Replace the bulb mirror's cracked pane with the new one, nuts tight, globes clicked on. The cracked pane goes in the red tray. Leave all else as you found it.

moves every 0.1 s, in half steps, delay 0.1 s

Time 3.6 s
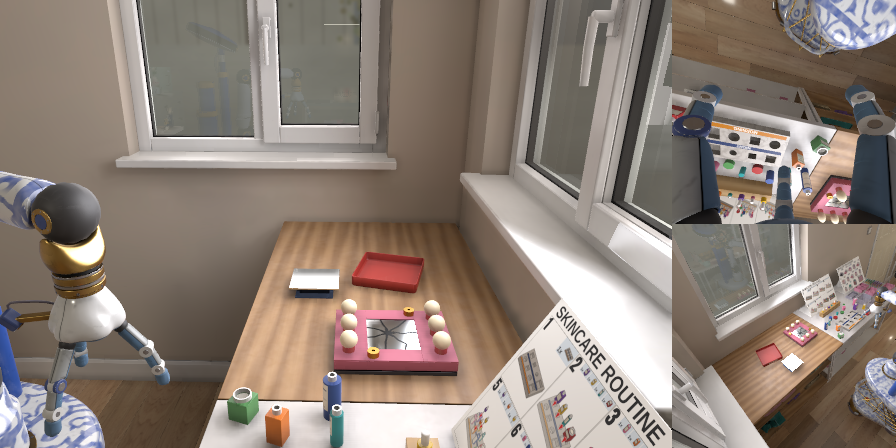C520 R419613390499600500529500596142t500418647i571541647m429541647e344554421

hold
R500498500
R500490500e500492500
R500482500e500480500
R500474500e500470500
R500466500e500464500
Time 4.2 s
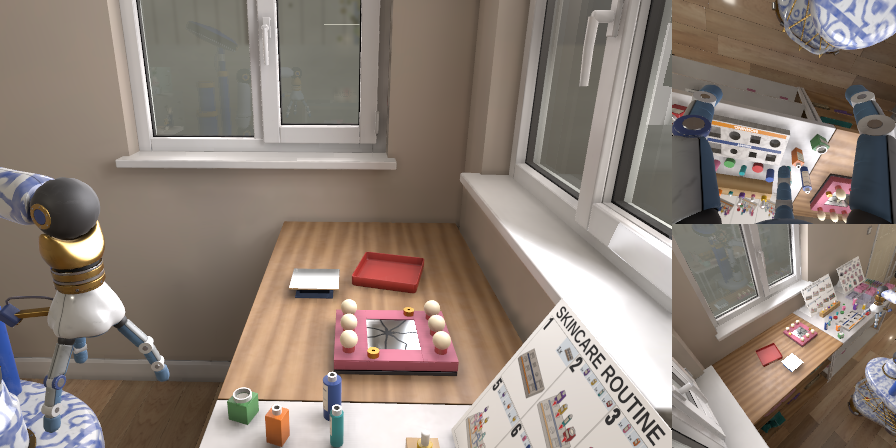C520 R419610390499600500529500596142t500418647i571541647m429541647e344550421

R500456500e500460500
R500450500e500458500
R500448500e500458500
R500452500e500460500
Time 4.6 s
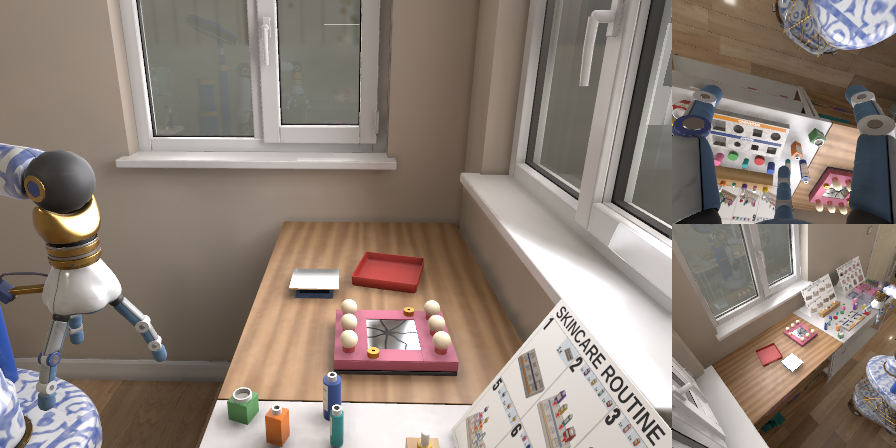C520 R419602390499600500529500596142t500418647i571541647m429541647e344544421

R500460500e500460500
R500462500e500458500
R500460500e500458500
R500456500e500458500
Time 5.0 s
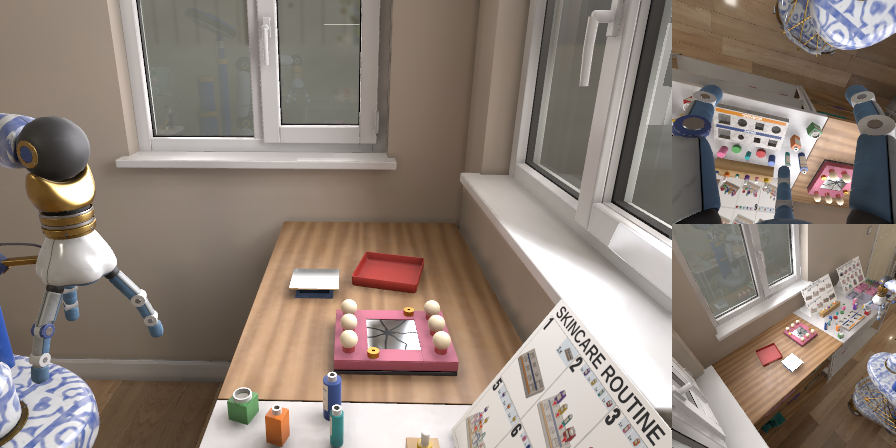C520 R419591390499600500529500596142t500418647i571541647m429541647e344532421

R500458498e500458500
R500458498e500458500
R500456500e500458500
R500458502e500458500
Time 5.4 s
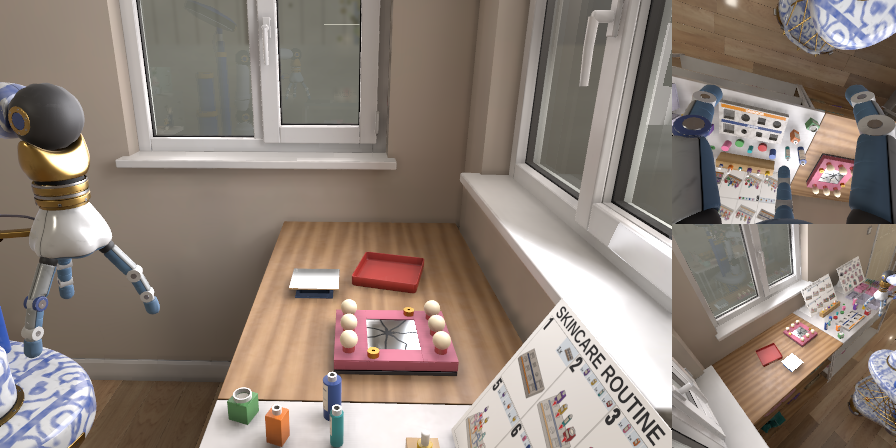C520 R418583390499600500529500596142t500418647i571541647m429541647e344526421

R500462500e500460500
R500458500e500460500
R500460500e500460500
R500462500e500460500
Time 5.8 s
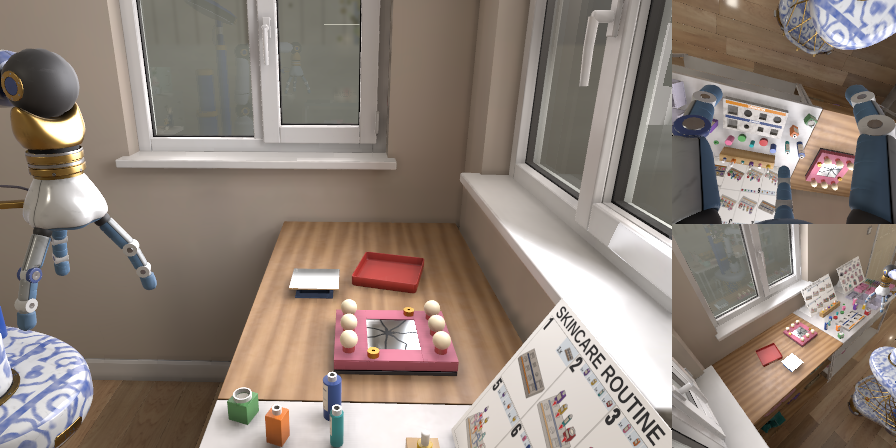C520 R418573390499600500529500596142t500418647i571541647m429541647e344514421

R500460500e500460500
R500458500e500458500
R500458500e500458500
R500460500e500458500
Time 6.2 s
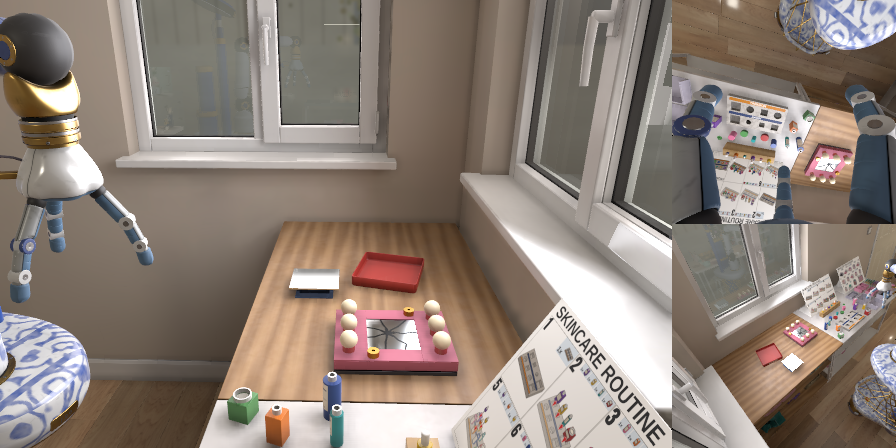C520 R418564390499600500529500596142t500418647i571541647m429541647e344506421

R500458500e500458500
R500460500e500458500
R500456498e500458500
R500456498e500458500
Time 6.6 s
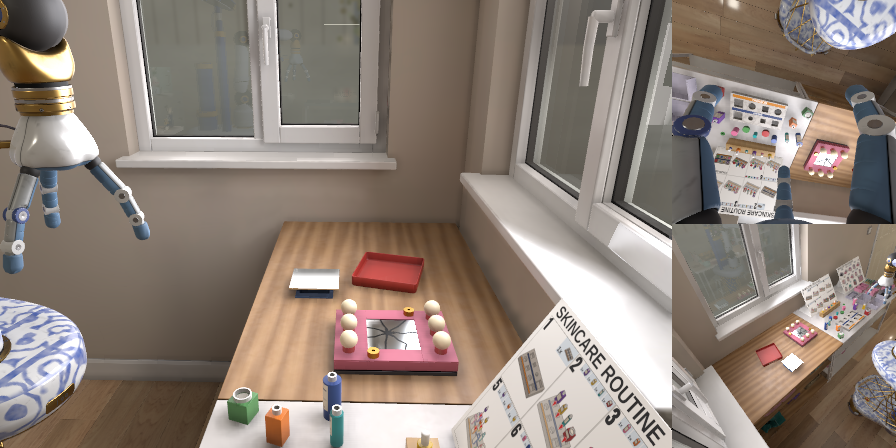C520 R419557390499600500529500596142t500418647i571541647m429541647e344499421

R500460500e500458500
R500466502e500458500
R500472500e500460500
R500482500e500474500
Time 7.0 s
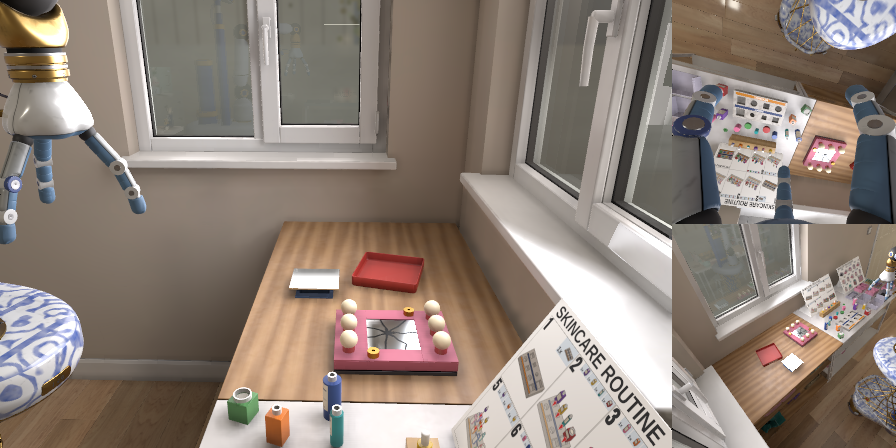C520 R419548390499600500529500596142t500418647i571541647m429541647e344490421

R500492500
hold
hold
hold
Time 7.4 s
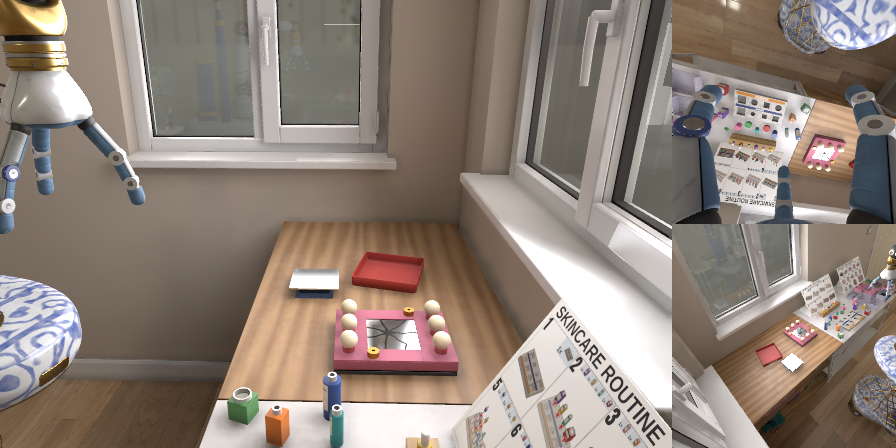C520 R419546390499600500529500596142t500418647i571541647m429541647e344486421

hold
B501503501
B504509503
B507518506
B511526509
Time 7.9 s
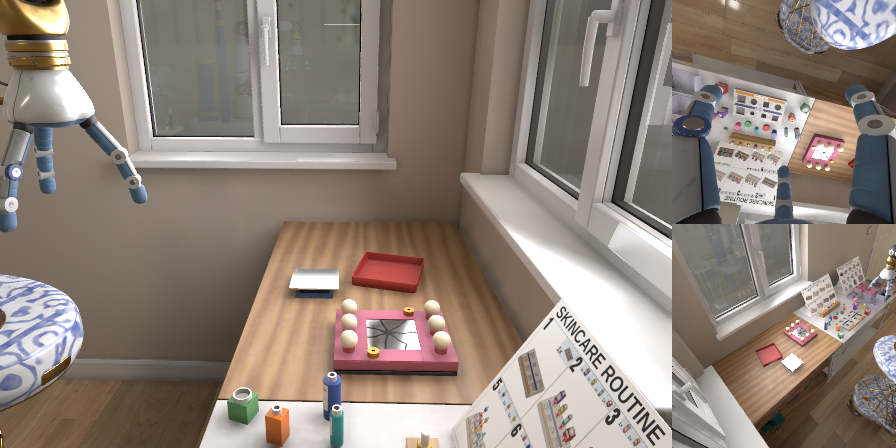C520 R420546392499600500528500596142t500418647i571541647m429541647e345486423

B513533511
B516539513
B518546515
B521552517
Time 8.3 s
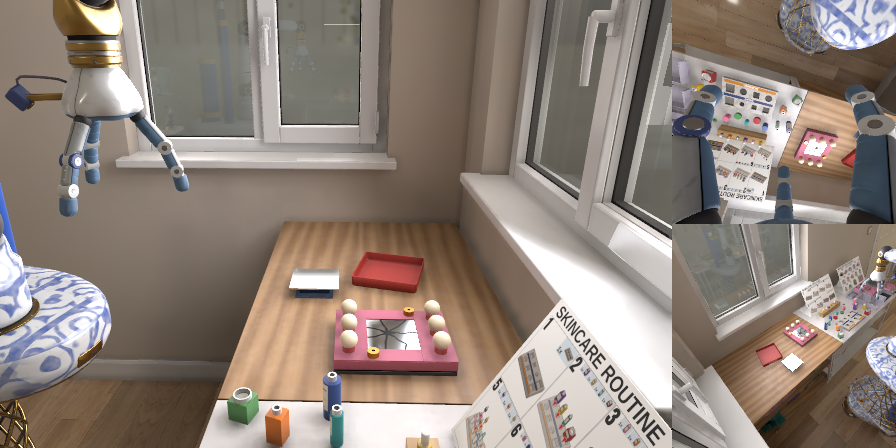C520 R432546409499600500525500597142t500418647i571541647m429541647e358486440

B522556519
B524560520
B525563521
B526566522
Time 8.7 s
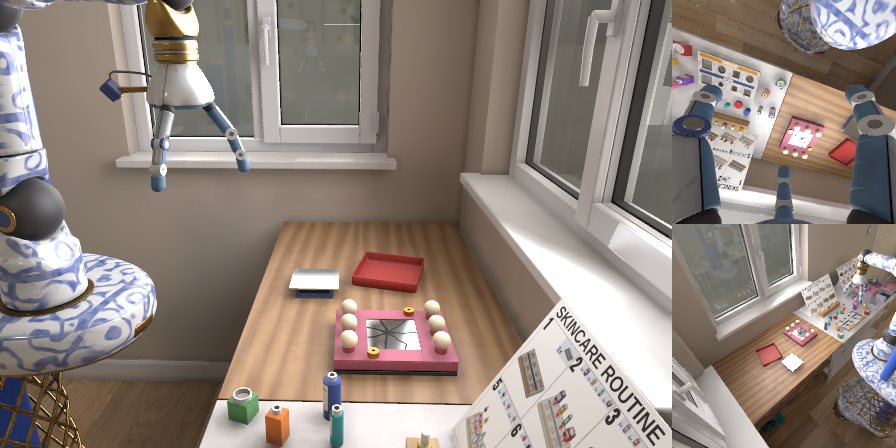C520 R449546436499600500519500598142t500418647i571541647m429541647e374486464

B525565522
B526565522
B525564521
B525563520
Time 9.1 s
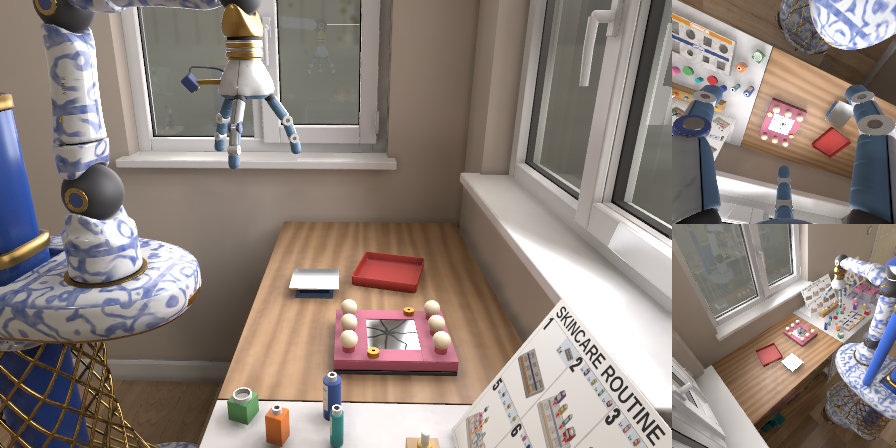C520 R467546469499600500513500599142t500418647i571541647m429541647e390486490

B523559519
B521553518
B519548516
B517543514
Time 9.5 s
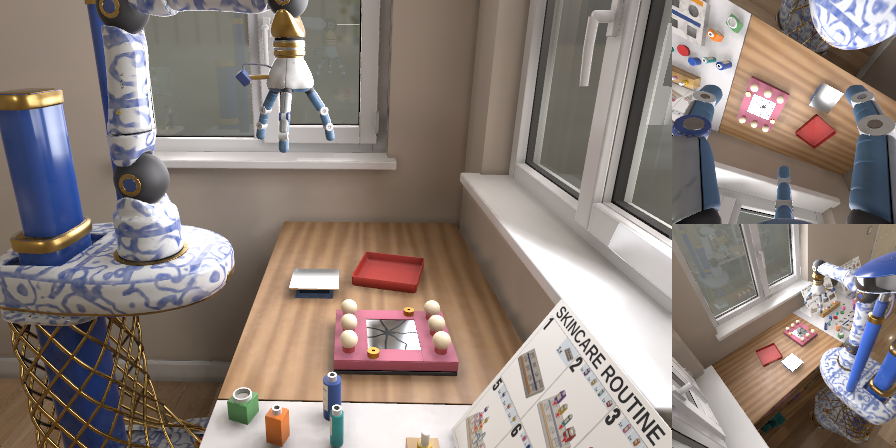C520 R480546498499600500507500600142t500418647i571541647m429541647e402486514

B514535512
B512529510
B509520507
B505513504
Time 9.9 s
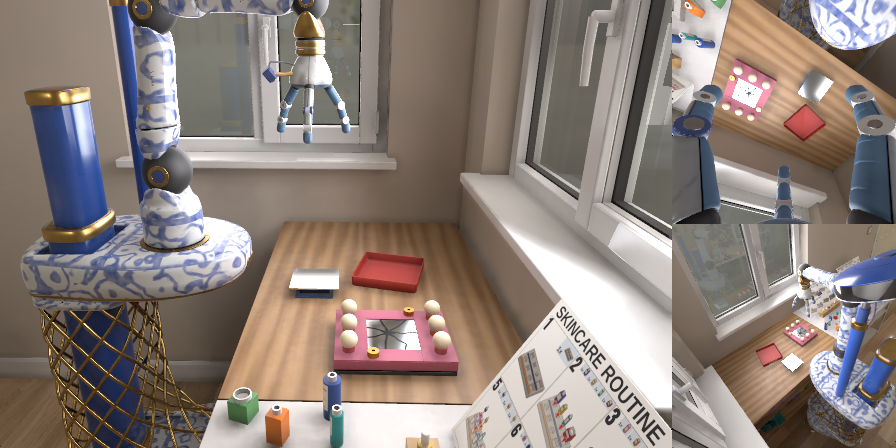C520 R488546515499600500504500600142t500418647i571541647m429541647e408486527

hold
hold
hold
hold
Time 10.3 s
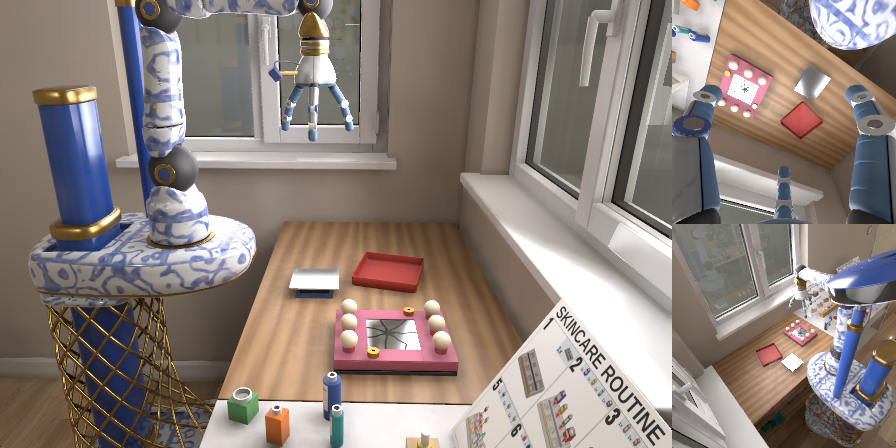C520 R488546518499600500503500600142t500418647i571541647m429541647e408486528

hold
hold
hold
hold
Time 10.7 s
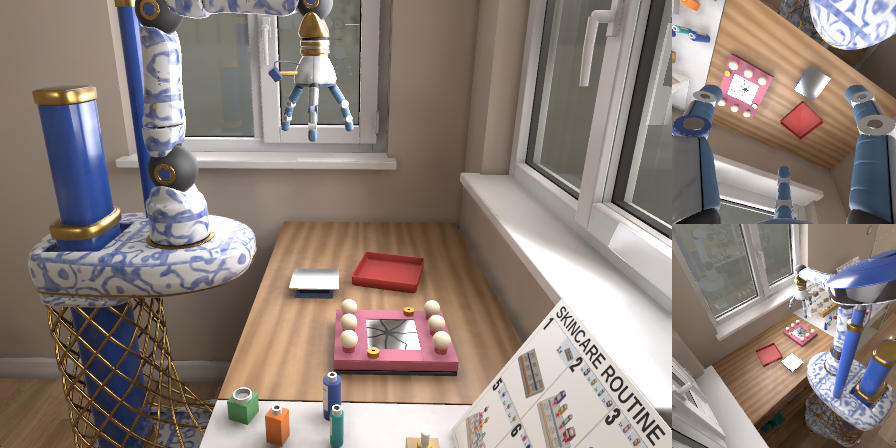C520 R488546518499600500503500600142t500418647i571541647m429541647e408486528

hold
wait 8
R500500500500504500500t500503500i497499500m503498500
R500500500500508500500t500509500i493496500m507496500
Rt500512500i490494500m510494500
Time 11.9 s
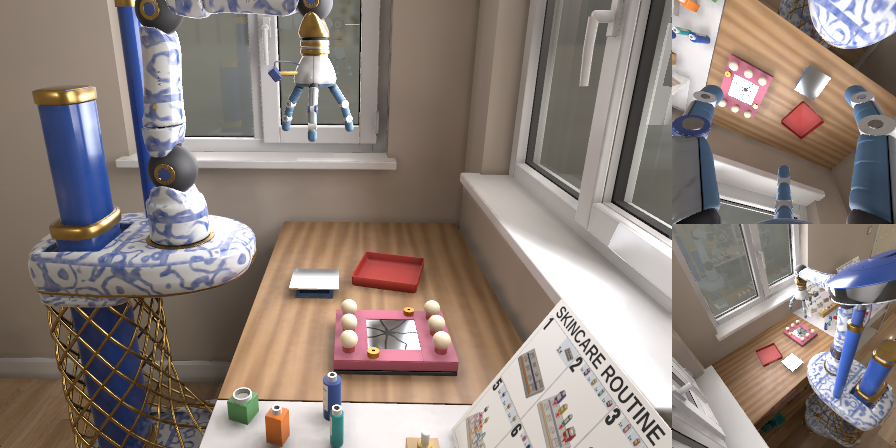C520 R488546518499600500505500600142t500420647i569540647m431540647e408486528

Rt500510500i491494500m509495500
Rt500507500i491495500m509495500
Rt500505500i491495500m509495500
Rt500505500i491495500m509495500
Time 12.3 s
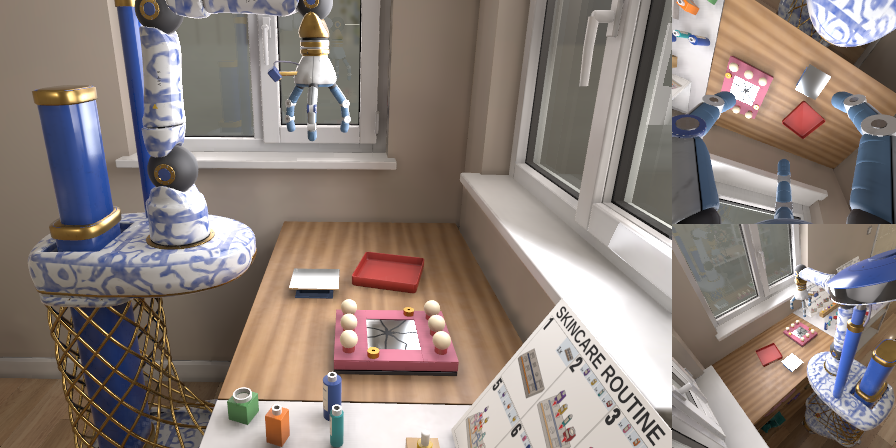C520 R488546518499600500507500600113t500434647i555532647m445532647e408486528

Rt500506500i491495500m509495500
R502502500500502500500t500507500i491495500m509495500
R513518495500510500500t500508500i491495500m509495500
R534550487500526500500t500508500i490494500m510494500
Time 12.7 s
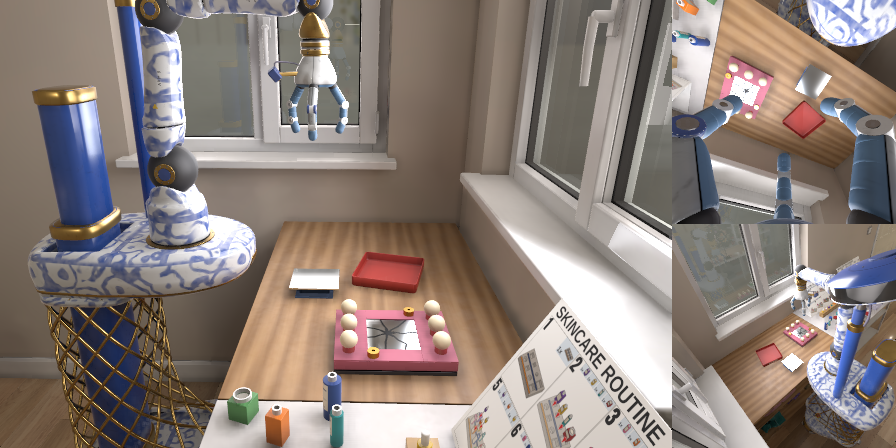C520 R489547517499600500510500600090t500443647i544526647m456526647e410486528

R555586479498546500500t500508500i490494500m510494500
R565618470498564498500t500508500i495497500m505497500
R566646462500576498500t500508500i495497500m505497500
R559670457499586496500t500511500e599526474
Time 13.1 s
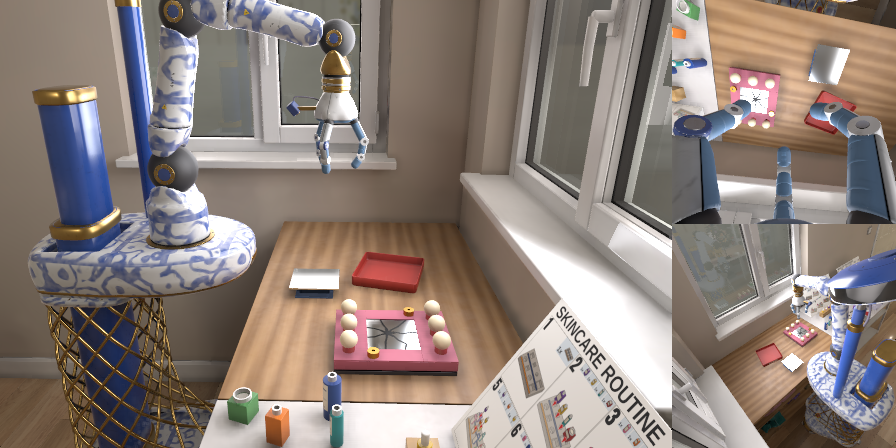C520 R502572512498600499551501586070t500453647i536521647m464521647e426489526

R546686456499592496500t500505499i492496498m508495498e599536467
R526686460499592496500t500519495i475485490m525485490e595544464
R509674465499588496500t500503500i501500500m499500500e587548464
R494656473499580496500i508504502m492505502e572546465
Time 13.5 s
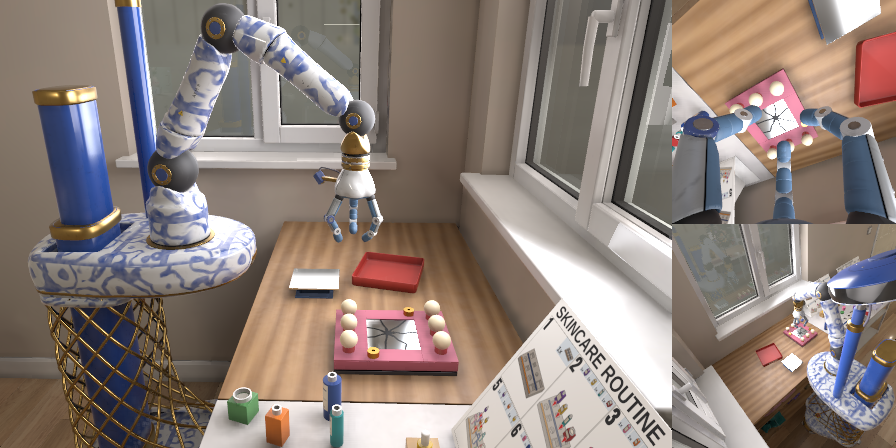C520 R509611503498600500593502536037t500468645i520511643m480511643e448498519

R486626480499566496500e555540470
R483590487501548496500e538532476
R489554494501528496500e520518486
R495522497500512498500e507506494
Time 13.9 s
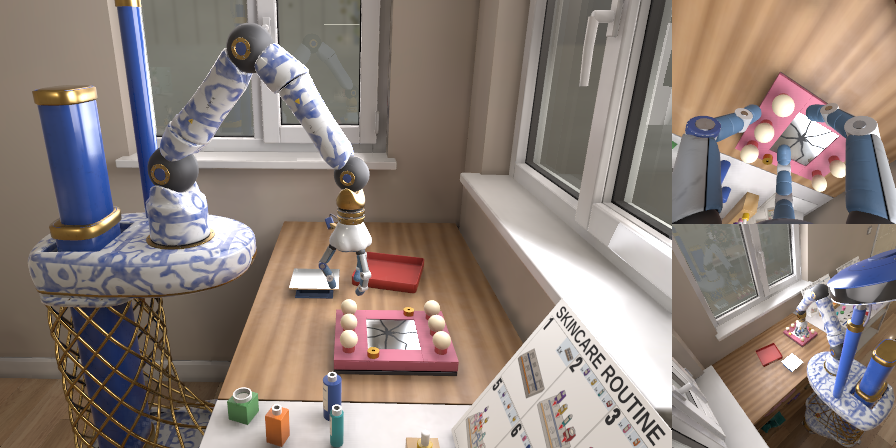C520 R507632500500600500600500499060t500462647i533518646m467519646e457506514

hold
hold
R498512502500500498500t500503500i498500500m502499500
R498528502t500505500i496498500m504498500
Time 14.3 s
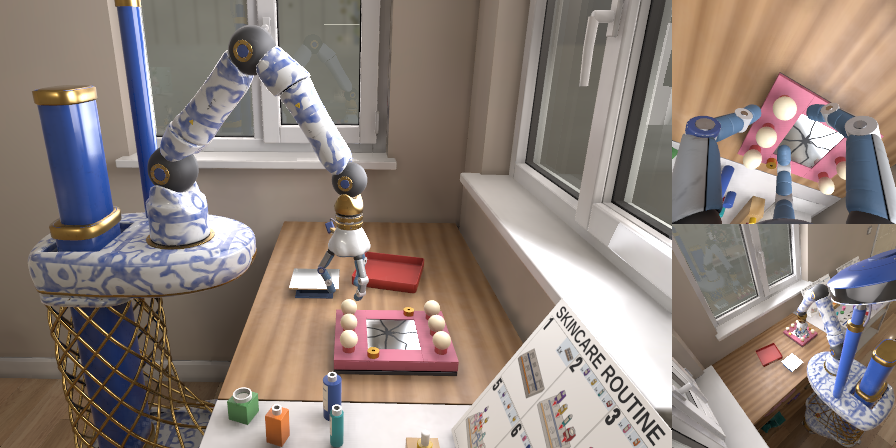C520 R506633500500600500600500498059t500463647i533519646m467519646e458506514

R500542502t500505500
R500546502t500505500i496498500m504498500
R500540502t500505500i496498500m504498500
R500526500t500505500i496498500m504498500
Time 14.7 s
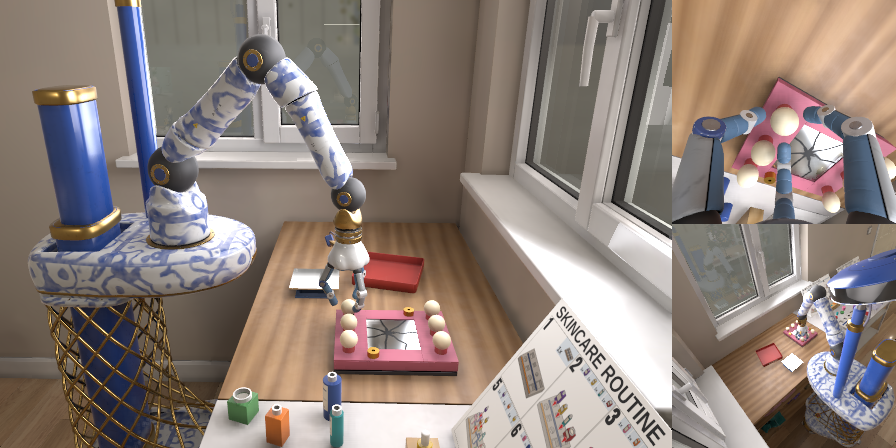C520 R506642501500600500600500498049t500469647i528516646m471517646e462510513

R498514500t500505500i496498500m504498500
R500504500t500505500i496498500m504498500
Rt500505500i496498500m504498500
Rt500505500i496498500m503498500
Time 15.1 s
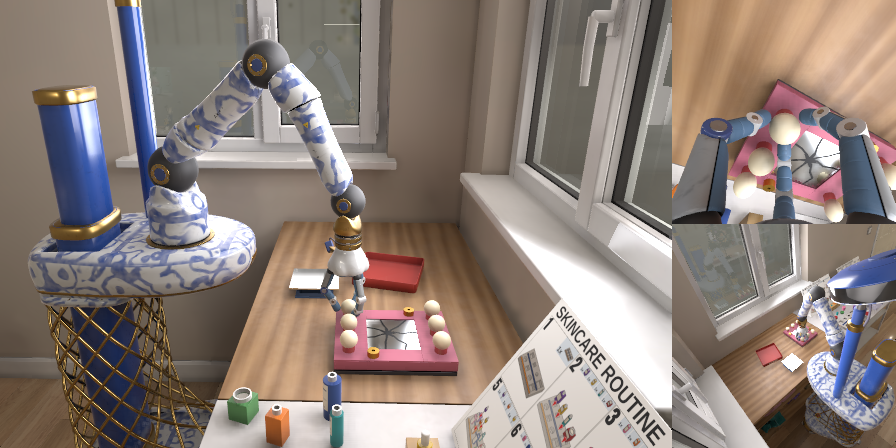C520 R506644501500600500600500498036t500476647i523514646m477514646e464512512

Rt500500499i496498500m503498500
Rt500500499i499499500m501499500
Rt500510496i490494496m510494496
Rt500520492i480488489m520488489
R496498503494500493500t500525487i472484482m528484482
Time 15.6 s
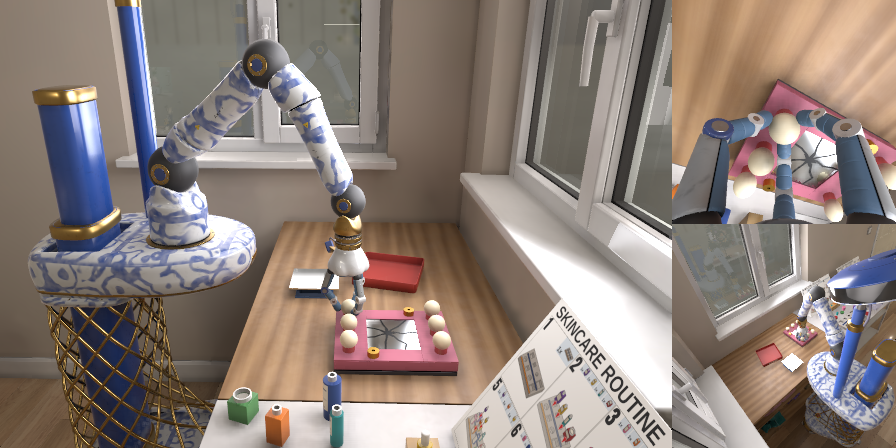C520 R506644501500600500600500498031t500478646i521512646m479512646e464512512

R495496503489500486500t500524488
R495492505488500482500m527484483
R495494505489500484500t500522489
R496486503492500489500
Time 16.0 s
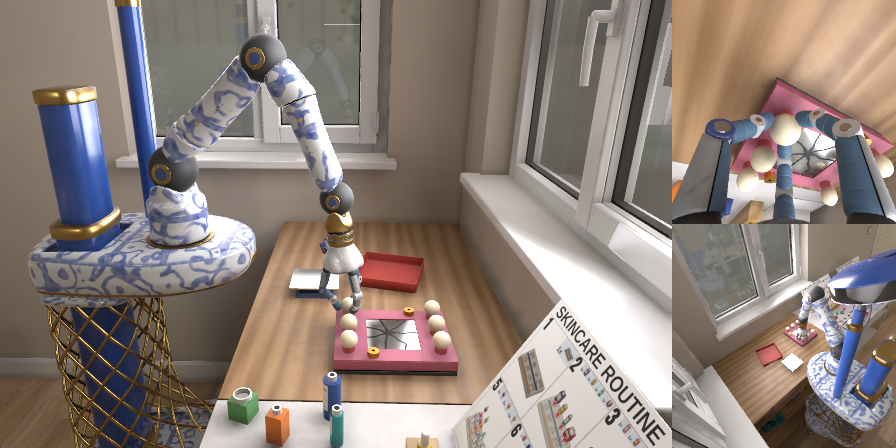C520 R505643501512599492599488498030t500479646i520512646m479513646e462509518

R498482502495500495500
R498488500
R500496500
hold
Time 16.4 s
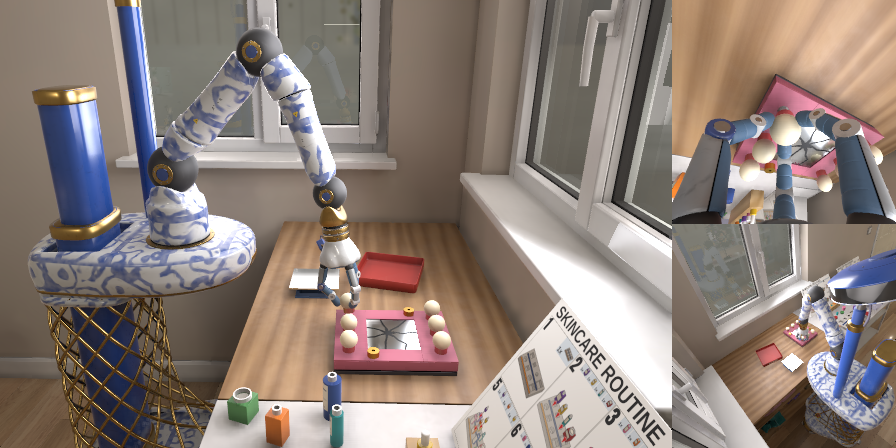C520 R505641501514598490599486499030t500479646i520512646m479513646e460507520

hold
R500478500t500520491i475486486m524485486
R501458504t500516493i479489489m521487489
R507442523502500502500t500514494i482491491m518489491
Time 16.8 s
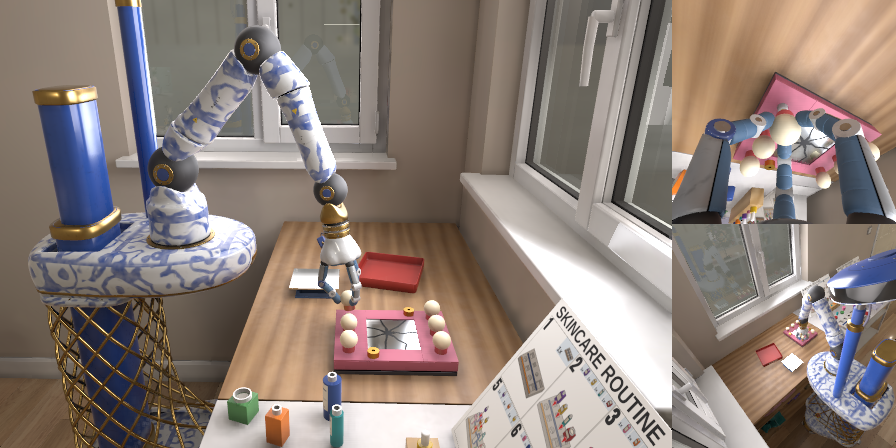C520 R505638501514598490599486499030t500479646i520512646m479512646e459506520

R516440546503500505500t500512495i484492492m516490492
R528460578506500511500t500511495i486493493m514491493
R535490603511500514500t500510496i487493494m513492494
R538522605511500514500i488493495m512493495
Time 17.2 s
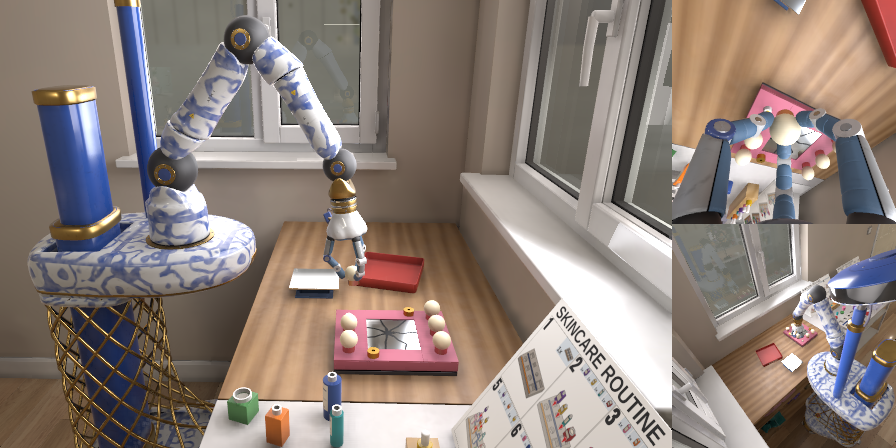C520 R510628517508600495600492498031t500479646i520512646m479512646e455502528

R532544587509500513500t500509497i489494495
R519560553
R506570521m511494495
R501570504502500500500
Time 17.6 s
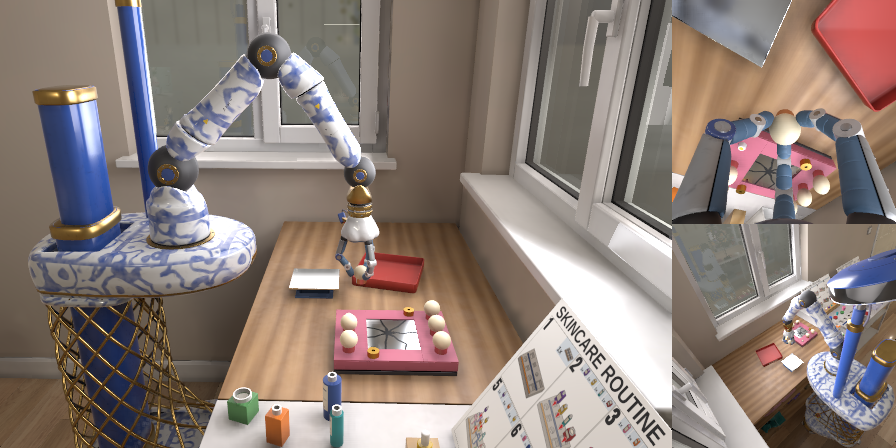C520 R514640530501600498600499498031t500478647i521512646m479513646e466511533

R500564500
R500554500t500508497i490495496
R500542498
R500524498
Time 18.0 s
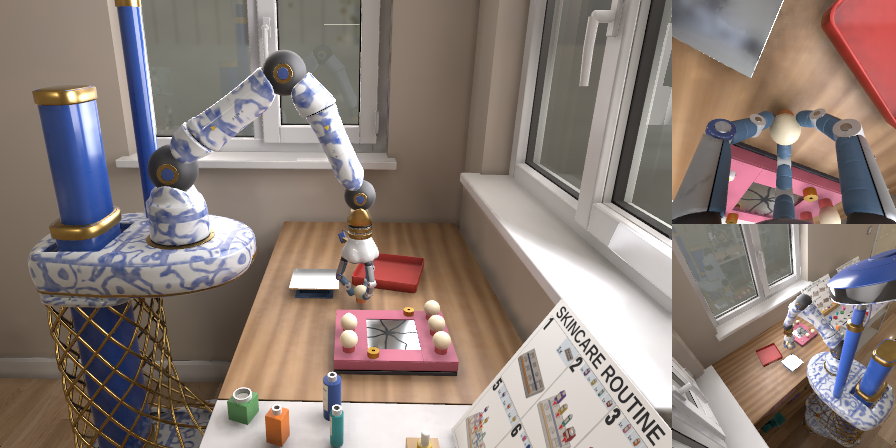C520 R514652530501600498600499498031t500478647i521512646m479513646e473519532

hold
hold
hold
R500500500500504500500t500506498i492496497m508495497
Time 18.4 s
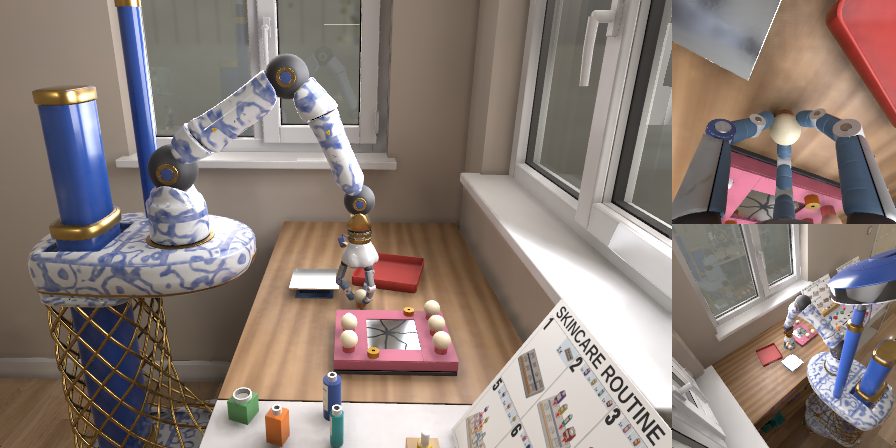C520 R514653530501600498600498498031t500478647i521512646m479513646e473520532

R500500500500506500500t500502499i497499499m503498499
R500500500500506498500t500499500i501500500m499500500
Rt500499500i501501500m499501500
R500498500500500500500t500498500i501501500m499501500
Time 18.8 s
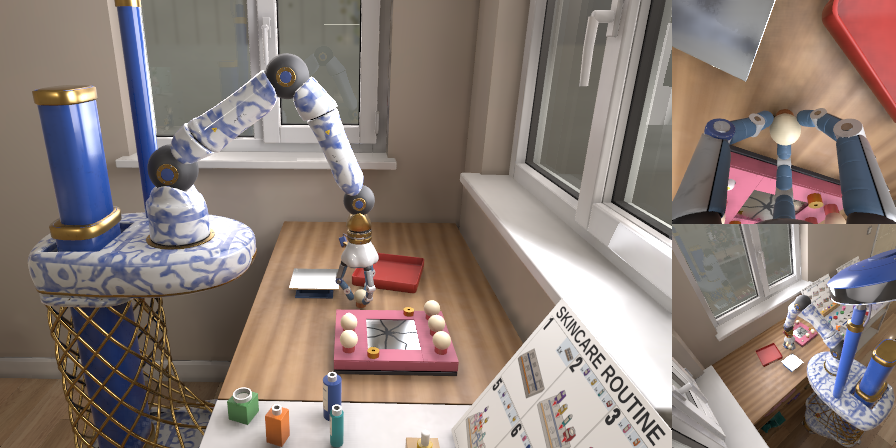C520 R514653530502600498600498494035t500477647i522513646m477514646e473520533

R500494500t500498500i502501500m498501500
R500478500t500493500i505503500m495502500
R498458500t500492500m495502500
R500432500i503501500m498501500
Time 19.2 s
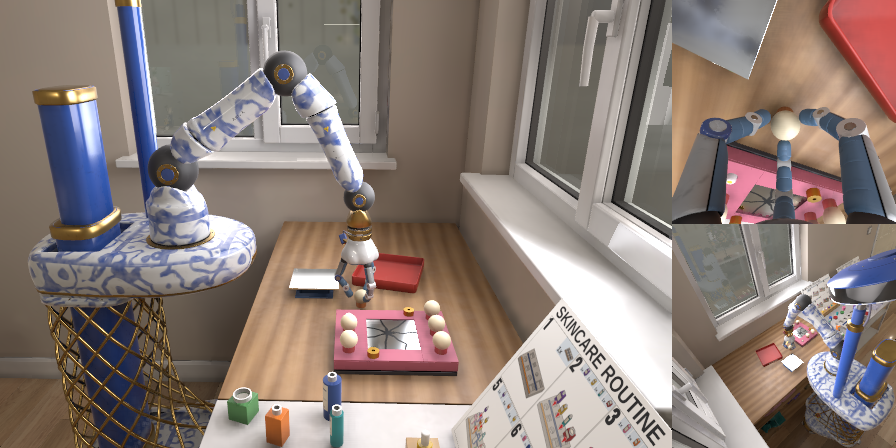C520 R514650530502600498600498494042t500472647i525515646m474515646e472518533

R505416493
R524422467i501500500
R549444439500498502500
R565472419
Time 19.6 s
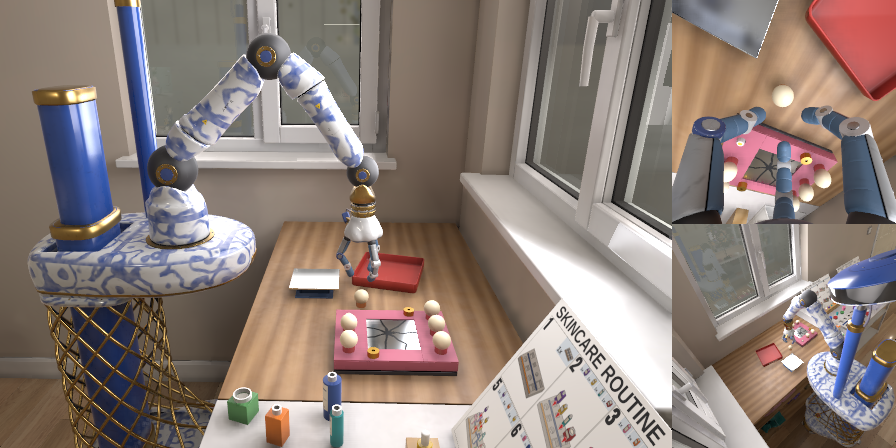C520 R518634525502600498600498495048t500468647i527516646m473516646e464509531

R572492412500498502500
R573498407
R573500407500498500500
R573500407
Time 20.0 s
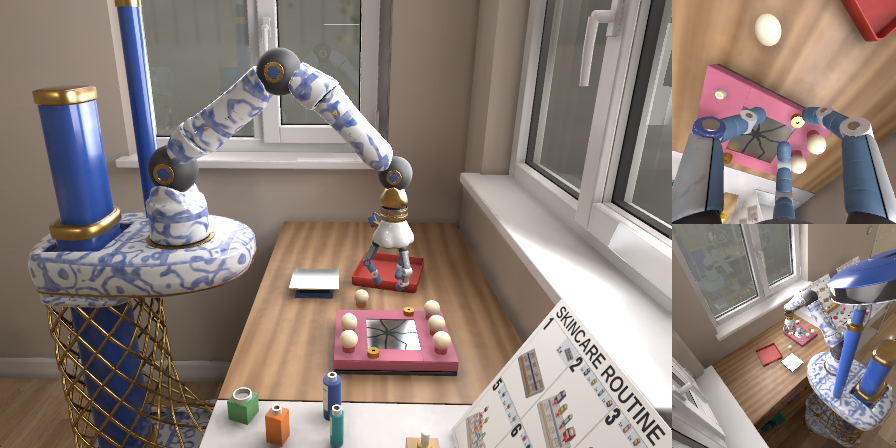C520 R534631507500600499600500496048t500468647i528516646m473516646e470517521

R571500408502498498500
R566502415
R558504425500498498500
R541514451
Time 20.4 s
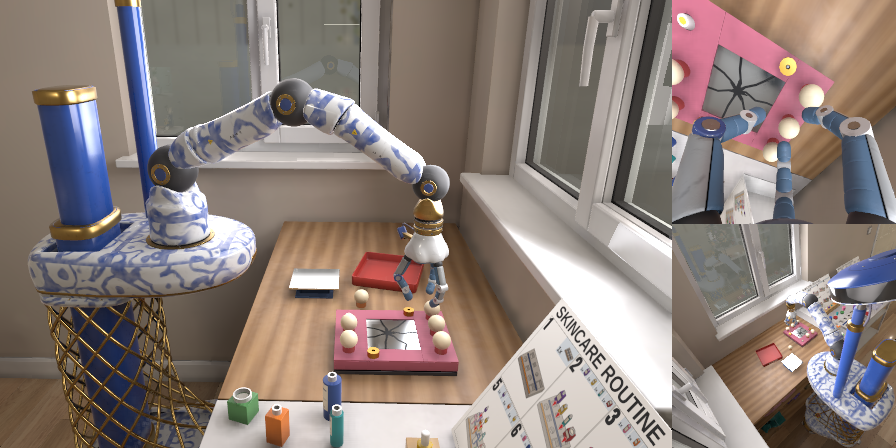C520 R550632486500600500600500498048t500468647i528516646m473516646e480536508

R519524476
R506518491
hold
hold
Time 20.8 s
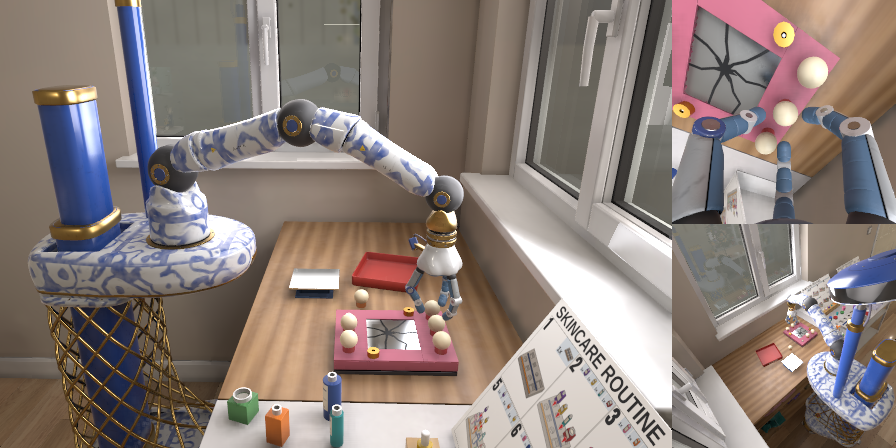C520 R553635483500600500600500498048t500468647i528516646m473516646e481541506

R500500502500500500500
hold
hold
R502518500t500503500i498499500m502499500
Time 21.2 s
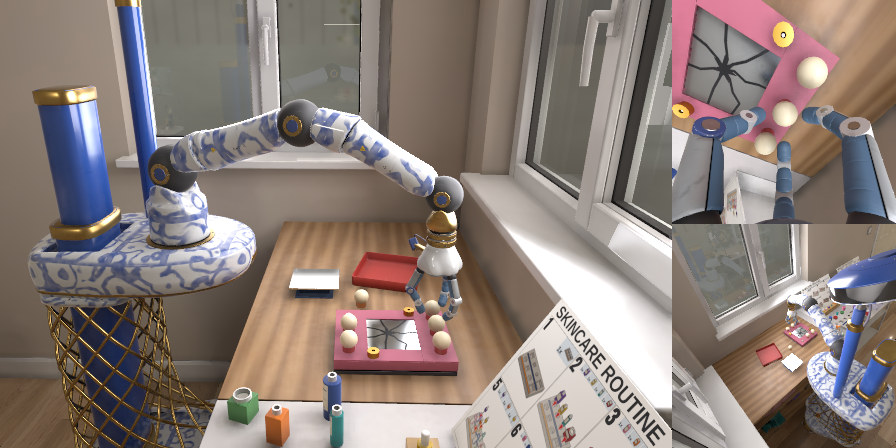C520 R553635483500600500600500498048t500468647i528516646m473516646e481541506

R502538500t500505500i496498500m504498500
R502544500t500505500m504498500
R502534500t500505500i496498500m504498500
R500520500t500505500i496498500m504498500
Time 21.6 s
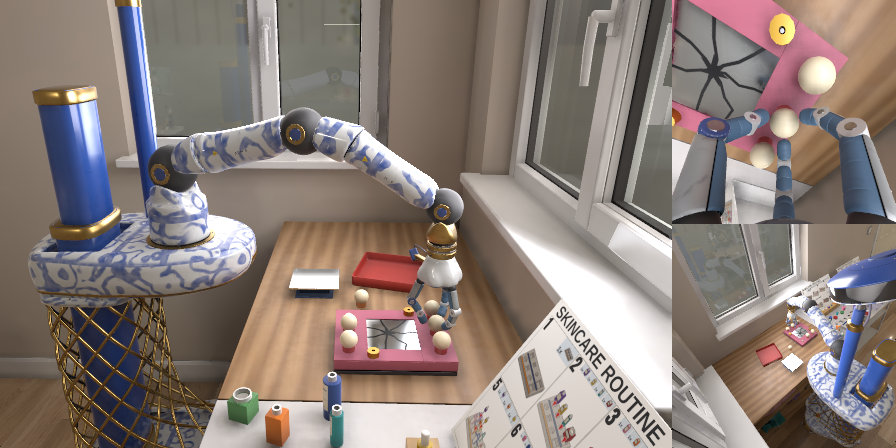C520 R554643483500600500600500498038t500474647i524514646m477514646e483546506

Rt500505500i496498500m504498500
Rt500501500i496498500m504497500
Rt500505498i495497498m505497498
Rt500514494i484490492m516490492
Rt500522489i474485484m526485484
Rt500524488i472483482m528484482
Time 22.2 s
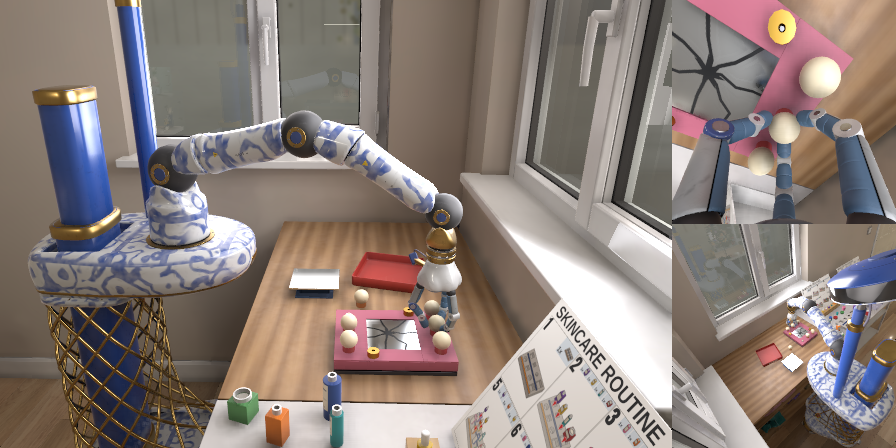C520 R554644483500600500600500498030t500478646i520512646m480511646e483547506

R500498502498500500500t500523488
R501498504492500500500
R501496506484500501500
R500494508480500500500t500522489
R500494508480500500500
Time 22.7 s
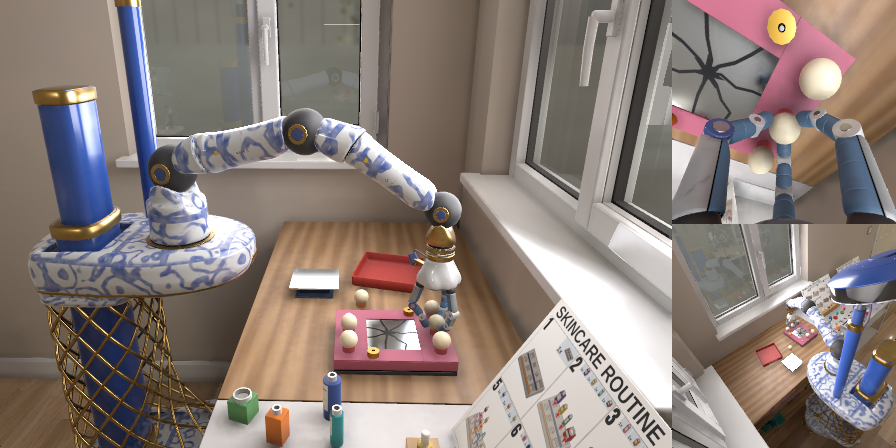C520 R554644484500600492600500498030t500478646i520512646m480511646e484544511

R499486506484500501500
R501482504
R500488500496500501500
R500494500
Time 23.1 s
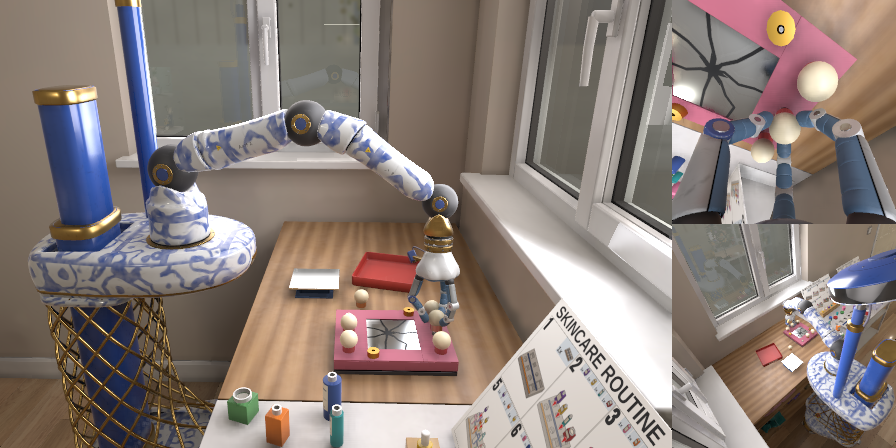C520 R554641485500599483600500498030t500478646i520512646m480511646e484542515

hold
hold
R500480500t500520490i476485485m525486485
R499460504t500517493i480487489m521489489
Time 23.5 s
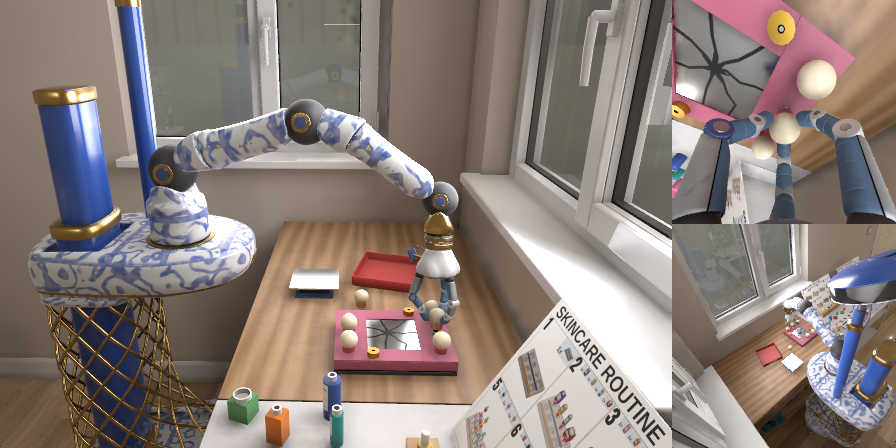C520 R554640485500598482600500498030t500478646i520512646m480511646e484541516

R498442519502500500500t500514494i483489491m518490491
R500436541506500499500t500512495i485490492m516492492
R501456575510500500500t500511495i486491493m514493493
R499484602512500500500t500510496i487492494m513493494
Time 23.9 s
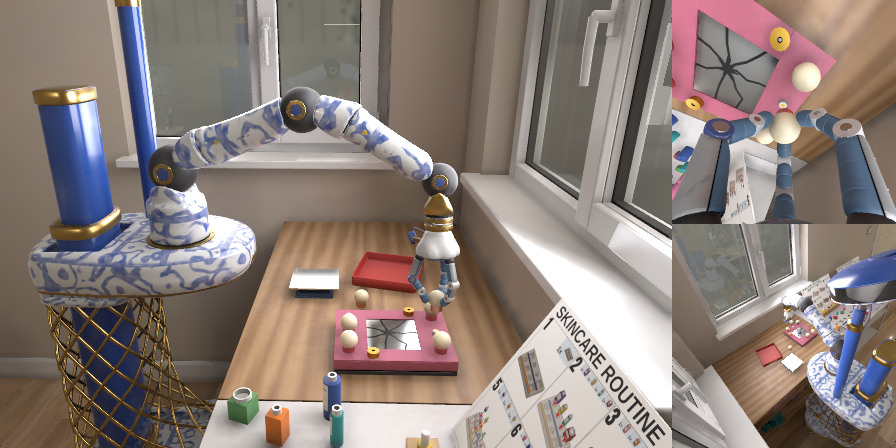C520 R553630489501599484600499498031t500477646i521512646m480512646e481535518

R499498615514500499500i487492494m511493494
R499504615516500499500t500509497i488493495m511493495
R500528598514500499500m510494495
R499552576510500500500
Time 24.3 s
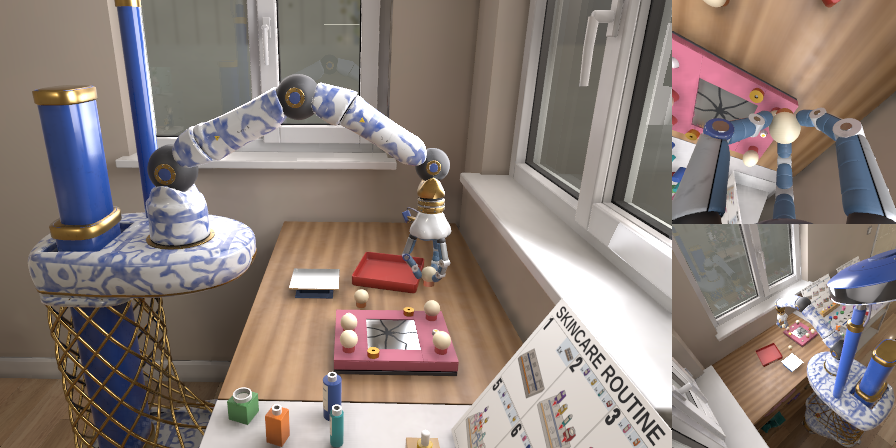C520 R553628513501600494600498498031t500477646i521512646m480512646e479530525

R499564543506500501500i489494495
R499564516504500499500
R501566504m510495496
R500562500
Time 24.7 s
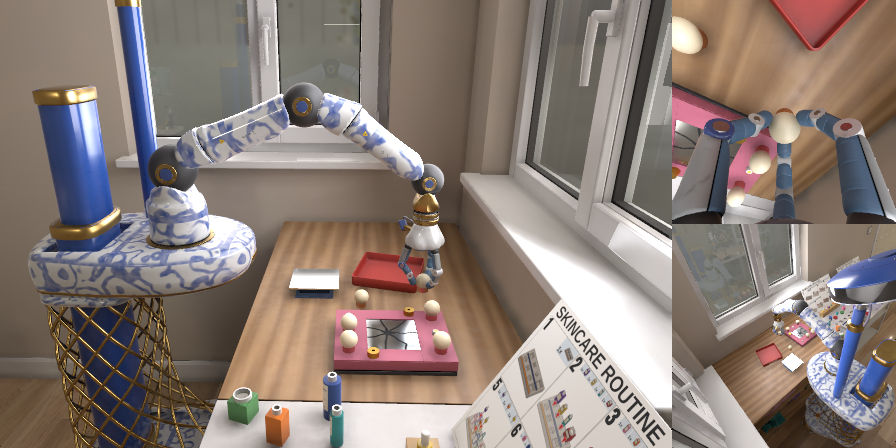C520 R552643524501600499600499498031t500477647i521512646m480512646e483538528

R500552498
R500540498t500508497m509494496
R500522500
R500506500
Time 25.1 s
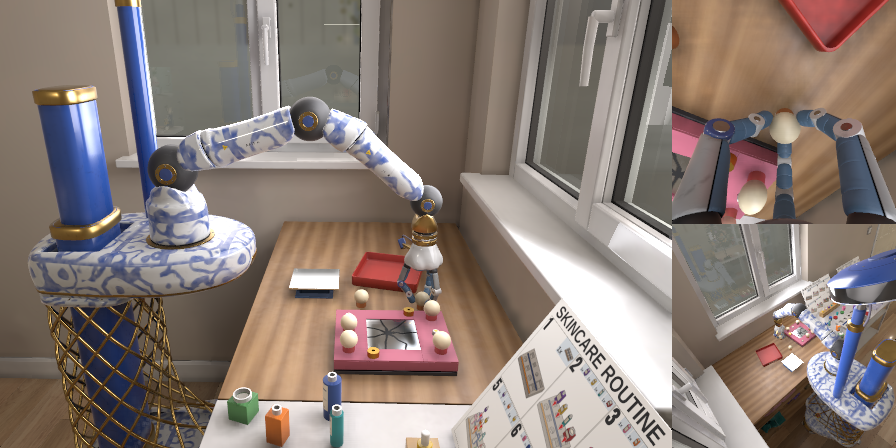C520 R552653523501600499600499498031t500477647i521512646m480512646e485543528

hold
hold
R500500500500504500500t500504498i495497498m505497498
R500500500500508500500t500501500i499500500m501500500
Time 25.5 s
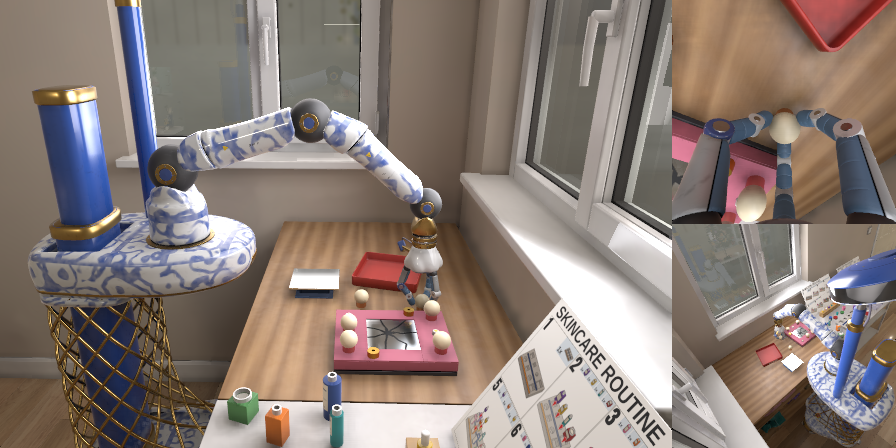C520 R552653524501600499600498498031t500477647i521512646m480512646e485543528

Rt500499500i501500500m499500500
Rt500498500i501501500m499501500
R500498500t500498500i502501500m498501500
R500494500t500497500i502501500m498501500
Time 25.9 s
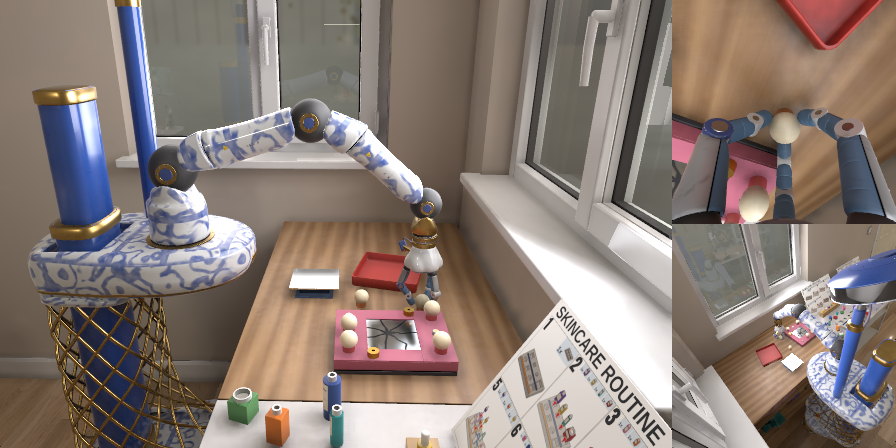C520 R553653523501600499600499495036t500475647i523513646m478513646e485543528

R500478500t500494500i505503500m495503500
R500458500i503502500
R500428498i502501500
R500410490i501500500m498501500
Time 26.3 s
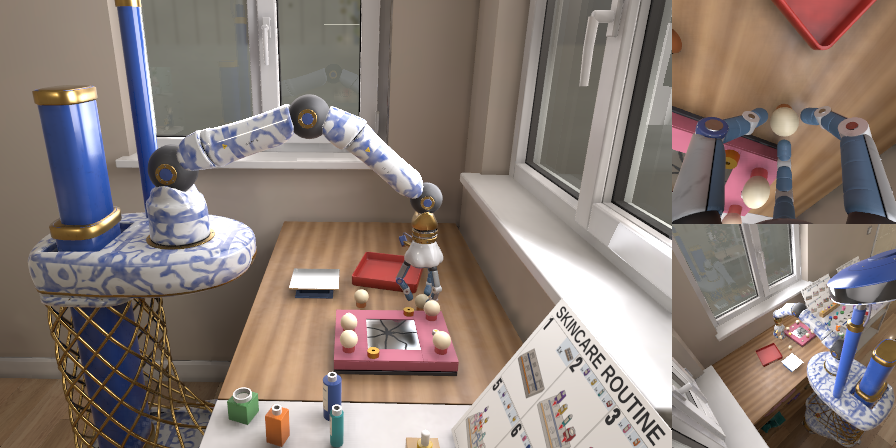C520 R553647523502600499600498495046t500469647i527516646m474516646e483537528

R501420455500498502500t500499500
R502448420500496502500
R502476400500496502500
R503494403500496502500
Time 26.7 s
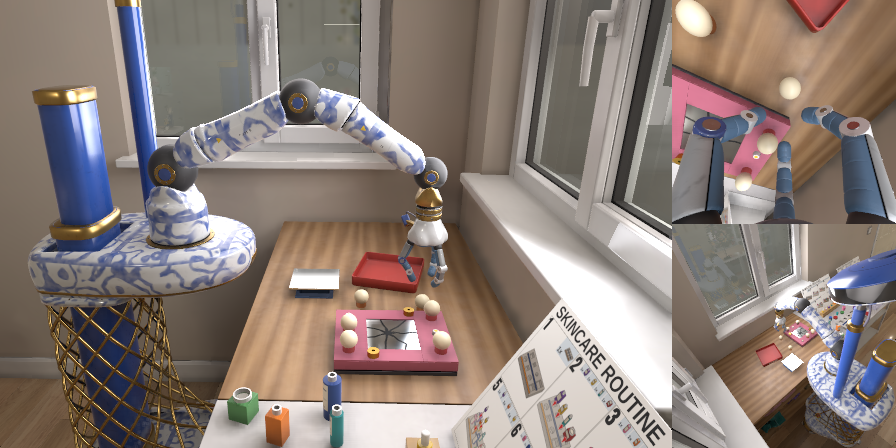C520 R553632512501600499600499497048t500468647i527516646m473516647e481533520

R501514434
R501524465
R500518488500500500500
hold
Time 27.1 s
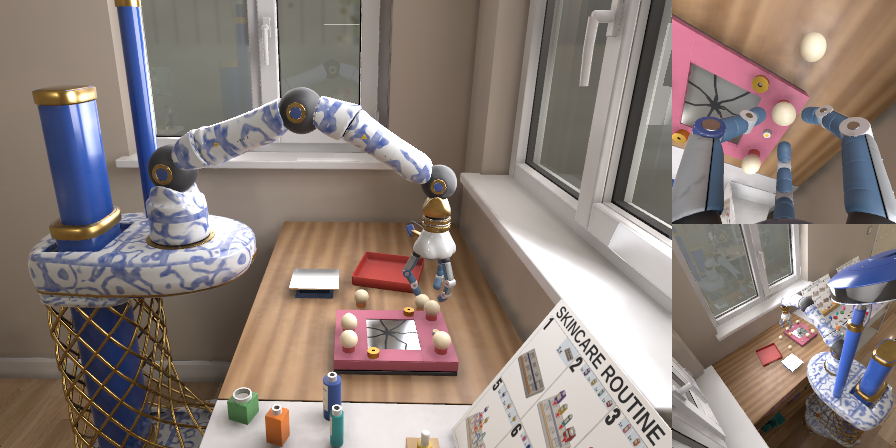C520 R554635500500600500600500498048t500468647i527516646m472516647e482537515

R500500498
hold
R500504500t500503500i498499500m502498500
R500520500t500505500i496498500m504497500
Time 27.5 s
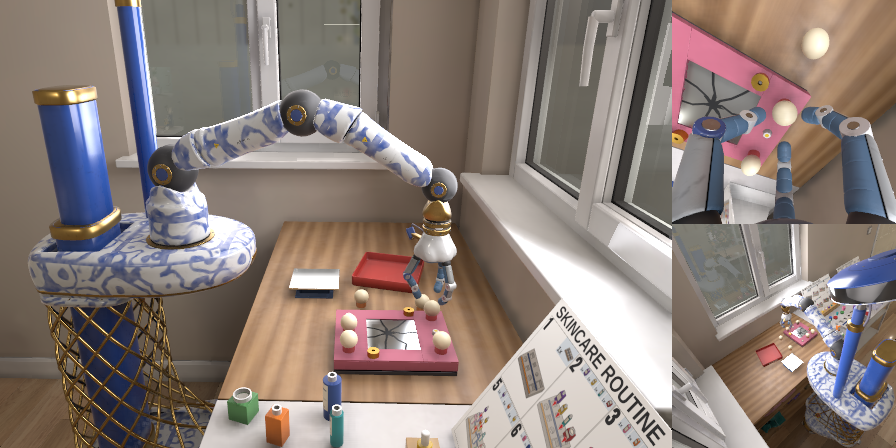C520 R554636499500600500600500498047t500469647i527515646m473516647e482537515

R502538500t500505500
R502540500t500505500i496498500m504498500
R500534500t500505500i496498500m504498500
R500518500t500505500i496498500m504498500
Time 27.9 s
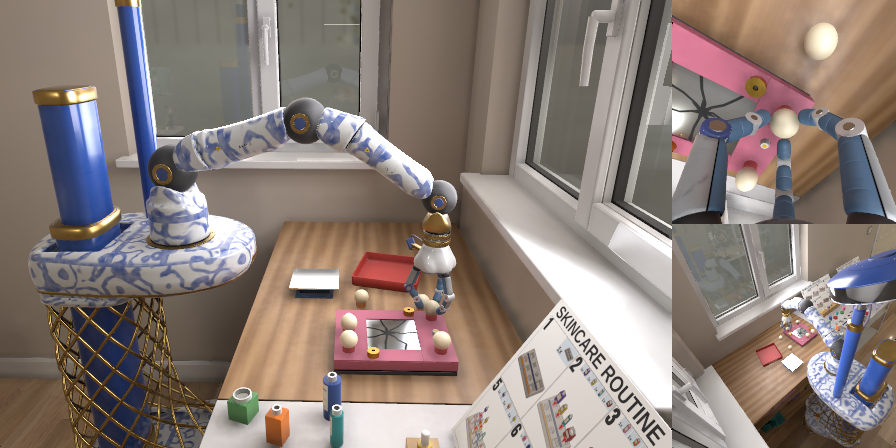C520 R554643499500600500600500498035t500475647i523513646m478513647e484542515

Rt500505500i500500501m504498500
R500502500t500505498i494497498m505497498
Rt500513494i483490492m516491492
Rt500521489i473484483m526485484
Rt500523488i471483481m528484482
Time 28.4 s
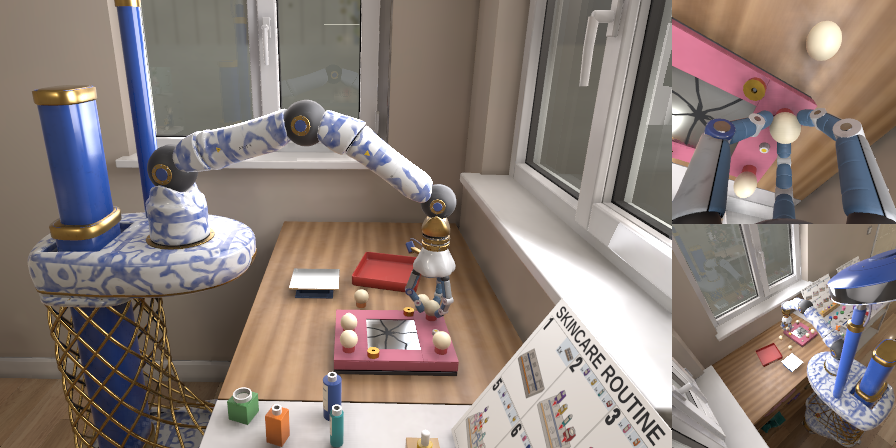C520 R554644499500600500600500498031t500478647i521512647m479512646e484542514

Ri472484482
R502500500498500500500t500516492i478488488m521489489
R503498504492500502500t500517492i477487487m522488488
R503496505484500503500t500520490i474486485m525487486
R502496510480500504500t500522488i471485482m527485483
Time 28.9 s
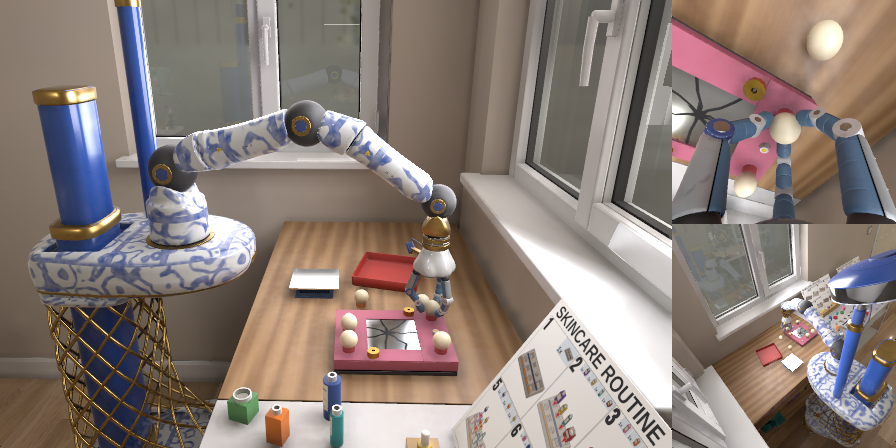C520 R554644499499600496600501498030t500478646i521512646m480511646e484543518

R502496508480500504500t500520490i474486485m525487485
R501488506484500503500t500522489i472484483m528486483
R501482504t500521489
R500486502496500501500t500516493i478487488m522490489
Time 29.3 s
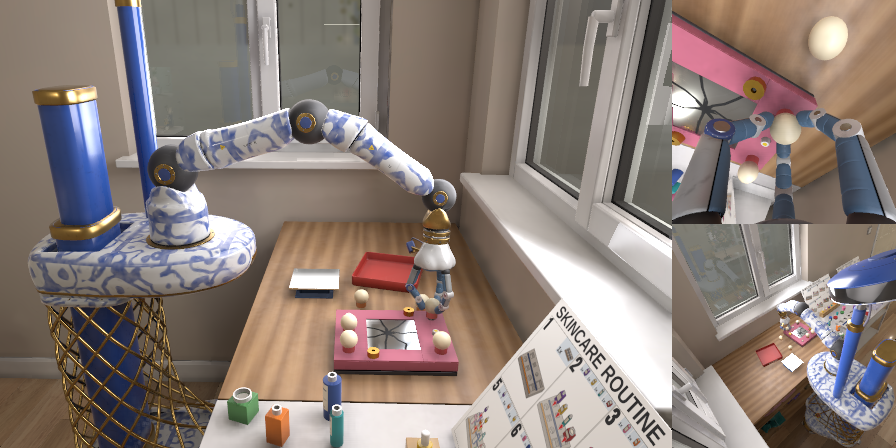C520 R554643500497599485600503498030t500479646i521512646m480511646e485543523

Rt500514494i480488490m520491490
Ri480488489
Rt500515493i479488489
R500496500t500513494i481490490m518491491
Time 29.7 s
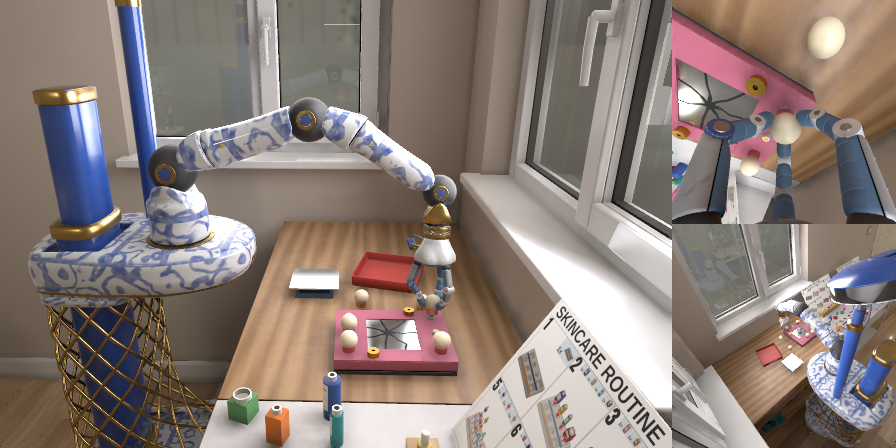C520 R554641501497598483600503498030t500478646i521512646m480511646e485542524

R501480504t500511495i484492492m515493493
R503466514502500500500t500509496i486493494m513495494
R509472545506500499500t500508497i488494495m511496495
R520486580510500498500t500507498i489494496m511496496
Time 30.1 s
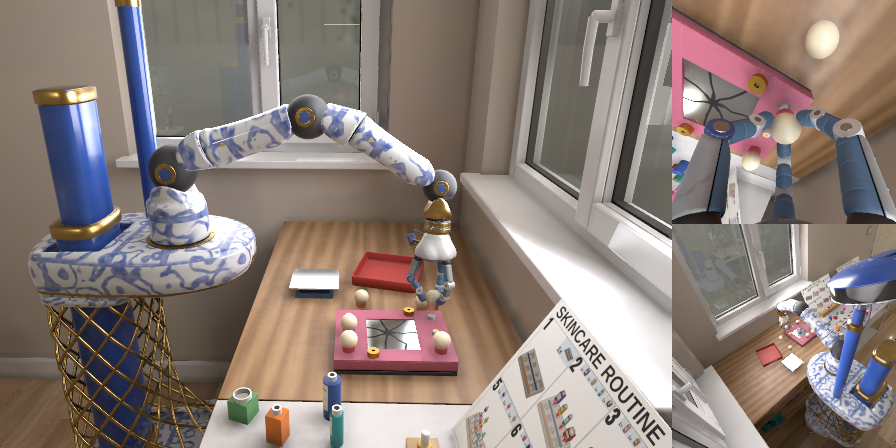C520 R555636503497599484600503498031t500478646i521512646m480512646e484539526

R527500603513500495500t500506498i490495496m510496496
R527508611515500495500m509497497
R526518607513500495500
R527530601513500495500t500505498i491495496
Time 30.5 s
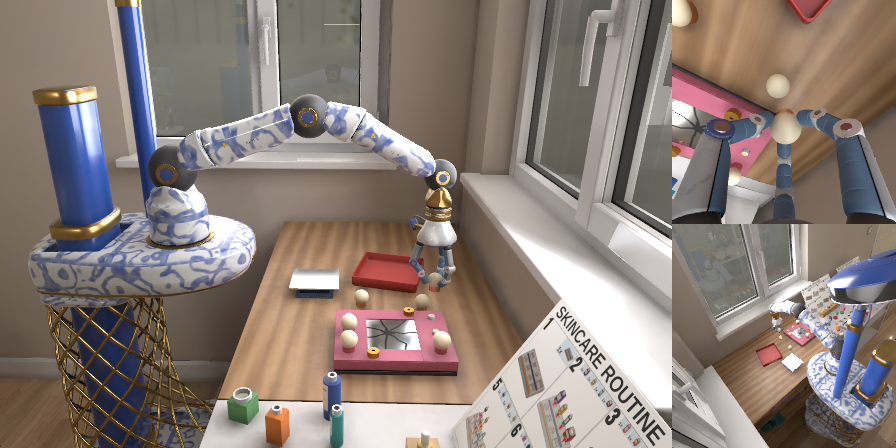C520 R559637522499600492600500498031t500478646i522513646m479512646e485542531

R519552572511500496500t500506497i490494495m510496496
R510566537t500507497i488494495m511496496
R503562516t500508497m512495495
R501544504
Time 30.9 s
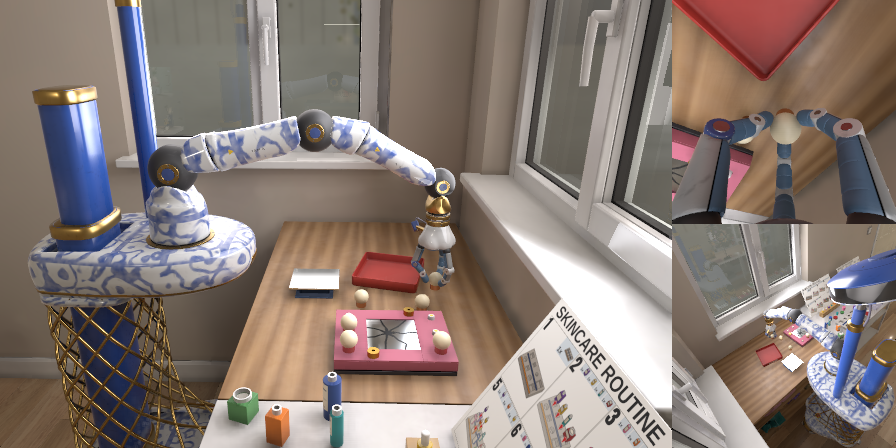C520 R563647538501600499600499498031t500478646i522512646m479512646e488551536

R500524500t500507497
R500508498t500506498i490495496m510496496
Rt500504499i492496497m508497498
Ri491496496
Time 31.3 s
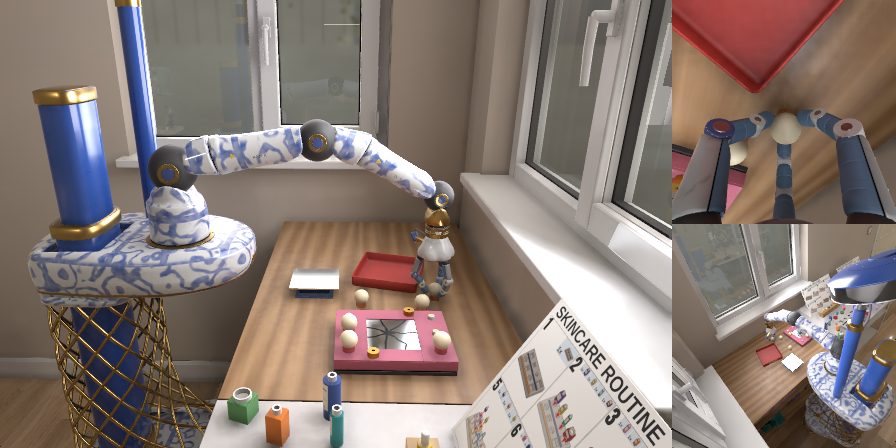C520 R563653539502600499600498498031t500478646i522513646m479512646e488555536

Rt500503499i493497498m506498498
R500500500500504500500t500501499i498499499m502499499
R500500500500508500500t500500499i501500500m500500499
Rt500499500i501501500m499501500
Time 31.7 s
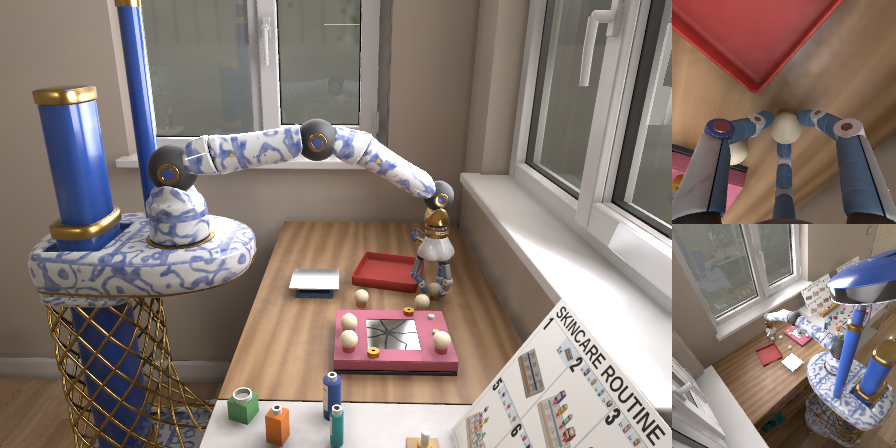C520 R563653539502600499600498496033t500477646i522513646m479513647e488555536

Rt500498500i501501500m499501500
R500498500t500497500i502501500m498501500
R500494500t500493500i505503500m495503500
R500478500
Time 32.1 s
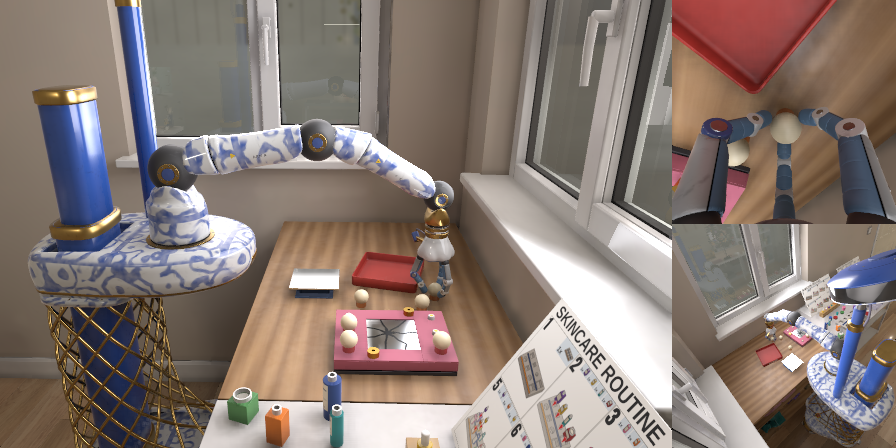C520 R563653539502600499600498494037t500475646i524514647m477513646e488555536

R500458500t500495500i502501500
R498432498
R498414492m499500500
R494422460
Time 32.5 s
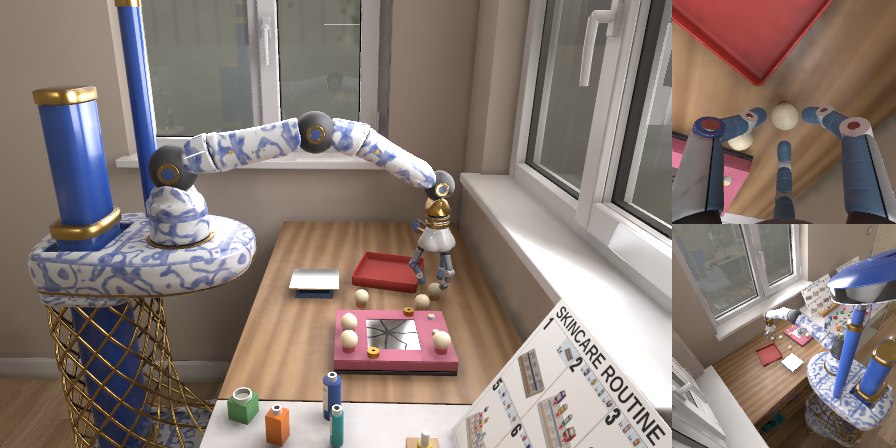C520 R563642539502600499600498494048t500468646i528516647m473516647e486546536

R487442425
R483468397500498502500
R481490388
R481500386500498500500
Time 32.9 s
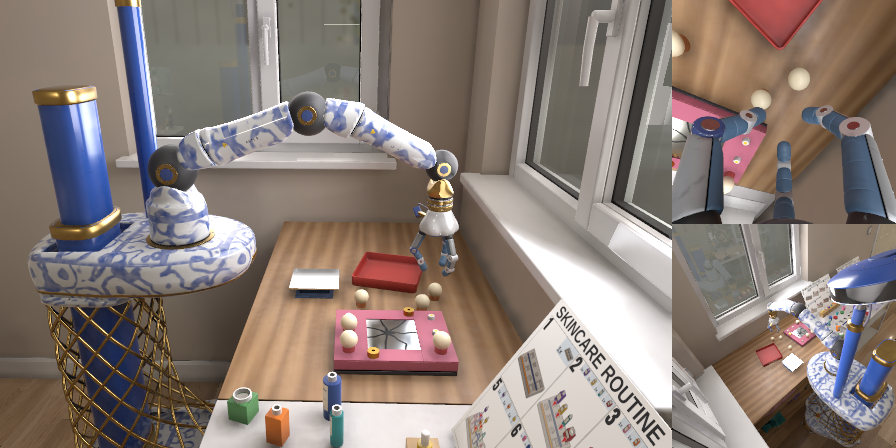C520 R561631525502600499600498495048t500468646i528516647m473516647e484539528

R481500386
R483498385
R482500381498498500500
R481500386
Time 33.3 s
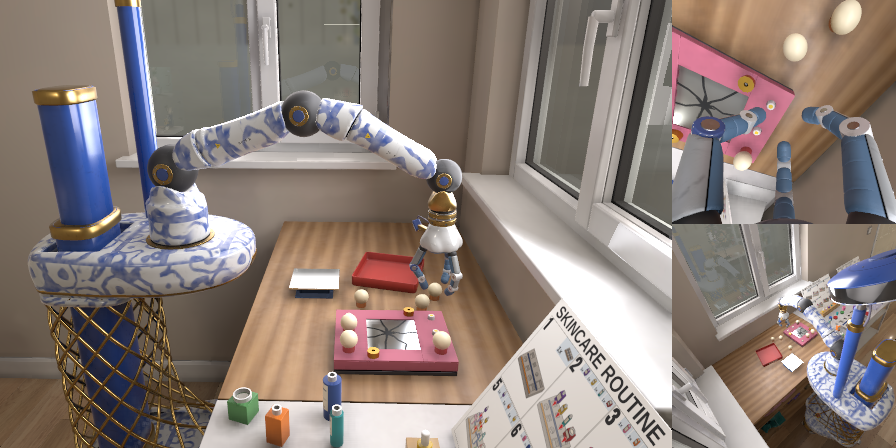C520 R557632497502600500600498496048t500468646i528516647m473516647e482539512

R481500388
R482502393
R485504405500498500500
R490514441
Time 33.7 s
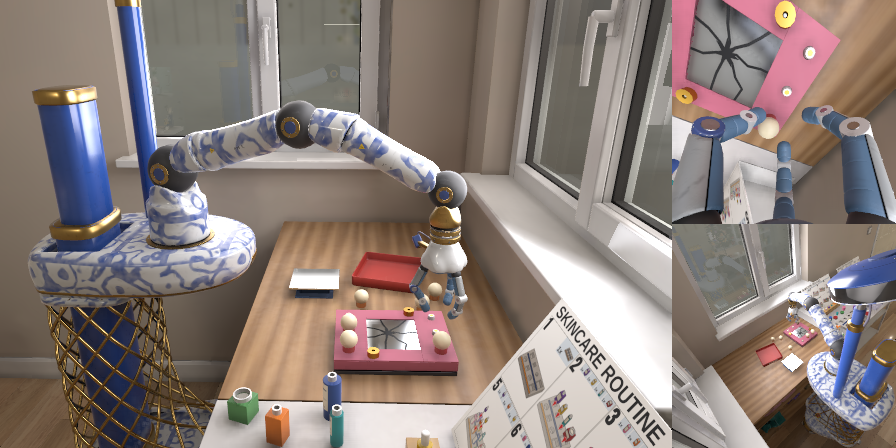C520 R554632475502600500600498497048t500468646i528516647m473516647e481542503

R496524470498500498500
R500518490
hold
hold
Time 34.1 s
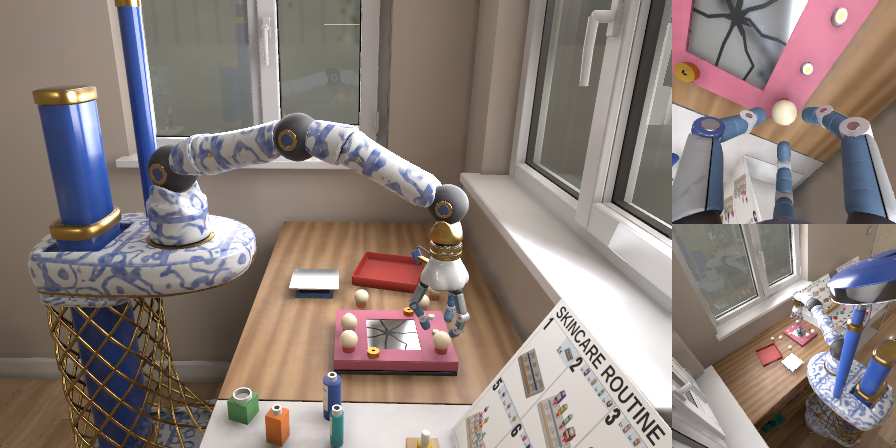C520 R553635467503600499600497498048t500468646i528516647m473516647e481547498

hold
hold
hold
R500520502t500504500i496497500m504498500
R500540502
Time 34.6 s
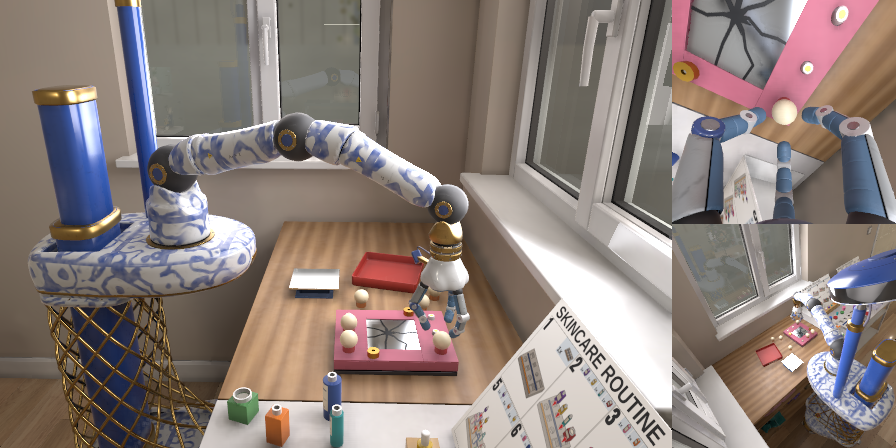C520 R553636467503600499600497498047t500468646i527516647m473516647e481547498

R500544502t500504500i496498500m504498500
R500534500t500504500i495498500m504497500
R498520500t500504500i495498500m504497500
Rt500504500i496497500m504498500
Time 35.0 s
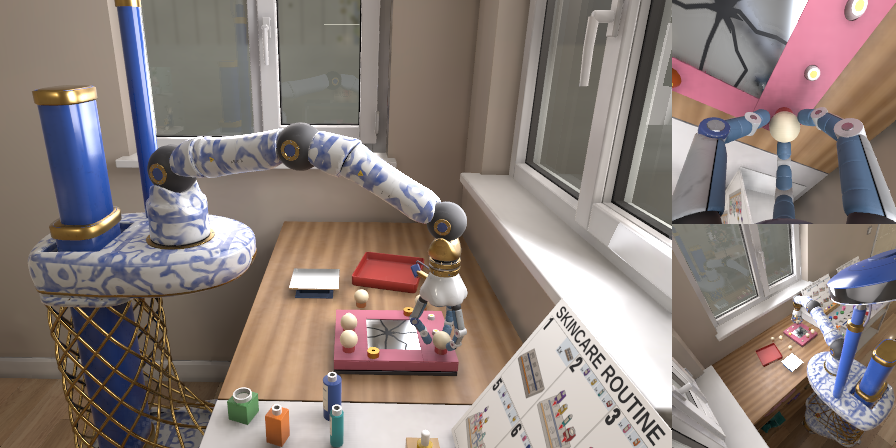C520 R553644467502600499600498498036t500474646i522513647m478513647e482552498

Rt500504501i500500499m501500500
R500500500t500499500i498499499m502499499
Rt500508496i486492494m513493494
Rt500517492i476486487m523487487
hold
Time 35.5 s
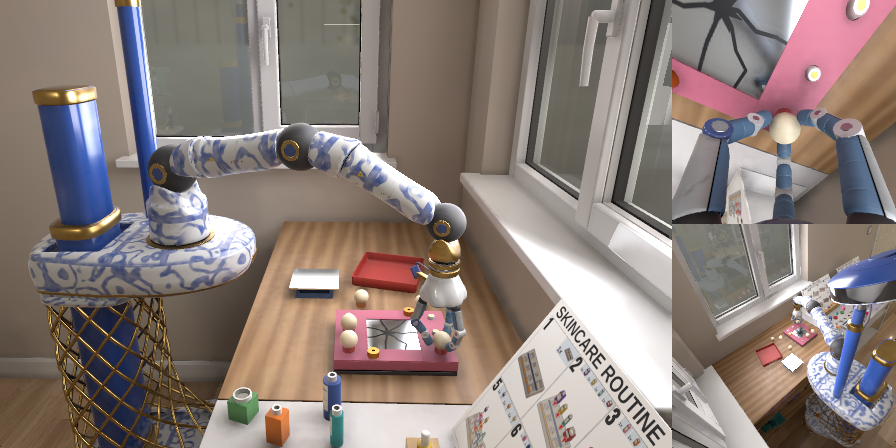C520 R553644467503600499600497498031t500477646i521512646m479511646e482552498

R500500500502500500500t500515493i478488488m521489489
R498498498505500493500
R495496497510500488500
R493494495513500483500t500514494
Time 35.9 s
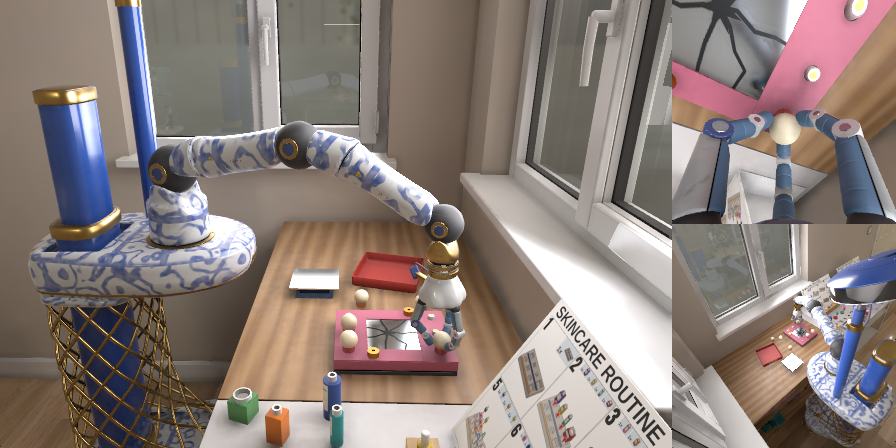C520 R553644467507600503600493498030t500478645i520512646m479511646e480549496

R495494495513500483500
R495486495510500488500
R497480496t500515493i477487488m523488488
R500486498
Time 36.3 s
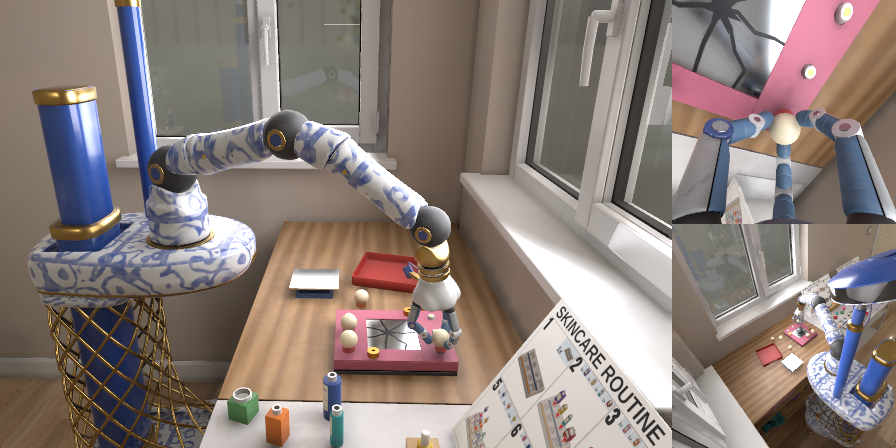C520 R552642466516598510599485497030t500478646i520512646m479511646e476544491

R500494500502500500500
hold
hold
R499482504t500512494i481490490m519491491
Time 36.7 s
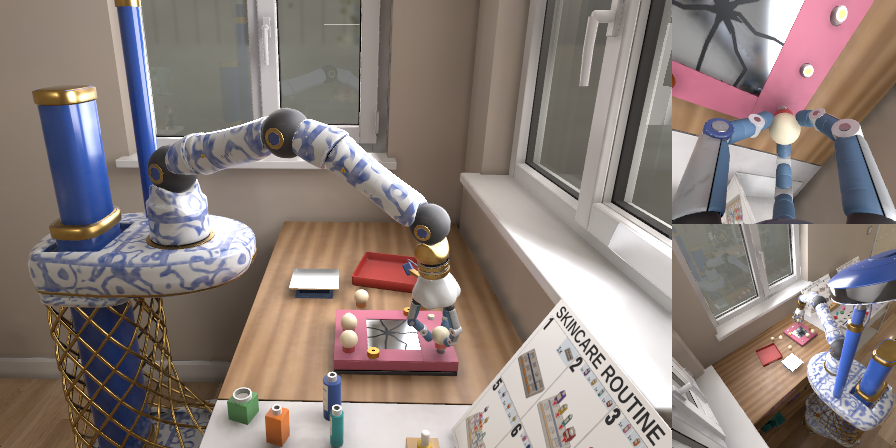C520 R552641466516598510599485497030t500478646i520512646m480511646e476544491

R497466513t500510496i483491492m516492493
R488470541496500503500t500509497i485493494m514494495
R478482574495500505500t500508497i487493494m513494495
R473494595495500507500t500507497i488494495m512495495
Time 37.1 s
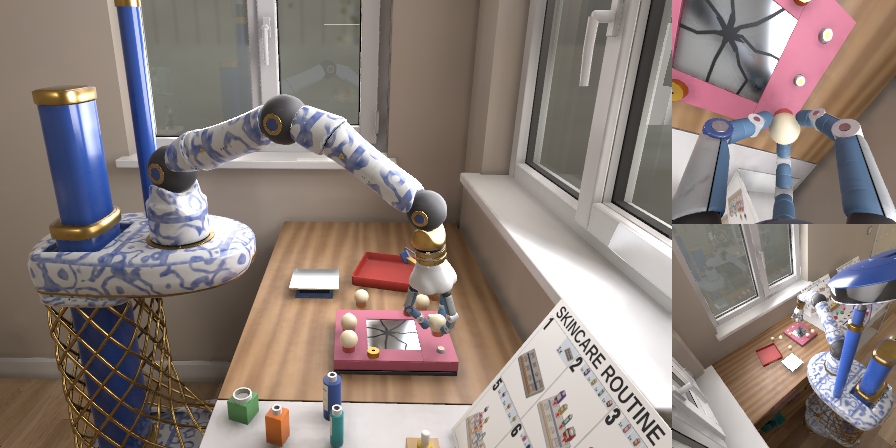C520 R549636475514599508599486497031t500477646i521512647m479512646e474534497

R468502604495500507500i487494495
R467506609495498507500t500508496i486493494m513494494
R468506613494498509500
R470506610494500509500
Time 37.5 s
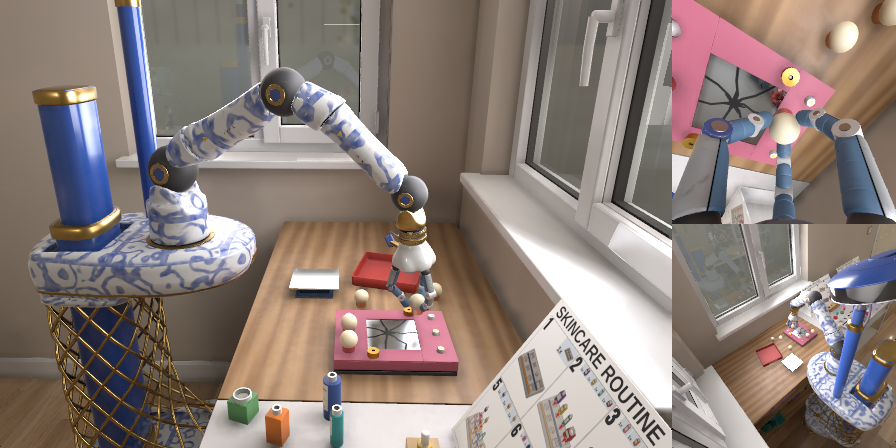C520 R542637498510599504600490498031t500477645i521512647m479511646e474524511

R469508608495500507500t500508498i487494495m512495495
R467518607495500507500
R471530596495500507500
R481550567t500505498i491496496m508497497
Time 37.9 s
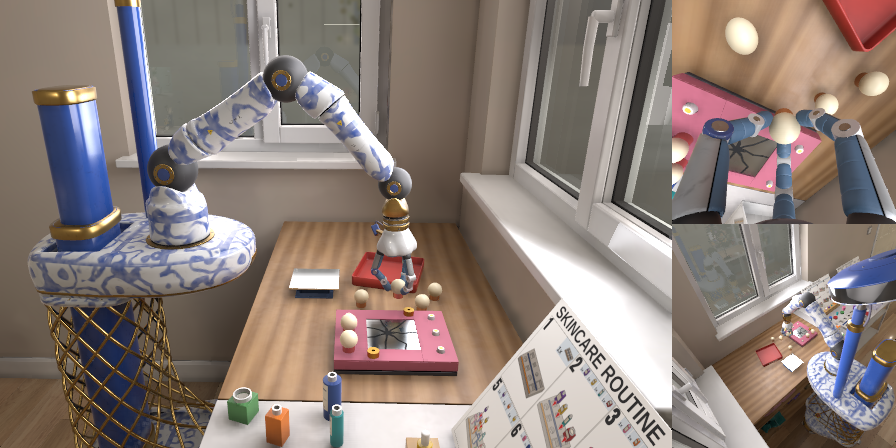C520 R535639518506600500600494498031t500477646i521512647m480512646e473520523

R490564533498500502500
R496560511i490496496m509496497
R501542504t500506497i488495495m510496496
R500522500t500507497i487494495m511495495
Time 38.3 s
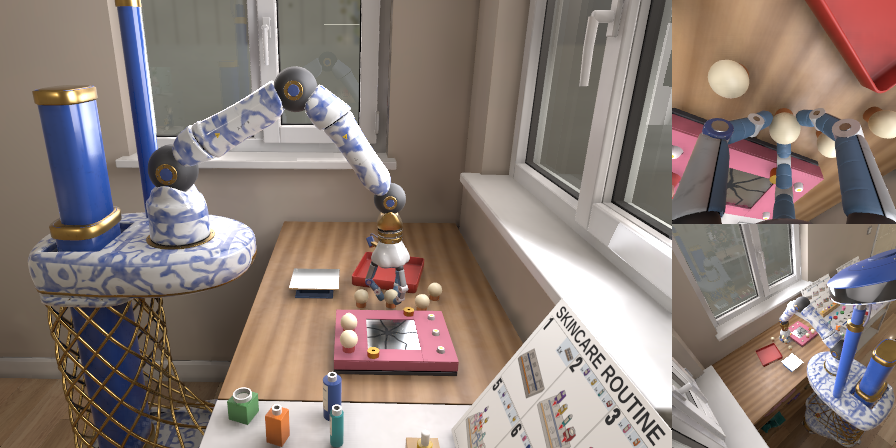C520 R533652525504600499600496498032t500477646i521512647m479512646e478528529

hold
hold
R500500500500504500500t500505498i490496496m509496497
R500500500500506500500t500502499i497498499m503499499
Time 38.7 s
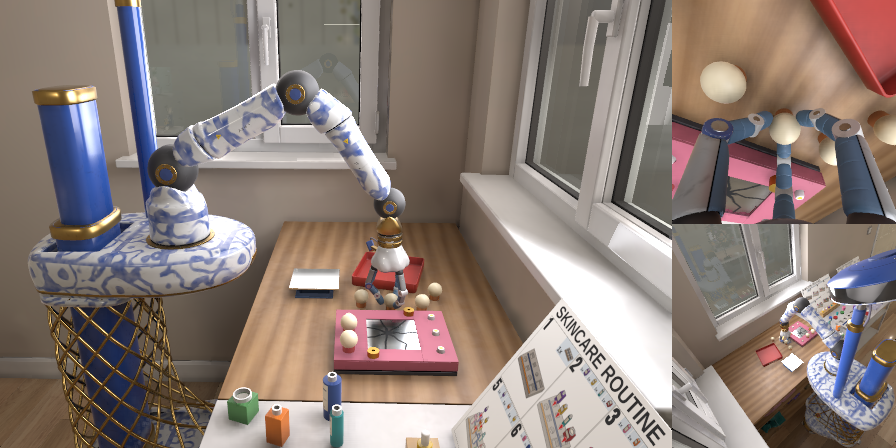C520 R533653525504600499600496497032t500477646i521512647m479512646e479528529

R500500500500506500500t500499500i501500500m499500500
Rt500499500i501501500m499501500
R500498500t500498500i501501500m499501500
R500494500t500498500i502501500m498501500
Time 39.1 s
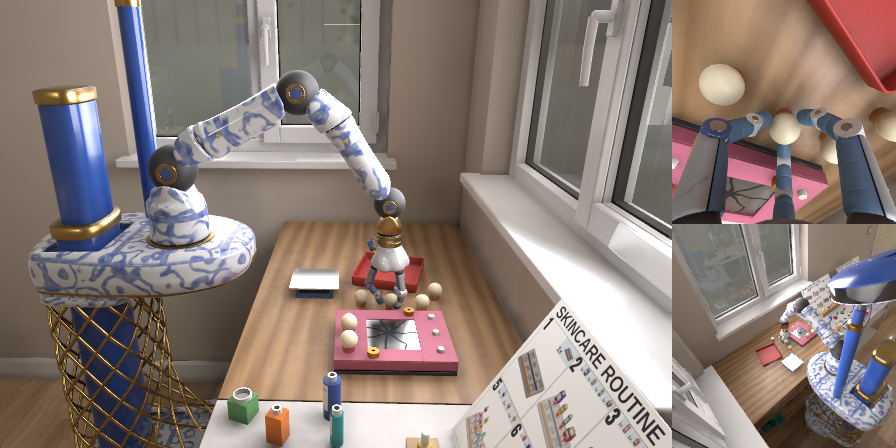C520 R533653525504600499600496494035t500475646i523513647m478513647e479528529

R500478500t500494500i505503500m495503500
R500458500
R498432498
R494414493t500498501
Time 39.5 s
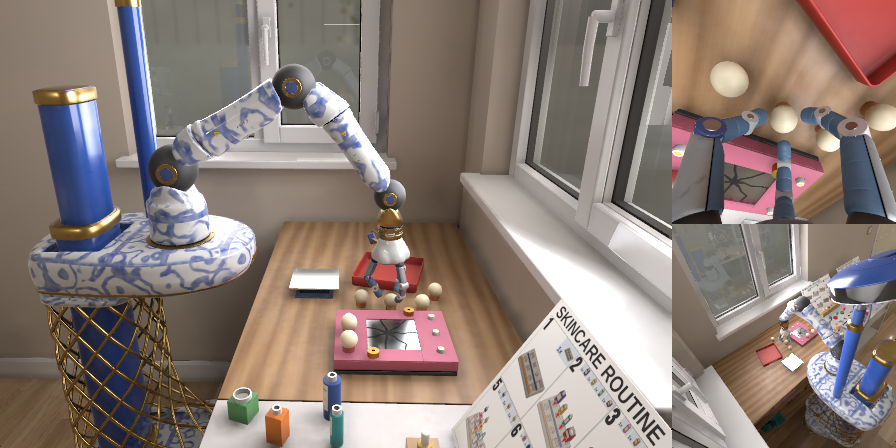C520 R533647525504600499600496494045t500470646i527515647m473515647e477525529

R477422466500498502500
R456444436
R442470414501498504500
R434488405501498504500e468474455
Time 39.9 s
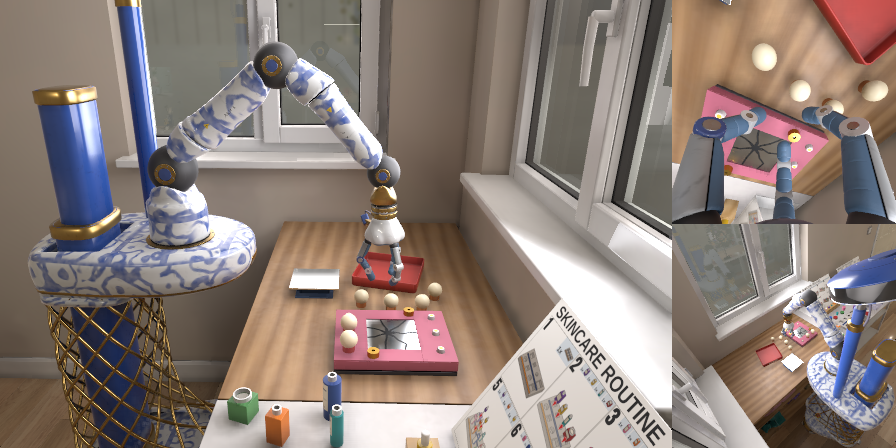C520 R525632512503600499600497495048t500468647i528516647m473516647e466512523

R431500404501496504500
R431502404501496504500
R436500409501498504500
R445502421501498504500
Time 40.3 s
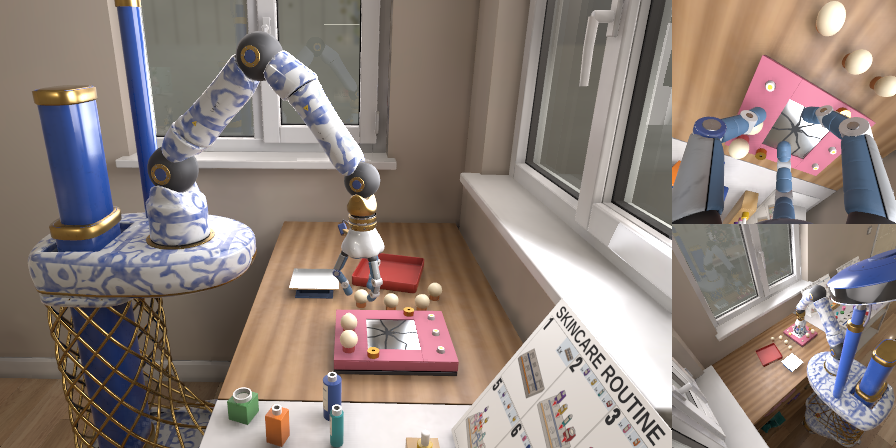C520 R511632492501600500600499498048t500468647i528516647m473516647e460508512

R463514448
R480524471498500502500
R492518489
hold
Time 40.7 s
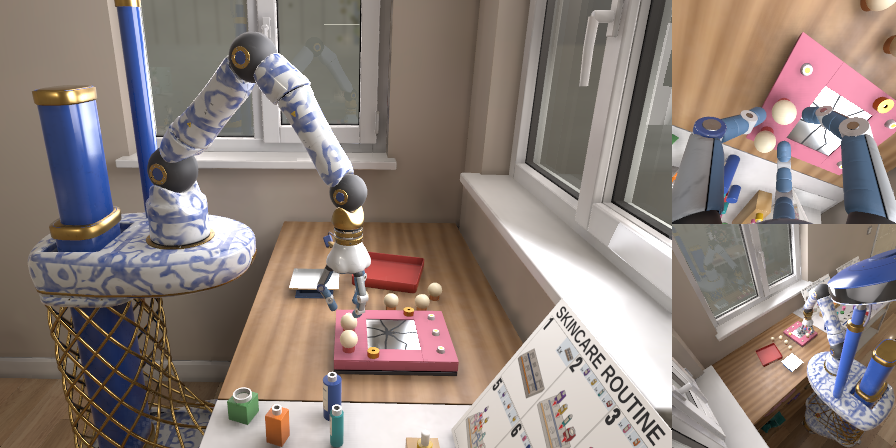C520 R506635484500600500600500498048t500468647i528516647m473516647e459509507

hold
hold
R502520502t500503500i497498500m503499500
R502540502t500506500i495497500m504497500
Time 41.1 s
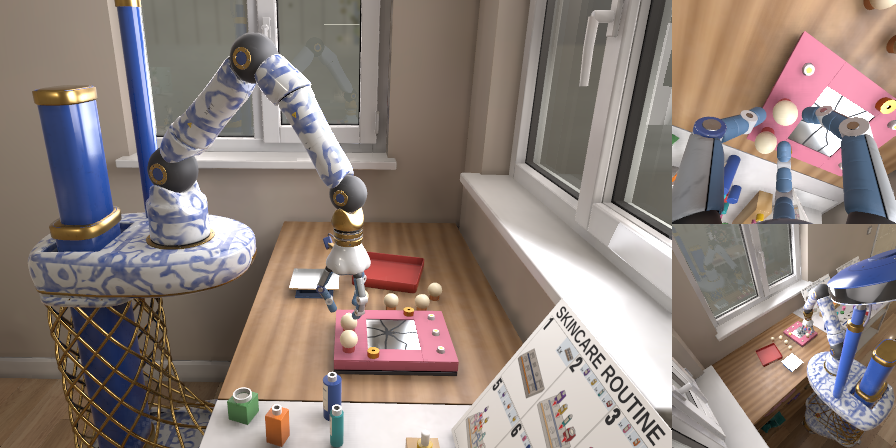C520 R506636484500600500600500498048t500468647i528516647m473516647e459509507

R502542502i495497500m504497500
R500534500t500506500i495497500m504497500
R500520500t500506500i495497500m505498500
R500506500t500506500i495497500m505498500
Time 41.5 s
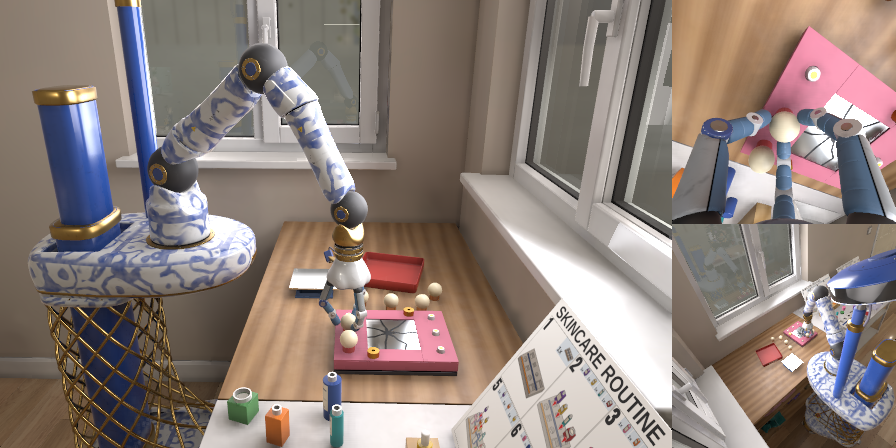C520 R506644484500600500600500498035t500476647i522513647m477513647e464514506

Rt500502499i497499499m502499499
Rt500510495i487493493m512493494
Rt500519491i476486486m523487487
Rt500524487i470483480m529483481
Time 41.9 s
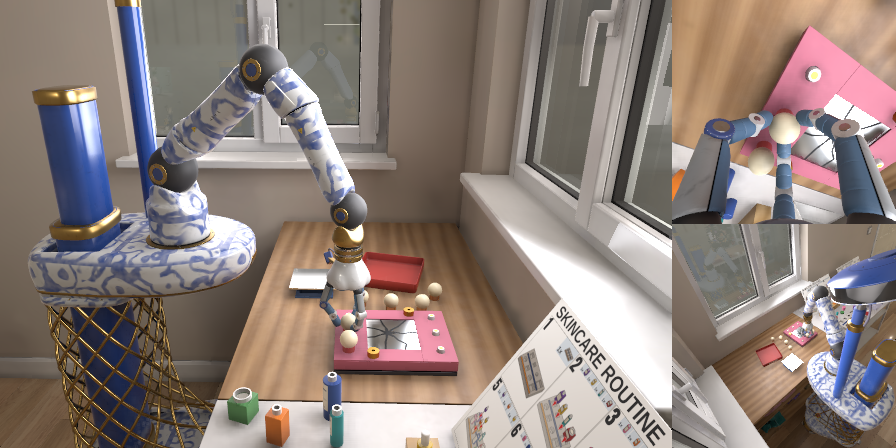C520 R506644484500600500600500498031t500477646i521512647m479512646e464515505

Rt500523488i471483481m528484482
R500500500500500498500
R498498500500500492500
R496496499499500484500i471484482
R494494499498500480500
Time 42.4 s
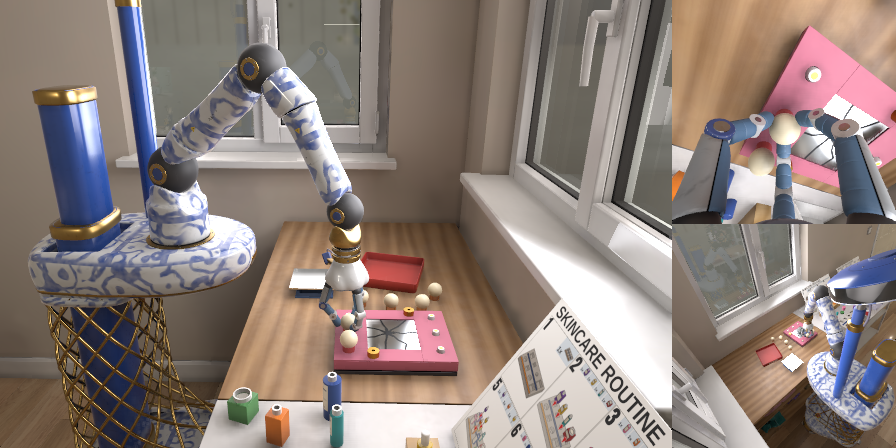C520 R506644484506600500600494498030t500479646i520512646m479511646e462513504

R492492500500500480500
R496486499501500485500
R498482498500500492500
R498488500
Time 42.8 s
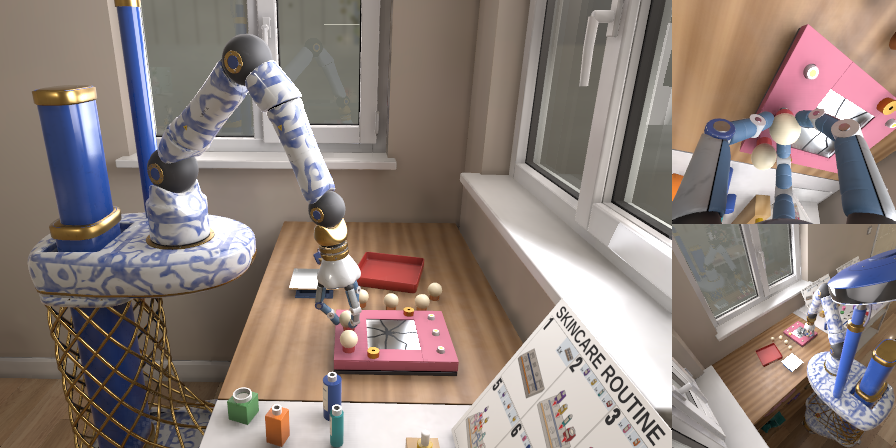C520 R505641484517599500599483498030t500479646i520512646m479511646e456509501

hold
hold
hold
R500476500t500518492i476486486m524487487
R496454501t500515494i479488489m521490490
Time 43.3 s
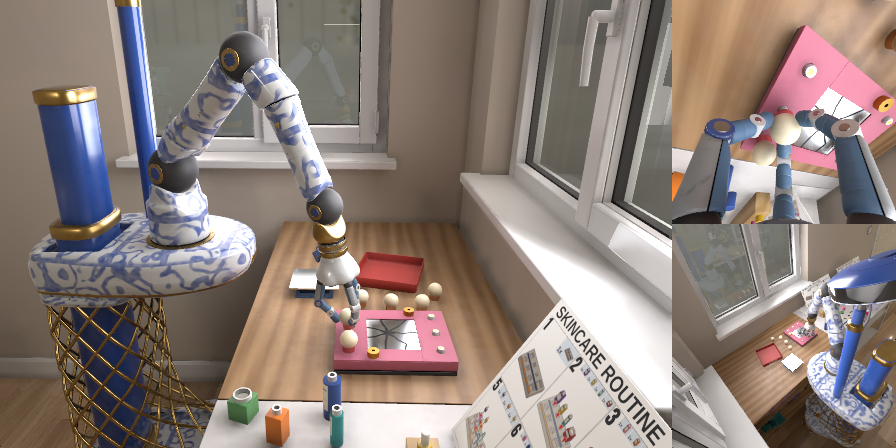C520 R505641484517599500599483498030t500479646i520512646m479511646e456509501

R471442506499500506500t500513495i482490491m518491492
R443444510500500512500t500512495i483491492m516492492
R415476513500500518500t500511495i485492493m515493493
R403518514501500522500t500510496m514493494
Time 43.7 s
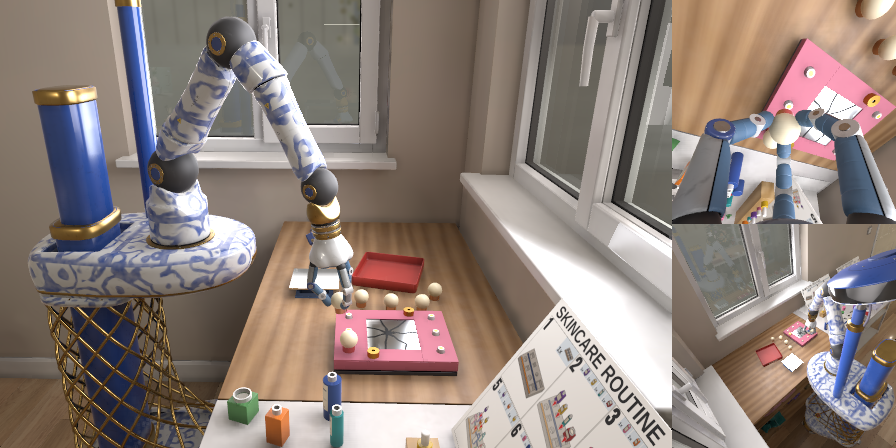C520 R498630485513599500599487498030t500478646i521512646m479512646e448501506

R431554510502500518500i486493494
R468574504t500509496i487493494m513494494
R490578500
R496570501t500508497m512494495
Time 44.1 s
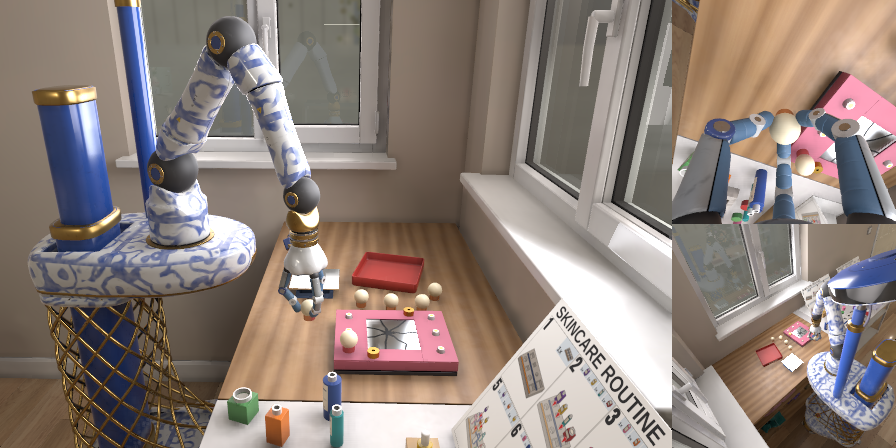C520 R484641487502600500600498498031t500478646i521512647m479512646e453506503

R498558500498500500500i487494495
R500544500
R500526500
hold
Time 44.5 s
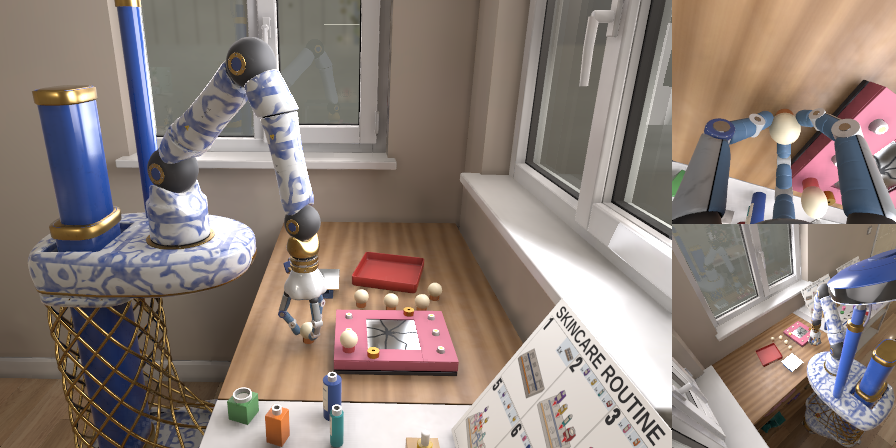C520 R483652487501600499600499498031t500478646i521512647m479512646e460512501

Ri488494495
hold
Rt500506498i491495496m509496497
R500500500500504500500t500502499i497498499m503499499
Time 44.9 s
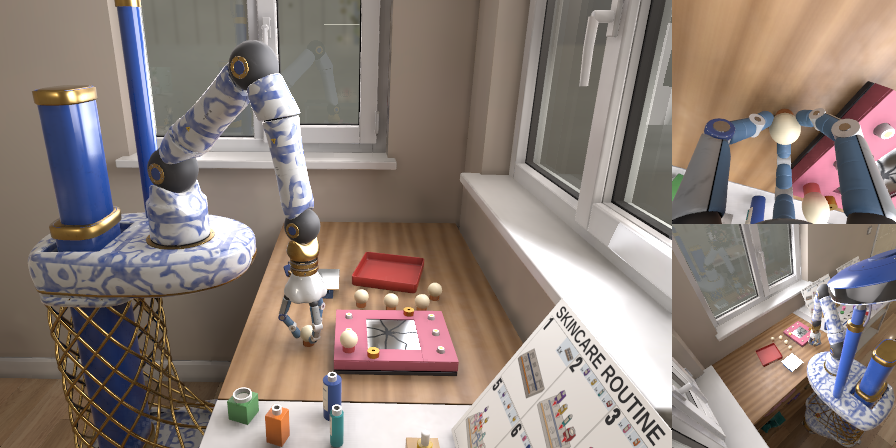C520 R483653487502600499600498498031t500478646i521512647m479512646e460513500

R500500500500508500500t500499500i501500500m499500500
Rt500499500i501501500m499500500
Rt500498500i501501500m499501500
Rt500498500i502501500m498501500
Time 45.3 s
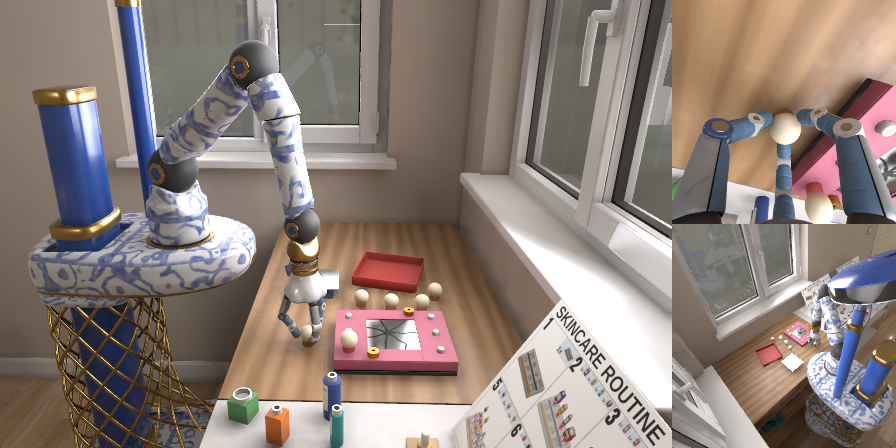C520 R483653487502600499600498495036t500475646i523513647m477513647e460513500

R500494500t500494500i505503500m495503500
R500474500t500493500
R500452500
R504422497
R514404489
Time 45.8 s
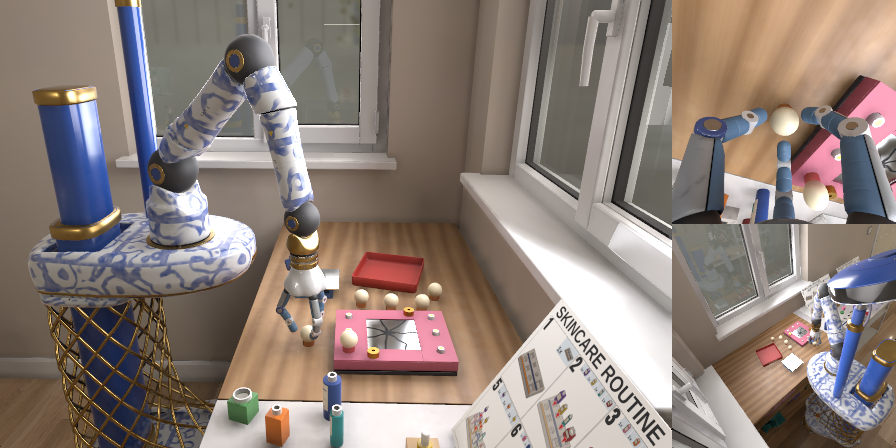C520 R483646487502600499600498495047t500468647i527516647m473516647e454506504

R543424463500498502500
R572456434503496504500
R587484419503496504500
R582498424500496502500
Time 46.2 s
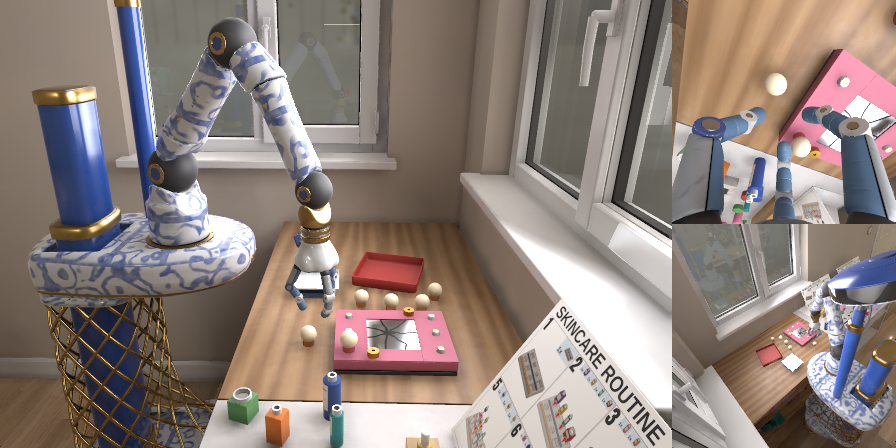C520 R495632478500600500600500497048t500468646i528516647m472516647e453506502

R557514450
R529524474
R512518489
R504506497
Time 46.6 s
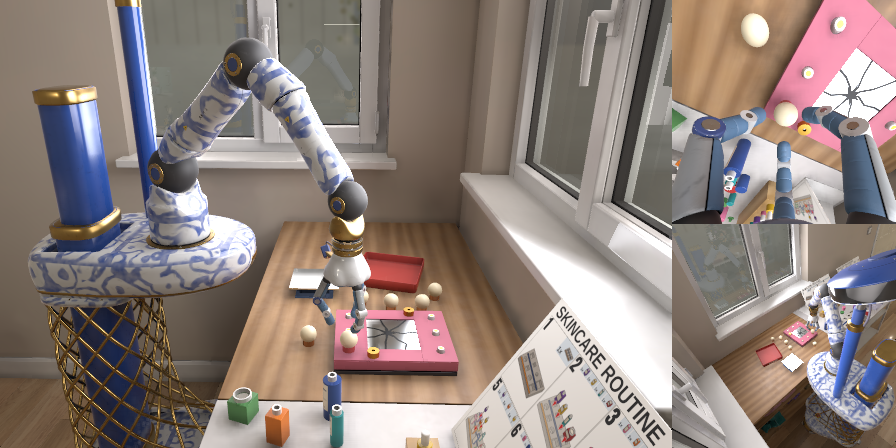C520 R505635468499600500600501498048t500468646i528516647m472516647e459513498

hold
hold
R500520500t500505500i495497500m505497500
R500540502
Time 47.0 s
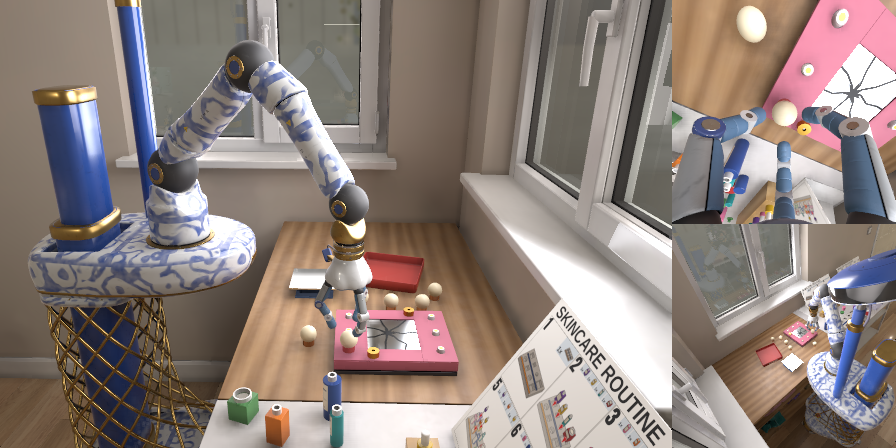C520 R506635468500600500600500498048t500468646i528516647m472516647e459513498

R500542502t500505500i495497500m505497500
R500534500t500505500i495497500m505497500
R500520500t500505500i495497500m505497500
Rt500505500i497499499m501500499
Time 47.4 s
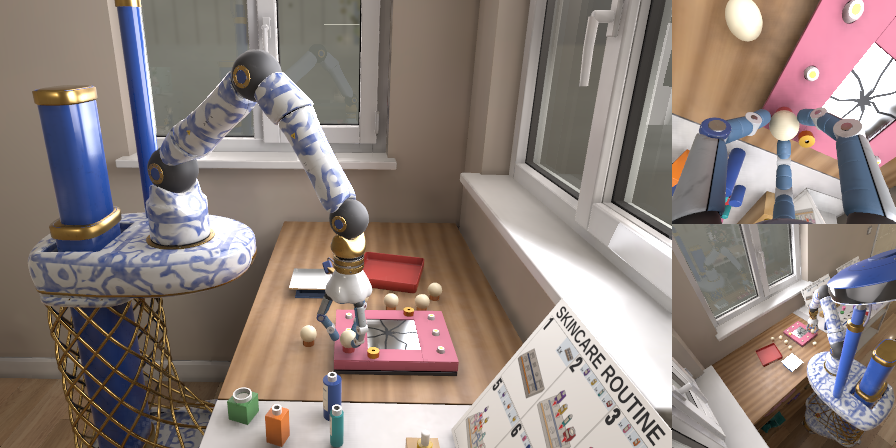C520 R506644468500600500600500498034t500475647i522512647m478513647e463518496

Rt500504498i493497497m506497497
Rt500513494i482490491m518490491
Rt500520490i473484484m528484484
Rt500522489i470483481m530483482
hold
R500498498502500498500t500522489m529485482
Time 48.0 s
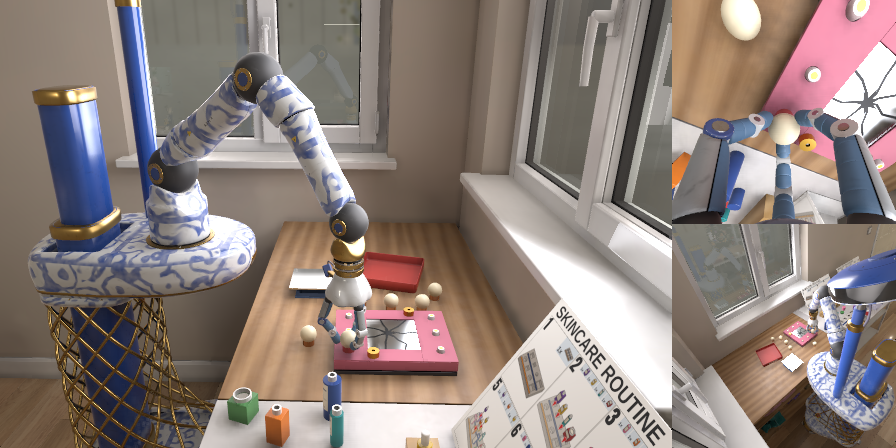C520 R506644468500600500600500498030t500477646i520510646m479511646e463518496

R497496496505500493500
R495496495507500486500i471485481
R493496495510500482500
R493494495511500483500
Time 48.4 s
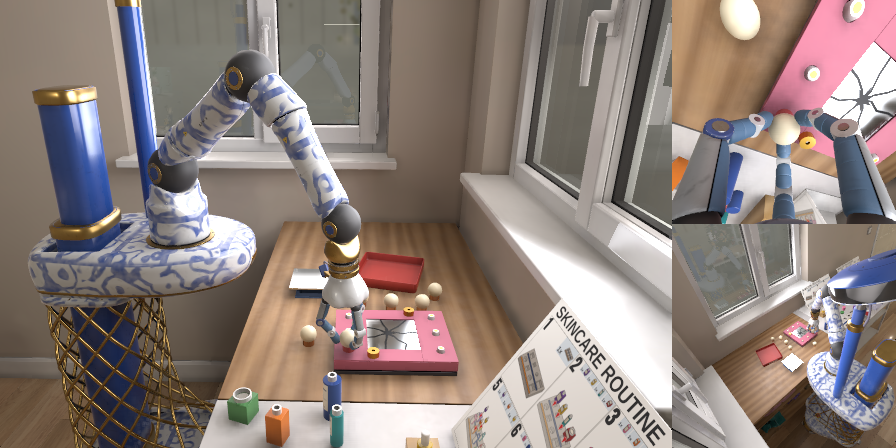C520 R505644468508600505600492498030t500478646i520510646m480511646e458517490

R495486497508500488500
R498482498505500493500
R498486500
hold
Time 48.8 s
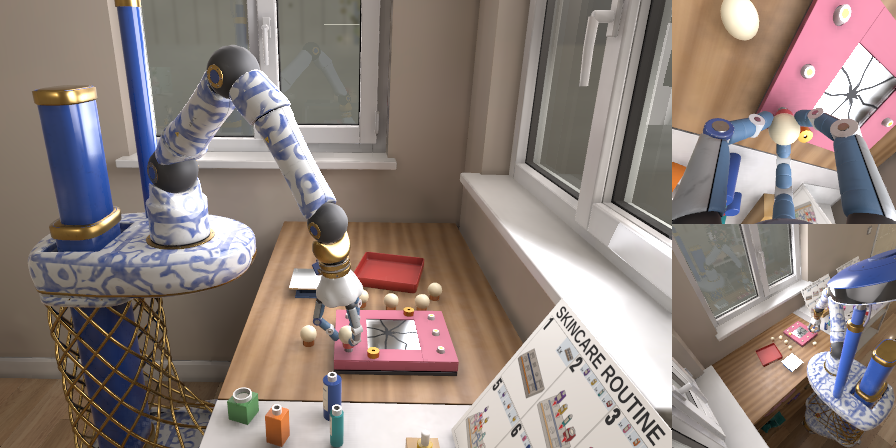C520 R505641468514599509599486497030t500478646i520510646m479511646e453515487

hold
hold
R498484500t500518492i474488486m525487487
R490468500498500500500t500515493i478491488m521489489
R459474500495500507500t500513495i480492491m519491491
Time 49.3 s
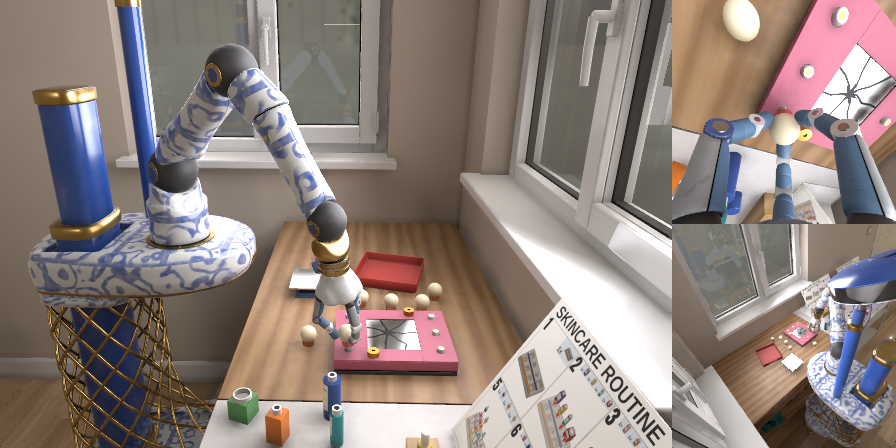C520 R504640468514599509599486497030t500478646i520511646m479511646e452514487

R430494498493500514500t500511495i483493492m518492492
R416518499489500515500t500510496i484493493m516493493
R414540499489500515500t500509496i485494493
R439558500492500512500i485494494m515494494
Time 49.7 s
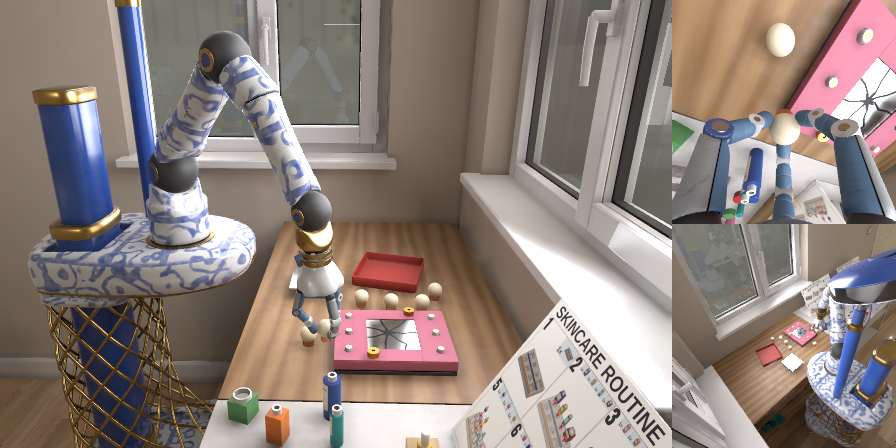C520 R492638467508600504600492498031t500477646i520511647m479511647e449509491

R469566500495500507500t500508497i486494494m514494494
R487558498
R496540501i486495494
R500520500
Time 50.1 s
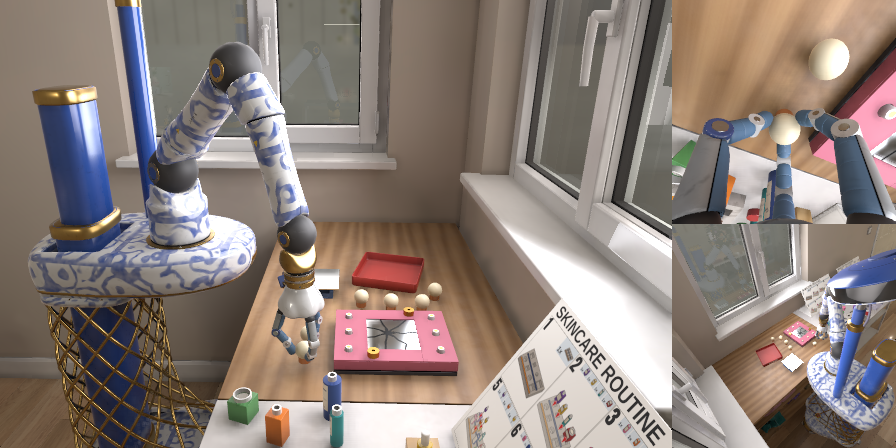C520 R482652466502600500600498498031t500477646i521511647m479512647e455516488

R502506500m513495495
hold
hold
R500500500500504500500t500504499i493497498m507497498
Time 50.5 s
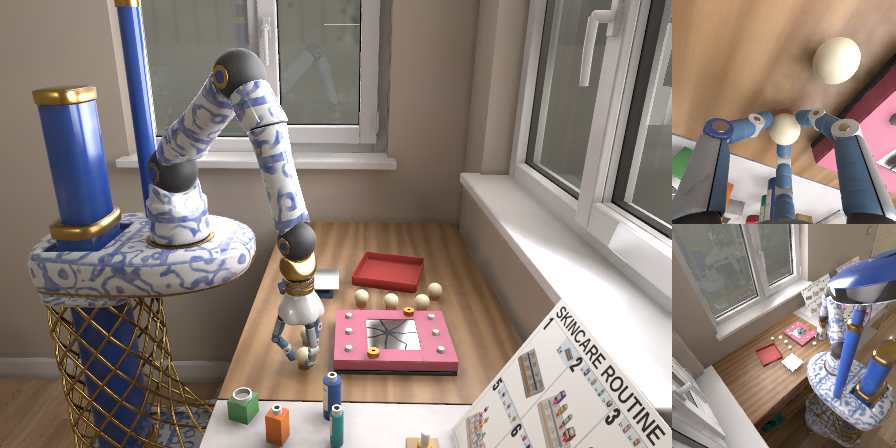C520 R483653466502600500600498498031t500477646i521512647m479512647e455516488

R500500500500506500500t500499500i499500500m500499500
R500500500500506500500i501500500m499500500
Rt500498500i501501500m499501500
Rt500498500i502501500m499501500
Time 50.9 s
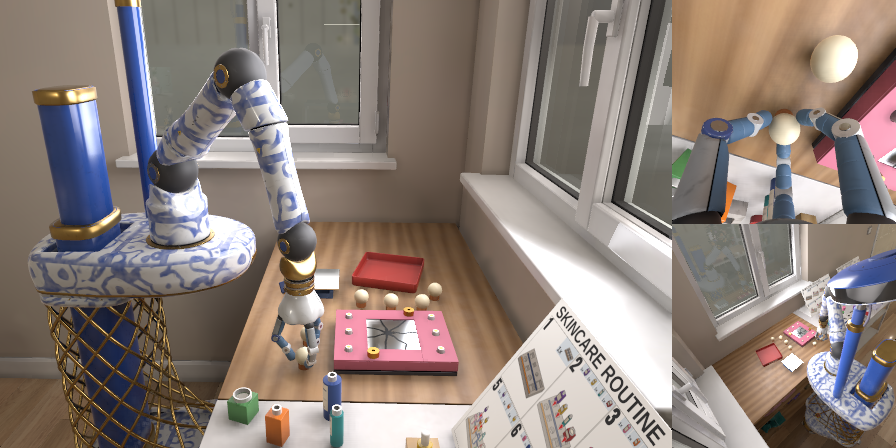C520 R483653467502600499600498495034t500476646i522512647m477512647e456516488

R500494500t500497500i502502500m498501500
R500476500t500496500i504503499m497502499
R502460500500508500500
R512452498502540500500i502501500
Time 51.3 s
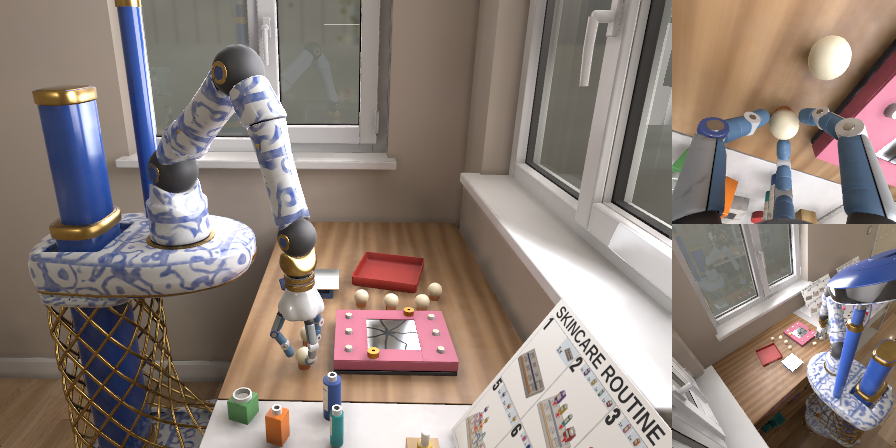C520 R483649466502600499600498492042t500471646i526515646m475514646e454513490

R524454497502572500500t500499500
R530468498504590499500
R532482497504598499500
R532492496502600502500
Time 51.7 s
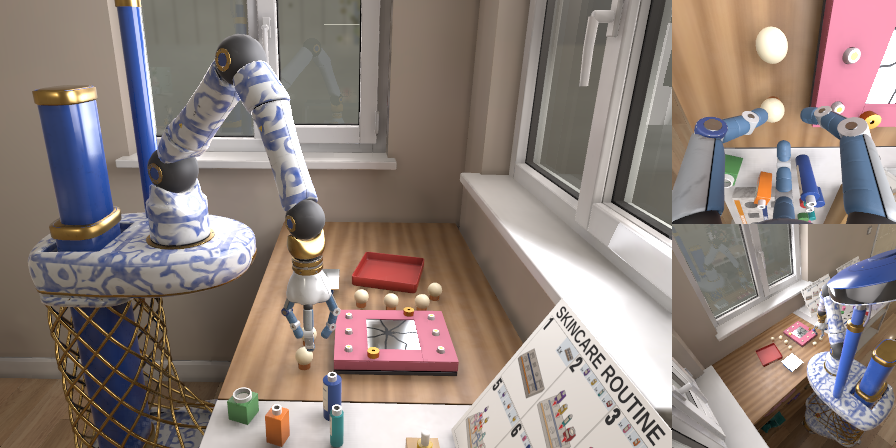C520 R488642466502600500576498435044t500470646i526515647m474515646e456511498

R534496497502604502500
R534496497502602500500
R532496496502602500500
R532498497502602500500
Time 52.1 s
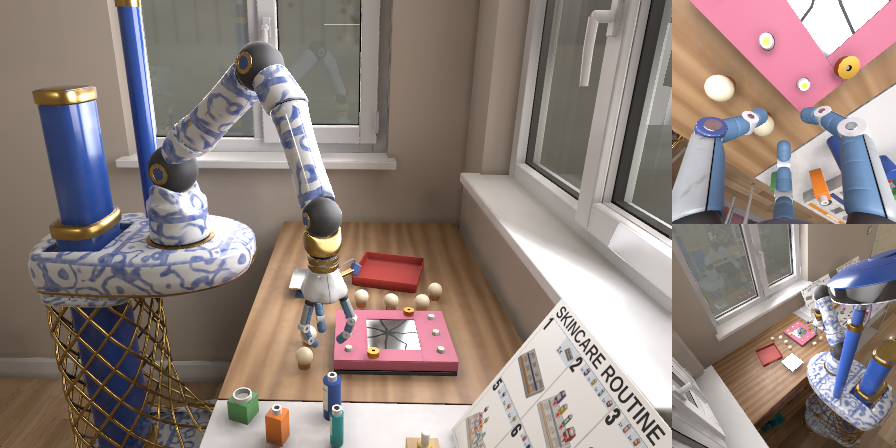C520 R496641465501600500509500400044t500470646i526515647m474515646e464514506

R532498497502602500500
R532496497500602500500
R532498497500602500500
R532498497500600500500
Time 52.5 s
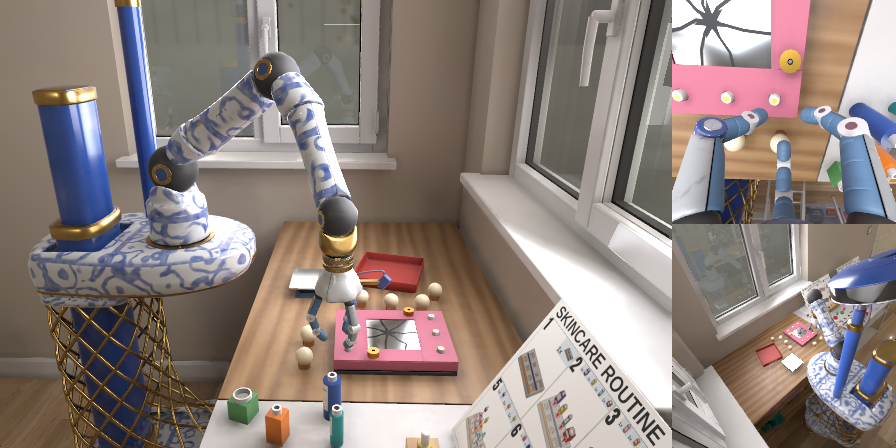C520 R502640465501600500445500417044t500470646i526515647m474515646e470518512

R532498496502600500500
R530496496502600500500
R532496497500604500500
R532498497500604500500
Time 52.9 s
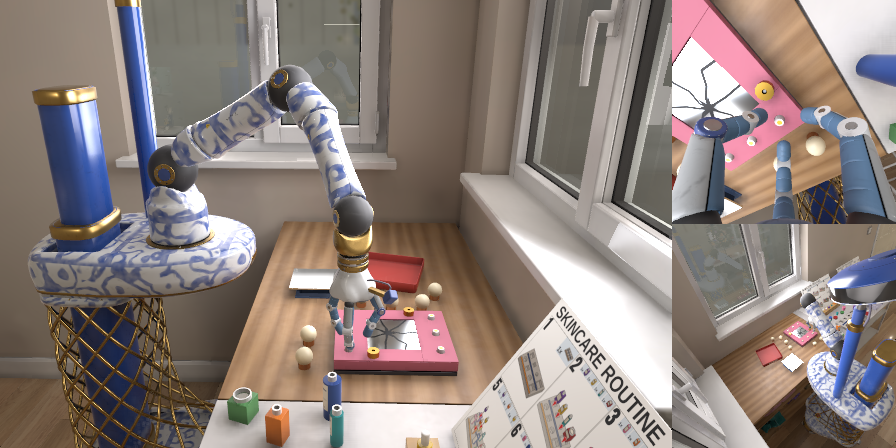C520 R510639464500600500401500487044t500470646i526515647m474515646e477527520

R532498497500602500500
R530500496500594500500
R528504496500586500500
R520510498500564500500
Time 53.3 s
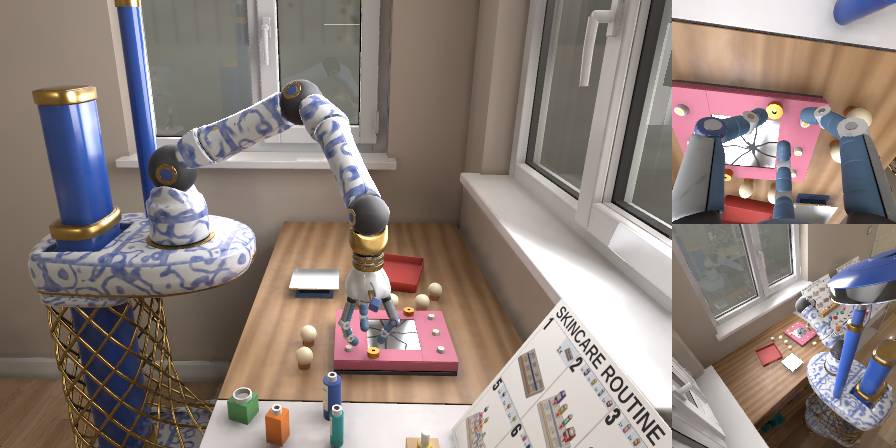C520 R516639464500600500413500549044t500470646i526515647m474515646e481533524

R512516500500540500500
R504512499500520498500
Re503506504
R500500500
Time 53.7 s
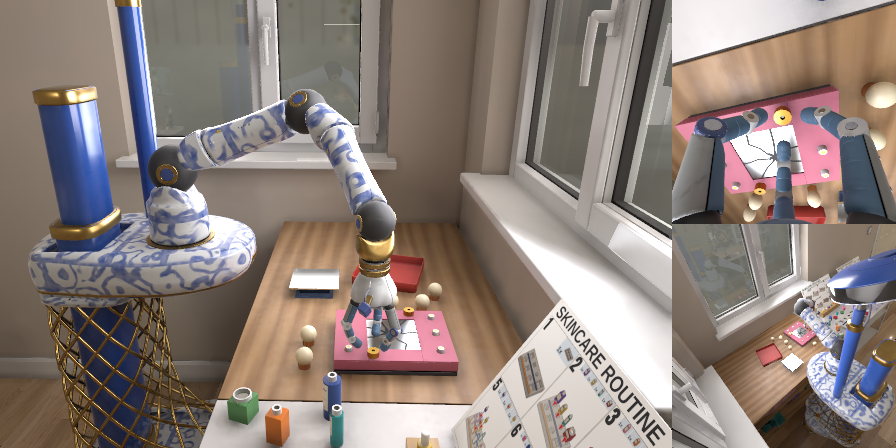C520 R518642463500600500429500570044t500470646i526515647m474515646e483538525

hold
R500502500t500502500i497498499m502499500
R502512500t500504500i495497499m504498500
R502524500t500504500i495498500
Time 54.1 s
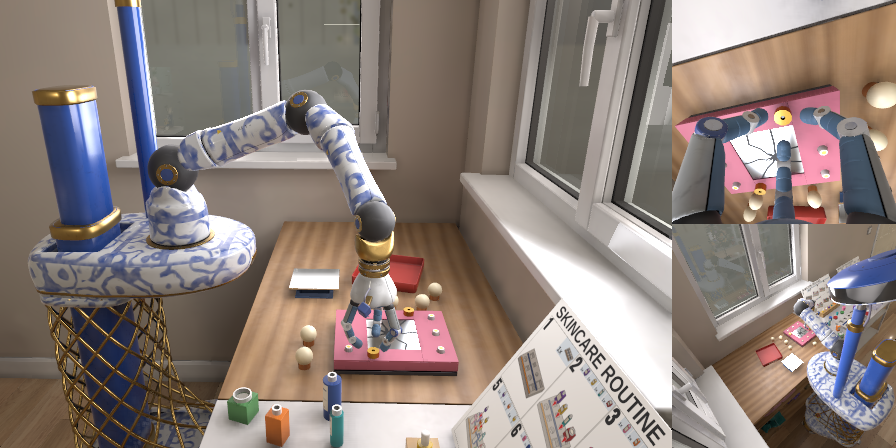C520 R518642464500600500428500570042t500471646i525514646m475514646e483538525

R502528500t500504500i496498500m504498500
R500524500t500504500i496498500m504498500
R500514500t500504500i496498500m504498500
Rt500504500i496498500m504498500
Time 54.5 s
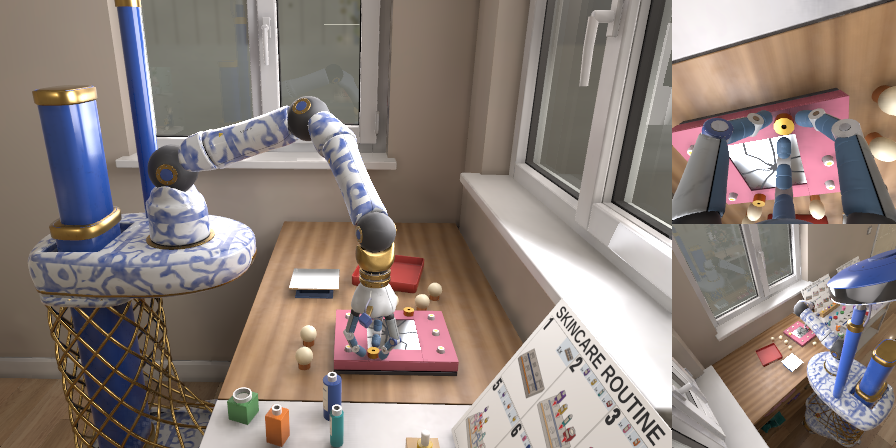C520 R518648464500600500428500570031t500477646i520511646m479512646e485541524

Rt500504500i496498500m504498500
Rt500504500i496498500m504498500
Rt500504500i496497500m504498500
R500500502500498502500t500499500i501500500m501499500
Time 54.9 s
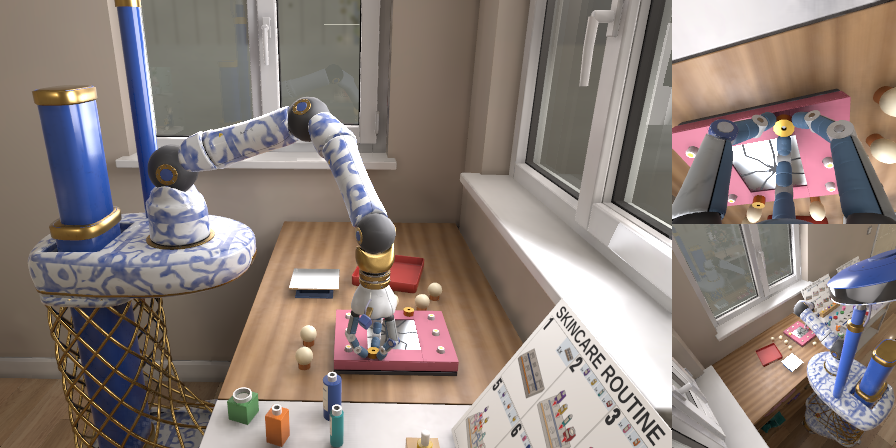C520 R518648463500600500428500570022t500481647i516510647m484510647e485542524

R500500502500494502500t500506497i491495495m508495496
R500500500500488500500t500514493i482490489m517490490
R500498500500480498500t500520490i476486484m523487485
R500498500500474500500i477486485
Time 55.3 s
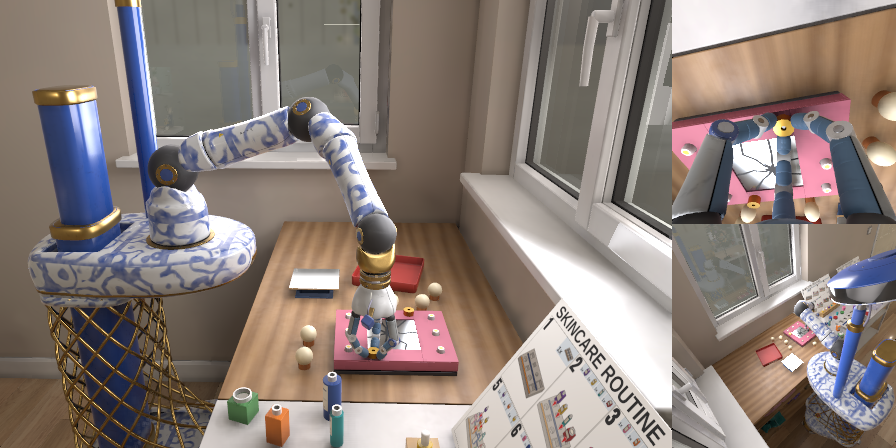C520 R518648464500600500424500565019t500482646i515509646m485508646e485542524

R500498500500468500500t500513494i484490491m516492491
R500498500500460500500t500512494i485490491
R500498500500452500500
R500498500500446500500
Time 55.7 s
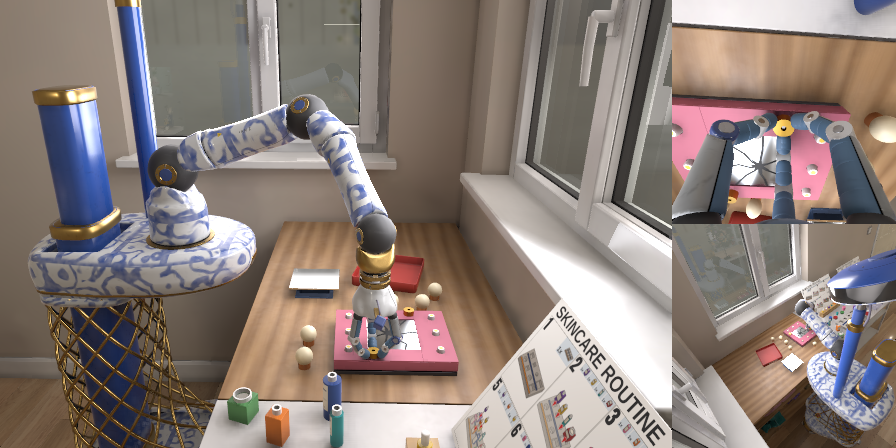C520 R518648464500600500407500538019t500482646i515509646m485508646e484540522

R500498500500440500500
R500498500500442500500t500514493i482488489m518491490
R500498500500464500500t500516492i480487488m520490488
Rt500514493i482488489m518491489
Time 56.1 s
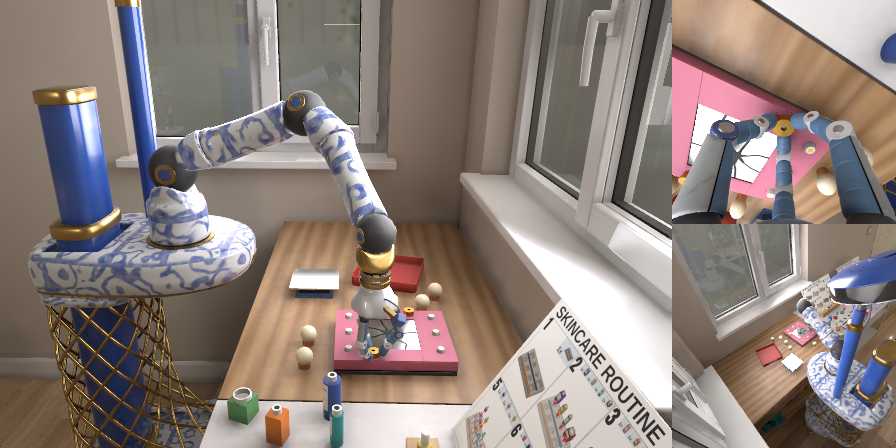C520 R518648464500600500400500502019t500482646i515509646m485508646e483538519

R500498500500498500500t500512494i484490491m515492491
hold
hold
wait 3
R500496502
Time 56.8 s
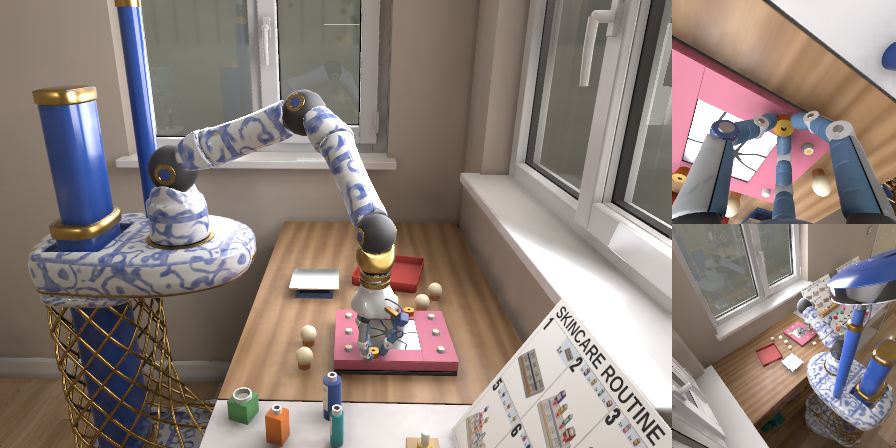C520 R518648464500600500400500500019t500482646i515509646m485509646e483538519

hold
Rt500513494i483489490m516491491
Rt500515493i481487488m518490489
Rt500517491i479486486m521489487
R500496500500484500500t500516492i480487487m520489488
R500498500500454500500t500515493i481488488m518490489
R500498500500426500500t500514493i482489489m516490490
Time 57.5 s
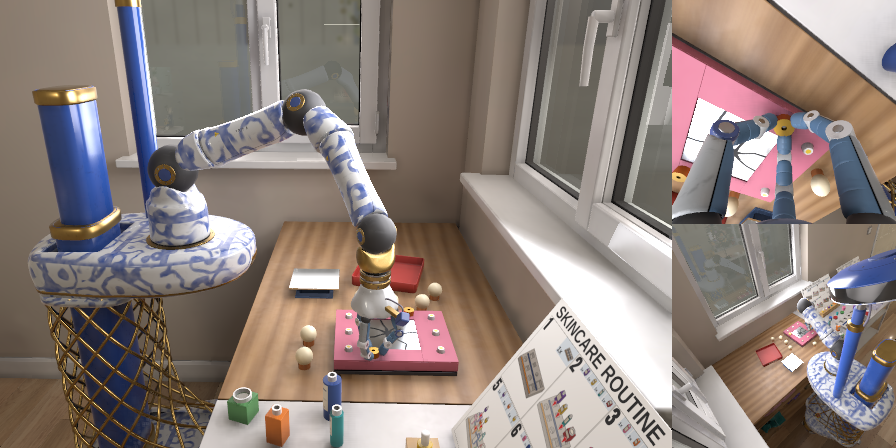C520 R518648464500600500400500496018t500483646i515509646m486509646e482537519

R500496500500406500500t500513494i483489490m516491491
R500496500500394500500m515491491
R500496500500390498500t500512494i484489490
R500498500500390498500
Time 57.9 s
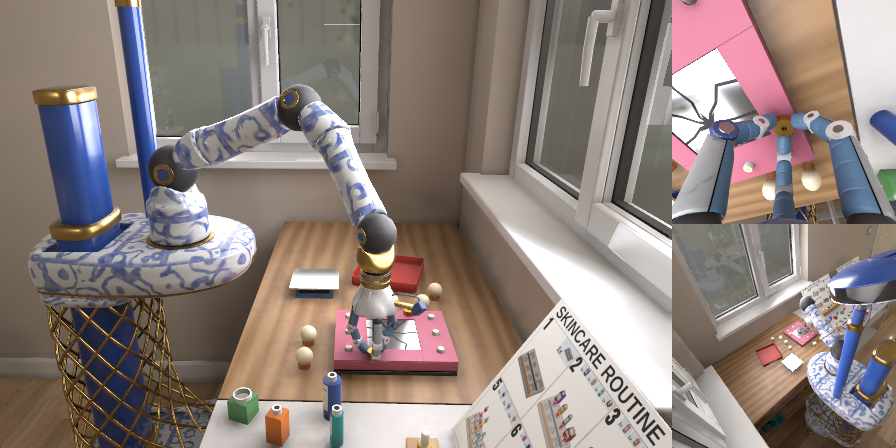C520 R518648464500600500431500428019t500483646i515509646m485509646e479533512

R500498500500390500500m515492491
R500496500500390500500
R500496500500392500500
R500498500498392500500i485489491m515492492
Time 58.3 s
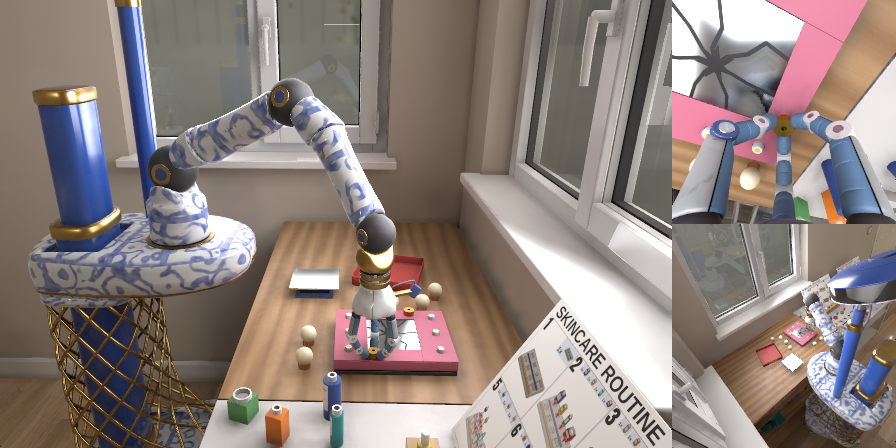C520 R518648463500600500496500400019t500483646i515509646m485509646e477530507

R500498500498392500500
R500496500500392500500
R500496500500390500500
R500498500500392500500i485490491
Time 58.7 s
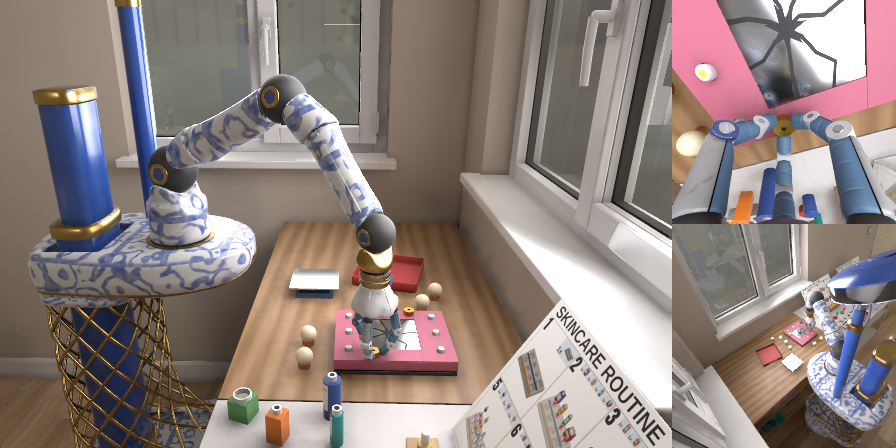C520 R518648463500600500577500436019t500482646i515509646m485509646e472528499

R500498500498392500500
R500496500498392500500
R500496500498390500500
R498496500498392500500
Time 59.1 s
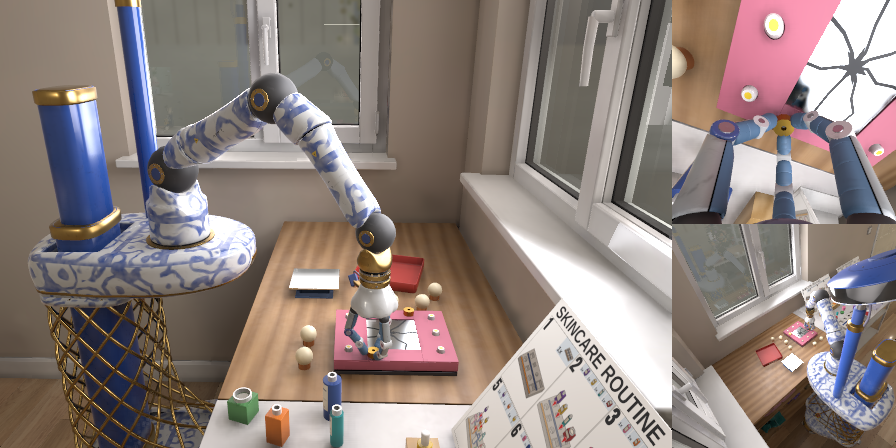C520 R518648463500600499599500512019t500482646i515509646m485509646e468527493

R498496500500392498500
R500496500500394500500
R500496500498392500500
R500498500500390500500
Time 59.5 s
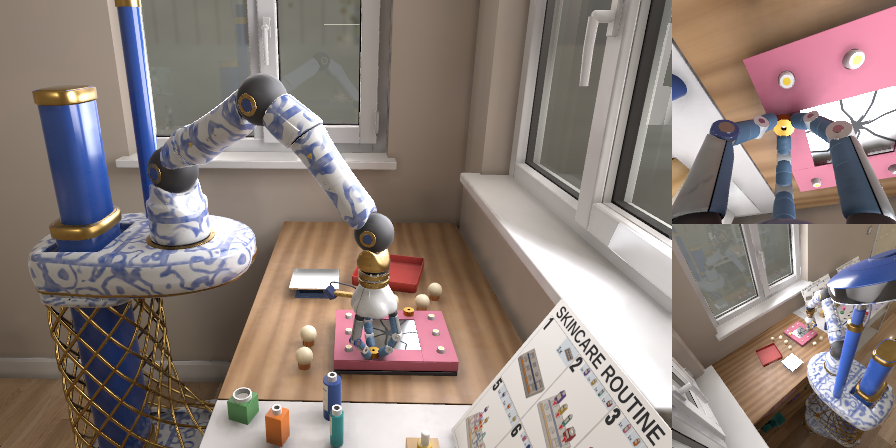C520 R518648463501600500559500581019t500482646i515509646m485509646e464528485

R500496500500392500500
R500496500500392500500
R500498500500392500500
R500498500500392498500
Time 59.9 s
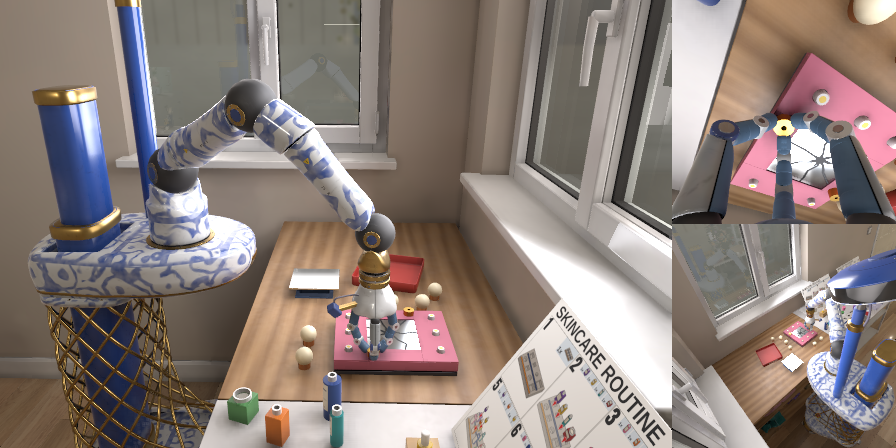C520 R518648463500600501480499598019t500482646i515509646m485509646e460531478

R500496500500394498500
R500496500498392500500
R500498500498390500500
R500498500500416500500
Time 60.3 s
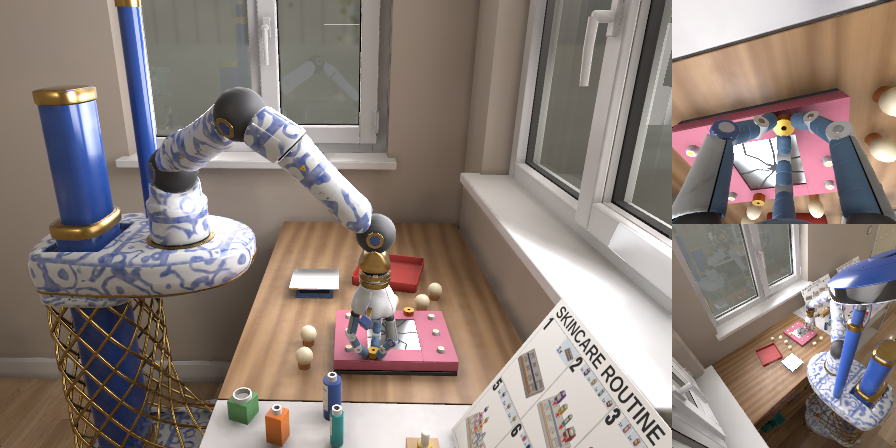C520 R518648463499600500415499553019t500483646i515509646m485509646e456534472

R500498500500460500500
R500496500500490500500
Rt500508497i490492495m510495495
hold
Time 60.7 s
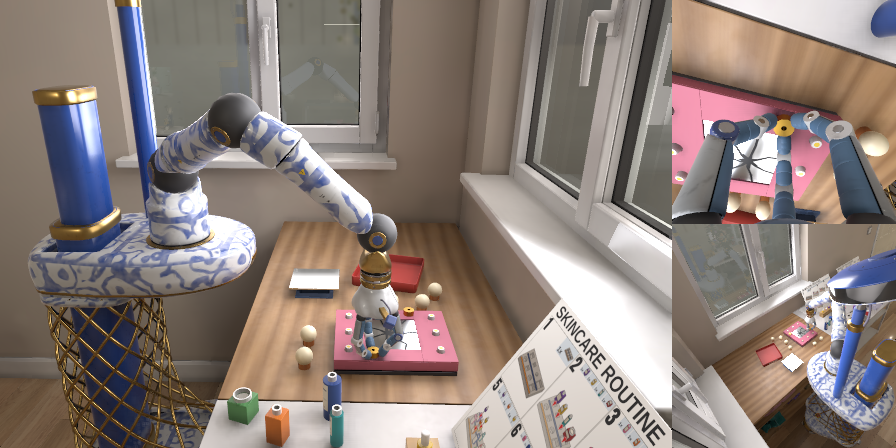C520 R518648463499600500404499527019t500483646i515509646m485509646e455535471

R500498500500500500500t500504498i495496497m505497497
R500498500500496500500t500500499i499500500m501500500
R500498500500494500500t500499500i500501500m499500500
Rt500499500i501500500m499501500
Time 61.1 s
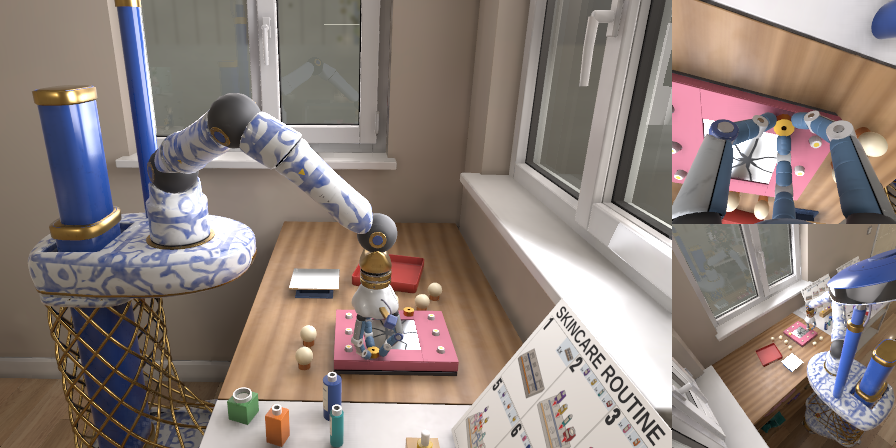C520 R518648463499600501403499525022t500481646i516510647m484509647e455535471

Rt500498500i502500499m499501499
Rt500497499i502501499m498501499
R498500500500510498500t500495500i506503500m495503500
R498500500500528498500i505503500
R500498502500558498500t500497501
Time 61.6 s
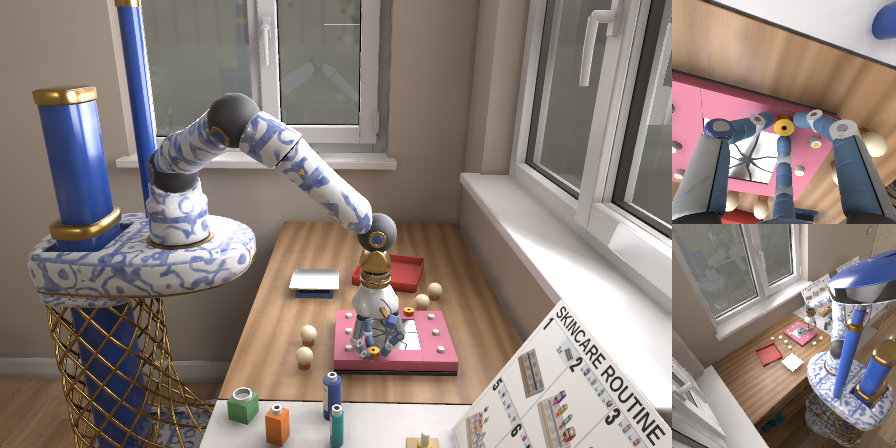C520 R518648463500600500404500527028t500477646i519511646m481511646e455534471

R500500502500590500500
R500500502502608502500
R500498500502614500500t500499500
R500500500502616500500
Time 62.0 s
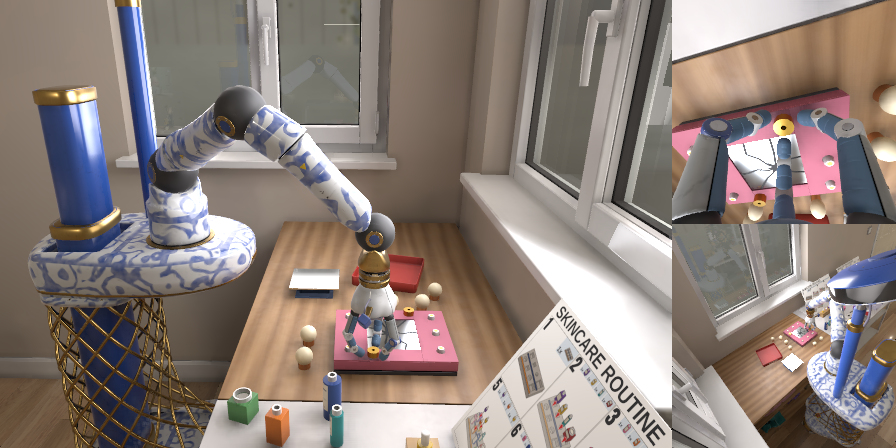C520 R518648464500600500437500578035t500475647i522513646m478513646e458531476

R500500500502616502500
R500500500500616502500
R500498500500618502500
R500498500502616500500
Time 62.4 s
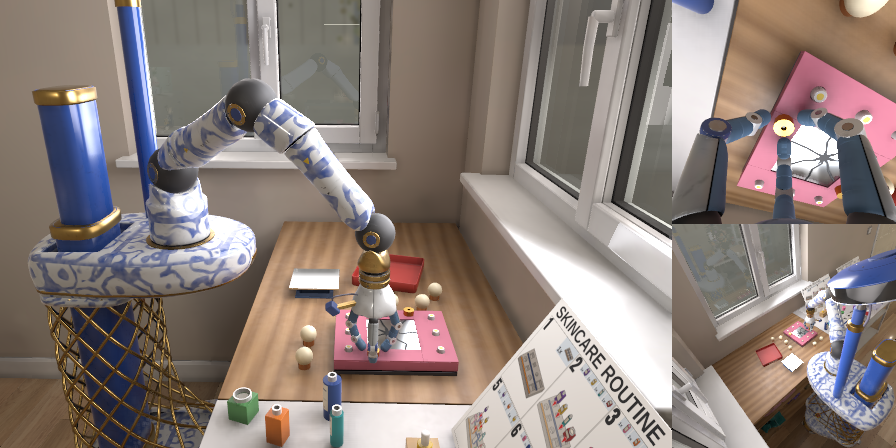C520 R518648464500600500520500598036t500474647i522513646m478513646e462529482

R500500500502618500500
R500500500502616502500
R500500500500616502500
R500500500500614500500
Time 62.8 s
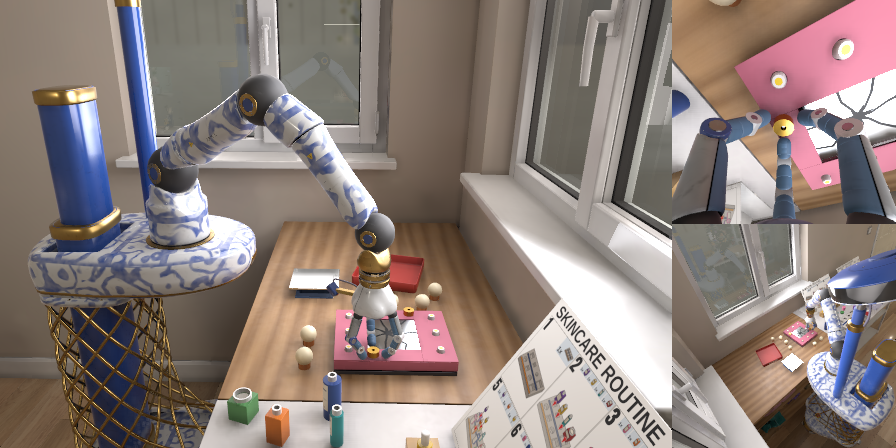C520 R518648464500600501588499547036t500474647i522513646m478513646e466528489

R500500500502616500500
R500500500502618500500
R500500500500616500500
R498500500500616500500
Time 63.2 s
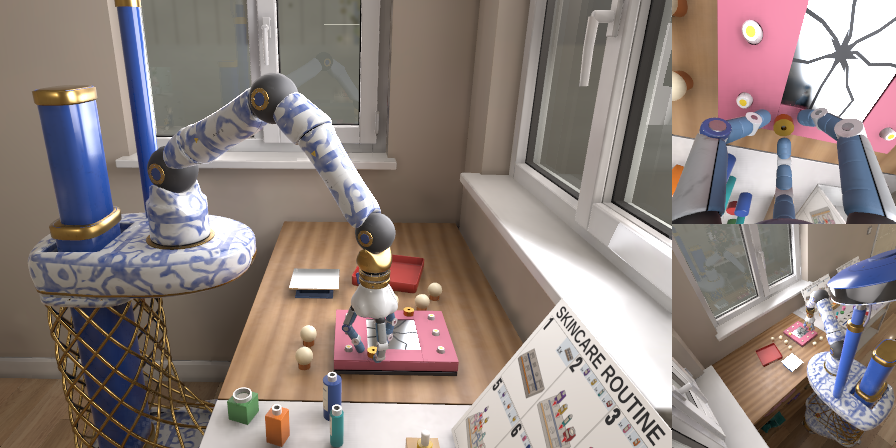C520 R518648463501600500588500452036t500474647i522513646m478513646e472528498

R498500500502616500500
R500500500502616500500
R500498500502616500500
R500498500500616500500
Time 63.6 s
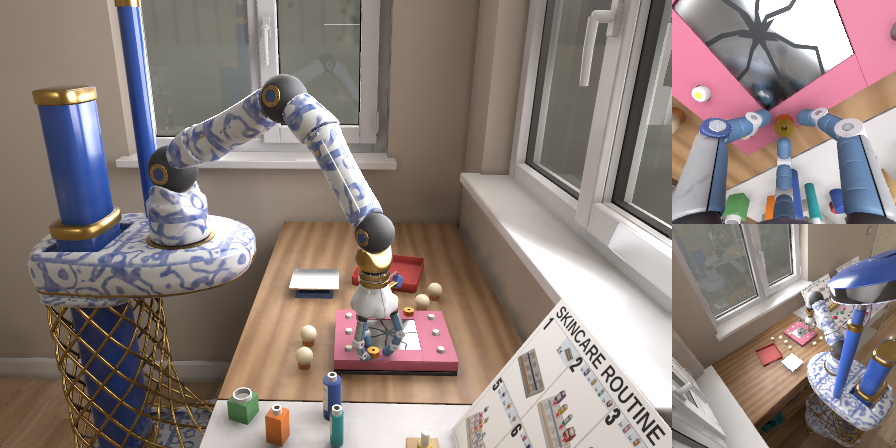C520 R518648464501600500519500402036t500474647i522513646m478513646e475529505

R498500500500616502500
R500502502502616500500
R500500500502616500500
R500500500500614500500
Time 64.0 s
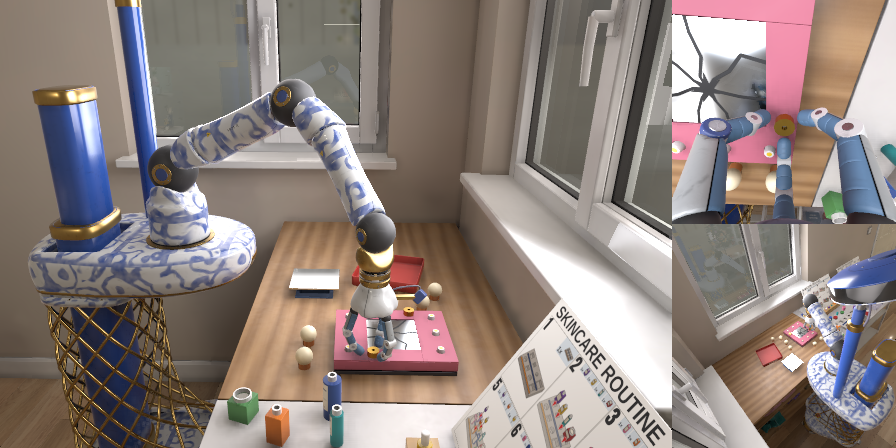C520 R518648464501600501436501423036t500474647i522513646m478513646e479533512

R500500500500616500500
R500500500500618500500
R498500500502618500500
R500500500502616500500
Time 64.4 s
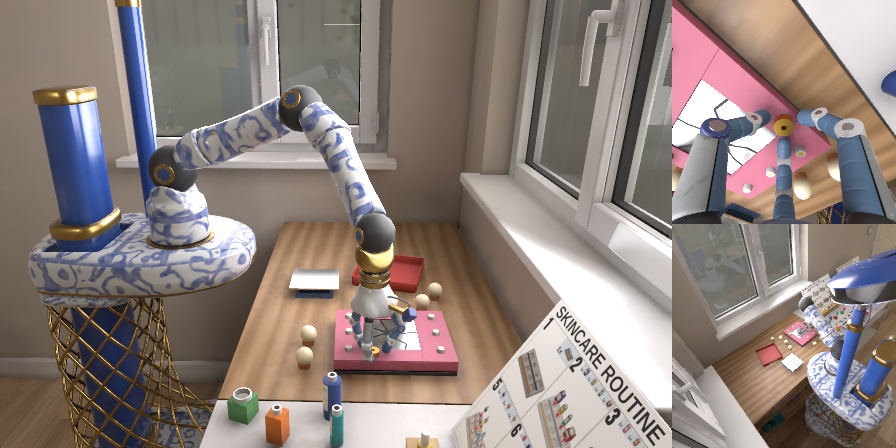C520 R518647464501600500400501500036t500474647i522513646m478513646e482537518

R500500500500616500500
R500500500500590502500
R500500500500544500500
hold
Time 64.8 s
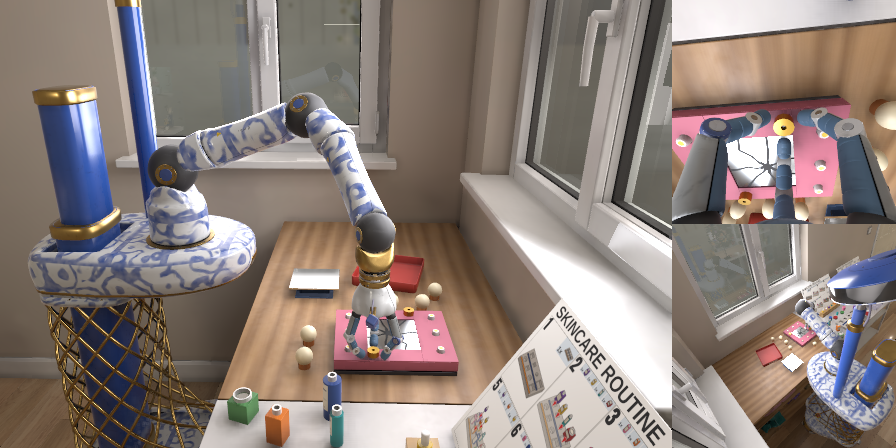C520 R518647464500600500425500567036t500474647i522513646m478513646e484540522

hold
hold
R500500500500498500500t500505500i496497500m504498500
R500500500500494500500i492495500
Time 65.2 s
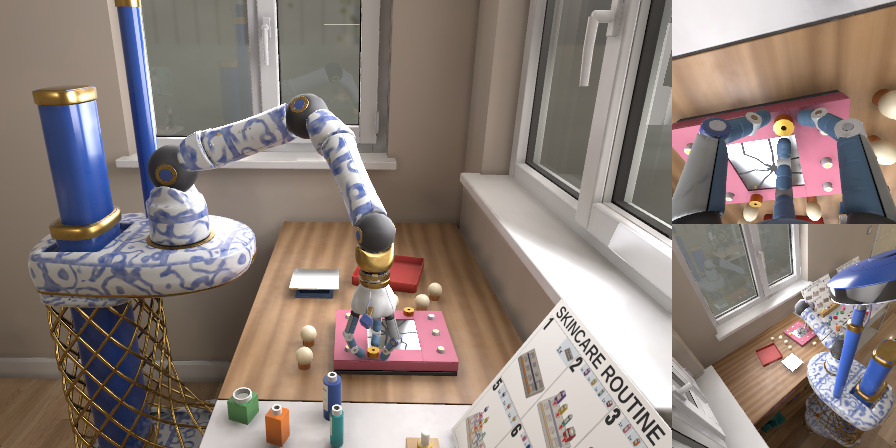C520 R518648464501600500426501568036t500474647i522513646m478513646e484540522

R500500500500492500500t500505500i496498500m504498500
Rt500505500i496498500m504497500
R500500502500498500500t500505500i497498500m504497500
R500500502500494500500t500502499i498498499m502499499
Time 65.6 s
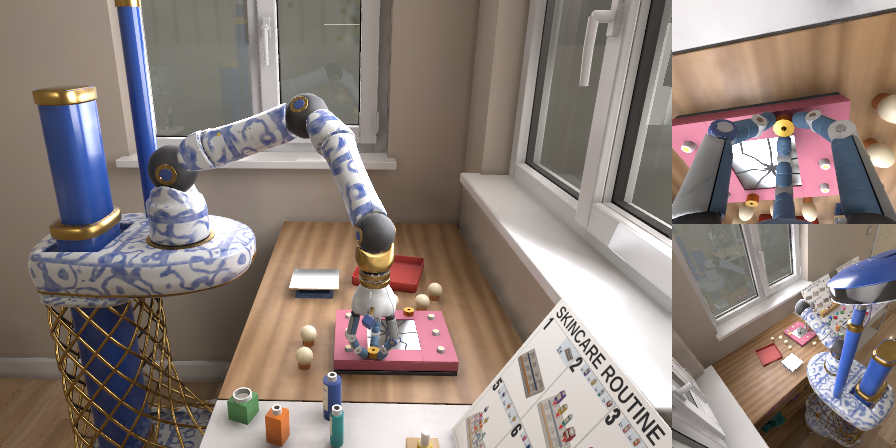C520 R518648464501600500424501565023t500481647i517510647m483510647e484540522

R498500500500476500500t500505497i492495496m506496496
R498500500500450500500t500510495i487493493m511494494
R500500500500426500500t500511495i486492493m513493494
R500498500500408500500t500512495i487492493m513494494
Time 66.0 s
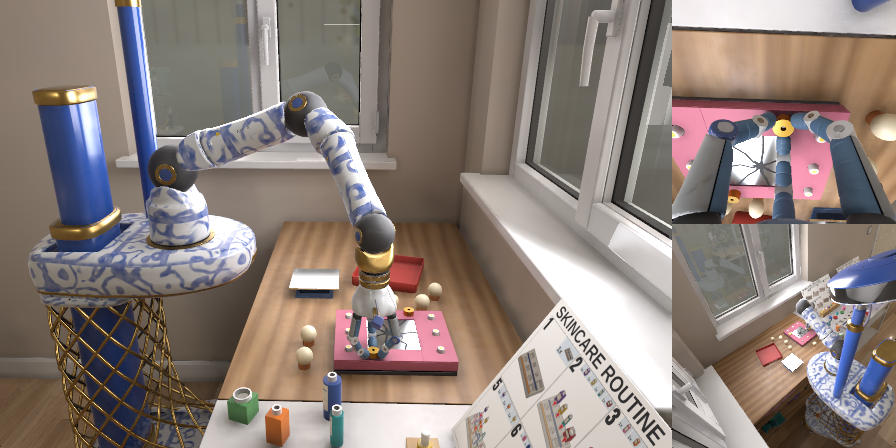C520 R518648464501600500406500535020t500482646i515509646m485508645e483538520

R500498500498398500500t500512494i486491492m513493493
R500498500498392500500
R500498500498392500500
R500498502500394500500
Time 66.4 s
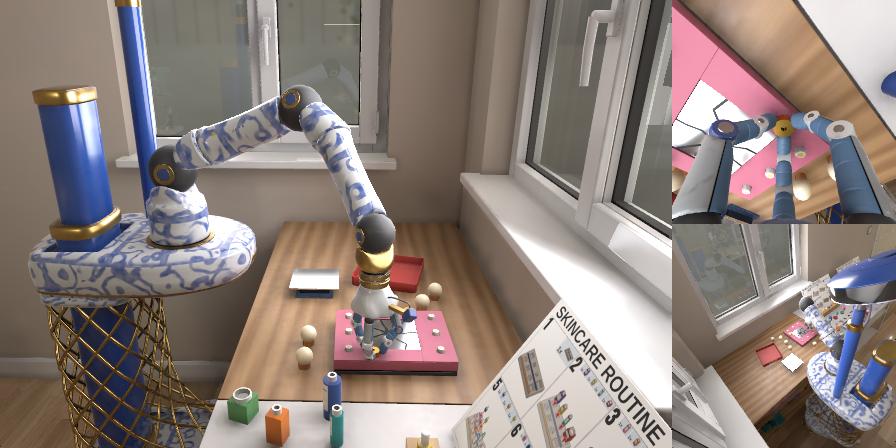C520 R518648464500600500406500467019t500482646i515509646m485509645e481535516

R500498500500394500500
R500498500498394500500
R500498500498394500500
R500498500500394500500
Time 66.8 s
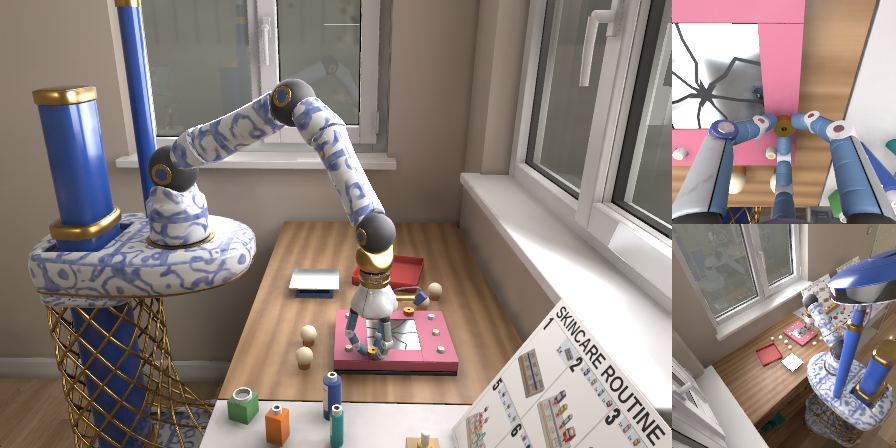C520 R518648464500600499457499410019t500483646i515509646m485509645e478531510

R500498500500394500500
R500498500498394500500
R500498500498394500500
R500498500498394500500
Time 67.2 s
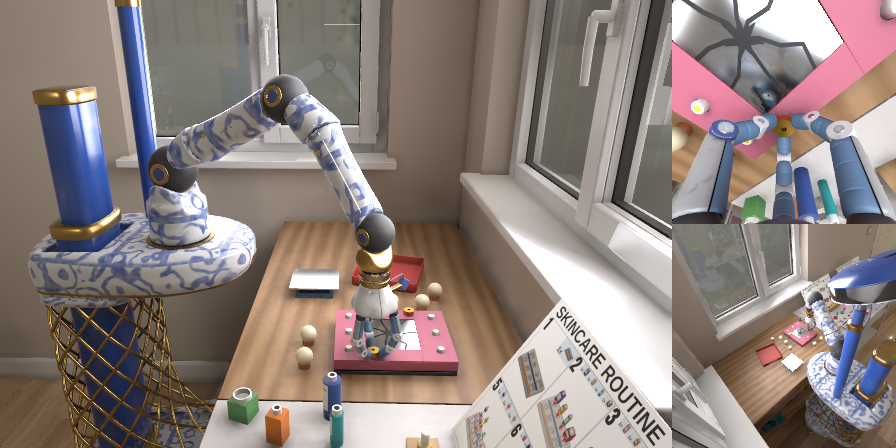C520 R518648464500600499544499410019t500483645i515509646m485509646e473528502

R500498500498394500500
R500498500500394500500
R500498500500394500500
R500496500498394500500
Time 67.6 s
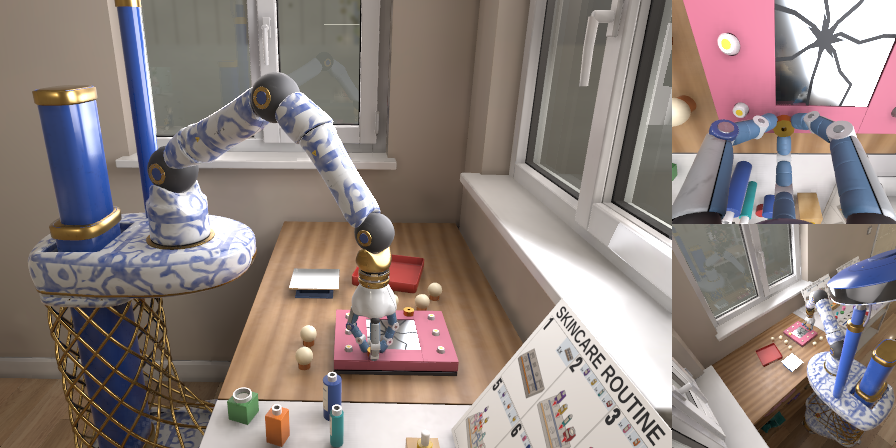C520 R518648463501600499595499469019t500482645i515509646m485509646e469527495

R500498500498394500500
R500498500500392500500
R500496500500394498500
R500498502500394498500t500511495i486490491
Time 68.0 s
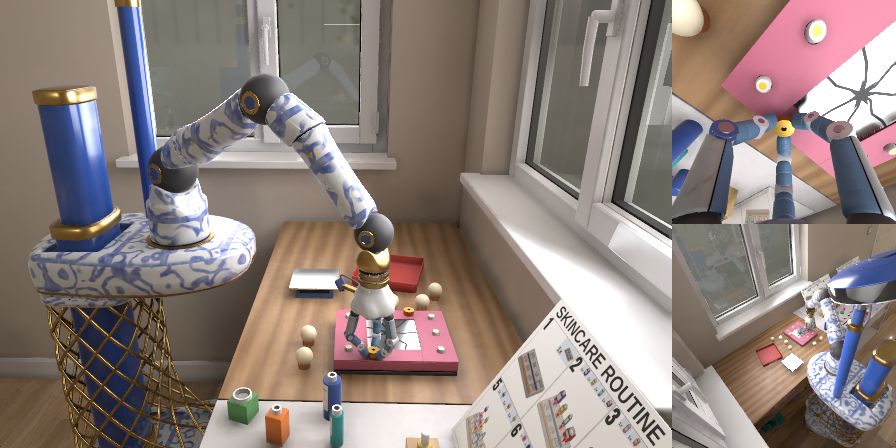C520 R518648463502600500589498546019t500482646i515509646m485509646e465527488

R500498500498394500500
R500498500498394500500
R500498500500394500500
R500498500500396500500
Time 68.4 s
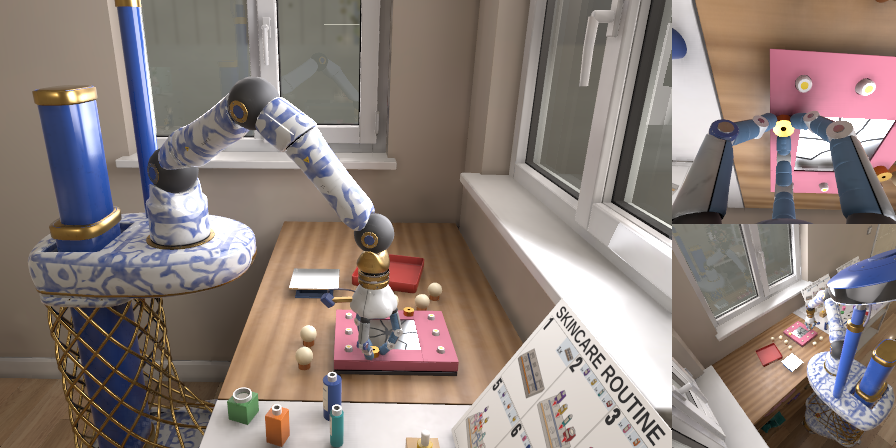C520 R518648464501600501528499596019t500482646i515509646m485509646e461529481

R500498500498394500500
R500498500498392498500
R500498500498394498500
R498498502498394500500
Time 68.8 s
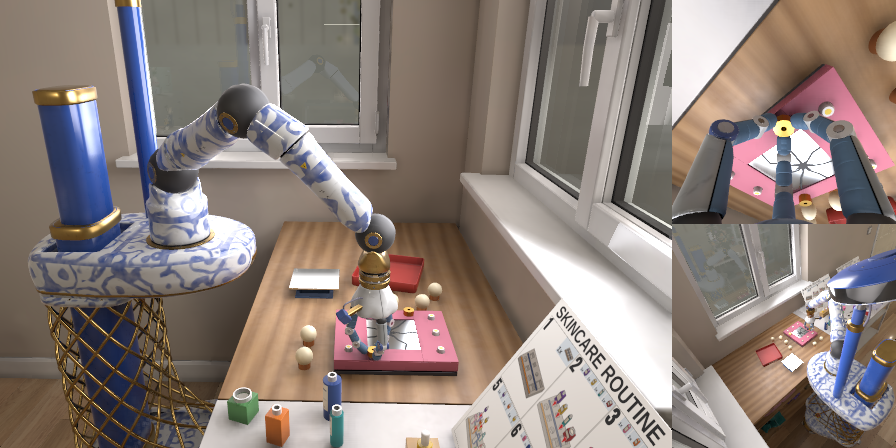C520 R518648463500600501451500587019t500482646i515509646m485509646e458532475

R498498502498394500500
R500498500500394500500
R500498500500418500500
R500498500500460500500
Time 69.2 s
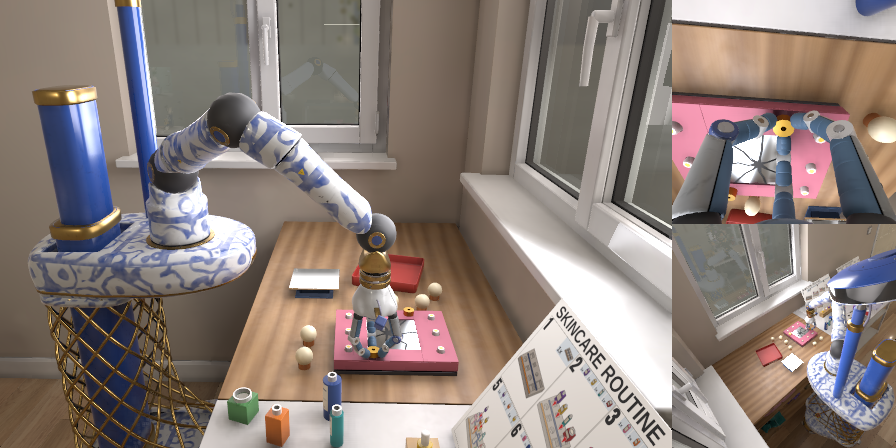C520 R518648463499600501405499533019t500482646i515508646m485509645e455535470

hold
Rt500507497i491493495m508495496
R500498502500500498500
hold
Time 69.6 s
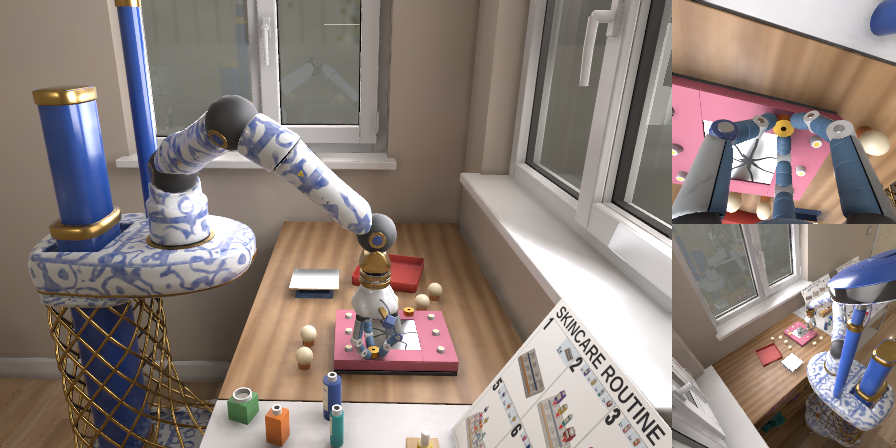C520 R518648463499600501404499528020t500482646i515508646m485509645e454535470

hold
R500498500500496500500t500504498i495496497m504498498
R500498500500492500500t500501500i499500500m501500500
Rt500499500i501500500m499500500
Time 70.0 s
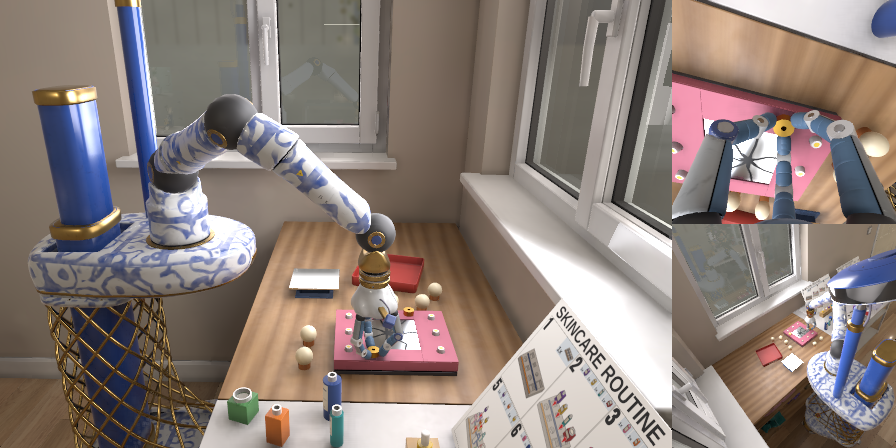C520 R518648463500600500403500525021t500481646i516509646m484509646e454535470

Rt500498500i501500500m499501500
Rt500498500i502500500m498501500
R498500500500504500500t500497500i502501500m498501500
R498500500500520500500t500496500i505503500m496502500
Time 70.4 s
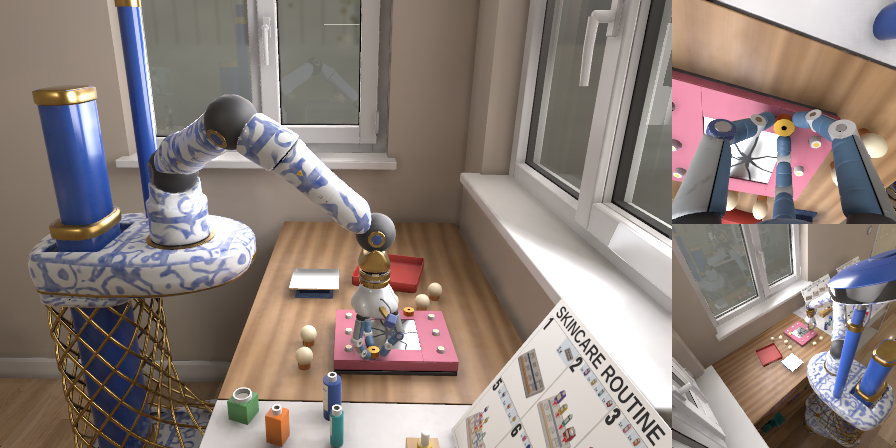C520 R518648464500600500403500526026t500478646i518510646m482510646e454535470

R500500500500542500500t500496500m496502500
R500498502500574502500i503502500
R500498500500600502500
R500500500500614500500
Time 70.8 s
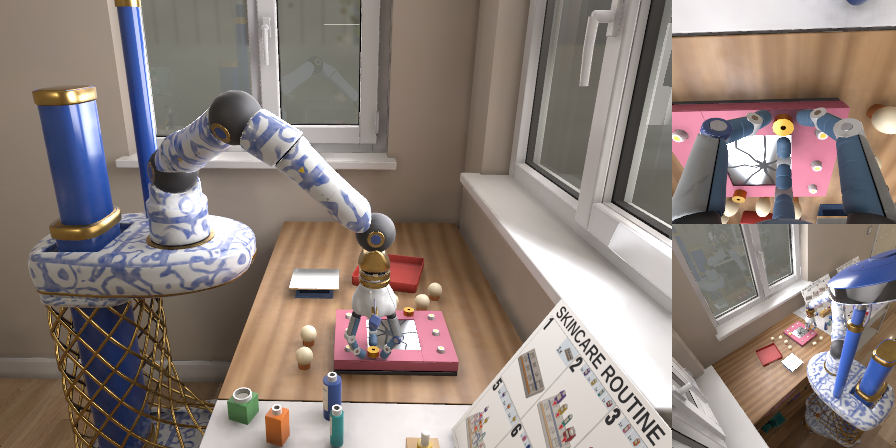C520 R518648464500600500421500562034t500475646i522513646m479512646e456533472

R500500500500618500500m499501500
R500498500502618500500
R500498500502618500500
R500498500500618502500
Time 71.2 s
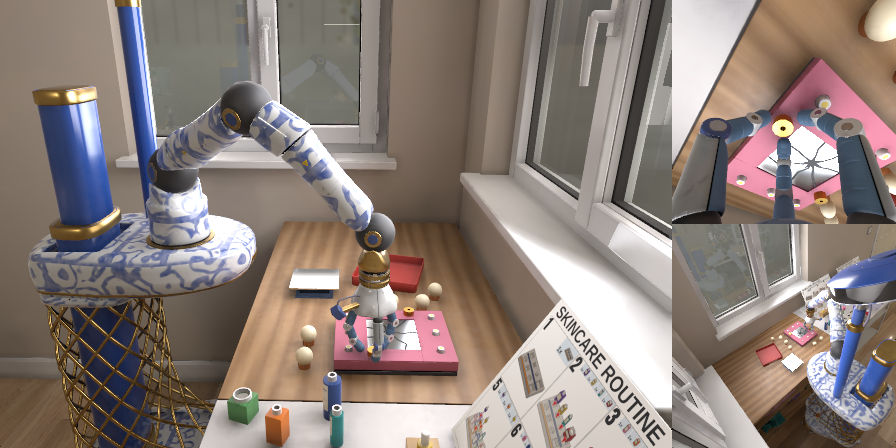C520 R518648464500600500508500600035t500475646i522513646m478513646e461529480

R500500500500618502500
R502500500500616500500
R500498500502618500500
R500498500502616500500
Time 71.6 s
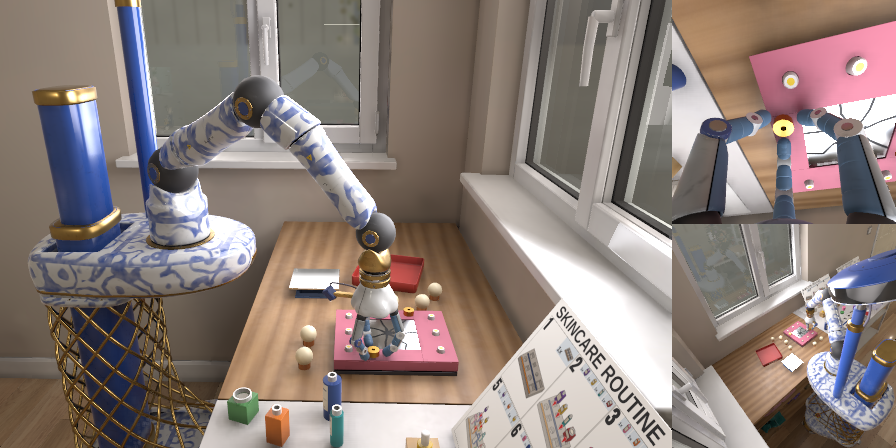C520 R518647464500600500583500556035t500475646i522513646m478513646e465528487

R500500500500616500500
R500500500500616502500
R500500500502618502500
R500500500502616500500
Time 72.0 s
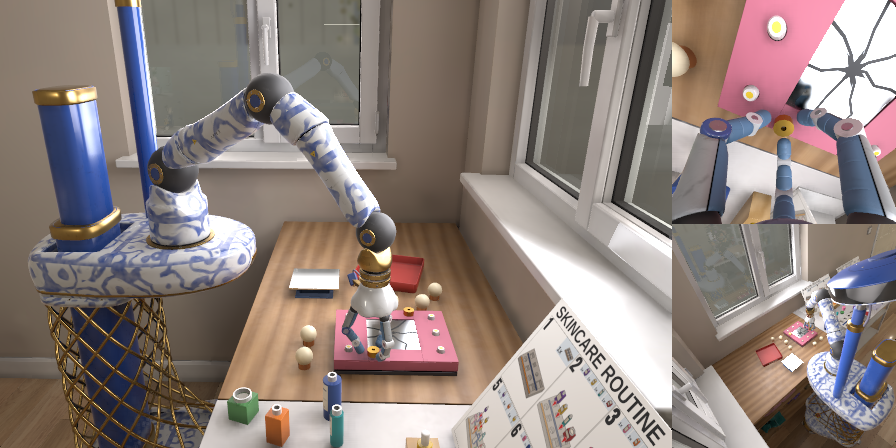C520 R518647464500600500599500483035t500475646i522513646m478513646e468527493

R500500500500616500500
R498500500500618500500
R498500500500616500500
R500500500500616500500
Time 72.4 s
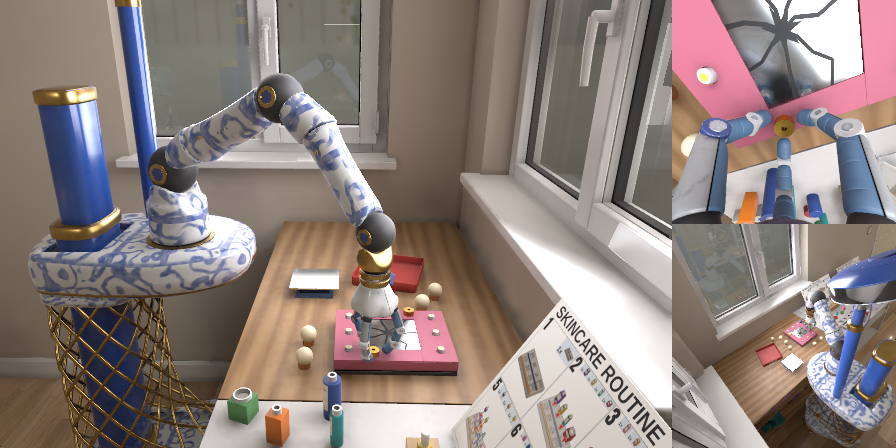C520 R518647464500600500550500414035t500475646i522513646m478513646e472528500

R500498500500616500500
R500498500500616500500
R498500500502616500500
R500500500500616500500
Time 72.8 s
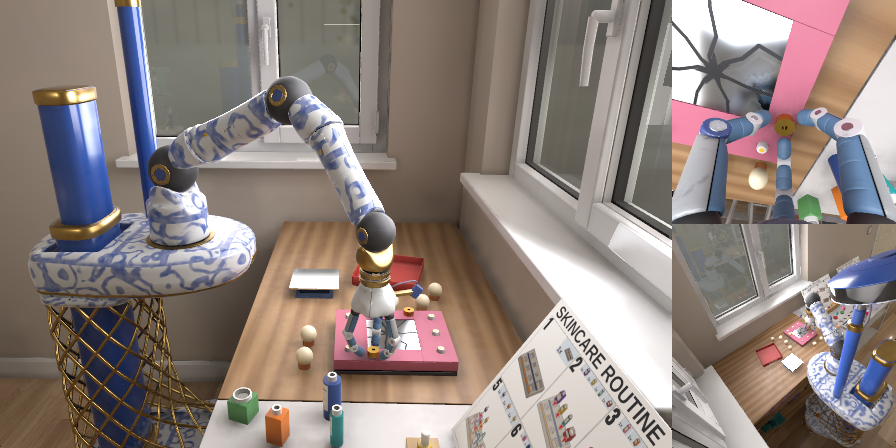C520 R518647464500600500456500410036t500475646i522513646m478513646e477531508

R500500500500618500500
R500500500500618500500
R500500500500616500500
R500500500500616500500
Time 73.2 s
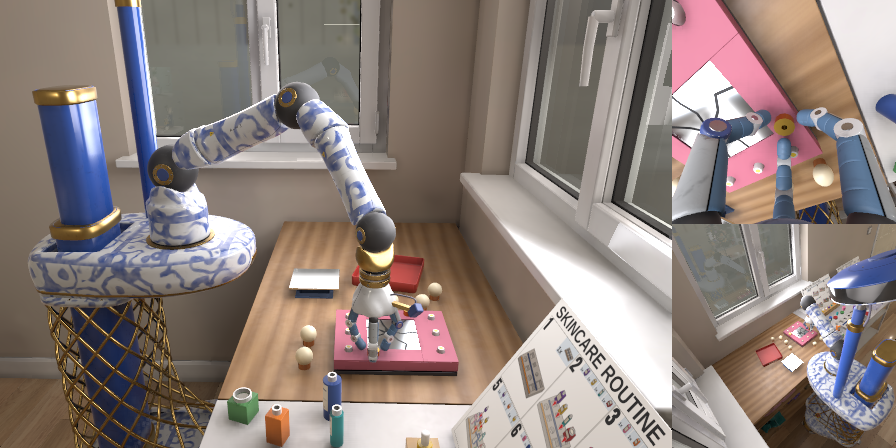C520 R518647464500600500403500477036t500475646i522513646m478513646e481534515

R500500500502616500500
R498500500500616500500
R500500500500608500500
R500500500500570500500
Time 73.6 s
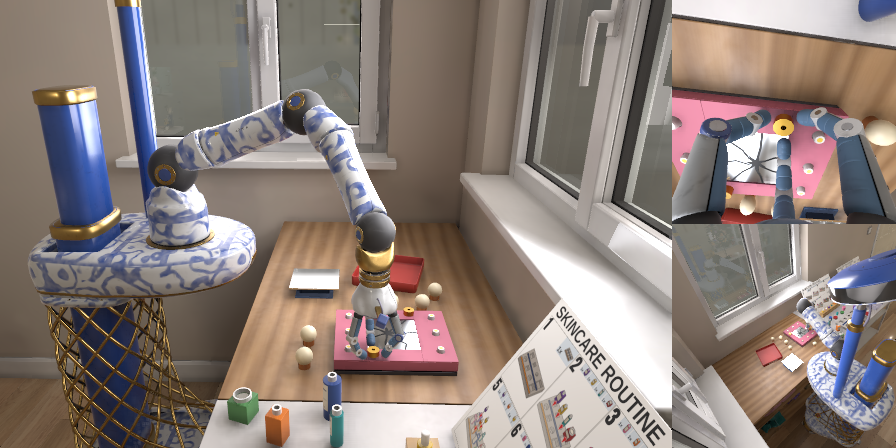C520 R518647464500600500419500558036t500475646i522513646m478513646e483538521

hold
hold
hold
Rt500504500i496498500m504498500
R500500500500494500500m508495500
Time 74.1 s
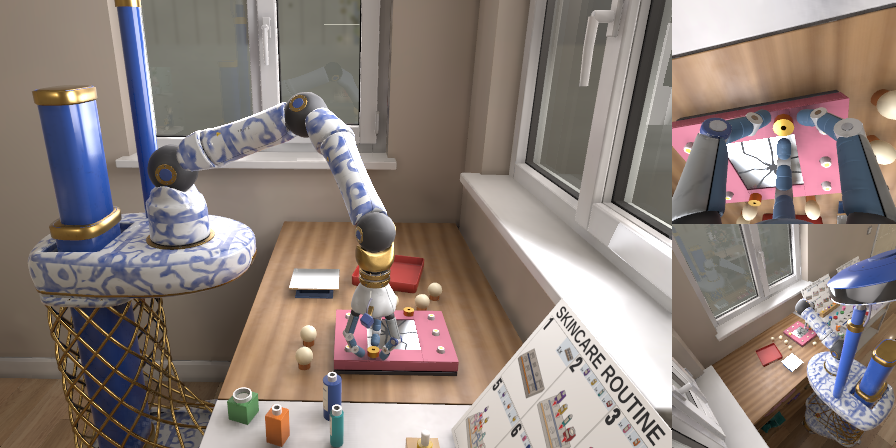C520 R518647464500600500426500567035t500475646i522513646m478513646e484539522

Rt500504500i496498500m505497500
R500500500500496500500t500504500i496498500m504498500
R500500500500496500500t500504500i496498500m503498500
R500500500500494500500t500501500i499500500m501500500
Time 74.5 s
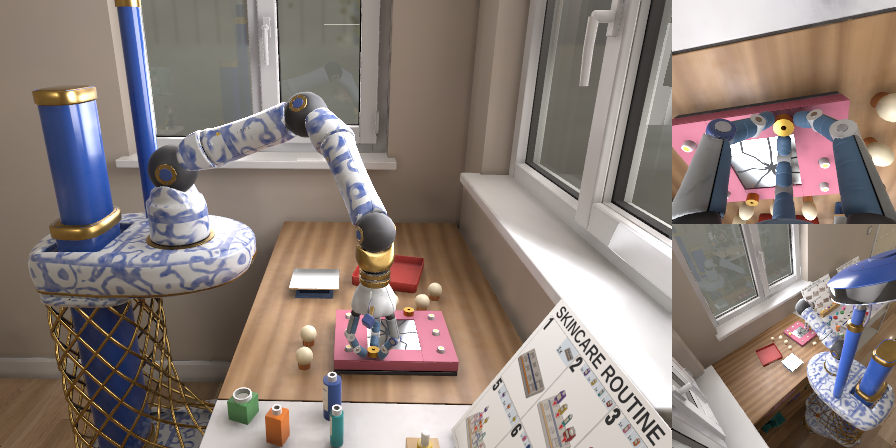C520 R518647464500600500424500565025t500479646i518510646m483510646e483539521

R500500500500478500500t500504498i495497497m506497497
R500500500500450500500t500508496i490494494m511494494
R500500500500424500500t500511495i487492493m514492493
R500498500500406500500i488491493m514493493
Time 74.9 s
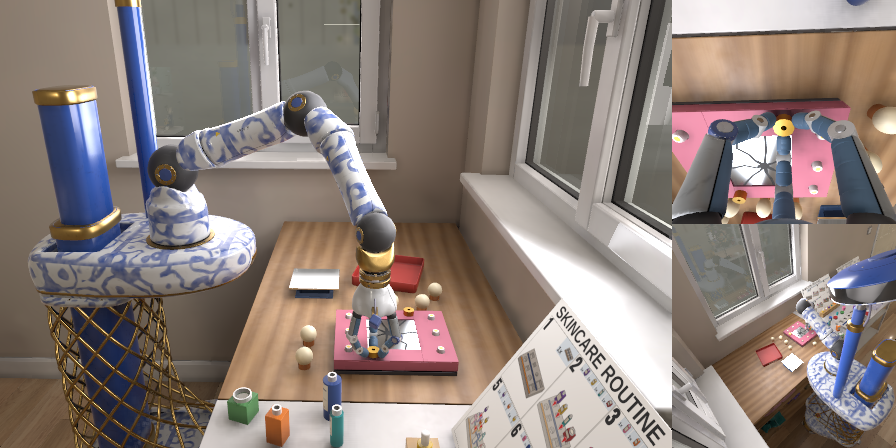C520 R518648464500600500409500542020t500482646i515510646m485508646e482537519

R500498500500398500500t500510495i487490492m514493492
R500498500500394500500
R500498500498394500500
R500498500498394500500
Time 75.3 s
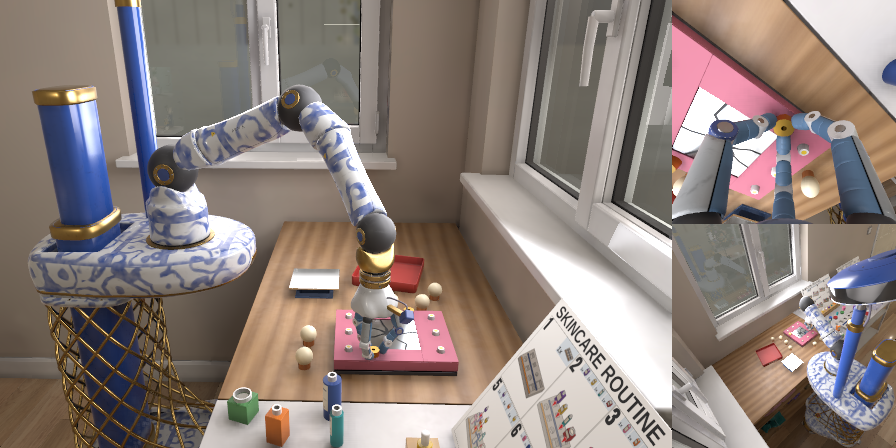C520 R518648464500600500406500467019t500482645i515510645m485508645e480533513

R500498500500396500500
R500498500502394500500
R500498500500392500500
R500496500500394500500
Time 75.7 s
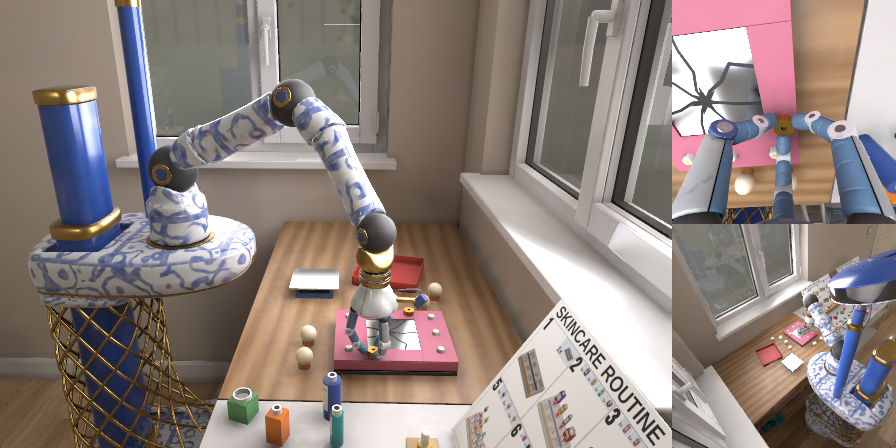C520 R518648463500600500449500414019t500482645i515510645m485508645e477531509

R500496500500394500500
R500498502500394500500i488490493m515494493
R500498502500392500500
R500498500500394500500
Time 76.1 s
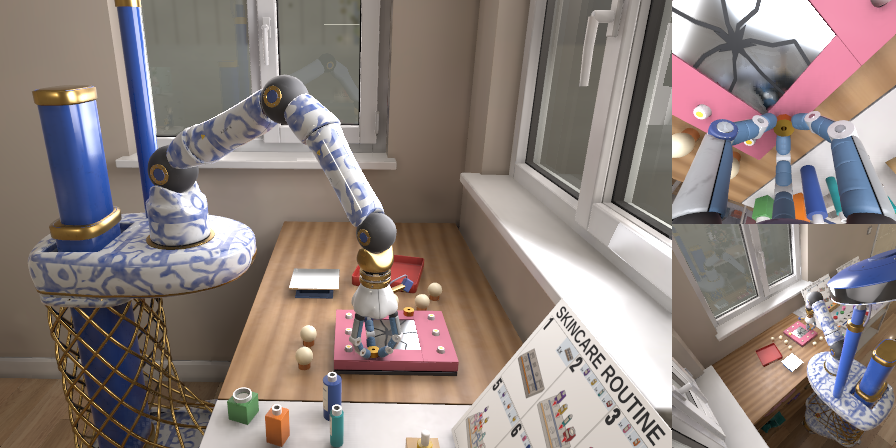C520 R518648463499600500535500406019t500482645i515510645m485508646e473528501

R500498500500394500500
R500498500500394500500
R500498502498394500500
R500498502498394500500
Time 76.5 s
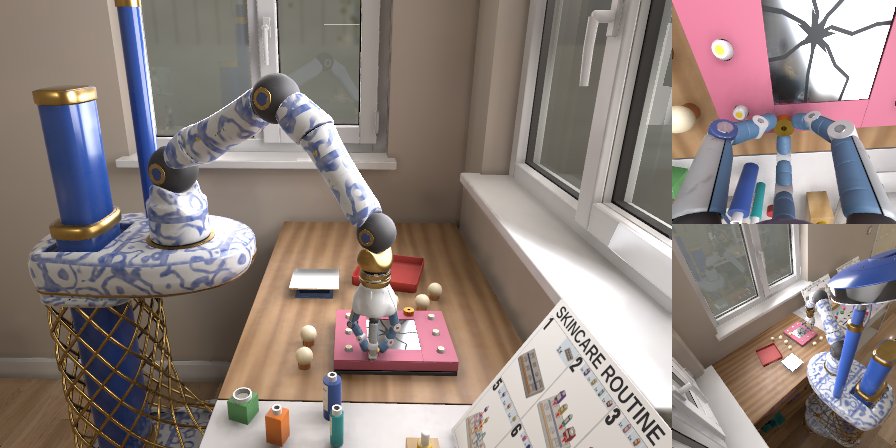C520 R518648463500600499592500461019t500482645i515509645m485508646e469527495

R500498502500396500500
R500498500500396500500
R498498500498394500500
R498498500498394500500
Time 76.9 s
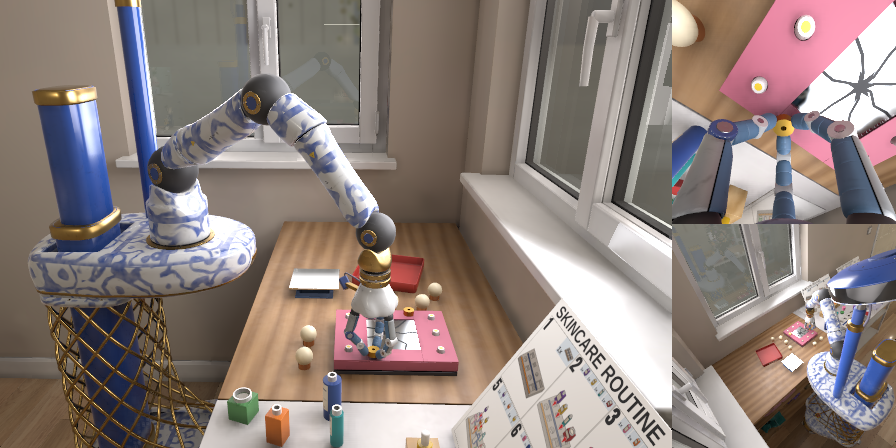C520 R518648463500600499593500538019t500482645i515509645m485508646e466527488

R498498500500394500500i488490493m516494492
R500498500500396500500
R500498500498394500500
R500498500498394500500
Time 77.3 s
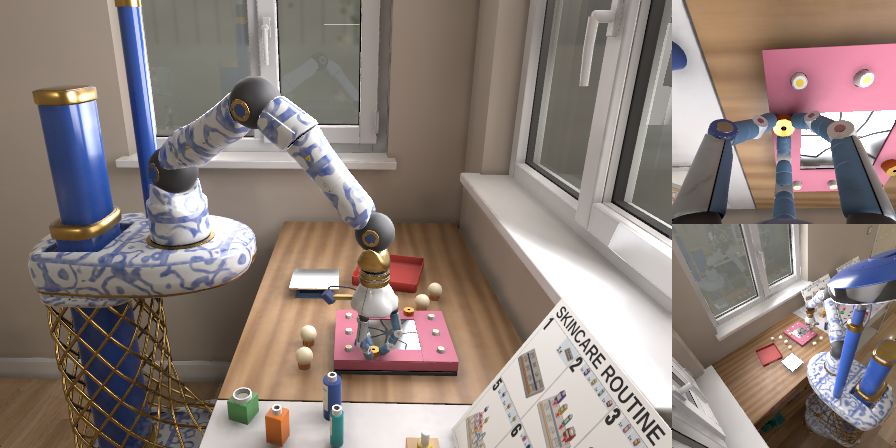C520 R518648464501600499546500589019t500482645i516509645m486508646e462528483

R498498500500394500500
R498498498500396500500
R500498498500394498500
R500498500500394498500
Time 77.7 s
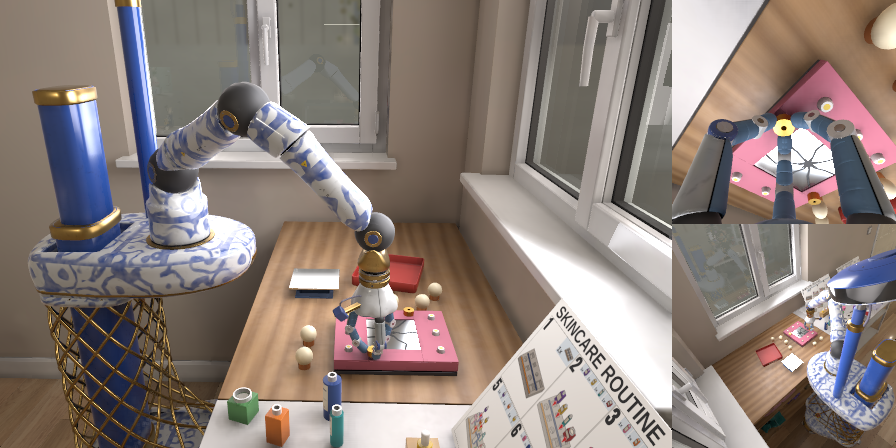C520 R518647464501600500460500592019t500482645i516508646m486509646e457532475

R498500498500394500500m514492492
R500500498498394500500
R500500500498418498500
R500500500500460498500
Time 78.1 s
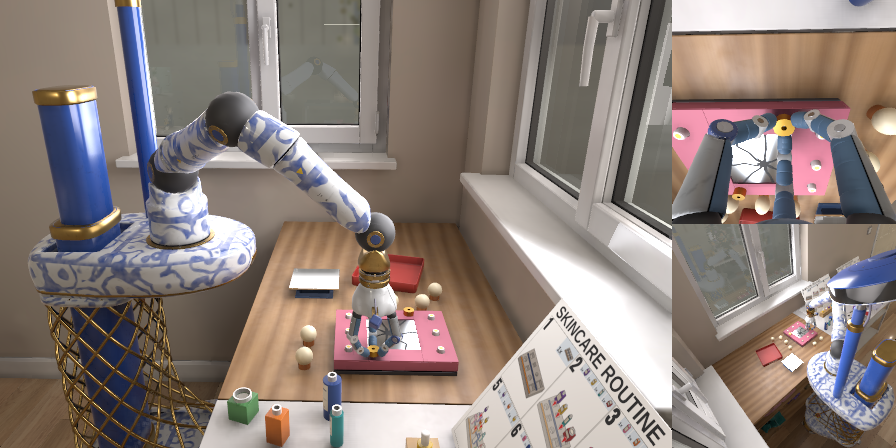C520 R518647464500600501410500544019t500482645i516508646m486509646e454534470

hold
hold
R500496500i486492493
R500492500
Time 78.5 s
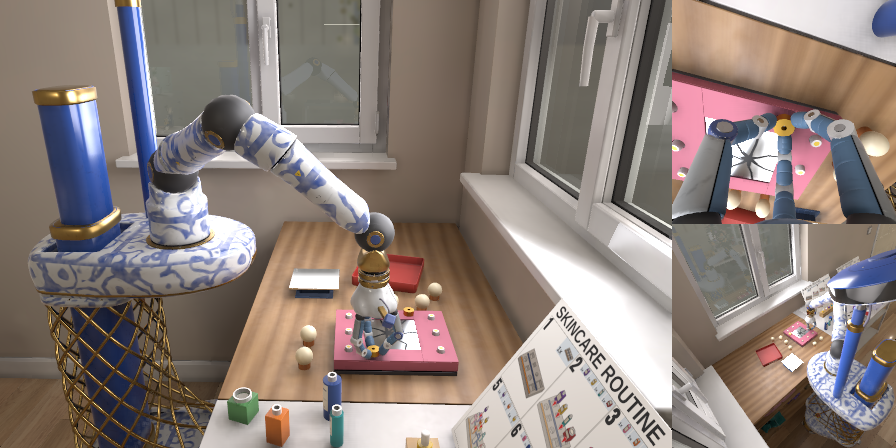C520 R518647464501600501404501527019t500482645i516508646m486509646e453535469

hold
R502496500t500506498i491494495m509494495
hold
Rt500507497i490494494
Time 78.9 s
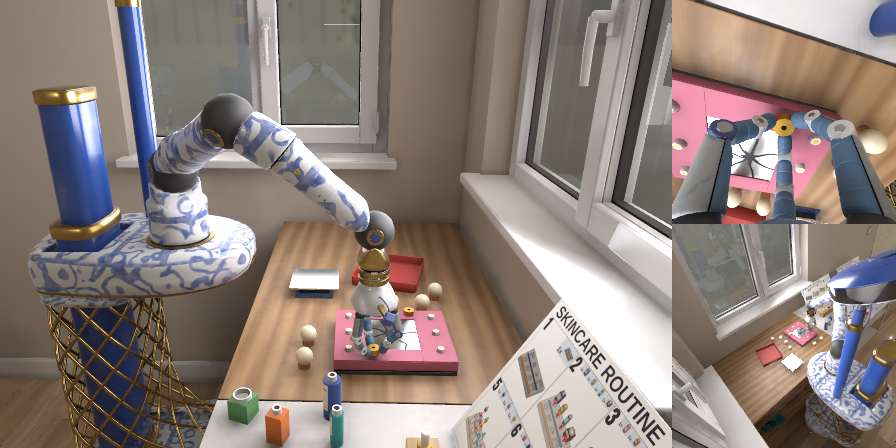C520 R518646463501600501404501527020t500481646i516509646m486509646e453535469

R500496500500502500500t500507497i491494496m509495495
R496482501500508500500
R488468500500520502500
R472472502500550502500
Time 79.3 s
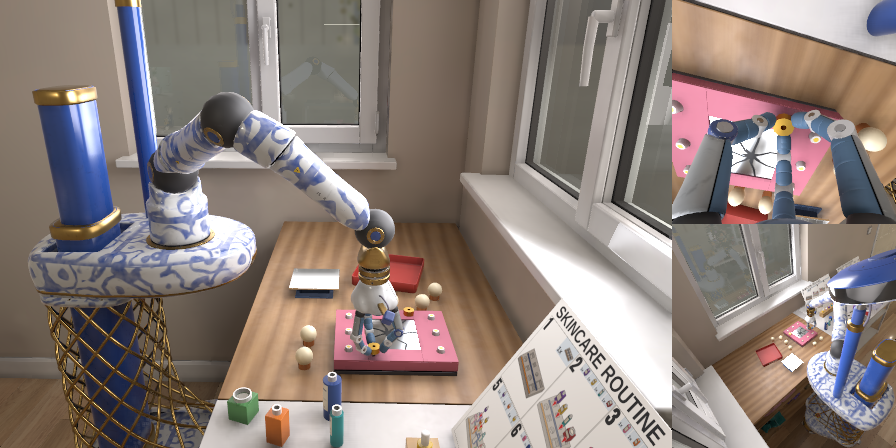C520 R518645463501600501405501530020t500481646i516509646m486508645e452533469

R455486501502580502500
R447494501502596502500t500509496i489493494m510494494
R443498501502600502500t500510495i487493493m512493493
R441500502500604502500t500511495i486492492m513493493
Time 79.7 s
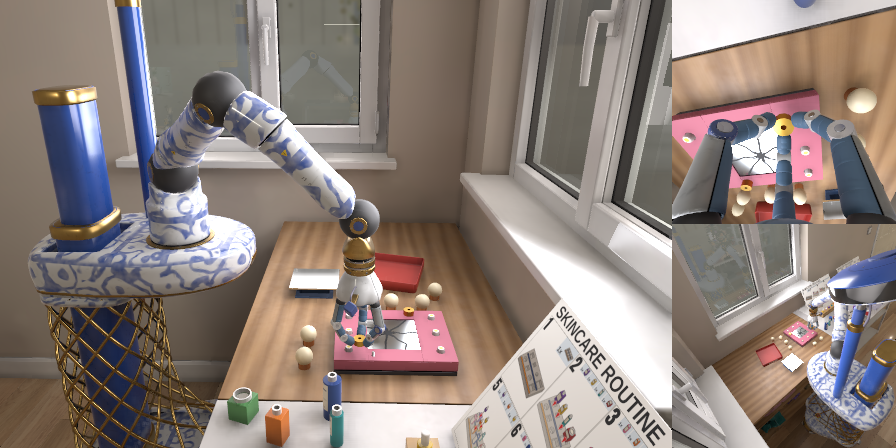C520 R510641463501600501432500573020t500481646i516509646m486508645e449524473

R441500502500604502500
R441500502502606502500
R441500502503604504500
R441500502503604504500
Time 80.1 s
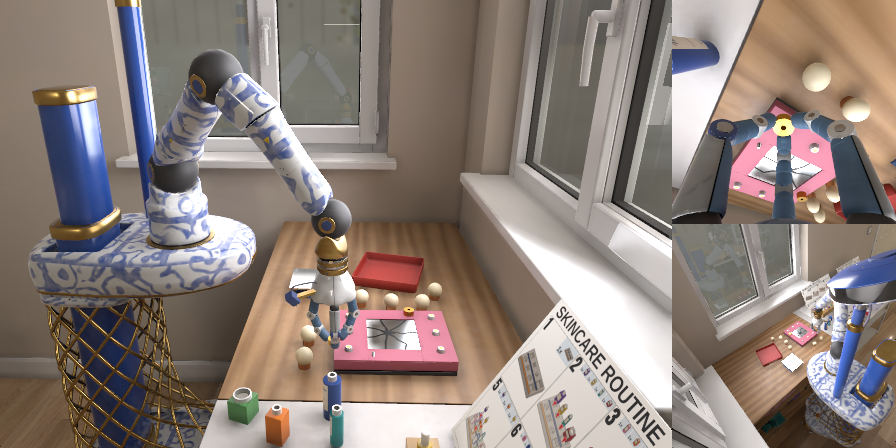C520 R497641464501600501504499600019t500481646i516509646m486508645e446516480

R443500501500604502500
R443500501500604502500
R441500502502606502500
R441500502502604502500
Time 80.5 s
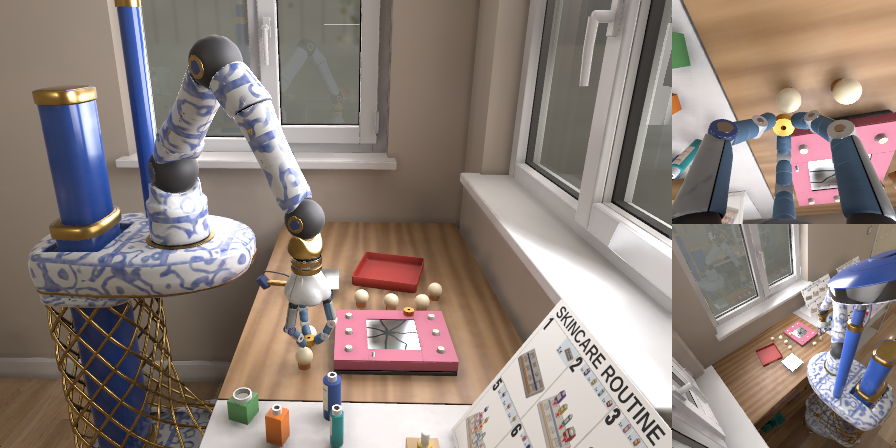C520 R483641464501600500580499560019t500481646i516509646m486508645e445509487

R443500501500602502500
R443508501500602502500
R445520501500600502500
R455544499500580502500
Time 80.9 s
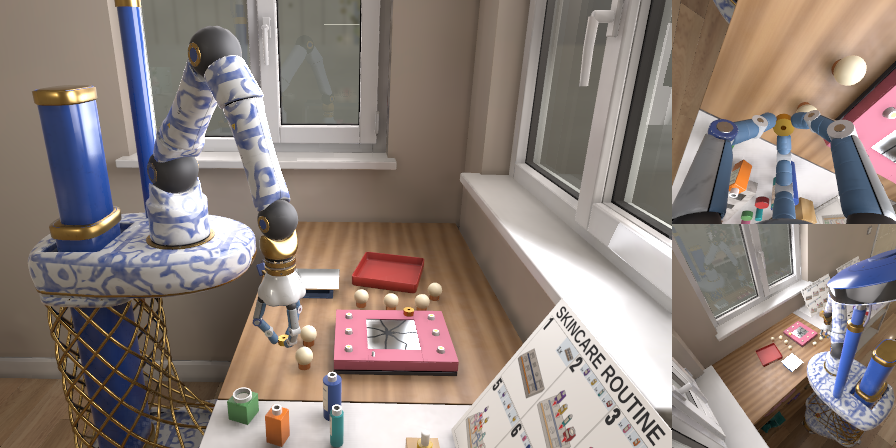C520 R472642464500600500600500495019t500481646i516509646m486508645e445507490

R467564501500556502500
R482562500500528500500
R494546501
R500524502
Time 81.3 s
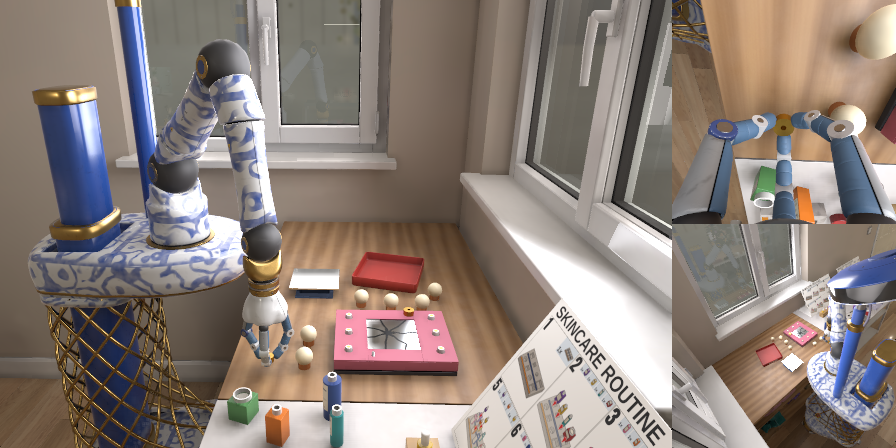C520 R464655464500600500588500452019t500481646i516509646m486508645e450515483

hold
R500500500500500500500t501509496i489493494m510494494
Rt501507497i492494496m508495496
Rt500505498i494495497m506496497
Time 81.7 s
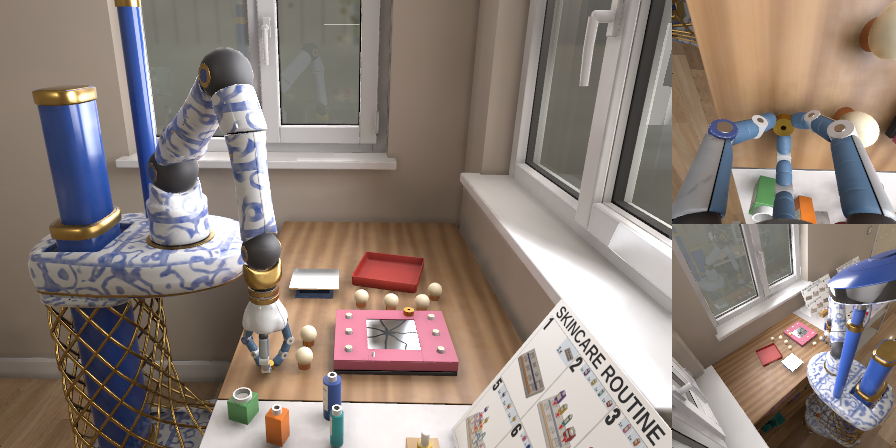C520 R464657464500600500588500452020t500481646i516509646m486508645e450516483

R500498500500504500500t500502499i498498499m503499499
R500498502500508500500t500500499i500501500m500501500
Rt500499500i501501500m499501500
Rt500499500i501501500m499501500
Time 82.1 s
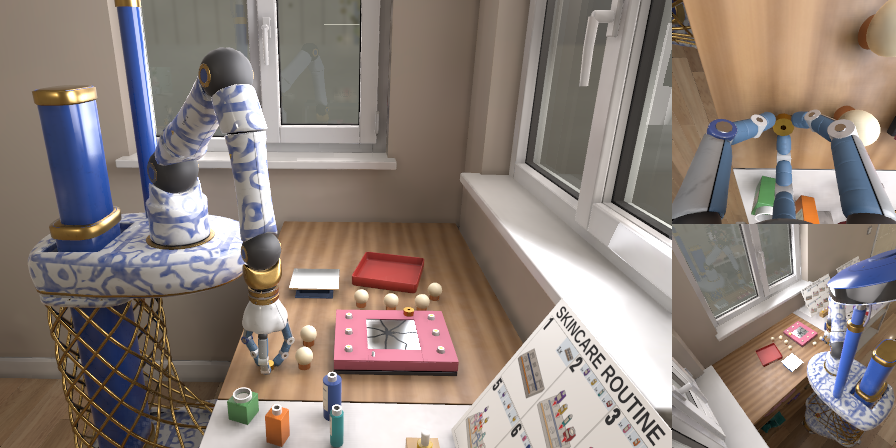C520 R464657464500600500586500449023t500480646i517510646m485509646e451516483

R500498500t500498500i502501499m498501499
R500492500t500496500i503502500m497502500
R500476500t500497500m496502500
R502456502500504500500t500498501i503502501m496502501
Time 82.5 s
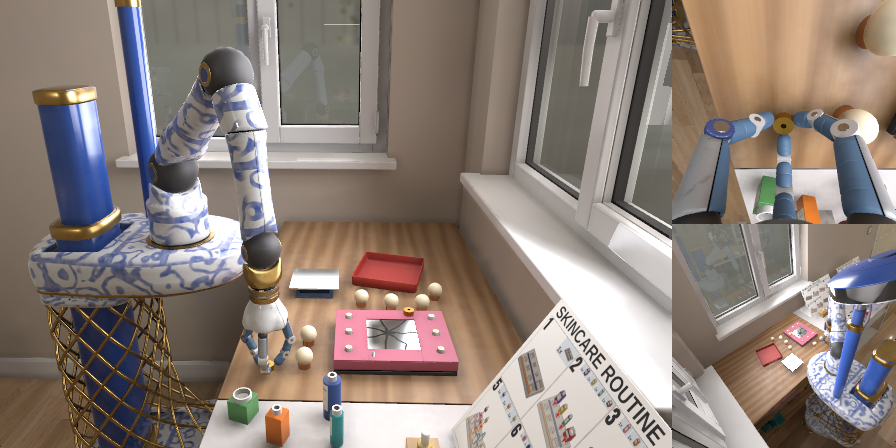C520 R464655464500600500586500449028t500477646i520511646m482510645e450514484

R520436510500524500500t500498501m497502501
R543430522500548500500
R570452535500576500500t500499500m498501500
R588480543502596500500
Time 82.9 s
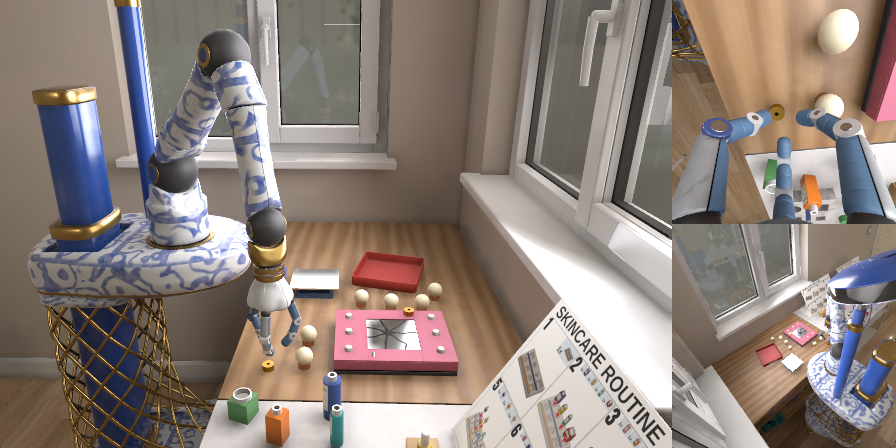C520 R469644467500600500576500435034t500475647i522512646m479512646e449507494

R598494547502604500500
R596496548500606500500
R594496548500606500500
R595496546500606500500
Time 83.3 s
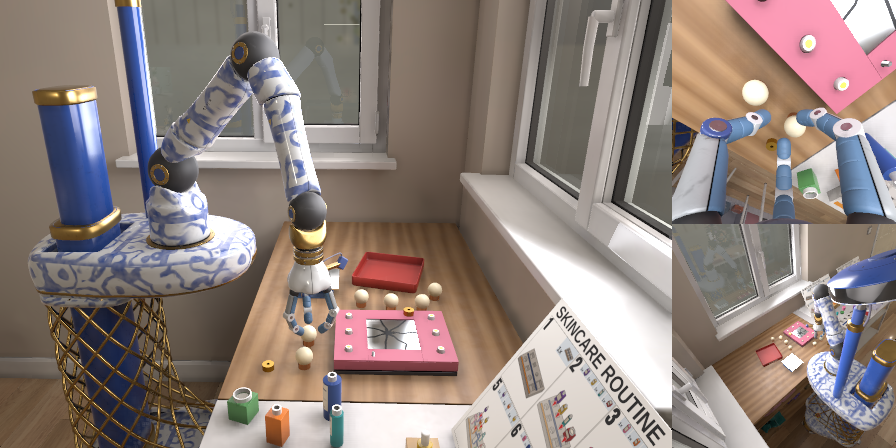C520 R491641478499600500501500400035t500474647i522512647m478513646e464511516

R595496546500606498500
R596496548500606498500
R593496546500606498500
R593496546500606498500
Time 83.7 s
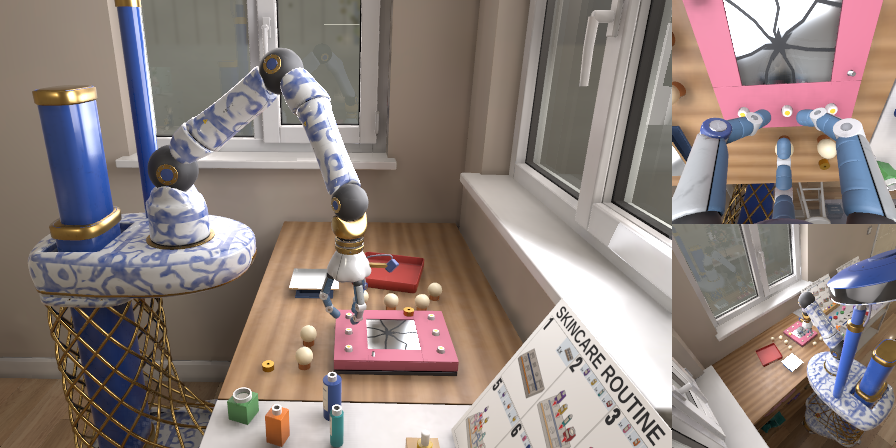C520 R511640488499600500429500429035t500474647i522512647m478513646e474521533

R593496546500606498500
R593496546502606498500
R589498545502600500500
R579500539500590500500
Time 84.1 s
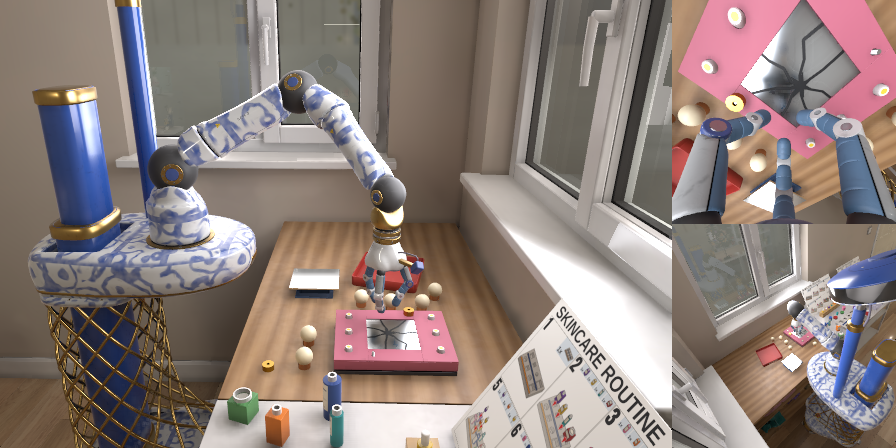C520 R529639497499600500400500491035t500474647i522512647m478513646e479530542

R557510527500564498500
R532518516500538498500
R513514505500518498500
R504506501
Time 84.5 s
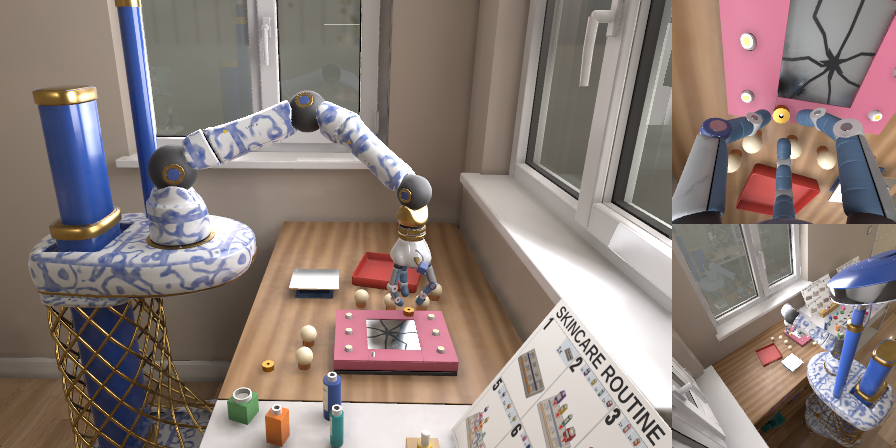C520 R542641504499600500409499541035t500474647i522512647m478513646e483542547

hold
hold
R500514500t500503500i498499500m502499500
R498528500t500505500i496498500m503498500
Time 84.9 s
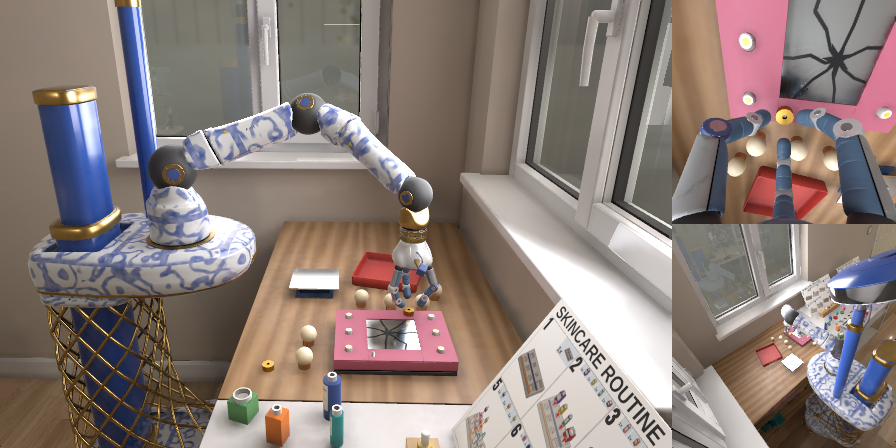C520 R542641504500600500409500542035t500474647i522512647m478513646e483542547

R498530498t500505500m503498500
R500522498t500505500i496498500m503498500
R500512498t500505500i496498500m504498500
Rt500505500i496497500
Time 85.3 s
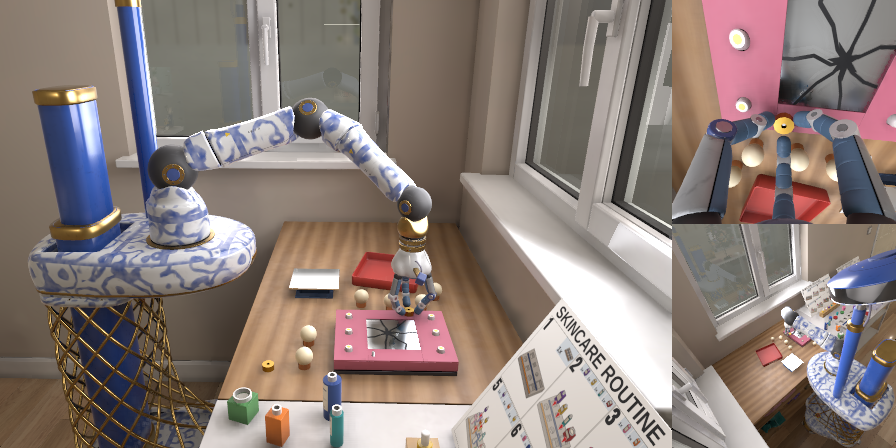C520 R542647504500600500409500541026t500480647i518510647m481511646e484545546

Rt500500499i496497500m504498501
Rt500504498i495497498m504498498
R500500500502494500500t500512494i487492492m513493493
R500500500500488500500t500519491i479488486m521488487
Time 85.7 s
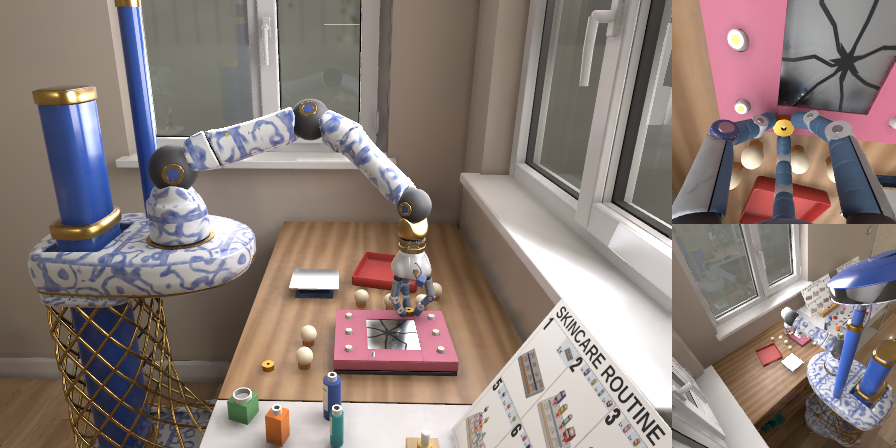C520 R542648504500600500408500540020t500482646i515509647m484509646e484545546

R500500500500480500500t500520490i477487485m522487486
R500500502500474500500
R500498500500466500500m522488486
R500498502500460500500
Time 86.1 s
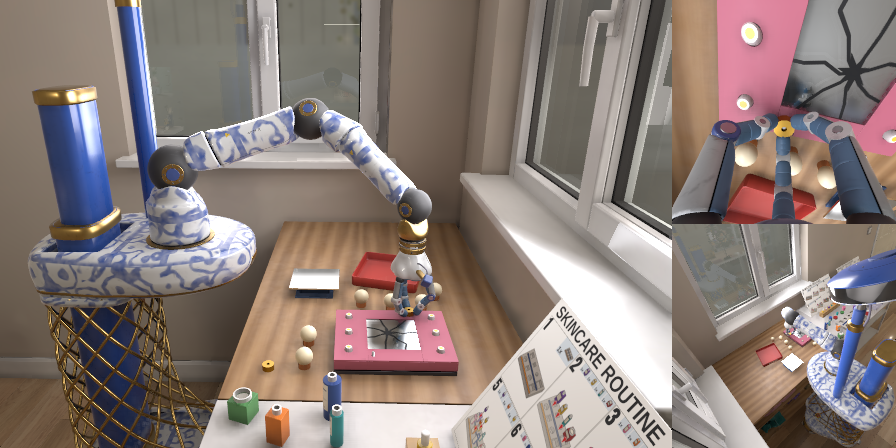C520 R542648504500600500402500521018t500484646i514510646m484508646e484544544

R498498502500454500500i479485485
R498498500500448500500
R500498500500440500500
R500498500500440500500
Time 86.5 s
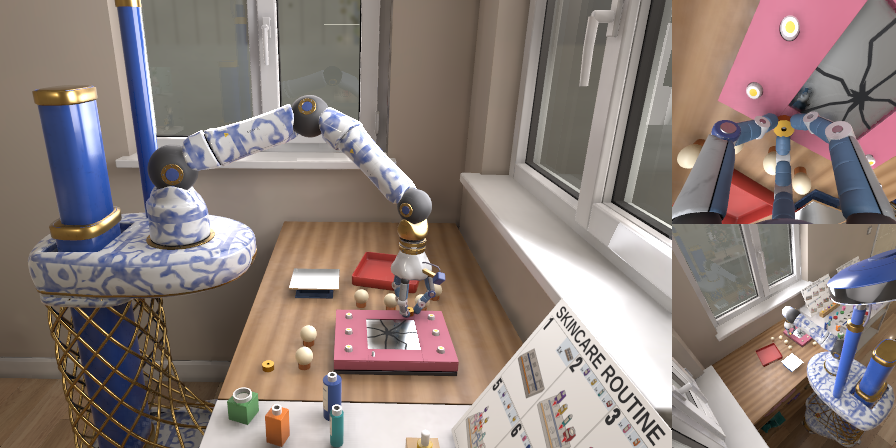C520 R542648504500600500401500483018t500484646i514509646m484508646e484542542

R498498500500462500500
hold
hold
R498498500500496500500t500517491i481486487m522490487
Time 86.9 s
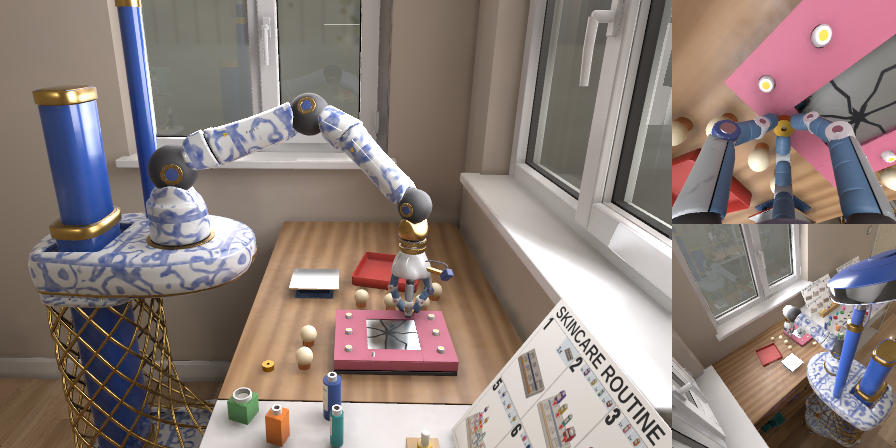C520 R542648504500600500406500466018t500484646i514509646m484508646e484541541

R500498500500470500500t500516492i482487488m520491488
R500498500500440500500t500515493i483487489m519491489
R500498500500414500500t500514493i484488490m517491490
R498498500500398500500i485488490
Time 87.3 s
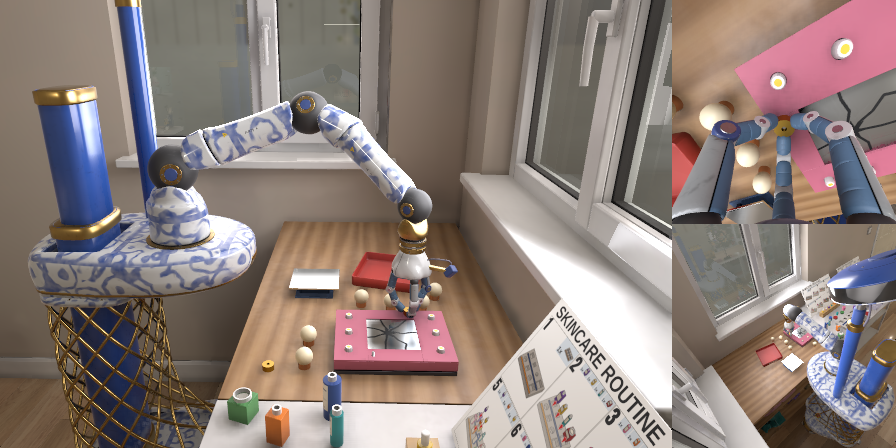C520 R542648504500600500427500432019t500483646i514509646m484509646e484540538

R500498500500392498500t500513494i485489491m516492491
R500498500500390500500
R500498500498392500500i486489491
R500498498498392500500
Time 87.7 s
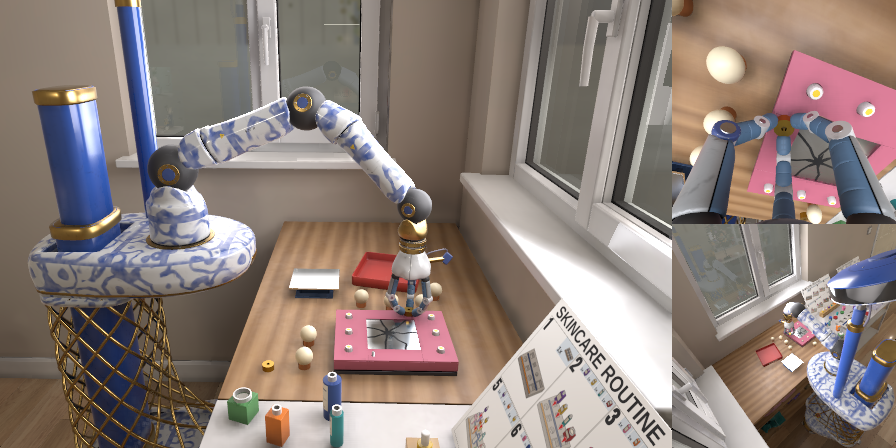C520 R542648504500600500489500401019t500483646i514509646m484509646e483537533

R500498498500392500500
R500498498500392500500t500513494m515493492
R500498500500392500500
R500498500500392500500
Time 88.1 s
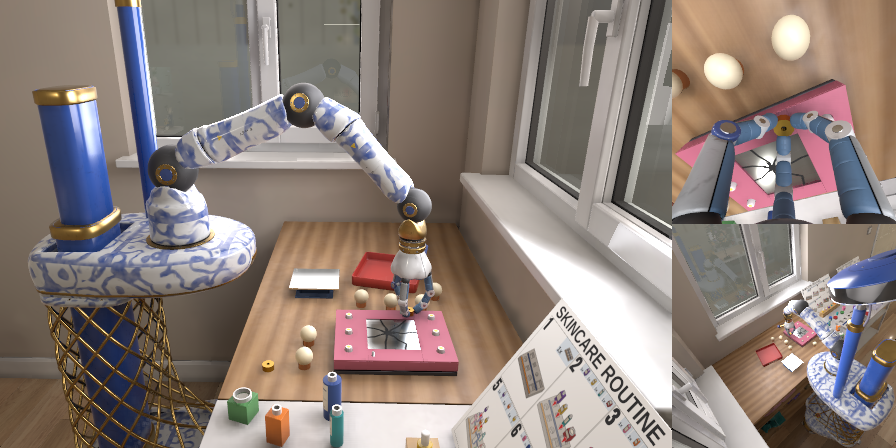C520 R542648504500600500573500431019t500483646i515508646m484509646e482534525

R500498498500392500500
R502498498500390498500
R502498500500392498500
R500498500500392500500
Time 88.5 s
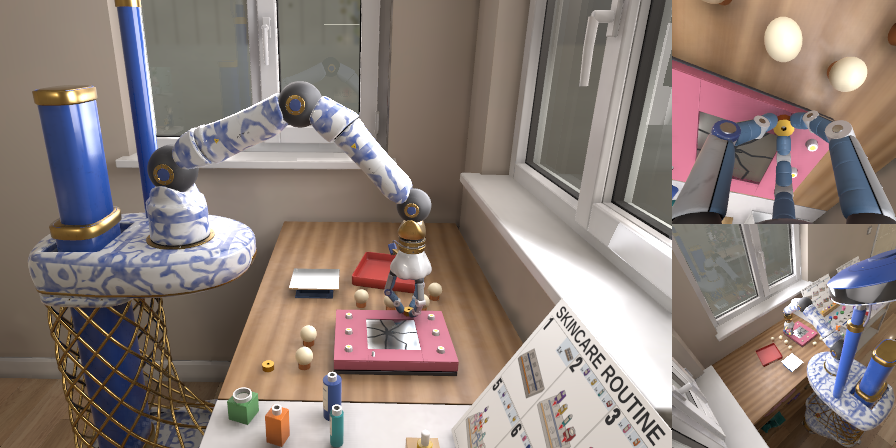C520 R542648504500600500600500506019t500483647i515508646m484509646e480533518

R500498500498392500500
R502498500500392498500
R500498500500390498500
R500498500500390500500
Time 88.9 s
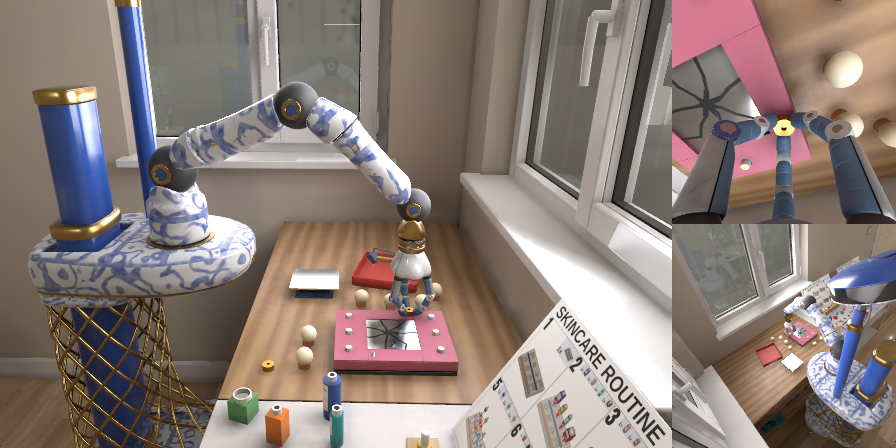C520 R541648504500600500564500577019t500483646i515508646m484509646e479533511

R500498502498392500500
R500498502500392500500
R500498500500392500500
R500498500500390498500
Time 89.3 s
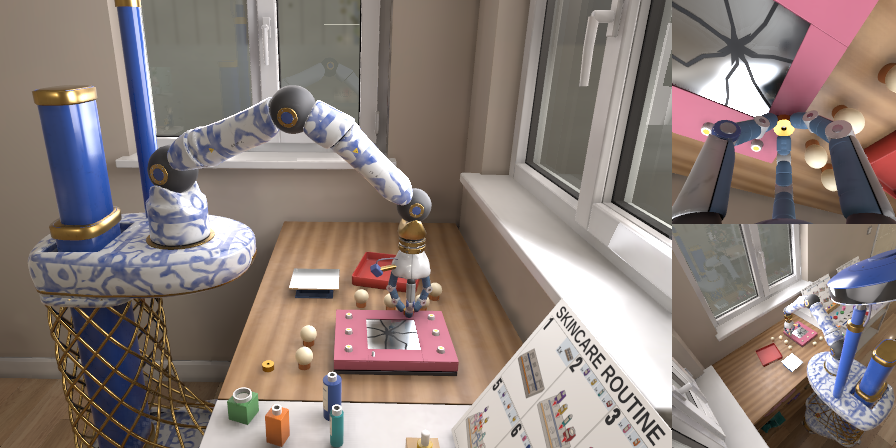C520 R541648504500600500499500600019t500483646i515508646m484509646e478534506

R498498500500390498500
R498498502500392500500i485490491m514491492
R498498502500392500500
R498500500500390498500
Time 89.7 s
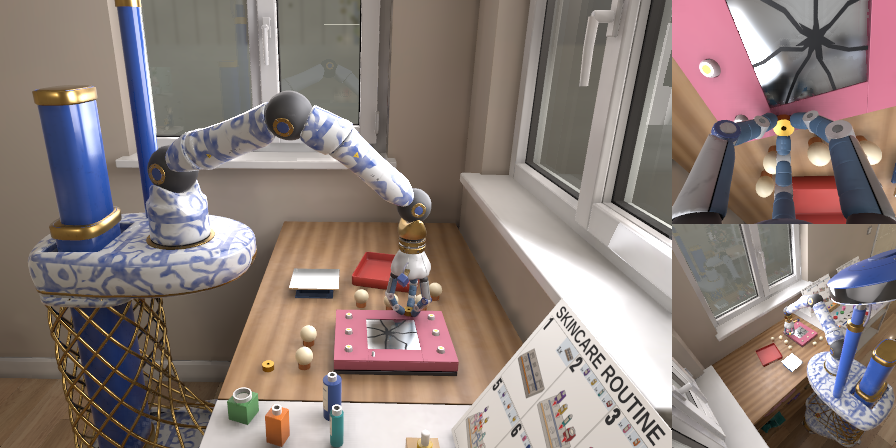C520 R542648504500600500426500567019t500483647i515508646m484508646e477536499

R498500500500390498500
R498500500500400500500
R498500500500436500500
R498498500500478500500
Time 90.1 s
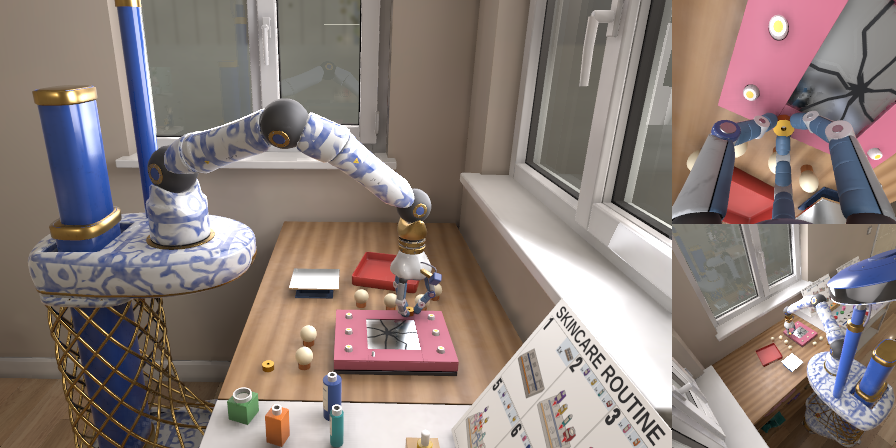C520 R542648504500600500400500495019t500483647i515508646m484508646e475540492

hold
hold
R498500500500496500500t500507497i493495496m508496496
R498500500500494500500t500501500i499500500m501500500
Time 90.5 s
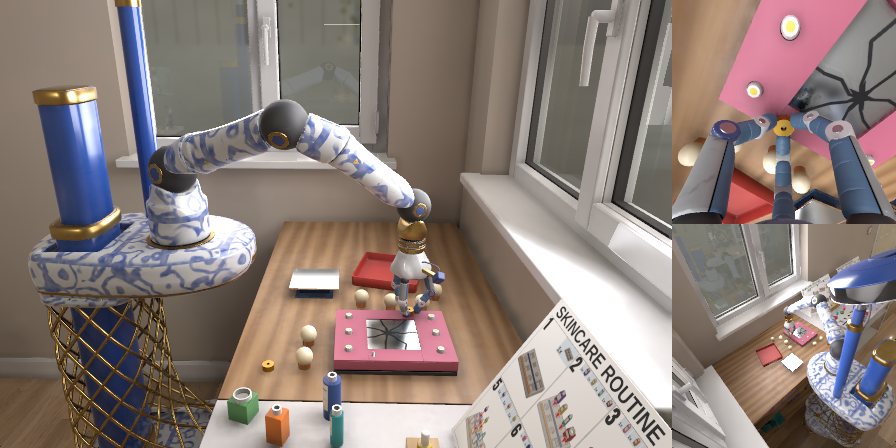C520 R542648504500600500400500493019t500483647i515508646m484508646e475540492

R498498500500496500500t500499500i501500500m499500500
Rt500499500i501501500m499501500
Rt500498499i502501499m498501499
R500500500500504500500i502501500m498502500
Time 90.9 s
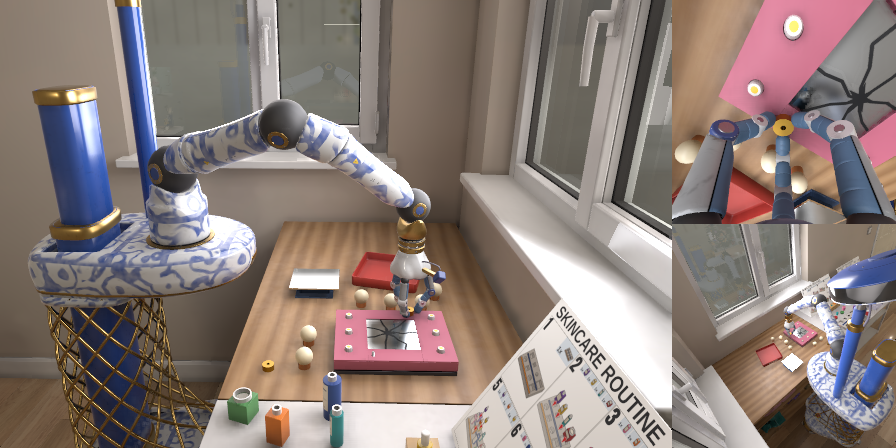C520 R541648504500600500400500490024t500480647i517510646m482509646e475539492

R500500500500520502500t500493499i505503500m495504500
R500500500500542502500t500494500m497503501
R500500500500574500500t500496500i504502500
R500498502500600500500m499501500
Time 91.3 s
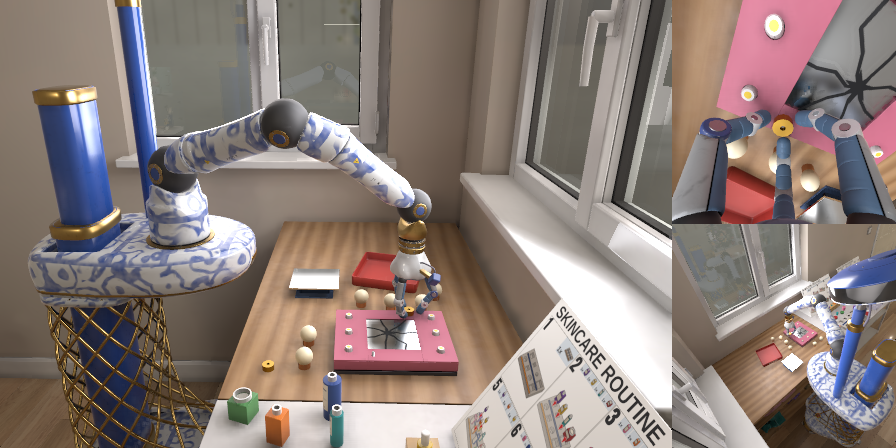C520 R541648504500600500401500513034t500474646i521512646m478512646e475539493

R500500502500614500500m499501500
R500500500500618500500
R500498500500618502500
R500498500502616502500
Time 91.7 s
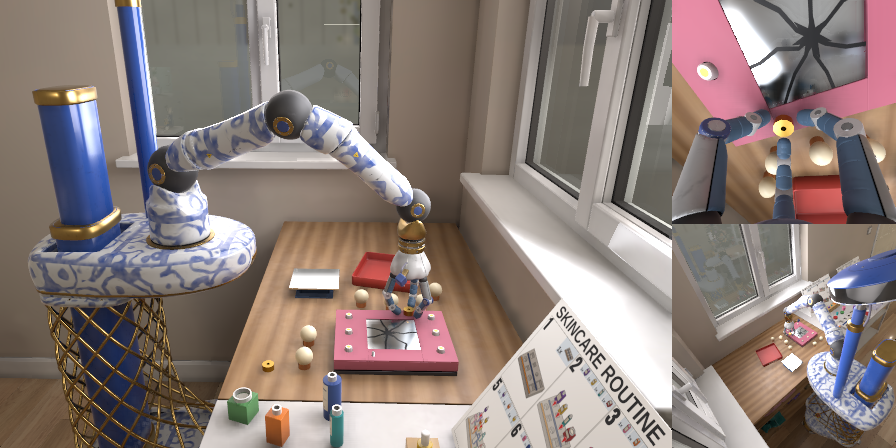C520 R541648504500600500454500589036t500474646i522512646m478513646e477535501

R500500500500618500500
R500500500500616500500
R500500500500616502500
R500500500500618502500
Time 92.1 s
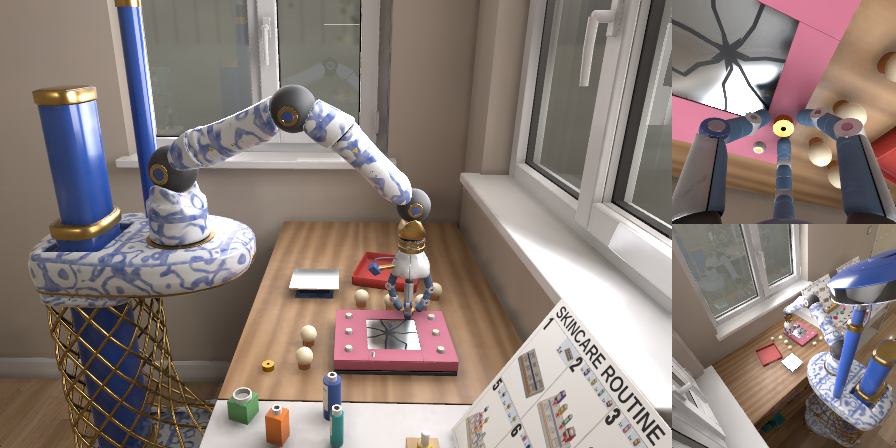C520 R541648504500600500539500592036t500474646i522512646m477513646e479534508

R500500500500616500500
R500498500500618500500
R500498500500618500500
R500500500500616500500
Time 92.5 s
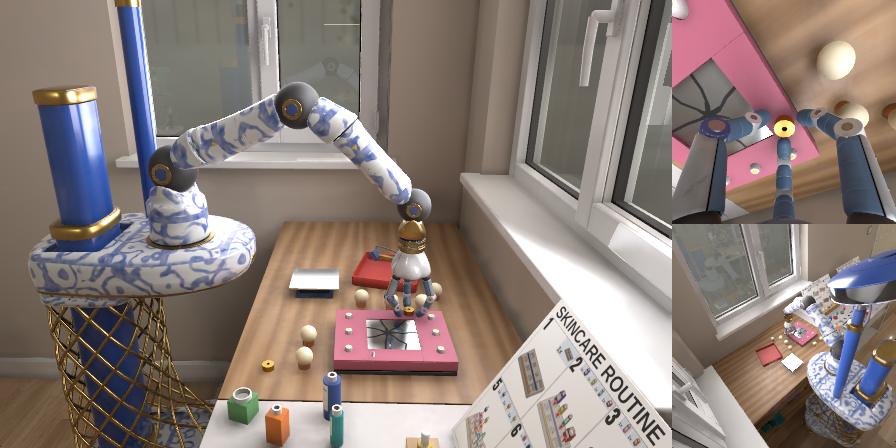C520 R541648504499600500592501539036t500474646i522512646m477513646e480533514

R500500500502616500500
R500500500502616500500
R500500500500616500500
R500500500500618500500
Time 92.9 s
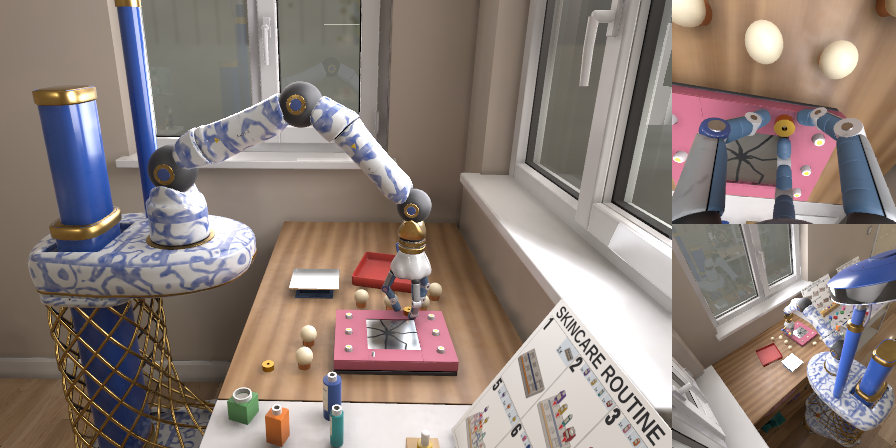C520 R541648504500600500583500444036t500474646i522512646m477513646e481534523

R500500500500616500500
R498500500500618500500
R498500502500616500500
R500500500500616500500
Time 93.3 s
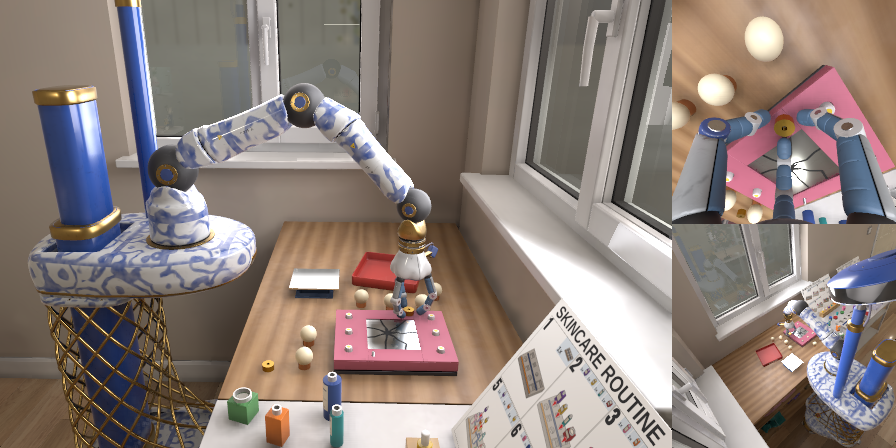C520 R541648504500600500509500400036t500474646i522512646m477513646e482535530

R500500500500616500500
R500500500500616500500
R500500500500616500500
R500500500500618500500
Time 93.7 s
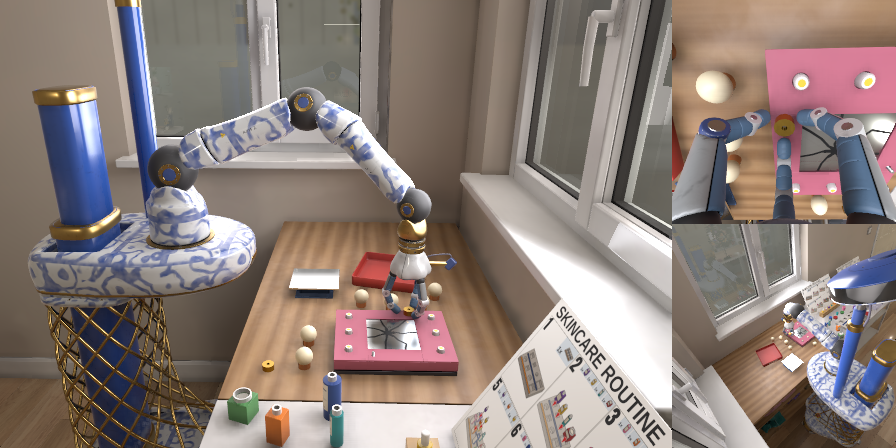C520 R542648504500600500430500429036t500474646i522512646m477513646e483538537

R498500500500618500500
R500500500500618500500
R500500500500616500500
R500500500500608500500
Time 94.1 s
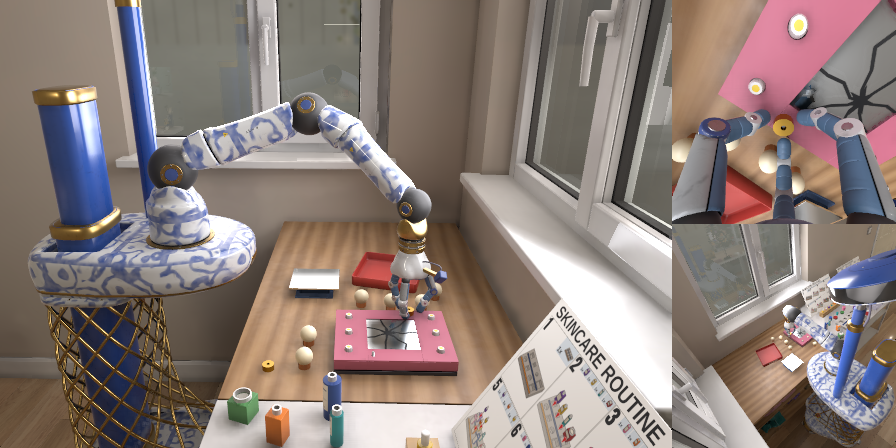C520 R542648504500600500400500509036t500474646i522512646m477513646e484542543

R500500500500568500500
R500500500500524500500
hold
hold
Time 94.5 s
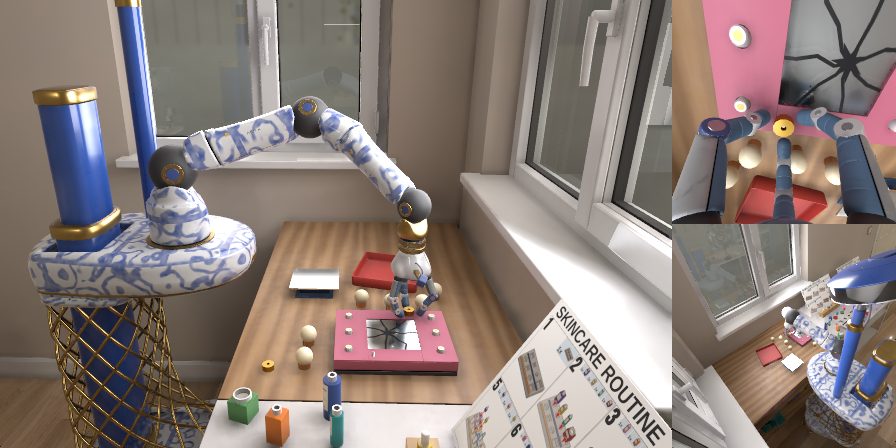C520 R542648504500600500408500539036t500474646i522512646m477513646e484544544

Rt500502500i498499500m502499500
R500500498500496500500t500508500i496498500m507496500
R500500498500494500500t500509500m504498500
R500500500500494500500t500504500i496498500m504498500
Ri496498500m504498500
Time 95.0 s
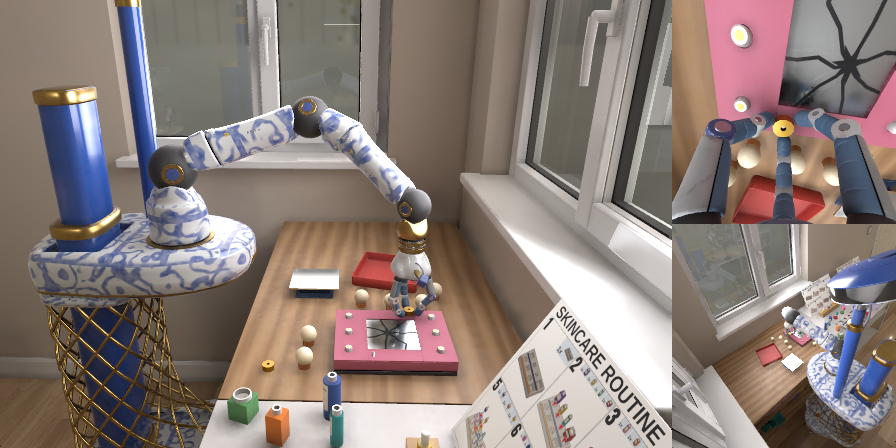C520 R542648504500600500407500536026t500480646i519511646m482511647e484543544

R500498500500496500500t500499500i496498500
R500498500500488500500t500503499i498499499m502499499
R500500500500464500500t500508497i493496496m507496496
R500500500500438500500t500512495i488493493m512493493
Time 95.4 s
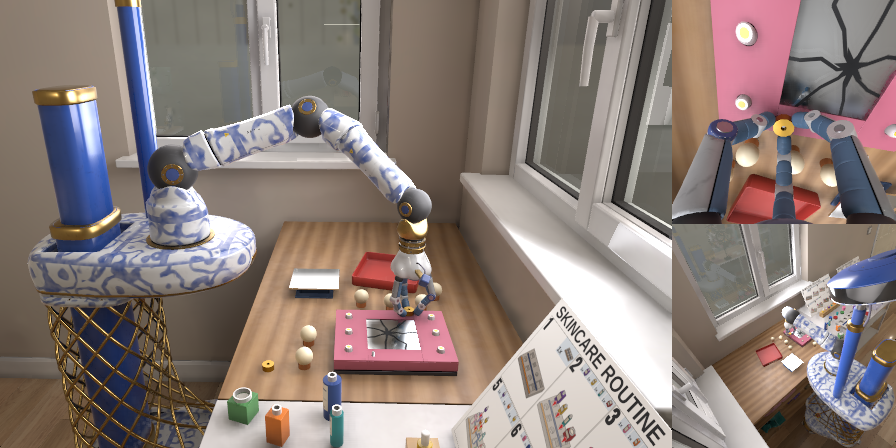C520 R542648504500600500405500531022t500480647i516510647m484509647e484543544

R498498500500416500500t500512495i487492493m513492493
R498498500500400500500t500512494i487491492m515492491
R500498500500394500500m514493492
R500498500500394500500
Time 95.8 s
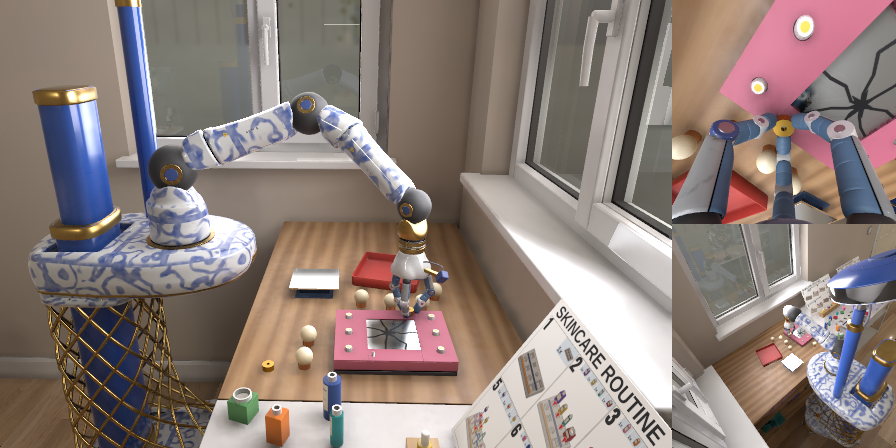C520 R542648504500600500407500463019t500482646i515509645m485509645e484540538

R500498500500396500500
R500498500500394500500
R500498500500392500500
R500496500500394500500
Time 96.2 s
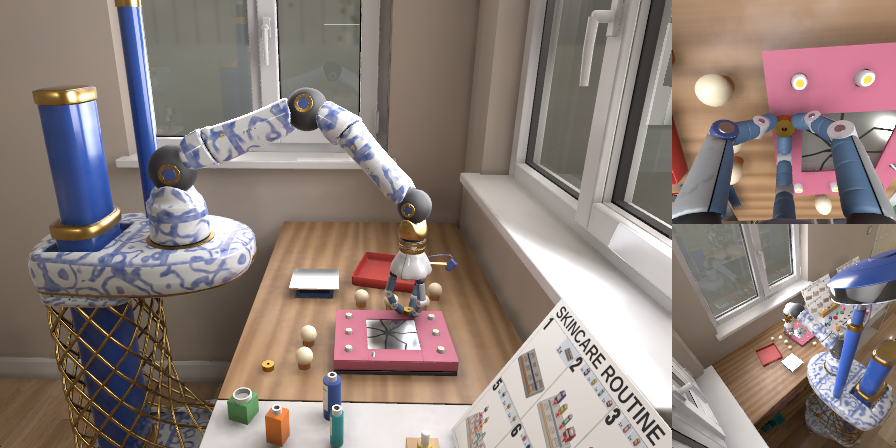C520 R542648504499600500461500408019t500483646i515509645m485509645e483537532

R500498500500394500500
R500498500500392500500
R500496500500394500500
R500498500498394500500
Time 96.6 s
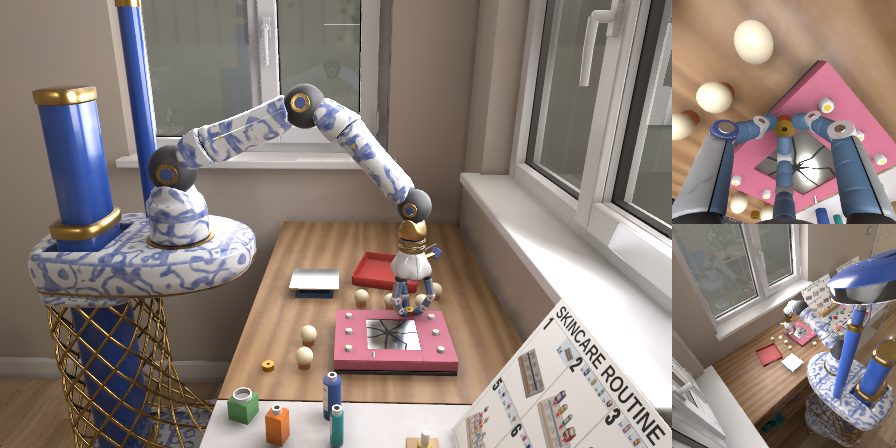C520 R541648504499600500540500408019t500483646i515509645m485509646e482534526

R500498500498394500500
R500496500500394500500
R500496500500394500500
R500498502498394500500
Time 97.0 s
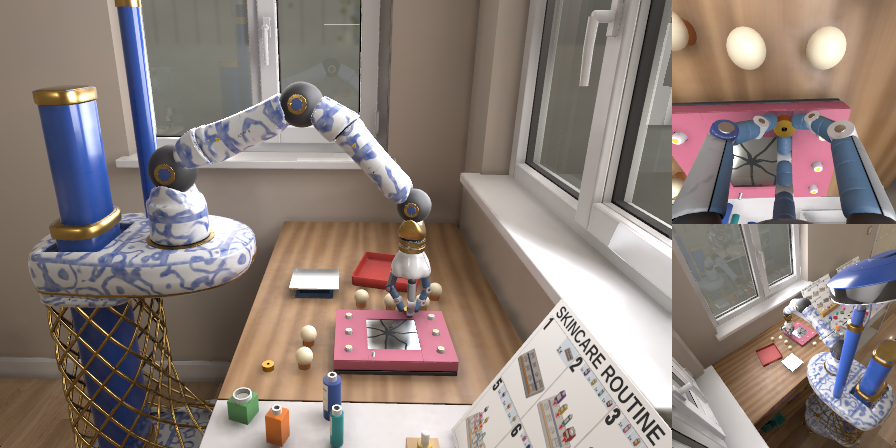C520 R541648504500600499589500455019t500483646i515509645m485509646e481533521

R500498502498394500500
R500496500500394500500
R498498500500394500500
R498498500500396500500
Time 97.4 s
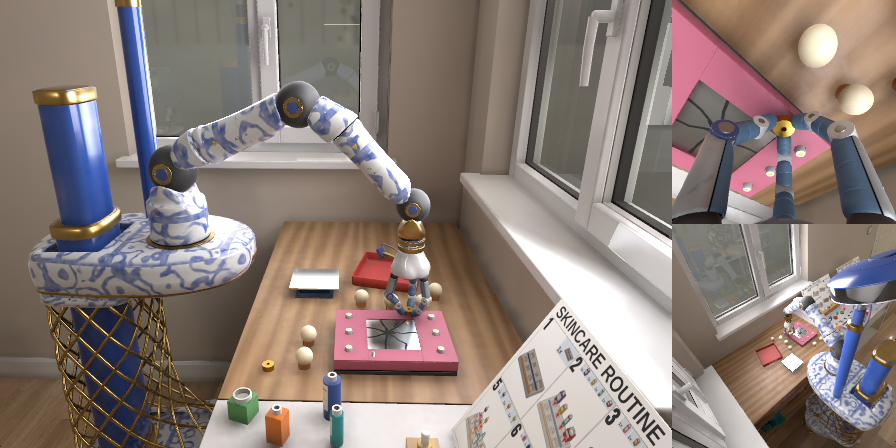C520 R542648504501600499591500542019t500483646i515509645m485509646e479533513

R498498500500394500500
R500498500500394500500
R498496500500394500500
R498496500500394500500
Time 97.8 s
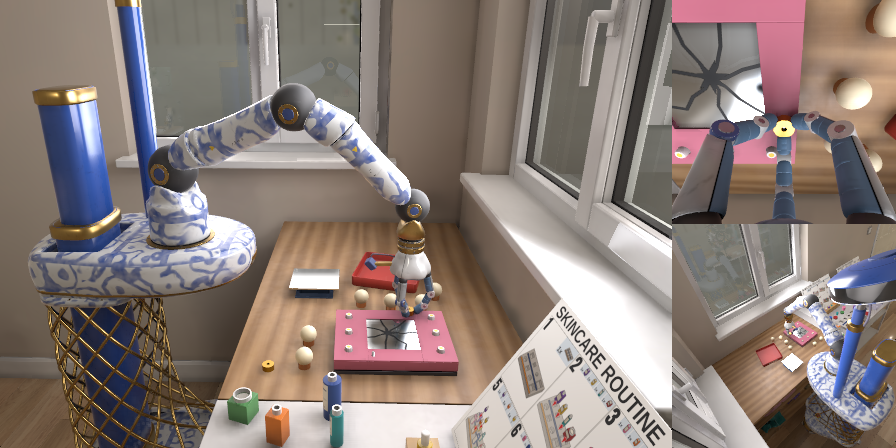C520 R542648504501600500534500594019t500483646i515509645m485509646e478534505

R500498500498392500500
R500498500498394500500i487492493m515494492
R498498500500394498500
R498498500500394498500
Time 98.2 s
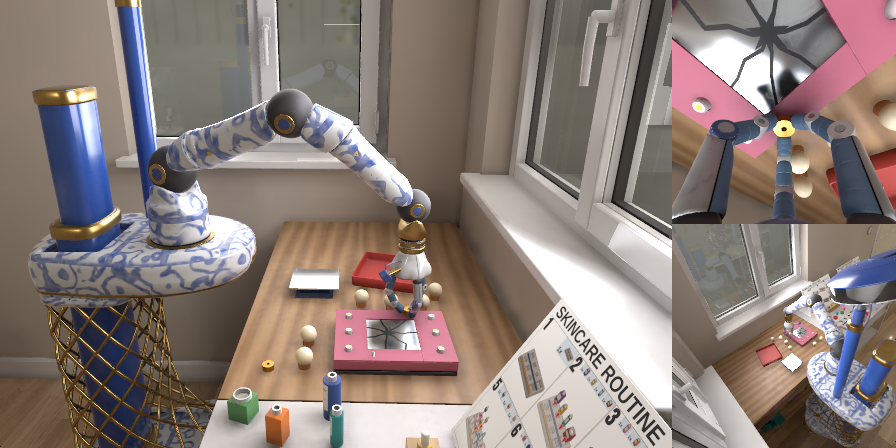C520 R542648504500600500465500594019t500483646i515509645m485509646e477536500

R498498500500394500500
R498498500500394500500
R500498500500394500500
R500498500500402500500
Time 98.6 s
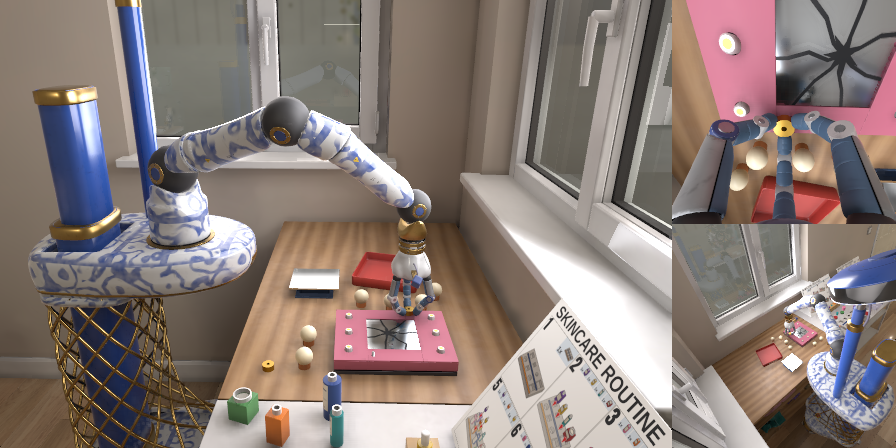C520 R542648504500600501405500531019t500483646i515509645m485509646e475540492

R500498500500438500500
R498498500500476498500
hold
hold
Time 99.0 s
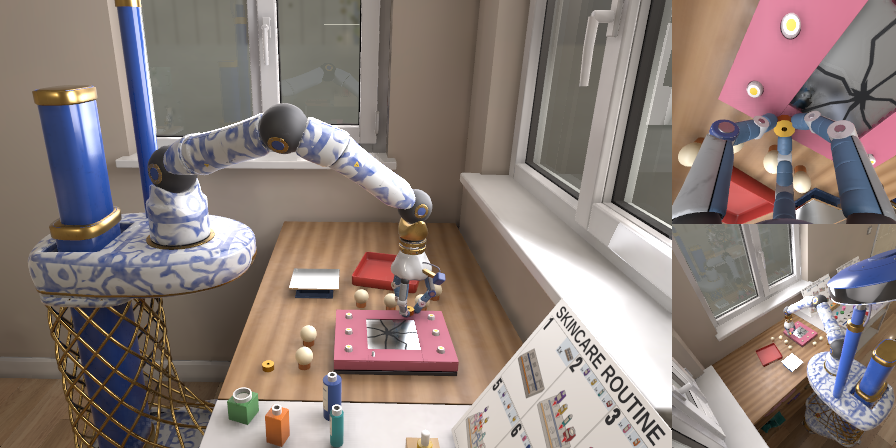C520 R542648504500600501400500493019t500483646i515509645m486510645e475541490

R500498500500498500500t500509496i490494495m511495495
R500498500500494500500t500503499i496498499m504498499
Rt500499500i501500500m499500500
R500498498500498500500t500499500i501500500m499501500
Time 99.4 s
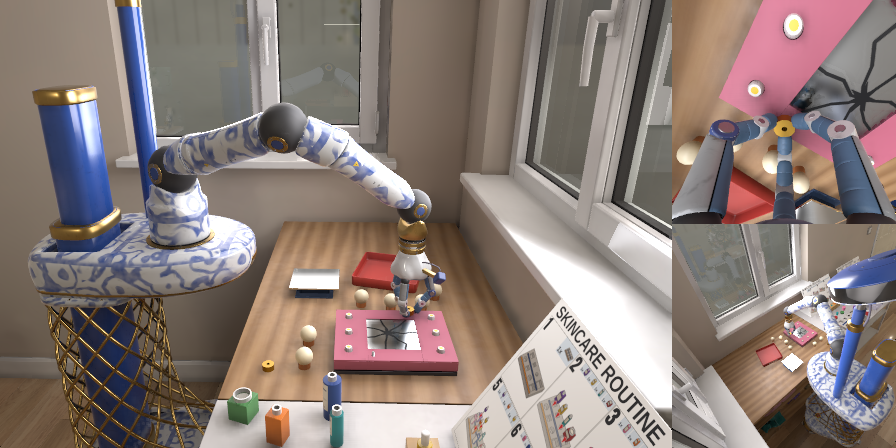C520 R542648504500600501400500491021t500482646i516510646m485510646e475541490

Rt500498499i501501499m499501499
R500498500500502500500t500498499i502501499m499501499
R498500500500520502500t500495500i504502500m496502500
R498500500498542502500t500495501i504502501m495502501
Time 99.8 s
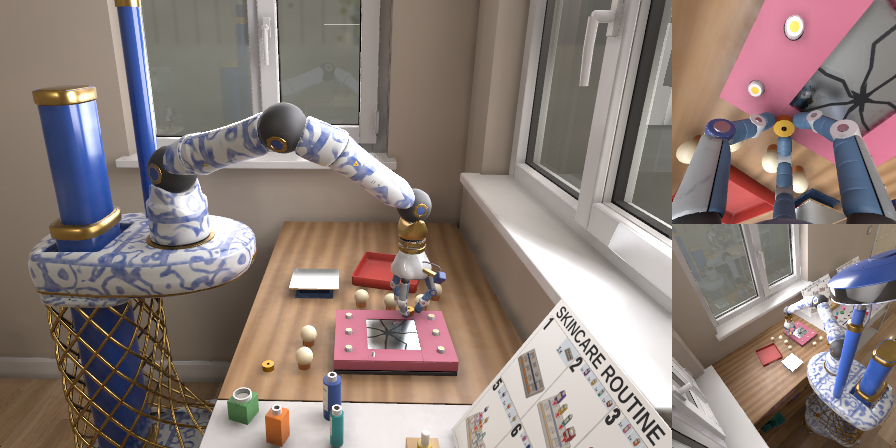C520 R541648504500600501400500496027t500478645i518511645m482511646e475541491

R500500500498574500500i504502501
R500498502500602500500t500498501
R500498500500616500500
R500500500500616502500
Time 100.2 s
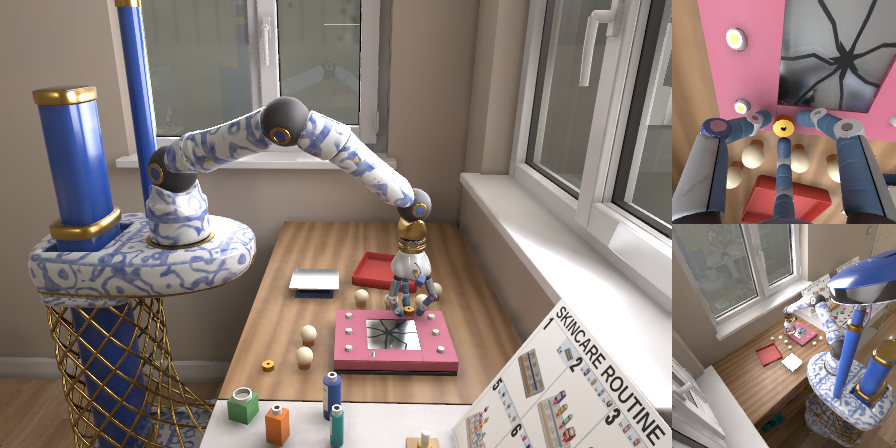C520 R541648504500600500421500561035t500475647i522513646m478513646e476538496

R500500502500616502500m499500500
R500498500500618500500
R500498500500618500500
R500498500500616500500
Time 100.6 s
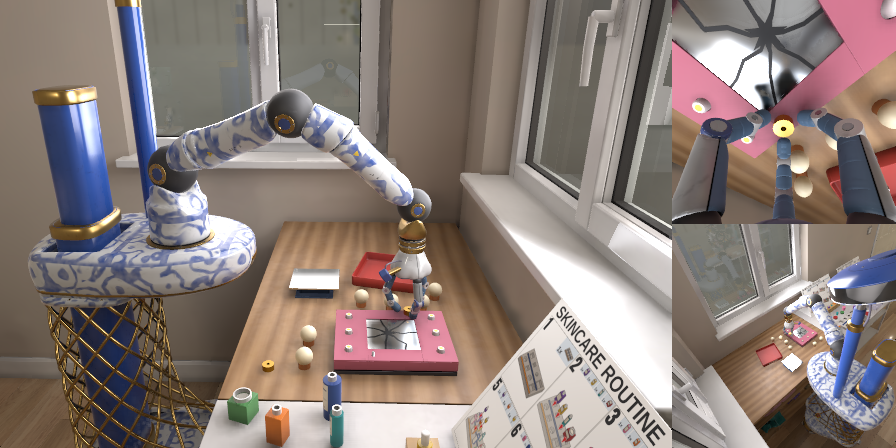C520 R541648504500600500496500600035t500474647i522513646m478513647e477535503

R502500500500618500500
R500500500502616502500
R500498500502616502500
R500498500500618500500
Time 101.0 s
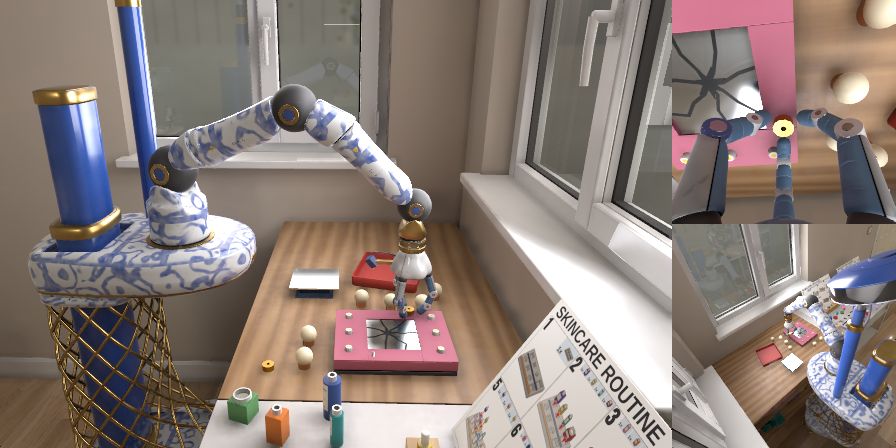C520 R542648504500600501567500574036t500474647i522513646m478513647e479534508

R500498500500616500500
R500500500500616500500
R500500500500614502500
R500500500500616502500
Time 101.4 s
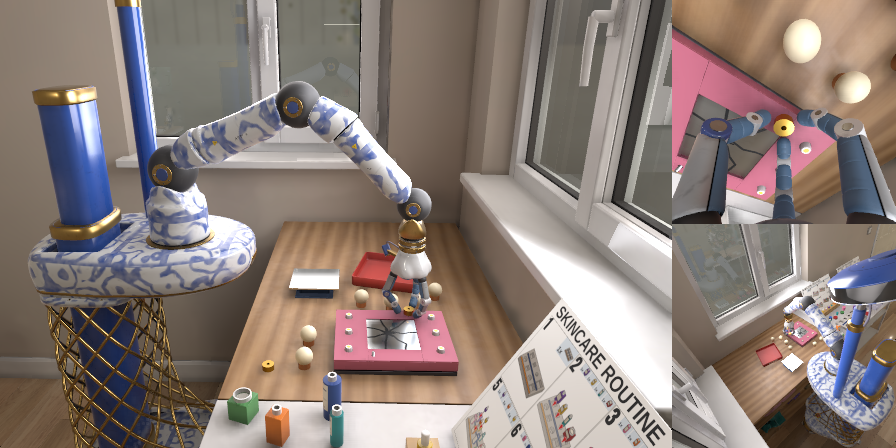C520 R542648504500600500600500495036t500474647i522513646m478513647e480533516

R500500498500616500500
R498500500500618500500
R498498500500616500500
R500498500500616500500
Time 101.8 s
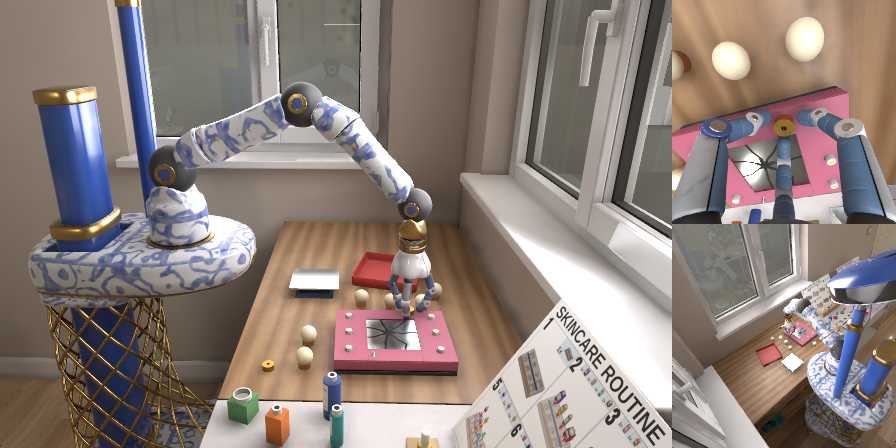C520 R541647504499600500551500414036t500474647i522513646m478513647e482534525

R500500500500616500500
R500500500500618500500
R498500500500618500500
R500500500500616500500
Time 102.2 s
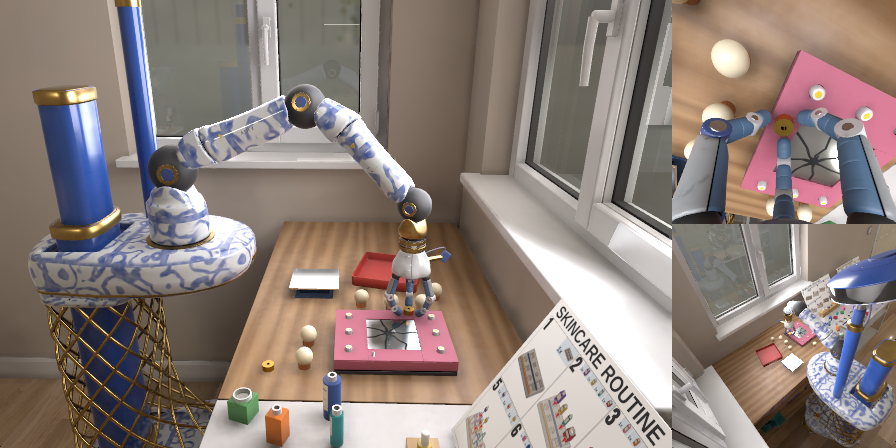C520 R542647504499600500466500406036t500474647i522513646m478513647e483536532

R500500500500614500500
R500500500500616500500
R500498500500616500500
R498500500500618500500
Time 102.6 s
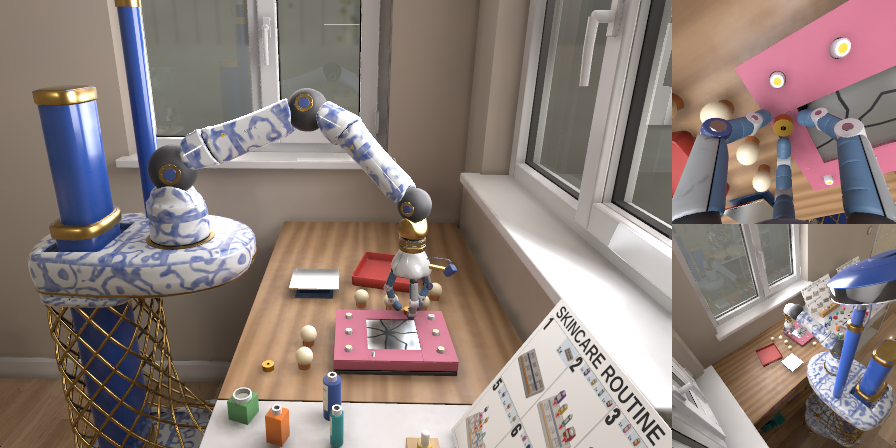C520 R542647504500600500406500465036t500474647i522513646m478513647e483539538

R500500500500618500500
R500500500500608500500
R500500500500568500500
hold
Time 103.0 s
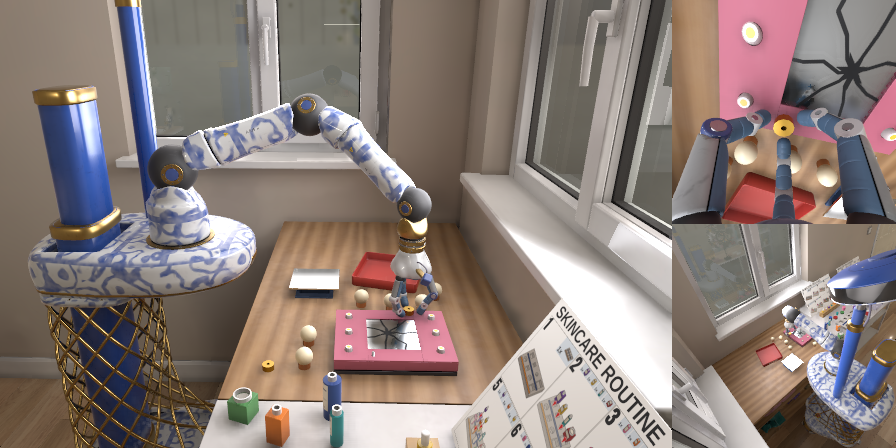C520 R542647504500600500407500537036t500474647i522513646m478513647e484542543

hold
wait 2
Rt500503500i499499500m502499500
R500500500500496500500t500505500i494496500m504498500
R500502500500494500500t500505500i492495500m504498500
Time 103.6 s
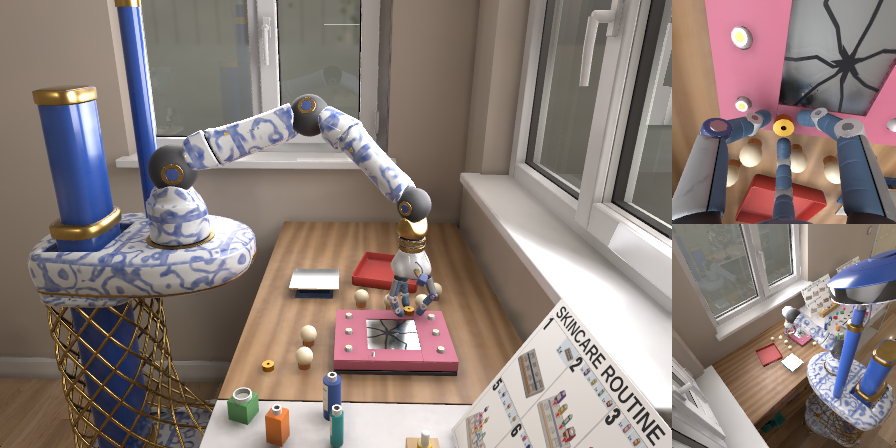C520 R542647504500600500408500538035t500475647i522513646m478513647e484542543

Rt500505500i496498500m504498500
R500500500500498500500t500505500i497498500m504498500
R500500500500494500500t500501500i500499500m502499500
R498500500500488500500t500504498i495497498m504497498
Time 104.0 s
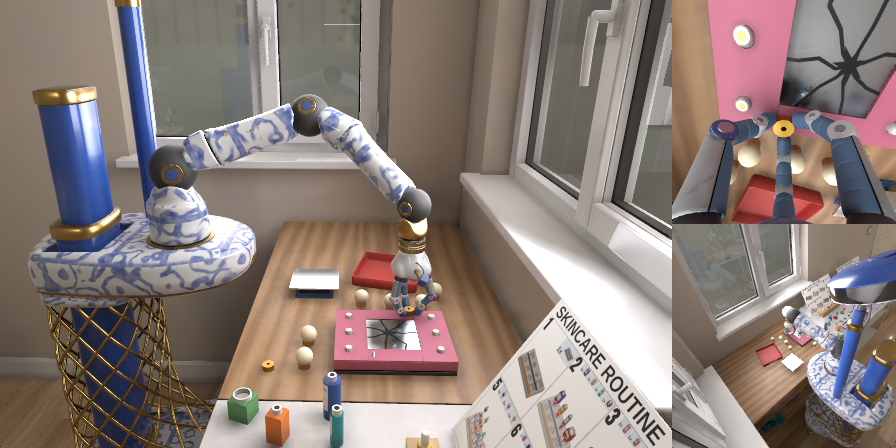C520 R542648504500600500406500535023t500481647i516510647m483510647e484542543

R498500500500464500500t500507496i490494495m508495495
R500500502500438500500t500509495i488493494m511495494
R500498502500414500500t500510495
R500498500500400500500t500511495i487492493m512495494
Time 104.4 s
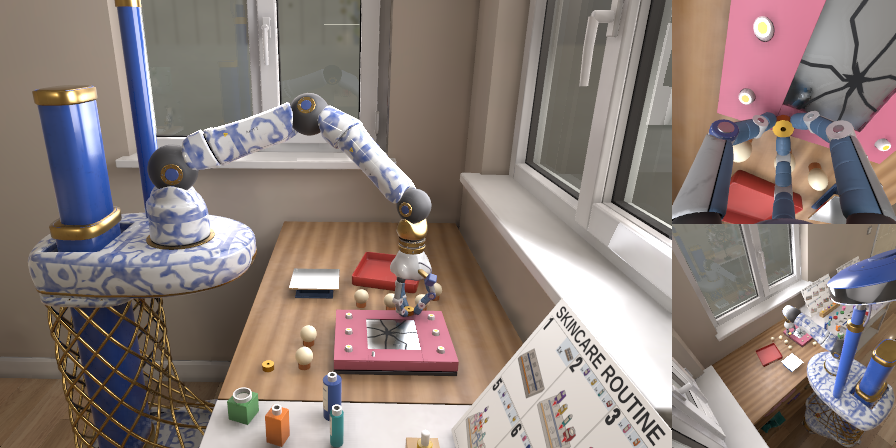C520 R542648504500600500400500501020t500482646i515509646m484509645e484540540

R500498500500394500500t500511495i486491492m513493493
R500498500500392500500t500512495i485491492
R500498500500394500500
R498498500500396500500
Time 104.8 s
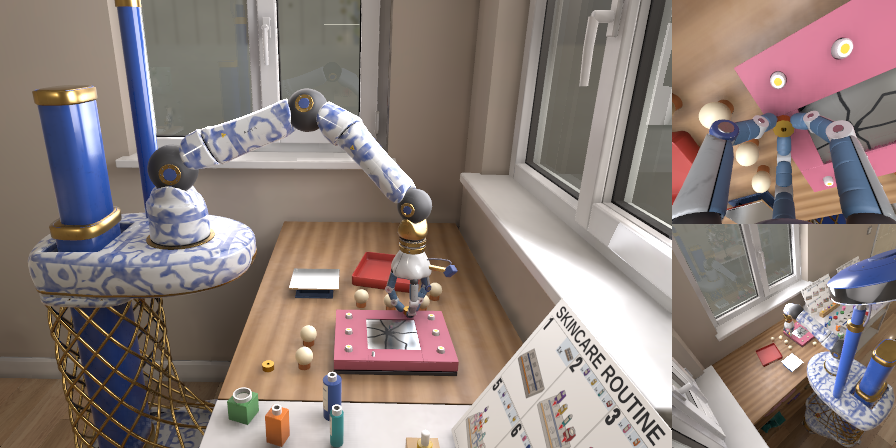C520 R542648504499600500429500430019t500482646i515509646m484509645e483537534

R498498500498394498500
R498498500500392498500
R500496500500394500500
R500498500500394500500
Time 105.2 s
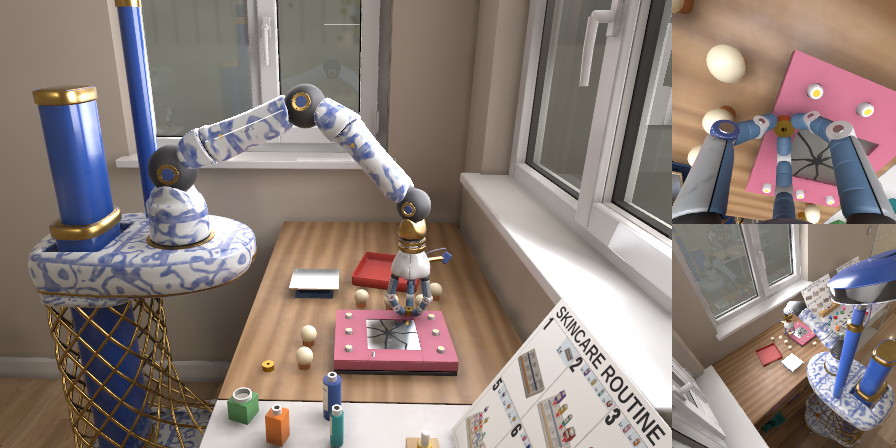C520 R542648504500600500500500400019t500483646i515509646m484509645e482535528

R500498500500394500500
R500498500500394500500
R500498500498394500500
R500498498498394500500
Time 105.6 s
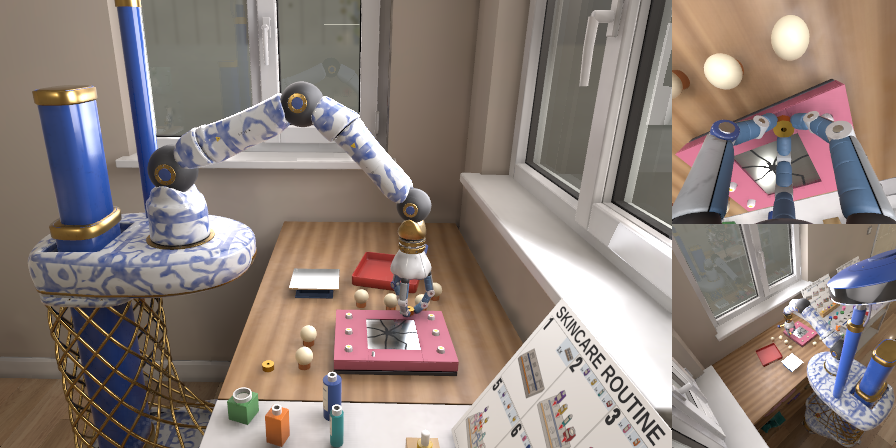C520 R542648504500600500572500430019t500483646i515509646m484509645e481533521

R500498498500394500500
R500498500500396500500
R500498500500394498500
R500498500500394498500
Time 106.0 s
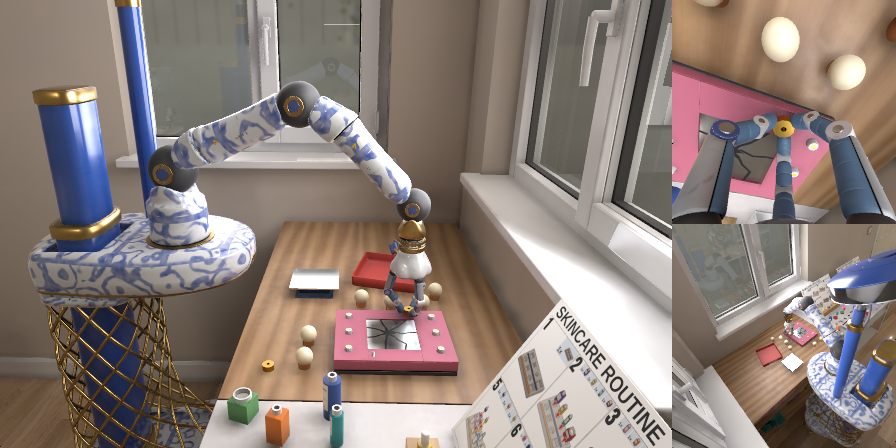C520 R542648504500600500600500493019t500482646i515509646m484509645e480533516

R500498500500394500500
R500498500500394500500i485490491
R500498500500394500500
R500498500500396500500
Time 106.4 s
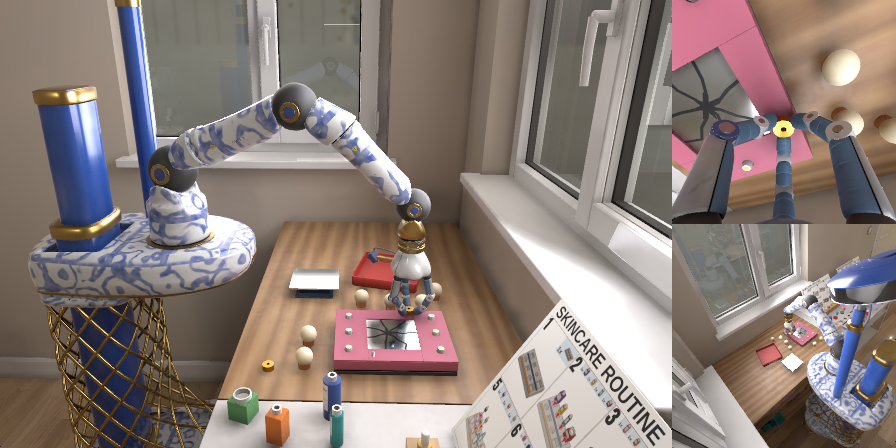C520 R541648504500600501574499567019t500482646i515509646m484509645e478533509

R502498500500394498500
R500498500500394498500
R500498500500394498500
R500498500500394500500
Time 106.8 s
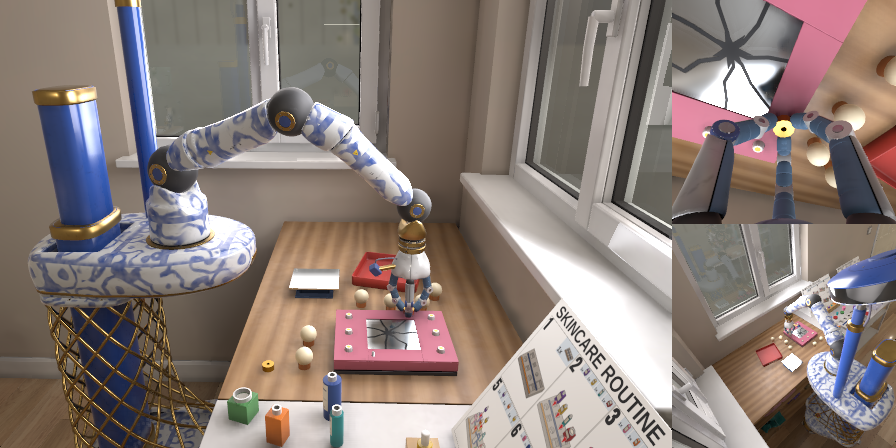C520 R541648504500600501494499600019t500482646i515508646m484509645e477536500

R500498500500394500500
R500498500500394500500
R500498500500394500500
R498500500500394500500
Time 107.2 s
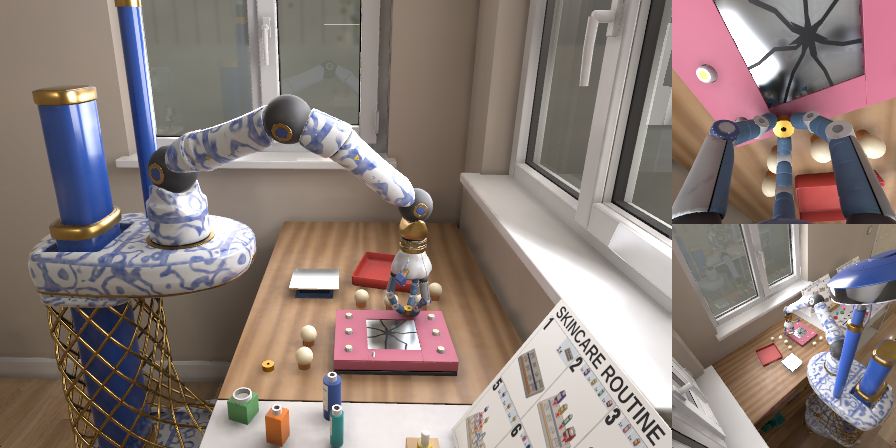C520 R542647504499600501425498566019t500482646i515508646m485509645e476539495

R498502500500392498500
R498500500500402498500
R498500500500438500500
R500500500500478500500
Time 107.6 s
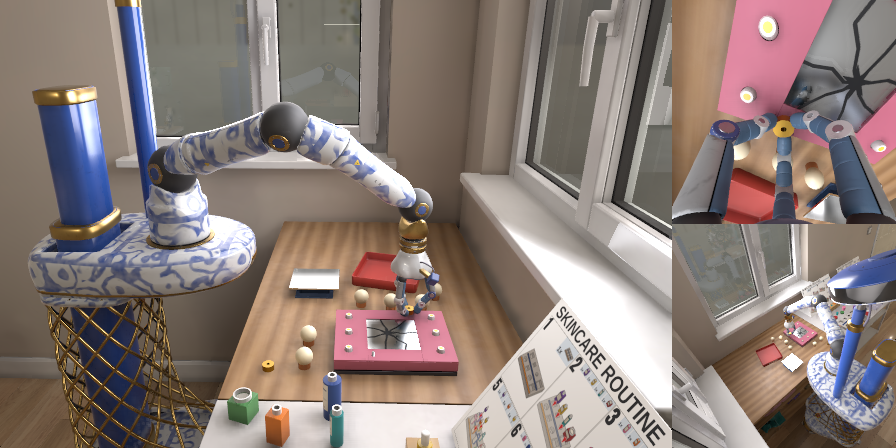C520 R541648504499600500400499504019t500482646i515508646m485509645e475541491

Rt500512494m512492494
hold
R498498500
R498494500500500500500
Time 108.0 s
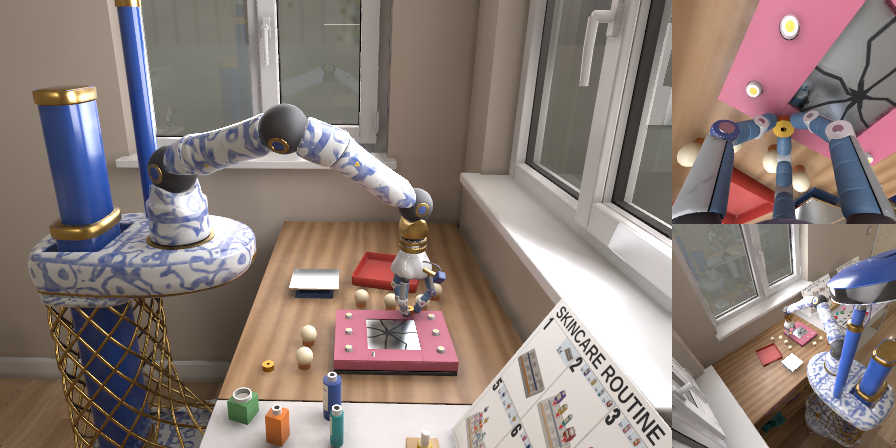C520 R542648504499600500400499494019t500483646i515508646m484509645e475541490

R500492500
R500494500i484492490
hold
Rt500510495i487493492m510494495
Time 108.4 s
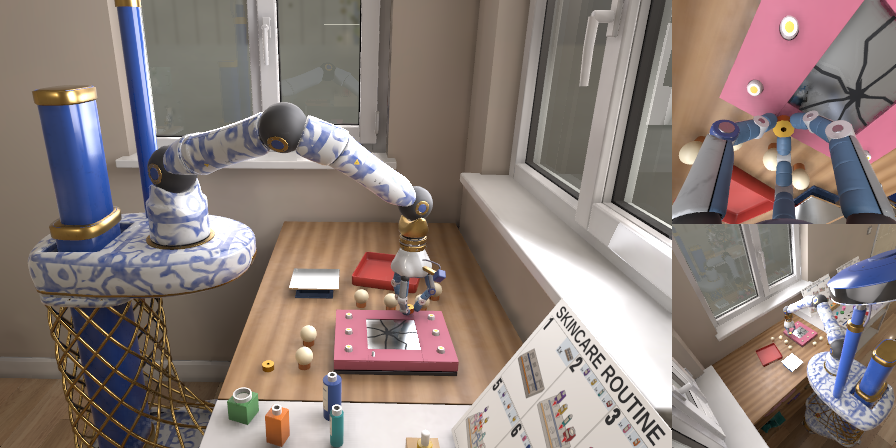C520 R541647504499600500400499494019t500482646i514508646m484509646e475541490

Rt500508496i490494494m508496496
R498496502
R497480505i490493495
R495466513500502500500
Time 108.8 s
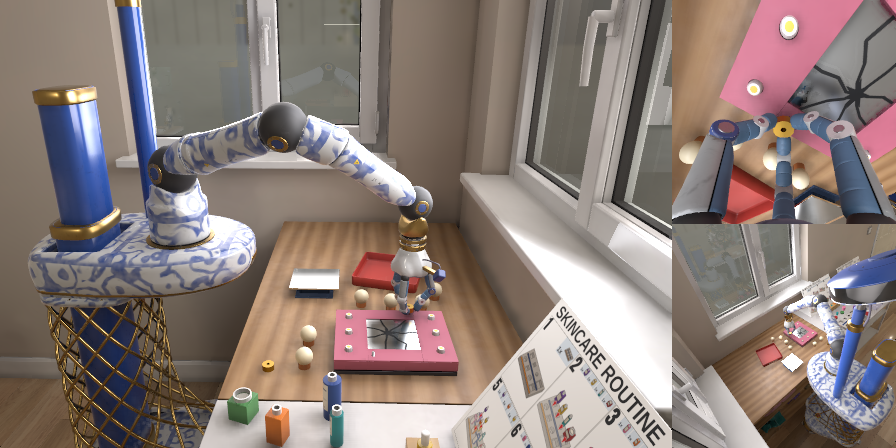C520 R541646504499600500400499494020t500482646i514509645m484509646e474540491

R480472543500506500500
R465486579500510500500
R455494599500514500500
R450498606500514500500t500509496i487493493m509494496
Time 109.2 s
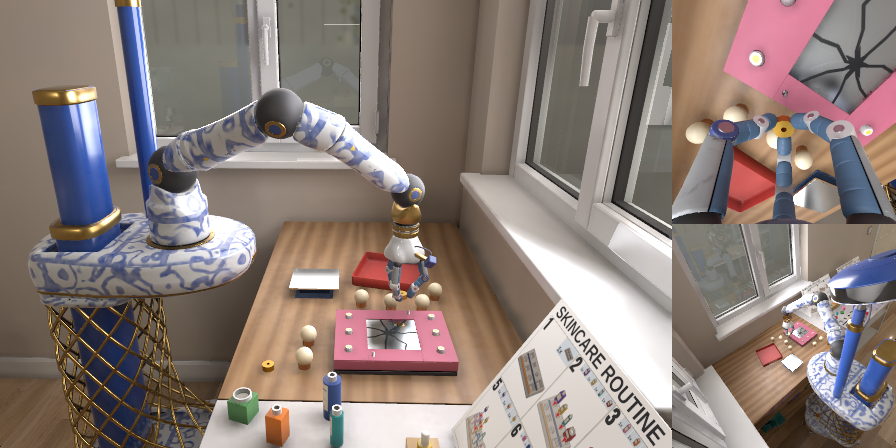C520 R536641516499600500400499500020t500482646i515509646m484510646e473531497

R449498609502514502500t500510496i485492492m511493495
R449498610502514502500t500512495i484491491m512492494
R449500609500514500500m513492493
R447500611500514500500
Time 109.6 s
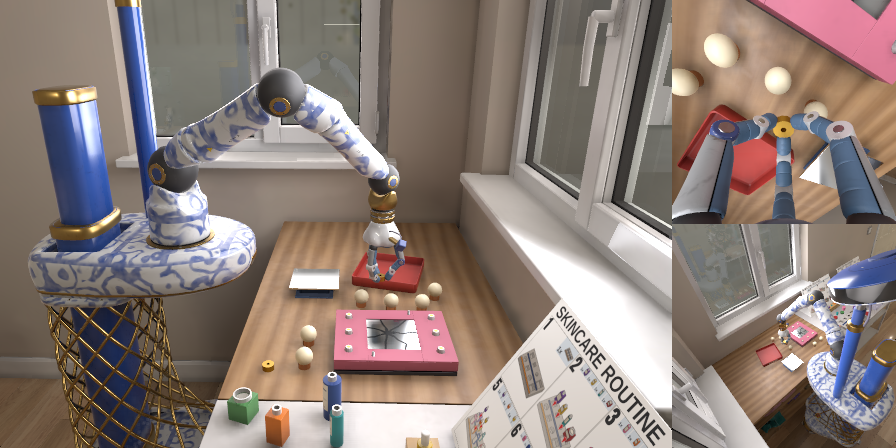C520 R526641536500600500400500509019t500483646i514509645m484509646e473525506

R449500610502514502500i485490491
R449500609502514502500
R449500609500514502500
R449500609500514500500
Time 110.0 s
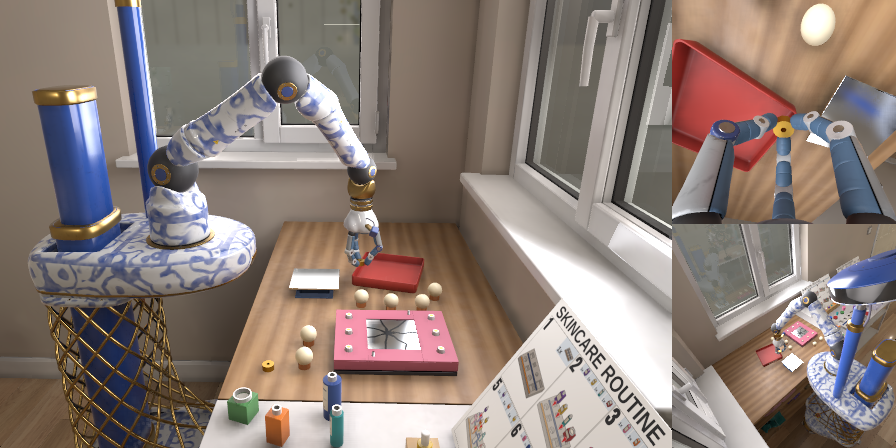C520 R514641560500600500402500520019t500483646i514509645m484509646e473520521

R450508606502514500500
R453520598502514500500
R467546570500510502500
R483566536
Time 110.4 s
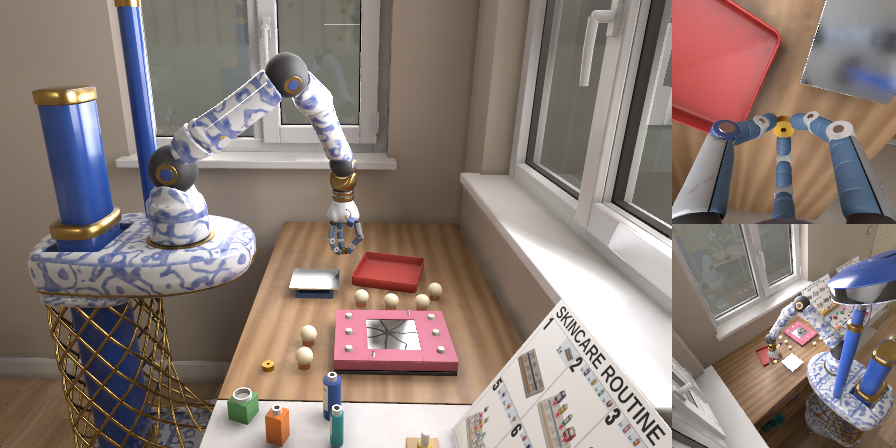C520 R502645584500600500405500531019t500483646i514509645m484509646e473522541

R495562513502502500500
R498542502
R500522500
Rt500510495i488492493m511494495
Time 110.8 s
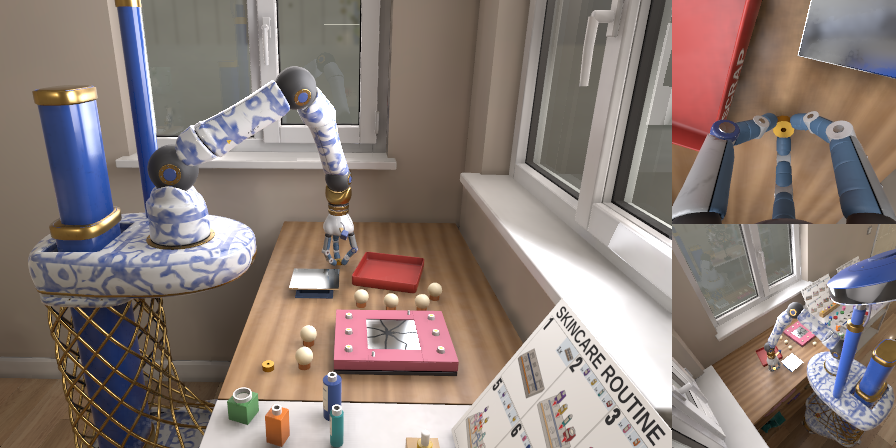C520 R501656587500600500406500533019t500483646i514509645m484509646e477528545

Rt500508496i490493494m508496496
hold
Rt500506497i492495496m506497497
R500500500500504500500t500502499i497498499m502499499
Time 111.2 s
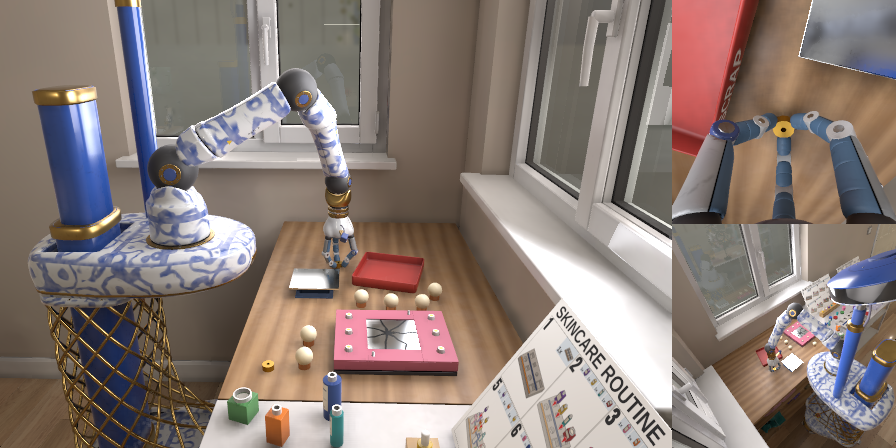C520 R501657587500600500405500533020t500482646i515509645m484509646e477528545

R500500500500508500500t500499500i500501500m499500500
Rt500499500i501501500m499500500
R500498500t500499500i501501500m499501500
R500496500t500498500i502501500m498501500
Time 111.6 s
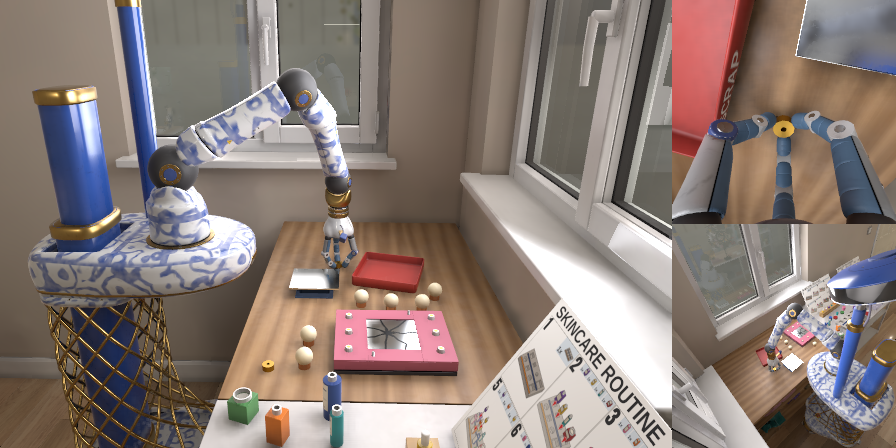C520 R501657587500600500407500536023t500481646i516510646m482510646e476528546

R500492500t500494500i505502500m495503500
R500478500t500489500i510505500m490506500
R499458496t500485500i514508500m487508500
R502438479498504498500t500485500i514508500m487508500
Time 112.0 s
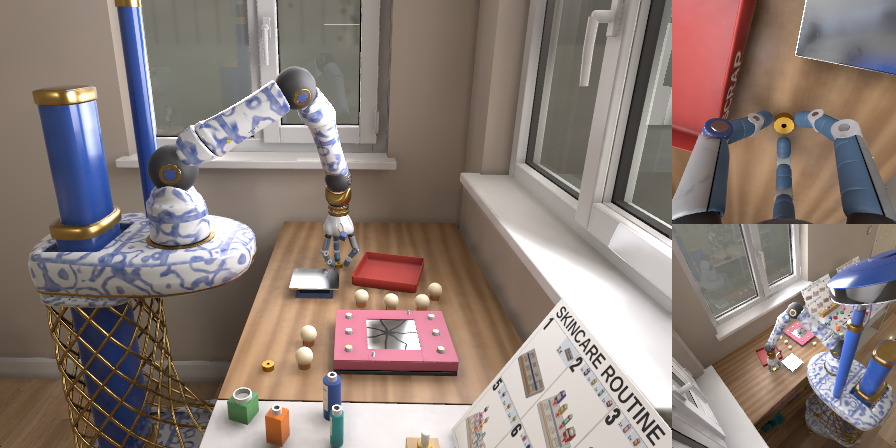C520 R501654587500600500407500536035t500474646i521512646m477513646e476526545

R505428456495506497500
R509450423495512495500i506503500
R513480393493516493500
R514494381490518492500
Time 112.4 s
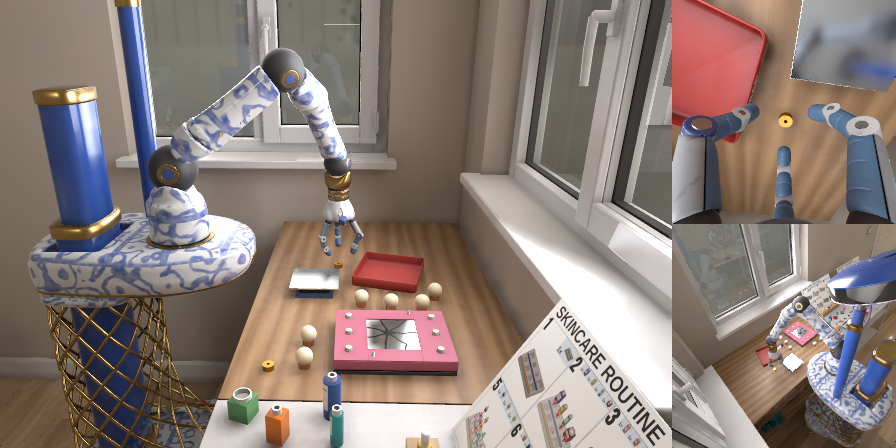C520 R503642574504600497410505542065t500460646i535520646m465521646e468514535

R512494381490518492500
R512494381490518492500
R514496381490518490500
R514498381492518489500
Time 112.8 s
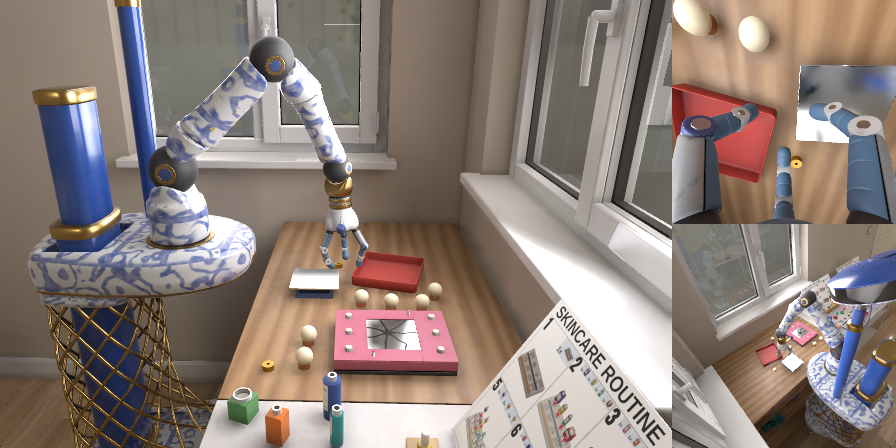C520 R506640552509599491416512552066t500459646i535520646m464521646e464510530

R514496381492518489500
R512496379491518487500
R512494381491516487500
R512494389492516489500
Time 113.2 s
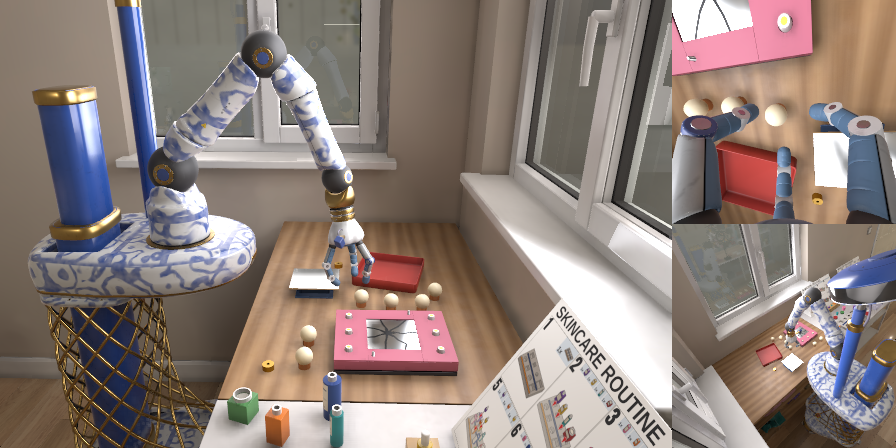C520 R510640522517597484426523563066t500459646i536520646m464521646e461507523

R512498400492514489500
R508510431494510493500
R505518464497506496500
R503514485
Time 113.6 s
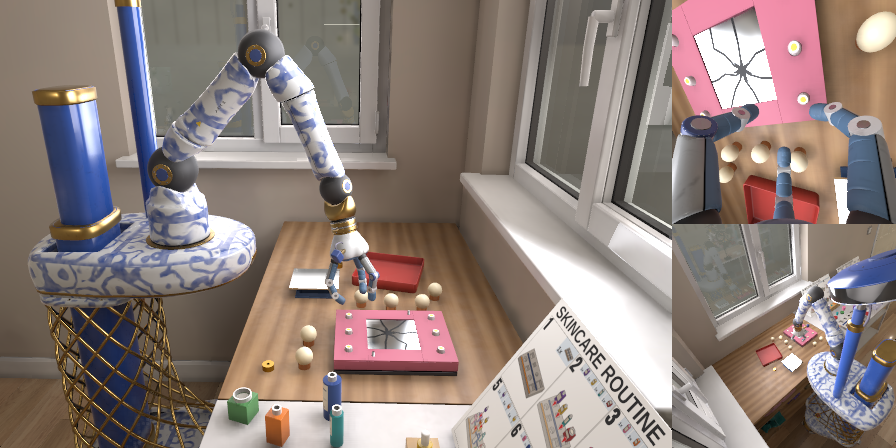C520 R512641504521596479433530568066t500459646i536520646m464521646e463509520

hold
hold
hold
Rt500499500i508505500m498501500
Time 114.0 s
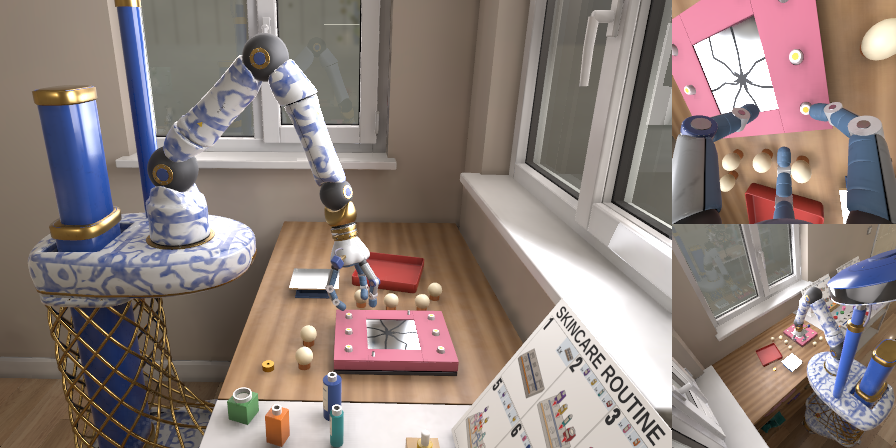C520 R513642503521595478434530569066t500459646i536520646m464521646e463509521

hold
Ri508505500
Ri509505500
Ri509505500
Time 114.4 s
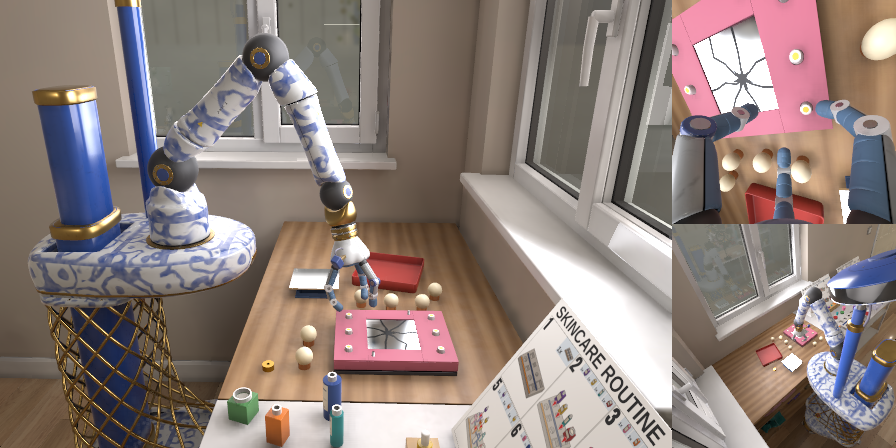C520 R513642503521595478434531569073t500459646i543525646m463522646e463509521

Ri509505499
Ri507504499
Ri505503500
hold
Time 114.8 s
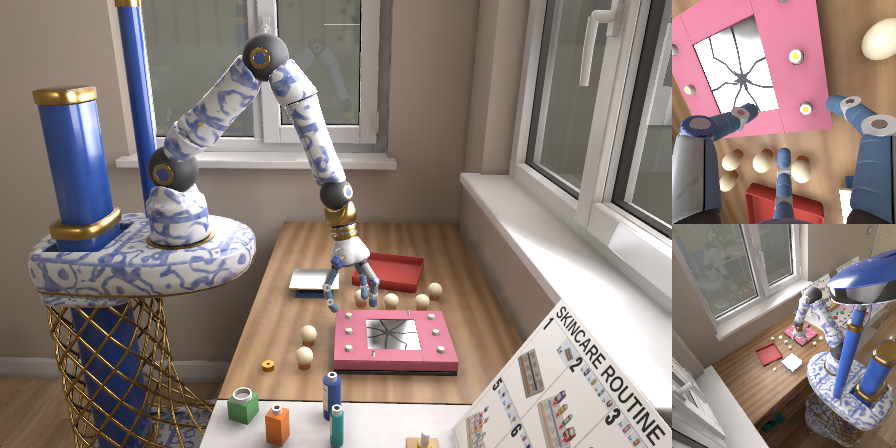C520 R513642503521595478434531569082t500459646i554531646m463522646e463509521

Ri502501500
Ri503501500
hold
R500500500i504502500
R500512500500500498500i504503500
R500524498
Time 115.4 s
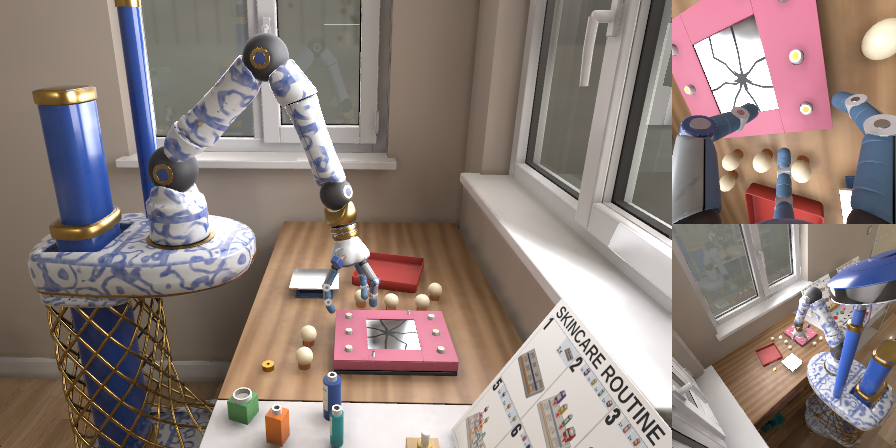C520 R513642503521595478434531569086t500459646i559534646m463522646e464510523

R500530498i503502500
R500530498
R500526500
R500522500
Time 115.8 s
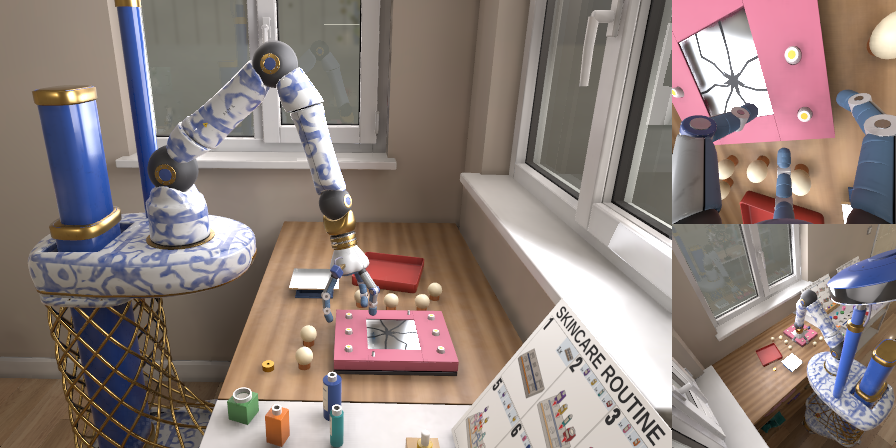C520 R513648502522595478434531569089t500459646i563536646m463522646e468514527

R500512500
hold
hold
R500500500i492495501m509495501
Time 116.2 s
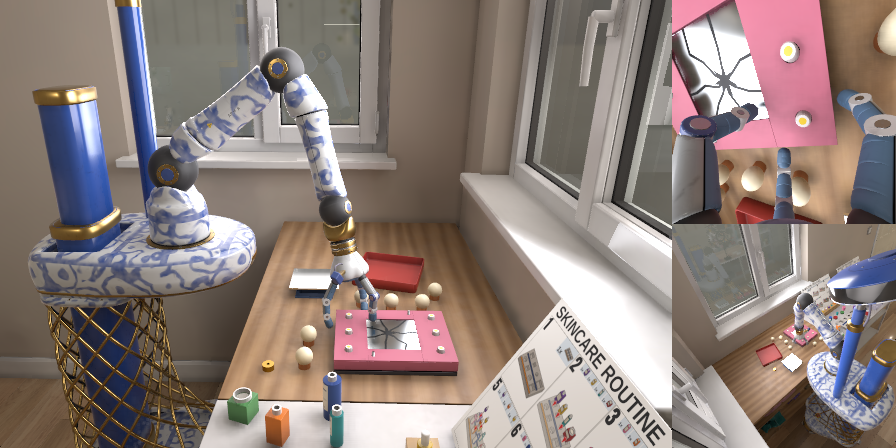C520 R513651503522595478434531569089t500459646i563536646m463522646e470516531

Ri486492502m507496502
Ri486492502m507496501
Ri486492501m509495500
Ri485491501m509494500
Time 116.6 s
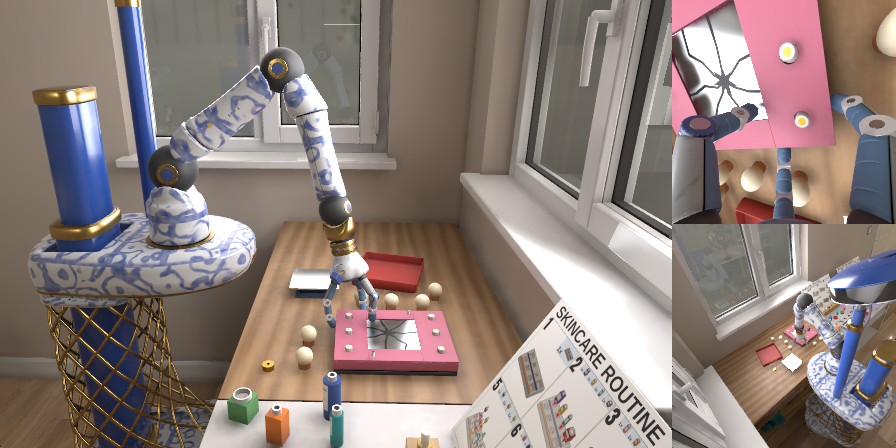C520 R512651503522595478434531569076t500458646i554531648m470517648e470517531

Rm509494499
Rm511494498
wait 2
R502500498507500507500i485493500
R503494495513500512500
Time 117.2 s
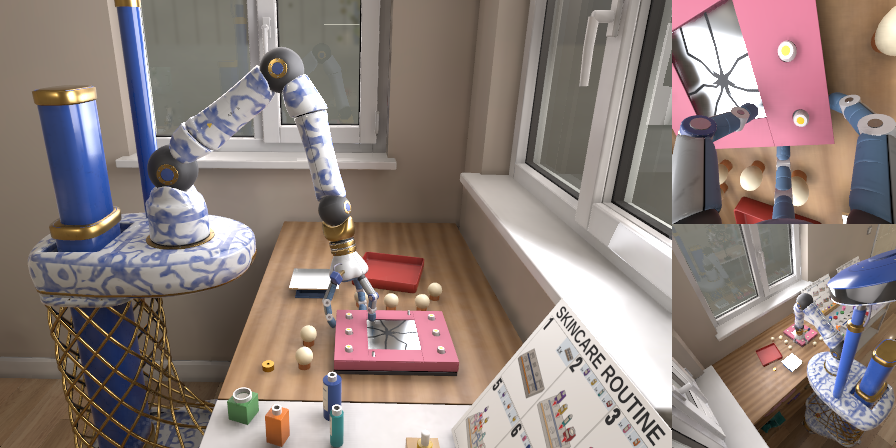C520 R512651503521595478433530568073t500458646i554529648m473515649e470517531

R508484490517500515500
R507482494522500520500
R507482493527500523500
R509484492530500525500
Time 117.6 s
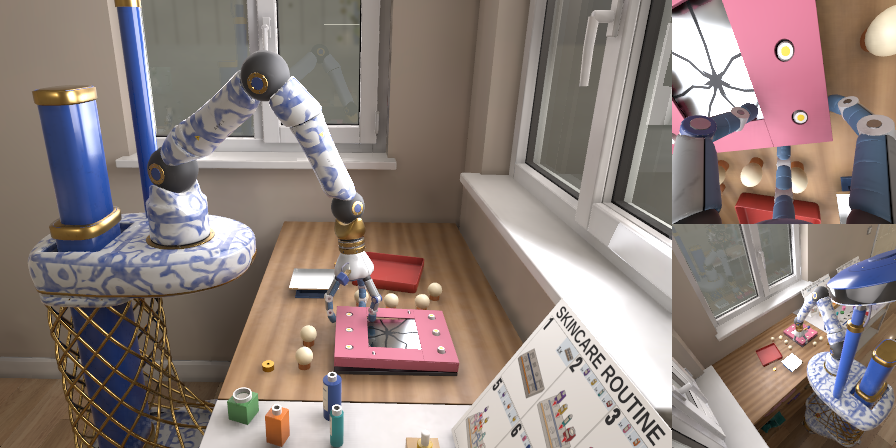C520 R512649503505600494431508572072t500458646i552529648m473515649e464519496

R509486494527500521500
R507490496519500512500
hold
hold
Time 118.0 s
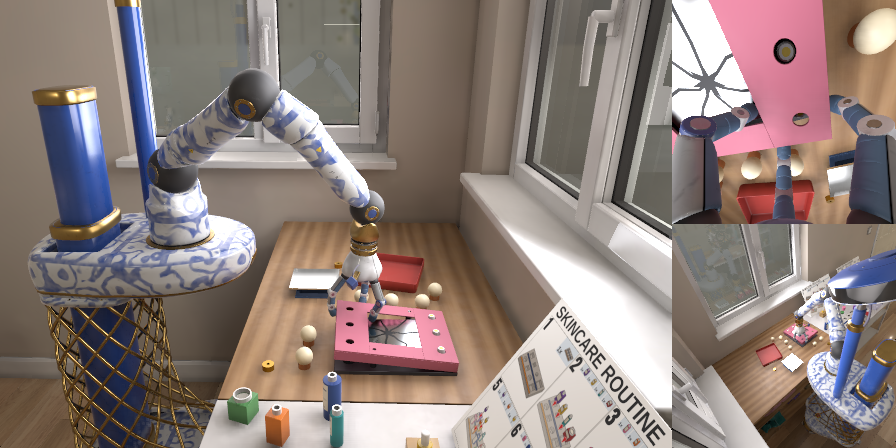C520 R512647503494600506431491572072t500458646i552529648m473515649e462525485

R504498497
Rt500503500i503502499m506497498
Rt500505500
hold
Rt500505500m505496498
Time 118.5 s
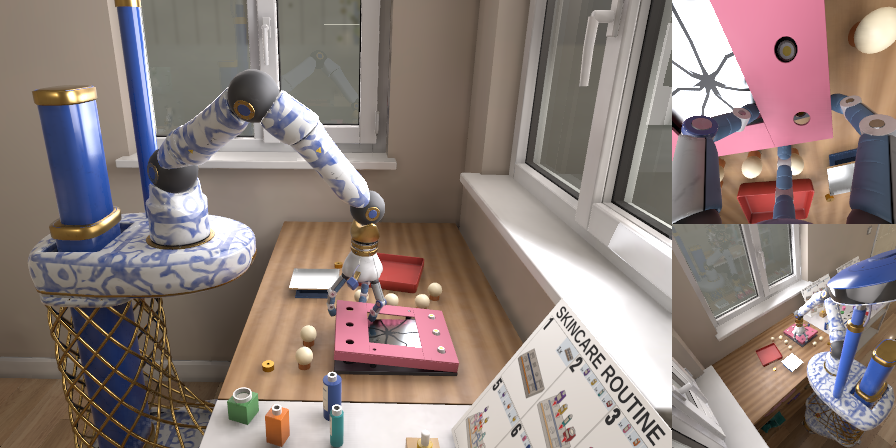C520 R513647503494600507431491572072t500462646i555531647m475516649e462525485

Rt500504500
Rt500504500m504496498
Rt500504500
Rt500504500
Rt500503499i494497500m509493496
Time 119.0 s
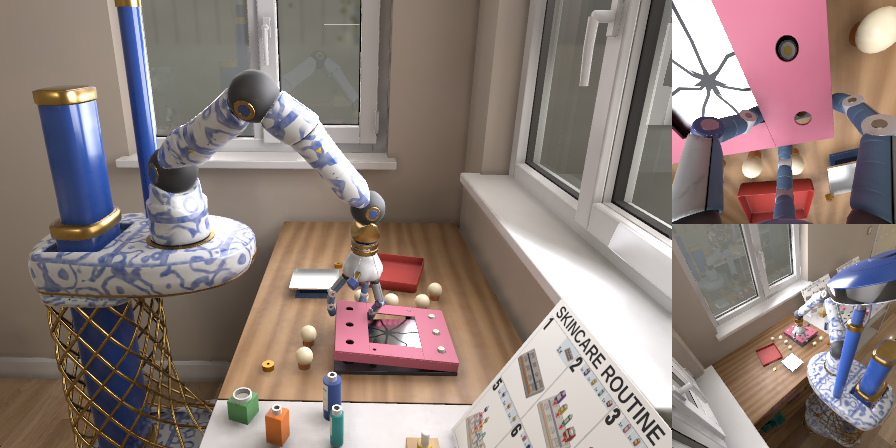C520 R513647503494600507431491572068t500468647i555532647m475516648e462526485

Rt500509497i483491501m518488492
Rt500516494i474485499m526483486
Rt500517493i473485498m527482484
Rm527483485
Rt500516494m526483485
Rm526483486
hold
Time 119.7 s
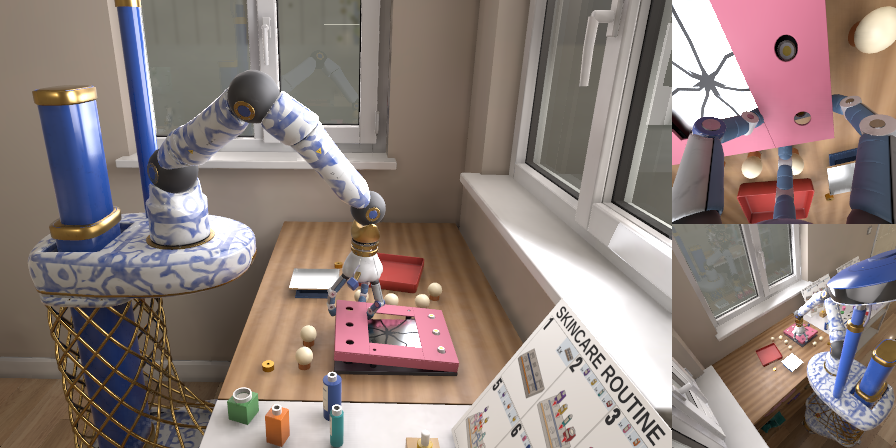C520 R513647503494600507431491572063t500470646i553530647m477515647e462526485

hold
R500498500
R498498502
R498498502496500493500
R498498500495500487500
R496498501494500483500
R496498501494500483500i474488498
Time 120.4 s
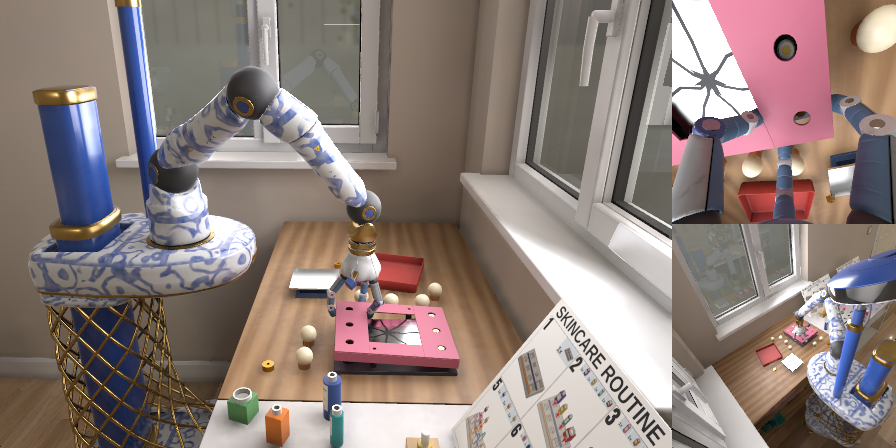C520 R512647503500600505431496572063t500470646i553529647m477515647e460522487

R498482502
R500466502
R498462500
R500466500
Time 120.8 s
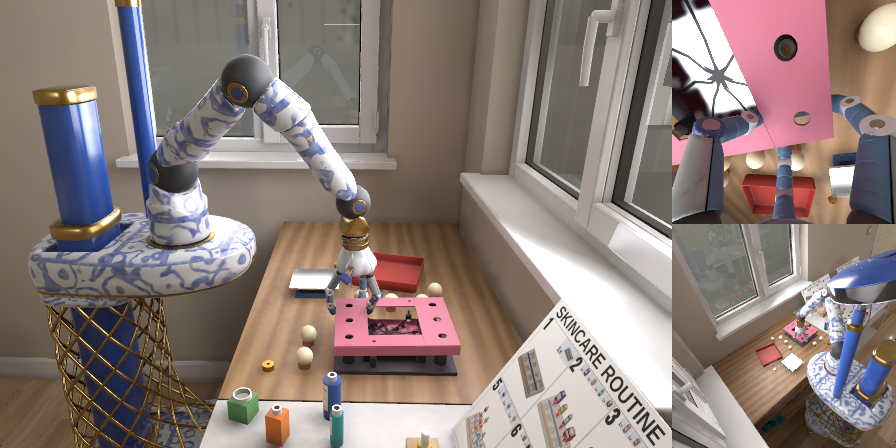C520 R512643503506600503431502572063t500470646i553530647m477515647e457517489

R500478500
hold
hold
hold
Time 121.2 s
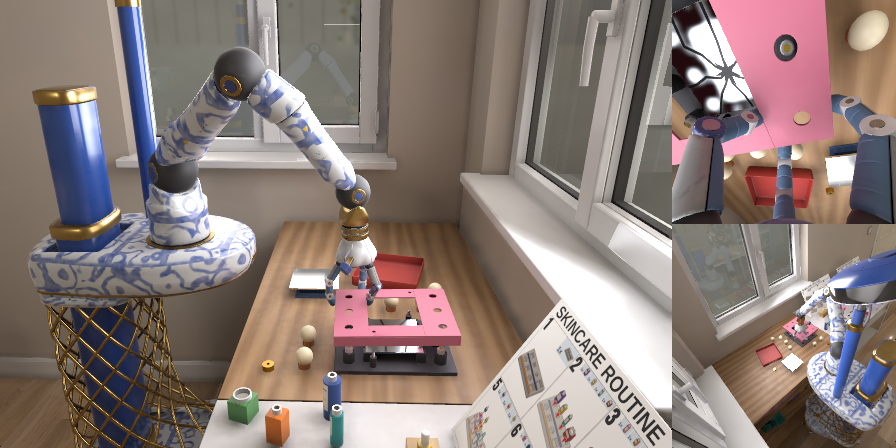C520 R512639503506600504431501572063t500470646i553530647m477515647e456516489

hold
R495498515
R491498535500498498500
R487500556
R482500569498496500500
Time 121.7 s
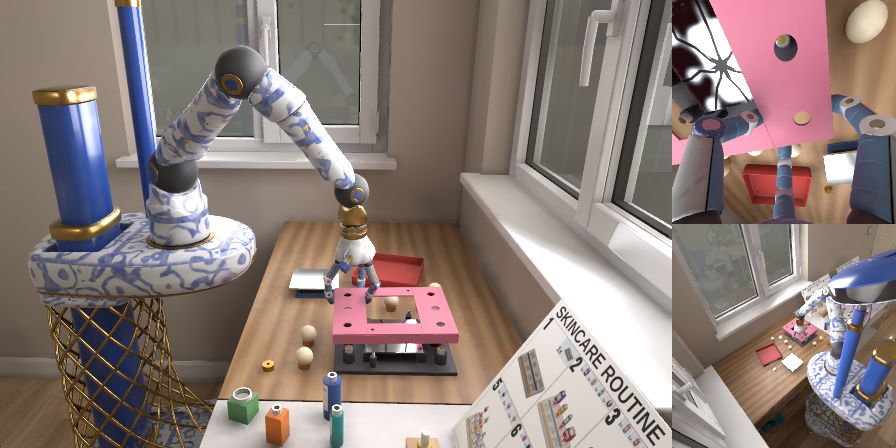C520 R511639508506600504430502571063t500470646i552530647m477515647e457514492

R478500582498494500500
R477500595500494500500
R475500597500496500500i474488498m526485486
R475500597500496500500
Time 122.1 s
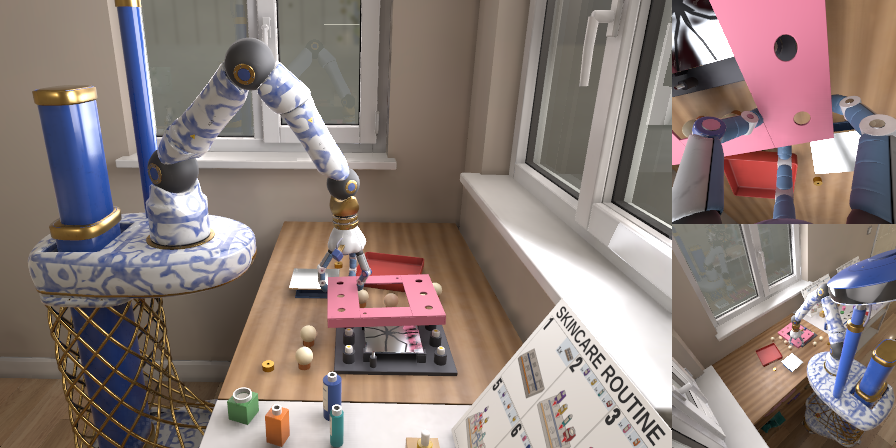C520 R506640527506600503427502569063t500470646i552530647m477515647e460511505

R475500595500494500500
R473500597500494500500
R475500597500496500500
R475500597500496502500
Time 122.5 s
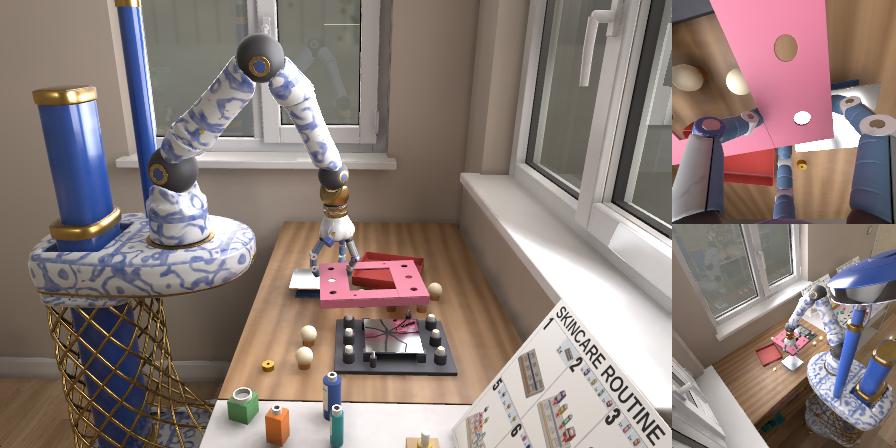C520 R500640545505600503425502566063t500470646i552530647m477515647e462509515

R475500599500494502500
R475500597500494500500
R475500595500494500500
R473500595500494500500
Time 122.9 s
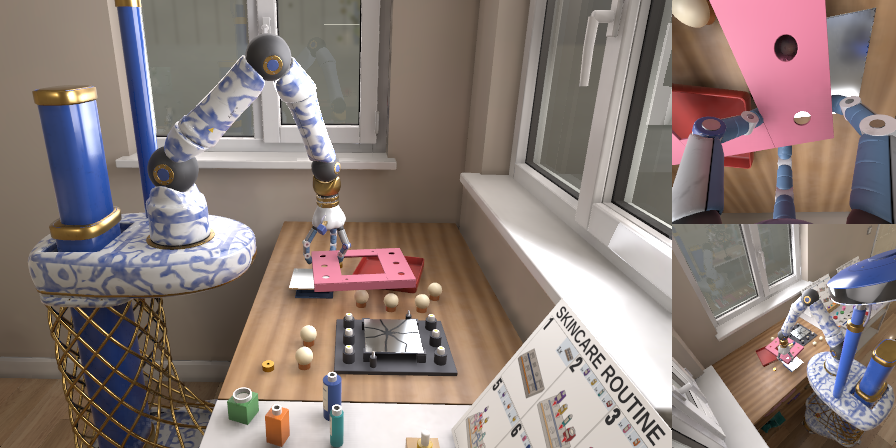C520 R495640566504600504423501564063t500470646i552530647m477515647e464510529

R475500595
R475500597502496500500
R475500595502494500500
R475500595500494500500
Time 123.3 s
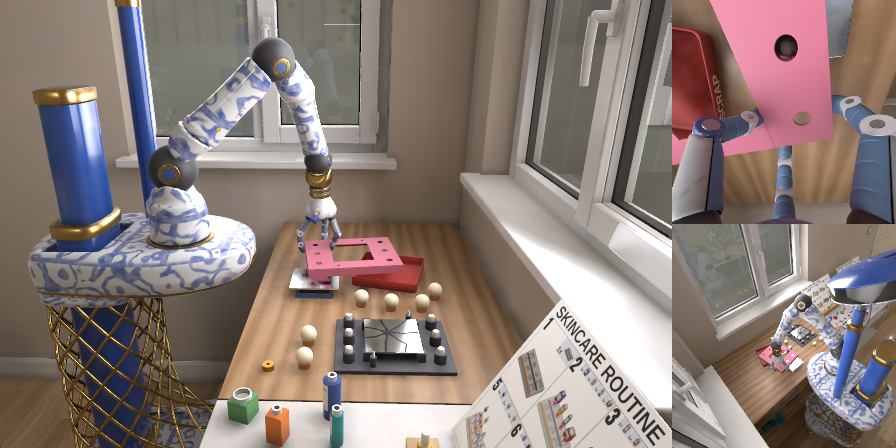C520 R488641589504600504420500561063t500470646i552530647m477515647e465513545

R475500595500494498500
R475500595500496498500
R475500595500496500500
R475500597500494500500
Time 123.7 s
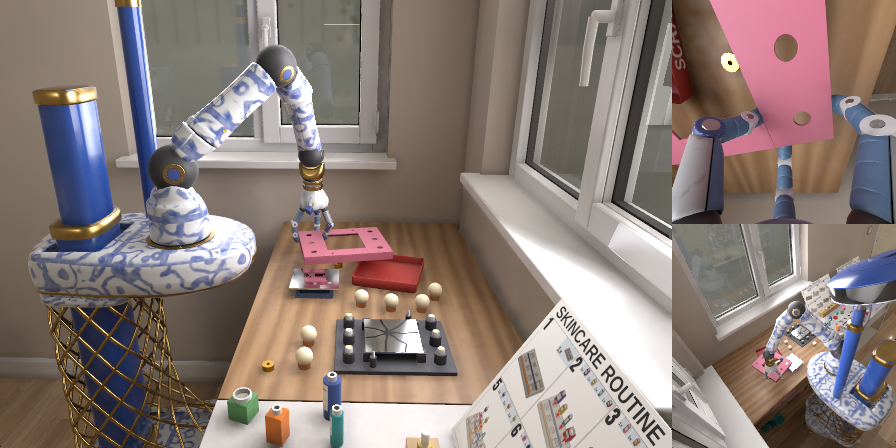C520 R482641610503600504418501558063t500470646i552530647m477515647e464518558

R475498597502494500500
R475498595502496500500
R473500595502496498500
R475504595500494498500
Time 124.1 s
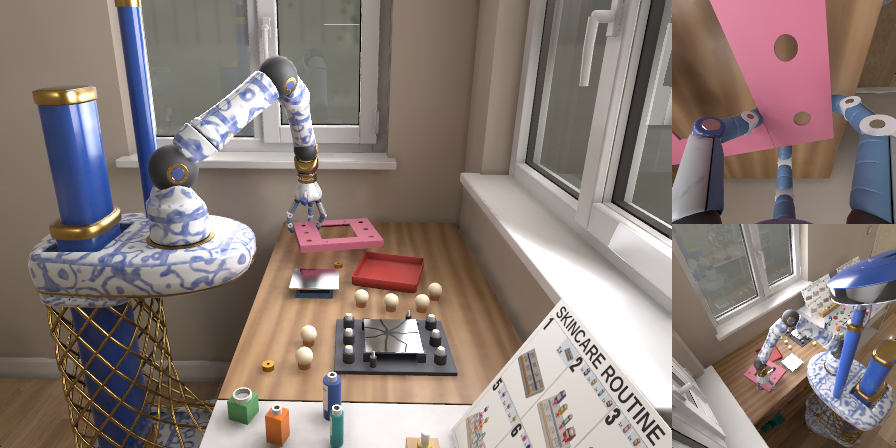C520 R476642631502600504416500554063t500470646i552530647m477515647e463525571

R480522582e499552553
R483542565502498500500i474489498m526486487e502556549
R491554537502498500500
R498552511
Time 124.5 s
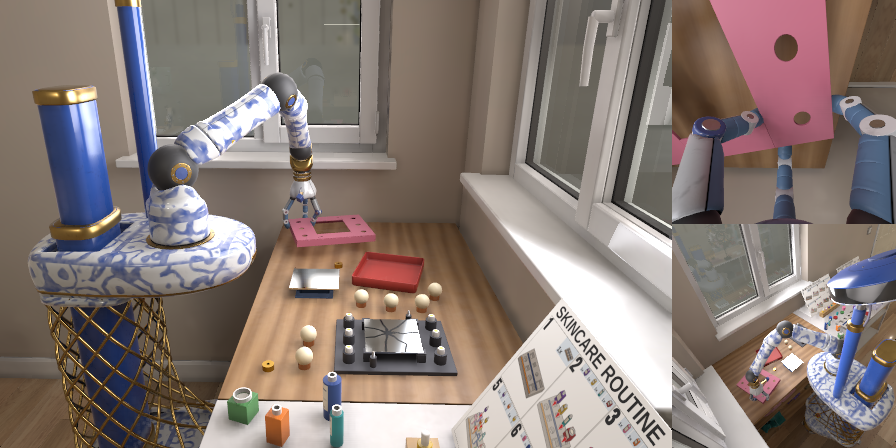C520 R471648647502600504415500552063t500470646i552530647m477515647e462536581

R500542500
R500528498
R500512498
hold
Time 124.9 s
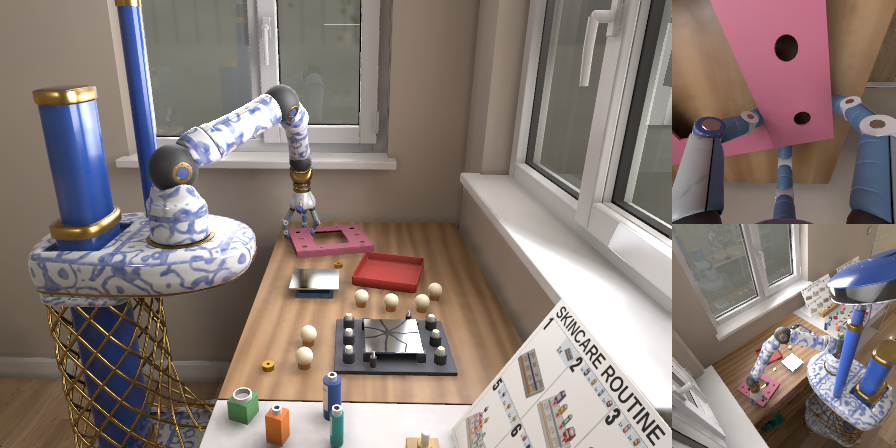C520 R471656647502600504414500552063t500470646i552530647m477515647e463540583

hold
hold
Rt500484502i502501501m492505501
Ri505503500m489507502
Rt500483502i506503500m489507502
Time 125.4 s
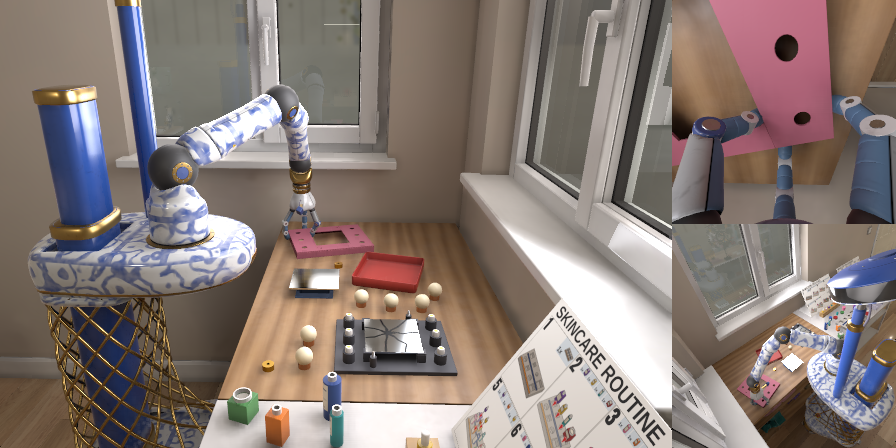C520 R471656647502600505414500552065t500468646i553531647m476515648e463540583

R500502500t500483500i506504500m488506502
Rt500485500i505503500m488506501
Rt500489500i504502500m487506500
Rt500493501i505502500m488506500
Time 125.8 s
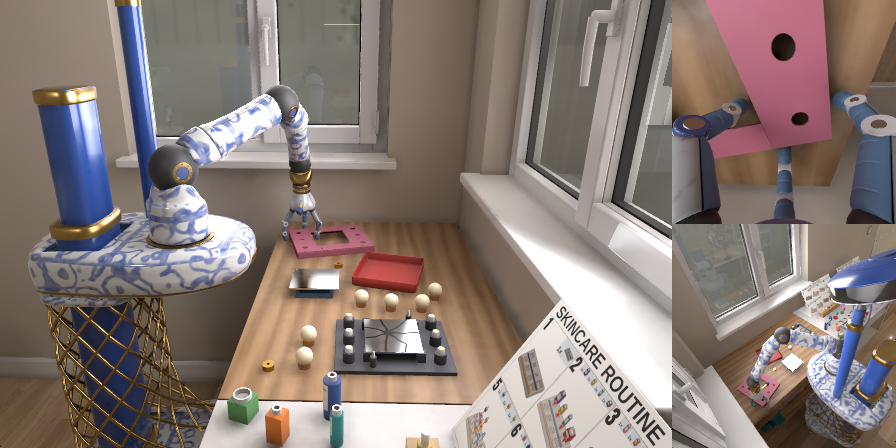C520 R471656647503600504414500552097t500444648i559534647m461524650e463540583

Rt500495501i504502500m488506499
Rt500495500i504502499m488507498
Rt500494500i504503500m488507498
Rt500494500m489506498
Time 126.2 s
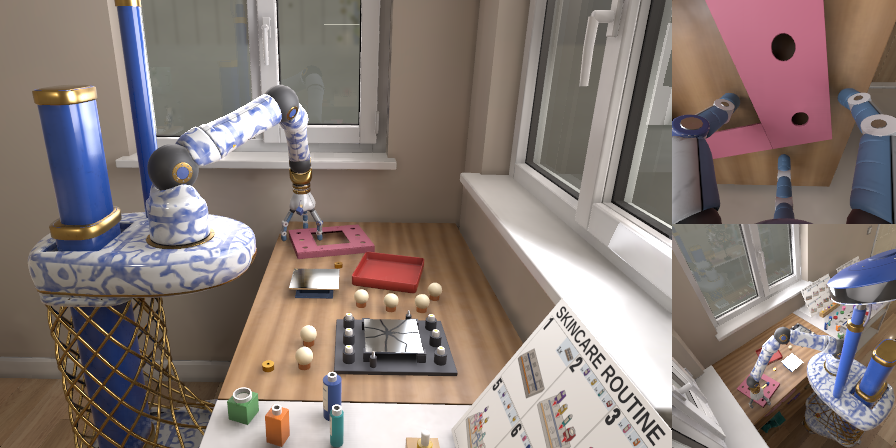C520 R471657647503600504414500552118t500436648i564537647m446531649e463540583

Rt500495500i504502499m492504498
R500496500t500494498i497498499m497501498
R500478500t500490498i501500500m494503499
R501458496t500489498i504502500m493504499
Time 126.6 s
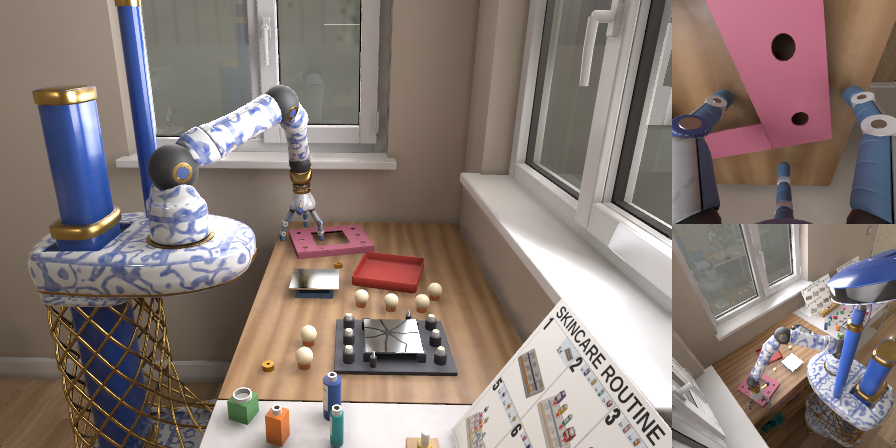C520 R471656647503600504414500552133t500427647i566538646m436537647e463539583

R509438476500504500500t500493500
R516430450500510500500i502501500
R528452417498516500500
R537480390498520502500
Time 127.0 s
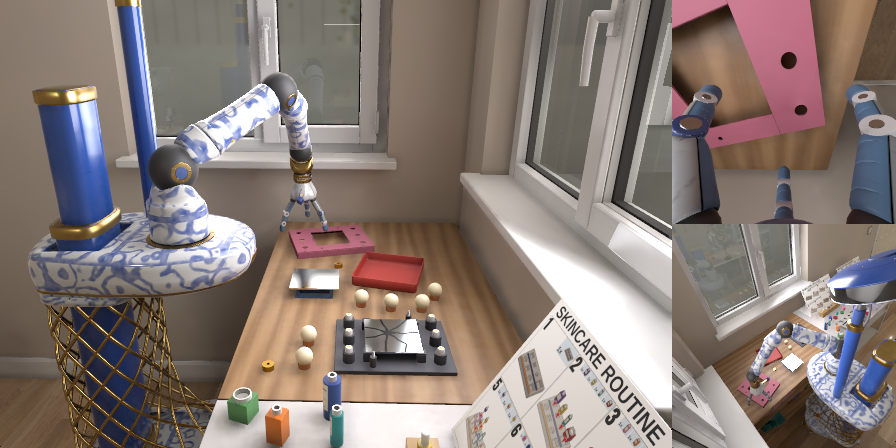C520 R474643640503600505417500556142t500418647i571541646m429541646e463527573

R542496377498522502500
R542498375498522502500
R540498377498522502500
R542498377498522502500
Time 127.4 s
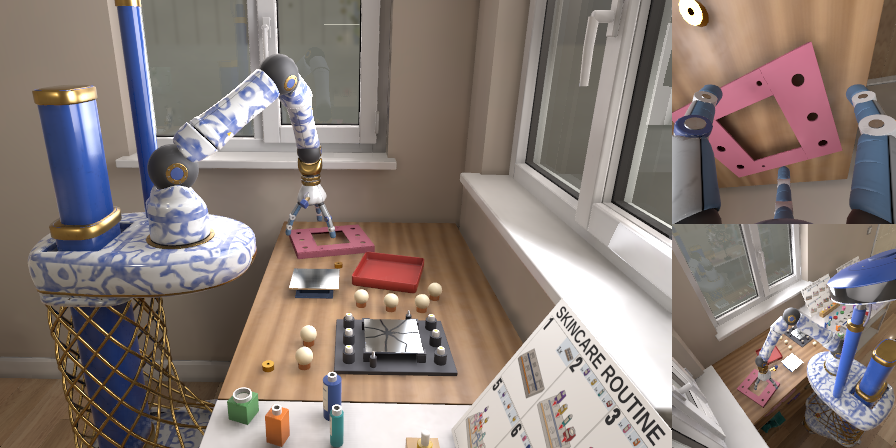C520 R482642617503600504426500567142t500418647i571541646m429541646e465520561

R542498377498522502500
R540498377498522502500
R540500377498522502500
R542498377498522500500
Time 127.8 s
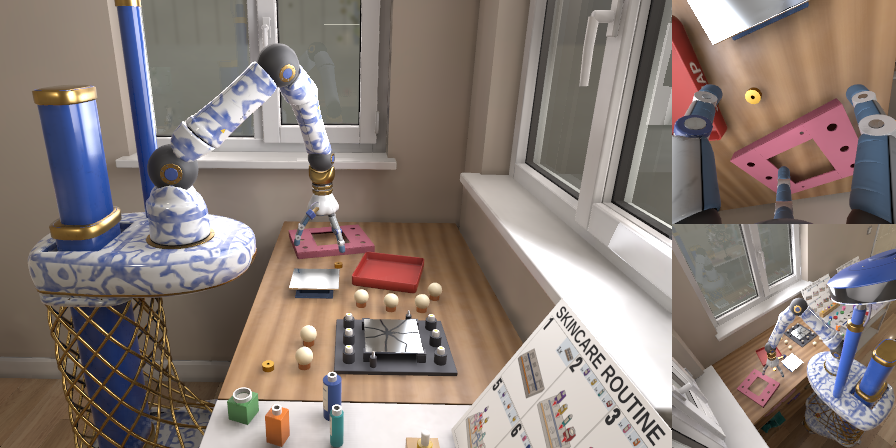C520 R493641588502600503440499580142t500418647i571541646m429541646e467513541

R541498379498522500500
R541498379498522502500
R542498377498522502500
R540498377498522500500
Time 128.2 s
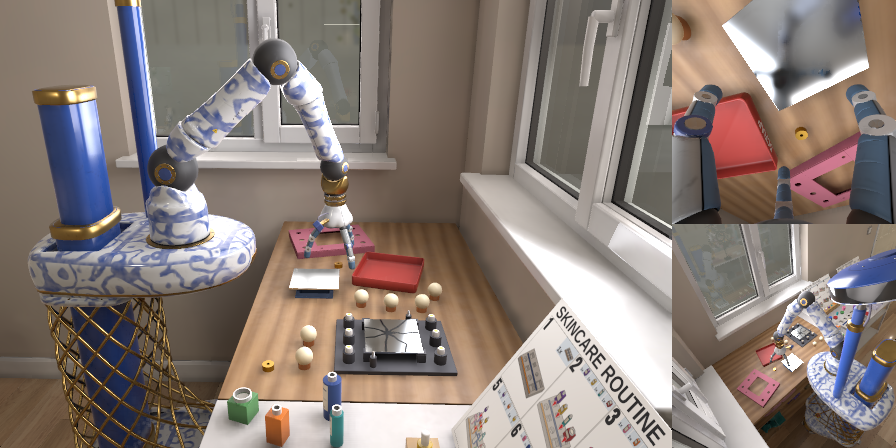C520 R501641565502600503452498588142t500418647i571541646m429541646e467512529

R538498378496522501500
R540498377498522500500
R542498377498522500500
R540498377498522500500
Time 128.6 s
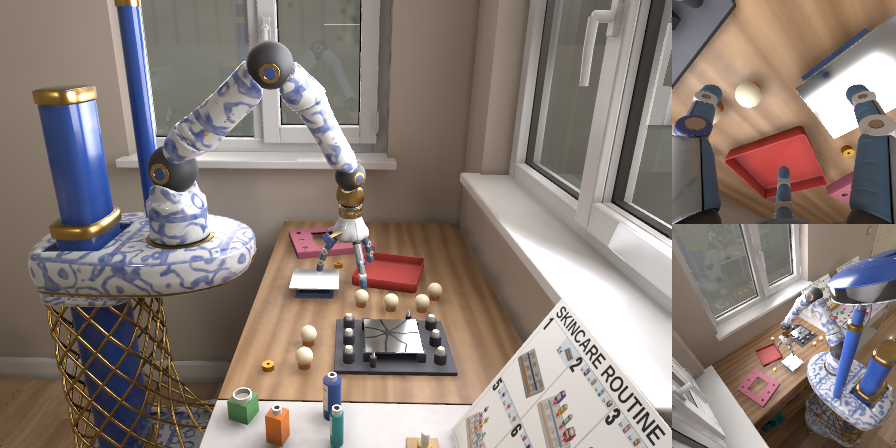C520 R511641535501600502469499595142t500418647i571541646m429541646e466514510

R541500379498522500500
R542498377498522500500
R539498380498522500500
R539498380498522498500
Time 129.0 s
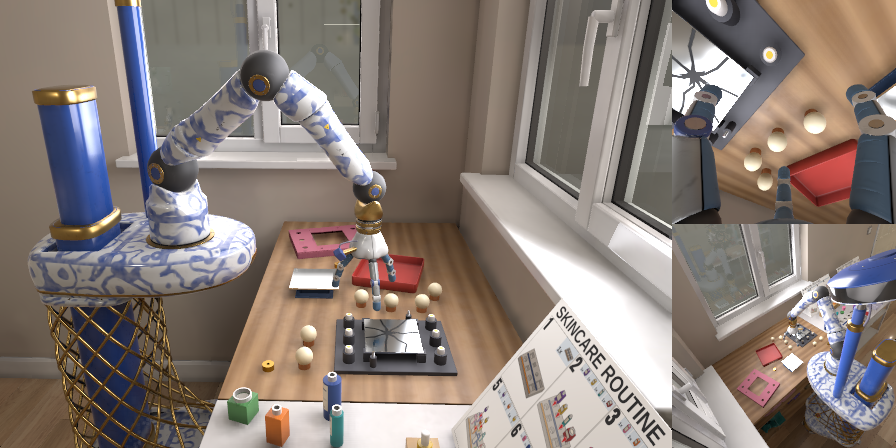C520 R520640509500600501485499599142t500418647i571541646m429541646e465520497

R537498384498520498500
R534500397498518500500
R524510428498514500500
R514520458498508498500
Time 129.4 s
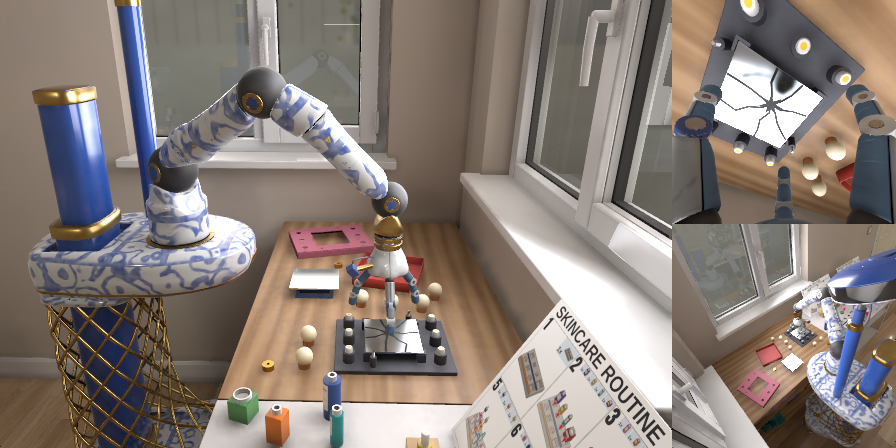C520 R529641486500600500500500600142t500418647i571541646m429541646e466527489

R505516485
hold
hold
hold
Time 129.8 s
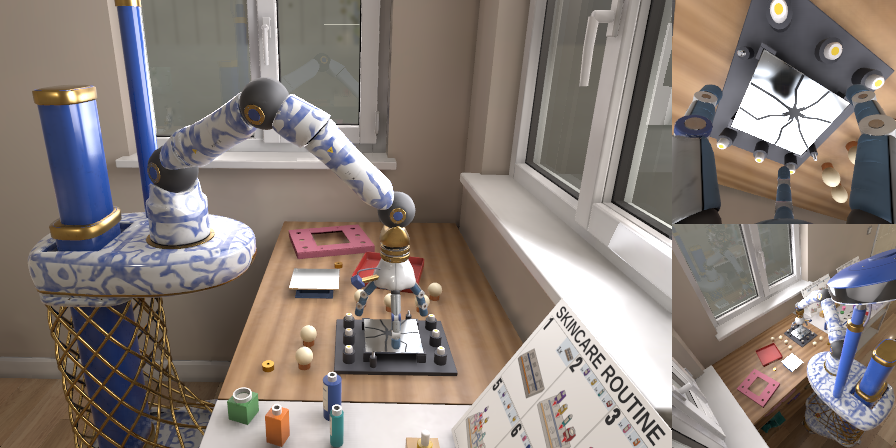C520 R530643482500600500502500600142t500418647i571541646m429541646e467529488

R500518502
R501538504
R502544502
R502536502500502500500
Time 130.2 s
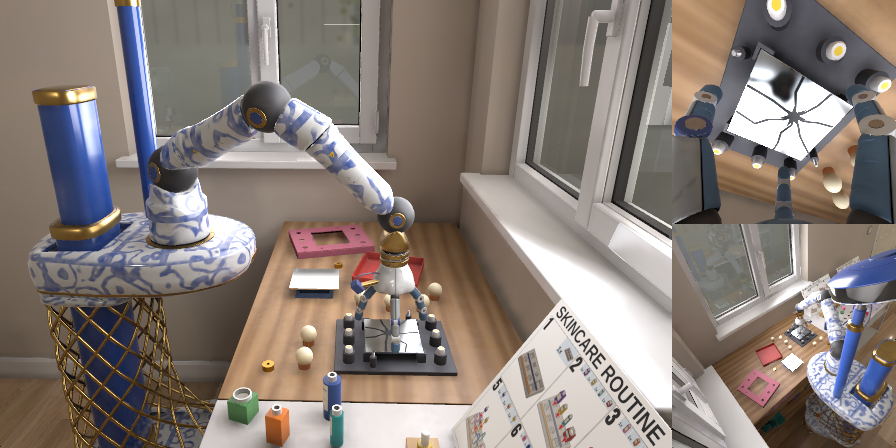C520 R530648483500600500501500600142t500418647i571541646m429541646e469533488

R500522500
hold
hold
hold
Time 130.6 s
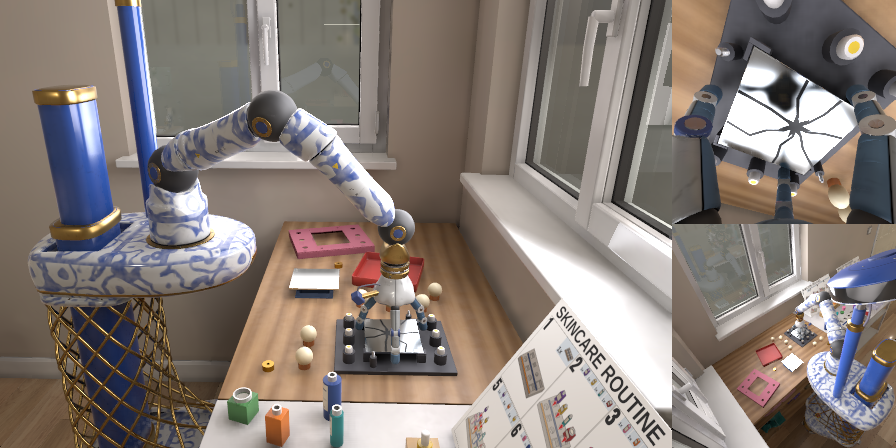C520 R530652483500600500502500600142t500418647i571541646m429541646e470535488

Rt500503499i497498500m504498500
Rt500508499i492496500m508495500
Rt500511500i489494500m511494500
Rt500511500i496498500m504498500
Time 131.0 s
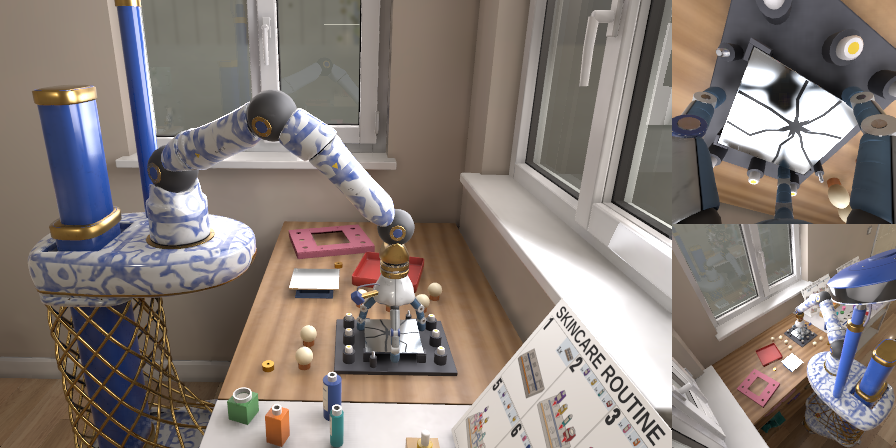C520 R530652483500600500502500600135t500426647i566537646m434537646e470535488

R500500500t500503501i497499502m504499502
Rt500499502i491496504m510495504
Rt500504502i482491504m518490504
Rt500510503i478489504m522488504
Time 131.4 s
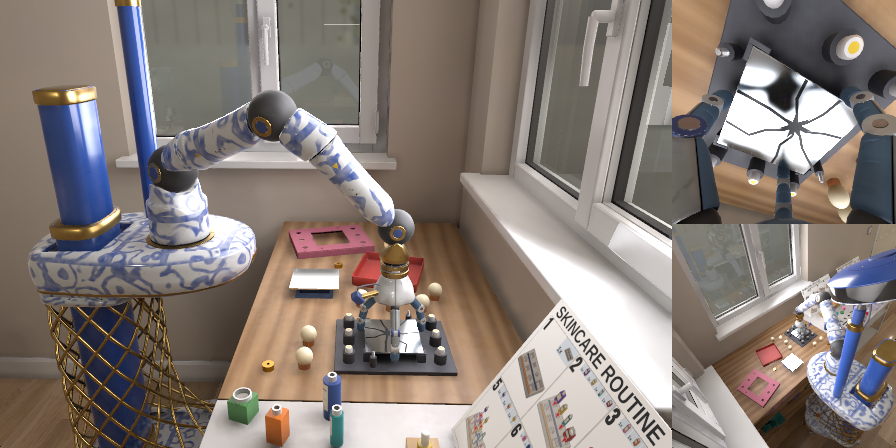C520 R530652483500600500502500600132t500429648i566537647m435536647e470535488

Rm522490503
Rt500508501
Ri478491503
Rm522491503
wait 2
R500496500
R500482500
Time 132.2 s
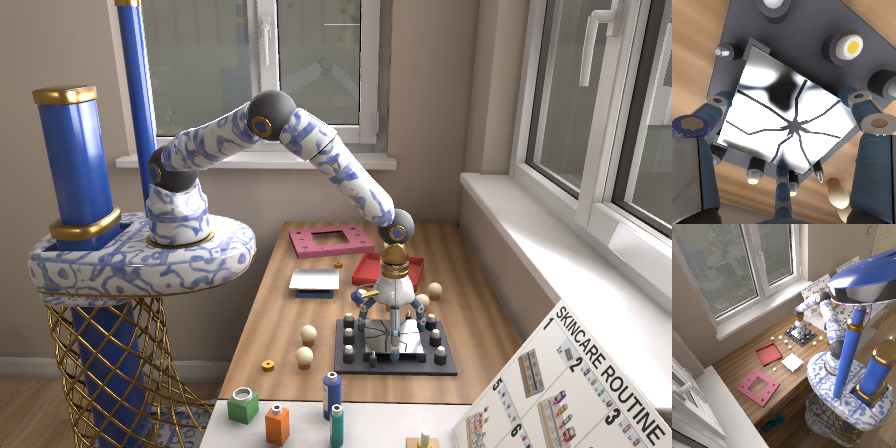C520 R530652483500600500502500600128t500432649i566535647m435535647e470535488

R500466502
R501450516
R504446538500502500500
R507464574500506500500
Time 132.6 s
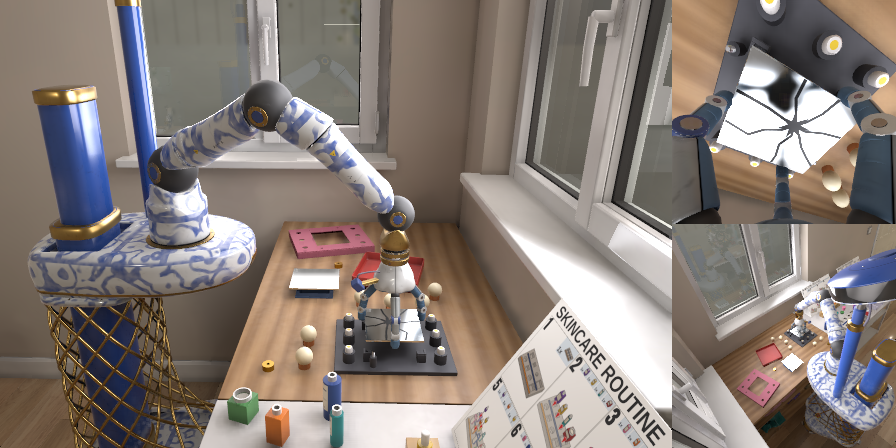C520 R530643487500600499503501600128t500431648i565535647m435534647e467528490

R511488604502508500500i478493503m523492503
R514500620502508502500
R515500622500510502500
R513498622500510500500
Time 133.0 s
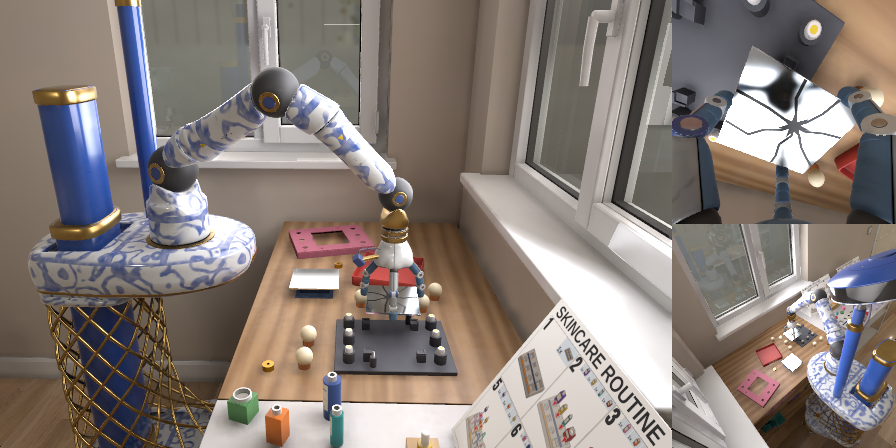C520 R532642507500600500509500600128t500431648i565535647m435534647e470525499

R513498622502510500500
R512500620502510500500
R512500618502508502500
R512498620502508500500m523493503
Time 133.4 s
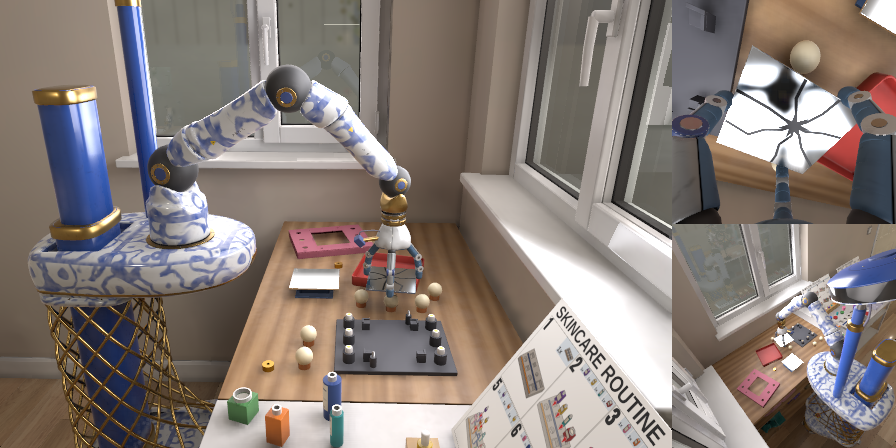C520 R534642533500600500516500599128t500431648i565535647m435534647e475525514

R512498620500510500500
R512498618500510500500
R511500614502508500500
R511500602502508500500
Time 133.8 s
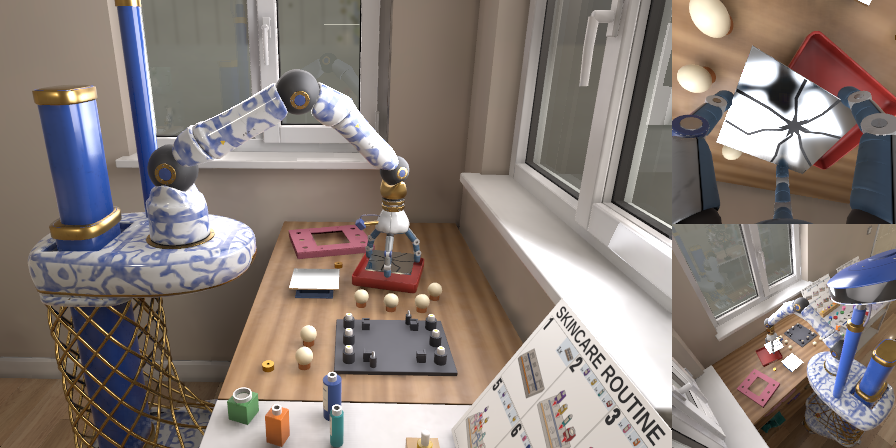C520 R537642562500600500524500597129t500431648i565535647m435534647e479529533

R509500586502506500500
R505508556500504500500
R502516530
R502512512
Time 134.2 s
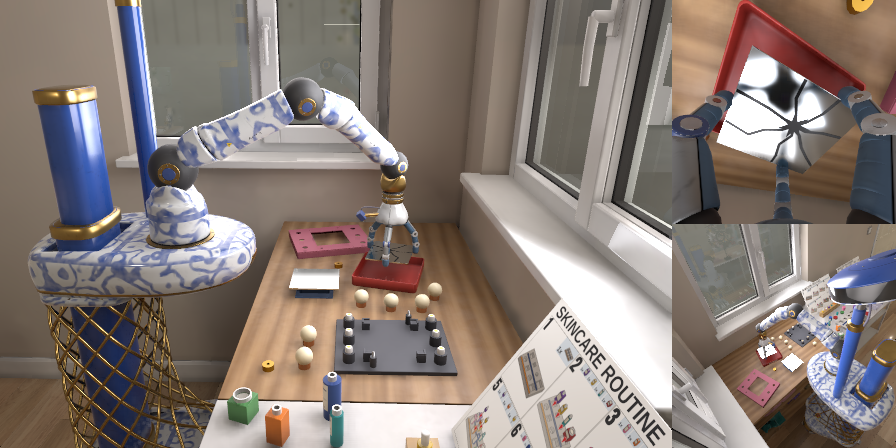C520 R538643575499600500527501596129t500431648i565535647m435534647e481534542

R500504502502500498500m524494503
hold
hold
R499514496i477494504
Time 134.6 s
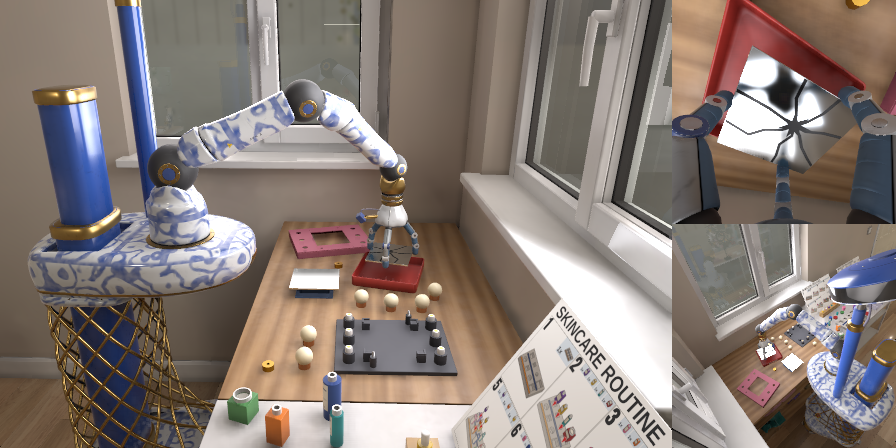C520 R538644576500600500527500596129t500431648i566535647m436535647e481534542

R498530492
R498538492
R499540496m523493503e511526494
R500538498
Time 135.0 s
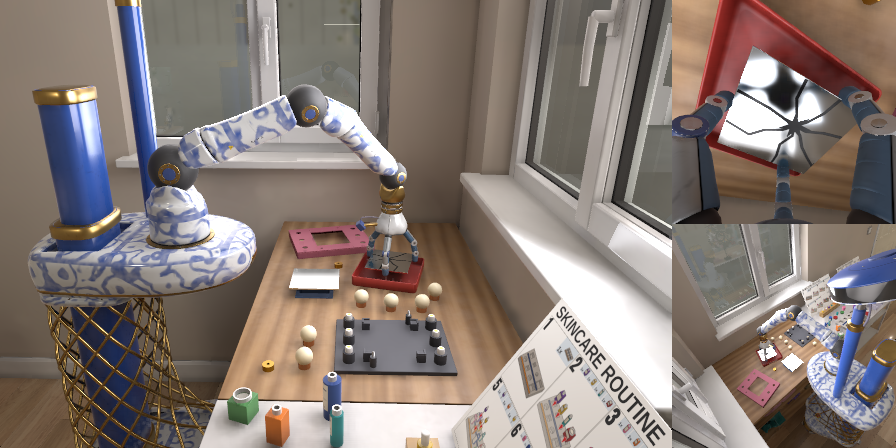C520 R537652575500600500527500596129t500432649i566536647m436535647e483538541

R502530500i476493503
R500516500
hold
Rt500507501
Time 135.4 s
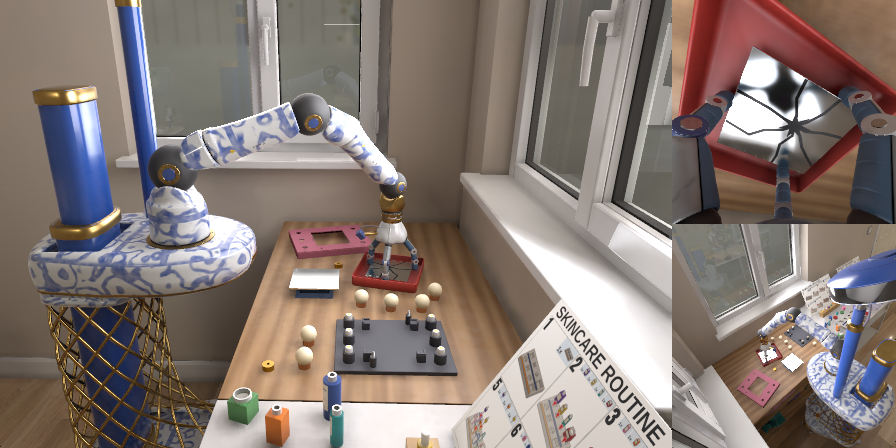C520 R538656574500600500527500596129t500431649i566536647m436535647e484541542

hold
Rt500505501i483494503m517494503
Rt500502500i494498501m506498501
Rt500499500i501500500m499500500
Rt500499500i501501500m499501500
Rt500498500m499501500
Rt500498501i501501501m499501501
Rt500493500i503502501m496503501
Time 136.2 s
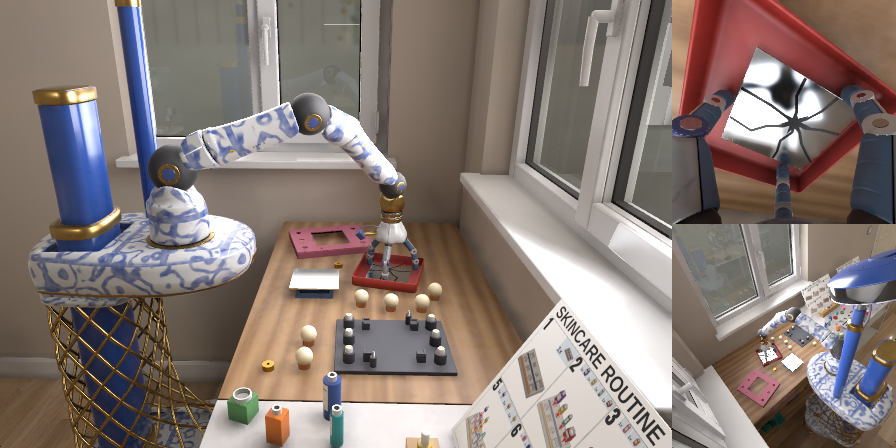C520 R538656574500600500527500596134t500429648i568537647m433537646e484541542

Rt500491499i503503500m496503500
Rt500492498m498503500
Ri500502500
R500498500t500498499m500501500
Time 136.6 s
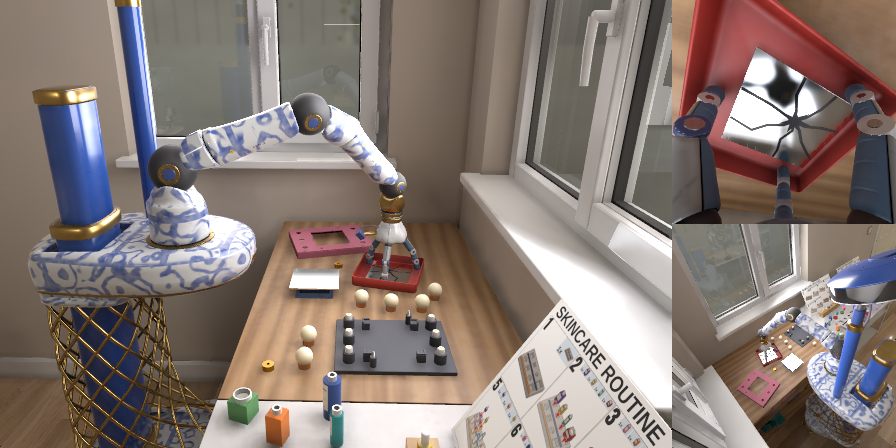C520 R538656574500600500527500596142t500420647i571540647m429540647e484541542

R500480500
R496460499500502500500
R478438492500514500500
R458430484500530502500
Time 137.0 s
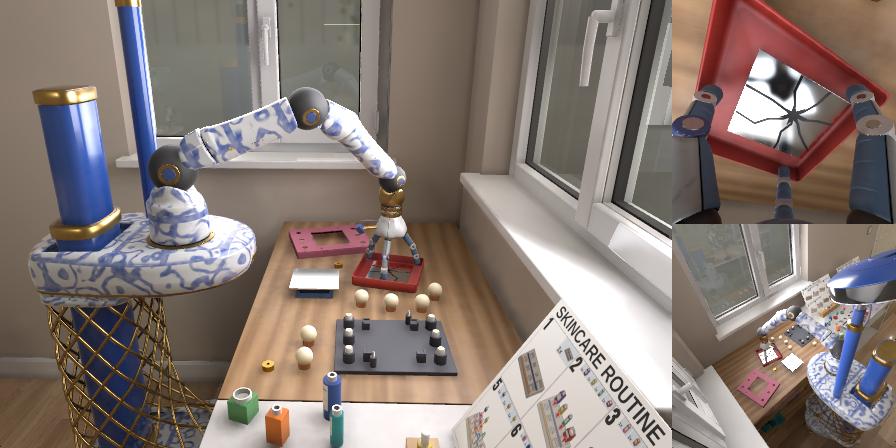C520 R536648574501600500532499595142t500419647i571541647m429541647e481534540

R427450474498550502500
R401480465498570502500
R388494462500578502500
R386496460500578502500
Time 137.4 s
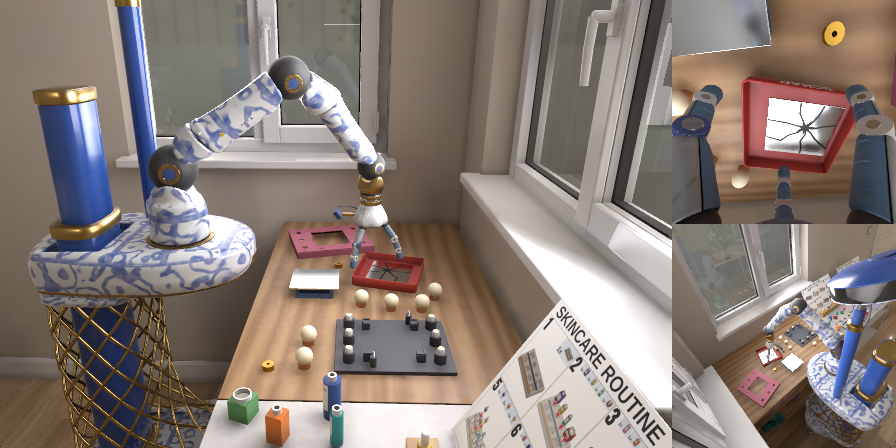C520 R517642567501600500571499571142t500419647i571541647m429541647e470517540

R383498459500580502500
R385498458500580502500
R394498461501574504500
R405500466501564504500
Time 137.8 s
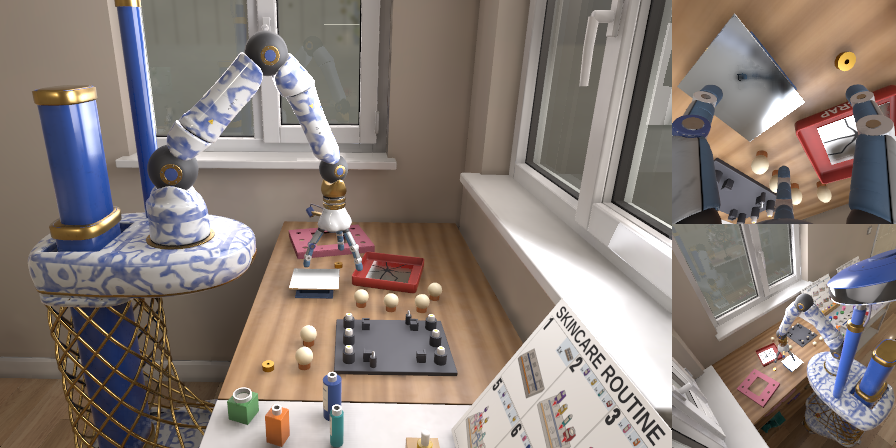C520 R496641559501600500596499527142t500419647i571541647m429541647e461508542

R436510478498544502500
R465520487498524502500
R487516495498510502500
hold
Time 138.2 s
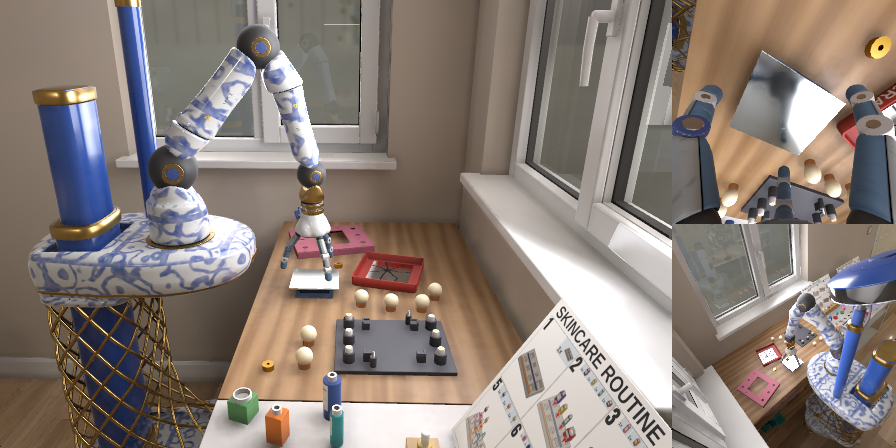C520 R484644554500600500600500498142t500418647i571541647m429541647e456505544

R498500500
hold
R500502498
R502518498
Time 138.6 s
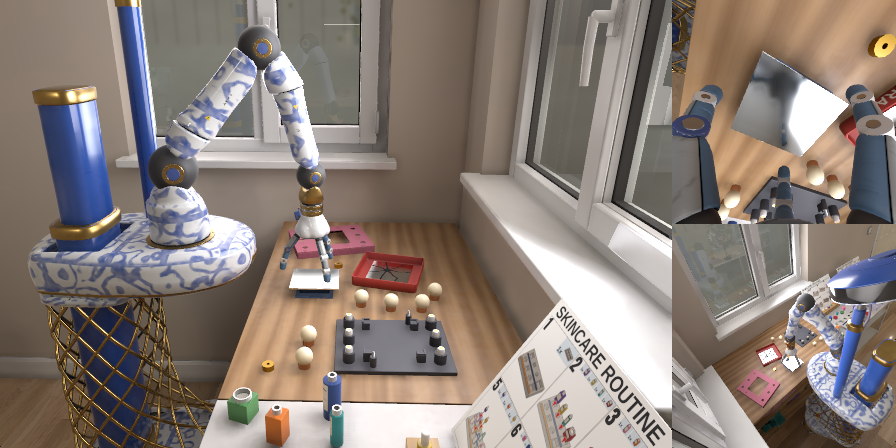C520 R483644554500600499600500498142t500418647i571541647m429541647e456505545

R503534495
R503540495
R500536498
R500522500
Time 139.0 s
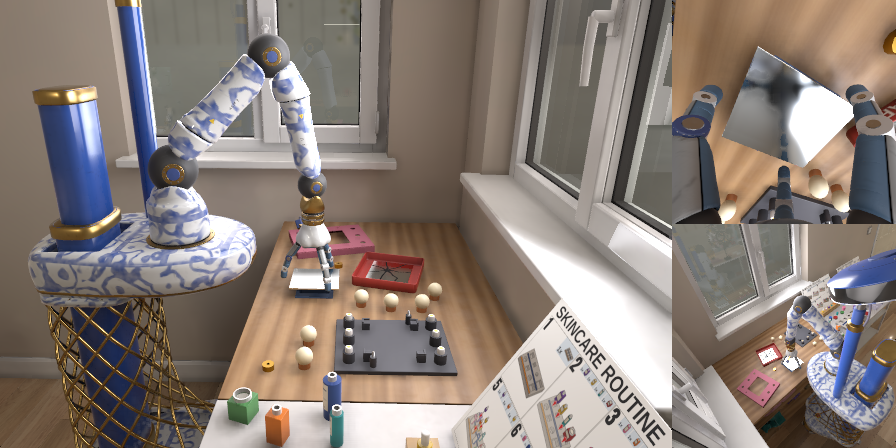C520 R484652553500600499600500498142t500418647i571541647m429541647e463511546

R500508500
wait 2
Rt500503500i497499500m502499500
Rt500508500i493496500m507496500
Rt500512500i490494500m510494500
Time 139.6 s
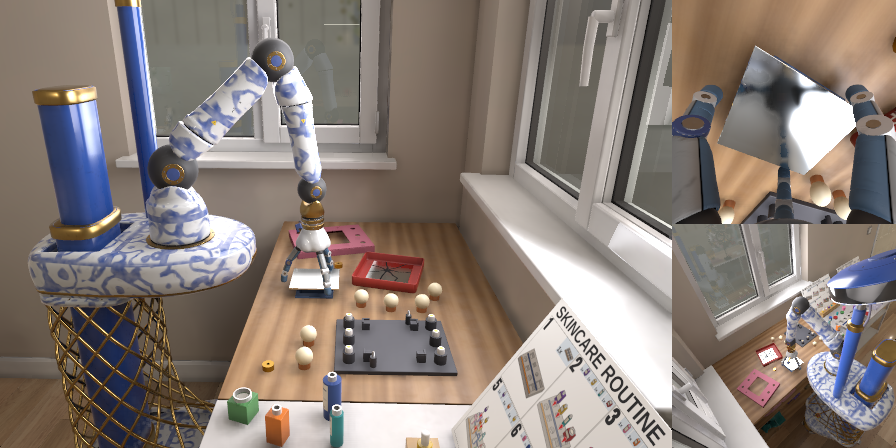C520 R484653553500600499600500498142t500421647i569540647m431540647e463512547

Rt500510500i494496500m506496500
Rt500504500i499500500m501500500
Rt500498501i493497503m507498503
Rt500504502i484493504m516493504
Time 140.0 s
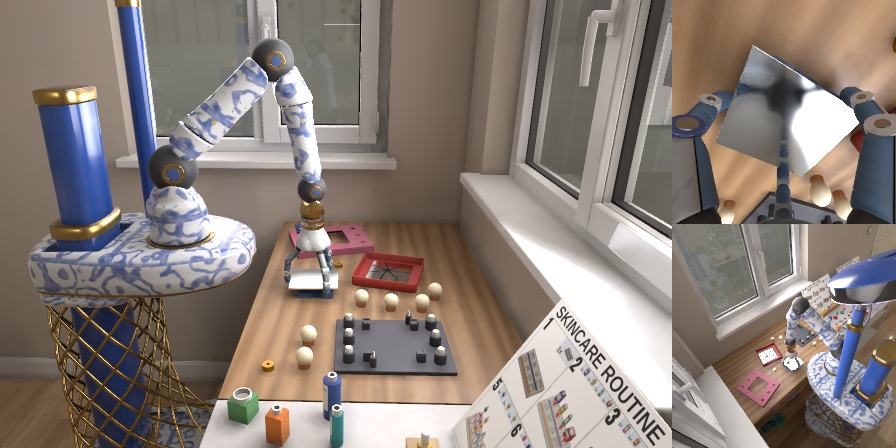C520 R484653553500600499600500498132t500430647i566537646m433537646e463512547

Rt500510503i479489504m521489504
hold
hold
Ri480492504m520492504
hold
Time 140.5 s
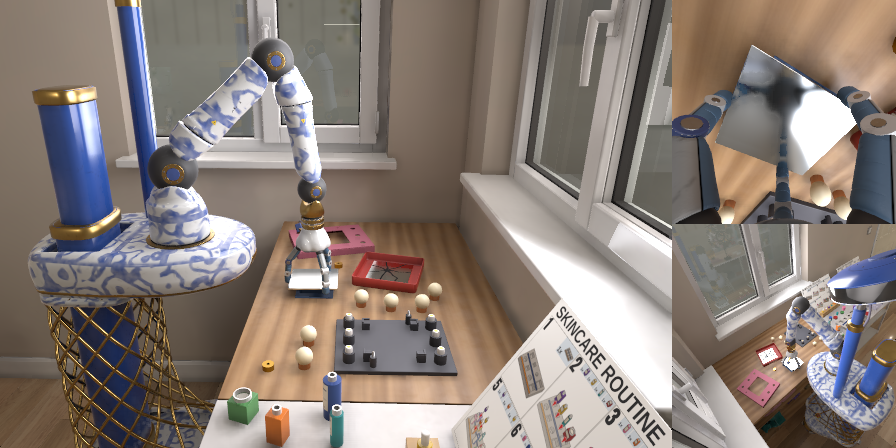C520 R484653553500600499600500498129t500430649i565535647m435535647e463512547

R500496500
R500482500
R502464498502498500500
R511448483502490500500
R523446463500476500500
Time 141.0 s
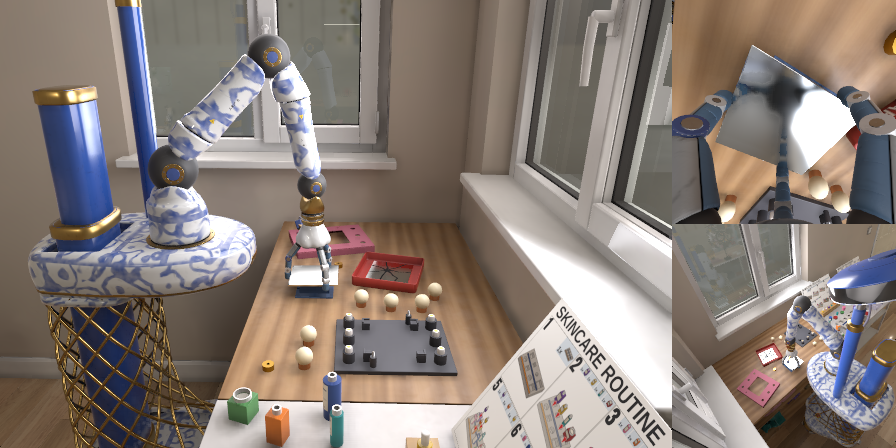C520 R484649553500600500600500498129t500430649i565535648m435535647e460509545

R541464432498458500500i479493503m521493503
R558488406498442500500
R568498392500434500500
R567500390500432500500
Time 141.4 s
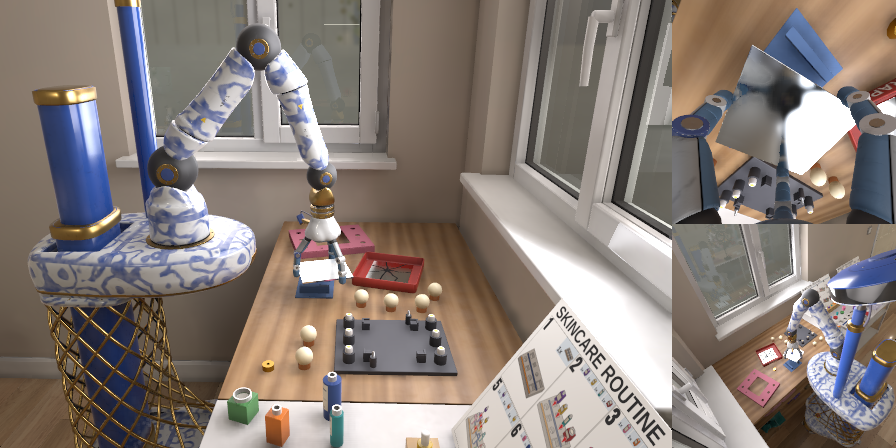C520 R493641540500600500596500528129t500430649i565535647m435535647e459505531

R566500393500432498500
R566500393498432498500
R566500393498434498500
R566500393500432498500
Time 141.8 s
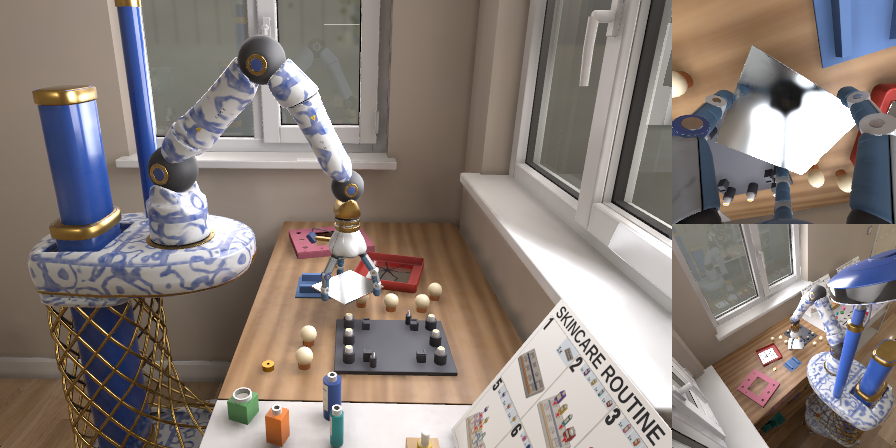C520 R509641514499600500565500576129t500430649i565535647m435535647e463514505

R566500395500432498500
R564500395500434498500
R558502406498442498500
R547506423497452496500
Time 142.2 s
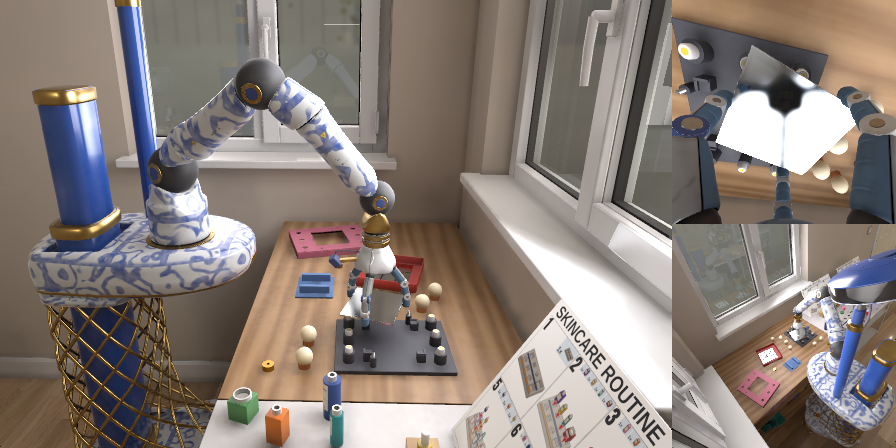C520 R522642495499600501527500596129t500430649i565535647m435535647e464522492

R530518455500470498500
R514526479500484498500t500508501i479493503m522494503
R505520495
hold
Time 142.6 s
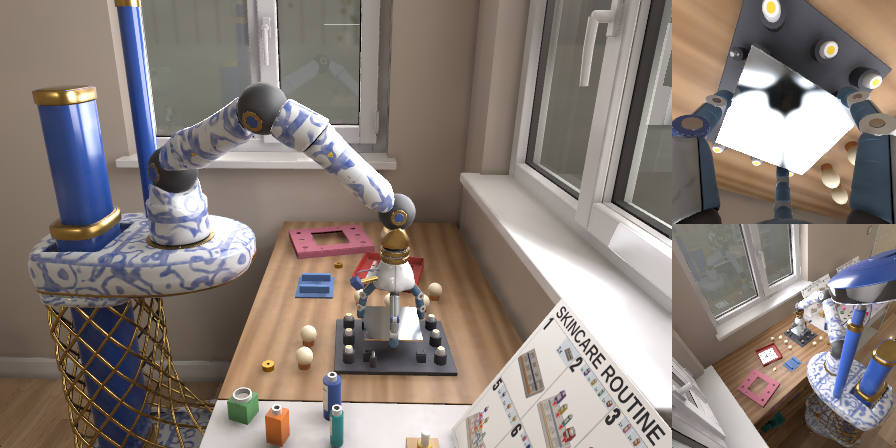C520 R530646483499600501501499600129t500431649i565535647m435536647e466532485

hold
hold
R500510502498502500500
R501522504i478494503
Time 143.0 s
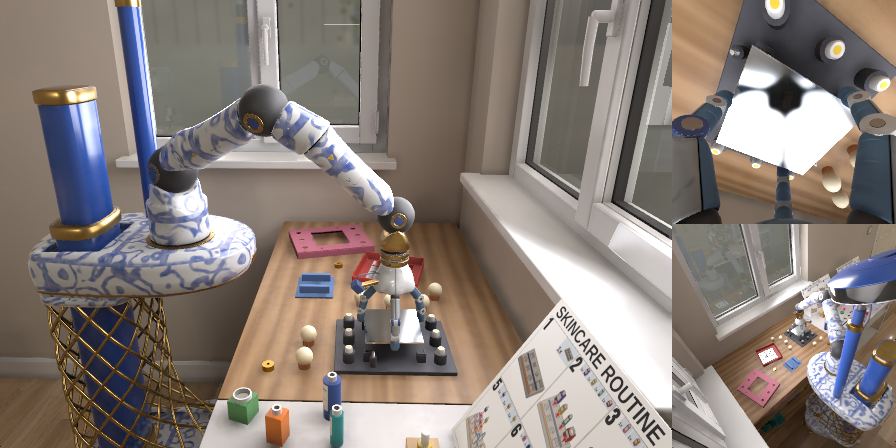C520 R530646483500600500502500600129t500431649i565535647m435536647e467532485

R502524502
R502518500
R500510502
R500504502
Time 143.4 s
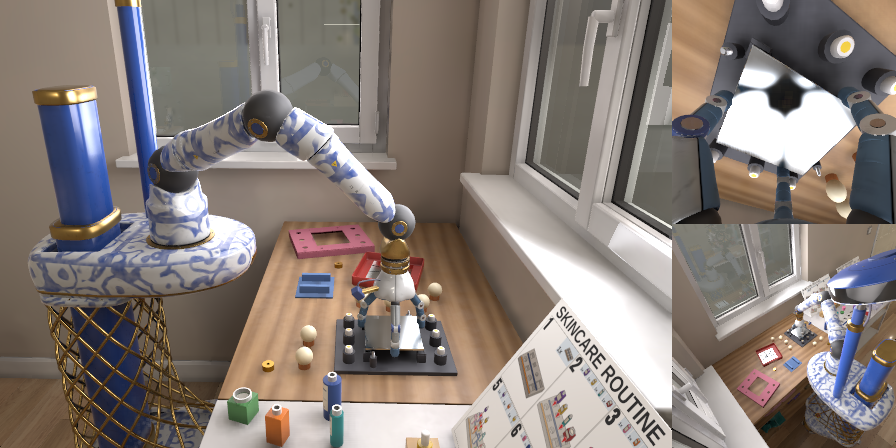C520 R530651483500600499502501600129t500431649i565536647m435536647e468535485

hold
hold
hold
R500500500498500502500
R498500498498498502500
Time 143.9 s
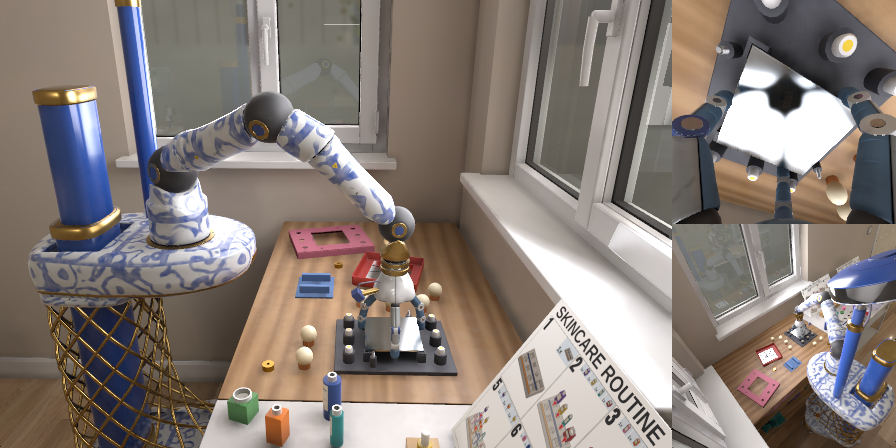C520 R530651483499600499502501600129t500431649i565536647m435536647e469535486

R498504498
R500508498
R500510500t500507501i477494503
R500498500m523493503
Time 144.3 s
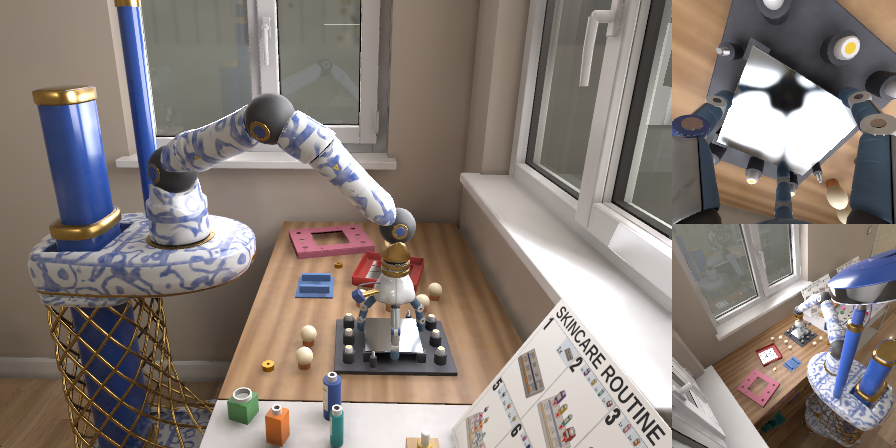C520 R530652483499600499501501600129t500431649i565536647m435536647e469536486

hold
Rm522493504
Rt500506501
hold
Rm523493503
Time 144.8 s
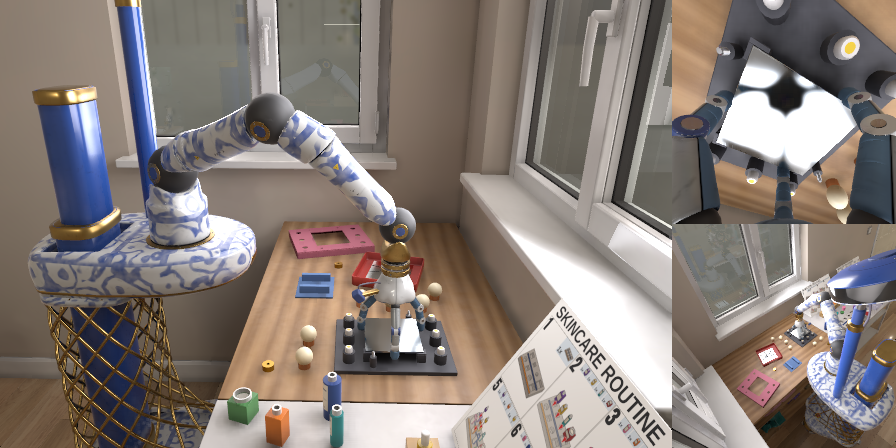C520 R530652483499600499501501600129t500431649i565536647m435536647e469536486

hold
R500500500
R500502498
R502502498
R502500500
R500498502
hold
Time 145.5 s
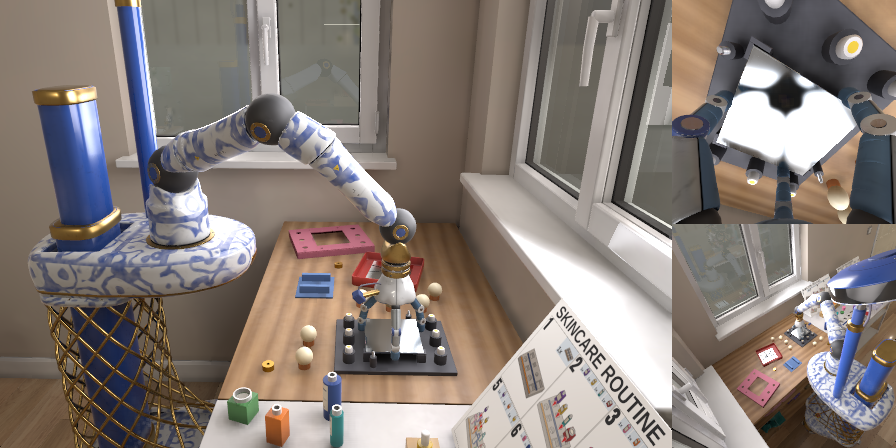C520 R530652483499600499501501600129t500431649i565536647m435536647e469536486

R498500502
R496500501
hold
R500498498t500505501i476494504
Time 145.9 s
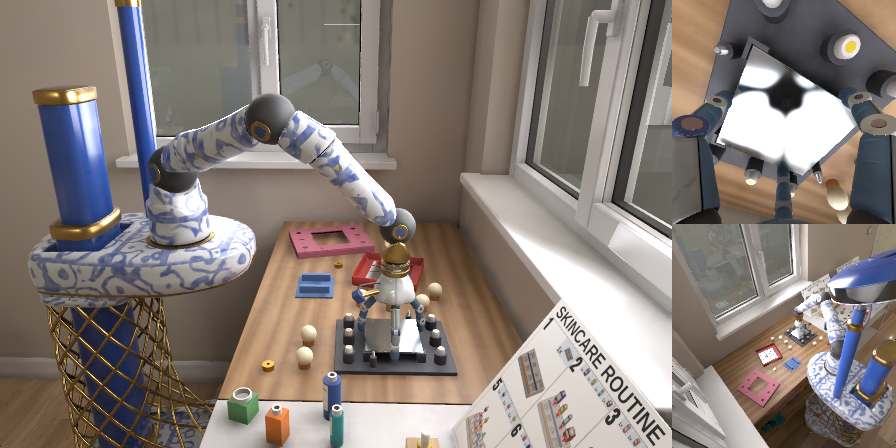C520 R530652483499600499501501600129t500431649i565536647m435536647e469536486

R500500498i476493504m523494504
R500502500i477494504
hold
R500502500
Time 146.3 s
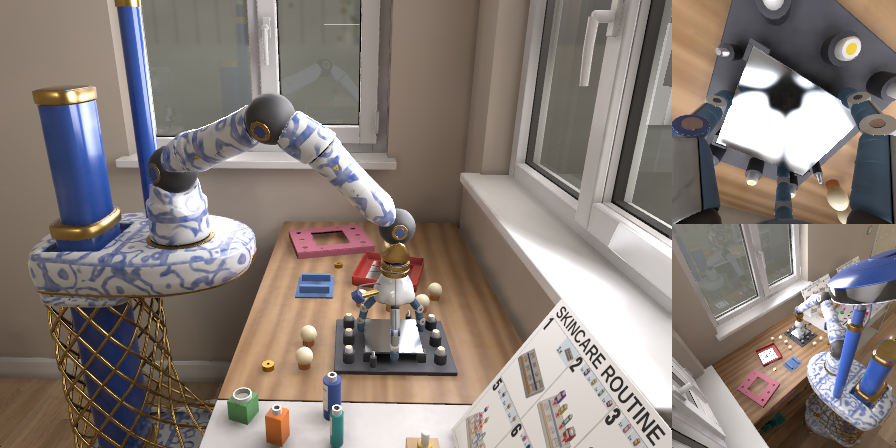C520 R530653483499600499501501600130t500431649i565536647m435536647e469536486

R500502500
Rm524494503
Rt500504500i481493503m519493503
Rt500502500i492498502m508498502
Rt500499500i500501500m499500500
Ri501501500m499501500
Rt500498500i501501500m499501500
Rt500498501i501501501m499501501
Rt500495501i502502501m498502501
Rt500492499i502502500m498502500
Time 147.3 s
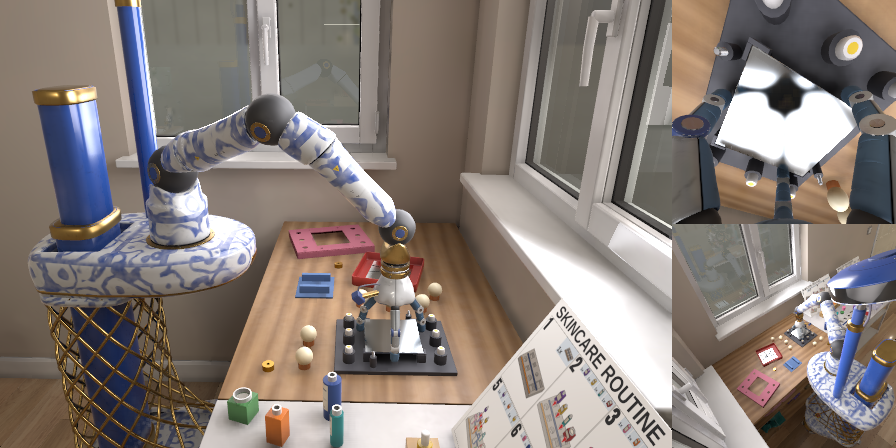C520 R530653483499600499501501600138t500426649i569538648m431538647e469536486

Rt500493498i502502499m499502499
Rt500495498m499502499
R500498500
R500482500i501501500
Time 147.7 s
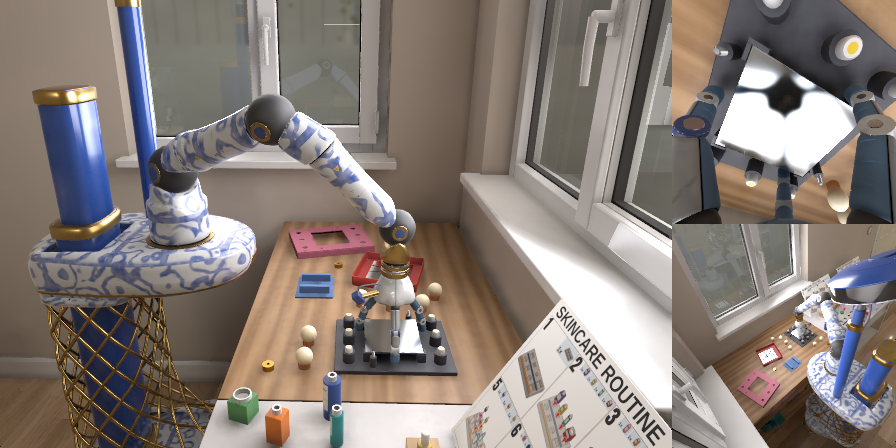C520 R530653483499600499501501600142t500419647i571540647m430541647e469536486

R500460500
R500450500t500499500
R500454500
R500470502
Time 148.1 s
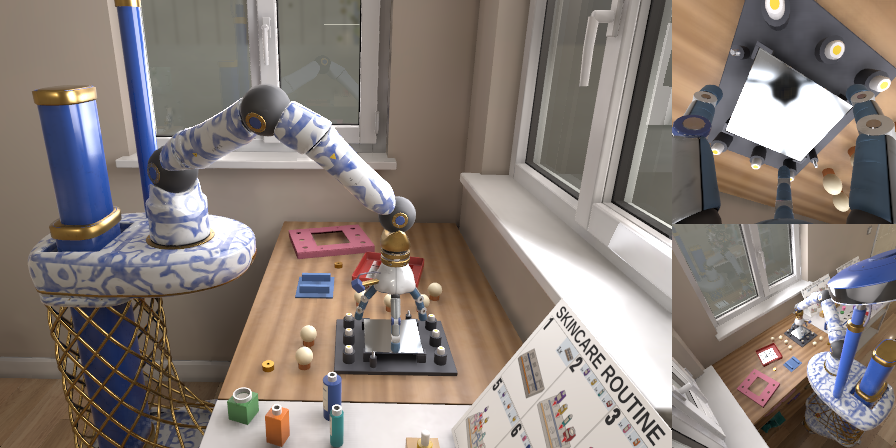C520 R530645483499600499502502600142t500418647i571541647m429541647e467532486

hold
R500498500
hold
Rt500499498i502501498m500500499
Rt500499499i502502498m504497501
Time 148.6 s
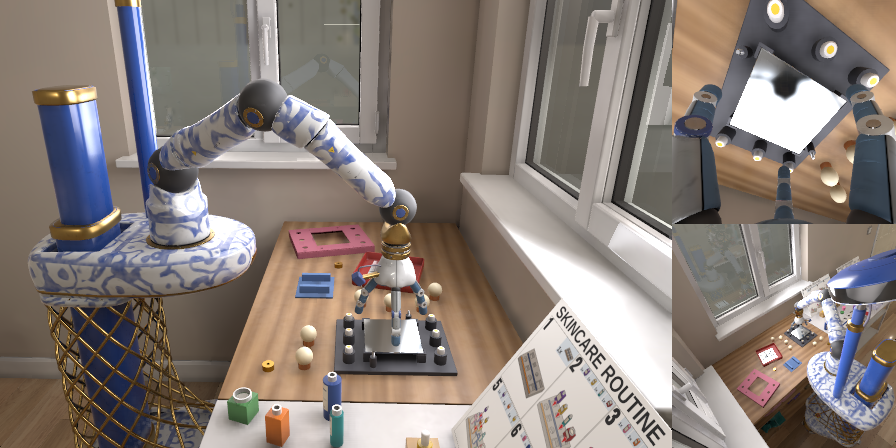C520 R530642483499600499502501600142t500418647i571541647m429541647e466530487

Rt500511504i501501498m509495503
Rt500512505i499500500m509495503
Rt500510504i498499501m509495503
Ri497498501m509495502
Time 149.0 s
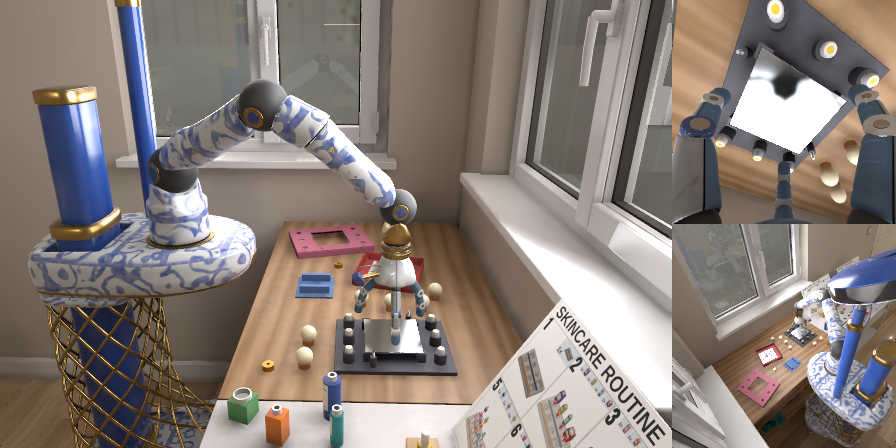C520 R530642483499600499501501600134t500428650i572542645m439535649e466530487

Rt500502500m509495502
Rm509495502
Rt500502500i498499500m508495501
Rt500503500i498499500
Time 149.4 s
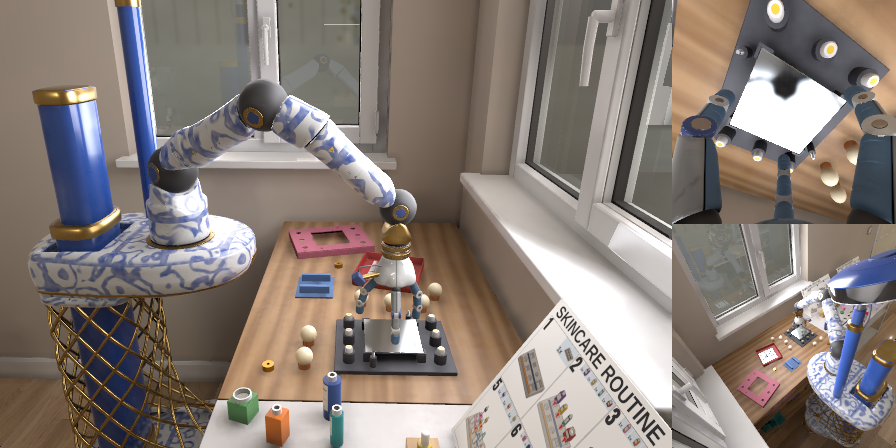C520 R530642483499600499501501600122t500431651i569540646m449529652e466530487

Rt500504501i498499500m504498500
Rt500504500i497499500m503498499
Rt500504500i497498500m503498499
Rt500503500i497498500m503498499
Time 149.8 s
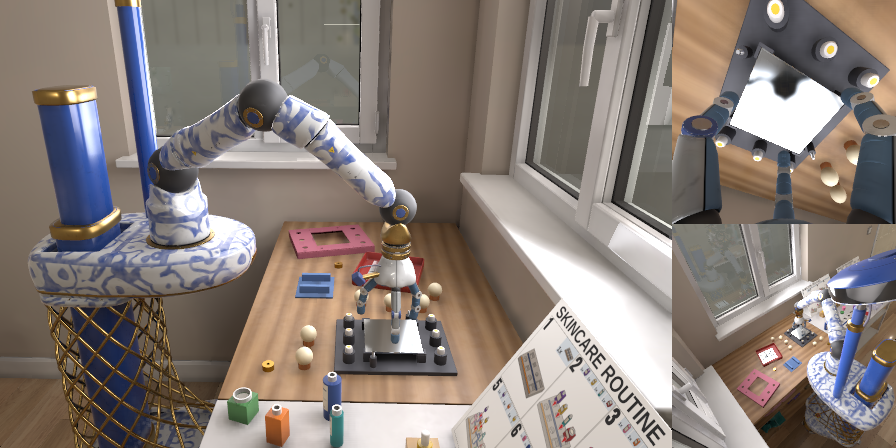C520 R530642483499600499501501600112t500436651i565538646m454526651e466530487

R495500515500498500500t500504500i497498500m503498499
R489498535500494500500t500504500m503498499
R478498564498488498500t500504500m503498499
R471500588498484498500t500504500m503498499
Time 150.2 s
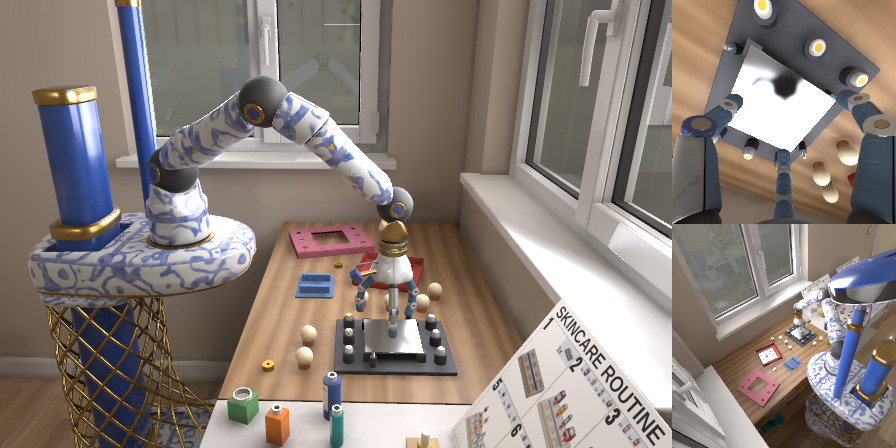C520 R527642491500600498497502600103t500441651i562536646m458524650e466526490

R466500603500482500500m503498499
R463500610500480500500t500503499m503498499
R463500616500480498500t500504499m503499499
R461500616500480498500t500504499m503499499
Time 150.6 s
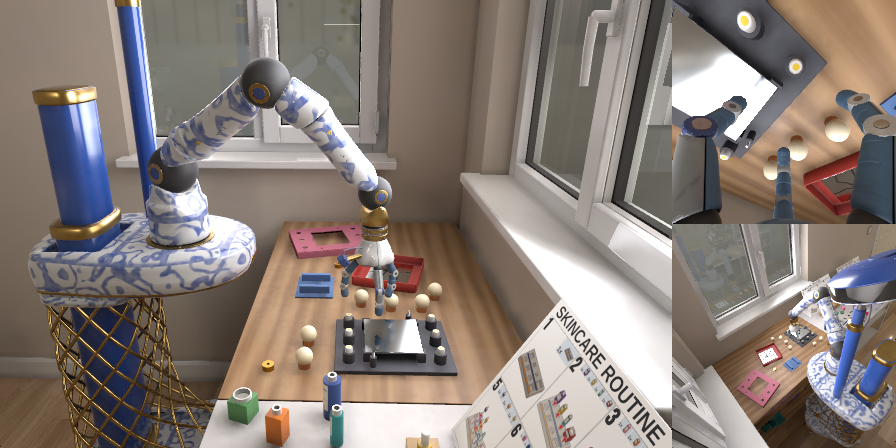C520 R520642511501600497484503599098t500445651i562536646m461522649e466520498

R461500616500480500500t500505499m503499499
R462500614500478500500t500505499m503498499
R463500616500478500500t500505499
R462500614500480500500t500505498
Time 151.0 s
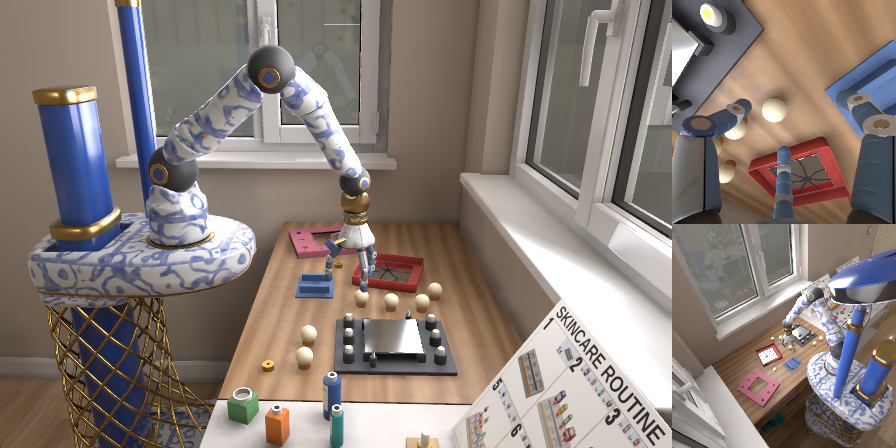C520 R510642539503600496467504594091t500452649i562536646m465520647e467514516

R461500616500480500500t500505498m501500499
R461500616498478498500t500505498
R461500616498478498500e503500567
R462500614500480500500e504506560
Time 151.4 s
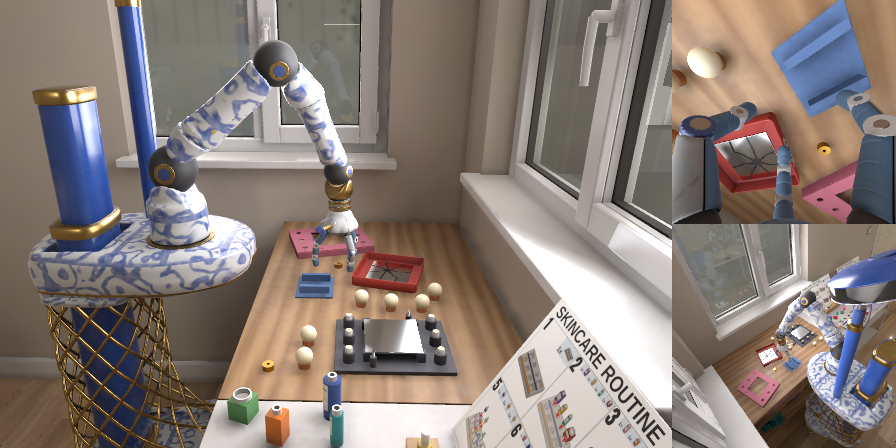C520 R502643561505600495454506589086t500457647i562536646m466520646e467513529

R462500614500480500500t500501500
R460500614498480498500
R460500614498480498500
R462500614500478500500
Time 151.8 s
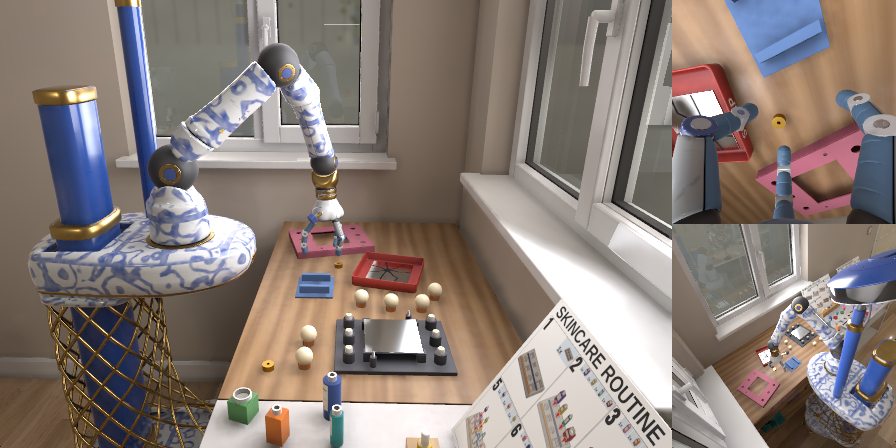C520 R492643588506600494440508580086t500459647i562536646m466520646e467515548

R462498614500478500500
R460500614498480498500
R461500616498480498500
R463500616500478498500
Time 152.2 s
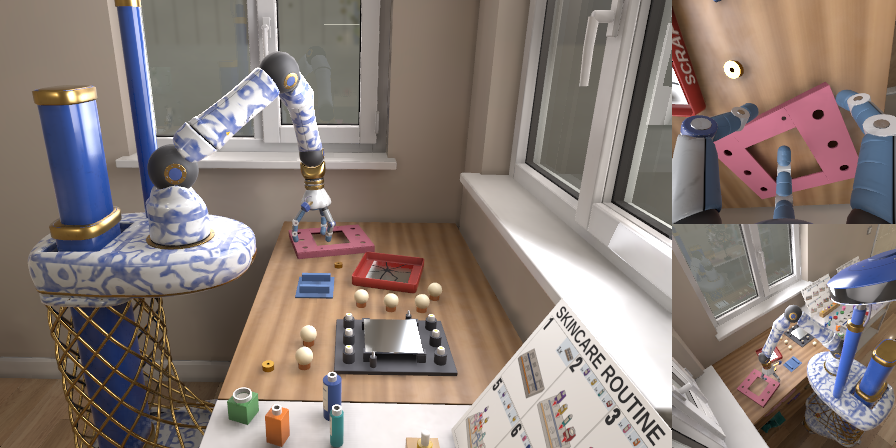C520 R484643613508599494428510569086t500459647i562536646m466520646e465521563

R462500614500478498500
R460500614498480498500
R463500608498482498500
R467502597500482498500
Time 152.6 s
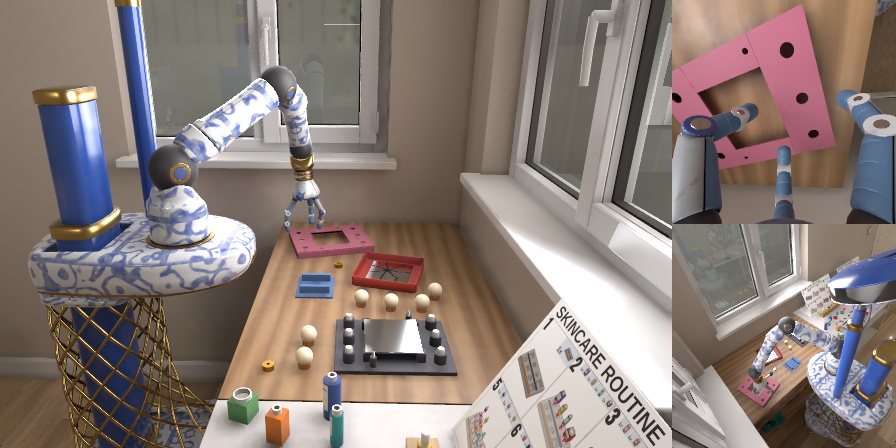C520 R475643637509599493419512557086t500459647i562536646m466520646e461530578

R477512568500486500500
R487524537
R497520513502498500500
R501508504
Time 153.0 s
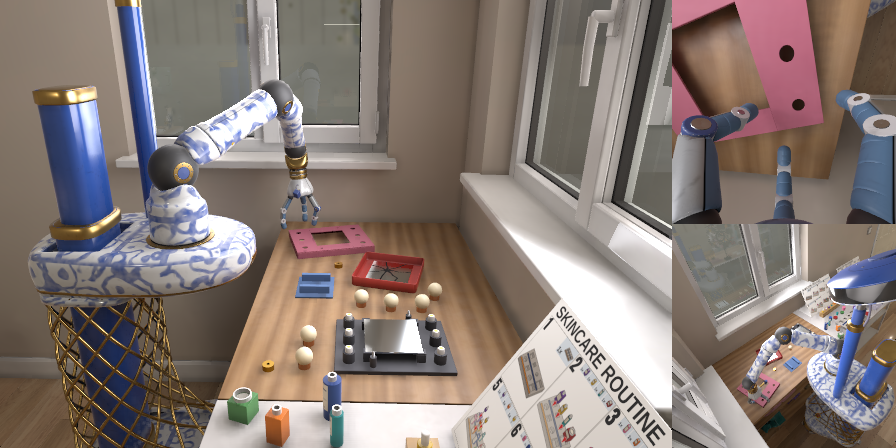C520 R471646647510599492415512552086t500459647i562536646m466520646e459537585

hold
R500500498
hold
R500500500
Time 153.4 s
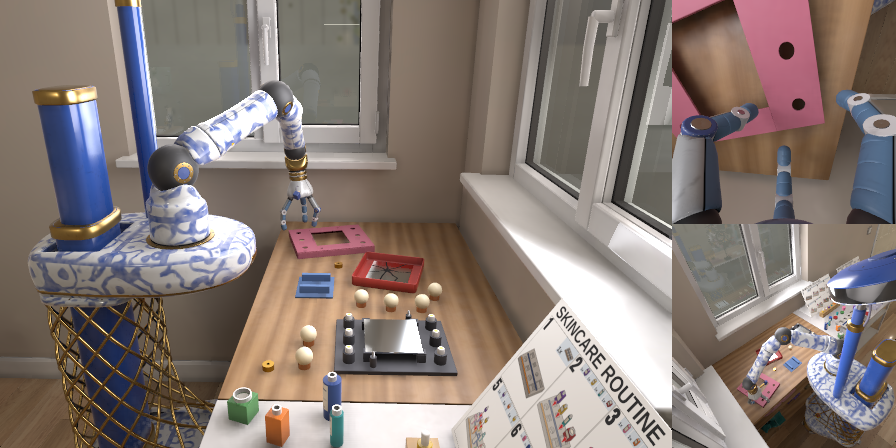C520 R471647647510599493415512551086t500459647i562536646m466520646e459537585

R502516500500500498500
R504534497
R504542497498500498500
R502538500
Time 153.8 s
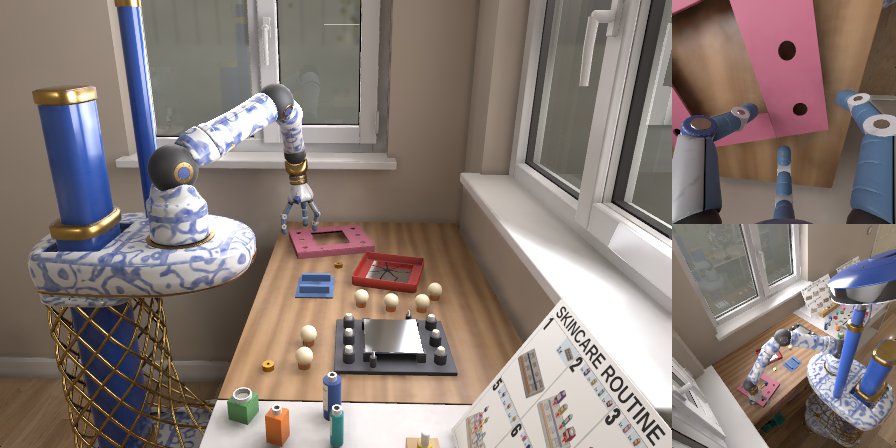C520 R472653647511599492415513551086t500459647i562536646m466520646e459541587

R500524500
hold
hold
hold
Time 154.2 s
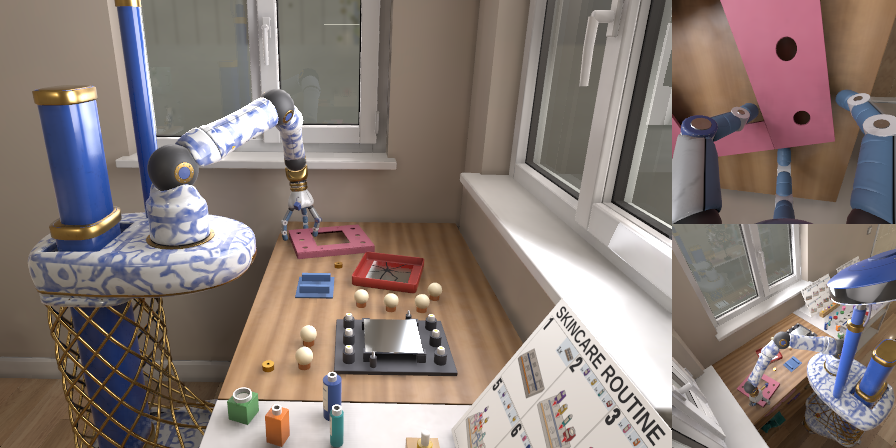C520 R472656647511599492415514551086t500459647i562536646m466520646e459543588

Rt500504500i496498500m503498500
Rt500505500i495497500m504497500
Rt500505500
Rt500505500i495497500m504498500
Rt500505500i495497500m504498500
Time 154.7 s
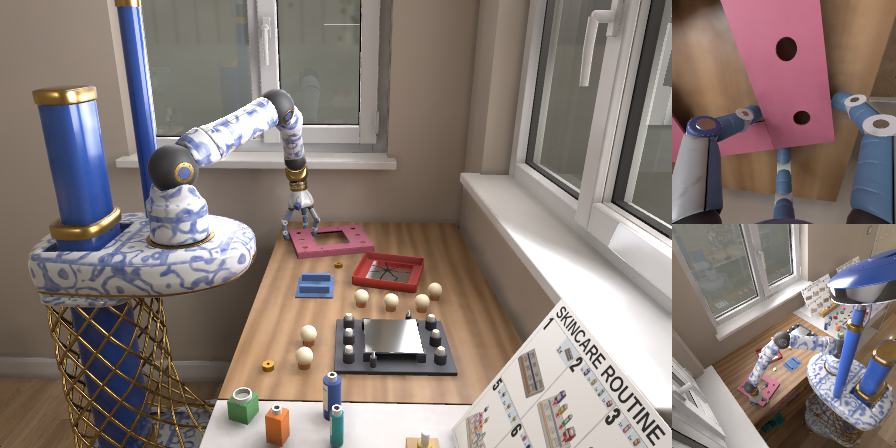C520 R472656647511599492415514551076t500464647i557533646m470517646e459543588

Rt500505500i495497500m504498500
Rt500500499i495497500m504498500
Rt500503499i496498500m502499499
Rt500510497i487493501m510494496
Rt500517495i478487500m518489493
Rt500519493i474485498m521487490
Ri475485498m520488491
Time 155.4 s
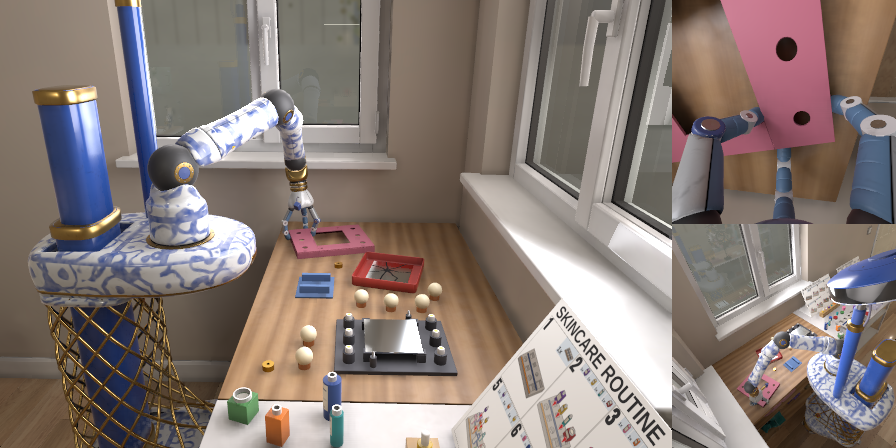C520 R472656647511599492415513551065t500469646i552530646m474515646e459543588

hold
hold
Rt500517494
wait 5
R500494500
R500482500
R500470500
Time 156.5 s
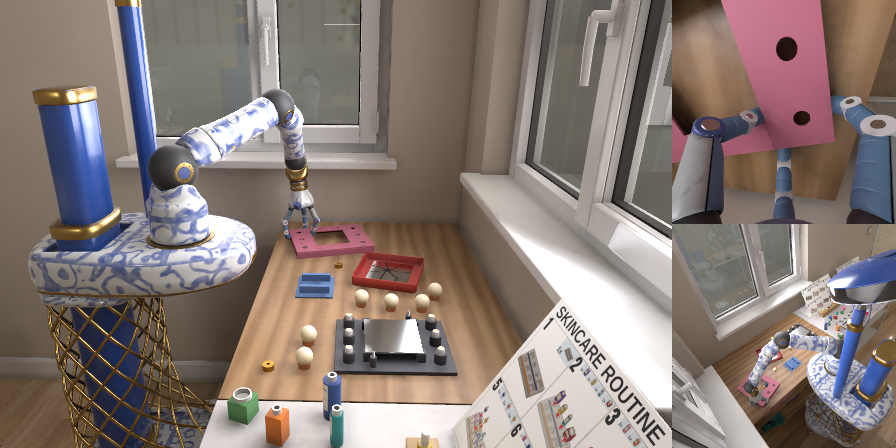C520 R472654647511599492415513551065t500469646i552531646m474515646e459542588

R500456500i476484498e502478487
R500452500
R502460500
R500472500
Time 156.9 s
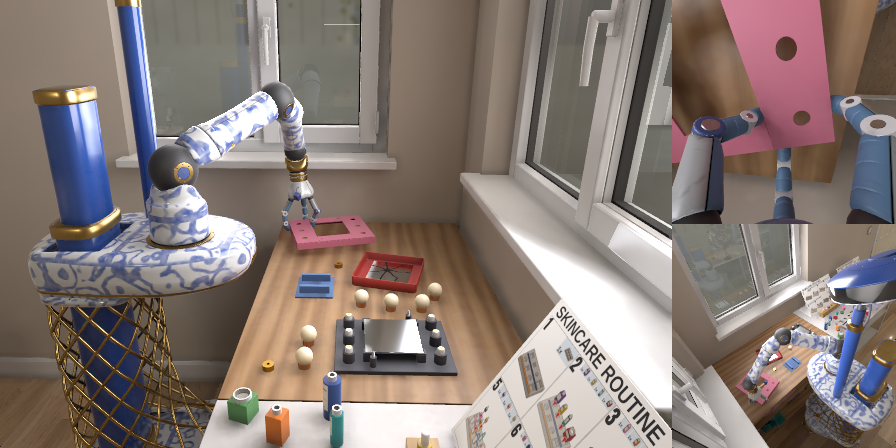C520 R472646647511599493415513551065t500469646i552530646m475515646e459537585

R500486498
hold
hold
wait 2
R501478494
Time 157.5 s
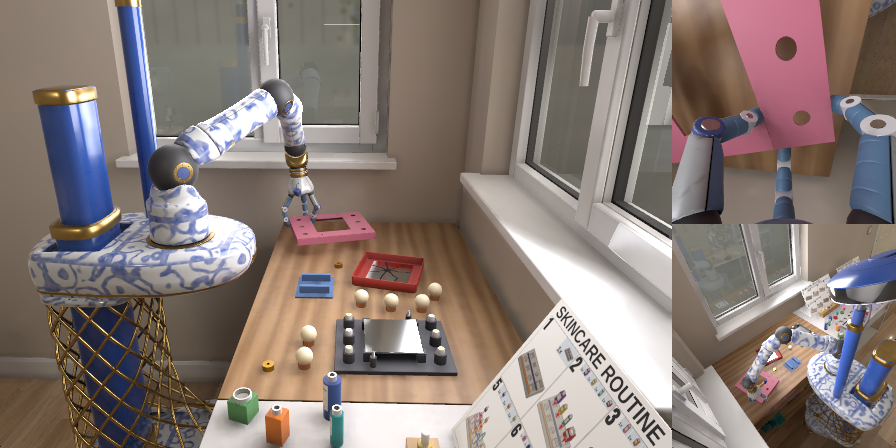C520 R472644647511599492415513551065t500469646i552530646m475515646e459536584

R505462483498502500500
R512468451
R520488420498504500500
R525496405498506500500
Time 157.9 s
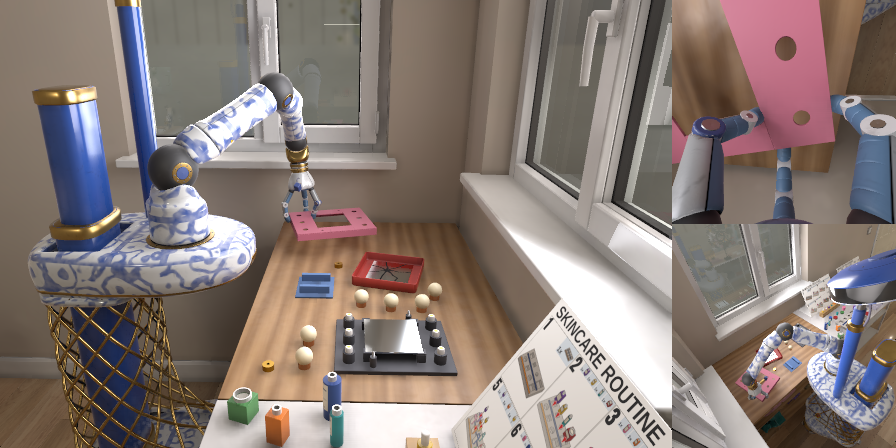C520 R474639640510599492416513552065t500468646i552530646m475515646e461528577

R527498401498506500500
R525498401
R525500401498504498500
R525500401498506498500
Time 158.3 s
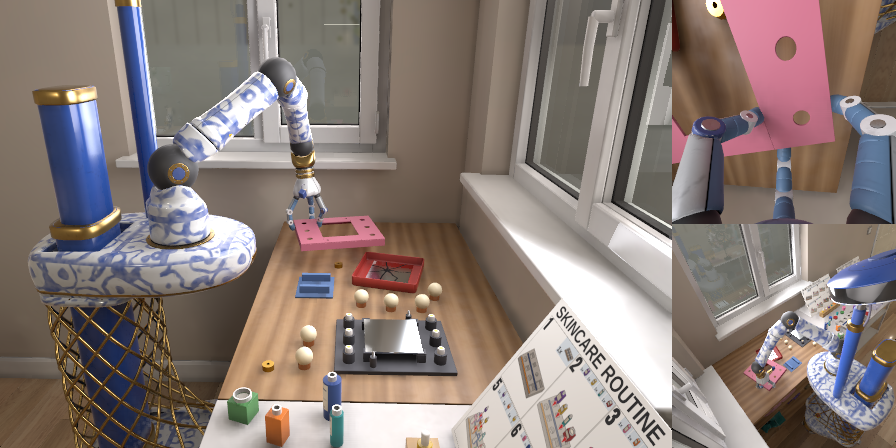C520 R480639618510599492418513555065t500468646i552530646m475515646e463520564

R525498403498506500500
R527498401498506500500
R525500401
R525500403498504498500
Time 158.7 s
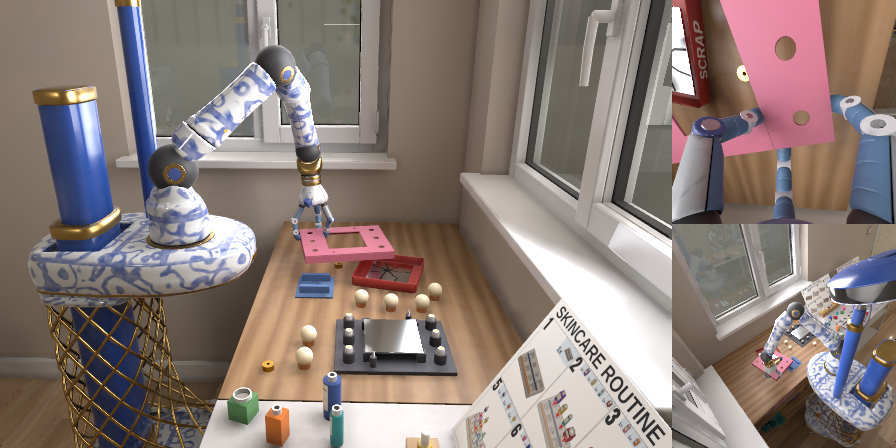C520 R486639597509599491420513559065t500468646i552530646m475515646e464513551

R525498403498506498500
R525498401498506500500m518488492
R525500401498506500500
R525500401498506498500
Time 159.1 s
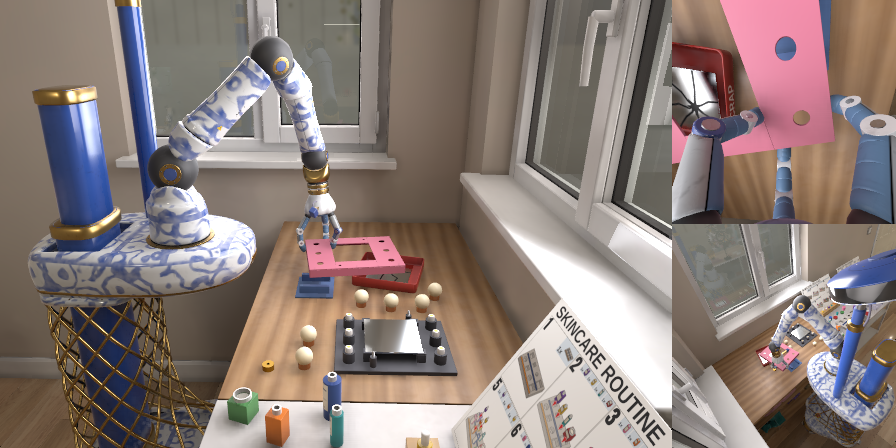C520 R491639579509599491422513561065t500468646i552530646m475515646e463510543

R525498403500504498500
R525498403500504498500e495494438
R527500401498506498500e497498437
R527500401498506500500e495498444
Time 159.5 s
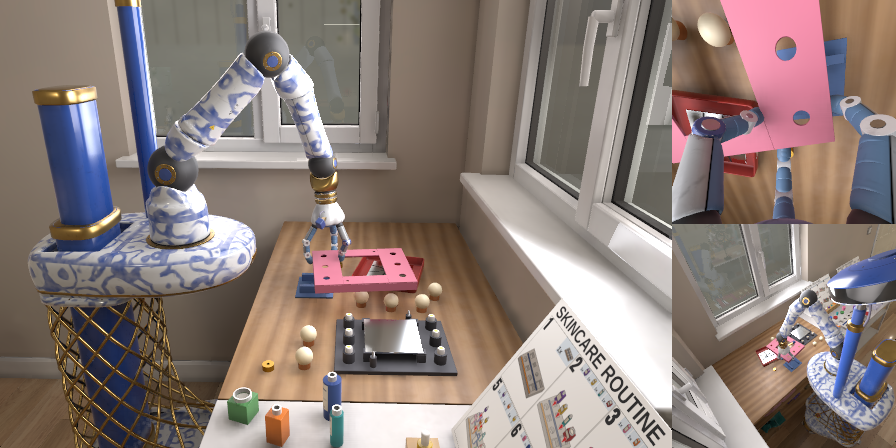C520 R497639557509599491424513564065t500468646i552530646m475515646e462508530

R525498401498506498500
R525498401
R525498401498504498500
R525498403498506500500
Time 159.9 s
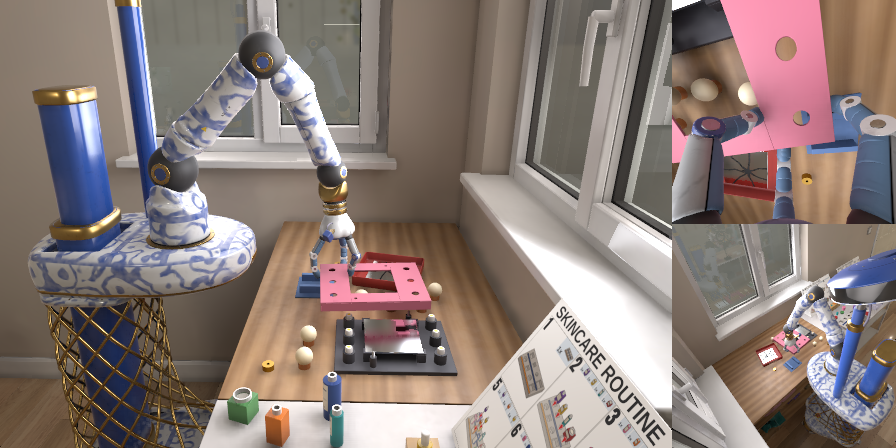C520 R503639536508599490427513567065t500468646i552530646m475515646e461508517

R525498401498506498500
R525498401498506498500
R523498405
R519500425498504498500
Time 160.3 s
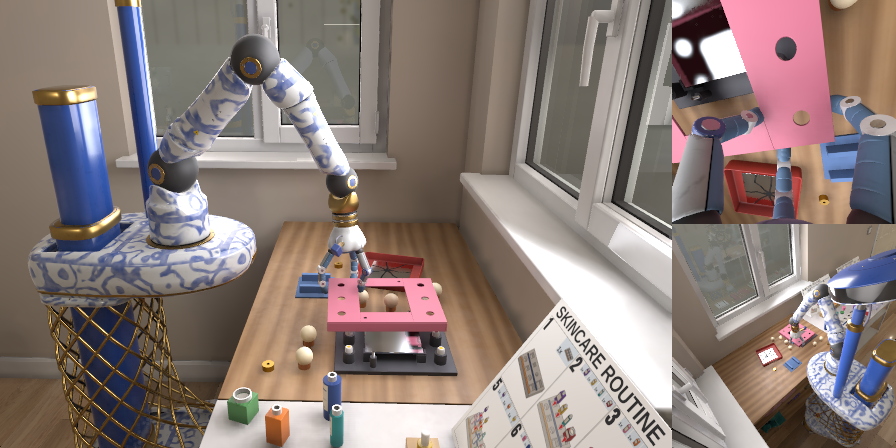C520 R509639513507599490430512570065t500468646i552530646m475515646e459511502

R514498448
R507498474
hold
R500498500i477484498
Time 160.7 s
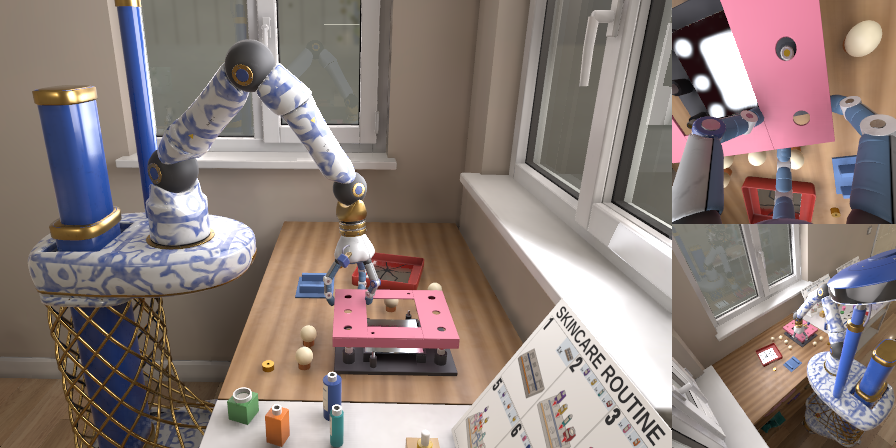C520 R512639503507599489431513571065t500468646i552530646m475515646e459513498

hold
R500500500
R500510500
R500522500
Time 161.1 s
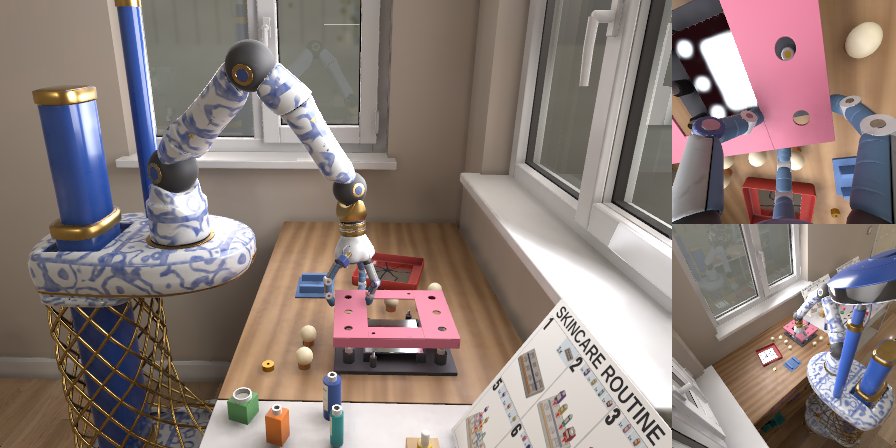C520 R512640503507599489431513571065t500468646i553530646m475515646e459513498

R502530500
R502532502
R502528502
R500520500
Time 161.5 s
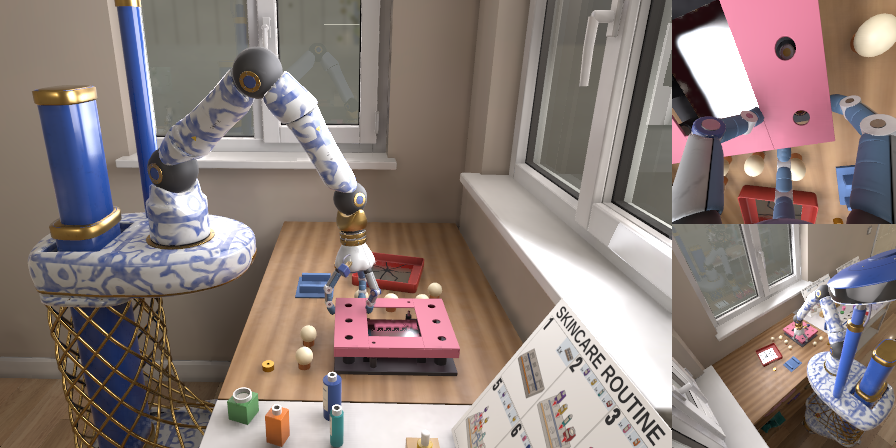C520 R512647503507599489431513571065t500468646i553529646m475515646e464517499

R500510500
hold
R500498500
Rm517488493
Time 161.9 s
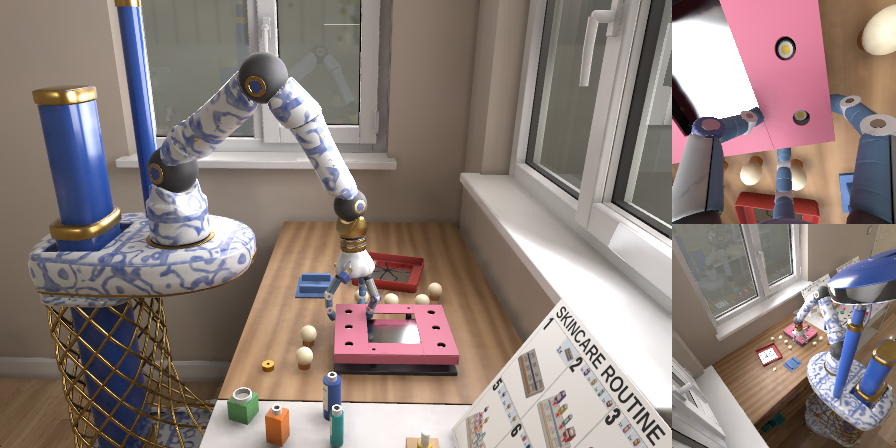C520 R512649503508599489431513571065t500468646i553529646m475515646e465518499

hold
R500502500
R500508500498502498500
R500510500
R500510500
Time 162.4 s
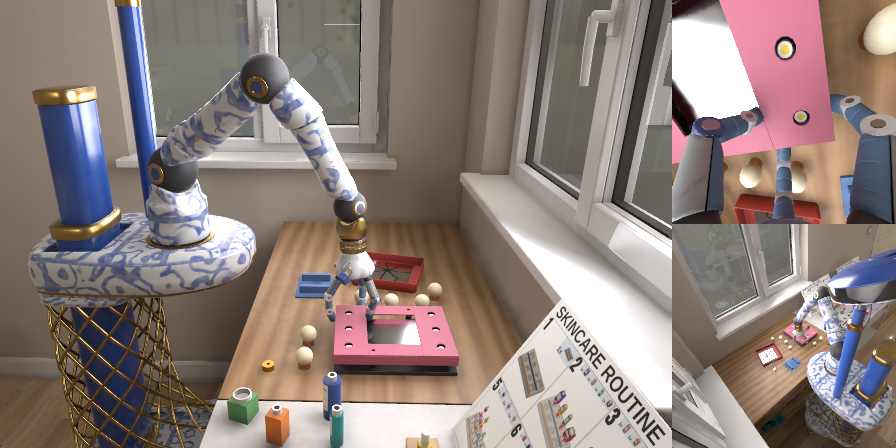C520 R512650503508599488431514571065t500468646i553529646m475515646e465519500

R500510500
R500498500
hold
hold
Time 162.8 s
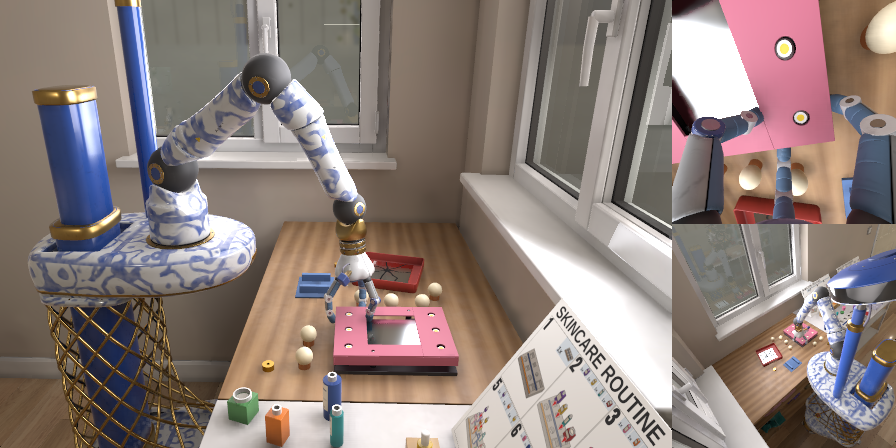C520 R512651503508599488431514571065t500468646i553529646m475514646e466519500

hold
R500498500500500500500
hold
R500498500500500500500
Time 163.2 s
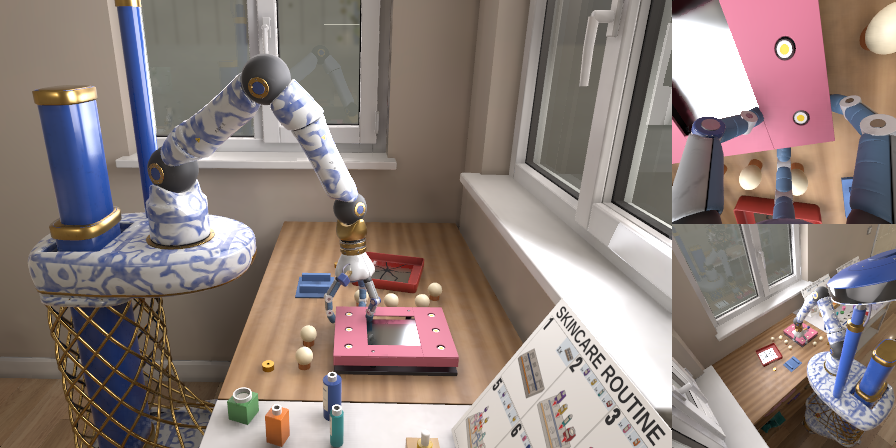C520 R512651503508599488431514571065t500468646i553529646m475514646e466519500

R500498500502500502500
R502496500505500503500
R502496498505500503500i476486498
R500498498503500504500
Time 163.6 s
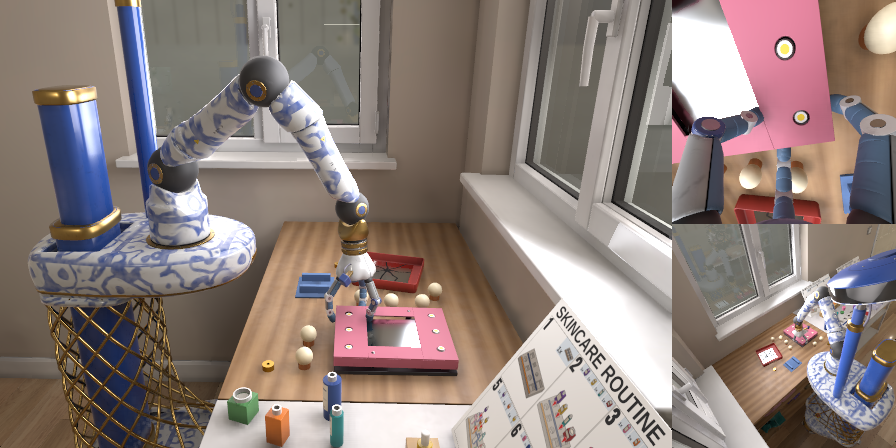C520 R512650503505599491431510572065t500468646i553529646m475514646e465520497

hold
R500498500
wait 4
R500500500
hold
R500500498
hold
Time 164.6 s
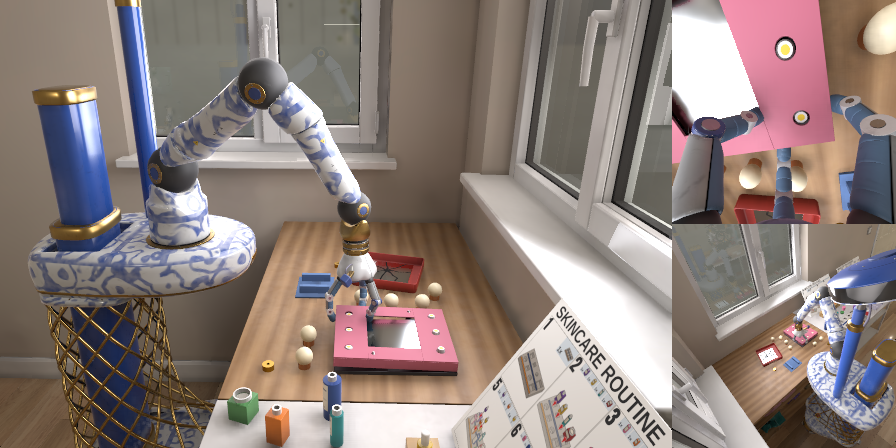C520 R512650503504600492431509572065t500468646i552530646m475515646e465521496

hold
Rt500508497i488492500m509493496
Rt500487500i505503500m493504500
R500500500t500487501i506503500
Rt500486501i506504500m492505501
R500500500502500500500t500490500i505503500m492505501
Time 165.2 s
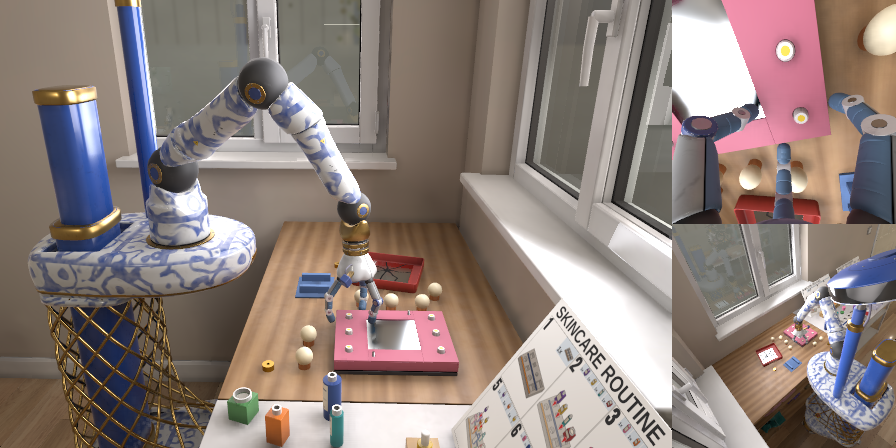C520 R512650503504600492431509572082t500455647i558533647m468518646e465521496

Rt500497499i503502500m492505500
Ri503502500m495503500
Rt500502500i503502500
Ri503502500
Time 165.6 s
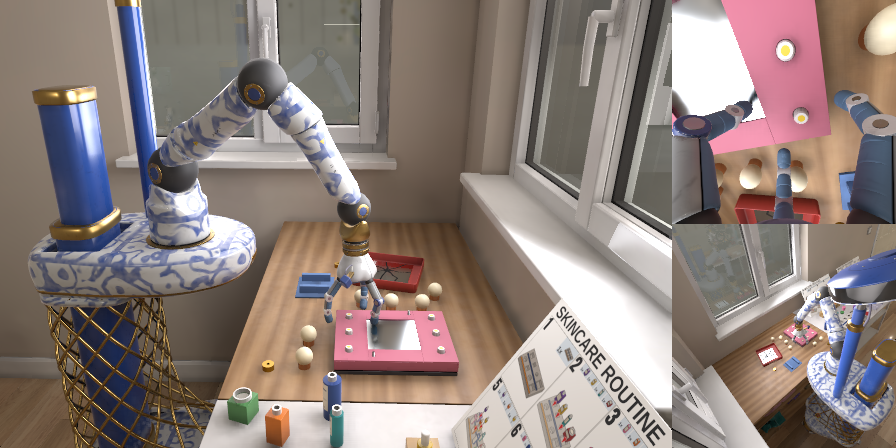C520 R512650503504600493431508572093t500452646i562535647m461522646e465521495

Ri503502500
Ri503502500
Ri503502500
R500496500t500502500i497499500m502499500
R500480500t500508500i491495500m507496500
R499462504t500512500i490494500m510494500
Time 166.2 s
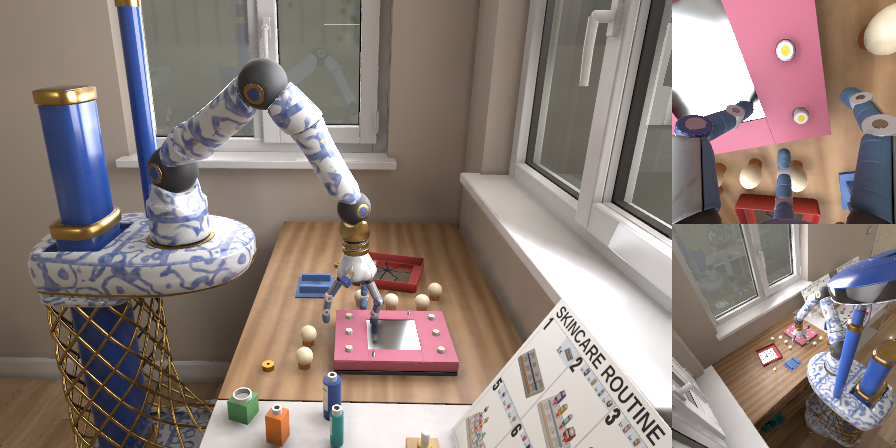C520 R512650503504600493431508572095t500453647i565538647m461522646e465521495

R497452533502492502500t500512500i490494500m510494500
R493452567503482504500t500512500i490494500m510494500
R491472594501476504500t500505500i490494500m504498500
R488494613503472504500t500505500i490494500m504498500
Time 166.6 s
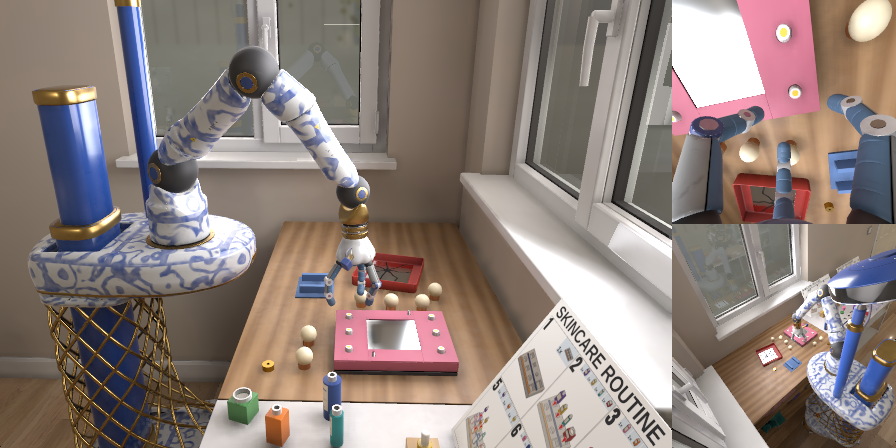C520 R511640513504600494425507566063t500469647i550529647m474515647e461514500

R486504621503470504500t500504500i490494500m503498500
R486504621503470504500i490494500
R486504621503470504500i490494500
R486504619503470504500i489494500
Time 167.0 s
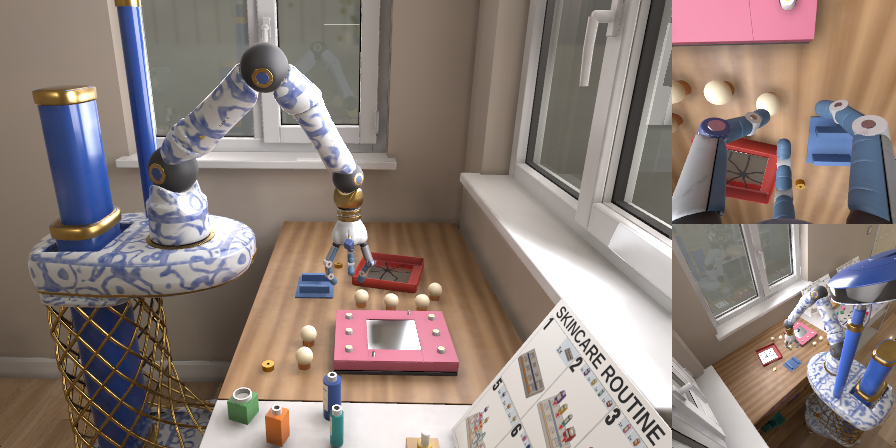C520 R508640535503600495414505550050t500473647i540523647m477513647e465514509

R486502619505470503500i489494500
R486502621505468503500i489494500
R486504621505468503500t500503499i498499499m504498499
R487506617502470502500t500509497i493496497m511494496
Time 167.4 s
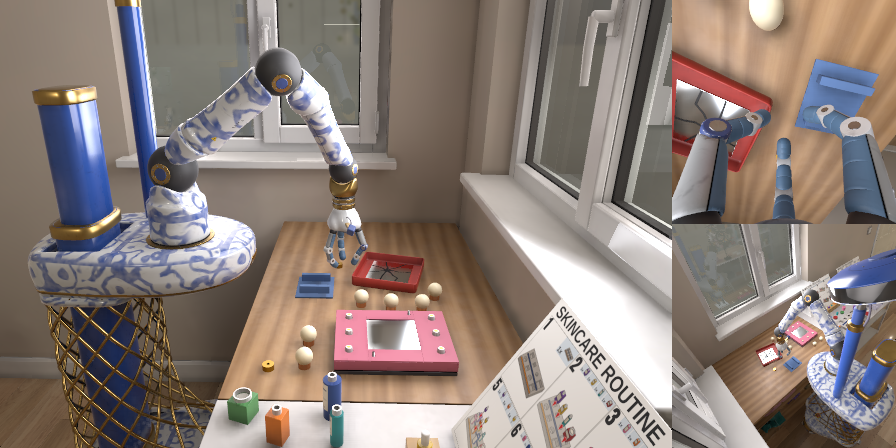C520 R504641565501600498403501526039t500474647i526515647m478513647e472519523

R487516607504474501500t500499500i497498500m499501500
R488528590504478501500
R495536554502486500500
R499536523
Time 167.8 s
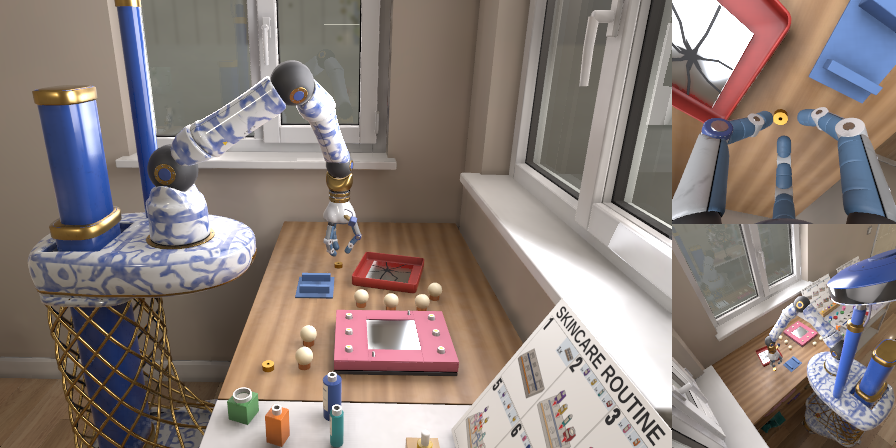C520 R501645584500600500400500509033t500476646i523513646m480512646e476524533

R499522504
R500506498502500500500
R500500498
hold
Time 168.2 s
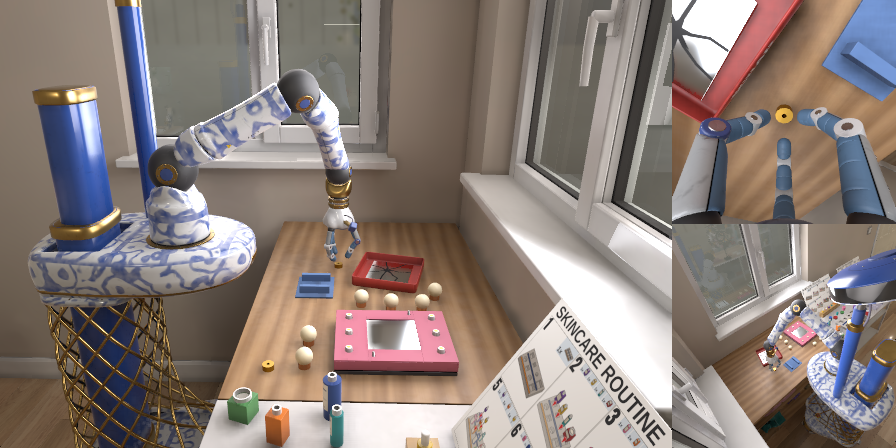C520 R501650587500600500400500506036t500474646i523513647m477513646e478528536

R500502500t500502500i497499500m502499500
R500516500t500505500i495498500m504498500
R500530500i495498500
R500532500t500505500i496497500m504498500
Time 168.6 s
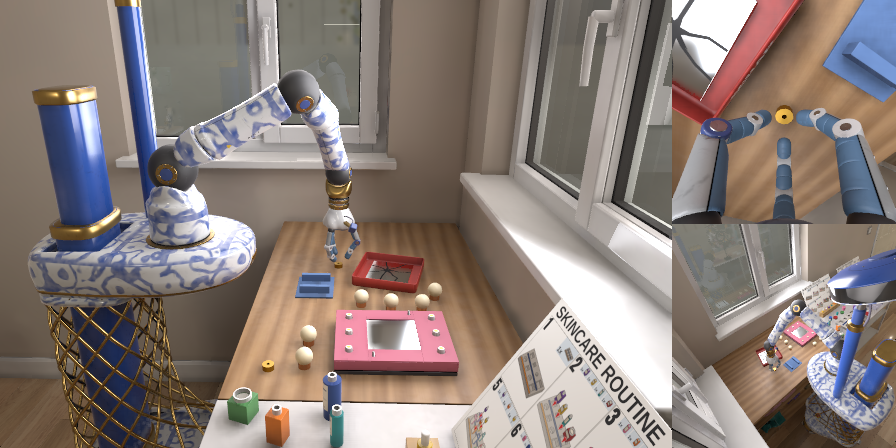C520 R501652587500600500400500506030t500477646i520512647m480512646e479530537

R500526500t500505500i496497500m504498500
R500514500t500505500i496497500m504498500
R500504500t500499500i495497500m504497500
Rt500502499i496498498m503498499
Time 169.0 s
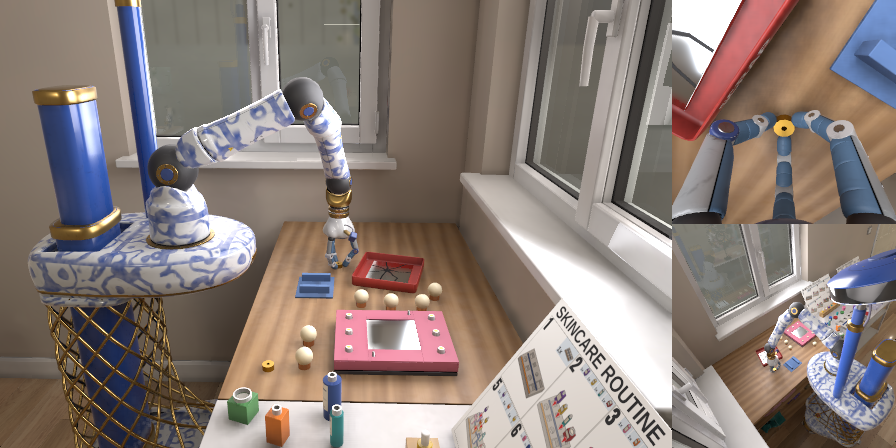C520 R501657587500600500400500506022t500482647i516509647m483510647e480532538

Rt500508496i490494494m509495495
Rt500513494i485492491m514492492
R500496500t500513494i484491491m515491491
R500476500t500511495i487493493m513493493
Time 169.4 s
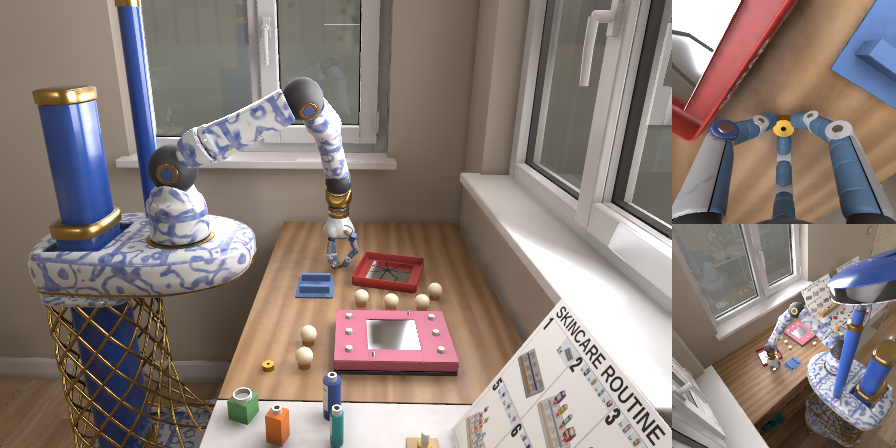C520 R501657587500600500400500506019t500483646i515508646m484509646e480532538

R501454496t500508497i490494495m510495495
R510432478e481462459
R519424455500498500500t500509496i489493494m511494494
R537446421500496500500t500511495i487492493m513493493
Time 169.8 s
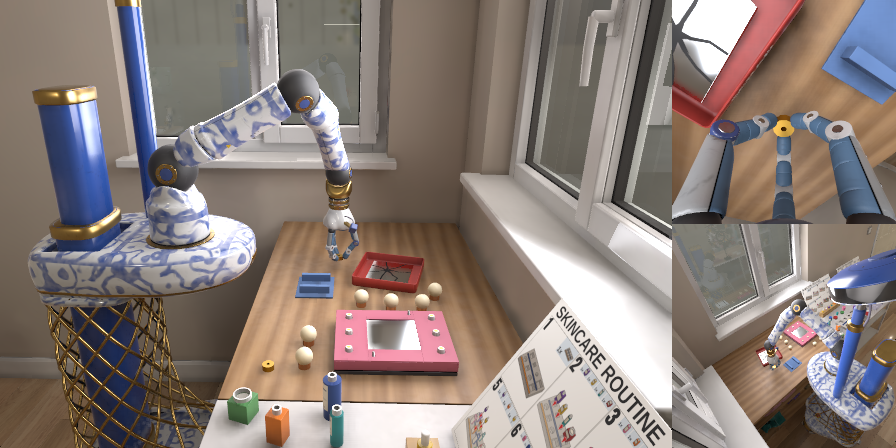C520 R502646584500600501400500506019t500482646i515509646m484509646e476524530

R548478396t500512495i486491492m514492493
R554492383498496502500t500510496i487492493m513493494
R553494381498494500500t500508496i490493494m510495495
R554496383500494500500
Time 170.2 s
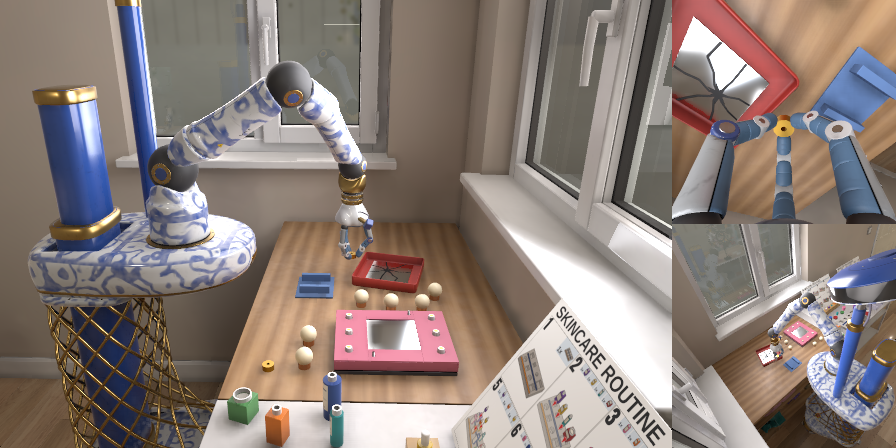C520 R513640562500600500400500503019t500483646i515508646m484509646e474524514

R555496380500496500500t500510496i488492494m512493494
R555496380498496498500t500511495i486492493m513492493
R554496383498494498500t500510496i488493494m512493494
R552494385t500511495i486492492m513493493
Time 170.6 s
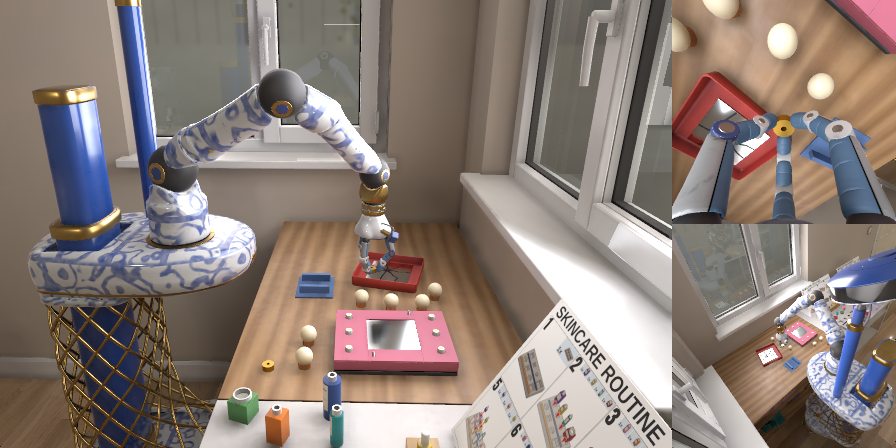C520 R524640540500600500400500500019t500483646i515508646m484509646e473527502

R554494383500496500500t500512494i485491491m515492492
R551496390500496498500
R545496399498496498500
R534496426498496498500
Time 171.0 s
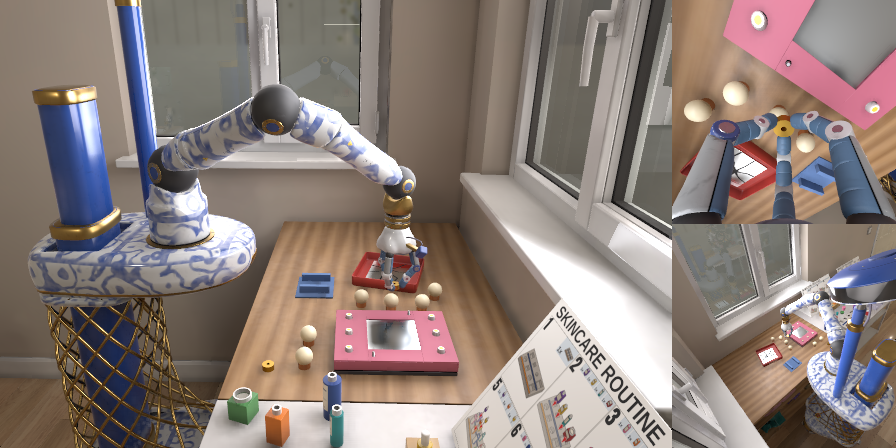C520 R537639513499600501400499496019t500483646i515508646m484509646e471535489

R523498450
R511498475
Rt500508497i490493495m510494495
hold
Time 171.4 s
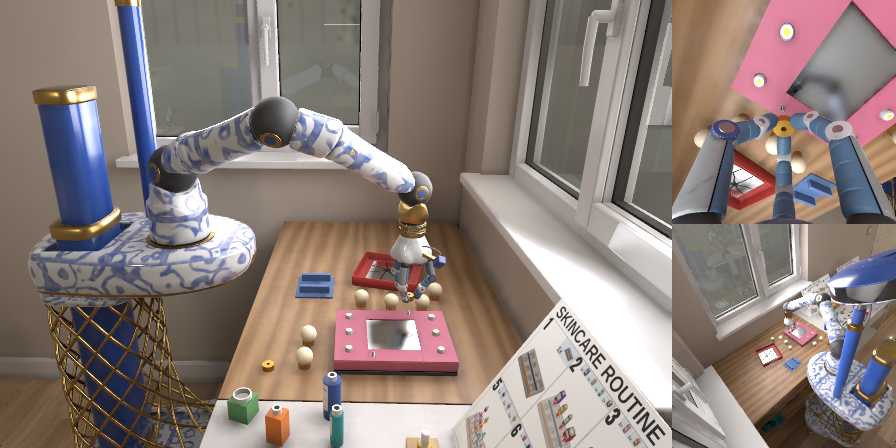C520 R541638504500600501400500494019t500483646i515508646m484509646e471538487

hold
R500500500t500509496
R500502500
R502514500
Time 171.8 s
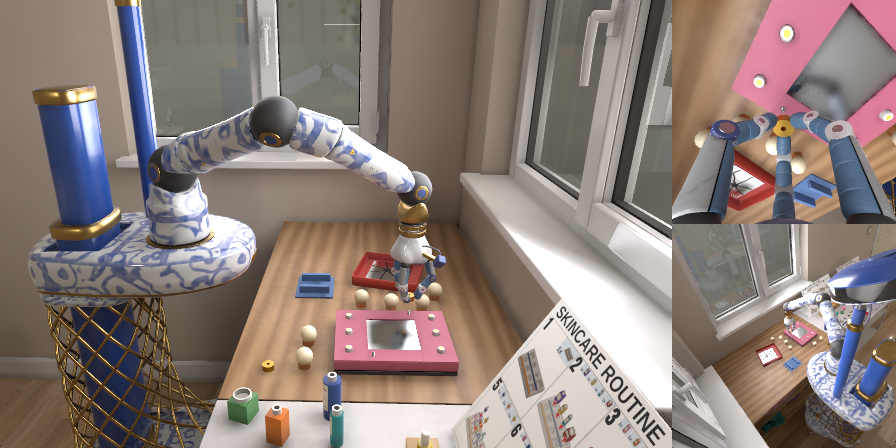C520 R541638504500600500400500494019t500482646i515508646m484509646e471538487

R502528502
R500534502
R500530500
R500516500
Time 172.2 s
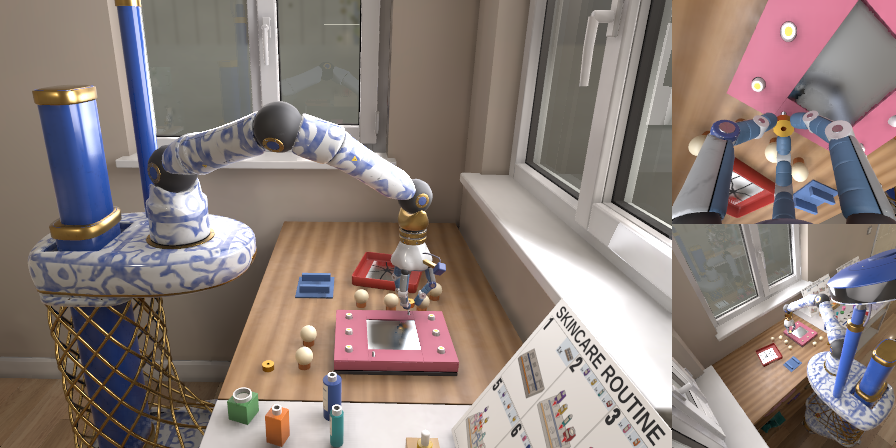C520 R542644504500600500400500494019t500482646i515508646m484509646e473540487

R500504500
hold
R500500500
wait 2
R500502502
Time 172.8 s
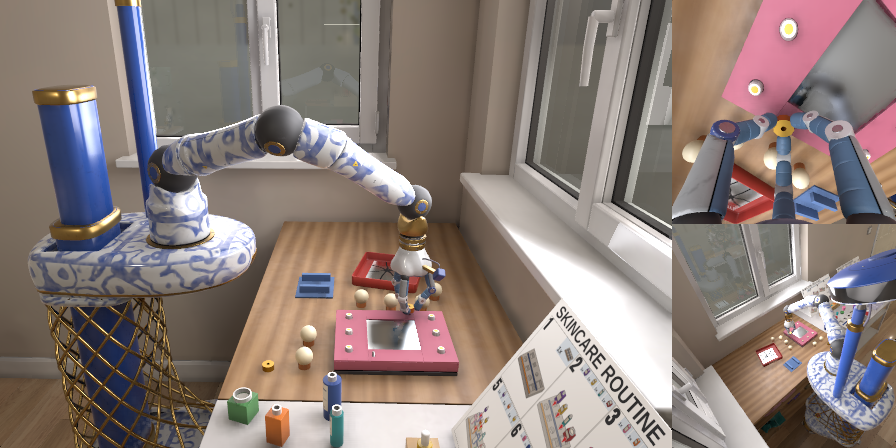C520 R542646504500600500400500494019t500482646i515508646m484509646e473542487

R500504502e498510492
R500504500e499508494
R500506498
R500506500
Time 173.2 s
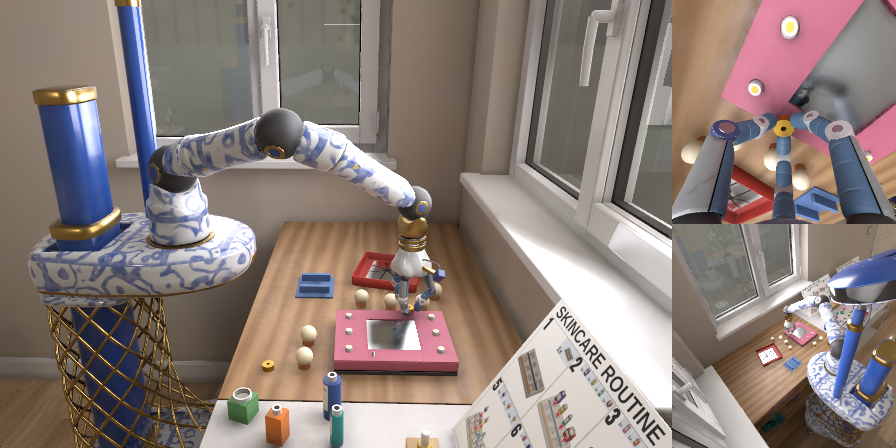C520 R542647504500600500400500494019t500482646i515508646m484509646e473543487

R500506500
R500506500
hold
R500500500t500510496i489492494m512494494
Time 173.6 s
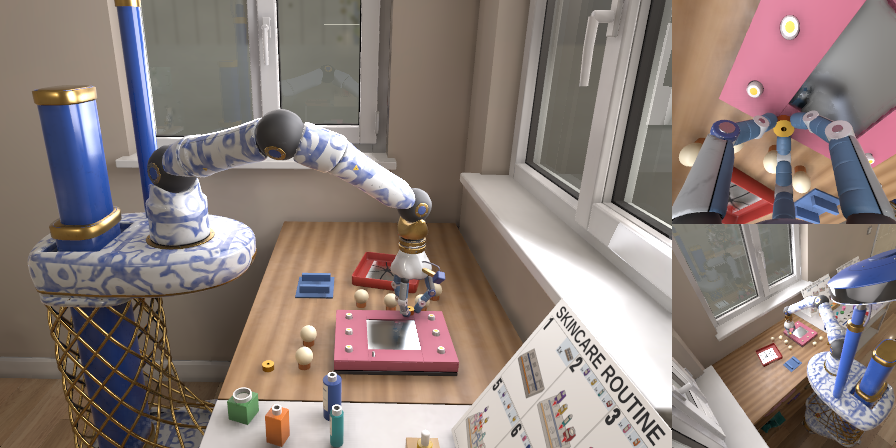C520 R542648504500600500400500494019t500483646i515508646m484509646e474544487

Rt500511495i488491493m513494493
R500500500
hold
Rm512493494
hold
R500500500500506500500t500509496i490493494m510495495
R500500500502530500500
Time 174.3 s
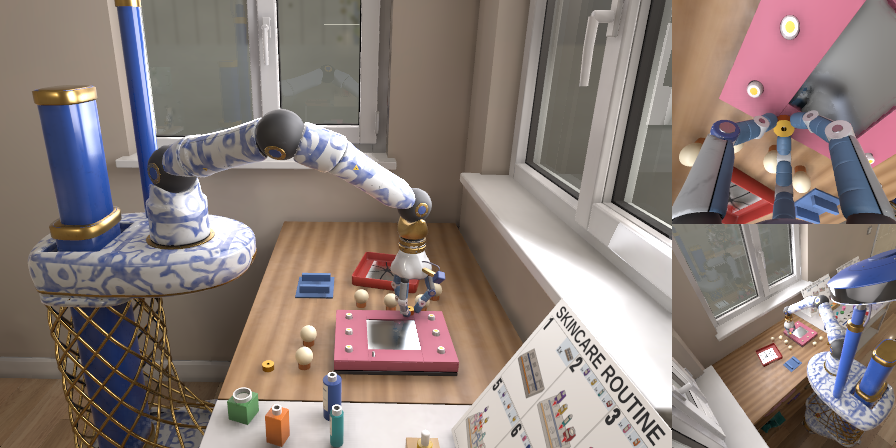C520 R542648504500600500400500496019t500483646i515508646m485509646e474543487

R500500500502560502500
R500500500500586502500i489494495m509493495
R500500500500602502500t500510495i487493493m510492494
R500500500500606500500t500511494i486492492m512491493
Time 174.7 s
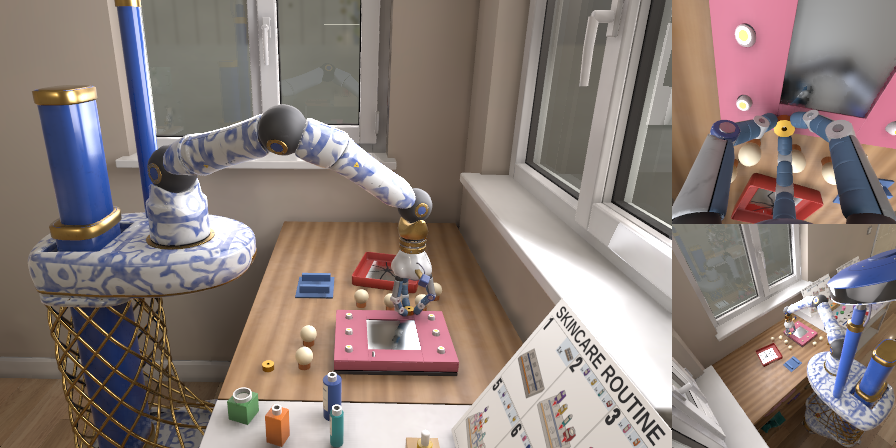C520 R542648504500600500410500544019t500483646i516508646m485510646e474542489

R500500500500606500500t500512494i484491491m514491492
R500500500502608502500
R500500500502610502500
R500500500500608500500
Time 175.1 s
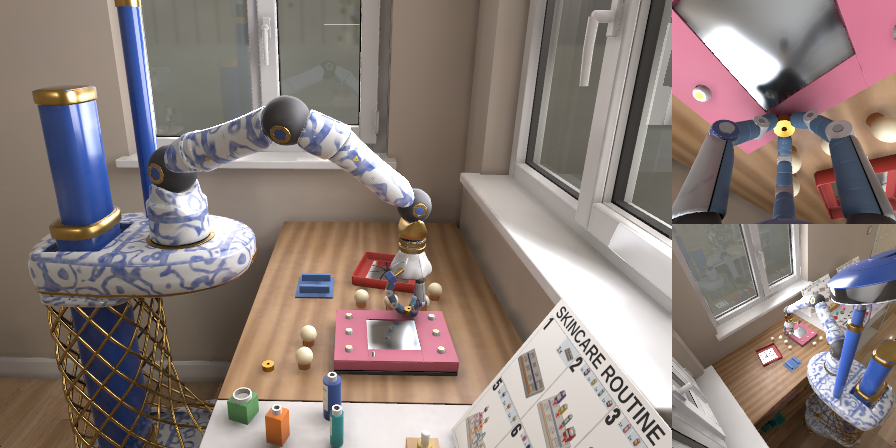C520 R542648504500600501469499595019t500483646i516508646m485510646e476538495

R500500500500608500500
R500500500502608502500
R500500500502608502500
R500500500500606502500i484492491m513490492
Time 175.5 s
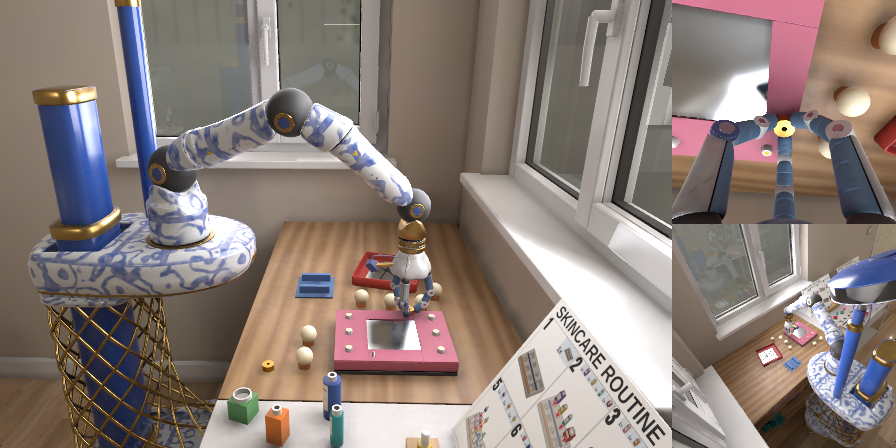C520 R542648504500600501548499588019t500483646i516508646m485510646e477535501

R500500500500608502500
R500500500502608500500
R500500500502608500500
R500500500502608500500
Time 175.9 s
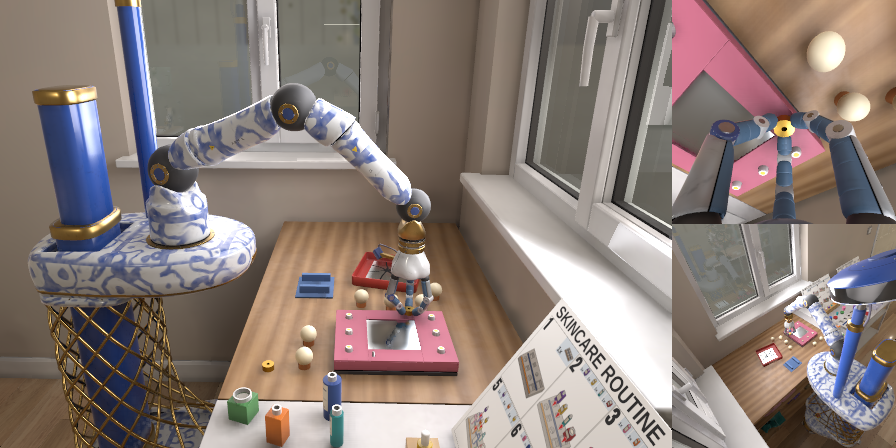C520 R542648504501600501599499516019t500483646i515508646m485509646e479533510

R500500500500608502500
R500500500500608502500
R500500500500608500500
R500500500500606500500
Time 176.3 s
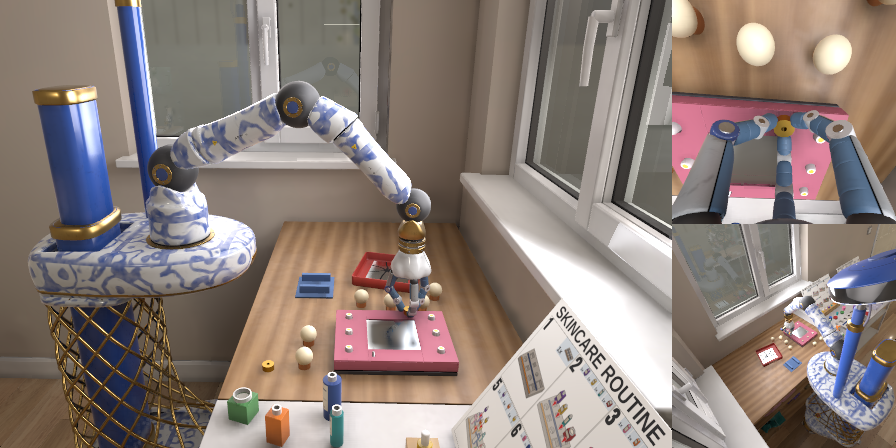C520 R542648504500600500585500448019t500483646i515508646m485509645e480533515

R500500500500608500500
R498500498500608500500
R498500498500608500500
R500502500502608502500
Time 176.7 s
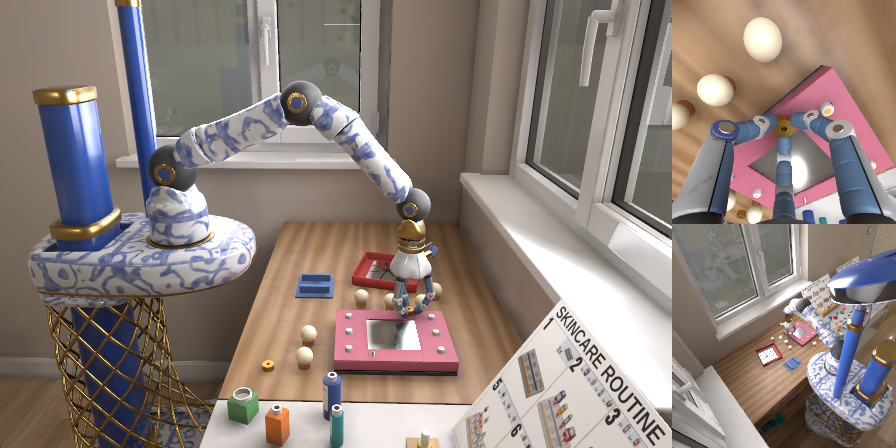C520 R542648504500600500510500401019t500483646i515508646m485509645e481534525

R498502500502606502500
R498500500500606500500
R498500498500608500500
R500502500502606502500
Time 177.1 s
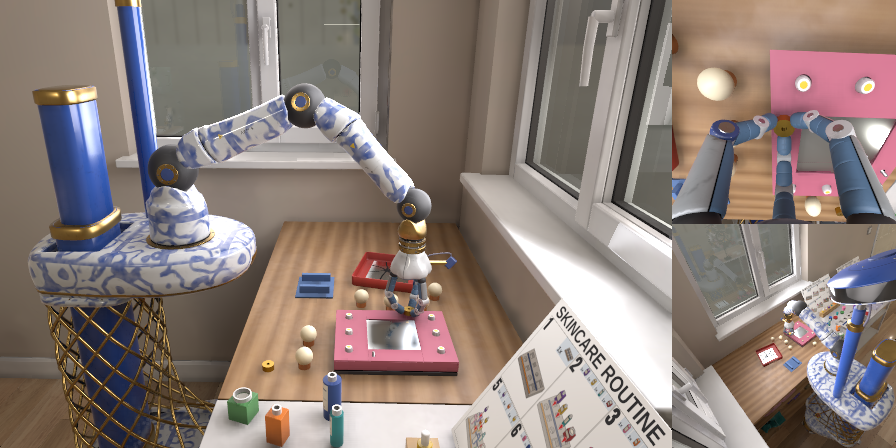C520 R542648504500600500444500417019t500483646i515508646m485509645e482535529

R500502500502608502500
R498500500500608502500
R498500500500608502500
R500502500500608500500
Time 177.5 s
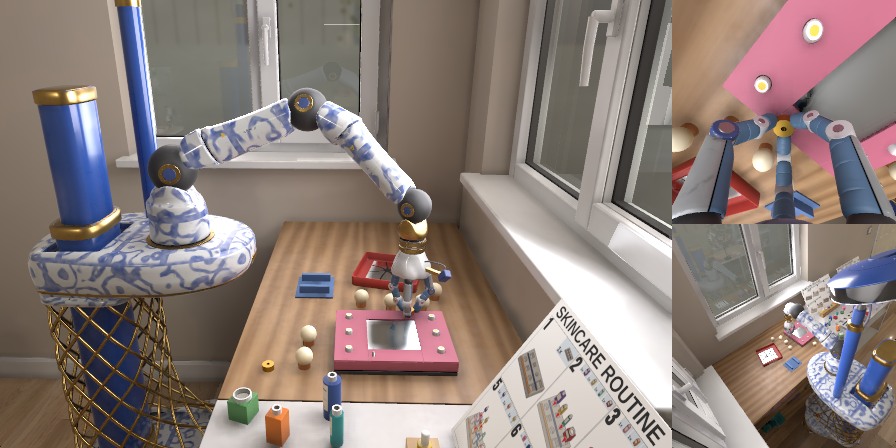C520 R542648504500600501400500495019t500483646i515508646m485509645e483539537

R500502500500600500500i484493492m513491493
R500500500500564500500
hold
Rt500510495i487493494m511492494
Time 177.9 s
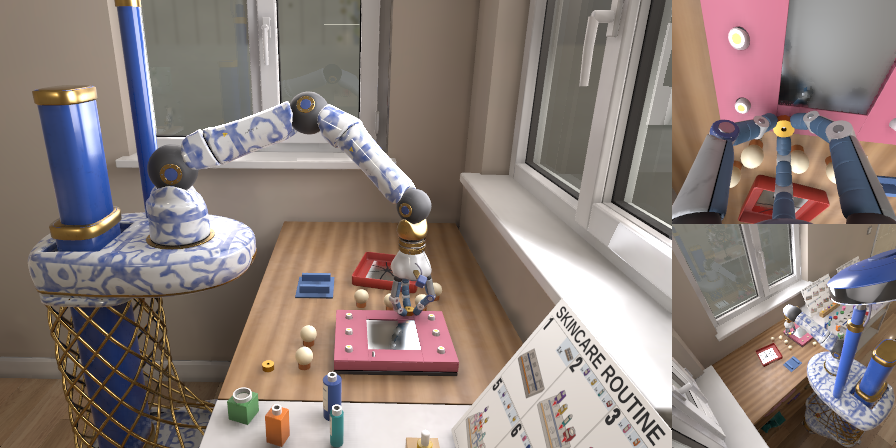C520 R542648504500600501409500541019t500483646i515509646m484509646e484541540

Rt500509496i490494495m509493495
R500502500500500502500t500506498i492496497m507495497
R500502500500504500500t500502499i497499499m503498499
R500502500500508500500t500499500i500501500m500501500
Ri501501500m499500500
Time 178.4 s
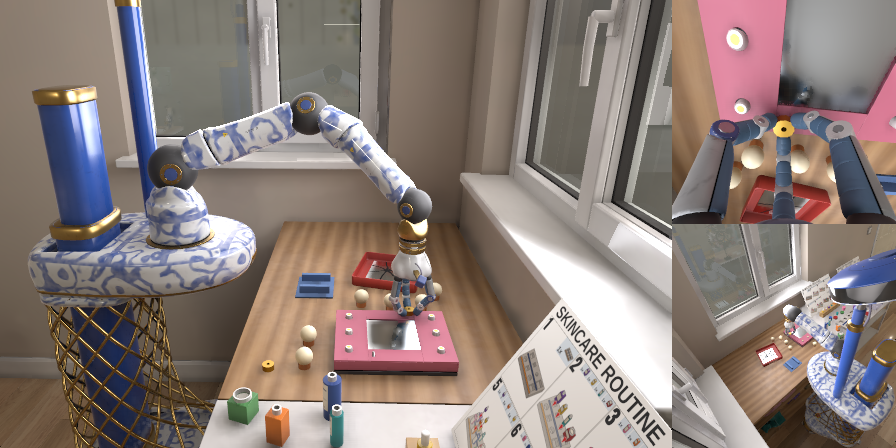C520 R542648504500600501409500542020t500482646i515509646m484509646e484541540

Rt500499500i501501500m498501500
R500500500t500498500i502501500m498501500
R500498500500496500500t500495500i505503500m496502500
R500498500498480500500t500494500m496502500
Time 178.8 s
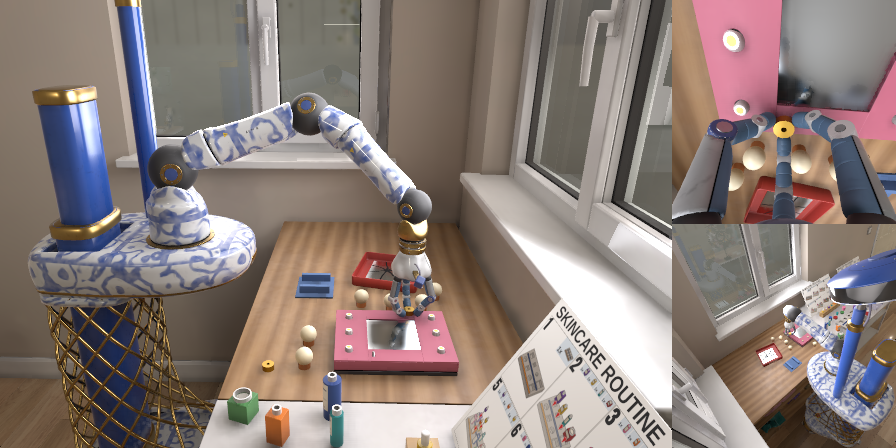C520 R542648504500600501410500544025t500479646i518510646m482510646e484541540

R500500500498458500500t500496500i504502500
R500500500498426500500
R500500500500398500500m499501500
R500498500500386500500
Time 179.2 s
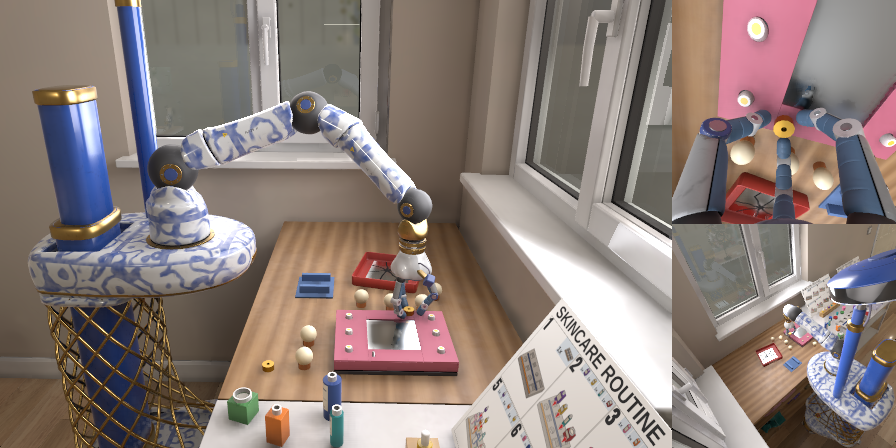C520 R542648504499600500401499513034t500475646i522513646m478512646e484540539

R500498500500384500500
R500500500500386500500
R500500500500384500500
R500498500500384500500
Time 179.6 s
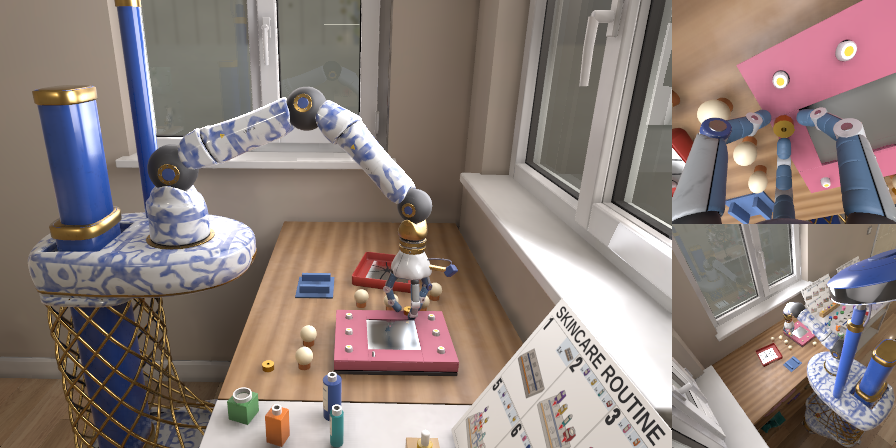C520 R542648504499600500433499426035t500475646i522513647m478513646e483536531

R500498500500382500500
R500498500500382500500
R500500500500382500500
R500500500500384500500
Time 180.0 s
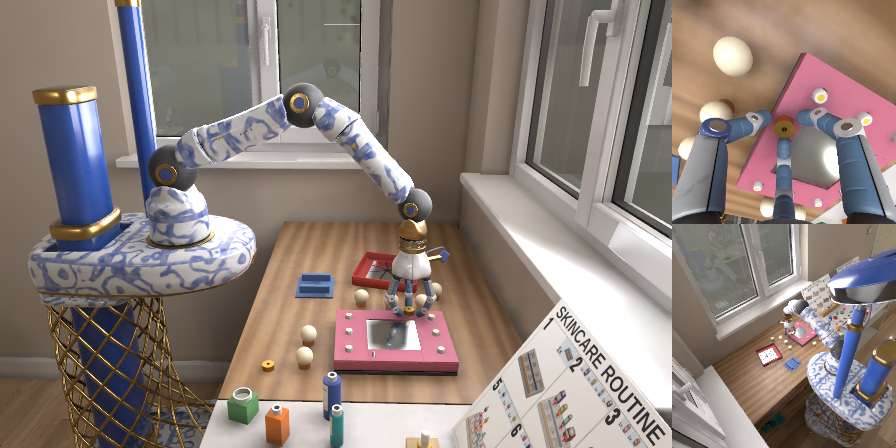C520 R542648504500600499515499401035t500475646i522513647m478513646e482534524

R500500500500382500500
R500500500500382500500
R500498500500382500500
R500498500500382500500
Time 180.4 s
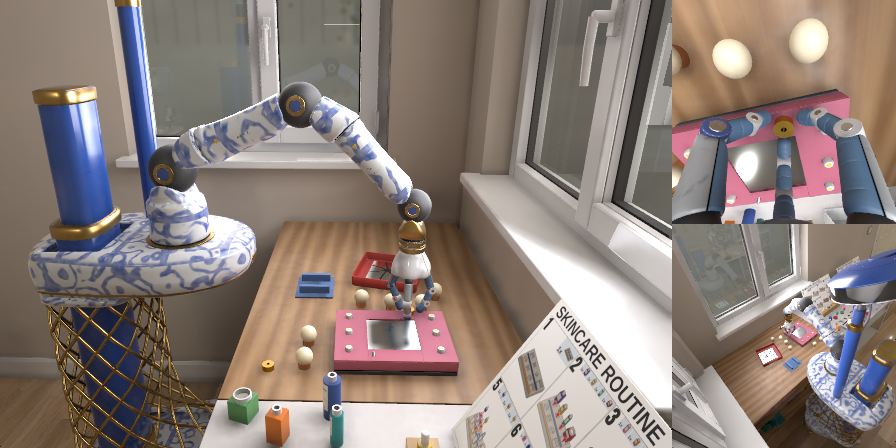C520 R542648504500600499579500439035t500475646i522513647m478513646e481533518

R500500500500382500500
R500500500500384502500
R500500500500386500500
R500500500500384500500
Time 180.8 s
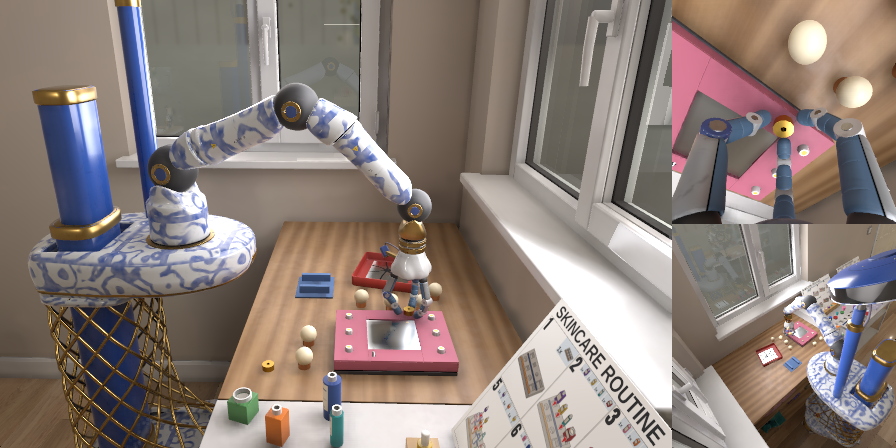C520 R542648504499600500594501533035t500475646i522513647m478513646e479534509

R498500500500382500500
R500500500500382500500
R500500500500382500500
R500500500500382500500
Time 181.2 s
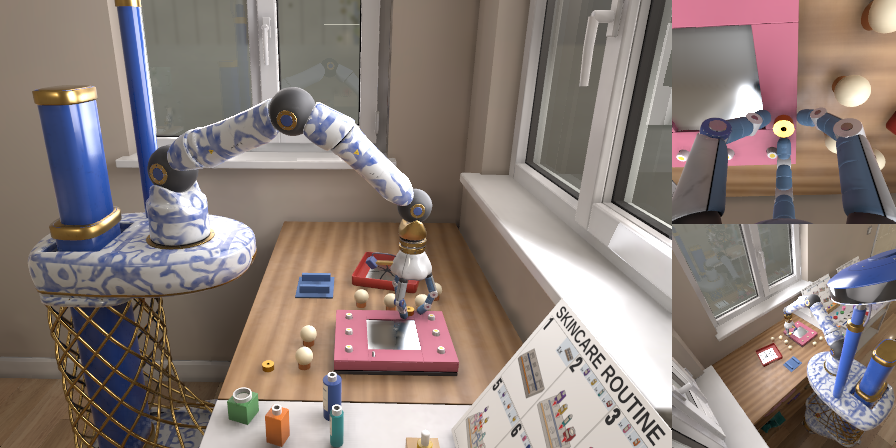C520 R542648504499600500534500594035t500475646i522513647m478513646e478536501

R498500500500384500500
R498500500500384498500
R500500500500384498500
R500500500500384500500
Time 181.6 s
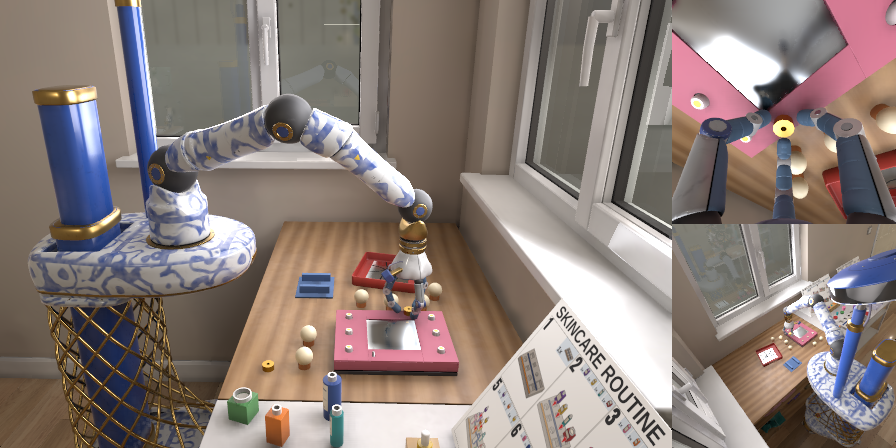C520 R542648504500600500450500586035t500475646i522513647m478513646e476539495

R500500500500382500500
R500498500500384498500
R498500500500392498500
R500500500500432500500
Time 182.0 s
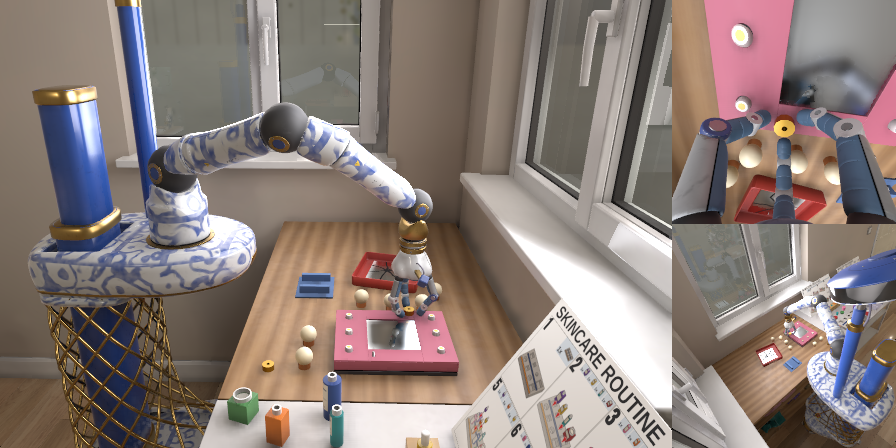C520 R542648504499600500404499527035t500475646i522513647m478513646e475541491

R500500500500476500500
hold
hold
Rt500502500i498499500m502499500
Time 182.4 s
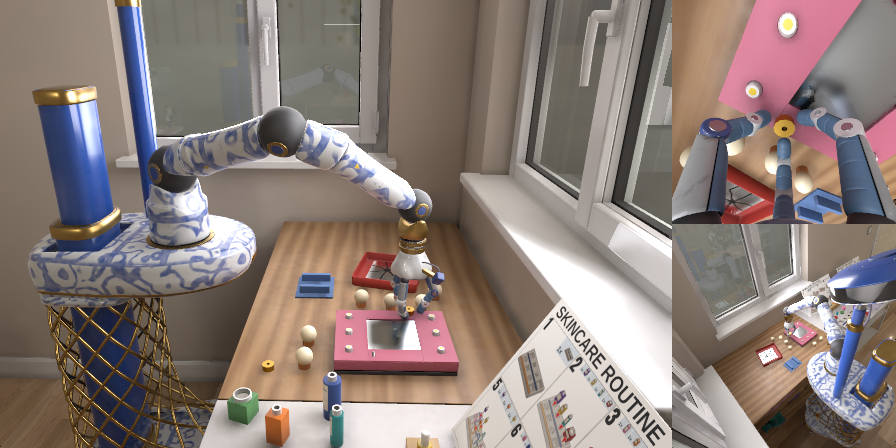C520 R542648504500600500400500497035t500475646i522513647m478513646e474543489

R500500500500504500500t500504500i496498500m506496500
R500498500500506500500t500504500i496498500m503498500
R500498500500506500500t500504500i496498500m504498500
Rt500504500i496498500m504498500
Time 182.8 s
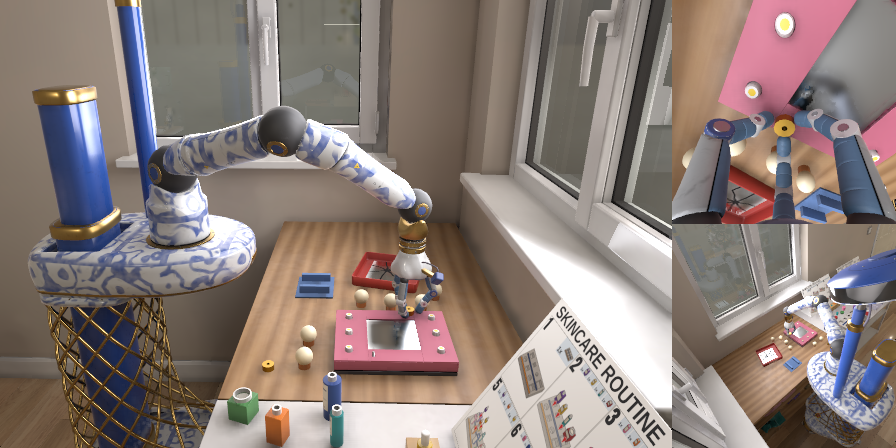C520 R542648504500600500400500500026t500479646i518511647m482510646e475542489

R500500500500504500500t500504500i496498500
R500500500500512500500t500501500i497498499m502499499
R500500500500536500500t500504498i493496496m506496497
R500500500500562500500t500508496i488493493m510494494
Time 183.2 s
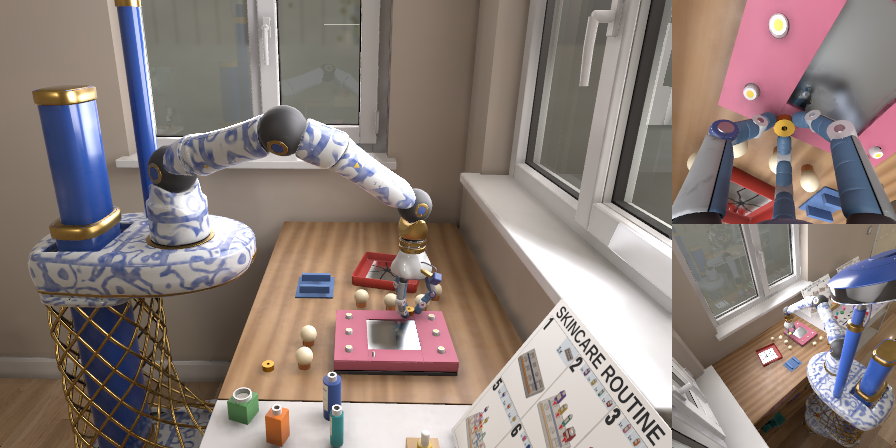C520 R542648504500600500400500508022t500481647i517509647m484510646e475542489

R500500500500586500500i488494494
R500498500500600500500t500509496i487494494m511493494
R500498500500606500500t500510495i486493492m512492493
R500498500500606500500t500511495i485493492m513491493
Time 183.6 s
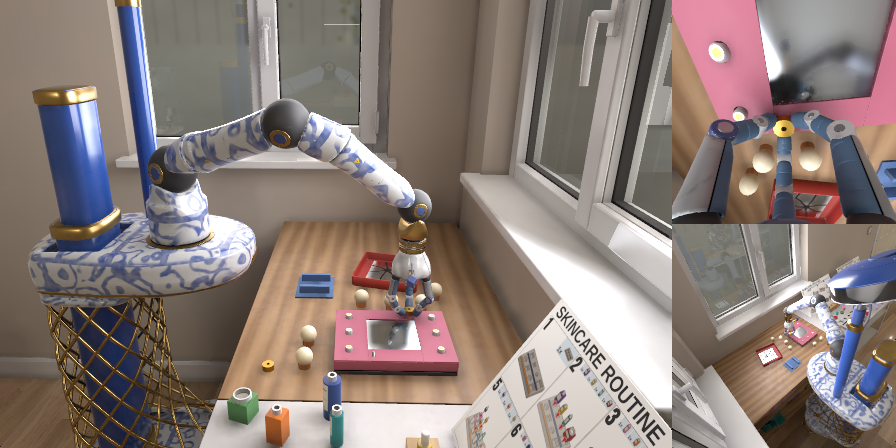C520 R542648504500600500426500567020t500482646i516509646m485509645e476539494

R500498500502608500500
R500498500502606500500
R500498500500604502500
R500498500500606502500
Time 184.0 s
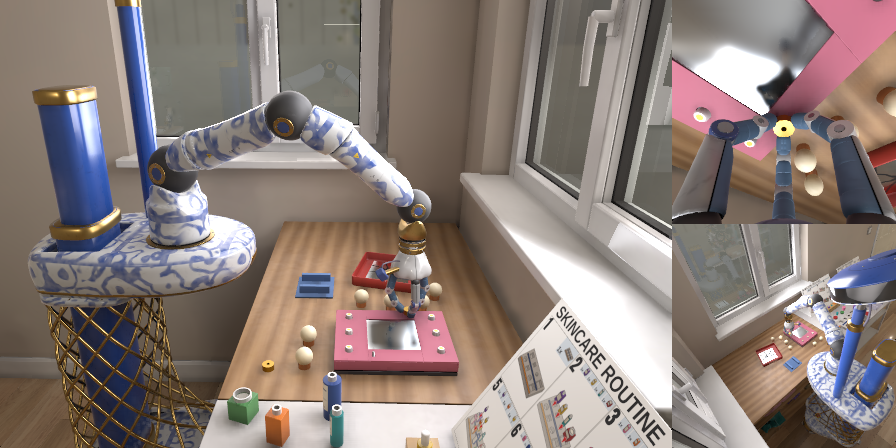C520 R542648504500600500497500600020t500482646i515509646m485508646e477536499

R500498500500606500500
R500498500500606500500
R500498500500608500500
R500498502500606500500
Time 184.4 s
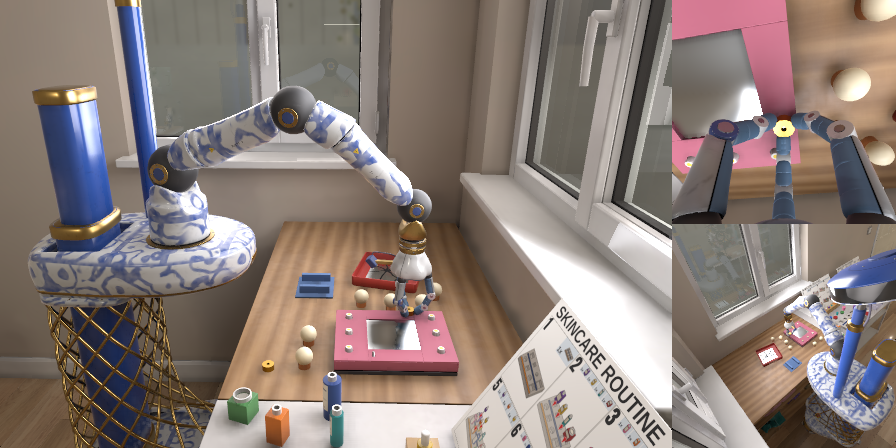C520 R542648504500600500577500564020t500482646i515509646m485508646e479534508

R498498502500604500500
R500498500500606500500
R500498500500606500500i487492493m515493492
R500498500500606500500
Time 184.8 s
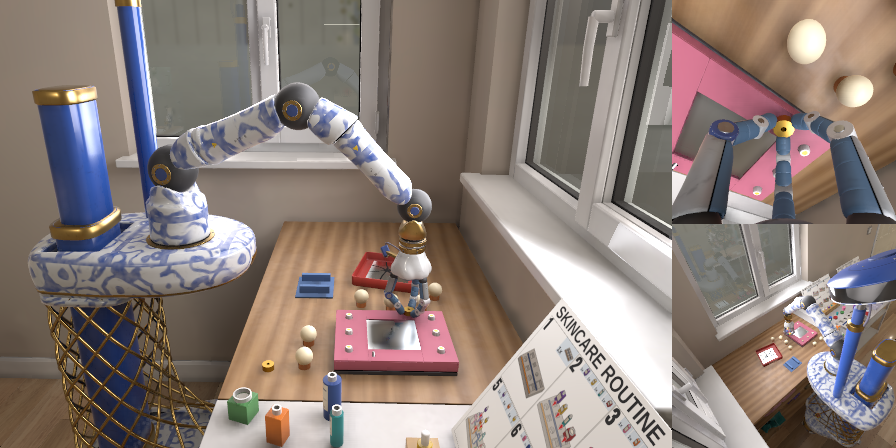C520 R542648504499600499600501490019t500482646i515509646m484508646e480533515

R500498500500606500500
R498498500502608500500
R498498500502606498500
R500498500500606500500
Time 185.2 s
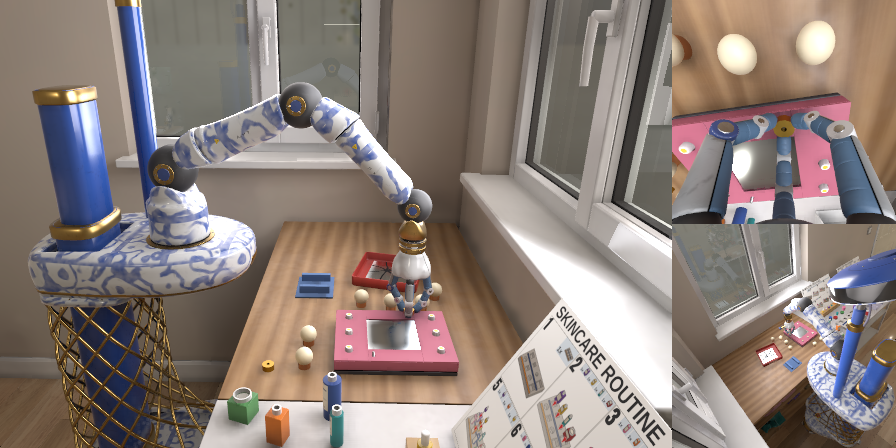C520 R542648504500600500563500422019t500482646i515509646m485509646e481534521

R500498500500606500500
R500498500500606500500
R500498500500608500500
R500498500500606500500
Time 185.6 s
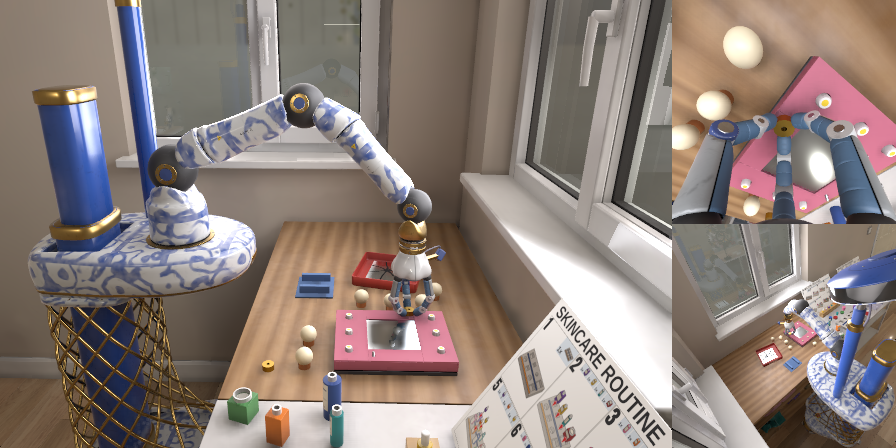C520 R542648504499600500488500401019t500482646i515509646m485509646e482535528

R500498500500606500500
R498500500500606500500
R498500500500606500500
R500498500500606500500
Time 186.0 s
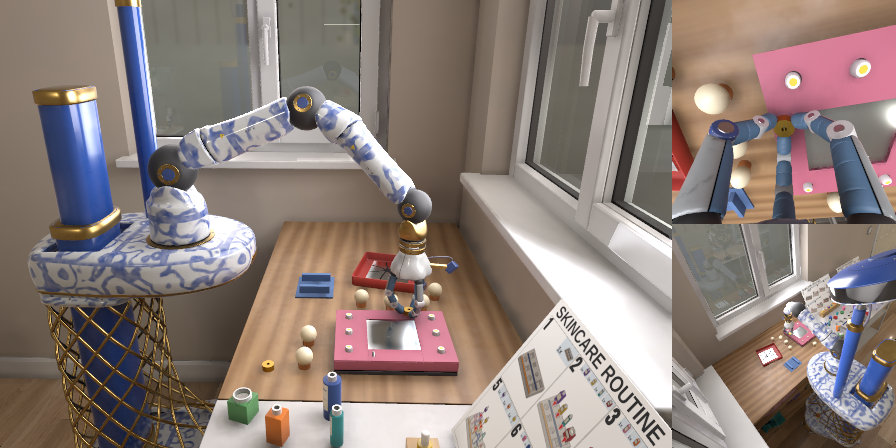C520 R542648504500600500420500439019t500482646i516509646m485509645e483538534

R500498500500606500500
R498500500500608500500
R498500500502606500500
R500498500500598500500
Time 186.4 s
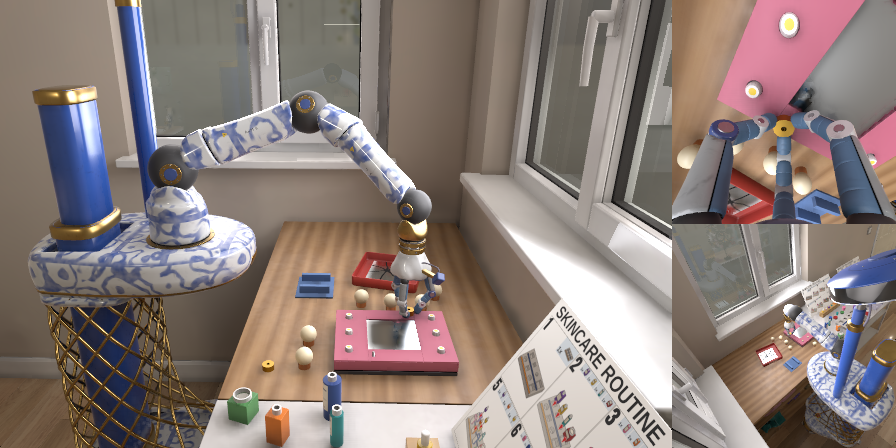C520 R542648504500600500400500505019t500482646i516509646m485509645e484540539

R500498500500564500500m513492493
hold
hold
hold
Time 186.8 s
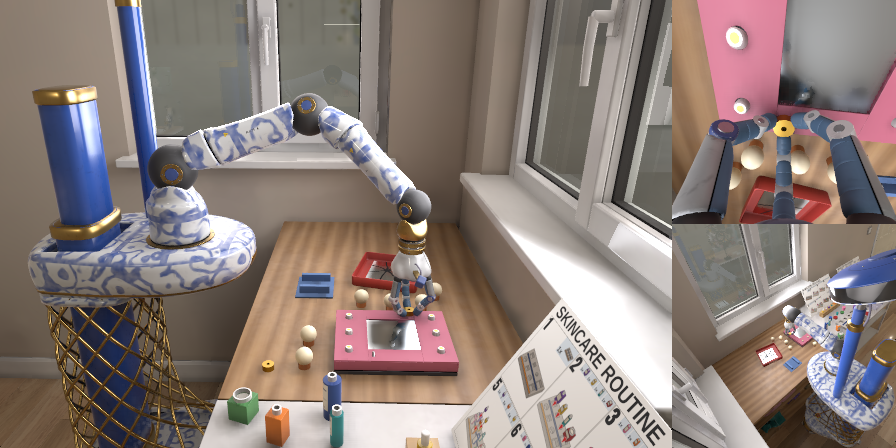C520 R542648504500600500409500541019t500482646i516509646m485508646e484542542

R498498500500504500500t500505498i493496497m507496497
R498498500500508500500t500499500i499500500m501500500
Ri501501500m499501500
R500500498t500499500i501501500m499501500
Rt500499499i501501499m498501499
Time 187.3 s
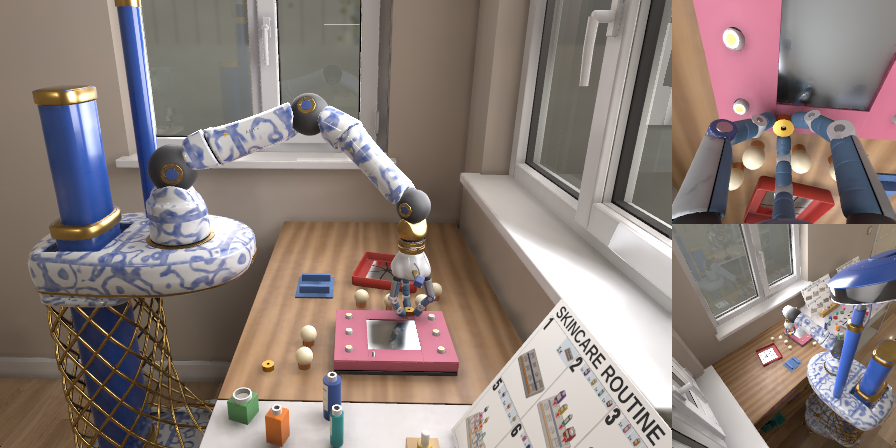C520 R542648504500600500410500544023t500480646i517509647m484509646e484542542

R500500500500496500500t500498500i502501500m498501500
R500500500500480500500t500495500i504503500m496503500
R500498500498460500500i504503501m496503501
R500498500498426500500
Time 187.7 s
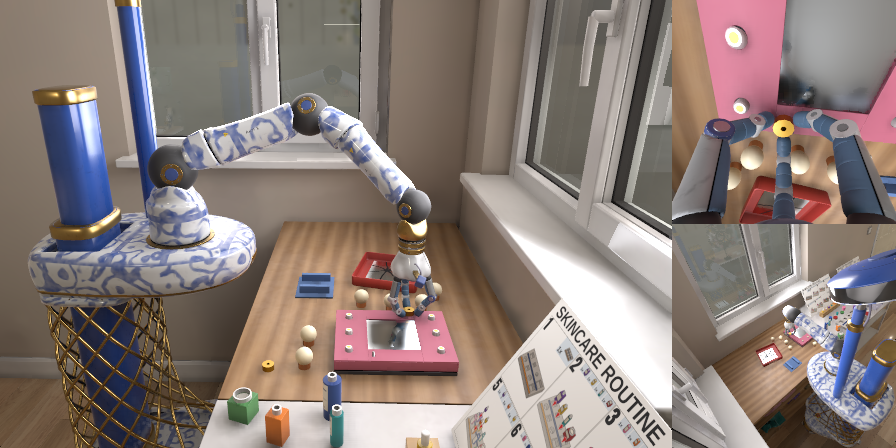C520 R542648504500600500406500535030t500476646i520511646m480511646e484541541

R500500500500398500500i502501500
R500500500500384500500
R500498500500384500500m499500500
R500498500498382500500
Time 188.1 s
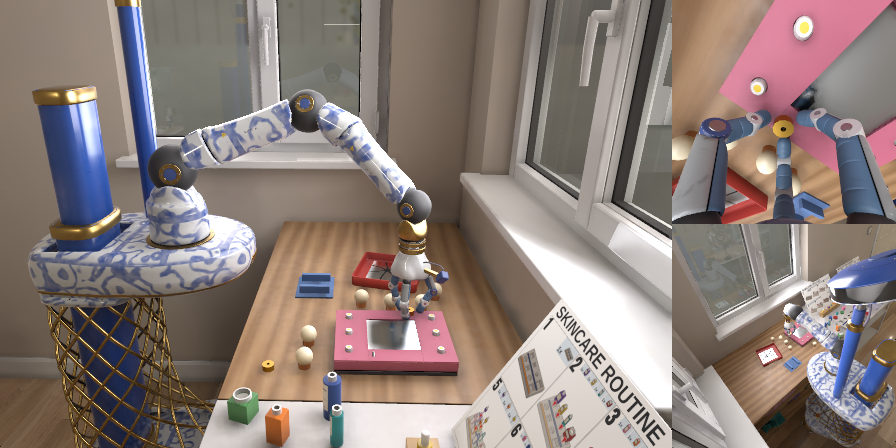C520 R542648504500600500404500472034t500475646i522513646m479513646e483539537

R500498500500384500500
R500498500500384500500
R500500500500382500500
R500500500500384500500
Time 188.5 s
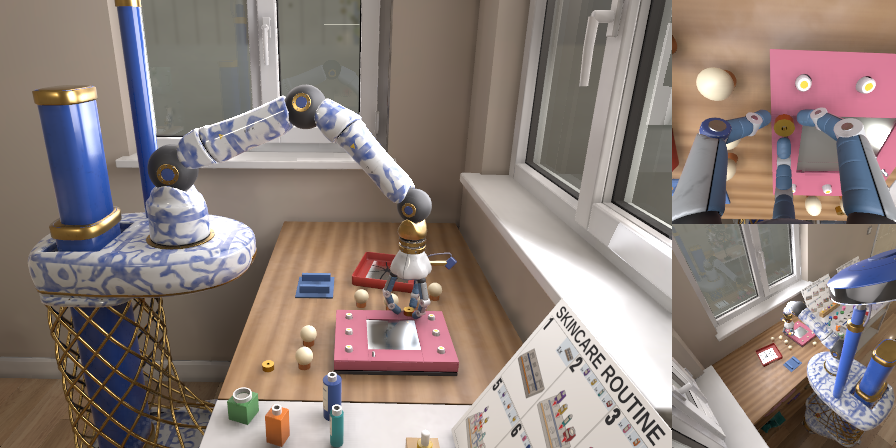C520 R542648504500600500471500404035t500475646i522513646m478513647e482535528

R500498500500384500500
R500498500500384500500
R500500500500382500500
R500500498500384500500
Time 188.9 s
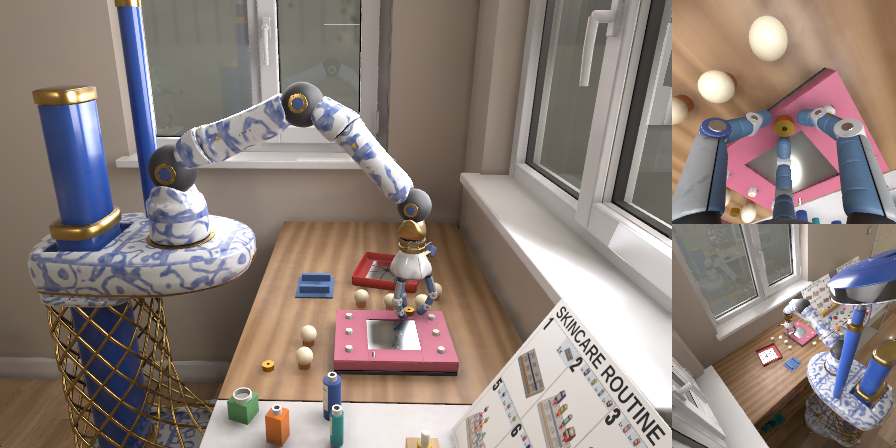C520 R542648504500600500546500411035t500475646i522513646m478513647e481534523

R500498498500384500500
R500498500500384500500
R500498500500384500500
R500500500500384500500
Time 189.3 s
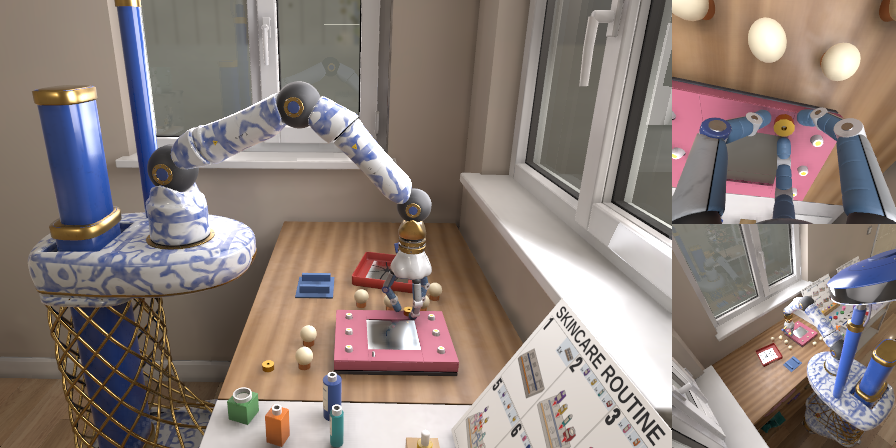C520 R542648504500600500600500490035t500475646i522513646m478513647e480533513

R500500500500384500500
R500500500500382500500
R500498500500384500500
R500500500498382500500
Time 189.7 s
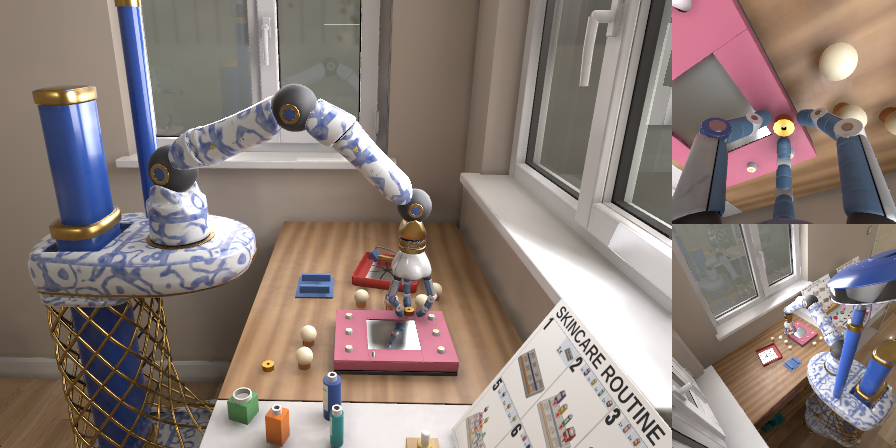C520 R542648504500600500579500562035t500475646i522513646m478513647e479534508

R498500500498382500500
R498500500500384500500
R500498500500384500500
R500498500500384500500
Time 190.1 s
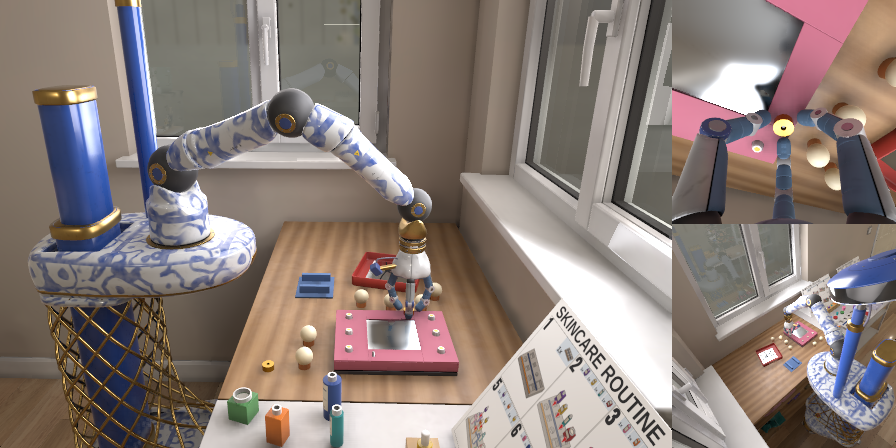C520 R541648504499600500502500600035t500475646i522513646m478513647e477536501

R500500500500382500500
R500500500500382500500
R500500500500382498500
R498500500500384498500
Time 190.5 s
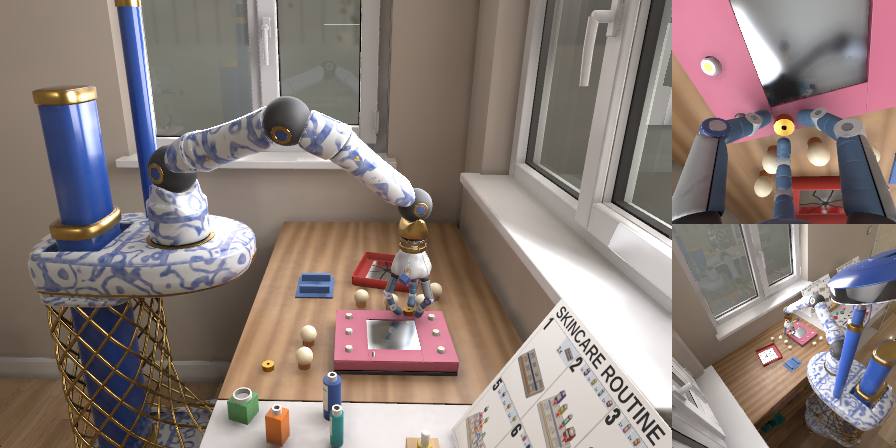C520 R542648504499600500417500556035t500475646i522513646m478513647e475540493

R500500500500392500500
R500500500500434500500
R500500500500476500500
hold
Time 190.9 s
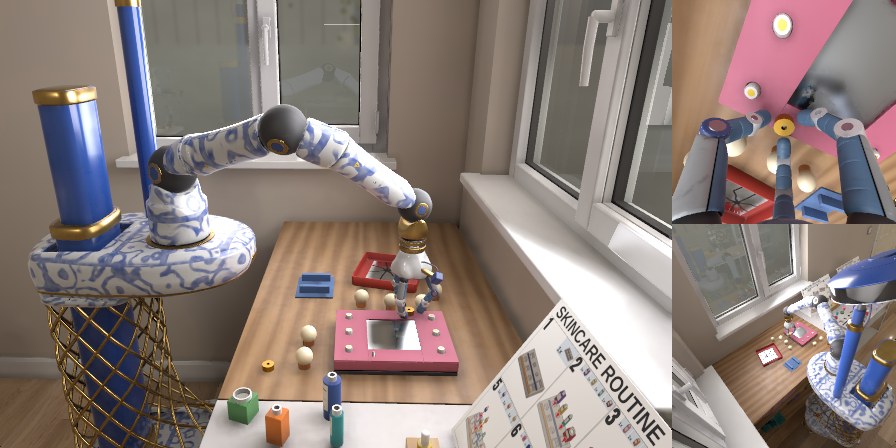C520 R542648504500600500400500497035t500475646i522513646m478513647e475542490

hold
Rt500502500i498499500m502499500
R500500500500504500500t500507500i496498500m504498500
R500500500500508500500t500504500m504498500
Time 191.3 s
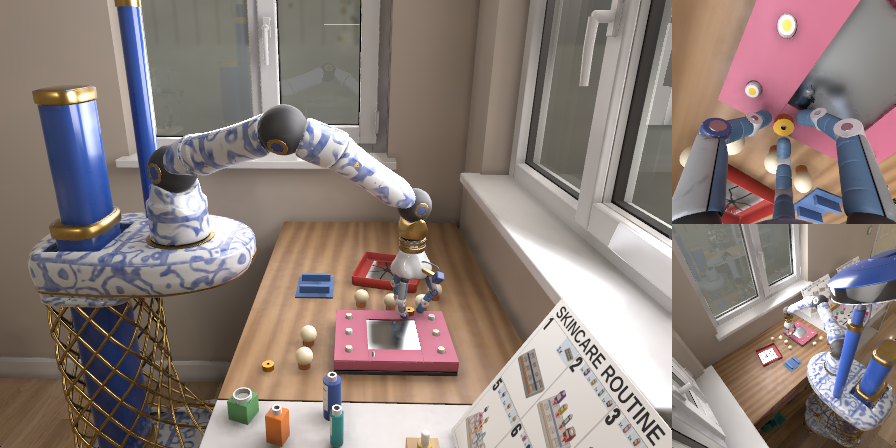C520 R542648504499600500400499497033t500476646i521512646m479512647e475542490

Rt500504500i496498500m504498500
Rt500504500i496498500m504498500
R500498500500504500500i496498500m504498500
R500500500500512500500t500502499i497498498m504498498
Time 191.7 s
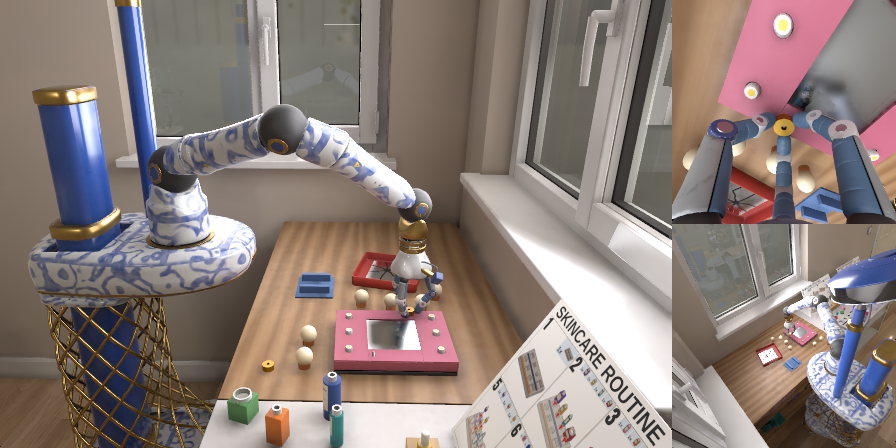C520 R542648504499600500400499501023t500481647i517510647m483510647e475542490

R500500500500536500500t500508496i489493494m511494494
R500500500500562500500t500514492i482490489m517489489
R500498500500584500500t500515492i482490489m517489489
R500498500502600500500m516488490
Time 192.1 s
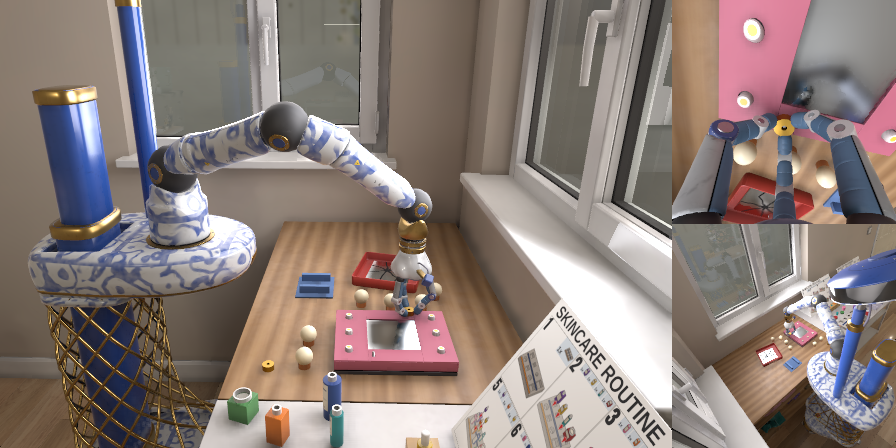C520 R542648504499600500409500542019t500483645i516508645m486510645e475540493

R500498500502606500500t500513494i482492490
R500496500500604500500
R500498500500604500500
R498498500500606500500
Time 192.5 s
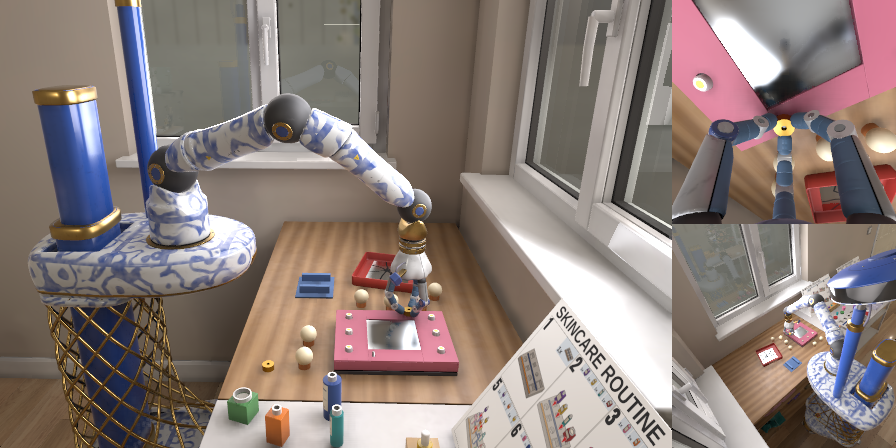C520 R542648504500600500467500594019t500482645i516508645m486509645e477537499

R498496500500604500500
R500496500500602502500
R500498500502602500500
R500498500500606500500
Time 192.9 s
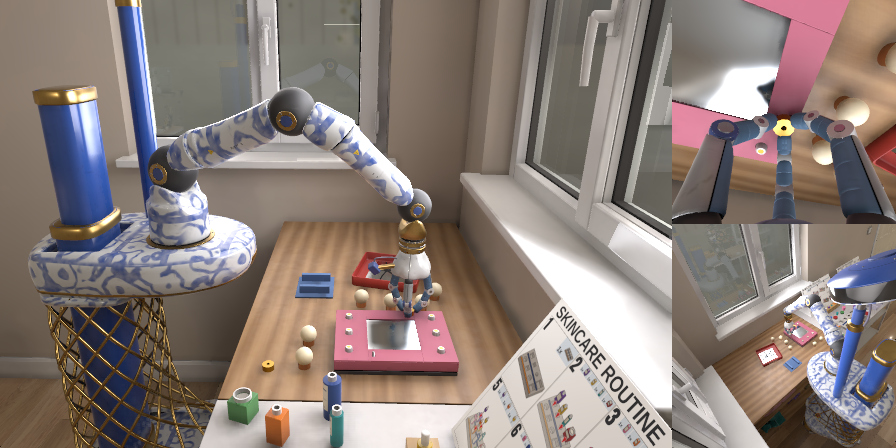C520 R542648504500600500543500590019t500482645i515508645m486509645e478534505

R500498500500606500500
R500498500500604500500
R498496500502604500500
R500498500502604500500m515487489
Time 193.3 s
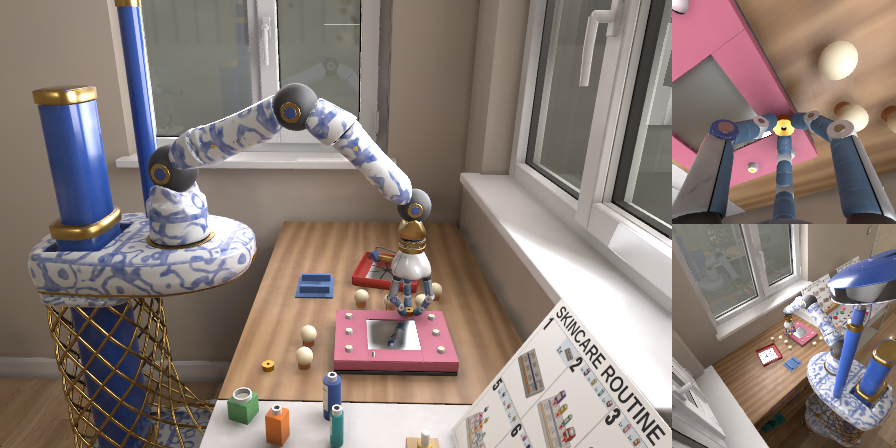C520 R542648504500600500594500534019t500483645i515508645m485509646e479533512

R500498500500606500500
R500496500500606500500
R500498500500604500500
R500498500500602502500
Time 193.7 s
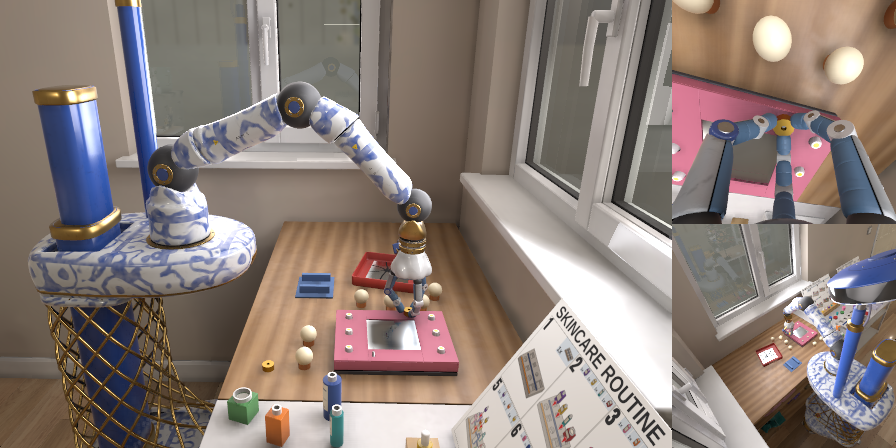C520 R542648504500600499590500457019t500482646i515508645m485508645e481533519

R500498500500604502500
R498498500500606500500
R498498500500606500500
R498498500500604500500
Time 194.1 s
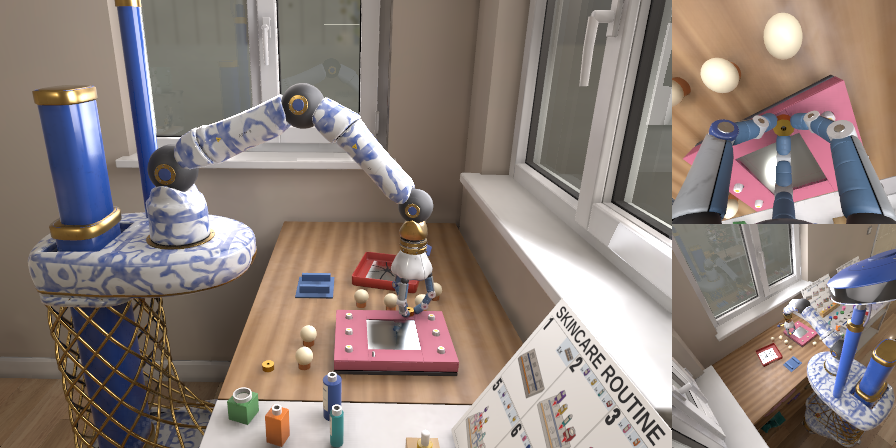C520 R542648504499600500533501405019t500482646i515509645m485508645e482535525

R498498500500604500500
R500498500500606500500
R500498500500604500500
R500498500502606500500
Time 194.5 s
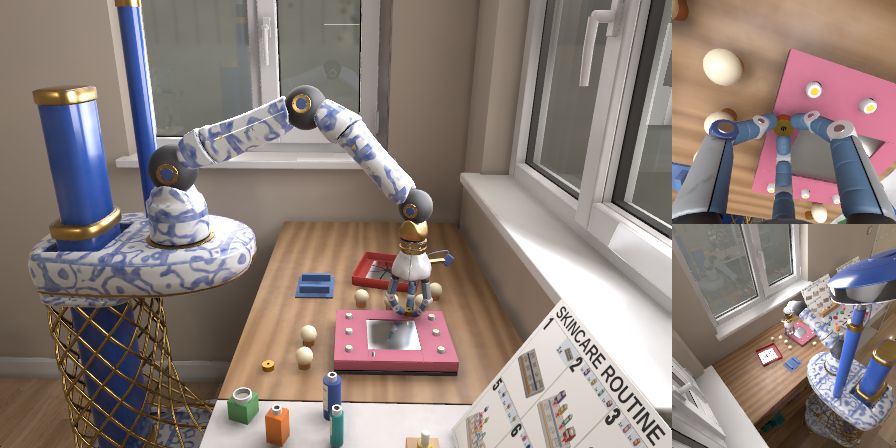C520 R542648504499600501456500410019t500482646i515509645m485508645e483537531

R498498500502604500500
R498498500500596500500
R500498500498560500500t500514493i483492491m516489491
R500498500500522500500
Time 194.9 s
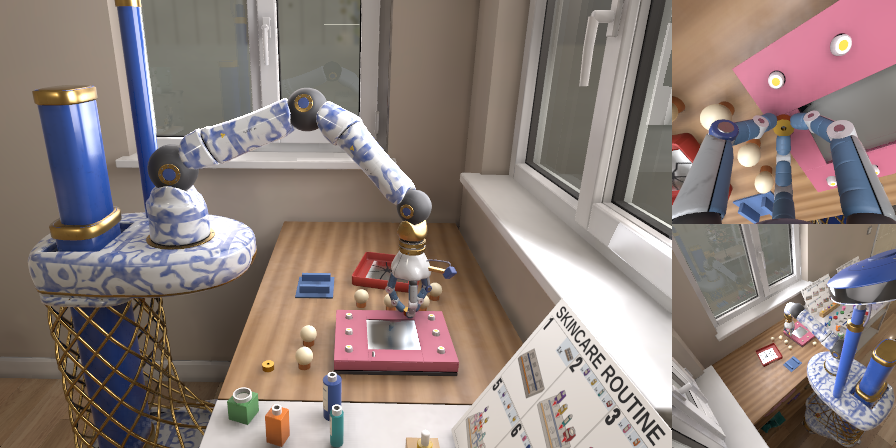C520 R542648504500600502412501453019t500482646i515508645m485508645e483538535

hold
hold
R500498500498502500500t500507497i491496496m508494496
R500498500500506500500t500501500i499500500m501500500
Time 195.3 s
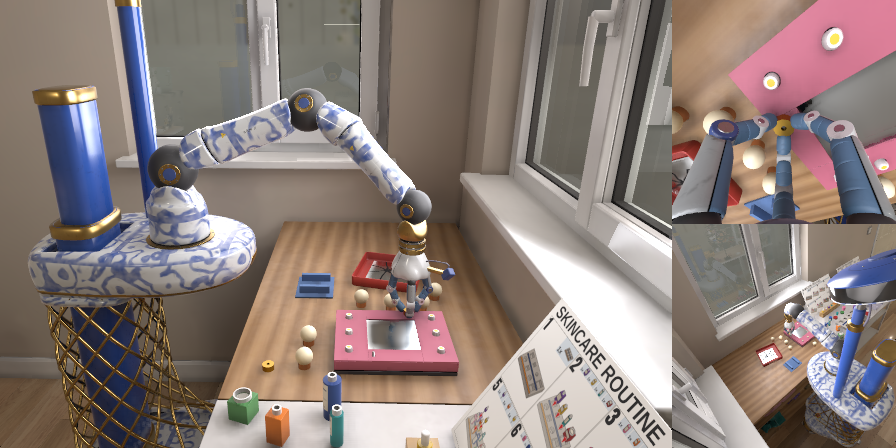C520 R542648504500600501409501458019t500482646i515509645m485509646e483538536

R500498500500506500500t500499500i501500500m499500500
Rt500498500i501501500m499500500
Rt500498499i501501499m498500499
R500500500500496500500t500498499i502501499m498501499
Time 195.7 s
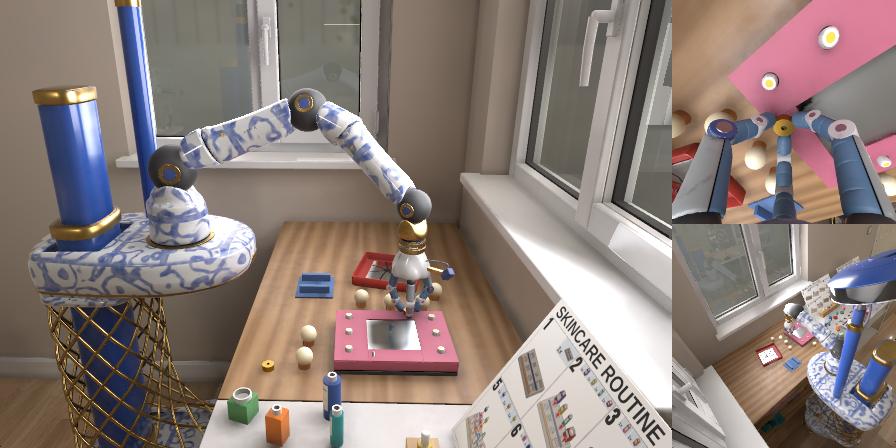C520 R542648504500600501408501460024t500480646i517510646m483510646e483538536

R500500500498480500500t500496500i504502500m495502500
R500498502496458501500t500496501i504503501
R500498500498430500500t500496501i503502501m497502501
R500500500498404500500
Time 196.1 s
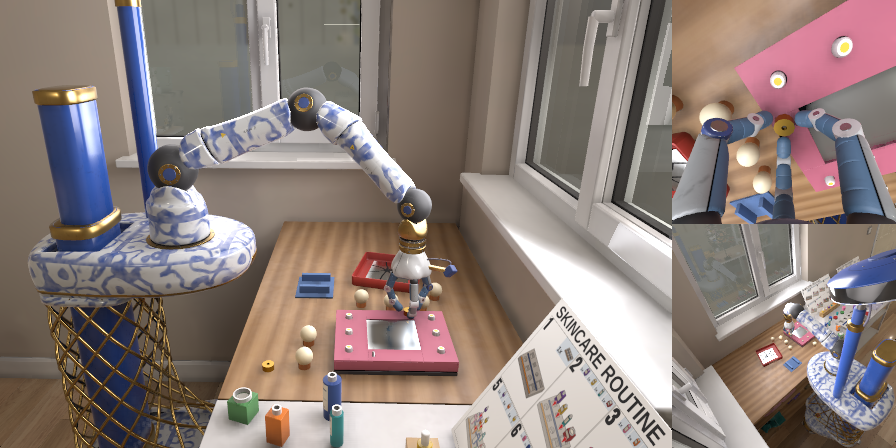C520 R542648504500600500425500434033t500475646i521512646m479512646e483537534

R500498500500394500500i502501501
R500498500500390500500
R500500500500392500500m499500500
R500500500500392500500
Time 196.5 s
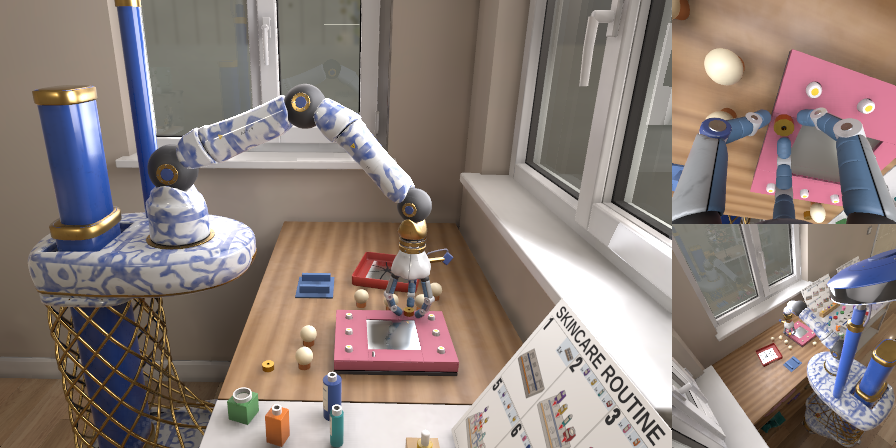C520 R542648504500600500496500400035t500474646i522513647m478513647e482535528

R500498500500390500500
R500498500500392500500
R500500500500392500500
R500500500500400500500
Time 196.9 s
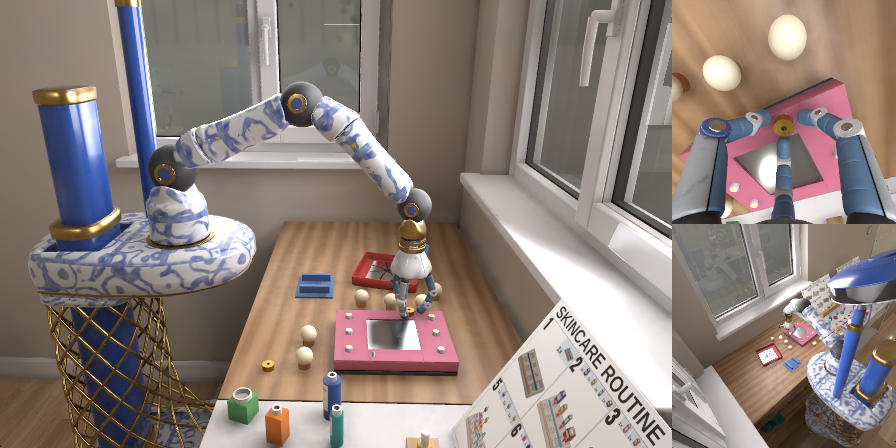C520 R542648504500600500571500429036t500474646i522513647m477513647e481533521

R500498500500438500500
hold
hold
R500500500500500500500
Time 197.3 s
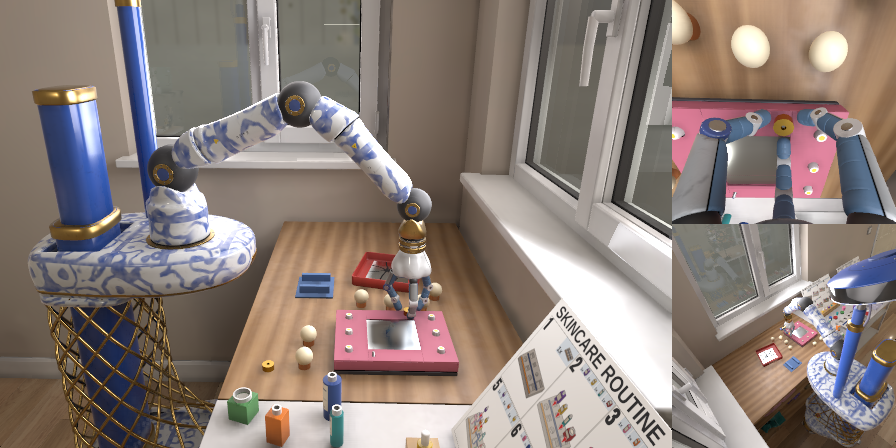C520 R542648504500600500587500451036t500474646i522513647m477513647e481533519

hold
Rt500502500i497498500m502499500
R500502500500504500500t500504500i495497500m504498500
R500502498500508500500t500504500m504498500
Rt500504500i495497500m504498500
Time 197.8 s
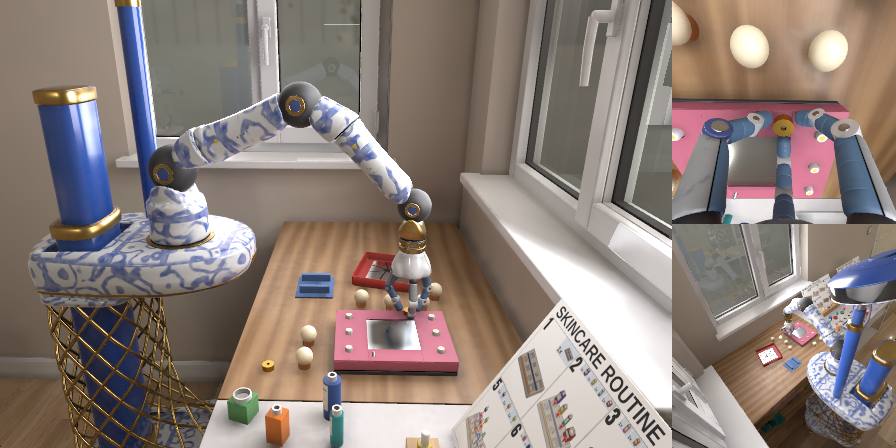C520 R542648504500600500586500450030t500477646i519511647m480511647e481533519

R500500500500502500500t500504500i496498500m504498500
Rt500504500i497498500m504498500
Rt500502499i496498498m503498498
Rt500506497i490494494m509495495
R500500500500502500500t500510495i485491491m514492492
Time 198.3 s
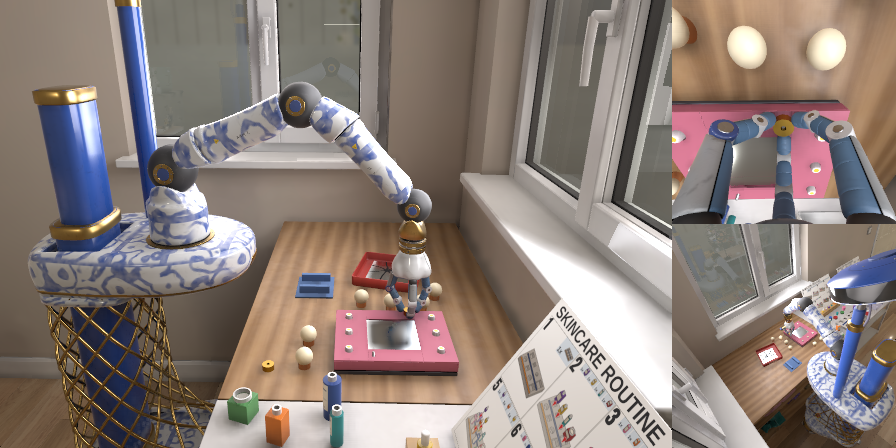C520 R542648504500600500586500448022t500481647i516509647m483509647e481533519

R500498500500512500500i486492492m513493493
R500498500500522500500i487492493
R500498500500530500500
R500498500500536500500
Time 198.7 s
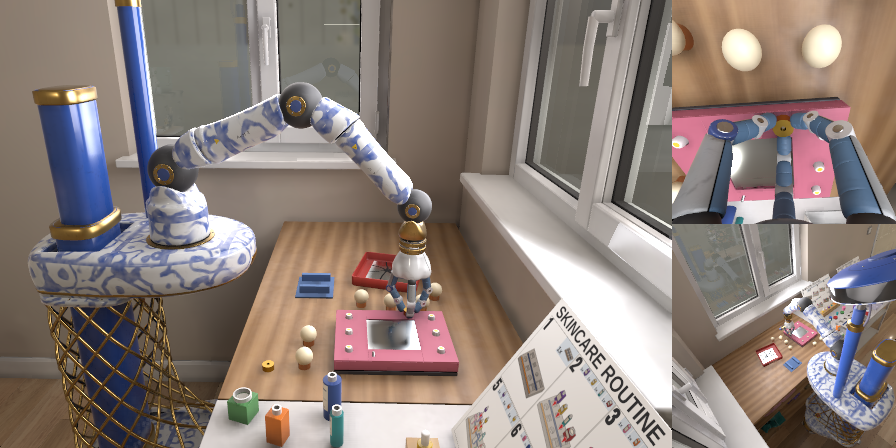C520 R542648504500600500579500439019t500482646i515508646m485509645e481534520

R500498500500538500500i486494493m511492494
R500498500500536500500
R500498500500536500500
R498498500500536500500
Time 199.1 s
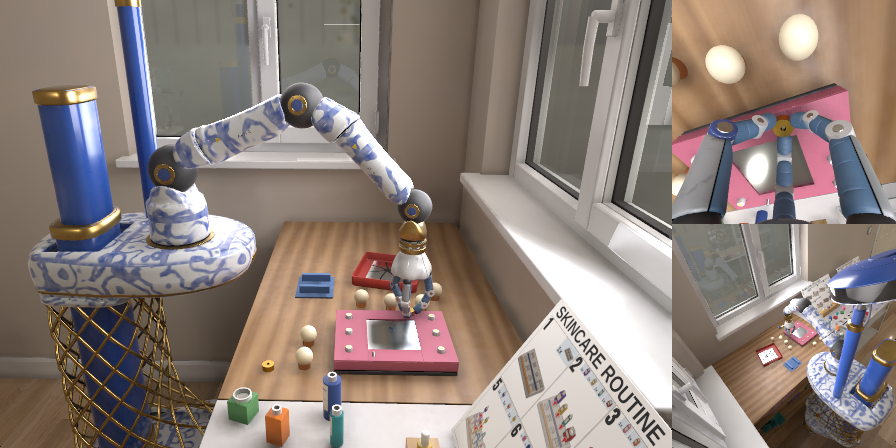C520 R542648504500600500559500420019t500481646i515508646m485509645e482534523

R498498500500538500500
R500498500500538500500
R500498500500536500500
R500498500500536498500i485495493m509491494
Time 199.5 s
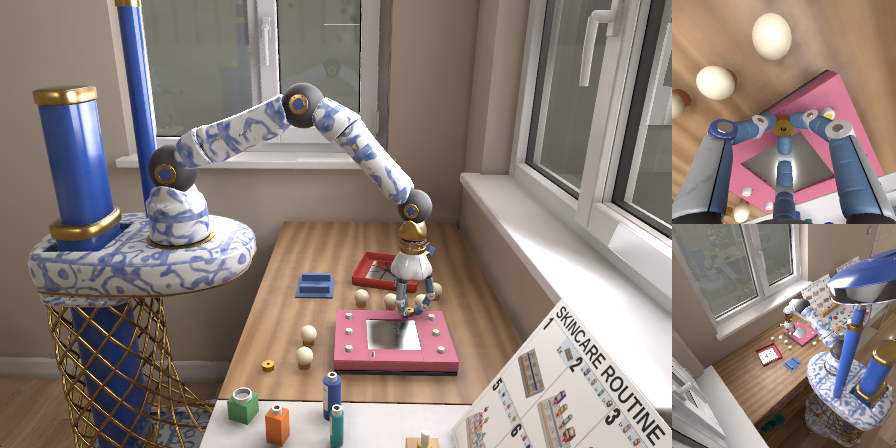C520 R542648504499600500535500406019t500482646i516507646m486510645e482535525

R500498500500538498500t500511495i483495492m511489493
R500498500500538500500t500513494i481494490m513488491
R500498500500536500500t500514493i479493489m515486490
R500498500500536500500
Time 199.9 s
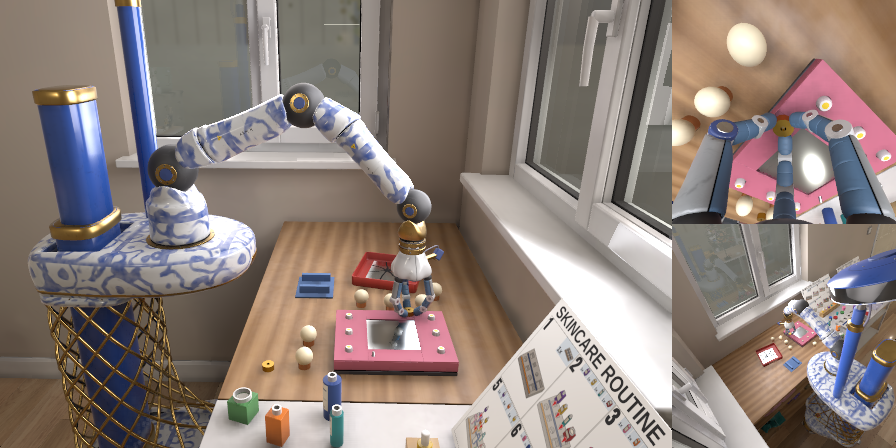C520 R542648504500600500511500401019t500482646i515507646m486510645e482535527

R500498500500528500500m514486490
R500498500500518500500i479494489m514485490
R500498500500512500500
R500500500500498500500
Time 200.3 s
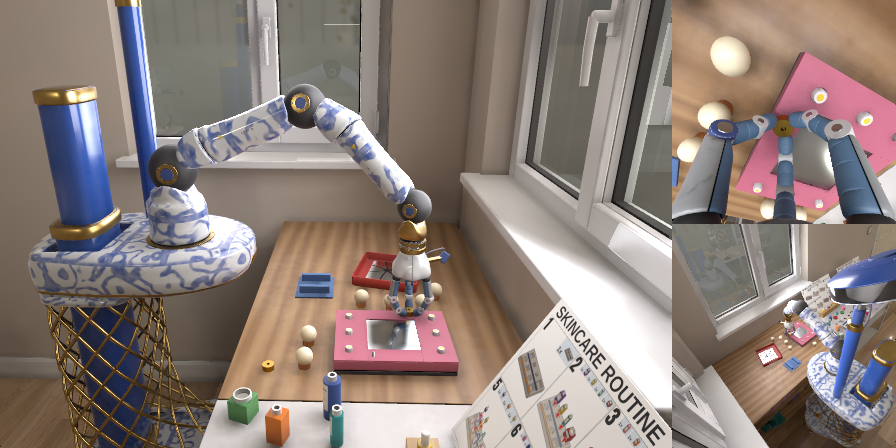C520 R542648504500600500491500400019t500482645i515506646m486510645e482535528

hold
Ri478496489m513484490
hold
hold
R500498500500506500500t500511495i484494492m512489493
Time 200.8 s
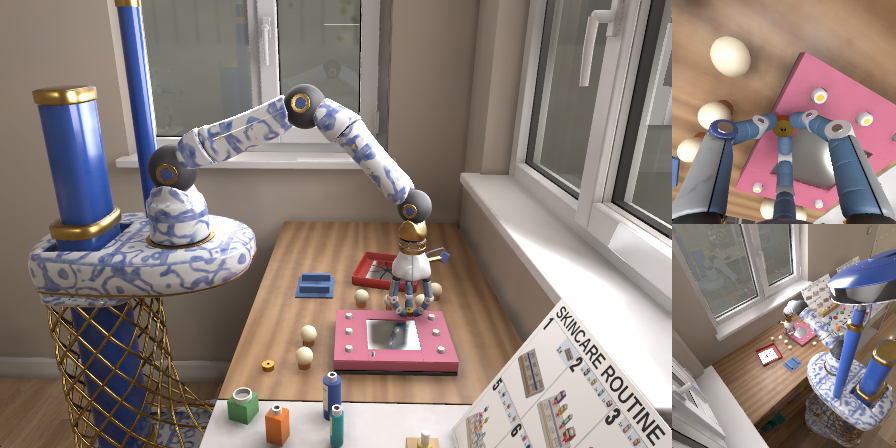C520 R542648504500600500492500400019t500482645i515507646m486510645e482535528

R500498500500508500500t500504498i493499497m504495497
R500500500500506500500t500499500i500501500m499500500
Rt500499500i501501500
R500498500t500498500i501501500m498500500
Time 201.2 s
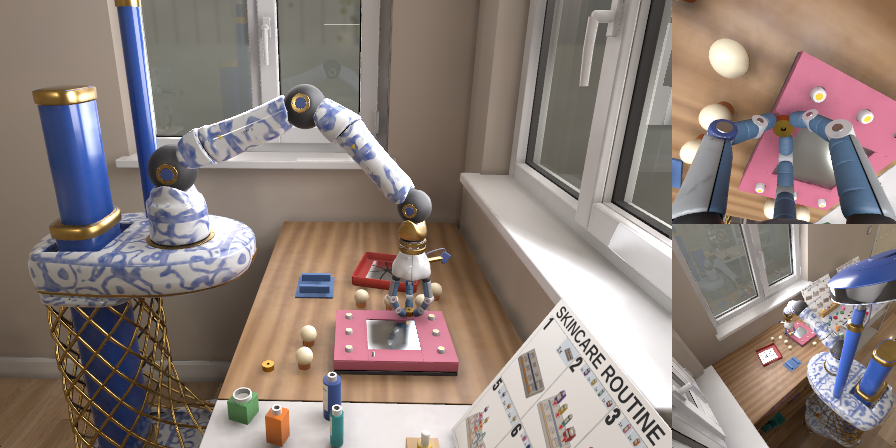C520 R542648504500600500488500401022t500481646i517507646m485512646e482536529

R498494500t500498500i501502500m498500500
R498476498t500495500i504504500m496501500
R493458495500496500500i505504500m495501500
R466452484500480500500i504504500
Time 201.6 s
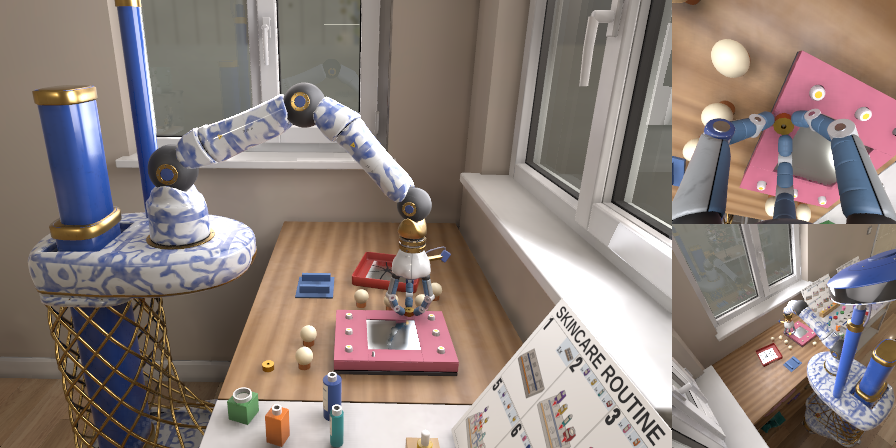C520 R542645504500600500488500401029t500477646i519510646m482512646e481532529

R437454470500462500500t500499501m497501501
R412474457500444500500t500499501
R396496450498434502500
R389506447498430502500m499500500
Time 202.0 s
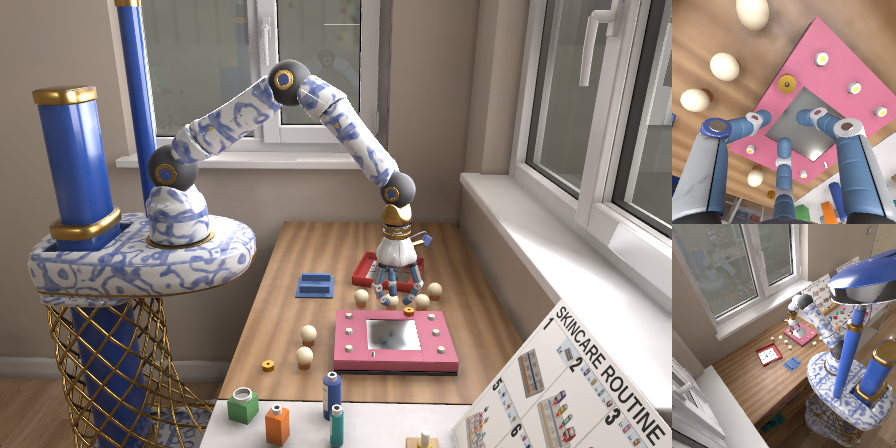C520 R527638496501600500521499402035t500474647i522513646m478513647e471518521

R389506447500430502500
R387508446500428502500
R389508445498430502500
R389506447498430502500
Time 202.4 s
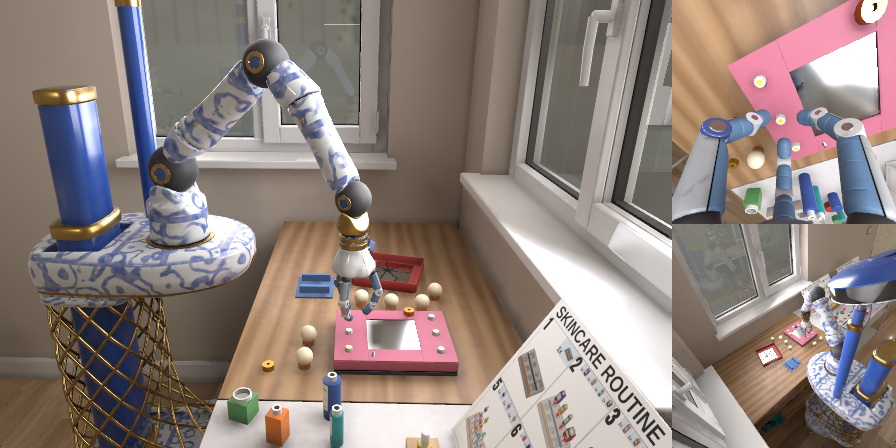C520 R503639484501600500568499427036t500474647i522513646m478513647e460510508

R389506447500430502500
R389508447500430502500
R389510447498430502500
R401520453498438502500
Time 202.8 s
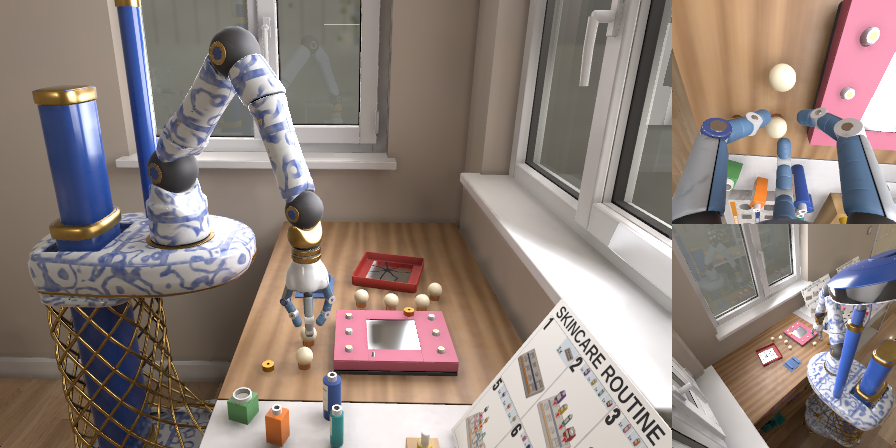C520 R482641474501600500593499464036t500474647i522513646m477513647e450506497

R416530460500448502500
R448538474500468502500
R477538488498486502500
R495524497498496500500
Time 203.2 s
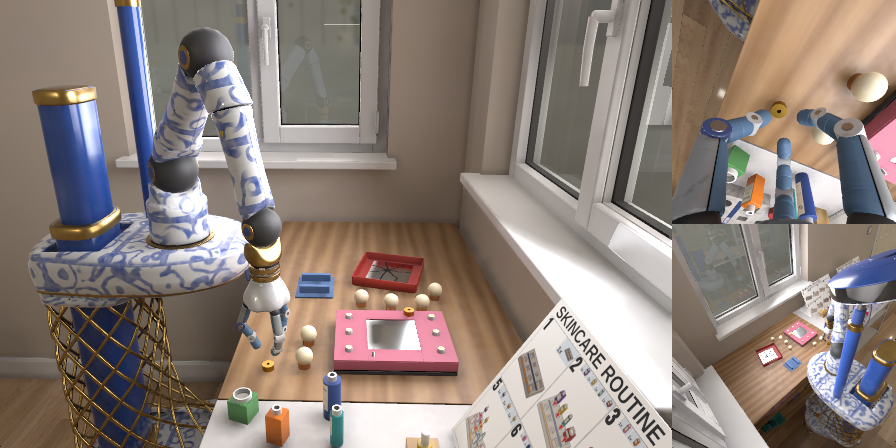C520 R465647465501600501600499501036t500474647i522513646m477513647e442508485

hold
hold
hold
R500516500t500503500i498499500m502499500
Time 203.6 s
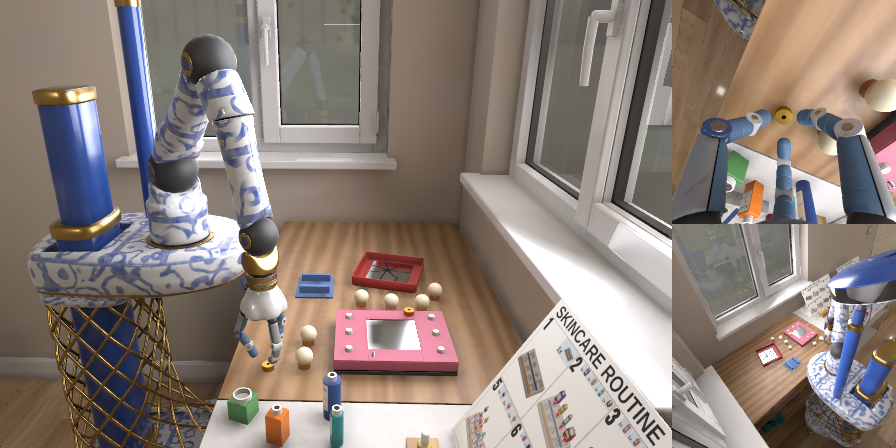C520 R464650465501600500600499503036t500474647i522513646m477513647e443510483

R500530498t500505500i496498500m504498500
R502534498500500502500t500505500m504498500
R500526500t500505500i496498500m504498500
R500514500t500505500i496498500m504497500
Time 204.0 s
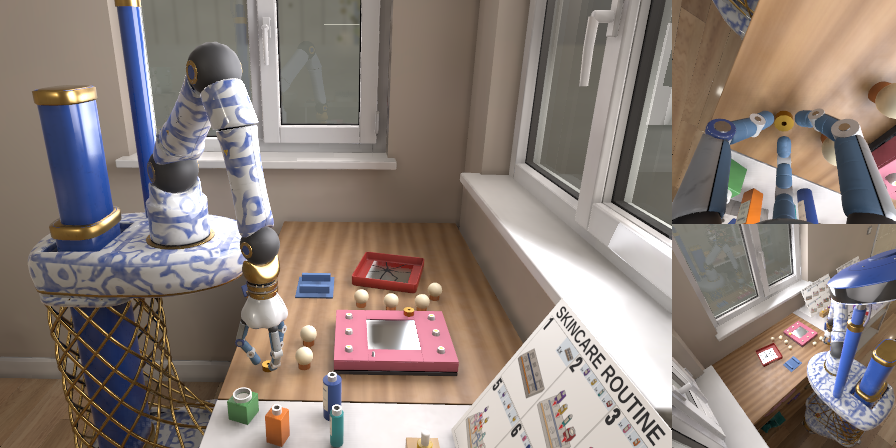C520 R464655465500600500600500503028t500479647i519511646m480511647e446514481

Rt500505500i496498500m504497500
R500500500t500501500i496498500m505497500
Rt500503499i497498499m503498499
Rt500508496i492495495m510494495
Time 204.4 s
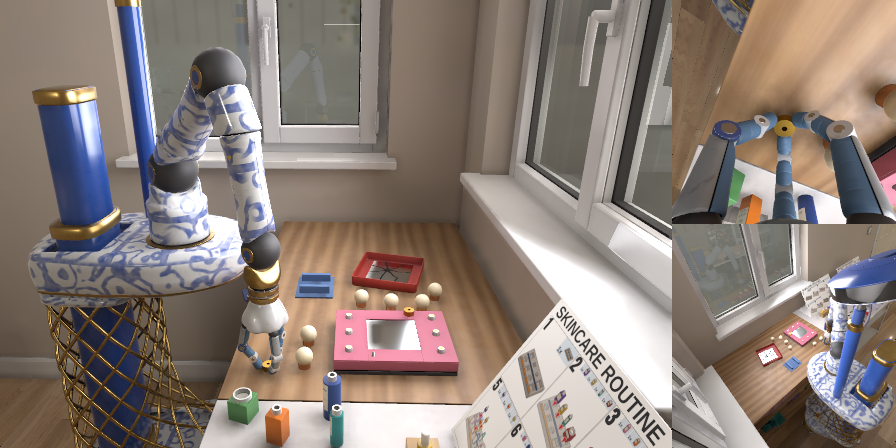C520 R464657465500600500600500503022t500482647i516510647m483510648e447516480

R500498500t500513494i486492492m515491491
R500480500t500514493i484491491m517490490
R502458500500498500500i485491492
R512438500500482500500m516491491
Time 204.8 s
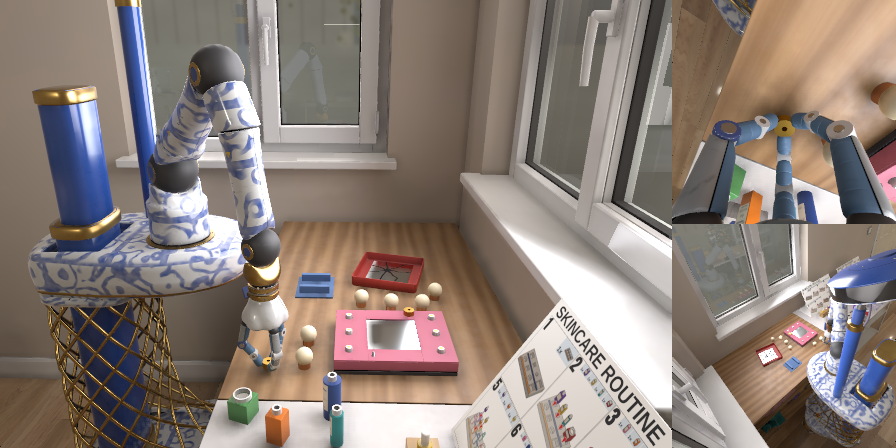C520 R464654465500600500600500503019t500484646i515509646m484509646e447515481

R526426499500462500500
R544444497500434500500
R558472496500412500500
R567490497500402502500
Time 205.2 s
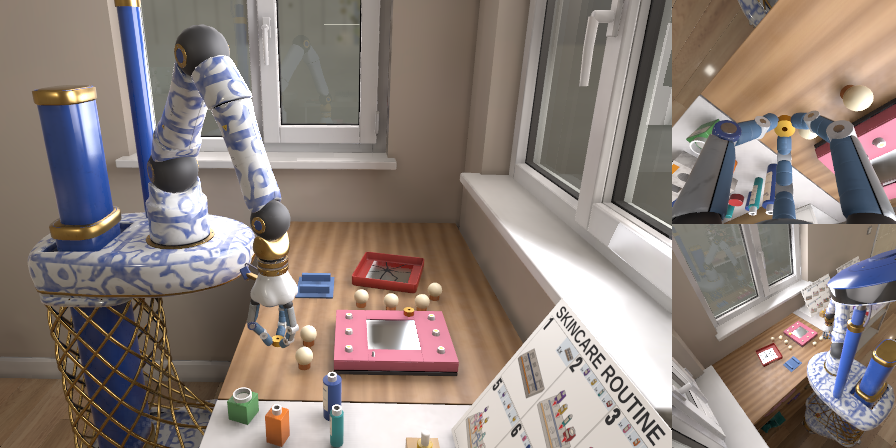C520 R471641464500600500592500539019t500484646i515509646m485509647e440507486

R567494498500402500500
R567494497500402500500
R565496497500402500500
R565496497500404498500
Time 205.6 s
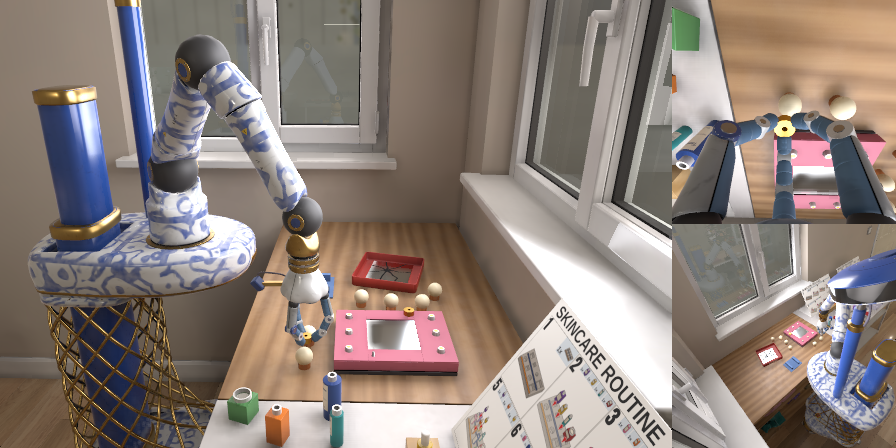C520 R486640464499600500541500591019t500484646i515509646m485509646e441511481

R565496497500404498500
R565496497500402498500
R565496497500402498500
R565494497500402498500
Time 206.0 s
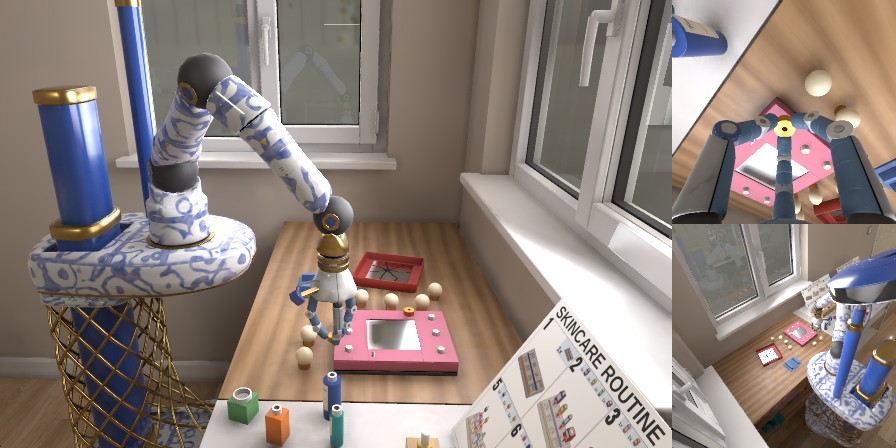C520 R502639463499600500460499592019t500484646i515509646m485509646e444520473

R565494497498404498500
R561496498498408498500
R553498497500420498500
R540498498500438498500
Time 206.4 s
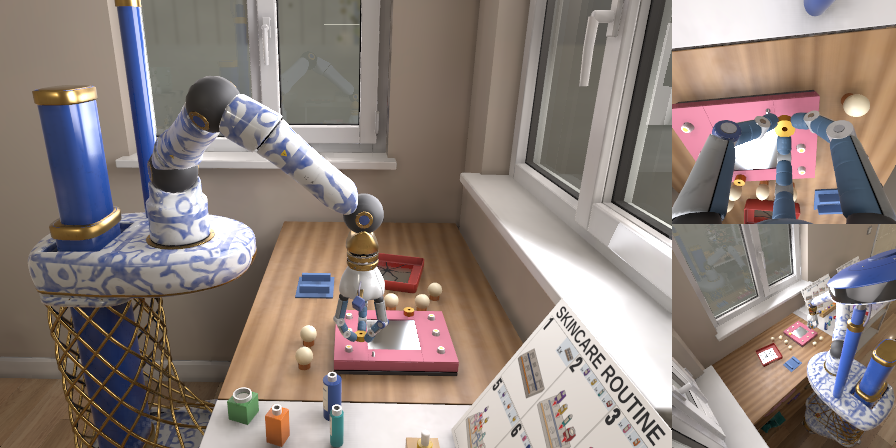C520 R513638463499600500415499553019t500484646i515509646m485509646e447527469

R526498499500458498500
R513498502500480500500
R504498499t500512494m515490490
R500500500500500498500
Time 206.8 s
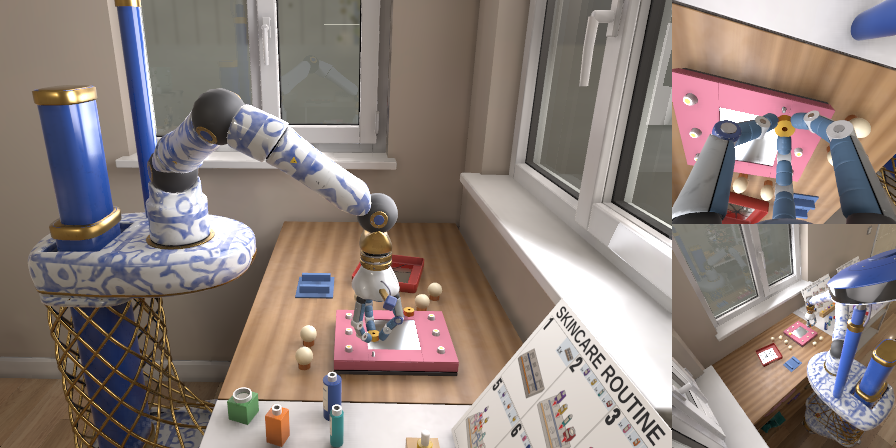C520 R518638463499600500404499529019t500484646i515509646m485509646e450532468

hold
hold
R500514500
R498530502
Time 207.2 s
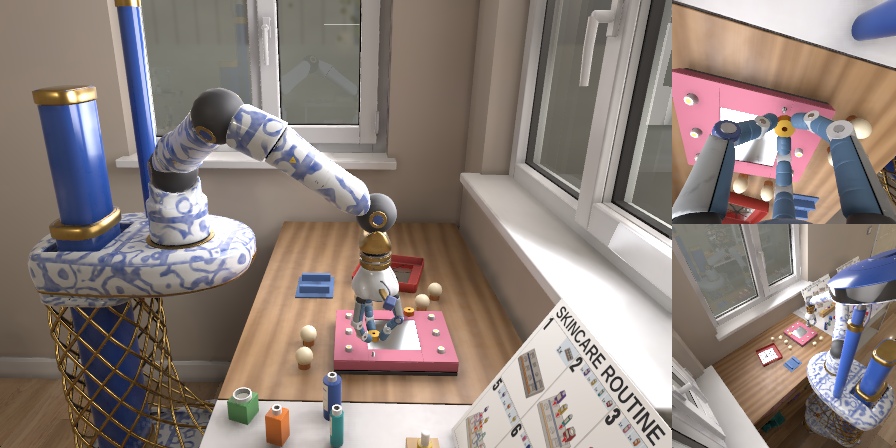C520 R518639463500600500404500529019t500484646i515509646m485509646e450533468

R498536502
R500530502
R500518500
hold
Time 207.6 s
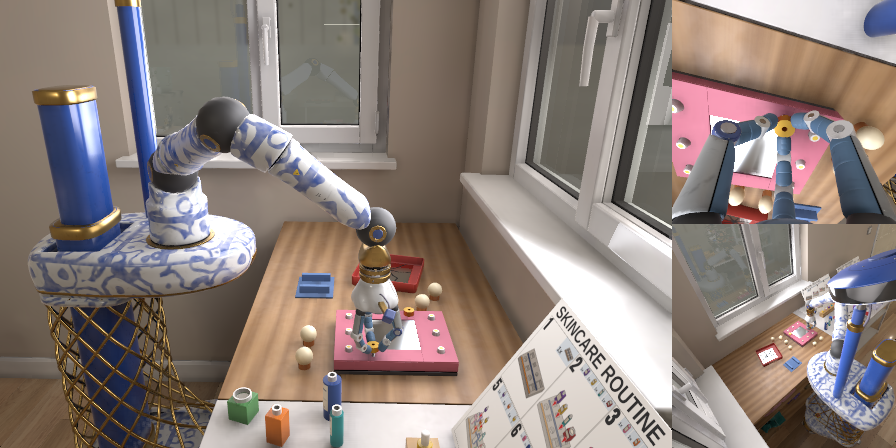C520 R518646463500600500404500529019t500484646i515509646m485509646e452536467

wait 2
R500500500
hold
R502502500
R502504500
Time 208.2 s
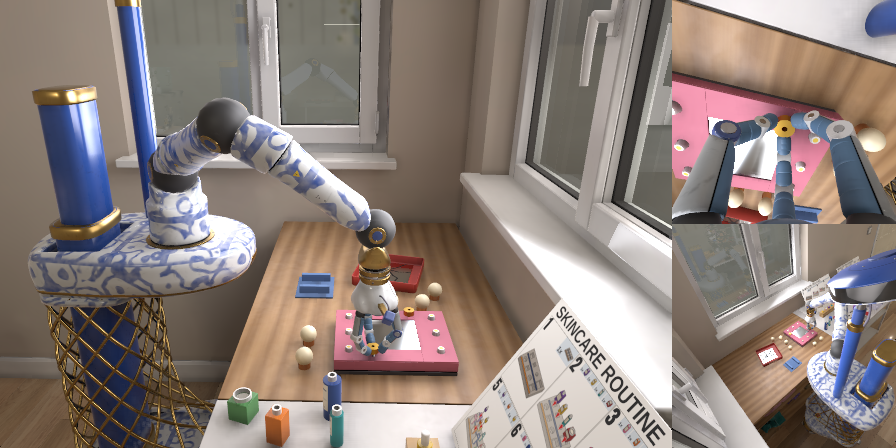C520 R518646463500600500404500529019t500484646i515509646m485509646e452536467

R500506500
R500506500
R500506502
R500506502
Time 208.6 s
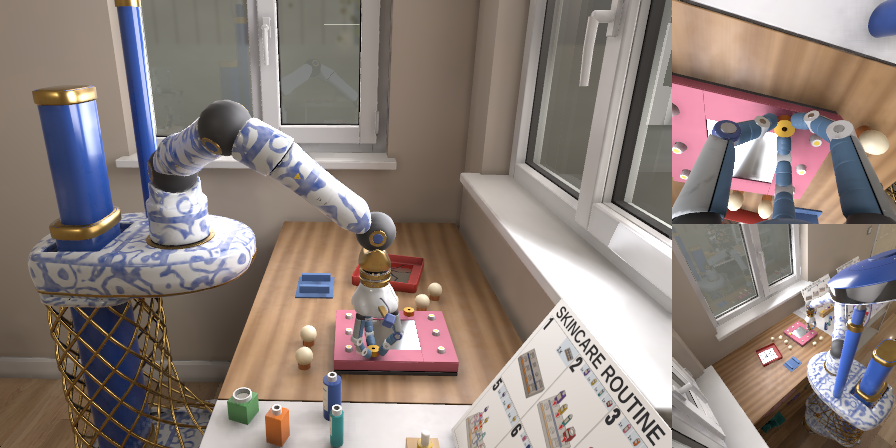C520 R518647463500600500404500529019t500484646i515509646m484509646e452537467

R500506500
R500504500m515491492
R500500500
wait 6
R498500500500522500500
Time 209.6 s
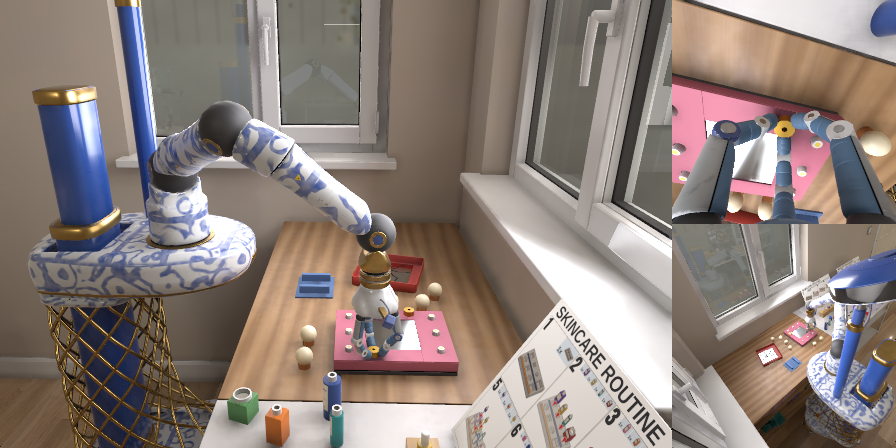C520 R519648463500600500404500529019t500484646i515509646m484509646e452538467

R498500500500554502500
R500500500500580502500
R500500500502598500500
R500500500502606500500
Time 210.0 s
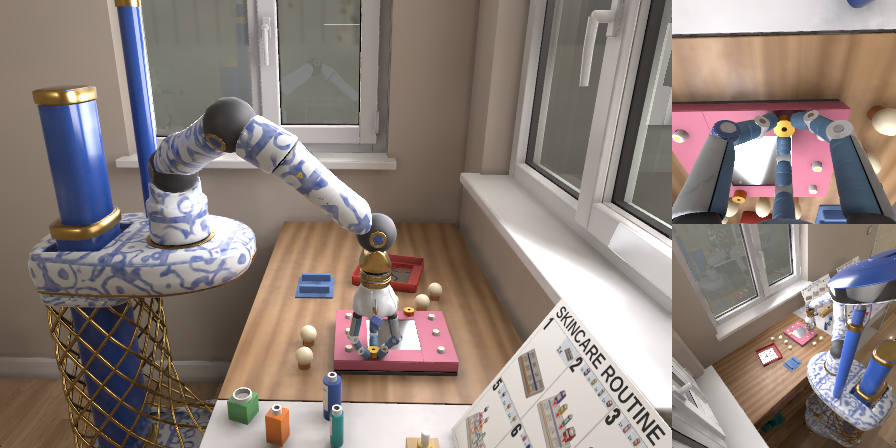C520 R518648463500600500426500567019t500483646i515508646m485509646e455535470

R500500502502608500500
R500500502500608500500
R500500500500606500500
R500500500502610500500
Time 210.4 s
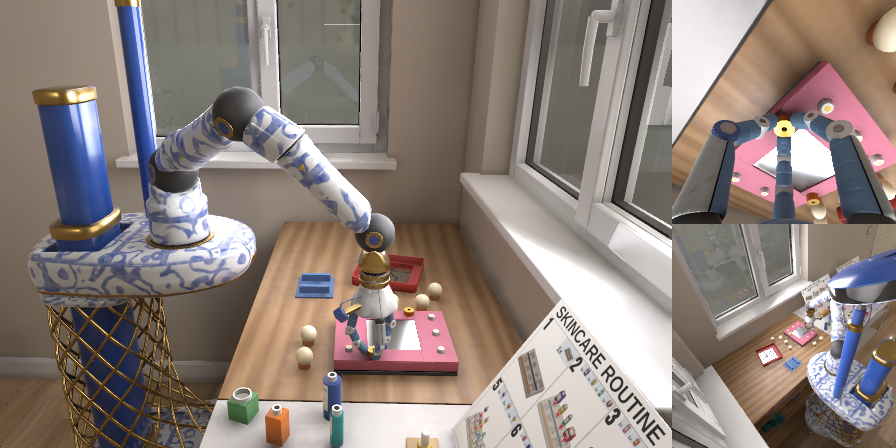C520 R518648463501600500487500599019t500483646i515508646m485509646e457532475

R500500500502608500500
R502500502502608502500
R502500500502606502500
R502500500500608500500
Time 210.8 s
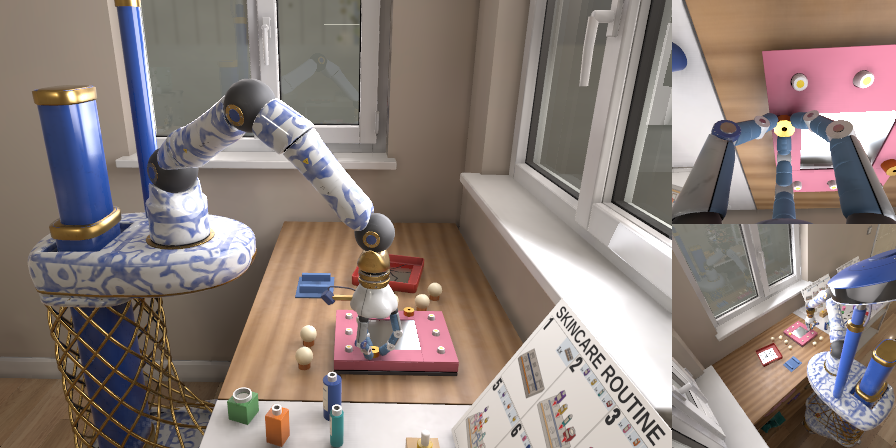C520 R518648463500600500563500577019t500483646i516508646m485509646e462529481

R502500500500610500500
R500500500502608500500i484493491m513490492
R500500500502608500500
R500500500500608502500
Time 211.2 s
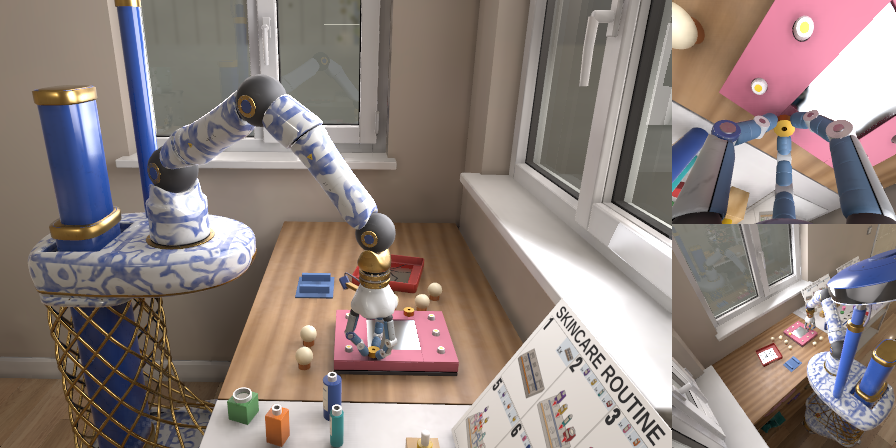C520 R518648463500600500600500497019t500483646i515508646m485509646e467528490

R500500500500606502500
R500502500502606500500
R500502498502608500500
R500502498500608502500
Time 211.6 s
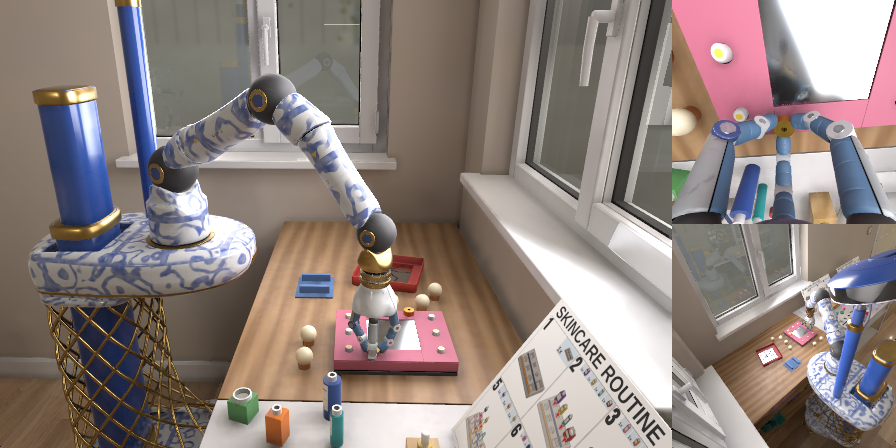C520 R518648464500600501574501433019t500483646i515509646m484508646e470528495

R498502500500608502500
R498502500500608500500
R498502500500608500500
R498500500500608500500
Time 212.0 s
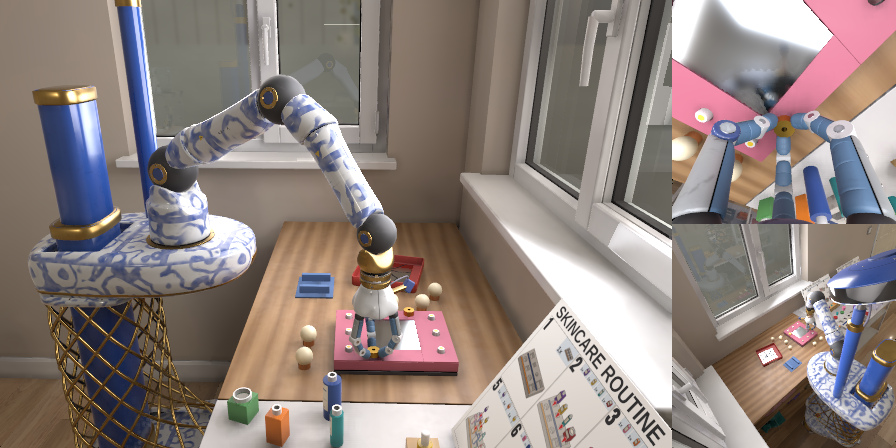C520 R518648463500600501503501400019t500483646i515509646m484508646e474529501

R498502500502606500500
R498502500502608500500
R498500500500608502500
R498502500500608502500t500513494i485491492m515492493
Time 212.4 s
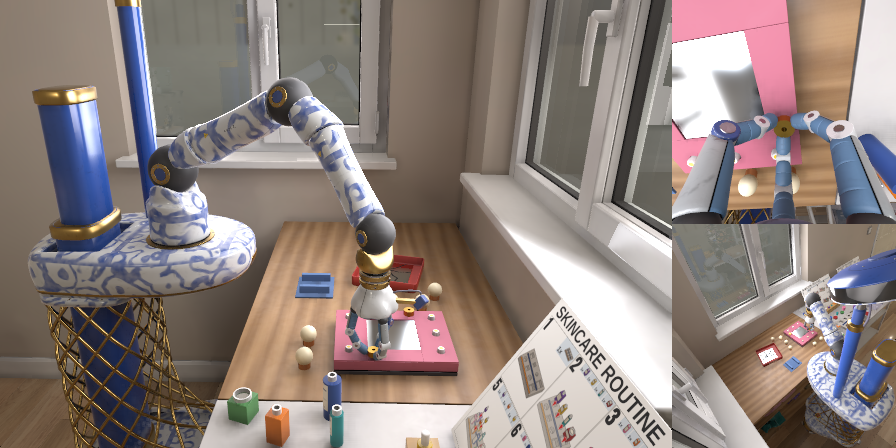C520 R518648463501600501422501437019t500483646i515509645m484508646e478531509

R498502500502608500500
R498500500502608500500
R498502500502606502500
R498502502500608502500
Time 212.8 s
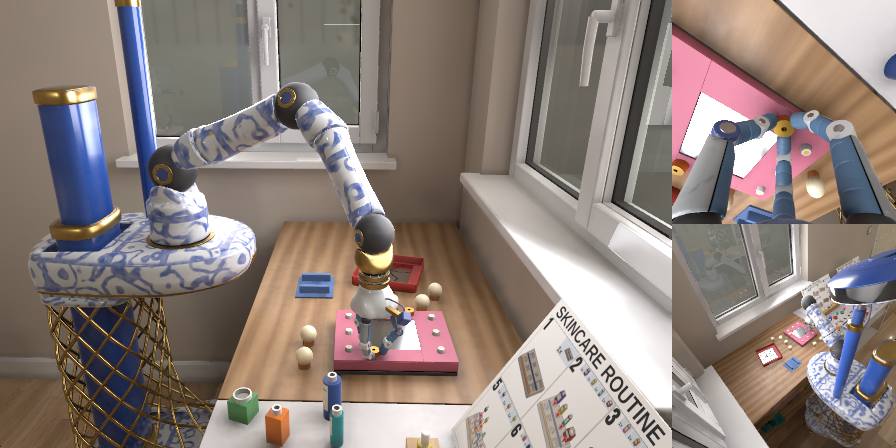C520 R518648463502600501401501513019t500483646i515508646m485509646e481535515

R498502502500606500500
R498502502500576500500
R498502500500534500500
Ri485492492m514491492
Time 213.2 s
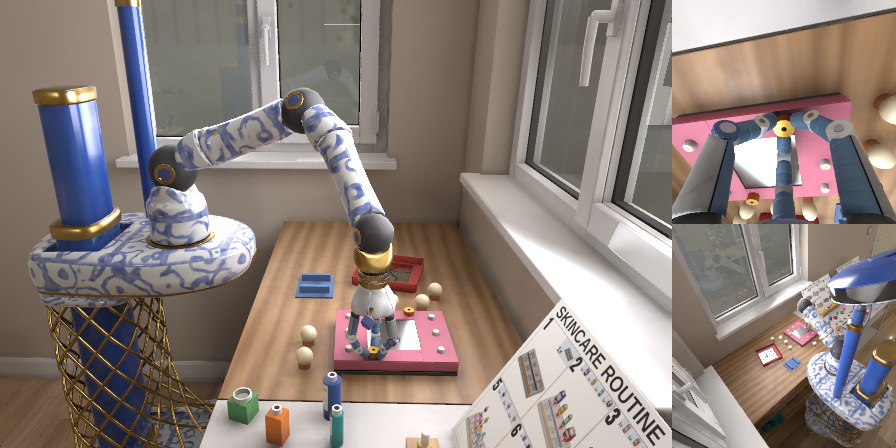C520 R518648463502600500428501570019t500483646i515508646m485509646e482537519

hold
Rt500512495i486493493m512491493
R498502502500502500500t500506498i494497497m506496497
R498502502502506500500t500499500i501500500m500501500
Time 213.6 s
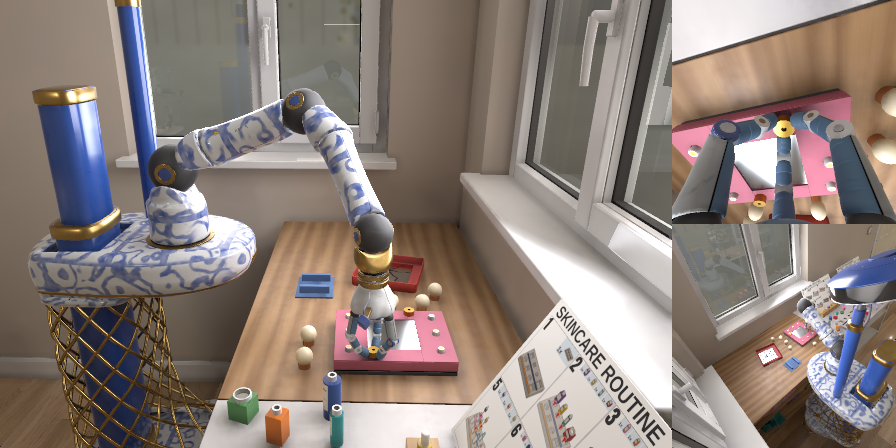C520 R518648463502600500429501571019t500483647i515508646m484508646e482537519

R500502500m499501500
R500502500500500502500t500499499i501501500m499501500
Rt500499500i501501500m498501500
Rt500497500i503502500m497502500
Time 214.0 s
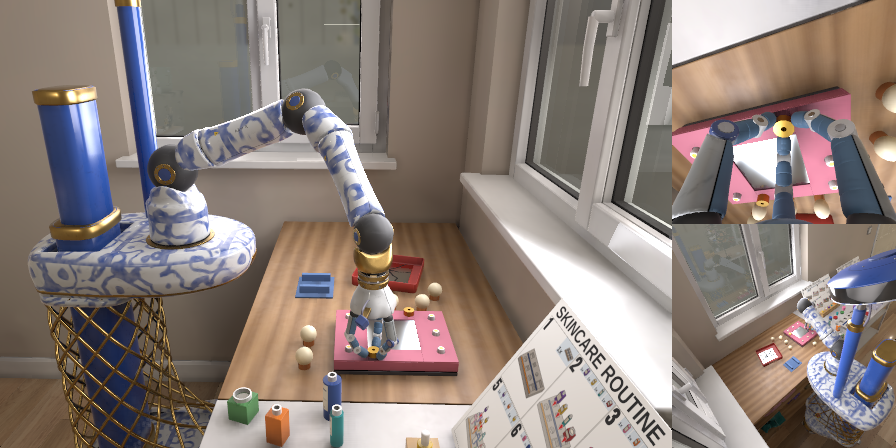C520 R518648463502600501431501573023t500481647i517508646m483509646e483537519

R500500500500486502500t500493500i506504500m495503500
R500500500499466504500i504503501
R500500500498434502500t500497500
R500500500500404500500i501501500
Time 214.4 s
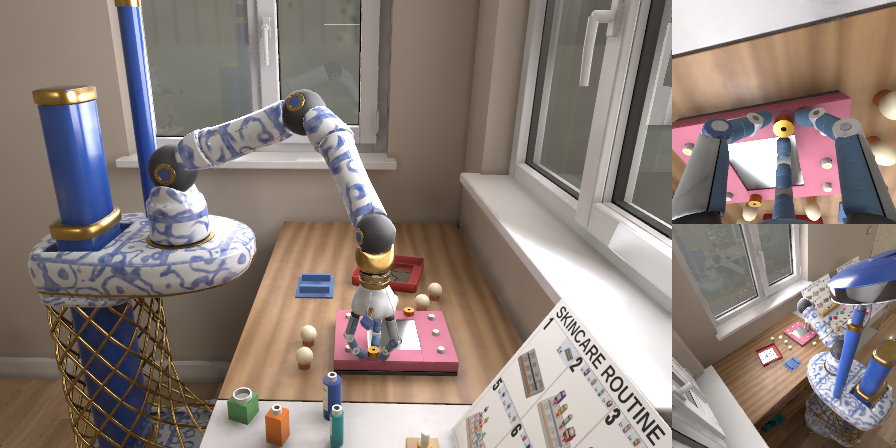C520 R518648464500600500423500564034t500474647i522512646m479512646e483537519

R500500500500388500500i501501500
R500500500500384500500
R500500500500382500500
R500500500500382500500
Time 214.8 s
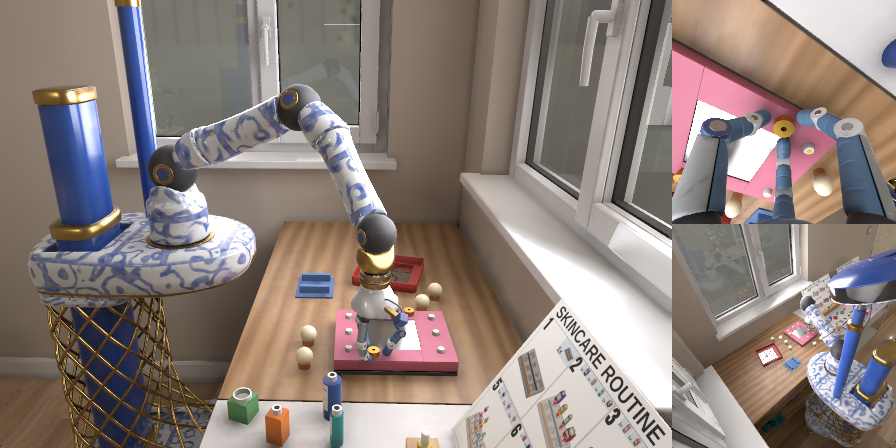C520 R518648464499600500402499479035t500474647i522513646m478512646e479533512

R500498500500384500500
R500498500500384500500
R500500500500384500500
R500500500500384500500
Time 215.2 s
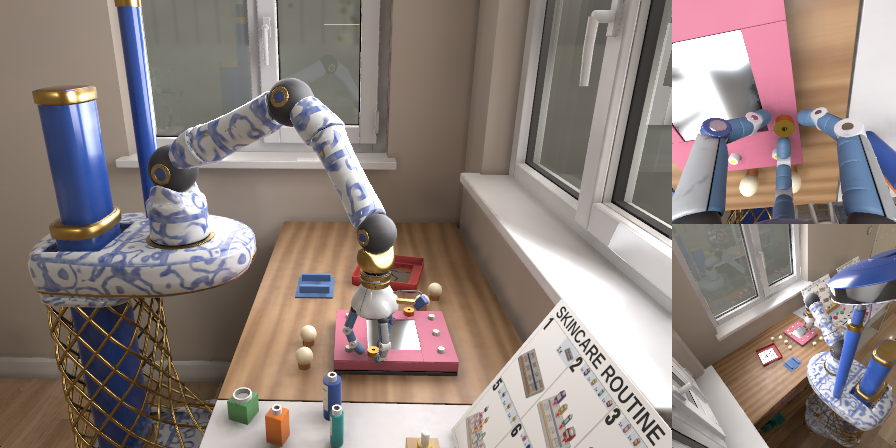C520 R518648464499600500444500417036t500474647i522513646m478512646e476530507

R500498500500384500500
R500498500502382500500
R500500500502384500500
R500500500500382500500
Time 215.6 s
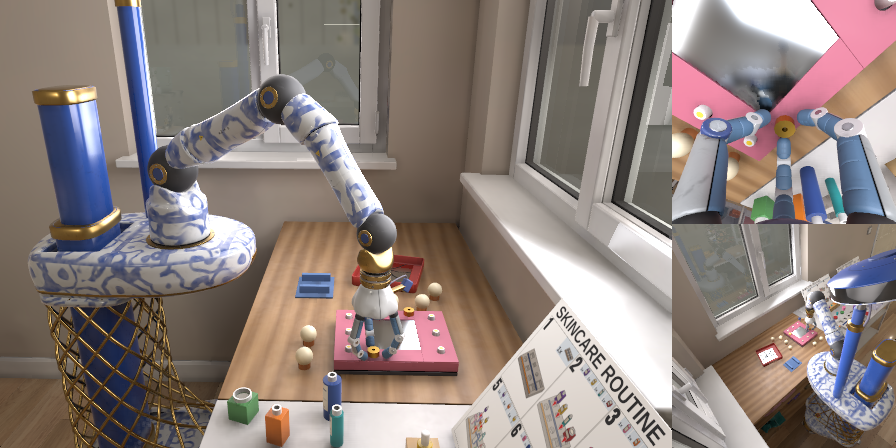C520 R518648464499600500539501408036t500474647i522513646m478512646e472528498

R500500500500382500500
R500498500500384500500
R500500500500382500500
R500500500500384500500
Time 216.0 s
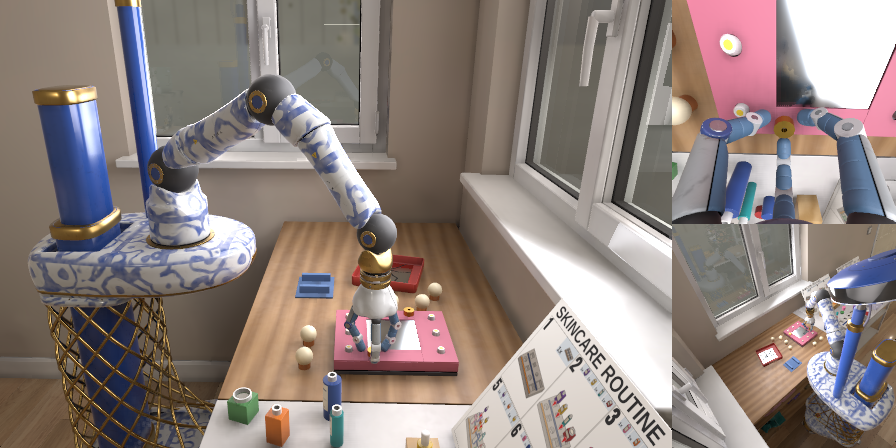C520 R518648463499600500596501471036t500474647i522513646m478512646e468528491

R500500500500384500500
R498500500500384500500
R498500500500384500500
R500498500500382500500
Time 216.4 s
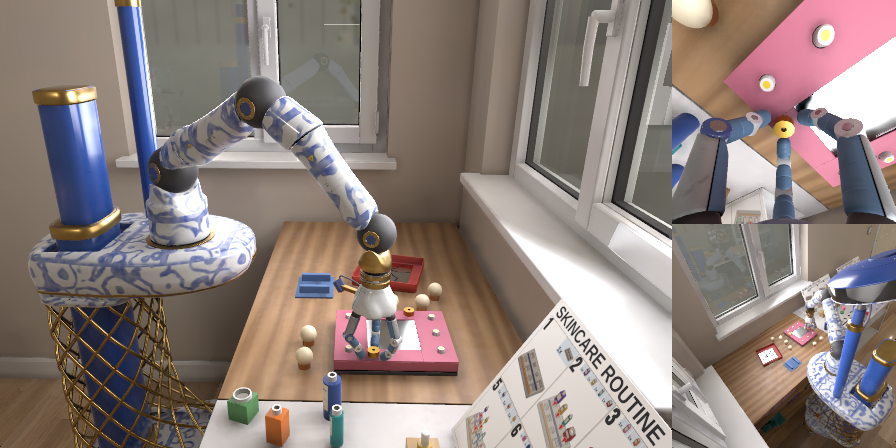C520 R518648464499600500583501556036t500474647i522513646m478512646e463529484

R500498500500384500500
R500500500500384500500
R500502500500384500500
R500500500500384498500
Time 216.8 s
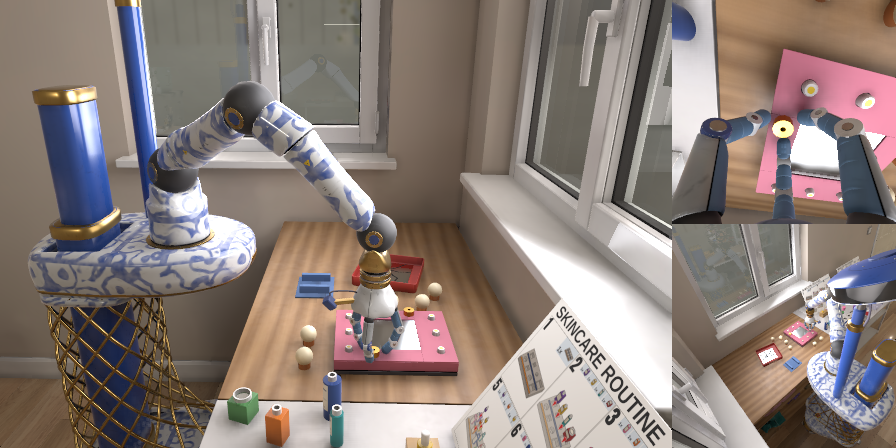C520 R518648464499600500521500598036t500474647i522513646m478512646e460531478

R498500500500384498500
R498500500500384500500
R500500500500384500500
R500500500500384500500
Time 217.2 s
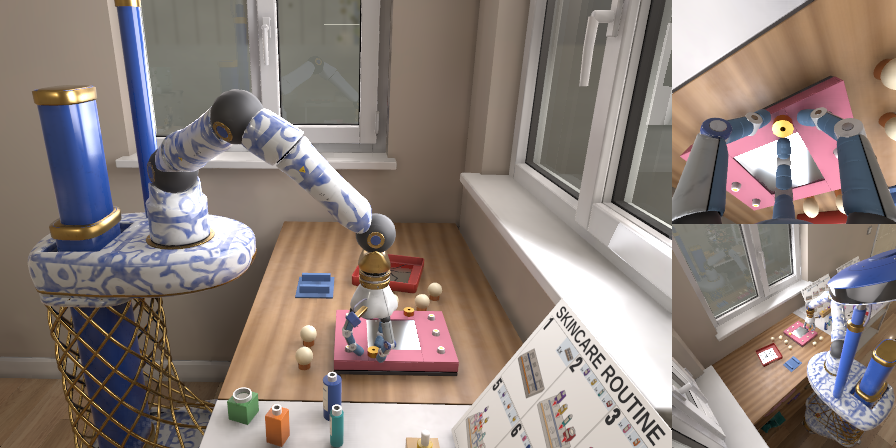C520 R518648464499600500430499572036t500474647i522513646m478512646e455535471

R500498500500416500500
R500500500500466500500
hold
R500500500500500498500
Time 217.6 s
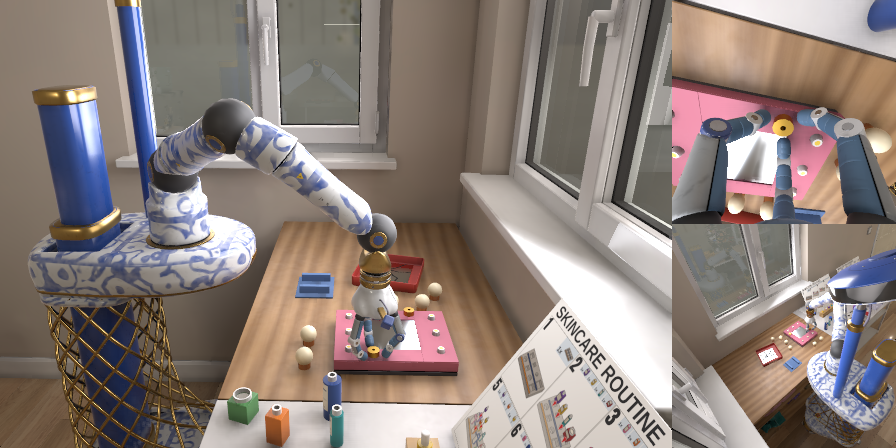C520 R518648464499600500405499531036t500474647i522513646m478512646e454537468

hold
hold
Rt500501500m501500500
R500498500500504500500t500505500i495497500m504498500
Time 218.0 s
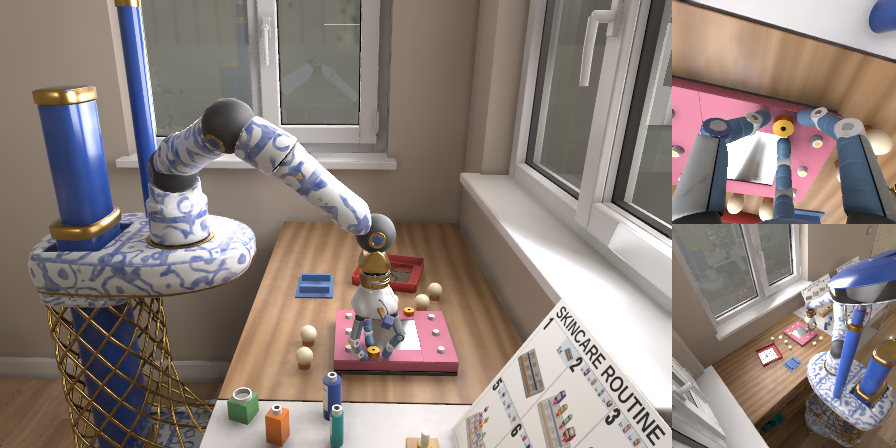C520 R518648463500600500405500531036t500474647i522513646m478512646e453536468

R500498500500506500500t500505500i492495500
R500498500500506500500t500505500i496498500m504498500
R500500500t500505500i496498500m504498500
R500500500500504500500m504498500
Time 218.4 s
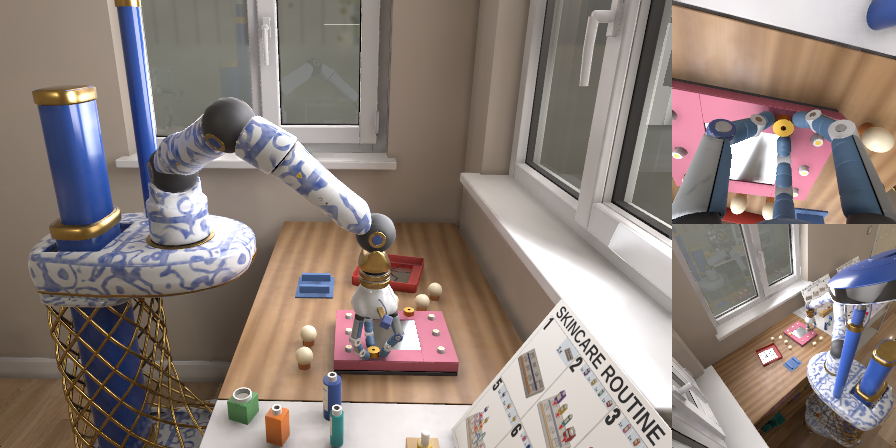C520 R518648463500600500406500534025t500479647i517510647m481511646e453536468

R500500500500506500500t500503498i496497498m503498498
R498500500500528502500t500508496i490494495m508495495
R498500500500556502500t500512494i484491491m514492492
R500500500500580500500t500513494
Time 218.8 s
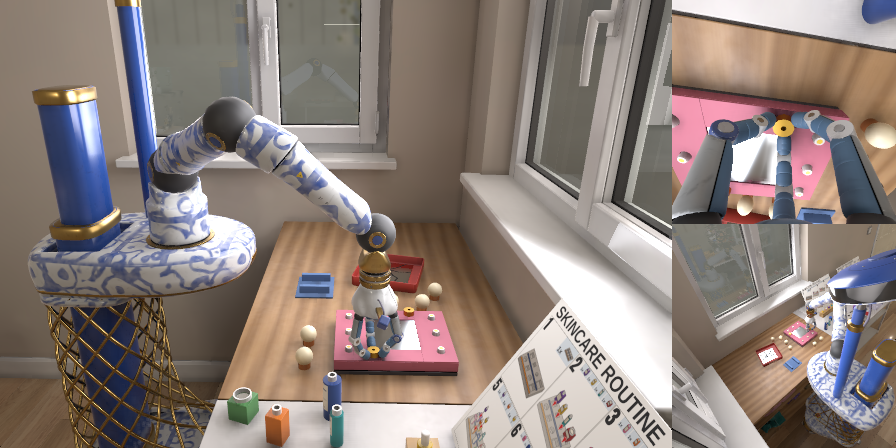C520 R518648463499600500412499548020t500481646i516508646m485509645e455535470

R500498500502596500500
R500498500502602500500
R500498500500606500500
R500498502500606500500m513492493
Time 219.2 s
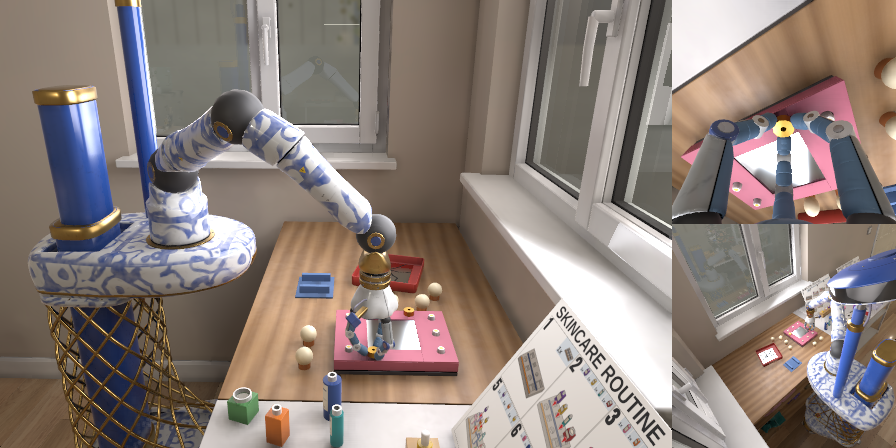C520 R518648463500600501466499594019t500482646i515509646m485509645e458532475

R500498500500606500500
R500498500500608500500
R500498500500608502500
R500498500500604502500
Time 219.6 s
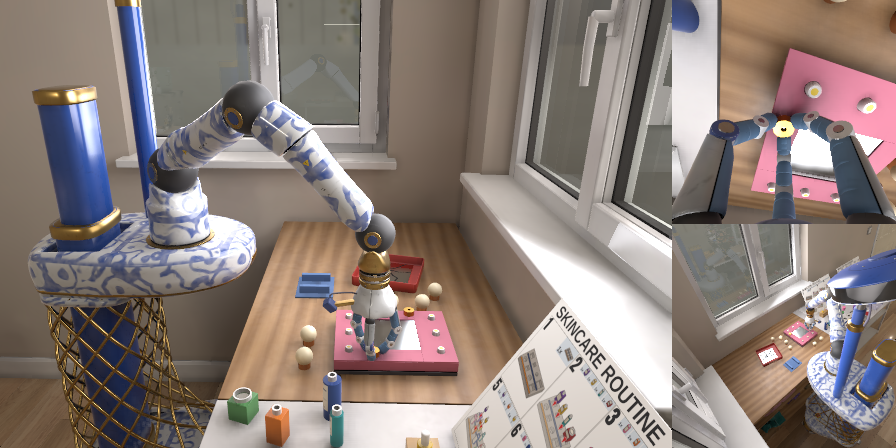C520 R518648463500600500535500594019t500482646i515509646m485509645e461530480

R498498500500606500500
R498498500500606500500
R498498500502606500500
R500498500500604500500
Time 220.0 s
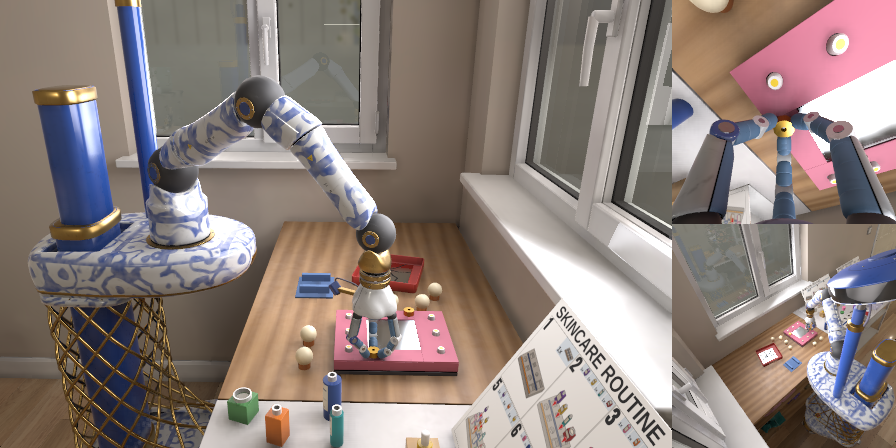C520 R518648463500600500595501531019t500483646i514509646m485509646e466528488

R500498500500604500500
R498498500500606500500
R498498500500606500500t500511495i486490492
R498498500500606500500
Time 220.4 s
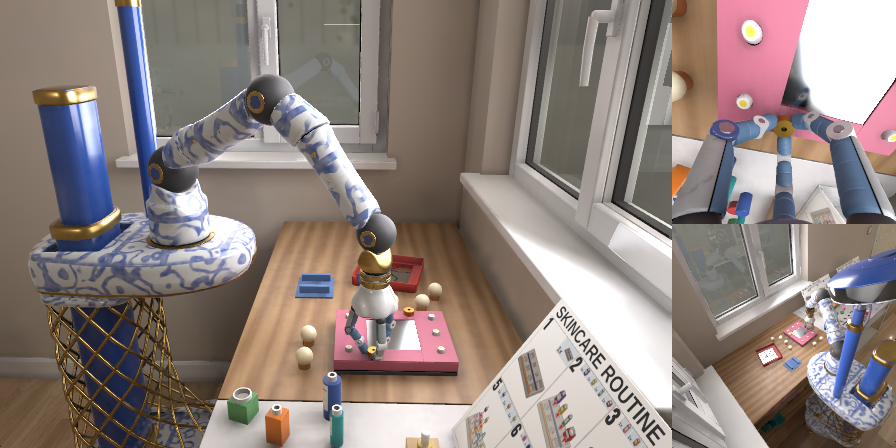C520 R518648463500600500593500463019t500483646i515509646m485509646e469528493

R498500500500606500500
R498500500502606500500
R500498500502606500500
R498498500500606502500
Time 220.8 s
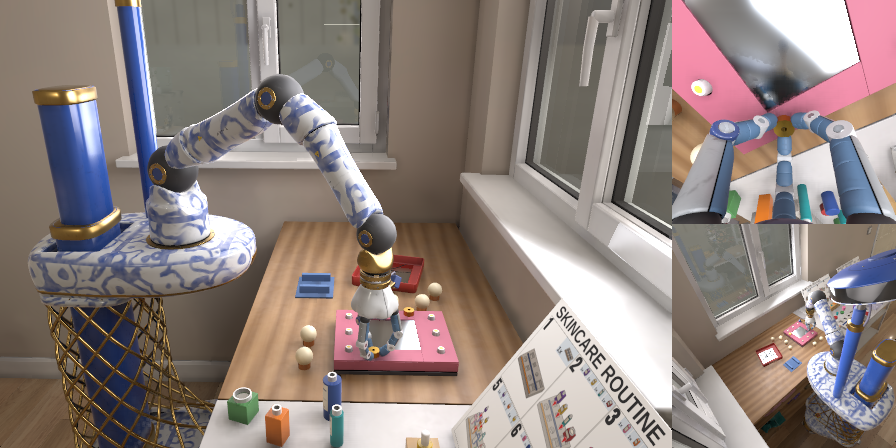C520 R518648463500600500529501404019t500482646i515509646m485509645e474529501

R498500500500606502500
R498500500500606500500
R498500500500606500500
R500500500500606500500
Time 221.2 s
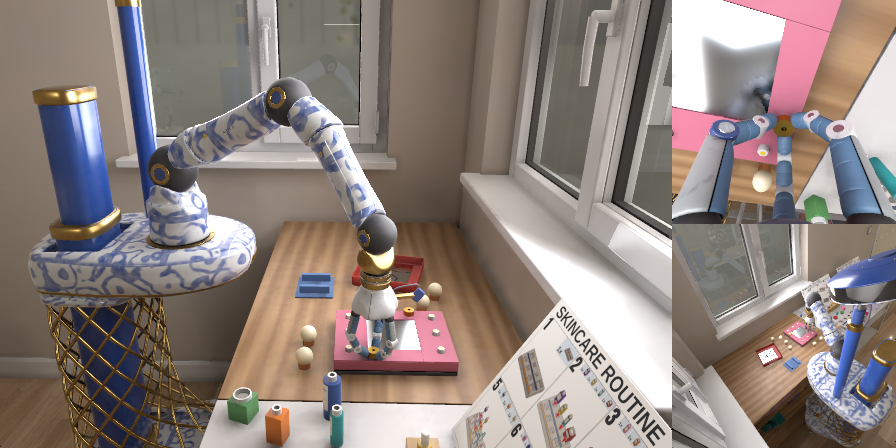C520 R518648463499600501460500408019t500482646i516508646m485509645e476531506

R500500500500608500500
R500500500500606500500
R500500500500606500500i485492491m512491493
R498500500500606500500
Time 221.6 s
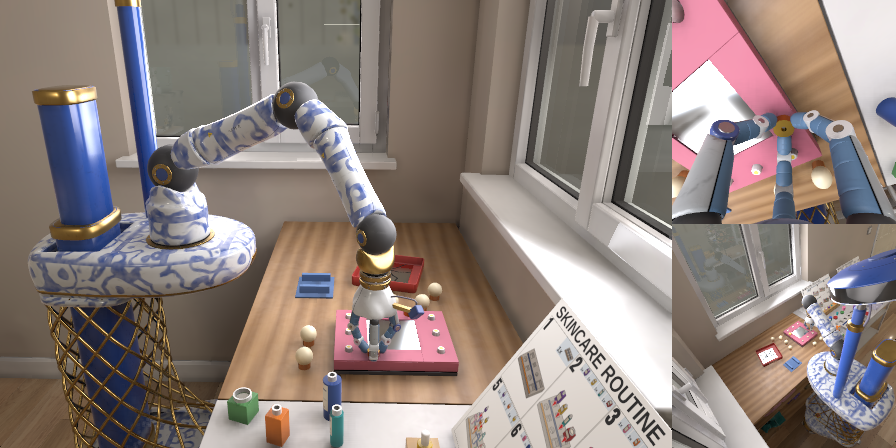C520 R518648463500600501403500474019t500482646i515508646m485509645e480534513

R498500500500606500500
R500500500500606502500
R500500500500604502500
R500498500500572500500
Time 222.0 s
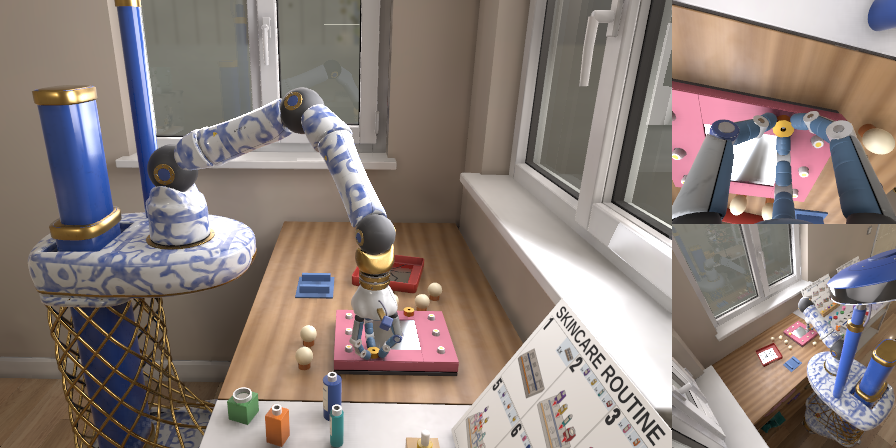C520 R518648463500600501414500551019t500482646i514509645m484508645e483538519

R500498500500532500500
Rt500511495i487491493m512493494
R500500500500500500500t500510496i489492494m510494495
Rt500509496i490493494
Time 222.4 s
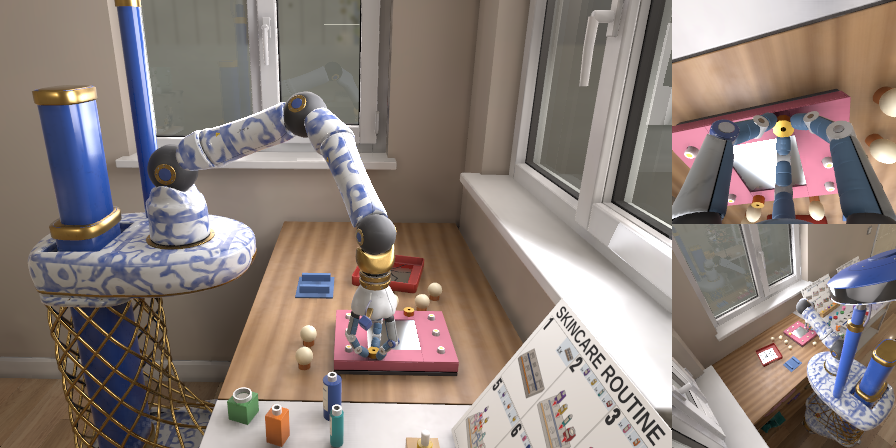C520 R518648463500600500428500569019t500482646i515509646m484508646e483539520

R500498500500502500500t500504498i495497497m504497498
R500500500500506500500t500499500i499500500m500499500
R500500500500506500500i501500500m499500500
Rt500499500i501501500m499501500
Rt500498500i501501500m498501500
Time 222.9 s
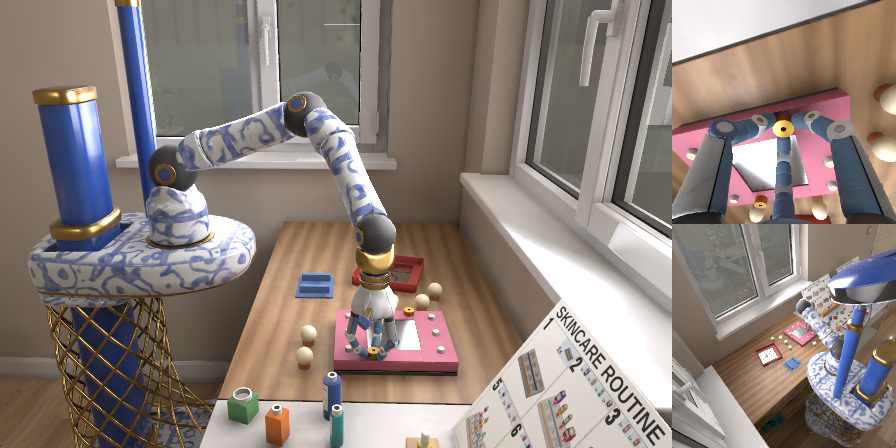C520 R518648463500600500430500572022t500480646i516510646m483509646e483539520

Rt500496500i503502500m497502500
R500500500500486500500t500495500i505503500m495503500
R500500500498466500500m496502500
R500498500498436500500t500496500
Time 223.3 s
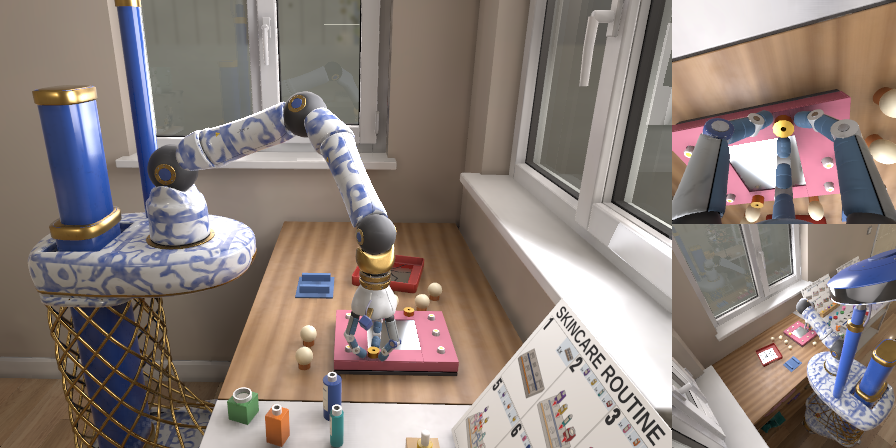C520 R518648463500600500422500563033t500475646i520512646m479512646e483538520

R498498502500406500500t500498500
R498500500500390500500i501500500m500501500
R500500500498384500500t500501500
R500500500498382500500
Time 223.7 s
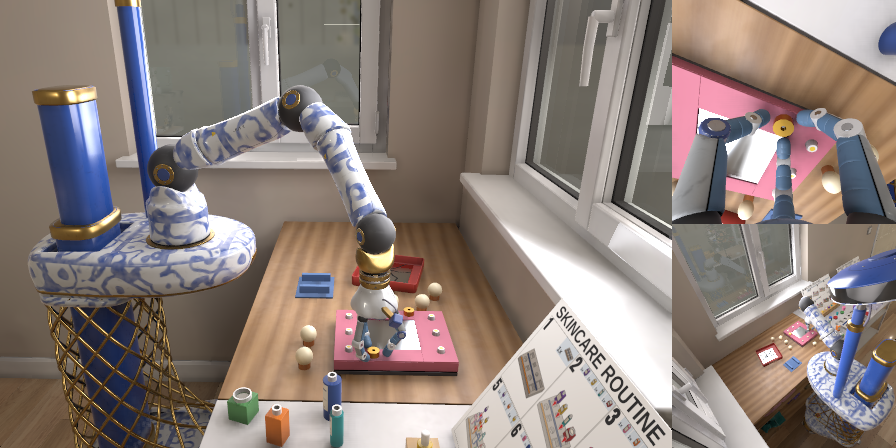C520 R518648464500600500401500490036t500474646i522513646m478513646e480534514

R500498498500384500500
R500498498500382500500
R500498500500382500500
R498500502500384500500
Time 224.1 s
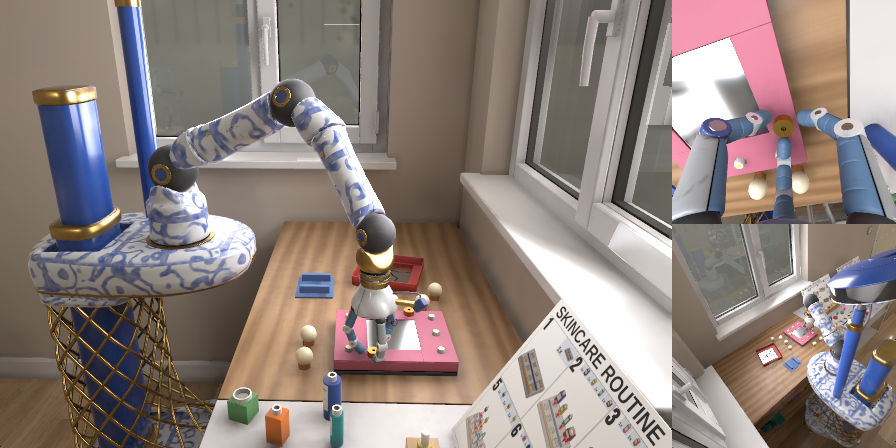C520 R518648463500600500445500417035t500474646i522513646m478513646e477531507

R500498500500384500500
R500498500500384500500
R500500500498384500500
R500500500498386500500
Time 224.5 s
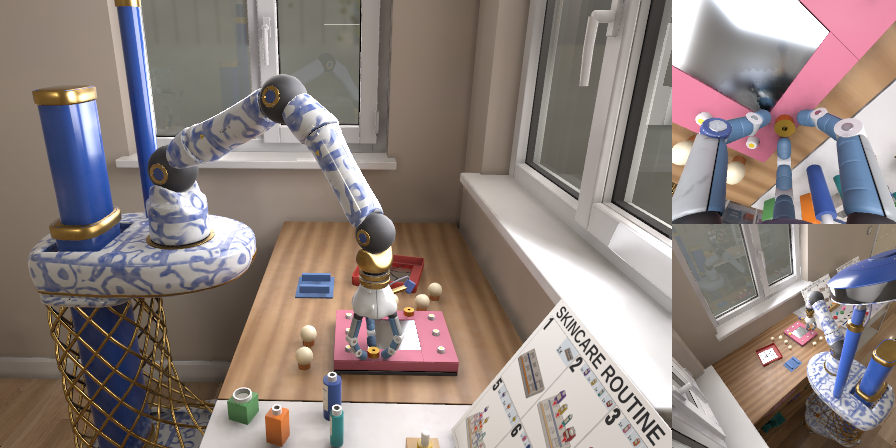C520 R518648464500600500519500402035t500474646i522513646m478513646e474529502

R500498500500386500500
R500498498500384500500
R500500498500382500500
R500500500500384500500
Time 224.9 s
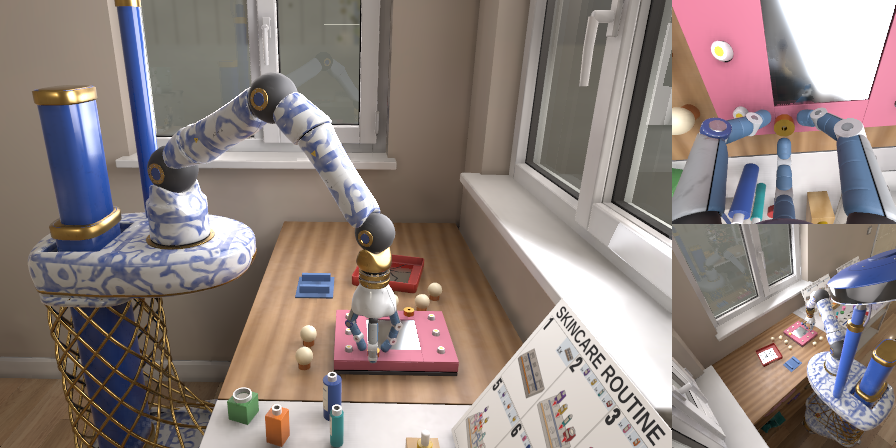C520 R518648463501600500587499451035t500474646i522513646m478513646e470527495

R500500500498384500500
R498500500498386500500
R500500502498384500500
R500498500498382500500
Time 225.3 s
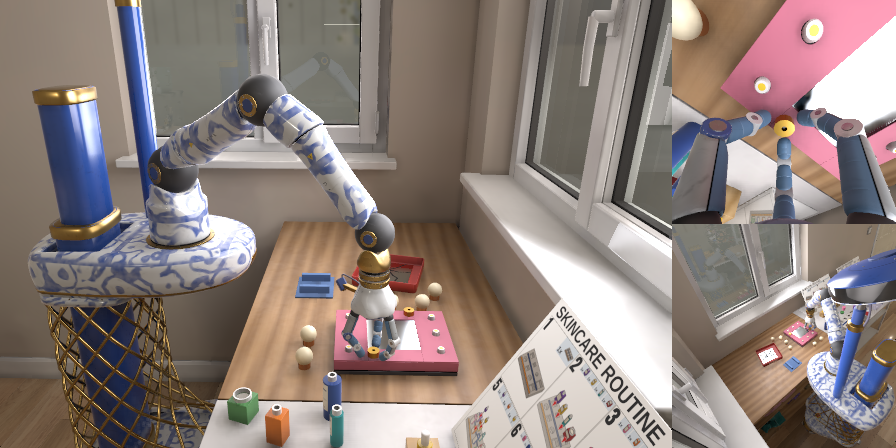C520 R518648463500600500589500546035t500474646i522513646m478513646e465528486

R500498500500384500500
R500500500500384500500
R500500500498384500500
R500500500498384500500
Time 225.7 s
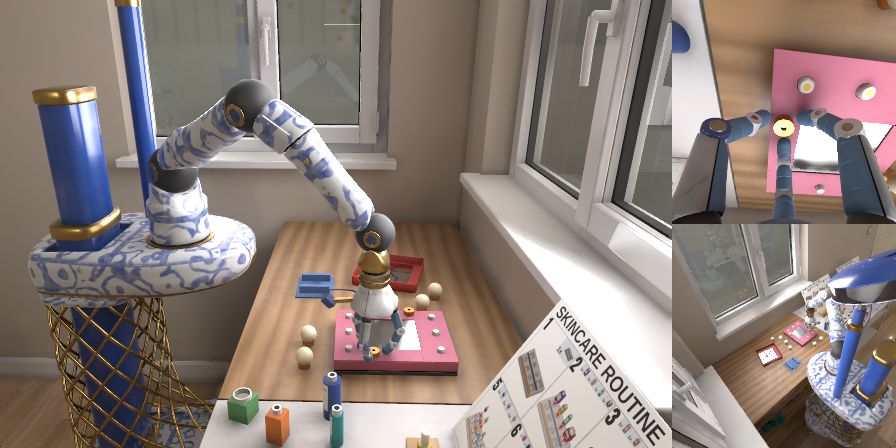C520 R518648463500600500521500598035t500474646i522513646m478513646e460530479

R498500500498384500500
R498498500498384500500
R498500500500384500500
R500500500500384500500
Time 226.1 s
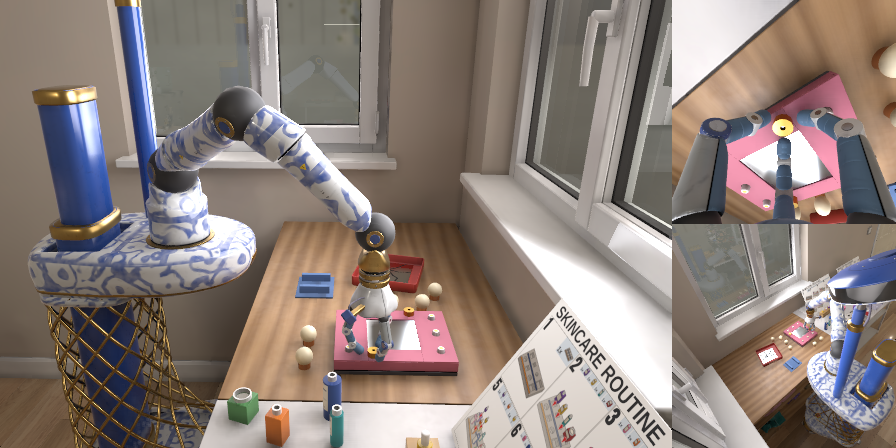C520 R518648464500600500438500579035t500474646i522513646m478513646e456533473

R500500500498384500500
R500500500498418498500
R500500500500464498500
hold
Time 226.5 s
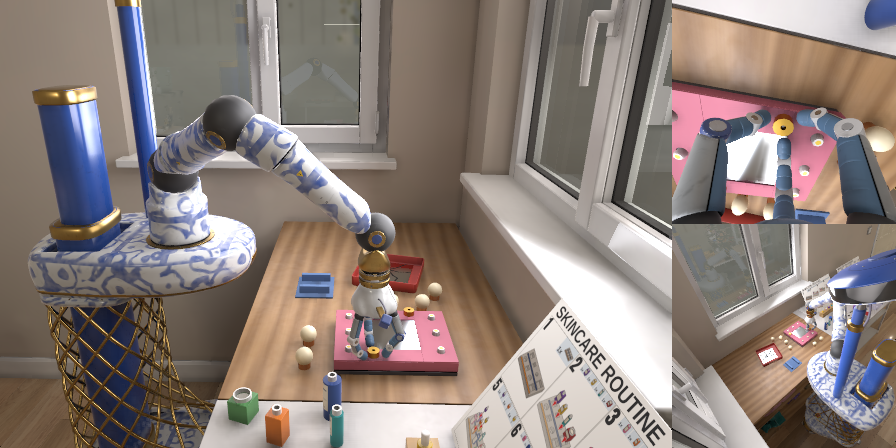C520 R518648463500600499405501531035t500474646i522513646m478513646e453536469

hold
hold
R500498500500504500500t500504500i495497500m504497500
R500498502500508500500i492495500m508495500
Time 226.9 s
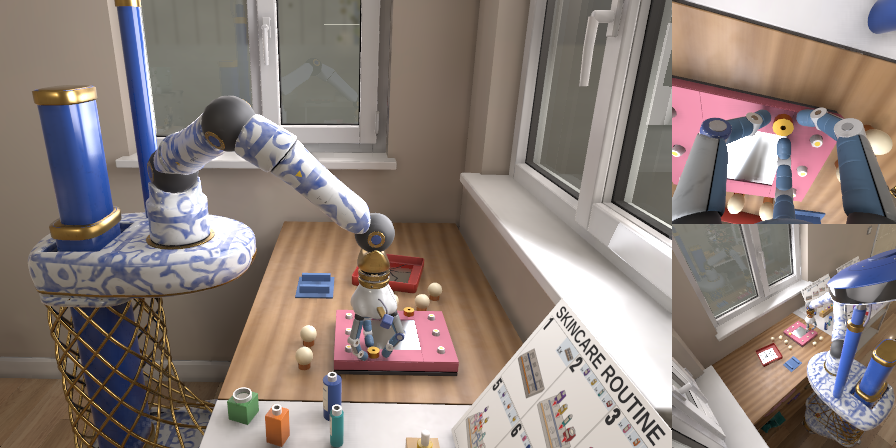C520 R518648463501600500405501532033t500475646i521512646m479512646e453535469

R500500502t500504500i497498500m503498500
Rt500504500i496498500m503498500
R502500500500504500500t500504500i500501500m502499500
R500500500500508500500t500501500i499499500m501500500
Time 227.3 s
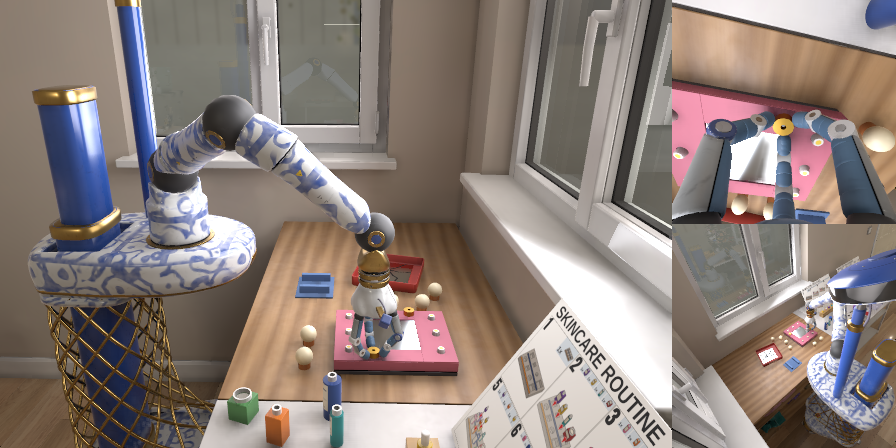C520 R518648463501600499406501535023t500480647i517510647m484510646e454535469

R500500500502528500500t500504498i493495496m506496497
R500500500502556500500t500508496i488492493m510494494
R500500500500580502500i488494494
R500498500500596502500t500509496i487494494m511492494
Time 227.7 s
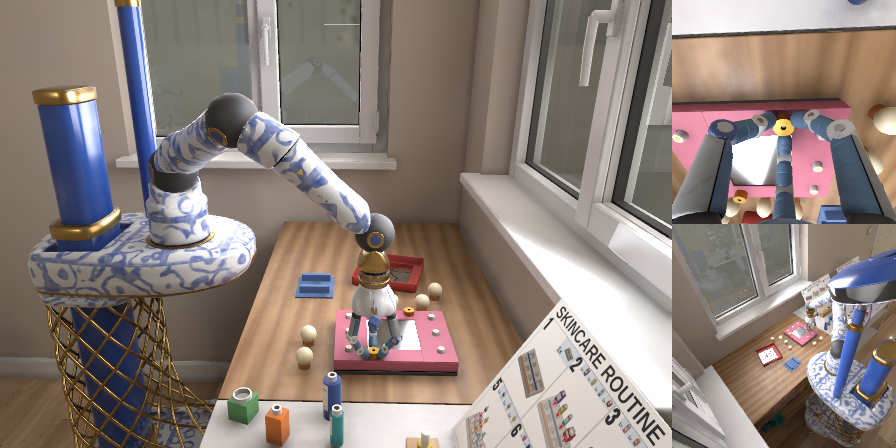C520 R518648464500600500421500561020t500481646i516508645m486509645e454534470

R500498500502602500500t500511495i485494492m512491493
R500498500502604500500t500512494i483493491m514490492
R500498500500604500500t500514493i481492489m516489490
R500498500500606500500
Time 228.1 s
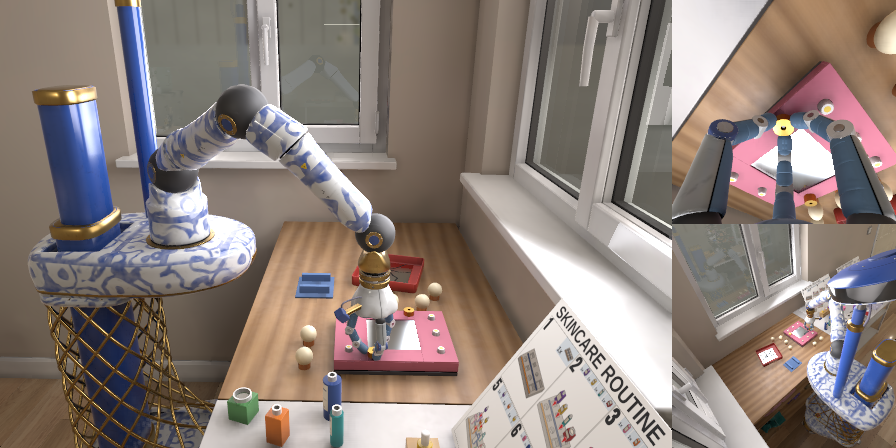C520 R518648464500600500494500600019t500482645i515508645m486509645e459531477

R500498500500604500500m516488490
R500498500502604500500i481492490
R498498500502604500500
R498498500500606500500
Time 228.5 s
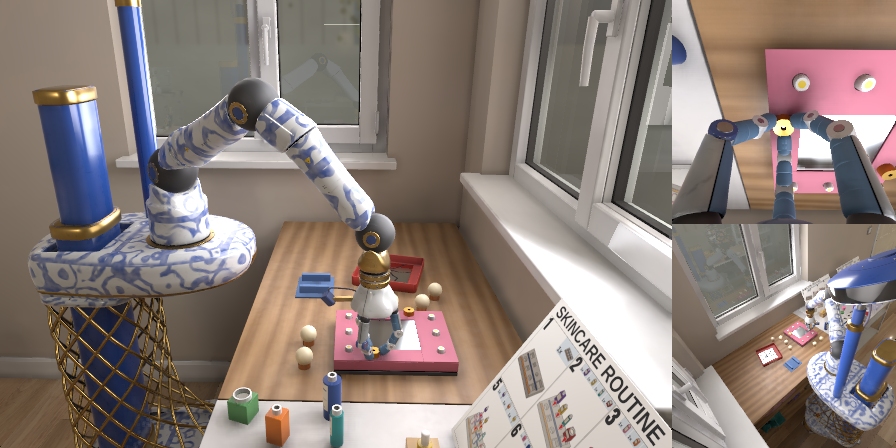C520 R518648463501600500567500574019t500482645i515508645m485509645e463528484

R500498500500604500500
R500498500502604500500
R498498500502606500500
R498498500502606500500
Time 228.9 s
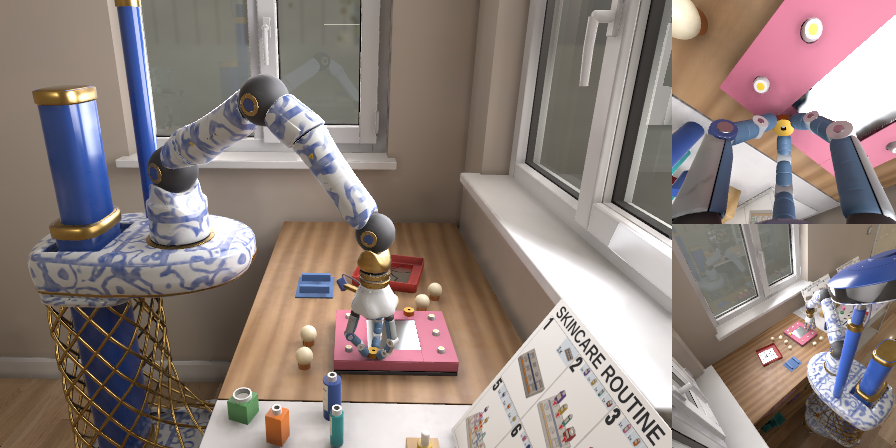C520 R518648463500600499599500515019t500482645i515509645m485509645e466528489

R498498500502604500500
R498498500502606500500
R498498500502604500500
R500498500500604500500
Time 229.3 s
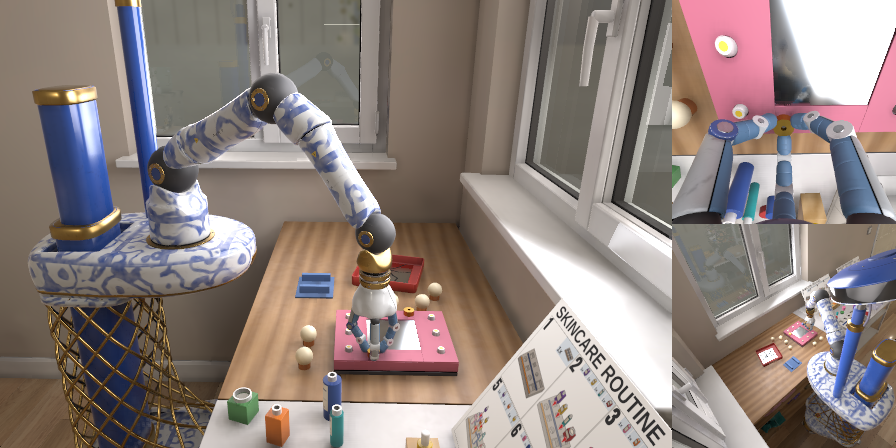C520 R518648463500600500574500433019t500482645i515509646m485509645e471528496

R500498500500604500500
R500498502500602500500
R500498502502606500500
R500498500502604500500
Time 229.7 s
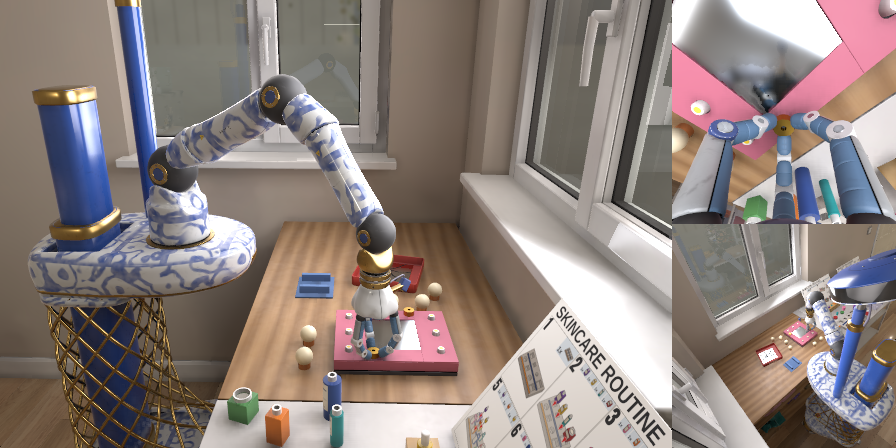C520 R518648463500600500505500400019t500482645i515509646m485509645e474529503

R500498500500606500500
R500498500500604500500
R500498500502604500500
R500498500502606500500
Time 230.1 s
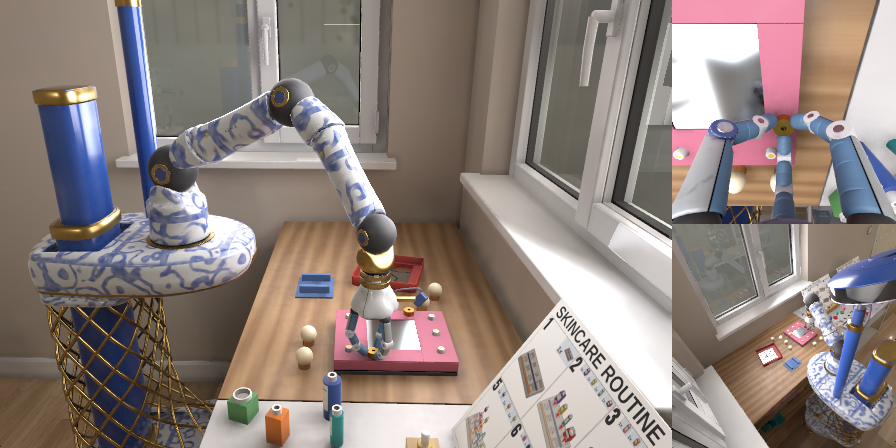C520 R518648463500600500440500420019t500482645i515509646m485509645e477531508

R500498502500604500500
R500498502500604500500
R500498500500574500500
R500498500500532500500
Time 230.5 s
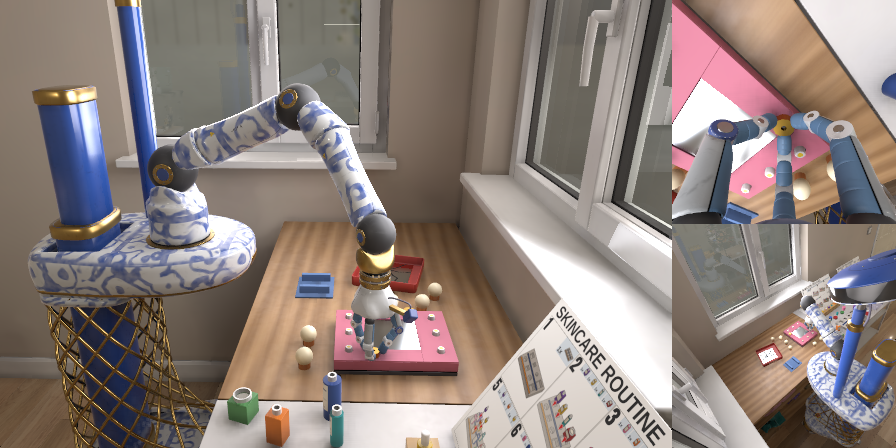C520 R518648463500600501401500484019t500482645i515509646m485509645e480534514

hold
hold
R500498500500504500500t500508497i487494494m511492494
R500498500500506500500t500502499i497499499m503498499
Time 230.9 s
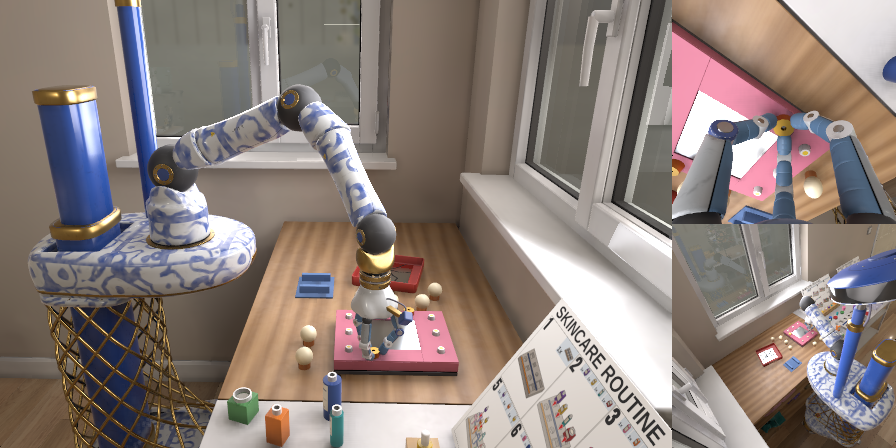C520 R518648463500600501400500491019t500482645i515509646m485509645e481535515

R500498500500504500500t500499500i501500500m499500500
Rt500499500i501501500m499500500
R500500500t500498499i501501499m498500499
R500500500500498500500t500498499i501501499m498501499
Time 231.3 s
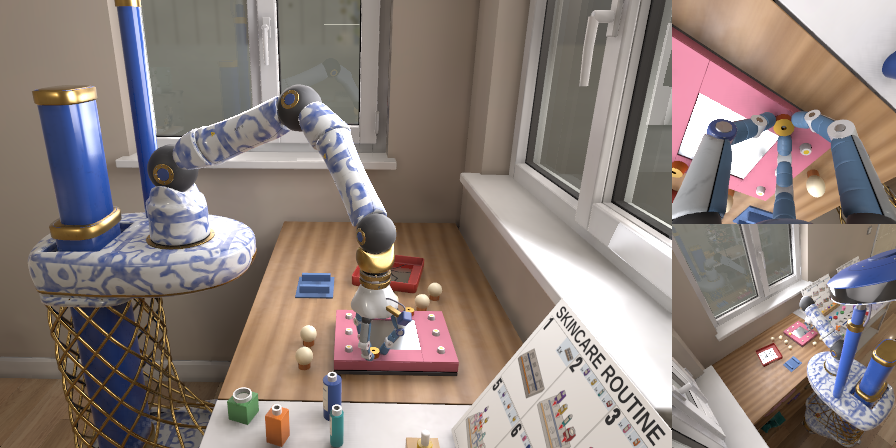C520 R518648463500600501400500493023t500480646i517509646m484510646e481535515

R500500500500482500500t500496500i503502500m497502500
R500500500498458500500t500498500
R500500500498428500500t500498501i503502501m497501501
R500500500498404500500t500498501i503502501m497501501
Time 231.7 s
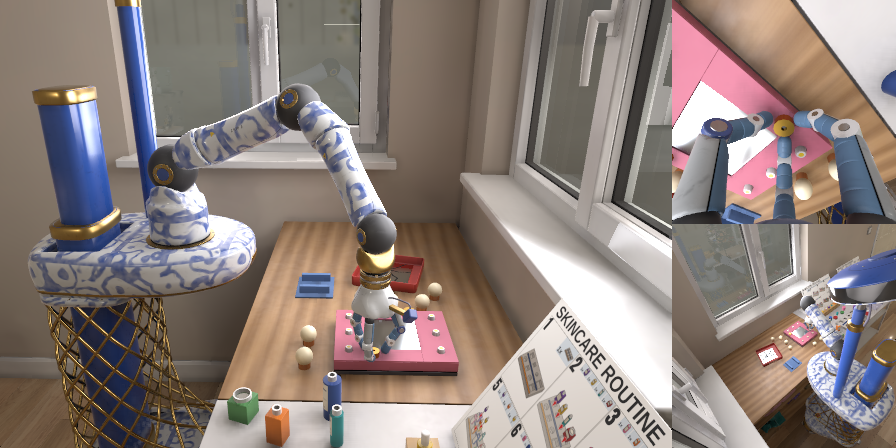C520 R518648463500600500404500471029t500477645i519511646m481512646e480534514

R498498500500396500500t500498501
R500498500500392500500
R500500500500390500500t500499500
R500500500500392500500
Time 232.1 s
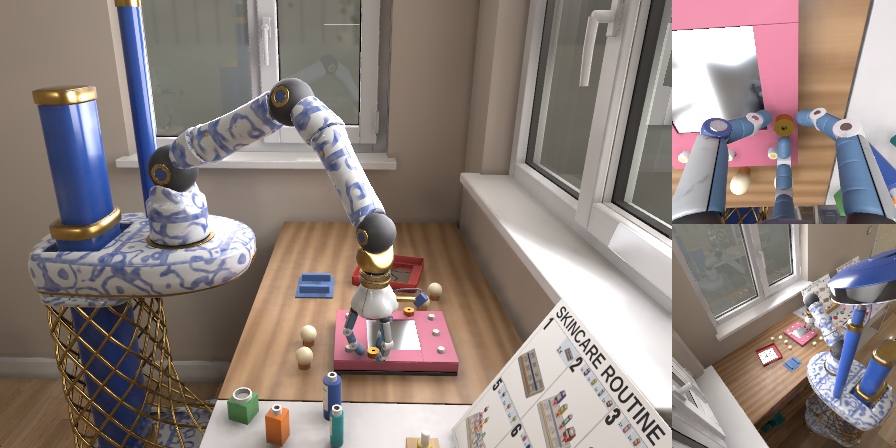C520 R518648463500600500462500407034t500475646i522513647m478513646e476530507

R500498500500392500500t500499500
R500498500500392500500m499500500
R500500500498392500500
R500500498498400500500
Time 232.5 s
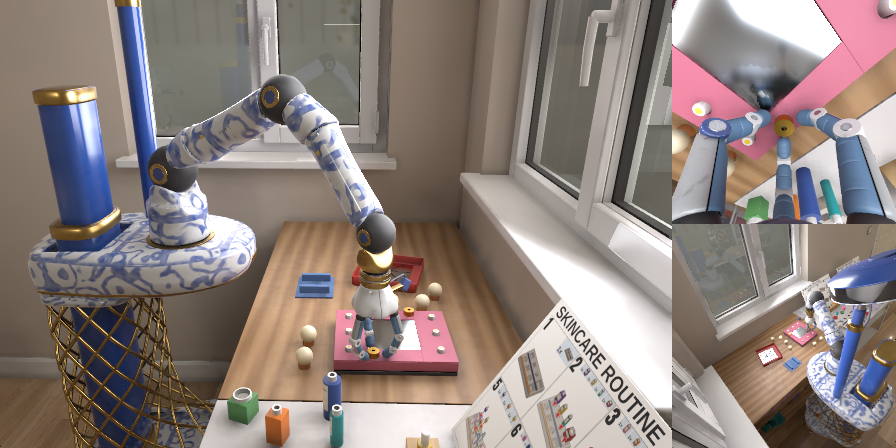C520 R518648463500600499541499409035t500474646i522513647m478513646e473528500

R500498500500436500500
R500498500
hold
hold
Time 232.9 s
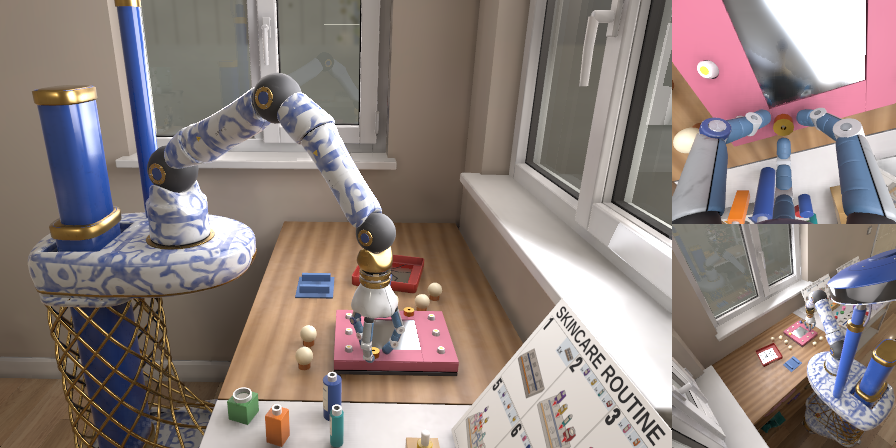C520 R518648463500600500565500424035t500474646i522513647m478513646e471528498

R498502500500504500500t500505500i495497500m504498500
R498502500500506500500t500509500
R500502500500506500500t500504500i495497500m504498500
Rt500504500i496497500m504498500
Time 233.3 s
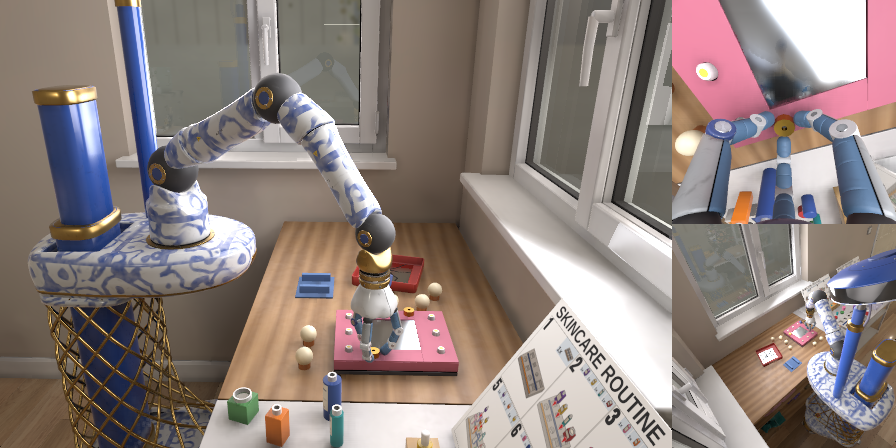C520 R518648463500600500563500422025t500481646i518510647m481511646e472528498

Rt500499500i497498500m504498500
Rt500502499i496498498m503499499
Rt500508496i489494494m509495495
R498500500500502500500t500514493i482490489m516491490
R498500500500512500500t500515493i480488488m518490489
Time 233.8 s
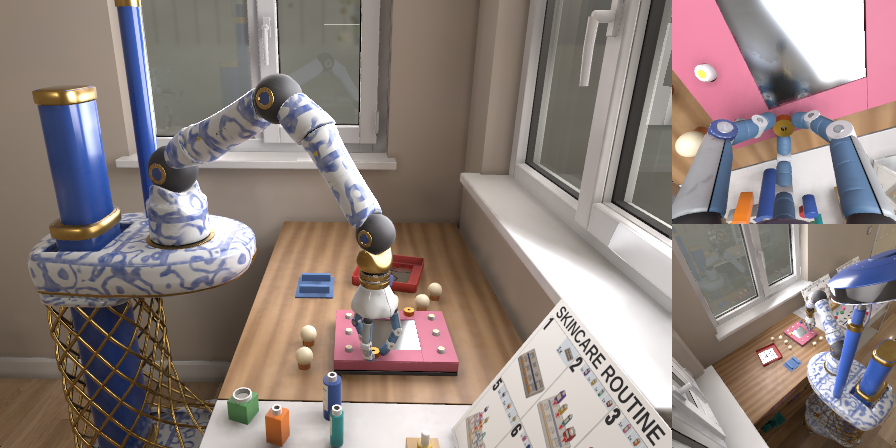C520 R518648463500600500562500422020t500482646i515509646m484509646e472528498

R498498498500522500500t500509497i486492493m512493494
R500498498500530500500
R500498500500534500500t500510496i485492492
R500498500500536500500t500509495i485494492m510492494
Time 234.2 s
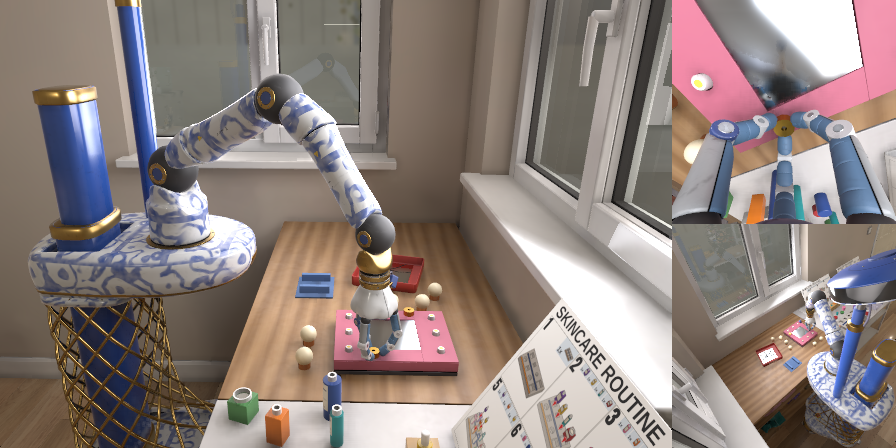C520 R518648463500600500550500413019t500482646i516508646m486510645e472528499

R500498500500538500500t500510495i483494492m510491494
R500498500500538500500i484495492m509491494
R500498500500536500500t500509496
R500498500500536500500i484496492
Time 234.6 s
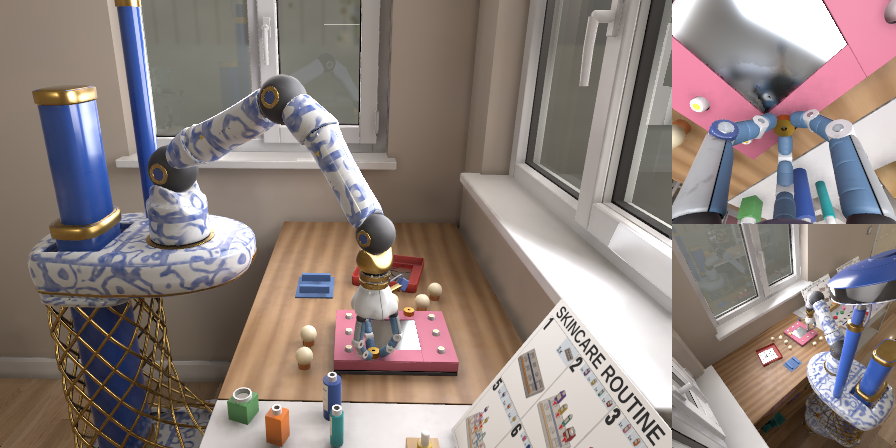C520 R518648463500600500521500402019t500482646i516507646m486510645e474529502

R498498500500538500500
R498498500500538500500
R500498500500538500500t500510496i483495492m510490494
R500498500500536500500t500512494i481494490m511488492
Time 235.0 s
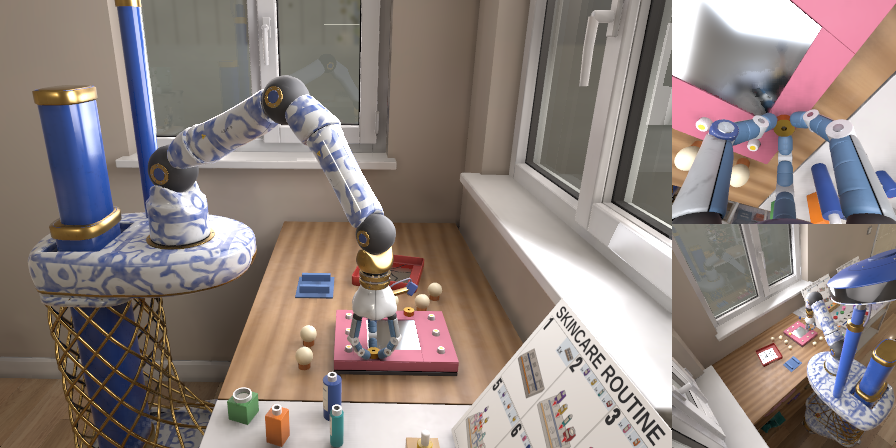C520 R518648463500600500497500400019t500482646i516507646m486510645e475529504

R498498500500536500500t500513494i479494489m513487491
R498498500500538500500t500514493i478493488m514486490
R498498498500536500500i478494488
R500498498500526500500
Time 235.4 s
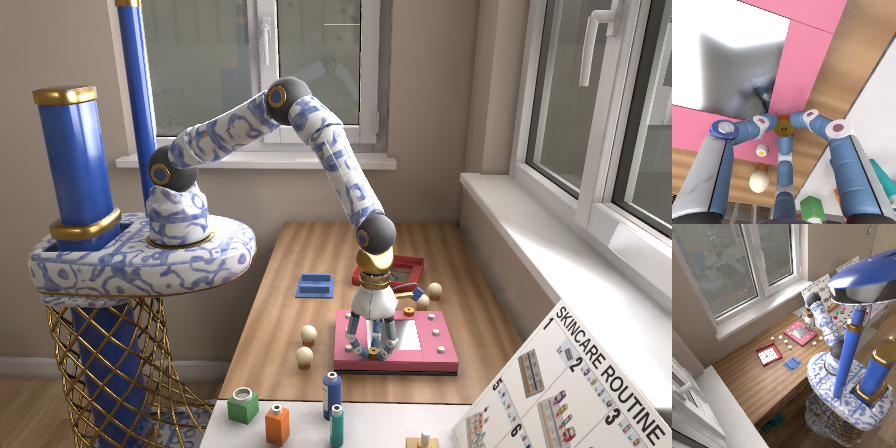C520 R518648463500600500467500406019t500483646i516507646m486510645e476530507

R500498500500518500500
R500498500500514500500
R500498500500512500500i477496489m512485491
R500500500500496500500
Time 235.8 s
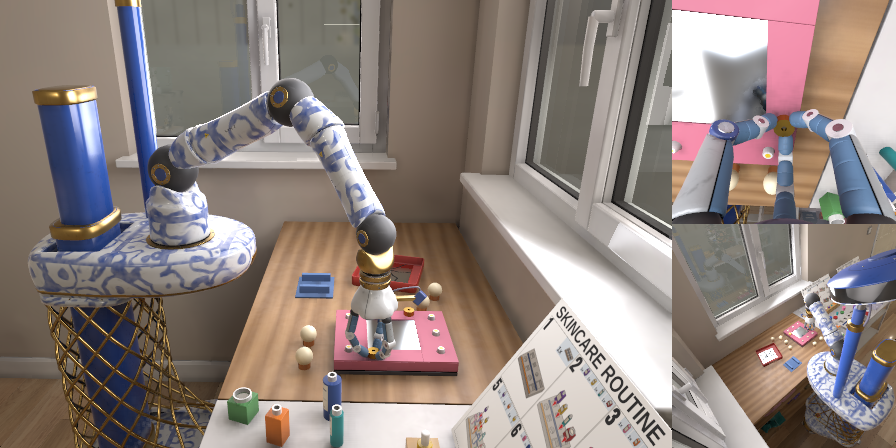C520 R518648463500600500455500411019t500483646i516506646m487510645e477531507

hold
hold
hold
hold
R498498500500506500500t500508496i488497494m508492495
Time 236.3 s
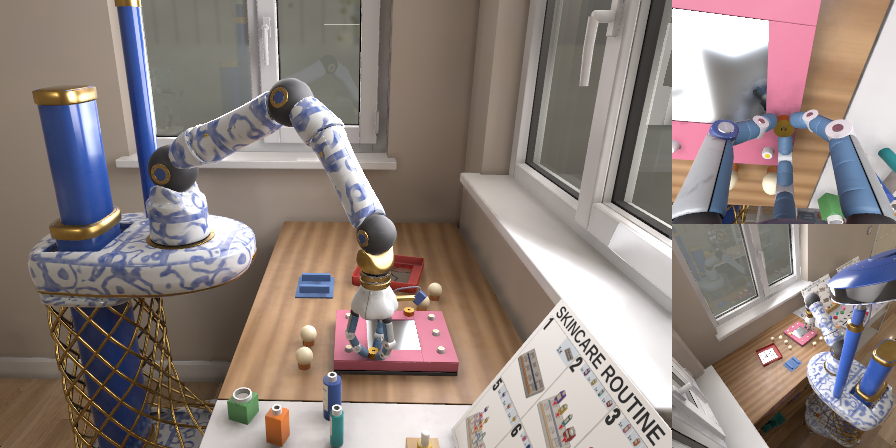C520 R518648463500600500457500409019t500483646i516507646m486510645e477531507

R500498500500508500500t500501500i499500500m501499500
R500500500500506500500t500499500i500501500m499500500
Rt500498500i501501500m498500500
R500498500t500498500i501502500
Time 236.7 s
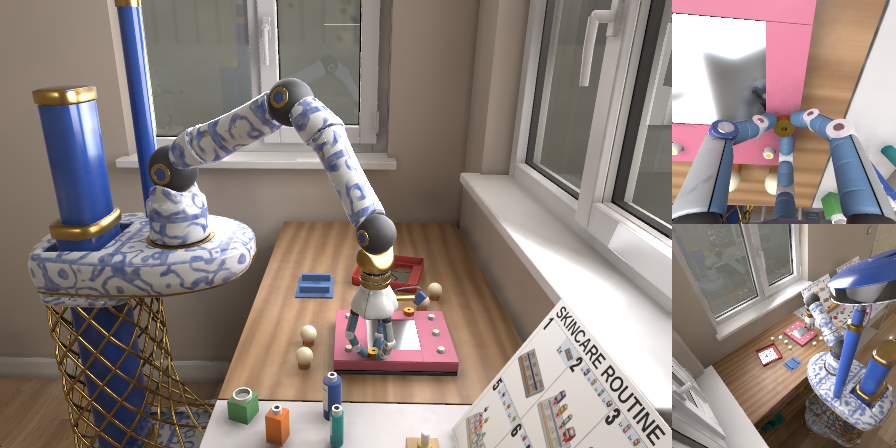C520 R518648463500600500454500411021t500481646i517507646m485512646e477531507

R498494500t500498500i502502500m498500500
R498476500t500492500i507506500m492503500
R494456499500492500500t500490500i509507500m489505500
R474452501500460500500t500491500
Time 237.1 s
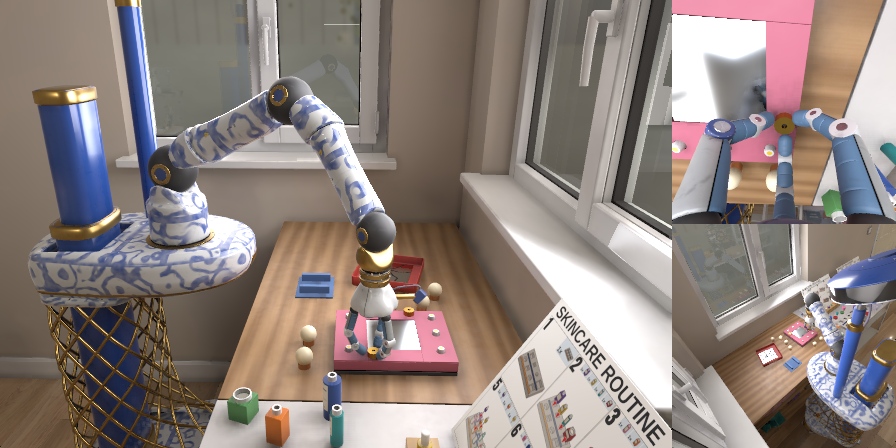C520 R518646463500600500454500411029t500477646i520510646m482512646e476529508

R454458505500426500500m495502501
R442476508500404502500
R438496507498396502500i501501500
R436508507498394500500m499500500
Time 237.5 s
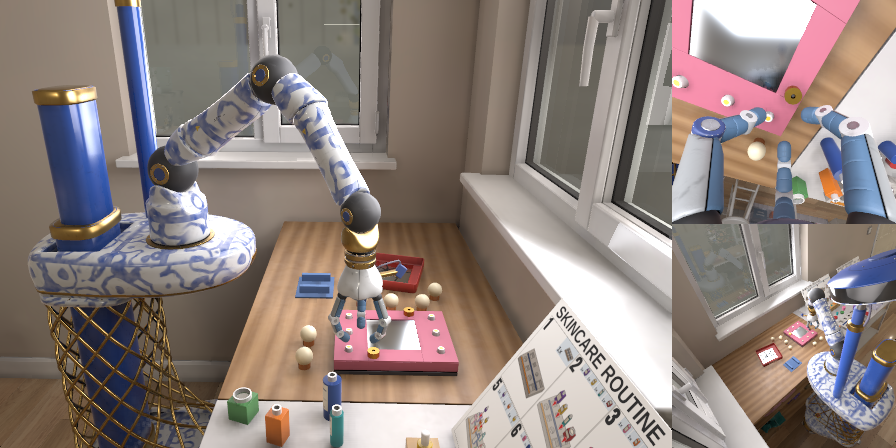C520 R508638464500600500510500401047t500468646i527515646m473516647e466517504

R434508507500392502500
R436506507500394502500
R436506507500396502500
R438508507500400502500
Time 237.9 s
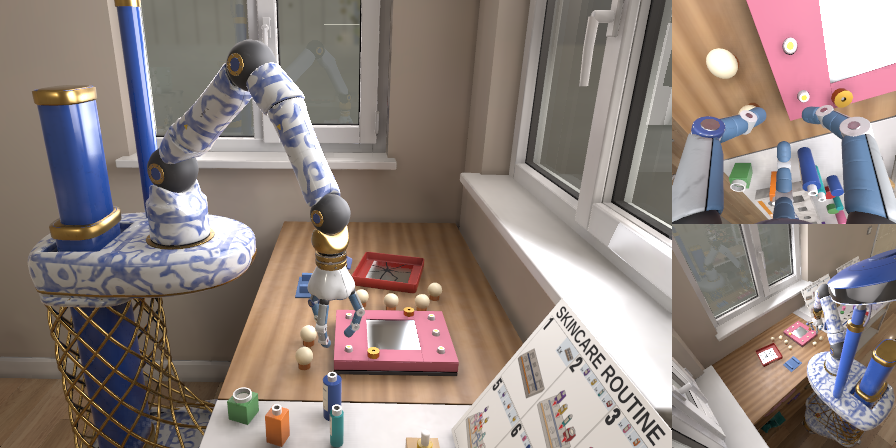C520 R496640465500600499572499431048t500468646i528516646m472516647e458512498

R444510505500408502500
R460516504500434500500
R476522503500460500500
R490516502500482502500
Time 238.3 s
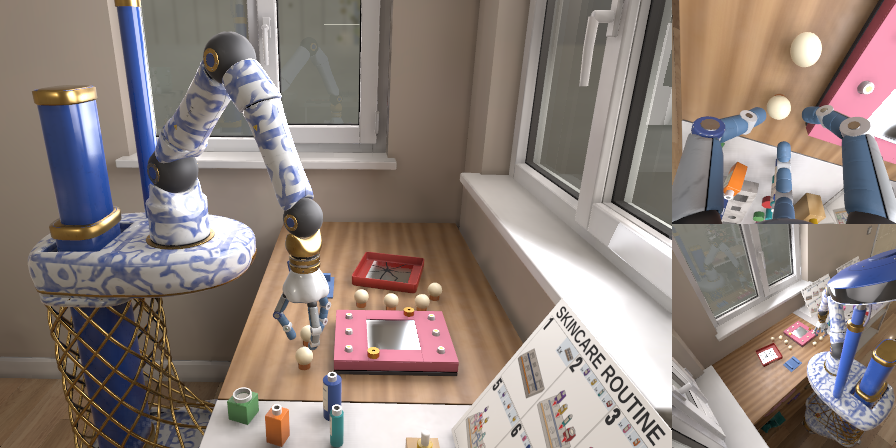C520 R484642466501600500599499489048t500468646i528516646m472516647e450509492

hold
R500500500500500500500
hold
R500502500t500502500i498499500m502499500
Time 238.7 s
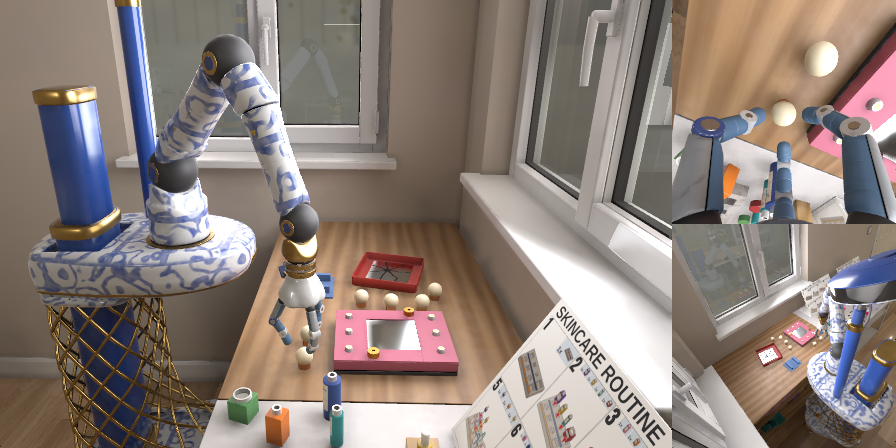C520 R483644467500600500600500498048t500468646i528516646m472516647e450510490

R500518500t500504500i496498500m504498500
R500536498m504498500
R500540498t500504500i496498500m504498500
R500532500t500504500i496498500m504498500
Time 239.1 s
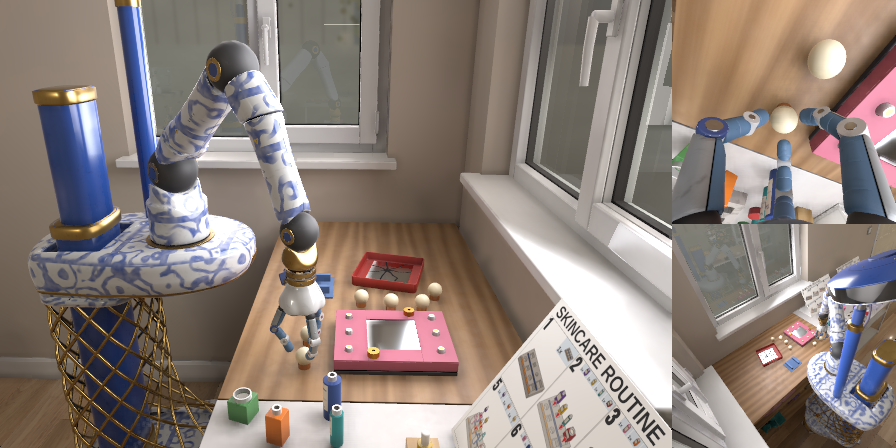C520 R483649466500600500600500497040t500472646i525514646m476514647e452513489

R500518500i496498500m504498500
Rt500504500i496498500m504498500
Rt500499500i499500500m501500500
Rt500502499i496497498m504497498
Rt500506498i491495496m508495496
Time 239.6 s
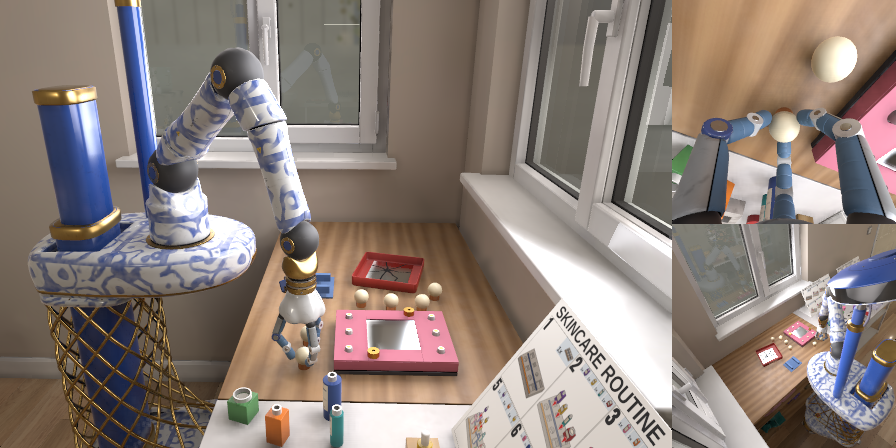C520 R483653466500600500600500497034t500475646i522513647m479513647e454516487

R500496500t500509497i489494495m511494495
R500478502t500508497
R504454501
R523428501
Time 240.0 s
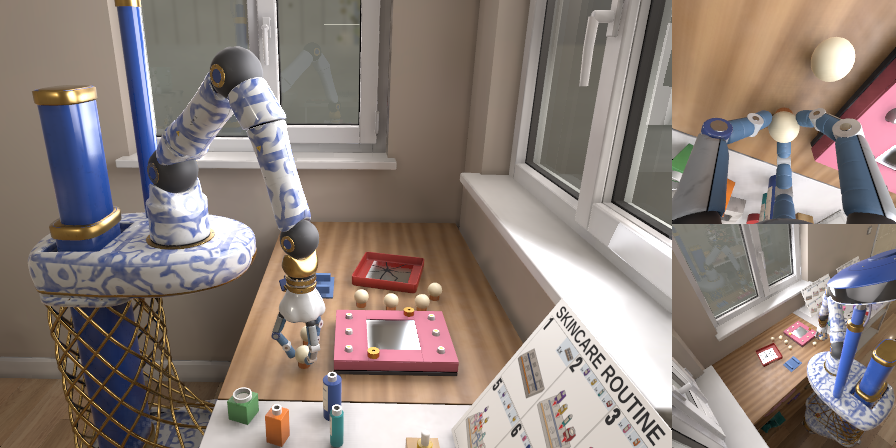C520 R483649467500600500600500497032t500476646i521512646m480512646e452513489

R549416502
R578430504i490494496
R597454505
R582474504
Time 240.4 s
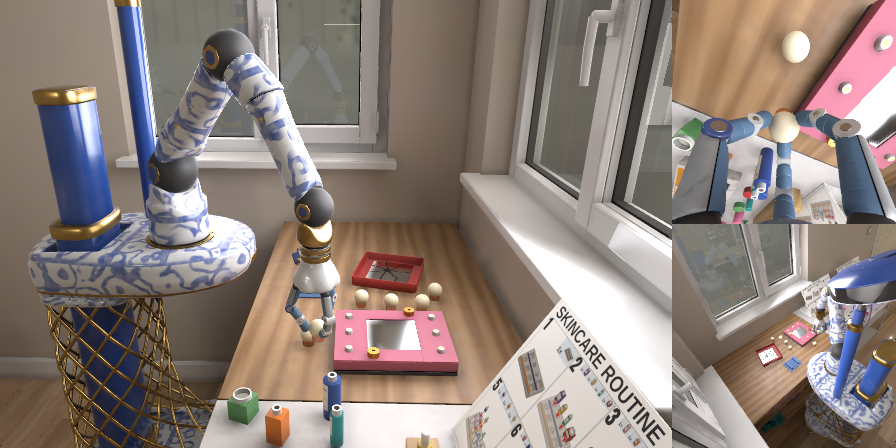C520 R493635467500600500600500497032t500476646i521512646m480512646e451508495

R556484503
R525492503
R509498502
hold
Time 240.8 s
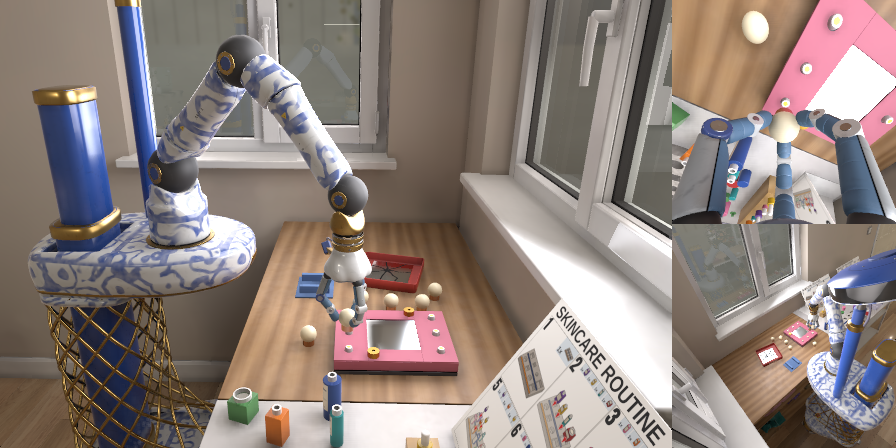C520 R505631468500600500600500497032t500476646i521512646m480512646e455511496

R500500498
R500502498t500509496i488492494m512493494
R500516500t500515493i480488489m520488489
R500532500t500517492i478487487m522487487
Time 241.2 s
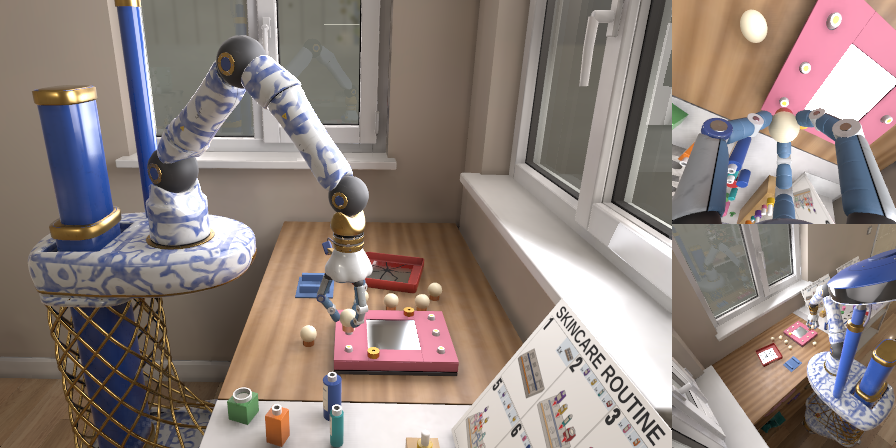C520 R506633468500600500600500497031t500477645i520512646m480511646e456512496

R502542498t500517492
R502544498
R500536500t500515494i481489490m519489490
R500524500t500512495i485491493m515492493
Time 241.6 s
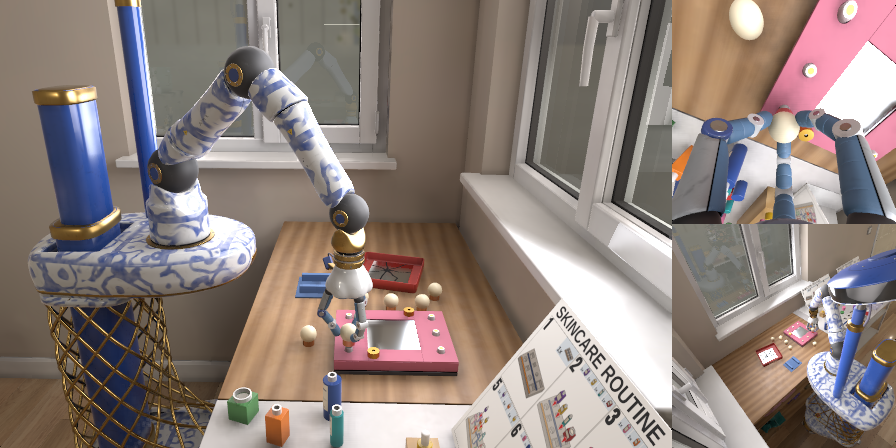C520 R506642468500600500600500497030t500477645i520512646m480511645e460517494

R500512500
R500504500
Rt500513495i483490492m516490492
hold
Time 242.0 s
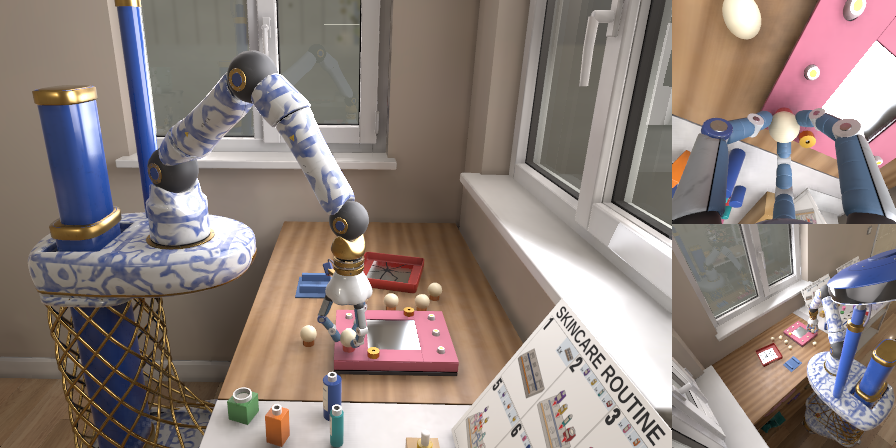C520 R506643468500600500600500497031t500477646i521512646m480511646e461517493

R500500500
R500506500m516491492
R500512500
R500516500
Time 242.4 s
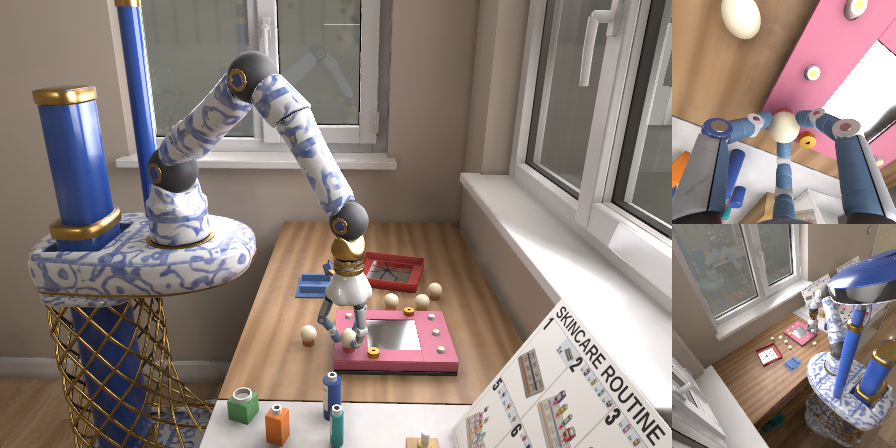C520 R506644468500600500600500497031t500477646i520512646m480511646e461518493

R500522500t500515494i481488490m519489491
Rt500516493i478488489m521488489
Rt500517493i477487488m522487488
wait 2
R500510500500504500500t500509497i488493495m512493495
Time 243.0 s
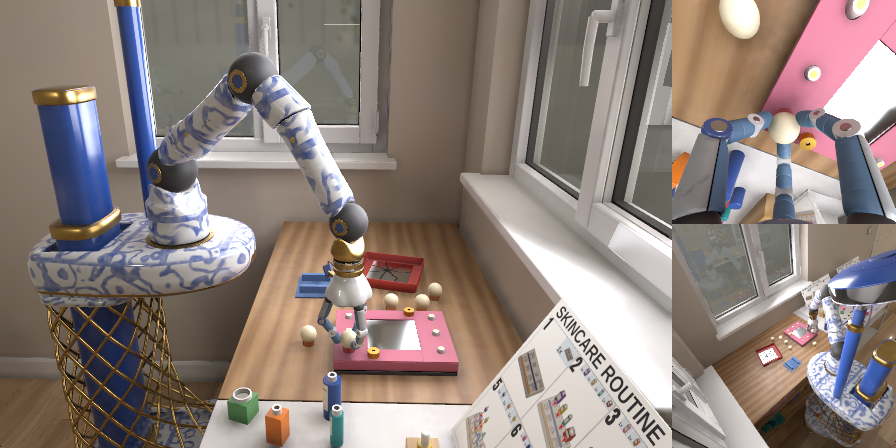C520 R506644468500600500600500497030t500477645i520512645m481511645e461518493

R500502500500508500500t500499500i499500500m501500500
R500500500i501500500m499500500
Rt500499500i501501500m499500500
R500500500t500499500i501501500m498500500
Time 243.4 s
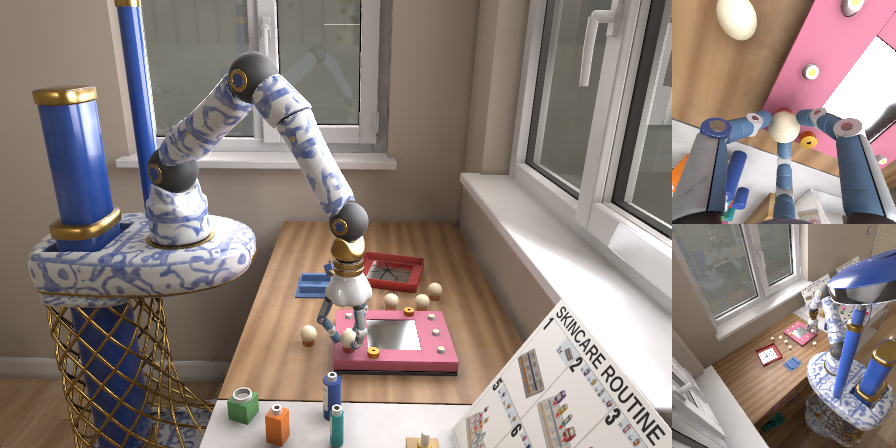C520 R506644468500600500600500494033t500475646i522512646m480512646e461518493

R500496500t500498500i501501500m498501500
R500478500t500494500i504503500m495503500
R495458505m495503500
R476446523t500496501m496502501
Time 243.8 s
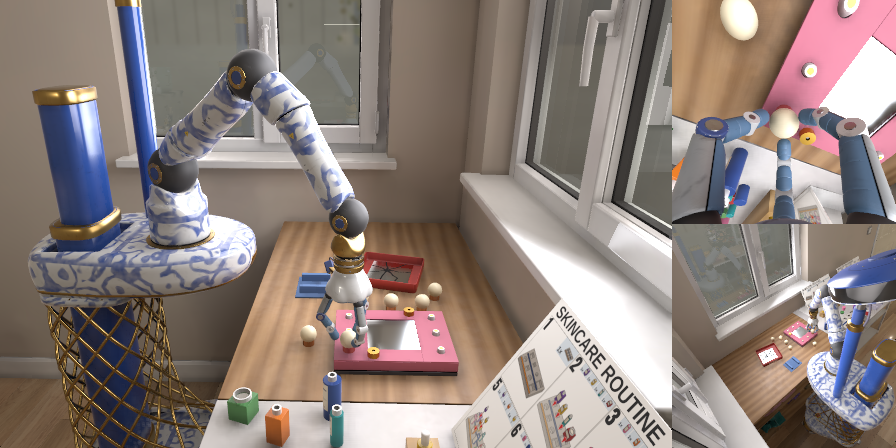C520 R505639468500600499600499494043t500470646i526515646m475515646e459515495

R454446542500498500500
R429464564500496502500i501501501
R417494574500494502500
R428528566
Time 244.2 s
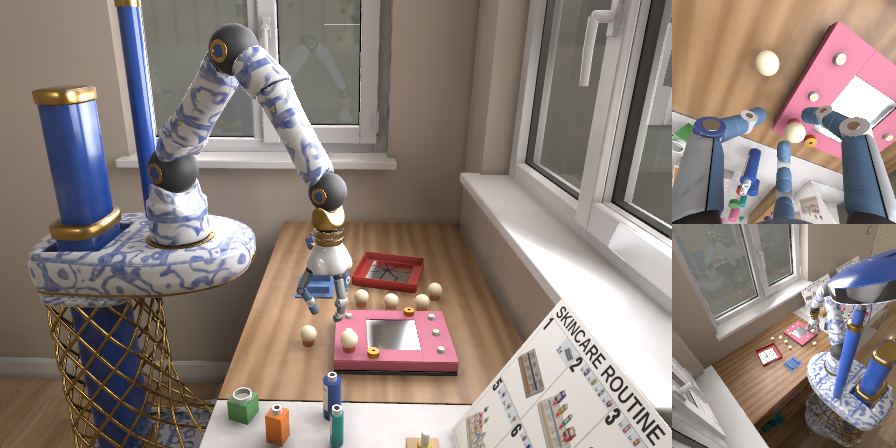C520 R494632478501600499600499496047t500468647i527516646m473516647e451505501

R443554550502498502500
R469556529
R488544511
R496526503
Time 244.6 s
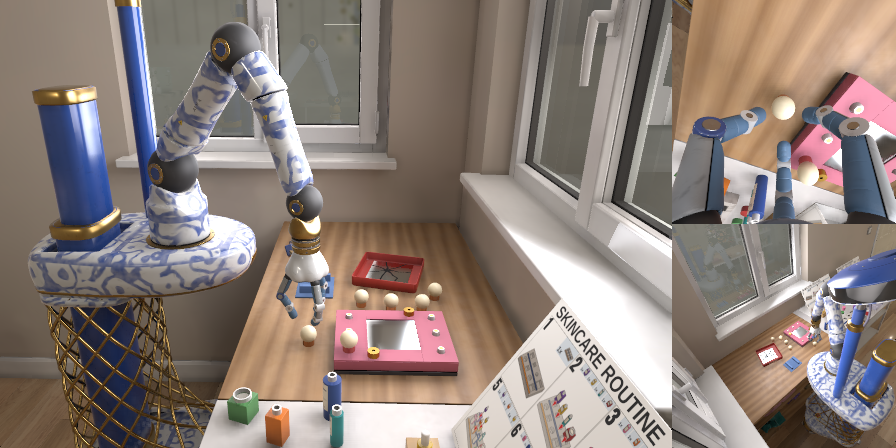C520 R484642487500600500600500498048t500468647i528516647m473515647e451505503

hold
hold
hold
R500518500t500505500i495497500m505498500
R500536500500498500500
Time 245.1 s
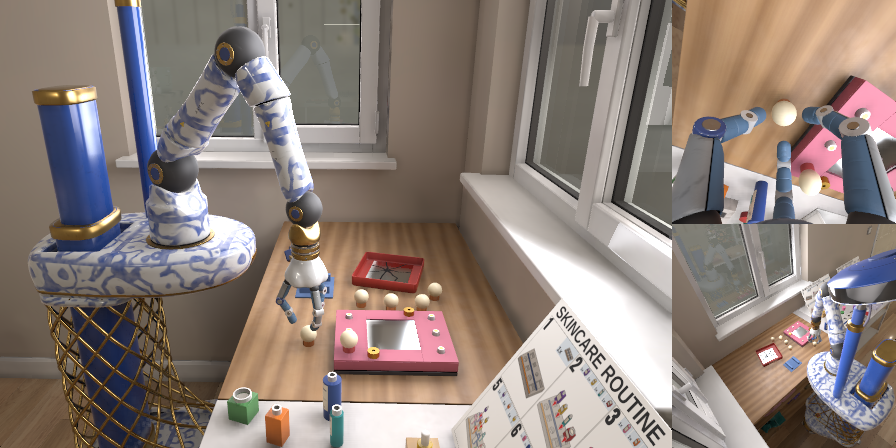C520 R484644487500600500600500497047t500468647i527516647m473515647e455508501

R502540498t500505500i495497500m505497500
R500534498t500505500i495497500m505497500
R498518500t500505500i495497500m504497500
Rt500505500i498498500m502499500
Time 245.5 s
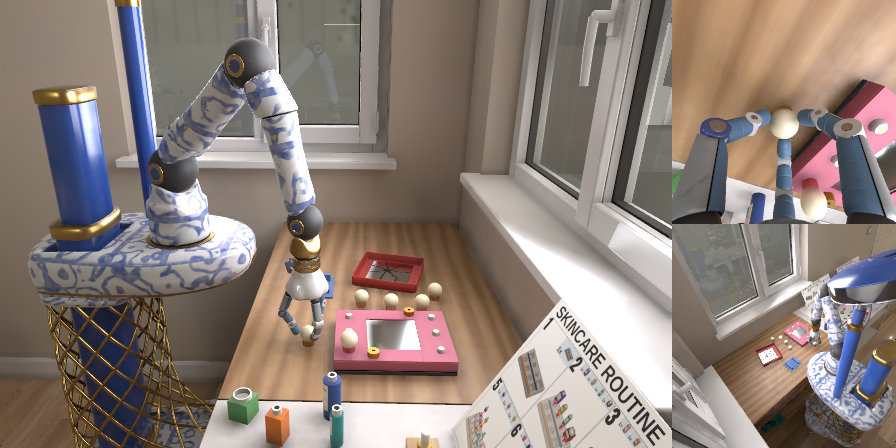C520 R484652487500600500600500498034t500475647i522513647m479512647e459513499

Rt500503499i495497498m504497498
R500502500t500506497i491495496m509495496
Rt500508496i488493494m512493494
R500498500
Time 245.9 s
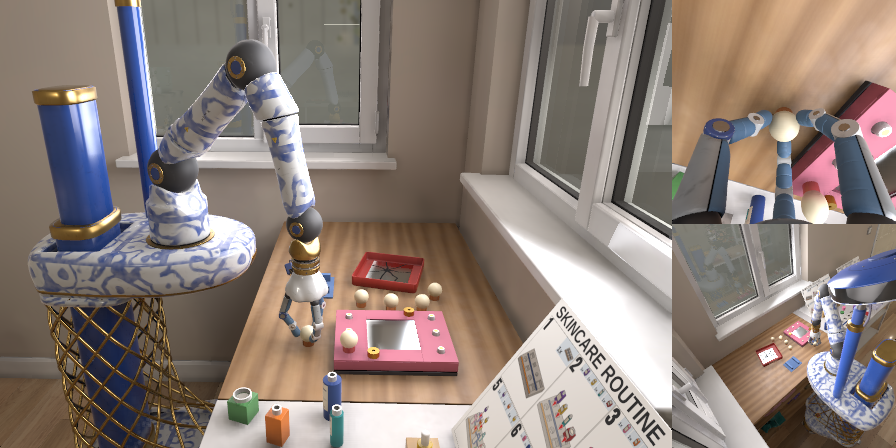C520 R484652487500600500600500498032t500476647i521512647m480512647e459513499

R500480500
R500456500
R500428500
R506406499
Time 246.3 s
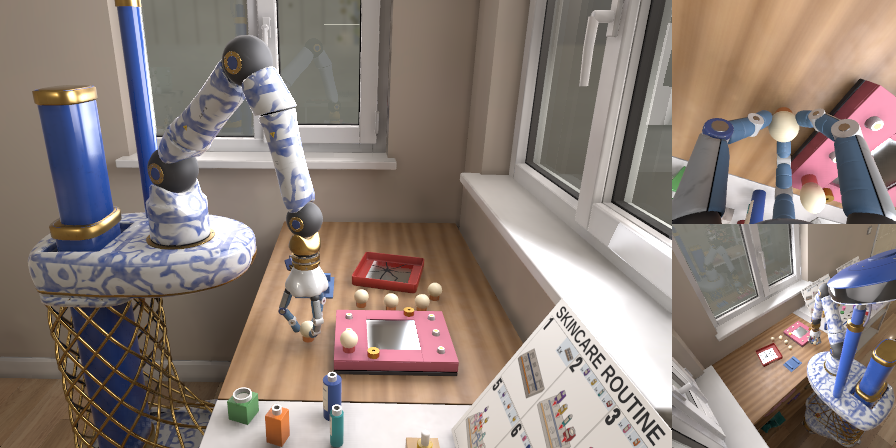C520 R484648487500600500600500498031t500476646i520512647m480511646e456509500

R534408495
R567424490
R591458487
R595488487
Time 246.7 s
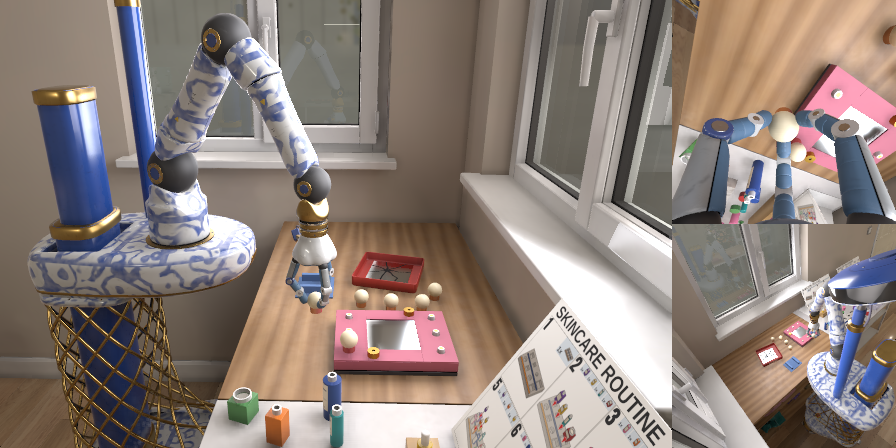C520 R491629486500600500600500498031t500476646i520512647m480511646e447501506

R568514492
R536526497
R514518497
R504506497
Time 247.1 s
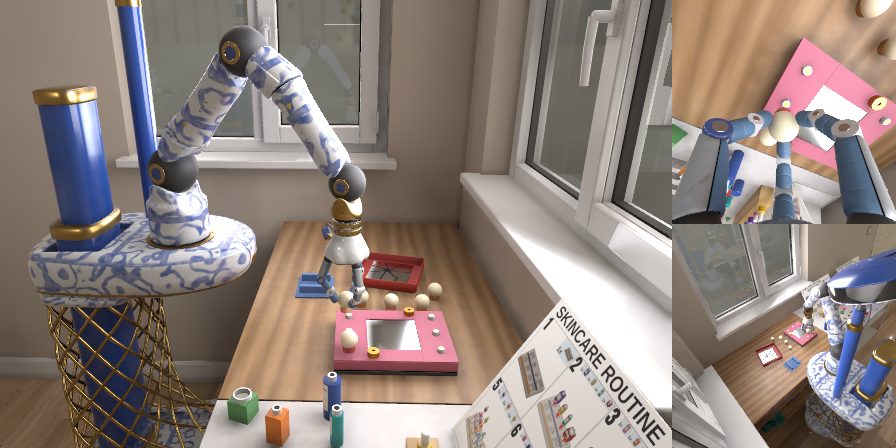C520 R505631485499600500600501498031t500476646i520512647m480511646e455507505

hold
hold
R502514500t500511496i487492494m514494494
R502532500t500517493i480487489m521489489
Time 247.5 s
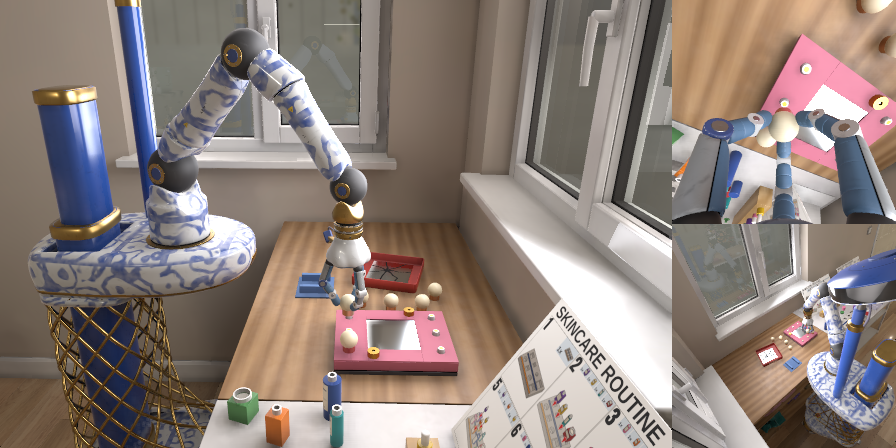C520 R506632484500600500600500498031t500476646i520512647m480511646e457508504

R502542500t500519491i477486486m524488487
R502544500
R500534500
R500522500m524487486
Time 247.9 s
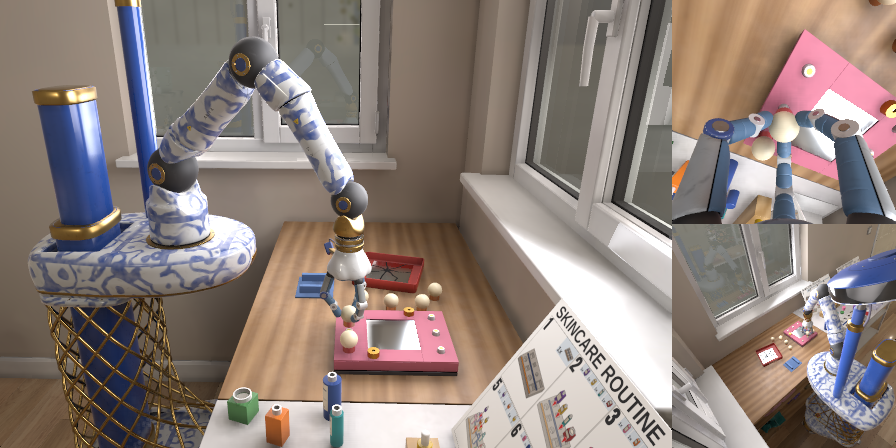C520 R506641484500600500600500498030t500477646i520512646m480512646e461513502

R498512500
hold
hold
hold
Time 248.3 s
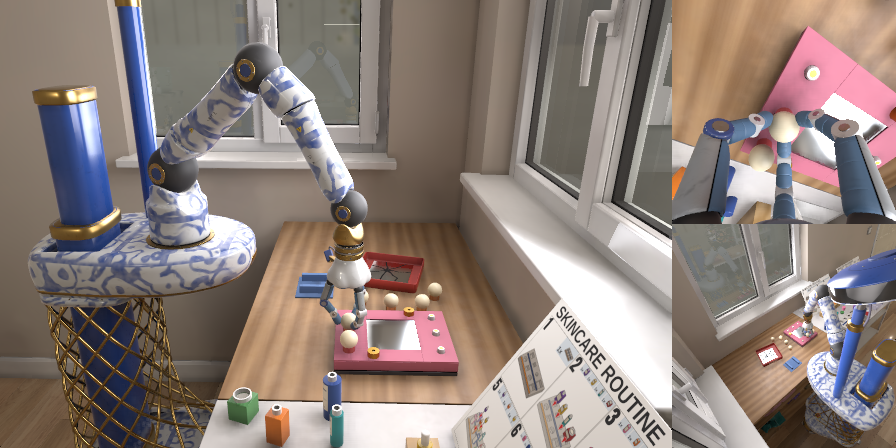C520 R506643484500600500600500498030t500477646i520512646m480511646e462514502

R500506500
R500514500
R500516500
R500520500
R500520500
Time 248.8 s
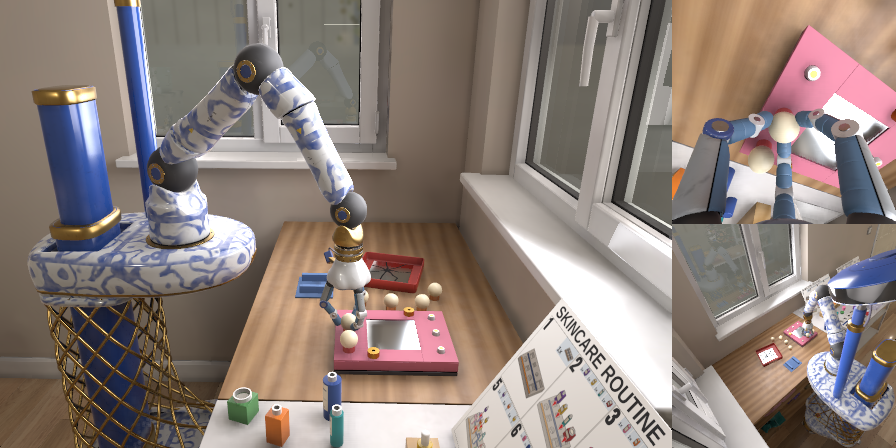C520 R506644484500600500600500498029t500477646i520512646m481511646e463515502

R500518500
hold
hold
R500508500500504500500t500509497i488493495m512493495
R500502500500508500500t500501500i499500500m501500500
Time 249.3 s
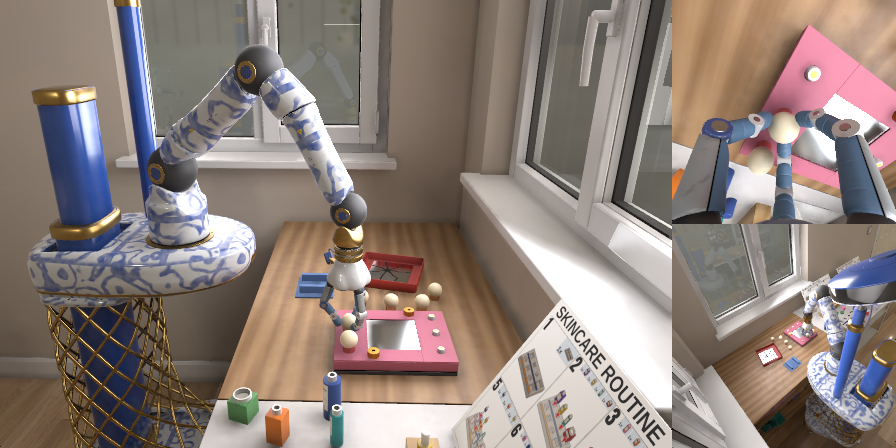C520 R506644484500600500600500498029t500477645i520512645m481511645e463515502

R500500500t500499500i500501500m499500500
Rt500499500i500501500m499500500
Rt500498500i501501500m499500500
R500496500t500498500i501501500m498501500
R500476502t500494500i505503500m494503500
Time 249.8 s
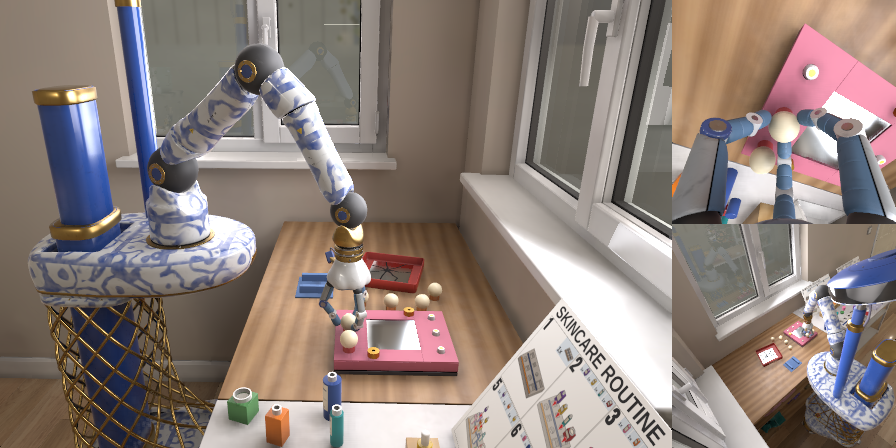C520 R506644484500600500600500495035t500474646i523513646m479513646e462514502

R502456508m494503500
R508446537
R515450572
R521468602500498500500
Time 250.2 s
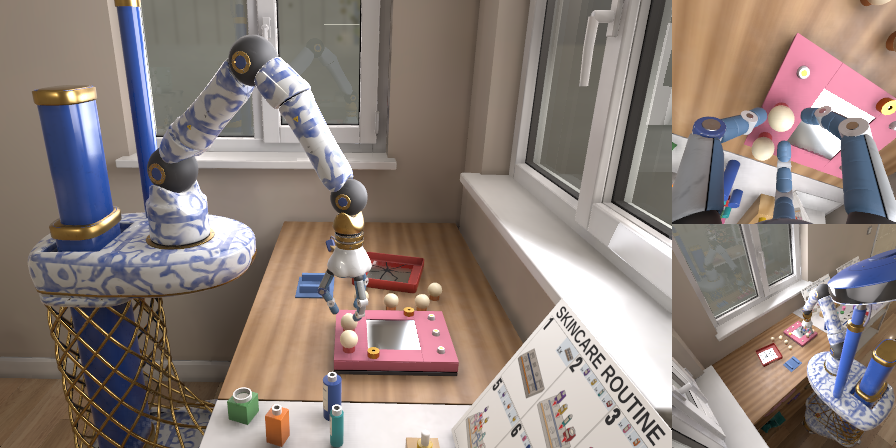C520 R507636487501600500600499495046t500469646i527515646m473516646e459510506

R524488618
R526500625502498502500
R525504623502496502500
R522528608
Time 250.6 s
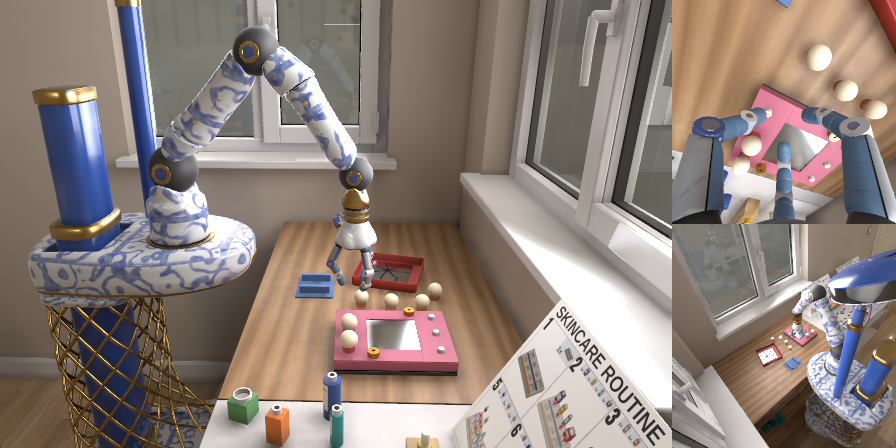C520 R512632515500600500600500496047t500469646i527516646m473516646e460507522

R517550584
R512556547
R503546516
R498528500
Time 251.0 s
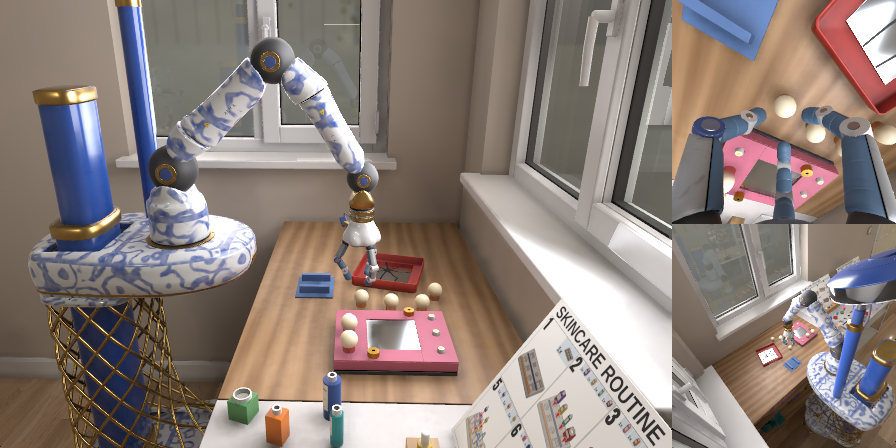C520 R515642530500600500600500497047t500469646i527516646m473516646e468514529

hold
R500500500
hold
R500502500t500502500i498499500m501499500
R502518498t500504500i496498500m503498500
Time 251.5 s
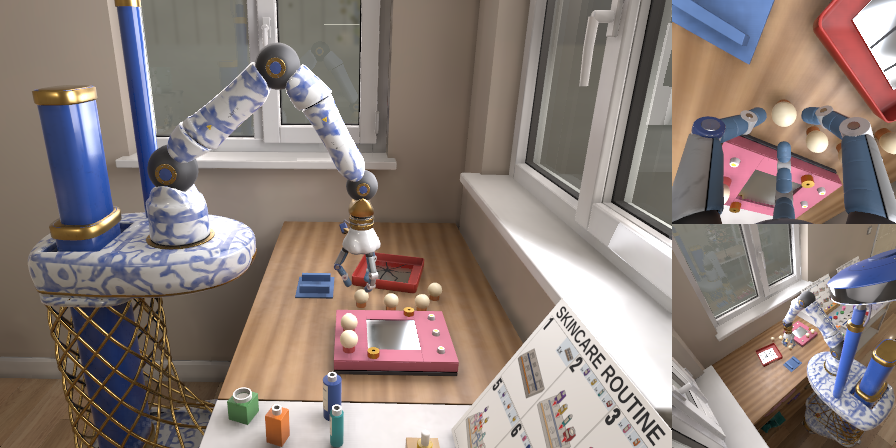C520 R515644530500600500600500497047t500469646i527516646m473516646e468514528

R502536498
R502540498t500504500i496498500m503498500
R500532498t500504500i496498500m503498500
R500518498i496498500m503498500
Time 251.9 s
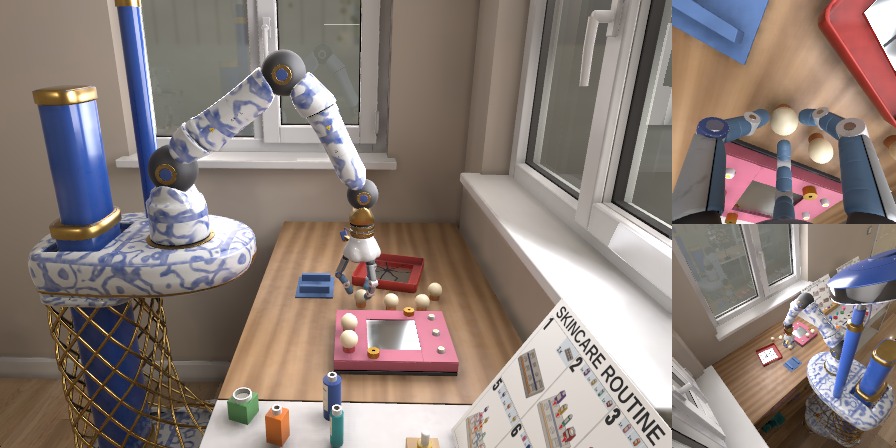C520 R515650530500600500600500497039t500473646i523514646m475514646e472518528

R500506500t500504500i496498500m503498500
Rt500499500i501500500m503498500
R500500500t500502499i497498499m503499499
Rt500505498i493495497m507496497
R500498500t500506498
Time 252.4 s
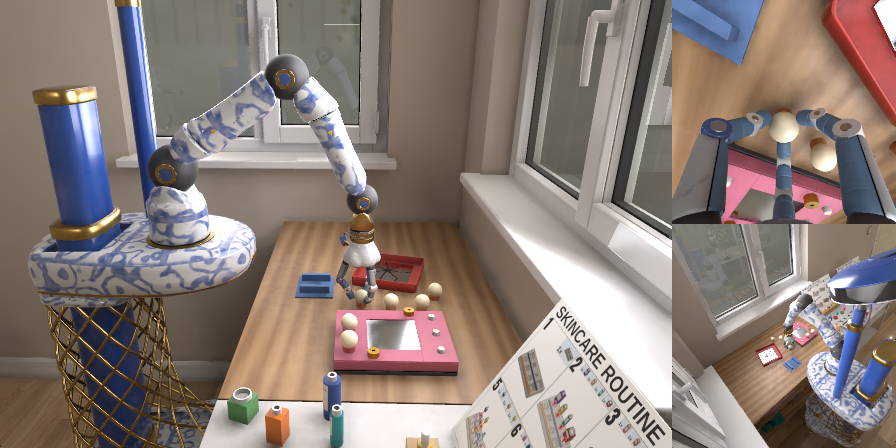C520 R515653530500600500600500497033t500475646i521512646m478512646e473520528

R500482500i493496497
R500460500
R498434500
R499414496
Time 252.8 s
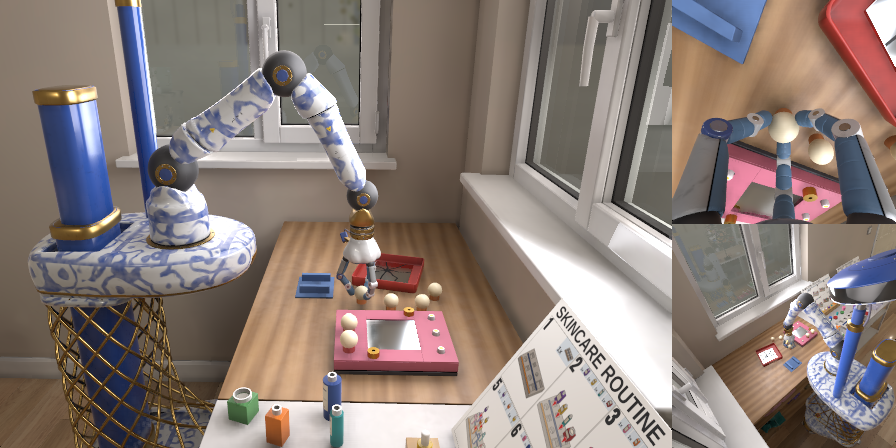C520 R515647530500600500600500497032t500476646i520511646m478512646e469514528

R493408475
R484416450t500506498i492496497m508496497
R474448422t500507497i491495496m509496496
R468482402i490494496m510495496
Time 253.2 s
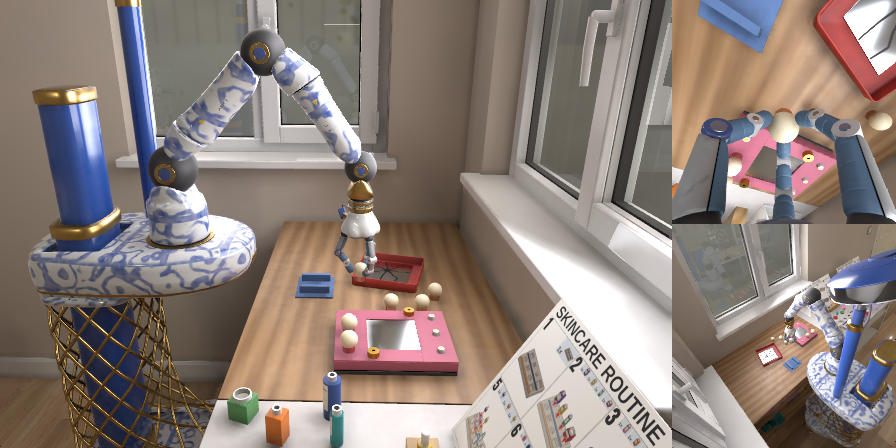C520 R513629522501600500600499498032t500476646i520512646m478512646e458504523

R469498400
R472504412
R482516444m509495496
R492524471
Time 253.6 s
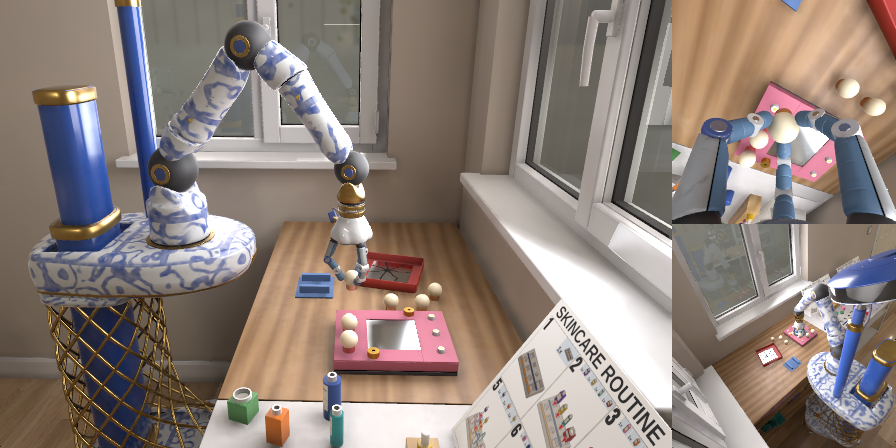C520 R507628503500600501600500497031t500476646i520511646m479512646e455504514

R498516490
hold
R498500500
hold
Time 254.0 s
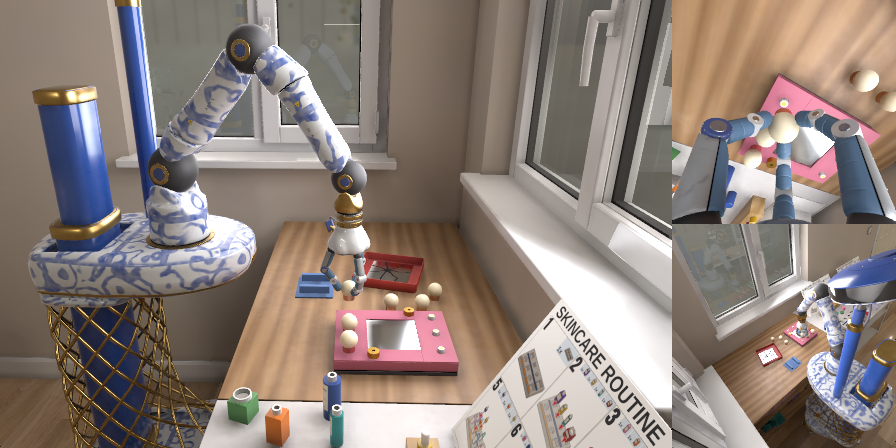C520 R506631500500600500600500497031t500476646i520511646m479512646e457505513

R500502500t500509497i488493494m512494495
R500516502t500515494i481489489m519489490
R502530502t500517492i478487487m522488488
R502540500t500517492
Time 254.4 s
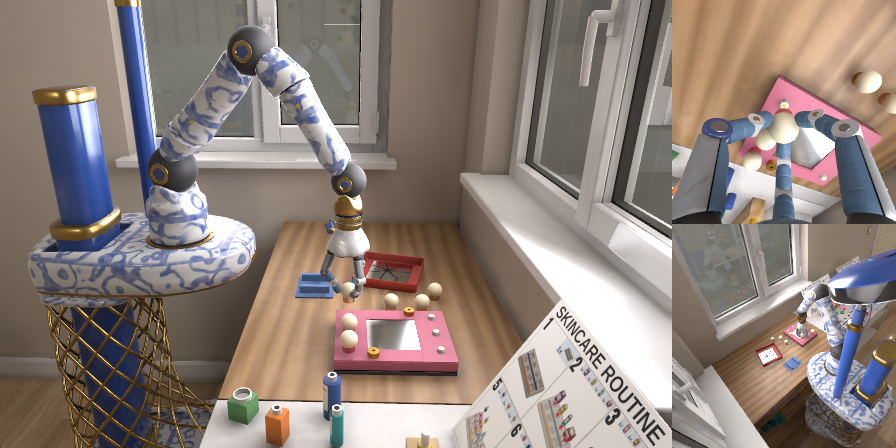C520 R506635501500600500600500497030t500477645i519511645m479511645e459507513

R500542500
R500534500
R500524500
R498512500
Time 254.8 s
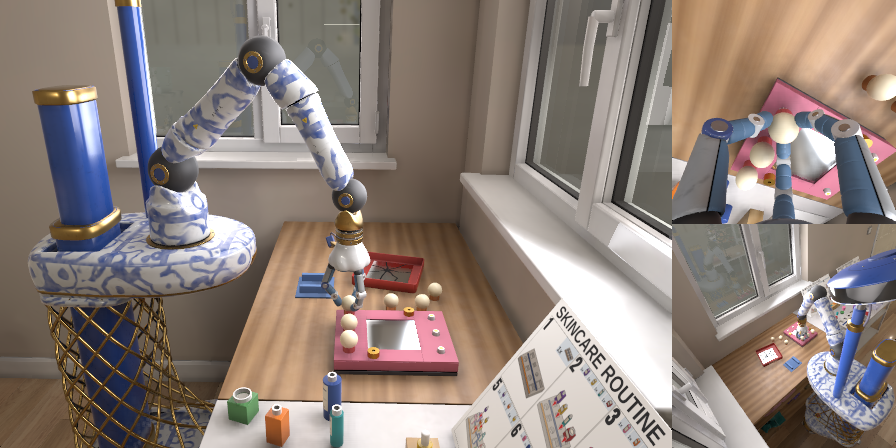C520 R507642501500600500600500497030t500477645i519511645m479511645e463511511

hold
hold
hold
R500506500
R500514500
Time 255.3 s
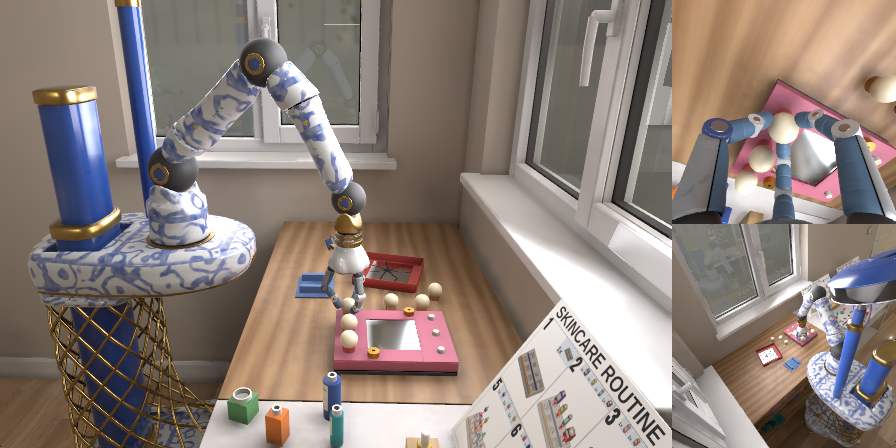C520 R506643501500600500600500497030t500477645i519511645m479511645e464512511

R502516500
R500518500
R500520500
hold
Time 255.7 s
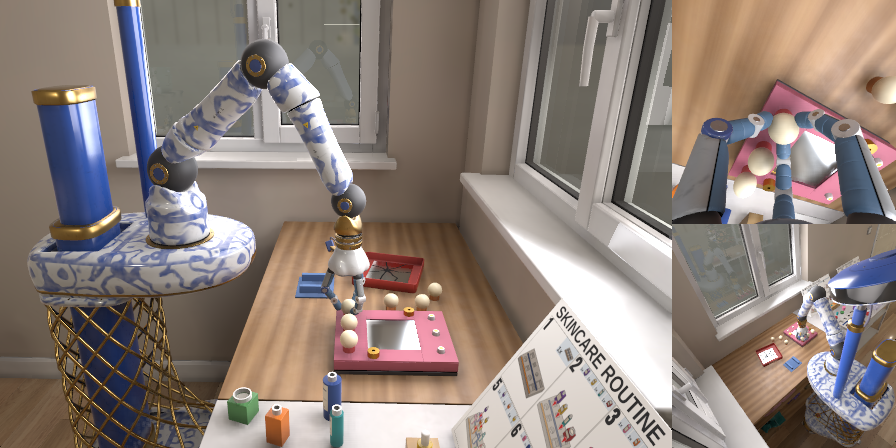C520 R506644501500600500600500497029t500477645i519511645m479511645e464513511

hold
R500508500500504500500t500509497i489493495m512494495
R500502500500506500500t500500501i499500500m501500500
R500502500500506500500t500499500i500501500m499500500
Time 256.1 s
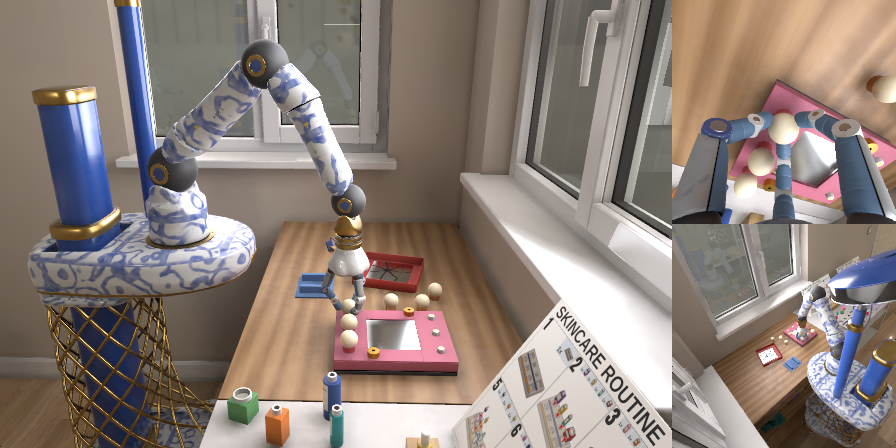C520 R506644501501600500600499496030t500477645i519511645m479512645e464512511

R500502500t500499500i501501500m499500500
R500500500t500498499i501501500m499500500
R500496500i502501500m498501500
R500480500t500497500i503502500m497502500
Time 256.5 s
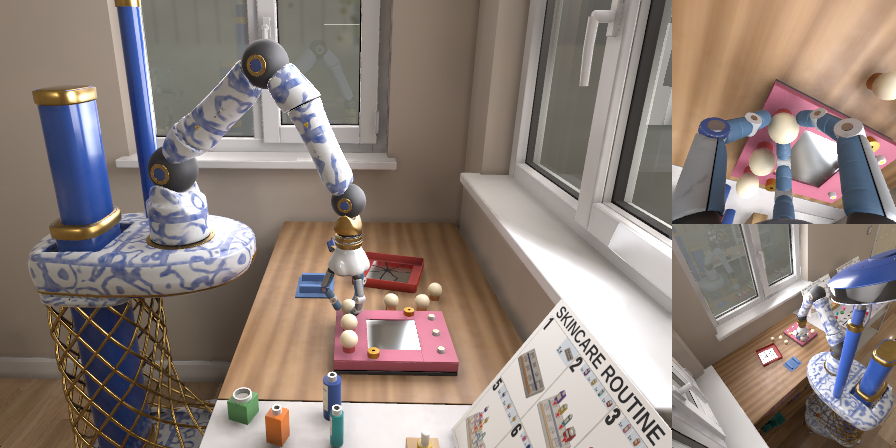C520 R507644501500600500600500494036t500474645i522513646m477513645e464512512

R503462504
R517446515500498500500t500497501i504502501
R537444531t500497501m498501501
R562462553500498500500t500497501i503502501m498501501
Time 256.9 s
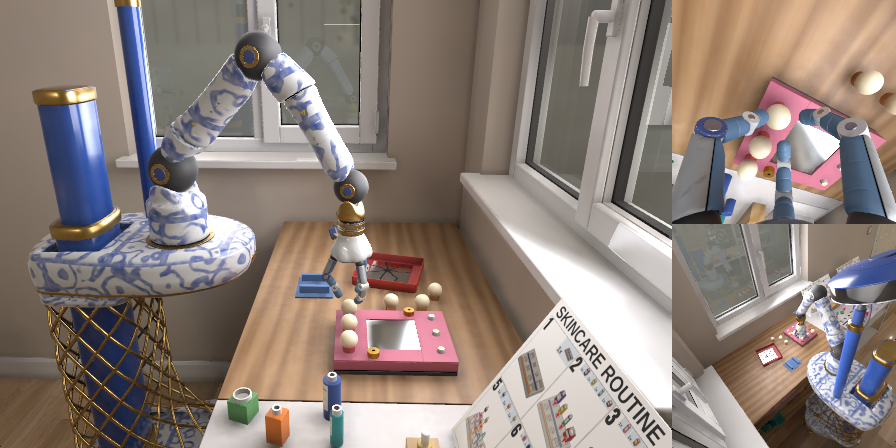C520 R510634504501600500600499495043t500471646i525515646m474514646e460508515

R579486567500496498500
R587502574500496498500m499501500
R584510571500496498500t500499500
R567534558i501500500
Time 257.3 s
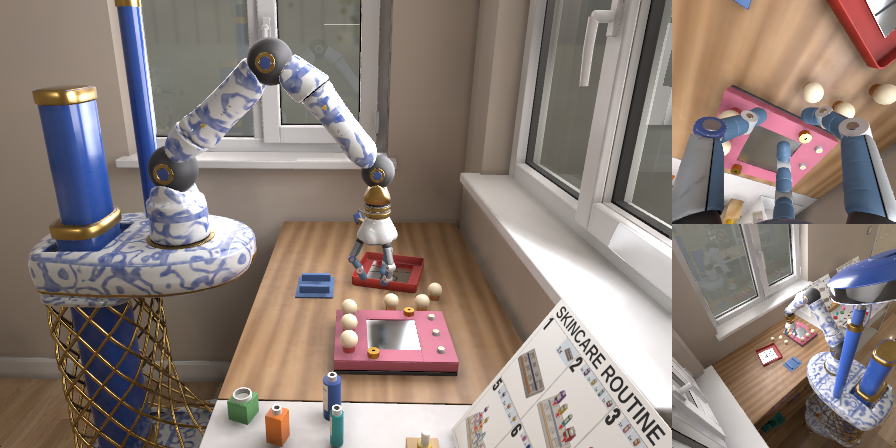C520 R526632517501600499600499497047t500469646i527516647m473515646e465511521

R545556538499498496500
R522556518
R505542505
R498522500
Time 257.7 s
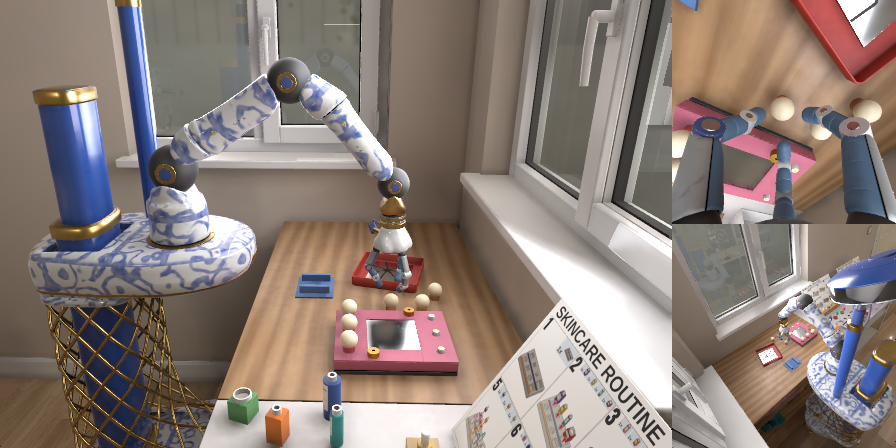C520 R534643525502600499600498498048t500468646i528516647m472516646e475523526

hold
hold
R500500500
R500504500t500502500i497499500m502499500
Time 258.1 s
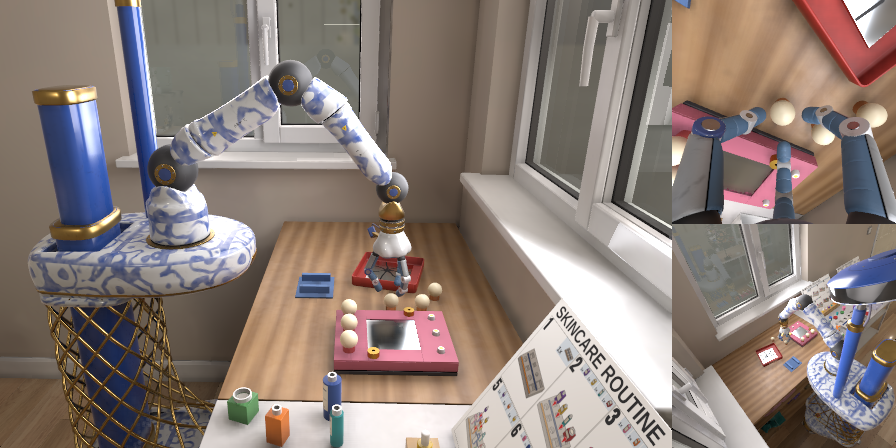C520 R534644525503600499600497498048t500468646i528516647m472516646e475523526

R500520498t500505500i495497500m504498500
R498534498
R498538498t500505500i495497500m504498500
R498534500t500505500i495497500m504498500
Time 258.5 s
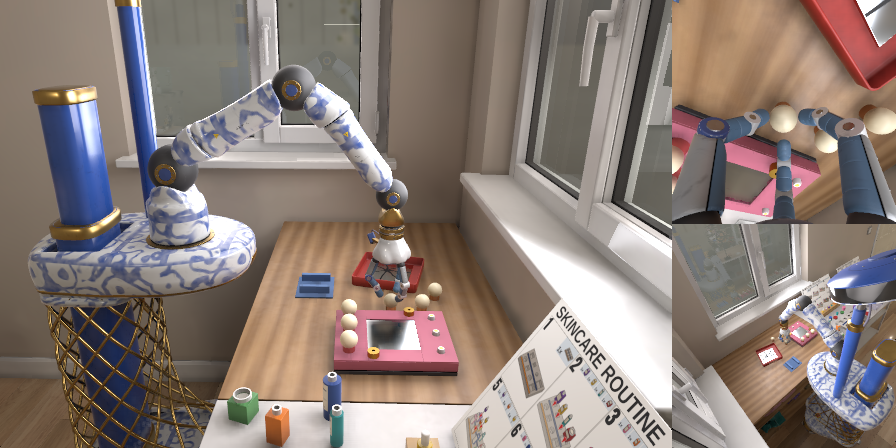C520 R533649525503600499600497498039t500473646i523513647m476514646e477525526

R500518500t500504500i495497500
R500506500t500499500i495497500m499500500
Rt500503499i496498498m503498499
Rt500506498i493496496m508495497
Rt500507498
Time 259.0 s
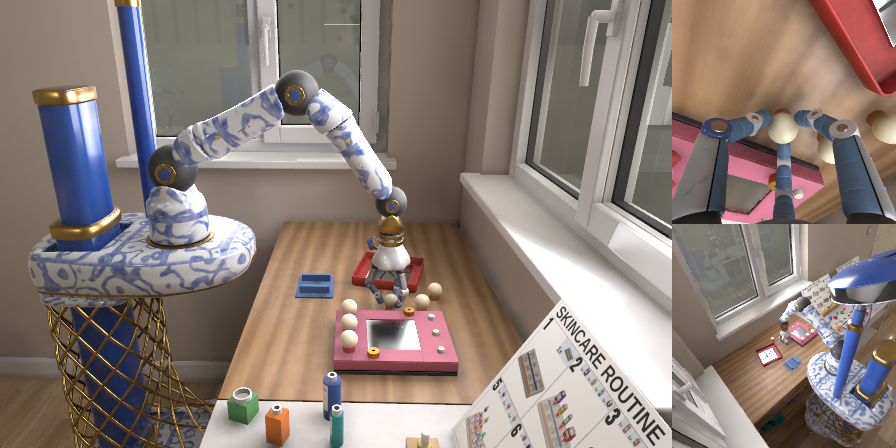C520 R533653525503600499600497498033t500475647i519511647m477513646e479528526

R500496500
R500480500
R501458496
R506434478
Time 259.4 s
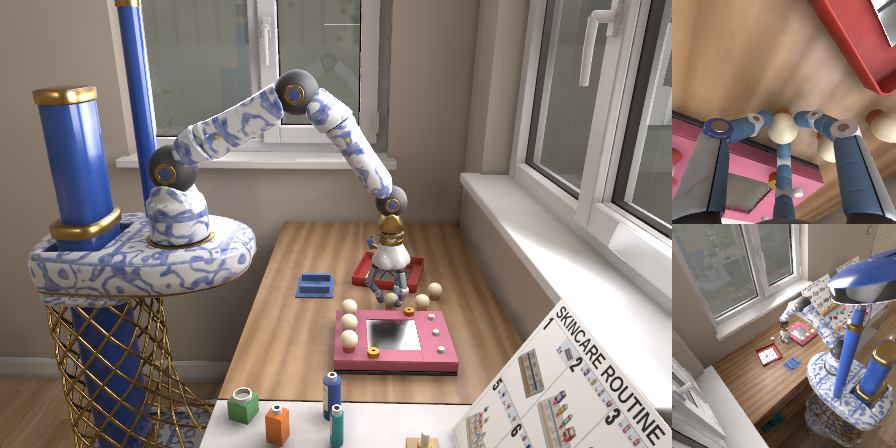C520 R533651524503600499600497498032t500476646i519511646m478513646e478527526

R514424456
R525442423
R532468397t500507497i493496497m509494496
R536484385t500506498i494497498m508494497
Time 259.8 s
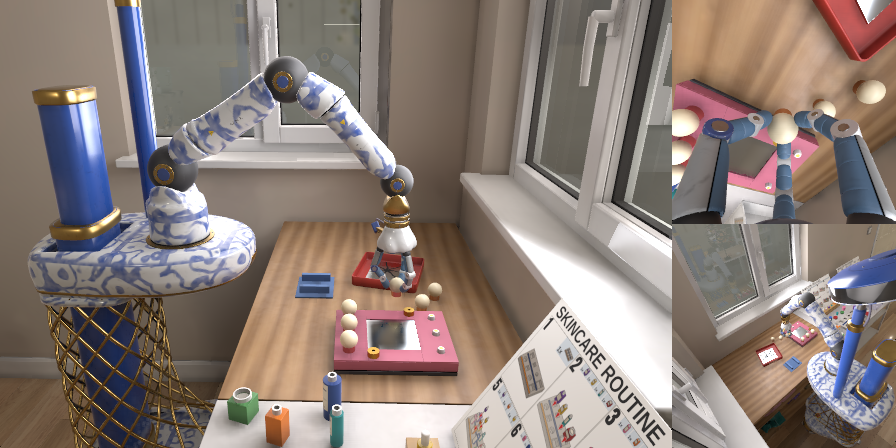C520 R538637512503600499600497498032t500476646i519511646m478513646e474522518

R537486382m508495497
R537488382
R537488384t500506497i493496497m509494496
R535488391t500507497i492496497m510493496
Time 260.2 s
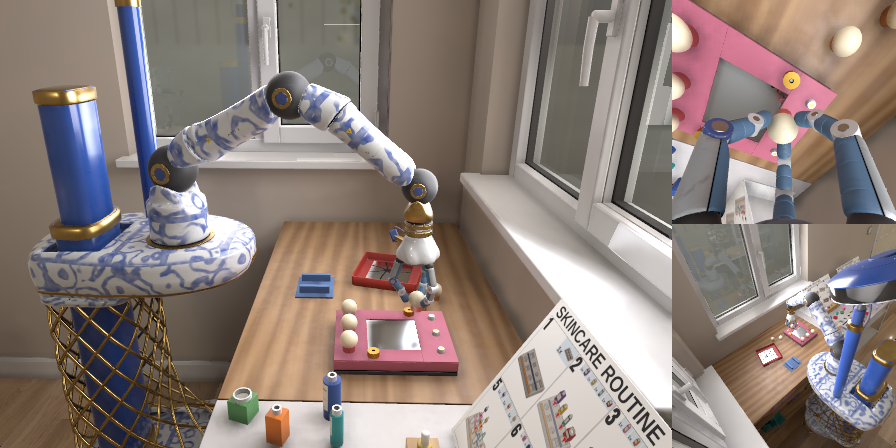C520 R545634491502600499600498498032t500476646i519511646m478513646e476529508

R529490404t500508497i491495496m511492495
R524492426
R517494452
R507496476
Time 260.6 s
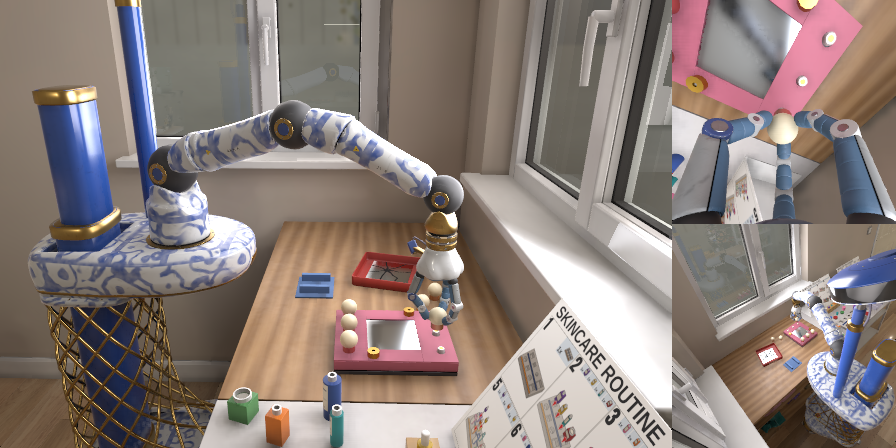C520 R552632469502600500600498498031t500476646i519511646m478512646e479544497

hold
R500500500
hold
R500502500t500510496i489494495m513491494
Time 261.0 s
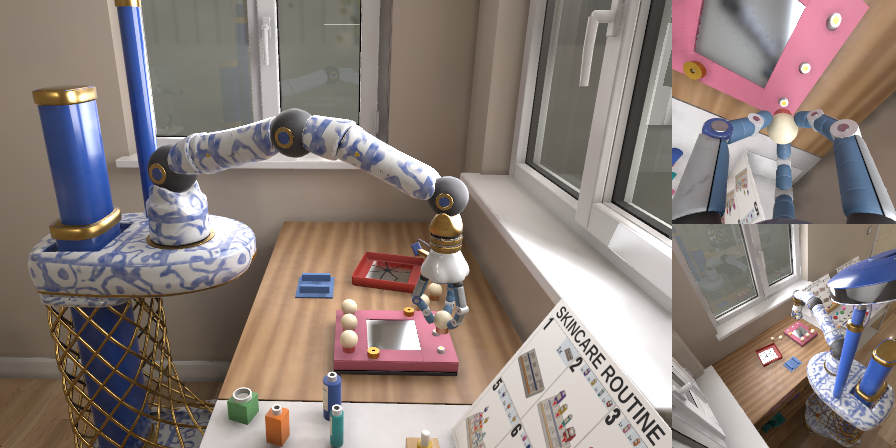C520 R553631467503600499600497498031t500476646i519511646m478512646e479545497

R502514502t500517493i481490490m521487489
R503530504t500519491i479488488m523486487
R503542504m523485486
R500544502t500516493i483490491m521487489
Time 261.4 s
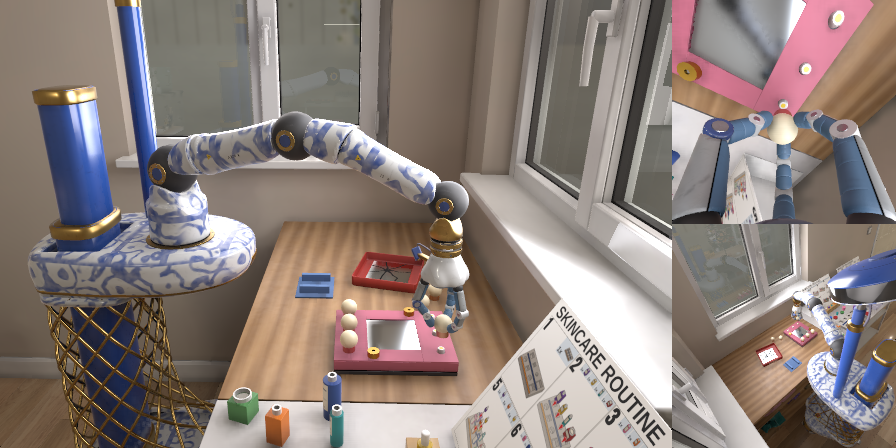C520 R553635467503600499600497498030t500477646i518510646m478512646e480547497

R500536500t500512495i487492494m517489492
R500524500
R500512500i486492493
hold
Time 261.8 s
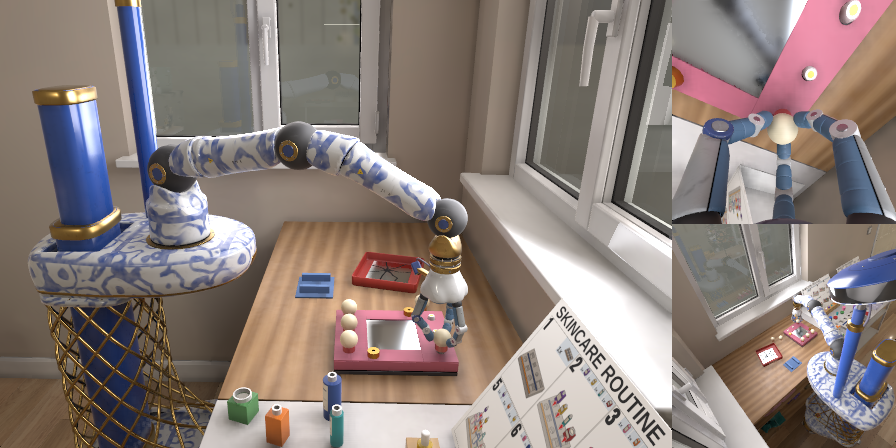C520 R553643467503600499600497498030t500477646i518510646m478512646e481551497

hold
hold
R500506500
R500512500
R500516500
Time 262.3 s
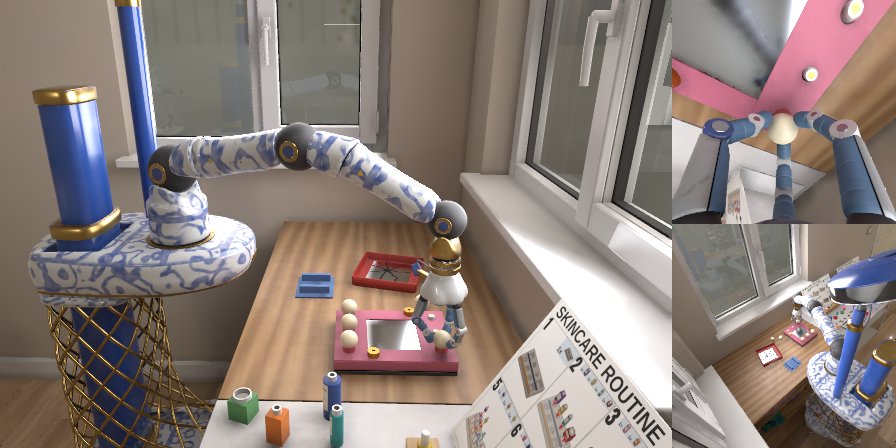C520 R553644468503600499600497498030t500477646i518510646m478512646e481552497

R500520500t499515494i484491492m519487490
R500520500t499516492i482490490m521486488
Rt499518491i479489488m523484486
Rt500518492i478488487m523487488
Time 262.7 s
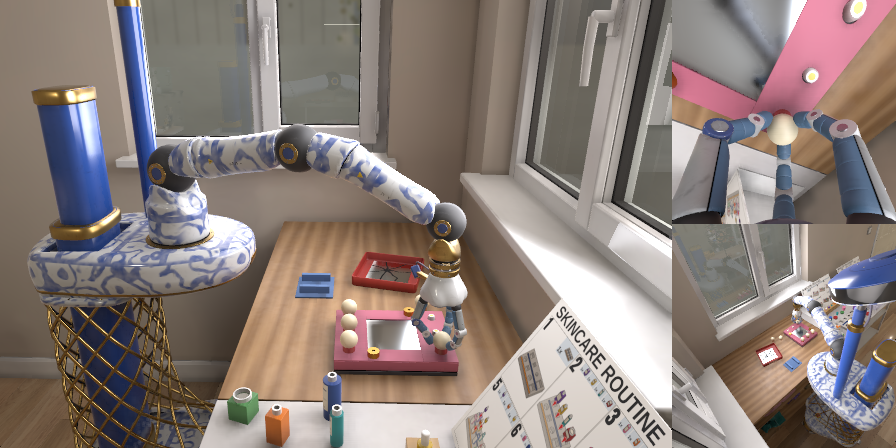C520 R554644468503600499600497498030t500477646i518510646m478512646e482552497

hold
R500516498t500514495i483491491m518490492
R500508498500504500500t500505499i494497498m506496498
R500502500500508500500t500499500i500501500m499500500
R500502500i501501500m499500500
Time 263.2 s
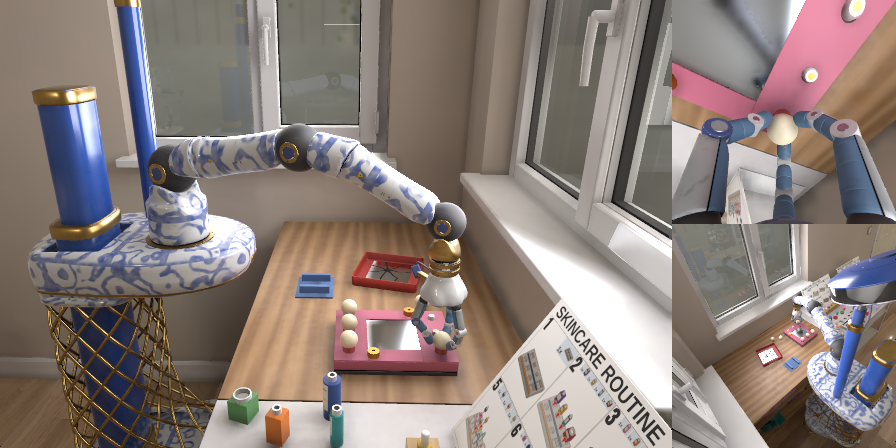C520 R554644468503600499600497496031t500476646i519510646m478513646e481552497

R500502500t500498500i501501500m499500500
R500500498t500498500i501501500m498500500
R500494500t500495500i505503500m496502500
R500476500t500494500i508505500m495503500
R501456506t500496500m497502500
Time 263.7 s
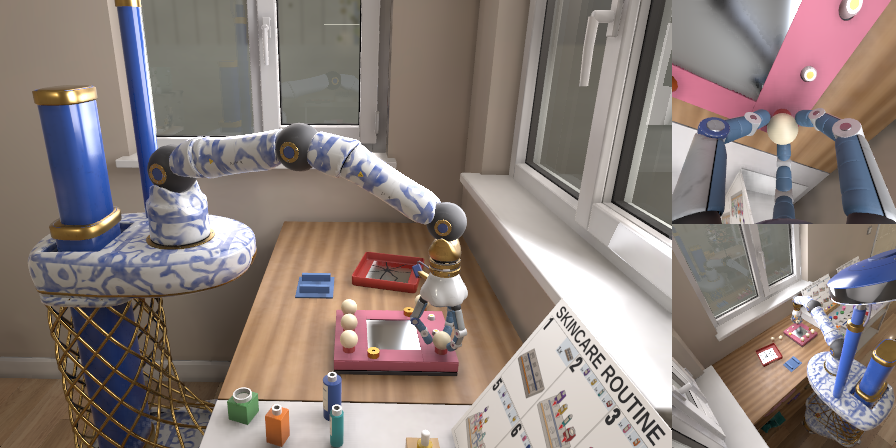C520 R554643468503600499600497495040t500471646i523513646m474514646e481550497

R505444534i504503501m499501501
R510446567t500500501
R516464599500498502500
R520488616
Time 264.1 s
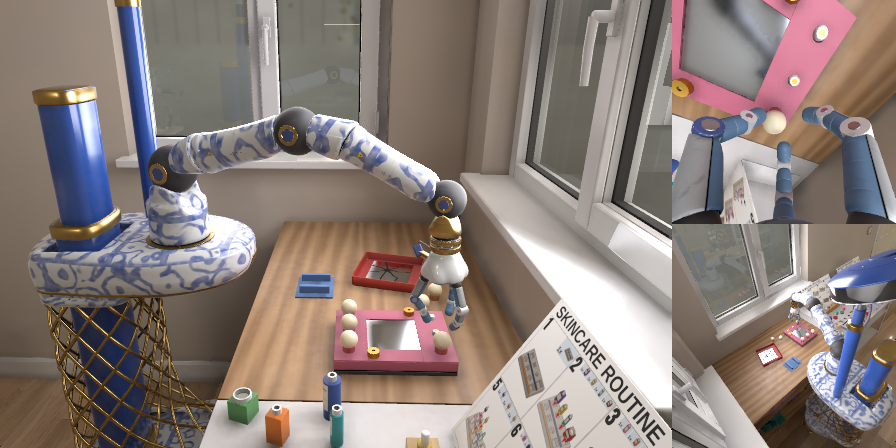C520 R555633475503600499600496495048t500469646i528516647m472516647e480543501

R522498626503498504500t500499500
R520500629
R519500625500498502500
R520500627500498502500
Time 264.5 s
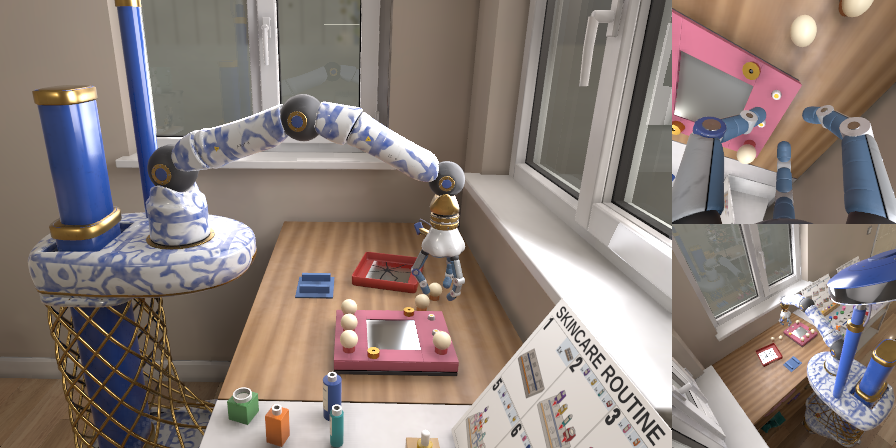C520 R559632505502600499600498496049t500468647i528516647m472516647e483539518

R520500627502498502500
R519506621502498502500
R517530603
R514554579
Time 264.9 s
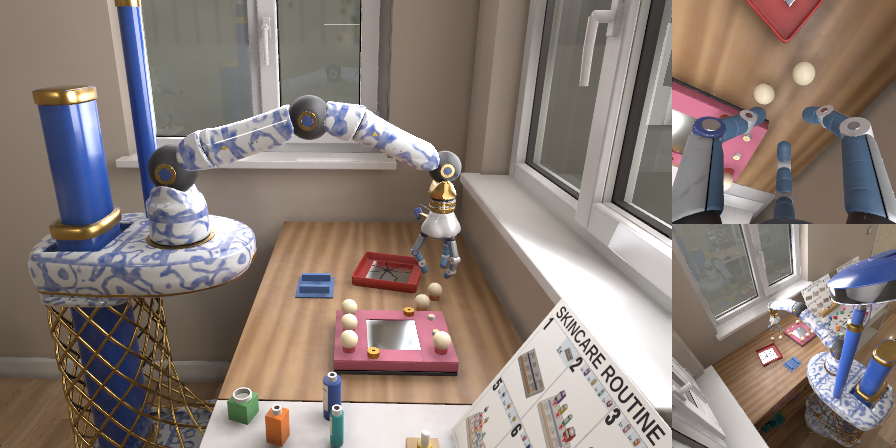C520 R562633531500600499600500498049t500468647i528516647m472516647e486545531

R508558541
R503546514502498500500
R498526502
R500508500
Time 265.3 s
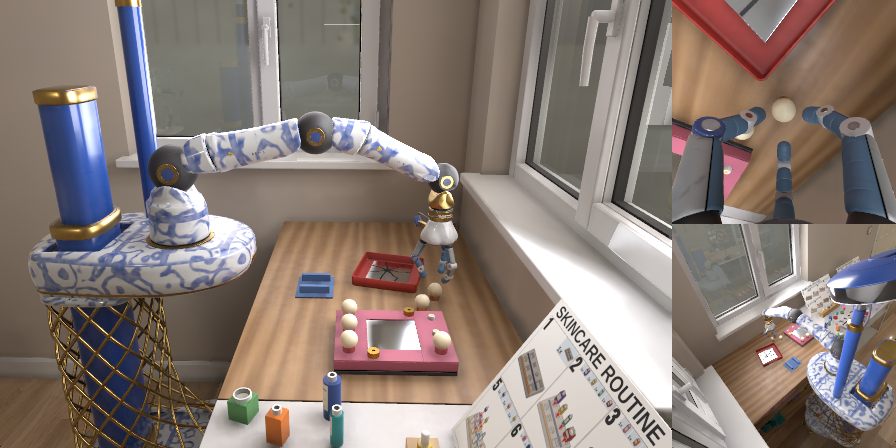C520 R564644539500600500600500498049t500468647i528516647m472516647e488552534

hold
hold
R500518498t500503500i497498500m503498500
R500536498t500505500i495497500m505497500
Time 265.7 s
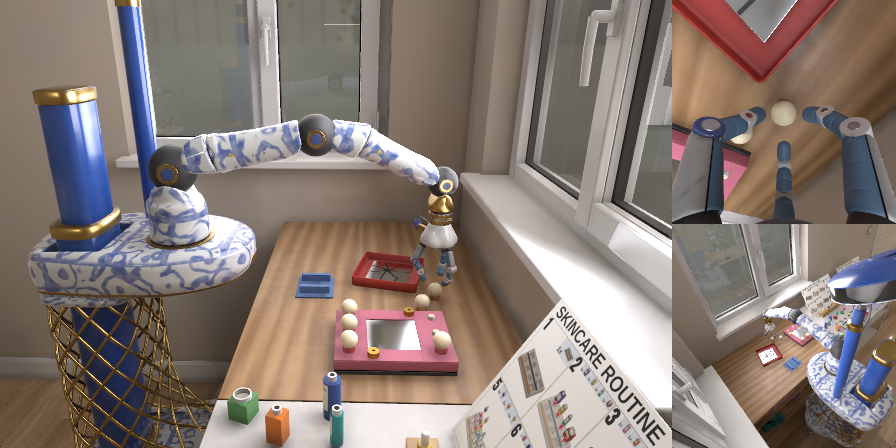C520 R564645539500600500600500499048t500468647i528516647m473516647e488552534

R500540500t500505500m505497500
R500534500t500505500i495497500m505497500
R498518500t500505500i495497500m505497500
Rt500505500i495497500m505497500
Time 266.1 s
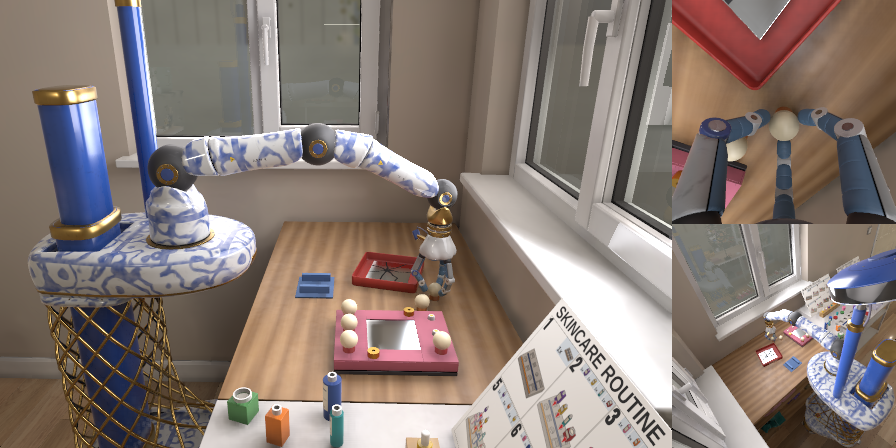C520 R564653539500600500600500499035t500474647i522513647m478513647e489557534

R500500500t500501499i498499499m502499499
Rt500504498i494497497m506497497
Rt500507497i490494495m510494495
R500496500t500509497i488493495m512493495
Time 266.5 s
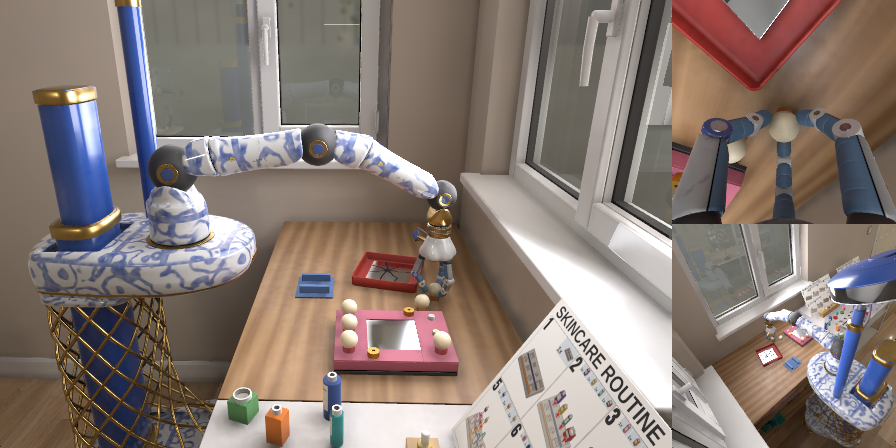C520 R564653539500600500600500499032t500475646i521512647m480512647e489558534

R500482500
R500462498m511494495
R495438487
R492426469i490494495
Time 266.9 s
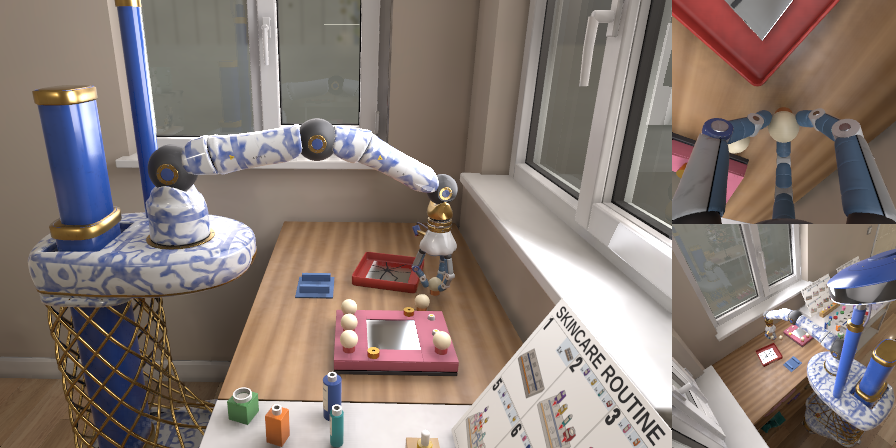C520 R563645538500600500600500499031t500476646i520512646m480511646e488552533

R483438438
R474458411
R470470394
R470478392
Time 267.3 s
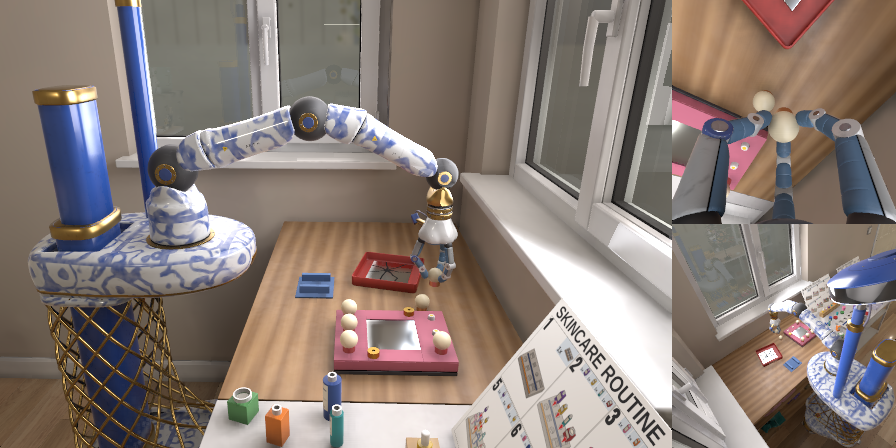C520 R560635524500600500600500499031t500476646i520512646m480511646e485542527

R474484401
R476486415
R483488436
R487492458498502500500
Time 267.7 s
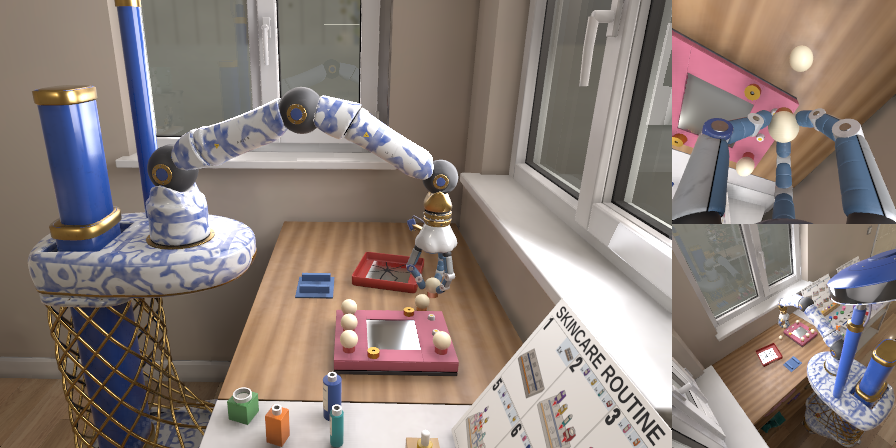C520 R554632502500600501600500499031t500476646i520512646m480511646e481535514

R494496481
hold
R500500498
hold
R500502500t500511496i488492495m514494494
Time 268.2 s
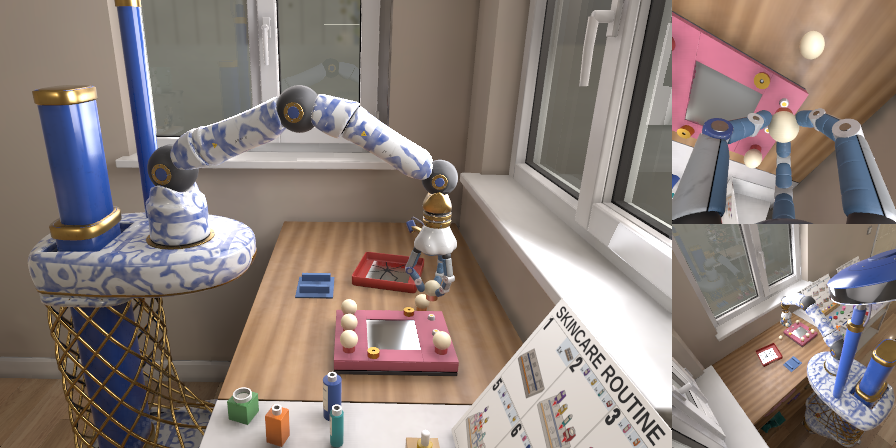C520 R553631499500600500600500498031t500476646i520512646m480511646e480535513

R502516500t500517492i480487489m521489488
R504530497t500519491i478486487m524488486
R502542498i477486487m524487486
R500544498
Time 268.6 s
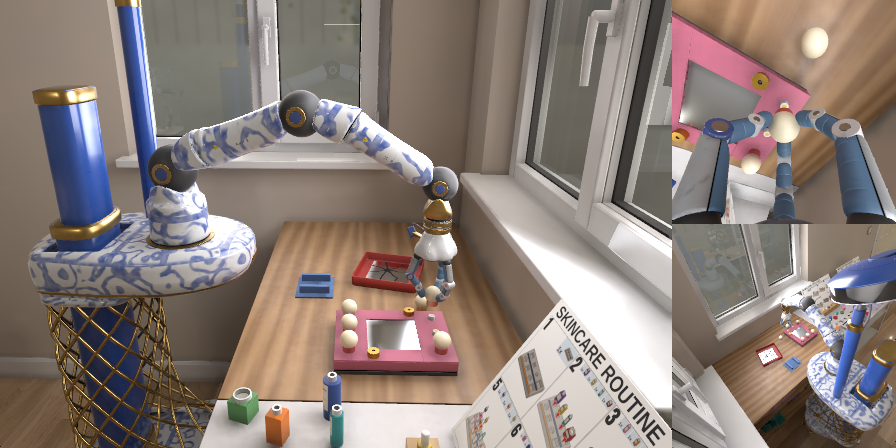C520 R554636499500600500600500498030t500477646i520512646m481511646e482537513

R500536500
R500524500
R500510500
R500504500
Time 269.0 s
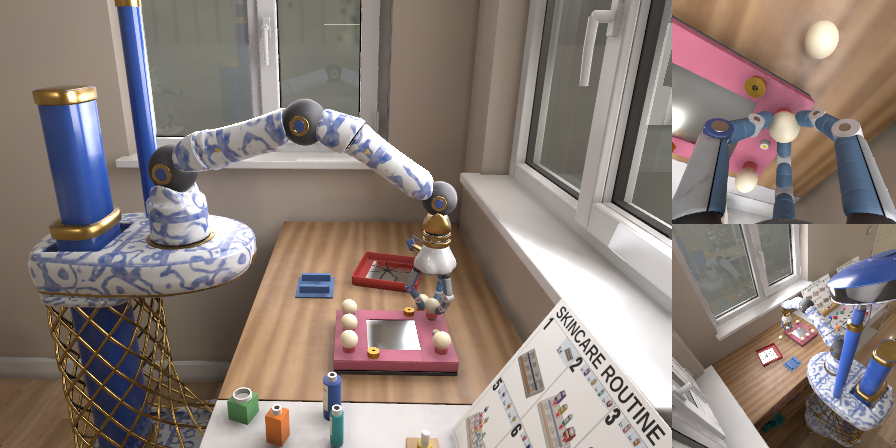C520 R554643499500600500600500498030t500477646i520512646m481511646e483542513

hold
hold
R500506500
R500512500
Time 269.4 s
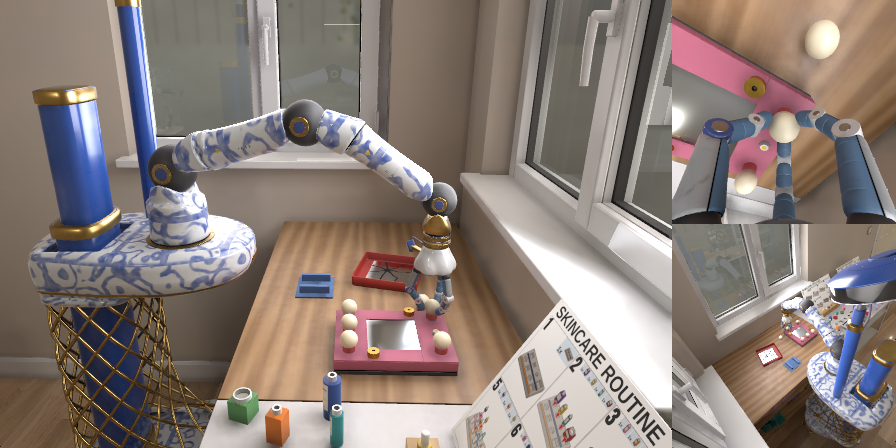C520 R554643499500600500600500498030t500477646i520512646m481511646e483542513

R500516500
R500520500
hold
R500518498
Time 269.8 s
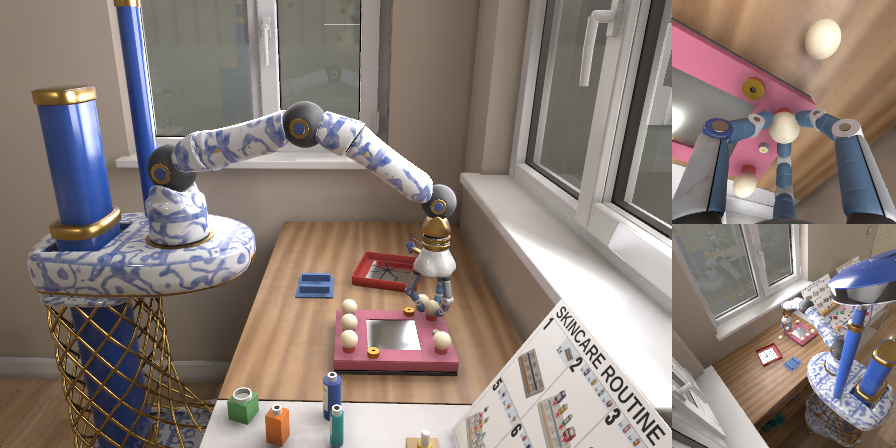C520 R554644499500600500600500498029t500477646i520512646m481511646e484543513

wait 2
R500508500500504500500t500509497i487493495m512493495
R500502500500508500500t500500501i499500500m501500500
R500500500t500499500i501500500m499500500
Rt500499500i501501500m499500500
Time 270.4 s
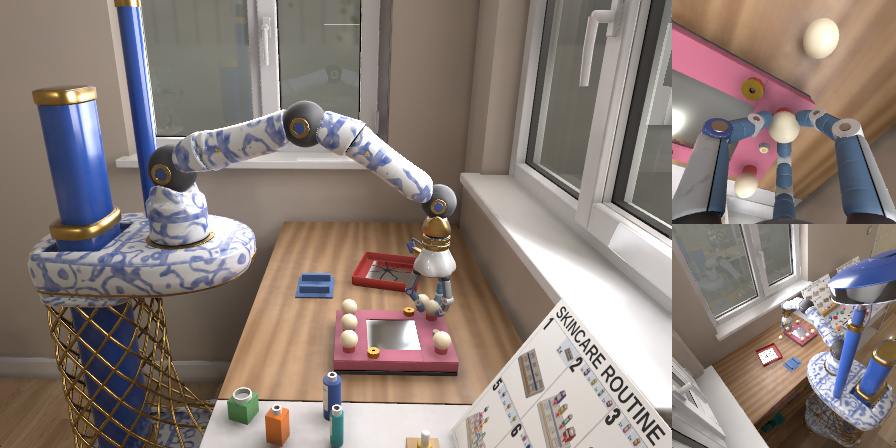C520 R554644499501600500600499495031t500476646i521512646m481512646e484543513

Rt500498499i501501499m499500499
R500496500t500498499i501501499m498501499
R500480500t500494500i505503500m493503500
R499460504m493503501
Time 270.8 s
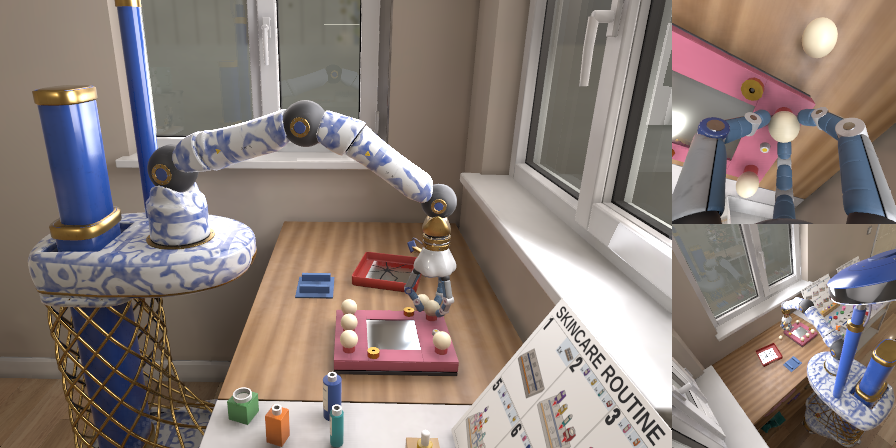C520 R554643499500600500600500494037t500473646i523513646m478513646e484542513

R499446525m495502501
R498442549500498500500
R496462582500496502500
R496492601500494502500
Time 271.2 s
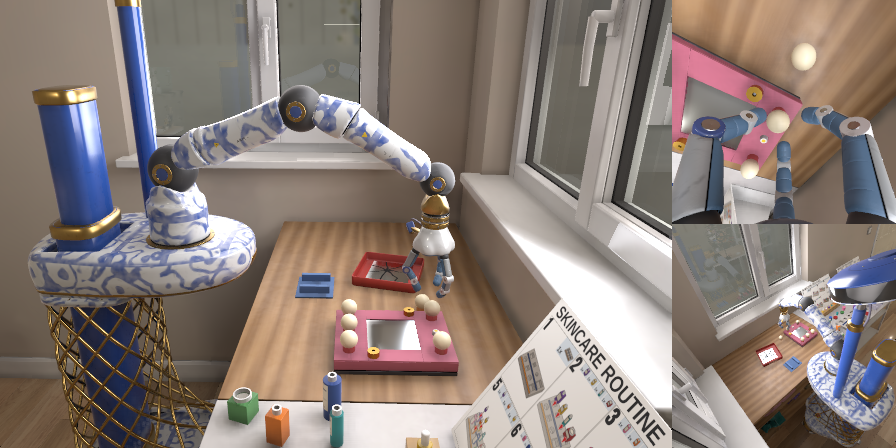C520 R553632510501600500600499496047t500469646i527515646m472515647e481533519

R498530588
R498556560
R498558531
R498544511
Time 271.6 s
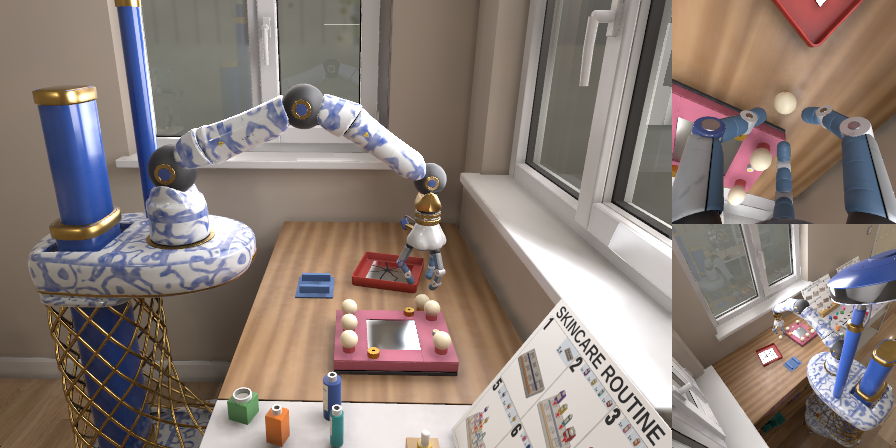C520 R553641523500600500600500498047t500469646i527516646m472515647e483537526

R500522500500498500500
hold
R500500500
hold
R500502500t500502500i498499500m502499500
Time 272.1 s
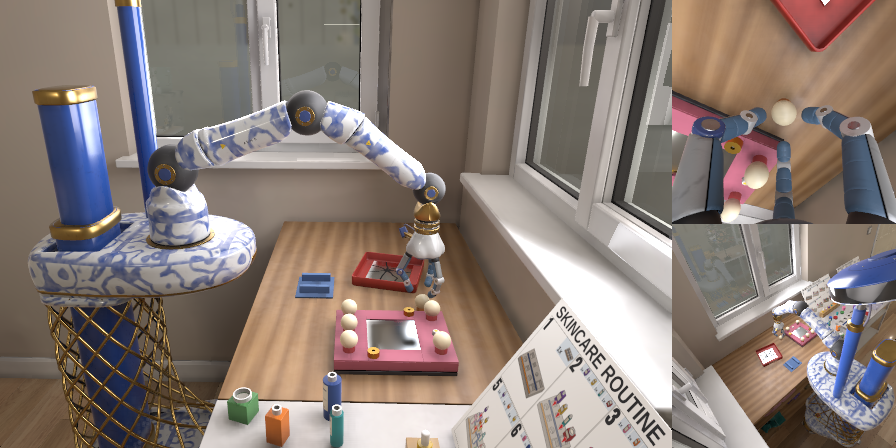C520 R553644524500600500600500498047t500469646i527516646m472515647e484538526

R500518500t500504500i496498500m504498500
R498536500m504498500
R498540500t500504500i496498500m504498500
R500532500t500504500i497498500m504498500
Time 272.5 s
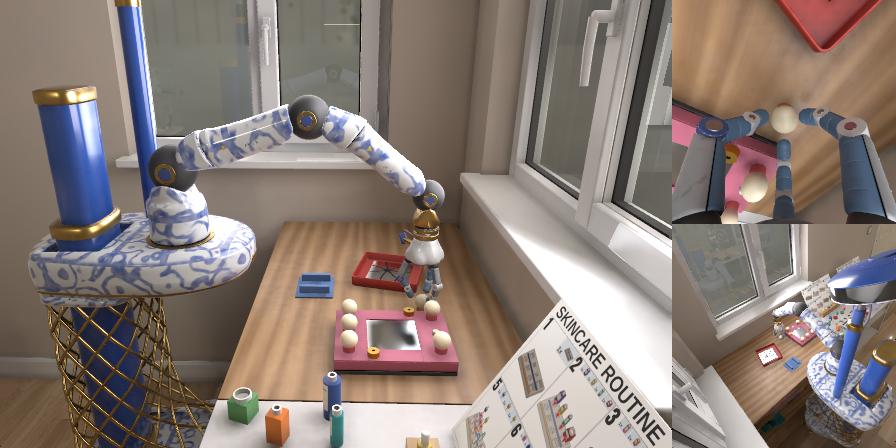C520 R552649524500600500600500498040t500472646i524514646m476514647e485541526

R500518500i497498500m504498500
Rt500504500i497498500m504498500
Rt500499500i499500500m501499499
Rt500503499i495498498m505497498
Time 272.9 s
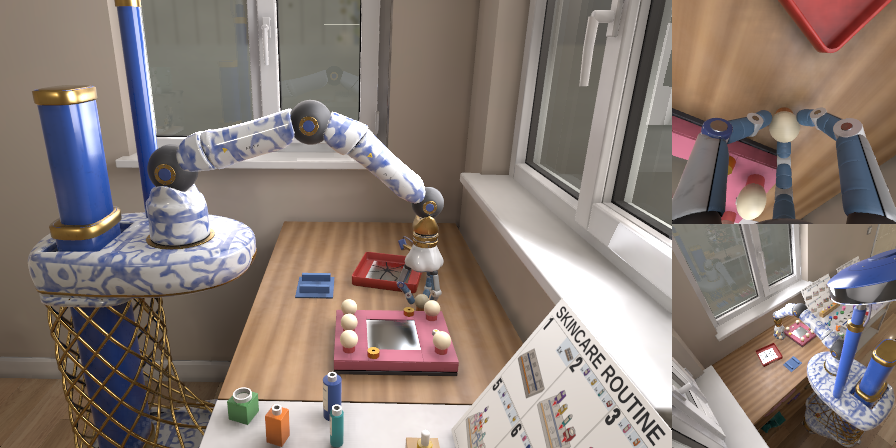C520 R552653524500600500600500498034t500476646i522512647m478512647e486544526

Rt500506497i491495496m510495495
R500498500t500508497i490494495m511494495
R500482500
R500462500i490495496
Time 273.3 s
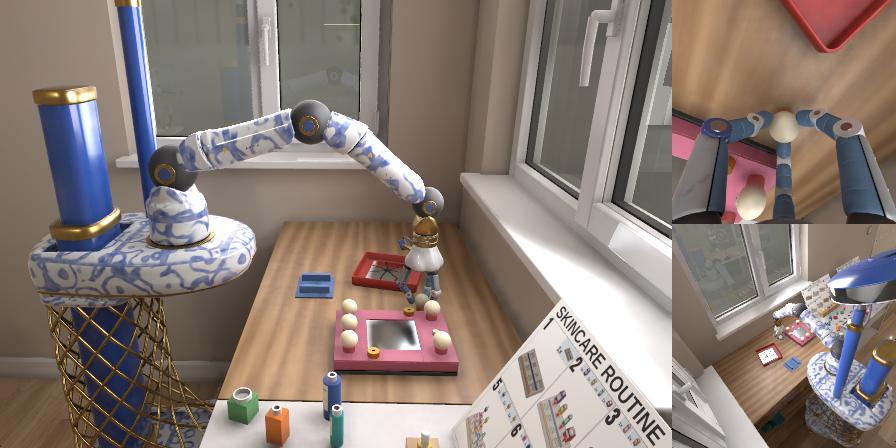C520 R552651524500600500600500498031t500476646i521512646m479511646e485543526

R500436500m510495496
R499416496
R498408478
R499414455
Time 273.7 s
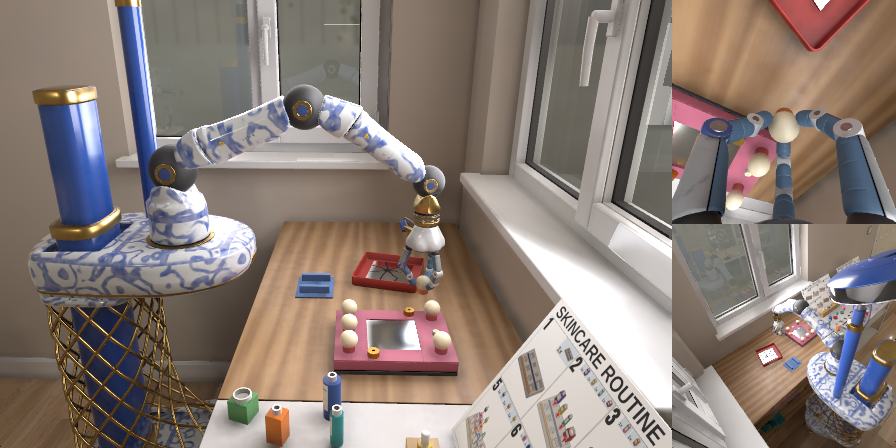C520 R552635522500600500600500498031t500476646i521512646m479511646e481533525

R501444424
R500476400
R500496390
R500500390
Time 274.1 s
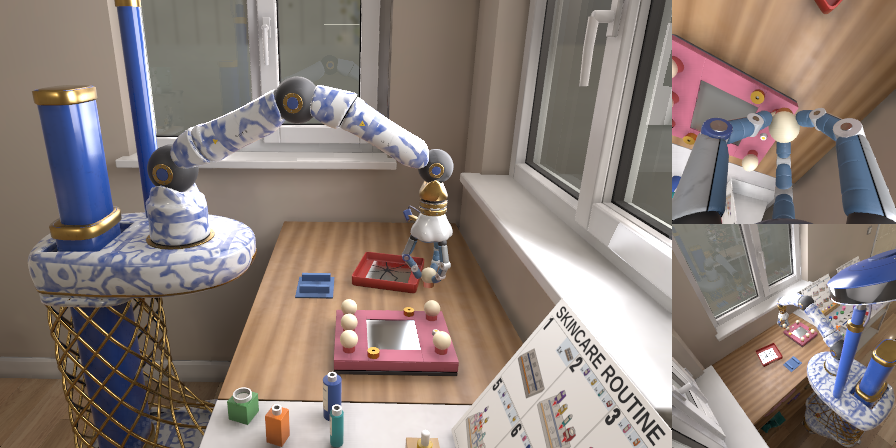C520 R553627505500600500600500498031t500476646i521512646m479511646e479531518

R499502396
R498506411
R499516443
R500522471
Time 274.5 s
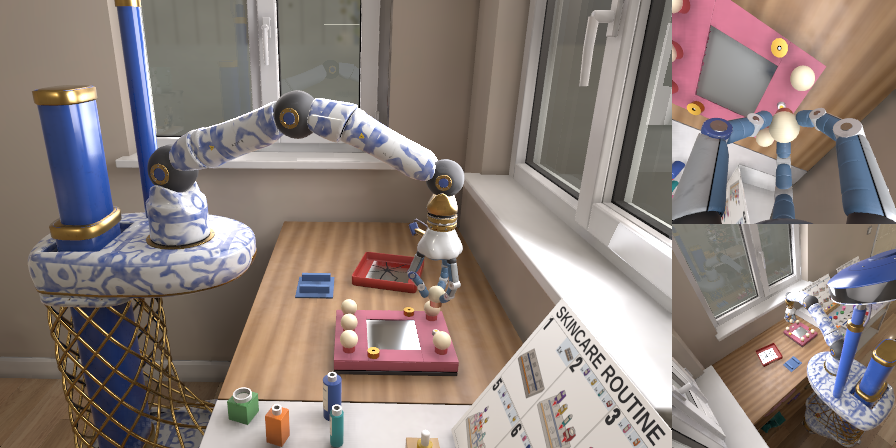C520 R553629484499600500600501498031t500476646i521512646m479511646e480538506

R500516490
R500506498
hold
hold
hold
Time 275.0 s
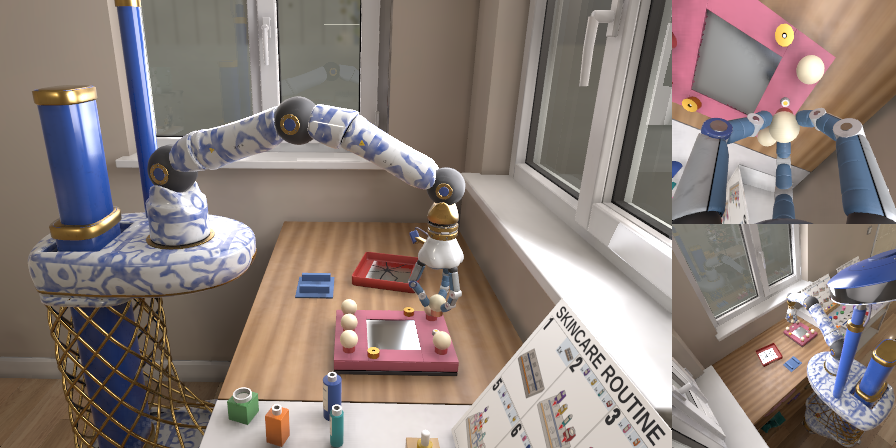C520 R553631483500600500600500498031t500476646i521512646m479511646e480540505

R500516502t500509497i489493495m513494495
R502532502t500515493i481488490m520490490
R502542502t500518492i478487488m523488488
R502544500
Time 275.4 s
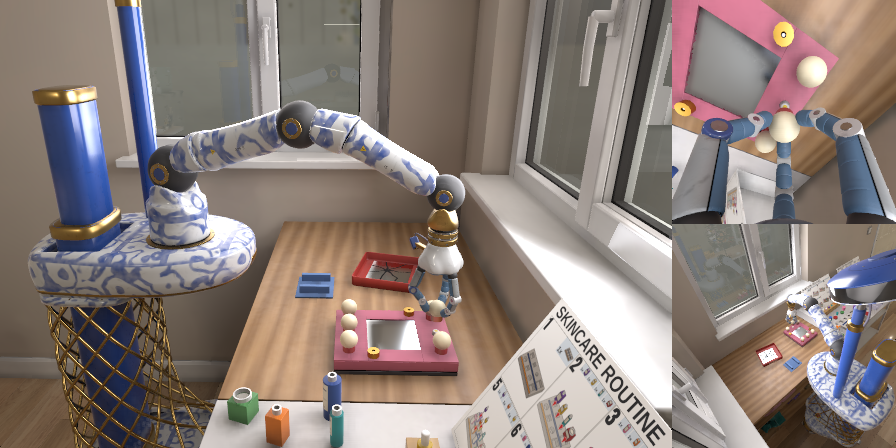C520 R554637483500600500600500498030t500477645i521511645m480511646e482543505

R500536500
R500524500
R500512500
hold
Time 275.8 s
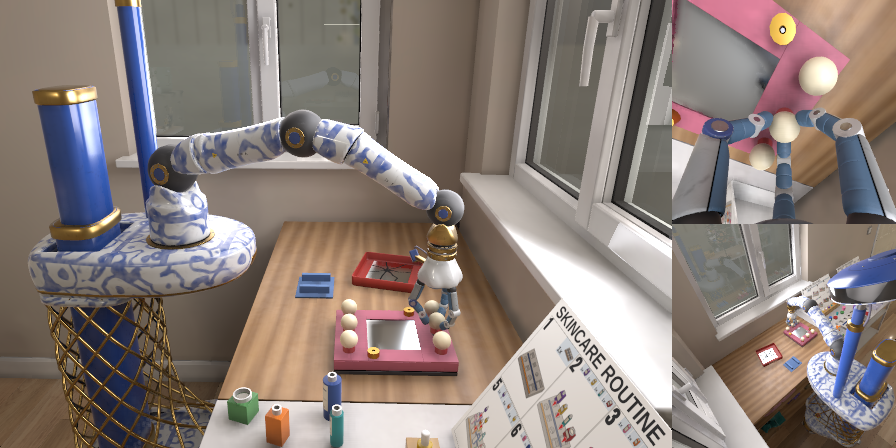C520 R554643483500600500600500498030t500478645i521511645m480511646e483546505

hold
hold
R500506500
R500512500
R500516500
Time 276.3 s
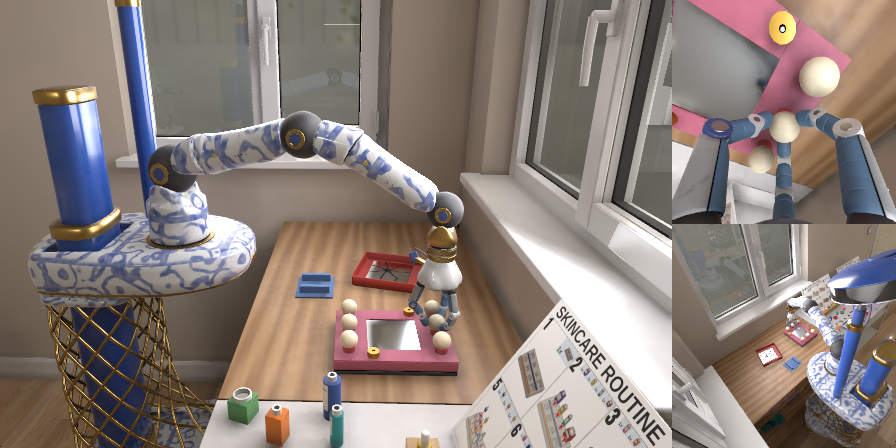C520 R554644483500600500600500498030t500478645i521511645m480511646e483547505

R498520500
hold
R500518500m522487487
hold
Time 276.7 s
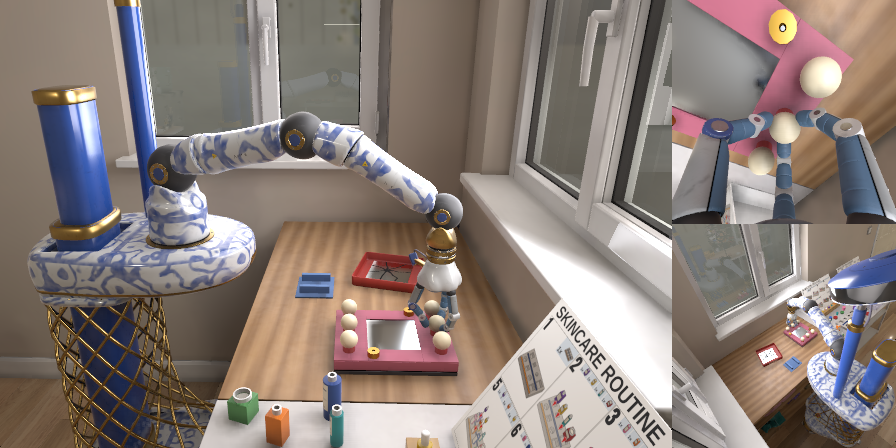C520 R554644483500600500600500498030t500478645i521511645m480511646e483547504

hold
R500508500500504500500t500508497i488494495m512493495
R500500500500508500500t500501500i499500500m500500501
R500500500t500499500i500501500m499500500
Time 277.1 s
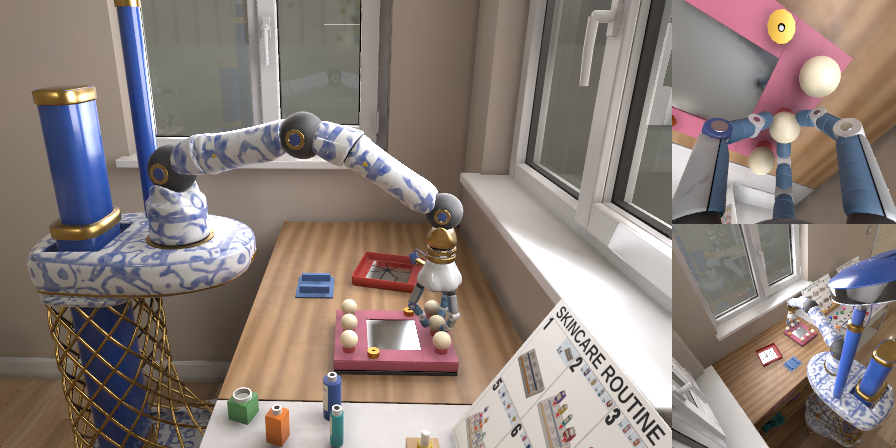C520 R554644483500600500600500496031t500477645i521511645m480511646e483547504

Rt500499500i501501500m499501500
R500500500t500498499m499501499
R500496500t500498500i502501500m498501500
R500482500t500490500i508505500m491505500
R498464500t500485501i513508501m487508501
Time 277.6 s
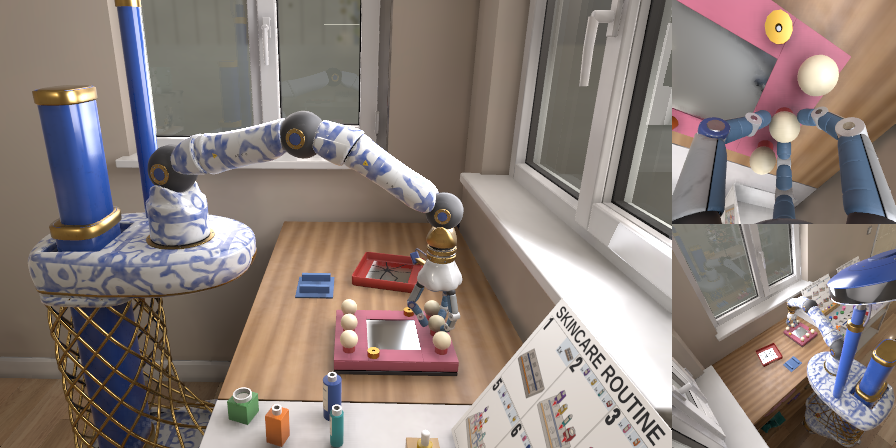C520 R554643483500600500600500495037t500474645i524513646m477513646e483546505

R491440504t500486501i512508501m487507501
R479428506
R456430515t500496500m496502500
R435442522
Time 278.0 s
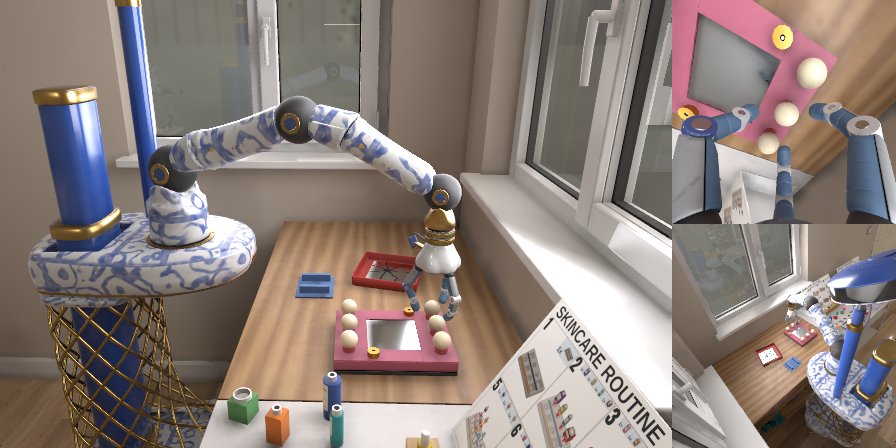C520 R552632484501600500600499495067t500459646i536521647m465520647e480537506

R422452526t500499500e443408510
R416460529
R418466529
R426470525
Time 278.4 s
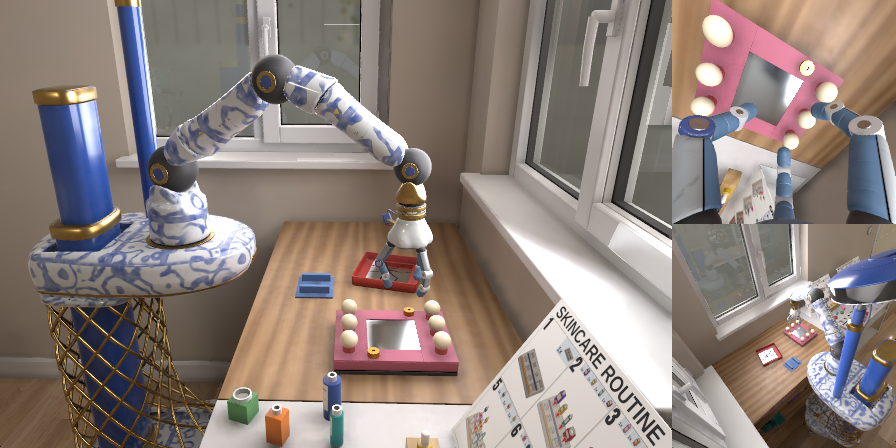C520 R534621489501600499600499495070t500457646i537521647m463521647e465514509

R442478518
R462484512
R483494506
R494498501
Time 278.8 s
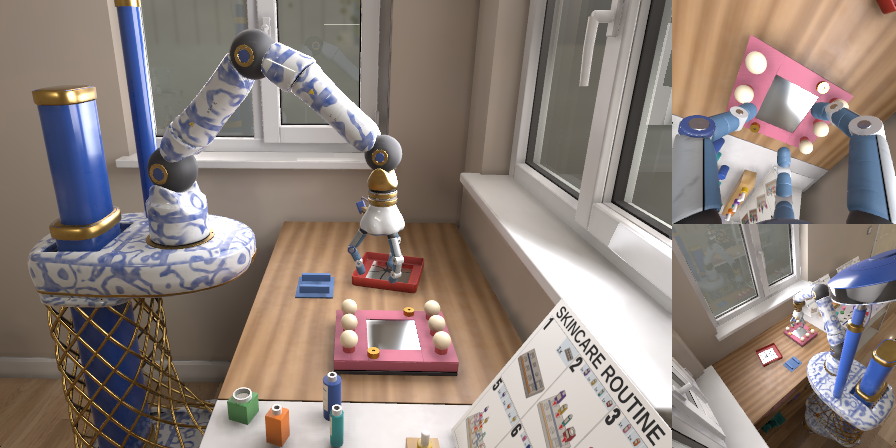C520 R523616493501600500600499495070t500457646i537521647m463521647e458507511

R500500500
hold
hold
hold
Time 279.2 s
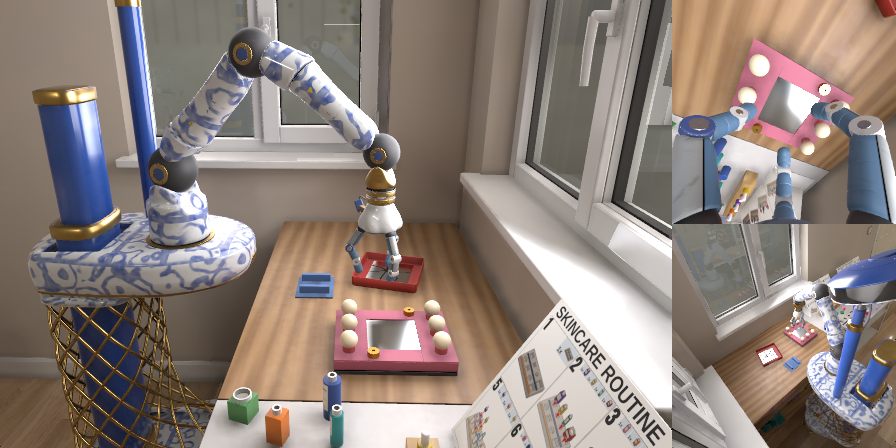C520 R523616493500600500600500495070t500457646i537521647m463521647e458507511

hold
hold
hold
hold
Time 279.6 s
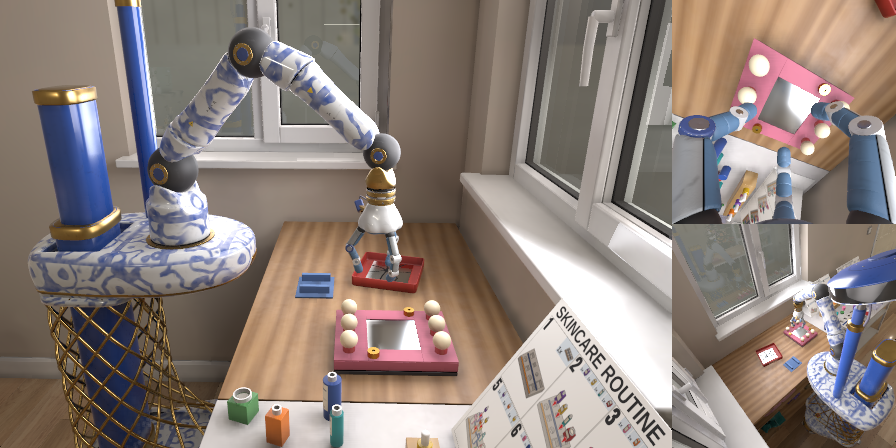C520 R523616493500600500600500495070t500457646i537521647m463521647e458507511

done
